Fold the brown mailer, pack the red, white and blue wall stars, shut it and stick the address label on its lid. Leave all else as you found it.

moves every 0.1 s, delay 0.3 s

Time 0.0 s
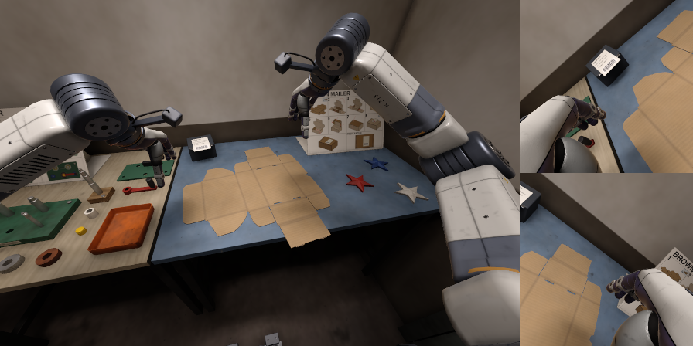C540 R531555372500600500483500599096t515488623i521606624m504606625r487607622l472604602e600551318 L440572342500600500517500401096t515512623i521394624m504394625r487393622l472396602e379555276 E491540

hold
Lt507496501i500497499m500499500
Lt537473501i501491496m500491499r500496499
Lt558443487i503475486m500478495r498487495l497496497
Lt551418467i505470479m500461483r496472485l494491493
Lt511412453i505470475m500464479r496469480l490484486
Lt486438464i503484485l491484485
Li501492491m500491491r498489489l493487487
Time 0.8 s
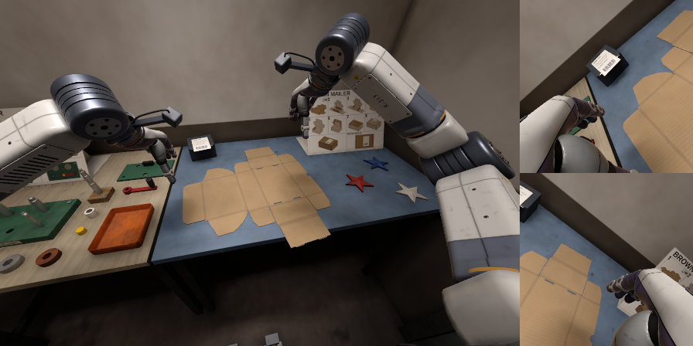C540 R531555372500600500483500599096t515488623i521606624m504606625r487607622l472604602e600550318 L440572342500600500517500401089t552489624i522385620m504384624r487388620l471395602e379555276 E491540

Lt487489495l497495494
Lt492495498i500498497l499497496
Rt507504501i500503499m500501500 Lr500499499
Rt537527501i501509496m500509499r500504499 Lt497498499
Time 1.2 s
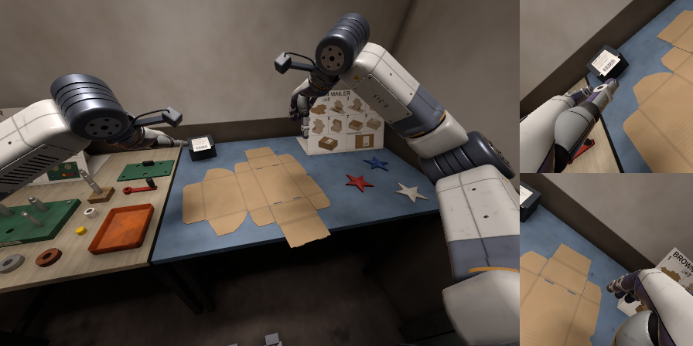C540 R531555372500600500483500599096t515488623i521606624m504606625r487607622l472604602e600551318 L440572342500600500517500401033t564401577i526359600m504348604r483357600l462380589e379555277 E491540

Rt558557487i503525486m500522495r499513495l497504497
Rt551582467i505530479m500539482r497528485l494509493
Rt511588453i505530475m500535479r496531480l490516486
Rt486562464i503516485m501522484r496522484l491516485
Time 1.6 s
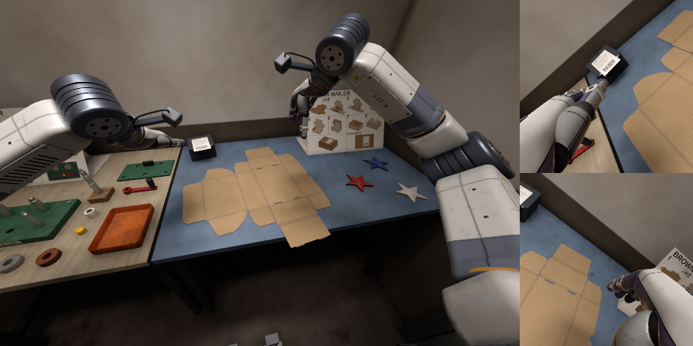C540 R531555372500600500483500599096t527494625i521609623m504609625r487608621l472604602e600551318 L440572342500600500517500401028t556397575i526360601m504347602r482355597l461377585e379555276 E491540

Ri501508491m501509491r498511489l493513487 Lt501500500
Rt487511495r499504495l497505494
Rt492505498i500502497m500502498l499503496
R500499500 L500499500
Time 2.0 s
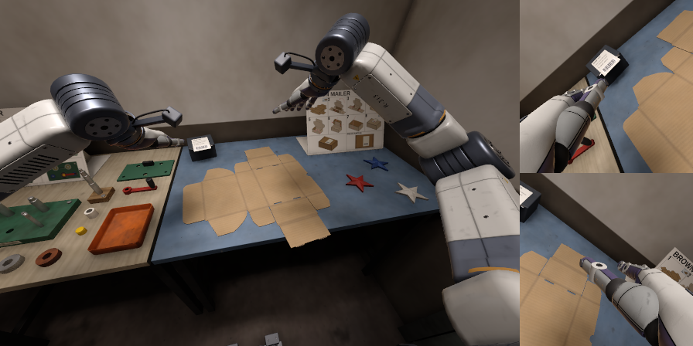C540 R531555372500600500483500599038t571592581i526640601m504650605r484640602l463617593e600550318 L440572342500600500517500401028t556396575i526359601m504347602r482355597l460377585e379555276 E491540

R500495500t497502499e500495500 L500495500t498499500e500495500
R500489500e500489500 L500489500e500489500
R500484500t501500499e500483500 L500483500e500483500
R500480500e500480500 L500479500t501500500e500480500
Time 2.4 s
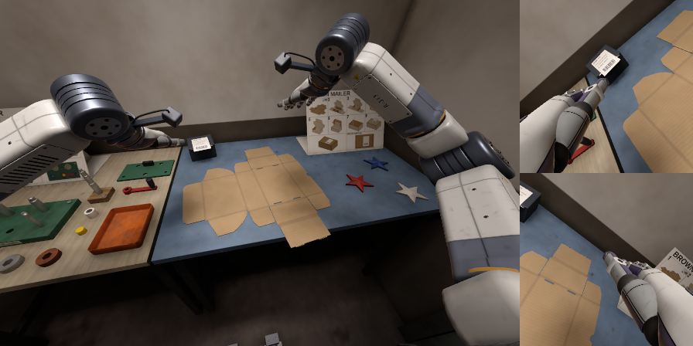C540 R531555372500600500483500599029t557603575i526640601m505654601r483644598l461623585e600550318 L440572342500600500517500401029t557397574i526359601m504347602r482355597l460377585e379555276 E491540

R500475500t501500500e499477500 L500475500e500477501
R500475500t499500500e498478501 L500475500e501478501
R500477500e499479500 L500478500t499500500e500479501
R500483500t500500501e500482500 L500483500t498499500e500483500
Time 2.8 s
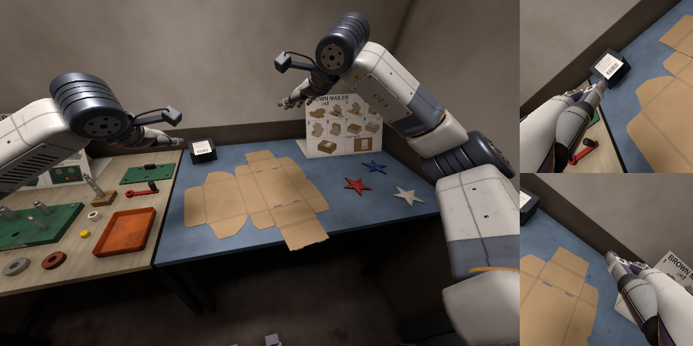C540 R531555372500600500483500599028t557604574i526641601m505654602r483644598l460623585e600550318 L440572342500600500517500401028t556396574i526359601m504347602r482355597l460377585e379554277 E491540

R500482500e500482500 L500482500e500482500
R500482499t498501500e500482500 L500482500t499500500e500482500
R500482500t499501500e500482500 L500482500e500482500
R500482500e500482500 L500483499e500483500
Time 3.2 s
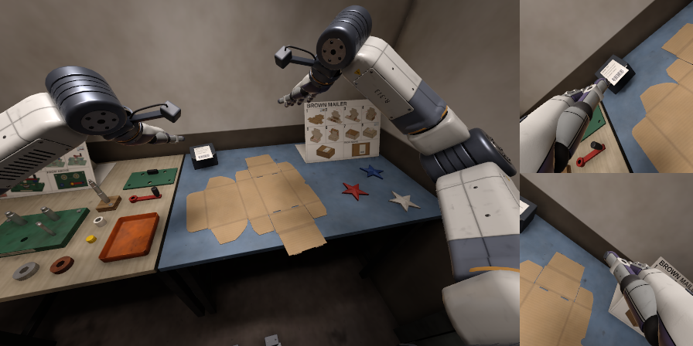C540 R531553372500600500483500599029t557603574i526641601m505654602r483644598l460623585e599549318 L440570342500600500517500401029t557397574i526359601m504347602r482355597l461377585e379553277 E491540

R500481500e500481500 L500481500e500481500
R500481500t498501500e500480500 L500480500e500480500
R500481500t500500499e500481500 L500480500t500499500e500480500
R500482500t500500499e500482500 L500482500e500482500
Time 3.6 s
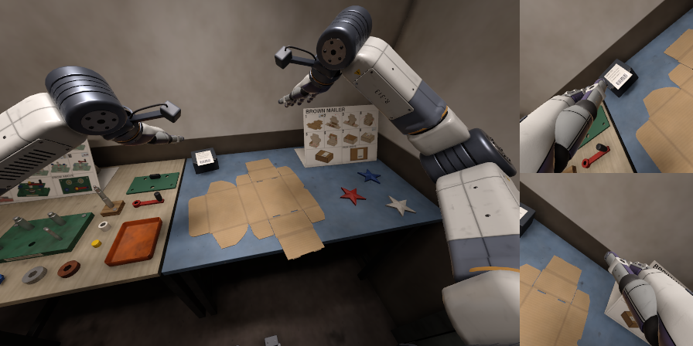C540 R531553372500600500483500599028t556604575i526641601m505654602r483644598l460623585e599548318 L440570342500600500517500401028t556396574i526359601m504347602r482355597l461377585e379553277 E491540

R500482500t501500500e500482500 L500482500e500482500
R500483500e500482500 L500484500e500483500
R500482500t499500501e500481500 L500482500e500482500
R500482500t500499500e500482500 L500482500e500482500
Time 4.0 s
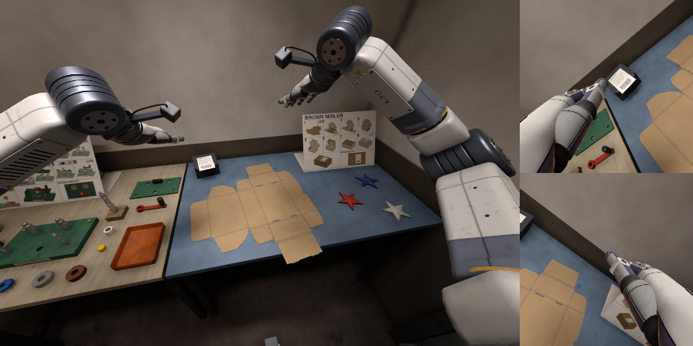C540 R531553372500600500483500599028t557604574i526641601m505654602r483644598l460623585e599549319 L440570342500600500517500401028t556396574i526359601m504347602r482355597l461377585e379554277 E491540

R500481500t499500500e500482500 L500481500e500481500
R500482500e500482500 L500483500e500482500
R500482500e500481500 L500482500e500481500
R500481500e500480500 L500480500e500480500
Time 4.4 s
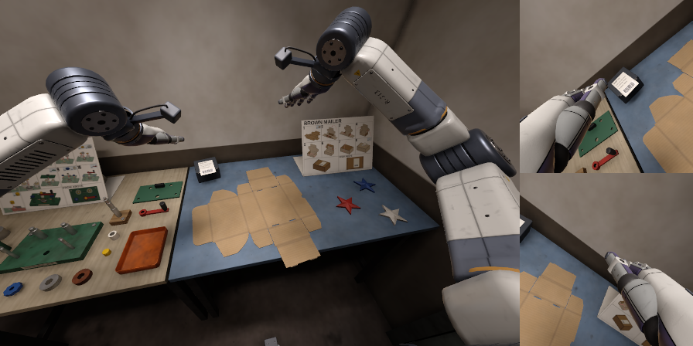C540 R531553372500600500483500599028t556604574i526641601m505654602r483644598l460623585e599549318 L440570342500600500517500401028t556396574i526359601m504347602r482355597l461377585e379554277 E491540

R500480500e500480500 L500479500e500480500
R500480500e500480500 L500480500e500480500
R500480500e500480500 L500481500e500480500
R500481500e500481500 L500482500e499481500
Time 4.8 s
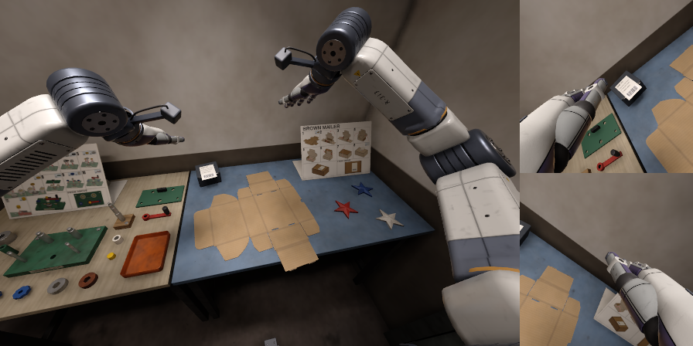C540 R531553372500600500483500599028t555604574i526641601m505654602r483644598l460623585e599548318 L440570342500600500517500401028t556396574i526359601m504347602r482355597l461377585e379553277 E491540

R500485500e502482499 L500485500e499482499
R500491500e502488499 L500491500e499487499
R500496500 L500496500
hold
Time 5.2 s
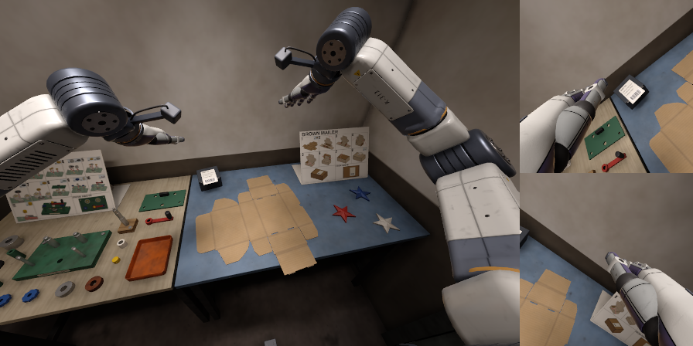C540 R531553372500600500483500599028t555604574i526641600m505654602r483644598l460623585e599550318 L440571342500600500517500401028t556396574i526359601m504347602r482355597l461377585e379554277 E491540

hold
hold
hold
hold
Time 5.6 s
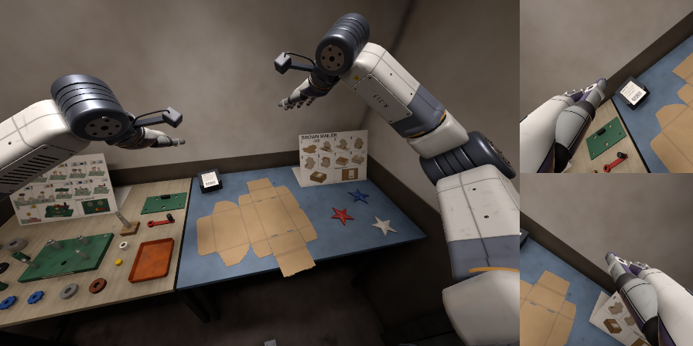C540 R531555372500600500483500599028t555604574i526641600m505654602r483644598l460623585e600550318 L440572342500600500517500401028t556396574i526359601m504347602r482355597l461377585e378555277 E491540

B496500495
B487500483
B477499470
B473498466
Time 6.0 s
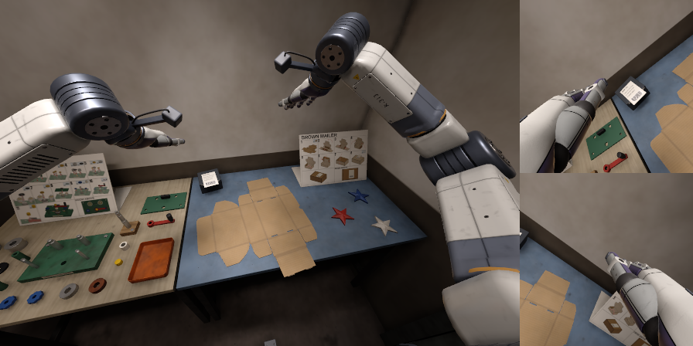C540 R531555372500600500483500599028t555604574i526641600m505654602r483644598l460623585e600550318 L440572342500600500517500401028t556396574i526359601m504347602r482355597l461377585e378555276 E491540

B480499476
hold
hold
hold
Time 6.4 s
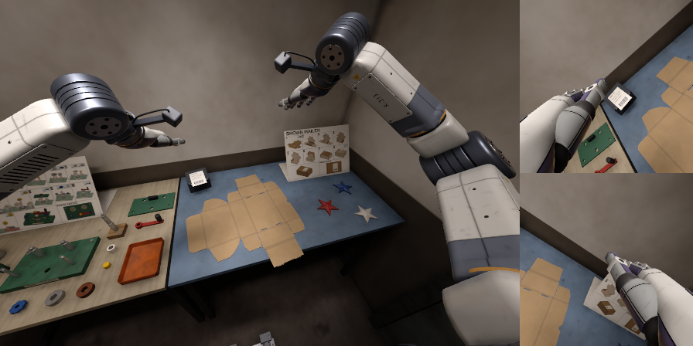C540 R531555372500600500483500599028t555604574i526641600m505654602r483644598l461623585e598550321 L440572342500600500517500401028t556396574i526359601m504347602r482355597l461377585e377555277 E491540

hold
hold
hold
hold
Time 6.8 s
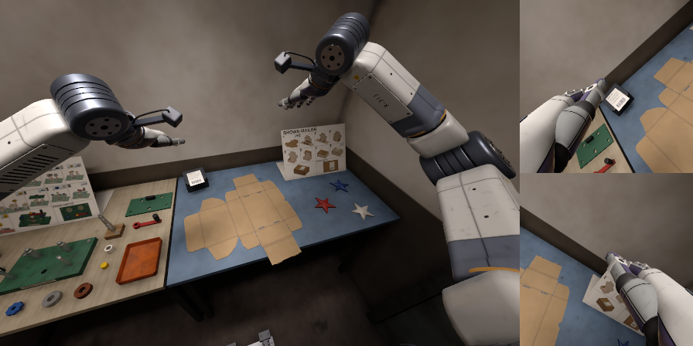C540 R531555372500600500483500599028t555604574i526641600m505654602r483644598l461623585e601550317 L441573342500600499517499401028t556396574i526359601m504347602r482355597l461377585e380554275 E491540

hold
hold
hold
hold
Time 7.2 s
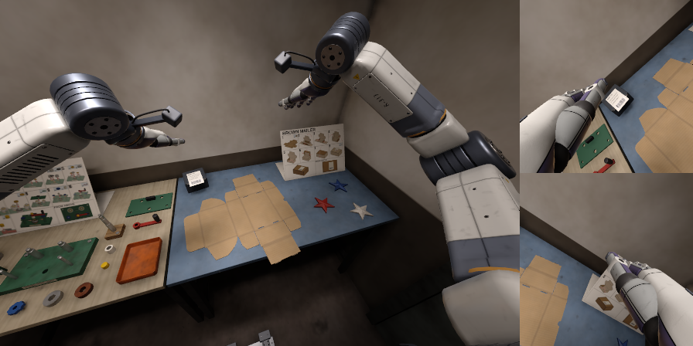C540 R531554372500600500483500599028t555604574i526641600m505654602r483644598l461623585e599550319 L440572342500600500517500401028t556396574i526359601m504347602r482355597l461377585e378555277 E491540

L502500499
L502503501500501500500
L503508505500502500500
L506512507501504499500e504514504
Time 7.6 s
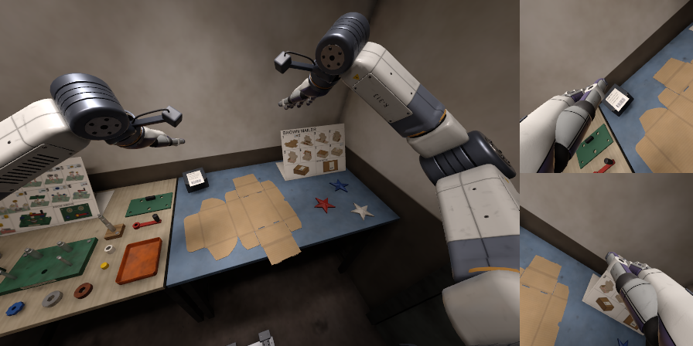C540 R531555372500600500483500599028t555604574i526641600m505654602r483644598l461623585e599550318 L440572342500600500517500401028t556396574i526359601m504347602r482355597l461377585e378554276 E491540

L510516508501505499500e504520505
L512520509501506499500e506523506
L514523510502506499500e506525505
L515527511502507498500e507530504
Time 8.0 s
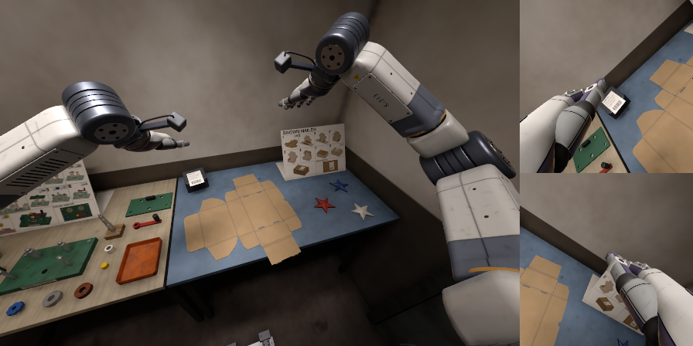C540 R531555372500600500483500599028t555604574i526641600m505654602r483644598l461623585e600550318 L443576344501600501513500401028t556396574i526359601m504347602r482355597l461377585e379557277 E491540

L517531511502508498500e510534504
L518535511502508497500e512539502
L519537510503508497500e513542499
L519540508504507497500e514545495
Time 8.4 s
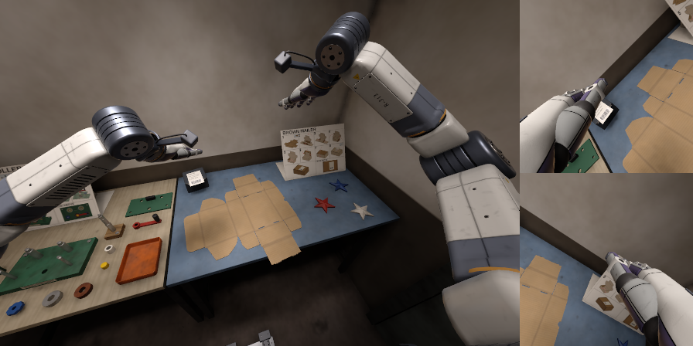C540 R531555372500600500483500599028t555604574i526641600m505654602r483644598l461623585e600550318 L448585348503600503503502400028t556396574i526359601m504347602r482355597l461377585e382567280 E491540

L519542506504507497500e516547492
L519544504504507497500e518549488
L518546502504506497500e520550483
L516547499504505497500e521549478
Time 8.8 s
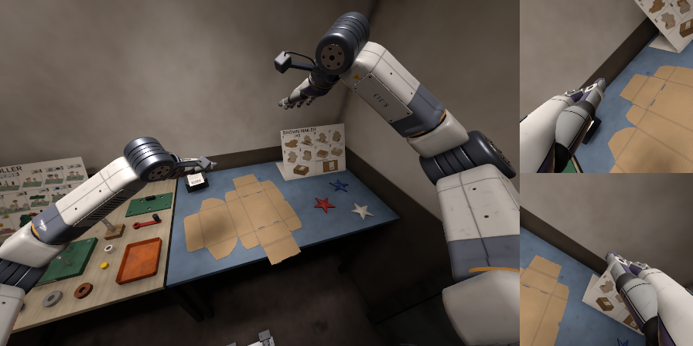C540 R531555372500600500483500599028t555604574i526641600m505654602r483644598l461623585e600550318 L456601352507600506493507400028t556396574i526359601m504347602r482355597l461377585e388584280 E491540

L514548496504503498500e522548473
L511548493503502498500e523545470
L509549490503502499500e524543466
L507549488503501500500e524540462
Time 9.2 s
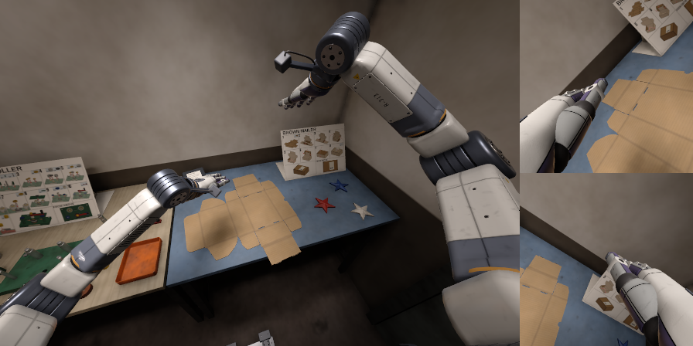C540 R531555372500600500483500599028t555604574i526641600m505654602r483644598l461623585e600550318 L463617353512599510485511402028t556396574i526359601m504347602r482355597l461377585e395604273 E491540

L505547485e524535460
L502545483502499501500e524530459
L500544480501499502500e523526458
L499541479501499503500e522521459
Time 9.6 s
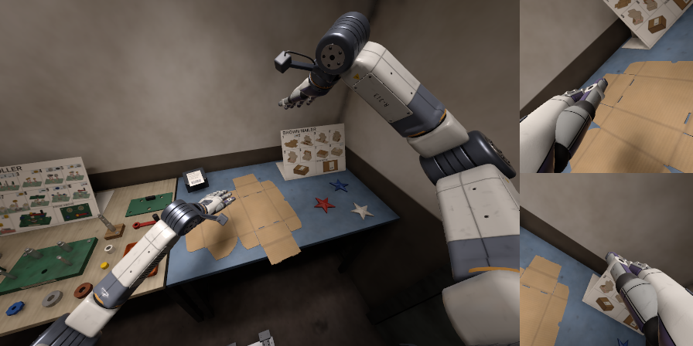C540 R531555372500600500483500599028t555604574i526641600m505654602r483644598l461623585e600550318 L467639349514598514483516403028t556396574i526359601m504347602r482355597l461377585e405622260 E491540

L498539478500499504500e521517461
L497535478500498504500e519513464
L496531478499498504500e517511467
L496526480499499504500e515508471
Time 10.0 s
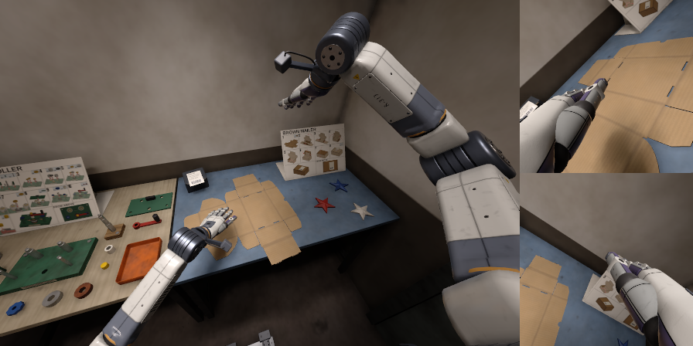C540 R531555372500600500483500599028t555604574i526641600m505654602r483644598l461623585e600550318 L467657341511598515484517403028t556396574i526359601m504347602r482355597l461377585e415633243 E491540

L497522482499499503500e513505475
L497518485499499503500e511503480
L498513489e508502485
L498509493500500502500e505501491
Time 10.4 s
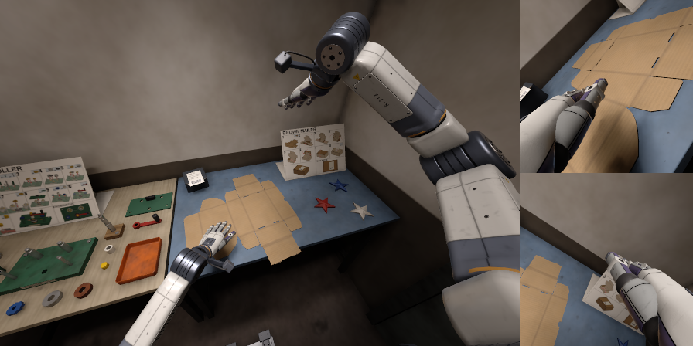C540 R531555372500600500483500599028t555604574i526641600m505654602r483644598l461623585e600550318 L465669332505599514485515402028t556396574i526359601m504347602r482355597l461377585e422637230 E491540

hold
hold
Ri500501499
R499500500
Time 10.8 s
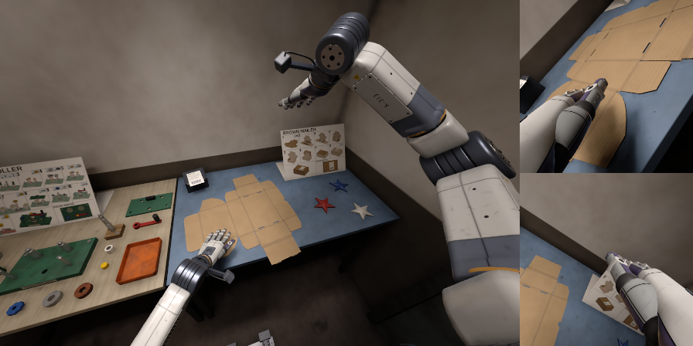C540 R531555372500600500483500599029t555604574i526642600m505654602r483644598l461623585e600550318 L464674328502599514485514402028t556396574i526359601m504347602r482355597l461377585e425638223 E491540

R496502500499499502500i500501498
R491504499497498505500
R484508498495497508500
R477510497492496512500i500501499 L500500500
R471511496490495516500i500501499
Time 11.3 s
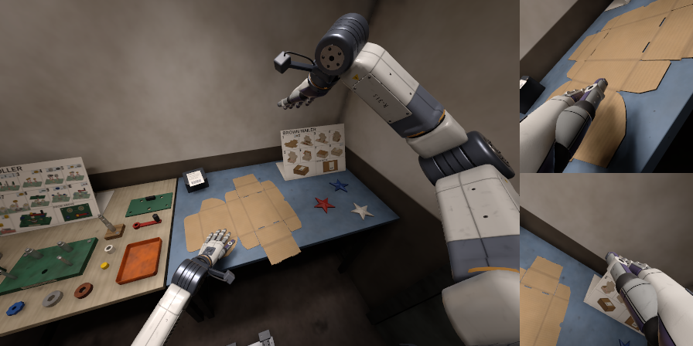C540 R530555372499600500483500599029t555604574i526642599m505654602r483644598l461623585e599550318 L464674328502599514485514402028t556396574i526359601m504347602r482355597l461377585e425638223 E491540

R466511495487494520500e493515504
R461509493485494523500i501502498e492516504
R458507491482495527500i501502497e490522504
R455503490479496531500i500501498e488526504
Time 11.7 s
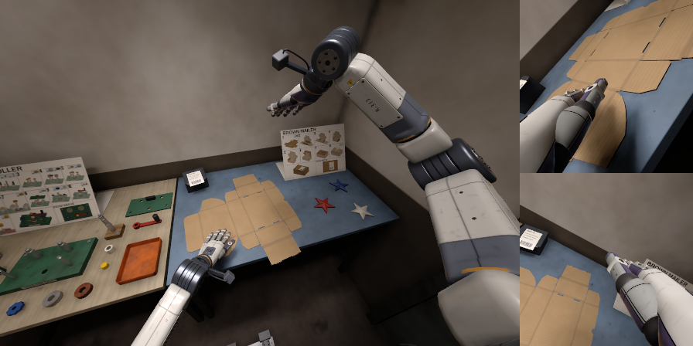C540 R519559370480597486476509597028t555604574i526641600m505654602r483644598l461623585e597555320 L464674328502599514485514402028t556396574i526359601m504347602r482355597l461377585e425638223 E491540

R456497492475498534500e486530503
R459492495472499537500i500500499e487532501
R464488500469501539500i500501499e487534499
R470489507465504541500i500501499e487539496
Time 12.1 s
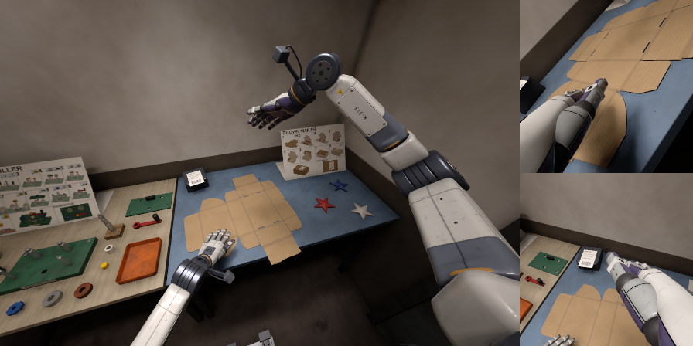C540 R500560365448575460463522590028t555604574i526640601m505654602r483644598l461623585e593563322 L464674328502599514485514402028t556396574i526359601m504347602r482355597l461377585e425638223 E491540

R477498516462507540500i501504495e488544492
R483514525460510539500e489548487
R490534533457514536500e492551481
R496557539455519532500i500503496e494552475
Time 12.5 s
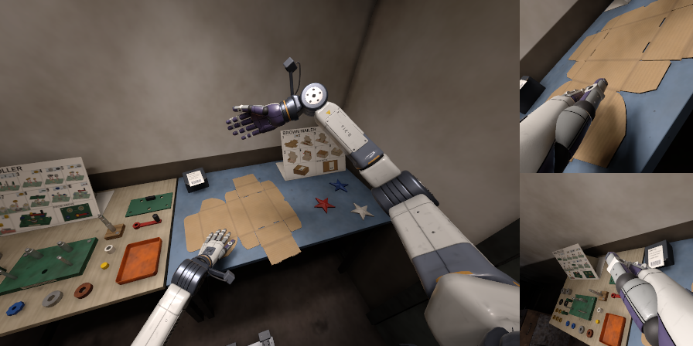C540 R485554365421513441448536577028t555604574i526640601m505654602r483644598l461623585e587577321 L464674328502599514485514402028t556396574i526359601m504347602r482355597l461377585e425638223 E491540

R503578542453523527500e495551471
R511599541451526522500e496549467
R518620534448528516500e497547463
R525637523446530511500e498543460
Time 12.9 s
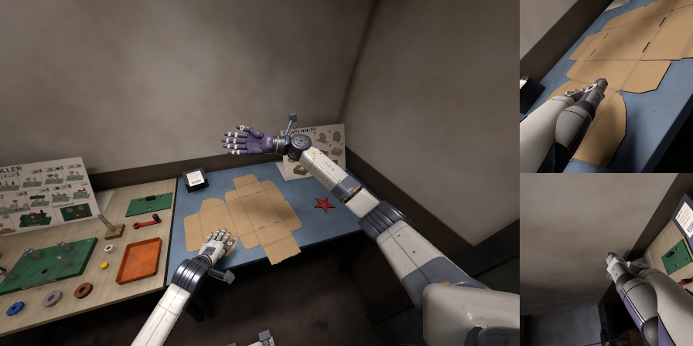C540 R481567380421445472442552562028t555604574i527640601m505654602r483644598l461623585e583597315 L464674328502599514485514402028t556396574i526359601m504347602r482355597l461377585e425638223 E491540

R537640514444531509500e500535462
R552631510443533511500e502525468
R570610512444538516500
R579586514447541521500
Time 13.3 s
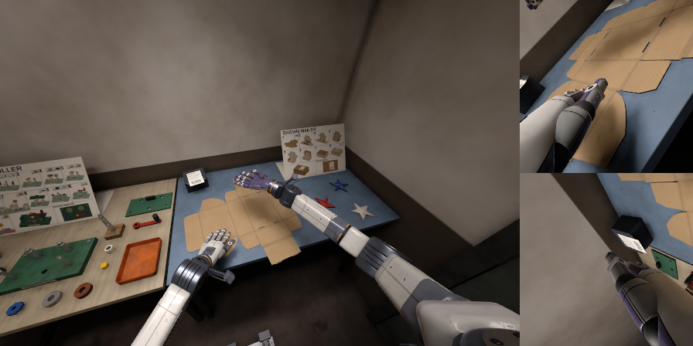C540 R491616396439437548448578536028t555604574i526641601m505654602r483644598l461623585e581615300 L464674328502599514485514402028t556396574i526359601m504347602r482355597l461377585e425638223 E491540

R579566513449544529500
R563549509453545536500e496498505
R544548500454544538500i505506492e488499508
R519542494458539537500t514498498i513506493e481501509
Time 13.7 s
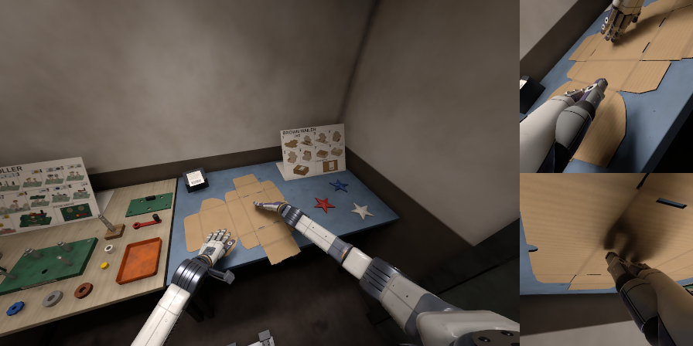C540 R520659404492488599436577504026t554604575i521638603m503653603r483644598l461623585e582623290 L464674328502599514485514402028t556396574i526359601m504347602r482355597l461377585e425638223 E491540

R497534491463533535500t517497498i516504495e475501510
R478524490467528534500t519497497i516503495e471500511
R466513489471524530500t515497497i515503494e470498511
R462503489474520527500t513496497i511503494e474497511
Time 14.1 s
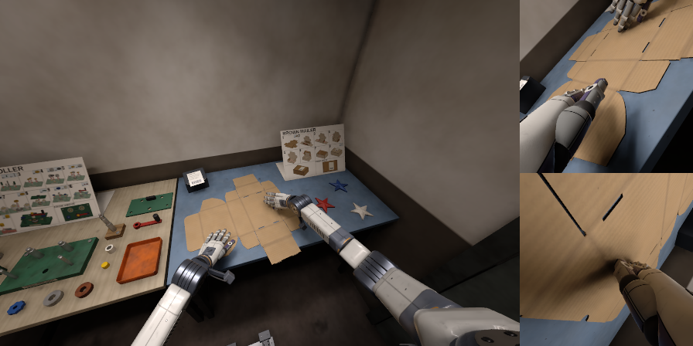C540 R536674404531556576406532515026t542607576i516641599m504654601r483644598l461623585e579622294 L464674329502599514485514402028t556396574i526359601m504347602r482355597l461377585e425638224 E491540

R463494491477517525500t504498499i509502494e478495511
R467490492480514523500t498500501i499501498e482495509
R471489492482511520500t495501502i495500499e485495507
R476490493485508516500i494499502e489496505
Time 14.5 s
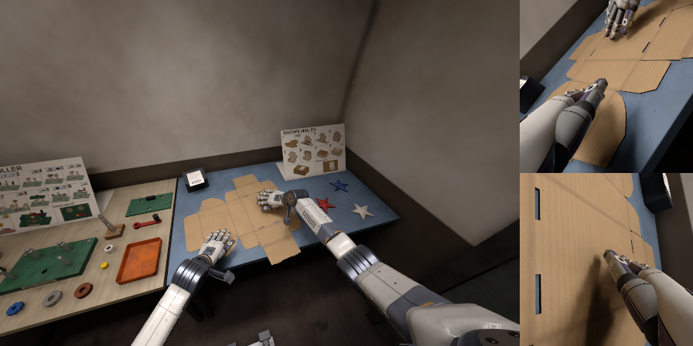C540 R523679397515592536408500539030t560603573i532643597m504654601r483644598l461623585e570621297 L464674328502599514485514402028t556396574i526359601m504347602r482355597l461377585e426638222 E491540

R482492495489506512500i496499502
R489494498493504507500
R495497499497502504500
hold
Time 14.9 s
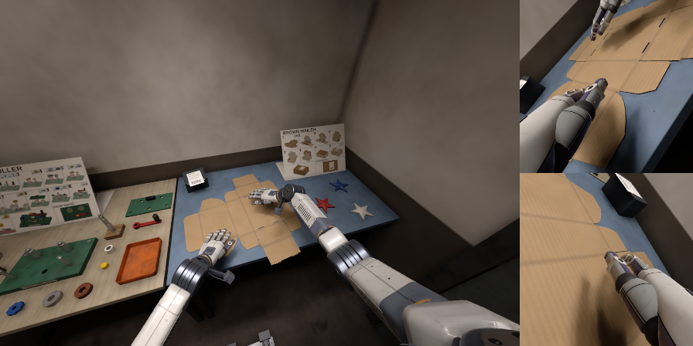C540 R511676393493599512417488554030t556603574i528644596m504654601r483644598l461623585e563619300 L464674328502599514485514402028t556396574i526359601m504347602r482355597l461377585e425638223 E491540

R500501499
hold
hold
E501502
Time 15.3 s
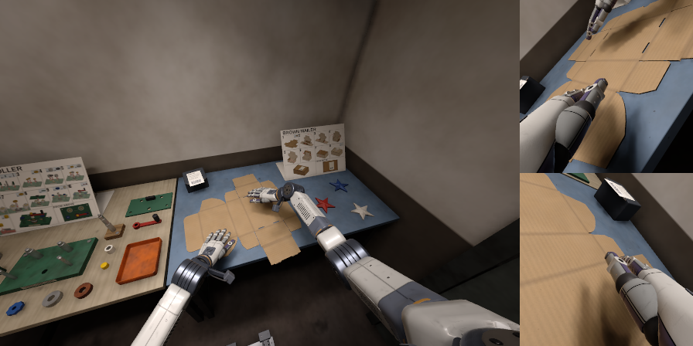C540 R508674392488599508419486557030t556604574i527643597m504654601r483644598l461623585e562619301 L464674328502599514485514402028t556396574i526359601m504347602r482355597l461377585e425638223 E491540

E511518
E527542
E540563
E542565
E530547
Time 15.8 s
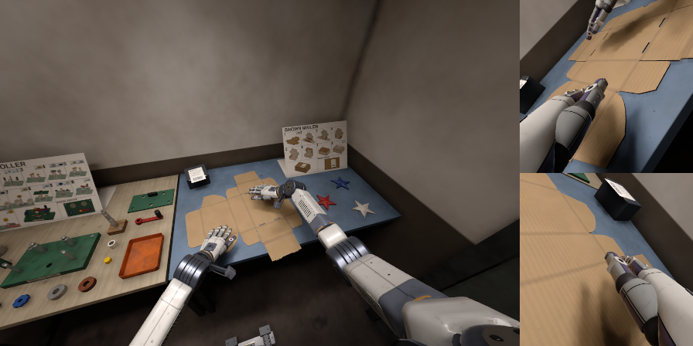C542 R512674392489599508420486559030t556604574i527643597m504654601r483644598l461623585e564619300 L466674329502599514483514403028t556396574i526359601m504347602r482355597l461377585e425637225 E492542

hold
hold
hold
hold
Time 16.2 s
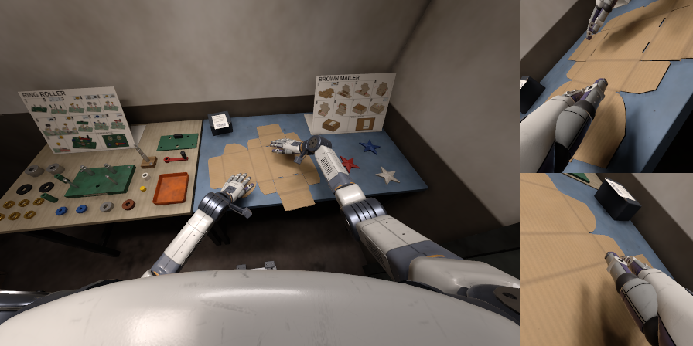C556 R537669392490599510430486570030t556604574i527643597m504654601r483644598l461623585e574614293 L482669337504599513468514406028t556396574i526359601m504347602r482355597l461377585e425633240 E501556

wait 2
R499515502 L500516501
R499530503500499499500 L500531503
R499533503 L499534502499500500500
R500526502500500500500 L499526502
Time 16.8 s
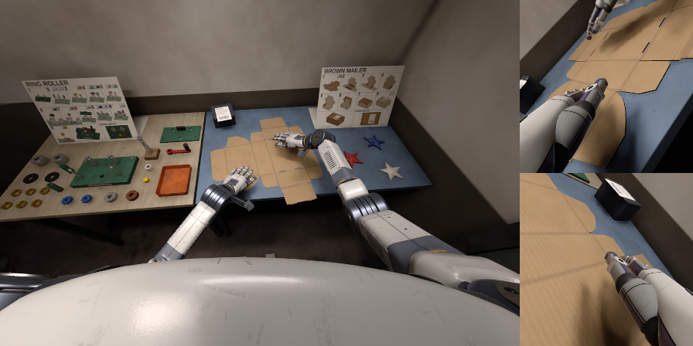C557 R539669392490599510431486571030t556604574i527643597m504654601r483644598l461623585e574614292 L483669337505599513467514407028t556396574i526359601m504347602r482355597l461377585e425633241 E501557

R500521500 L500521500
R500518500 L500519499
R500515500m500498503 L499516498m501502502
R500512500 Li502500499
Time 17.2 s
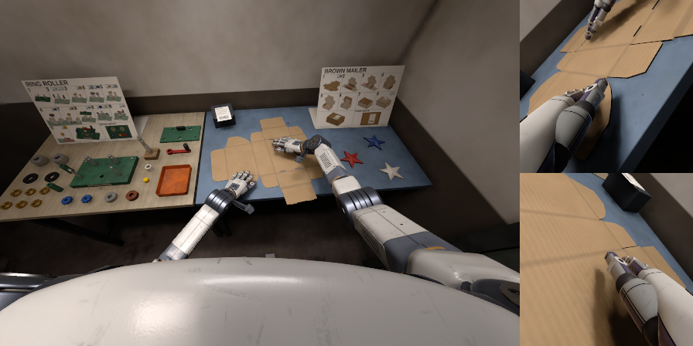C557 R539681393491599510430486571030t556604574i527643597m504654601r483644598l461623585e570611296 L483681338505599513467513407028t556396574i526359600m504347602r482355597l461377585e427633241 E501557

Rr500499502 Li502503503m502504505
Li502501500r500503503
Ri500497504m499495506r499497504 Li502504503
R500509495m499494507r499497503 L497508497i502502500m502505507r500503504
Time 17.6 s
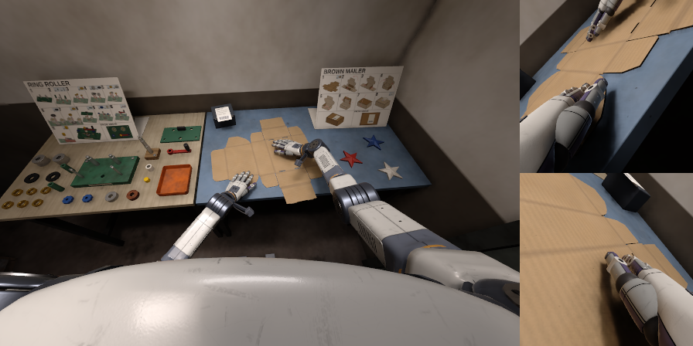C557 R539684394489598513431483570033t556604574i527645594m505658597r483647595l461623585e567610299 L484684340506598517467518407032t556396574i526355595m503343597r482353595l461377585e427633241 E501557

R502510487i499496505m499494508 L494508493i502504503m502506507
R505510477m500492509r500497504 L488507492i502503501m502508509
R509509469496500497500i501495506r501496505 L481506493495501502500i501502500m500509511
R510509464496501497500i501494507r502495506 L476507496495502502500i500502501m499508510r499505506
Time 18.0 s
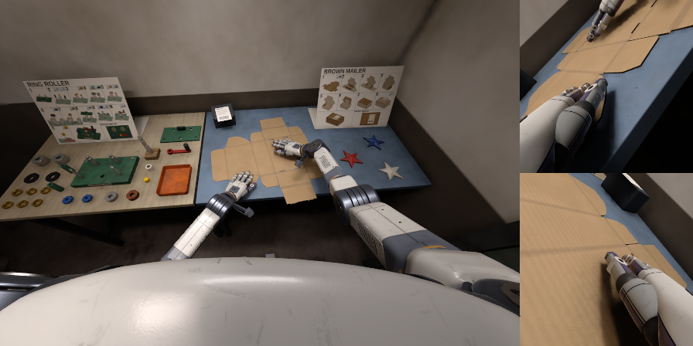C557 R539684394488598514431482570032t556604574i527645595m504657597r482647595l461623585e568611298 L483684339506598517467518407032t556396574i527355595m504343597r483353595l461377585e427633240 E501557

R511510464495502497500i501495506m502490511r501497504 L474507502496503501500i499502502m497509510
R510510465495503497500m502489511r501496505 L475507508496502501500i498502503r498506506
R510511465495503498500m503489512 L477508512495502501500i498502503m496509510
R509511465496503498500i501495506m503489511r501494506 L479508515495502501500i498502503m495511512
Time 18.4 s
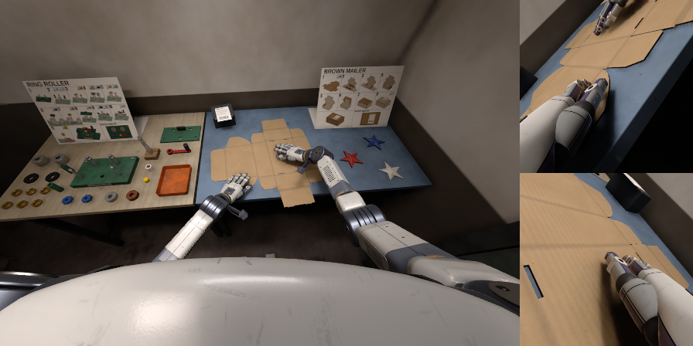C557 R541683384489598514432482571032t556604574i526645595m503657598r481646596l461623585e574620285 L478683337506598517464518408032t556396574i529356593m508343597r484353595l461377585e421631239 E501557

R509511464495503497500m503490511 L481509518495502501500i498502503m495511511
R507511463495503497500 L483509521494502502500m494511512r497505505
R505511463495503497500i501496504m502489511 L486510522494502502500i498502503m493511511
R504511470m502489512r502496504 L489510518i499502503m493511511r498504505
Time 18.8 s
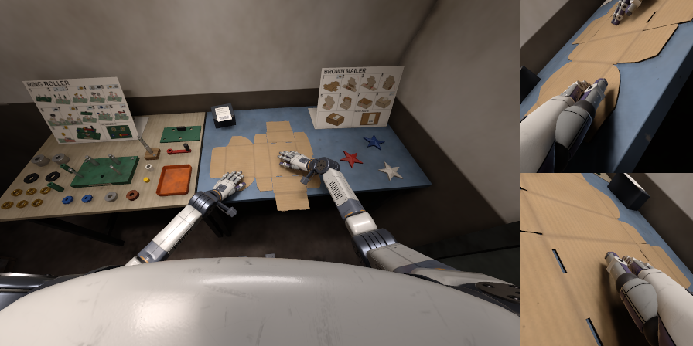C557 R544683372489598515436481575031t556604574i526645596m504656598r482646597l461623585e581626270 L470683341507598517459519411030t556396574i528357595m509345599r483355597l461377585e412628244 E501557

R502511483 L493510510i499501502m492511511r498504505
Ri501494505m502489512 Li499502503m492511511r498503504
Rm502487513r501496505 Lm491511511r498502502
Rm502487514r501495505 Li500501502m491511511
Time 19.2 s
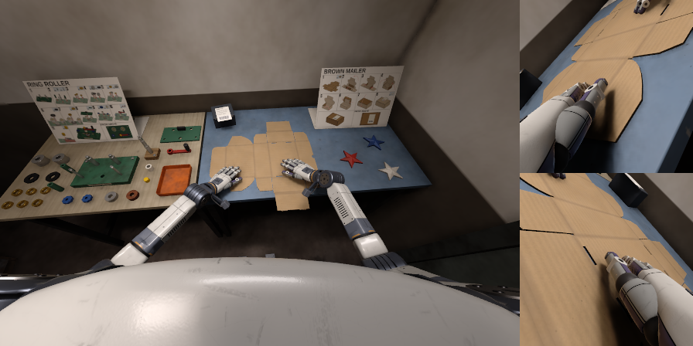C557 R546683360490598516440481578031t556604574i527644596m504655599r482645597l461623585e585630257 L466683349508598518455520413029t556396574i526358597m508346601r482357599l461377585e408625252 E501557

R500511494i501494506m502486514r501496505 L495510501i500500501m490511511r499502502
R498512486494500498500 L493507501493499502500i500499500r499501501
R495512477 L490504501493500502500i500501501m490511511r500501501
R491512467494501497500m503486514r501497503 L487504504493500502500i500504504
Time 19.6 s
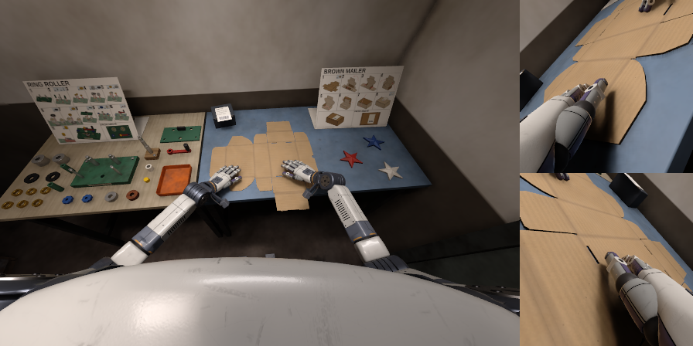C557 R546683359490598516440481578030t556604574i527643597m504655600r483644598l461623585e585630256 L466683350509598518455520413029t556396574i526358598m507347602r481357599l461377585e408625252 E501557

R488512462494501496500 L486507507494500502500i500499499
R485512461494501497500i501495506m505485514 L486510512495501502500m495510509r500500499
R483512461494501497500 L488512517495502502500i501497496r501498498
R480512463494502497500 L492513521494502502500i501499497m496509509
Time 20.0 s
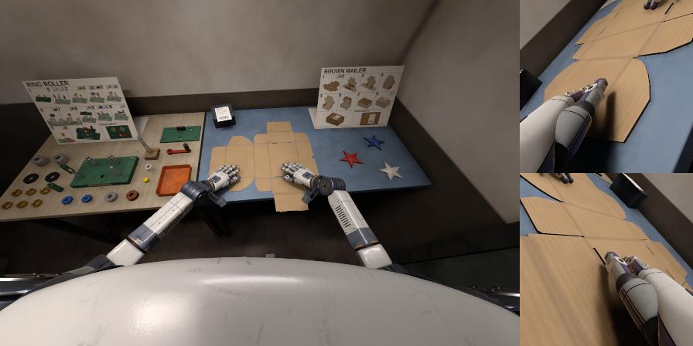C557 R545683352489598516442481579029t556604574i527642597m503654601r482644598l461623585e585631248 L464682350509598517453519414028t556396574i526359600m502347603r481357600l461377585e405623253 E501557

R478512463494502497500i501496505m506485514 L495513525494502502500m496510510
R475512464494502497500i501497504 L500513527494503502500
R476512468494502497500m507485514r501498502e486501478 L504512527494503503500i500499498m496511511
R483512479i501497503e495500490 L503512519r500500499
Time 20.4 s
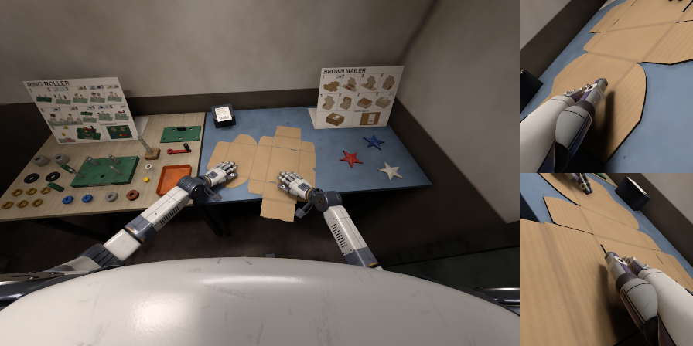C557 R538683339490598517446481582029t556604574i527642598m502654601r482644598l461623585e581633235 L460683356509598517449519416030t556396574i526357598m502346601r482355597l461377585e402620260 E501557

R492512489m508485515r502499502 Li500500497m497511511
Ri500497503 Lm497512511r500501500
Rm509484515r502499502 L498511501i500502500
Rr502497503 Li500501498m497513512
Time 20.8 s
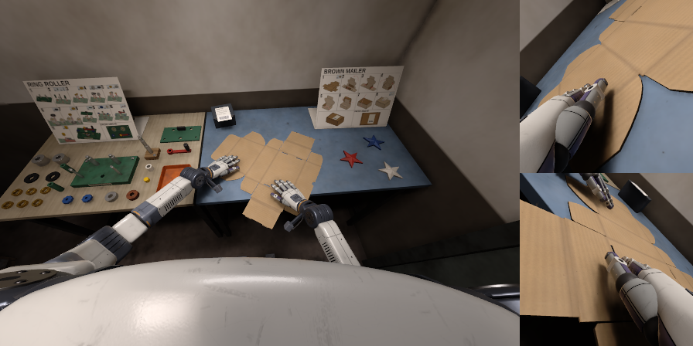C557 R530683329491598518451480585030t556604574i527643598m502654601r482644598l461623585e576633225 L462683366510598518446520419030t556396574i527357597m503346601r482355597l461377585e405618271 E501557

R493511492r502496504e500500503 L497508501i500500501r500499499
R486511486493498497500m510484514e500500500 L495503500493500503500i500499500m498513513
R478511480493499497500m510484514r501499500e499500498 L493503503493501503500i500501503m498512512r500500501
R472512478493499497500m510483515e498500498 L494505507494502502500i500502503m498512512
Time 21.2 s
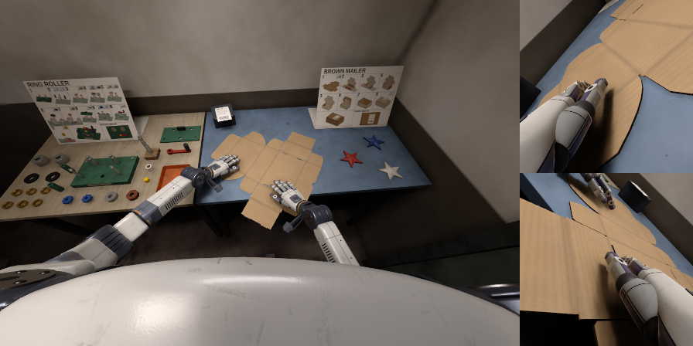C557 R530683329491598518451480585030t556604574i527643597m502654601r483645598l461623585e576633225 L462683366510598518446520419030t556396574i527357595m503346600r482355596l461377585e405618271 E501557

R469512479493500496500e495501500 L497509511495502502500i500501502m498512512
R467512480493501496500i500498502e493502502 L502513515495502502500
R466512483493501497500e491503505 L508515518495503502500i500499500m498511511
R465512486493501497500e490503509 L513514519494504503500i500499500
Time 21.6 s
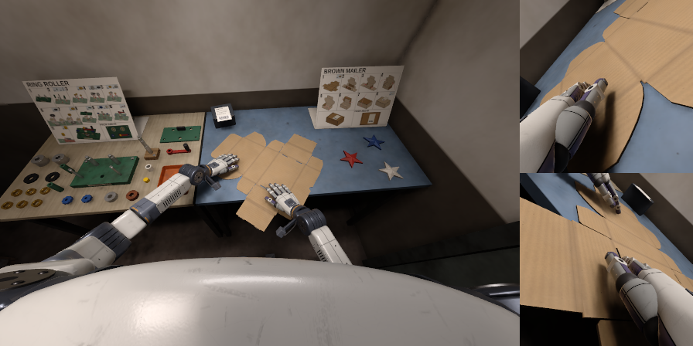C557 R523683324491598518453480586030t556604574i527643598m504654601r483644598l461623585e575632222 L460682367510598516444518419029t556396574i527357597m503347602r482354597l461377585e404617272 E501557

R465511490493501497500r500500501e488504513 L518513520494504503500
R468509494493501497500m510482516e487504515 L522512518494504503500i500500499
R470508497493500497500r500499502e488505518 L525512516493504503500i500501501m499513513
R474507500493500497500i501498502e490504521 L526511514493504504500
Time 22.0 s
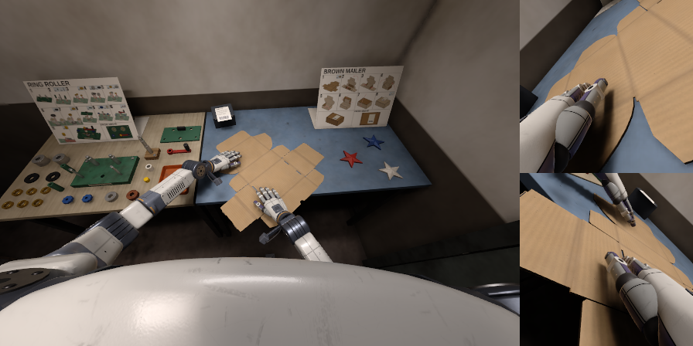C557 R511683319491598518458480588030t556604574i526643597m503654601r483644597l461623585e570633221 L463683374511598516441520422030t556396574i527356596m504346601r482355597l461377585e408616280 E501557

R479505503494501497500m510482516r499499502e492504521 L527512511493504504500i501500499m501513514
R483504504494501497500e494503520 L527512508m502513513
R488505504r499500500e496503517 L522512504493503504500i501499498
Ri500501499r500501498e499501512 L513512501m504514514
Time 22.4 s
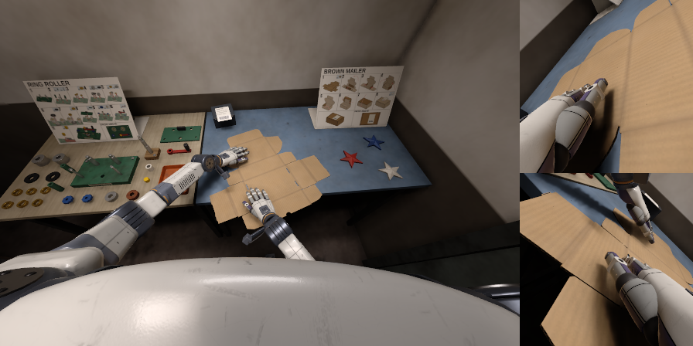C557 R500683318492598518461481590029t556604574i527643598m504654602r483644598l461623585e565634225 L472683381512598516437520425029t556396574i526357598m501346601r482355597l461377585e416615287 E501557

Ri499502498m508485513r500501498 Li501499497m504512512
Li501499497m505512512
Rm506486512 Li501499496
L503513499i501498496m506513512
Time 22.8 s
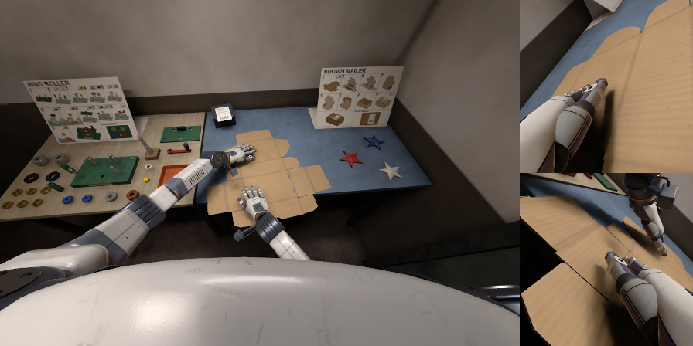C557 R495682320494598517464482591028t556604574i527641599m507651604r482644599l461623585e563635229 L480683384513598516436520426029t556396574i526357598m501347602r482355597l461377585e423615291 E501557

R499507499495499498500m505487512e502501507 L510513498i501498495m507513512
R499507500495500498500m505487511e504501510 L517512498494503504500i500499499m507513512
R499508500m504488511e505501512 L522512497i499501502m508513513
R499508500495500499500e505501512 L521511496494504505500i499502504
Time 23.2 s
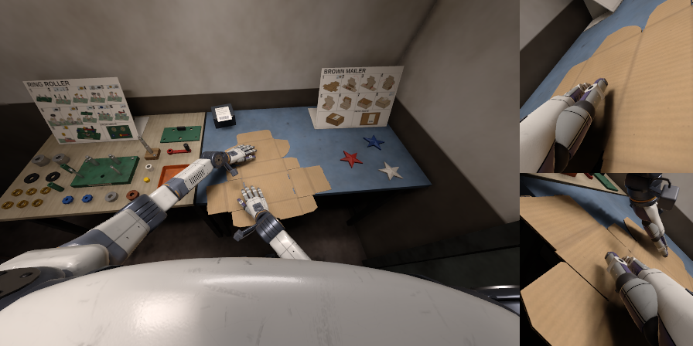C557 R495682320494598517463482591029t556604574i526643597m507652604r482645597l461623585e563635229 L480683384513598516436520426030t556396574i527356596m501346601r482355597l461377585e423615291 E501557

Rm504489510e504501510 L515511496i500501502m509514514
Rm503489510 Lm510515514r500501501
Rm502490510 Li500501501m510515514
R501507500m501490509 Lm508516515
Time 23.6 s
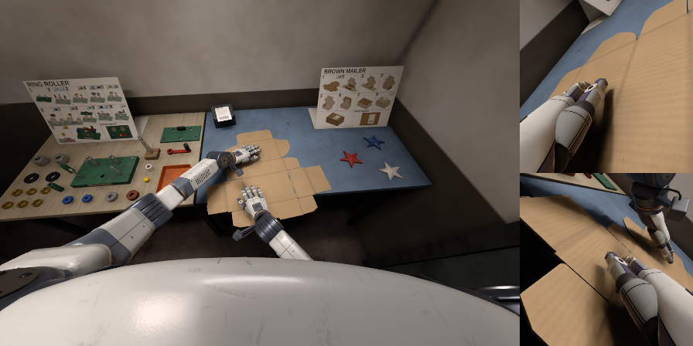C557 R495682320494598517465482592029t556604574i526643597m507651604r482645597l461623585e565635231 L487683384513598516435520427030t556396574i527356596m501345600r482354597l461377585e427615292 E501557

Rm501490509 Lr500501501
R501507501m501490509 L504512495i499501501
R501507501495500498500m500491509e502500510 L510512495494503504500m508516515
R501507502496501498500e504500512 L516512494r500501501
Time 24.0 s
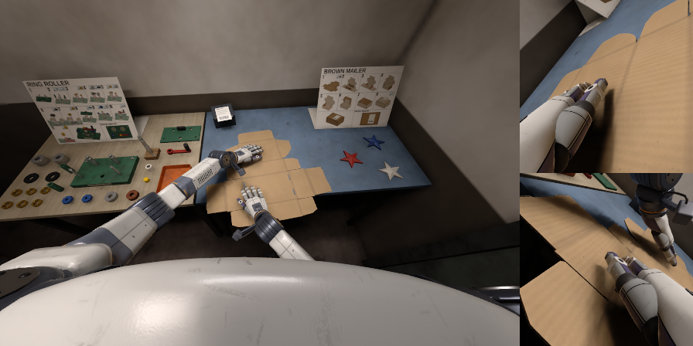C557 R495682320493598517465482592029t556604574i526643597m507652604r482645597l461623585e565635231 L488683384513598515435520427030t556396574i527356596m504346600r483355597l461377585e428615293 E501557

R501507503m500491509e504501513 L518512495494504504500i500501501m507517515
Rm499491509e503501512 L513512495m506517516
R501506502495501499500m499491509 L507512495i500501502r500501502
Rm499491509
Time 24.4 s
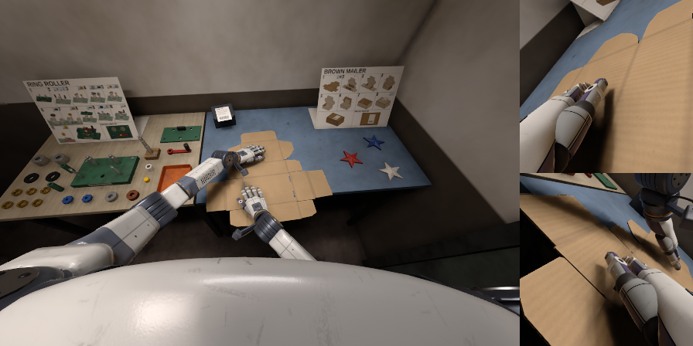C557 R495682320494598517465482592029t556604574i526643597m507653603r482645597l461623585e566635233 L492683383513598515434520427030t556396574i527357596m505346601r483355597l461377585e430615293 E501557

hold
Rm498491509 Li501500500
R503503501 L502509496m506517516r500502502
R503485500 L502492496m505517515
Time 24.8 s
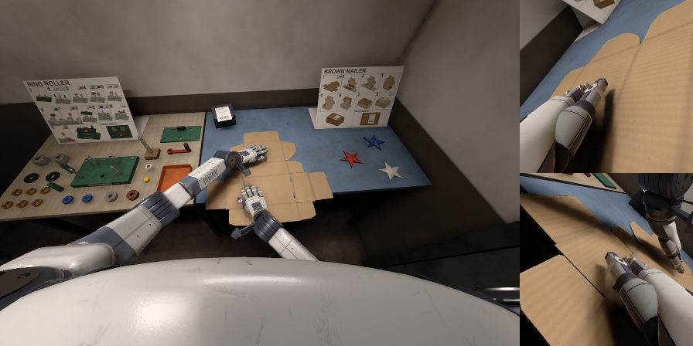C557 R494682321494598517466482592029t556604574i526643597m506653602r482645597l461623585e567635235 L495683383514598515434520428030t556396574i526357597m505346601r482355598l461377585e431616294 E501557

R506466499496499498500e511499511 L499474495
R518466492497494498500m498495505e531495512 L484471493497503503500i499500500m504515512r500499498
R533478484497489498500m500506494 L468478491500504500500m502509506r500498498
R545492478497486498500m500508492 L455491488501505498500m496490492r500498498
R550498476497484499500m501508492 L450497488502505497500m494486488
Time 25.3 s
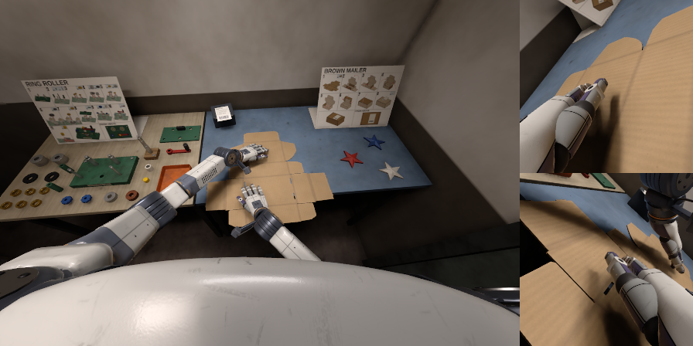C557 R495676319495599514465485592025t556604574i526643597m504645610r482645597l461623585e569635235 L494678381512599512433517428024t556396574i527357597m509357612r482357600l461377585e428615292 E501557

R552502476497484499500 L447501488502504497500m495484486
R552502476497483498500 L446502487502504497500
R552502475497483498500 L446502487503504496500m499496496
R551502474497483498500 L446502487503504496500
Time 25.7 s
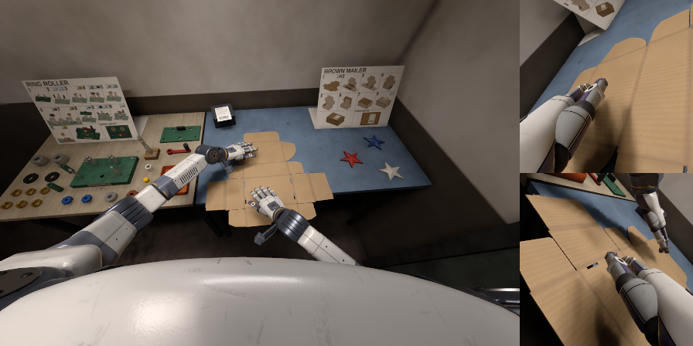C557 R512670312496599510448489585029t556604574i526643597m504652604r482645597l461623585e592629236 L478672377514598513429520433025t556396574i526357597m507355610r482355598l461377585e413613287 E501557

R552502475496484498500 L447503488503504497500
R549503477496484498500 L451504492504505498500
R534511484497486498500 L464510502506506500500
R518519491497490497500 L476518513509507503500
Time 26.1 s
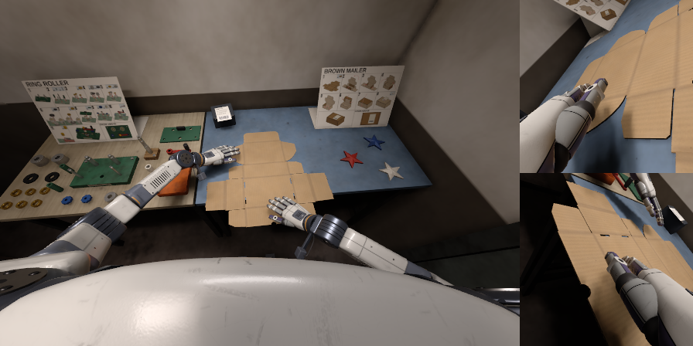C557 R533671301496600506429493570030t556604574i526643597m505654602r482645597l461623585e619611236 L456673372520597516426526437029t556396574i526357597m504347602r482355598l461377585e400611277 E501557

R506523496497494497500 L489524524511508506500
R500521499 L497526528512508508500
R499520500 L502518520508506506500
R500518500 L503507508
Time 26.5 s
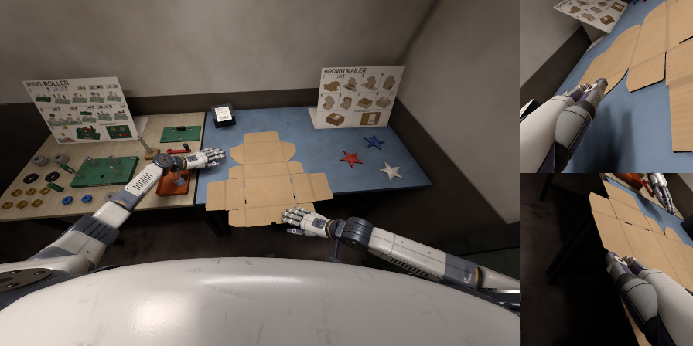C557 R547675294499600502417499555030t556604574i526643597m505654602r482645597l461623585e632595240 L441677372522595523422531446029t556396574i526357597m504347602r482355598l461377585e400612275 E501557

R500511499 L513501506
R500505499 L526500510
L534500514
L534500515
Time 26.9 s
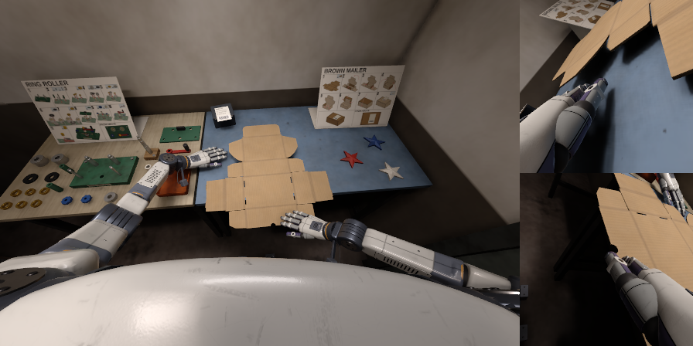C557 R547682294500600500415500553030t556604574i526643597m504654601r482645597l461623585e629599240 L440684380518593532416531456029t556396574i526357597m504347602r482355598l461377585e409613283 E501557

L534500515
L533499514
Rm499498500 L526494510e510496510
R500499500 L516490506
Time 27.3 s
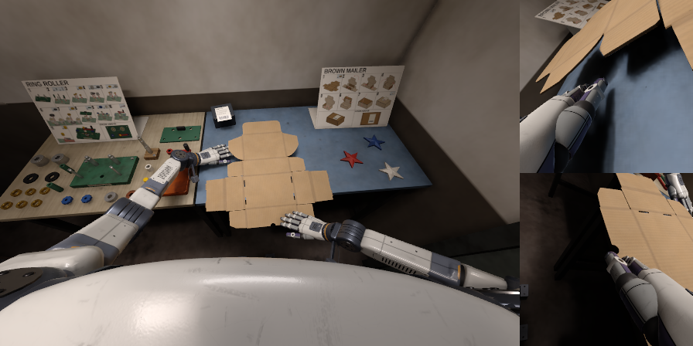C557 R548684294500600500415500553030t556604574i526643597m505654601r482645597l461623585e629599240 L452684385517593532415531456029t556396574i526357597m504347602r482355598l461377585e416614288 E501557

R499491500 L507492503
R499482501m500500501 L502496501
R501474502500501500500m500499502
R501470506500503500500
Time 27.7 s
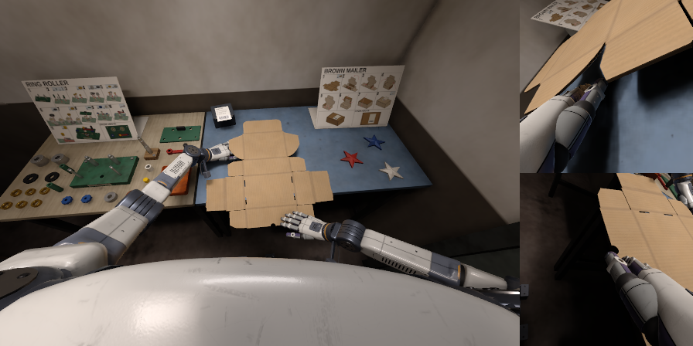C557 R547684294500600500415500553029t556604574i526643597m504653602r482645597l461623585e629599240 L463682389517593532415530456029t556396574i526357597m504347602r482355598l461377585e421612292 E501557

R496470517500506500500m500501500
R489473529500509500500
R480481539500509500500
R474488545500508500500
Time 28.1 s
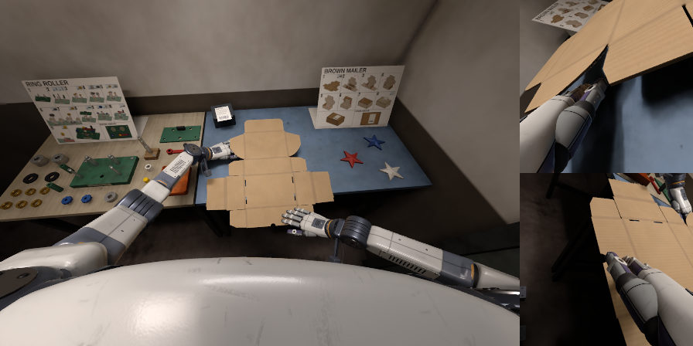C557 R548674295500600500416500555029t556604574i526643597m504652603r482645597l461623585e632595240 L463681390517593532415531456029t556396574i526357597m504347602r482355598l461377585e421612292 E501557

R471493548500507500500
R471493549500507500500
R471493548500506500500
R471492548501507500500
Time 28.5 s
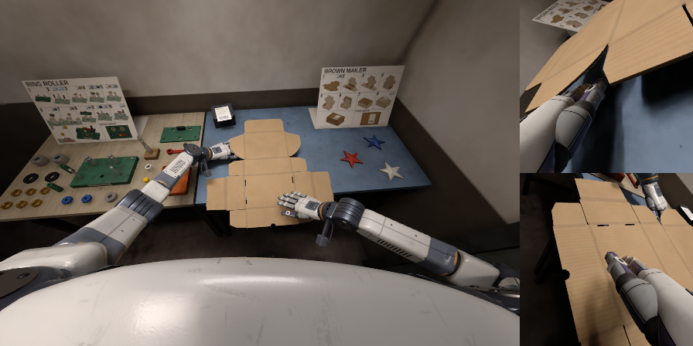C557 R541666309501600500424501564030t556604574i526643597m504654602r482645597l461623585e625603247 L463681390517593532415531456029t556396574i526357597m504347602r482355598l461377585e421612292 E501557

R471493547501507500500e464514536
R473493544501506500500
R483495528501504500500
R493498511
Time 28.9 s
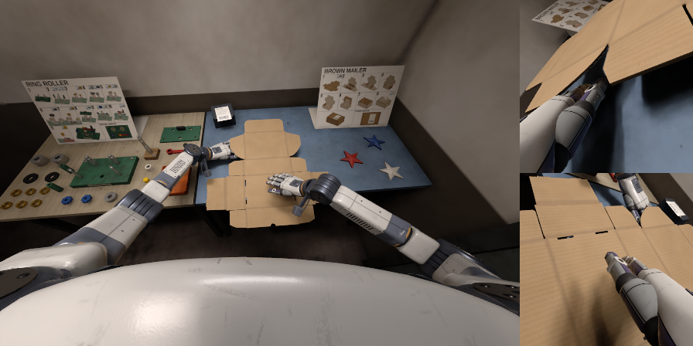C557 R529663329500600499430501572030t556604574i526643597m504654602r482645597l461623585e611614262 L463681390517593532415531456029t556396574i526357597m504347602r482355598l461377585e421612292 E501557

hold
hold
hold
hold
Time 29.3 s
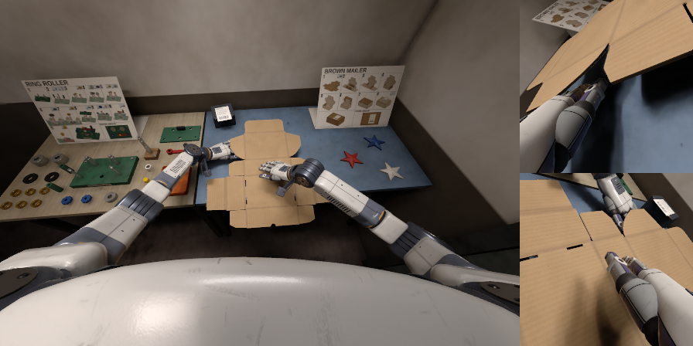C557 R521661341501600499435501576030t556604574i526643597m504654602r482645597l461623585e601616271 L463681390517593532416531456029t556396574i526357597m504347602r482355598l461377585e421612292 E501557

hold
Rt510493504i499496505m500498502
Rt522469520i498489512m500489510r501494506l500498502
Rt515439538i496474522m500474518r503484515l503494507
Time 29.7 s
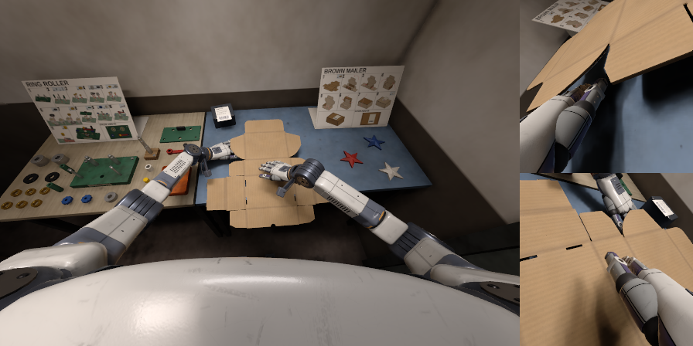C557 R521661341500600500435500576030t556604574i526643597m504654602r482645597l461623585e601616271 L463681390517593532416531456029t556396574i526357597m504347602r482355598l461377585e421612292 E501557

Rt482415545i496472520m500462519r504478517l507488513
Rt441414531m500467512r504476515l510485514
Rt445440512i499489505m500480505r502482509l507490509
Rt469471500i499492504m500491502r501486506l504496503
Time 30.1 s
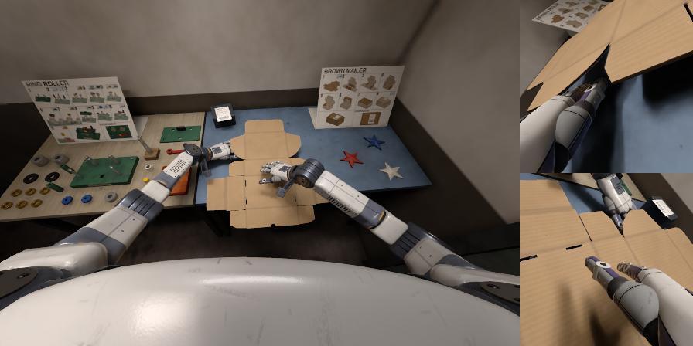C557 R521661341500600500435500576045t576577592i524632609m504642613r483639604l461621587e601616271 L463681390517593532416531456029t556396574i526357597m504347602r482355598l461377585e421612292 E501557

Rt493488497r501490504l502496503
Rt496496499m500498500 Lm501499499
R500506498t495503501i500495502m500498500r500494501l501497502
R501519495t495502501i500497502m500496500r500496500
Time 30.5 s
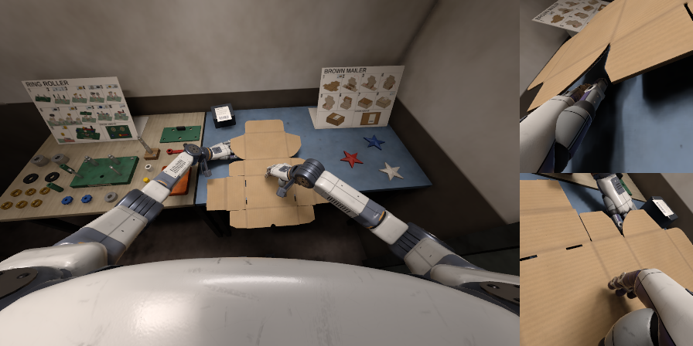C557 R521661341500600500435500576096t520492624i522609623m504608625r487613619l471607601e601616271 L463681390517593532416531456029t556396574i526357597m504347602r482355598l461377585e421612292 E501557

R501527493m500497500
R501524495t499500500 Lm500501500
R500519498 Lm499501500
R500517499m500497500 Lm499500500
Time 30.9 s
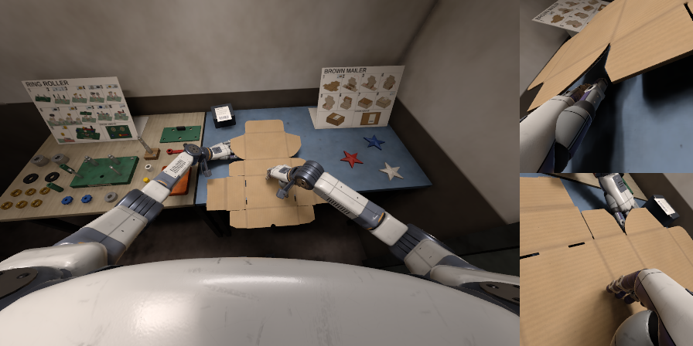C557 R522664340500600500435500576096t516491624i521604625m504605625r487604622l472603603e601617270 L463681390517593532416531456030t556396574i526357597m505346601r482355598l461377585e421612292 E501557

R500515499 L504492501501501501500
R501512498m501497501 L511478502503505504500i501500499
Ri500502499m501498502 L518467500503510505500i501500499
Rt500503501m501498502 L525463495498513503500
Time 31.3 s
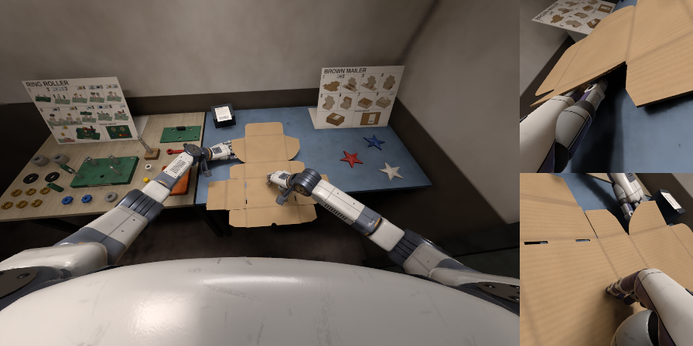C557 R521671340500600502435498576096t515490624i521601626m504604624r487603622l472602603e600619267 L463681390517593532415531456029t556396574i526357598m504347601r482355598l461377585e421612293 E501557

Ri500503499 L525464488492514500500i501498498
Rt500504501m502498502 L520468483487513499500i500499499
Ri501505498 L512471477485512498500
Rt500504501m502498502 L508472473484511499500
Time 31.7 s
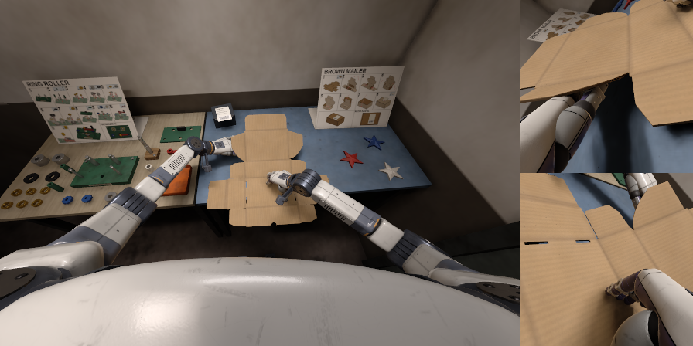C557 R521672341499600503435498576096t515489623i521600626m503603624r487603622l472602603e600619267 L469670389516593532410527467030t555396575i527357597m504346601r482355598l461377585e417609294 E501557

Ri501504498 L506474467484511499500e485488503
Rt500505501m502497502 L505477464484510499500
Rt500505502i500505498m502497503 L503489476t503500499
L499505506501499500500
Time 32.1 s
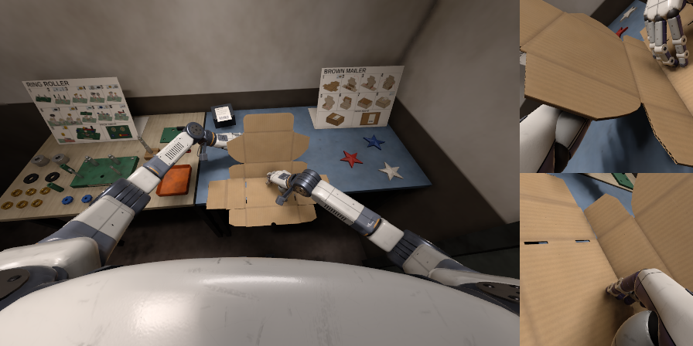C557 R521672340499600503435497576096t515489623i521601626m503604624r487603622l472602603e600619267 L475658379521597511405523478029t554396575i527356596m504346601r482355598l461377585e414604297 E501557

Rt500506502 L495519529510493500500t503501499
Ri500502499m502496502 L494525537514491500500
L493527534515490501500t503501500
R501512497t500504501m502499501 L492528530515489502500t502501500
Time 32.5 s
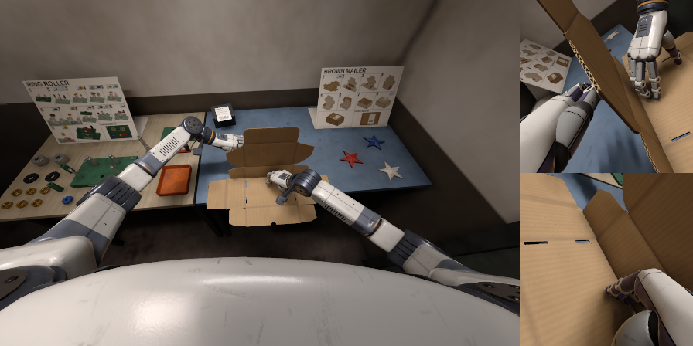C557 R521671341499600503435497576096t515490624i521601626m504604625r487603622l472602603e600619268 L476652371522598498404521482029t555395574i527356596m504346601r482355598l461377585e410602298 E501557

Rt500507502i500501500m501499500 L488530524514488502500
Rt500509502i500500501 L481534520513487501500
Rm500497500 L474540511509487500500t500501500
Rt500507502m500497501 L472543500503490498500t498499501
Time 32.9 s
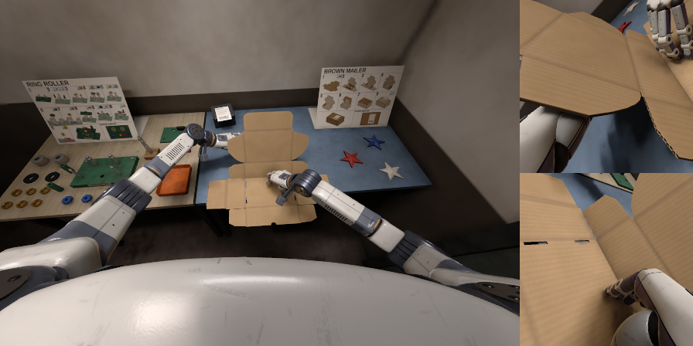C557 R521671341499600503435497576096t515490624i521599626m504604626r487603622l472602603e600619267 L474662384520596519407525474030t557396574i527356596m504346601r482355598l461377585e415606297 E501557

Rt500505502i500501500 L477537494499493498500
Rt500504501 L487521496
Rt500503501i500502499m501498501
Rt500503501 L500501502500500500500
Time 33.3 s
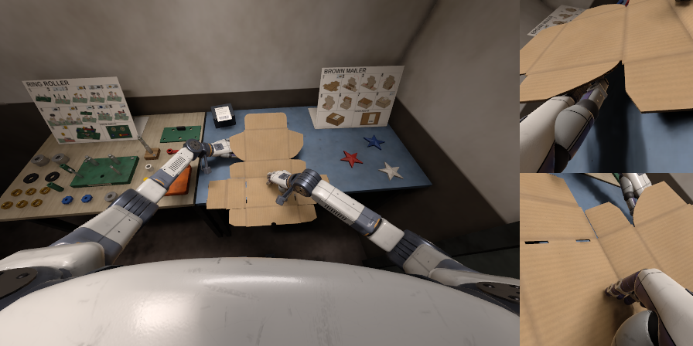C557 R521671340499600502435498576096t515491624i521599626m503605624r487603622l472602603e600619268 L465676389516593533412529462031t557397574i527356596m504346601r482355598l461377585e419612292 E501557

Rt500502501
hold
L500501501
Ri500501500
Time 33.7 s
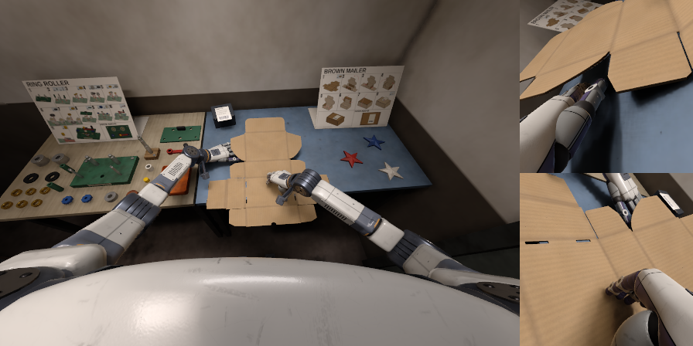C557 R521671340499600502435498576096t515490624i520601626m503604624r487603622l472602603e600619268 L461681388516593533414529459030t556396574i527356596m504346601r482355598l461377585e419613291 E501557

R507505499497500499500t500502501
R519493503497502499500
R534486506498503499500
R547487508500502500500
R555494506t500499500i500501500
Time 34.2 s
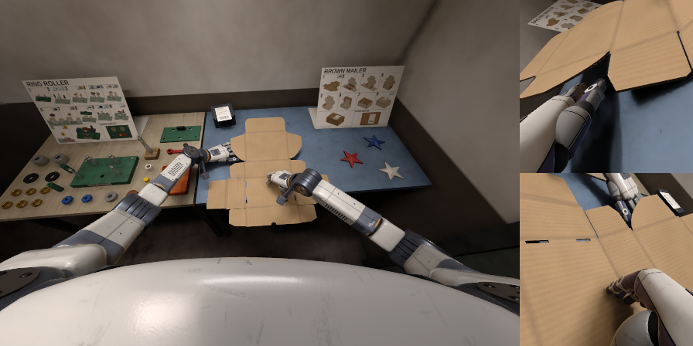C557 R522671340499600502435498576096t515491624i521602625m504606624r487603622l472602603e601619268 L461681388516593533414529459030t556396574i527356596m504346601r482355598l461377585e420613291 E501557

R557499506501499501500
R538500505
R517500503
hold
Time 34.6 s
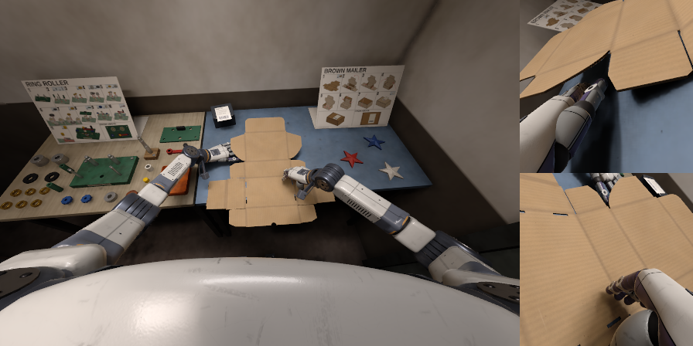C557 R542667342500600501437499578096t515492624i521603625m504603625r488603622l472602603e612612265 L461681387516593533414529459030t556396574i527356596m504346601r482355598l461377585e419613290 E501557

R499500500
R500500500
R503500500
R507501500
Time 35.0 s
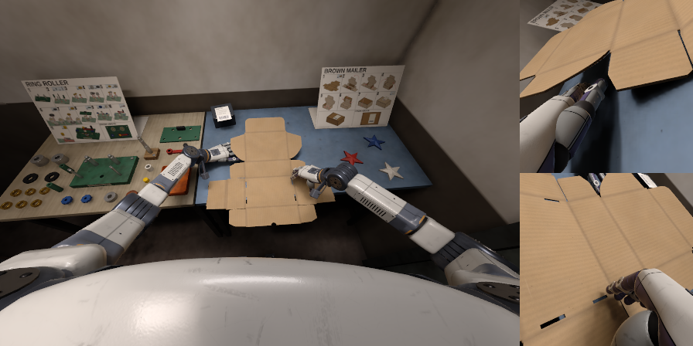C557 R549667343499600501436498577096t515491624i521603625m504603625r488603622l472602603e618607262 L461682387516593532414529459030t556396574i527356596m504346601r482355598l461377585e419613290 E501557

R521501501
R540501504500500501500
R550502506 L500499500
R548503506501500501500
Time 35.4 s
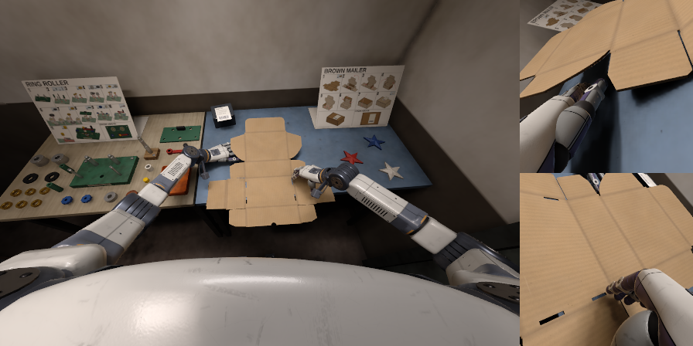C557 R551667343499600501436499577096t515491624i521603625m504603625r488603622l472602603e618606262 L461682387516593532414529459030t556396574i527356596m504346601r482355598l461377585e419613290 E501557

R533508503
R517513502
R504517500
R500518500
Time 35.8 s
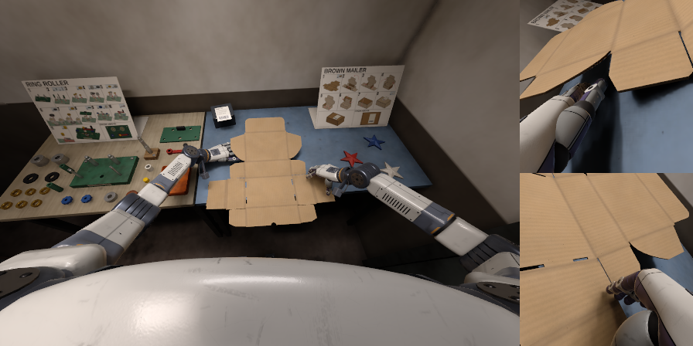C557 R569668346498600502436497577096t515491624i521603625m504603625r488603622l472602603e625599259 L461681387516593532414529459030t556396574i527356596m504346601r482355598l461377585e419613290 E501557

R500518498 L509491506501502501500
Rm500503500 L524477517503506503500
Rt501505501m500504500 L534465517501510503500
Rt501505502m500505501 L535462505496513502500i500500501
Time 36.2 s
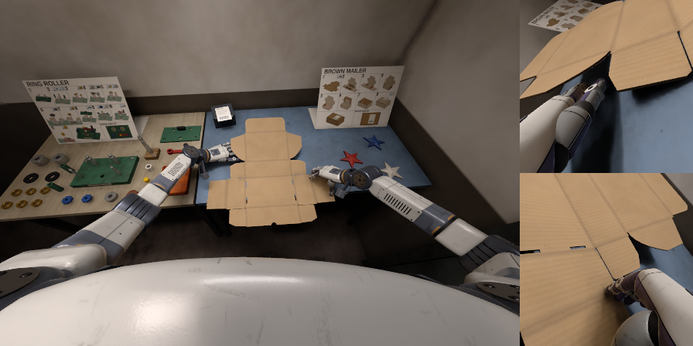C557 R572672347498600503437496577096t515487623i521603625m504600625r488603622l472602603e626599260 L462681388516593533414529459030t556396574i527356596m504346601r482355598l461377585e420613291 E501557

Rt501507502 L526463492490514500500
R502517496m499506501 L517468484487514499500
Rt500508502m499507501 L510473478485513499500
Rt500508502m499507501 L508474473484511500500
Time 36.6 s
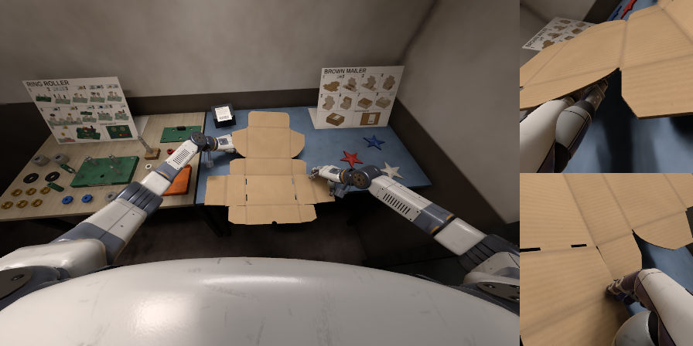C557 R572672347498600503437497577096t515487623i521603625m505600624r488603622l472602603e626599260 L474667391518594529408527472030t556396574i527356596m504346601r482355598l461377585e421609297 E501557

Rt500509503 L506476468484510500500
Rt501510503m499507502 L505480464484509500500e483493498
L505487462484509500500t503501499e486495497
Rt501510502m498507501 L504492461483508500500
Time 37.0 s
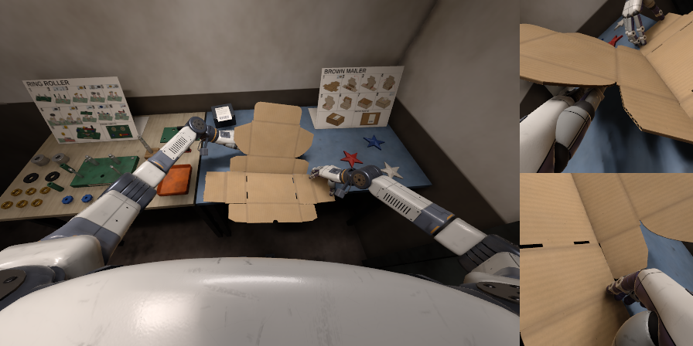C557 R572671347498600503436497577096t515488623i521603625m505601625r488603622l472602603e626599260 L478655380522597507404523483029t554396575i527356597m504346601r482355598l461377585e419603301 E501557

Rt501510502 L504499460482508500500t505501499
Rm498508500 L504506460481508500500t504501499
Rt501511503m498507500 L504512464481507500500t504501499
Rt502511503 L504516469481506499500t505502500
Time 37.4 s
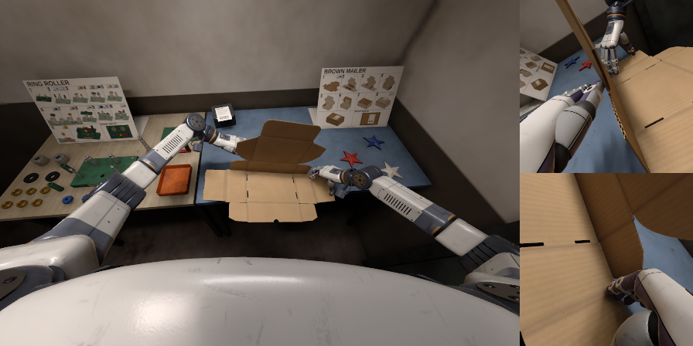C557 R572671347498600504436496577096t514489623i521603625m505602626r488603622l472602603e626599260 L479649362521596482402519489029t551395575i527356597m504346601r482355598l461377585e413602300 E501557

Rt502511503 L504519475482505498500t503501500
Rm498503500 L504522478483504498500
L504522483486503498500t502501501
Rt502510502m498502500 L504522486490502498500i499503503
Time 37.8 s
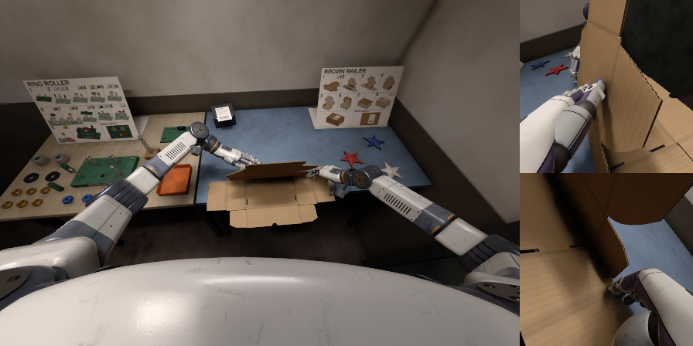C557 R572671347499600503436496577096t514489623i521603625m504606626r488603622l472602603e626599260 L480653346519588456402519494029t555396574i527356597m504346601r482355598l461377585e413604297 E501557

L503522490497501498500t499500501
Rt502509502m498501501 L503522493506499498500i499502502
Rt502509502m498500501 L502517496508498499500t498499500i500499498
Rt502508502 L501509499
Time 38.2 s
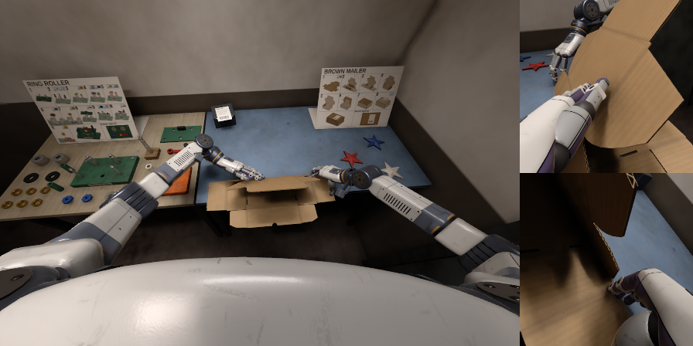C557 R572671347499600503436497577096t514489623i521603625m504606625r488603622l472602603e626599260 L482661337521578441403521494031t558397574i527356597m504346601r482355598l461377585e419608297 E501557

Rt502507501m498500501 Lt501500500m500501502
Rm499499501 Li499501501m500502503
Lm500502503
Rt502507501m499499501 L501499505m500503503
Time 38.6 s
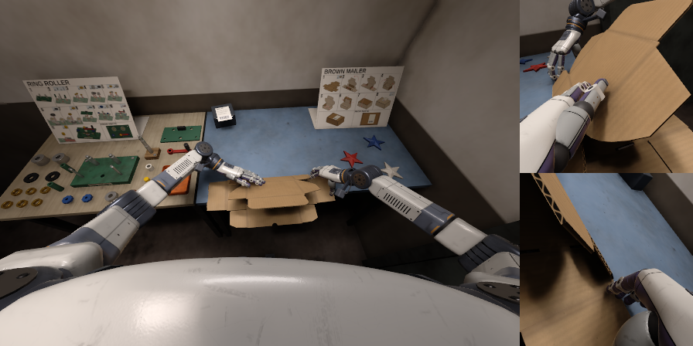C557 R572671348499600503436497577096t514488623i521603625m504605625r488603622l472602603e626599261 L482666336524582448403524494031t556396574i527355595m504345600r482355598l461377585e417611292 E501557

Rm499498501 L499486512497501503500t498499500i499502502m500504504e500489512
Rt502506501m498497501 L498472521497501505500
Rm498496501 L496468527505499505500i500501501m500502501
L493473529513497504500t501500500i501499500m500499499
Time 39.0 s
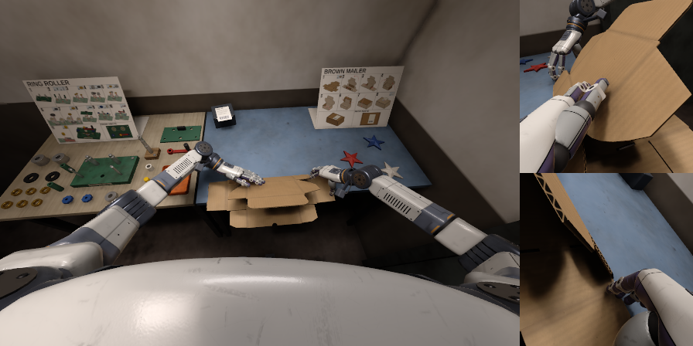C557 R572671347499600503436497577096t514489623i521603625m504606625r488603622l472602603e626599261 L482665336524582447403524494031t557397574i526356595m505346601r482355598l461377585e417611292 E501557

Rm498495502 L489479534517496503500i501500501
L487485539517495502500t499500500
L486490541517494501500
Rm499494502 L484494541517494500500t500501500
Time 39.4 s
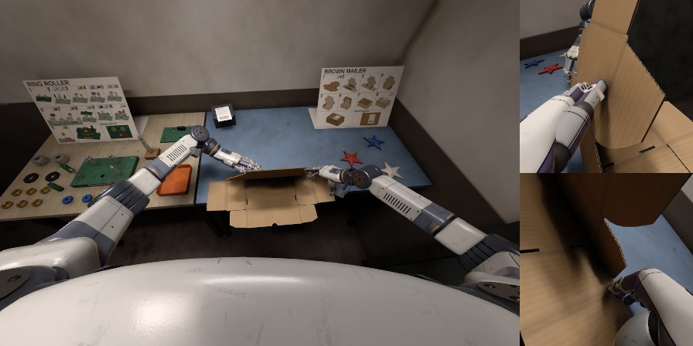C557 R572671347499600503436497577096t515488622i521603625m504605625r488603622l472602603e626599261 L479653346520588456402519493029t556396574i526356596m504348603r482355598l461377585e414605297 E501557

Rm499494502 L478500537515494500500t501501500
Rt503508502 L473506534513494500500t501500500
Rm499493502 L470510533512494500500
L468510531511495500500
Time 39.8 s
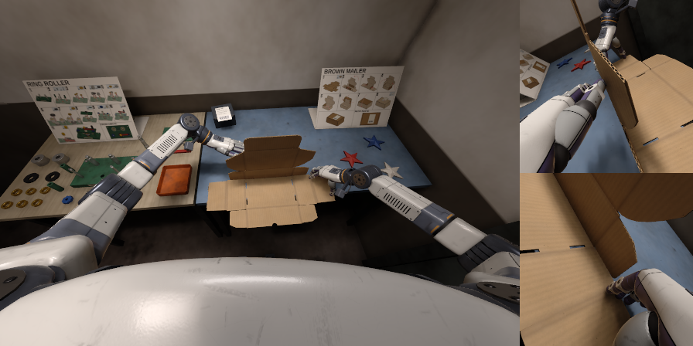C557 R572671347499600503436497577096t515487622i521603625m504605625r488603622l472602603e626599261 L472649363521596480402520490029t554396574i527357597m504347602r482355598l461377585e411601299 E501557

L459508520508496500500e489494498
Rm499493502 L451506508505497501500e481493493
L449504497503498502500e475495487
R501515496t502509502 L456502487501498503500
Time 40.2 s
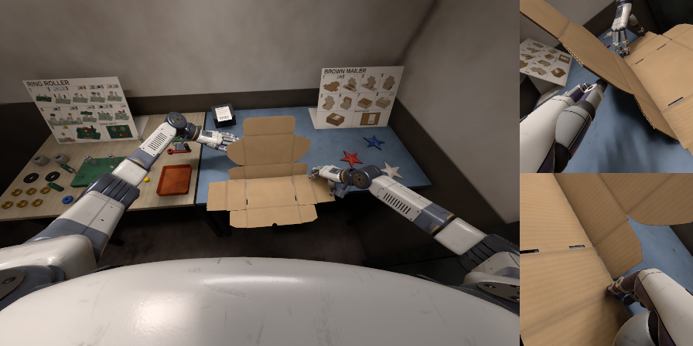C557 R572671348498600503436496577096t515487622i521603625m504604625r488603622l472602603e626599260 L459652375523597498404522486029t555396574i527357597m504347602r482355598l461377585e410600299 E501557

R502502496m499493502 L468499471500498506500
R501490493499500501500t501515504i500494501m500489501r500493500l500495503 L480498456499497508500
R495481482501501505500t500512502i500489500m501488500r500488500l500491504 L490497446499498509500
R488478468503502509500i500489500m501491499r500488500l501491504 L496497444499498508500
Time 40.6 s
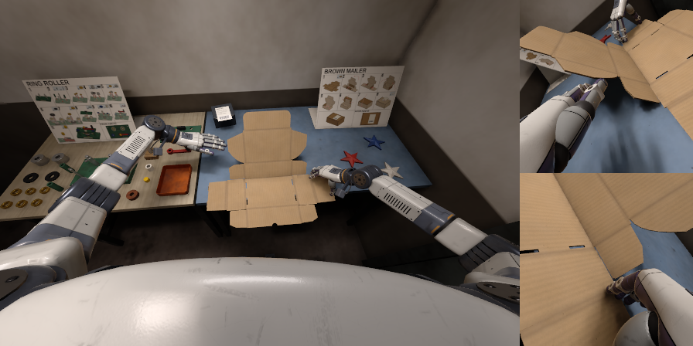C557 R572671347498600503436497577096t515488622i521603625m504605625r488603622l472602603e626599260 L439653372520598502403520483029t555396574i527357597m504347602r482355598l461377585e400598294 E501557

R485483453505502512500t499501499i501493499m500496499r500495500 L507500445499499507500e470485462
R483488448506502513500t500502500m500497500r500497500l500497501 L519504450499500506500
R482491445506502515500t500501500i501500500m500500499 L530507459499501505500
R481490445505502515500t500512501i500494501m500496500r500499500 L536507471500501504500
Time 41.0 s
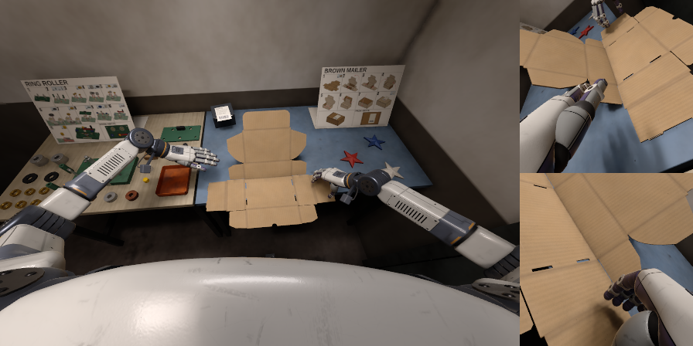C557 R569664337491599505438490578075t515502625i520591626m504591626r488591622l472593608e631595253 L434652350507600502402508480029t555396574i527357597m504347602r482355598l461377585e383595274 E501557

R481490445505502515500t500502500i500499500m500499500 L542506486502502502500
R482491449505502514500t500505500i499496500m500498500 L547506497503502501500
R488494467503501509500t500496499i500503499m500501500 L552506506504503501500
R495498488i500502500m500501500 L555506510504503501500
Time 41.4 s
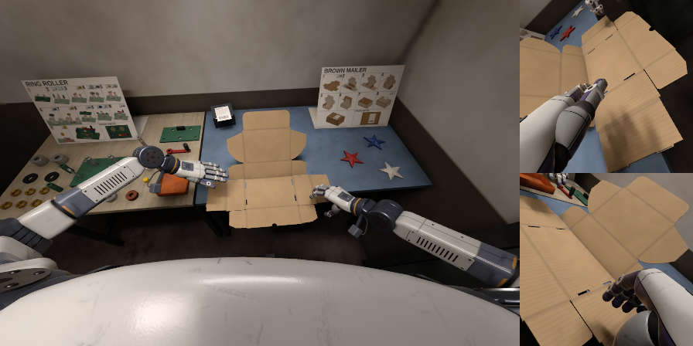C557 R561659315472595514444472578066t515507625i521587626m504588625r488590622l472591608e637585237 L446654335500600502402500481029t555396574i527357597m504347602r482355598l461377585e377593265 E501557

R499500500500500501500 L556506513504503501500
L556506513504503501500
L556505512505503500500
L556505511505502500500
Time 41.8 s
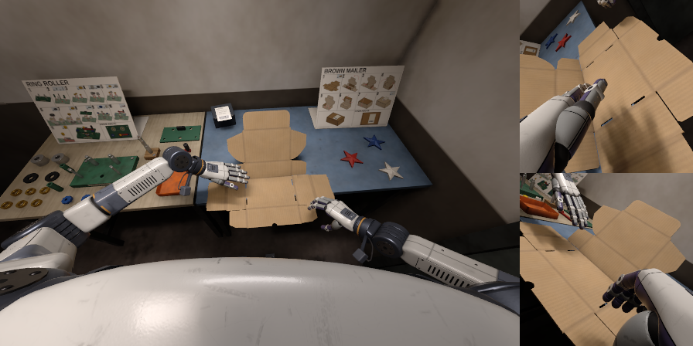C557 R556657304462591518448463577069t515505624i521589625m504589625r488590622l472591608e638582227 L468656338499600507401500485029t555396574i527357597m504347602r482355598l461377585e387601273 E501557

L556506511505502500500
L552505510505503500500
L533503507504502500500
L512501502
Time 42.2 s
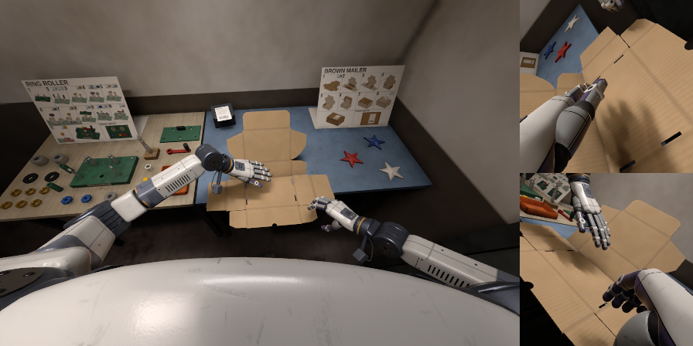C557 R557657304462591518449463577069t515504624i521589626m504589625r488590622l472591608e638582227 L491659343498599513401500488029t555396574i527357597m504347602r482355598l461377585e403609283 E501557

hold
L499500499
hold
Lt503502501i500501502
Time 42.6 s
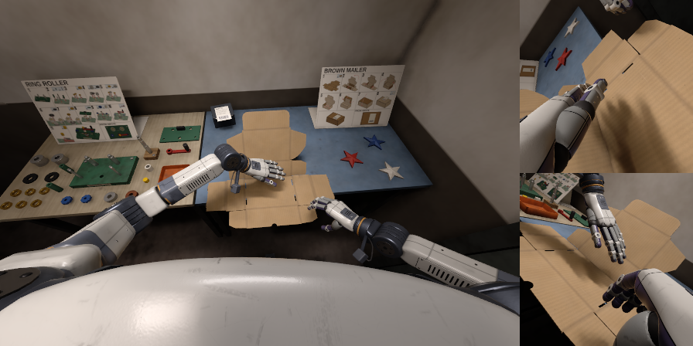C557 R556657304462591518449463577069t515504624i521589626m504589625r488590622l472591608e637582227 L502660345498598517400500490029t555396574i527357597m504347602r482355598l461377585e414613288 E501557

Lt518518511i498508509m500506506r501502502l500501501
Lt522546529i496522519m500517514r502511510l501503504
Lt502575544i495532523m500536521r503517515l505507508
Lt459590541i497524516m500536516r504530519l509513513
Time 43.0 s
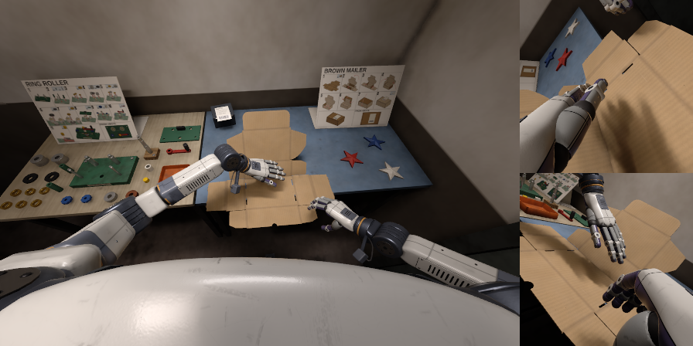C557 R556657304462591518449463577069t515504624i521589626m504589625r488590622l472591608e637582227 L502660345498598517400500490030t557397575i526357598m504347603r482355598l461377585e414613288 E501557

Lt444573523m499526508r503522513l509515513
Li499508503m500513502r502514507
Lt478519498m500506501r501509503l503506505
Lt489508498i500502501
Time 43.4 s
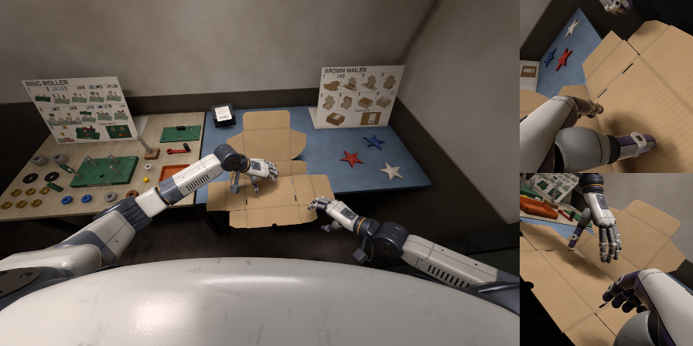C557 R557657304462591518449463577069t515504624i521589626m504589625r488590622l472591608e638582227 L502660345499598517400500490080t552481624i522388622m504385624r486380617l467386595e414613288 E501557

R492507492502499504500 L500507499t494496500i500510501m500513500r500517501l502510505
R479518479507499510500e492515496 L499518497500499500500t497495501l501508504
R469527469510498515500e486527492 L499526496t499493501i500505500r500506500l500505502
R465530464511498516500e481534492 L500523496500499500500t499495500i500501499r500503500
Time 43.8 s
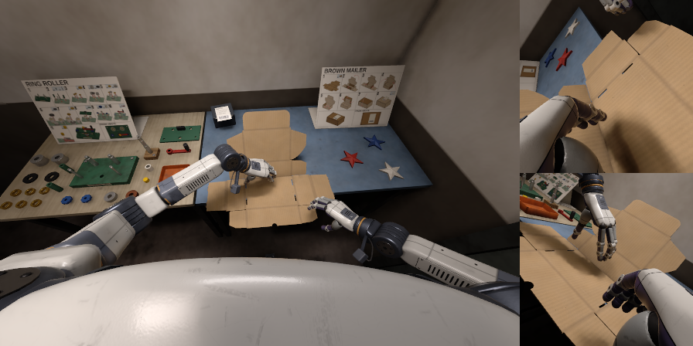C557 R556657304461590519449462577070t515504624i521589626m504589625r488590622l472591608e638582227 L502660345499598517400500490096t517510624i521397625m504394626r487392621l471397603e414613288 E501557

R464531464511497517500e477538494 L500518497r500501500
R464531465511497517500e472540494 L500513499t500501500m500501500r500502500
R471524472508498513500e475533496 L500510500t500495501i500504501m500502500
R485511486504499507500e487516498 L500510500t500499500i500500501m499500500
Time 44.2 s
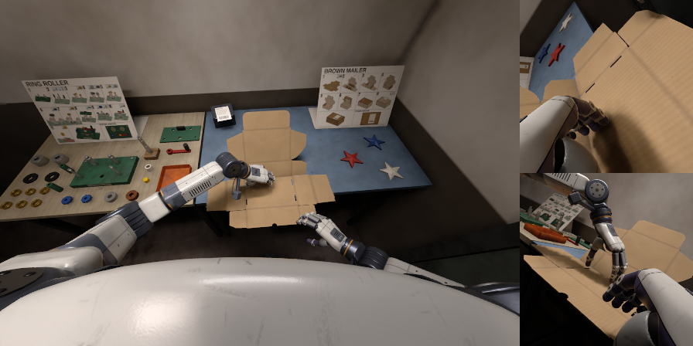C557 R543668292444578529456443569070t515504624i521589626m504589625r488590622l472591608e633592225 L502669344498599517401500489082t515502625i521405625m504405625r487404622l473407608e415615285 E501557

R496503497 L499513500i500499500
L499517501i500501500m500501500
R495511503 L499518501t501493501i501503500
R486530504 Lt501490501
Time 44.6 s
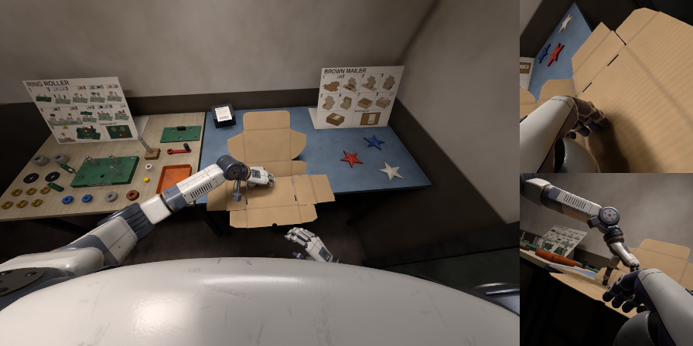C557 R534675284432565535465430562070t515504624i521589626m504589625r488590622l472591608e624604223 L503671345500598518401502489081t514503625i520407626m504406625r487405622l473407608e416616285 E501557

R480535511 Lt501491501i501500500
R482524523 Lt501493501
R487507528499500499500 L497518501t501494501i501499500m500499500
R492494527
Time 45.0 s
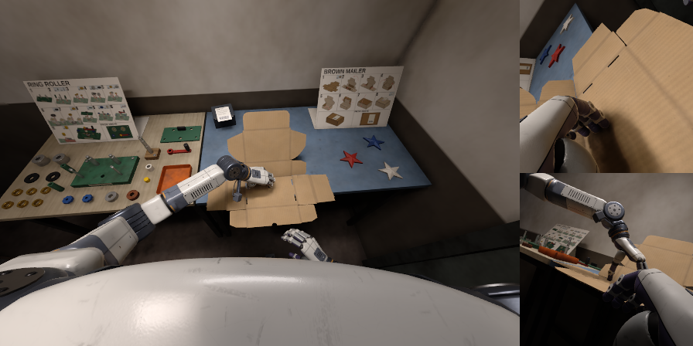C557 R530682284432565534465430562070t515504624i521589626m504589625r488590622l472591608e620609225 L503671345500598518401503489082t514505624i520409625m504407625r487405622l473407608e416616286 E501557

R496482519498501498500 Lt501495501i501498501
R498470515497501496500
R497465514495502493500r498505499 Lt501496501
R497464517493502491500r498506499
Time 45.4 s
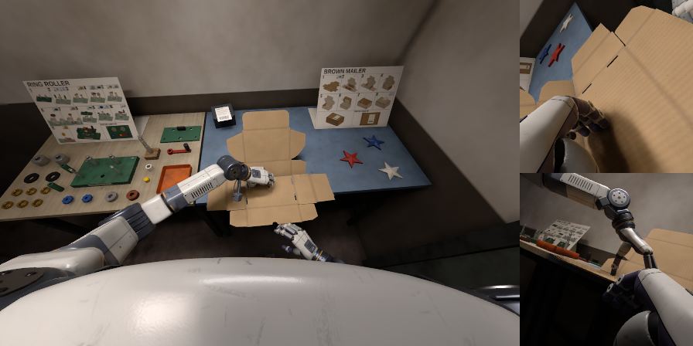C557 R525684293432565534464430562070t515504624i521589626m504589625r489586622l472591608e614615229 L503671345500598518401502488082t514505624i519409625m504407625r487405622l473407608e416616286 E501557

R497466520491502488500r499506499
R496468523490503486500r499506499
R496474524491503484500r499506500 Lt501495501
R497480525491502483500
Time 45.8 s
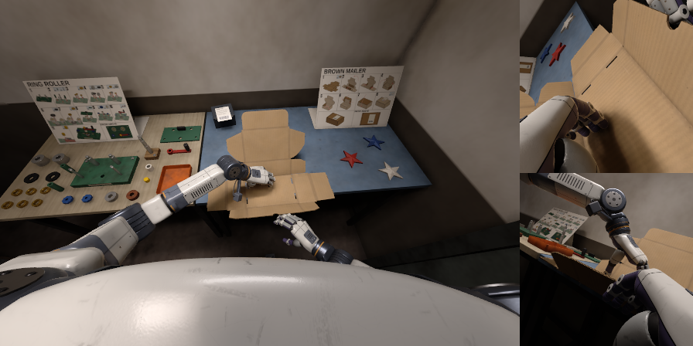C557 R524672298441574531460439568070t515504624i521589626m504589625r487587622l472591608e618611225 L503671345500598518401502488082t514504624i518409625m504406625r487405622l473407608e416616286 E501557

R498485525491502483500r500506500
R497488526491502483500 Lt501494501i503499500
R497493525491501483500l500503499
R497495526491501482500r500503499
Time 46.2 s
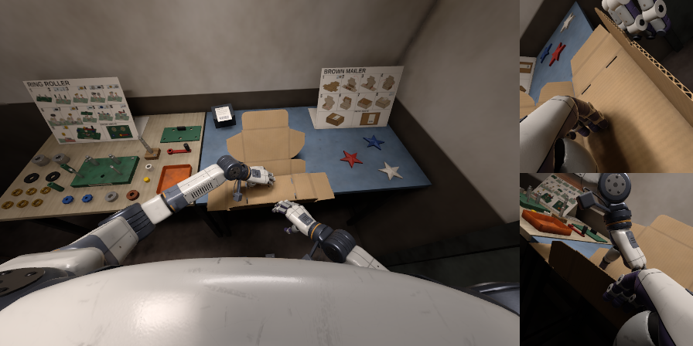C557 R523663306460589522451459577069t515504624i521589626m504589625r487590622l472591608e609616216 L503671346500598519401502488082t514504624i518409625m504406625r487405622l473407608e416616286 E501557

R496498524492500483500
R496500524492500484500r500501499 Lt501495501
R501501511496497489500r500501500 Li503499500
R509500488504493498500l500499501 Lt501496500i503498500
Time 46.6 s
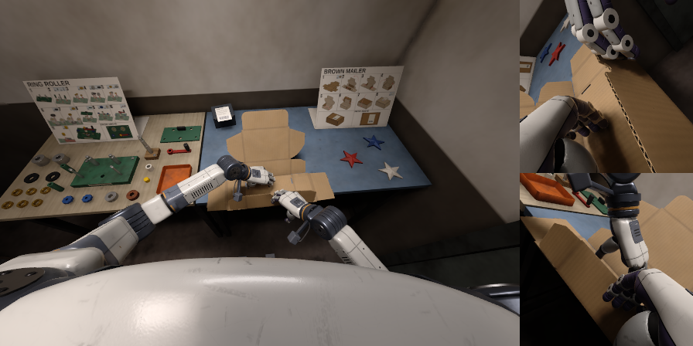C557 R523660314483598511445481582069t515504624i521589626m504589625r487592621l473591608e596626224 L503671345500598519401502488082t514504624i518408625m504406625r487405622l473407608e416616286 E501557

R519500470507490504500l500497501
R525502463506489504500l500498501 L497518498t501497501
R530504469503488503500r499499500
R536506477500489502500r500498500
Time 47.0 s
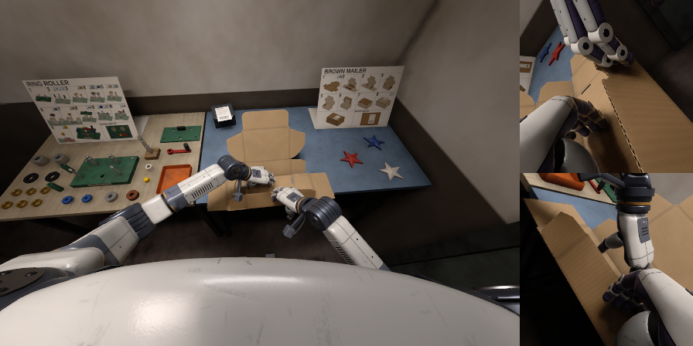C557 R525659313493599510439488578069t515504624i521589626m504589625r488592621l473593608e594628230 L503671345500598518401502488082t514504624i519408625m504406625r487405622l473407608e417616285 E501557

R542506485499490501500r500497500
R543507489499491500500
R544512496499491500500e543448516 Lt501496500
R546520506499493500500e536451527
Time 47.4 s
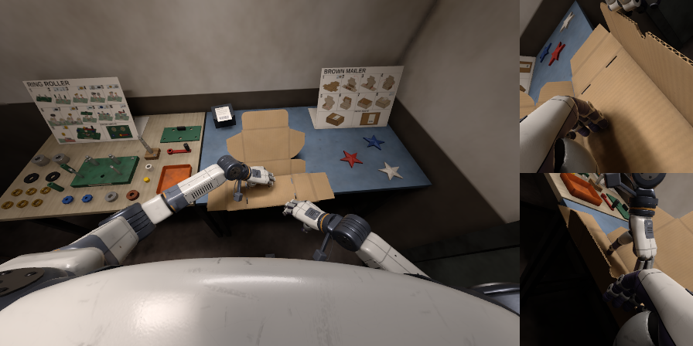C557 R538660301487598512428482568069t515504624i521589626m504589625r487591621l473592608e615612221 L503671345500598519401502488082t514504624i519409625m504406625r487405622l473407608e417616285 E501557

R543522517500495500500e526462532
R535518524500497500500e514478529
R520512529499498500500
R507507534r500501500
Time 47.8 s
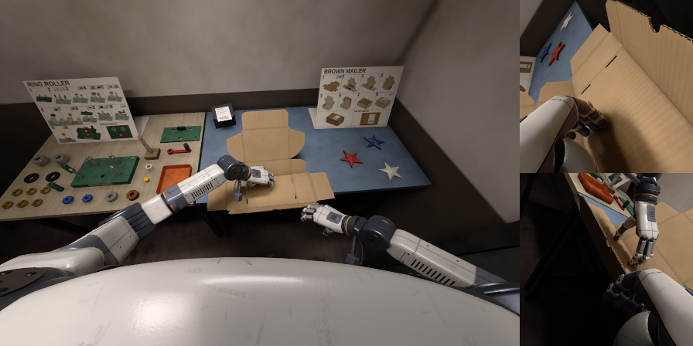C557 R556665300486598511421483559069t515504624i521589626m504589625r487590621l473591608e633591228 L503671345500598519401502488082t514504624i519408625m504406625r487405622l473407608e417616286 E501557

R499503537
R496501538498500498500
R493499538497500496500
R490499537496500495500
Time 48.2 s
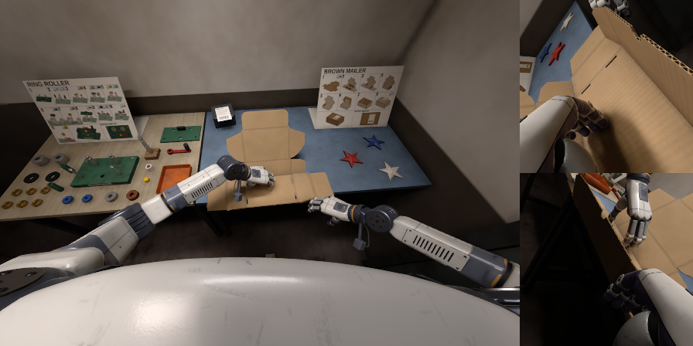C557 R563669312486598510420482557069t515504624i521589626m504589625r488589621l473591608e636588238 L503671345500598519401502488082t514504624i519408625m504406625r487405622l473407608e416616285 E501557

R484498534496500495500 Lt501497501
R477499527496500495500
R471500515497500496500m500502500
R467500503
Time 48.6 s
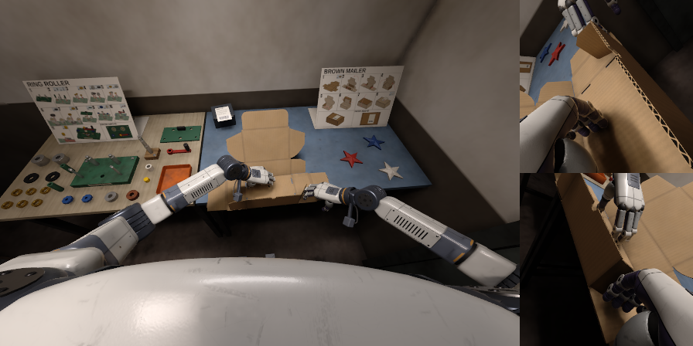C557 R560669326491599506419489557069t515504624i521589626m504588625r488590621l473591608e630597247 L503671345500598519401502488082t514504624i519408625m504406625r487405622l473407608e416616286 E501557

R467501492i500501500
R470501483
R488501490
R514501510499501499500
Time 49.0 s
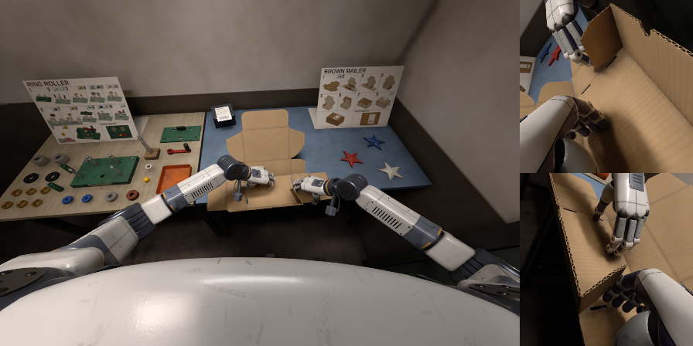C557 R548668330495600503418494557069t515504624i521588626m504590625r488590621l473591608e622606254 L503671345500598518401502488082t514505624i519409625m504406625r487405622l473407608e416616285 E501557

R537500523498502498500m500499500
R547497521497503497500
R540496512497503497500
R521498506
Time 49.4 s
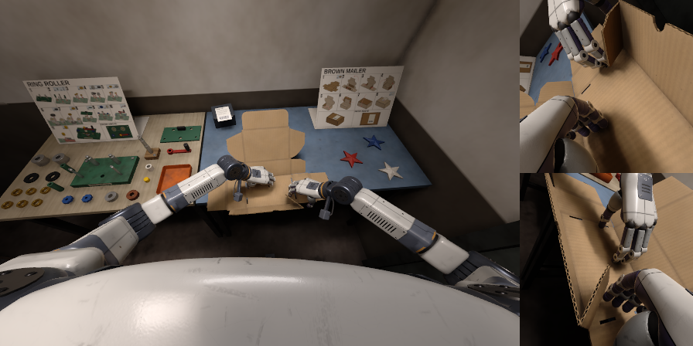C557 R547668329496600503419495558070t515504624i521590626m504590625r488590621l473591608e621608254 L503671345500598519401502488082t514504624i519408625m504406625r487405622l473407608e417616286 E501557

R505500503499500499500
R500501503
hold
hold
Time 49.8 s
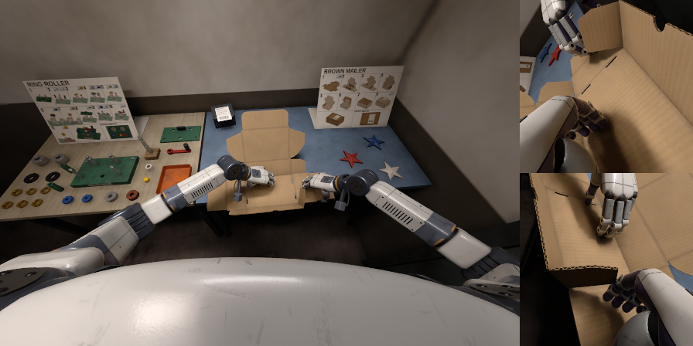C557 R560666333499600500420499561070t515504624i521590626m504589625r488590621l473591608e626601255 L503671345500598519401502488082t514505624i519409625m504406625r487405622l473407608e416616286 E501557

hold
R500502503
R500503504
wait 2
R502501505499501500500
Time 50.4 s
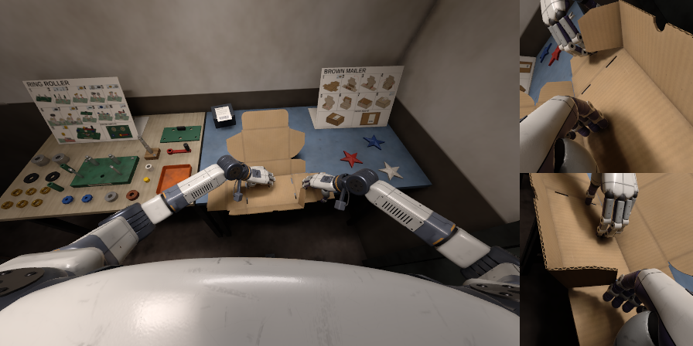C557 R560666333500600500420500560070t515504624i521590626m504589625r488590621l473591608e626601255 L503671345500598519401502488082t514505624i519409625m504406625r487405622l473407608e416616285 E501557

R510499515493504500500
R519496526486507500500
R524494533481509500500
R525494534481509500500
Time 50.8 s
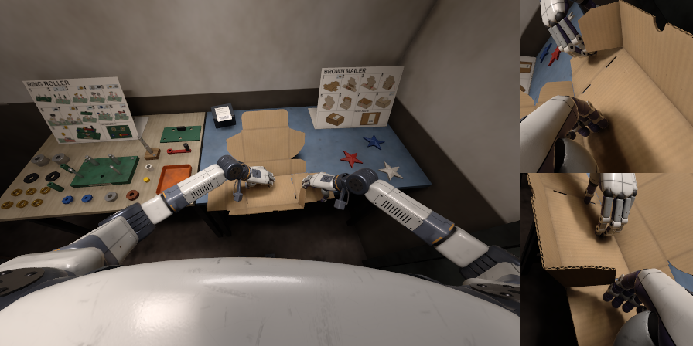C557 R560666333500600500421500561070t515504624i521590626m504589625r488590621l473591608e625602255 L503671345500598519401502488082t514504624i519408625m504406625r487405622l473407608e416616285 E501557

R522495536482508500500
R519497540484507500500
R510500548487505500500
R502503556490503500500
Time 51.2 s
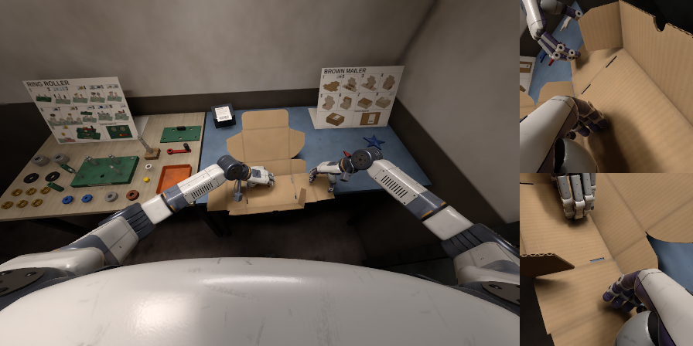C557 R570663345498597475429517568070t515504624i521590626m504589625r488590621l473591608e622601267 L503671345500598519401502488082t514504624i519408625m504406625r487405622l473407608e416616285 E501557

R492505554493502500500
R485505544495501499500
R476505523
R471505502
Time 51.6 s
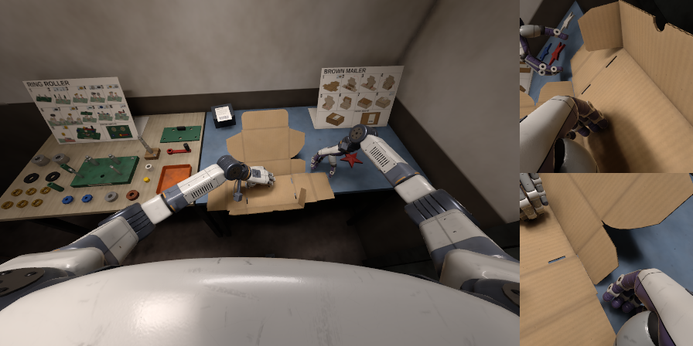C557 R573663363495591458433528569070t515504624i521590626m504589625r488590621l472591608e608600287 L503671345500598519401502488082t514505624i519409625m504406625r487405622l473407608e416616285 E501557

R479505481
R492503470
R500504463505499500500
R499504463510498500500e538509455
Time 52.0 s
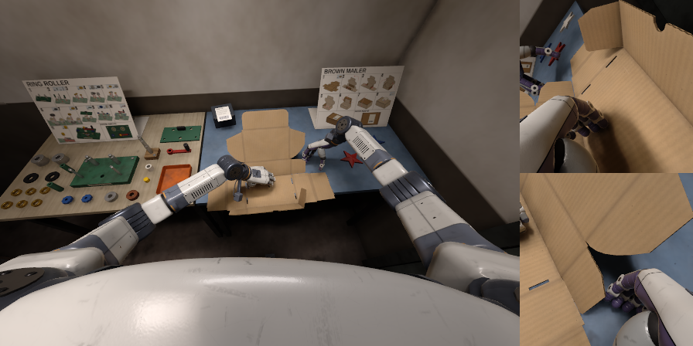C557 R563664369496589455433531568070t515504624i521590626m504589625r488590621l473591608e596598299 L503671345500598518401502488082t514504624i519408625m504406625r487405622l473407608e417616285 E501557

R493505465514495500500i500499500
R487505470517493499500
R478505475518494499500
R471505480518495499500
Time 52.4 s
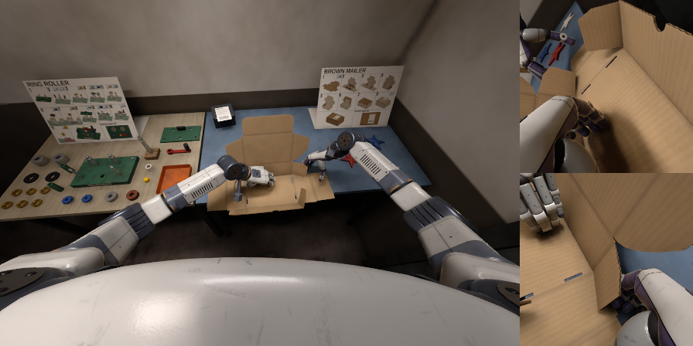C557 R561664355497594465432524570070t515504624i521591625m504589625r488590621l472591608e608603284 L503671345500598518401502488082t514505624i519409625m504406625r487405622l473407608e416616285 E501557

R465504488517497500500i501499500
R463504497514499501500
R463503508508502501500
R471502514502504500500i500501500m500501500
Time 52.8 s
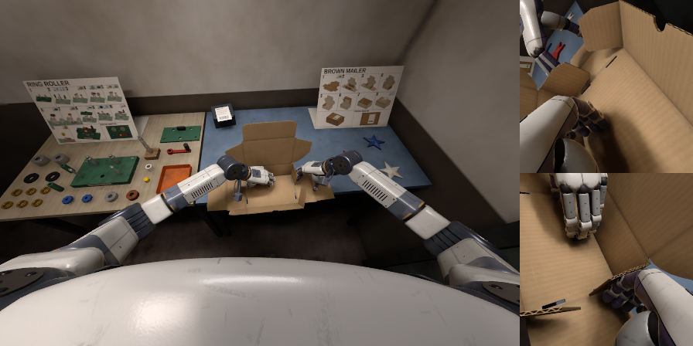C557 R552666345501600490427507568069t515504624i520589626m504589625r488590621l473591608e616606270 L503671345500598519401502488082t514505624i519409625m504406625r487405622l473407608e416616285 E501557

R500502505500501500500
R533502490500497500500
R553502483500497501500
R554501482501500504500
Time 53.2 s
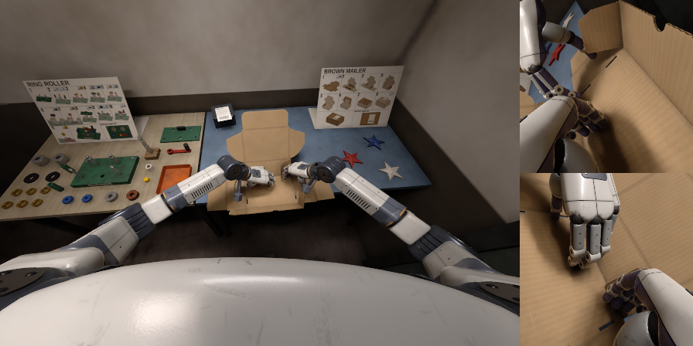C557 R539666348500600500429500571069t515504624i521589625m504588625r488590621l473591608e610612269 L503671345500598519401502488082t514505624i519408625m504406625r487405622l473407608e417616285 E501557

R548500477502502510500
R540498469503503516500
R535499467504503518500e529469456
R532501469505503518500t500495500i500505500m500505500r500504500l500504498e515483454
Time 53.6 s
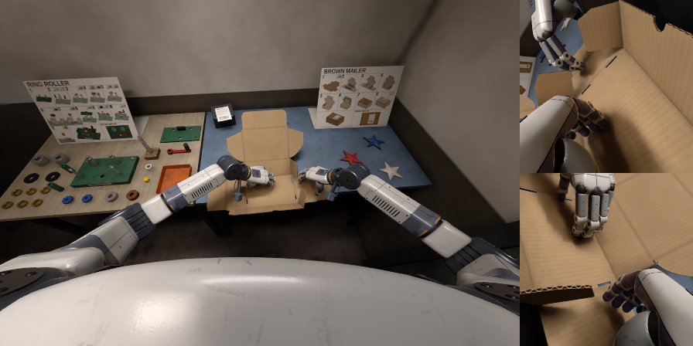C557 R556666341498600501428497569070t515504624i521589626m504589625r488590621l472591608e622604260 L503671345500598519401502488082t514505624i519409625m504406625r487405622l473407608e416616285 E501557

R526506474506502518500r500505500e500503452
R521510478507502518500
R517515480508502518500
R515517482508502518500
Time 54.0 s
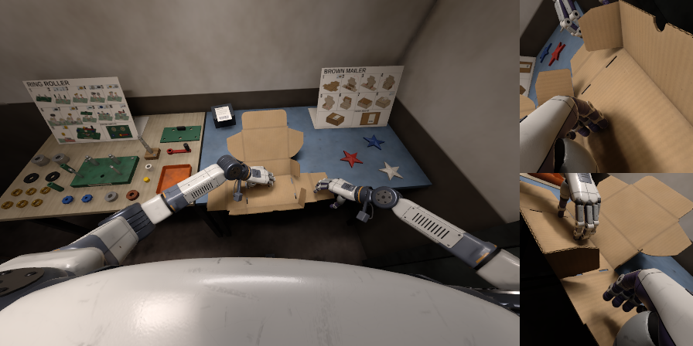C557 R571665327472596509434474571075t515502624i521592626m504592625r488592621l473592608e633593242 L503671345500598519401502488082t514505624i519408625m504406625r487405622l473407608e416616285 E501557

R513519482508502518500
R511519483508502518500
R511519483508501517500
R510518484508501517500
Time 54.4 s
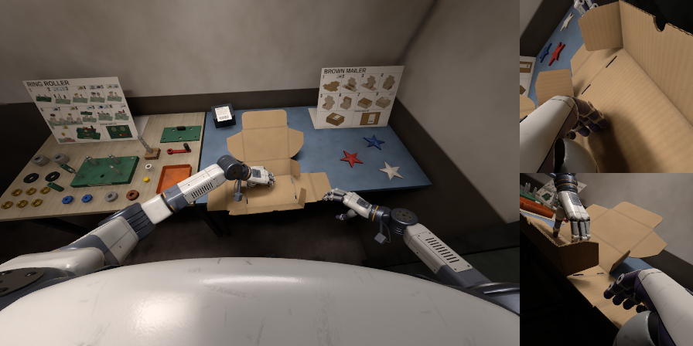C557 R578670318450584521446451568079t515500624i521594626m504594625r488595621l473592608e625603224 L503671345500598519401502488082t514505624i519408625m504406625r487405622l473407608e416616285 E501557

R507512490506501512500
R502506497
hold
hold
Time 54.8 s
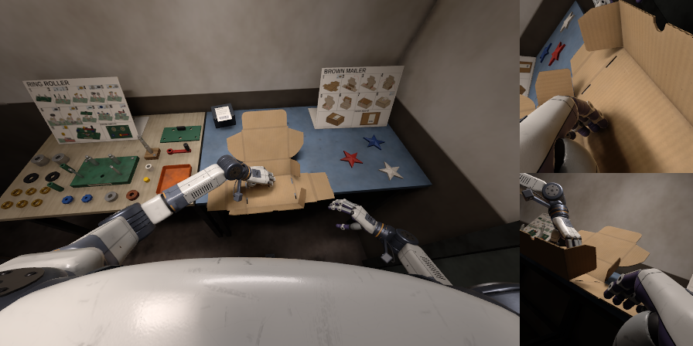C557 R582676311432566532462431562079t515500624i521594626m504594625r488595621l473592608e611615220 L503671345500598519401502488082t514505624i519408625m504406625r487405622l473407608e416616285 E501557

R500522506e495507516
R500539511e487515532
R498534521e486516537
R497515528e492509531
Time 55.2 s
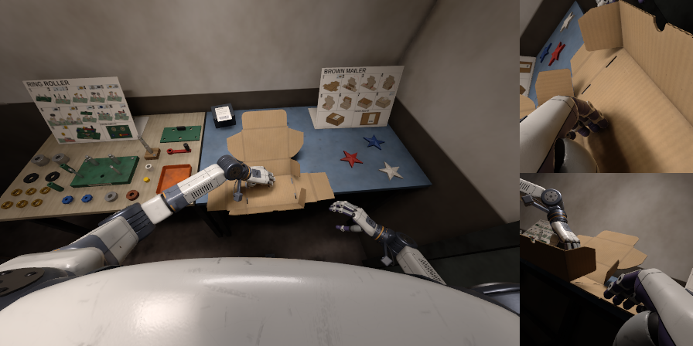C557 R582677311431565532463430561079t515500624i521594626m504594625r488595621l473592608e610617220 L503671345500598519401502488082t514504624i519408625m504406625r487405622l473407608e416616285 E501557

R497495525499500498500
R498481518500500496500
R498469511501500490500
R498463508501500485500
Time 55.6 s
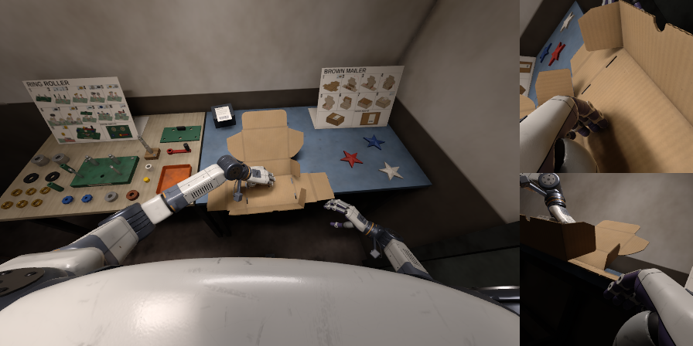C557 R581687319431565532463430561079t515500624i521594626m504594625r488595621l473592608e605622233 L503671345500598518401502488082t514505624i519408625m504406625r487405622l473407608e416616285 E501557

R494460508501500482500
R490461510501500482500e531469483
R485461512502501482500m499503499e534465493
R480463513502500481500m499504499e536461504
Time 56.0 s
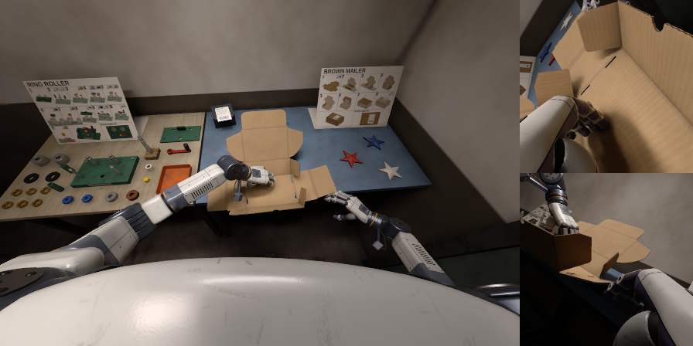C557 R580674322442574533452436560078t515500624i521594626m505592626r488595621l473592608e611617227 L503671346499598519401502488082t514504624i518408625m504406625r487405622l473407608e416616286 E501557

R476467513502500481500m498504499e538456519
R473471513501500482500e539450534
R477480508501500487500m499502500e530457534
R483487504501500493500m500500501e517471525
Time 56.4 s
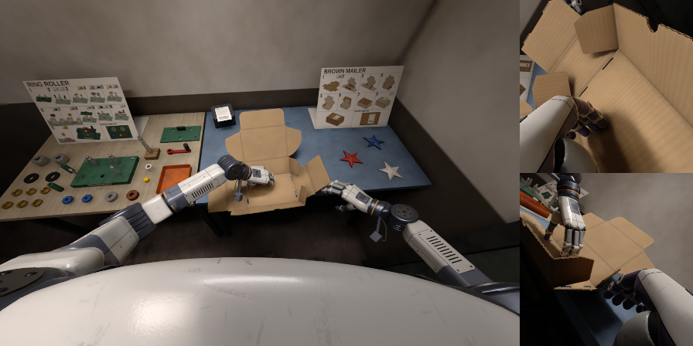C557 R574659326464586536437449558079t515499624i521594626m504594625r488595621l473592608e624603223 L503671346499598519401501487082t514504624i517407625m504406625r487405622l473407608e417616286 E501557

R487493501500500497500m501498501e508484515
R486493501500500498500e503493511
R484493502500500498500i500502500e497507501
R483493502500500497500
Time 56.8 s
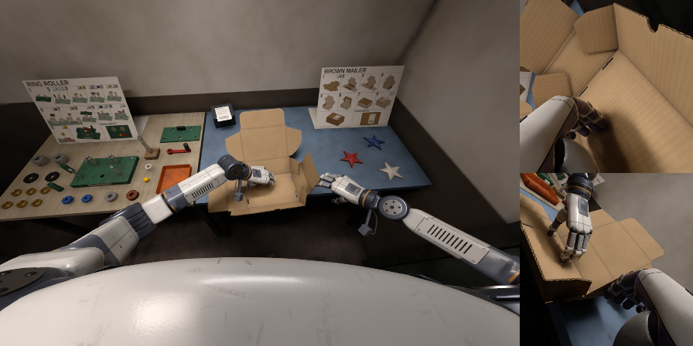C557 R567651328478590537429459558080t515499624i521593626m503596625r488595621l473592608e637586235 L503671345499598519401501488082t514504624i518407625m504406625r487405622l473407608e417616285 E501557

R475494500i500502499
R470495499
R490500502
R517507504500500501500
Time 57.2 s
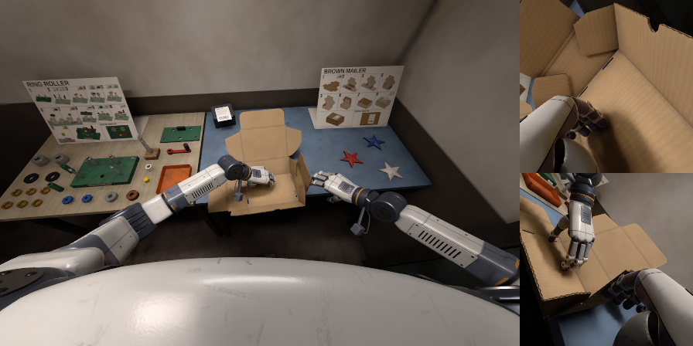C557 R560648328482591537428462557080t515499624i521594626m504594626r488595621l473592608e636588236 L503671345499598519401501488082t514504624i518407625m504406625r487405622l473407608e417616285 E501557

R528511506500500502500
R521510504499500503500i501501500
R517508505e513472517
R517508505e505489504
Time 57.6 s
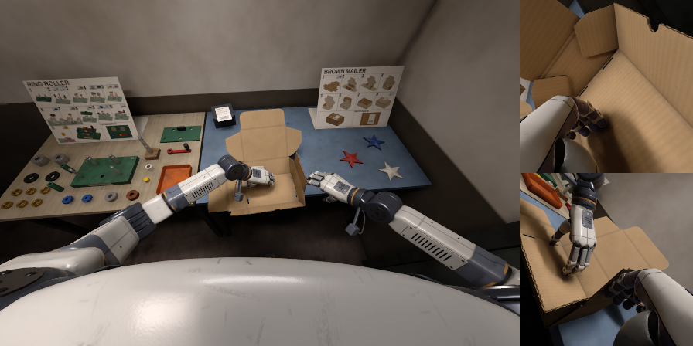C557 R559649328481591538428461557080t515499624i521595625m504594626r488595621l473592608e633593235 L503671345499598519401501488082t514504624i518406625m504406625r487405622l473407608e417616286 E501557

R518511505499500503500i500500501
R517516504499500508500
R519520503499500512500i500499501
R521524503498500514500i500499500
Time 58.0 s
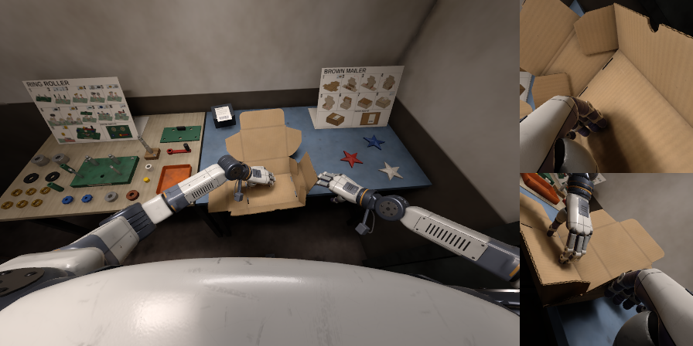C557 R566651329479590537429460558080t515499624i521595625m504594626r488595621l473592608e638582240 L503671345499598519401501488082t514504624i518407625m504406625r487405622l473407608e417616285 E501557

R522526503498500516500
R519524486499500514500
R515518464499500509500t500504500i500498500m500497500r500496500l499500500
R510511454498500504500t500505500i500496500m500496500r500495500
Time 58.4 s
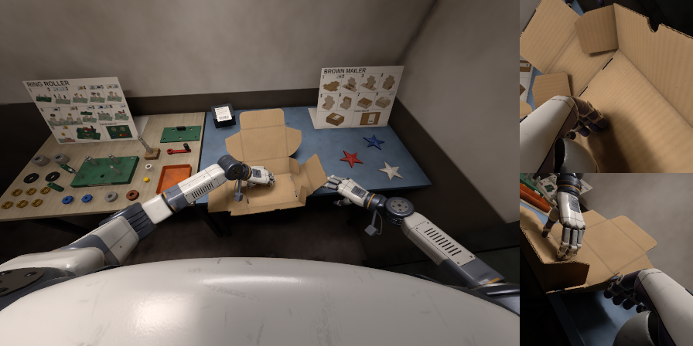C557 R574659329463586535437449559080t515499624i521595626m504594626r488595621l473592608e628600228 L503671346499598519401501488082t514504624i518407625m504406625r487405622l473407608e417616286 E501557

R506503460497499501500i500496500m500496500l499500500
R500492478495496495500t500501500i500501500m500500499e518473488
R494480495493494488500t500506500i500498500m500499499e536458510
R489472506491493484500t500502500i500499500e546445529
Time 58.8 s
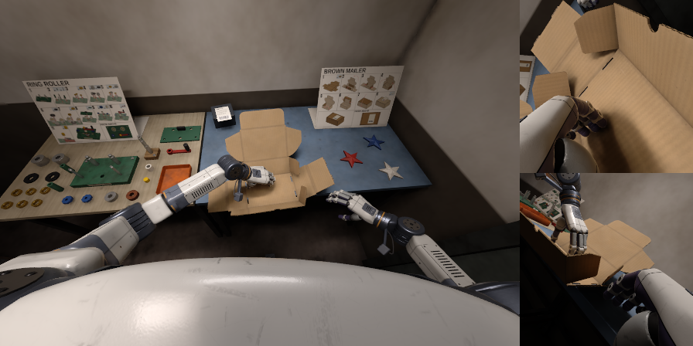C557 R579665315453582534443443559073t515503624i521592626m504591626r488591621l473590609e619606216 L503671346499598519401501488082t514504624i518407625m504406625r487405622l473407608e417616286 E501557

R488471508491493484500t500506500i500496500m500498500e545438542 L496516498498501501500t501496501i503504501m500503500r500505500l500502501
R487470509491492484500t500498500i500499500e538434553 L493503498498498501500t502487501i503509501m500506500
R487470508492492484500t500497500e526441552 L490485499497495501500t502475501i503515501m500508500
R486471509493492485500e513464538 L483480499495490501500t503466498i502522500m500509499
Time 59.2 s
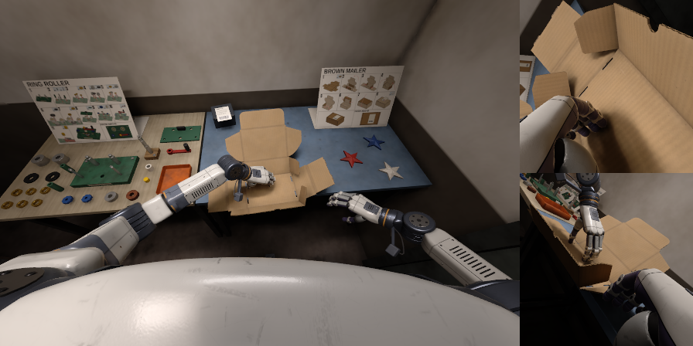C557 R577657311466591522430459559068t515507624i521590626m504590625r488590621l473589609e631591217 L503671345499598519401501488082t514504624i518407625m504406625r487405622l473407608e417616285 E501557

R483475509494492486500e501500523 L477484497494485500500t500504499i501497500m500499500
R476481516497489488500e490536520 L471493494493482500500
R479490515499491493500e488539516 L479497495494487500500
R489498510e493521508 L491499499497494500500t500507500
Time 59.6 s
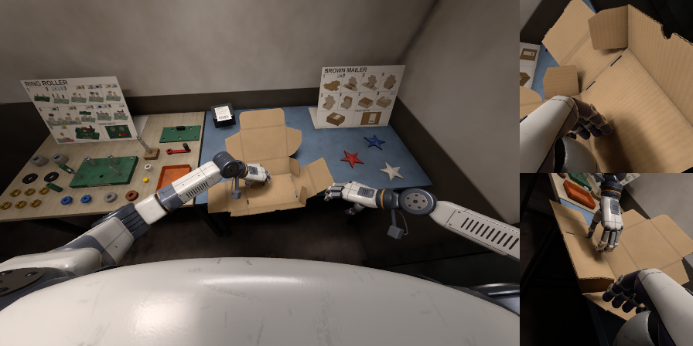C557 R572645313485598509417482553069t515505624i521589626m504589625r488590621l473589609e643569235 L498666343496599513403499477042t516476624i520423625m504416625r487410622l472409608e414615283 E501557

Re498505501
R501501500
hold
hold
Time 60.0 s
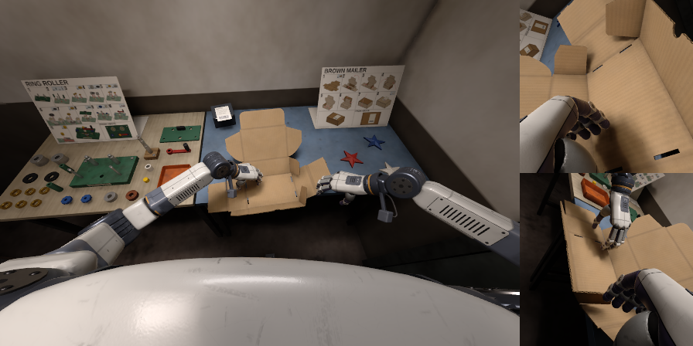C557 R566642318493600506411491545070t515504624i521589626m504589625r488590621l473590609e639580241 L491665342495600506407498463069t515496624i521411625m504411625r487410622l472409608e408615279 E501557

hold
R493498505500497499500 L495500500499497500500
R484497511501494497500 L488500499497492500500
R470497521503489497500 L479499497494487500500
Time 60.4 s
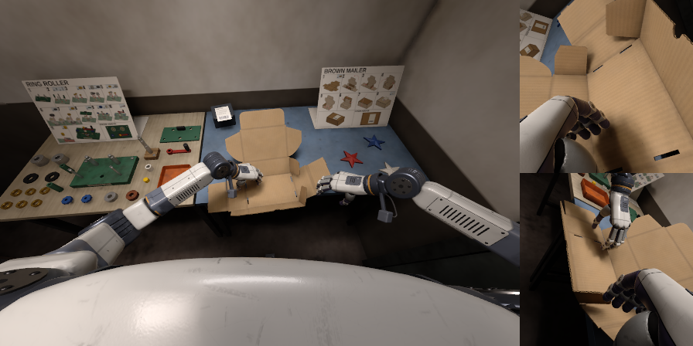C557 R566642318493600506411490546070t515504624i521589626m504589625r488590621l473590609e639580241 L491665342495600506407498463069t515495625i521411625m504411625r487410622l472409608e408615280 E501557

R459499530504485496500 L473498496492484500500
R453499535504482496500 L469498495491483499500
R452499536504481496500 L468498496490482499500
R453499535505482496500 L467499495489483498500
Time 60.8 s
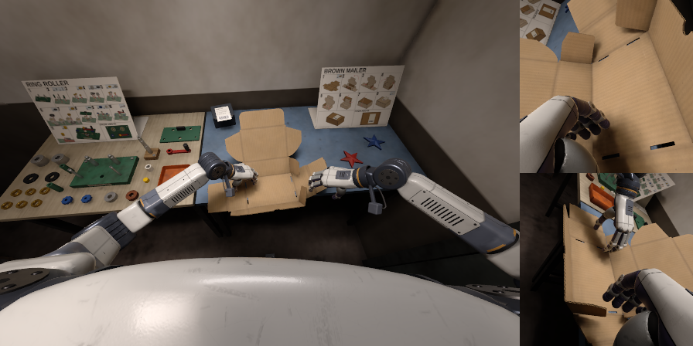C557 R558641324495600508407492535070t515504624i521589626m504589625r488590621l473590609e635589247 L485664341495600500413495451069t515495625i521411625m504411625r487410622l472409608e406615277 E501557

R454500534505483496500 L467498496488483497500
R457505531504484497500 L466498495488483497500
R464513526503486498500 L466498496488484497500
R477530516503491499500 L466498495488484498500
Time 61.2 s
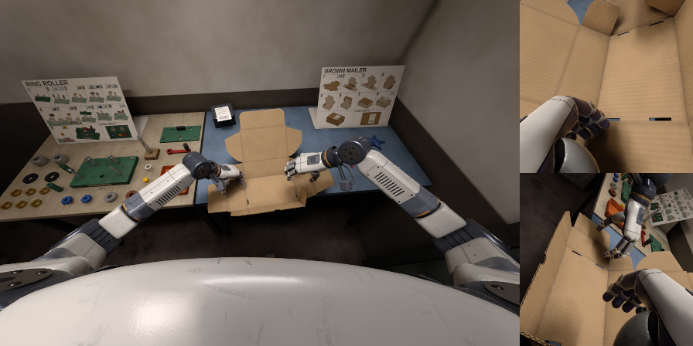C557 R539641338498599513401497510070t515504624i521589626m504589625r488590621l473590609e619603269 L472663338499599484427489433069t515495625i521411625m504411625r487410622l472409608e399613272 E501557

R491546507502496499500 L469498496489484498500
R500556501 L480499497493490499500
R501556499 L492500498497496499500
R501545499
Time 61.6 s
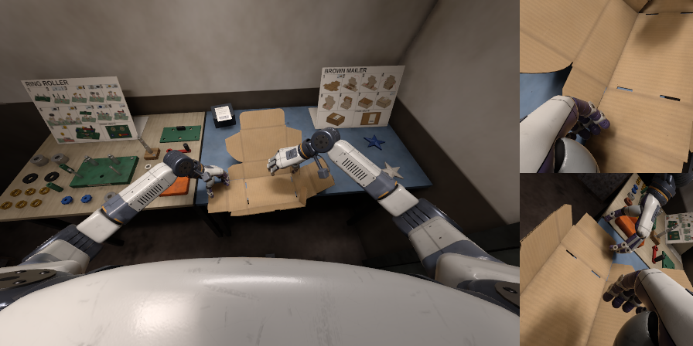C557 R526649347499599517400500493070t515504624i521589626m504589625r488590621l473590609e604607283 L459662336508595469444479420069t515495625i521411625m504411625r487410622l472409608e392609267 E501557

R500532500
R500521500
R500515499 L501500500
R502516499
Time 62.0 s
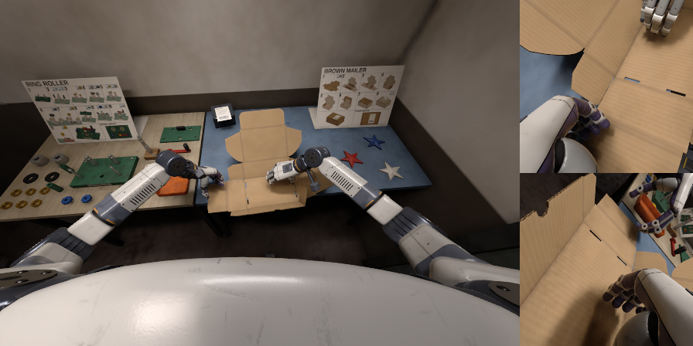C557 R526669348499599517400500492070t515504624i521589626m504589625r488590621l473590609e599613280 L455662335512593465449476418069t515495625i521411625m504411625r487410622l472409608e390608265 E501557

hold
Ri501503500
Rt501501500
hold
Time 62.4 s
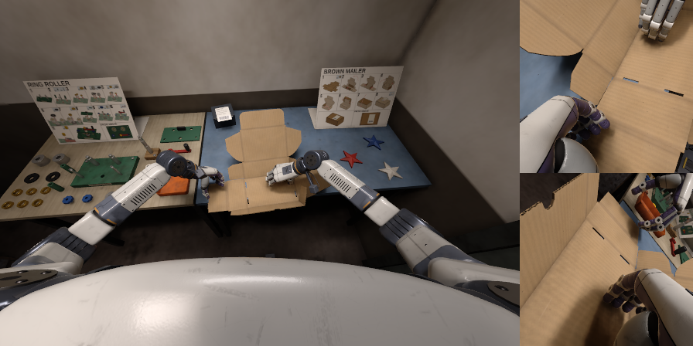C557 R526671349497598518400498492069t514504624i520587625m504589625r488590621l473590609e597614281 L456662336511593466449476418069t515495625i521411625m504411625r487410622l472409608e390608267 E501557

Ri501504500
Rt501501501
Ri501504501 L500502504
L500502505
Ri501505501
Rt502501500
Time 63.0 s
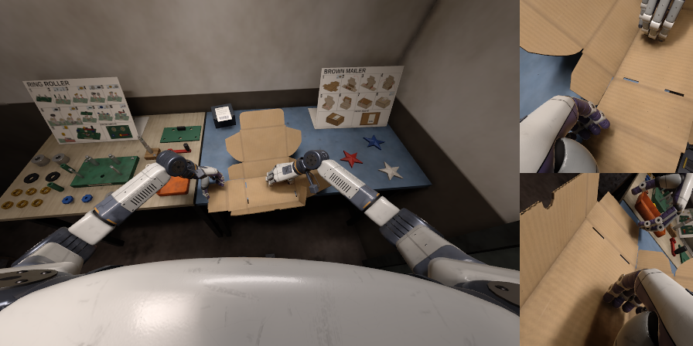C557 R526671349497598518400499492069t514504624i521588625m504589625r488590621l473590609e597614280 L456662336511593466449476418069t515495625i521411625m504411625r487410622l472409608e390608266 E501557

Ri502506500
hold
L498502509499499500500
L495503530497498500500
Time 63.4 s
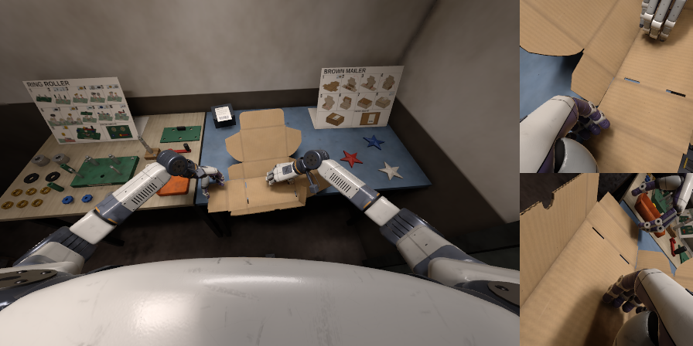C557 R526671349497598518400498492069t515504625i521588626m504589625r488590621l473590609e597614281 L456662337511593466449476418069t515495625i521411625m504411625r487410622l472409608e390608267 E501557

Ri501506499 L492504549494496499500
L492505558493496498500
L498505552494496498500
Ri501506500 L514504534
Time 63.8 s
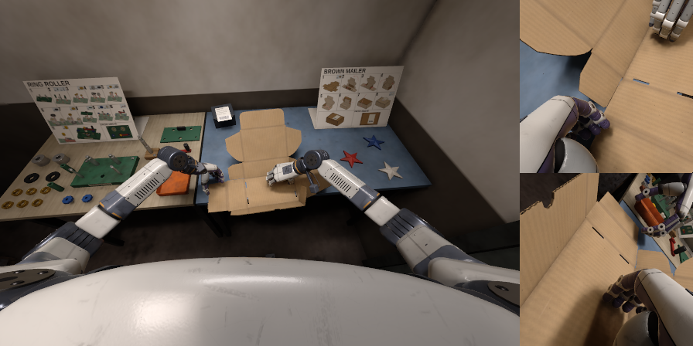C557 R526671349497598518400498492069t515505624i521588626m504589625r488590621l473590609e598614281 L454662344512592464450474417069t515495625i521411625m504411625r487410622l472409608e392609270 E501557

Ri501507500 L527504513
L528504494500500501500
L520502482
L512503473
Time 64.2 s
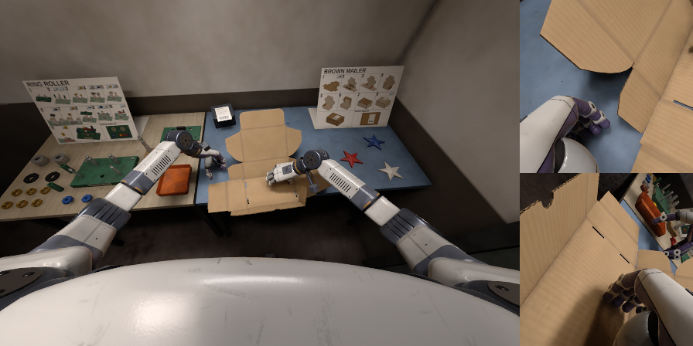C557 R526671349498598518400499492069t515505624i521589625m504589625r488590621l473590609e598614280 L457663360516589458453469417069t515495625i521411625m504411625r487410622l472409608e403609285 E501557

L510503468503500501500
Rt501500500 L512504467508502502500
L515504470513504504500
Rt501499500 L519504475515506505500
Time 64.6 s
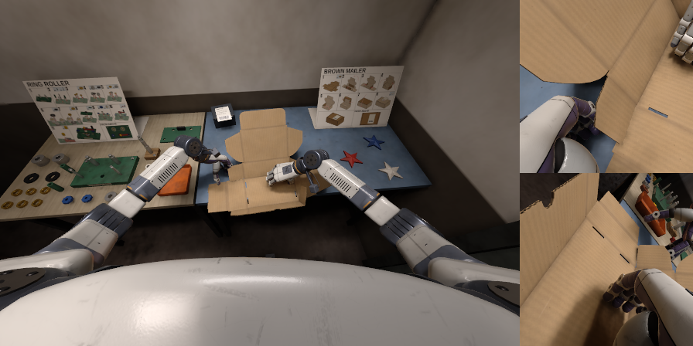C557 R526671349497598518400499492069t515505624i521589625m504589625r488590621l473590609e598614280 L464664351515590459454470417070t515495625i521411625m504411625r487410622l472409608e404611282 E501557

L523504481516506505500
L529505486516506505500
Rt501499501 L533504492516504505500
L536504501514502504500
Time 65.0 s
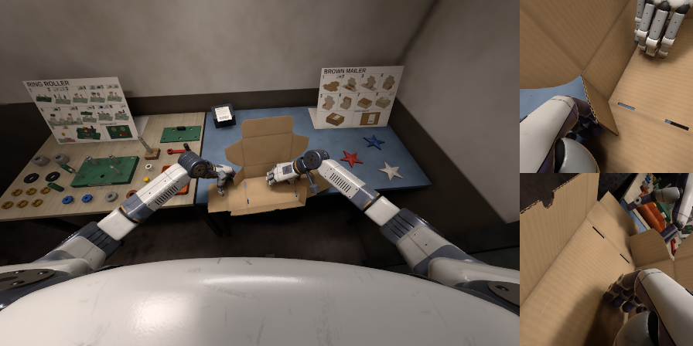C557 R526671349497598518400499492069t515505624i521589625m504589625r488590621l473590609e598614281 L471665340508597476450483415070t515495625i521410625m504411625r487410622l472409608e399614271 E501557

Ri500508501 L534503511511499503500
Ri501508500 L531503520505497502500
Rt501499500 L520503518501497501500
Ri501506499 L494502500500501500500
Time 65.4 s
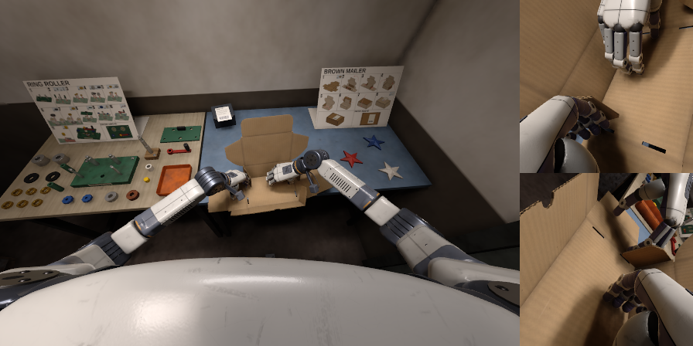C557 R526671349498598518400499492069t515505625i521589625m504589625r488590621l473590609e598614281 L483666338501600497447498415069t515495625i521411625m504411625r487410622l472409608e405620267 E501557

Rt500504500i500500499m500499500 L468502480500503500500m500498500
Rt500509500i500496500m500497500 L454502474
Rt500508500m500498500 L452502476501502499500m500499500
Rt501507500i500497501 L452503477503505497500
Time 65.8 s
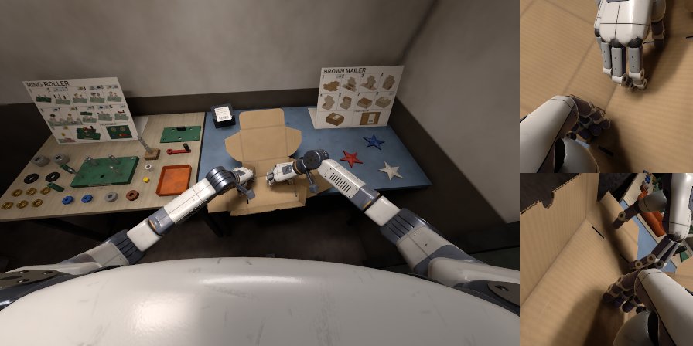C557 R525671349497598518400499492068t515505625i521589626m504589625r488590621l473590609e597614280 L486666340500600500449500414069t515495625i521411625m504411625r487410622l473409608e411623268 E501557

Rt501505500i501498500m500501500 L456505473505508496500m500501500
Rt501504500i500499500 L469505466505508496500
Rt501503500m500502500 L483505459504507496500
Rt501503500 L497505453503505497500
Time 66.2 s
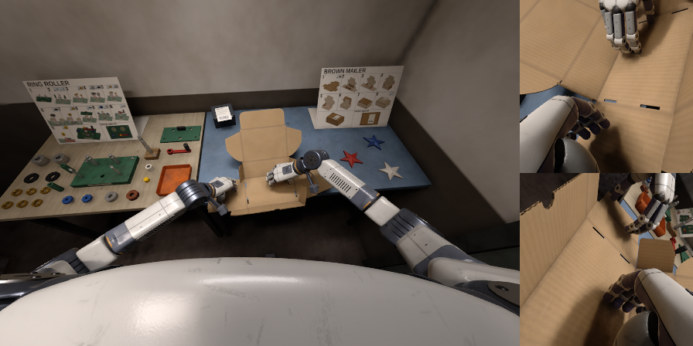C557 R526671349497598518400499492068t514505624i520588625m504587625r488590621l473590609e597614280 L467667329502600504444505417070t515496625i521411625m504410625r487410622l472409608e392614256 E501557

Rt501503500i501501501 L504505450503504497500
L507505448503504497500
Rt501502501 L506504455503503497500
L504503474
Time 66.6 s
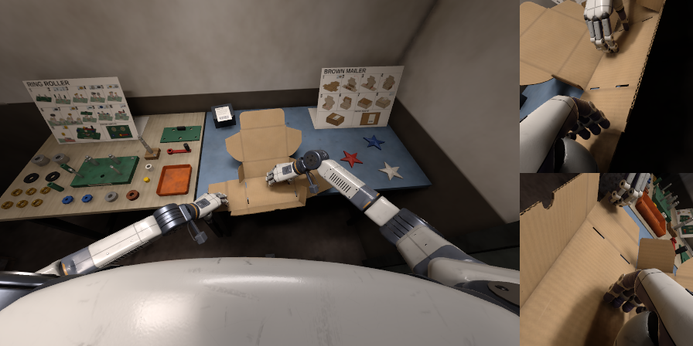C557 R526671349497598518400499492069t514504624i520588625m504589625r488590621l473590609e598614280 L462668311508599510437513423070t515496625i521411625m504411625r487410622l472409608e380603241 E501557

hold
L500501503
hold
L500501502
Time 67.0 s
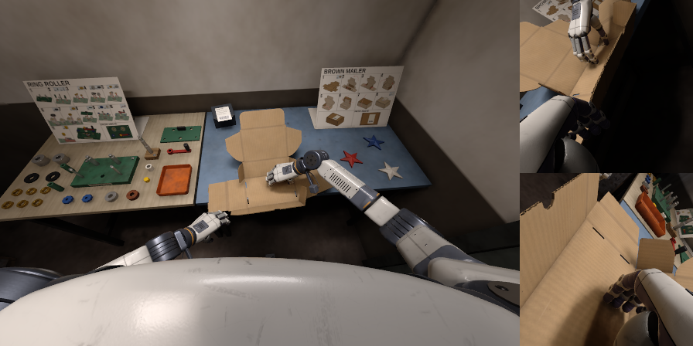C557 R526671349497598518400499492069t514504624i520588625m504589625r488590621l473590609e598614281 L464669296512598514435518426070t515496625i521411625m504411625r487410622l472409608e379599226 E501557

Rt501501500 L515502502
L535502503
L536501512e524531511
L521501523e514519521
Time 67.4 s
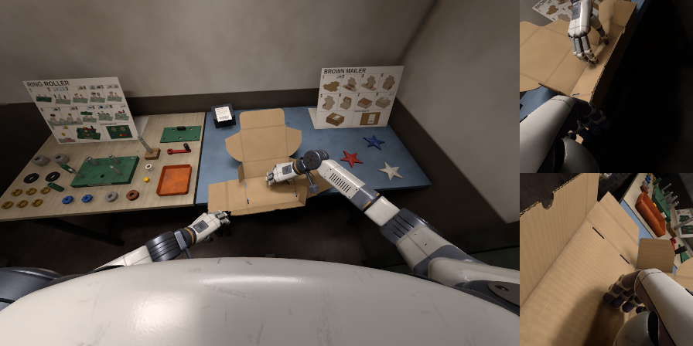C557 R526671349497598518400499492069t514504625i521588625m504589625r488590621l473590609e598614280 L464669295512598513435518426070t515496625i521411625m504411625r487410622l472409608e379599226 E501557

L505502532499501501500e505510527
Rt501501500 L498502535e501505529
L496501536498500501500
L497500538497500502500
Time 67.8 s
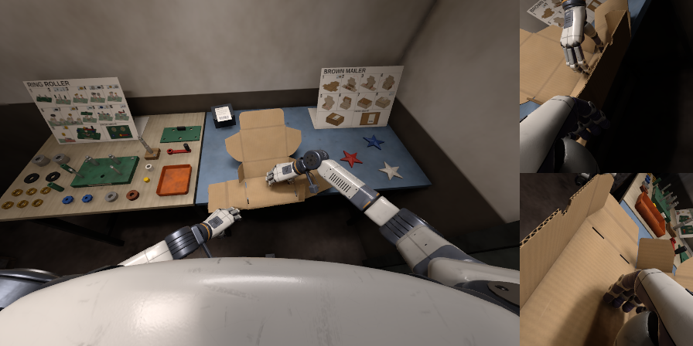C557 R526671349497598518400499492069t514504624i520588625m504589625r488590621l473590609e597614281 L475669301511598513435518426070t515496625i521411625m504411625r487411622l473409608e387610230 E501557

L501499537496500503500m500499500
L505499536495500504500
L512499532495500504500
L520499527495500504500
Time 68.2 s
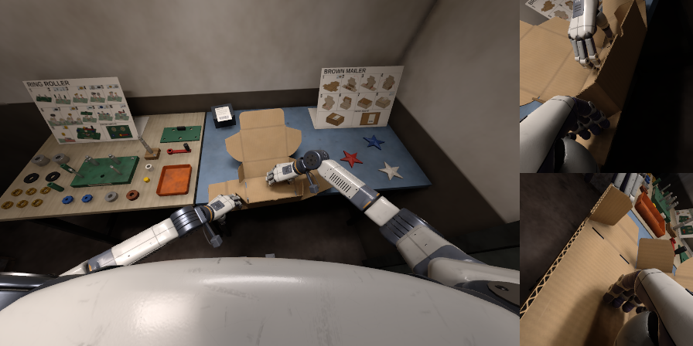C557 R526671349497598518400498492069t514503624i520587625m504589625r488590621l473590609e597614280 L474669314509599511434514426069t515496625i521411625m504412625r487410622l473409608e388612242 E501557

L527499517
L531500507
L532501496
L530501489i500499500
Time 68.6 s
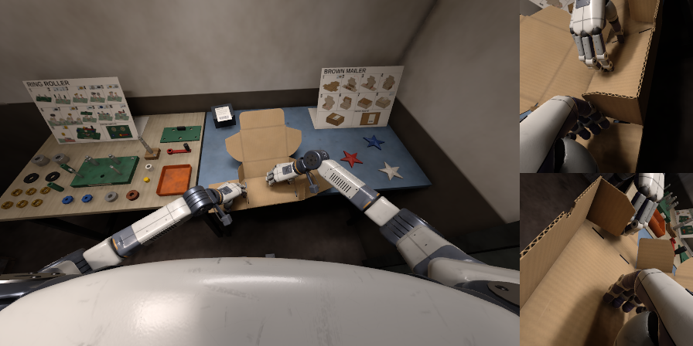C557 R526671349497598518400498492069t514503624i520587625m504589625r488590621l473590609e598614280 L480668326504600504434506425070t515496625i521411626m504411625r487410622l472409608e394616256 E501557

L506501495
L473500510499499501500
L451498513498497501500
L449495503498495499500
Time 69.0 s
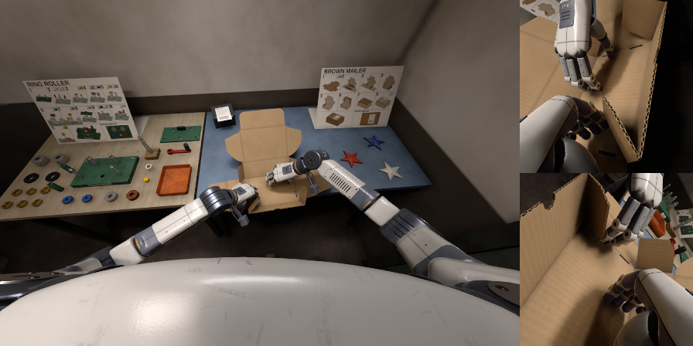C557 R526671349497598518400498492069t514503624i520587625m504589625r488590621l473590609e597614280 L492668323504600504434506425070t515496625i521411626m504411625r487410622l473409608e404622258 E501557

L458495489500493495500
L469496480504491489500
L476498475507490486500
L479500474508491484500t500503500i500497500m500497500r500497500l500497499
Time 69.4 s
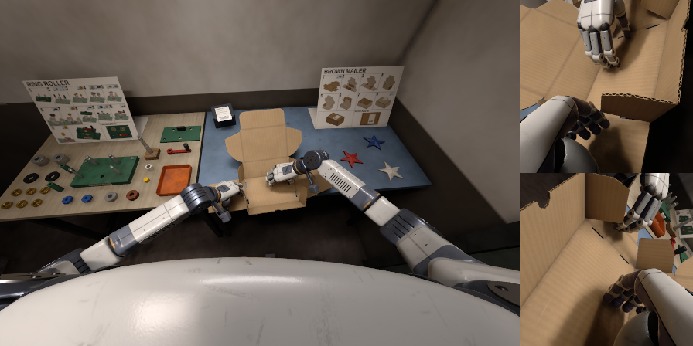C557 R526671349497598518400498492069t514503624i521587625m504589625r488590621l473590609e598614280 L474666324504600503438505422070t515496625i521411626m504411625r487410622l473409608e394615255 E501557

L483504476509493484500t500505500i500495500m500495500r500495500l500496498
L486508477510494484500
L489513478511495485500
L491516478512497485500
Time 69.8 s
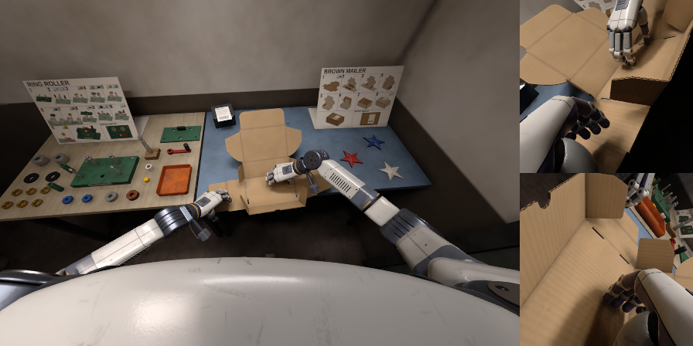C557 R526671349497598518400498492069t514503624i520587625m504589625r488590621l473590609e598614280 L465665315523596514451524416073t515497625i521409626m504409625r487409622l472407608e383607236 E501557

L492519479513498485500
L492519480513498484500
L493520480513498484500
L494519480513498485500
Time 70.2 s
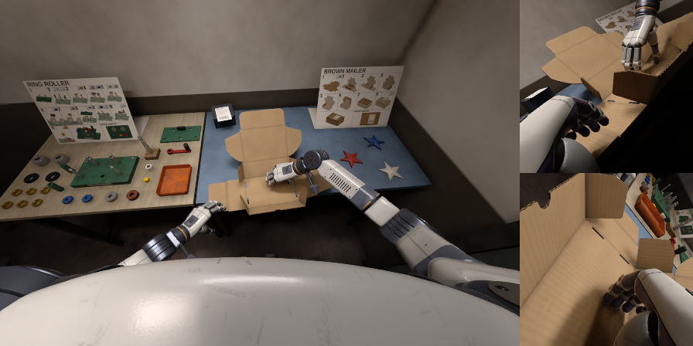C557 R526671349497598518400498492069t514503624i520587625m504589625r488590621l473590609e597614280 L461669305542585531464547420080t515500625i521406626m504406625r487405622l473408608e386604216 E501557

L496514486510498489500
hold
L500502501
hold
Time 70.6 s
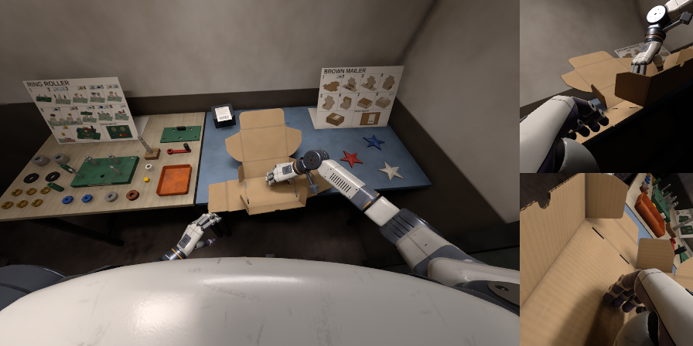C557 R526671349497598518400498492069t514503624i520587625m504589625r488590621l473590609e598614280 L459675298555570545476566428080t515501625i521406626m504406625r487405622l473408608e394607206 E501557

hold
L501521505
L501539510
L499534520
L497514527
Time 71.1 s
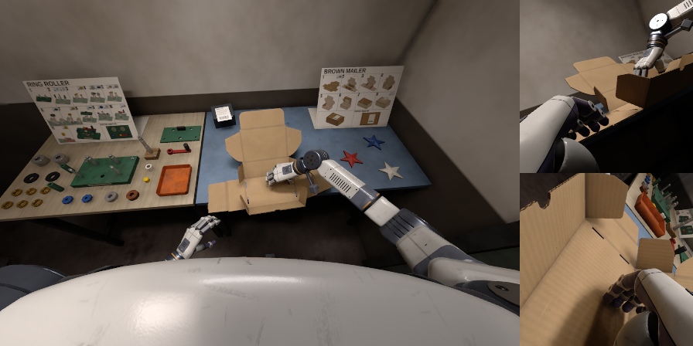C557 R526671349497598518400498492069t514503624i520587625m504589625r488590621l473590609e597614280 L458676296558565549480570431080t515501625i521406626m504406625r487405622l473408608e396609205 E501557

L497494525499500501500
L498481518499500504500
L499469512498499509500
L502462509497499514500
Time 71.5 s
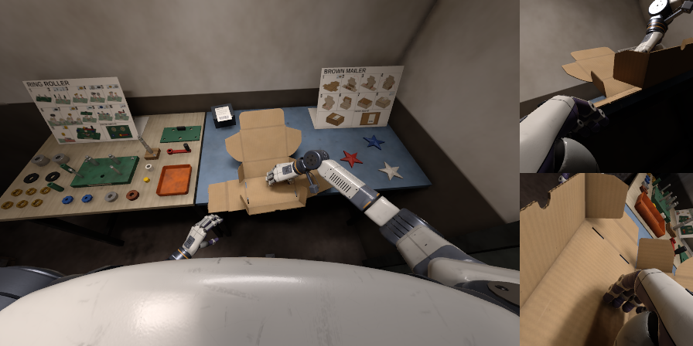C557 R526671349497598518400498492069t514503624i520587625m504589625r488590621l473590609e597614280 L458687302558565549480570431080t515501625i521406626m504406625r487405622l473408608e401616213 E501557

L505460509497500518500
L508461512497500519500
L512462515497500519500m499497500
L517464517497500518500
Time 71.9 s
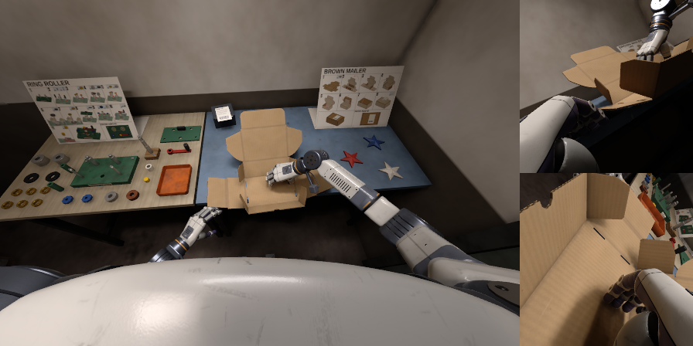C557 R526671349497598518400498493069t514504624i520588625m504589625r488590621l473590609e598614280 L458676307550572548473565429079t515501625i521406626m505407625r488405622l473408608e395611211 E501557

L521467519497500519500m499497500
L525470519497500518500m499497500
L530474516497500515500e512523530
L536477513497500512500m500501500
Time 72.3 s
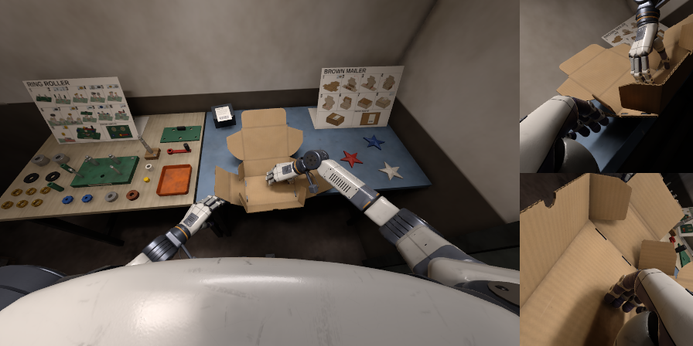C557 R526671349498598519400499493069t515504624i519588625m504589625r488590621l473590609e598614280 L462661311529585545457553427080t515501625i521406626m504406626r488405622l473408608e392607210 E501557

L540484511498500507500
L538489509
L512500503
L481509498500500499500
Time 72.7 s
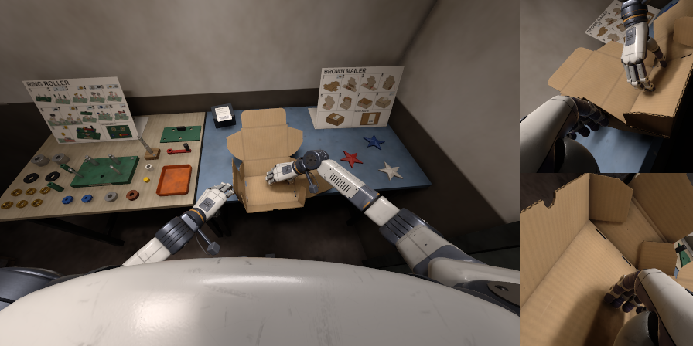C557 R526671349498598518400499493069t515504624i519588625m504589625r488590621l473590609e598614280 L472650317509591541446540425080t515501625i521407626m503404626r488405622l473408608e397616220 E501557

L464515496500500497500i501498500
L463517497501500495500
L469521498501500490500i501499499
L474526498502500486500
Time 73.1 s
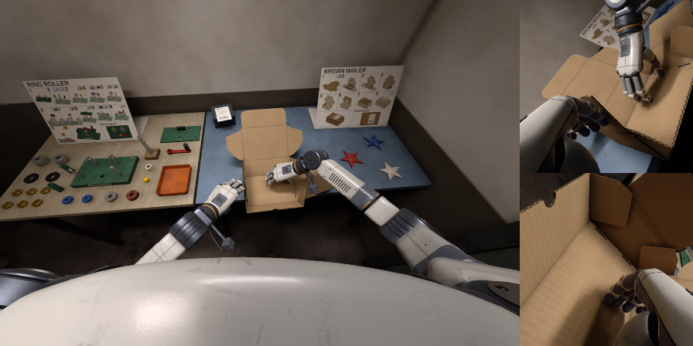C557 R525671349498598519400499493069t515505624i519589625m504589625r488590621l473590609e597614280 L477648318507591541446538425080t515501625i521406626m504405626r488405622l473408608e402620223 E501557

L476528498502500484500
L478527498502500484500i500500501
L486518500502500489500
hold
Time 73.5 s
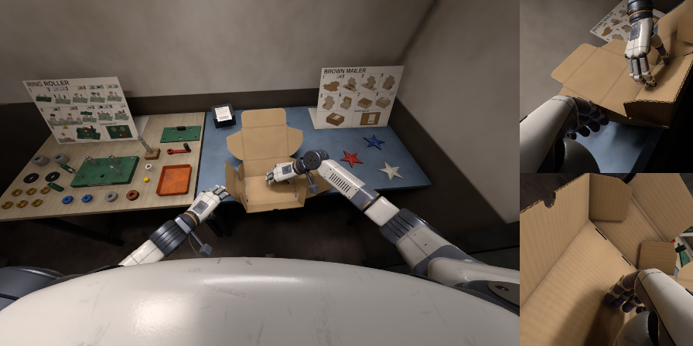C557 R526671349498598519400499493069t515504624i519588625m504589625r488590621l473590609e597614280 L465656316519588543451547426080t515501625i521405625m504405626r488405622l473408608e392610216 E501557

L500501503
hold
hold
R503494503t501509500i502495500m500494500r500491500l500493500
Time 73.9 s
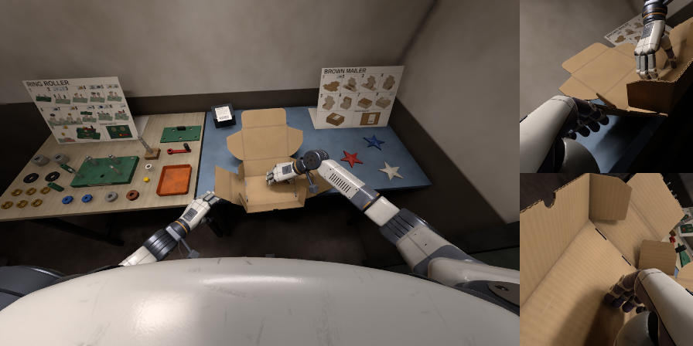C557 R526671349498598519400499493069t515504624i519588625m504589625r488590621l473590609e598614280 L460663315533583545459556428080t515501625i522405626m504405626r487405622l473408608e391608213 E501557

R503473507t501521499i502490500m500491499
R501451508t502531496i501483499m500489499
R501445503499499500500t502532493i500482498m500488499r500493500l500495500 L500500499
R503456501498499500500t499498501i500496500m500495501r500494500l500494500
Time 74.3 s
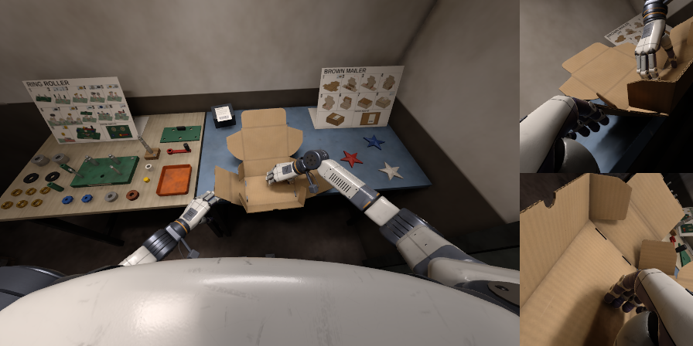C557 R526670349498598518400500493067t515506624i520588625m504588625r488588621l473589609e598614280 L459663315533583545459556428080t515501625i522405626m504405626r487405622l473408608e391608213 E501557

R503479501t499488503i500499501m500497501l500494500
Rt499487504i500503501m500502501r500494500l500494500
Rt500507499i500495500m500498500
Rt500499500i501500500m500500501
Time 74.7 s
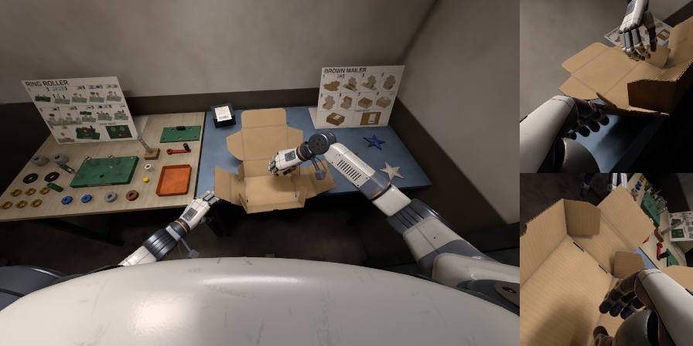C557 R527651350498599517400500492019t517537620i521569624m504574624r488578621l473580609e601608284 L459663315533583545459555428080t515501625i522405626m504405626r488405622l473408608e391608212 E501557

R500499500i501500500m500497500
R502492501499500500500t500493501
R506483504497499500500 L500500500
R517483511492499500500m500499500
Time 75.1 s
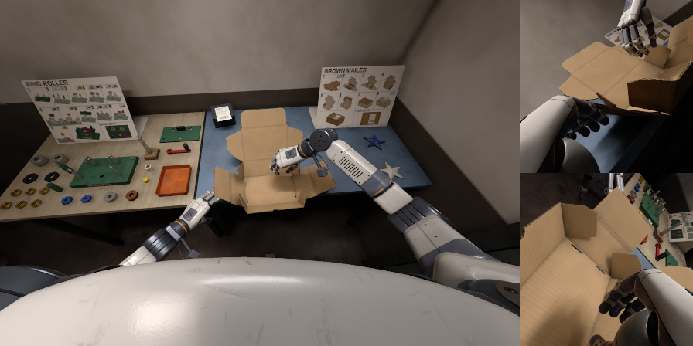C557 R527650350499599516400500492027t515529623i521570625m504574625r488572621l473574609e601607284 L459663315533583545459555427080t515501625i521405626m504405626r487405622l473408608e391608212 E501557

R527490518486498501500
R533496521482498501500
R534497523481498501500
R526502519485498501500
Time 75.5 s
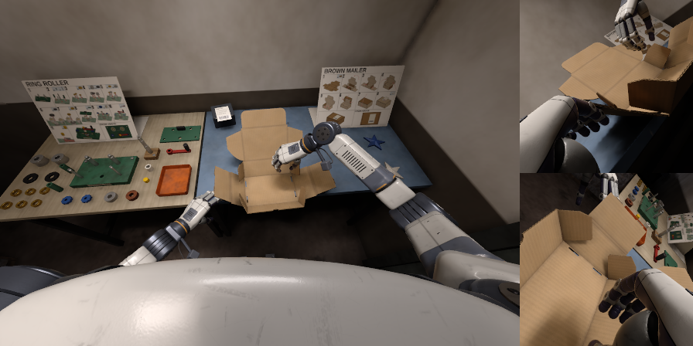C557 R530645352498599511400499491034t515523624i522571625m504572625r488572621l473574609e602605288 L459663315533583545459555428080t515501625i521405626m504405626r487405622l473408608e391608212 E501557

R516511515491499500500
R507520510496499499500
R502523508t500502500i499499500m500498500r500498500l500498500
R499524507t500504500i499496500m500495500r500496500l500495500
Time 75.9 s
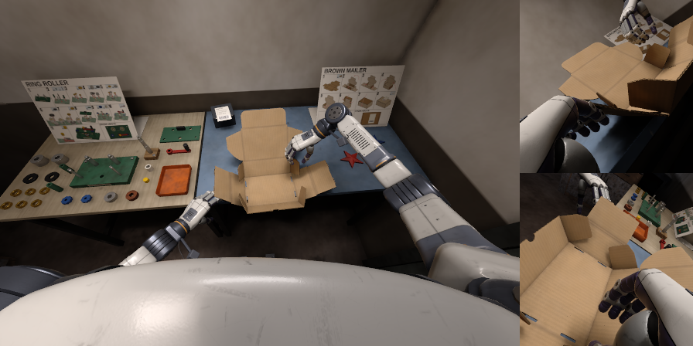C557 R543644360496599486401495489034t515522624i522571625m504572625r488572621l473574609e596598297 L459663315532583545459555427080t515501625i521405626m504405626r487405622l473408608e391608212 E501557

R499521506r500496500
R497513504t500504500i500496500m500495500r500496500l500495500
R495505501t500503500i500496500m500495500r500496500l499495500
R494501500t500503500i500496500m500495500r500496500l499495500
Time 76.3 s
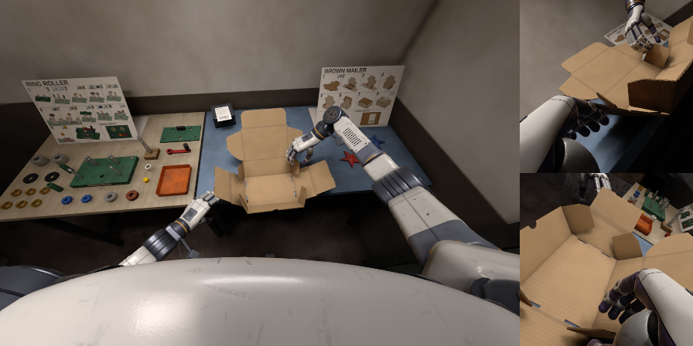C557 R545652363497598482401495488031t515524624i521570625m504570625r488570621l473572609e590597301 L459663315532583545459555427080t515501625i521405626m504405626r487405622l473408608e391608212 E501557

R494501499t499503500i500496500m500495500r500496500l500495500
R494500499t499504500i500496500m500495500r500496500l500495500
R494500499t500504500i500496500m500495500r500496500l500495500
R496500500t500504500i500496500m500495500r500496500l500495500
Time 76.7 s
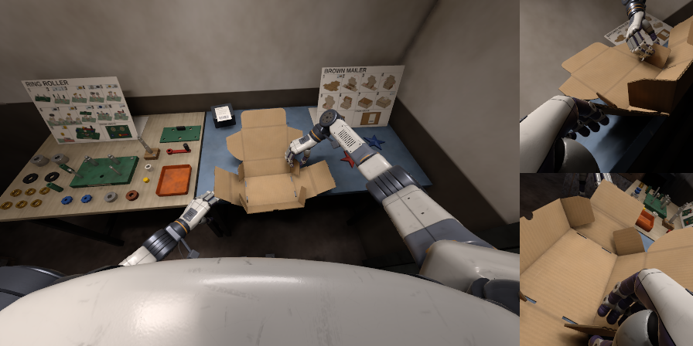C557 R543656364497598483401495488021t516528624i521565625m504563625r488565621l472565609e587598302 L459663315533583545459555428080t515501625i521405626m504405626r487405622l473408608e391608212 E501557

Rt500504500i500496500m500495500r500496500l500495500
Rt500504500i500496500m500495500r500496500l500495500
Rt500505500i500496500m500495500r500496500l500495500
Rt500505500i500495500r500495500
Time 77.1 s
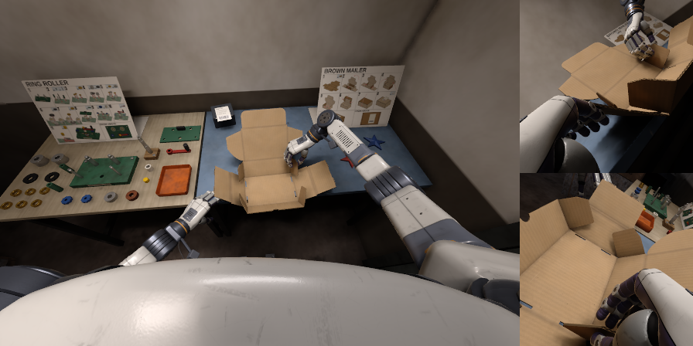C557 R541656364497598483401495488011t515532624i521560625m504557625r488560621l472559609e587598302 L459663315533583545459555428080t515501625i521405626m504405626r488405622l473408608e391608212 E501557

Rt500499500i500495500m500499500r500495500
Rt500499500i500495500r500498500
Rt501511496i500497498m500496498l500497500
Rt502524491i500492495m500493496r500497499
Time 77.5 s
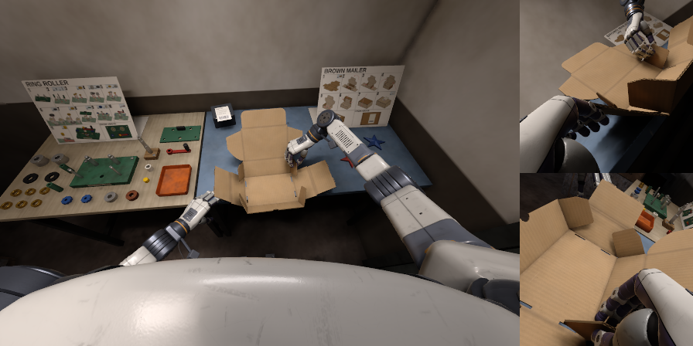C557 R541656364497598483401495488003t515536625i521555625m504553626r488555622l472553609e587598302 L459663315533583545459555428080t515501625i522405626m504405626r488405622l473408608e391608212 E501557

Rt504533485i499488493m501490495r501495498l500497500
Ri499485493m501489495
R499499499i499484492m501489494
R499498498t502527487i498483492
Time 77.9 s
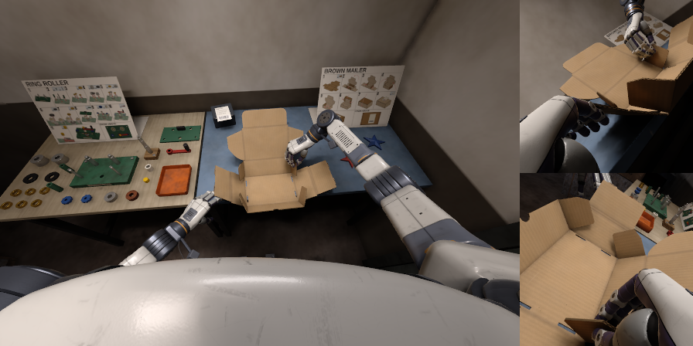C557 R541656364497598483401495488000t515538624i521552624m504552626r488553622l472551609e587598302 L459663315533583545459555427080t515501625i522405626m504405626r488405622l473408608e391608212 E501557

R500499498r500498499
Ri502482492
hold
hold
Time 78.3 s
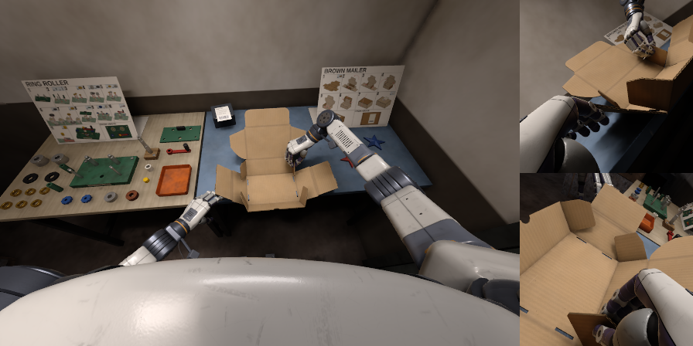C557 R540656364497598483401495488000t515540623i517553624m503551625r488550621l472550609e587599302 L459663315533583545459555427080t515501625i521405626m504405626r488405622l473408608e391608212 E501557

hold
L507487504499502507500
R500500499501500500500 L514475507498504514500t500507500i499494500m500493500r500493500l499494497
R500501495507500501500 L519471510498502515500t500512499i500490499m500488500r500492500l499489495
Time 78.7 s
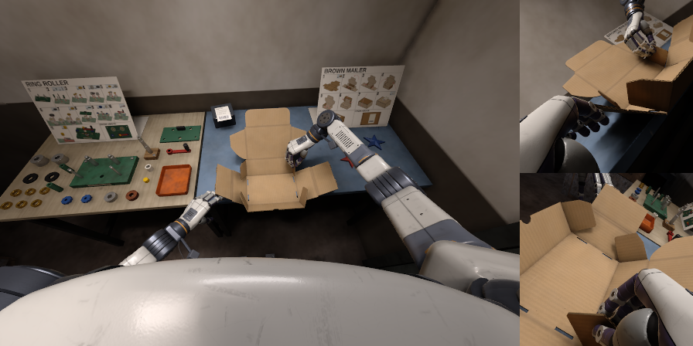C557 R541656363497598483401495488000t516540624i522553625m503551625r488550620l472549609e587599302 L459663315533583545459555427080t515501625i521405626m504405626r488405622l473408608e391608212 E501557

R500502489513501502500 L519478510497498509500i500491498r500493500
R500501485517501502500 L517487507497493498500m501492499r500494500l499491496
R500501485518501503500 L512495503498490489500
R501503486518501503500 L508500502498488485500i500496499m500499500r500497500
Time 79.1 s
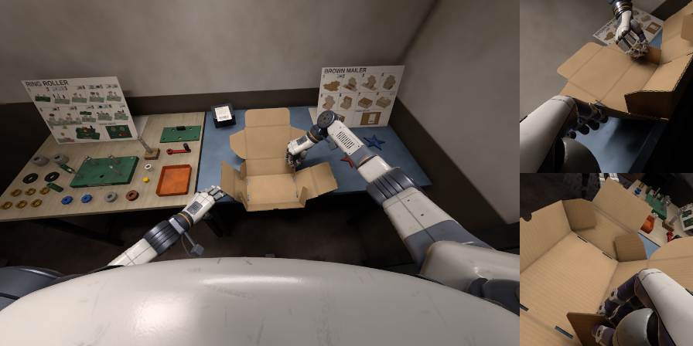C557 R541656363497599484401495488000t517540624i522553625m503551625r488550621l472549609e589600300 L463657317524587543450549428088t515505625i521401626m504402626r487401622l473407608e388608218 E501557

R501504486518501502500t500527487i497482491m502490494r499500500e526509467 L508502503498488484500i500495498m500501500
R501505487518501502500 L509502503498488483500
R501506487518501503500 L509501502498488483500
R502507487518501503500 L509501502498488483500i500498499m500501500
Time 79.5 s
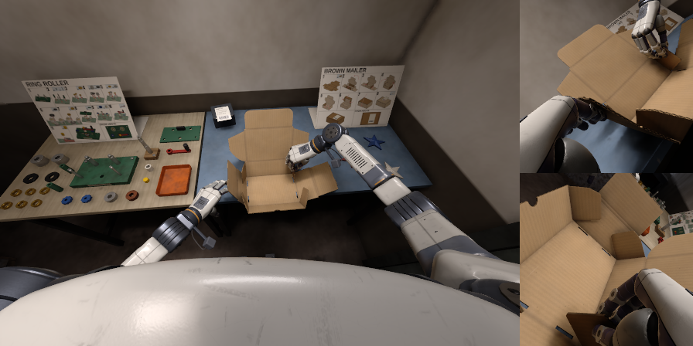C557 R540657358494599511401495488000t517540624i522553625m503551625r488550621l472549609e601606286 L469652319525587542464548420096t515512623i521397625m504392625r487393622l472398603e398615215 E501557

R502507488517500502500r501497499 L509502502499488484500
R501504493511500501500 L509502502498488484500
R500502497 L509502502498488484500i501500500
L509501503498488484500i501501501
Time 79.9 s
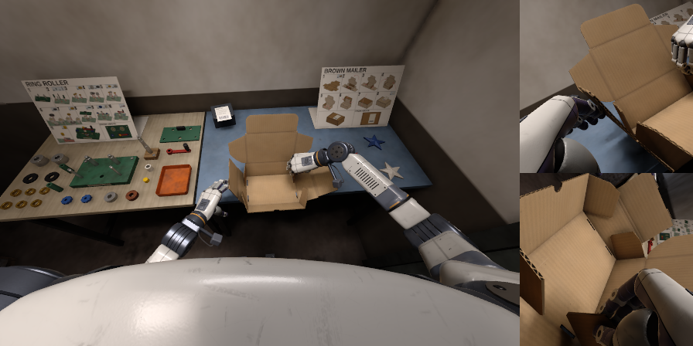C557 R541658354491593536401495489000t516540624i521553625m503551625r487550621l472549609e609610273 L473652320538581545490551415096t515512623i521393624m504393625r487393622l472398603e413621206 E501557

L508503503498488484500
L509502502498488484500i501501500
L509502502498488484500
L510502501498488483500
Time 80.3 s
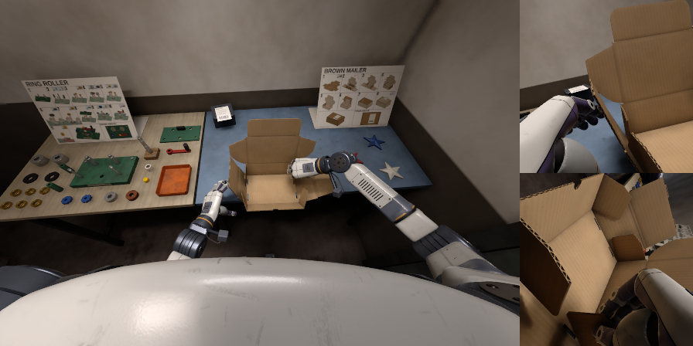C557 R541659352490589545401495488000t516540624i521553625m503551625r488549621l472549609e611610268 L477653321548572550517548414096t515512623i521393623m504394625r487393622l472397603e430623199 E501557

R500501500 L509502502498489485500
R499504498503500501500 L506501501499493490500
R499508495505500501500 L503500501499497496500i500495498
R499512493504500500500
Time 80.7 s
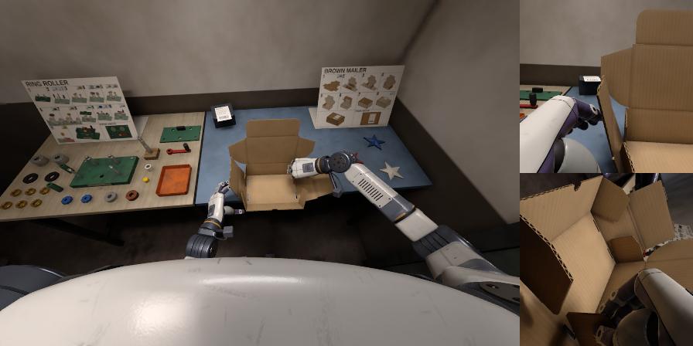C557 R541659352490589545401495488000t516540624i521553625m503551625r488549621l472549609e611611268 L481653323555562557541539418096t515512623i521397625m504394625r487393622l472397603e448623196 E501557

R500514495502500500500t499526487i498481490 Li500494497
R501516496 Lt502499500i501494497
R501519496 Li501493497
R501519496t504529486i498486493m501493497
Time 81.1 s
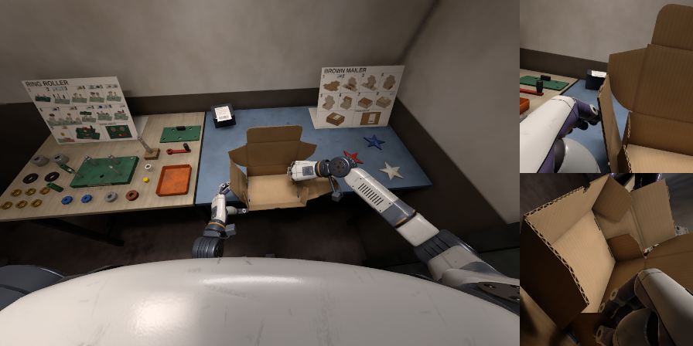C557 R541661351490587549401495488000t516540624i521553625m503550624r488549620l472549609e612612265 L482653323556557560550534420096t514513622i521397625m504394625r487393622l472397603e455622195 E501557

R501518497 Li500495498
Lt502499500i500498499
Lt502498500i500499500
R502516498 Lt502497501
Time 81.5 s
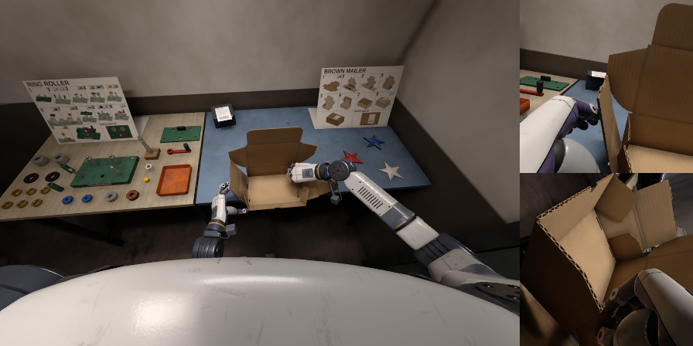C557 R541663351489585551401494488000t514540623i521553625m503550624r488549620l472549609e612612264 L483653323556557560550534420096t515512622i521395624m504394625r487393622l472397603e455622196 E501557

Lt502497501
Lt501496501
Lt501497501i500501500
L501500502i500501500
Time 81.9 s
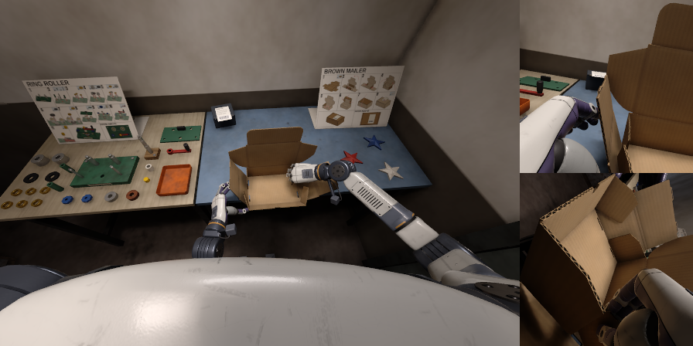C557 R541663351489585551401494488000t513542622i517556625m503552626r488549621l472549609e612612264 L483653323556557560550534420096t516511622i521394624m504394625r487393622l472397603e455622196 E501557

hold
hold
L501501502
Lt501500500
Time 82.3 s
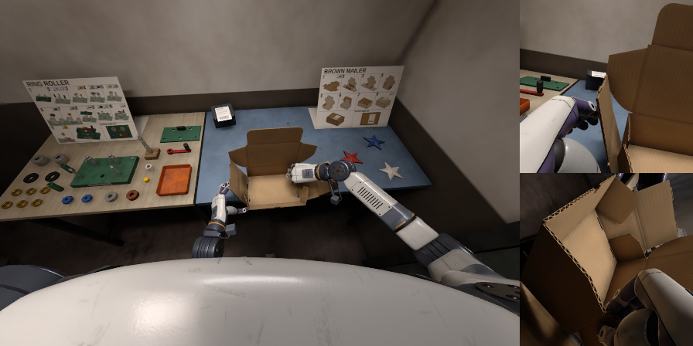C557 R541663351489585551401494488000t513543622i517556625m503552626r488550621l472549609e612612264 L483653323556557560550534420096t516508623i521394624m504394625r487393622l472397603e455622196 E501557

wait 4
Li500501500
Li500502500
Li500504501
Li500507502
Li500508503
Li500508502
Li500507502
Li501504501
Li501501500
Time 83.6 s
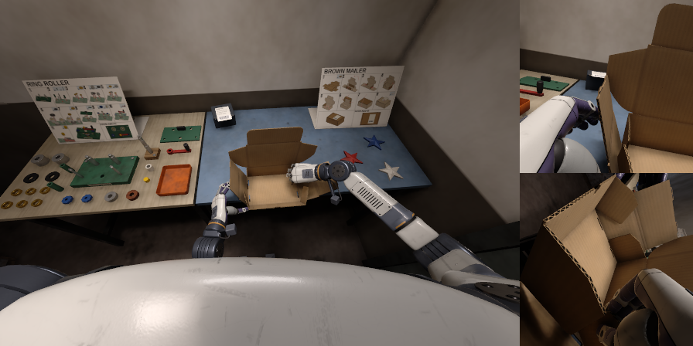C557 R541663351489585551401494488000t513543622i517556625m503552626r488550621l472549609e612612264 L483653323556557560550534420096t516508624i521399625m504394625r487393622l472397603e455622196 E501557

Lt500500499i501502500
hold
Li500503501
Lt501500500
Li500503501
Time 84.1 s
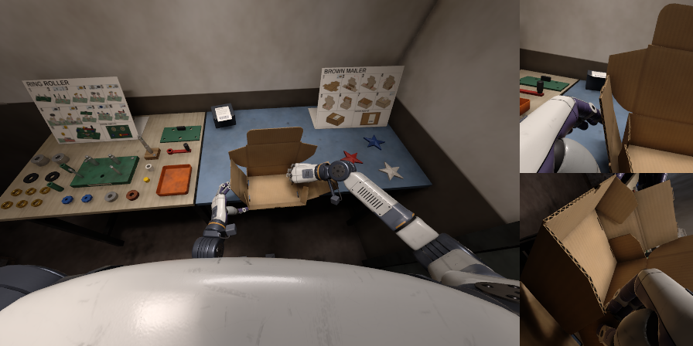C557 R541663351489585551401494488000t513543622i517556625m503552626r488550621l472549609e612612264 L483653323556557560550534420094t516508623i521403626m504394625r487393622l472397603e455622196 E501557

Li501502500
Li501500500
Li501500500
Li501499500
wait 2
Li500501500
hold
Lt500500501i500499500
Lt500500501i501499500
Lt500499500
Lt500500499
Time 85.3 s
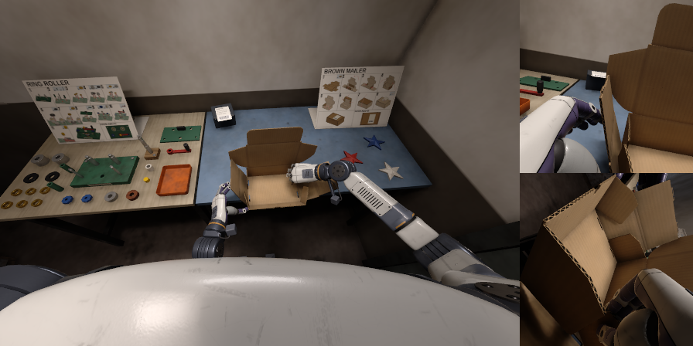C557 R541663351489585551401494488000t513543622i517556625m503552626r488550621l472549609e612612264 L483653323556557560550534420095t516508623i521403626m504394625r487393622l472397603e455622196 E501557

Lt500499500
L501501502
Lt500501501
Lt500502500
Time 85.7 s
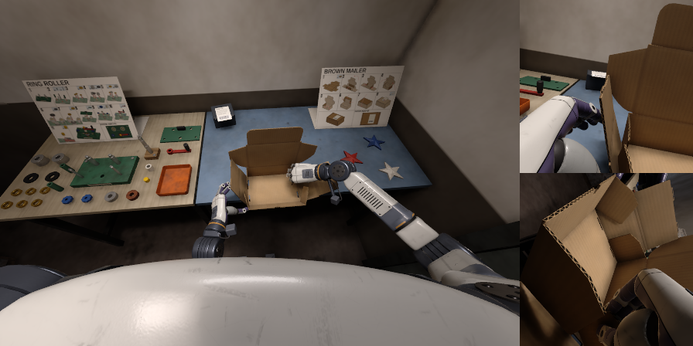C557 R541663351489585551401494488000t513543622i517556625m503552626r488550621l472549609e612612264 L483653323556557560550534420095t515508623i521402626m504394625r487393622l472397603e455622196 E501557

Lt501503500
Lt501503499
Lt501502499
hold
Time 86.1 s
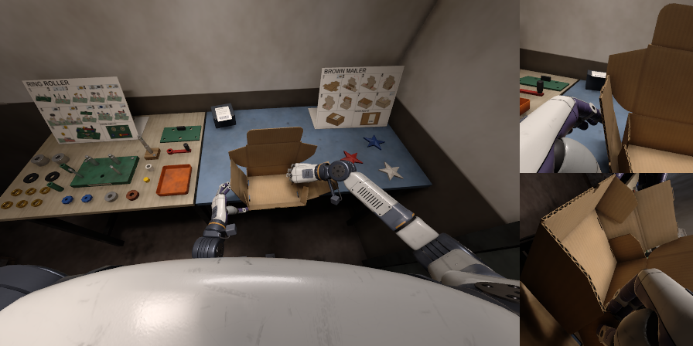C557 R541663351489585551401494488000t513543622i517556625m503552626r488550621l472549609e612612264 L483653323556557560550534420096t515509624i521402626m504394625r487393622l472397603e455622196 E501557

hold
hold
Lt502499500i500499500
Lt502497501
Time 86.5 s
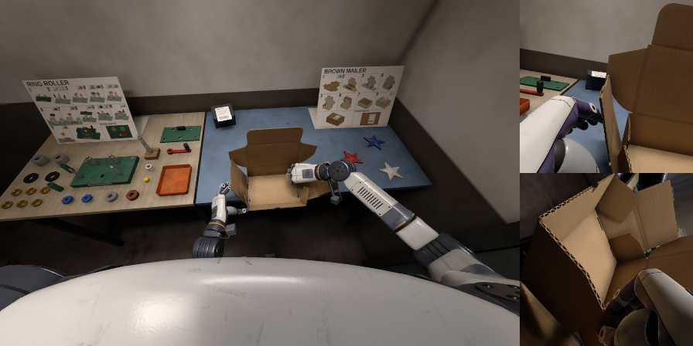C557 R541663351489585551401494488000t513543622i517556625m503552626r488550621l472549609e612612264 L483653323556557560550534420096t515510623i521402626m504394625r487393622l472397603e455622196 E501557

Lt502498500
Li500499499
Lt502499500
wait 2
Li500497500
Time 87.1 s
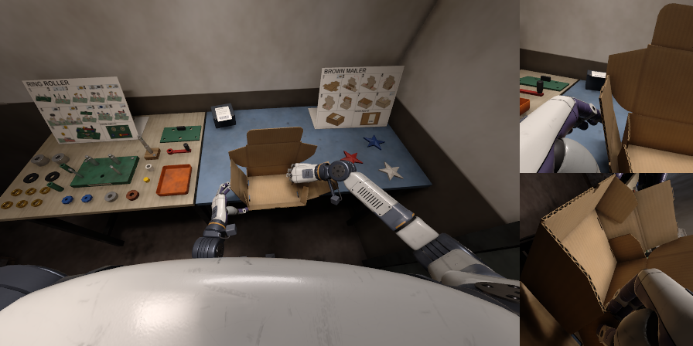C557 R541663351489585551401494488000t513543622i517556625m503552626r488550621l472549609e612612264 L483653323556557560550534420096t515509623i521401626m504394625r487393622l472397603e455622196 E501557

Li500495499
Li500495499
Lt502500500
hold
hold
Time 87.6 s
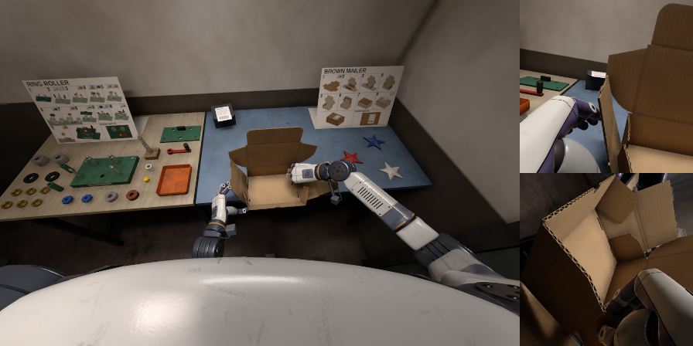C557 R541663351489585551401494488000t513543622i517556625m503552626r488550621l472549609e612612264 L483653323556557560550534420096t516508623i521397625m504394625r487393622l472397603e455622196 E501557

L501501500501500500500
L503504491503501500500
L504507483504502500500
L503506487503502500500i501500500
Lt499503500
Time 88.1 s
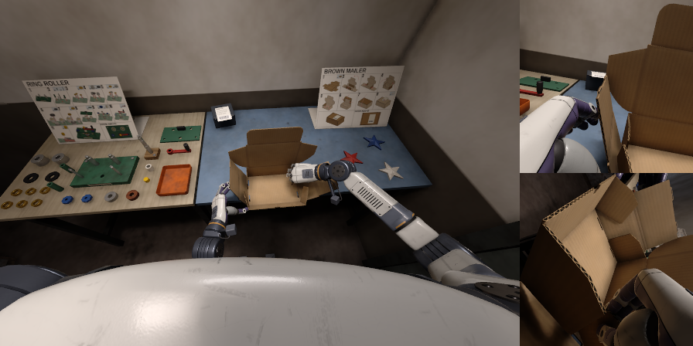C557 R541663351489585551401494488000t513543622i517556625m503552626r488550621l472549609e612612264 L483653323556557560550535421096t516508623i521394624m504394625r487393622l472397603e455622195 E501557

L501501502t498504500i501501500
hold
Li501500500
hold
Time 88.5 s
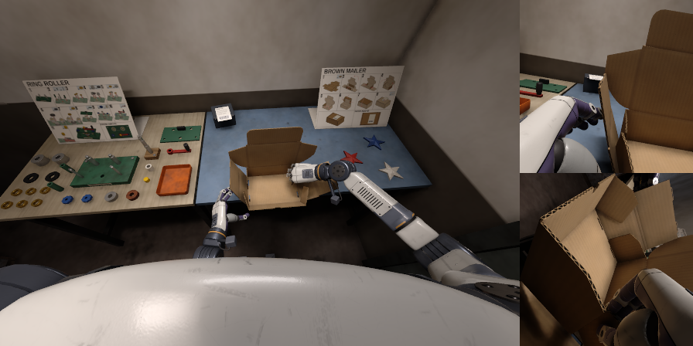C557 R541663351489585551401494488000t512543622i517556625m503552626r488550621l472549609e612612264 L484655318557554561548538421096t517509623i520394624m504394625r487393622l472397603e452620192 E501557

Li501497499
hold
Li501497499
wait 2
Li501498499
Li501499500
hold
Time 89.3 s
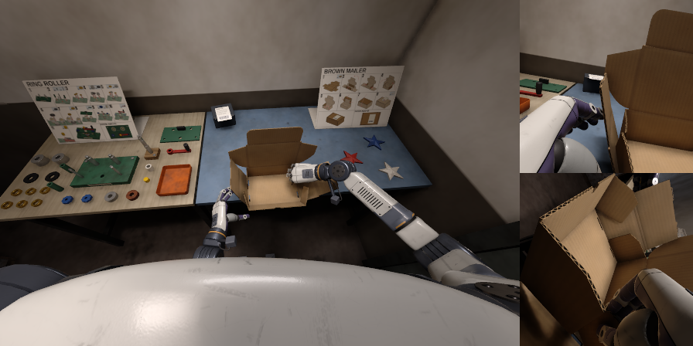C557 R541663351489585551401494488000t512543622i517556625m503552626r488550621l472549609e612612264 L484655318557554561548538421096t515512623i521394624m504394625r487393622l472397603e452620192 E501557

hold
L505499504501499499500t500499500i501501500m500501500r500501500e482504506
L509499504503496498500e441511520
L510504502503492497500e428514529
L508513501501488498500t500495501i500506501m500506500r500505500l500503502e434515532
L503519507496489501500e444514536
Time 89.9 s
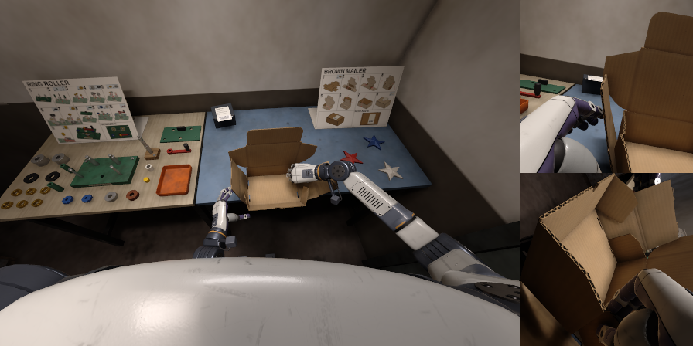C557 R541663351489585551401494488000t513543622i517556625m503552626r488550621l472549609e612613264 L485653318559552562548539421096t515511623i521394624m504394625r487394622l472397603e451620192 E501557

L500520514494495504500t499494501m500501500r500505500
L500508518498503505500t499498501i500503501m500502500r500502500
L502500518502505506500t492494501i500509501m500507500r500505500l500503502
L503500516504504507500i500514500m500512500r500512500l500508504
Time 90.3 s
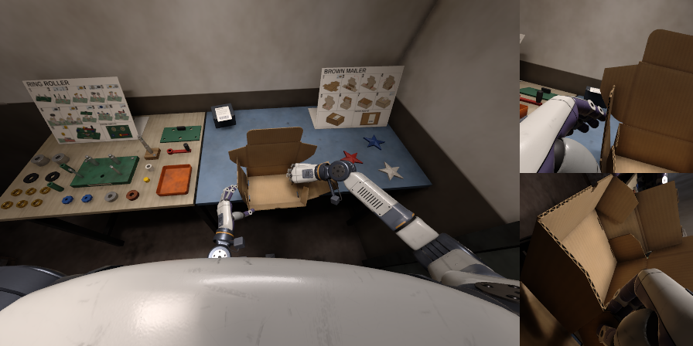C557 R541663351489585551401494488000t512543622i517556625m503552626r488550621l472549609e612612264 L488651320556545570555543429094t516508624i521398624m504399625r487398622l472399604e435624200 E501557

L504501512505503506500t492494501m500512500r500512500l500509504
L505503509507502506500t491490502i500499500m500499500r500504500l500504501
L506504507509500507500t490487503i500498501m500496500
L506505505510499507500
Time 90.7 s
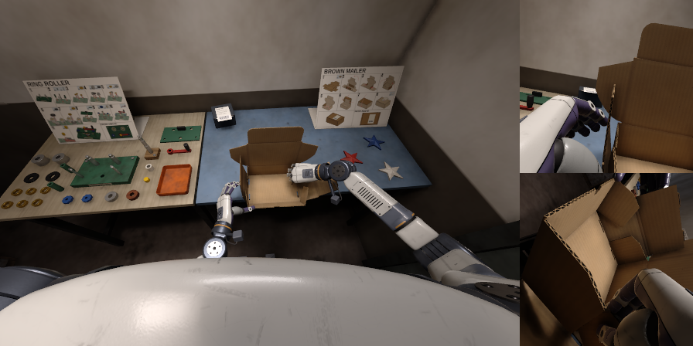C557 R541663352489585551401494488000t512543622i517556625m503552626r488549621l472549609e612612265 L487651325557549566547547425088t525511623i520408625m504408625r487408622l472406607e429626207 E501557

L507506505510499507500
L506506505510500507500
L506506504510500507500
L506506504510500507500
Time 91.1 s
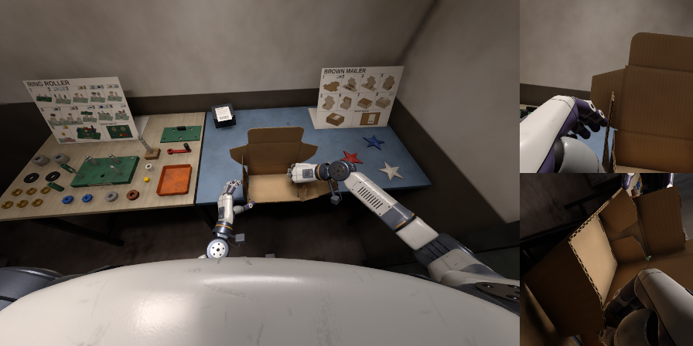C557 R541663352489585551401494488000t512543622i517556625m503552626r488549621l472549609e612612265 L488650326554546570543557430074t528496626i520407626m504406625r487409622l473411609e425627211 E501557

L507504503509500507500t491503499i501503500m500502500r500502500l499498500
L507500503507502509500t497498499
L507499503504503512500r500502500
L508498504500504516500t499497500i501504500m500502500r500502500l500501500
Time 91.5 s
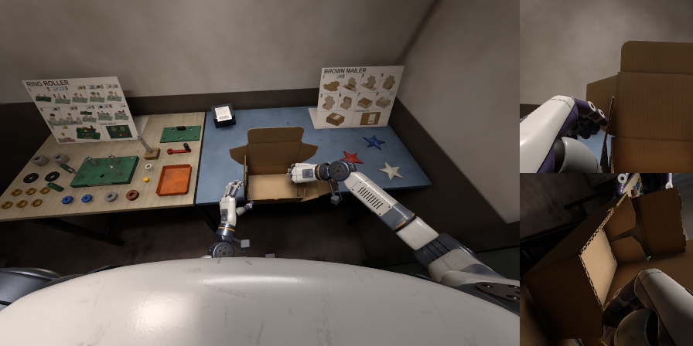C557 R541663351489585551401494488000t513543622i517556625m503552626r488549621l472549609e612612264 L490651326551541576538568438077t517498626i520406626m504406625r487409622l473411609e422628216 E501557

L509498504498504518500t499496500i501505500m500503500r500503500l500502500
L510498505497504519500m500503500r500503500
L510498505497504519500t499495500i501504500m500503500r500503500l500502500e525501484
L507499504498503512500t499495500i501504500m500503500r500503500l500502500e518500490
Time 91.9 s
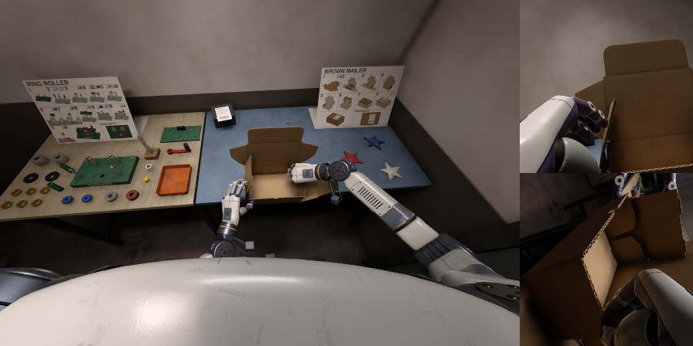C557 R541663351489585551401494488000t513543622i517556625m503552626r488549621l472549609e612612264 L492650326546547575522576439073t516496625i520409625m504408625r487411622l472411609e422628216 E501557

Le507500497
Lt500494500i501504501m500502500r500502500l500502500
Lm500502500r500502500
hold
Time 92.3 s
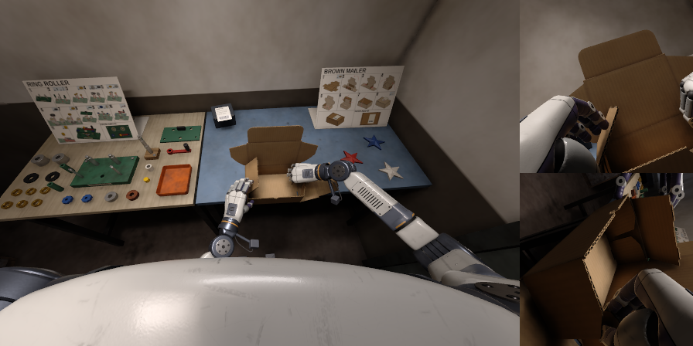C557 R541663351489585551401494488000t513543622i517556625m503552626r488549621l472549609e612612264 L494650327538558572504577436069t515496625i519412625m504412625r488415622l472414609e430628211 E501557

Le507500497
L502501503e517500491
Le523499488
Le523499489
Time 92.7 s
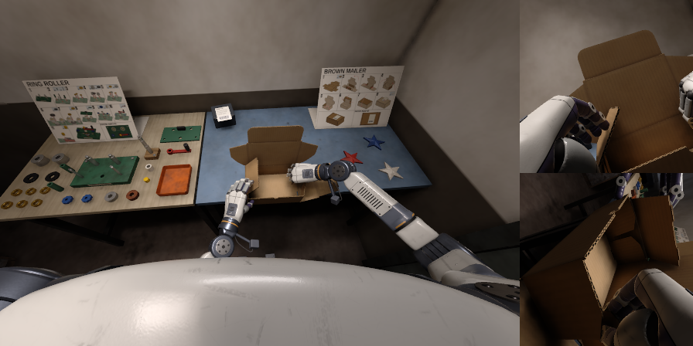C557 R541663351489585551401494488000t513543622i517556625m503552626r488549621l472549609e612612264 L495650327538558572504577436067t515495625i520413626m504414625r488417622l472415609e431628210 E501557

Lt500493500i501504500l500501500e519498491
hold
L501501503499500500500e514498495
Le516499494
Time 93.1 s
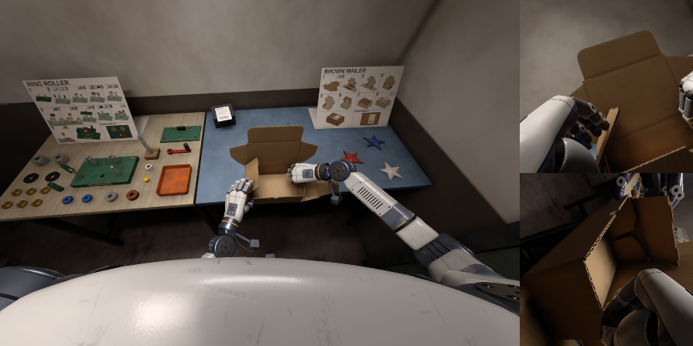C557 R541663351489585551401494488000t513543622i517556625m503552626r488549621l472549609e612612264 L495650327538558572504577436066t515495625i520413626m504414625r488417622l472415609e438628206 E501557

Le515499495
L501502502500500500500i501504500m500502500r500502500l500501500
Le510498497
hold
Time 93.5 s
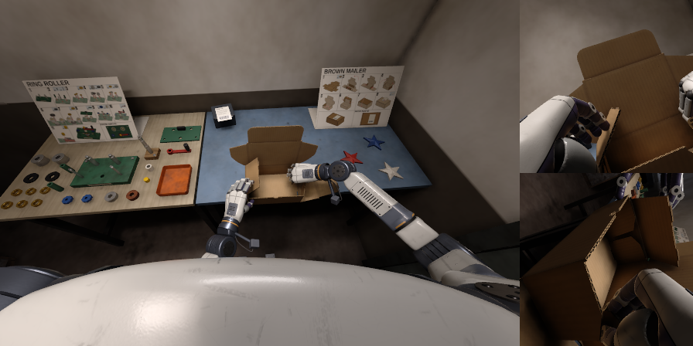C557 R541663351489585551401494488000t513543622i517556625m503552626r488549621l472549609e612612264 L495650327538559572503576436065t515494625i520414626m504414625r488417622l472416609e444627204 E501557

Lt501493500i500505500r500501500l500501500e511498497
hold
Lm500501500e511499498
Lr500501500
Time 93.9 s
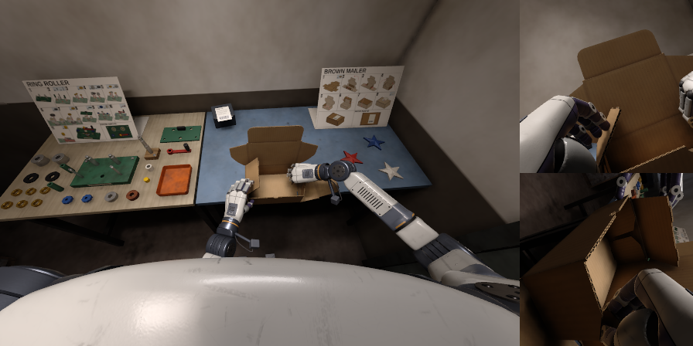C557 R541663351489585551401494488000t513543622i517556625m503552626r488549621l472549609e612612264 L495650327538558572504577436064t515494625i520414626m504416625r488419622l472417609e448626203 E501557

L502501504499501503500i501505500l500501500e505500500
L504501506497504510500m500501500
L506501508495506515500t500493500i501505500r500501500
L506502508494507517500
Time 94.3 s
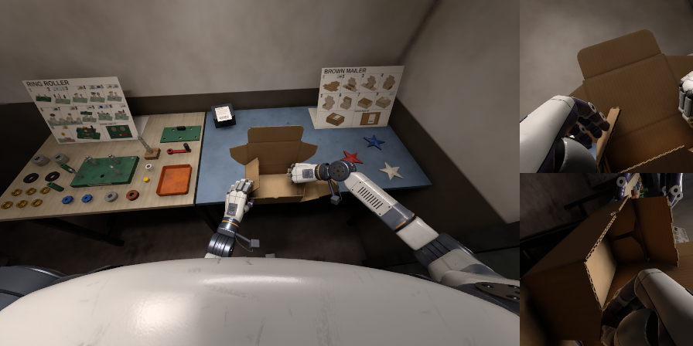C557 R541663351489585551401494488000t513543622i517556625m503552626r488549621l472549609e612612264 L495650327538559572503577436062t516493625i520414626m504417625r488420622l472418609e451626201 E501557

L507502509494506518500t499496500i500501500e468510524
L507503509494506518500t499497500e467509530
L507504509493506517500t499498500i501500500m500499500e468508534
L506505508492507516500t499498500i501500500e470507538
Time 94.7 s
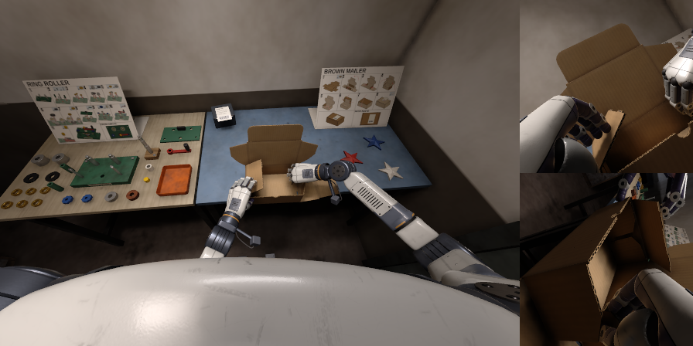C557 R541663351489585551401494488000t513543622i517556625m503552626r488549621l472549609e612612264 L496651328530570565484571431059t516492625i520418626m504417625r488421622l472419609e445628206 E501557

L506507507490507516500t499498500
L506508507489507516500t498499500
L506509507488507516500i501500500
L505509506487506515500
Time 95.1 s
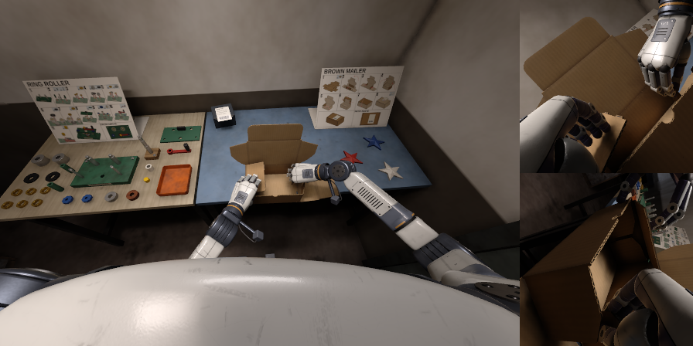C557 R541663352489585551401494488000t513543622i517556625m503552626r488549621l472549609e612612264 L498652330518581556463558427062t517493625i520417625m504417625r488421622l472419609e433631218 E501557

L503509506486504512500
L501509507484501508500
L500509508482497504500t498497500
L499510509481495502500e513502529
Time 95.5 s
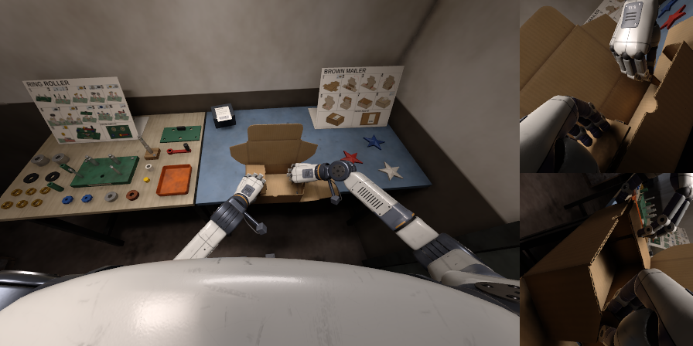C557 R541663351489585551401494488000t513543622i517556625m503552626r488549621l472549609e612612264 L499654331504591541447536423063t517494624i520416625m504416625r488421622l472419609e427633234 E501557

L498510509481493501500e508500532
L497512509481491500500e503497532
L496511507485491500500e501497524
L497508505491495500500
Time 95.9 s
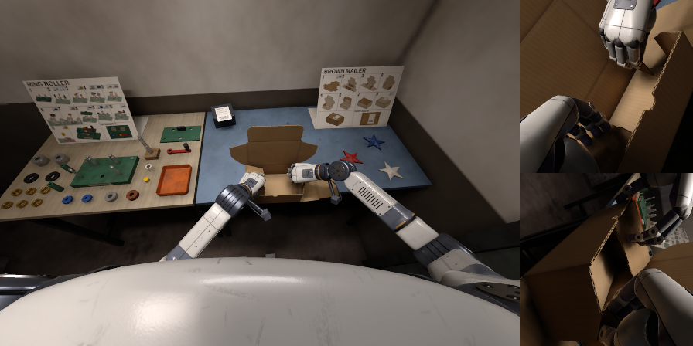C557 R541663352489585551401494488000t513543622i517556625m503552626r488549621l472549609e612612264 L499656332498598519450515415063t517495624i521416625m504416625r488421621l472419609e431634246 E501557

hold
hold
hold
L495505499501503498500
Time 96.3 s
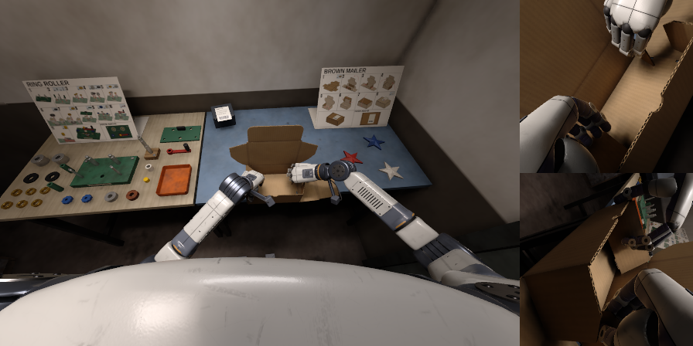C557 R541663351489585551401494488000t513543622i517556625m503552626r488549621l472549609e612612264 L499658333497600503458501409064t517495624i521416625m504416625r488421622l473418609e432633255 E501557

L493505496502506496500t499498500i500498500m500498500r499497500l500499501
L490506495502509495500t498501500i500495500m500495500r499492500l499491500
L489506496502511495500t498503500i500494500m500494500r500492500l499490499
L488506500502514496500r500492500l500496499
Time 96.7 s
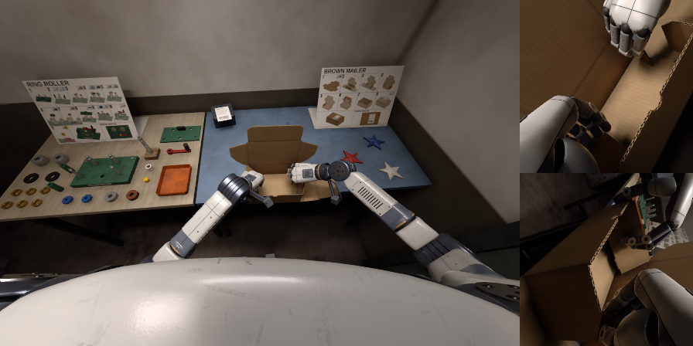C557 R541663351489585551401494488000t513543622i517556625m503552626r488549621l472549609e611612264 L498659332499600504455503411063t517494624i521416625m504416625r488419622l473417609e431633254 E501557

L489506504503517497500t499499500i500505500m500505500r500499500l499501500
L490505507502518497500t500499500i500505500m500505500r499500500
L491505507502517497500i500505500m500505500r499500500l498501501
L492504508501516497500t500495500i500501500m499500500r499501500l499503501
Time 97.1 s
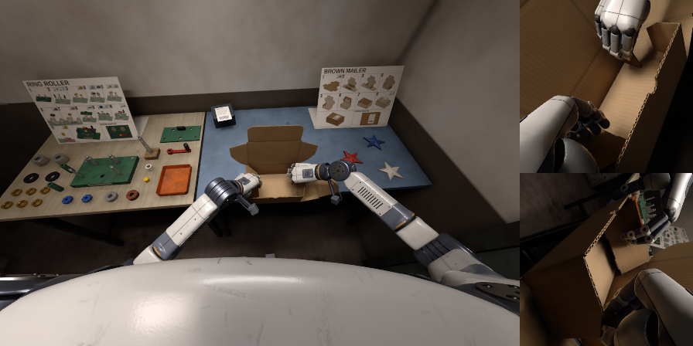C557 R541663352489585551401494488000t513543622i517556625m503552626r488549621l472549609e612612264 L495660331506599508441510420071t515497624i521411625m504411625r488409622l474408608e420630252 E501557

L493504509501516497500t500491500i500503500m500501500l499503501
L494504510501516497500t500491500i500503500m500501500l499502501
L494504511501516497500t500493500i500504500m500503500l499501500
L495503511500517498500t500494500i500504500m500504500
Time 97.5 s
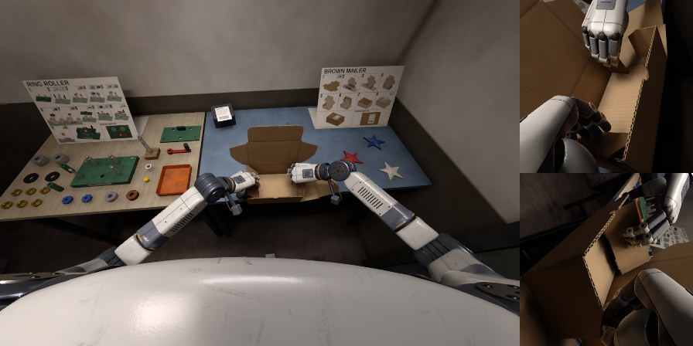C557 R541663351489585551401494488000t513543622i517556625m503552626r488549621l472549609e612612264 L492660332511599510425515435064t515495624i521416625m504416625r488409621l473409609e409624258 E501557

L496503511500517499500i500504500m500505500r500501500l499500500
L497503511500518499500t500496500i500504500m500506500r500501500l499500500
L497503511499519499500t500496500i500504500m499506500r500501500l500501500
L497503511499519500500t500496499i500504499m499506499r500501500l500501500
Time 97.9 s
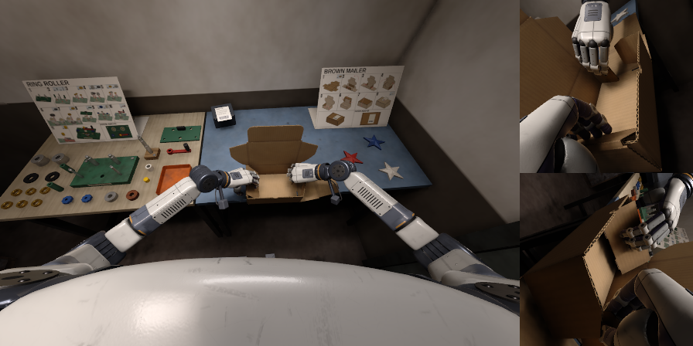C557 R541663351489585551401494488000t513543622i517556625m503552626r488549621l472549609e612612264 L491661336517598509412519457050t515484624i521421625m504417625r487411621l473412609e402618266 E501557

L498503511500518500500t500496499i500504499m499505499r500501500
L498503508500512500500t500496499i500505499m500505499r500501500l500501500
Lt500498500i500504500m500504500r500501500l500501500
Lt500498500m500504500r500501500
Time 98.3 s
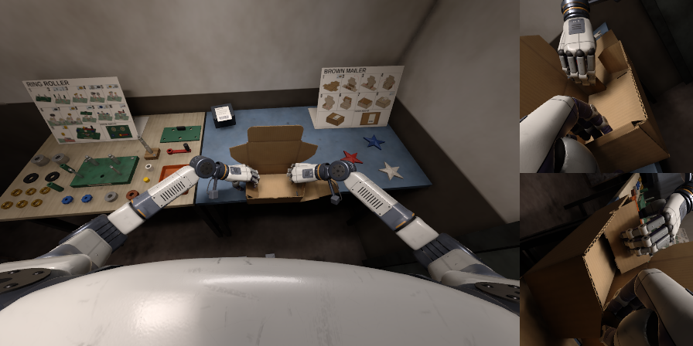C557 R541663351489585551401494488000t513543622i517556625m503552626r488549621l472549609e612612264 L490662339519598504404519482041t515479624i521424625m504422625r487412621l473413609e402613276 E501557

Lt500497500i500505500m500504500r500501500
Lt499504501i499500500m500501500r500511500l500510500
Lm500501500r500511500
L499502502497501501500t500492501m500499500r500510500l500510500
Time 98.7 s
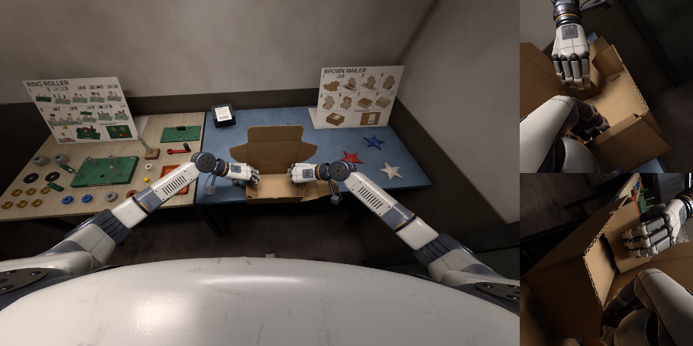C557 R541663351489585551401494488000t513543622i517556625m503552626r488549621l472549609e612612264 L490662340519598503403520489036t516477624i521426625m504425625r487413621l473413609e403613279 E501557

L500504501494502502500m500501500r500512500l500511500
L501505501491503502500t500489500i501500500m500501500r500512500l500512500
L501507500489503503500t500498498i500504499m500503499r500501500l500501500
L501507500489503503500t501486494i500513498m500509498r501503499l500501500
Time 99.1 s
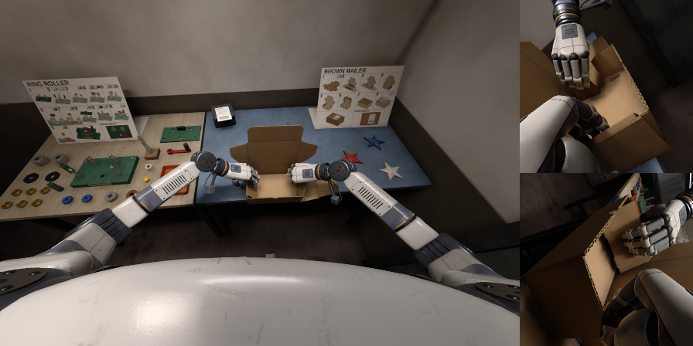C557 R541663351489585551401494488000t513543622i517556625m503552626r488549621l472549609e612612264 L490662340519598501402519490036t515475625i520424625m504424625r487424622l473425609e404613279 E501557

L500508499489503503500t503476489i499519496m500512497r501505499l500502500
L501507500490503503500t503475489i500517496r500505499l500502500
L502507499490503503500t503478491r500504499l500503499
L503508498489503503500m501506499r500504499l500503499
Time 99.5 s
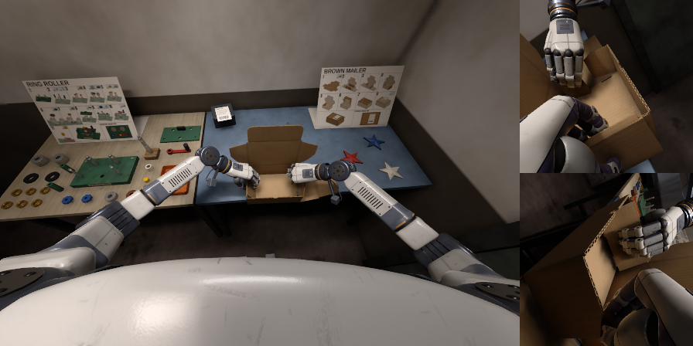C557 R541663351489585551401494488000t513543622i517556625m503552626r488549621l472549609e612612264 L490664339515598487401514492020t515465622i521431624m504429624r488428622l473430609e407612284 E501557

L503510497489503503500
L503511498491503503500r500503500
L503513497494502502500
L502514497
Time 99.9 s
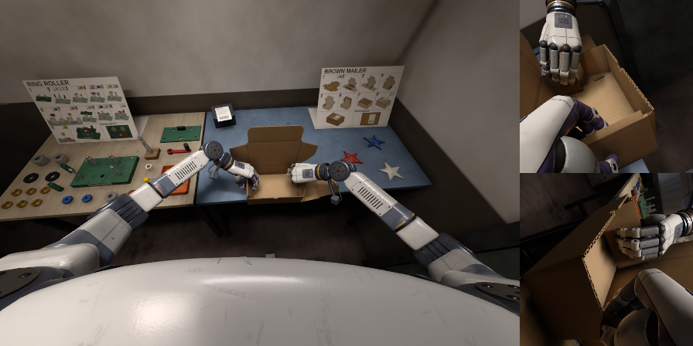C557 R541663351489585551401494488000t513543622i517556625m503552626r488549621l472549609e612612264 L490664339511596473401510494014t516463622i521434624m504433623r488432621l473433609e412611289 E501557

L502515496
L502517496
L503521496
L503524496
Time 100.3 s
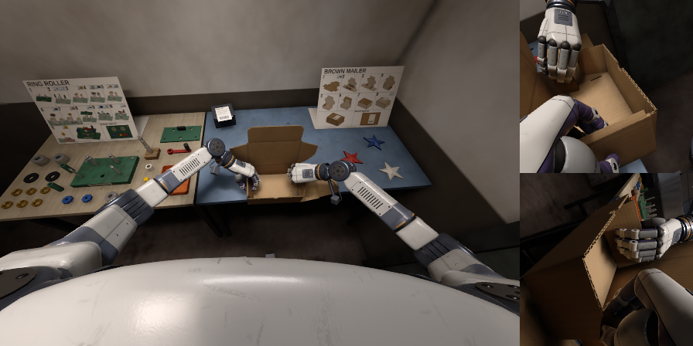C557 R541663352489585551401494488000t513543622i517556625m503552626r488549621l472549609e612612264 L491665339509594468400508495014t517462622i521434624m505433624r488432621l473434609e416610292 E501557

L502524497
L502522497
hold
hold
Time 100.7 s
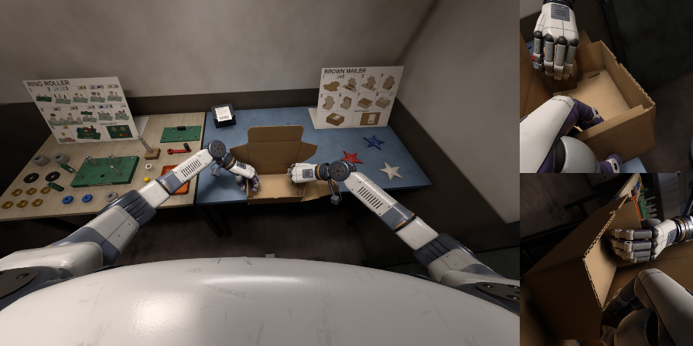C557 R541663352489585551401494488000t513543622i517556625m503552626r488549621l472549609e612612265 L491668339509594467400509496015t518464622i521434624m505433624r488433621l473434609e417611292 E501557

L501518497t500477490i499512497m500505499r500503499
hold
R501515498t505520491i503485494m501493496
R502512498497500499500t501507498i501495499m501497499r500499500
R504509499497501499500t500499500i499501500m500501500r500501500l500501500
R505506499497502499500t500497500i498503500m500503500r500503500l500504500
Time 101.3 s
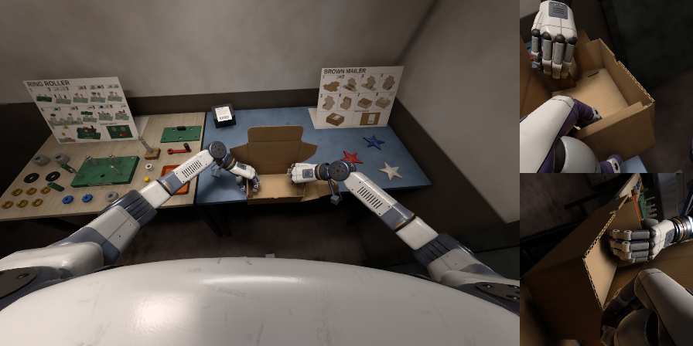C557 R541663352489585552401494488000t513543622i517556625m503552626r488549621l472549609e612612265 L491668339509594468400509496015t518464622i521434624m505433624r487433621l472434609e417612293 E501557

R506500502498503500500t501496500i499505500m500505500r500504500l500505500
R506496503499503500500t502484501i501515500m500514500r498522502l500522500
R506494504t503481501i502510500m501512499r500517500l500519500
R505493504500502500500t502487501i503507500m501511499r500512500l500514500
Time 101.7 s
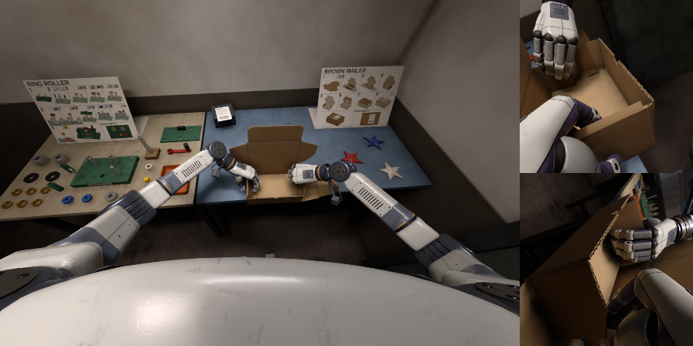C557 R542664351490586550401495490001t512540623i516558625m503554626r488551621l472551609e612612264 L491668339509594469400508496015t519464622i521435624m505434624r487433621l472434609e417611292 E501557

R505492503500502500500t501497501i503501500
R504486500500502500500m500502500l500501500
R503479496i502500500
R502473494499501500500
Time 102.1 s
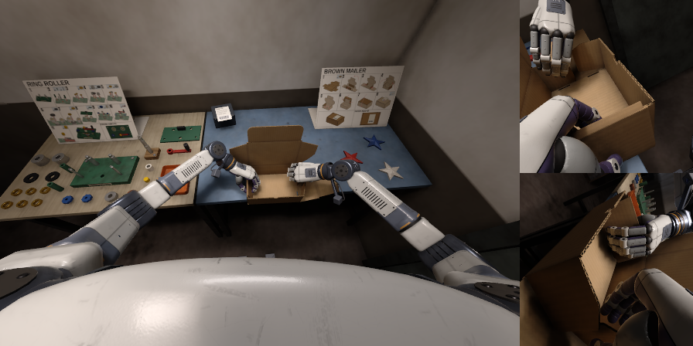C557 R544661351492586550400495493030t515523624i518569625m504567625r487569622l472571609e614611263 L491668339509595469400508496015t519464622i521435624m505434624r487433621l472434609e417612292 E501557

R502472492498501501500t500495500i501505500m500505500r500506500l500506500
R500476490496504503500t500483500i500517500m500515500r500516500l500517500
R496484487493508505500t500481500i500519500m500516501l500518499
R493489485490511507500m500514500r500513500
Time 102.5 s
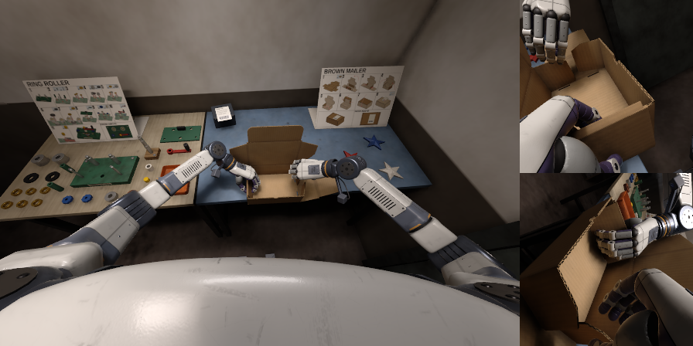C557 R545653349493586550400495495030t515524625i521569625m504569625r487569622l472572610e618608262 L491669339509595469400508496015t519464622i521435624m505434624r487433621l472434609e417612292 E501557

R493492484488512508500r500507500l500504499
R493494483488513509500
R493494483488513509500
R492494482488513509500
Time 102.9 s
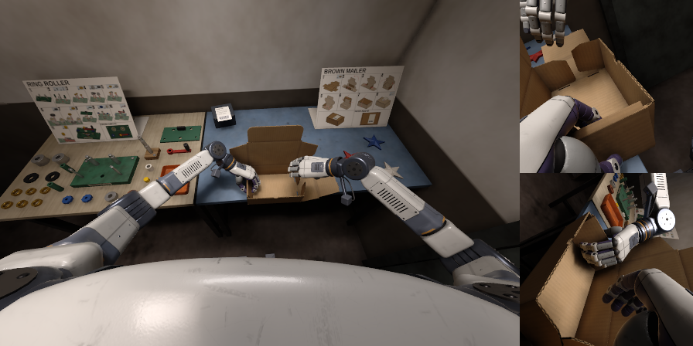C557 R544644343492590543401489506065t515507625i521588626m504586626r487585622l473589609e621606259 L491669339509595469400508496015t519464622i521435624m505434624r487433621l472434609e417612292 E501557

R492494483488513509500
R492494483488513509500
R492495483489514508500
R489499481492514508500
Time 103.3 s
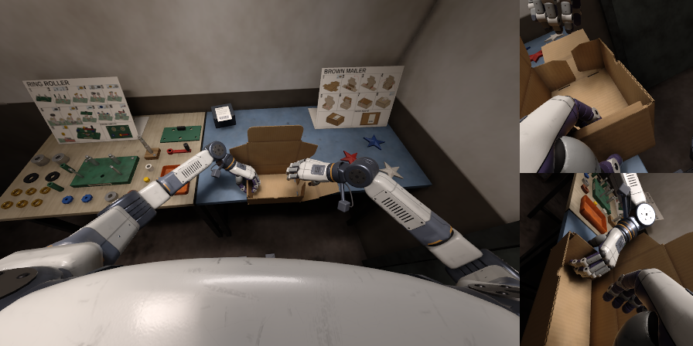C557 R541641334488595530406479526069t515505625i521589626m504589625r487589622l472591608e622606254 L491669339509595469400508496015t519464622i521435624m505434624r487433621l472434609e417612292 E501557

R487503479494514508500
R484507478498516507500
R480511476501517506500
R477514475503518505500
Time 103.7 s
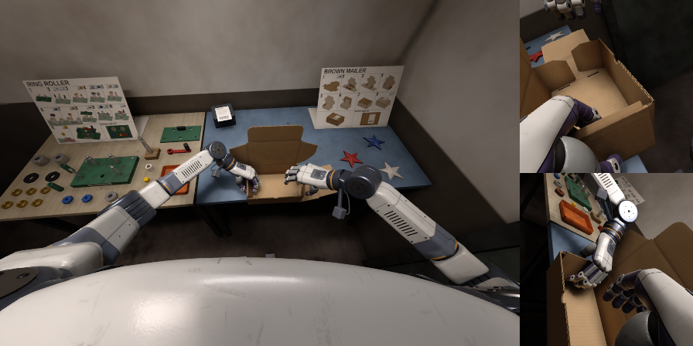C557 R536639325481596519416474547069t515505625i521589626m504589625r487589622l472591608e621609247 L491669339509595469400508496015t519464622i521435624m505434624r487433621l472434609e417612292 E501557

R477516475504518505500e447527433
R477517475505518505500
R477517476505518504500
R476519480505517503500
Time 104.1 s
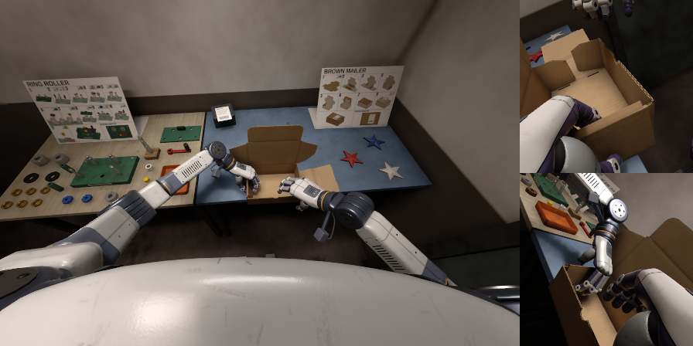C557 R528642315477594524432467565069t515505625i521589626m504589625r487589622l472591608e611617229 L491669339509595469400508496015t519464622i521435624m505434624r487433621l472434609e417612292 E501557

R473522487504516503500
R470526497503513502500
R469528506502510501500
R473525511502507500500
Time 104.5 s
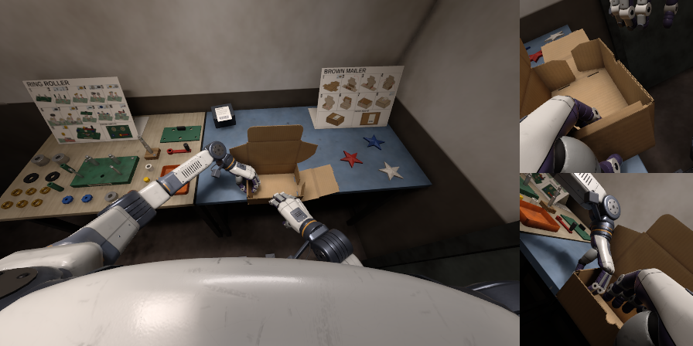C557 R519648305478591536453458577069t515505625i521589626m504589625r487589622l472591608e584622200 L491669339509595469400508496015t519464622i521435624m505434624r487433621l472434609e417612292 E501557

R481518513501505500500
R491510515e485505509
R497504516500501501500e500509514
R501501516e505510515
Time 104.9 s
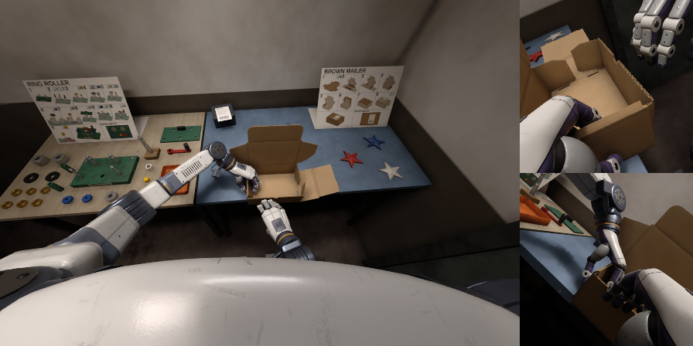C557 R507658305483589543466453582069t515505625i521589626m504589625r487589622l472591608e558621191 L491669339509595469400508496014t519464622i521435624m505434624r487433621l472434609e417612292 E501557

R501501515e502508513
R500501511r500502500e500505509
R500502508m500502500e500503505
Rm500504501r500508500e500502504
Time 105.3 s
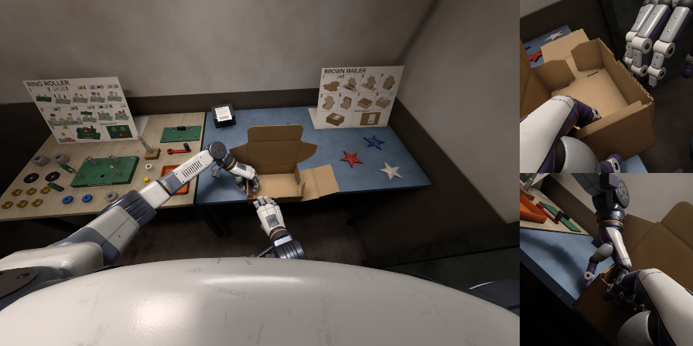C557 R504661310483588544468453582069t515505625i521589626m504589625r487588622l472591608e554623195 L491669339509595469400508496014t519463622i521435624m505434624r487434621l472434609e417612292 E501557

Rm500506501r500509499
Rr500511499
Rm500507501r500512499 L500517497t499484494i499508498m500502499r500501500l501499501
R499502508m500508500r499512499 Lt498489497i500506499m500501500
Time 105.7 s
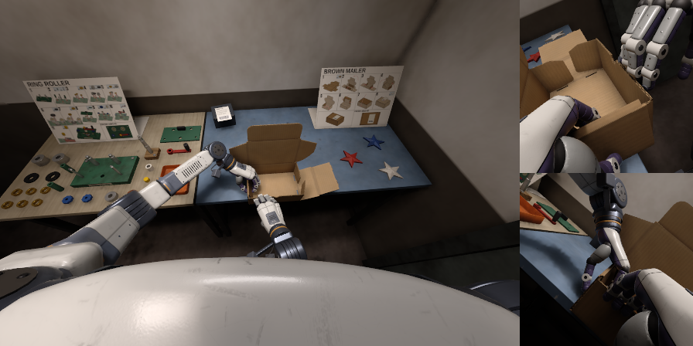C557 R504660312483588545469452582067t515505625i521589626m504585625r488584622l472591608e554624197 L491669339509595469400508496014t519463621i521434624m505434624r487434621l472435609e417612292 E501557

R499502509r499513499 L500518497t498492498i500504499m500500501r500500501
R499502510m500508500r499513499 Lt498495499i500503500
Rm501508500r500513500 Lt498496499i500503500m499500500
Lt498497499i500502500r500501500
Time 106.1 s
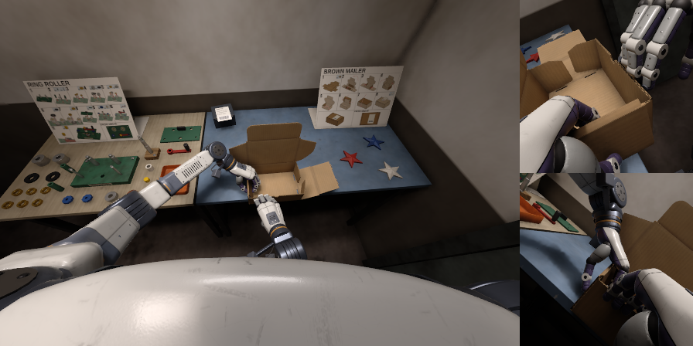C557 R504660312483588545469452582068t515505625i521589626m504587625r488587621l472591608e553624197 L491669340509595469400508496015t518463622i521433624m505433624r487434621l472434609e417612292 E501557

Rr500514500 Lt498498500
Rm501508501r500514499 Ll501501500
hold
Rm500504500
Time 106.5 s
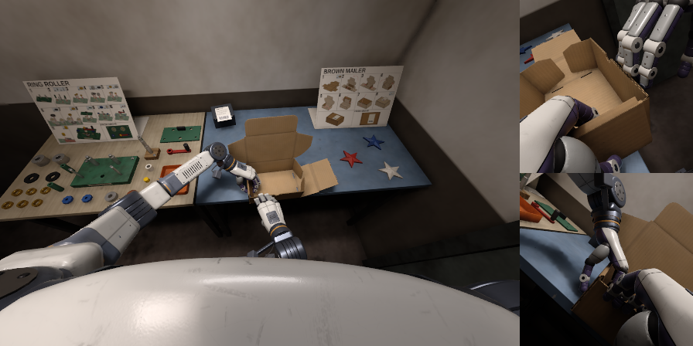C557 R504661313483588545470452582069t515505625i521589626m504588625r487588622l472591608e553624197 L491670340509595470400508495018t517465622i521432625m504432624r487433622l472434610e417612292 E501557

R498500503499499499500m499496500 L498514495
R499500502m499494500r501505499
Rr501504499
R500501502r501502500 L498510495499498498500i500502500
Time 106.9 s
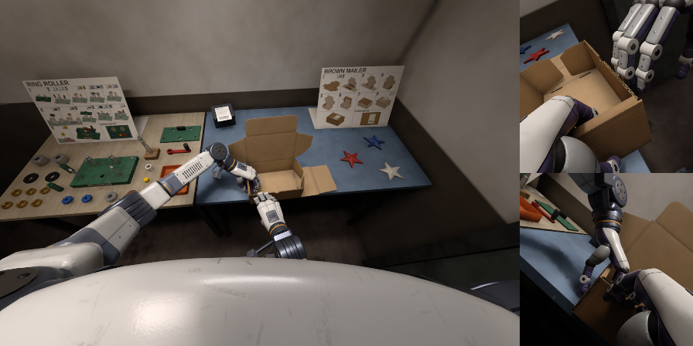C557 R504661313483588544469453582072t515505625i521589626m505595626r487596621l472591608e553625197 L491670339509595471400508496017t516465623i521434625m504433624r488434621l472435610e417612291 E501557

R500501500r500501500 L498506495504495496500t499497499
R500501498r500499500 L499502494508494494500
R500501497r500498500 L500497495510494493500m501501500
Rr500497500 L501493497511493493500
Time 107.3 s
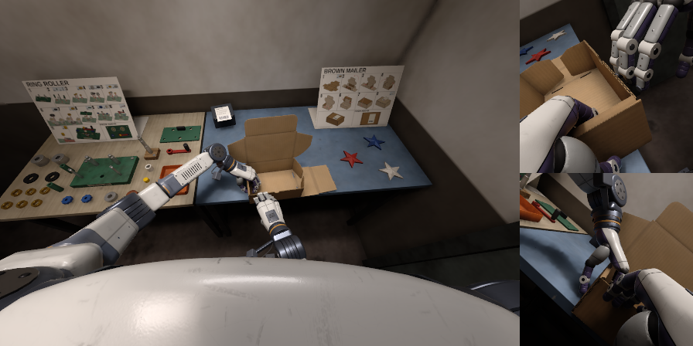C557 R504661313483588544469453582070t515505625i521589626m504590626r488596621l472591608e552625197 L491670339511596473401510494017t516465623i521434625m504433624r488434621l472435610e416612290 E501557

Rr500497501 L501491499512493493500r500501500
Rr500496501 L501493499508496495500t501497499i500503499
hold
Rr500498500
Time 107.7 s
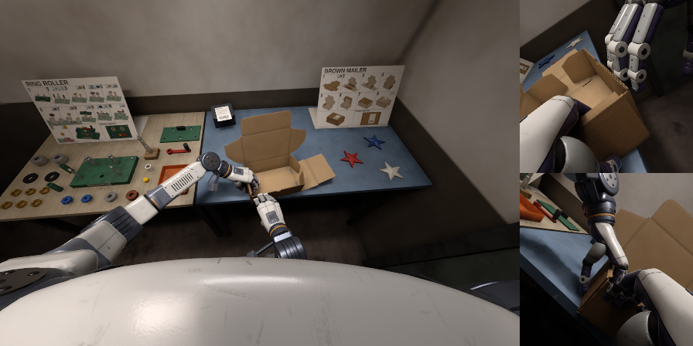C557 R504661312483588544469453582070t515505625i521589626m504590626r488594621l472591608e553624196 L492668338521597489403519488016t516465623i521434625m504433624r487434621l473435610e409615281 E501557

L500501500500500500500
hold
Lt501491498i499506499m500502500r500501500l500501500
Lt502481493i499511497m500505499r500503499
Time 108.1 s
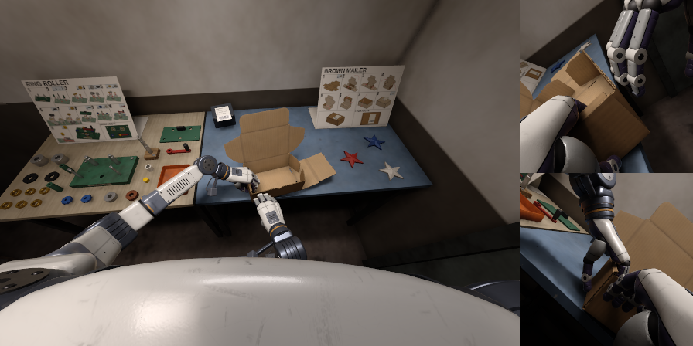C557 R504661312483588544468453582070t515505625i521589626m504590626r488590622l472591608e553624196 L492667338524597494404523487015t516464623i521434625m505434624r487435621l473435610e407615277 E501557

Lt503476489i499514495m500506498r500504499
Li500513495
Lt502481491i500514495m500505499l500502499
Lr500502500
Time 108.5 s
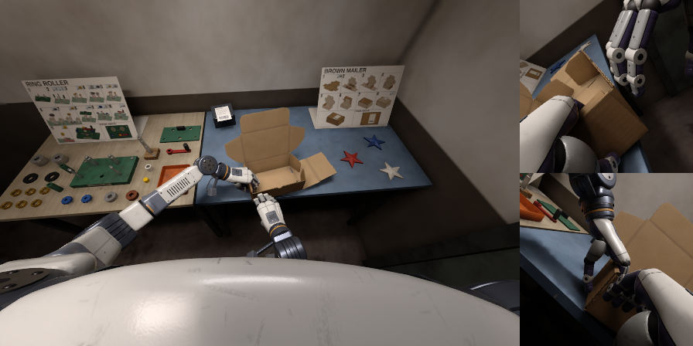C557 R504661312483588544468453582070t515505625i521589626m504590626r488590622l472591608e553624196 L492667338524597495404523487007t516459622i520437624m505437624r487437621l473436610e407615277 E501557

Li499515495
Lt503480491i499515495m500505498
Lr501502500
hold
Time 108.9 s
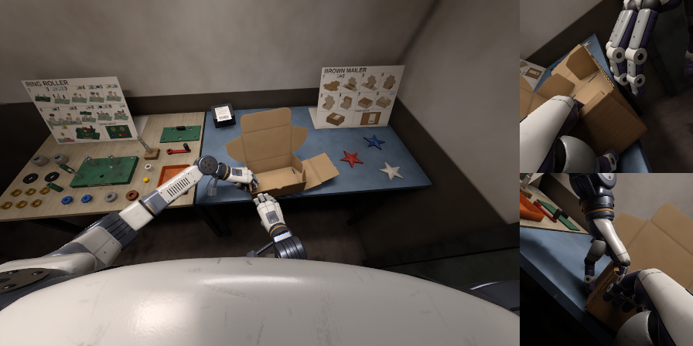C557 R504661312483588544468453582070t515505625i521589626m504590626r488590622l472591608e553624196 L492667338524597494404523487004t516457621i521438624m504439623r487440621l473438609e407615277 E501557

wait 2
Lt503479490i500516494m500506498r500503499
L499500499
L499500498
hold
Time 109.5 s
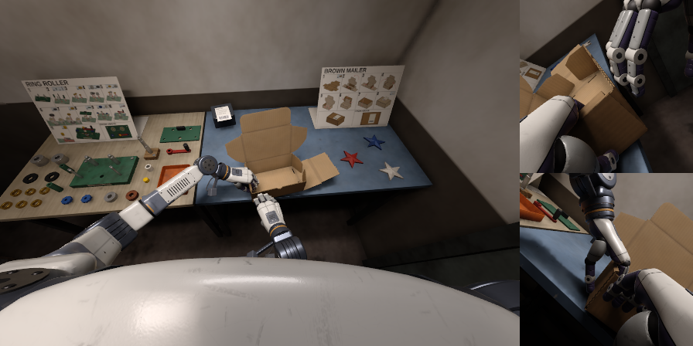C557 R504661312483588544468453582070t515505625i521589626m504590626r488590622l472591608e553624196 L492667338524597495404523487004t516457622i521438624m504439623r488440621l473438609e407615277 E501557

hold
hold
L501501501496500503500t502481491i498515495
L501502501491501507500t502483493i498513496m500504498
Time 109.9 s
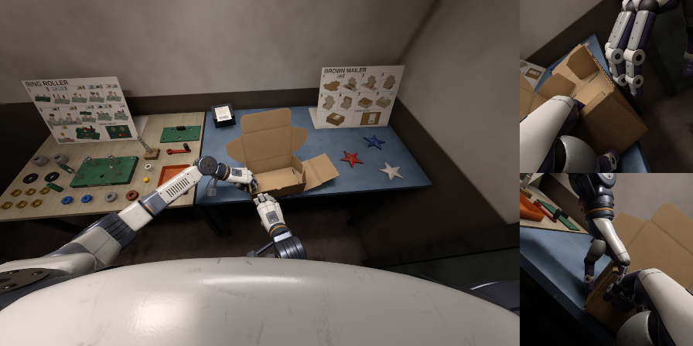C557 R504661312483588544468453583070t515505625i521589626m504590626r488590622l472591608e553624196 L491667337524597495404523487003t516458622i522439624m504440624r488440621l473438609e406615277 E501557

L502503501489501508500t502485494i499512496r500502499
L502504501489501508500t502486495m500503499
L501506500492501506500t502487494i500510496r500501500
L500509500495501503500t502487495i499510497e506497509
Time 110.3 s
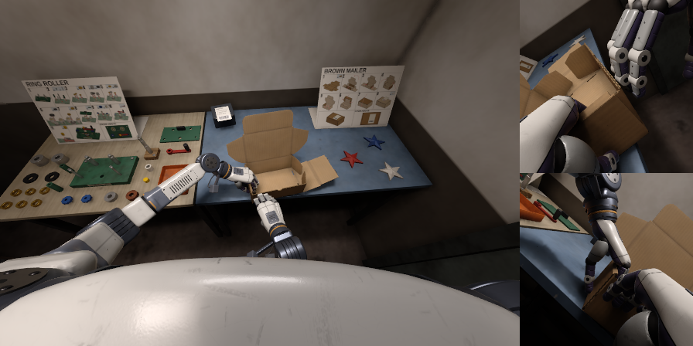C557 R504661312484588544468453582070t515505625i521589626m504590626r488590622l472591608e553624196 L491668337517598487402516486004t516458622i521439625m504440623r488441621l473438609e408615280 E501557

Rm500502499 L500512499498500501500
Rm500504499 L500513499t502488495i499510497
Rm500506499 L499511499
L498510499
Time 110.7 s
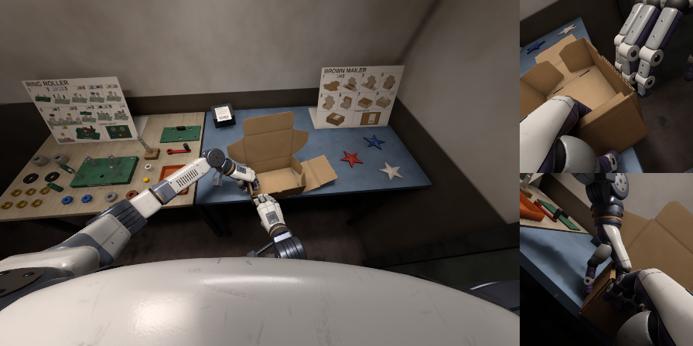C557 R504661312484588544468453583068t515505625i521589626m504586626r488590622l472591608e553624196 L492669337511597478401508486004t516458622i521439625m504440623r488441621l473438609e411613286 E501557

Rm500504500
hold
Rm500504501 Lt500486495i500509497m500502500
L498510499
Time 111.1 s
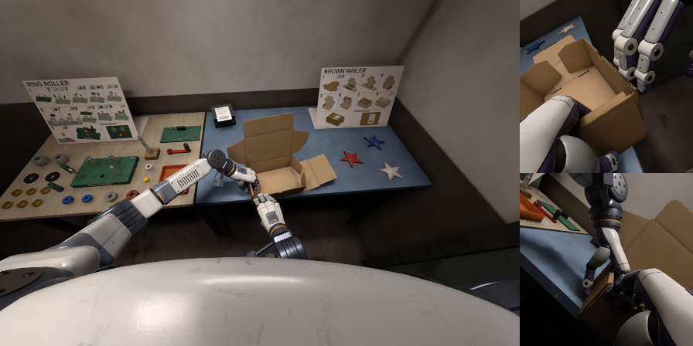C557 R504661312483588544469453582069t515505625i521589626m504588625r488590622l472591608e553624196 L492670338511597479401508486004t517459622i520439625m504440623r488442621l473438609e412613286 E501557

Rm500505501 L498512499
L498515499
Rm501504500 L498517499
L498517499
hold
L498517499
hold
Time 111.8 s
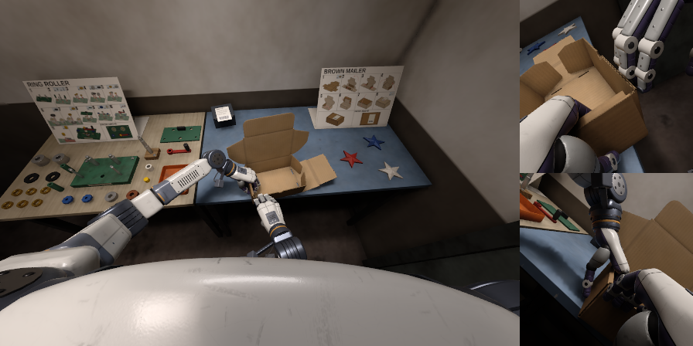C557 R504661312483588544469453582070t515505625i521589626m504590626r488590622l472591608e553624197 L492671339511597480401508486004t517459623i521439625m504440624r488442620l473438609e412613287 E501557

hold
Rm500502500 L498517499494498501500t500487495i500508498l500499500
L499516499492497500500i500507498m500501500
L499516499491496500500r500499501
L499516499490495499500t500487495
L499516499490495499500
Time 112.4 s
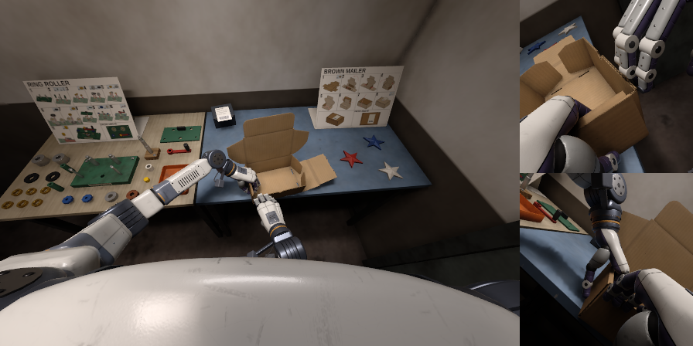C557 R504661312483588544469453582070t515505625i521589626m504590625r488590622l472591608e553624197 L492671339511597480401508485004t517459623i521440625m504441624r488442620l472437609e412613287 E501557

Rm499501500 L498516498489495499500t500487495
L498516498488495499500
Rm499499500 L497516498488495498500
Rm500499500 L497517497489496498500
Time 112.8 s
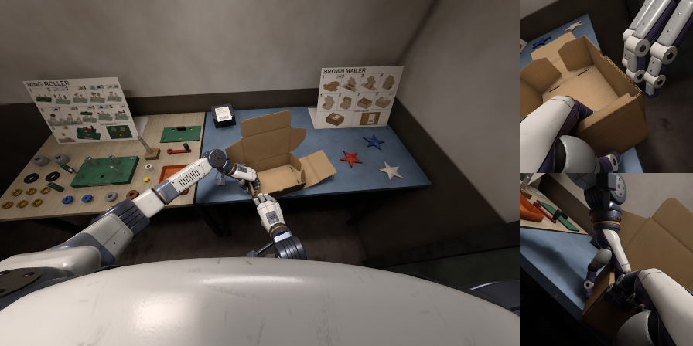C557 R504661312483588544469453582070t515505625i521589626m504591625r488590622l472591608e553624197 L493670339513596476402508480005t517460623i521440625m504441624r488442620l472437609e413614287 E501557

Rm501498500
hold
hold
L495520497t500489496i499505499
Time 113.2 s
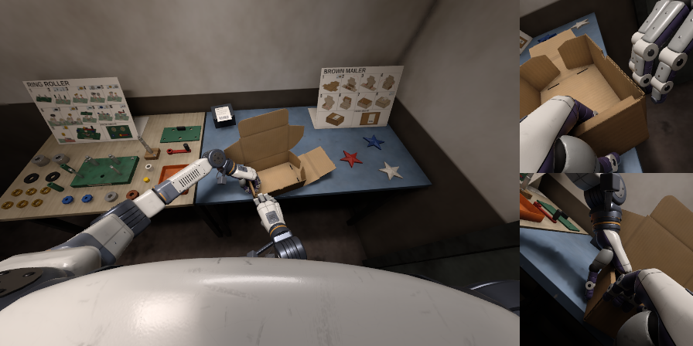C557 R504661312483588544468453582070t515505625i521589626m503591625r488590622l472591608e553625197 L494670339515595474403508476005t516461623i521440625m504441624r488442620l472437609e413614287 E501557

L495522497t500490496m501500500r499498501
L495525497i500504498
L495527497t500491496i500504498l501499501
Lt500491497i500503499m499499500r500497502
L494527497r500496502
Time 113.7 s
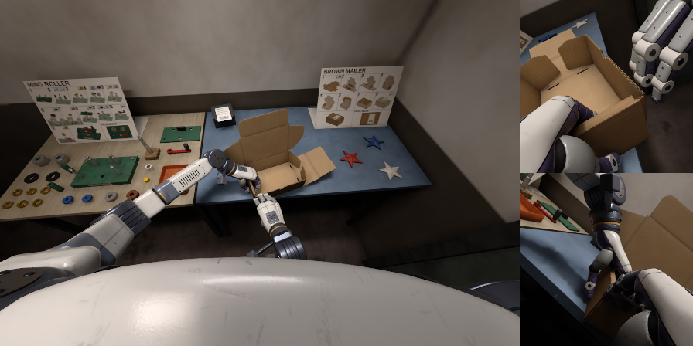C557 R504661312483588544468453582069t515505625i521589626m504590625r488590622l472591608e553625197 L494670340515595474403509476005t516461623i521440625m504441624r488443620l472437609e413614287 E501557

L494527496489499499500l501501500
hold
Lt500491497
R502500499 L494524496t500487495i500505498m500500501l501501500
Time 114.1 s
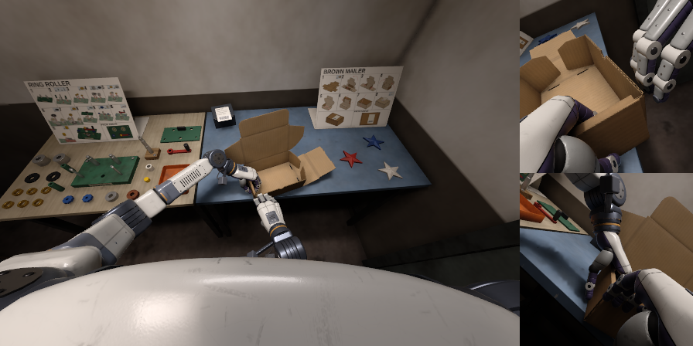C557 R504661313483588544468453582069t515505625i521589626m504590625r488590622l472591608e553625198 L494671340515596475403509476006t516462623i521441625m504441623r488443619l472436610e414614288 E501557

R507496491 L494520496t500486495
R519490487499497500500 L494516496m500501500r499496502
R532482489498492500500 L495512496i500506498l501501500
R541477496497488499500t500510500i500489500m500488500r500489500l500487501 L496510497490500499500
R543475502497485498500 L497509497491502499500t501487495
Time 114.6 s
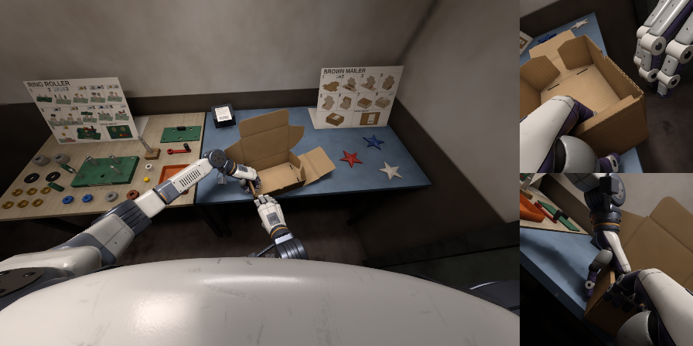C557 R505660310483588544468453582069t515505625i521589626m504589625r488590622l472591608e554623195 L494670340515596474403508476005t517461623i521441624m504440624r488443619l472438609e413614287 E501557

R540477510497483498500t500510500i500489500m500488500r500489500l500489500 L497509498491504499500l500501500
R533481520496482497500t500509500i500494500r500493500l500498499 L498510498492506499500
R528484528495482495500t500508500i500495500m500495500r500495500l500496500 L498510498492506499500
R525486531494482495500t500503500i500495500m500495500r500495500 L498510497493506499500l501501500
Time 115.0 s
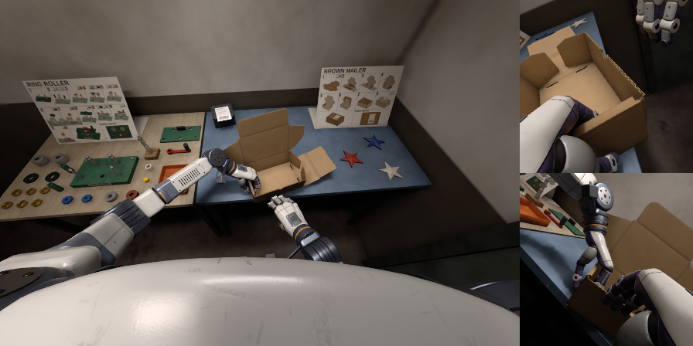C557 R520651306478590539456455578054t515512625i521581626m504581626r488582622l472580610e585622200 L493670338514595472403507477005t516460623i521440625m504440624r488441619l472439609e413614287 E501557

R524487531494481495500i500499500m500499500 L498510497493506500500
R525486531495482495500t500505499i500496500m500498500 L498510497493507500500
R525488531496482495500t500501500i500499500 L499510497493507501500
R522492530498483495500t500505499i500497499m500498499 L500510497493508501500
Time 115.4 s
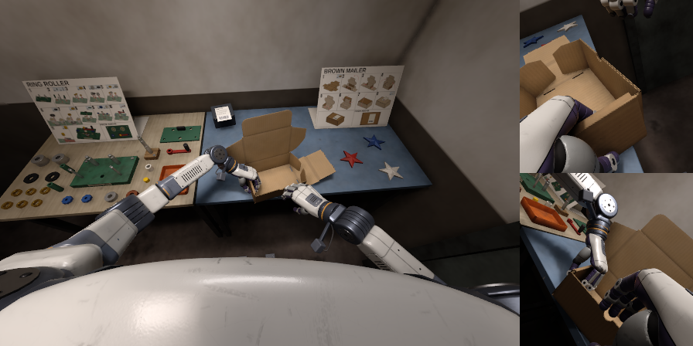C557 R532644314475593528435463566038t515520625i521574626m504573625r488574622l472575609e618611228 L493670338511595470401506485005t516459623i521438625m504440624r488442620l472440609e415613289 E501557

R518495530501484494500t500499500i500500499m500499500 L500510497493507501500t500489496i499511497m500503500l499501500
R513500527504484494500t501500500i500501500
R510504525507485493500t500499500
R509507525509485493500i500500501
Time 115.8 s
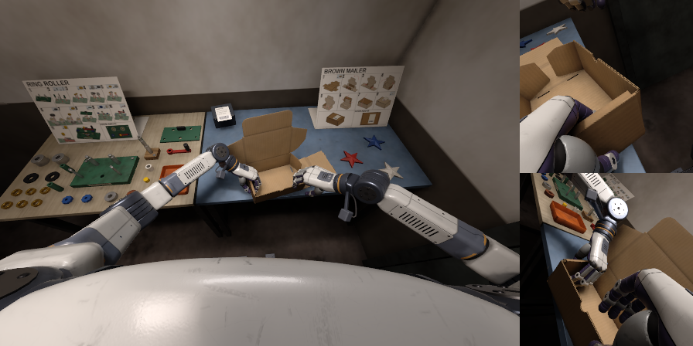C557 R542639326478596517417472549034t515522624i521571625m504571625r488572622l472574610e631594251 L493670339507595468400505493005t517458623i521437625m504440624r488442619l473440609e418612292 E501557

R509508524510485492500
R509509525511485492500
R509509525511486492500
R508510524510486492500
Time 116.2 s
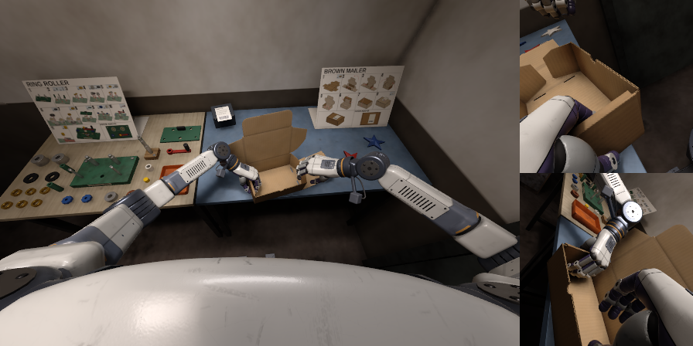C557 R547639335482596520408477531034t515522624i521572625m504571625r488572622l472574610e630594259 L493670339506594467400505496004t517459623i520438626m504441624r488443619l472441609e419612293 E501557

R508510524510486492500
R509510524511486492500
R507507520509489494500
R504504511504494497500 Lt499488495r500496502
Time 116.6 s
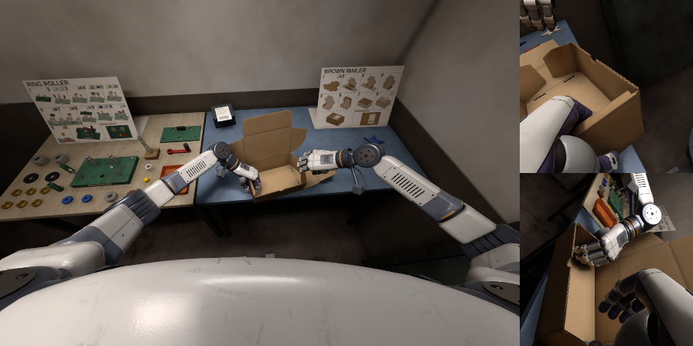C557 R551642346488594533401486505033t515522624i521571626m504571625r488572622l472574610e626596266 L493670339506594467400505496004t517459623i520438626m504441624r488443619l472441609e419612293 E501557

hold
hold
hold
hold
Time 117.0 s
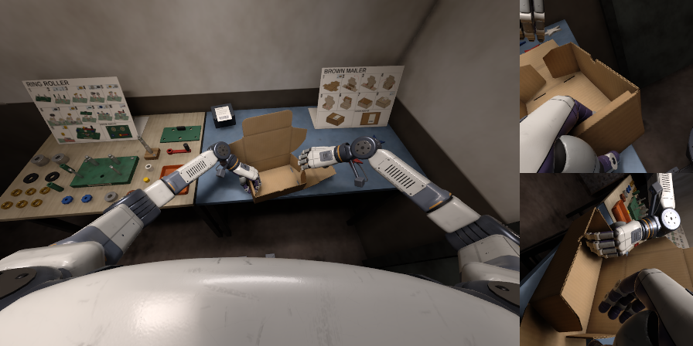C557 R553645353490590541401494488033t515522624i521571626m504571625r488572622l472574610e623597270 L493670338506594467400505496004t517459623i520438626m504441624r488443619l472441609e419612293 E501557

R501502502
R501503503
hold
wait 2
R494503518499493499500 Lt498488495m501502498
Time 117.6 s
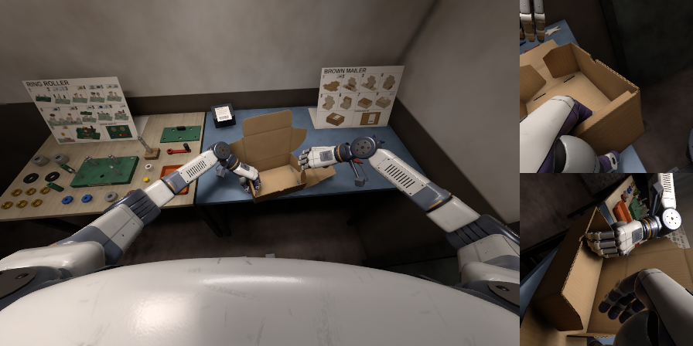C557 R554645354490590541401494488033t515522624i521571626m504571625r488572622l472574610e623598270 L493670339506594467400505496004t517459623i520438626m504441624r488442619l472441609e419612293 E501557

R487505533497486499500
R484509535496485499500
R488515527497490499500
R493521517499495500500 Lt501488495i501509497m500501500r499497502
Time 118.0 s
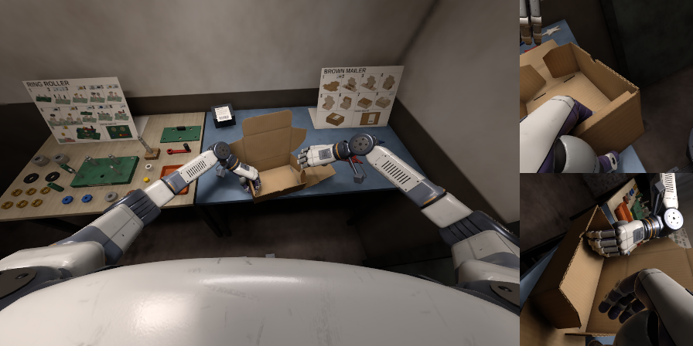C557 R552646358488591540402495482033t515522624i521571626m504571625r488572622l472574610e621598273 L493670339506594467400505496004t516459623i520438626m504441624r488442619l472441609e419612293 E501557

R496525511t500504500i500493500m500495500r500494500l500496500
R498526507
R497523507t500504500i500493500m500495500r500494500l500496500
R497514504t500504500i500493499m500495500r500494500l500495500
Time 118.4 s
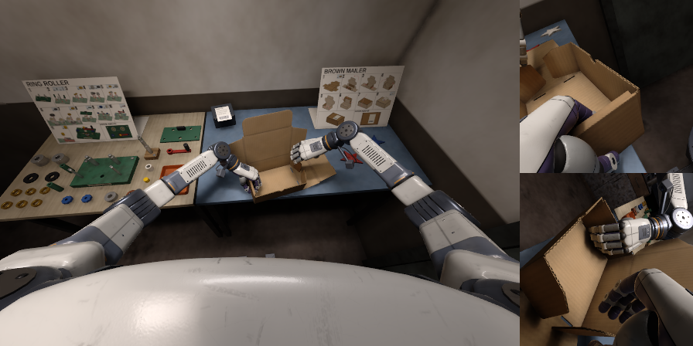C557 R548652367483592535405494470033t515522624i521571626m504571625r488572622l472574610e608601286 L493670338506594467400505496005t516459623i520438626m505441624r488442619l472441609e419612293 E501557

R496506502i500493500m500495500r500494500l500495500
R496501500t500504500i500494500m500495500r500494500l500494500
R495501500t500504500i500495500m500495500r500494500l500494500
R496501500t500504500i500493500m500495500r500494500l500494500
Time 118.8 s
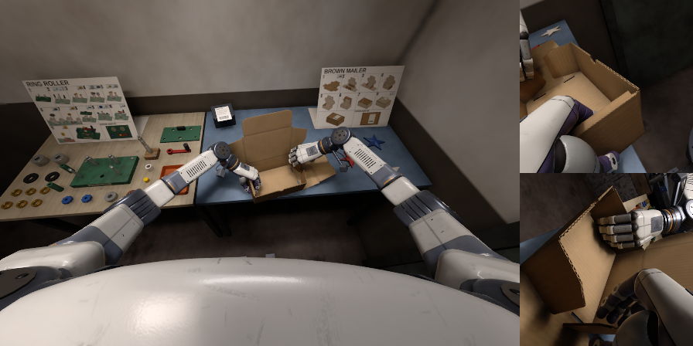C557 R546659369483592535405494470020t515528624i521561625m504564626r488564622l472568610e604603288 L493670338506594467400505496005t517459623i521438625m505441624r488443619l472441609e419612293 E501557

R496501500t500504500i500494500m500495500r500494500l500494500
Rt500504500i500495499m500494500r500494499l500494500
Rt499500500m500494500r500499499l500494500
Rt500502499i500498499m500500499r500498499l500492500
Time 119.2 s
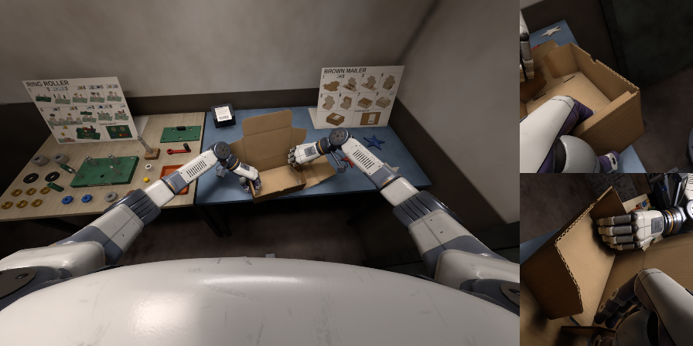C557 R544659368484592535405494470009t515532624i521554626m504558626r488557622l472561610e603604288 L493670338506594467400505496005t517459623i521438625m505441624r488443619l472441609e419612293 E501557

Rt501513496i499493498m500499498r500497499l500493499
Rt503525491i498487495m500496497r500496498
Rt504531486i498484492m500493496r501495498
R500501502t503528487i499483492r501494497l500499500
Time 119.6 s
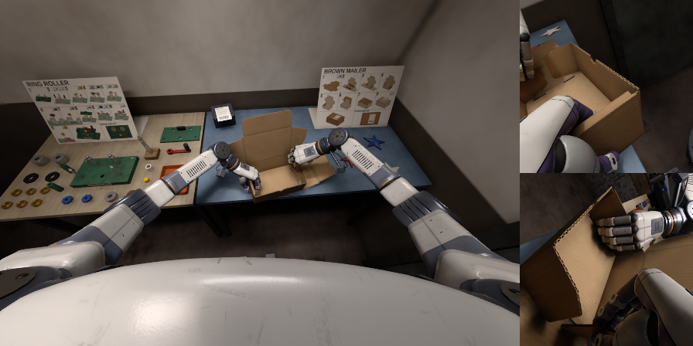C557 R544659368484592535405494470003t515533624i521550625m504553625r488555622l472553610e603604288 L493670339506594467400505496005t517459623i521438625m505441624r488443619l472441609e419612293 E501557

Rt504529487i500481491m500492497
hold
R501501501
R503503496503503500500
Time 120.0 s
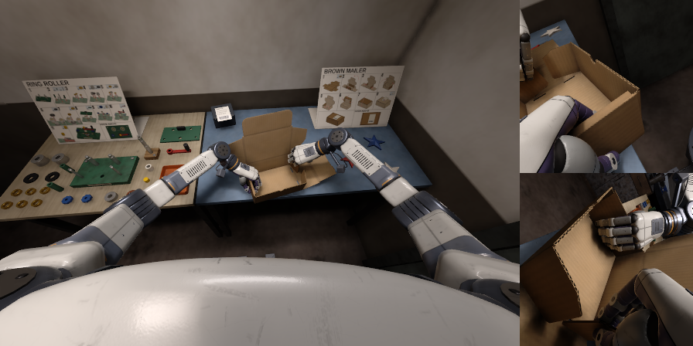C557 R544659368483592535405494470000t515538623i521549625m504552624r488555622l472549609e603604288 L493670339506594467400505496005t517459623i521438625m505441624r488443620l472441609e419612293 E501557

R505504489506506501500
R507505483506508502500
R508505481505509502500
R508504482503509501500 Lt500486495m500502500r500498501l501501500
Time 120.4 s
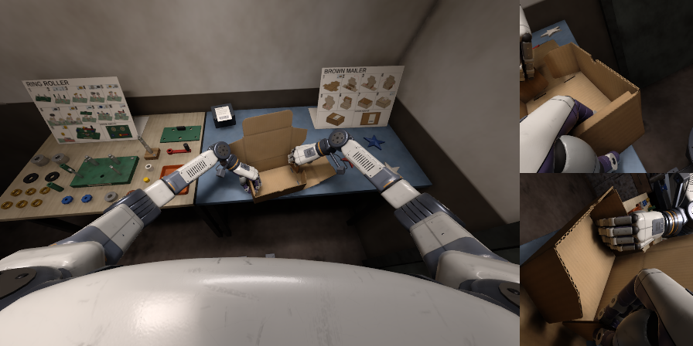C557 R544659367484591538404495472000t515537624i521548625m503552625r487555622l472549609e604604286 L493670338506594467400505496005t517459623i521438625m505441624r488443620l472441609e420612293 E501557

R507504482502509500500 Li499507498
R505507485502507501500
R504510488502505501500 Lt501483494
R503514491501503500500
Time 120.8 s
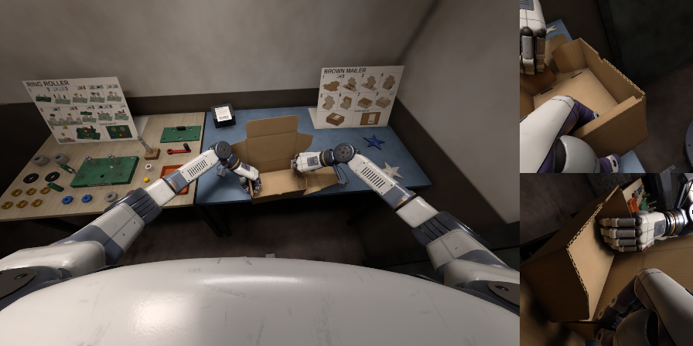C557 R547660360487588546402495483000t514537624i521548625m503552625r487555622l472549609e612606275 L493670338504594466400504499006t516463624i521442624m505442624r488443620l472442609e420611294 E501557

R503517493
R503522493
R503524494t508528487m501492495r501495498
R503524495t508528487i498483492m501493496r501496498
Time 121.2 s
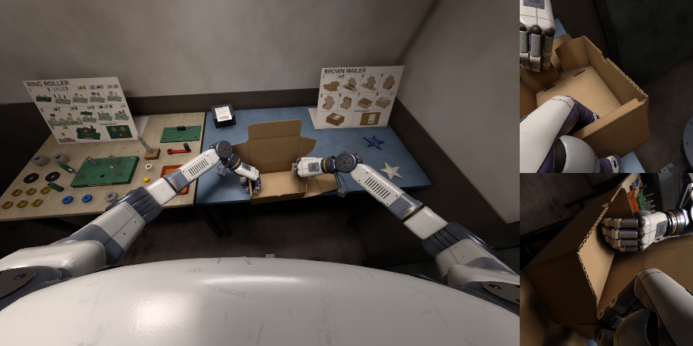C557 R547661357489586550401495489000t513537623i520548625m503552625r487555622l472549609e615607269 L493670338503594466400503500005t516463624i520443624m505443624r488442620l472442609e421611295 E501557

L499510499
hold
hold
R503521497495500499500 Lt501490497i500503499r500499501
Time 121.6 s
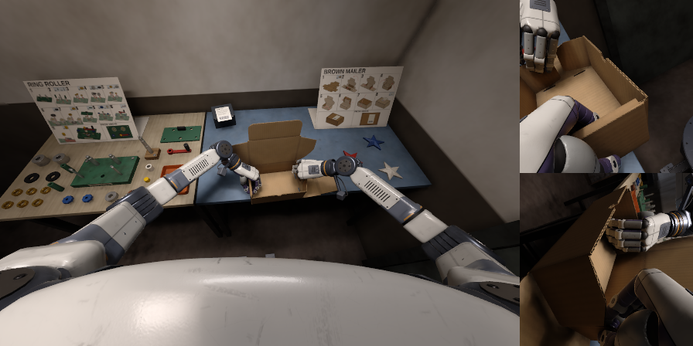C557 R548663356489584553401494489000t508538623i521548625m503552625r488555622l469549609e615608268 L493670339503594466400503500005t516463624i520443624m505443624r488442620l472442609e421611296 E501557

Lt500499500i500501500r500499500
Lt500502500i500498500m500498500r500498500l500498500
Lt500504500i500496500m500495500r500495500l500495500
Li500496500m500497500
Li500499500m500498500
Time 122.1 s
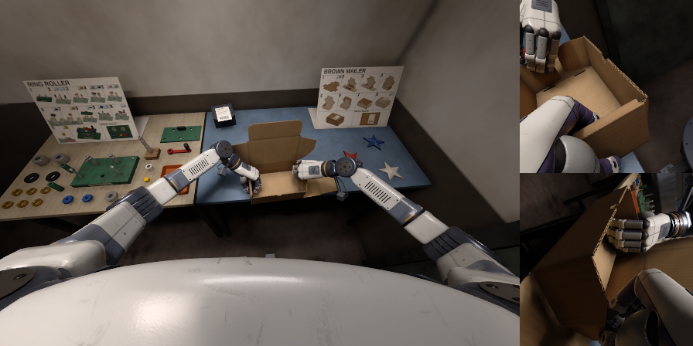C557 R548663356489584553401494489000t508538623i522547625m503552625r488555621l469549609e616608267 L494670339503594466400503499007t516465625i520442625m505443624r488442620l472442609e421611295 E501557

Lr500502500
Lr500502500
hold
hold
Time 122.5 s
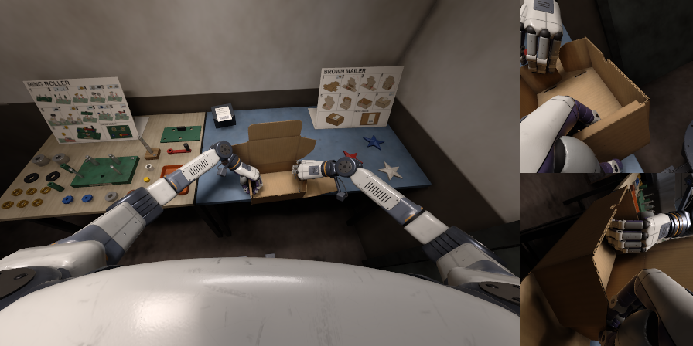C557 R548663356489584553401494489000t508538623i522547625m503552625r488555621l469549609e616608267 L494670339504594466400504499014t516468625i520439624m505439624r488438620l471438609e421611295 E501557

L497509499496498499500
L497506496495496498500
L498503494495494497500
L498501493495493496500
L498500494496494496500t500502499l501497500
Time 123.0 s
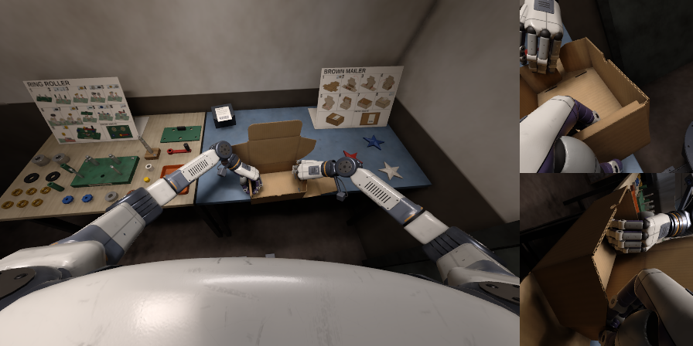C557 R548663356489584553401494489000t508538623i522547625m503552625r488555621l469549609e616608267 L494670338504594466400504498014t516468625i520440624m505439624r488440620l471438609e421611295 E501557

R503521498 L499499495496494497500t500502500i500499501m500499501r500499501l501496500
L499499496497495498500
L499500498
Li500501499
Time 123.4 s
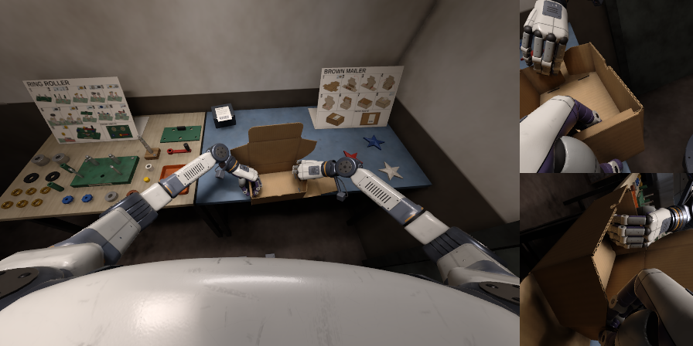C557 R548663356489584553401494489000t508538623i522547625m503552625r488555621l469549609e616608267 L494668335510592463401507491015t516469624i520439625m505439624r488440620l471436609e418613291 E501557

L500503502499499499500
L500503502499499499500
Lt499494500i501499500m499504500r499503501l501505500
Li501498501
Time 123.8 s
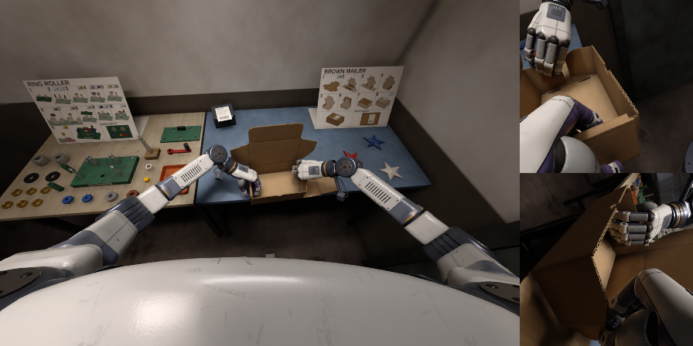C557 R548663356489584553401494489000t508538623i522547625m503552625r488555621l469549609e616608267 L494667334512592462401508488017t516470625i520438625m504438625r488438621l472434609e416613289 E501557

Lt499494500m500499500r500504500l500506500
Lt500494500m500498500r500506500l500505500
Lt501489497i499505499m501503499r500502499l500503500
Lt503478491i499512496m500508498r500504498
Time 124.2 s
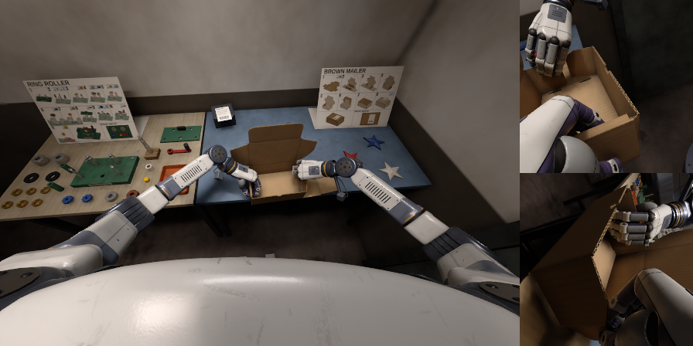C557 R548663356489584553401494489000t508538623i522547625m503552625r488555621l469549609e616608267 L494667334513591461401509487013t515466625i521437625m504440625r487440622l472438609e416613289 E501557

Lt504469484i499516494m500510496r501504498
hold
Lt504470485i500512495m501508497l501502500
hold
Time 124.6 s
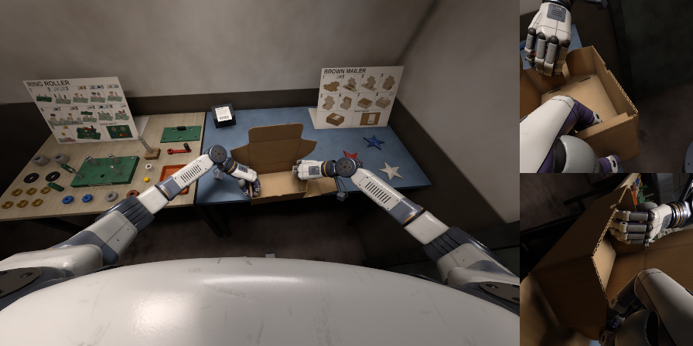C557 R548663356489584553401494489000t508538623i522547625m503552625r488555621l469549609e616608267 L494667334513591462401508488005t515462624i521442624m504443625r487443621l472442609e416613289 E501557

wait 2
L501506503t503472487i499511496m500507497
L501510503498499500500t502475489i499509497
L501514502497499500500t502476490i499508498m500505498
L501518502t501478491i499507498r500502499
L501521502496498501500t501478491
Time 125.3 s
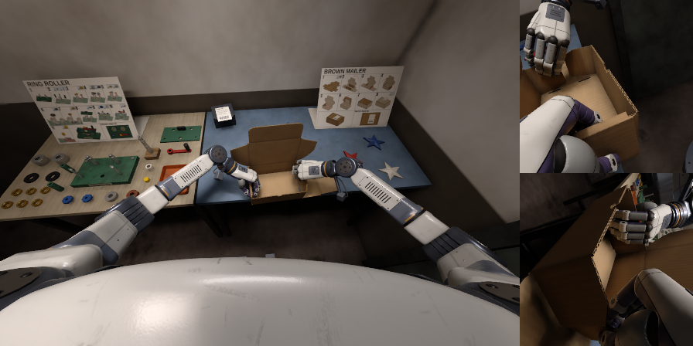C557 R548663356489584553401494489000t508538623i522547625m503552625r488555621l469549609e616608267 L494667334512592462401509488004t516462624i522443624m505443625r488444621l472444610e416613289 E501557

L501524502t500479491
L500524501i499506497
Lt499479492r500501500
L500522500m500503499
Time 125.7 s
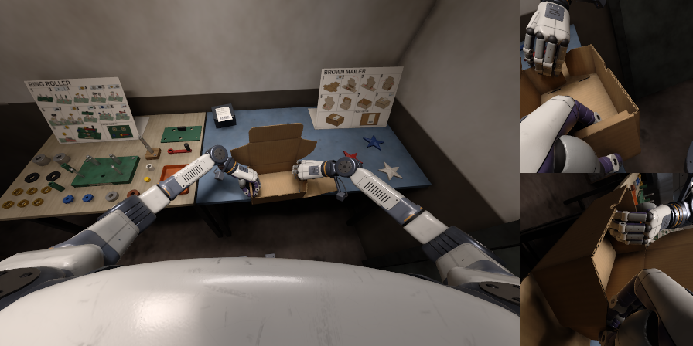C557 R548663357489584553401494489000t508538623i522547625m503552625r488555621l468549609e616608268 L494668335512592463401508489004t518462624i521443624m504444624r488444621l472444609e417613291 E501557

Lt498479492i500505498
hold
L500523500t498479492i500504499
L500526500
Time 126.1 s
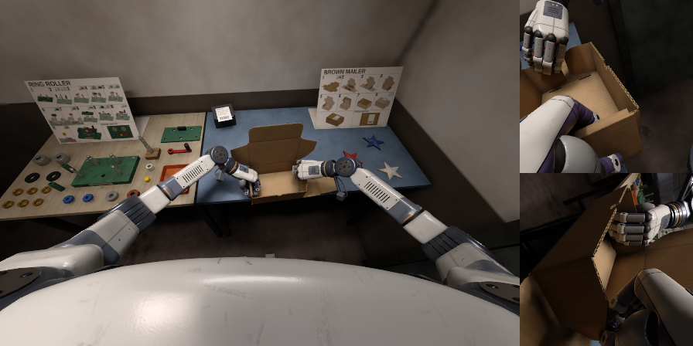C557 R548663357489584553401494489000t507538623i522547625m503552625r488555621l468549609e616608269 L494669336511593466401508489004t520463624i521444623m504445624r488445621l472444609e417614291 E501557

L500527500
L499527499t497479492r500501500
hold
hold
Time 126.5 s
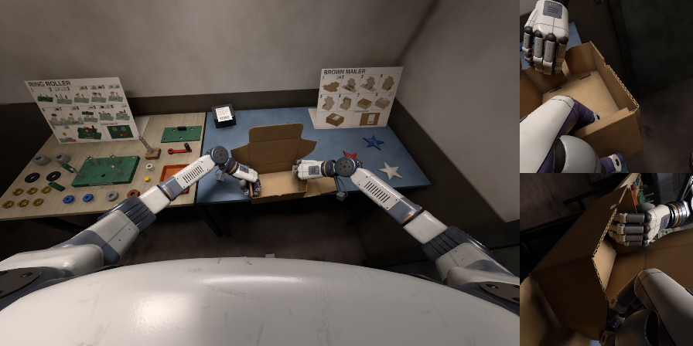C557 R548663357489584553401494489000t507538623i522547625m503552625r488555621l468549609e616608269 L495669336511594467401508489004t521464624i521444624m504445624r488445621l472444609e417614291 E501557

L499524499t498471487i499508497m500505498r500502499
L499521499t498468485i499510496m500506497r500503499
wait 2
R502517500t508521492i498488495m501495498r500497499l503500500
R502514501t503508498i499496498m500498499r500499500l501500500e499498505 Lr501503499
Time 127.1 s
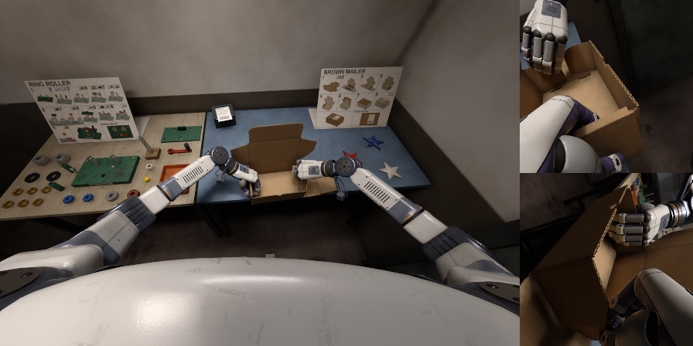C557 R548663357489584553401494489000t507538623i522547625m503552625r488555621l468549609e616608269 L494669336511594468401508489003t521463624i520445623m504445624r487446621l472444609e417614291 E501557

R501511502495499499500t500499500i501501500m500501500r500501500l500501500
R500508504t501497500i502502501m500503500r500503500l501502500
R499505505496499500500t501495500i501504501m500505500r500504500l502504500
R498501506497499500500t505484501i502522500m500516500r500512500l505525500
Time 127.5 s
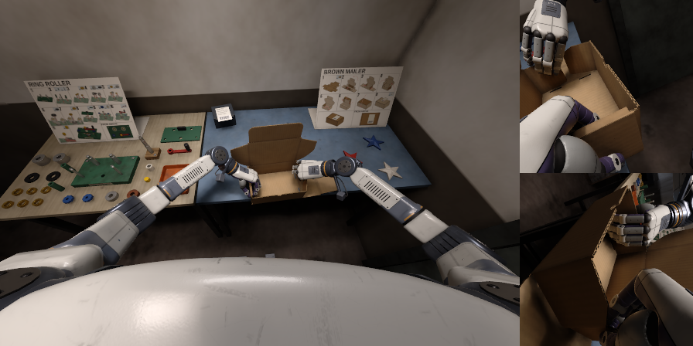C557 R548663356489585552401495489000t506537623i520548625m503553625r488556622l467549609e616608269 L494669336511594467401508489003t521463624i520445623m504445624r488446621l472444609e417614290 E501557

R498498506498498500500t507483501i500519500m500512500r500509500l508525499 L498521498
R498493505t508488501i499515500m501510501r500509500l506515500
R500486502t504500501i498505500l503504500
R501478498l500499501
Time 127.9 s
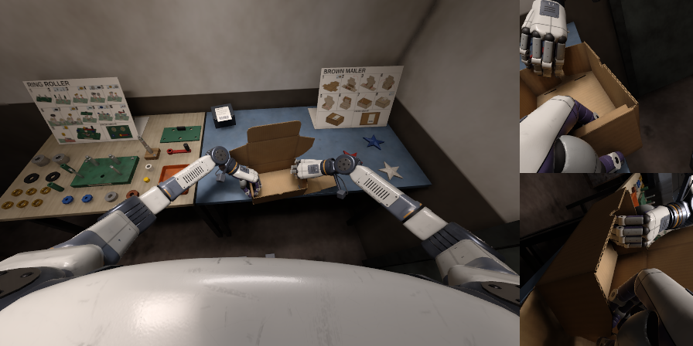C557 R547662356489586550401494487020t509527623i523560626m503563625r488564622l468564610e615607269 L494669335511593466401508489003t521462624i520444624m504445624r488446621l472444609e416614289 E501557

R502473495499500500500t500505500l499499500
R502473492498501500500t500497500i500505500m500506500r500505500l500504500
R499478489495505502500t500484500i500517500m500517500r500516500l500516500
R496485487491508505500t500481500i500519500m500518500r500516500l500518499
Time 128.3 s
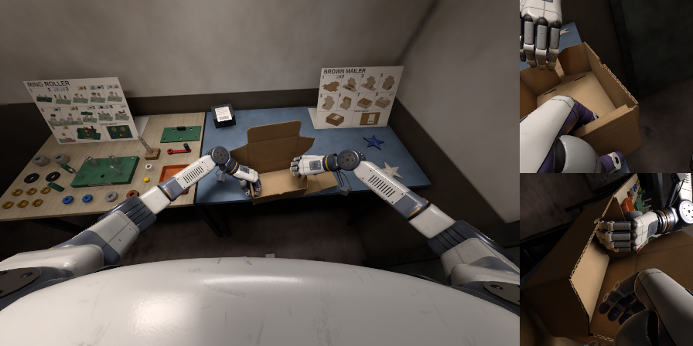C557 R547655355488586550401494486032t515522625i521570626m504569626r488570622l473573609e617605270 L495669335512593466401508489003t521462624i520444624m504445624r488446621l472444609e417614290 E501557

R494490485489511507500m500514499r500513500
R494492484487512508500r500507500
R494494483487513508500l500503499
R493495483487513508500
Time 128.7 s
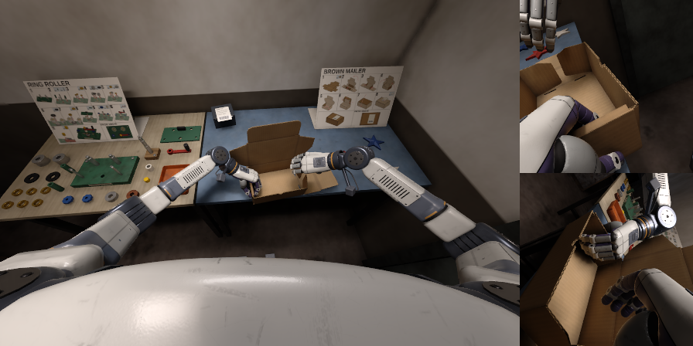C557 R546646349488589544401489495063t514508625i521587626m504585626r488585622l472589609e622600267 L495669336512593466401508489003t521462624i520444624m504445624r488446621l472444609e417614290 E501557

R493495483487513507500
R493494483487513507500
R493495483488514508500
R493497482488514508500
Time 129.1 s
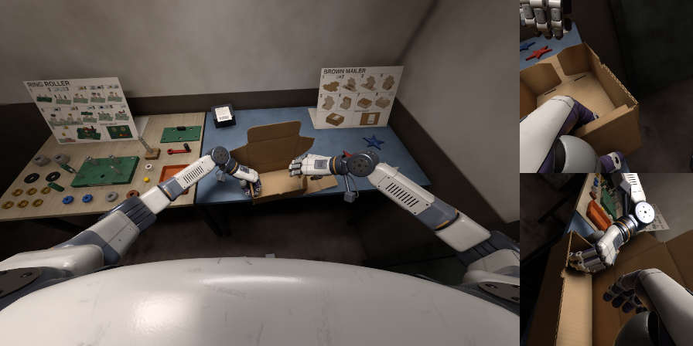C557 R544642340485594530403480516070t514504624i521589626m504589625r488590622l473590609e625599263 L495669336512593466401508489003t521462624i520444624m504445624r488446621l472444609e417614290 E501557

R491500481490514507500
R488504479494515507500
R484509476498516507500
R481513474501517506500
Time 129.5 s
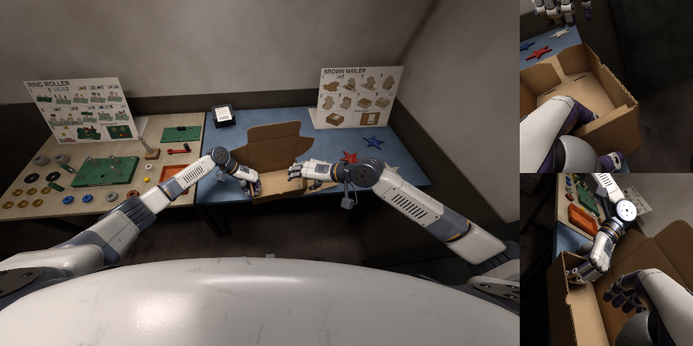C557 R541640331479596518411474538070t514504624i521589626m504589625r488590622l473590609e628598257 L495669336512593466401508489003t521462624i520444624m504445624r488446621l472444609e417614290 E501557

R479515474503518506500
R478516474504518505500
R478517474504519505500
R478518475504519505500
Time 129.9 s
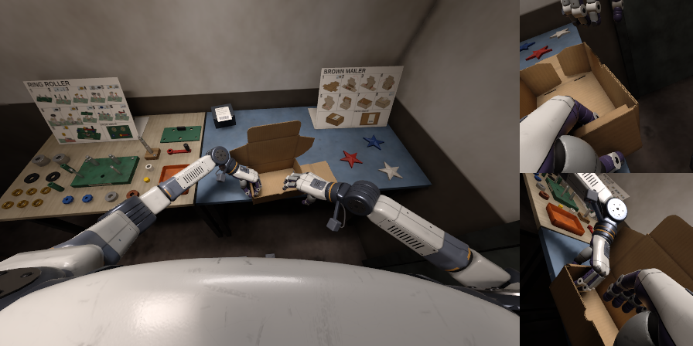C557 R534643320475594521425467557070t514504624i521589626m504589625r488590622l473590609e627602245 L495669336512593466401508489003t521462624i520443624m504445624r488446621l472444609e416614290 E501557

R476520480504517504500
R472523487503514502500
R468526497503511501500
R465528505502509501500
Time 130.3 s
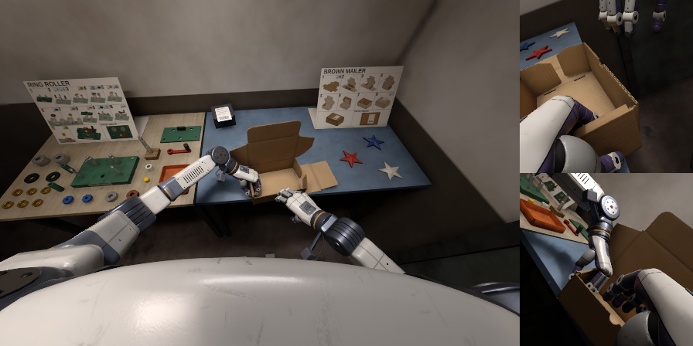C557 R525649309474591534445458572070t514504624i521589626m504589625r488590622l473590609e609617218 L495669336512593466401508489003t521462624i520443624m504445624r488446621l472444609e416614290 E501557

R467526509501507501500
R473520511501506501500
R484513513
R493506516
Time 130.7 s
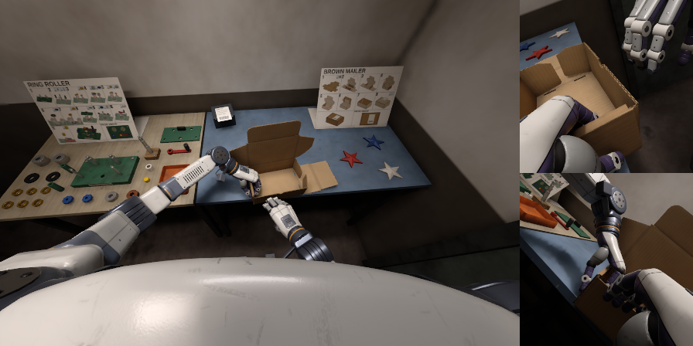C557 R512659307478589541458454578070t515504624i521589626m504589625r488590622l473590609e580624201 L495669336512593466401508489003t521462624i520443624m504445624r488446621l472444609e417614290 E501557

R498502518
R498501517
R499502511
R499502507
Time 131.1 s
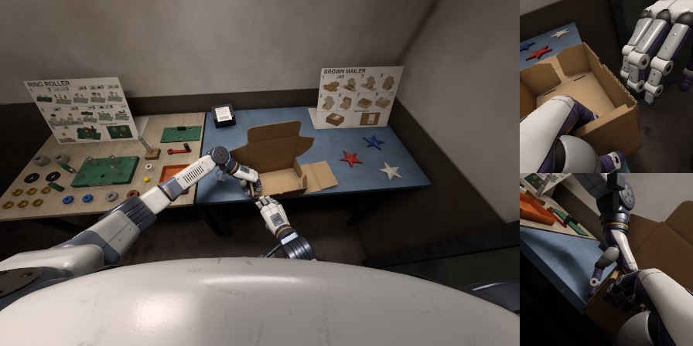C557 R506663311479588543461452579070t515504624i521589626m504589625r488590622l473590609e567626201 L495669336512593466401508489003t521462624i520443624m504445624r488446621l472444609e417614290 E501557

R500503505
Rm499502501
Rm499503501r500501499
Rr500502499 L495522497t498474488i500509496m500505498r500502499
L495524497t497477490i500507497m500504498
Rm500503500r500501500 L495525497t497480492i500506498
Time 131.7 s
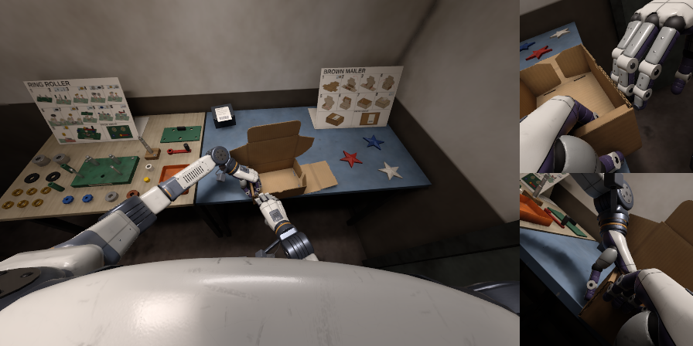C557 R506662314479588543462452579070t514504624i521589626m504588625r488589621l473590609e567628204 L495669336512593466401508489003t521462624i520443624m504445624r488446621l472444609e417614290 E501557

Rm500503500 Lt496481493m501503499r500501500
L495525497t496482493i500505498
Lt496483493
Rm499503500 Lt496484494i500504499m500503499
R500501505
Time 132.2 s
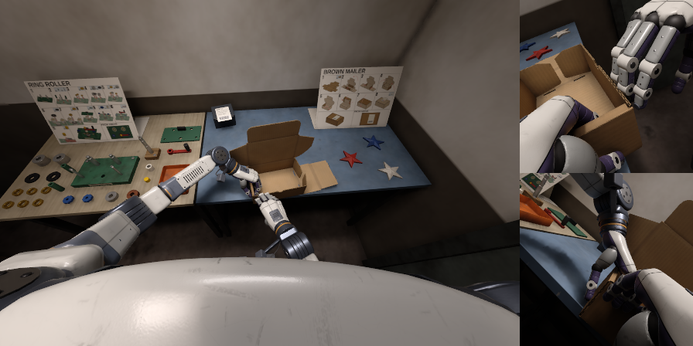C557 R506662314479588543462452579070t514504624i521589626m504589626r488590621l473590609e567628205 L495670336512594467401508489003t521462624i520443624m504444624r488446621l472444609e417614290 E501557

R502494502499496499500 Lt495485495
R505485500499493499500m500504500
R503480503498494499500m500501500
R499480509497496499500m501498500
R494485516496498499500
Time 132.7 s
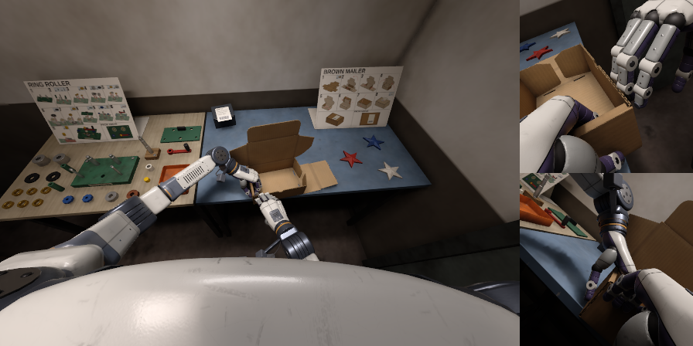C557 R506661314479588543460452578071t514504624i521589626m503590626r488590621l473590609e569628205 L495670336512594467401509489004t522462624i520442624m504444624r488446621l472444609e417614290 E501557

R493490520496499498500e499510526
R494497521496500498500e502509529
R496502521e502507526
R498508515498500499500e500503515
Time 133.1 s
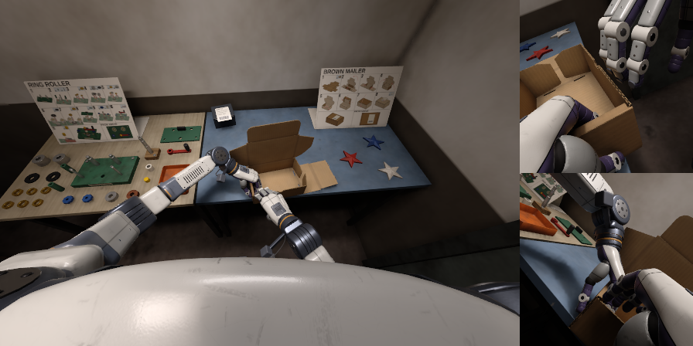C557 R506653315477589539454455577071t514504624i521589626m504590626r488590621l473590609e575630212 L495670336512594467401509489004t521462624i520442624m504444624r488446621l472444609e417614290 E501557

R499510509e499501505
R499510505499500500500
R500510504
R500510503
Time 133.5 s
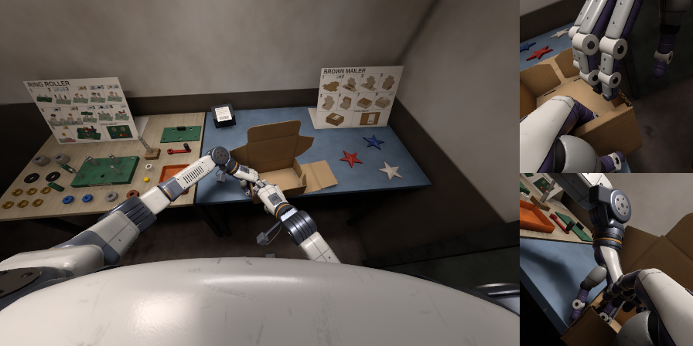C557 R504653321479591536453459578070t514504624i521589626m504590626r488590621l473590609e575632221 L495670336512594467401508489004t521462624i520442624m504444624r488446621l472444609e416614290 E501557

R500510503 Lm500502499
R500508504
Ri500498500
R500507505
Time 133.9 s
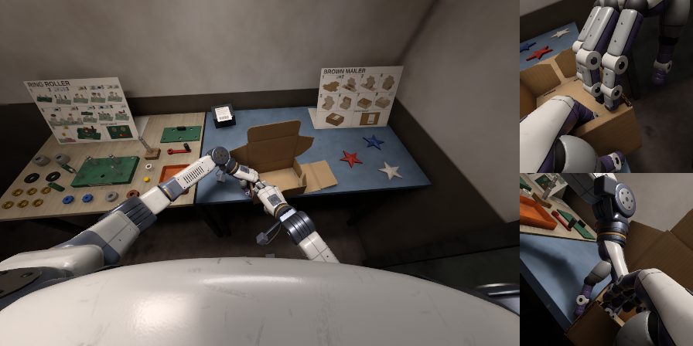C557 R504656321479591536453459578071t514504624i521590626m504590626r488590621l473590609e575632221 L495670336512594467401509489004t521462624i520442624m504444624r488446621l472444609e417614290 E501557

Ri500497500
Ri500496500
Ri501496500 Lr500500501
hold
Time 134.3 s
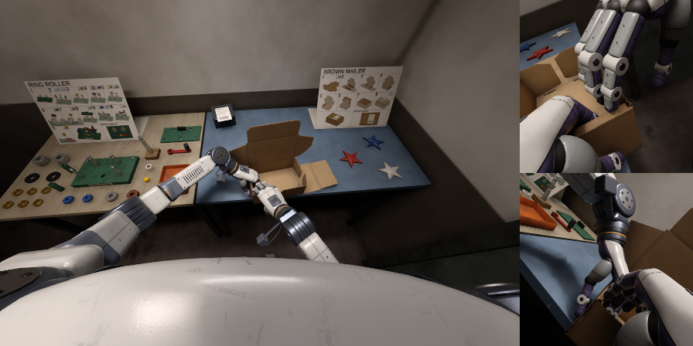C557 R504656322478590537454457578071t514504624i521591625m504590626r488590621l473590609e575632221 L495670336512594467401509489004t521462624i520442624m504444624r488446621l472444609e417614290 E501557

R500508504
R499510503i500495501
R499512503
R500513504
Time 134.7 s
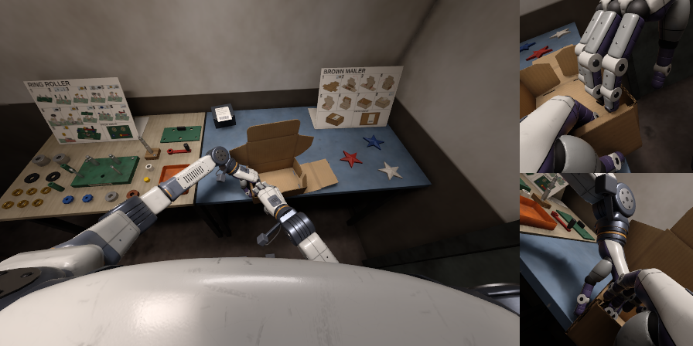C557 R504657322478591537454457578071t514504624i521591625m504590626r488590621l473590609e575632221 L495670336512594467401509489004t521462624i520442624m504444624r488446620l472444609e417614290 E501557

R500513504i501494501 Lr500499501
Ri501493501
hold
Ri501492501
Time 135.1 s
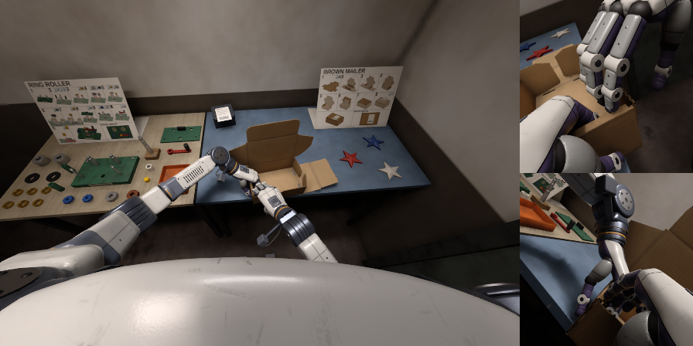C557 R504657322477590538454456577072t514504624i521592625m504590626r488590621l473590609e575632221 L495670336512593467401509488004t521462624i520442624m504444624r488446620l472444609e417614290 E501557

Ri500491501 Lr500499501
R499513504
R499516504i500490501
R500518504 Lr500498501
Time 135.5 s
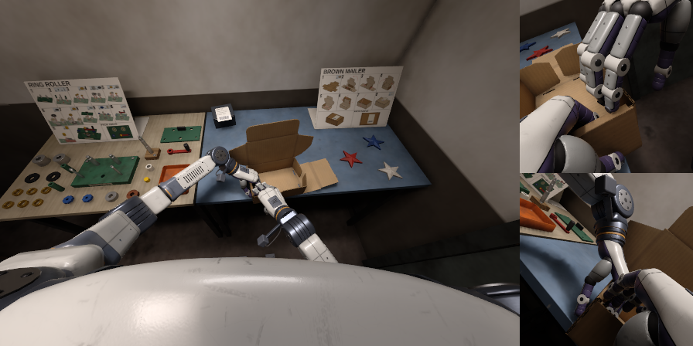C557 R504657322477589538454455577072t514504624i521592625m504590626r488590621l473590609e575632220 L495670336512593467401509488004t521462624i520442624m504444624r488446620l472444609e417614290 E501557

hold
Ri501489501
Lr500497502
Ri501488501
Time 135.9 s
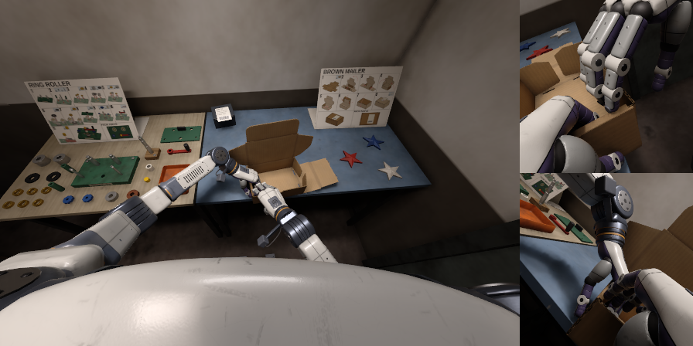C557 R504658322476589539455454576072t514504624i521592625m504590626r488590621l473590609e575632220 L494670337512593467401508488004t521462624i520442624m504444624r488445619l472444609e417614291 E501557

R499515504i500487500 L496522497
R500509504 L496518497
R501502503496500497500i500486500 L496512496
R501494502 L496507497
R502488499498500498500i500487501 L496503497t497489496i500504499m500503499r500499501
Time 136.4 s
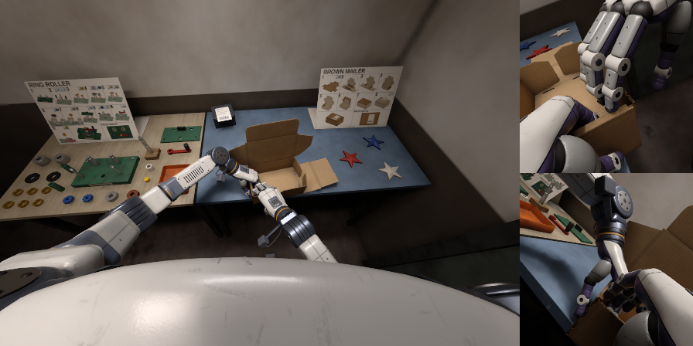C557 R504657322476589539455454576072t514504624i521592625m504590626r488590621l473590609e575632220 L494670336512593466401508488004t521462624i520442624m504444624r488445619l472444609e417614290 E501557

R502484498499500499500 L496502497t500497499i500502500m500501500r500500499
R501483498500500500500i500506500 L497501498t501501500i500499500m500499500r500500499l500499500
R500489499i500510500 Lt502503500i500497500m500497500r500498499l500496500
Ri499510500 Lt502504500i500495500m500495500r500495500l500494500
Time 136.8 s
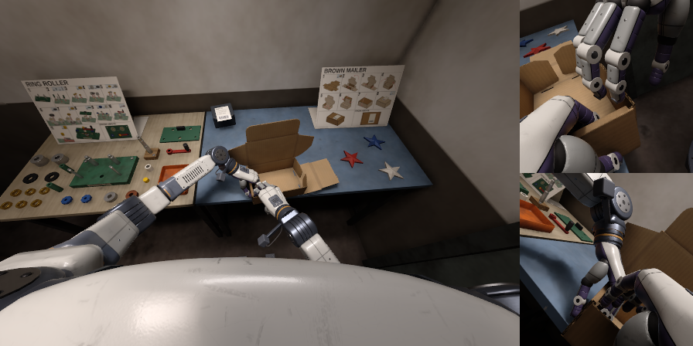C557 R505653320478590537454457577065t514504624i521578626m504590626r488590621l473590609e575632218 L494669334510593464401507488005t519461624i520441625m504442625r488443621l472444609e416613288 E501557

Lt499508500i500494500m500494500r500493501l500491500
Lt496508500i500497500m500495500r500494502
L498500500t496505500r499496501l501494500
L498497500t497501500
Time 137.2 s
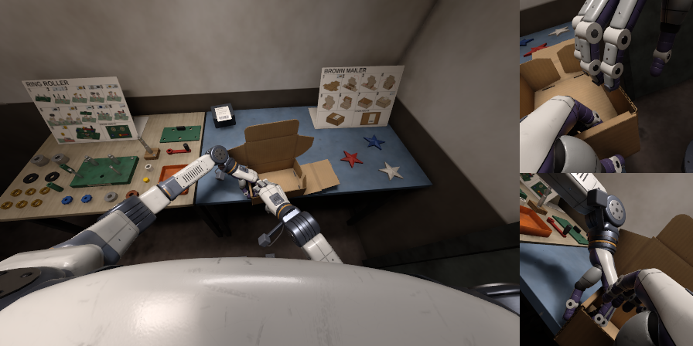C557 R505650319478590537454456577070t514504624i521588626m504590626r488590621l473590609e576632218 L494668333511591461401507488013t520466624i520437625m504439625r488440620l472439609e416613289 E501557

L499497500i501500500r500499500
L500499500
Lt499500500
Lr500499500
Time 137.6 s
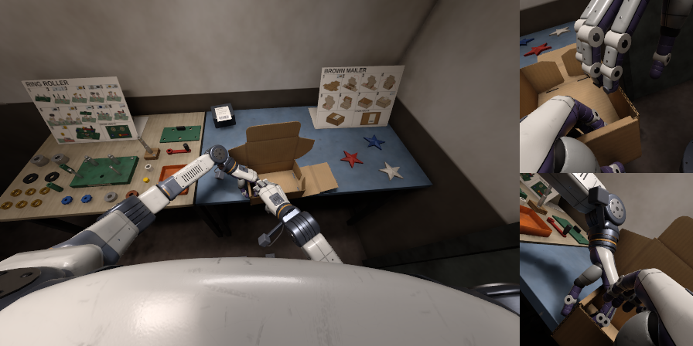C557 R505650319478590537454457577070t514504624i521589626m504590626r488590621l473590609e576632218 L494668333512591460401507487022t516472625i520435625m504435625r487435621l472432609e416613288 E501557

hold
hold
hold
R500500499
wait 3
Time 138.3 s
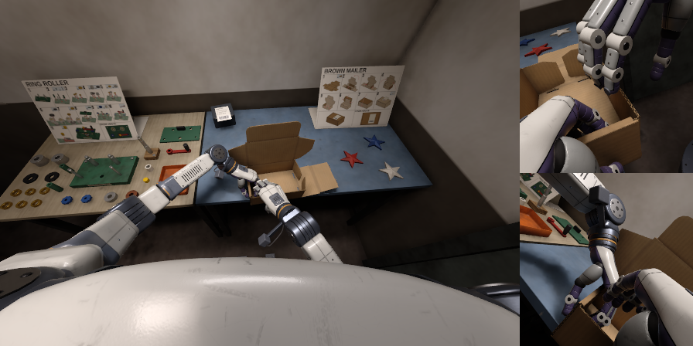C557 R505650319478590537454457577070t514504624i521589626m504590626r488590621l473590609e576632218 L494667333512590459401507487022t515472625i521435625m504435625r488434621l473432609e416613288 E501557

R511494505499493499500t501512500i500491500m500488500r500487500l500489500 L499501501502499500500t500494500i500503500m500505500r500504500l500505500e496498500
R523487510497485497500 L499502502504499500500
R531484515496481496500t500511500i500491500m500488500r500488500l500489500 L499502503504498501500i500504500m500505500r500504500l500506500
R533485515495481496500t500510500i500489500m500488500r500489500l500491500 L500503502504498501500t500497500i500504500m500505500r500504500l500506500
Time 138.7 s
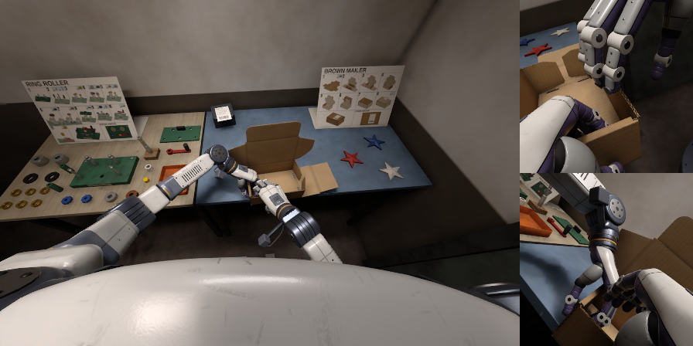C557 R505650319477590537454457577070t515504624i521588626m504589626r488590621l473590609e576632218 L494667333512591459401507487021t515472625i521435625m504435625r488434621l473432609e416613288 E501557

R535488516495481496500t500509500i500489500m500494500r500495500l500495500 L498502501504498501500t500500499i500504500m500505500r500504500l500506500
R538492517496480496500t500504500i500493500m500494500r500495500l500496500 L498502501503498500500t500501500i500504501m500505500r500504500l500506500
R543497520497480496500t500503500i500497500r500498500l500498500 L499502501502499500500i500504500m500501500r500504500l500506500
R549501523497481496500t500502499i500497499m500498499e541452531 L500503501i500505500r500504500
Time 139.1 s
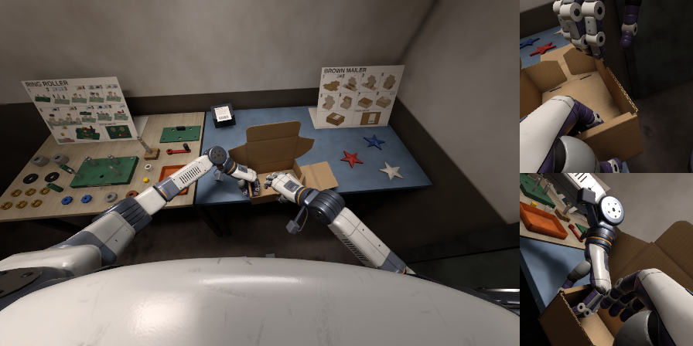C557 R517644324475593526433464565040t515519625i521575626m504573626r488573621l473575609e600625238 L493668334512593465401507485010t515466625i521440625m504442625r488440621l472440610e414613287 E501557

R551503525498482496500t500507499i500495499m500498499e526464523 L500505500i500506500r500504500
R551503525498481495500t500501500i501500500m500500499e514475519 L499508500t500497499i500501499m500501499r500506500
R550503525498481495500m500501500 L499511500t501485495i499505497m500504498l500502499
R549503525498481496500 L499514499t502473489i499510494m501507497l501502499
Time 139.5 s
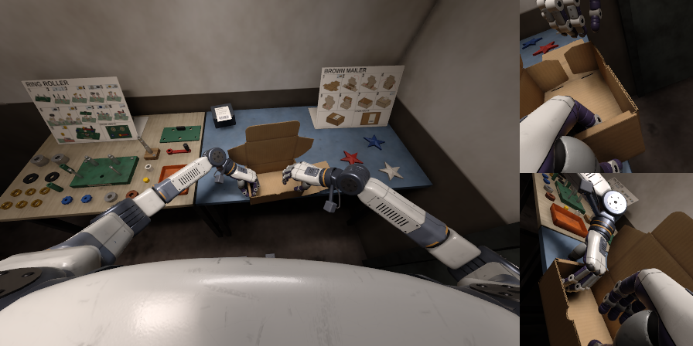C557 R535643332475596515416471545030t515524624i521568625m504569625r488570621l473572609e622605255 L493669335512594468402507484009t515468625i521445626m504444625r488444621l472446610e413613286 E501557

R549504525498481496500i500501500 L498515499t503466485i499515493m501508497
R547506526498480496500
R538514524498481496500 Li498513494
R526525521498483497500 Lr500502499
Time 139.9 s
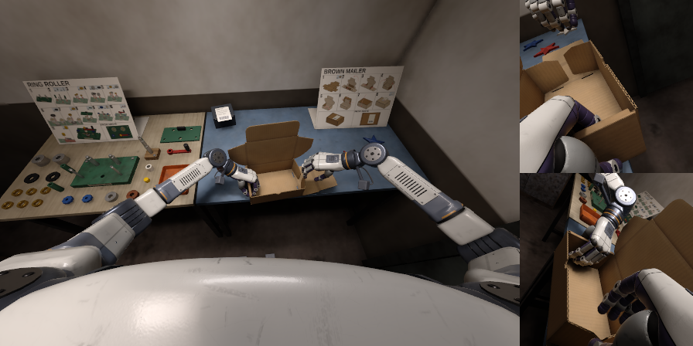C557 R556644342478597507405477522030t515524624i521569626m504569625r488570621l473572609e626598264 L494670336513594470402509484004t516467624i521448624m504448624r488448621l472448609e414614287 E501557

R509538516499485497500 Li496512494
R494543512500487498500 Li497513494
R481533506500491499500
R476517501
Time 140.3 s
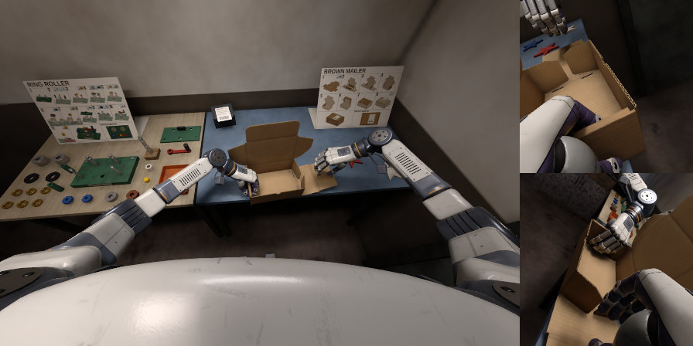C557 R570651350481598500402481498030t515524624i521569626m504570625r488570621l473572609e620598275 L493670336513595470402509484004t517467624i522448624m505448624r488448620l473449609e414614287 E501557

R474506498 Lr500501500
R473502497
R471501498
R475501499e497502502
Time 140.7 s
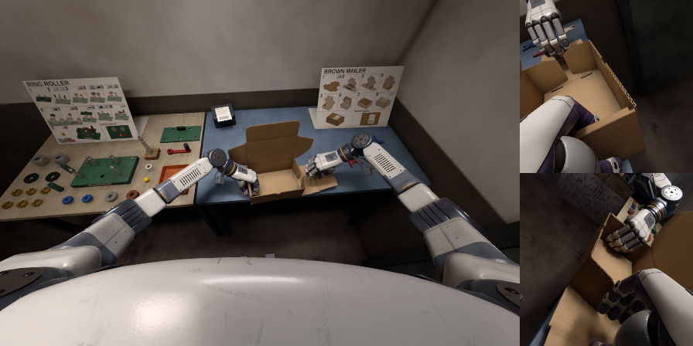C557 R563661351482598498402482487030t515524624i521569626m504570625r488570621l473572609e611602282 L493670336513595470402508485003t517466624i520448624m505448624r488448620l473448609e414614287 E501557

R492499501
R511493503500501500500
R519478499499504500500
R519466493499508500500t500494500i500506500m500506500r500506500l500506500
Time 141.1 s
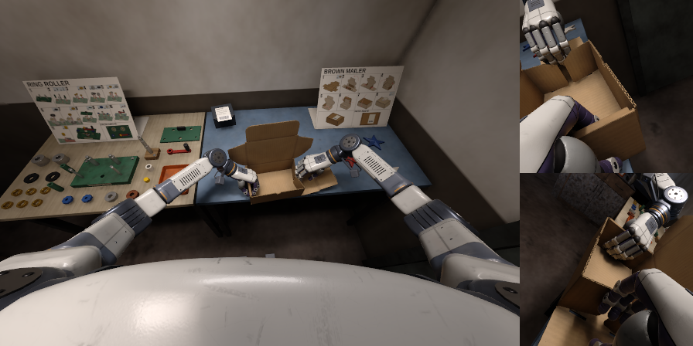C557 R552661349483598498402482487030t515524624i521569626m504569625r488570621l473572609e609604282 L493670336513595470402508485003t517466624i520448624m505448624r488448620l473448609e414614287 E501557

R517463486499512501500t500482500i500518500m500516501r500517500l500517500
R516470483499514504500t500481500i500519500m500516501r500515501l500519499
R517482480498516506500m500513500r500513500
R519494479497517508500
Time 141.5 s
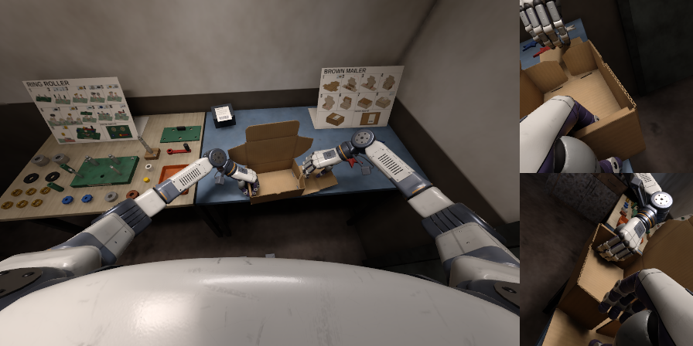C557 R559651347483598500402483495036t515521624i521572626m504573625r488573621l473575610e615601279 L493670336513595470402508485003t517466624i520448624m505448624r488448620l473448609e414614287 E501557

R519502477497517509500
R519505478498517510500
R518507477498517510500m500501500r500501500
R519508476497517510500e516482460
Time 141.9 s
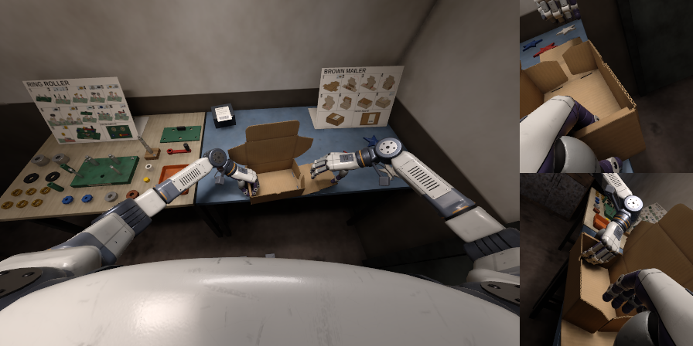C557 R566644338474597502405474518069t515505624i521589626m504588625r488589622l473591608e627596263 L493670336513595470402508485003t517466624i520448624m505448624r488448620l473448609e414614287 E501557

R519507477497517509500
R519507477497518509500
R518507476497518510500
R516507477498516509500
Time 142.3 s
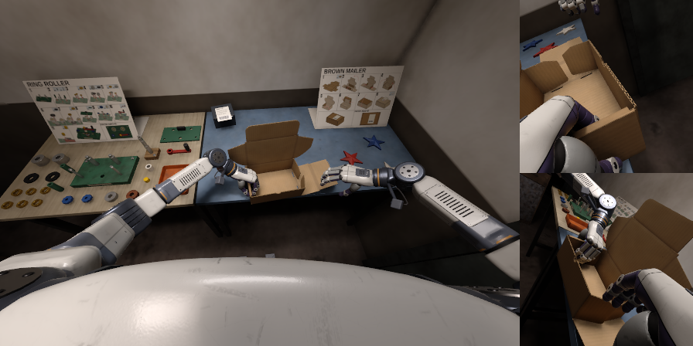C557 R573646328462592507417463541070t515504624i521589626m504589625r488590622l473592608e634590246 L493670336513595470402508485003t517466624i520448624m505448624r488448620l473448609e414614287 E501557

R511505486498510506500
hold
R501502503
hold
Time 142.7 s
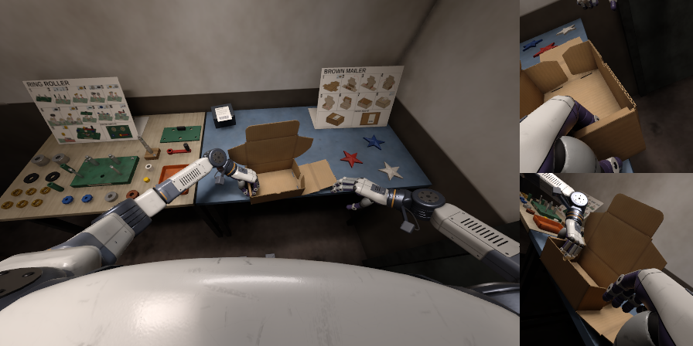C557 R579647318453587515434455560070t515504624i521589626m504589625r488590622l473592608e638583230 L493670336513595470402508485003t517466624i520448624m505448624r488448620l473448609e414614287 E501557

hold
hold
hold
R500502504
hold
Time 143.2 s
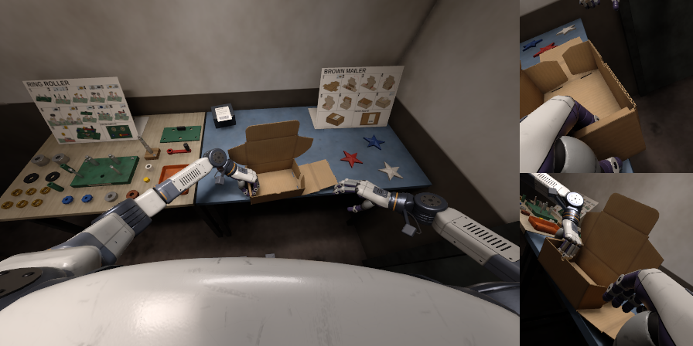C557 R580648318453587515435454561070t515504624i521589626m504589625r488590622l473592608e637583228 L493670336513595470402508485003t517466624i520448624m505448624r488448620l473448609e414614287 E501557

hold
hold
R491500519498505494500
R482498535497510489500
R480496540497511488500e506490535
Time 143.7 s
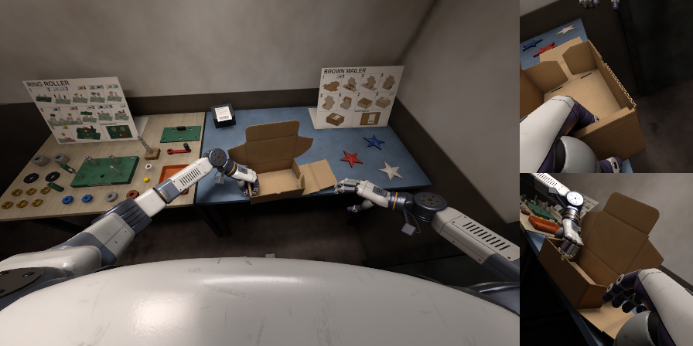C557 R580648318453587514435454561070t515504624i521589626m504589625r488590622l473592608e637583228 L493670336513595470402508485003t517466624i520448624m505448624r488448620l473448609e414614287 E501557

R482497534497510490500e501497531
R484498530498508491500e498502528
R484497530498508491500e495508526
R484498531498508491500e490518524
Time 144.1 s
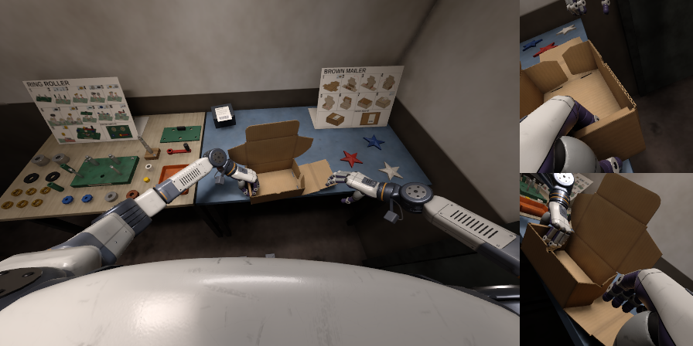C557 R575647328464592516437464569070t515504624i521589626m504589625r488590622l473592608e639580238 L493670336513595470402508485003t517466624i520448624m505448624r488448620l473448609e414614287 E501557

R484499531498509491500
R484507532496511491500
R483516534495513491500
R483529530494515492500
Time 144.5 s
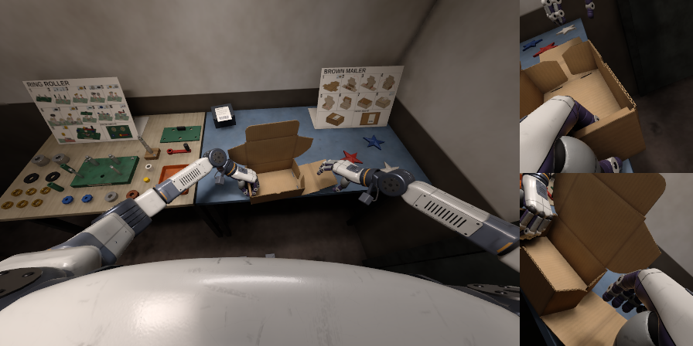C557 R569646339478596516441474576070t515504624i521589626m504589625r488590622l473592608e637584249 L493670336512595470402508485003t517466624i520448624m505448624r488448620l473448609e414614287 E501557

R482539525494515494500t500496500i500504500m500504500r500504500l500503499
R480534515496511496500t500492500i500508500m500508500r500508500l500507497
R476521505497506498500
R474510499
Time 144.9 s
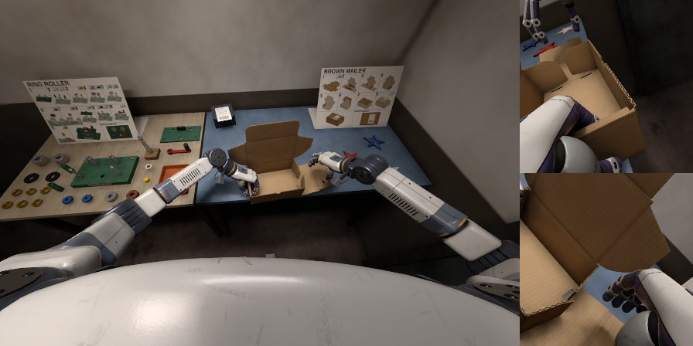C557 R562652351492599512452486587070t515504624i521589626m504589625r488590622l473592608e625601258 L493670336512595470402508485003t517466624i520448624m505448624r488448620l473448609e414614287 E501557

R472505497
R471502496
R471501496t500497500i500504500m500504500r500504500l499503499
R476502497t500493499i500506499m500507500r500507500l499505497
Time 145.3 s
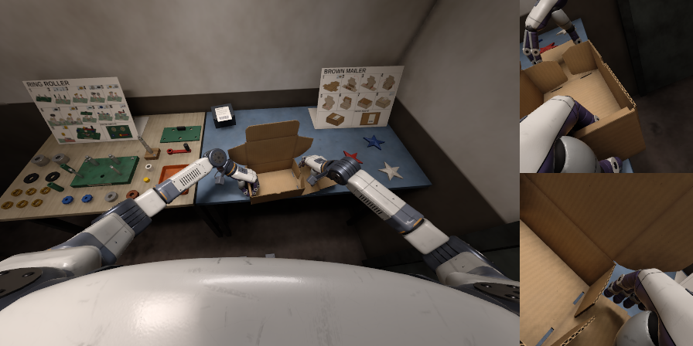C557 R553661354496600508462491592085t515496624i521597626m504597625r487598622l473598606e614611262 L493670336513595470402508485003t517466624i520447624m505448624r488448620l473448609e414614287 E501557

R480502498t501493499i500506499
R483502499500500500500t502495499i500506499m500505500
R483502499t504497499i500503499m501504499
R484502498t506496499i501500500m501504499
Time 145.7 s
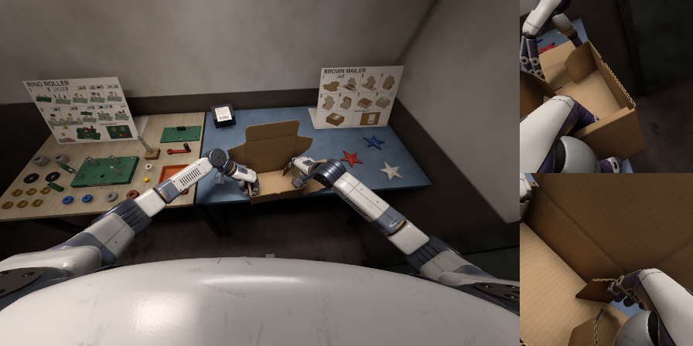C557 R542661352497600508462491592092t513493624i521600626m504600626r487602622l472599605e607616264 L493670336513595470402508485003t517466624i520447624m505448624r488448620l473448609e414614287 E501557

R485502498t506496499i500499500m501504499
R490502500t505497499
Rt503503501i500500499m500498500r500497500l500499500
R501498502t501509502r500495500
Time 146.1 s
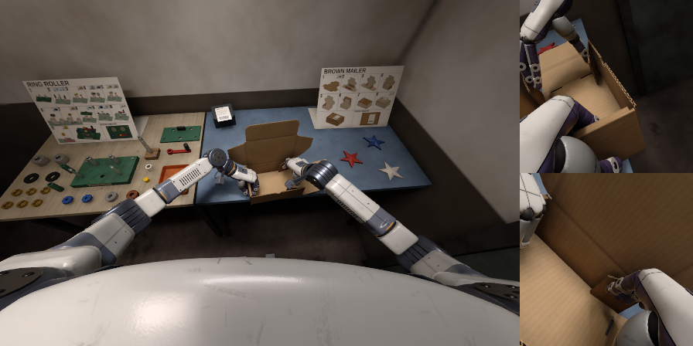C557 R536661351497600509462491592096t513490623i521602625m504604625r487605622l472600605e603619264 L493670336513595470402508485003t517466624i520447624m505448624r488448620l473448609e414614287 E501557

R503492502t500517503i500498501m500496501r500495500
R505488503t500527502i500493501m500494500r500496500l499502499
R506486503t501533499i500487502m500491501l499502499
R512477501501497501500t501527497i500487501m500492500r500497500l499501500
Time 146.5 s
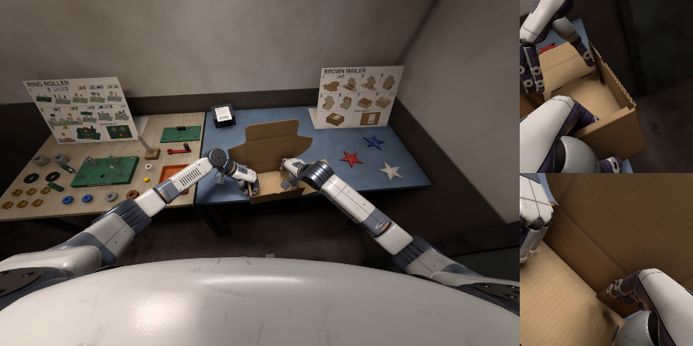C557 R533660350496600508462491592092t516493624i521598627m504603625r488602622l473597606e602619264 L493670336513595470402508485003t517466624i520447624m505448624r488448620l473448609e414614287 E501557

R520467497504493503500t501521494i500485499m500487499r500494500l499498501
R530473488505490505500t499481499i500501497m500492499r500488500l500494502
R537488479504489508500t499471501i500508497m500499500r500494500l500496502
R537499478503490508500
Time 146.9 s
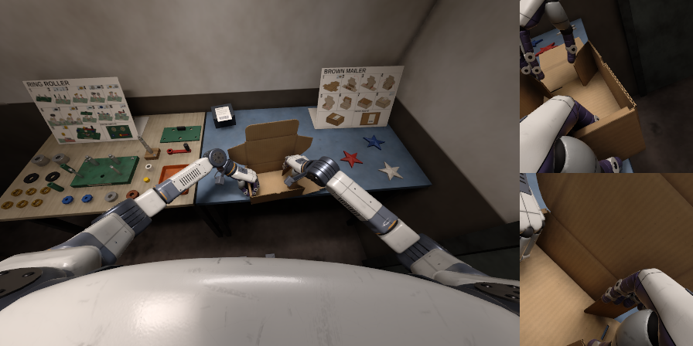C557 R536653350496600509460490591047t516528625i521586628m504594626r488598622l473595607e605617265 L493670336513595470402508485003t517466624i520447624m505448624r488448620l473448609e414614287 E501557

R523502488502494506500m500503500
R507503498
hold
hold
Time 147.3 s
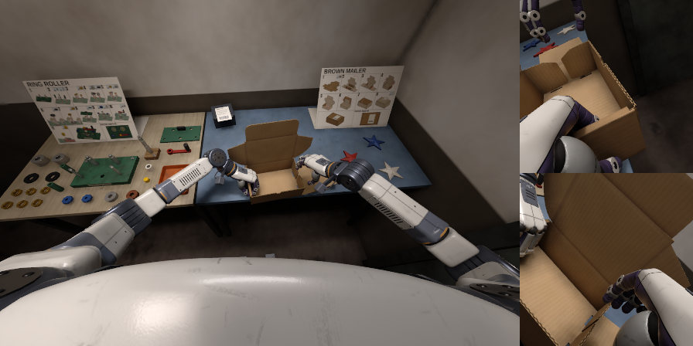C557 R549645343486598515449480584065t515508625i521588625m504588626r488589622l472591608e624604255 L493670336513595470402508484003t517466624i520447624m505448624r488448620l473448609e414614287 E501557

hold
L500501502500500500500
R500501502
L501502502
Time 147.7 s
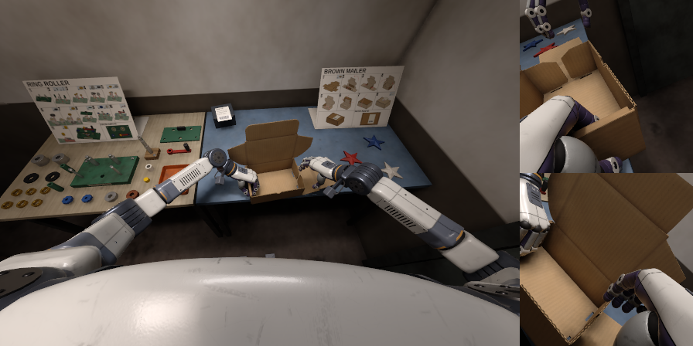C557 R551646341483597515448478583070t515504624i521589625m504589625r488590622l472591608e626602253 L494670336513595470402508485003t517466624i520447624m505448624r488448620l473448609e414614287 E501557

hold
hold
R513502490501496503500 Li500516492m500507496r500503499
R524504482502493505500
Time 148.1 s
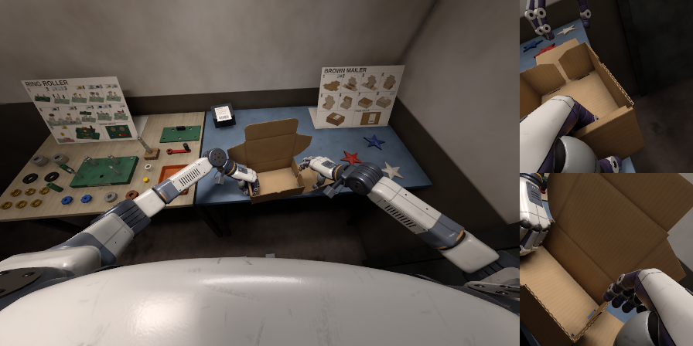C557 R551646341483597515448478583070t515504624i521589625m504589625r488590622l472591608e626601252 L493670335513595471401508485003t516465624i520446625m505447624r488447621l473448609e413613286 E501557

R528504480502493506500
R521503485502494505500
R518503487501494505500e517464498
R517502488501495504500
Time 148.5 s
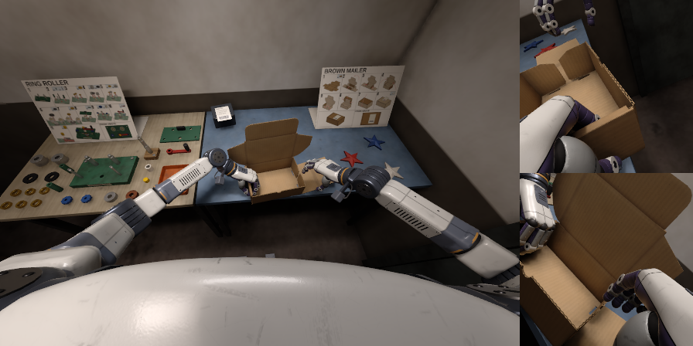C557 R555646337479597515445475580070t515504624i521589625m504589625r488590622l472591608e631595248 L494670335513595471402509485003t517465624i522446625m505447624r488448621l473448609e414614286 E501557

R519503489501496504500
R520504487501495505500e505490486
R520504486501494505500e501501479
R521503485502494505500e499506476
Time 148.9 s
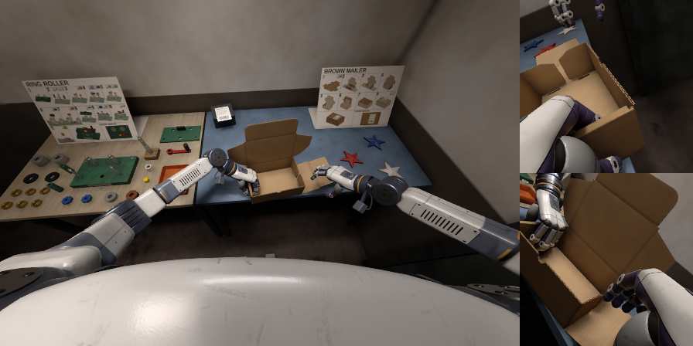C557 R563647331471595516440470574070t515504624i521589625m504589625r488590622l472591608e639581246 L494670336513595471402509485003t517465624i523446625m505447624r488448621l473448609e414614286 E501557

R521503485502494505500e498506477
R527505481503492507500e495511473
R536506476503489509500e493513471
R531505479503491508500e494511478
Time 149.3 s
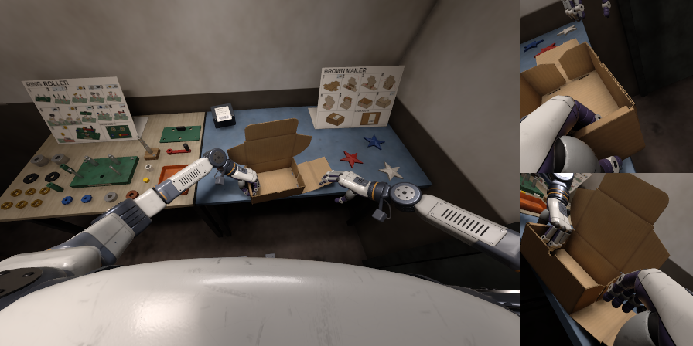C557 R571648326464592515437464569070t515504624i521589625m504589625r488590622l472591608e640578239 L494670336513595471402509485003t517465624i523446624m505447624r488448621l473448609e414614286 E501557

R515502490e497505490
R502501498e499502498
hold
hold
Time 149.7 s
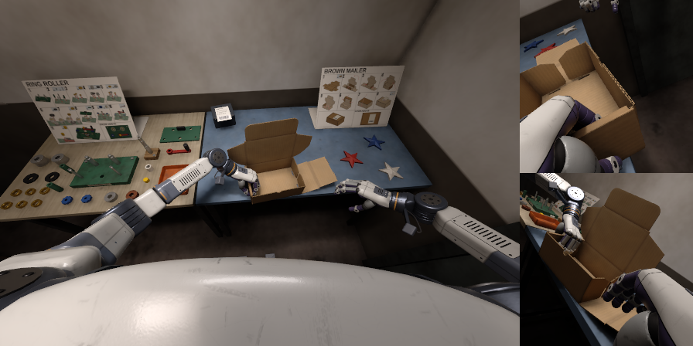C557 R583650317453587514434455560070t515504624i521589625m504589625r488590622l472591608e638582228 L493670336513595471402509485003t517465624i523446624m505447624r488448621l473448609e413614286 E501557

hold
Lt503469486i497517492m500506497r501503499
R499499500
R499499499
hold
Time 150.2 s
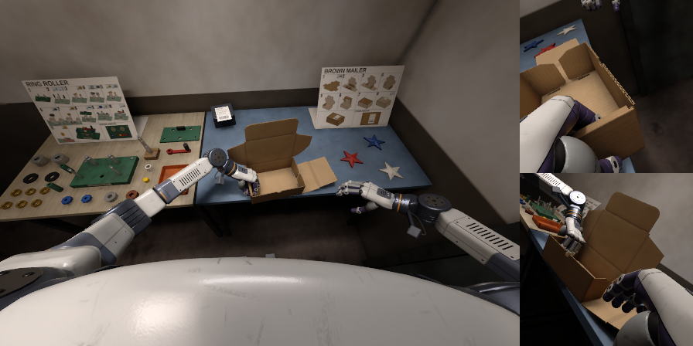C557 R584650317452587514434454559070t515504624i521589625m504589625r488590622l472591608e637583228 L494670336513595471402509485003t517465624i523446624m505447624r488448621l473448609e414614286 E501557

hold
hold
R506522507503501505500 L499504500t502472487i498516493
R511545515505502511500 L499507500t501475490i498514494m500505498r500502499
R511558518507503515500 L500510499t501477491i497513494m500504498
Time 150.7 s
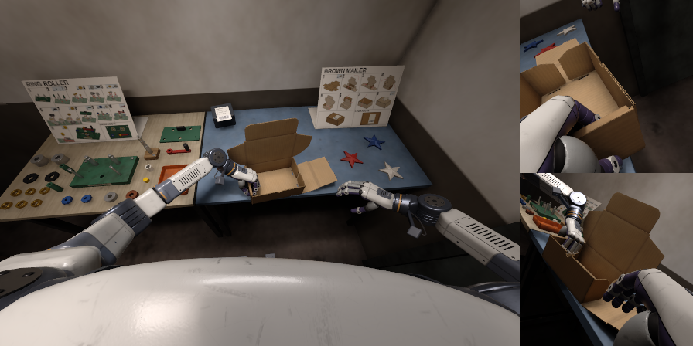C557 R584649316452587514434454559070t515504624i521589625m504589625r488590622l472591608e638583227 L494670336513595471402509485003t517465624i522446625m504447624r488448621l473448609e414614286 E501557

R510555521507502514500 L499512499t500479492r500501500
R504542524505500509500 Li498509497m500503499r500499501
R500526530503498503500 Lt500480493i500508497m500502499
R498510534502497497500 Lt500481493i500508497
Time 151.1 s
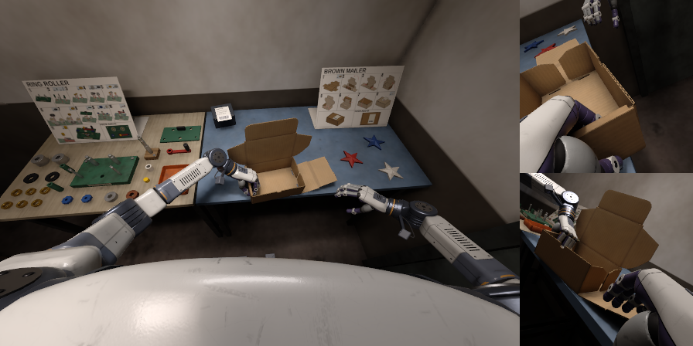C557 R587663322442579520442442557070t515504624i521589625m504589625r488590622l472591608e627602230 L494670336513595471402509485003t518465624i522447625m504447624r488449620l473449609e414614287 E501557

R496499534501495493500 Lt499482494
R496485525501494488500 Li499508497
R495474515502493485500
R493470509503492483500 Lt499483494r499498501
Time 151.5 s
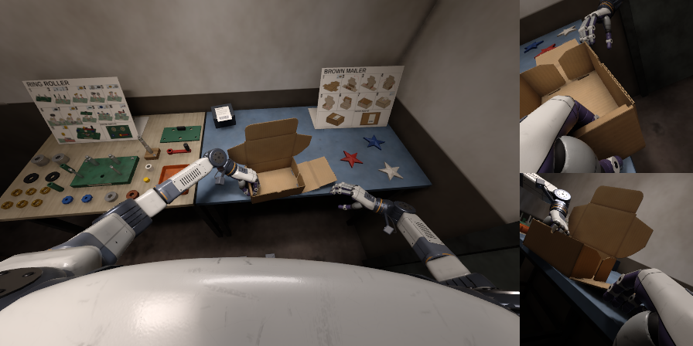C557 R587675333436573524445435552070t515504624i521589625m504589625r488590622l472591608e615614246 L494670336513595472402509485004t518465624i521446625m504447624r489449620l473449609e414614287 E501557

R491471509503491483500 Li499508497
R489473511503489484500 Ll500499500
R488474512502488486500
R486476513501486487500m499501500
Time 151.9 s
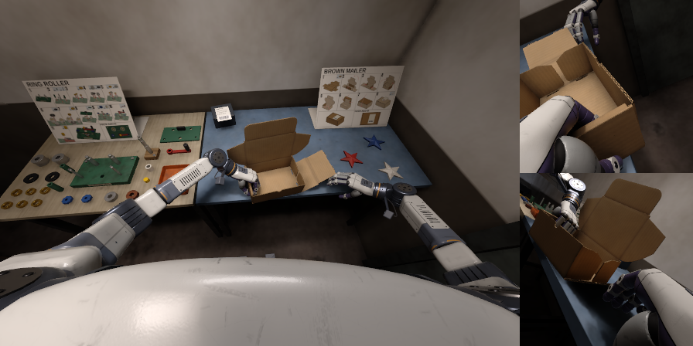C557 R585666339449584520428446544070t515504624i521589625m504589625r488590622l472591608e621608249 L494670337513595472402509485004t518465624i521446625m504447624r488449620l473449609e414614287 E501557

R485479512499485488500
R483480512498484489500
R483481513498484490500
R480482514497483492500
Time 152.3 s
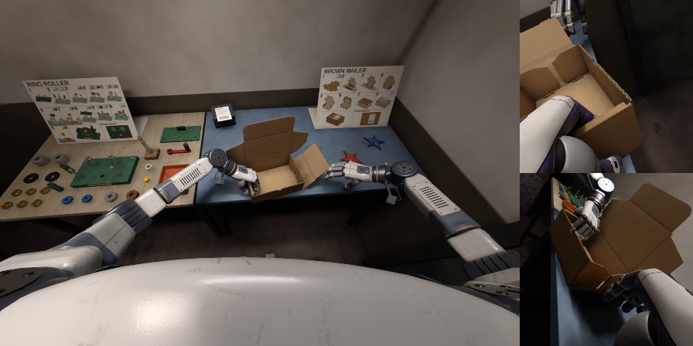C557 R581656343465592516412462528069t515504624i521589625m504589625r488590622l472591608e626601255 L494670336513595472402509485004t518464624i520445625m504447624r488449619l473448609e414614287 E501557

R477485515495483495500
R475488514496485497500m499502500
R474491513497487498500
R473493510498489499500m500502500
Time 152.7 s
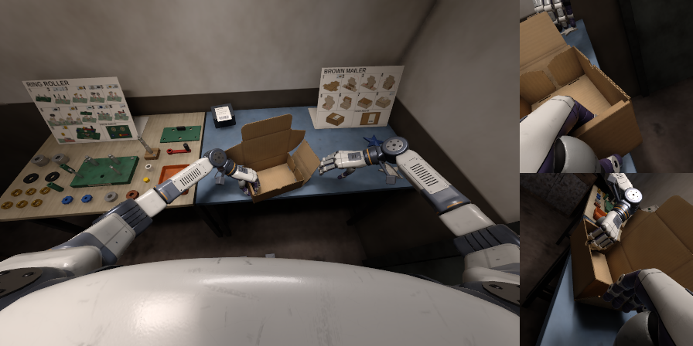C557 R574648347476597507403476507070t515504624i521589625m504589625r488590622l472591608e624598268 L494670337514595472402509484003t518464624i520444626m504447624r488450619l473448609e414614287 E501557

R473494509499490500500
R473495508500491500500e484498521
R473497508500492500500t500502500i500498500m501500500r500499500l500499500
R474504504500495500500t500501500i500499500m500499500
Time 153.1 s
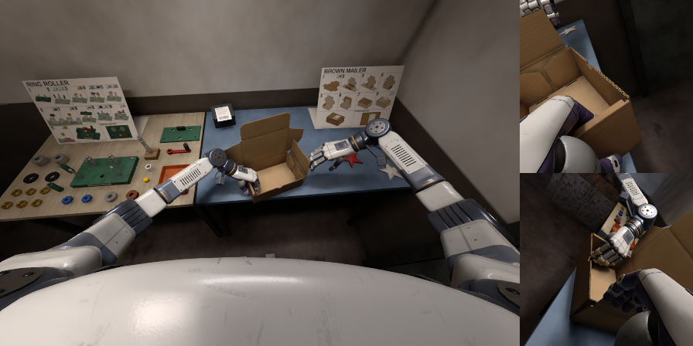C557 R564643351479598498403479489070t515504624i521589625m503590625r488590622l472591608e616598281 L494670337514595472402509484003t518463624i520444626m504447624r488450619l473448609e414614287 E501557

R476512499r500497500l500498501
R478517497500499500500t500506500i500498500m500498500
R479520497t500511500i500497500m500497500r500497500l500497501
R480523497t500516499i500493500m500495499
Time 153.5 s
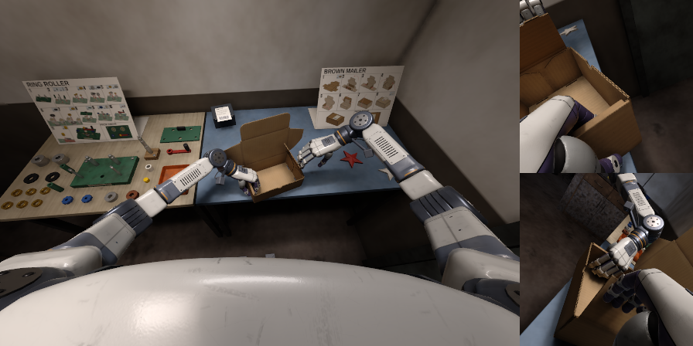C557 R553643353479598496405479479068t515505624i521587625m504589625r488589622l472590609e609598288 L494671337514595472402509484003t518463624i520444626m504447624r488450619l473448609e414614287 E501557

R485525498500500501500i500495500m500494499r500496500l500496500
R489525499t500511499i500494500m500493500
R494524500499501501500t500496501i500500501r500495500l500497499
R496522500t500497501m500501501r500492500l500493500
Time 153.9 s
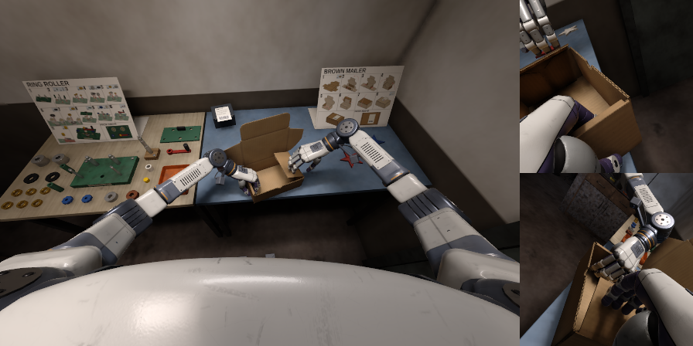C557 R546649352479598496405479478057t515512624i521582625m504587625r488586622l472588610e605602288 L494671337514595472402509484003t518463624i520444626m504447624r488450619l473448609e414614287 E501557

R498521501500500499500t501504500i500499500m500502500l500493500
R500517502501500498500t501509499i500497499
R502514501500500497500m500499500r500499500
R502512501500500497500i500498500r500499500l500499500
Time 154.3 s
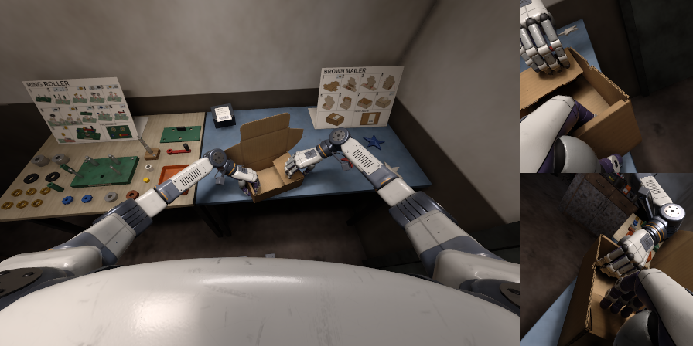C557 R542659351478597495405477478048t515515625i521577626m504580625r488580622l472582609e601605288 L494671337514595472402509484003t518463624i520444626m504447624r488450619l473448609e414614287 E501557

R502510501500500497500
R502509501500500497500t501507499i500497500m500498500r500498500l500498500
R503509501500500497500t501508499i500496500m500497500l500498500
Rt501508499i500495500m500497500r500497500l500498500
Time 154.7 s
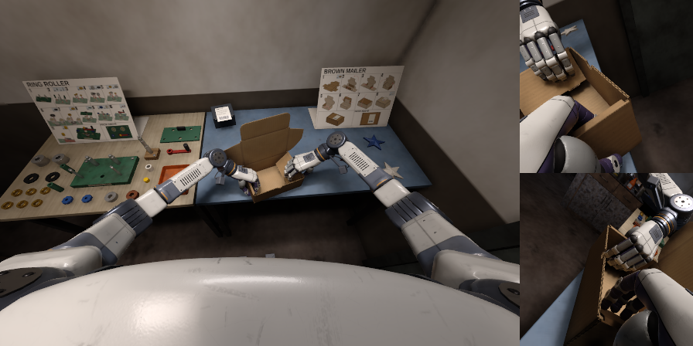C557 R543664351481598496404480478044t515519624i521575625m504581625r488577622l472577609e600606288 L494671337514595472402509484003t518463624i520444626m504447624r488450619l473448609e414614287 E501557

R501504501500500499500t501509499i500495499m500497499r500497499l500498500
Rt501509499i500494499m500497500r500496499l500497500
Rt501511498i500494499m500497500
Rt501512498i500494499m500497500l500498500
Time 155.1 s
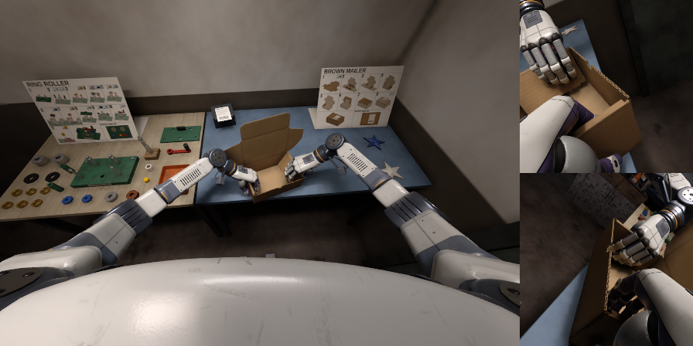C557 R544666352484599497404484478037t515523624i521572625m504578625r488576622l472575609e599606288 L494670337514595472402509484003t518463624i520444626m504447624r488450619l473448609e414614287 E501557

Rt501513497i500494499m500497499r500497500l500498500
hold
Rt501509498i500497499m500499500
Rt501507499i500498500r500498500
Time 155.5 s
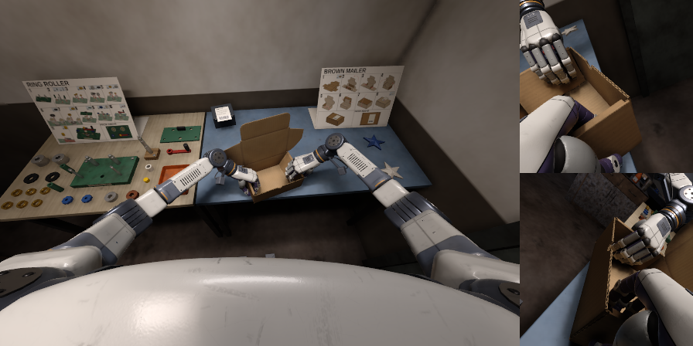C557 R544666352484599497404484478032t515525624i521569625m504575625r488573621l472572609e599606288 L494670337514595472402509484003t518463624i520444626m504447624r488450619l473448609e414614287 E501557

Rt501505500i499500500m500501501
Rt501510498i500497500m500499500r500497500
R500502502498498500500t502520494i500492498m500497499r500496499
R501502502497497501500t503522494i500491498
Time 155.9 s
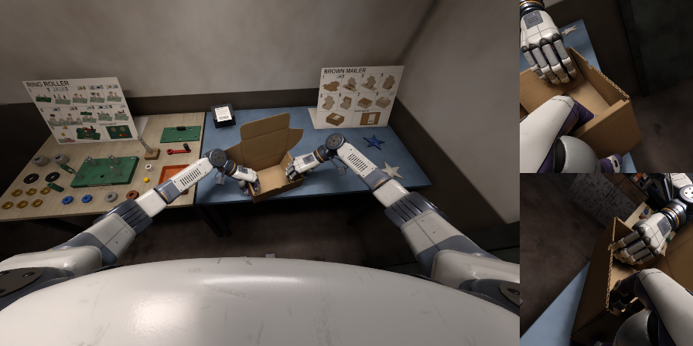C557 R544666352485599497404484478029t515526623i521568625m504573624r488572621l472571609e599606288 L494670337514595472402509484003t518463624i520444626m504447624r488450619l473448609e414614287 E501557

R501502502497496501500t503522493i499490497m500495499r500496499l500498500
R500501502498496502500t502521493i499490497r501496499l500497500
R500501502497496501500t502521493i500488497m500496500l500497500
R501501503497496501500t502523492i500487496m500496499r501495499
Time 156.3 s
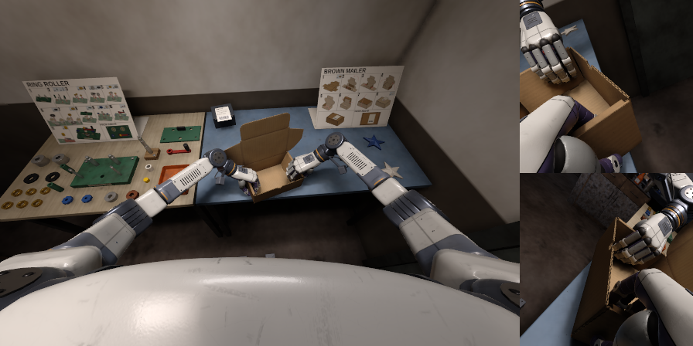C557 R545667352485599495404484476023t515530623i521565624m504571624r487570621l472571609e598606290 L494671337514595472402509484003t518464624i520444626m504447624r488450619l473448609e414614287 E501557

R501502503497496501500t502524492i500486496m500496499l501498500
R501502503497496501500t502525491i499484495m500495499l501498500
R502502503497496501500t501525490i499483495
R503502503497496501500t501525490i499482494m500494498r500495499
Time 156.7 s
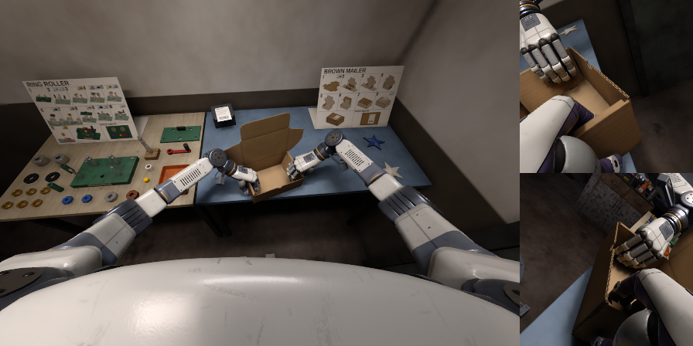C557 R545666352484598492406482472021t515531623i521566625m504568624r488569621l472569609e595605293 L494670337514595472402509484003t518463624i520444626m504447624r488450619l473448609e414614287 E501557

R503503503497496501500t500525490l500498500
R504503503498497500500
hold
hold
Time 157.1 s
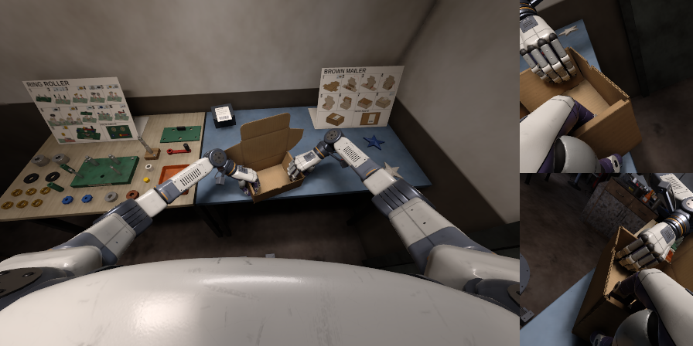C557 R546667353482597487408479466019t517533623i521567625m504568624r488568621l473568609e592603296 L494671337514595472402509484003t518463623i520444626m504447624r488450619l473448609e414614287 E501557

R503501503498500501500t499523490i500480493m501493498l500498499
R504500503498500503500
R504499503498500504500
R504498502498500504500
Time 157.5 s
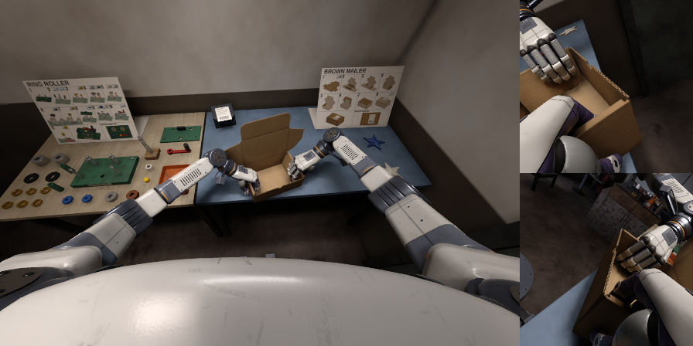C557 R546667353482597485409478464018t517534623i520567625m504568624r488568621l473567610e590602298 L494671337514595472402510484003t518463623i520443626m504447624r488450619l473448609e415614287 E501557

R503497502498500504500t498523491i499479493m500492498
R502496502498500503500
R502497503499500502500
Rt497519492i500483494r500498500
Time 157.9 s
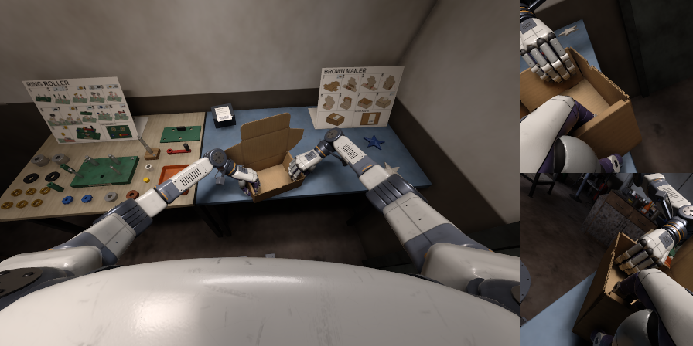C557 R546666353478596482411473464015t517535622i521565625m504566624r488567620l473567609e589602299 L494670336514595472402509484003t518463623i520444626m504447624r488450619l473448609e414614287 E501557

Rt495512496i500487496m500498499
Rt495513495
Rt496517494i499485495m501497499r500497500
R501501502499500502500t497522491i499483494m501495498l500498500
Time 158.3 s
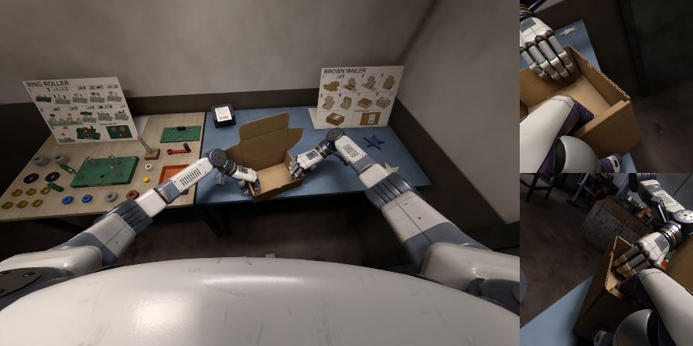C557 R547665353475595481412469464011t517537622i521563625m504564624r488565620l473566609e588602300 L494670337514595472402510484003t518463624i520444626m504447624r488450619l473448609e414614287 E501557

R501501502498500504500t498521491i500483493r500497500
R501502502497500506500t498522490i500480492m500493497r500496499
R500502502497500507500i500481493
R501502502497500508500r500496499
R501501502497501508500t498523490i498485494m500497499
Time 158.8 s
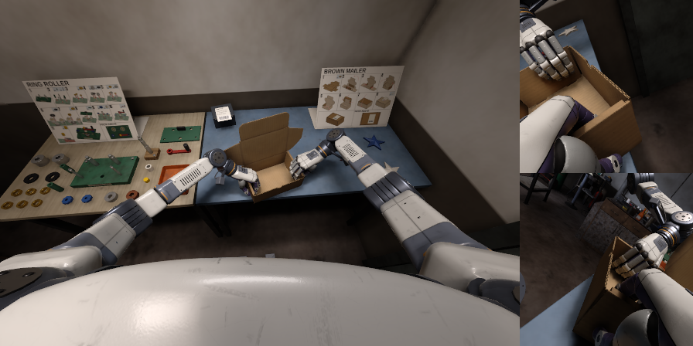C557 R547666353473594480412467465010t516538623i521562625m505563623r488564621l472566609e587601301 L494670337514595472402510484003t518463624i520444626m504447624r488450619l473448609e414614287 E501557

R500499501497501507500
hold
hold
R500500500
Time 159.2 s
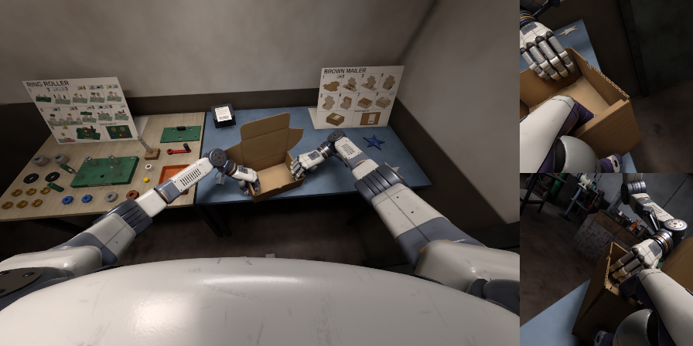C557 R547666353465591477416459466008t516536623i522559624m504560622r488561620l472566609e580599305 L494670337514595472402509484003t518463623i520443626m504447624r488450619l473448609e414614287 E501557

R500500500498501503500
hold
hold
R501500495498504503500t497525489r501499500
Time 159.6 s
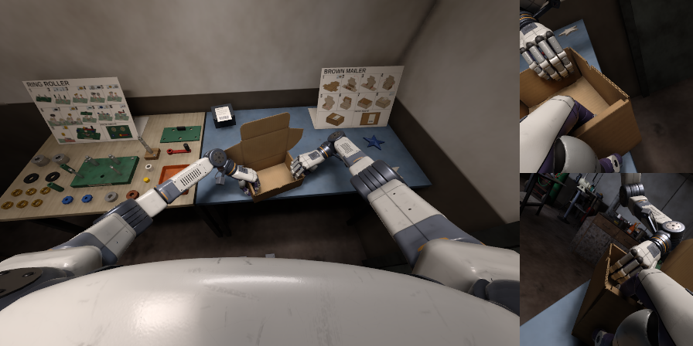C557 R547666353464590477416458465008t515536623i520559624m504560623r487560620l472567609e578597307 L494671337514595472402510484003t518463623i520443626m504447624r488450619l473448609e414614287 E501557

R502500489498507503500
R504500483498509504500
R503501481498510504500e535519465
R502501480498510504500
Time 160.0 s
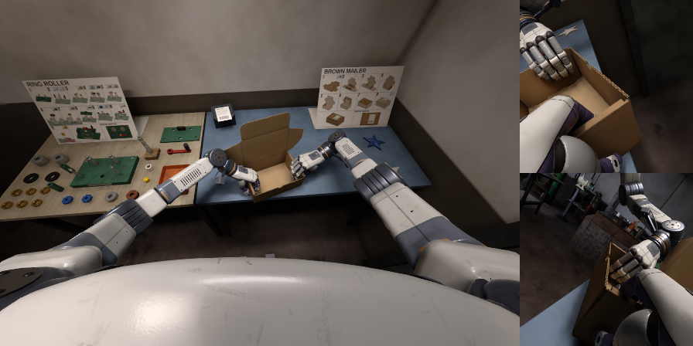C557 R547666352464591478415458467008t514536623i520559624m504560623r488561621l472567609e580599305 L494670336514595471402510484003t518463623i520443626m504447624r488450619l473448609e415614287 E501557

R501501480498510504500
R501501480499511504500
R500501479499511504500
R500501482499509504500
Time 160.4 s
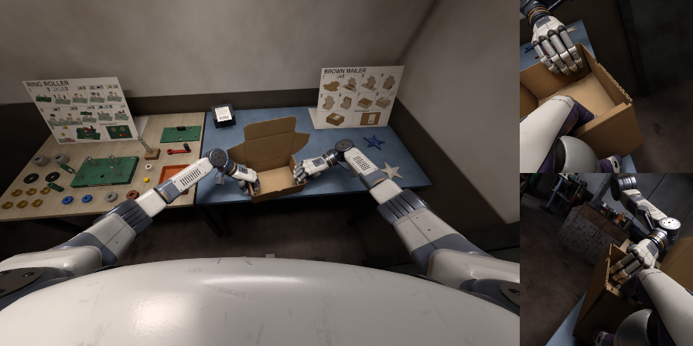C557 R548666345461590482412458478008t514536623i520559624m504560623r488561621l471567609e596607290 L494670336513595472402509485004t518464624i520445625m504446624r488448619l473448609e414614287 E501557

R499501490
R499501496 Lr500498501
hold
Rt500526489m500499500r499499500l502497500
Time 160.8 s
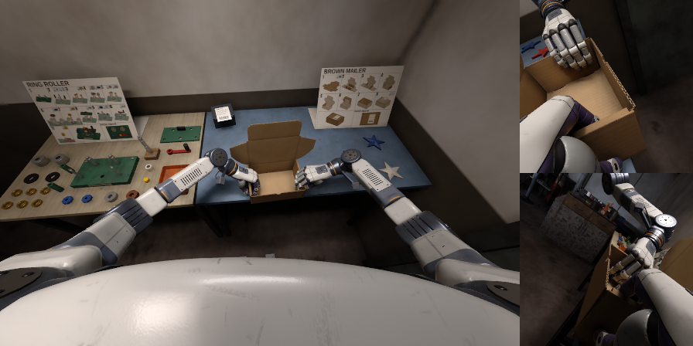C557 R548666339459590487410457489008t513536623i520559624m504560623r488561621l471567609e605611277 L494670336511595472401508487005t517467624i520447625m504447624r488447620l472447609e414614288 E501557

R499501499499501503500t500524490i501487496l502498500
R499501501497500498500t499518493i501491497m500501500
R498502502493498493500t498513496i501494498m500502501r500500501l502499500
R498503503491497489500t498509497i500496499m500502501
R497504504490497488500t500504499i500498500m500503502l500499500
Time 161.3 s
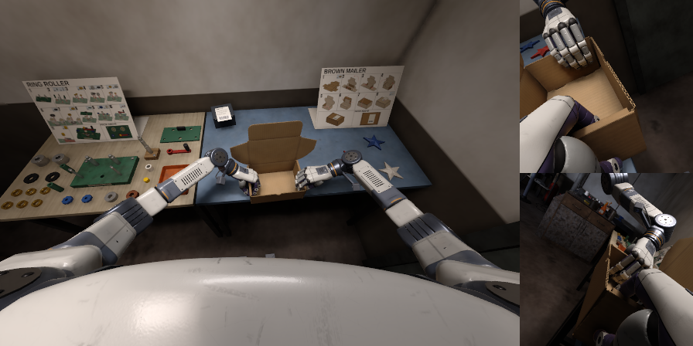C557 R548666338458590487410457489008t513536623i520559624m504560623r488561621l471567609e606611276 L494670336511595472401507487005t517467624i520447625m504447624r488447620l472447609e415614288 E501557

R497505505490497487500t502503499m500503501r500498499l499499500
R497505505490497486500
R497505505490496485500t502505499i500495499m500499500l499499500
R498505505490496486500i500496499r501500500
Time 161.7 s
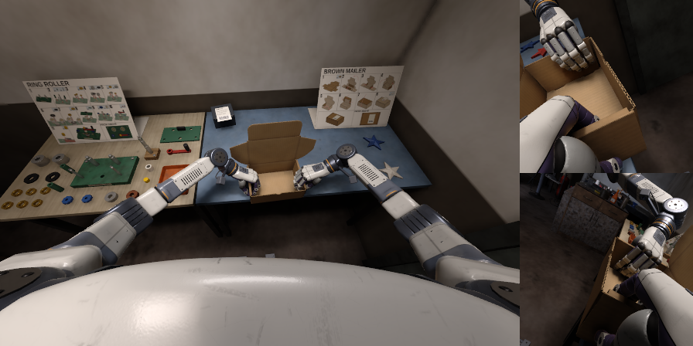C557 R548666339473593476405470490010t512536623i521560625m504563624r487561622l473567609e604608282 L494670337511595472401507487004t517467624i520447625m504447624r488447620l472447609e414614288 E501557

R499504505493498490500t500504500m500499500
hold
R501504501t500504499r499500500
Ri500495499m500499500
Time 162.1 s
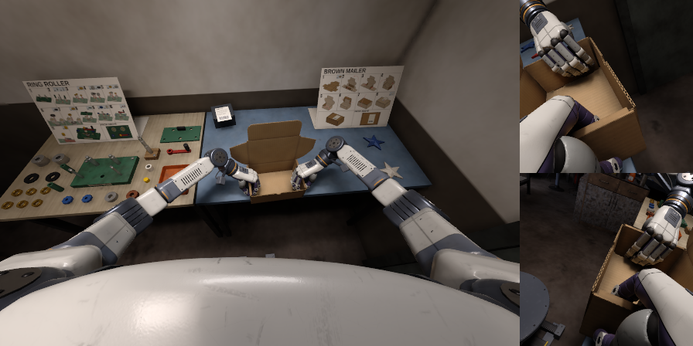C557 R548667340493593463402487488010t514537623i521560625m504563625r488560621l472566609e598605291 L494670337511595472401508487004t517466624i520447625m504447624r488447620l472447609e414614288 E501557

hold
Rt502510497i499492497m500498499r500498499
R501503501498500502500t503520493i499487495m500495499r501497499l501499500
R501503501498500504500t504528487i498482492m500493497r501496499
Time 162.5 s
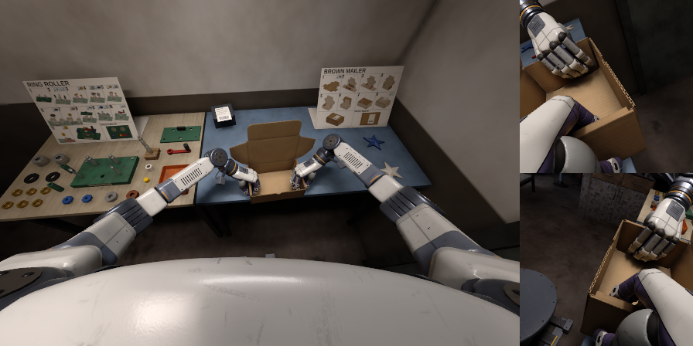C557 R548667340496592462401491488009t514536624i522559626m504563625r487561621l472566609e597605292 L494670337511595472401508486004t517466624i520447625m504447624r488447620l472447609e414614288 E501557

R501503501498500505500
R501502501498500506500t504528487i499482492l500499500
R501502501498500506500i500483493m500497499
R500501501498501506500r500498499
R501501501498501506500l500499500
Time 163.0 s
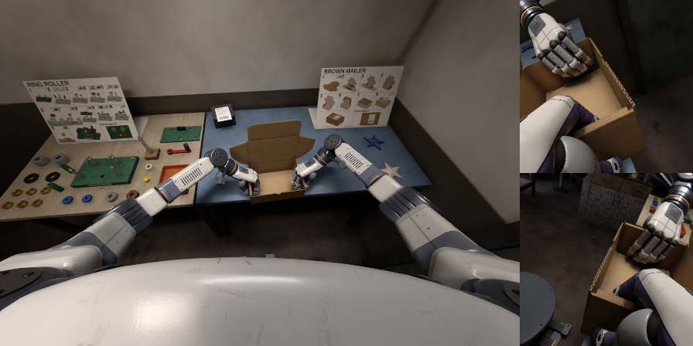C557 R548667340493592461402487487004t514539623i521557625m504559623r488559621l473565609e596605292 L494670337511595472401508486004t517466624i520447625m504447624r488447620l472447609e414614288 E501557

R501501501498501506500
hold
hold
hold
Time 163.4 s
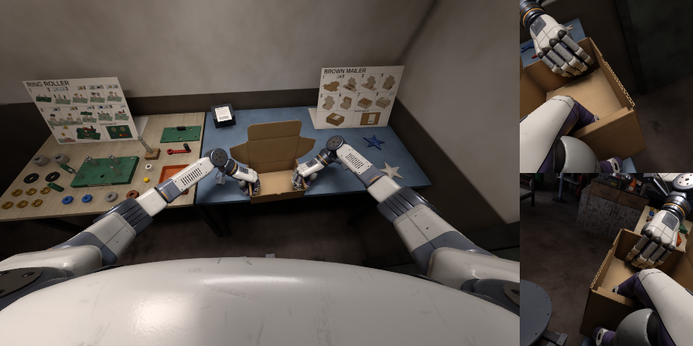C557 R549667340486591460403479486004t515538623i522557625m504558623r488557620l473565609e595605292 L494670336511595472401508487004t517466624i520447625m504447624r488447620l472447609e414614288 E501557

R500503502499502497500
R499504502500502492500
R498506501500502490500
R498508500500501490500
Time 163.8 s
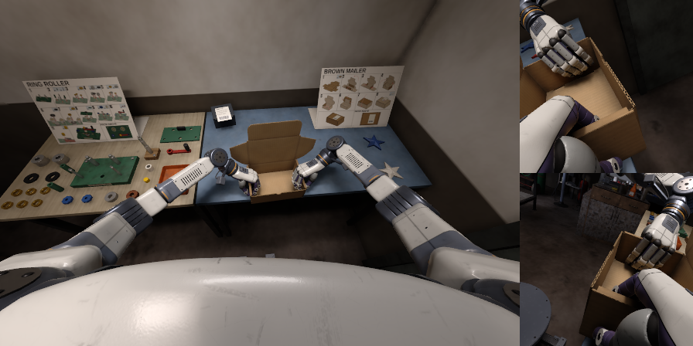C557 R549667340485590460404478485004t515538623i522557625m504558623r488557620l472565609e595606292 L494670336511595472401508487004t517466624i520447625m504447624r488447620l472447609e414614288 E501557

R498512500499500492500
R499516500499500495500t503525488i498482492l500499500e496500504
R499520500t503527486i498484493
R500523499498500498500
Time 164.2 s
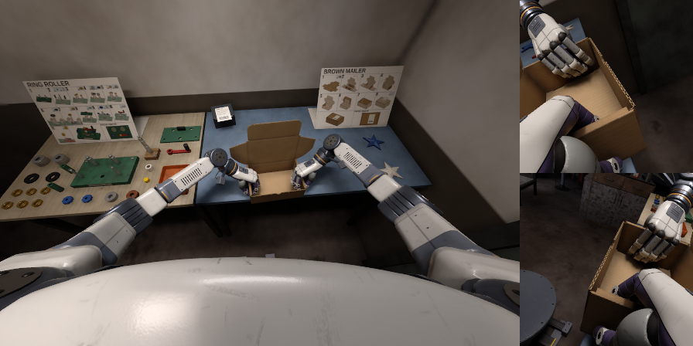C557 R548667341495592462402488486004t515540623i522558625m504559623r488558621l473564609e596605293 L494670337511595472401508486004t517466624i520447625m504447624r488447620l472447609e414614288 E501557

R500523499
hold
hold
hold
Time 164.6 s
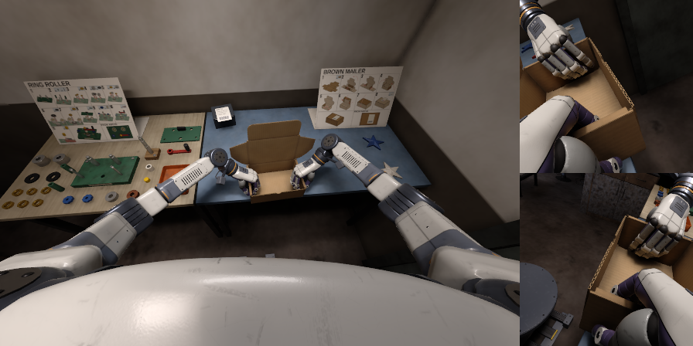C557 R548668342499593464401494486003t518540622i523558625m504559623r488559621l472563609e596604294 L494671338511595472401508486004t517466624i520447625m504447624r488447620l472447609e415614289 E501557

R499513498 L498505501
R499507499 L498500504
R498505507 L497499514497499499500
R497504515496502499500 L495499524498500498500
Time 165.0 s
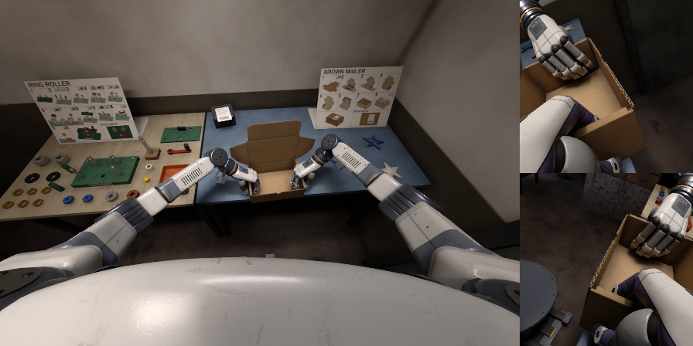C557 R548669342499594465401494485003t519540622i523558625m504559623r488559621l472563609e596604294 L494671338511595472401508486004t517466624i520447625m504447624r488447620l472447609e415614289 E501557

R497504522496503499500 L496500530499500498500
R498504525497503499500 L496500531499500498500
R498504526497503499500 L497500531499500499500i500507497r500501500
R498505525497503499500t501520492i498486495r500498499l500499500 L497501529499500499500t500487496i500505498m501502499l500501500
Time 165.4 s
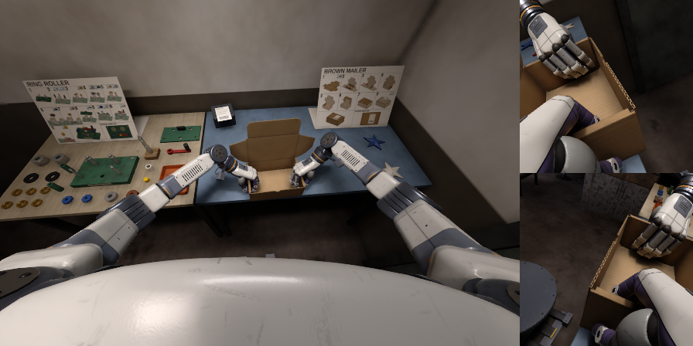C557 R548668344500593464401494486003t518541622i522559626m504560624r488559621l472563609e594603295 L493670340510595470401507488005t516466624i520447625m504446624r488446621l472447609e417612291 E501557

R499505516t500507498i499495499m500499500r500499500l500499500 L498501519499500499500t500495499i500502499m500501500r500501500l500501500
R500505506t500499500i500501500m500501500r500501500l500501500 Lt500501500i500499500m500499500r500499500l500499500
Rt500497500i501503500m500503500r500503500l500504500 Lt500503500i500497500m499497500r500496500l500497500
Rt500496500i501505500m500505500r500504500l500507500 Lt500504500i500495500m500494500r500494500l502498499
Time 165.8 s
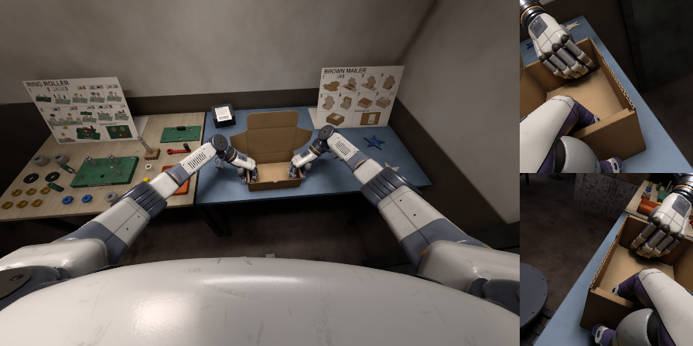C557 R546668354498593463401494490004t517541622i522559626m504560624r488560621l472563609e583599304 L491670352510595470401507490005t516466624i521447625m504446624r488446621l472447609e425609298 E501557

Rt499490500i500507499m500507500r500506500l500505500 Lt500507499i500489500m500489500r500491500l500489500
Rt498490501i499504500m500503501r500504500 Lt499505500m500491501r500491501l500491500
Rt498493501 Lt499501500m500494501l500492500
Ri499500500 Ll500494500
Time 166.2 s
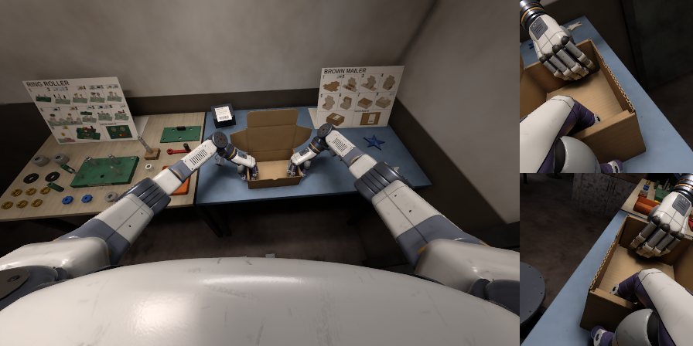C557 R546668356498593463401494490010t517537623i523562626m504563624r487562621l472566609e580598306 L491670354510595470401508490011t516470624i521444625m503443624r488443621l472445609e426608299 E501557

Rt499499501 Ll500495500
R501504499498501500500t500494501i499505500m500505500r500505500l501505500 L500501501501499499500t500504500i500494501m500494500r500494500l500492500
R501501502505501502500i500505500 L499498502507499499500
R501497505512502504500 L499494504514498499500
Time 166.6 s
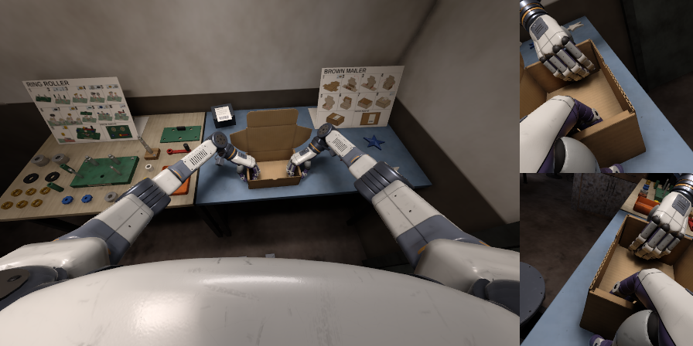C557 R546668356498593463401494490023t516528624i522567626m504566625r487566621l472568609e581598305 L491670354511595470401508490024t515473624i521434625m504434625r488434622l473435609e426608299 E501557

R501493507516502505500r500502500l500502500 L499490504518498498500i500499500l500498500
R500490507518502506500 L499487502518498498500
R500489507518502506500e527506480 L498480500514499499500
R500486507516502506500e524503482 L499472500509499499500e480494495
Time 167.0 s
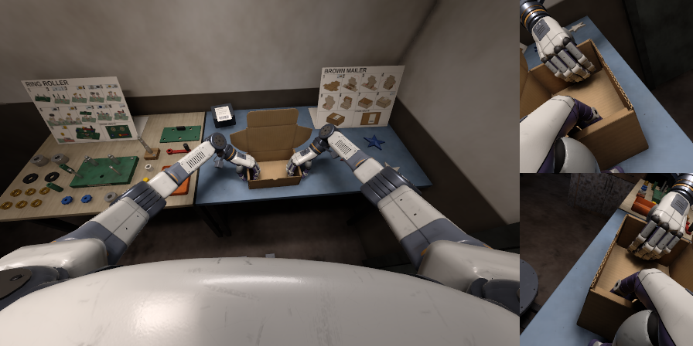C557 R546668356496596471401493490033t515523625i521571625m504571625r487571621l473573609e586600301 L491669354512597479401509489033t515477624i521429626m503429625r488428622l473427609e422609295 E501557

R501474504510501504500e522497488 L499464499504499499500
R503462499 L496461497501498500500
R506458496501503501500 L491466492500494500500
R510464493500507501500 L486474488500489499500
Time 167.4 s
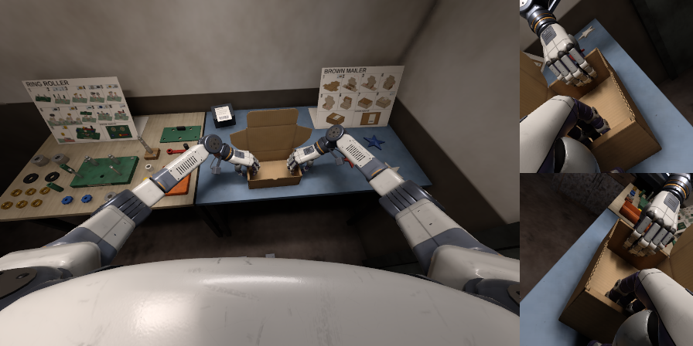C557 R546663361488599496401487490034t515522625i521571625m504571625r487572621l473574609e597602293 L490661356513599499401513490034t515477624i521429626m503428625r488428622l473426609e413609291 E501557

R517473489499512501500 L482481485500485499500
R522479487500516501500 L480484483500483499500
R526485486500519501500 L479486483500482499500
R526486486500520501500 L479487483500481499500
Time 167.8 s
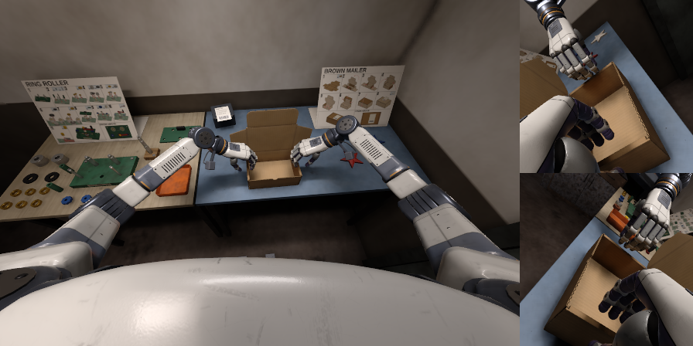C557 R548648359486599500401486495034t515522625i521571625m504571625r487572621l473574609e606599289 L487647353514599502403514482034t515477624i521429626m503428625r488428622l473426609e404606288 E501557

R526487486500520502500 L479487483500481499500
R526487487500520502500 L478487483500481499500
R527487487500520501500 L478487483500481499500
R527487488500519501500e526477469 L478488483500481500500
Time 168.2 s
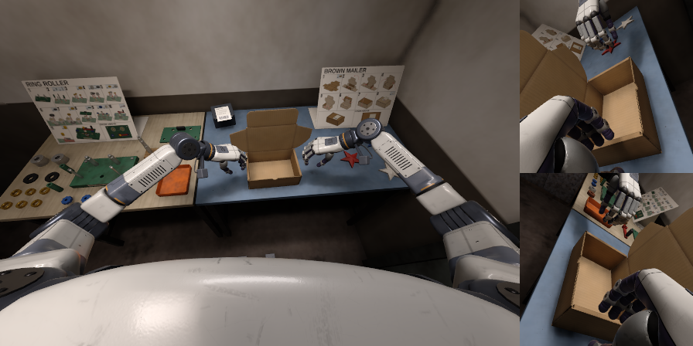C557 R558640354485599504403485520034t515522625i521571625m504571625r487572621l473574609e619597276 L479640346514599506411515458034t515477624i521429626m503428625r488428622l473426609e392604277 E501557

R527488488500519501500e524474470 L478489484500482500500
R527488489500520501500 L477489485500482500500
R527488489500520500500 L476489486500481500500
R528488490500520500500 L476489486500481501500
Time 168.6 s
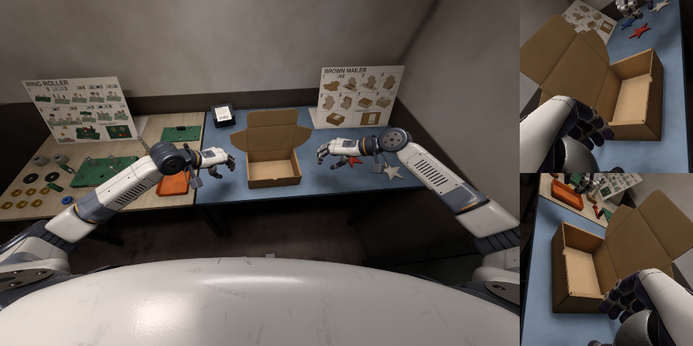C557 R569635349485599509413483546034t515522625i521571625m504571625r487572621l473574609e631590262 L470635339513599510426517435034t515477624i521429626m504428625r488428622l473426609e383601266 E501557

R529489490500520500500 L475489486500481501500
R527489491500518500500 L477490487500482500500
R517493494500512500500 L485494492499489500500
hold
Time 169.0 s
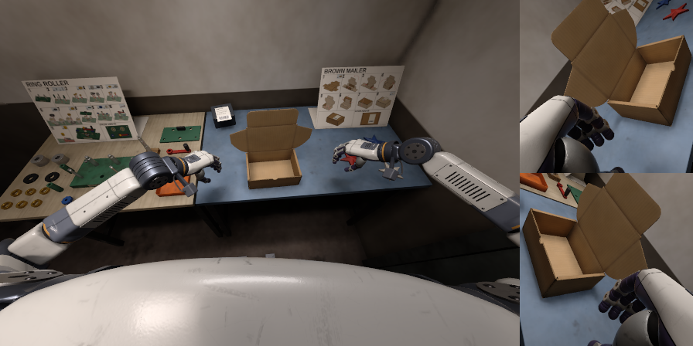C557 R580630345488598513429482569034t515522625i521571625m504571625r487572621l473574609e639578250 L460630333510599514445517418034t515477624i521429626m504428625r488428622l473426609e377597255 E501557

R501501501 L499500501500499501500
hold
L501500500500500500500
Rt500499500i500502501
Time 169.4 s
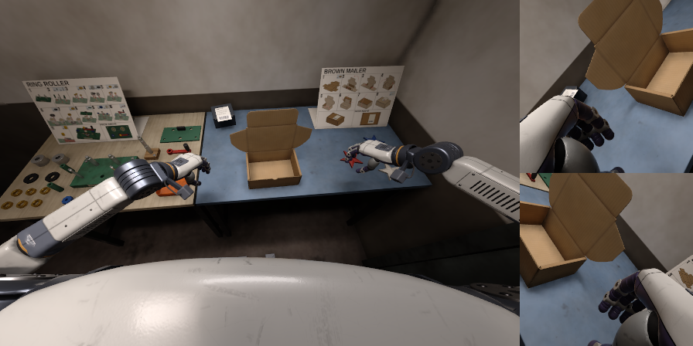C557 R588627343490598515443482580034t515522625i521571625m504571625r487572621l473574609e642568245 L453627330508599515460517410034t515477624i521429626m504428625r488428622l473426609e375594250 E501557

Rt499492501i498510502m500492496r500495498l500499500
Rt499480501i496522501m501476477r501481487l503485496
Rt500473499i495527498m502475462r502470467l506468480
Rt501474497i496523496m501484461r503474454l506467462
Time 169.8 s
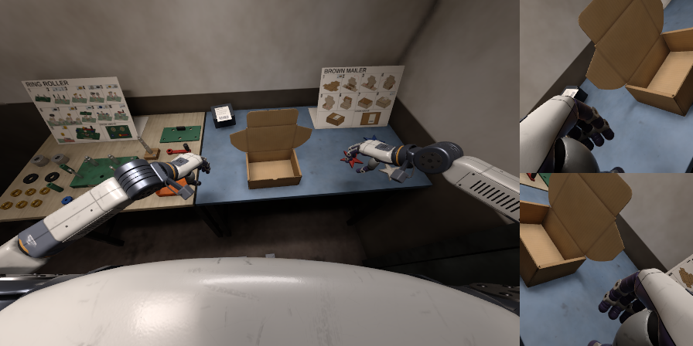C557 R588627343490598515443482580034t515522625i521572626m504571625r487572621l473574609e642568245 L453627330507599515460517410034t515477624i521429626m504428625r488428622l473426609e375594250 E501557

Ri498514497m501495473r501489461l502482458
Ri498506498m501498490r501498478l501496471
Rm500499494l501501491
Rr500500498l501500498
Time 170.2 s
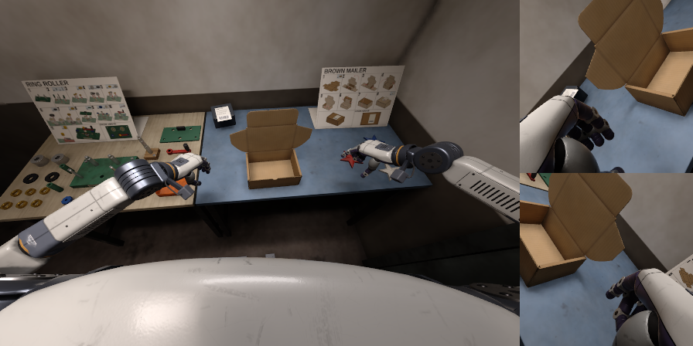C557 R588627342490598515443482580061t515496625i517600625m505545588r489542589l478542589e642568245 L453627330507599515460517410034t515477624i521429626m504428625r488428622l473426609e375594250 E501557

Rr500500499l500500498
R501500499l500500498
R501500498 L501500500 B501500502
R503500497500501500500l500501499 L503500500500501500500 B501500504
R504500496 L504501500 B501500505
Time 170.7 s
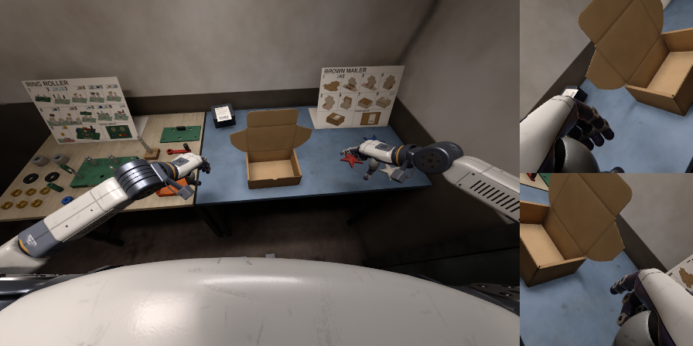C557 R588627342490598515443482580071t516488623i515606623m506543575r490540567l479538561e642568245 L453627330507599515460517410034t515477624i521429626m504428625r488428622l473426609e375594250 E501557

R505500495500501500500 L504501500500501500500 B502500505
R506500493500501500500 L505500500500501500500 B502500507
R507500492500502500500 L507500501500502500500 B502500508
R508500491499502500500 L508500501500502500500 B503501510
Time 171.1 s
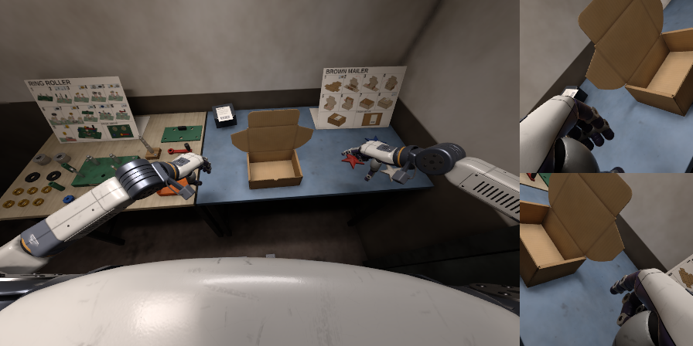C557 R589627341490598515443482580071t516488623i515606623m506543575r490540566l478539559e643566244 L454627330507599515459517410034t515477624i521429626m504428625r488428622l473426609e375595250 E501557

R509500489500502500500 L508500500500502500500 B504501510
R509500489500502500500 L508500500500503500500 B504500511
R511501488500503500500 L510500500500503500500 B504500512
R511501487500503500500 L512500500500503500500 B504500514
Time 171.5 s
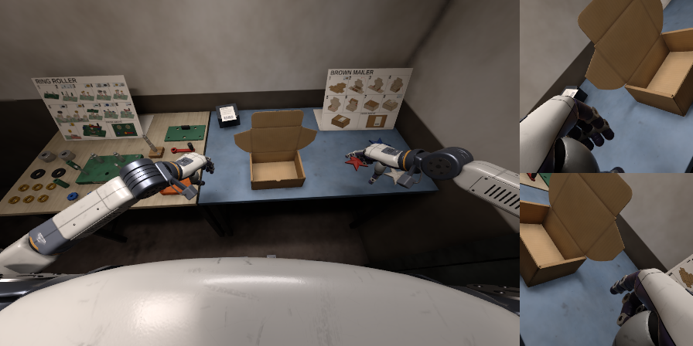C557 R591627338490598515445482582071t516488623i515606623m506543575r490540566l478539559e644560242 L457627330508599515457517411034t515477624i521429626m504428625r488428622l473426609e377597252 E501557

R511500485500503500500 L512500500500503500500 B504500515
R512500484500503500500 L511500499500503500500 B504500515
R512500484500503500500 L511500499500503500500 B505500515
R512500484500503500500 L513500499500503500500 B505500516
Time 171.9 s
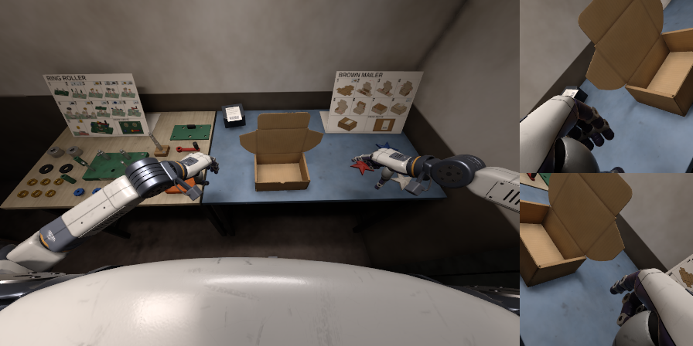C557 R596627333491598515448482584071t516488623i515606623m506543575r490540566l478539559e644549239 L461627330508599515454517413034t515477624i521429626m504428625r488428622l473426609e379600254 E501557

R513500484500503500500 L513500500500503500500 B505500517
R513500482500504500500 L514500499500504500500 B505500517
R512499481500504500500 L513500498500504500500 B506500517
R512500481499504500500 L513500498500504500500 B506500518
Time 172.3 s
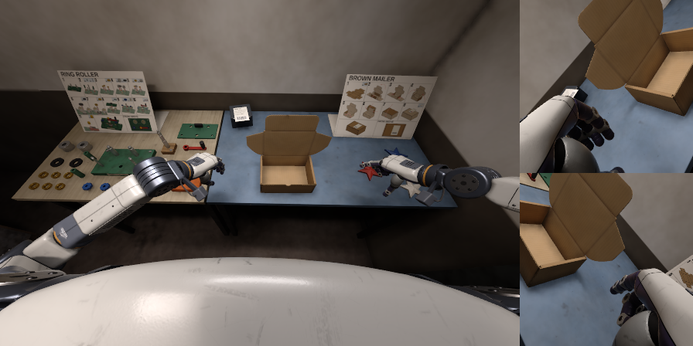C557 R601627327492598516452482586071t516488623i515606623m506543575r490540566l478539559e644537237 L466627330509599514450517415034t515477624i521429626m504428625r488428622l473426609e382603257 E501557

R512500482499503500500 L513500499500504500500 B505500518
R512501481500503500500 L514500499500504500500 B505500518
R512500481500504500500 L513500497500503500500 B505500517
R511500480500504500500 L513500497500503500500 B506499517
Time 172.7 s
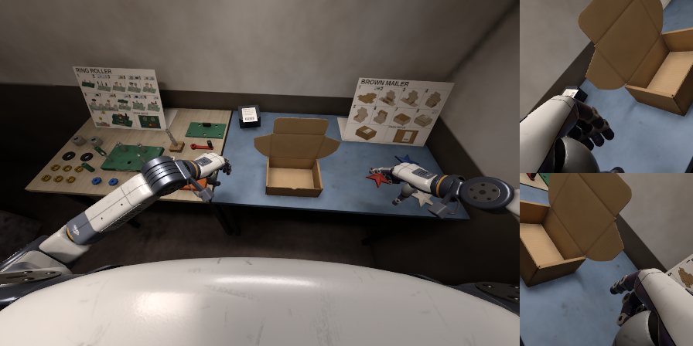C557 R605627320493598516456482588071t516488623i515606623m506543575r490540566l478539559e643533232 L471627329509599514446517418034t515477624i521429626m504428625r488428622l473426609e385605260 E501557

R510500481500504500500 L512500498500504500500 B505499517
R510500482500503500500 L512500498500504500500 B505500517
R509500482500503500500 L512500498500503500500 B505500516
R508500481500503500500 L511500497500503500500 B505499516
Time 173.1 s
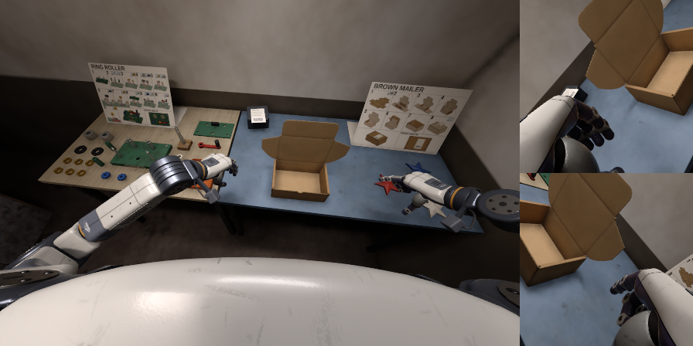C557 R610627313493598516461482590071t516488623i515606623m506543575r490540566l478539559e641533222 L476627328510599513442517420034t515477624i521429626m504428625r488428622l473426609e389608263 E501557

R508501483500503500500 L510500497499503500500 B505499515
R508501484500503500500 L510500497499503500500 B504500514
R507500485499503500500 L509500499500503500500 B504499513
R505499486499503500500 L508500498 B504499512
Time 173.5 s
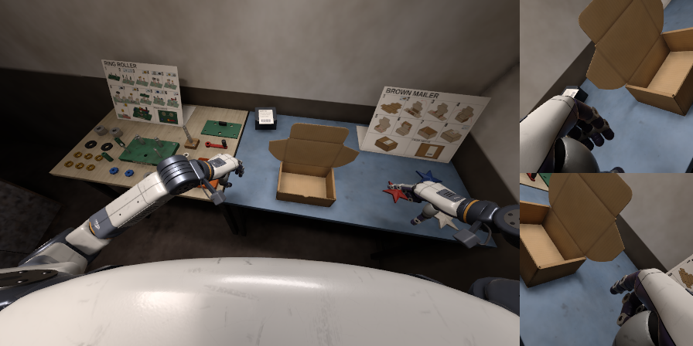C557 R615627304494598517466482592071t516488623i515606623m506543575r490540566l478539559e639533211 L482627327511599513438517424034t515477624i521429626m504428625r488428622l473426609e392610265 E501557

R506500487500502500500 L508500498500502500500 B504500512
R505500488500502500500 L508500498500502500500 B503499511
R504500489 L506500498500502500500 B502499509
R504500490500502500500 L506500498500502500500 B502500508
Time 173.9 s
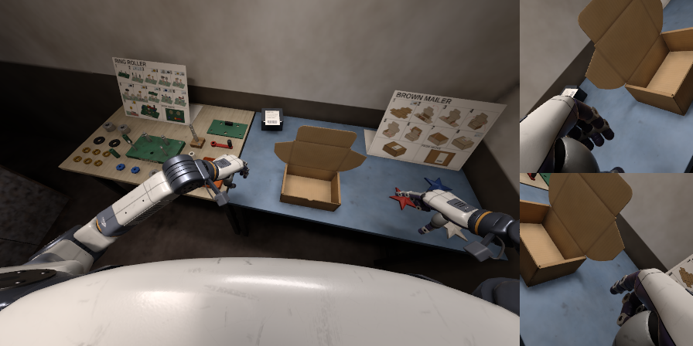C557 R617627298495598517470483594071t516488623i515606623m506543575r490540566l478539559e636533204 L485627327511599512435516426034t515477624i521429626m504428625r488428622l473426609e394611267 E501557

R503500492 L504500498500502500500 B502500507
R502500494 L503500499 B502499506
R502500496500501500500 L503500500 B501499504
R502500497 L503500500 B501500503
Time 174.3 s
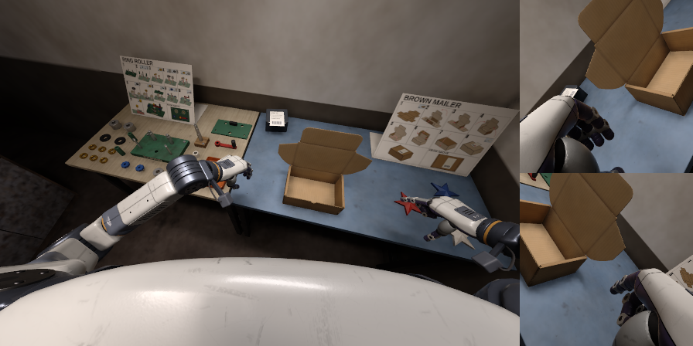C557 R619627293495598517472482594071t516488623i515606623m506543575r490540566l478539559e633534199 L488627326511599511433516428034t515477624i521429626m504428625r488428622l473426609e396612269 E501557

L502500499500501500500
R499500499
hold
hold
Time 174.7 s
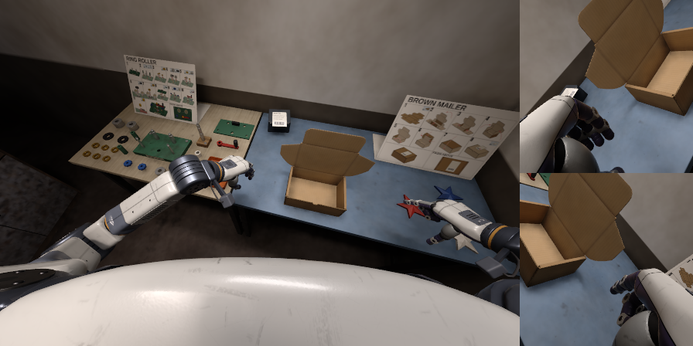C557 R620627291496598517474482595071t516488623i515606623m506543575r490540566l478539559e632534196 L489628325512599511432516429034t515477624i521429626m504428625r488428622l473426609e397613269 E501557

R501500500
hold
hold
hold
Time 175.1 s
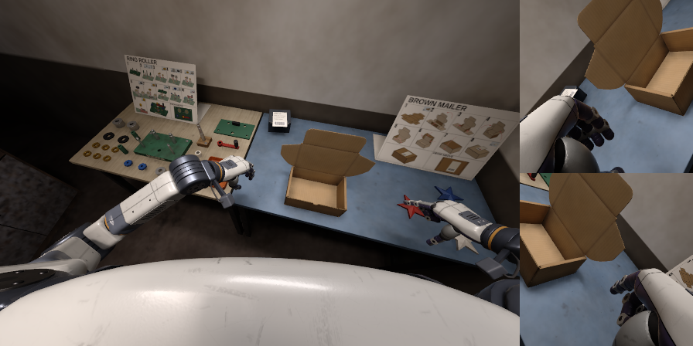C557 R620627291496598517473482595071t516488623i515606623m506543575r490540566l478539559e632535196 L490628325512599511431516429034t515477624i521429626m504428625r488428622l473426609e397612269 E501557

hold
hold
Re499501499 L500499500e500503503
R500499500e497502498 Le501506505
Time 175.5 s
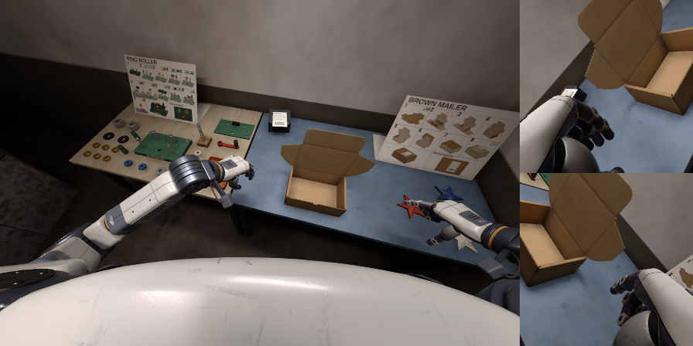C557 R620627291496598517473482595071t516488623i515606623m506543575r490540566l478539559e632535196 L490628325512599511431516429034t515477624i521429626m504428625r488428622l473426609e397612269 E501557

Re496504496 Le501510507
Re495505496 Le502511508
Re494506495 Le502513510
Re493508494 Le503514512
Re493509494 Le503515513
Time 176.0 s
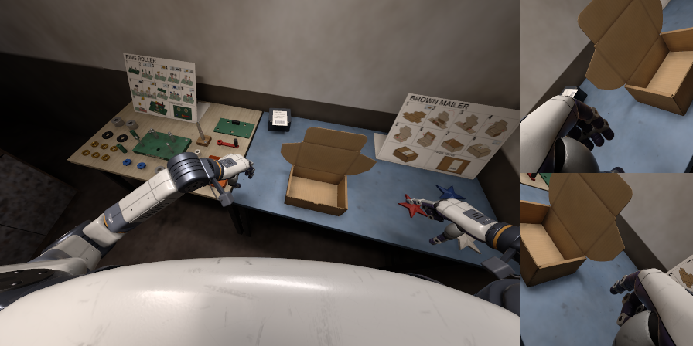C557 R620625291496598517473482595071t516488623i515606623m506543575r490540566l478539559e631533195 L489625325512599511431516429034t515477624i521429626m504428625r488428622l473426609e397613271 E501557

Re492510493 Le504516514
Re492512493 Le504516515
Re492512493 Le505516516
Re492513493 Le505515516
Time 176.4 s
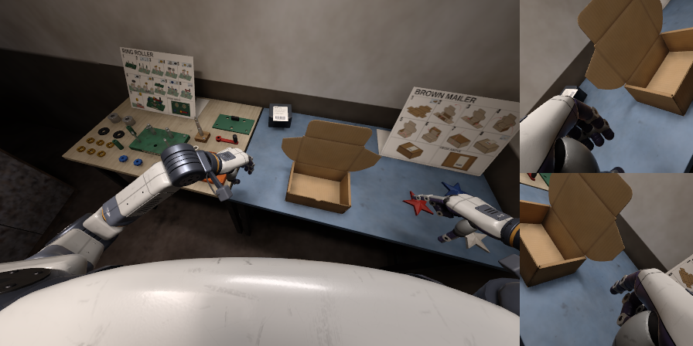C557 R620617291496598517473482595071t516488623i515606623m506543575r490540566l478539559e629528193 L489617325512599511431516429034t515477624i521429626m504428625r488428622l473426609e398610275 E501557

Re492514493 Le505514516
Re493513494 Le505513515
Re493512495 Le505512513
Re495511495 Le504510511
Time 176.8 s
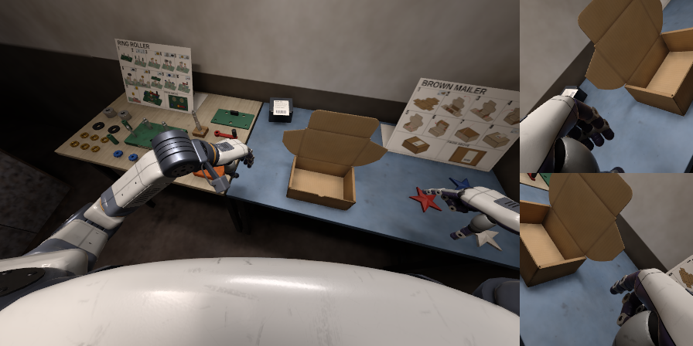C557 R620608291496598517473482595071t516488623i515606623m506543575r490540566l478539559e625525190 L489609325512599511431516429034t515477624i521429626m504428625r488428622l473426609e400609281 E501557

R500501500e496510496 Le503507509
Re497508497 L500501500e502506507
Le502504505
L500501500
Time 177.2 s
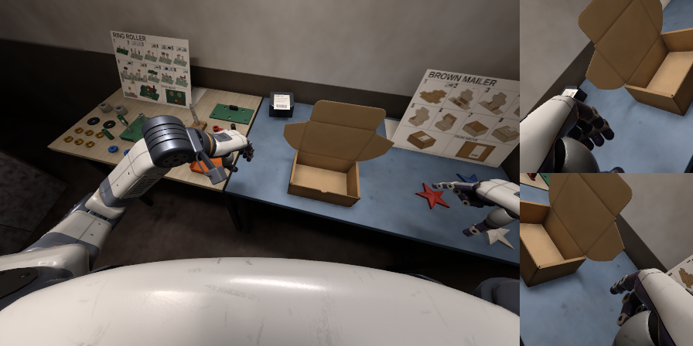C557 R620600291496598517473482595071t516488623i515606623m506543575r490540566l478539559e622521188 L489600325512599511431517429034t515477624i521429626m504428625r488428622l473426609e401605287 E501557

hold
hold
hold
R515511509498505500500t499515501i500484501
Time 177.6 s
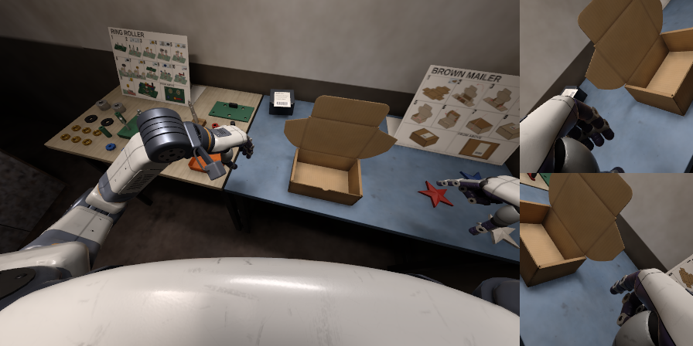C557 R620597291496598517473482595071t516488623i515606623m506543575r490540566l478539559e621521187 L489598325512599511431516429034t515477624i521429626m504428625r488428622l473426609e402604289 E501557

R530521519497509500500t499516499i500481497
R538527525496512500500t499515496i500484494
R538527525496512500500t500511490i501486484
R537526523496512500500t501512485i501490487
R537526523497512499500t501507490i501497492
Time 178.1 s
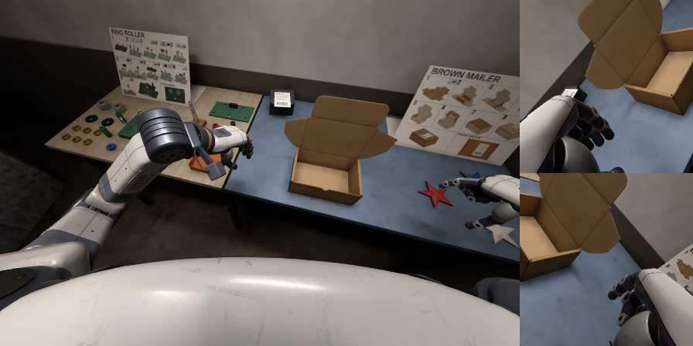C557 R626601295497599515479484597052t515500624i515591624m506543575r490540566l478539559e626520193 L490598325512599511431516429034t515477624i521429626m504428625r488428622l473426609e403604289 E501557

R538526523497512499500t501506492i501499497
R538526523496512499500t499503499i500498500m500500499r500501499
R538526523496512500500t500502497i500498499r500501500e512504545
R538526523496512500500t500503499i500496499r500500499e511508545
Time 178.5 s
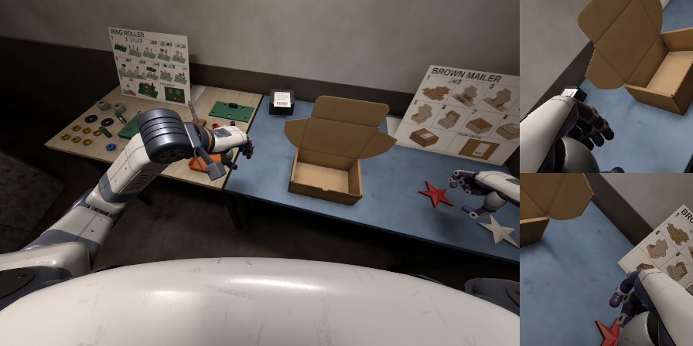C557 R641612304498599510496490599031t516515610i516577609m506543575r490540566l478539559e634520209 L489598325512599511431516429034t515477624i521429626m504428625r488428622l473426609e402604289 E501557

R538526524496513499500t501500498i500500499r500500501e510514543
R536525522497512499500i500501500r500499500e508516538
R523516513498507499500t500499500m500500501r500500501e504510523
R509505505499503499500r500500499e501503509
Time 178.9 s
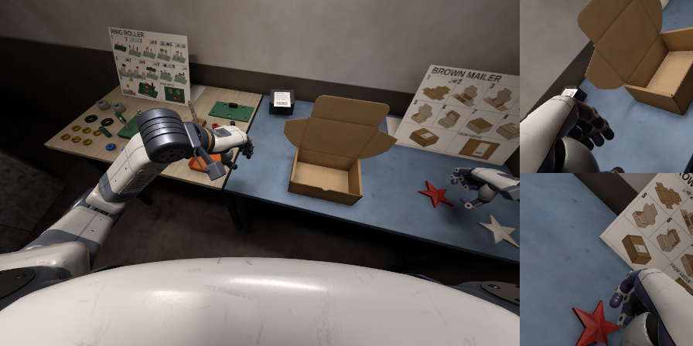C557 R656622313499600504512496599026t516518607i516576608m506543574r490540566l478539559e639523226 L489598325512599511431516429034t515477624i521429626m504428625r488428622l473426609e402604289 E501557

Rr500501500e500499502
R499499499
hold
hold
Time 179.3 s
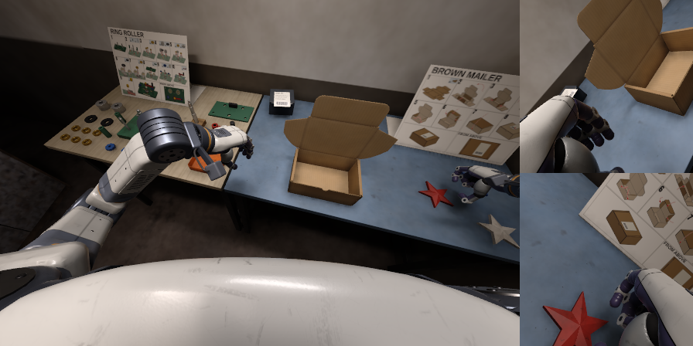C557 R666629319500600501523499597027t516517607i516576607m506543574r490540566l478539559e641528236 L489598325512599511431516429034t515477624i521429626m504428625r488428622l473426609e402604288 E501557

Re501504496
R500499500e502509493
Re502510490
Re502511490
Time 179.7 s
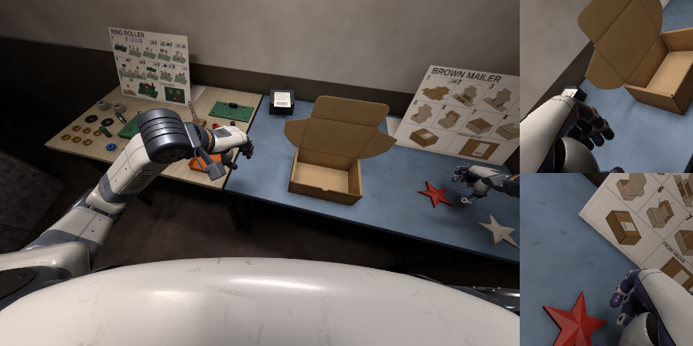C557 R666630319500600501524499597027t516517607i516576607m506543575r490541566l478539559e642528236 L489598325512599511431516429034t515477624i521429626m504428625r488428622l473426609e402604289 E501557

Re502511491
Re502512492
Re501510491
Re501511491
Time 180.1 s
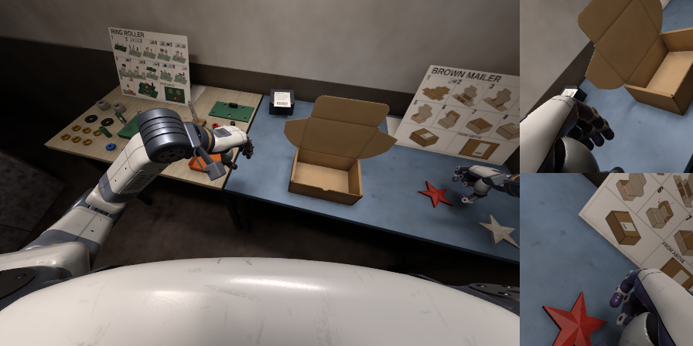C557 R666629319500600501523499597027t516517607i516576607m506543575r490541566l478539559e642532233 L489598325512599511431516429034t515477624i521429626m504428625r488428622l473426609e402604289 E501557

Re501511492
Re501511493
Re501511494
Re500510492
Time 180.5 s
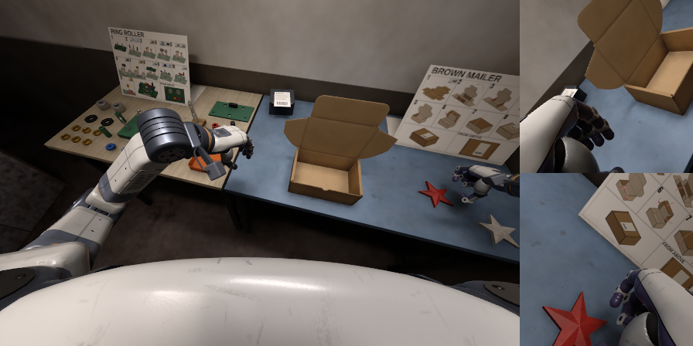C557 R666629319500600501524499597027t516517607i516576607m506543575r490541566l478539559e643536229 L489598325512599511431516429034t515477624i521429626m504428625r488428622l473426609e402604289 E501557

Re500509493
Re500508494
hold
hold
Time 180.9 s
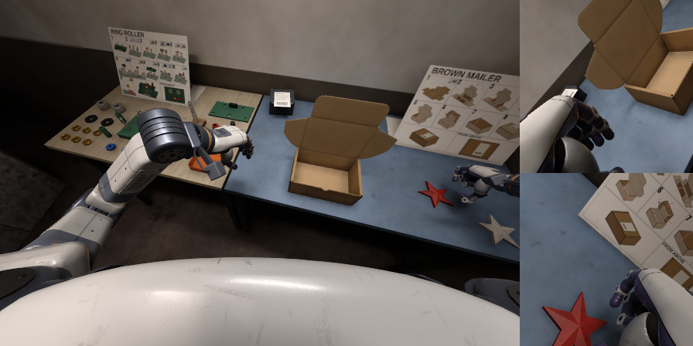C557 R666629319500600501524499597027t516517607i516576607m506543575r490541566l478539559e643541226 L489598325512599511431516429034t515477624i521429626m504428625r488428622l473426609e402604289 E501557

hold
hold
E497499
E481496
E452491
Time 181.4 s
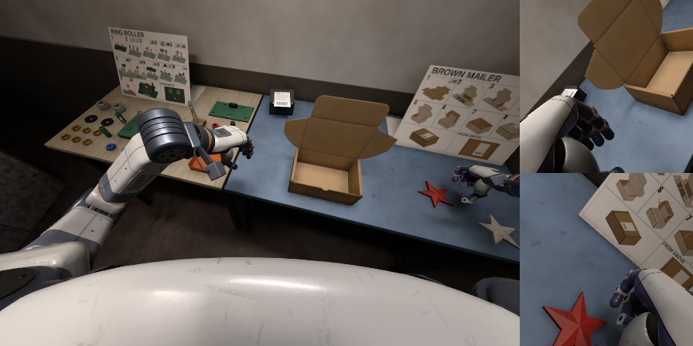C557 R666629319500600501524499597027t516517607i516576607m506543575r490541566l478539559e643543225 L489598325512599511431516429034t515477624i521429626m504428625r488428622l473426609e402604289 E501557

E417485
E387480
E369476
E367476
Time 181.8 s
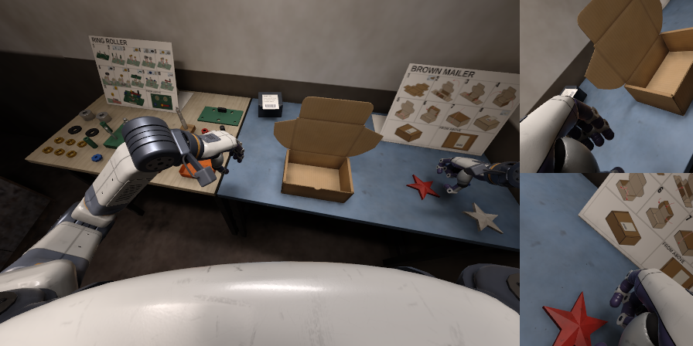C556 R656629336500600501513499599027t516517607i516576607m506543575r490541566l478539559e643543240 L480598323511599512439516422034t515477624i521429626m504428625r488428622l473426609e397604277 E495556

E379478
E406483
E443490
hold
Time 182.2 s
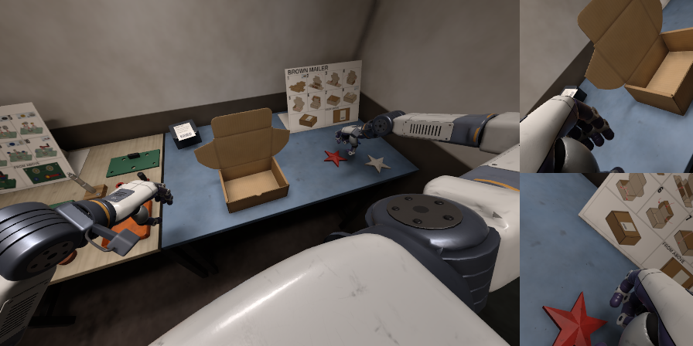C550 R582631399500600501460499592027t516517607i516576607m506543575r490541566l478539559e620545310 L437600297503599516488516402034t515477624i521429626m504428625r488428622l473426609e389606215 E464550

hold
hold
hold
hold
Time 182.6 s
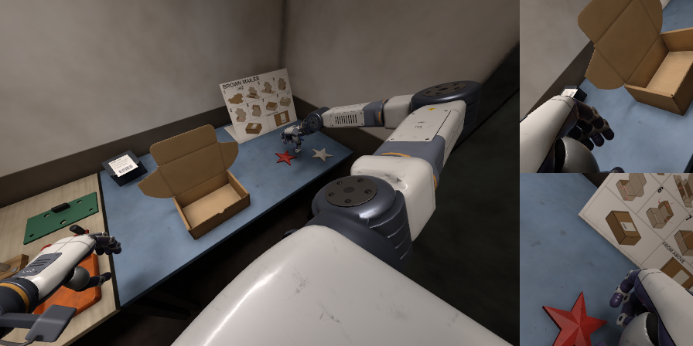C548 R537632413499600501438499579027t516517607i516576607m506543575r490541566l478539559e597546336 L423601277498599516513516402034t515477624i521429626m504428625r488428622l473426609e397607186 E450548

hold
R498517501t499496503i499504503
R497532502
R498533502
R499524502
R500515500
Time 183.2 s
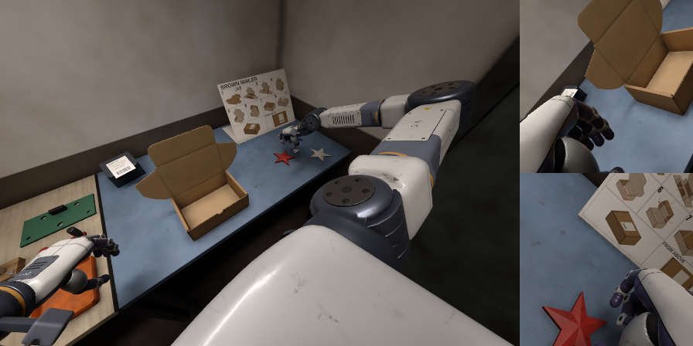C548 R535634413499600501438499578028t516517607i516577608m506543575r490541566l478539559e595546338 L422601277498599516514516402034t515477624i521429626m504428625r488428622l473426609e398607186 E449547

R500512499
R501512500
R500512501
hold
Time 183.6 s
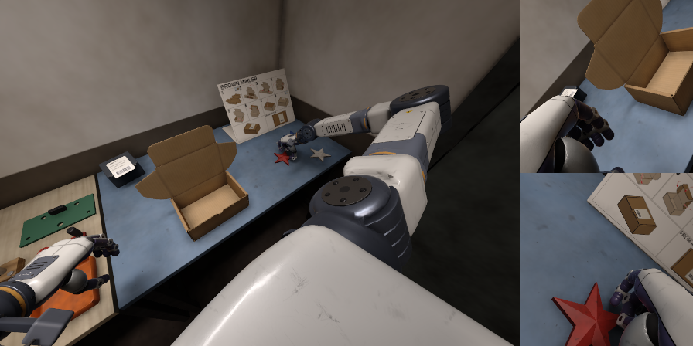C548 R535645413499600500438499578033t515513610i515580610m506543575r490541566l478539559e592550341 L422601277498599516514516402034t515477624i521429626m504428625r488428622l473426609e398607186 E449547

R500503500
hold
Rt501504497i501494497
Rt501507499i500497500m500500499
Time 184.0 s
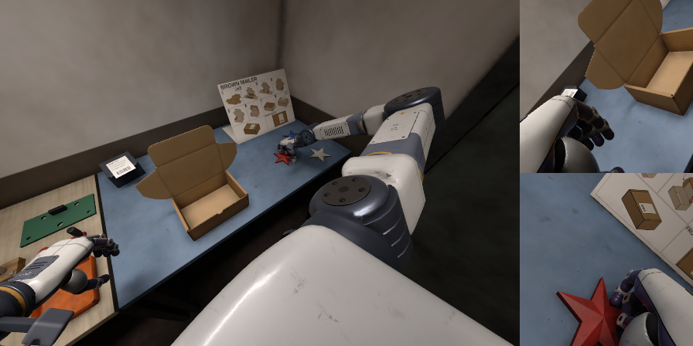C548 R535648414499600501438499578033t515514609i515580610m506543575r490541566l478539559e590551343 L422601277498599516514516402034t515477624i521429626m504428625r488428622l473426609e398607186 E449547

Rt501508498i501492498m500500497r500500498l501500498
Rt501512498i502489497r500500497
Rt501513497i502487495m500500497l501500497
Rt502514496i503484493m500500497r500500497
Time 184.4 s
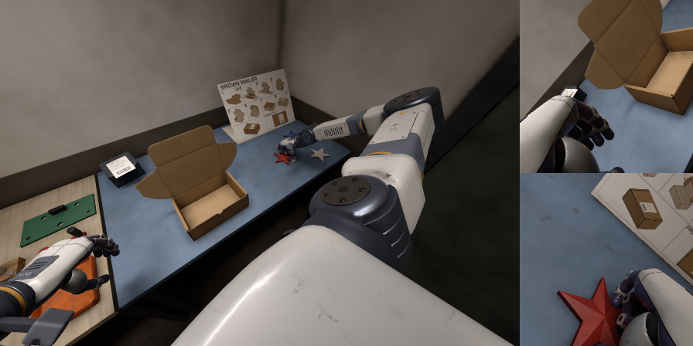C548 R535649414499600501438499578027t516517608i516576609m506543574r490541566l478539559e590552343 L422601277498599516514516402034t515477624i521429626m504428625r488428622l473426609e398607186 E449547

R500500500t502515495m500500497r500500497l500500498
R500496500m500500497l500500498
R500490500i502485494m500500497r500500497l500500498
R500479500
R500471500t500515495m501500497r500500497l500501498
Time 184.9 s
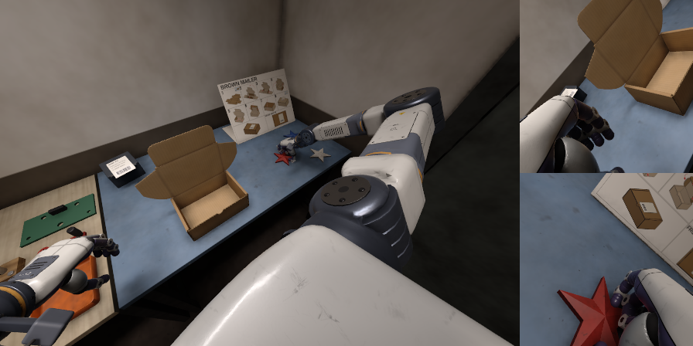C548 R535649414500600501438499578026t516518607i516576608m506543570r490541562l479540556e590552343 L422601277498599516514516402034t515477624i521429626m504428625r488428622l473426609e398607186 E449547

R500464500
R500464499m500500497r500501498l500501498
R500476500
hold
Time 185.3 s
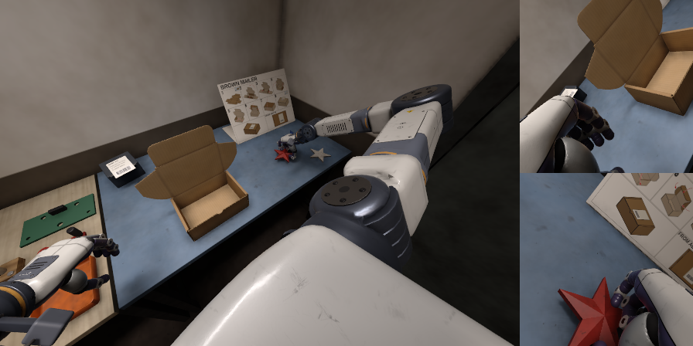C548 R535642413500600501438499578026t517519607i516576608m506543566r490540559l479540554e593549340 L422601277498599516514516402034t515477624i521429626m504428625r488428622l473426609e398607186 E449547

R499499500m500501499r499501499l500501499
hold
R500500500
R495497490500495501500t499515495m500501500r500501499e504501496
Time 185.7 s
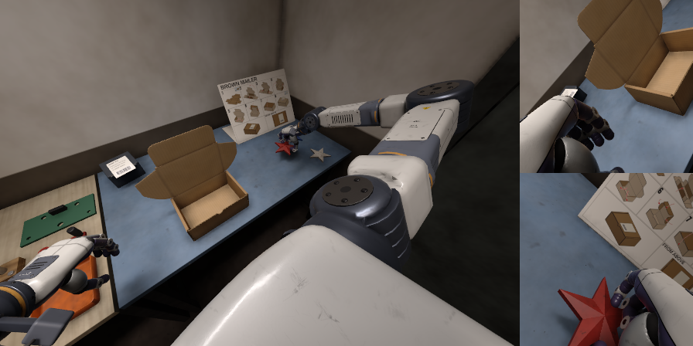C548 R535632413500600501438499578026t517519607i516576608m506543564r491541557l478541552e595546338 L422601277498599516514516402034t515477624i521429626m504428625r488428622l473426609e398607186 E449547

R484492473500488501500e508497491
R475486460500482500500e510493488
R472485454500480500500e509494489
R472485454500480500500
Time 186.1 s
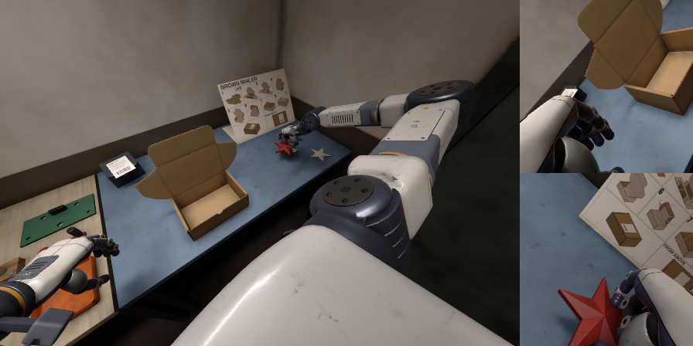C548 R534632412499600501436499577026t517519607i516576608m506545563r490542556l478542551e596546337 L422601277498599516514516402034t515477624i521429626m504428625r488428622l473426609e398607186 E449547

R473486455500480500500
R472486455500480500500
R470487456499481500500
R467489457499484500500
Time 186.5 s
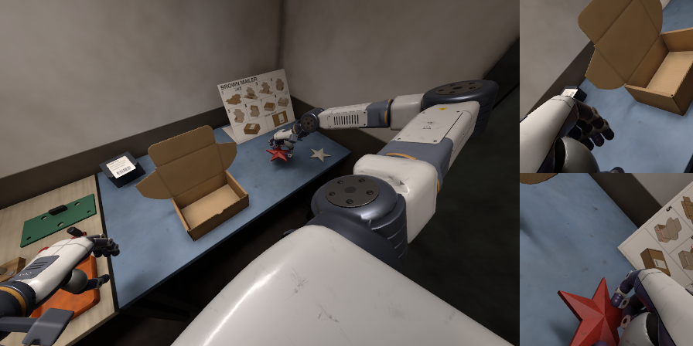C548 R524626395499600501418498558026t516519607i516576608m506545563r490543556l478542551e600544332 L422601277498599516514516402034t515477624i521429626m504428625r488428622l473426609e398607186 E449547

R463492458499488501500
R459495460499492501500
R455498463499496500500
R452500464
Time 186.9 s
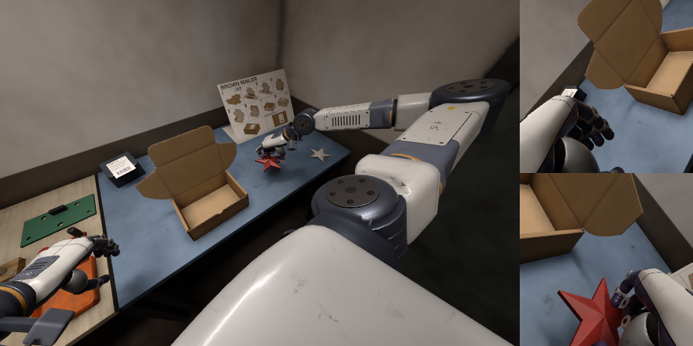C548 R513621379499600501407499537026t516519607i516576608m506545563r490543556l478542551e601543331 L422601277498599516514516402034t515477624i521429626m504428625r488428622l473426609e398607186 E449547

R451500465
R451500465
R450500464
R451500465
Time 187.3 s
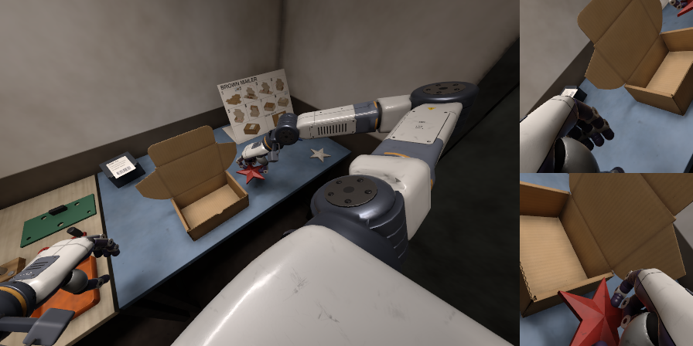C548 R494620361499600500404499527026t516519607i516576608m506545563r490543556l478542551e594547339 L422601277498599516514516402034t515477624i521429626m504428625r488428622l473426609e398607186 E449547

R451500465
R452502467e445529524
R454506472e445524520
R460514481e451523513
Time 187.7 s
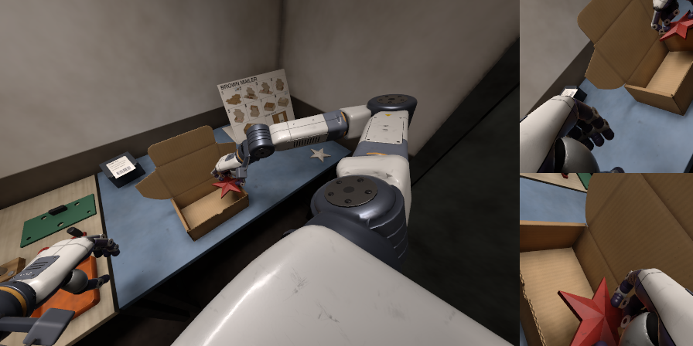C548 R476620348499600500404499527026t516519607i516576608m506545563r490543556l478542551e579558351 L422601277498599516514516402034t515477624i521429626m504428625r488428622l473426609e398607186 E449547

R467525491
R479534499
R491539501
R499539501
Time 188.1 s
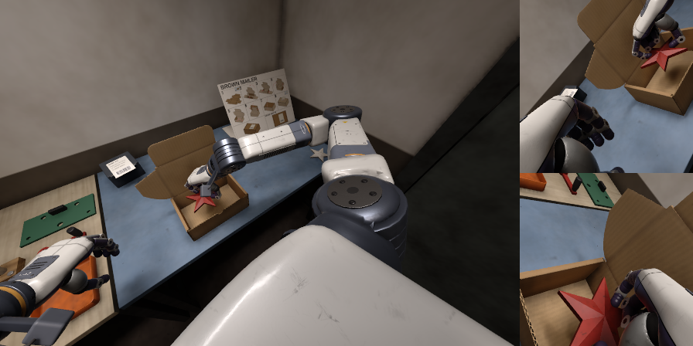C548 R457622336499600500404499528026t516519607i516576608m506545563r490543556l478542551e557569359 L422601277498599516514516402034t515477624i521429626m504428625r488428622l473426609e398607186 E449547

R501535500
R500528500
R500523500
R501516500t499508498i501492498
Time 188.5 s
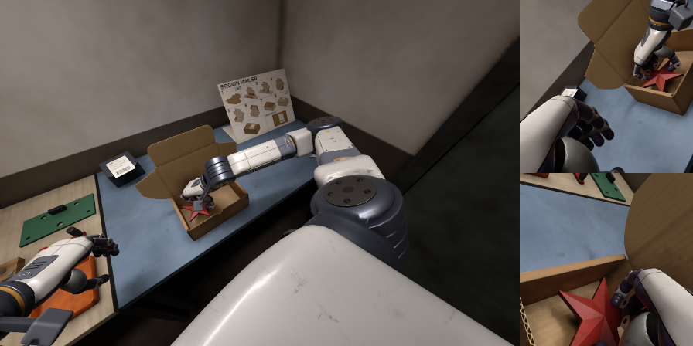C548 R450637335499600500404499528026t516519607i516576608m506545563r490543556l478542551e551577358 L422600277498599516514516402034t515477624i521429626m504428625r488428622l473426609e398607186 E449547

R500507500t499500500i500499500
R500502500t499498501i500502500
Rt500496503i499505502
hold
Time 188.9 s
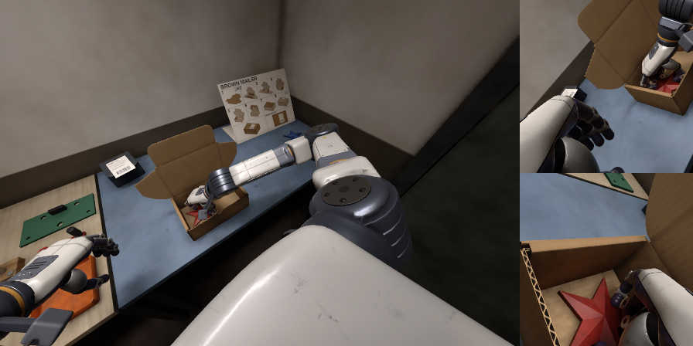C548 R450647335499600500404499527026t516519607i516576608m506545563r490543556l478542551e550582357 L423600277498599516514516402034t515477624i521429626m504428625r488428622l473426609e398607186 E449547

Rt500496502
Rt500496502i500501501
hold
Rt500496502
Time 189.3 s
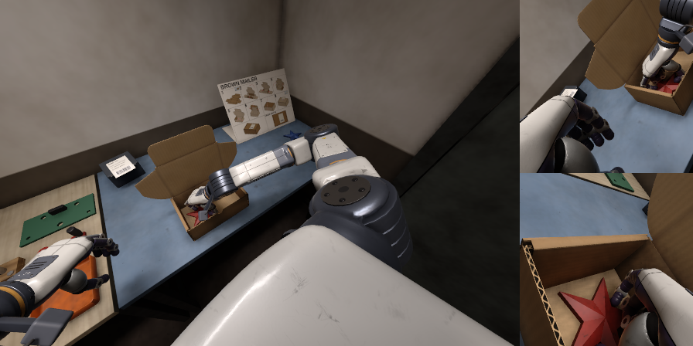C548 R449648335499600500404499527031t515517609i515580610m506545563r490543556l478542551e550582357 L422600277498599516514516402034t515477624i521429626m504428625r488428622l473426609e398607186 E449547

hold
R501496500t501495502
R501484500
R501467501t501498500m500500501r500500501l500500501e503483505
R501453500t500501499m500499505r500500503l500498504e503478506
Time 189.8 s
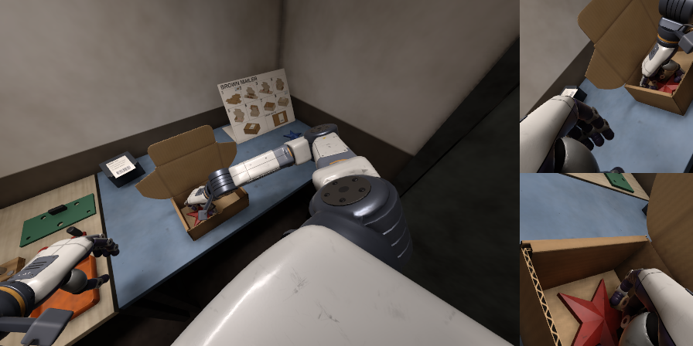C548 R449647335499600500404499527033t515515610i515581611m506545563r490543556l478542551e550582357 L422600277498599516514516402034t515477624i521429626m504428625r488428622l473426609e398607186 E449547

R507448501t500502498i500499500m500500506r500499503l500499503e509475505
R517452501m500500506r500498507l501498505
R530463507m500500506l500500503
R540477515m500499505r500500504l500500503
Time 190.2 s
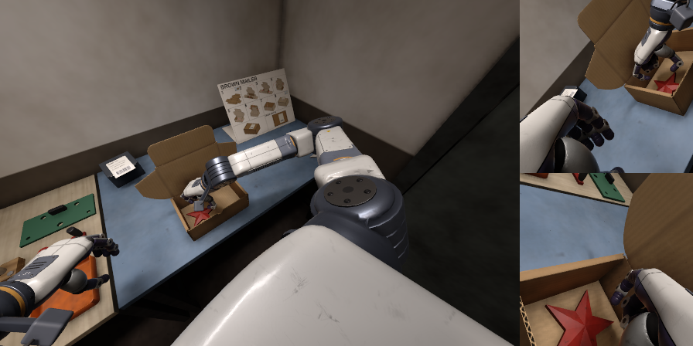C548 R450633335498600500404498528035t516512611i515581611m506544566r490542558l478541553e551576358 L422600277498599516514516402034t515477624i521429626m504428625r488428622l473426609e398607186 E449547

R546489524r500500502l500500502
R547496530r500500502
R547499533m500500501
R546500534l501500501
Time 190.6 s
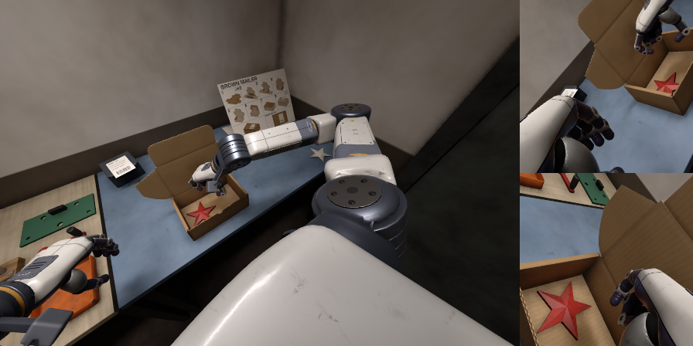C548 R463620339499600500404499528034t516513610i515580611m506544573r490541564l478540557e564566357 L422600277498599516514516402034t515477624i521429626m504428625r488428622l473426609e398607186 E449547

R547501534
R546501533
R547500534l500499501
R547500534e524481474
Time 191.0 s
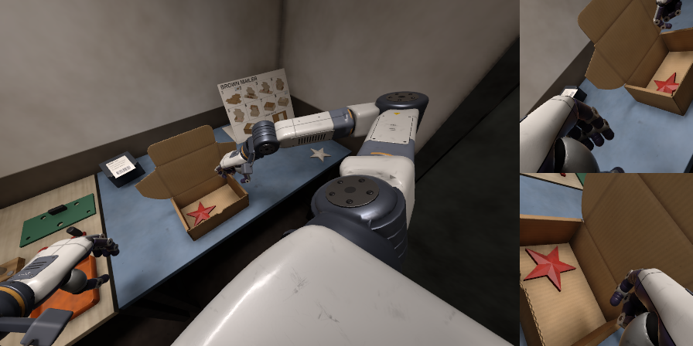C548 R482619353499600500404499527033t516513610i515580611m506544574r490541566l479540559e585554347 L422600277498599516514516402034t515477624i521429626m504428625r488428622l473426609e398607186 E449547

R547501534500501500500t500501500i500499500e520486476
R547502533500504500500t500507500i501493499m500500498r500500499l500500499
R547504532500507500500t499502500i500498499m500499500r500499500l501500500
R547506531500511499500t500507499i501493498m500500498r500500498l501501498
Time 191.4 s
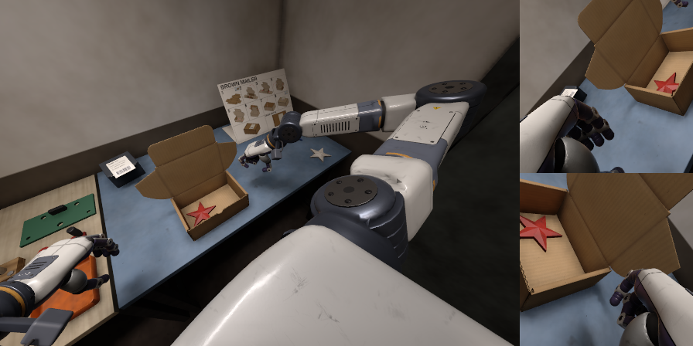C548 R501619366499600500404499528033t516513610i515580611m506544574r490541566l479539560e597545336 L422600277498599516514516402034t515477624i521429626m504428625r488428622l473426609e398607186 E449547

R548507531500514499500t501511498i502490497m500500497r500500497l501500497
R548508530500516500500t501513497i502488496m500500497
R548509530501517500500t501496498i500505499m500500502r500500502l500500502
R548509530501517500500r500500502l500500502
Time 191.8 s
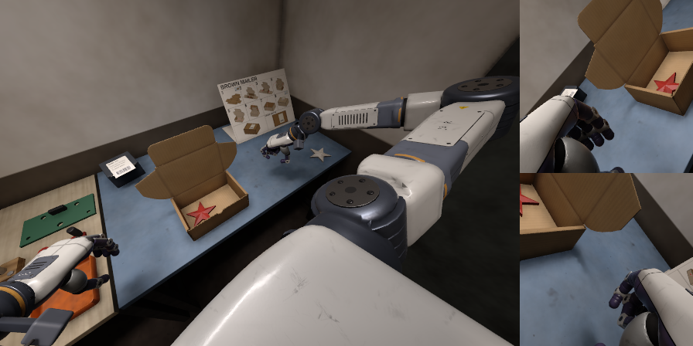C548 R520621380499600500408499539025t515519609i516574609m506544573r490540565l479539558e603540328 L422600277498599516514516402034t515477624i521429626m504428625r488428622l473426609e398607186 E449547

R548509530500517499500r500500502
R548508530500517499500i499503500r500500501l500500501
R548508530500518500500
R548509530500518500500
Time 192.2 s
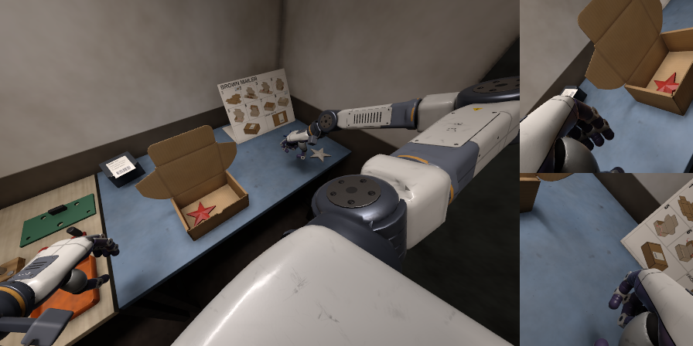C548 R540624392498600501420498560025t517519607i517575608m506544574r490540565l479539559e606539323 L422600277498599516514516402034t515477624i521429626m504428625r488428622l473426609e398607186 E449547

R538507523500513499500
R519504512501507499500
R504501503
hold
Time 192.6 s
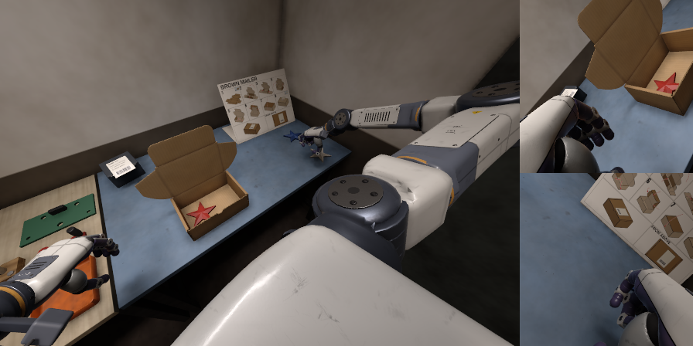C548 R560628404499600500437499578027t517517607i516576608m506544574r490540566l479539559e607540322 L422600277498599516514516402034t515477624i521429626m504428625r488428622l473426609e398607186 E449547

R500499500
R503500502500501500500
R519503512500506500500
R536507523500513500500
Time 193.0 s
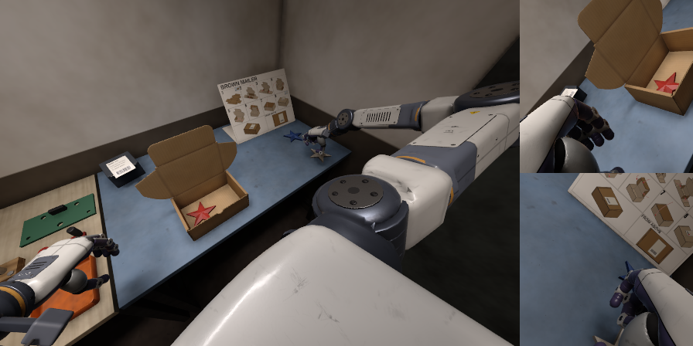C548 R562628406499600501440499580027t517517607i516576608m506544574r490540566l479539560e607540322 L423600277498599516514516402034t515477624i521429626m504428625r488428622l473426609e398607186 E449547

R547509529500517500500
R546508529500516500500
R530505519500511500500
hold
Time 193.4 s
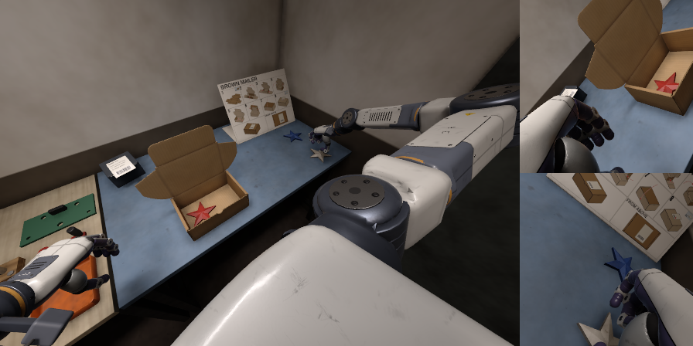C548 R572630412499600501450499586027t517517607i516576608m506544574r490540566l479539560e606542323 L422600277498599516514516402034t515477624i521429626m504428625r488428622l473426609e398607186 E449547

hold
hold
hold
R499517503t498496503i499504503
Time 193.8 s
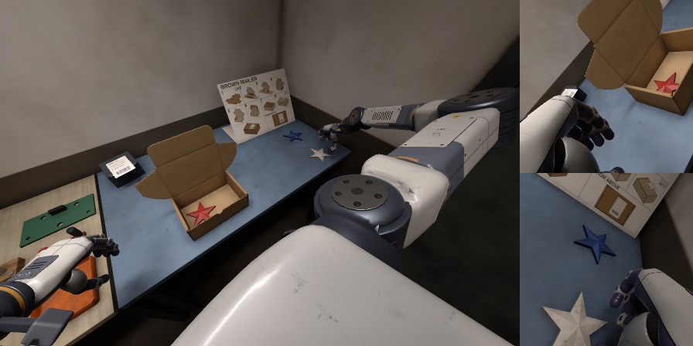C548 R582632418499600501461499592027t517517607i516576608m506544574r490540566l479539560e605545326 L422600277498599516514516402034t515477624i521429626m504428625r488428622l473426609e398607186 E449547

R498532504
R497533504
R499523502t500499500
R500516500
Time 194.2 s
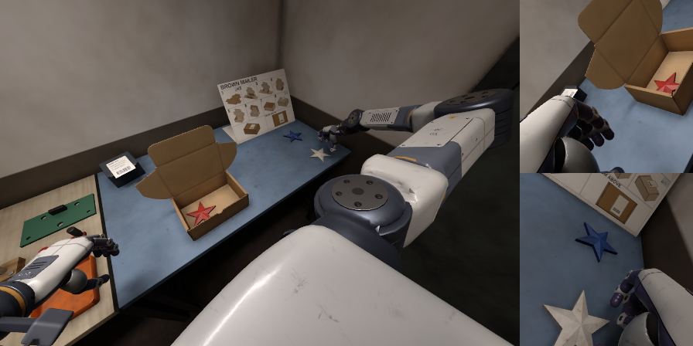C548 R582636419499600501461499592030t516516608i516579609m506544574r490540566l479539560e604546327 L422600277498599516514516402034t515477624i521429626m504428625r488428622l473426609e398607186 E449547

R500513499
R500512500
R500511500
R500507500
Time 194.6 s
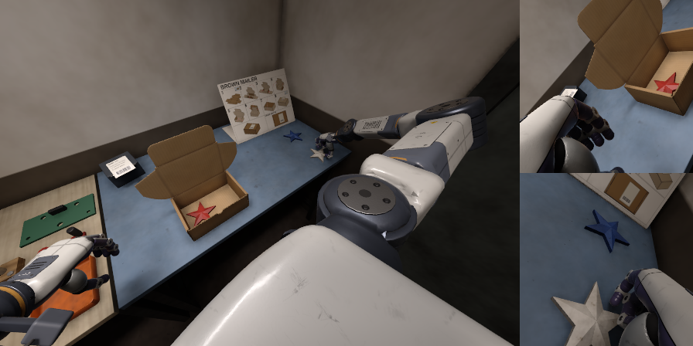C548 R581645419499600501461499592033t515514609i515580611m506544574r490540566l479539560e602551331 L422600277498599516514516402034t515477624i521429626m504428625r488428622l473426609e398607186 E449547

hold
Rt500499501
Rt501504498i501494497
Rt501505499i501497499
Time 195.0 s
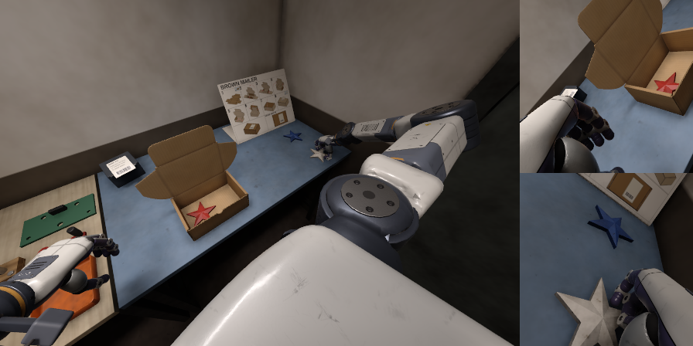C548 R581648420499600501461498592033t515514609i515580610m506544574r490540566l479539560e601553332 L423600277498599516514516402034t515477624i521429626m504428625r488428622l473426609e398607186 E449547

Rt501509498i501492498m500500498r500500498l500500498
Rt501513498i502489497m500500497r500500497
Rt501514497i502487496m500500497l501500497
Rt501516496i502485494m500500497r500500497
R499500500t501516495m500500497r500500497l501501497
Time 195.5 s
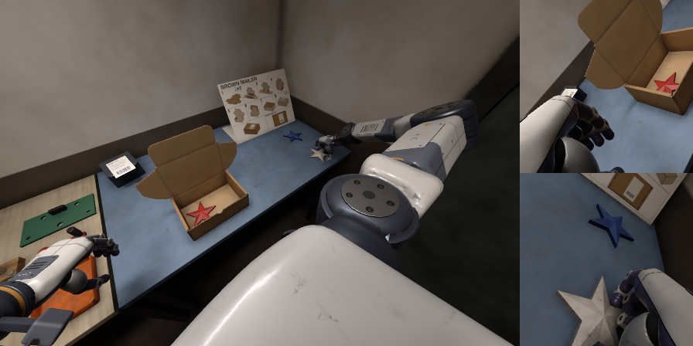C548 R581649419499600501461499592028t516517607i516576608m506544574r490540565l479539559e601553332 L422600277498599516514516402034t515477624i521429626m504428625r488428622l473426609e398607186 E449547

R499496500m500500497
R500490500i503484494m500500497r500500497l500500498
R500480500m500500497l500500498
R500472500i502485494m500500497r500501497l500500498
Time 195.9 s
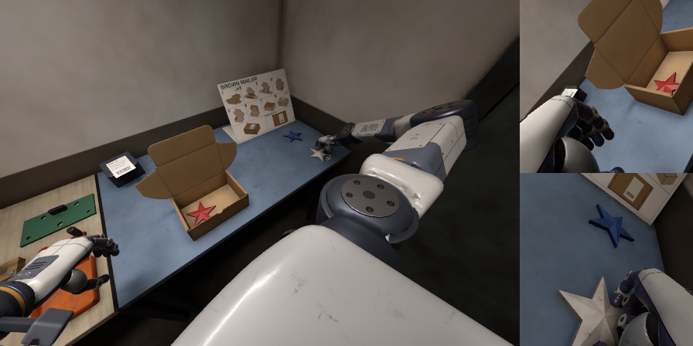C548 R581649419499600501461499592027t516518607i516576608m506544570r490540562l479539556e601553332 L422600277498599516514516402034t515477624i521429626m504428625r488428622l473426609e398607186 E449547

R501465500
R500464500m500501497l500501498 L500500500
R500475500r499501499
hold
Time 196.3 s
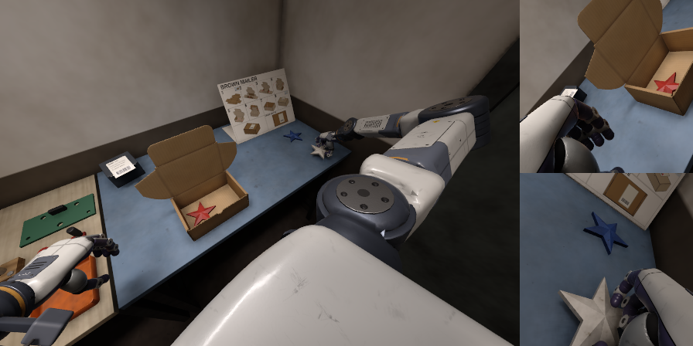C548 R581642419499600501461499592026t516519607i516576608m506544566r491540559l479540553e603549330 L422600277498599516514516402034t515477624i521429626m504428625r488428622l473426609e398607186 E449547

R500499500
Rr500501499l500501499
R500500500
R489498493500496500500
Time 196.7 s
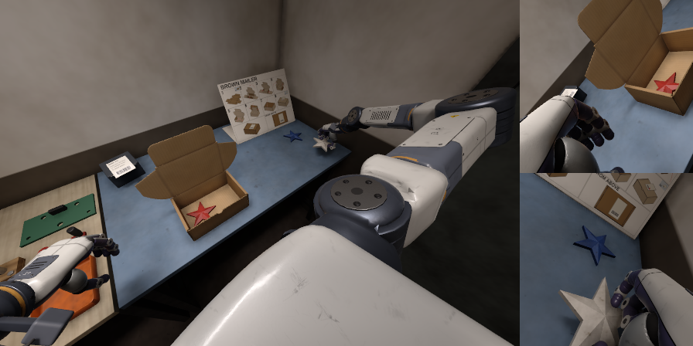C548 R581632419500600501461499592026t516519607i516576608m506545563r490542557l478541551e604545327 L423600277498599516514516402034t515477624i521429626m504428625r488428622l473426609e398607186 E449547

R470495481500489500500
R456492471500484500500
R451490468500482500500
R450490467500482500500
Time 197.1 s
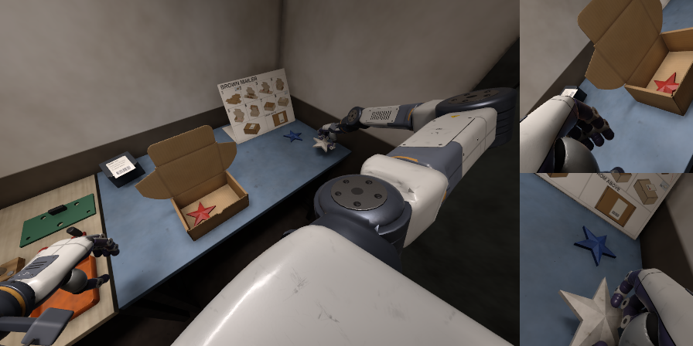C548 R580632418499600501459499591026t516519607i516576608m506545563r490542556l478542550e605545326 L422600277498599516514516402034t515477624i521429626m504428625r488428622l473426609e397607186 E449547

R450491468500482501500
R450491468499482501500
R451491469499482500500
R450491468500482500500
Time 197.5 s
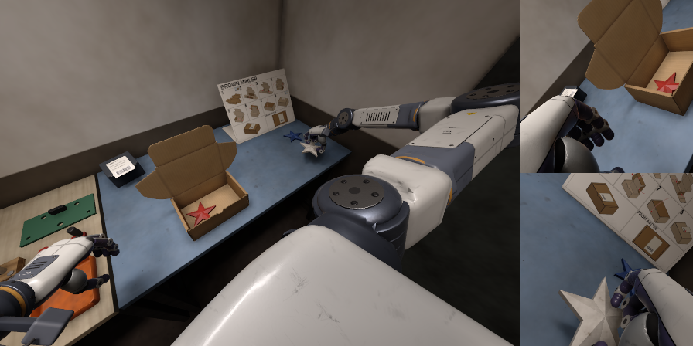C548 R561628406500600501439499579026t516519607i516576608m506545563r490542556l478542550e607541323 L422600277498599516514516402034t515477624i521429626m504428625r488428622l473426609e398607186 E449547

R450491467500482501500
R451490468500482501500
R450491468499482500500
R450492468499483500500
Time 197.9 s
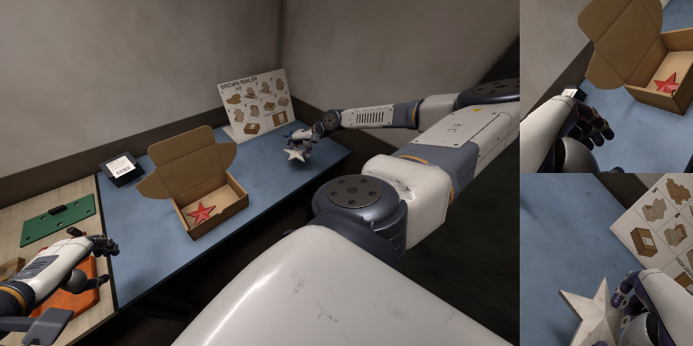C548 R541625393499600501421499561026t516519607i516576608m506545563r490542556l478542550e606539323 L422600277498599516514516402034t515477624i521429626m504428625r488428622l473426609e398607186 E449547

R450493468499485500500
R451494468500488501500
R451496466500492501500
R451498466500496500500
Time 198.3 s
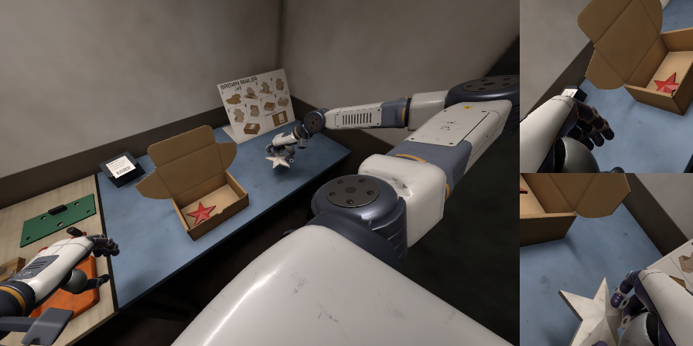C548 R520621380499600501408499539026t516519607i516576608m506545563r490542556l478542550e603540327 L422600277498599516514516402034t515477624i521429626m504428625r488428622l473426609e397607186 E449547

R450500466
R450500467
R451500466500500501500
R452503468
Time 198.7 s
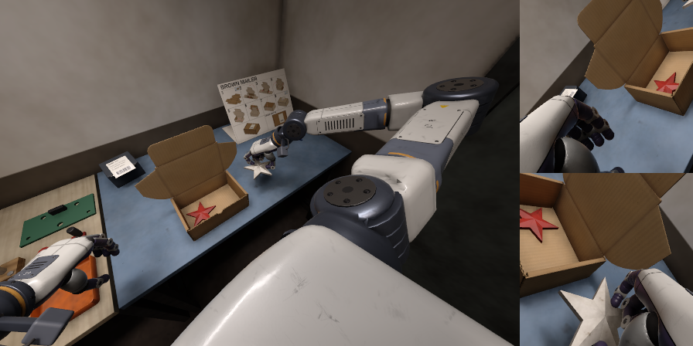C548 R500619366499600500404499528026t516519607i516576608m506545563r490542556l478542550e597544335 L422600277498599516514516402034t515477624i521429626m504428625r488428622l473426609e397607186 E449547

R454507473
R459515482
R468525493e466524517
R479534499e475518511
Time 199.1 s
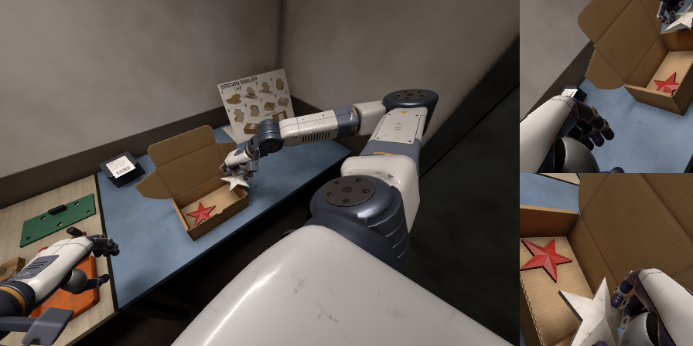C548 R481620353499600501404499527026t516519607i516576608m506545563r490542556l478542550e585554347 L422600277498599516514516402034t515477624i521429626m504428625r488428622l473426609e398607186 E449547

R491539501
R498540500
R501535500
R500527500
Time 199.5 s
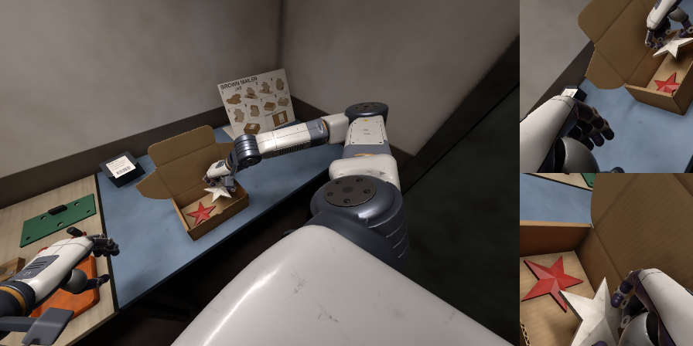C548 R467629348499600500404499527026t516519607i516576608m506545563r490542556l478542550e572565354 L423600277498599516514516402034t515477624i521429626m504428625r488428622l473426609e398607186 E449547

R501522500
R500516500t500508498i501492498
R500508500t500501500i500499500
Rt499498501i500502500
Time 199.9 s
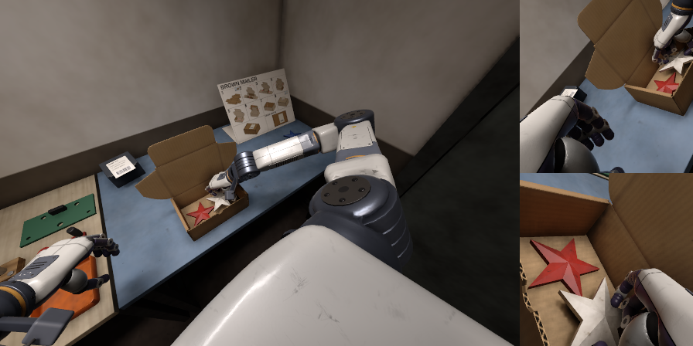C548 R466643348499600500404499527026t516519607i516576608m506545563r490542556l478542550e568570355 L422600277498599516514516402034t515477624i521429626m504428625r488428622l473426609e398607186 E449547

R501500500t499495503i499504502
Ri499504502
hold
Rt500497502
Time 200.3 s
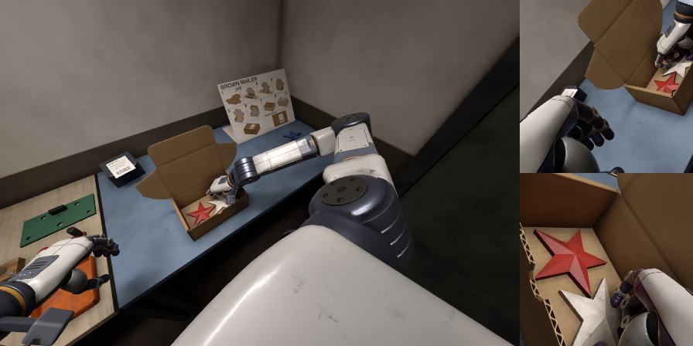C548 R466648348499600500404498527028t516518608i516576608m506545563r490542556l478542550e567572354 L422601277498599516514516402034t515477624i521429626m504428625r488428622l473426609e398607186 E449547

Rt500496502
R501494500
R501482500t500495502
R500465501t500498500m500499502r500499502l500499501
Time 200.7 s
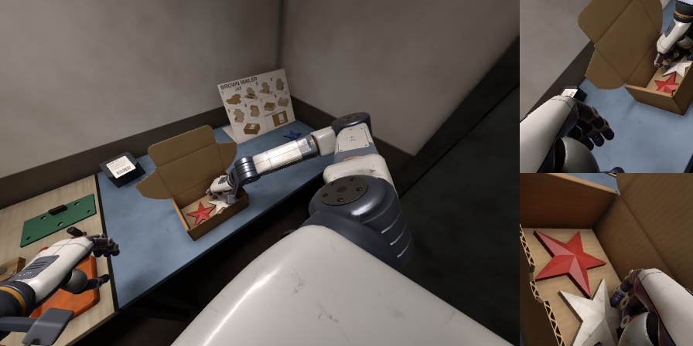C548 R466648348498600501404498527032t515516610i515580610m506545563r490542556l478542550e568572355 L423601277498599516514516402034t515477624i521429626m504428625r488428622l473426609e398607186 E449547

R500450500t500501499m500499506r500499504l500499503
R508446501t500502498m500498507l501498506
R522453502m500499507r500499507l500500504
R536466509m500500505r500499505l500500502
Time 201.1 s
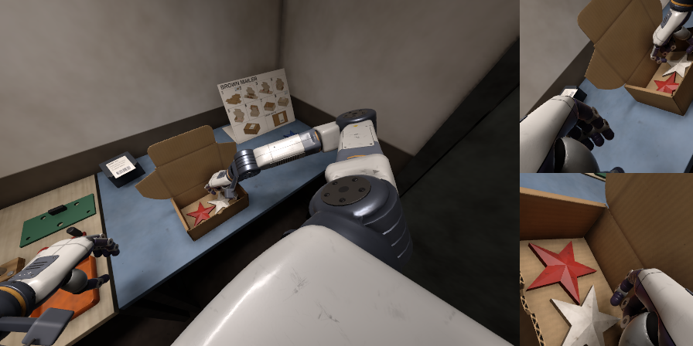C548 R466638348498600501404498527035t515512611i515580610m506544564r490542557l478541551e569569354 L422601277498599516514516402034t515477624i521429626m504428625r488428622l473426609e398607186 E449547

R545480519m500501504r500499505l500500502
R549491527r500500502
R550498532
R550500535r500500501l500500502e529477471
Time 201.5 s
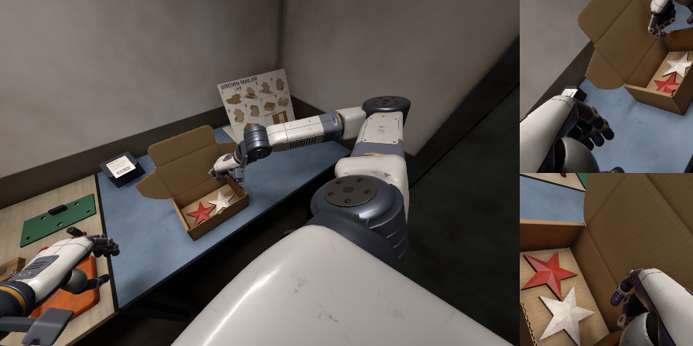C548 R477620351498600501404498527033t515514610i515580610m506543572r490540564l478540556e580558350 L423601277499599516514516402034t515477624i521429626m504428625r488428622l473426609e398607186 E449547

R549501535e523482474
R546501536500503500500t500501501i500498500l501499502e518486478
R542503537500506500500t501506500i501493499m500500498r500500498l501499500e512490484
R536504539500510499500t500502500i500498500m500500501r500500499l501499501
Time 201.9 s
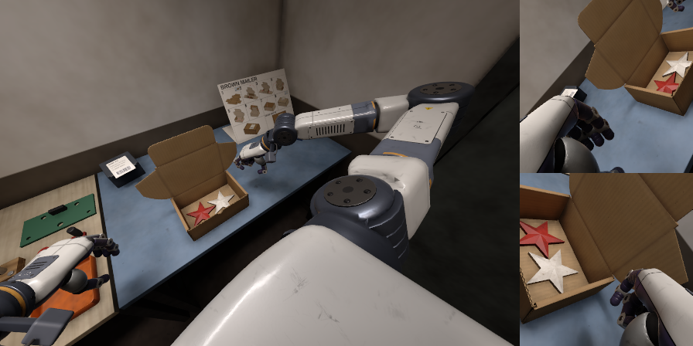C548 R497619364498600501404498527033t515514609i515580610m506544574r490540566l478540558e595546338 L423601277498599516514516402034t515477624i521429626m504428625r488428622l473426609e398607186 E449547

R530505540500514499500t501507499i501494499m500500498r500500498l500500499
R526506541500517500500t501511498i502490497m500500497r500500497l500500497
R524507542500520500500t501513497i502488496l501500497
R523507542500520500500t500496497i499504498m500500502r500500502l500500502
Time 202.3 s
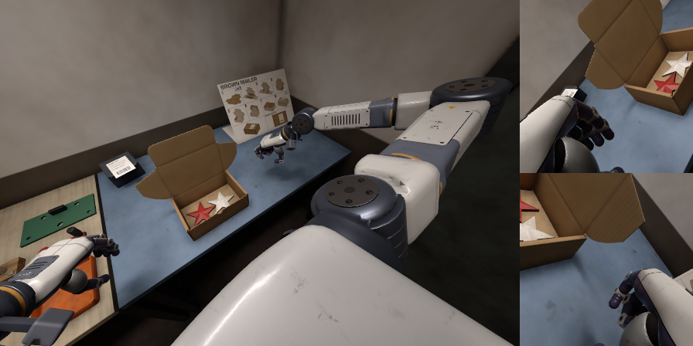C548 R513620379499600501407498537028t515517610i516576610m506544574r490540565l479539559e601542331 L422601277498599516514516402034t515477624i521429626m504428625r488428622l473426609e398607186 E449547

R522506542500520500500i499509500r500500502l500500502
R523506544500521500500r500500502
R522506543500521499500r500500501l500500501
R523507543501521499500t500499500
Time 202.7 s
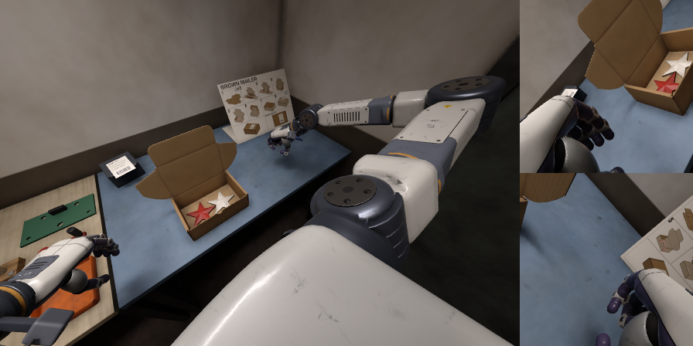C548 R523623397498600500421499561018t516524607i517570607m506544572r490540564l479539558e600542332 L422601277498599516514516402034t515477624i521429626m504428625r488428622l473426609e398607186 E449547

R522507543501520500500
R522507542501520500500
R522506543500521499500
R517505534500517499500
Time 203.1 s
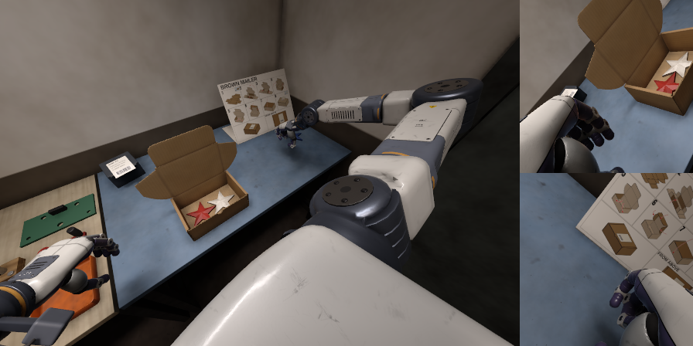C548 R533626414499600500442499581027t516518606i516576607m506544574r490540566l478539560e596544336 L422601277498599516514516402034t515477624i521429626m504428625r488428622l473426609e398607186 E449547

R509503518
R502500504501502500500
hold
hold
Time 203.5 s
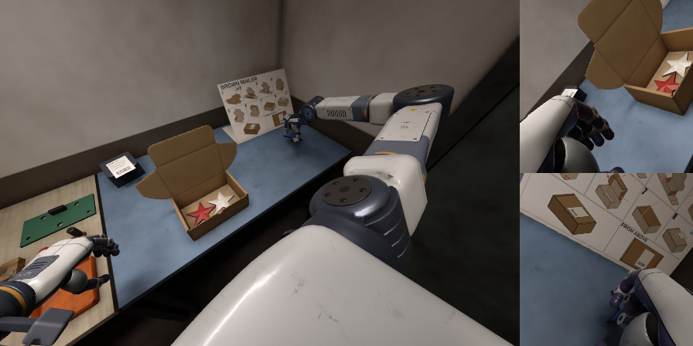C548 R540628429499600500464500593027t516518606i516576607m506544574r490540566l478539560e591549341 L423601277498599516514516402034t515477624i521429626m504428625r488428622l473426609e398607186 E449547

R509503517500508500500
R518506535500516500500
R523508544500520500500
R522508544500521499500
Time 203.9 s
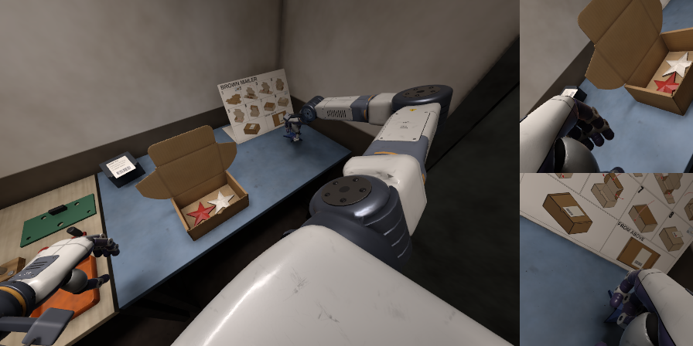C548 R541628430499600501465499594027t516518606i516576607m506544574r490540566l478539560e591549342 L422601277498599516514516402034t515477624i521429626m504428625r488428622l473426609e398607186 E449547

R522506543500521499500
R521505541501520500500
R514504526501513500500
R505502510
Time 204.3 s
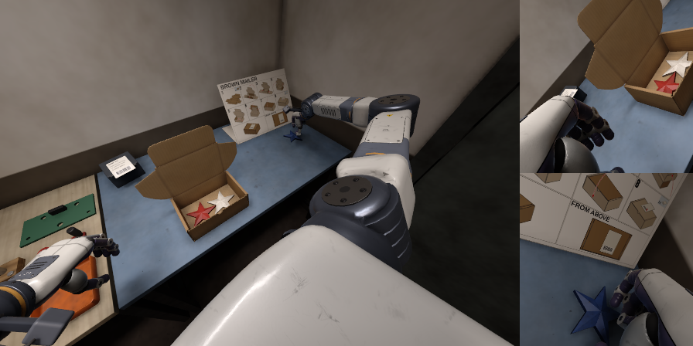C548 R550631447499600500492500600027t516518606i516576607m506544574r490540566l478539560e583556348 L422601277498599516514516402034t515477624i521429626m504428625r488428622l473426609e398607186 E449547

hold
hold
hold
R498517502t499496503i499504503
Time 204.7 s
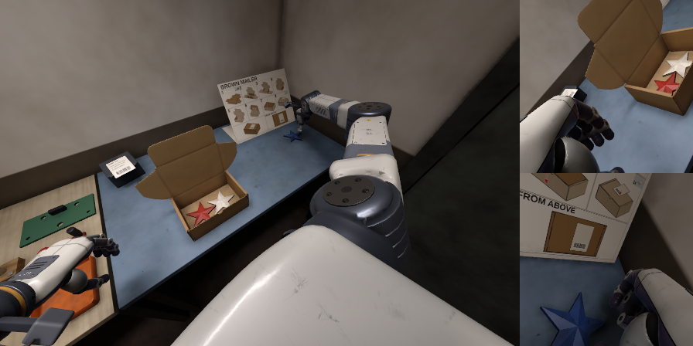C548 R554632456499600501507499600027t516518606i516576607m506544574r490540566l478539560e574563353 L423601277498599516514516402034t515477624i521429626m504428625r488428622l473426609e398607185 E449547

R496532503e484512506
R496535502
R499523502
R501517500
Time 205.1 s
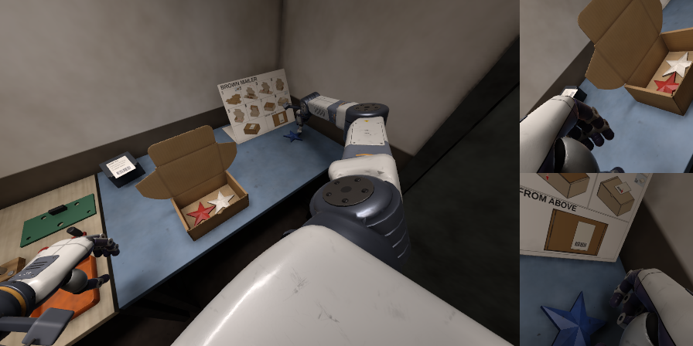C548 R554636456500600501507499600030t516516608i516578609m506544574r490540566l478539560e573564354 L422601277498599516514516402034t515477624i521429626m504428625r488428622l473426609e398607186 E449547

R500512500
R500512500
R500511500
R500507500
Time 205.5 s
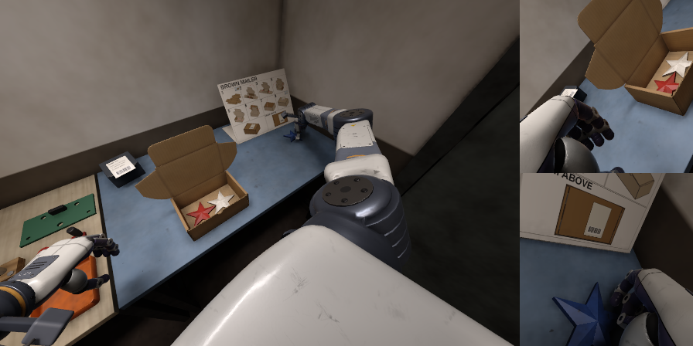C548 R553645457500600501507499600033t515514609i516580610m506544574r490540566l478539560e567569355 L422600277498599516514516402034t515477624i521429626m504428625r488428622l473426609e398607186 E449547

hold
hold
R500503500t502504498i501494498
Rt501505499i500497499
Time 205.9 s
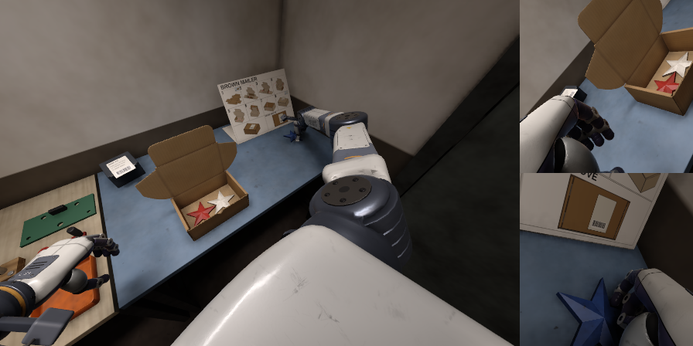C548 R553648457500600501507499600033t515514609i515580610m506544574r490540566l478539560e565571356 L423600277498599516514516402034t515477624i521429626m504428625r488428622l473426609e398607186 E449547

Rt501509499i501492498m500500498r500501498l500501498
Rt501512498i502489497m500500497r500500497l501500497
Rt501513497i502487496m500500497l501501497
Rt502514495i503486494m500500497r500500497l501501497
Ri502486494m500500497r500500497
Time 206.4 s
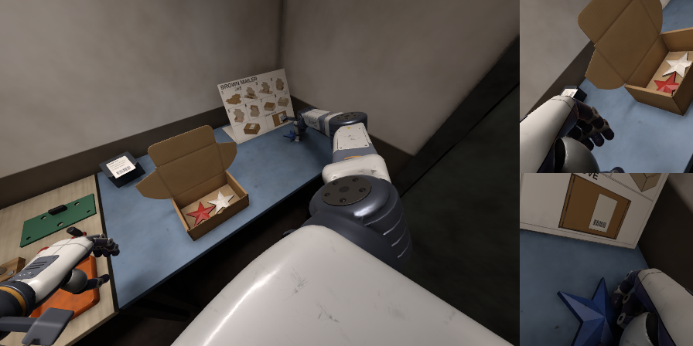C548 R553649457500600501507499600027t516518608i516576609m506544574r490540565l478539559e565572356 L423600277498599516514516402034t515477624i521429626m504428625r488428622l473426609e398607186 E449547

R500496500t501516495i502484494m500500497r500500497l500500498
R499490500i502485494m500500497r500500497l500500498
R500480501m500500497l500500498
R500472500m500500497r500501497l500501498
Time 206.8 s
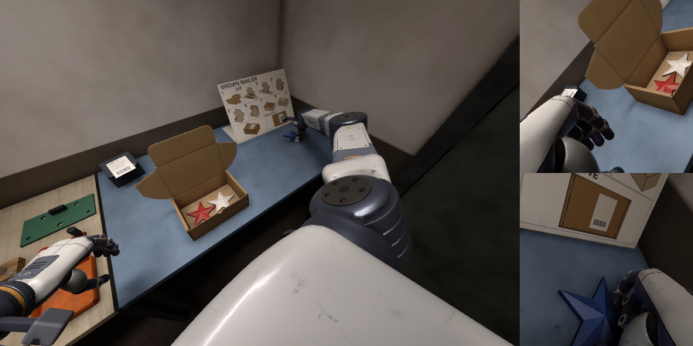C548 R553649457500600501507499600026t516518607i517576608m506544569r490540561l479540555e565572356 L422600277498599516514516402034t515477624i521429626m504428625r488428622l473426609e398607186 E449547

R501463500
R500463499m500501497l500501498
R500475500r499501499
hold
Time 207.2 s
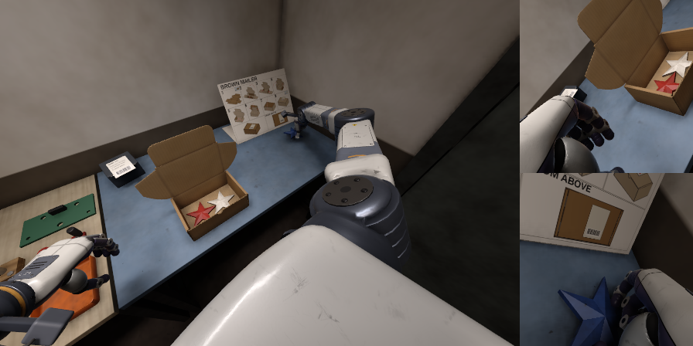C548 R553642457500600501507499600026t516519607i516576608m506544566r491540558l479541553e568568355 L422600277498599516514516402034t515477624i521429626m504428625r488428622l473426609e398607186 E449547

hold
Rr500502499
hold
R496498491500496500500
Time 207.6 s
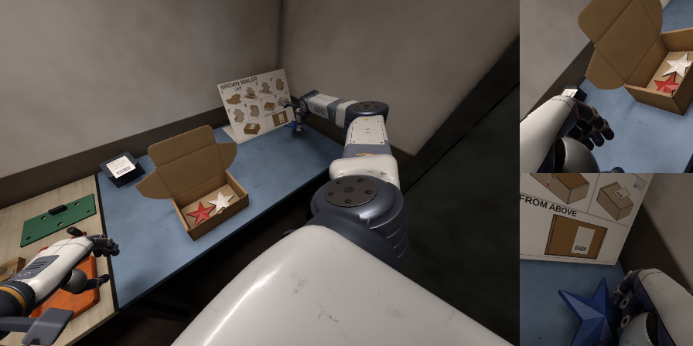C548 R553632457500600501507499600027t516519607i516576608m506545563r490542557l478542551e572563354 L422600277498599516514516402034t515477624i521429626m504428625r488428622l473426609e398607186 E449547

R487495475500488500500
R481493462500482500500
R479492456500480500500
R478493456500480500500
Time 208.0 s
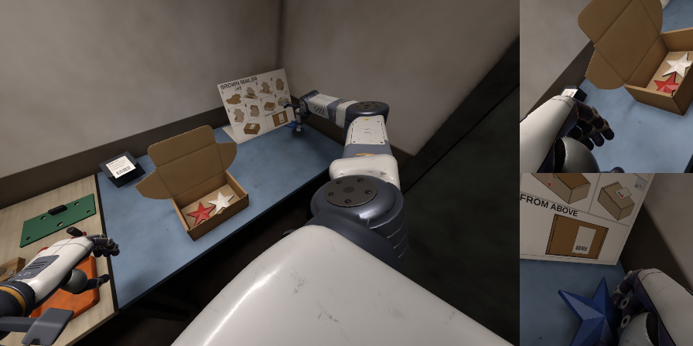C548 R553632456500600501505499600027t516519607i516576608m506545563r490543556l478542551e573563353 L423600277498599516514516402034t515477624i521429626m504428625r488428622l473426609e398607186 E449547

R478494457499480501500
R477494458499479501500
R478493458499479501500
R478493457500480500500e515489486
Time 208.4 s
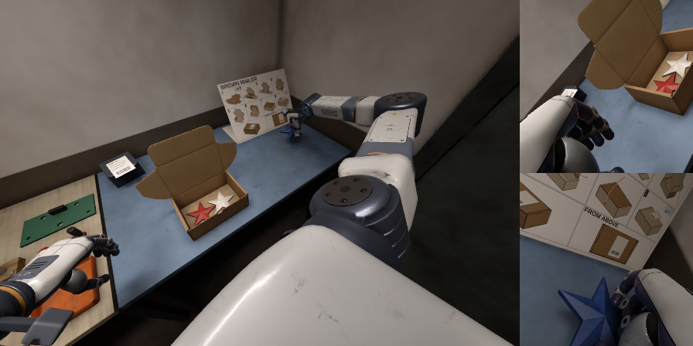C548 R545629440500600502479498598027t516519607i516576608m506545563r490543556l478542551e586554346 L422600277498599516514516402034t515477624i521429626m504428625r488428622l473426609e397607186 E449547

R478493457500480500500
R477493457499480501500
R478494458499480501500
R478494458499480500500
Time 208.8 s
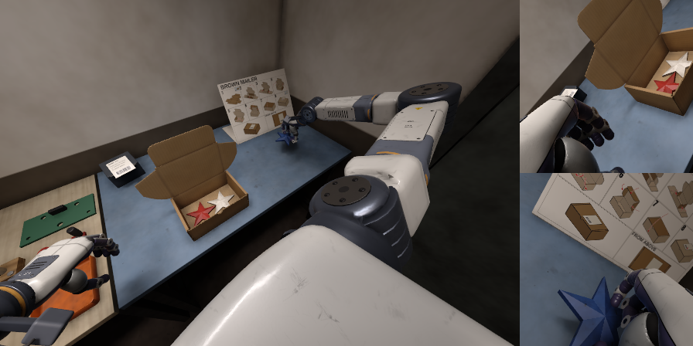C548 R536627422500600501453499588027t516519607i516576608m506545563r490543556l478542551e594547339 L422600277498599516514516402034t515477624i521429626m504428625r488428622l473426609e398607186 E449547

R478493458500479500500
R478493458500479501500
R478493458499480501500
R477493458499480500500
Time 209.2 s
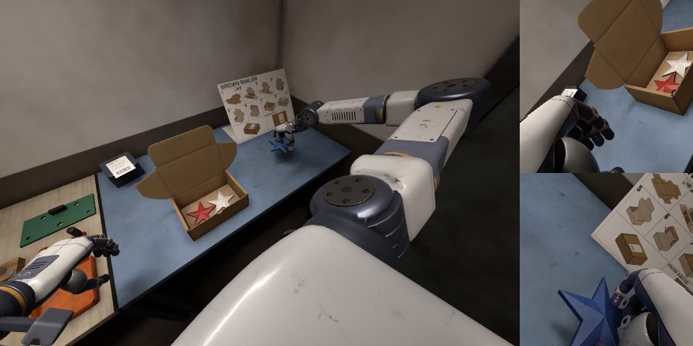C548 R527624405499600501430499571027t516519607i516576608m506545563r490543556l478542551e598543334 L422600277498599516514516402034t515477624i521429626m504428625r488428622l473426609e398607186 E449547

R477493459500481500500
R474494459500483500500
R470496460499486500500
R464498461499490500500e492509511
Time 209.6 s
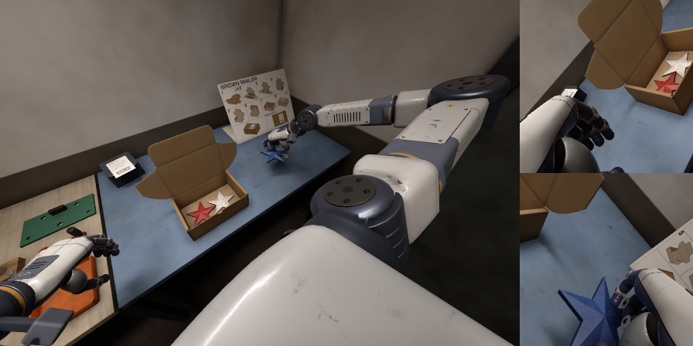C548 R518621387499600501413499548027t516519607i516576608m506545563r490543556l478542551e600541331 L422600277498599516514516402034t515477624i521429626m504428625r488428622l473426609e398607186 E449547

R459499464499494500500e488513516
R454499465499497501500e483517521
R453500465
R452500466
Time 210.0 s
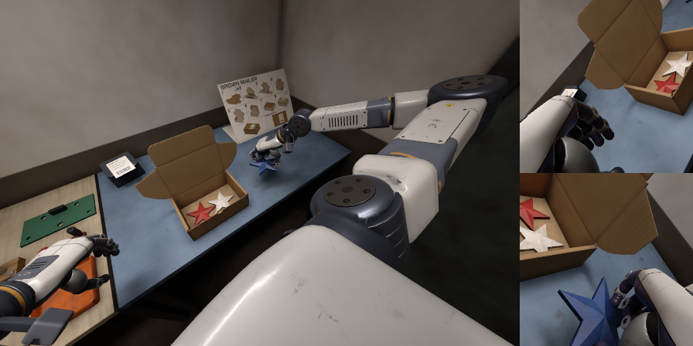C548 R506620371499600501405499530027t516519607i516576608m506545563r490543556l478542551e599542333 L422600277498599516514516402034t515477624i521429626m504428625r488428622l473426609e398607186 E449547

R451500466
R452501467
R452501467
R454507473e453528525
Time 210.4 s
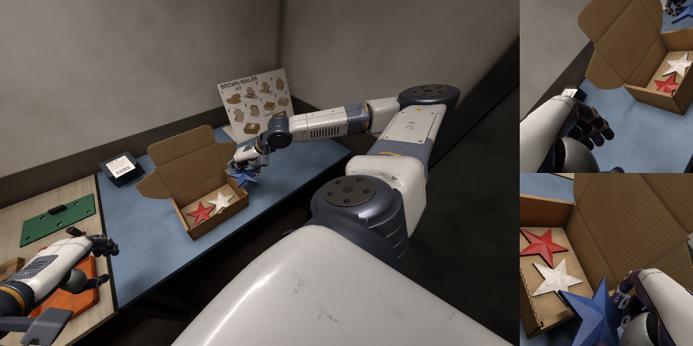C548 R487619357499600500404499527027t516519607i516576608m506545563r490543556l478542551e590550342 L422600277498599516514516402034t515477624i521429626m504428625r488428622l473426609e397606186 E449547

R459516485501500500500
R469527494
R483536499
R494538501
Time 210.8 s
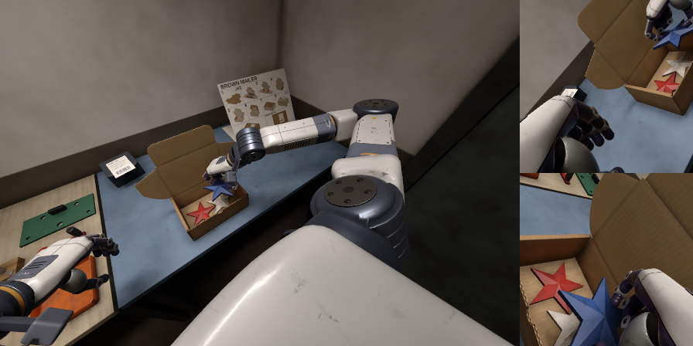C548 R470620345498600500404498527027t516519607i516576608m506545563r490543556l478542551e573562354 L422600277498599516514516402034t515477624i521429626m504428625r488428622l473426609e397606186 E449547

R499533500
R500527500
R501522500
R501516500t500508498i501492498
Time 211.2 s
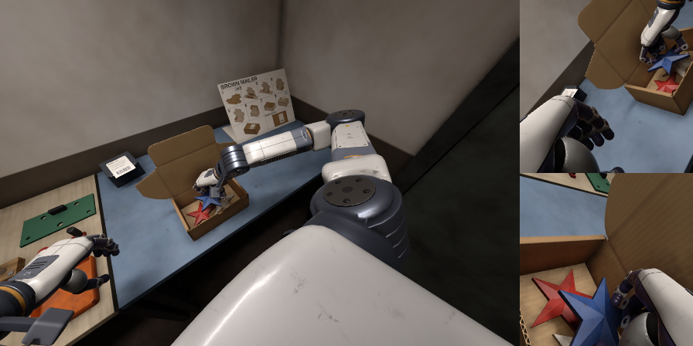C548 R459634342499600500404499527027t516519607i516576608m506545563r490543556l478542551e563571357 L423600277498599516514516402034t515477624i521429626m504428625r488428622l473426609e398607186 E449547

Rt501500500i500499500
Rt499498501i500502500
Rt499496503i499505502
R500500500t499496503
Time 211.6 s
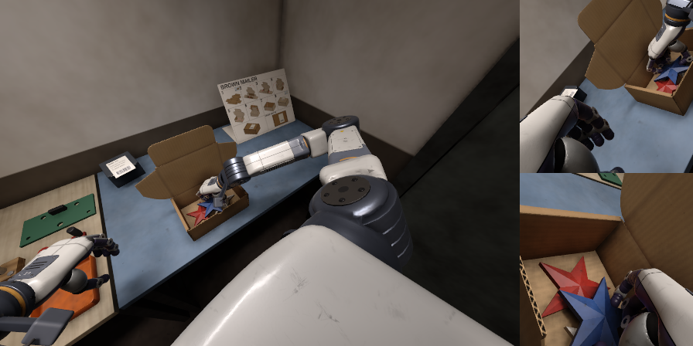C548 R459643342499600500404499527027t516519607i516576608m506545563r490543556l478542551e562575356 L423600277498599516514516402034t515477624i521429626m504428625r488428622l473426609e398607186 E449547

Ri499503502m500499502r500499501l500499501
Rt500499500m500499506r500499502l501498503
Rm500498507r500498506l500498505
R500493500t500500499m500499507r500499504
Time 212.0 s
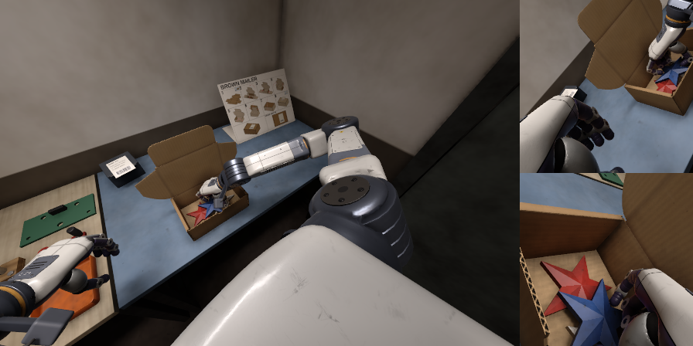C548 R459644342498600501404498527032t515515610i516580610m506545563r490543556l478542551e561575356 L422600277498599516514516402034t515477624i521429626m504428625r488428622l473426609e398607186 E449547

R500482500m500500506r500497504
R500467500r500498503l501500502
R501454500r500499503
R511452502r500500502l501500502
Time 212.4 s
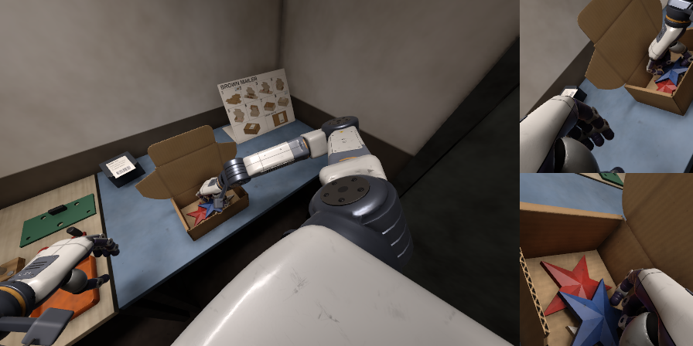C548 R459643342499600500404498527033t516514610i515581611m506543570r490541561l478539555e562575356 L422600277498599516514516402034t515477624i521429626m504428625r488428622l473426609e398607186 E449547

R526459505r500500502l500500502
R540472512r500500502
R545485520r500501501
R546495527r500501501l500500501
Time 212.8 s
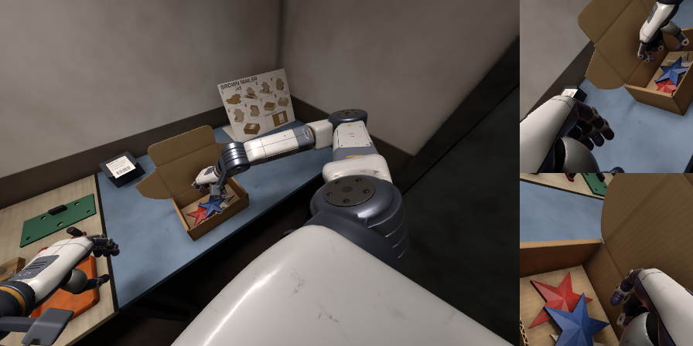C548 R459629342498600501404498527033t516513610i515581611m506543574r490539564l479539557e565568356 L423600277498599516514516402034t515477624i521429626m504428625r488428622l473426609e398607186 E449547

R547499532
R546500533
R547500534e530476472
R547500532
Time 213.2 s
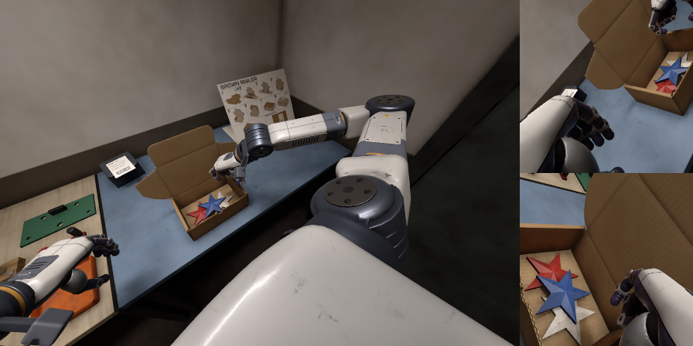C548 R478619350498600501404498527033t516513610i515581611m506543574r490540566l478539559e583556348 L422600277498599516514516402034t515477624i521429626m504428625r488428622l473426609e397607186 E449547

R546499530
R544495522500501501500
R542488513501502503500
R540479500502503505500
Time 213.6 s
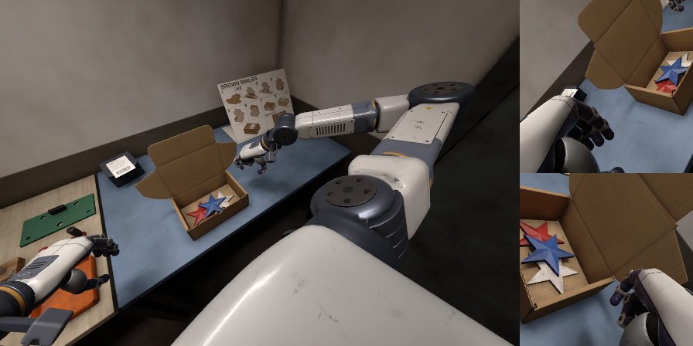C548 R497619364498600501404498527033t516513610i515581611m506543574r490540566l478539560e596545337 L422600277498599516514516402034t515477624i521429626m504428625r488428622l473426609e398607186 E449547

R539472487502504506500e529487448
R536467478502505507500e530492438
R536464474503506508500e528500429
R527472479502504506500e520503442
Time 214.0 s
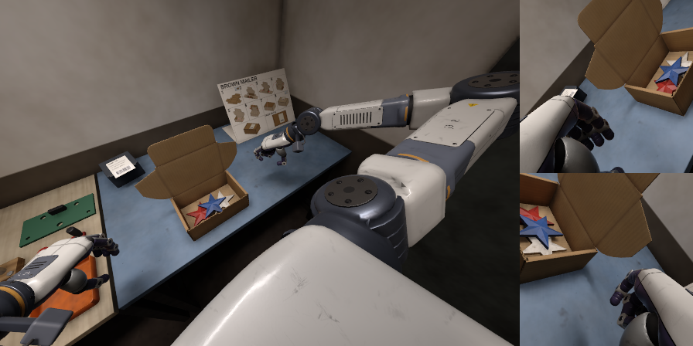C548 R514614369494600502405494530033t516513610i515581611m506543574r490540566l478539560e605537323 L423600277498599516514516402034t515477624i521429626m504428625r488428622l473426609e398607186 E449547

R514485489501502504500
hold
hold
hold
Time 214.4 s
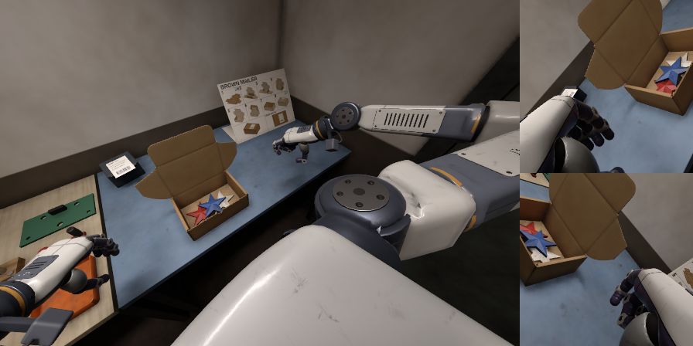C548 R528601361484599507409483537033t516513610i515581611m506543574r490540566l478539560e616536298 L422600277498599516514516402034t515477624i521429626m504428625r488428622l473426609e397607186 E449547

hold
Rt500498503i500503504m500500504r500500501
Rt502492510i501511512m499502521r500498512l501498505
Rt499484513i503519513m498523542r498512540l501500525
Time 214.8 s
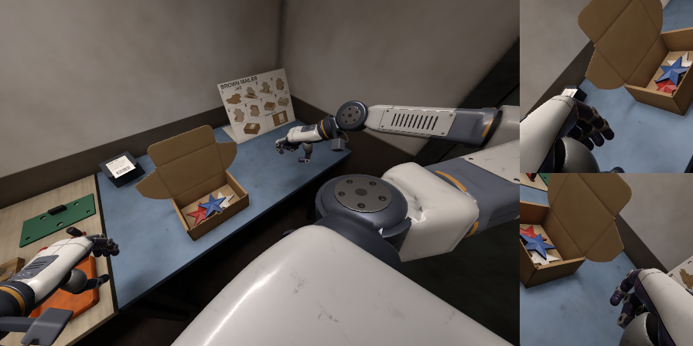C548 R529600360483598507409482537033t516513610i515581611m506543574r490540566l478539560e617536295 L423600277498599516514516402034t515477624i521429626m504428625r488428622l473426609e398607186 E449547

R500500500t499479510i504517509m498555545r496546553l497524546
Rt501483504i505512502m499553529r496564541l492559539
Rt500490500m500536509r499554515l492563517
Rm500518500r501522500l497538498
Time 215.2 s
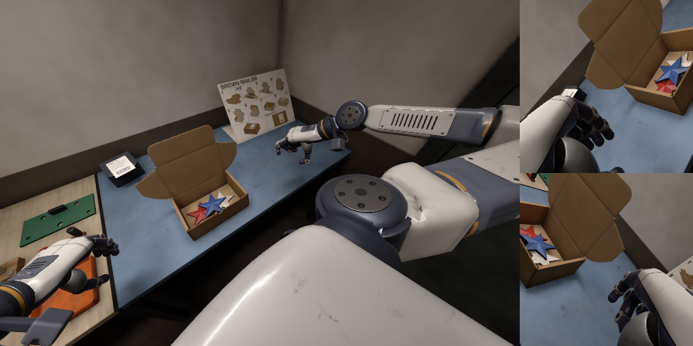C548 R529600360483598507409482537043t517508616i515589620m506543587r490538574l479538563e616536296 L422600277498599516514516402034t515477624i521429626m504428625r488428622l473426609e398607186 E449547

Ri501501500r501510498l500515494
Rl500506497
R498500501 L499500499 B499500498
R495500502500499500500 L497500499500499500500 B498501496
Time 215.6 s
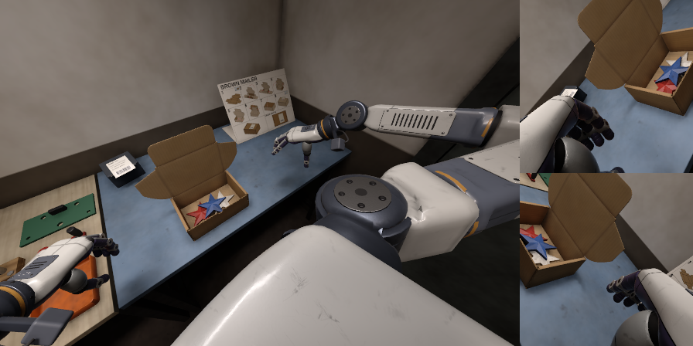C548 R529600360483598507409482537096t516488623i521605624m504601626r487602622l472599605e616536296 L422600277498599516514516402034t515477624i521429626m504428625r488428622l473426609e398607186 E449547

R491500503500498500500 L496500498500498500500 B497501493
R487500504500498500500 L493500496500498500500 B497501490
R484500506500498500500 L492500495500497500500 B496501487
R481500507500497500500 L490500495500497500500 B494501485
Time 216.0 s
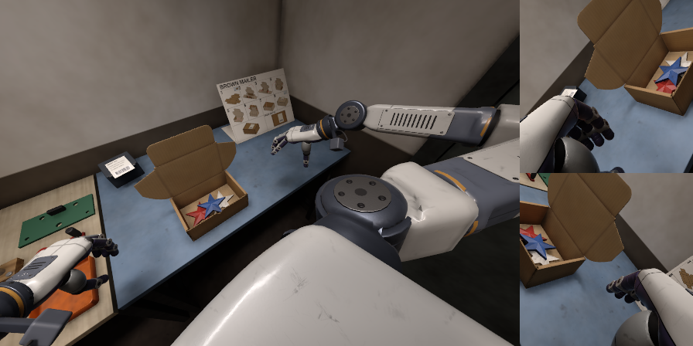C548 R528600360483598507409482536096t515488623i521605625m504606625r487607622l472604602e616536297 L422600277498599516514516402034t515477624i521429626m504428625r488428622l473426609e397606185 E449547

R478500507500496500500 L490500494500497500500 B493501483
R476500506500496500500 L488500493500496500500 B492502481
R473500506500496500500 L487500492500495500500 B492502479
R471500507500495500500 L485500491500495500500 B491501477
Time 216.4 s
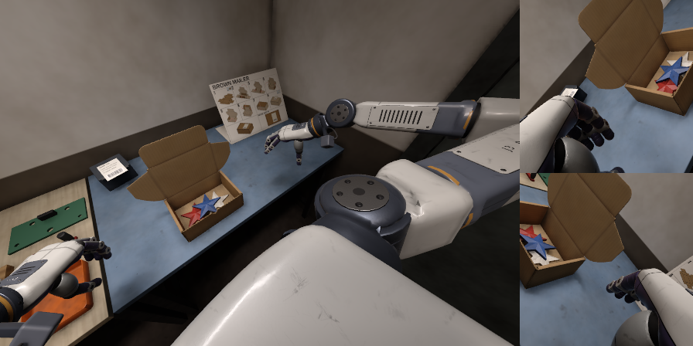C548 R521600363483598506407482533096t515488623i521605625m504606625r487607622l472604602e614536304 L419600275498599516518516403034t515477624i521429626m504428625r488428622l473426609e398606182 E449547

R471500507500495500500 L486500490500495500500 B491501477
R470500507500495500500 L486500491500495500500 B491502477
R470500505500496500500 L486499490500495500500 B491501477
R469500504500496500500 L485500489500496500500 B491500477
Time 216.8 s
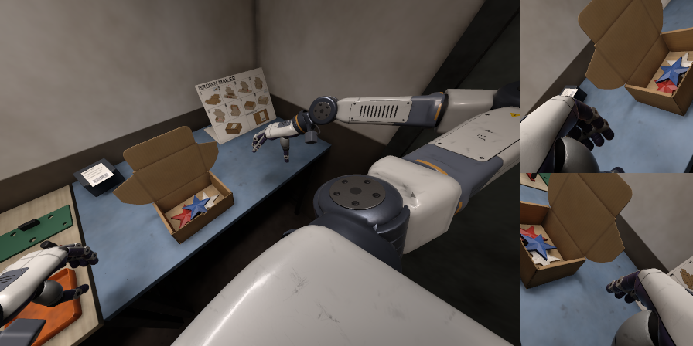C548 R511600365483598505405482527096t515488623i521605625m504606625r487607622l472604602e610537317 L414600272497599516524516404034t515477624i521429626m504428625r488428622l473426609e398605178 E449547

R471500504500496500500 L486500490500496500500 B492501478
R473500503500495500500 L488500490500496500500 B492501479
R474500502501496500500 L488500490500496500500 B493500481
R476500502500496500500 L490500491500496500500 B493500482
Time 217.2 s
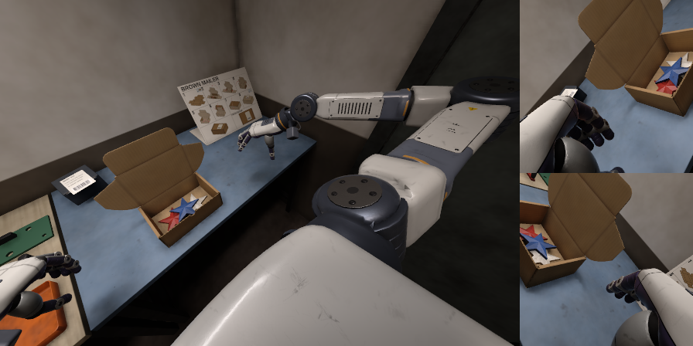C548 R498600368483598503404483521096t515488623i521605625m504606625r487607622l472604602e603541329 L408600268496599516530516406034t515477624i521429626m504428625r488428622l473426609e398603171 E449547

R480500502500497500500 L491500492500497501500 B494500485
R483500502 L492501494500497500500 B495500487
R487500500500498500500 L494500495500498500500 B496500490
R490500500 L495500496 B497500493
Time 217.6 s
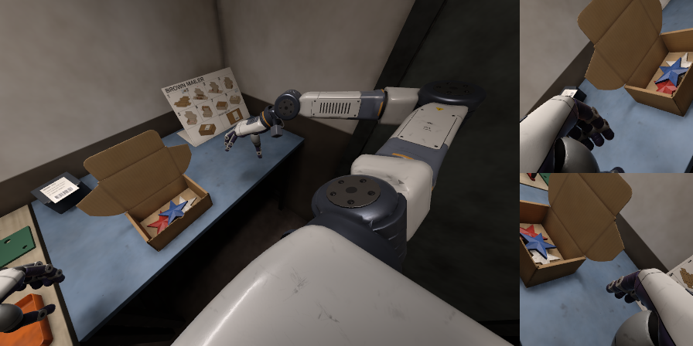C548 R489600368483598503403482516096t515488623i521605625m504606625r487607622l472604602e596546337 L403600264495599516535516408034t515477624i521429626m504428625r488428622l473426609e398601166 E449547

R493500500 L498500497500499500500 B498500496
L499500499
hold
hold
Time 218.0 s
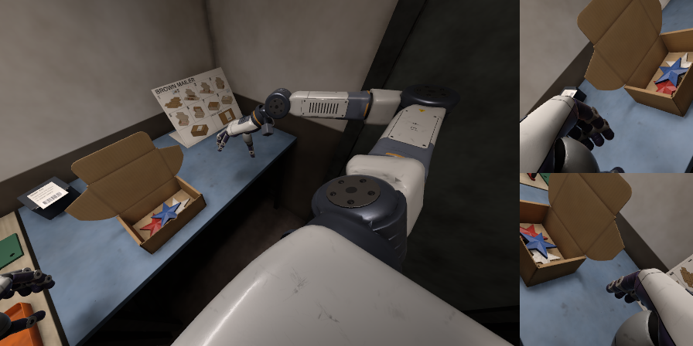C548 R482600369483599502402483512096t515488623i521605625m504606625r487607622l472604602e591549342 L400600261494599515538516409034t515477624i521429626m504428625r488428622l473426609e399600162 E449547

hold
hold
R500500500
R495499501498501501500
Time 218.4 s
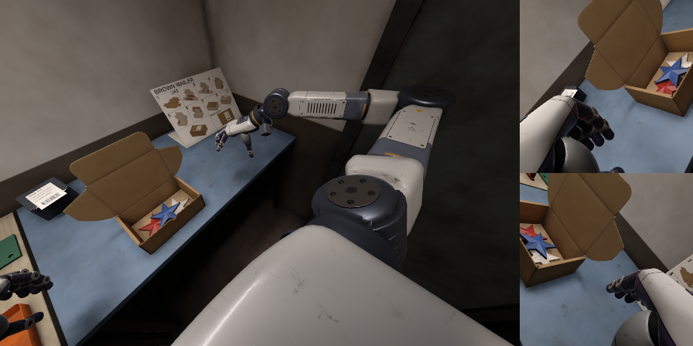C548 R481600369483598502402483512096t515488623i521605625m504606625r487607622l472604602e591549342 L400600261495599515539516409034t515477624i521429626m504428625r488428622l473426609e399600162 E449547

R485498502495503503500
R473496504490506506500
R462494505484510509500
R452493505478513512500e471525520 Le500500500
R447493506472515514500e467534519
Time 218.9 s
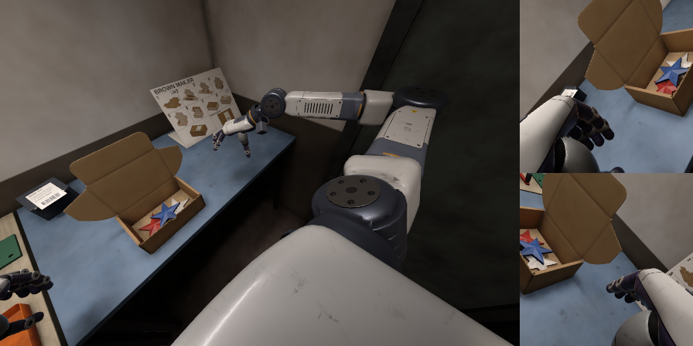C548 R477599369480598498403481516096t515488623i521605625m504606625r487607622l472604602e589551344 L400600261494599515539516409034t515477624i521429626m504428625r488428622l473426609e399600162 E449547

R448496507468516515500e466541515
R451495510465517516500e468545509
R459499513463518515500e471546503
R469503516464518514500e476545497
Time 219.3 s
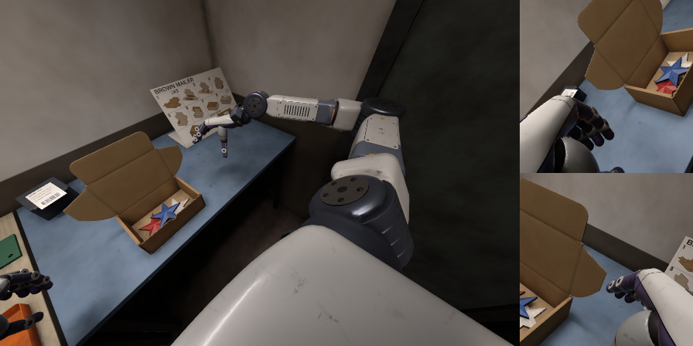C548 R457596370461587471412475541096t515488623i521605625m504606625r487607622l472604602e578560352 L400600261494599515539516409034t515477624i521429626m504428625r488428622l473426609e399600162 E449547

R478506516468516512500e482540493
R487507515474513509500e487533492
R493506511482509506500e492521494
R497503506491505503500e496510497
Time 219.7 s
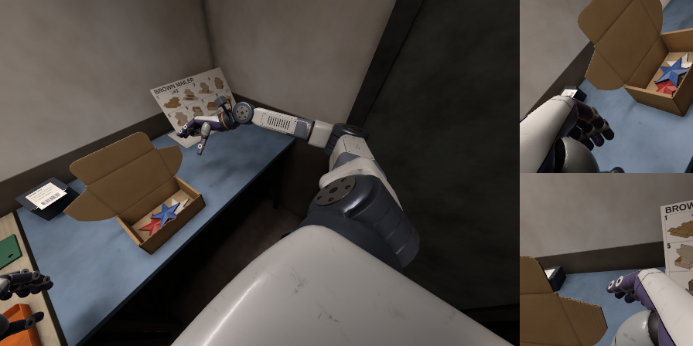C548 R440595375436555446431488571096t515488623i521605625m504606625r487607622l472604602e565579353 L400600261495599515539516409034t515477624i521429626m504428625r488428622l473426609e399600162 E449547

hold
R500500500
hold
hold
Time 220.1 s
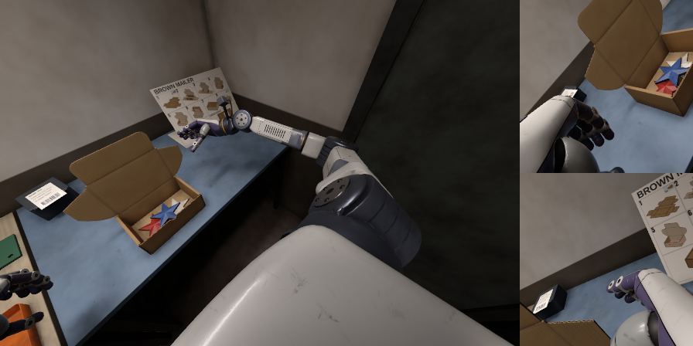C548 R437596379426537444439500580096t515488623i521605625m504606625r487607622l472604602e561589351 L400600261494599515539516409034t515477624i521429626m504428625r488428622l473426609e399600162 E449547

L495499507504497495500t500503500i500497500m500497500r500497500l500497500
L490499514508493490500
L487499517510492487500t500503500
L487499517511492486500
L487498517511491486500
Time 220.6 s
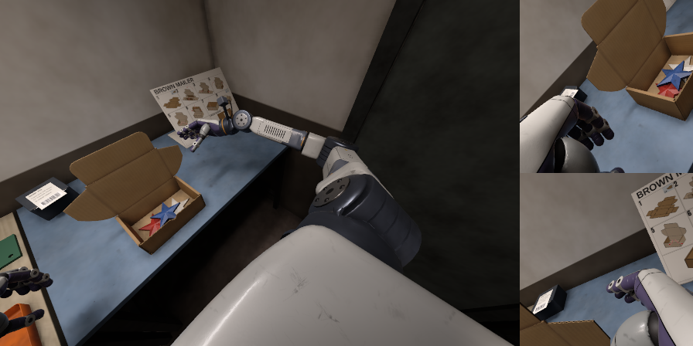C548 R437596379426538444439500580096t515488623i521605625m504606625r487607622l472604602e561589351 L399600263498598519542518411036t515478624i521428626m503427625r488427622l473425609e399601162 E449547

L488499517511491487500
L488499518511491487500
L487499518511491487500
L488499517511492487500
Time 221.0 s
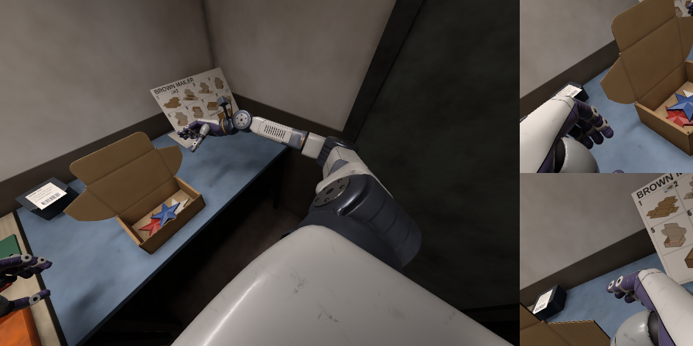C548 R437596379426538444439500580096t515488623i521605625m504606625r487607622l472604602e561589351 L394599271514593534556521420040t515480624i521426626m503425625r488425622l473423609e402606165 E449547

L488499517511492487500
L488499517510492487500
L488500517510491487500
L489500517510491487500
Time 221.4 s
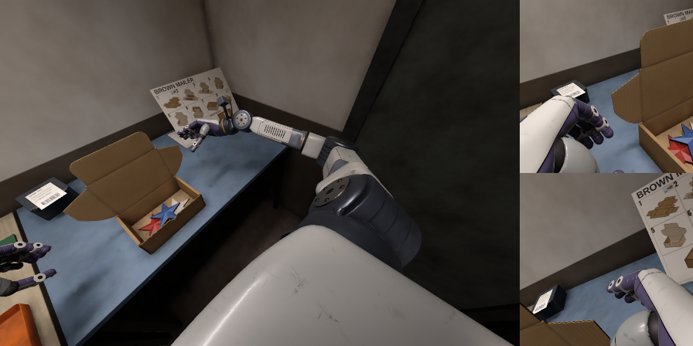C548 R437596379426538444439500580096t515488623i521605625m504606625r487607622l472604602e561589351 L390598278526583550569521430040t515480624i521426626m503425625r488425622l473423609e406612170 E449547

L489500517511491487500
L489499517511492488500
L489500517510492487500
L489500518510491487500
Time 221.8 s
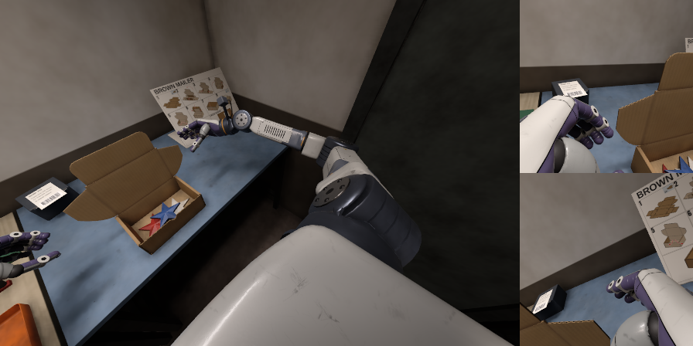C548 R437596379426538444439500580096t515488623i521605625m504606625r487607622l472604602e561589351 L385598286533569564580516442040t515480624i521426626m503425625r488425622l473423609e410617176 E449547

L489501518510491487500
L490501518511491487500
L490500516510492488500
L494500511506495492500
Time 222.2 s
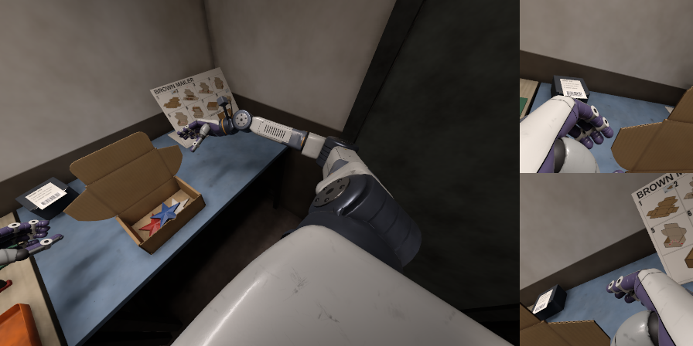C548 R437596379426538444439500580096t515488623i521605625m504606625r487607622l472604602e561589351 L380597294536552578588508454040t515480624i521426626m503425625r488425622l473423609e415623184 E449547

hold
hold
hold
Le495497493
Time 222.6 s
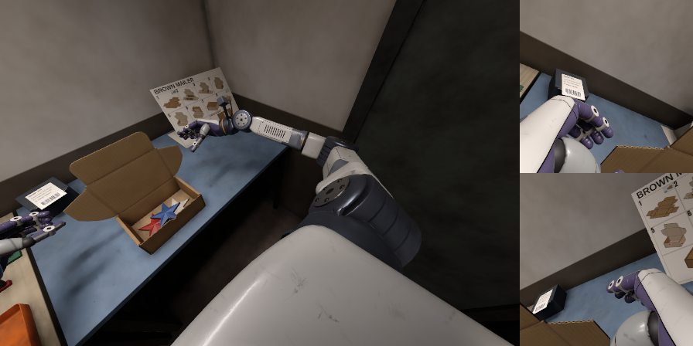C548 R437596379426538444439500580096t515488623i521605625m504606625r487607622l472604602e561589351 L377596300535538586593500462040t515480624i521426626m503425625r488425622l473423609e420626191 E449547

L500499500e483489481
L499499500e473480471
Le470475469
Le471473471
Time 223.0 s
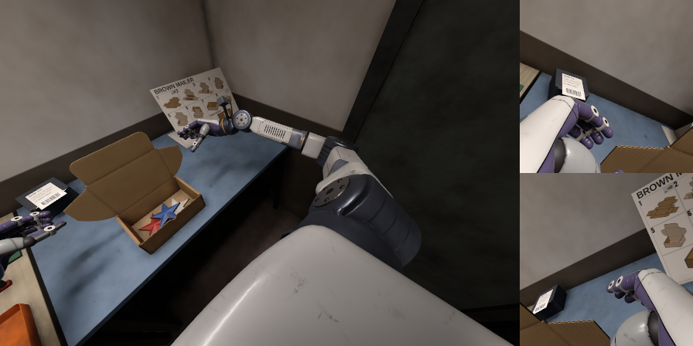C548 R437596379426538444439500580096t515488623i521605625m504606625r487607622l472604602e561589351 L377597300535538586593500462040t515480624i521426626m503425625r488425622l473423609e420626191 E449547

Le472471474
L500500500501500500500e474470478
Le477469481
Le478469484
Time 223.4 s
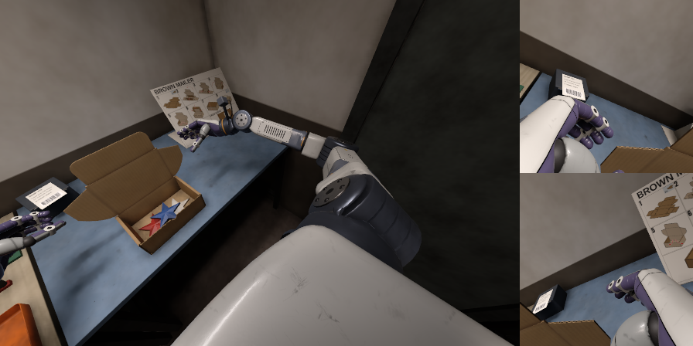C548 R437596379426538444439500580096t515488623i521605625m504606625r487607622l472604602e561589351 L377597300535538586593500462040t515480624i521426626m503425625r488425622l473423609e408617179 E449547

Le481471488
L500500499
hold
hold
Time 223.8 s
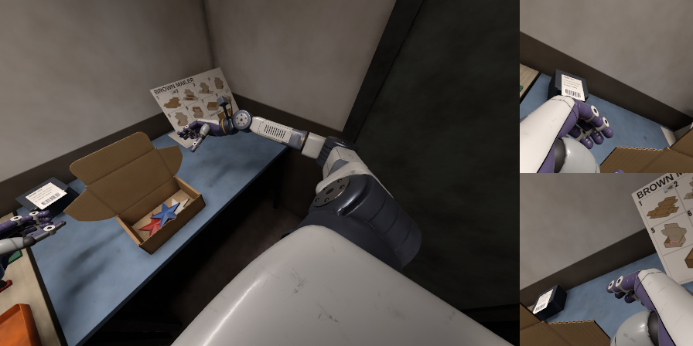C548 R437596379426538444439500580096t515488623i521605625m504606625r487607622l472604602e561589351 L377596300535537586593500462040t515480624i521426626m503425625r488425622l473423609e399604171 E449547

hold
E505499
E525498
E557497
E591496
E617495
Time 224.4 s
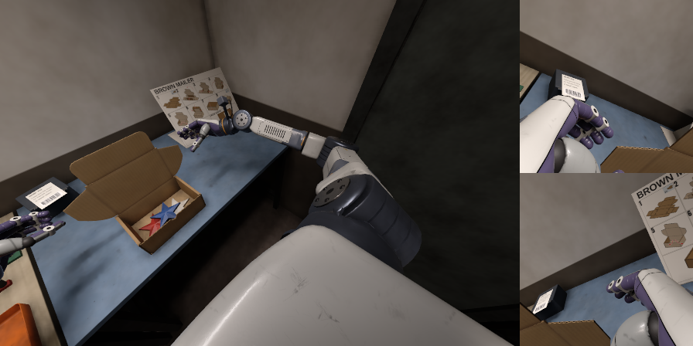C548 R437596379426538444440500580096t515488623i521605625m504606625r487607622l472604602e562589351 L377596300535537586592500462040t515480624i521426626m503425625r488425622l473423609e396600170 E450547

E629494
E624494
E601495
E566497
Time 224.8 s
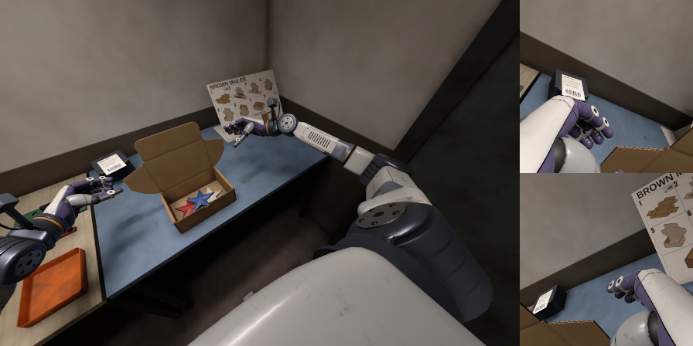C547 R486597392412538470467500595096t515488623i521605625m504606625r487607622l472604602e596589326 L405597335560537571576500435040t515480624i521426626m503425625r488425622l473423609e382601206 E468547

hold
hold
hold
hold
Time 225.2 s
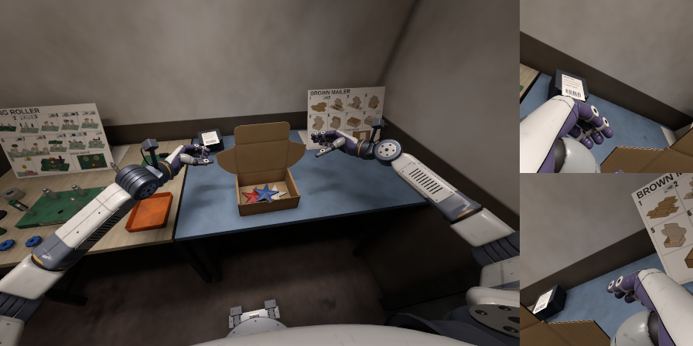C546 R560597382408538512513500599096t515488623i521605625m504606625r487607622l472604602e629589275 L462597368585537536539500408040t515480624i521426626m503425625r488425622l473423609e384601263 E494545

hold
hold
R491504502t500503501i500497501m500497500r500496500l500498501 L508504504t500496500i500505500m501504500r500504500l500504500
R482507504t500512501i500488501m500488500r500488500l501491505 L517507508i500503500m501501500r500505500l500505500
R476509506m500488500r500488500l501492504 L522509510t501491499i500505499m500502500e519511514
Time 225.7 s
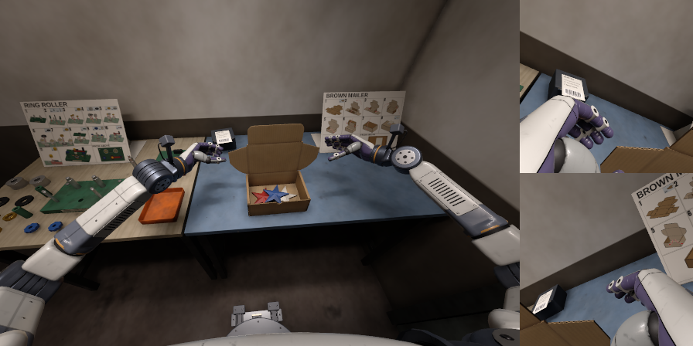C545 R567597379409538516518500598096t515488623i521605625m504606625r487607622l472604602e630589269 L468597370587537532535500406040t515480624i521426626m503425625r488425622l473423609e385601268 E497545

R477509506t499513500i500490499m500488500r500488500l500494503 L521509511t500498500m500501500e518510513
R478509505t499511500i500491499m500488500r500488500l500493503 L520510510t500494499i500505499m500503499e519510512
R479508505t500513500i500489500m500488500r500488500l500492503 L520508508500499500500t500501500i501500500m500501500e519510511
R486505503t500513500i500487500m500488500r500488500l500491502 L513505505t500495499i500502500m500501500e513506507
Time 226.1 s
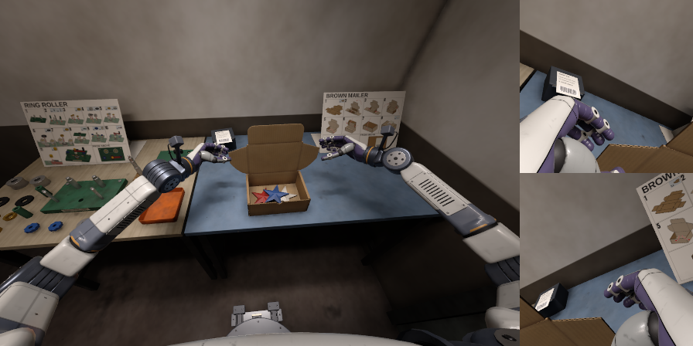C545 R561599381409538516518500598082t516498625i521594626m504596625r487597622l472597606e628591271 L474599372587537532535500406032t515476624i521430626m504427625r488430622l472428609e390604272 E497545

R495502501t500511500i500488500m500488500r500488500l500487501 L505502502t500503501i500498501m500501501e505503503
Rt500510500i500488500m500488500r500488500l500489500 Le501501501
Rt500502500i500495500m500495500r500495500l500497500 Lt500498501i500504500m500505500r500505500l500505500
Rt500502500i500495500m500495500r500495500l500497500 Lm500506500
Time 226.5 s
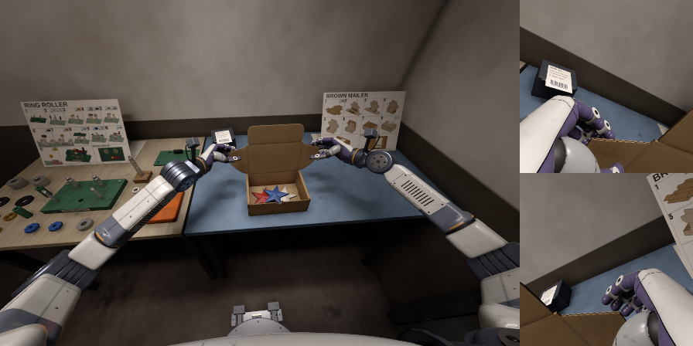C545 R553603383409538516518500598055t515512624i521581625m504582625r487582622l472588609e625594275 L481603376587537533535500406027t515473624i521433625m504429625r488430622l473428609e397608276 E497545

Rt500503500i500495500m500495500r500495500l500496500 Lt500494500i500506500m500506500r500505500l500505500
Rl500497500 Lt500495500i500504500m500506500r500505500l500505500
Rt500505500i500495500m500495500r500495500l500496500 Lt500495500i500504500m500506500r500505500l500505500
Rt500505500i500495500m500495500r500495500l500496500 L500500500t500495500i500505500m500506500r500505500l500505500
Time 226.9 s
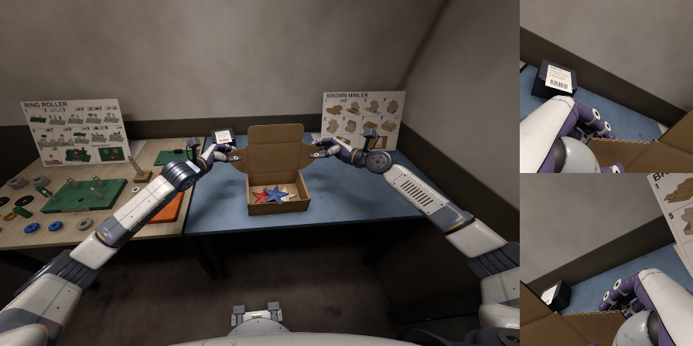C545 R553602383409538516518500598038t515519624i521571625m504572625r487572622l472579610e625594275 L481602376587537533535500406025t515473625i521434625m504432626r488432622l472431609e397608276 E497545

Rt500505500i500495500m500495500r500495500 Lt500495500i500505500m500506500r500505500l500505500
Rt500505500i500495500m500495500r500495500l500496500 Lt499495500i500505500m500506500r500505500l500505500
Rt500505500i500495500m500495500r500495500l500495500 Lt499495500i500505500m500506500r500505500l500505500
Rt500505500i500495500m500495500r500495500l500495500 Lt500498500i500505500m500505500r500505500l501500500
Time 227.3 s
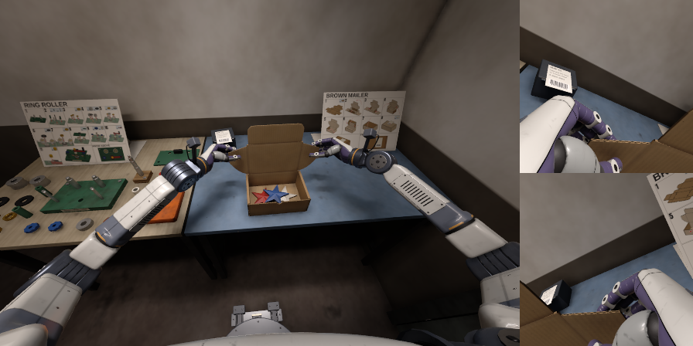C545 R553602383409538516518500598028t515523624i521566625m504566625r487566622l472574610e625594275 L481602376587537533535500406011t516466625i521440625m504440626r488439622l472437609e397608276 E497545

Rt500505500i500494500m500495500r500494500l500494500 Lt500496499i500501500m500502499r500508500l501501500
Rt500505500i500494500m500494500r500500499l501494500 Lt501490496i500502498m500502498r500503499
Rt500505500i500494500m500494500l501493500 Lt501484494i500504497m500503497r500503499
Rt500505500i500495500m500494500r500502500l500494500 Lt502483494i499505498r500504498
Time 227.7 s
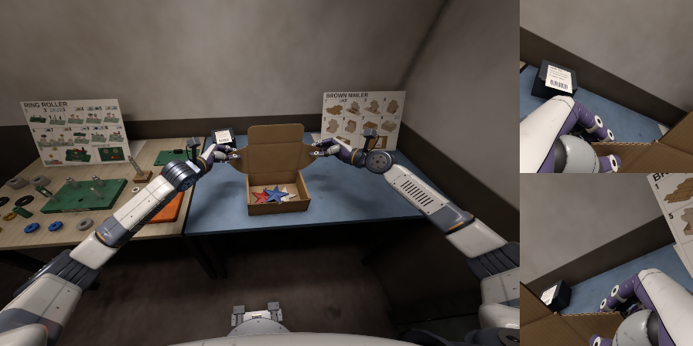C545 R553602383409538516518500598014t515530625i521559626m504559626r487560622l472568610e625594275 L481602376587537533535500406001t515463625i521446626m504447627r488445622l472442609e397608276 E497545

Rt500505500m500500499l500494500 Lm500504498r500504498l500501500
Rt500505500l500494499 L499500500499500500500t501485495r501504498
Rt500505498i499495498m500497498r500499500l500491499 Li500506498r501504498
Rt501510496i499492497m500495499r500498499l500494500 Lt501486495l500501500
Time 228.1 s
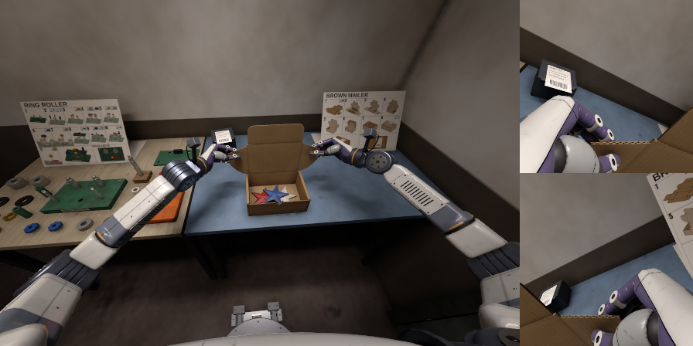C545 R553602383409538516518500598002t515536625i521553626m504553626r487559621l473560610e625594275 L481602376587537533535500406000t515461624i521447624m504447625r487446623l473442609e397608276 E497545

Rt501515494i499490496m500494499r500497499l501499500
Rl502499500
hold
Rl500499499
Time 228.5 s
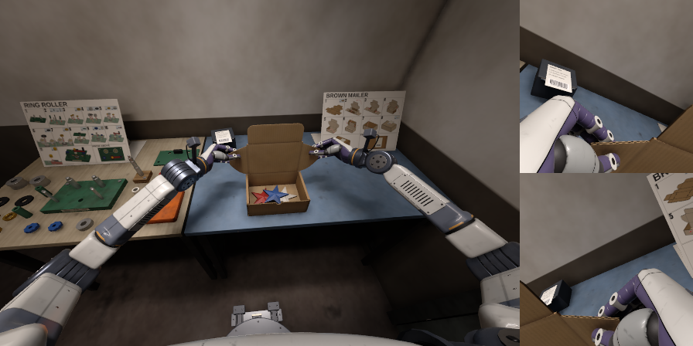C545 R553602383409538516518500598000t515536625i521551626m504552625r487559622l471552610e625594275 L481602376587538532535500406000t515461624i521447625m504447625r487446622l473443609e396607276 E497545

Rl500498499
Rl500499499
R500501499500504500500 L501501498500497500500
R500501496499510500500 L502501495500491500500
R498501492499513500500 L503500493500487500500
R497501490500515500500e496518485 L504500491500484500500
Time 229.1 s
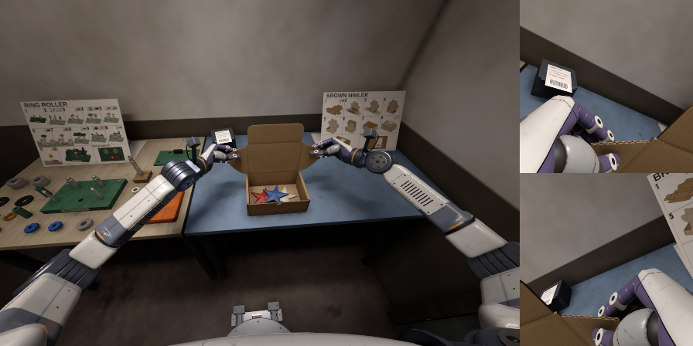C545 R553602383409538517518500598000t515537624i521550625m504551625r487556621l472553609e625594275 L481602376587538533535500406000t515461624i521447625m504447625r487446622l473444609e396607276 E497545

R495501490500517500500e482541482 L505501491500481500500
R495501489500521501500m501495498l501499500 L506501490500479500500
R493501488500523501500 L509501488499477500500
R491501487500524501500 L512501487499475499500
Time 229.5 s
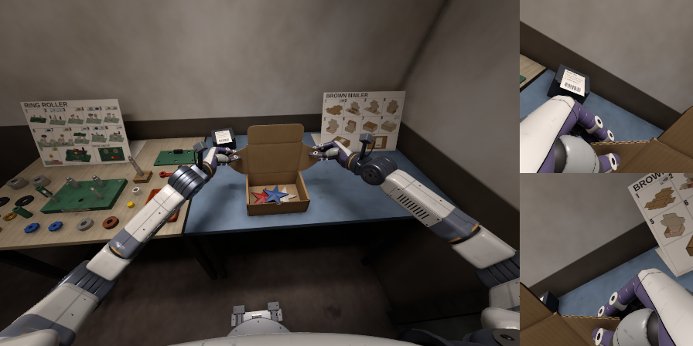C545 R552603380414538533536500593000t515537624i521550625m504551625r487556621l472554609e627594271 L482602374579538548552500415000t515461624i521447625m504447625r487446622l473444609e404616273 E497545

R487501486500525501500 L516501487500475499500e553517499
R483500486500524501500 L520501489500476500500e544506509
R478500488499521501500 L523501492500479500500e537498518
R476501490499516500500 L525501494500483499500e533495519
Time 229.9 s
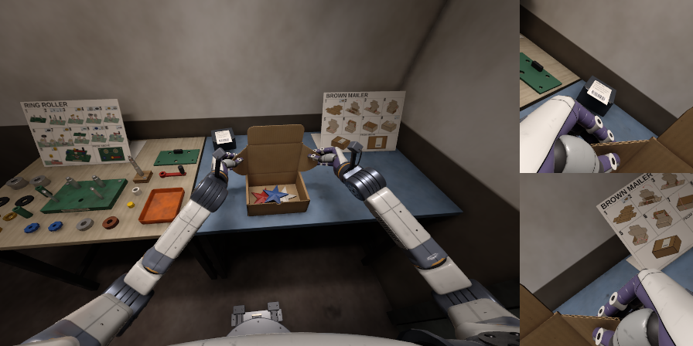C545 R551602376428538559563499578000t515538624i521551626m505551626r487556621l473554610e613615264 L484602370559538571577500436000t515460624i521447625m504447625r487446622l473444609e422627269 E497545

R481504487500510500500 L522504490500489499500e524498509
R488509482 L518508484500495500500e515502497
R492514478499500501500t501513495m500494496l500499500 L514514479499499500500t499489496i499510496l500501500e505507488
R495518477t501512496m500492495 L511518477m501508497r500501500
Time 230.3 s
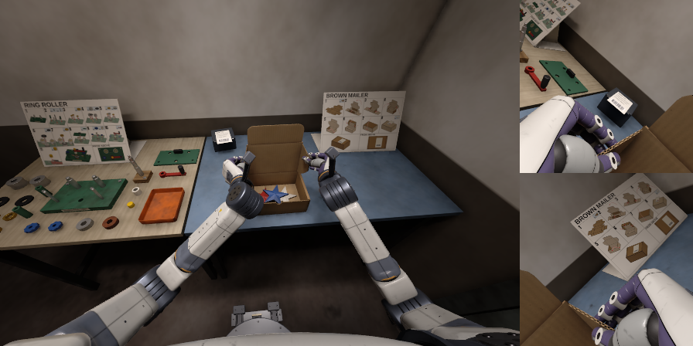C545 R545602372447538576582499557000t516538624i521553626m505552626r487556621l473553609e591629263 L491602367537537585592500460000t516460624i521444626m503446625r488449621l473444609e438628274 E497545

R496522479e506503472 L508522479
R497525481e508501472 L507524481
R498528483e507501472 L506526483
R499528486e505501474 L504526485
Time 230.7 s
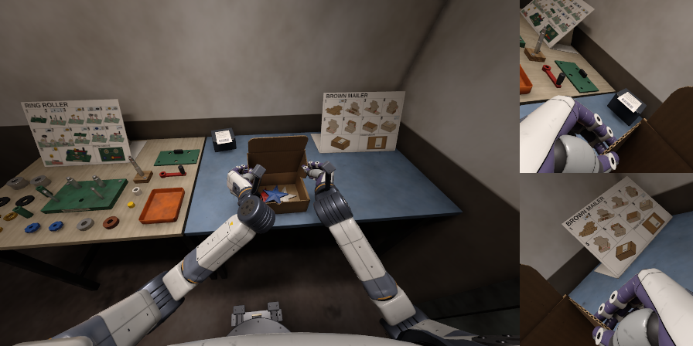C545 R545607363450536579584499554001t515539624i522556627m504554626r487556621l473552609e588633255 L493607359533537587594501465002t514459624i521441627m503443627r487448622l473445609e441630271 E497545

R498520493498498500500e503500485 L504518491
hold
hold
hold
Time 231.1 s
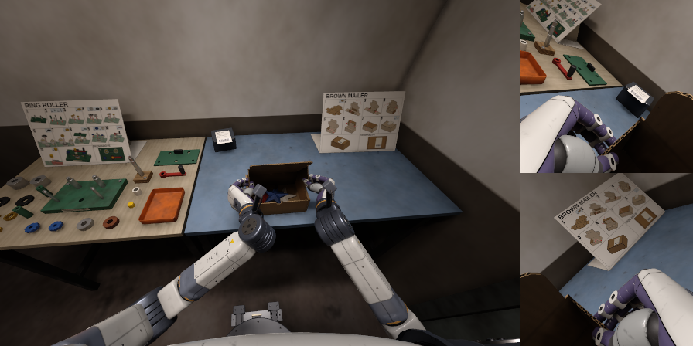C545 R545615356449536578584499554001t515538624i522555627m504553626r487556621l473552609e590633243 L493616352533537587593501464002t514459624i521441626m504443627r487448622l473445609e438633263 E497545

Lt501492498i499510497m501507497l500501500
L504503501499503499500t500497499i500503499m500503499r500501500l500501500
Lt500501500i500499500m500499500r500499500l500499500
hold
L503501497499502500500t500502500i500498500m500497500r500497500l500496500
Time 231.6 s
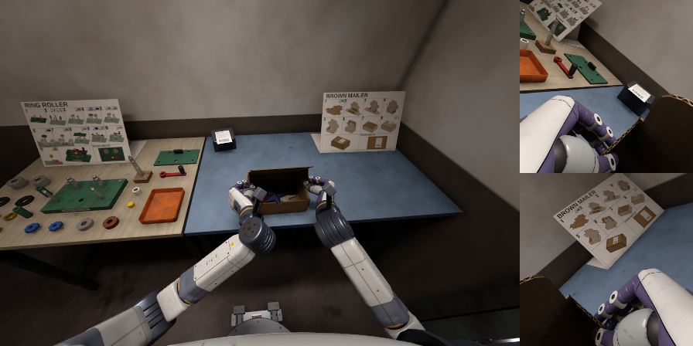C545 R545616356449536578584499554001t515538624i522555627m504553626r487556621l473552609e591633242 L494616351533537587593501464002t514460624i521441626m504443627r487448622l473445609e438634262 E497545

L502501492t500504500i500497500m500496500r500495500l500495500
R497504501 L502500484t500514500i500489498m500487498r500483500l499486500
L500499477t501512500m500487497r500485500
Rt502512496i498486495m500492496l500499500 L493497475500503500500t501509500i500492498m500490497l500490500e484502486
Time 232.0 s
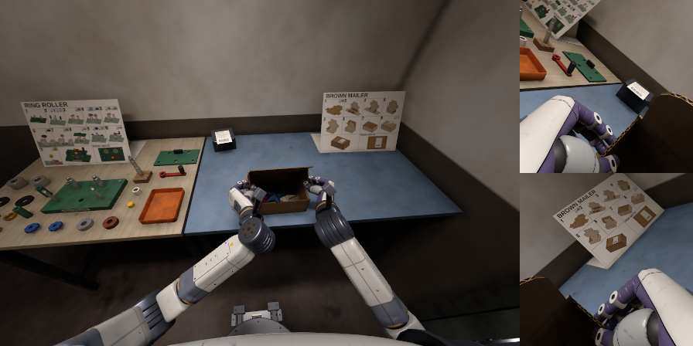C545 R545616356449536578584499555001t515538624i522555627m504553626r487556621l473552609e591633242 L494617351535537586593500463008t514462624i521437627m504441628r487447622l473443609e437634262 E497545

L483496479500506500500i500500499m500498499r500496500e469498486
L468495485500511500500i500503500m500503500e447491485
L459493491499515501500t500508500i500497501m500497501r500492500l500492500e431482485
L462487501498519504500t500520500i500483500m500483500r501484500l500481499e429473496
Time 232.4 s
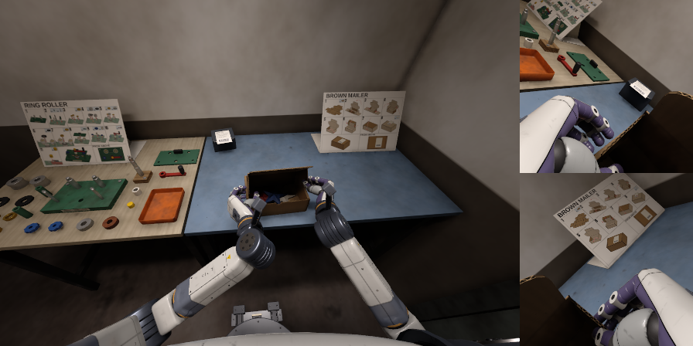C545 R545616356449536578584500555000t516538624i521554627m504552625r487556621l473552609e590633242 L494616342536538585592500461032t514474624i521427625m504427625r487432622l472430609e434635256 E497545

L472480510498521507500t500519500i500483500m500484500r501485500l500484499e437466510
L484474520497522510500i500488500m500488500r500487500e449461526
L492470525496522513500e460457536
L496468528496523515500e467452540
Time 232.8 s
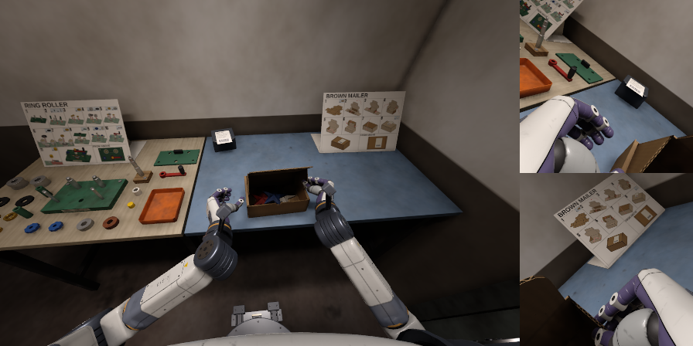C545 R545616356449536578584499555000t516537624i520553627m504551625r487556621l473551609e591633242 L481613338551540576582502443045t515482624i521423626m504423625r487423622l473420610e410629252 E497545

L497467529495524515500
L499468529495523514500
L503469528496522514500t500506500i500495500m500494500r500495500l500496499
Rt500513496l500499499 L512473525497520514500t500510500i500490500m500490500r500490500l500492497
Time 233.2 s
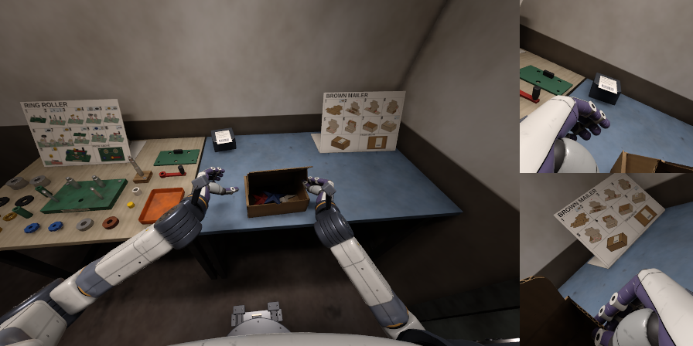C545 R545616356449536578584499555000t516537624i520553626m504551625r487556621l473551609e591633242 L477602346564553555560511420069t515495624i521411626m504411625r487411622l473411609e392611264 E497545

L523478521499518513500
L538486516500514512500l500495498
L549491512501511511500e536488542
L557494510502510510500e542489541
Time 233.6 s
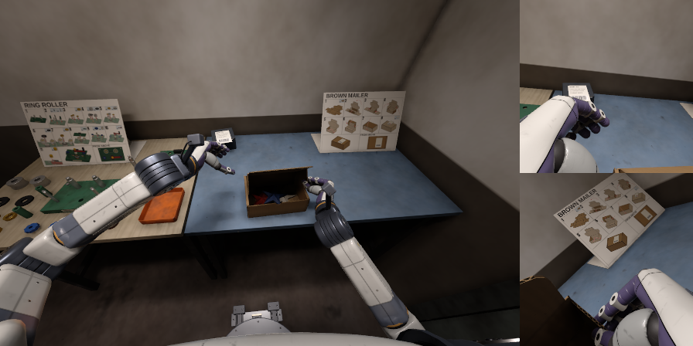C545 R545616356449536578584499555000t516537624i520553626m504551625r487556621l473551609e591633242 L478590356565569531530515406080t515501624i521405626m504406626r487405622l473407608e387593279 E497545

L559494509503509510500l500499499e545489538
L558495508503509510500e548488534
L558495508503509510500e549485531
L553496507503508509500e546484525
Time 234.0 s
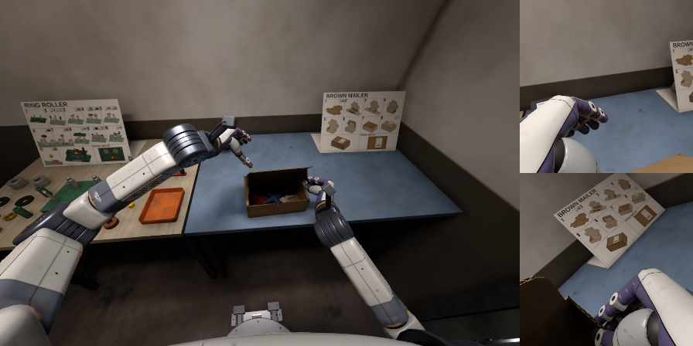C545 R545616356449537578584500555000t515537624i520553626m504551625r487556621l473550608e591633242 L496586362558579520509519402090t515506624i521400626m504401625r487400622l473402605e401587296 E497545

L547499503503507509500
L530505496503504507500
L514510490503501505500
L502509492
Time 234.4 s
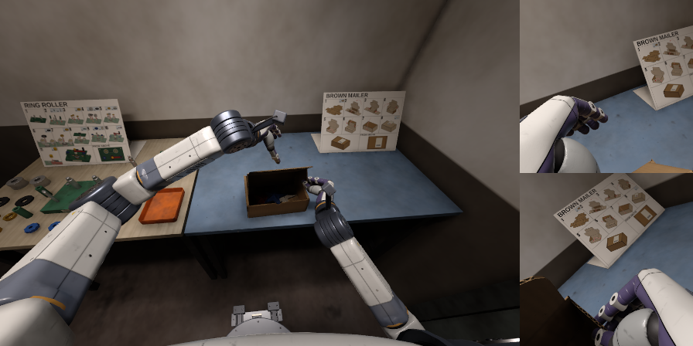C545 R545616356449536578584500555000t515537624i520553626m504551625r487556621l473550608e590633242 L519584365549585517494523403090t515506624i521401626m504401625r487400622l473401605e420581309 E497545

L500504497
hold
hold
hold
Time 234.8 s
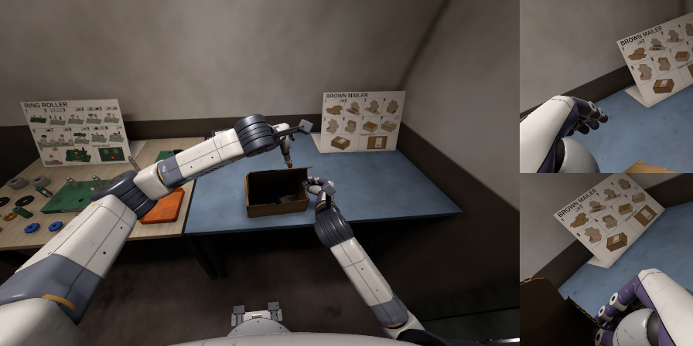C545 R545616356449537578584500555000t515537624i520553626m504551625r487556621l473550608e591633242 L527587362543588518489525404090t515506624i521401626m504401625r487400622l473401604e427581311 E497545

R498503500t500506498i500494498m500497498 Lt501501500
R497503500t500499500i500499500m500499500
R496503499499500500500t500498500i500502500m500502500r500502500l500502500
R496503498t500499500i499500500m500501500r500501500l500501500
R497502494t500498500i499502500m500503500r500503500l500503500
R499500489t500496500i499504499m500506500r500505500l499506500
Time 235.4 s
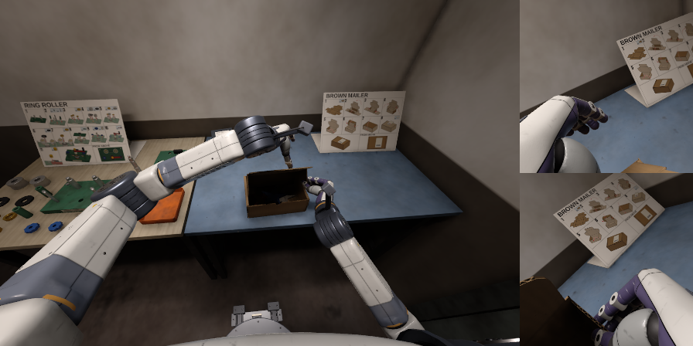C545 R544616356449537578584500555002t515535625i521554627m503551625r487556621l473550608e590633242 L527587362543588518489525404090t515506624i521401626m504401625r487400622l473401604e427581311 E497545

R501499481t500487500i500515499m500515500r500511500l499515501
R505498476t500491500i501518497m501512500r500510501l499516501
R516498478500496500500i501513498m501510500l500513500e529486477
R528497485500492500500i501502499l500507500e551472481 Lt499500500
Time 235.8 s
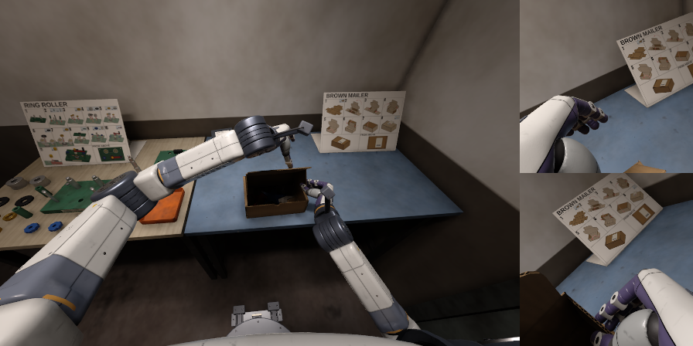C545 R544617353449537578584500555007t515533625i520557627m503555625r487560621l473553608e590633239 L527587362543588518489525404090t515506624i521401626m504401625r487400622l473401604e427581311 E497545

R540497494499487499500e571455487
R542496501499484499500l500502500e571446491
R529496503500488500500e537469491
Re495502488 Lt500501500
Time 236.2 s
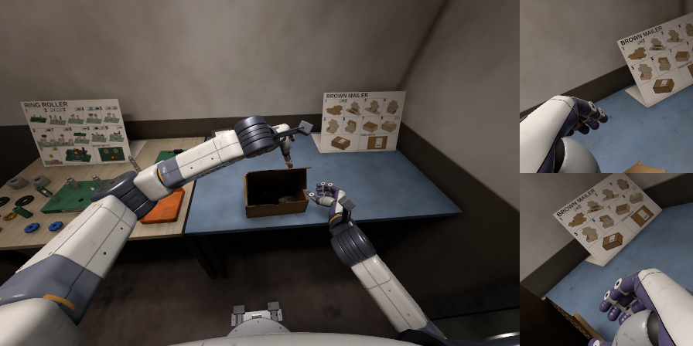C545 R550616345445537575581500559031t515524625i521572625m504568625r487569622l473570609e601628231 L527587362543588518489525404090t515505624i521401626m504401625r487400622l473401604e428581311 E497545

Re470523487
Re464526489
Re463525491
Re462523493
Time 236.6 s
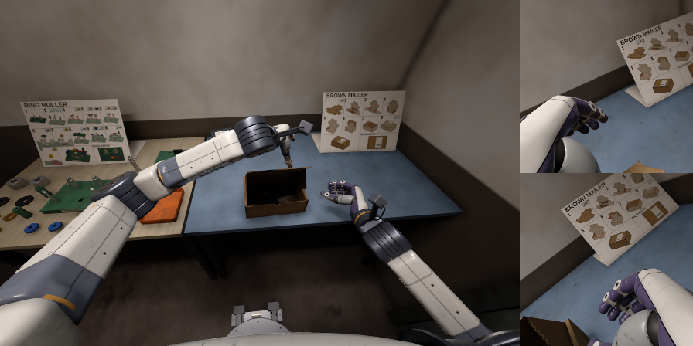C545 R561615345434538565570500571030t515524625i521570625m504569625r487569622l473572609e616616226 L527587362543588518489525404089t515505625i521401626m504401625r487400622l473401604e427581311 E497545

Re460522494
R500500500e458520496
Re456518498 Lt501501499
R504502508499494498500t500505500i500497500m500495500r500495500l500495500e488506509 L501505494502499502500t501502499
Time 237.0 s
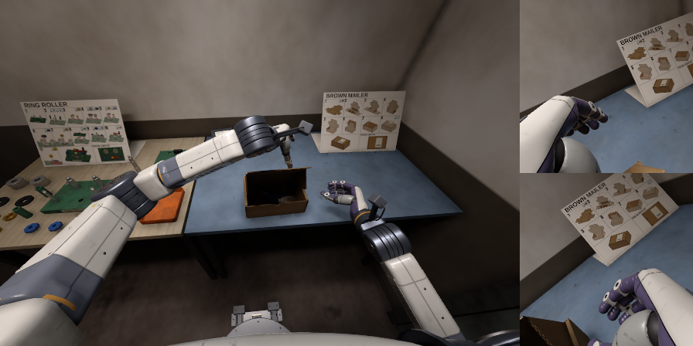C545 R561615345434538565570500571030t515524625i521570625m504569625r487569622l473572609e601626222 L527587362543588518489525404090t514505625i521401626m504401625r487400622l473401604e427581311 E497545

R510505522498484496500e544484527 L502514485503498506500
R515507535498475494500i500496501e576467544 L505522478504498508500
R514509542497472493500i500497501r500499500e577455556 L506525477505498509500t499503500
R511510547496471492500t500504499i500499500m500499500e557457565 L505526477505497509500t499502500
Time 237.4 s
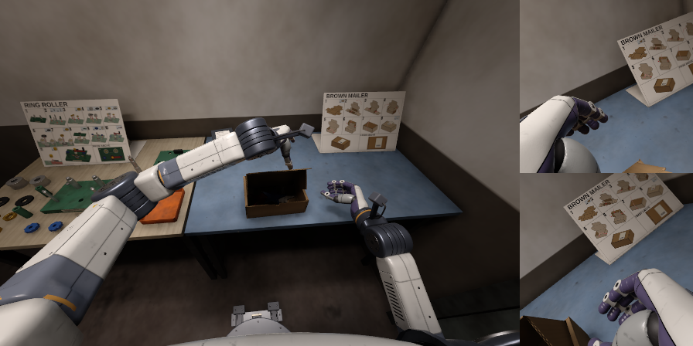C545 R562615347431540561566499575026t515526625i521568625m504567625r487567622l473570609e589632223 L528588361541589520489527404089t516505624i521401626m504401625r487400622l473401604e428581311 E497545

R510511550496470491500t499500500i500498500e527469572 L503528479505497510500
R507511551497468491500e500481578 L503531481505496510500t499502499
R498510550500467491500i500499500m500501500e482486582 L503533484506496510500
R487511547504468491500 L503534486506496510500
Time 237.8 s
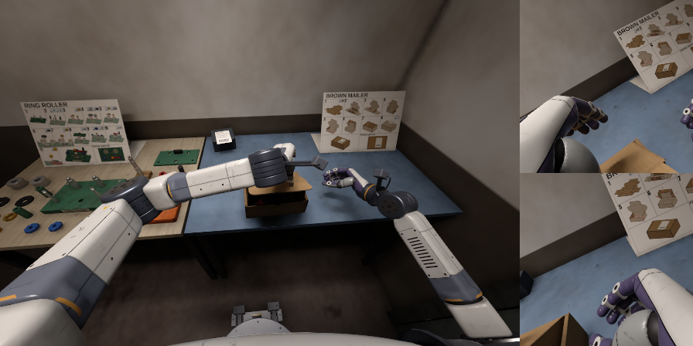C545 R565620363418549529532498595019t515530624i521565626m504564625r487565622l473567609e616617244 L528598352529592527489532406089t516505625i521401626m504401625r487400622l473401604e430584311 E497545

R476511544507470491500 L502534488505497509500t499502500
R469511540509471491500 L501531491505497508500e512509497
R469510532509475492500 L501520495t499502500
R470509525509479494500
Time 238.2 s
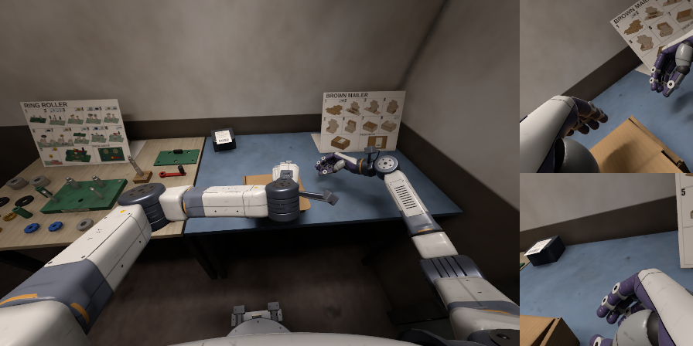C545 R563625381420559492486495599020t515529625i521564626m504565625r487565622l473567609e610611276 L529612345514592536489538408090t515506624i521401626m504401625r487400622l473401604e436589310 E497545

R469510517508482494500 L500501499t499501499
R458510506507482495500 Lt499500499
R450510496506483495500
R445511490505485496500
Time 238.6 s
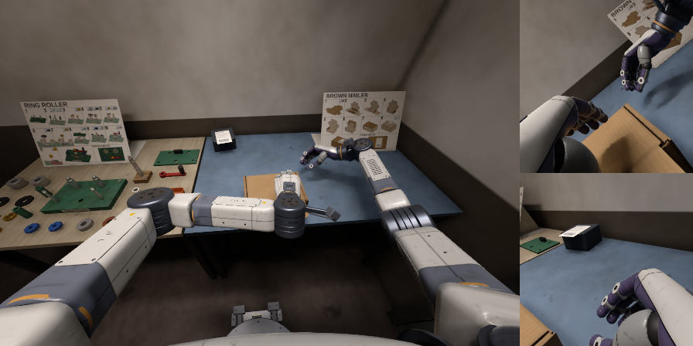C545 R551629393431568474453486587020t515529625i521564626m504565625r487565622l473567609e593599303 L529619344508591540489540409091t515507625i521401626m504401625r487400622l473401604e439591309 E497545

R452509488505488497500
R463506485503493498500 Lt500500501
R479502485 L500502500501500501500
R491501490500500500500 L501510499503499502500t501499500
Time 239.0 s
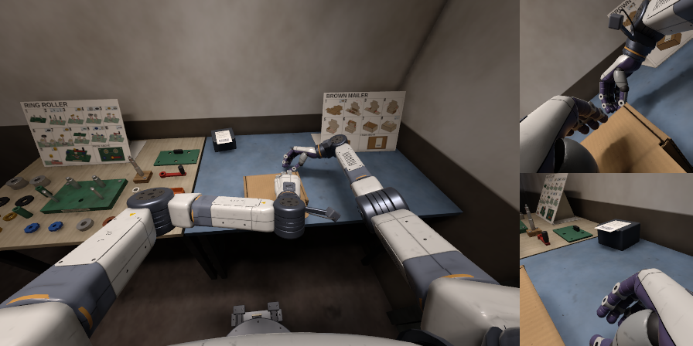C545 R531633391443574465433483573020t515529625i521564626m504565625r487565622l473567609e579594312 L529619344508592539489540409091t514507624i521401626m504401625r487400622l473401604e439591309 E497545

R498500496 L501519498505499502500
L500524499507499501500
L499525499509499500500e501510495
L499523497509499500500t502501500
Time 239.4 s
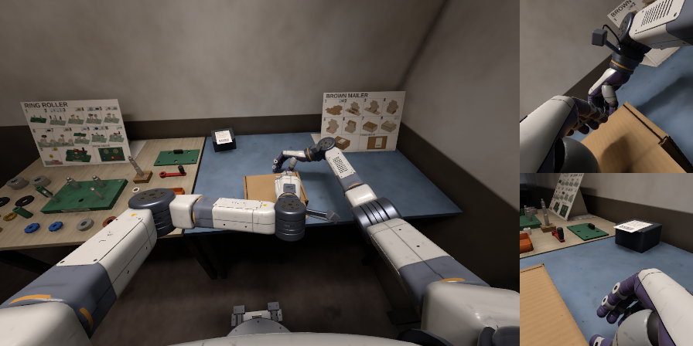C545 R523634386446576464430483569020t515529625i521564626m504565625r487565622l473567609e577600308 L529621344507591542489542410090t514506624i521401626m504401625r487400622l473401604e440592309 E497545

L500517491507500500500t502501500
L501509482502500500500
L502501478496500500500
L502494482490500501500
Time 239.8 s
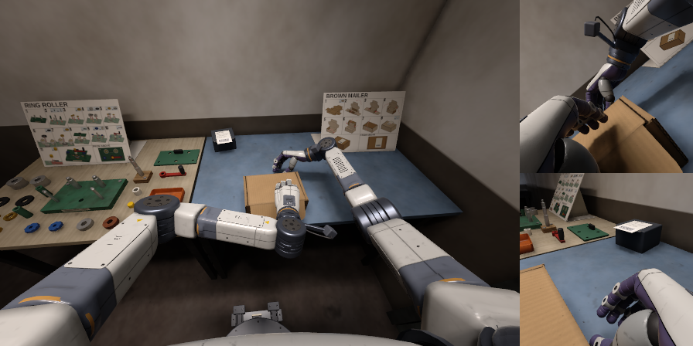C545 R523634386445576464430483569020t515529625i521564626m504565625r487565622l473567609e577601308 L529628342506586551490551415090t515506624i521401626m504401625r487400622l473401604e441596307 E497545

L502488490487500502500
L502485497484500502500t500500501e505490506
L502486500485500502500
L501494501490500501500t499499500
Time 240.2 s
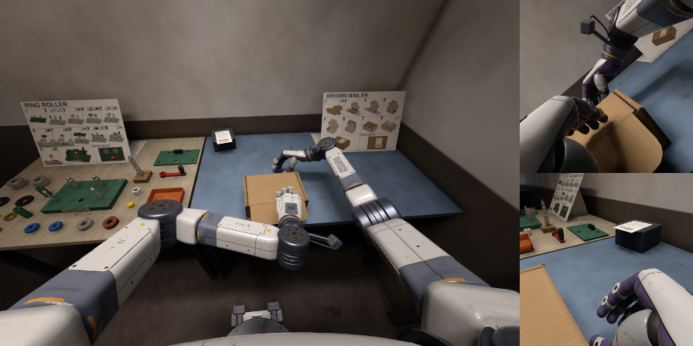C545 R523634386445575464430483570020t515529625i521564626m504565625r487565622l473567609e577600308 L530628334505590544489544411090t516506624i521401626m504401625r487400622l473401604e442599305 E497545

L500502500
L500504500499500500500
hold
hold
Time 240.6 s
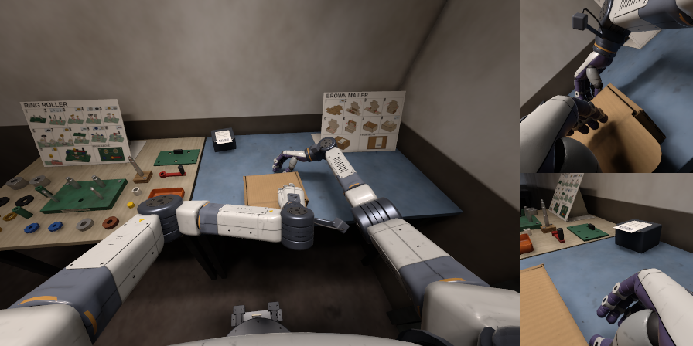C545 R523634386445575464430483570020t515529625i521564626m504565625r487565622l473567609e577600308 L531624333503596527489528405090t515506625i521401626m504401625r487400622l473401604e444596307 E497545

R495500495500498500500 L498501500503499500500
R491500491500497500500 L496502500505498499500
R492500492 L496501501508498499500
R497500497500499500500t501500500 L496498503510498499500
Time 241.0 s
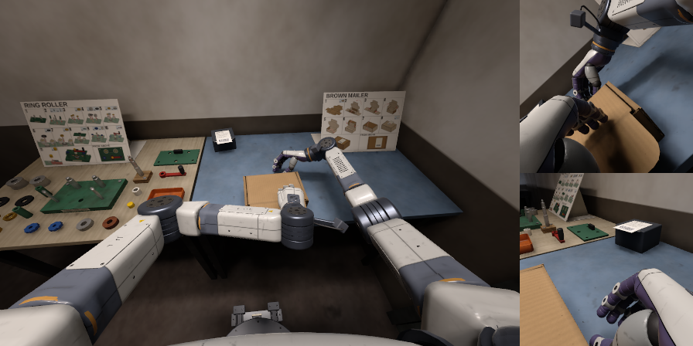C545 R523634386445575464430483569020t515529625i521564626m504565625r487565622l473567609e577600308 L531625333503596527489528405090t515505624i521401626m504401625r487400622l473401604e444596307 E497545

L497494507512499499500
L497491510513500499500
L497490514510500499500
Rt502498500 L497491517t499493502r500504500l500503502e496490505
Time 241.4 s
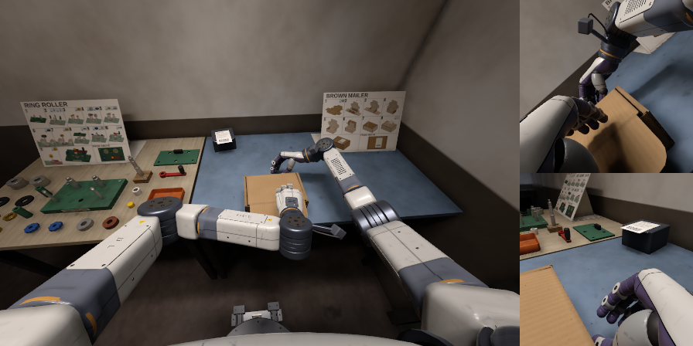C545 R521634384446576462428483568020t514530624i521564626m504565625r487565622l473567609e577602307 L529625334504593537491537408091t515507624i521401626m504401625r487400622l473401604e443597306 E497545

R499500499 L497491520t499487503i500502500m500501500r500505500l500504502
Rt503497500 L498492518499500500500t500486503i500504501m500502500r500502500l500501501
Rt503497501 L498492518496500501500t500488502i500504501
Rt503497501 L498493518494500501500t500490501i500504501m500503500
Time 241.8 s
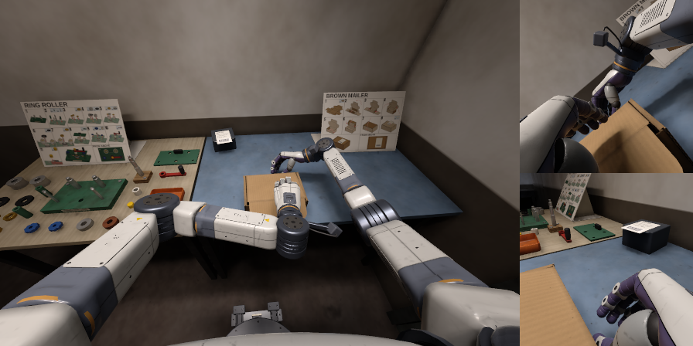C545 R521634384446575462428483567018t514531624i521564626m504565625r487565622l473567609e577602307 L528621340504587549492549413093t515508624i521401626m504401625r487402622l473402605e441595307 E497545

Rt503497501 L498495517492500501500t500492500i500503500
L499498516491500501500l500501501
L499499515490500501500t500493500i500503500m500503500
L499500513491500500500t500510498i500497499m500499500e500494503
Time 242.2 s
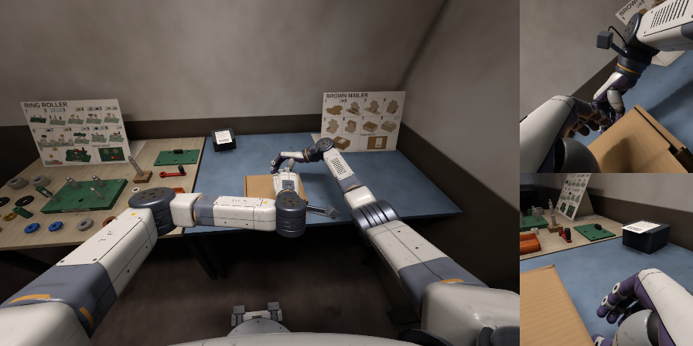C545 R521634384446575462428483567020t515530624i521564626m504565625r487565622l473567609e577602307 L527618347503590543492543410077t515496626i521406627m504404625r487403622l473402606e440591309 E497545

L499500510492500500500m500499500e500493503
L500501507494500500500t500510499
Rt500499500 L500500504496500500500
hold
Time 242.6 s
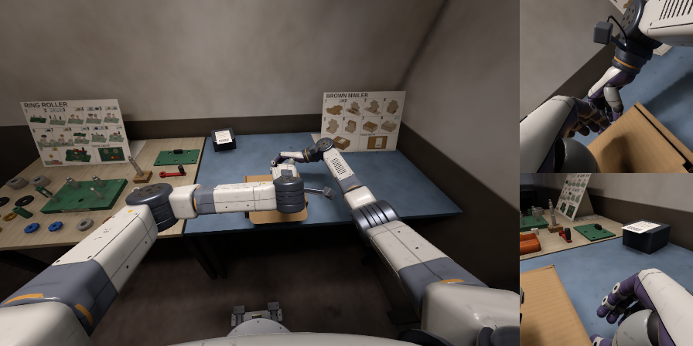C545 R521634383446575462428483567021t516529625i521564626m504565625r487565622l473567609e577602307 L527618353503595530492530405075t515496625i521406626m504405625r487403622l473403606e440589310 E497545

hold
Rt499499500
hold
R501500499500501500500 L501500491501501500500t500503500i500497500m500496500r500497500l500497499
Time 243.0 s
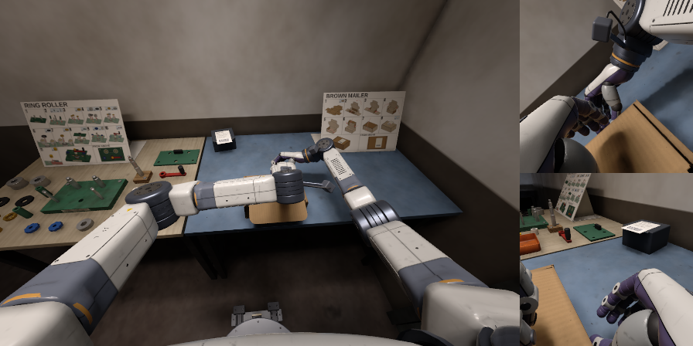C545 R521634383446575462428483567021t516528624i521564626m504565625r487565622l473567609e577602307 L527618354502597525492525404083t515502624i521404625m504404625r487403622l473403606e440588311 E497545

R502500497500503500500t499500500 L501498474501502500500
R503500496500503500500 L502499461502502500500t500503500
L503501456503502500500e502507497
L503506459505502500500
L502511463506501500500
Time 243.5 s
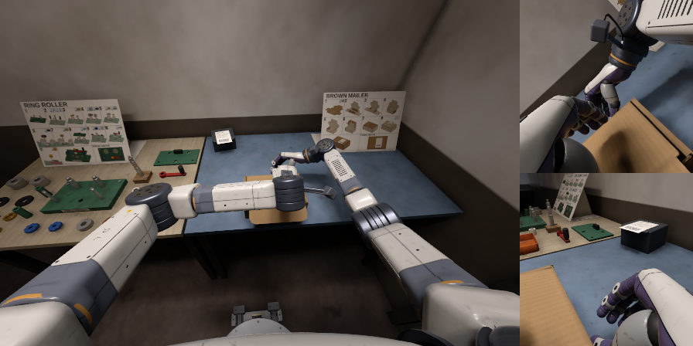C545 R521634383446576463429483569021t515528624i521564626m504565625r487565622l473567609e578603306 L527618350503597526490526404088t515505624i521401625m504401625r487401622l473401605e440589310 E497545

Rt500500501 L502516472508500499500
Rt500501500 L501517487511500499500
L500514498509500499500
L499507502505500500500
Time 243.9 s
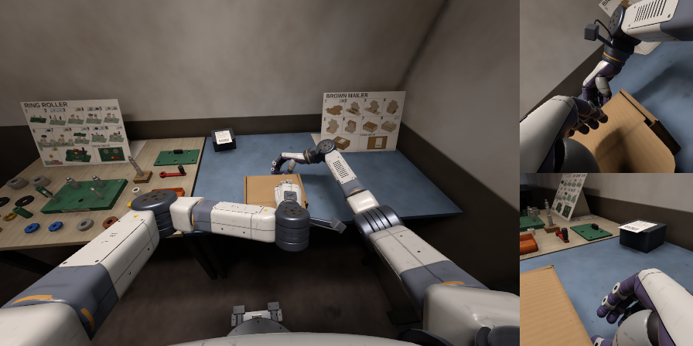C545 R521634382445576464430483569021t515529624i521564626m504565625r487565622l473567609e579604305 L528620332504594534488534407090t515506624i521401625m504401625r487401622l473402605e441593308 E497545

hold
L500500501500500500500
hold
hold
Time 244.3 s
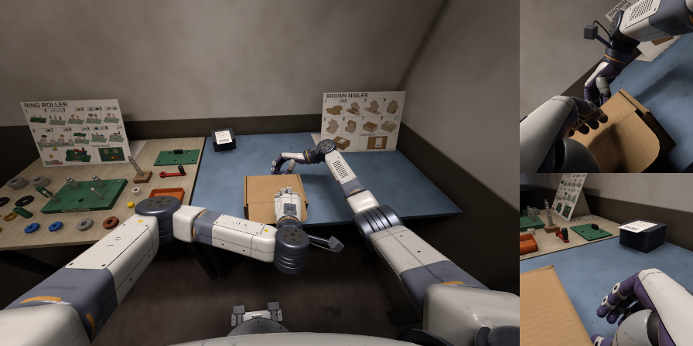C545 R521634382445576464430483570020t515530624i521564626m504565625r487565622l473567609e579604305 L528625331505590544489544411090t515506624i521401625m504401625r487401622l473402605e441597306 E497545

R501500498500502500500 L499500500500501500500
R503500496 L499499501501502500500e496495503
R503500497500502500500 L499498503503502499500
L499497506505501499500
Rt501499500 L498498508506500499500
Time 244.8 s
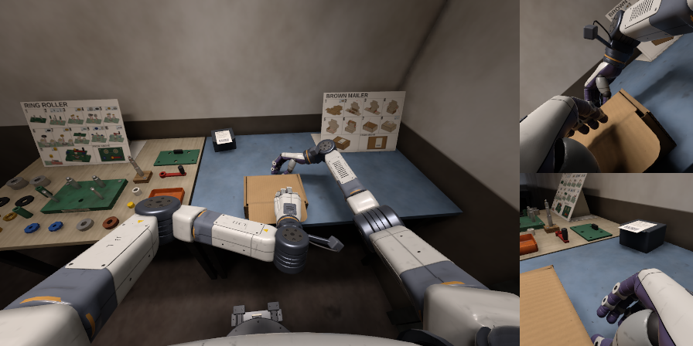C545 R521634382445575464431483570020t515530624i521564626m504565625r487565622l473567609e580605304 L528625331505590543489544411090t515506624i521401625m504401625r487401622l473402605e441596306 E497545

L498497511507500499500
Rt501498500 L498495514505500499500t499496501
Rt502497501 L498493516503500500500r500503500l499502501
L498492518t499489503i500503501m500501500r500505500l499503502
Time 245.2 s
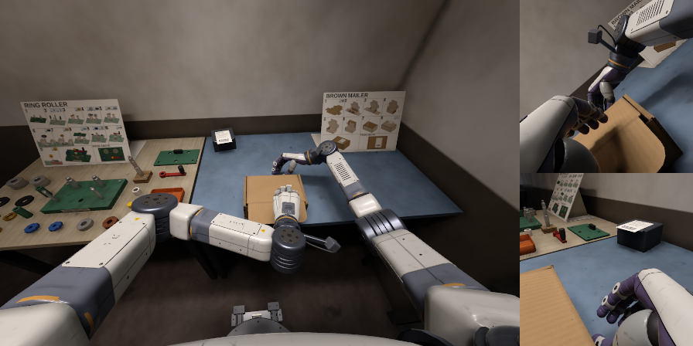C545 R522634382444575465432483571019t514531624i521564626m504565625r487565622l473567609e581606303 L528623333507587548487549414093t516509624i521401625m504401625r487401622l473402605e439595307 E497545

Rt503495501 L499492519499500500500t499484503i500505501m500503500e496490505
R499501498t504495501e504500499 L498492521497500500500t500478504i499508501m500504500e496489505
Rt504494501 L498493520495500501500t500478503i499507501m500504500e496489505
L499495520492499501500t500481502i500510501m500503500r500502500l500501500
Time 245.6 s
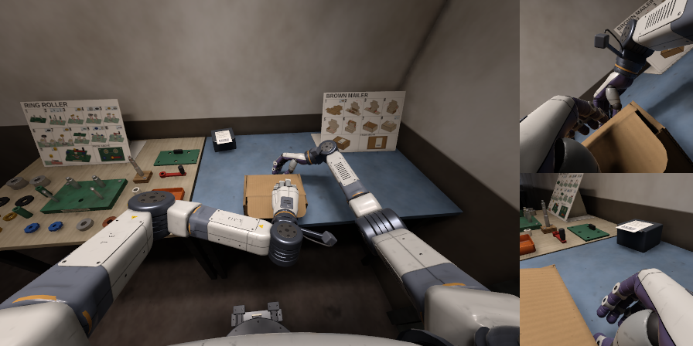C545 R522634382444576465432483571017t513532624i521564626m504565625r487565622l473567609e581606303 L527621338508585552487553416096t516513623i521402626m504401625r487403622l472404606e438593308 E497545

Rt505493501 L499498519490499502500i500511501m500504500
L499500517489500502500i500512501
Rt506492501 L499501515489500502500t499487501i500510501
L499503512490500502500t499490501i500507501
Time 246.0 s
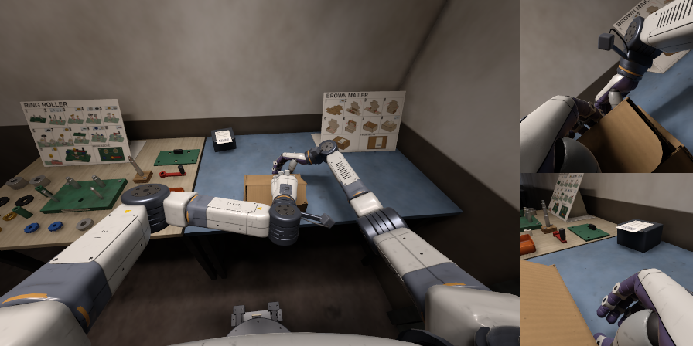C545 R522634382444575465432483571017t513532624i521564626m504565625r487565622l473567609e582605304 L527618345507588546487547413085t516503625i521403626m504404625r487406622l472405607e437589310 E497545

Rt505493502 L500503509491500501500t499493501i500506501m500501500
Lt500496501i500504501
Lt500498501i500503501m500499501
Rt502495501 Lt500498500i500504501
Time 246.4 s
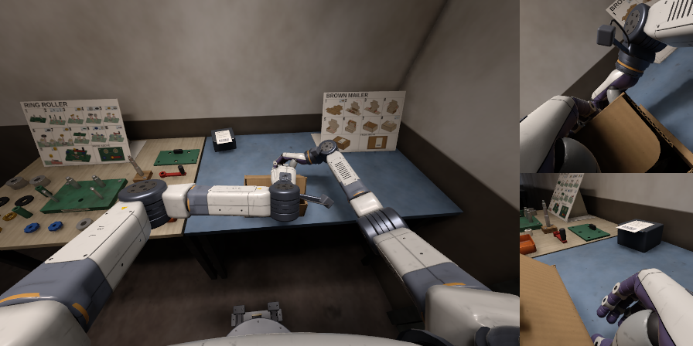C545 R522634382444575465432483571020t516529624i521564626m504565625r487565622l473567609e582605303 L526617351505593535487536408079t515499625i521405626m504406625r487407622l472406607e437586311 E497545

Lt501495500i500508501m500501500r500502500l500501501
Lt501490501i500510501m500503500
Rt501495500 L500503502498501501500t500495501i500505501m500501500r500501500
L500504503496501501500t500500501i500499500m500499500r500499500l500500499
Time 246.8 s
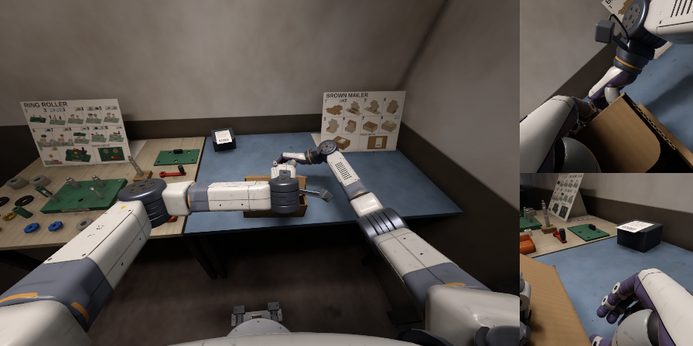C545 R522633382444575465432483571021t517528625i521564626m504565625r487565622l473567609e582605303 L526617352505595531487532406082t515501625i521404626m504404626r487407622l472406607e437586311 E497545

Rt500496500 L499505505495502501500t500501500r500498500
L499506506494502501500l500499499
L499505507495502501500l500500499
Rt499497501 L499505506495502501500l500501500e500494502
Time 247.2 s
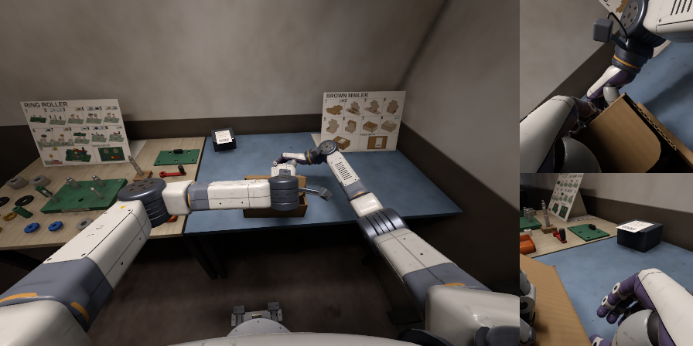C545 R522633382444575465432483571021t517528624i521564626m504565625r487565622l473567609e582605303 L526618352504596529486529405083t515503626i521404626m504405626r487408622l472408608e437586311 E497545

L499505505495502501500l499496498e500494502
L499504505496502501500t498498500r500502500l499496499
L499504503497501501500t498491501i500505501m500503500
Rt499498500 L498503500t498484502i500509501m500505500l499497499
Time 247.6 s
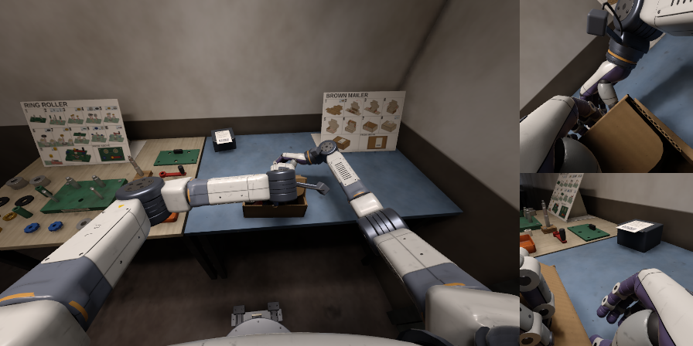C545 R522634382444575465432483571021t516528624i521564626m504565625r487565622l473567609e582605303 L526620354504597522483522404086t517504625i521402625m504404625r487407622l474412609e436585311 E497545

Lt498483502i500510502
L499502498498500500500i500511501m501506500
Rt500501500 L499502496t500491500i500512501m500507500l500501500
Rt500502500 L499502495t500494500
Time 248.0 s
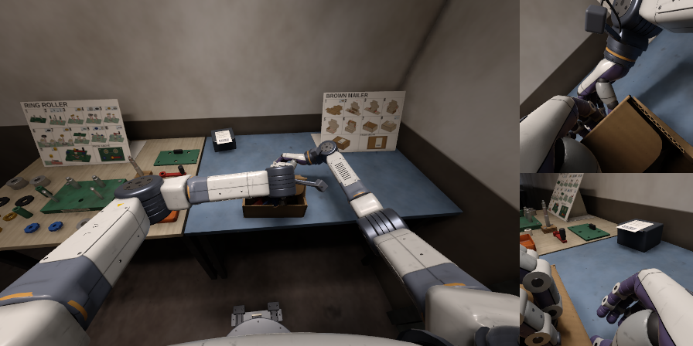C545 R522634382444575465432483571022t515527625i521564626m504565625r487565622l473567609e582605303 L525620355503598519481520404079t516498626i521403626m504405625r487409622l472407608e436584312 E497545

Rt500503500 L500501495497500501500t502494500i499511501m500506500r500502500
L500501495t502494500i499511501m500506500l500501501
Lr500502500
hold
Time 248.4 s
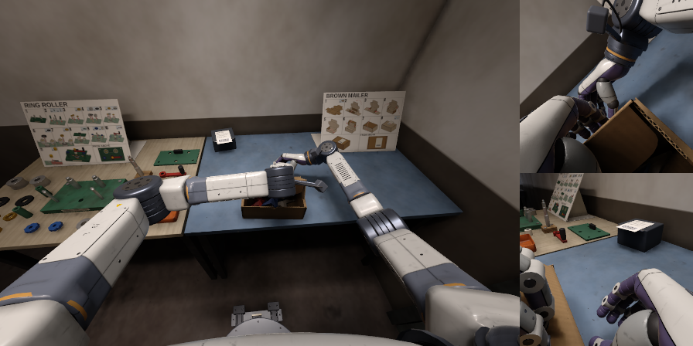C545 R522634381444575465432483571021t515528625i521564626m504565625r487565622l473567609e582606303 L525620354504598519481519404070t515492626i521406626m504408625r487409622l473408608e436584312 E497545

Lt501494499i500511500
hold
hold
Li500509500r500504500l500503501
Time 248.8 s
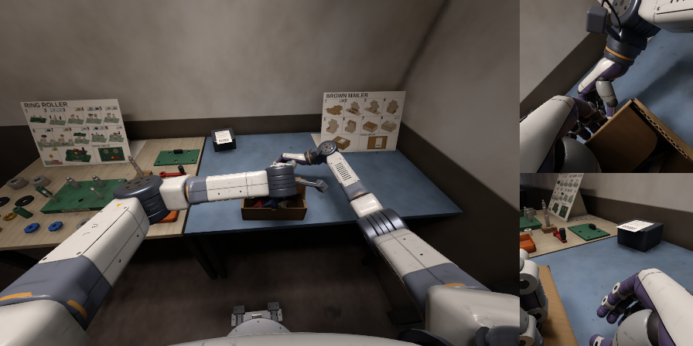C545 R522634381444575465432483571020t515529625i521564626m504565625r487565622l473567609e582606303 L525620353503598518481518403068t516491626i521407626m504409625r487411622l473409609e436584312 E497545

Lt500498500i500507501
R500500498500501500500 L500500498500501500500t500501500i500505501m500503500l500503500
R501500493500504500500 L499495497505501499500t500503499i499504500m500502500
R501500490500505500500 L498491496509500498500t500498500i499508500m500505500
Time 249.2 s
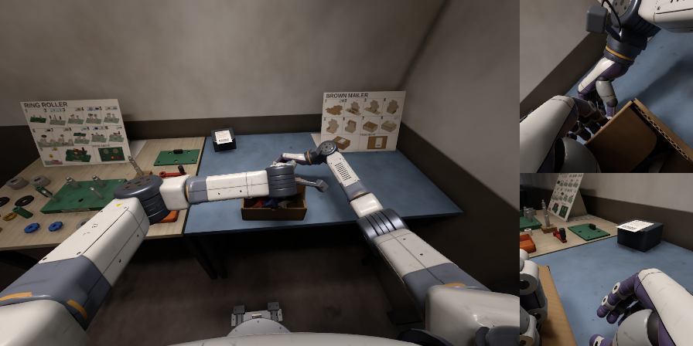C545 R522634381444575465432483571020t515529625i521564626m504565625r487565622l473567609e582606303 L525620353503598518481518403066t516490625i521408625m504410625r487413622l473411609e436584312 E497545

R500500493 L497488496510500498500t500489500i500510500m500505500
L497490496509500498500t499486499
R499501500 L498493496507501498500t499485498i500510499m500505499r500504500l500503500
L499495494505500499500t499487498i500512499m500507499r500506500l500506500
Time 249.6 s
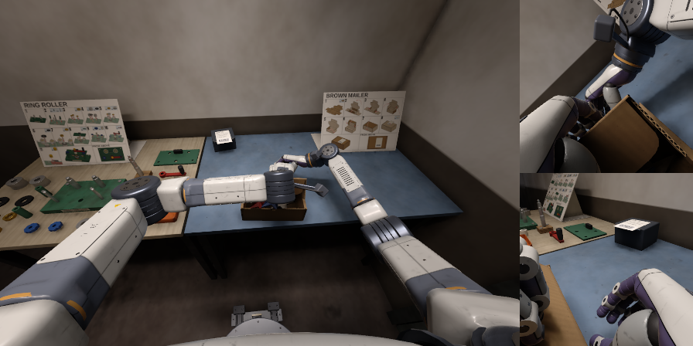C545 R522634379443576468436483574020t515529625i521564626m504565625r487565622l473567609e584609299 L525617352505596526481526405066t517494625i520412626m504413625r487415622l473413609e434584311 E497545

L499494493504500499500i500513499m500509499r500508500l500508500
L500496492503500499500t500491499i500511499r500506500
L499499493501500500500t501492499m500506500r500506500l500506500
L499502493498500501500t502494500i500505500r500506500l500506500
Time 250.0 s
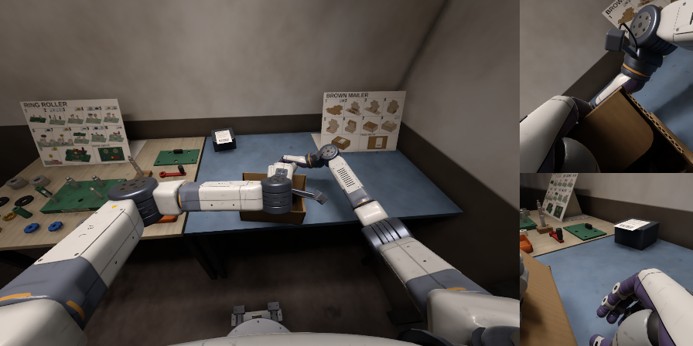C545 R522634379443575468436483575020t515529625i521564626m504565625r487565622l473567609e585609298 L524614351507593535482536408049t516483624i521418625m504419625r487419622l473418609e432585311 E497545

L500504494495500501500t502497500i500503500
L501506494493500501500t501498500i500502500m500501500r500501500l500501500
L501508495492500502500t500499500i500501500m500500499r500498500l500497500e502499501
L501509496492500502500t499500500i500498500m500498500r500496500l500494500e502498501
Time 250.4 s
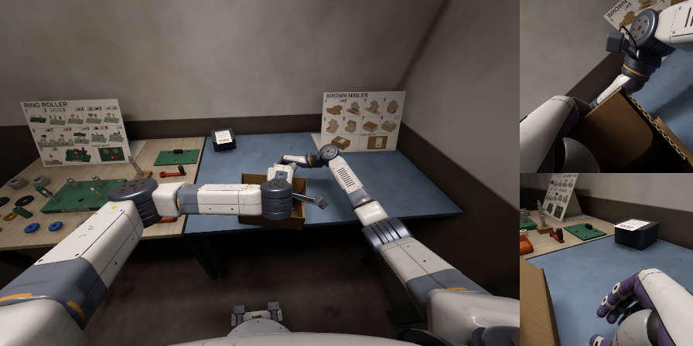C545 R522634379443575468436483575020t515529625i521564626m504565625r487565622l473567609e585609299 L524614348507593536482536409043t515482624i521423625m504424625r487426622l473426609e432585310 E497545

L501508499493500502500t499502500i500496500m500496500r500494500l500493500
L501507500494500501500
R500500500 L500505500
L500503500498500500500t500498499
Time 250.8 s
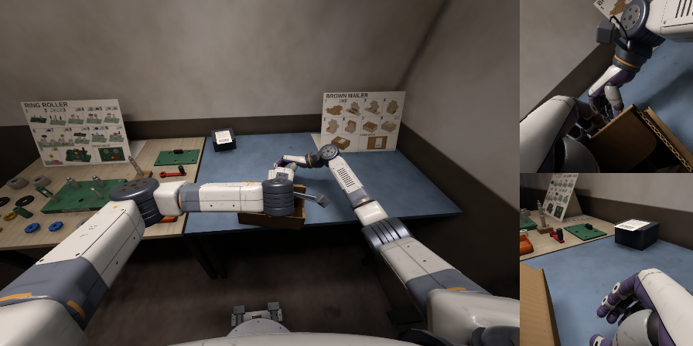C545 R522634379443576468436483574020t515529625i521564626m504565625r487565622l473567609e585609299 L524617346505596526481527406049t516485625i521421625m504422625r487424622l473422609e433585311 E497545

L500502500t500497499
hold
Lt500497499i500501500m500499500r500498500l500498500
L500502499496500501500i500500499
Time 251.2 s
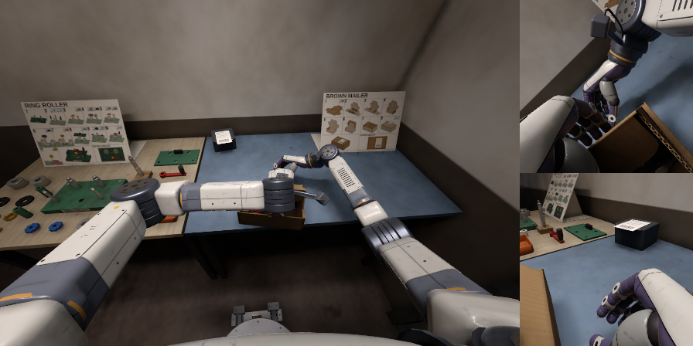C545 R522634379443575468436483574020t515529625i521564626m504565625r487565622l473567609e585609299 L524618346505597522481523405055t515488624i521418625m504419625r487420622l473419609e433586311 E497545

L500503497492500502500t499500500i500497500m500496500r500493500l500494500
L499504496490500502500t500502501m501496501r500495500l500497500
L499504495490500502500t500502501i500498501
L500504495491500502500t500501501i500499501m501499501r500499499l500499500
L500504496492501502500t499502500i500497500m500497500r500497499l500497500
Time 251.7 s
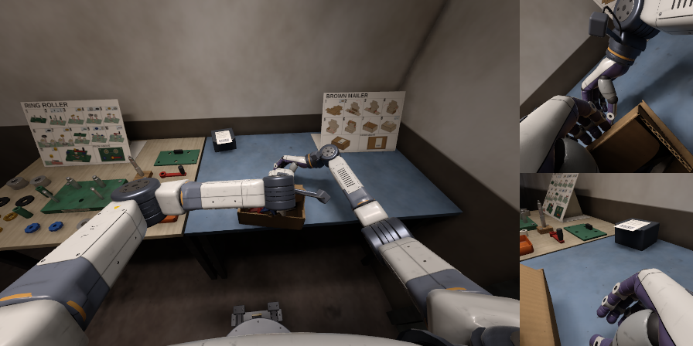C545 R522634379443575468436483574020t515529625i521564626m504565625r487565622l473567609e585609299 L524618345503598518481518404058t515488624i521416624m504416624r487417622l473415609e434585311 E497545

L500505496494501501500i500497500
L500506496495500501500
L500507496495500501500i500501501m501500501r500501500
L500507496495500501500t500493500i500505500m500503500r500504500l499503500
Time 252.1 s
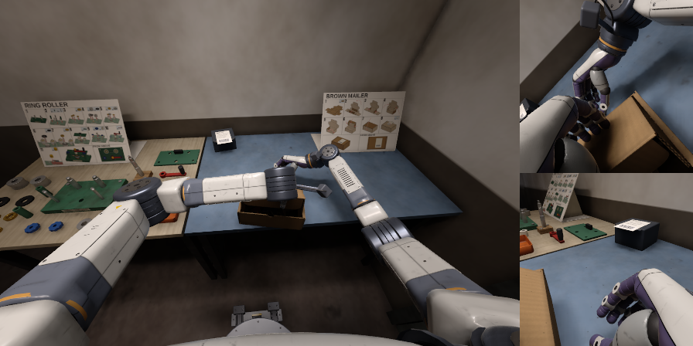C545 R522634379443576468436483574020t515529625i521564626m504565625r487565622l473567609e585609299 L524619343501600506480506402070t515495625i521411625m504410625r487413621l473412609e435585311 E497545

L500507497t501489500i500508500m500505500
Lt501487500
Lt501487501i500509501
Lt501486501i500510501m501507501
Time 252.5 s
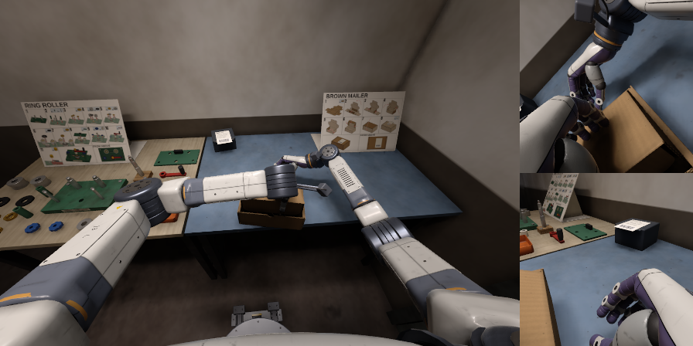C545 R522634379443576468436483574020t515529625i521564626m504565625r487565622l473567609e585609299 L524620341500600502480502402076t515498624i521408625m504406625r487413621l473412609e436586311 E497545

Lt501487500
L501506499t501488500i500510501l500499500
L501508497496500501500t500494500i500506500m500506500r500497500l501498500
L501510496t500504500i500500501m500501500r500491500l500492498
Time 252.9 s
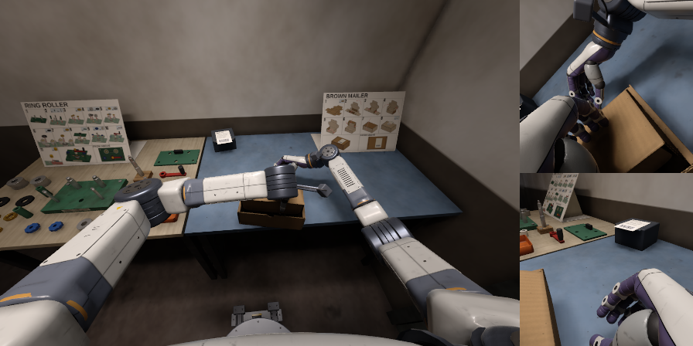C545 R522634379443576468436483574020t515529625i521564626m504565625r487565622l473567609e585609299 L524620341501600502480502402074t515495624i521408625m503405625r487415621l472414609e436586311 E497545

L501511496495500501500t500507500i500498500m501500500r500490500l501494498
L501511497494500501500t500507500i501498501m501501501
L501508499495499501500t500503500i501499500l500498500
L502507502496498501500i501499500r500499500
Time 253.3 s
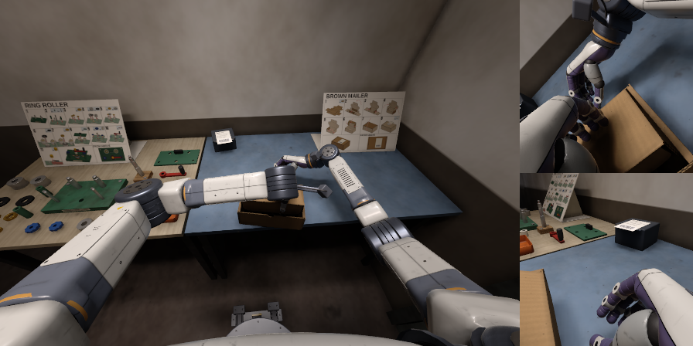C545 R522634379443576468436483574020t515529625i521564626m504565625r487565622l473567609e585609299 L524621340500600502480502402076t515496624i520406625m503404624r487412621l473411609e436586311 E497545

L503505507497497501500m502503501e506497502
L504505512498496500500l500498499
L504503514499495500500t500497500
L503503514499495500500t500496501m501499501
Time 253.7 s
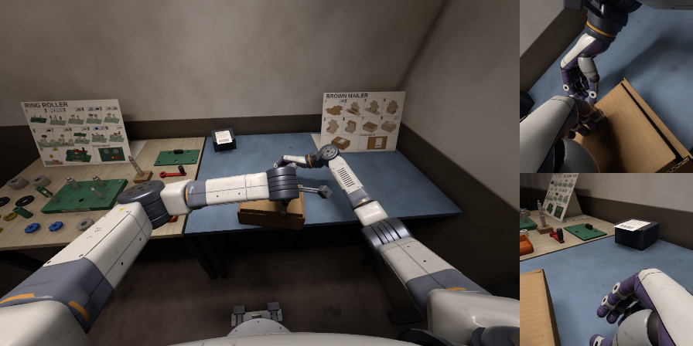C545 R522634379443576468436483574020t515529625i521564626m504565625r487565622l473567609e585609299 L524623339499600498482498402085t515505624i521405625m503404625r487405621l473405607e437587311 E497545

L503503514499495500500t500496501m500497501
L502502511499496500500m500496501l500501500
L501502507500497500500m499495501
Lm499495501l500501501
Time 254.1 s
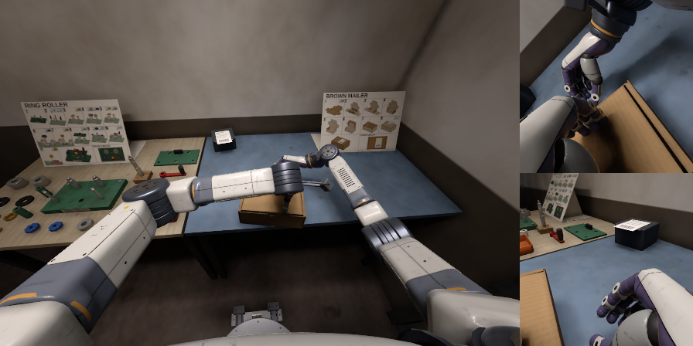C545 R522634379443576468436483574020t515529625i521564626m504565625r487565622l473567609e585609299 L525624344499600496488496401082t515504624i521404625m505408625r487404621l473404606e440586311 E497545

Lt500500499m499495500l500501501
Lm499495500
L498502500500501500500l500499500
L491498497502506500500
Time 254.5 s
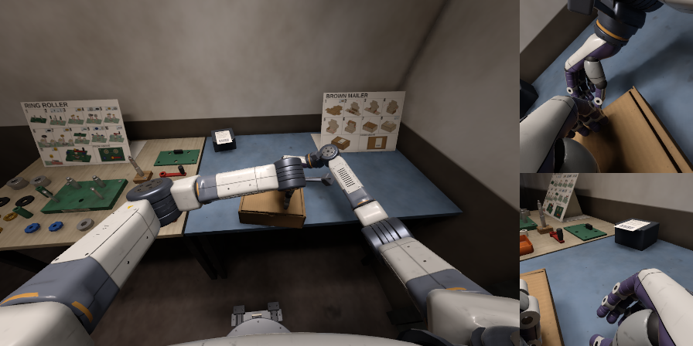C545 R522634379443576468436483574020t515529625i521564626m504565625r487565622l473567609e585609299 L526624347500600496492496400081t515501625i521404625m505407626r487404621l473404606e442586312 E497545

L483493493505512499500t500501501m499497500
L479489489507515498500m500501499
L480489485507514498500m500502499
L487493479507509498500m501503500
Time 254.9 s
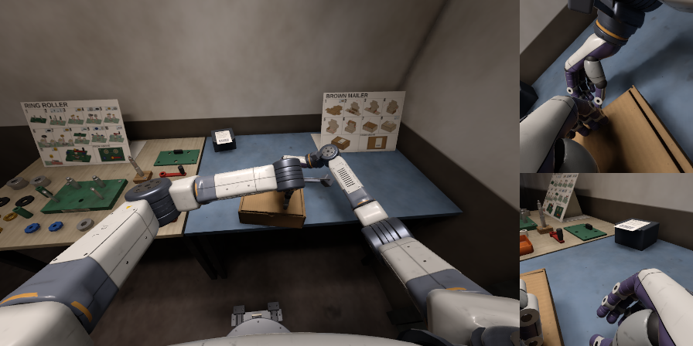C545 R522634379443575468436483575020t515529625i521564626m504565625r487565622l473567609e585609299 L525624346499600497489497401083t515501624i521404625m504402626r487404621l473405607e439586311 E497545

L493498473508504498500e484503495
L496501469508501498500m500501500
L497501468508500498500
L497502470507500498500
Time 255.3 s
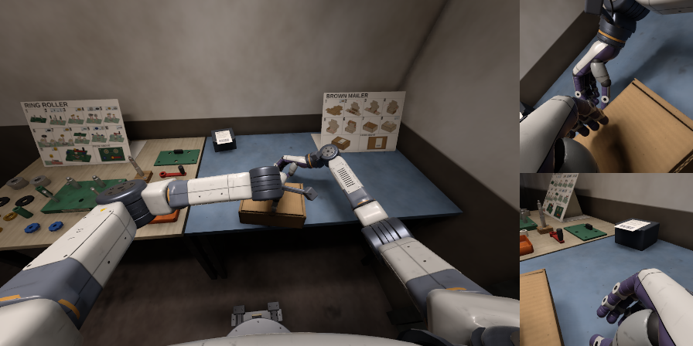C545 R522634379443575468436483575020t515529625i521564626m504565625r487565622l473567609e585609299 L518620340503600507472508404083t515502625i521404625m504404625r487404621l473405607e426586309 E497545

L498505473506500498500
L498511482504500499500
L499516490e499507496
L500519496501500500500
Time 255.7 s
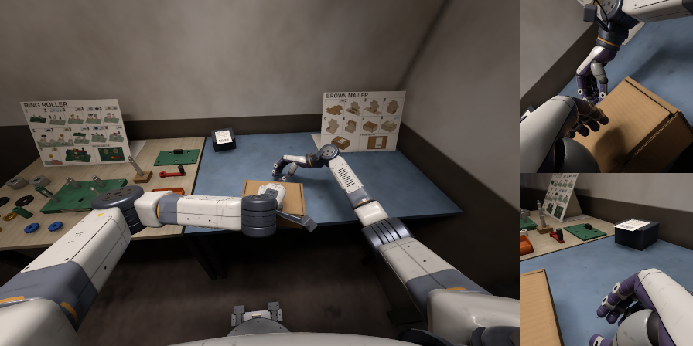C545 R522634379443575468436483575020t515529625i521564626m504565625r487565622l473567609e585609299 L516620328506598519471520406083t515502625i521404625m504405625r487404621l473405607e424589307 E497545

L500517499
L500515500
L500513500
L500513500
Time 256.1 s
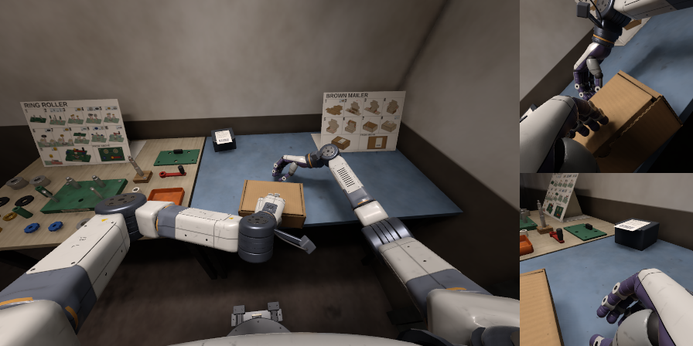C545 R522634379443575468436483575020t515529625i521564626m504565625r487565622l473567609e585609299 L516625323507597523471524407083t515502625i521404625m504405625r487404621l473405607e423593305 E497545

L500513501
L502512505498498500500
L504510510497496501500i500501500m501502502
L506509514496495501500m501502503
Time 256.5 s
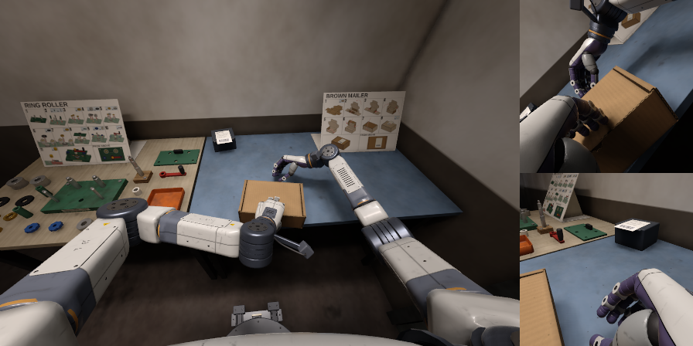C545 R522634379443576468436483574020t515529625i521564626m504565625r487565622l473567609e585609299 L516629323507597525472526408083t515502625i521404625m503404624r487404621l473405607e423595304 E497545

L506510515496495501500e511500503
L506511516496495501500e511500503
L506511516495495501500m501492504e511501502
L504512513495496501500m502489504
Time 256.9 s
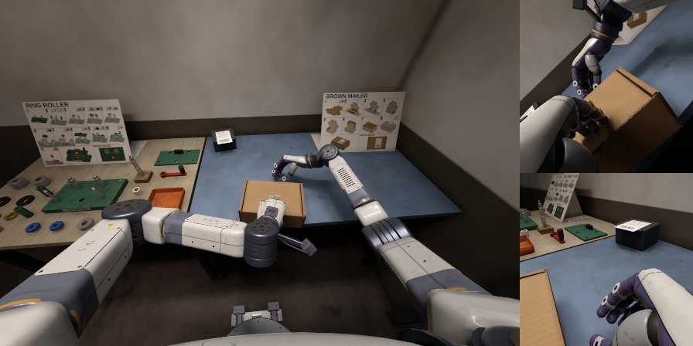C545 R522634379443576468436482574020t515529625i521564626m504565625r487565622l473567609e585609300 L517629326507596527476528407080t515502625i521405625m503410623r487404621l473405607e426596305 E497545

Lm501487504
Lm502484504
Lm501485504
Lm501484503
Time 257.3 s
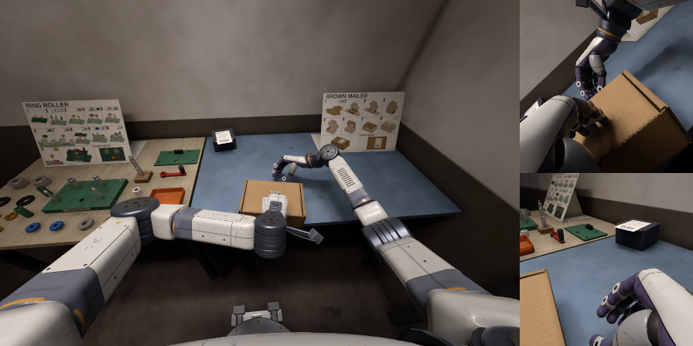C545 R522634379443576468436482574020t515529625i521564626m504565625r487565622l473567609e585609300 L519629331505596527483528405077t515502625i521405625m504415623r487404621l473405607e430596306 E497545

L502506503499502500500t500501500i500498500m500492502r500498500l499497499
L508496502506504499500m500496501
L514490505510505498500m500501501
L517491509511503497500m499507499
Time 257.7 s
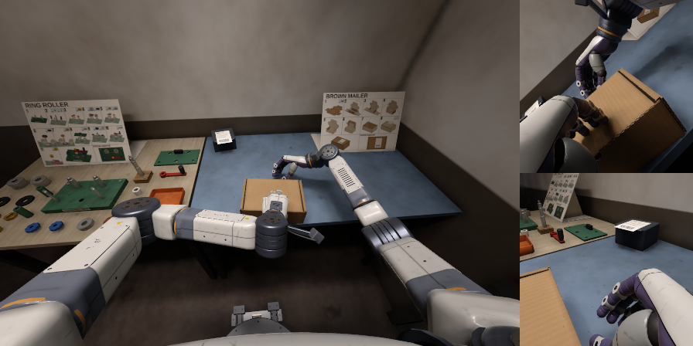C545 R522634379443576468436483574020t515529625i521564626m504565625r487565622l473567609e585609299 L520630331505596527483528405087t515502625i521404625m505397626r487404621l473405607e430596306 E497545

R503496504500501500500 L513497513509501498500m499509499
R508490515 L508500515m499508498e505496503
R513478519502500498500 L504501517m500504499e501494504
R515461512506498494500 L502501517500500499500e499495503
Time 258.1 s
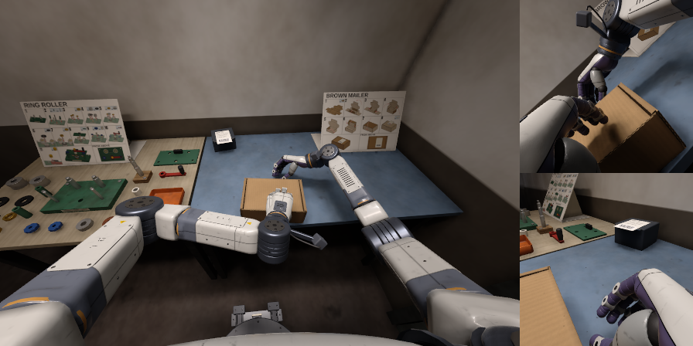C545 R522634379443575468436483575020t515529625i521564626m504565625r487565622l473567609e585609299 L524627333508592538479539410089t515503625i521403625m505395627r487403621l472402606e432596305 E497545

R517450500509496490500 L502500516e499496502
R519449489511493488500 L502499515
R522457478513491487500 L500496509
R527468467515489486500 L496490496
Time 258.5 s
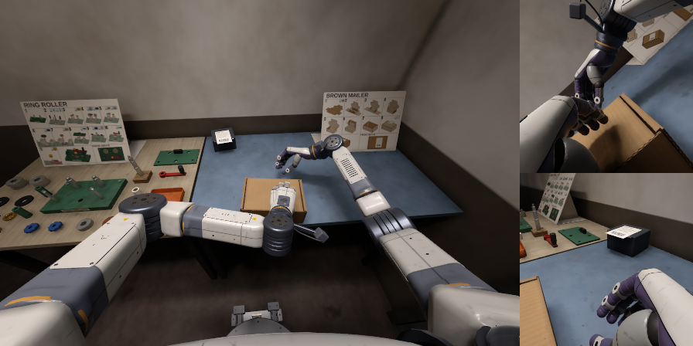C545 R527625384445578470435482574020t515529625i521564626m504565625r487565622l473567609e586603303 L527627339510590542479543412086t515503625i521403625m504403625r487403621l472402606e433594306 E497545

R530476459516487486500 L492481488
R531478454516486486500 L489472488
R525482461513488488500 L485468493t500491499i500511500m500511500r500511500l500508503e487484505
R514491478507493493500 L480467497501500500500t500490499i500513500m500512500r500513500l500510504e482480505
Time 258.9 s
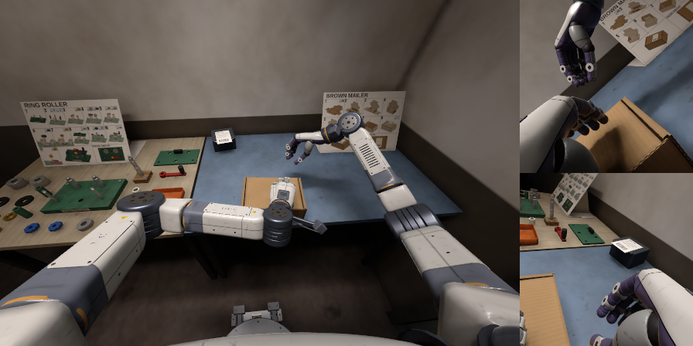C545 R536608377464591481424483562020t515530625i521564626m504565625r487565622l473567609e598598301 L526626342510590542480543412086t515504625i521403625m504403625r487403621l472402606e433593307 E497545

L472471501502501500500t500490499i500512500m500512500r500512500
L462479504504501499500t500488500i500512500m500512500r500512500l500514501
L454484506505501499500t500487500i500511500m500511500r500510500l500511500
L450485506506501499500t500496500i500502500m499500500r500505500l500506499e445486480
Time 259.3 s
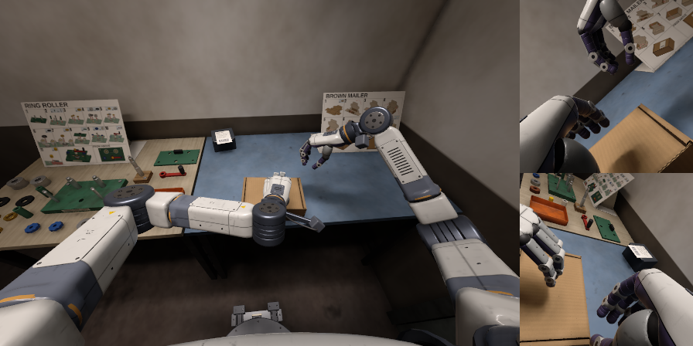C545 R546601363481598494413486548020t515530625i521564626m504565625r487565622l473567609e610596293 L521615339510590543480544412075t515499625i521409625m504409625r487408621l472406607e427587309 E497545

L451485506506501499500t500499500i500503500m500503500r500503500l500499499e445484476
L451487506506501498500t500498500i500502500m500503500l500502500e446484470
L460489505504501499500
L478494503502501499500t500499500i500501500m499500500
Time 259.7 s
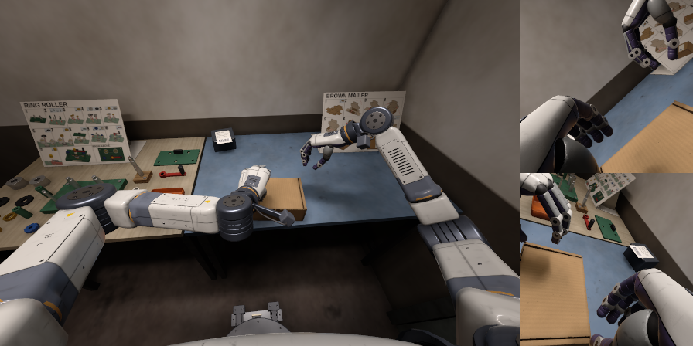C545 R547601363481598494413486547020t515530625i521564626m504565625r487565622l473567609e610596292 L503605341512587549479550416046t515484624i521424625m504423625r487423621l472421609e409582303 E497545

Lt500494500i500504500m500501500
L501501500500500500500t500498500i500501500
Lt500495500i500502500m500502500
Lt500501500i500498500m501500500
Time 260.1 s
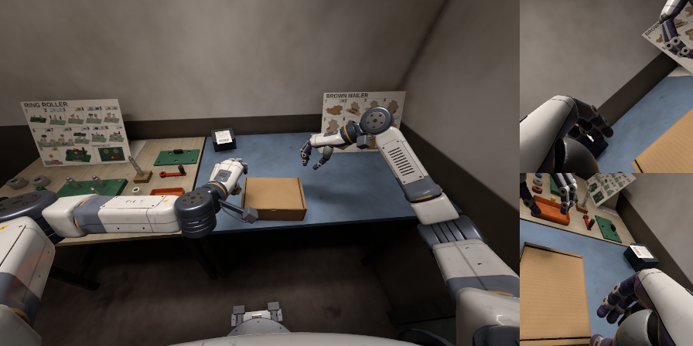C545 R547601363481598494413486547020t515530625i521564626m504565625r487565622l473567609e611596293 L488601343514583554478556420042t515483624i521425625m504425625r487425621l472423609e392577293 E497545

Rt512505500i501510501m500504501r500501500 Lm500499500
Rt537521492i502534499m499516504r499512502l499503500 Lm500499500
Rt549539478i504559487m499558498r498532502l495516499
Rt538553462i504561476m500573485r496559491l491534493
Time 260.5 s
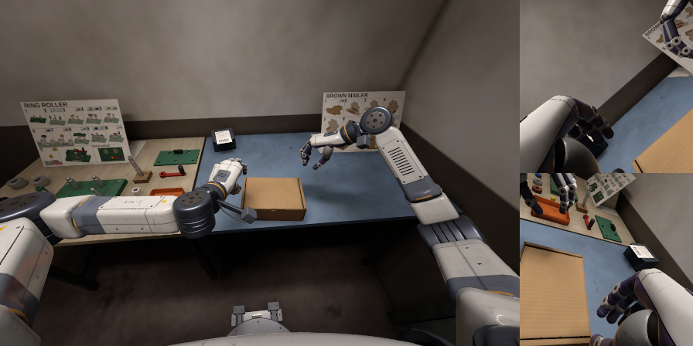C545 R547601363481598494413486547020t515530625i521564626m504565625r487565622l473567609e610596293 L488601343514583554478556420037t515479624i521427625m504426625r487425621l472423609e391577293 E497545

Rt506556456i503542476m501565474r496565475l488548479
Rt489540467i502520484l492538478
Rt489520483i501509491
Rt494506496i501505495m500505495r500507493l500507493
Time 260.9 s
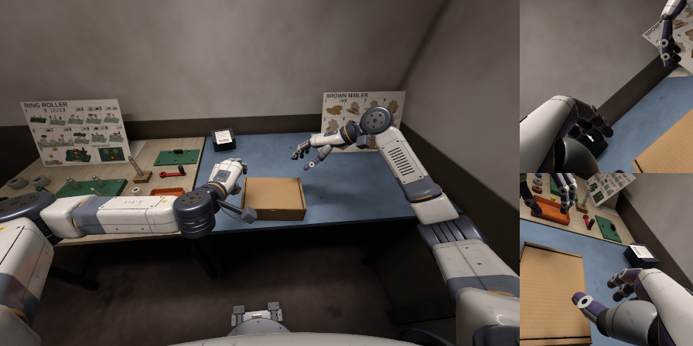C545 R547601363481598494413486547039t566565606i525620616m503618626r485598624l468584608e610596293 L488601343514583554478556420040t515481624i521426625m504425625r487425621l472423609e391577293 E497545

Rt498502499
R500496500t498500501l500501499e501495500 L500496500e500496500
R500490500e501489500 L500490500e500490500
R500482500t500499501e501481500 L500482500e500482500
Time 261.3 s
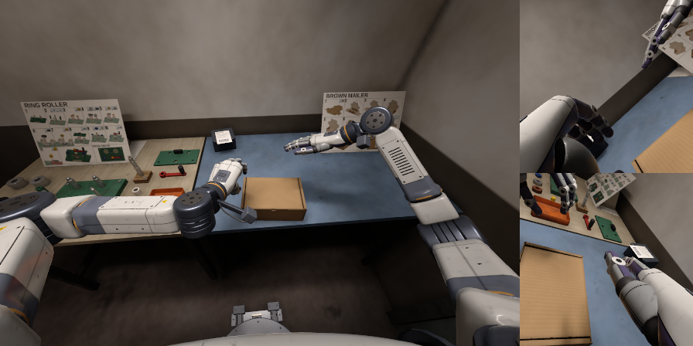C545 R547601363481598494413486547028t558604573i527642598m504652604r482643599l460622586e610596293 L488601343514583554478556420040t515481624i521426625m504425625r487425621l472423609e391577293 E497545

R500477500e500477501 L500476500e500477500
R500471500e500474502 L500471500e500474501
R500472500e500475502 L500472500e500475501
R500476500e500478501 L500476500e500477501
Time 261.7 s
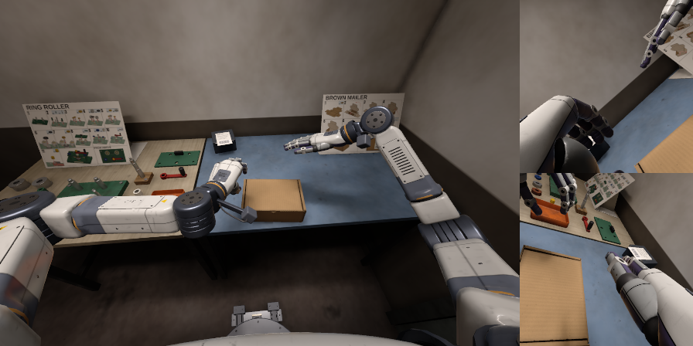C545 R547601363481598494413486547029t555604574i527643597m504654602r482645598l460623586e611595293 L488600343514583554478556420040t515481624i521426625m504425625r487425621l472423609e391577293 E497545

R500480500e500480500 L500480500e500480500
R500481500e500480499 L500481500e500480500
R500480500e500479499 L500480500e500480500
R500479500e500479500 L500479500e500479500
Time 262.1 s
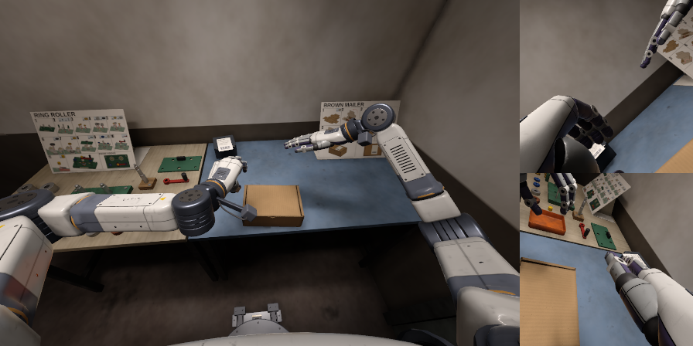C545 R547599363481598494413486547030t556603574i527643597m504654602r482645598l460623586e611594293 L488599343514583554478556420040t515481624i521426625m504425625r487425621l472423609e391576294 E497545

R500479500e500479500 L500480500e500480500
R500480500e500479500 L500480500e500479500
R500483500e500481498 L500483500e500481499
R500490500e500486498 L500490500e500486499
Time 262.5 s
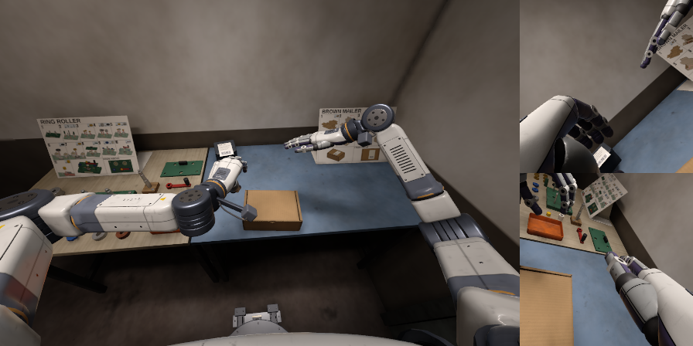C545 R547599363481598494413486547030t556603574i527643597m504654602r482645598l460623586e611595293 L488599343514583554478556420040t515481624i521426625m504425625r487425621l472423609e392576294 E497545

hold
hold
hold
hold
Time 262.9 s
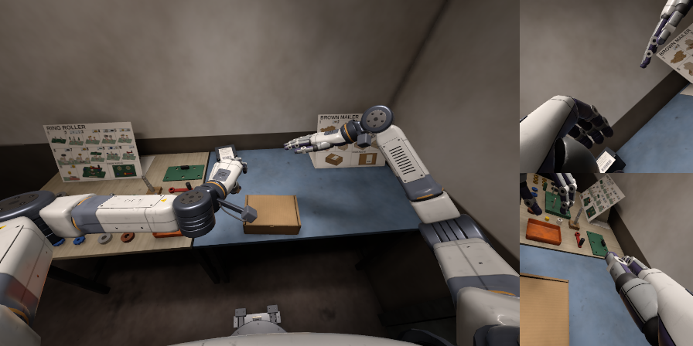C545 R547601363481598494413486547030t556603574i527643597m504654602r482645598l460623586e611595293 L488600343514583554478556420040t515481624i521426625m504425625r487425621l472423609e392577293 E497545

hold
L499499500
R497500500500499500500 L498499500 B500500498
R493500502 L495500499500499500500 B500500495
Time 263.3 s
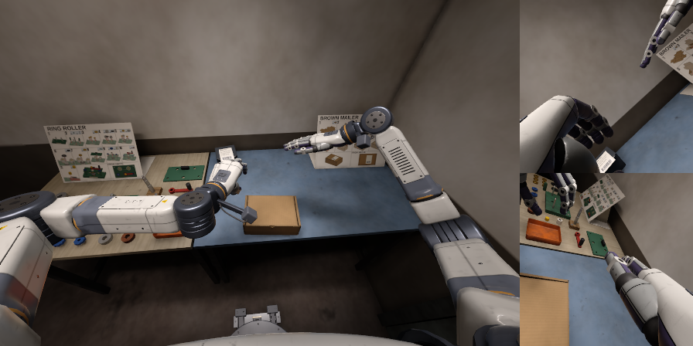C545 R547601363481598494413486547030t556603574i527643597m504654602r482645598l460623586e611595293 L488601343514583554478556420040t515481624i521426625m504425625r487425621l472423609e391577293 E497545

R489500503500498500500 L491500499500498500500 B500500490
R486500504500497500500 L488500498500497500500 B500500487
R483500505500496500500 L485500498500496500500 B500500484
R480500506500496500500 L483500497500495500500 B500500481
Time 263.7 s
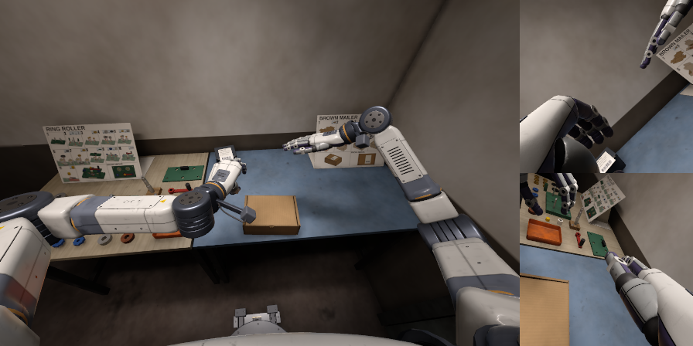C545 R546601363481598494412486546030t556603574i527643597m504654602r482645598l460623586e610595294 L487601343514583554479556420040t515481624i521426625m504425625r487425621l472423609e391577293 E497545

R478500506500496500500 L481500497500495500500 B500500479
R476499506500496500500 L481500496500496500500 B500500478
R476500505500495500500 L481500496500496500500 B500500479
R477500504500495500500 L481499495500496500500e489494488 B500500479
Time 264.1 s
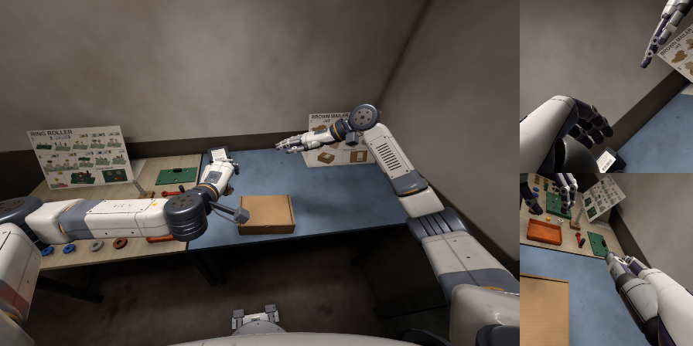C545 R539601365482598493410486541030t556603574i527643597m504654602r482645598l460623586e605595298 L481601342511583554483556419040t515481624i521426625m504425625r487425621l472423609e387577289 E497545

R478500503500496500500 L482500495500495500500e490494490 B500500480
R480499503500497500500 L484500496500496500500 B500500482
R483499503500497500500 L487500497500497500500 B500500485
R487500502500497500500 L490500497500497500500 B500500488
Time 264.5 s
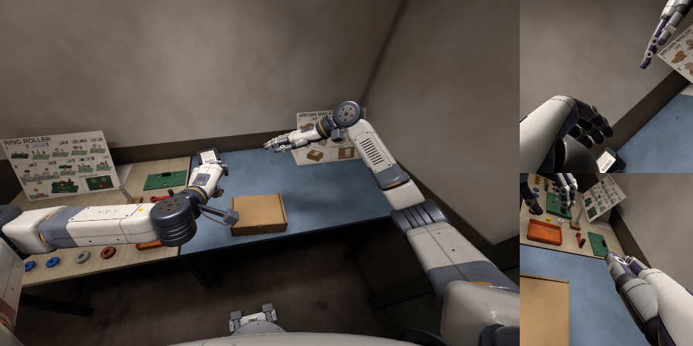C545 R529601367482598492407486535030t556603574i527643597m504654602r482645598l460623586e598595303 L473601340508583555488556418040t515481624i521426625m504425625r487425621l472423609e382576284 E497545

R490500501 L493500498 B499500491
R495500501 L496500499
hold
hold
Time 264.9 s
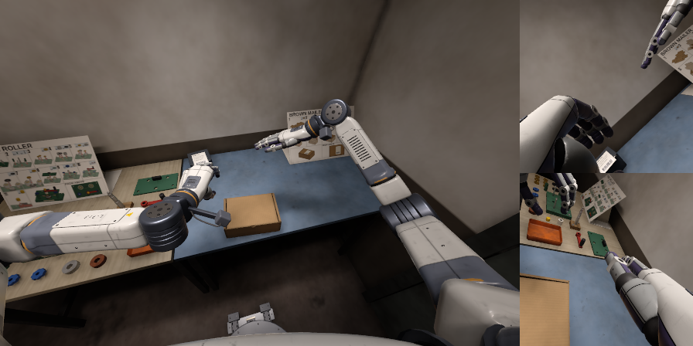C545 R522601368483598491406486531030t556603574i527643597m504654602r482645598l460623586e593594306 L467601339505583556492556417040t515481624i521426625m504425625r487425621l472423609e379575280 E497545

hold
hold
hold
hold
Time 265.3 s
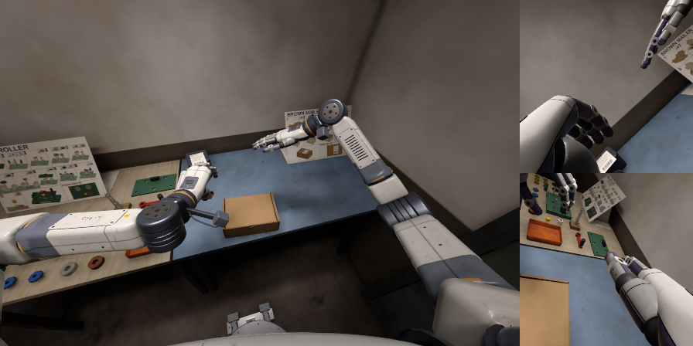C545 R521601368483598491406486531030t556603574i527643597m504654602r482645598l460623586e592594307 L466601339505583556493556417040t515481624i521426625m504425625r487425621l472423609e379575280 E497545

B500500498
B500500488
B500500471
B500500454
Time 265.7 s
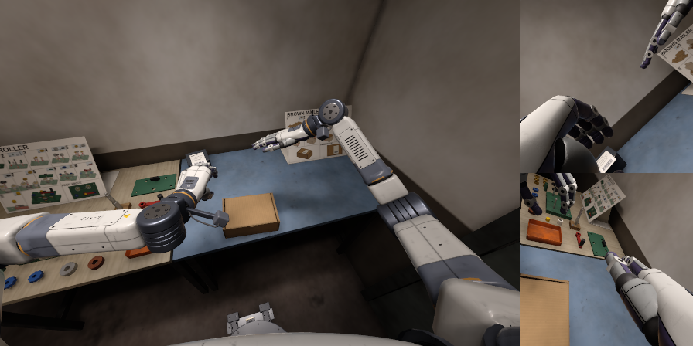C545 R521601368483598491406486531030t556603574i527643597m504654602r482645598l460623586e592594307 L466601339505583556493556417040t515481624i521426625m504425625r487425621l472423609e379575279 E497545

B500500443
B500500439
B500500443
B500500455
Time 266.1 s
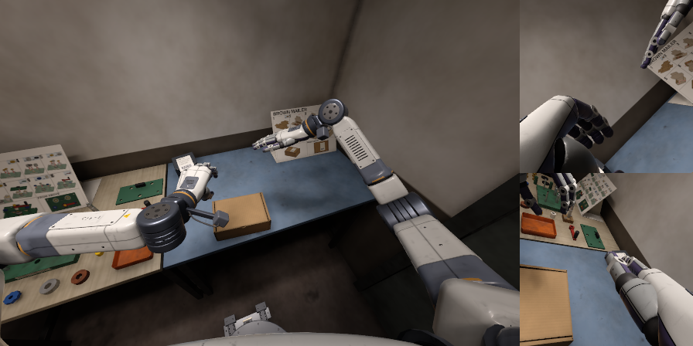C545 R521601368483598491406486531030t556603574i527643597m504654602r482645598l460623586e590594309 L466601339505583555493556417040t515481624i521426625m504425625r487425621l472423609e378575277 E497545

B500500473
hold
hold
hold
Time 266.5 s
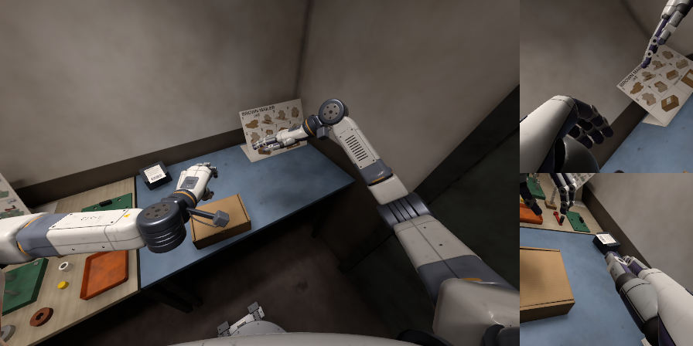C545 R521601368482598491406486531030t556603574i527643597m504654602r482645598l460623586e590594308 L466601339505583555493556417040t515481624i521426625m504425625r487425621l472423609e378575278 E497545

hold
hold
R498510499501498500500 L483509510503497500500t500497500i500504500m500503500r500503500l500503500
R495521498502496500500 L465519519505495501500t500495500i500505500m500505500r500505500l500505500
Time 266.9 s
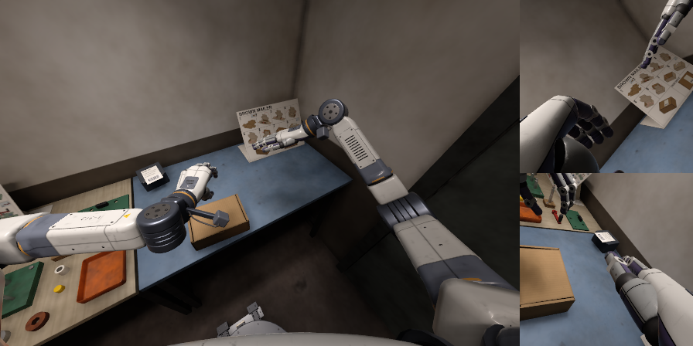C545 R521601368483598491406486531030t556603574i527643597m504654602r482645598l460623586e592594307 L466601339505583556493556417040t515481624i521426625m504425625r487425621l472423609e379575280 E497545

R493527498502494500500 L454525524506493501500i500505500
R493526498502494499500 L454525524507493501500t500496500i500504500m500505500r500505500l500504500e486500474
R494526499502494500500 L455525525507493501500t500499500i500501500m500501500e489499479
R495526499502495500500 L457524525507494501500t500494499i500504499m500502500e492499483
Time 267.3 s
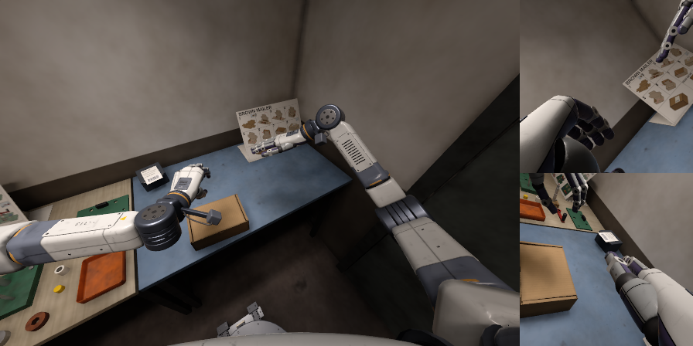C545 R520607368483598492405486527030t556603574i527643597m504654602r482645598l460623586e591596306 L457605344502581559496559420034t515478624i521429625m504429625r487428621l472427609e375575274 E497545

R495526498502495500500 L456524525507494501500t500498500i500502500
R494526498502494500500 L456524524506493501500t500493498i500505499m500503499
R494526498502494500500 L456524524506493501500t500499500i499500500m500501500
R494526498503494499500 L456524524507493501500t500502500i500498500
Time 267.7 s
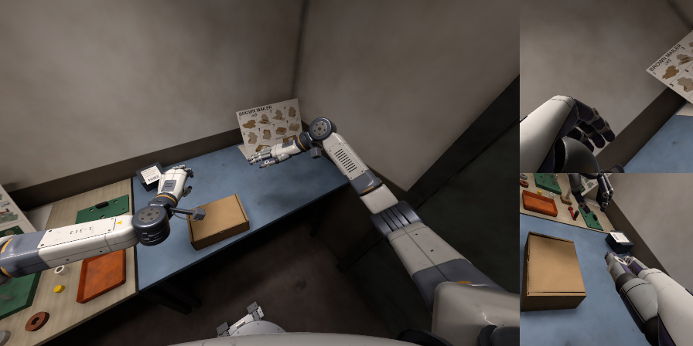C545 R517617367484598493403485519030t556603574i527643597m504654602r482645598l460623586e589600304 L439615354495574567503567426026t515473624i521433625m504432625r487432621l472430609e371575265 E497545

R495526498503495499500 L456525524507493501500
R495526498502495500500 L456524525507493501500t500502501e505509505
R494525498502494500500 L456524525507493501500e506509508
R494526498502494500500 L457524525507493501500
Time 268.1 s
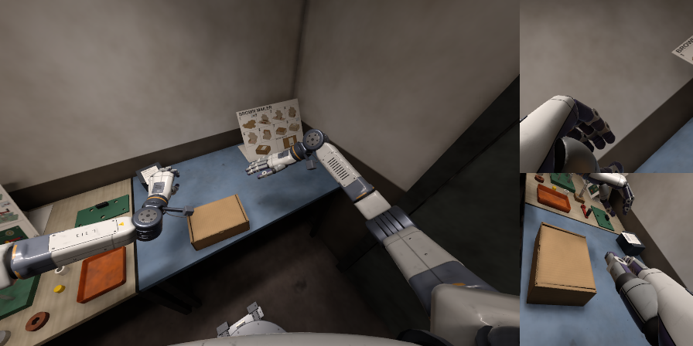C545 R515628366485599495402486510030t556603574i527643597m504654602r482645598l460623586e587603303 L420625364487568572509573433024t515472624i521434625m504433625r487432621l472430609e370578262 E497545

R494526498502495500500 L457525524506493501500
R495526499502495500500 L457523524506493501500
R494526498503494500500 L456524524507493501500
R495524498502495500500 L459522523506494501500e518517518
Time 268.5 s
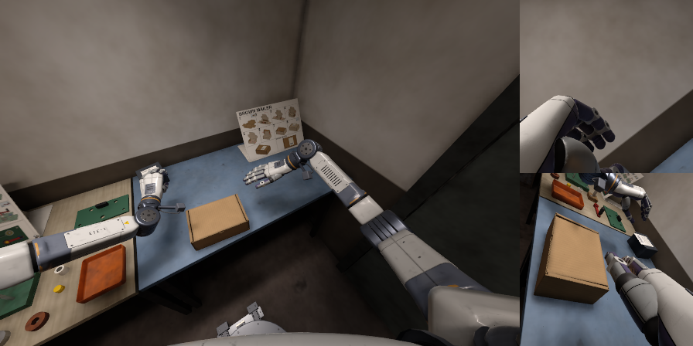C545 R513639366486599497401486502030t556603574i527643597m504654602r482645598l460623586e584606301 L402635375479561577514580441026t515473624i521433625m504433625r487432621l472430609e373582264 E497545

R496516499501497500500 L474515515504496501500
R499506500 L490504506502498500500
hold
hold
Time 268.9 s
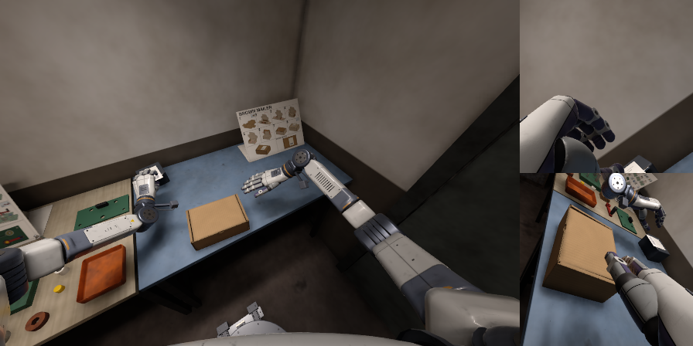C545 R511649365486599498401486494030t556603574i527643597m504654602r482645598l460623586e581609300 L384644384472554580517584449026t515473624i521433625m504433625r487432621l472430609e379590270 E497545

R500499500
hold
L500501501
R499499501 L500501501
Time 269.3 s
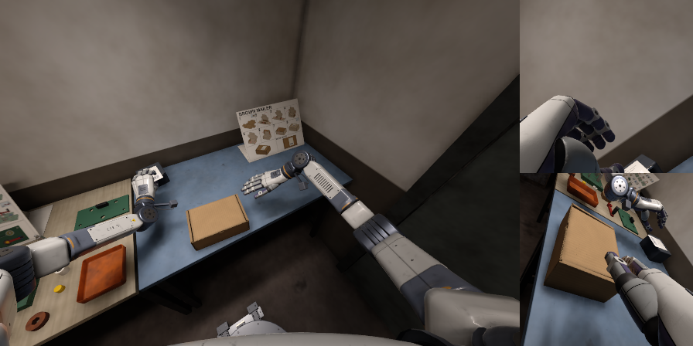C545 R510649365486599499401486494030t556603574i527643597m504654602r482645598l460623586e580609300 L383644385471553580518585450026t515473624i521433625m504433625r487432621l472430609e380591272 E497545

hold
hold
hold
L495512504
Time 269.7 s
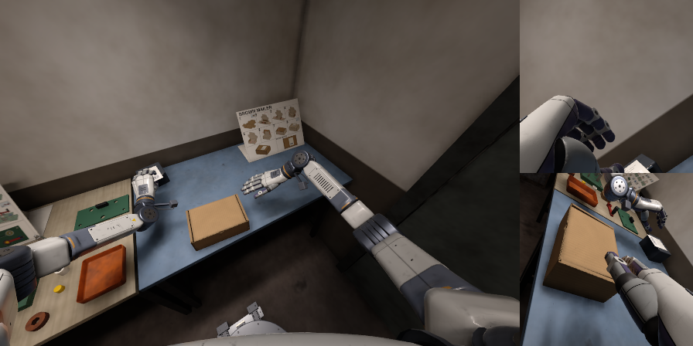C545 R510649365486599499401486494030t556603574i527643597m504654602r482645598l460623586e580609300 L383644385471553580518585450026t515473624i521433625m504433625r487432621l472430609e381591272 E497545

L490524509
L488531511
L489527511
L489520511
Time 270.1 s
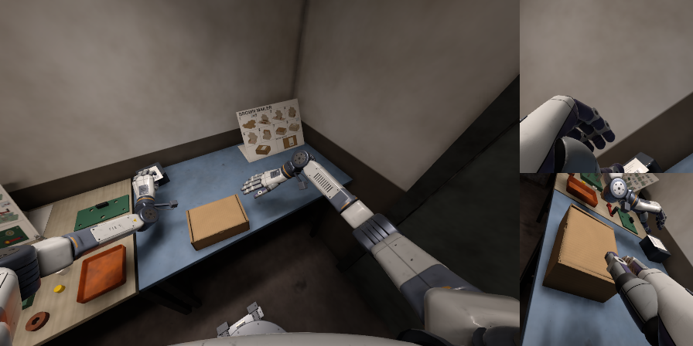C545 R510649365486599499401486494030t556603574i527643597m504654602r482645598l460623586e580609301 L382648386471553580518585450026t515473624i521433625m504433625r487432621l472430609e381592273 E497545

L489512512
L489505512
L489502513
L489501513
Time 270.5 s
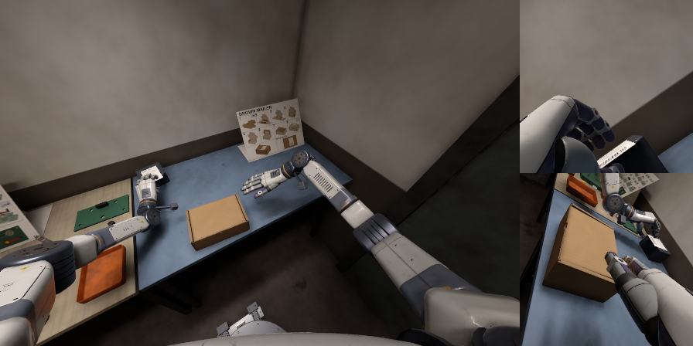C545 R510649365486599499401486494030t556603574i527643597m504654602r482645598l460623586e580609300 L377657391472553580518585450026t515473624i521433625m504433625r487432621l472430609e390599278 E497545

L490501512
L494501508
hold
L500500500
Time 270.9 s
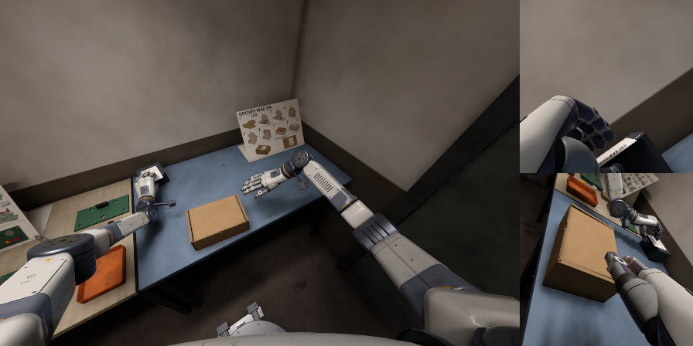C545 R510649365486599499401486494030t556603574i527643597m504654602r482645598l460623586e580609300 L373659396471553580518585450026t515473624i521433625m504433625r487432621l472430609e397601283 E497545

Lt500495500i500504500m500505500r500505500l500505500
L499500500
Lt500495500i500504500m500505500r500505500l500505500
Lt500495500i500504500m500505500r500505500l500506500
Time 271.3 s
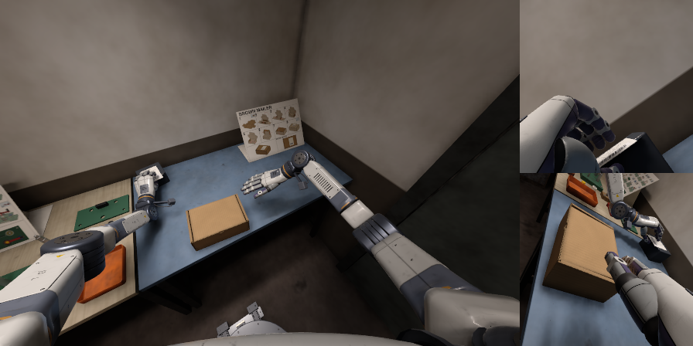C545 R510649365486599499401486494030t556603574i527643597m504654602r482645598l460623586e580609300 L372659397471553580518585450025t515473624i521433625m504433625r487432621l472430609e400602286 E497545

Li500504500m500505500r500505500l500506500
Lt500496500i500504500m500505500r500505500l500506500
Lt500495500i500504500m500505500r500505500l500506500
Li500504500m500505500r500505500l500506500
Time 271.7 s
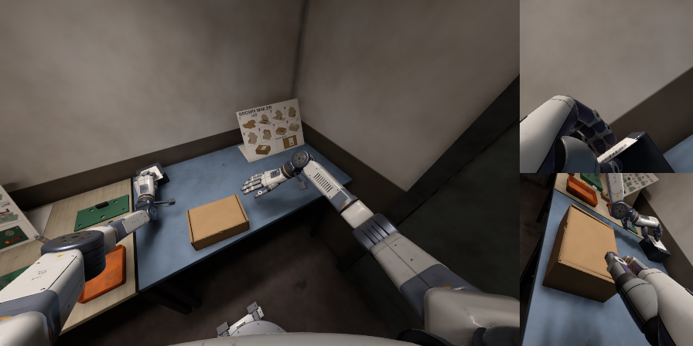C545 R510649365486599499401486494030t556603574i527643597m504654602r482645598l460623586e580609300 L372659397471553580518585450013t515467625i521438625m504440625r487439622l472437609e401602286 E497545

Lt499495500i500504500m500505500r500505500l500505500
Lt499495500i500505500m500504500r500505500
Lt500500499i500505500m500500499
Lt500500499i500505500m500500499
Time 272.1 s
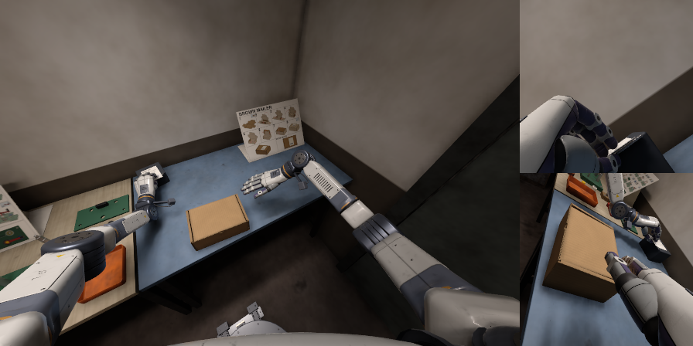C545 R510649365486599499401486494030t556603574i527643597m504654602r482645598l460623586e580609300 L372659397471553580518585450003t516462625i521443625m504446626r487445622l472445610e401602286 E497545

Lt501490497i500503498m500504498r500503500l500504500
Lt501481494i499506497m500506498
Lt502475490i499509495m501507497r501503499
Lt502478491i499511495m501508496r501505498
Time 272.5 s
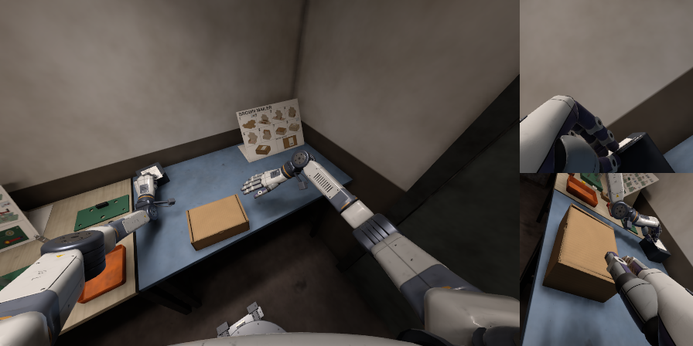C545 R510649365486599499401486494030t556603574i527643597m504654602r482645598l460623586e580609300 L372659398471553580518585450001t515462625i521447626m504446625r487449622l472447609e401602286 E497545

L500501500t502480492i499512495r501506497
L501496499t502481492
L502489498
L505482495
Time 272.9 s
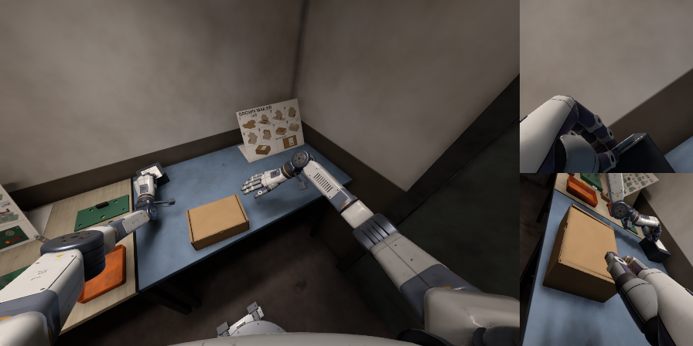C545 R510649365486599499401486494030t556603574i527643597m504654602r482645598l460623586e580609301 L372658398471553580518585450000t515457624i521446625m504447625r487450622l472451609e400602286 E497545

L507475492e470481485
L508469490r501500500e469477483
L509465489e470476482
L511461487500500500500
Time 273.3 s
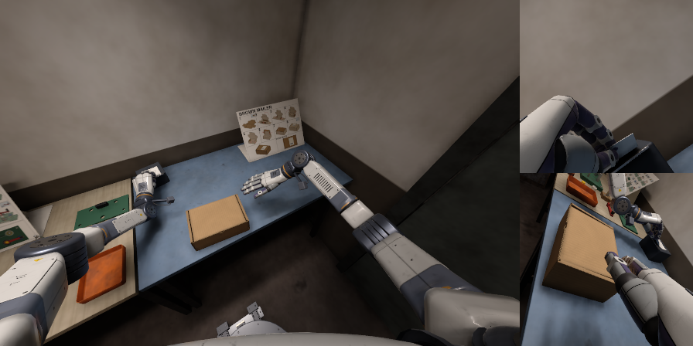C545 R510649365486599499401486494030t556603574i527643597m504654602r482645598l460623586e580609300 L373654396471553580518585450000t515456624i521446625m504448625r487454620l472451609e394599282 E497545

L512460486
L508472491
hold
L501500501
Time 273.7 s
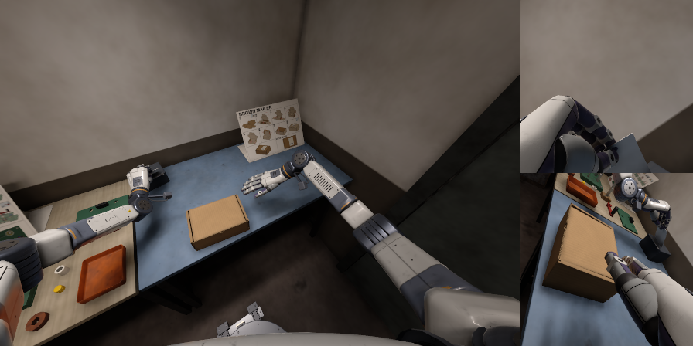C545 R510649365486599499401485494030t556603574i527643597m504654602r482645598l460623586e580609300 L377639391471553580518585450000t515456624i521446625m504448625r488454620l472451609e382590275 E497545

R500501501
Lt501483493m500508496
L510500493501501500500
R500500500 L529500481502502500500
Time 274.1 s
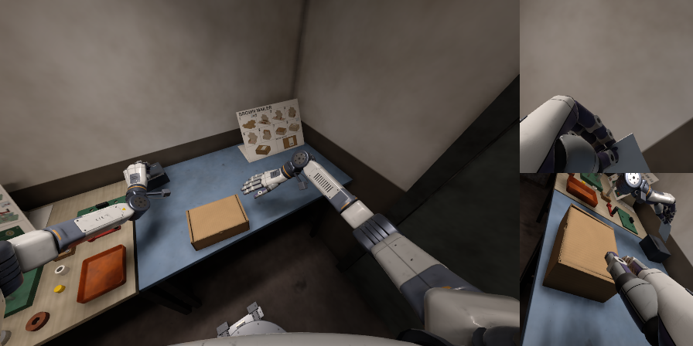C545 R510649365486599499401486494030t556603574i527643597m504654602r482645598l460623586e580609300 L378634390471553580518585450000t515456624i521446625m504448625r488454620l472451609e378586271 E497545

L544500472503503501500e495502490
L548500470504504501500e497503492
L549501470504504501500e499505494
L549501470504504501500
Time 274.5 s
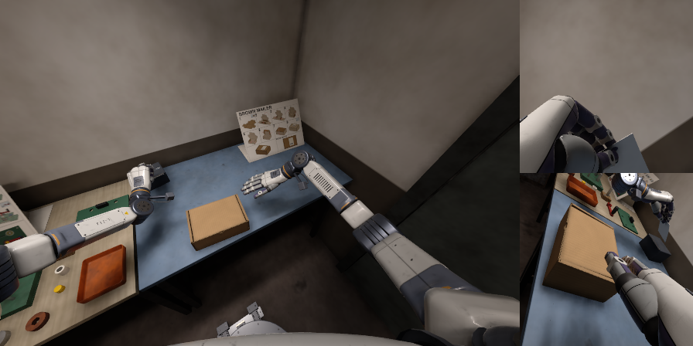C545 R510650365486599499401486494030t556603574i527643597m504654602r482645598l460623586e580609300 L386634385472552581517586451000t515457624i521446625m503448625r488454620l472451609e377586270 E497545

L549501470504504501500
L549501470504505501500
L549501470504505501500
L549501470504504501500e509513502
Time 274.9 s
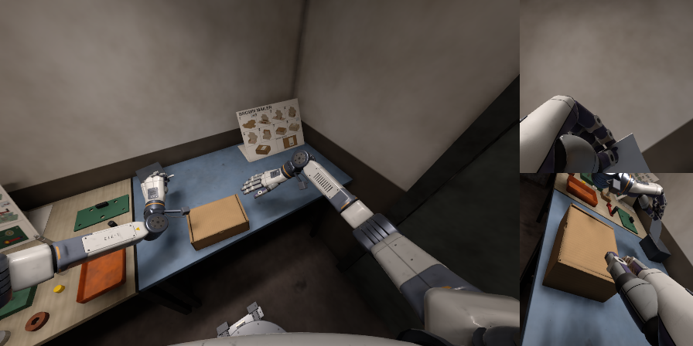C545 R510649365486599499401486494030t556603574i527643597m504654602r482645598l460623586e580609300 L406633373476547585513589455000t515457624i521446625m503448625r488454620l472451609e376588267 E497545

L549501470504504500500e511514505
L550501470504504500500
L549501470504504501500
L548500470504504501500
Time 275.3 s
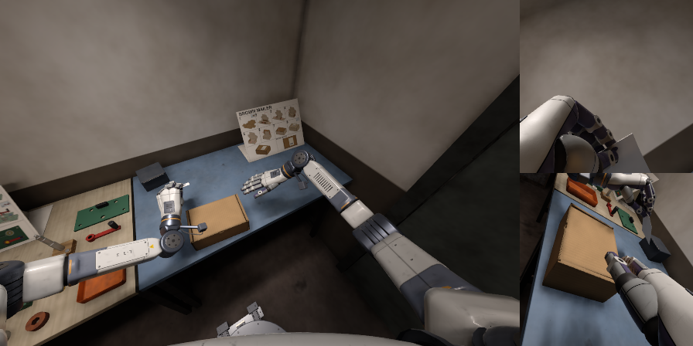C545 R510649365486599499401486494030t556603574i527643597m504654602r482645598l460623586e580609301 L424633362480542588510591459000t515457624i521446625m503448625r488454620l472451609e379593266 E497545

L548500470504504501500e519520505
L549501470504505501500e522521507
L547502472504504501500t500484493m502509496e523522506
L544504475504504501500e525522504
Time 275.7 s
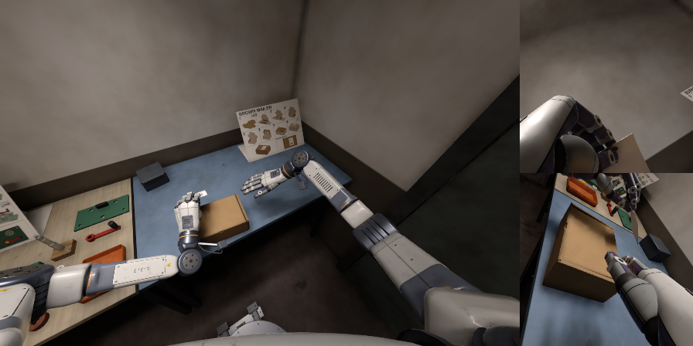C545 R510649365486599499401486494030t556603574i527643597m504654602r482645598l460623586e580609300 L447633348485536592506593464000t515457624i521446625m503448625r488454620l472451609e385601267 E497545

L532510484505503501500
L517519496506502500500
R499500500 L503522506504501500500
L497519510
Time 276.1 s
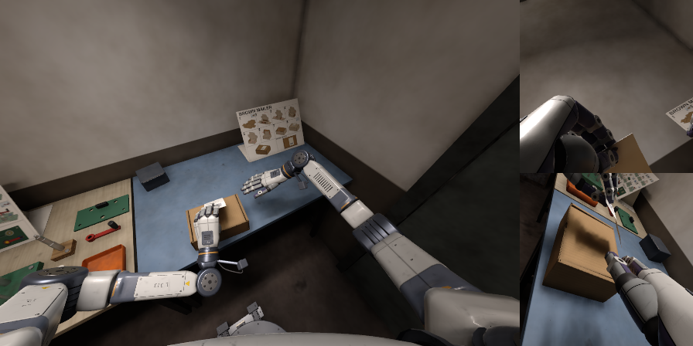C545 R510649365486599499401486494030t556603574i527643597m504654602r482645598l460623586e580609300 L465634337490531595503595469000t515457624i521446625m504448626r488454620l472451609e394610269 E497545

L495515512
L495514511500500500500
L497514507498500500500
L500514499495500500500
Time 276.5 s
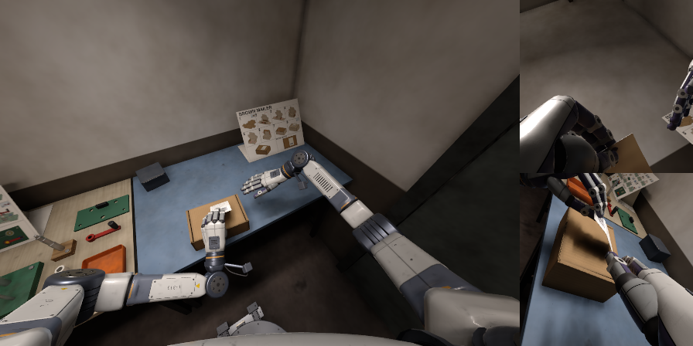C545 R510649365486599499401486494030t556603574i527643597m504654602r482645598l460623586e580609300 L467642339491526596502597474000t515457624i521446625m505448626r488454620l472451609e400615270 E497545

L502514494491500499500
L503514492488500499500e497500498
L503511493487500499500e495498499
L503509495486500499500e494497499
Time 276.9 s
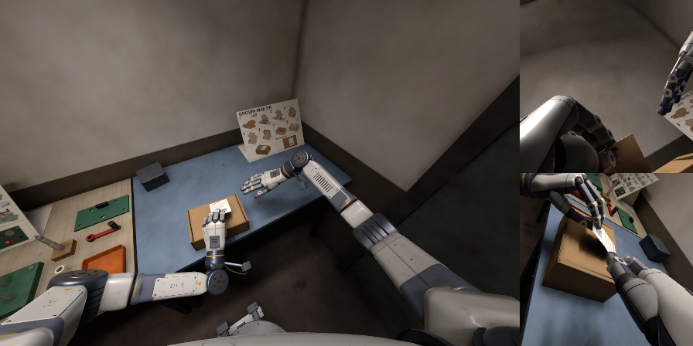C545 R510649365486599499401486494030t556603574i527643597m504654602r482645598l460623586e580609300 L466648341491530595503595470000t515457624i521446625m505448626r488454620l472451609e402616270 E497545

L502506497488500499500
hold
L500501499m500509495
hold
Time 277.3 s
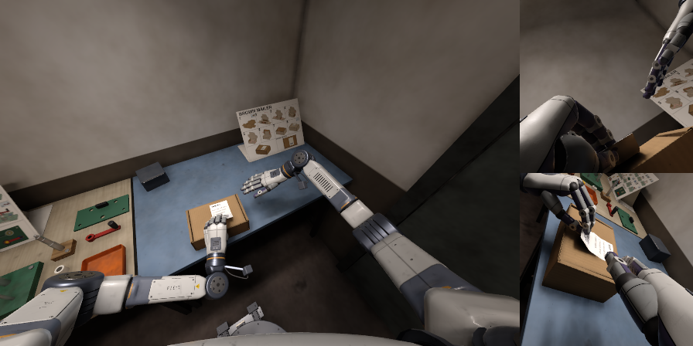C545 R510649365486599499401486494030t556603574i527643597m504654602r482645598l460623586e580609301 L468653338492547588504588453000t515457624i521446625m505448626r488454620l472451609e400615269 E497545

hold
hold
hold
hold
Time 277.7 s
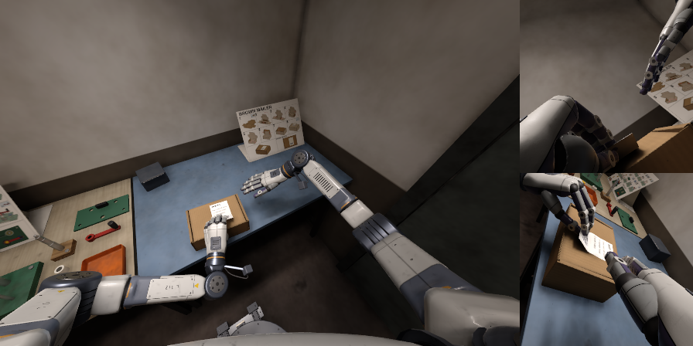C545 R510649365486599499401486494030t556603574i527643597m504654602r482645598l460623586e580609301 L468653338492550586504587450000t515457624i521446625m504448625r488453620l472451609e399615268 E497545

R501500499
hold
hold
hold
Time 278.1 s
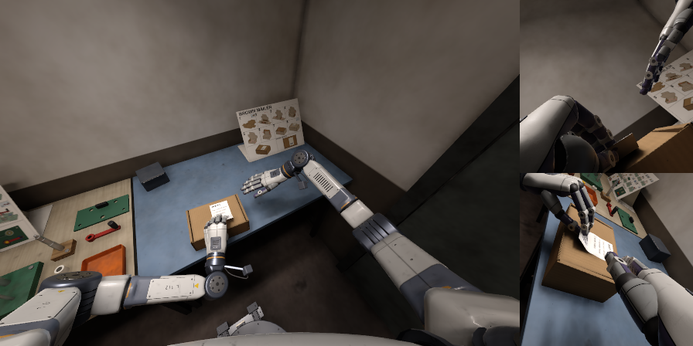C545 R510649365486599499401486494030t556603574i527643597m504654602r482645598l460623586e580609301 L468653338492550586504587450000t515457624i521446625m504448625r488453621l472451609e399615268 E497545

R478507494500497500500 Lt500484494m501509494
R457514487500493500500
R444518483500491499500
R448518485501492499500
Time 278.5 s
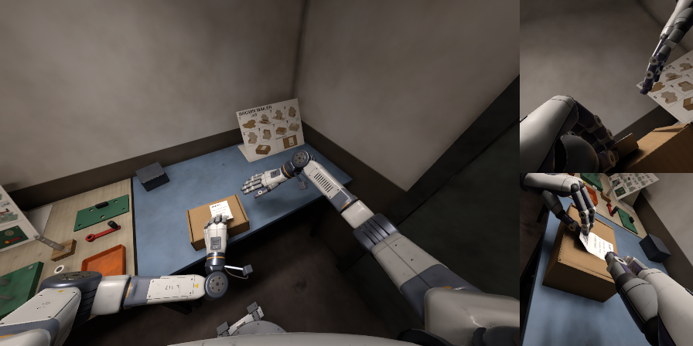C545 R510649365486599499401486494030t556603574i527643597m504654602r482645598l460623586e580609300 L468653338492550586504587450000t515457624i521446625m504448625r488453621l472451609e399615268 E497545

R461521489501494500500
R477523493500496501500
R490523496
R496521498
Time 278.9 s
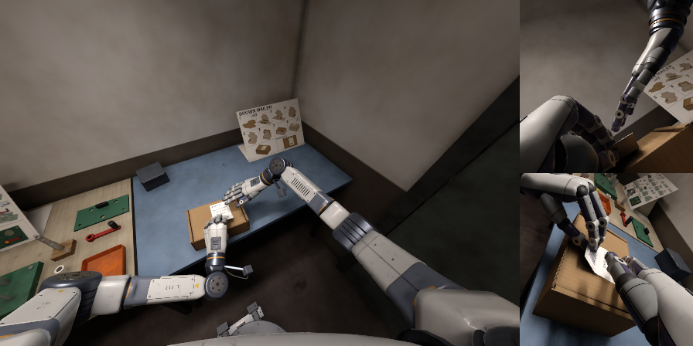C545 R491656360487599497402486484030t556603574i527643597m504654602r482645598l460623586e567611302 L468653338492550586504587450000t515457624i521446625m504448625r488453621l472451609e400615268 E497545

R500518500
R500515500
R500512500
Rm499496504
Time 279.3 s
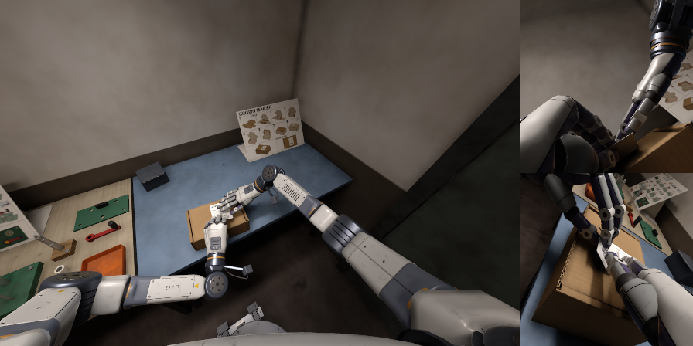C545 R485665358486599497403486480030t556603574i527643597m504654602r482645598l460623586e560612301 L468653338492550586504587450000t515457624i520446625m504448625r488453621l472451609e399615268 E497545

Rr500498503
Ri499497504m499495506r500497503
Rm499496505r499498503
Ri499496505r499498502 L500499500t500492497i500506498m500504498
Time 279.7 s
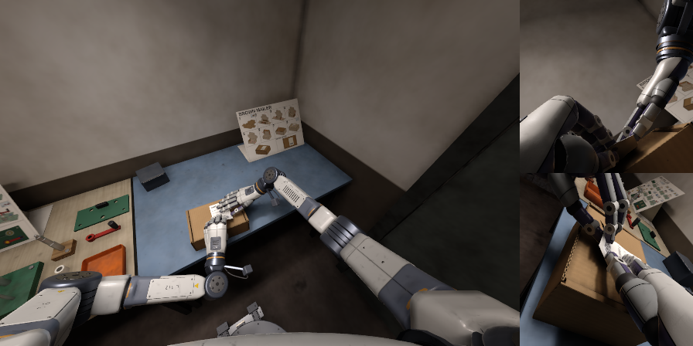C545 R484667358482598497404482480032t556603574i527645594m505657598r483647595l460623586e559613301 L467653338492550586504587450000t515457624i520446625m504449624r488453621l472451609e399615269 E497545

Ri499497504m499494506r499497503 L500498500t501500500i500501500m500501500
Ri499496504m499494507r500494506 Lt500502500i500498500m500498500r500498500l500498500
Rr500493507 L500498501t500504500i500496500m500496500r500495500l500495500
Rr500497502 L500498500499500500500t500508500i500491500m500491500r500487501l500489500
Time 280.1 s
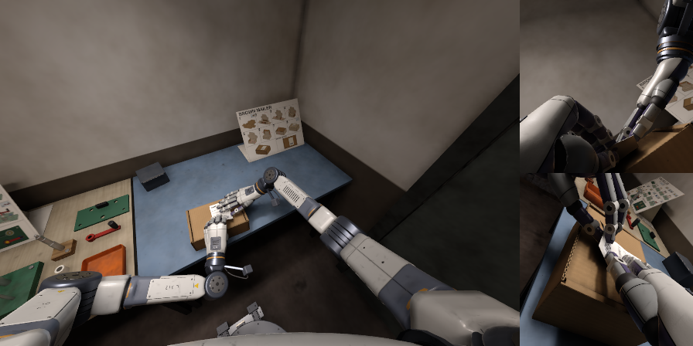C545 R484667358482598497404482480032t556603574i527645595m505657598r482647596l460623586e559613301 L467653338492550586504587450000t515458624i521446625m504449625r488453620l472451609e399615269 E497545

Ri500496504m498494506r499498501 L501497498497500500500t500509499i500494500
Ri500496505m498494507r499498500 L501498497496500499500t500508499i500497500r499491501l500495499
Ll500495500
Rr499497500 L500500497499500500500r499498500l500496500
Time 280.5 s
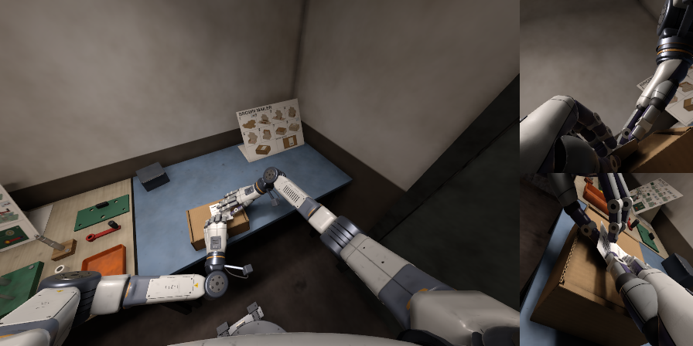C545 R484667358481598497404481480031t556603574i526644596m505655600r483644599l460623586e559613301 L468652338492551586504586450009t515465625i521440625m504442625r488445621l473443609e399615269 E497545

Rm498492509 Lr500499500
Rr499501498 Lt500499499m500499500r500499500
Ri499495505m498491509r499502498 L501500497
Rm497491510r500498503 L504500492t501497500
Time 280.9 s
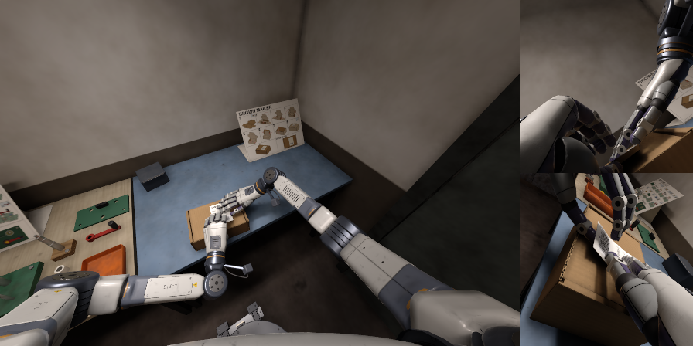C545 R484667358481598497404481479031t556603574i527644596m505655599r482644596l460623586e559613301 L468652338492553585505585447017t515471624i521439625m504439625r487439621l473437609e398614269 E497545

Ri499495506r501500502 L507500485
Rm497490511 L509499480t501496500
Rm496490511r500501500 L510498479t502497500
Ri500497503r500500501 L506499487
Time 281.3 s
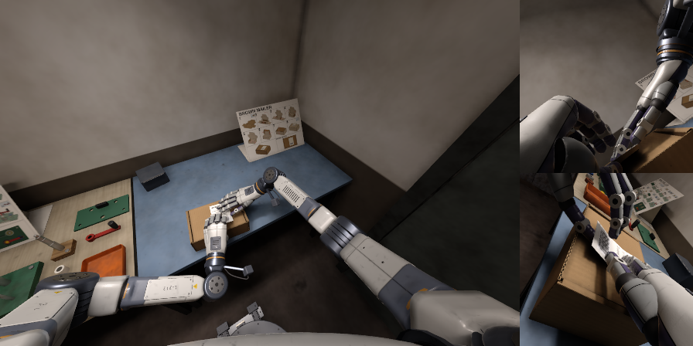C545 R484667358482598497404481479031t556603574i527644596m506655600r482645596l460623586e559613301 L468652336491553585505585447017t514471624i521439625m504438625r487438622l473436609e398615268 E497545

Rr500499502
Rm496490511 L499502502
Rr500499501
Lt500501500
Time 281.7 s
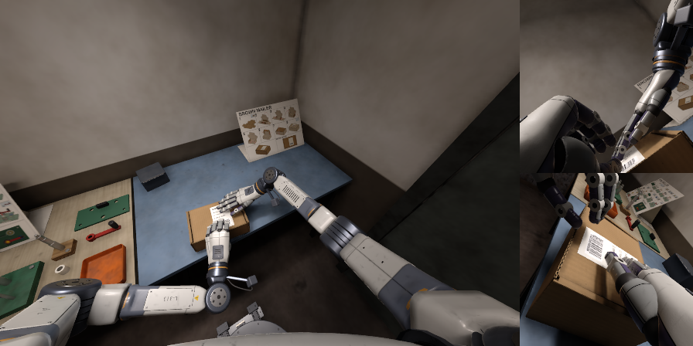C545 R484667358482598497404481479031t556603574i526643598m505655600r482646596l460623586e558613302 L471651330492553584505585447014t515467624i521439625m504438625r487438622l473436609e399617266 E497545

Rr500499501
R502506501 L497500499
R503498500 L483494487497500499500e482488494
R504490498 L468488474494500499500e466478485
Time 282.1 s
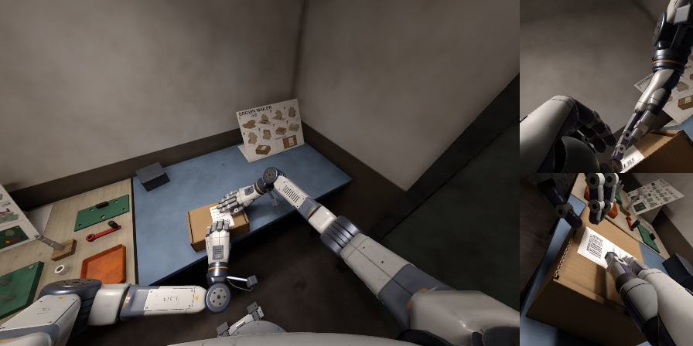C545 R484667358482598497404481479031t556603574i526643597m505655600r482646597l460623586e559613301 L471651330492553584505585447014t515468624i521439625m504438625r487438622l473436609e399617266 E497545

R507488489m496490510 L458483467492500499500e456469477
R510491477i500502498m499490508 L457483466492501500500e456465474
R514496469i500503497m500493505 L456482469492503500500e455456472
R515500468e530512482 L453481473491504500500e455445469
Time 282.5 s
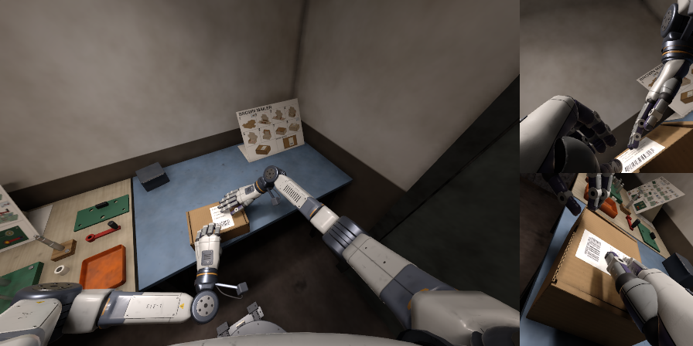C545 R485664357484599497403483480026t556603574i527641600m501650607r482645597l460623586e561613300 L463648322492558581506582443014t515468624i521439625m504438625r487438622l473436609e393613262 E497545

R510507478m501498501 L452481476491505500500
R505513489m502500499 L450481476491505499500
R502517496m503501498 L450481476491505499500
R501519497m503502498 L454482478491505500500
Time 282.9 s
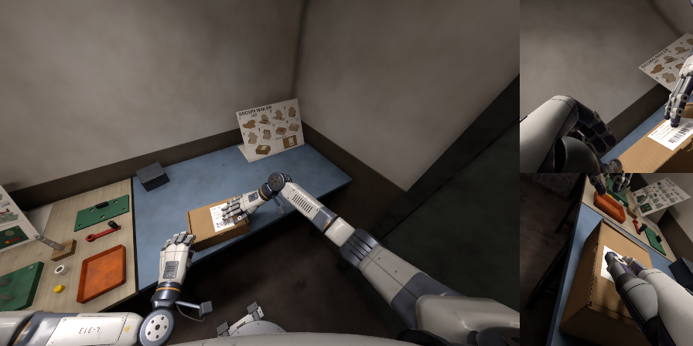C545 R490663345485599497403485480024t556603574i527643597m500643612r482645597l460623586e571618294 L444641310496567574503574433015t515468624i521439625m504438625r487438622l473436609e374595251 E497545

R500516497m504501500 L470489486494503500500
hold
Ri500500499m505498504
Ri501499501m506497504
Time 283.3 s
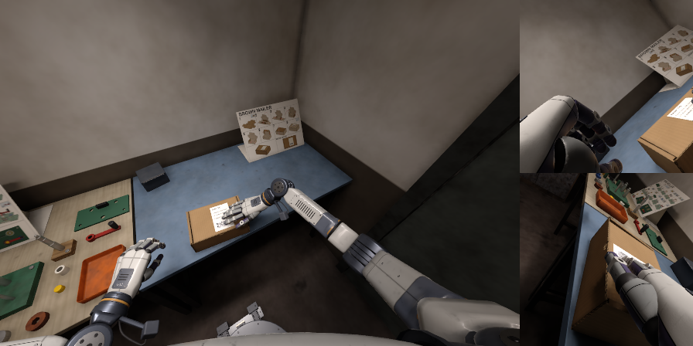C545 R491667344483598497403483481030t556603574i527644597m499654600r482645597l460623586e573620292 L425634300501576565498565424015t515468624i521439625m504438625r487438622l473436609e362566234 E497545

Rm507495506
Rm507494507r501497503
R499503499i500498502r501497504
R499493499m506494508r501496504
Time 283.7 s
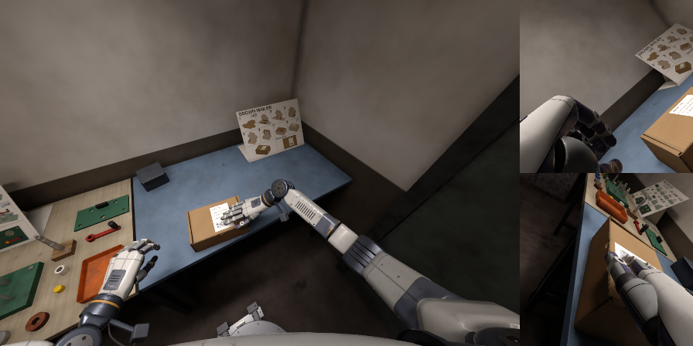C545 R491668344482598497403482481032t556603574i527645595m502657597r482647595l460623586e573620291 L425634299502577564498564423015t515468624i521439625m504438625r487438622l473436609e362561230 E497545

R502481499i500498502m505493508
R516473501500502496500m503492509
R532470503500507498500i500501500m498499502r500501499
R545473503500510499500m496503497r499502498
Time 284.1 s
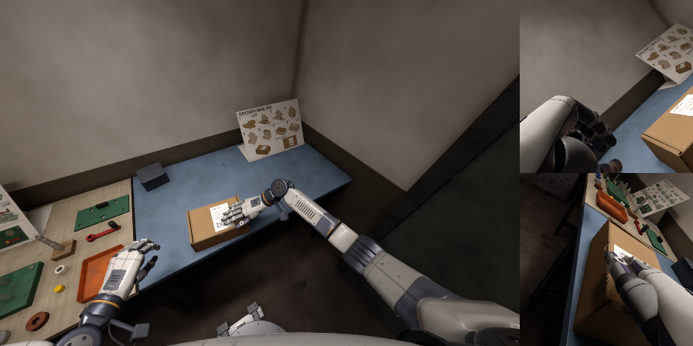C545 R491666343484599497403483481029t556603574i527643597m508653602r483644599l460623586e574620291 L425634299502577564498564423015t515468624i521439625m504438625r487438622l473436609e362561230 E497545

R551475503500511500500m496504495
R554475504500511500500m497501499
R554475503500511500500m499499500
R553475503500512500500m499503496
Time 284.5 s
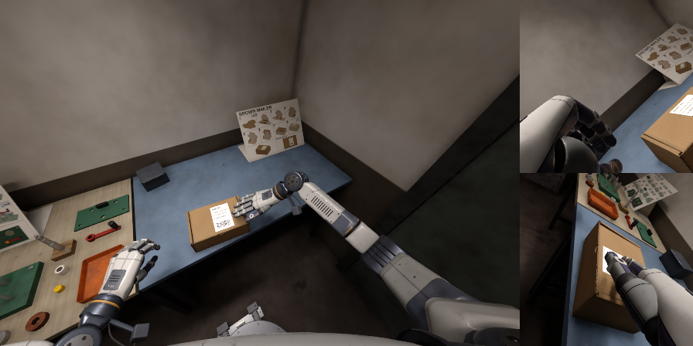C545 R505655344486599499401486491029t556603574i527644597m506651606r483644598l460623586e584618289 L425634299502577564498564424015t515468624i521439625m504438625r487438622l473436609e362561230 E497545

R549478503499511500500m500502497
R533485502499507500500m500503496
hold
hold
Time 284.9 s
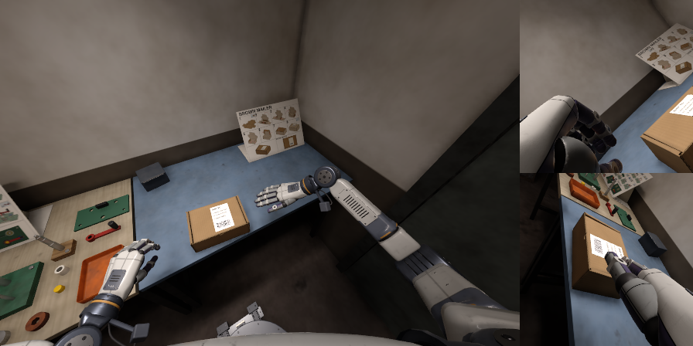C545 R527644346486599501401485507029t556603574i527644597m504651604r482644598l460623586e602614282 L425634299502577564498564424015t515468624i521439625m504438625r487438622l473436609e362561230 E497545

R499501501500500499500
hold
hold
hold
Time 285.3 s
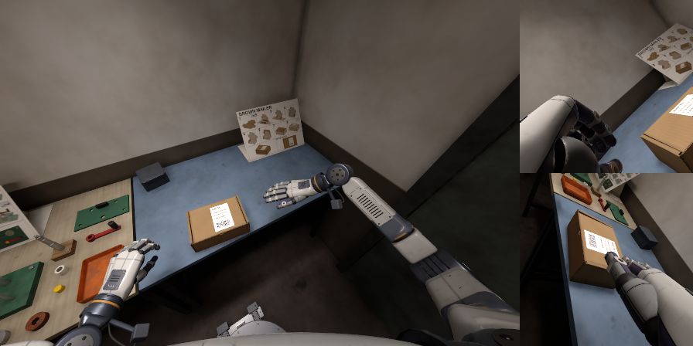C545 R532642346486599501402485511030t556603574i527644597m504653602r482644598l460623586e607611279 L425634299502577564498564423015t515468624i521439625m504438625r487438622l473436609e362561230 E497545

hold
hold
hold
hold
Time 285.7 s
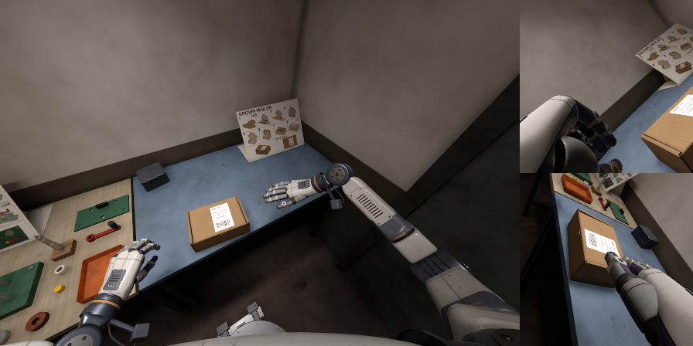C545 R532642346486599501402486511030t556603574i527644597m504653602r482644598l460623586e607611279 L425634299501577564498564423015t515468624i521439625m504438625r487438622l473436609e362561230 E497545

hold
hold
hold
hold
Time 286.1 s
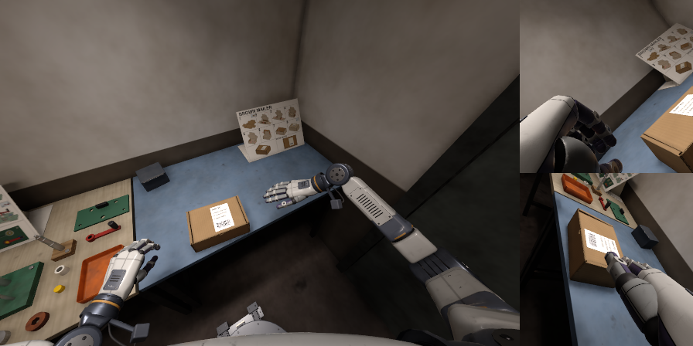C545 R533642346486599501402486511030t556603574i527644597m504653602r482644598l460623586e607611279 L425634299502577564498564423015t515468624i521439625m504438625r487438622l473436609e362561230 E497545

hold
hold
hold
hold
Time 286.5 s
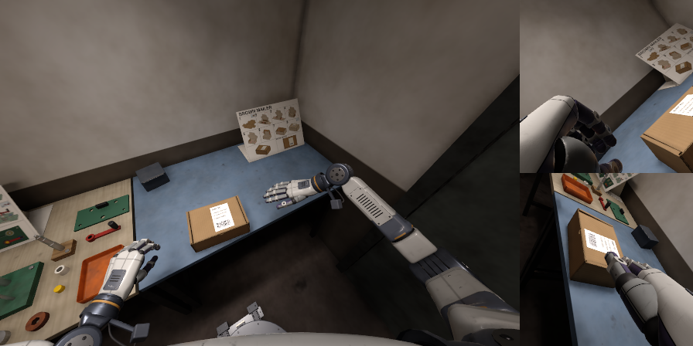C545 R533642346486599502402486511030t556603574i527644597m504653602r482644598l460623586e607611279 L425634299501577564498564423015t515468624i521439625m504438625r487438622l473436609e362561230 E497545

done
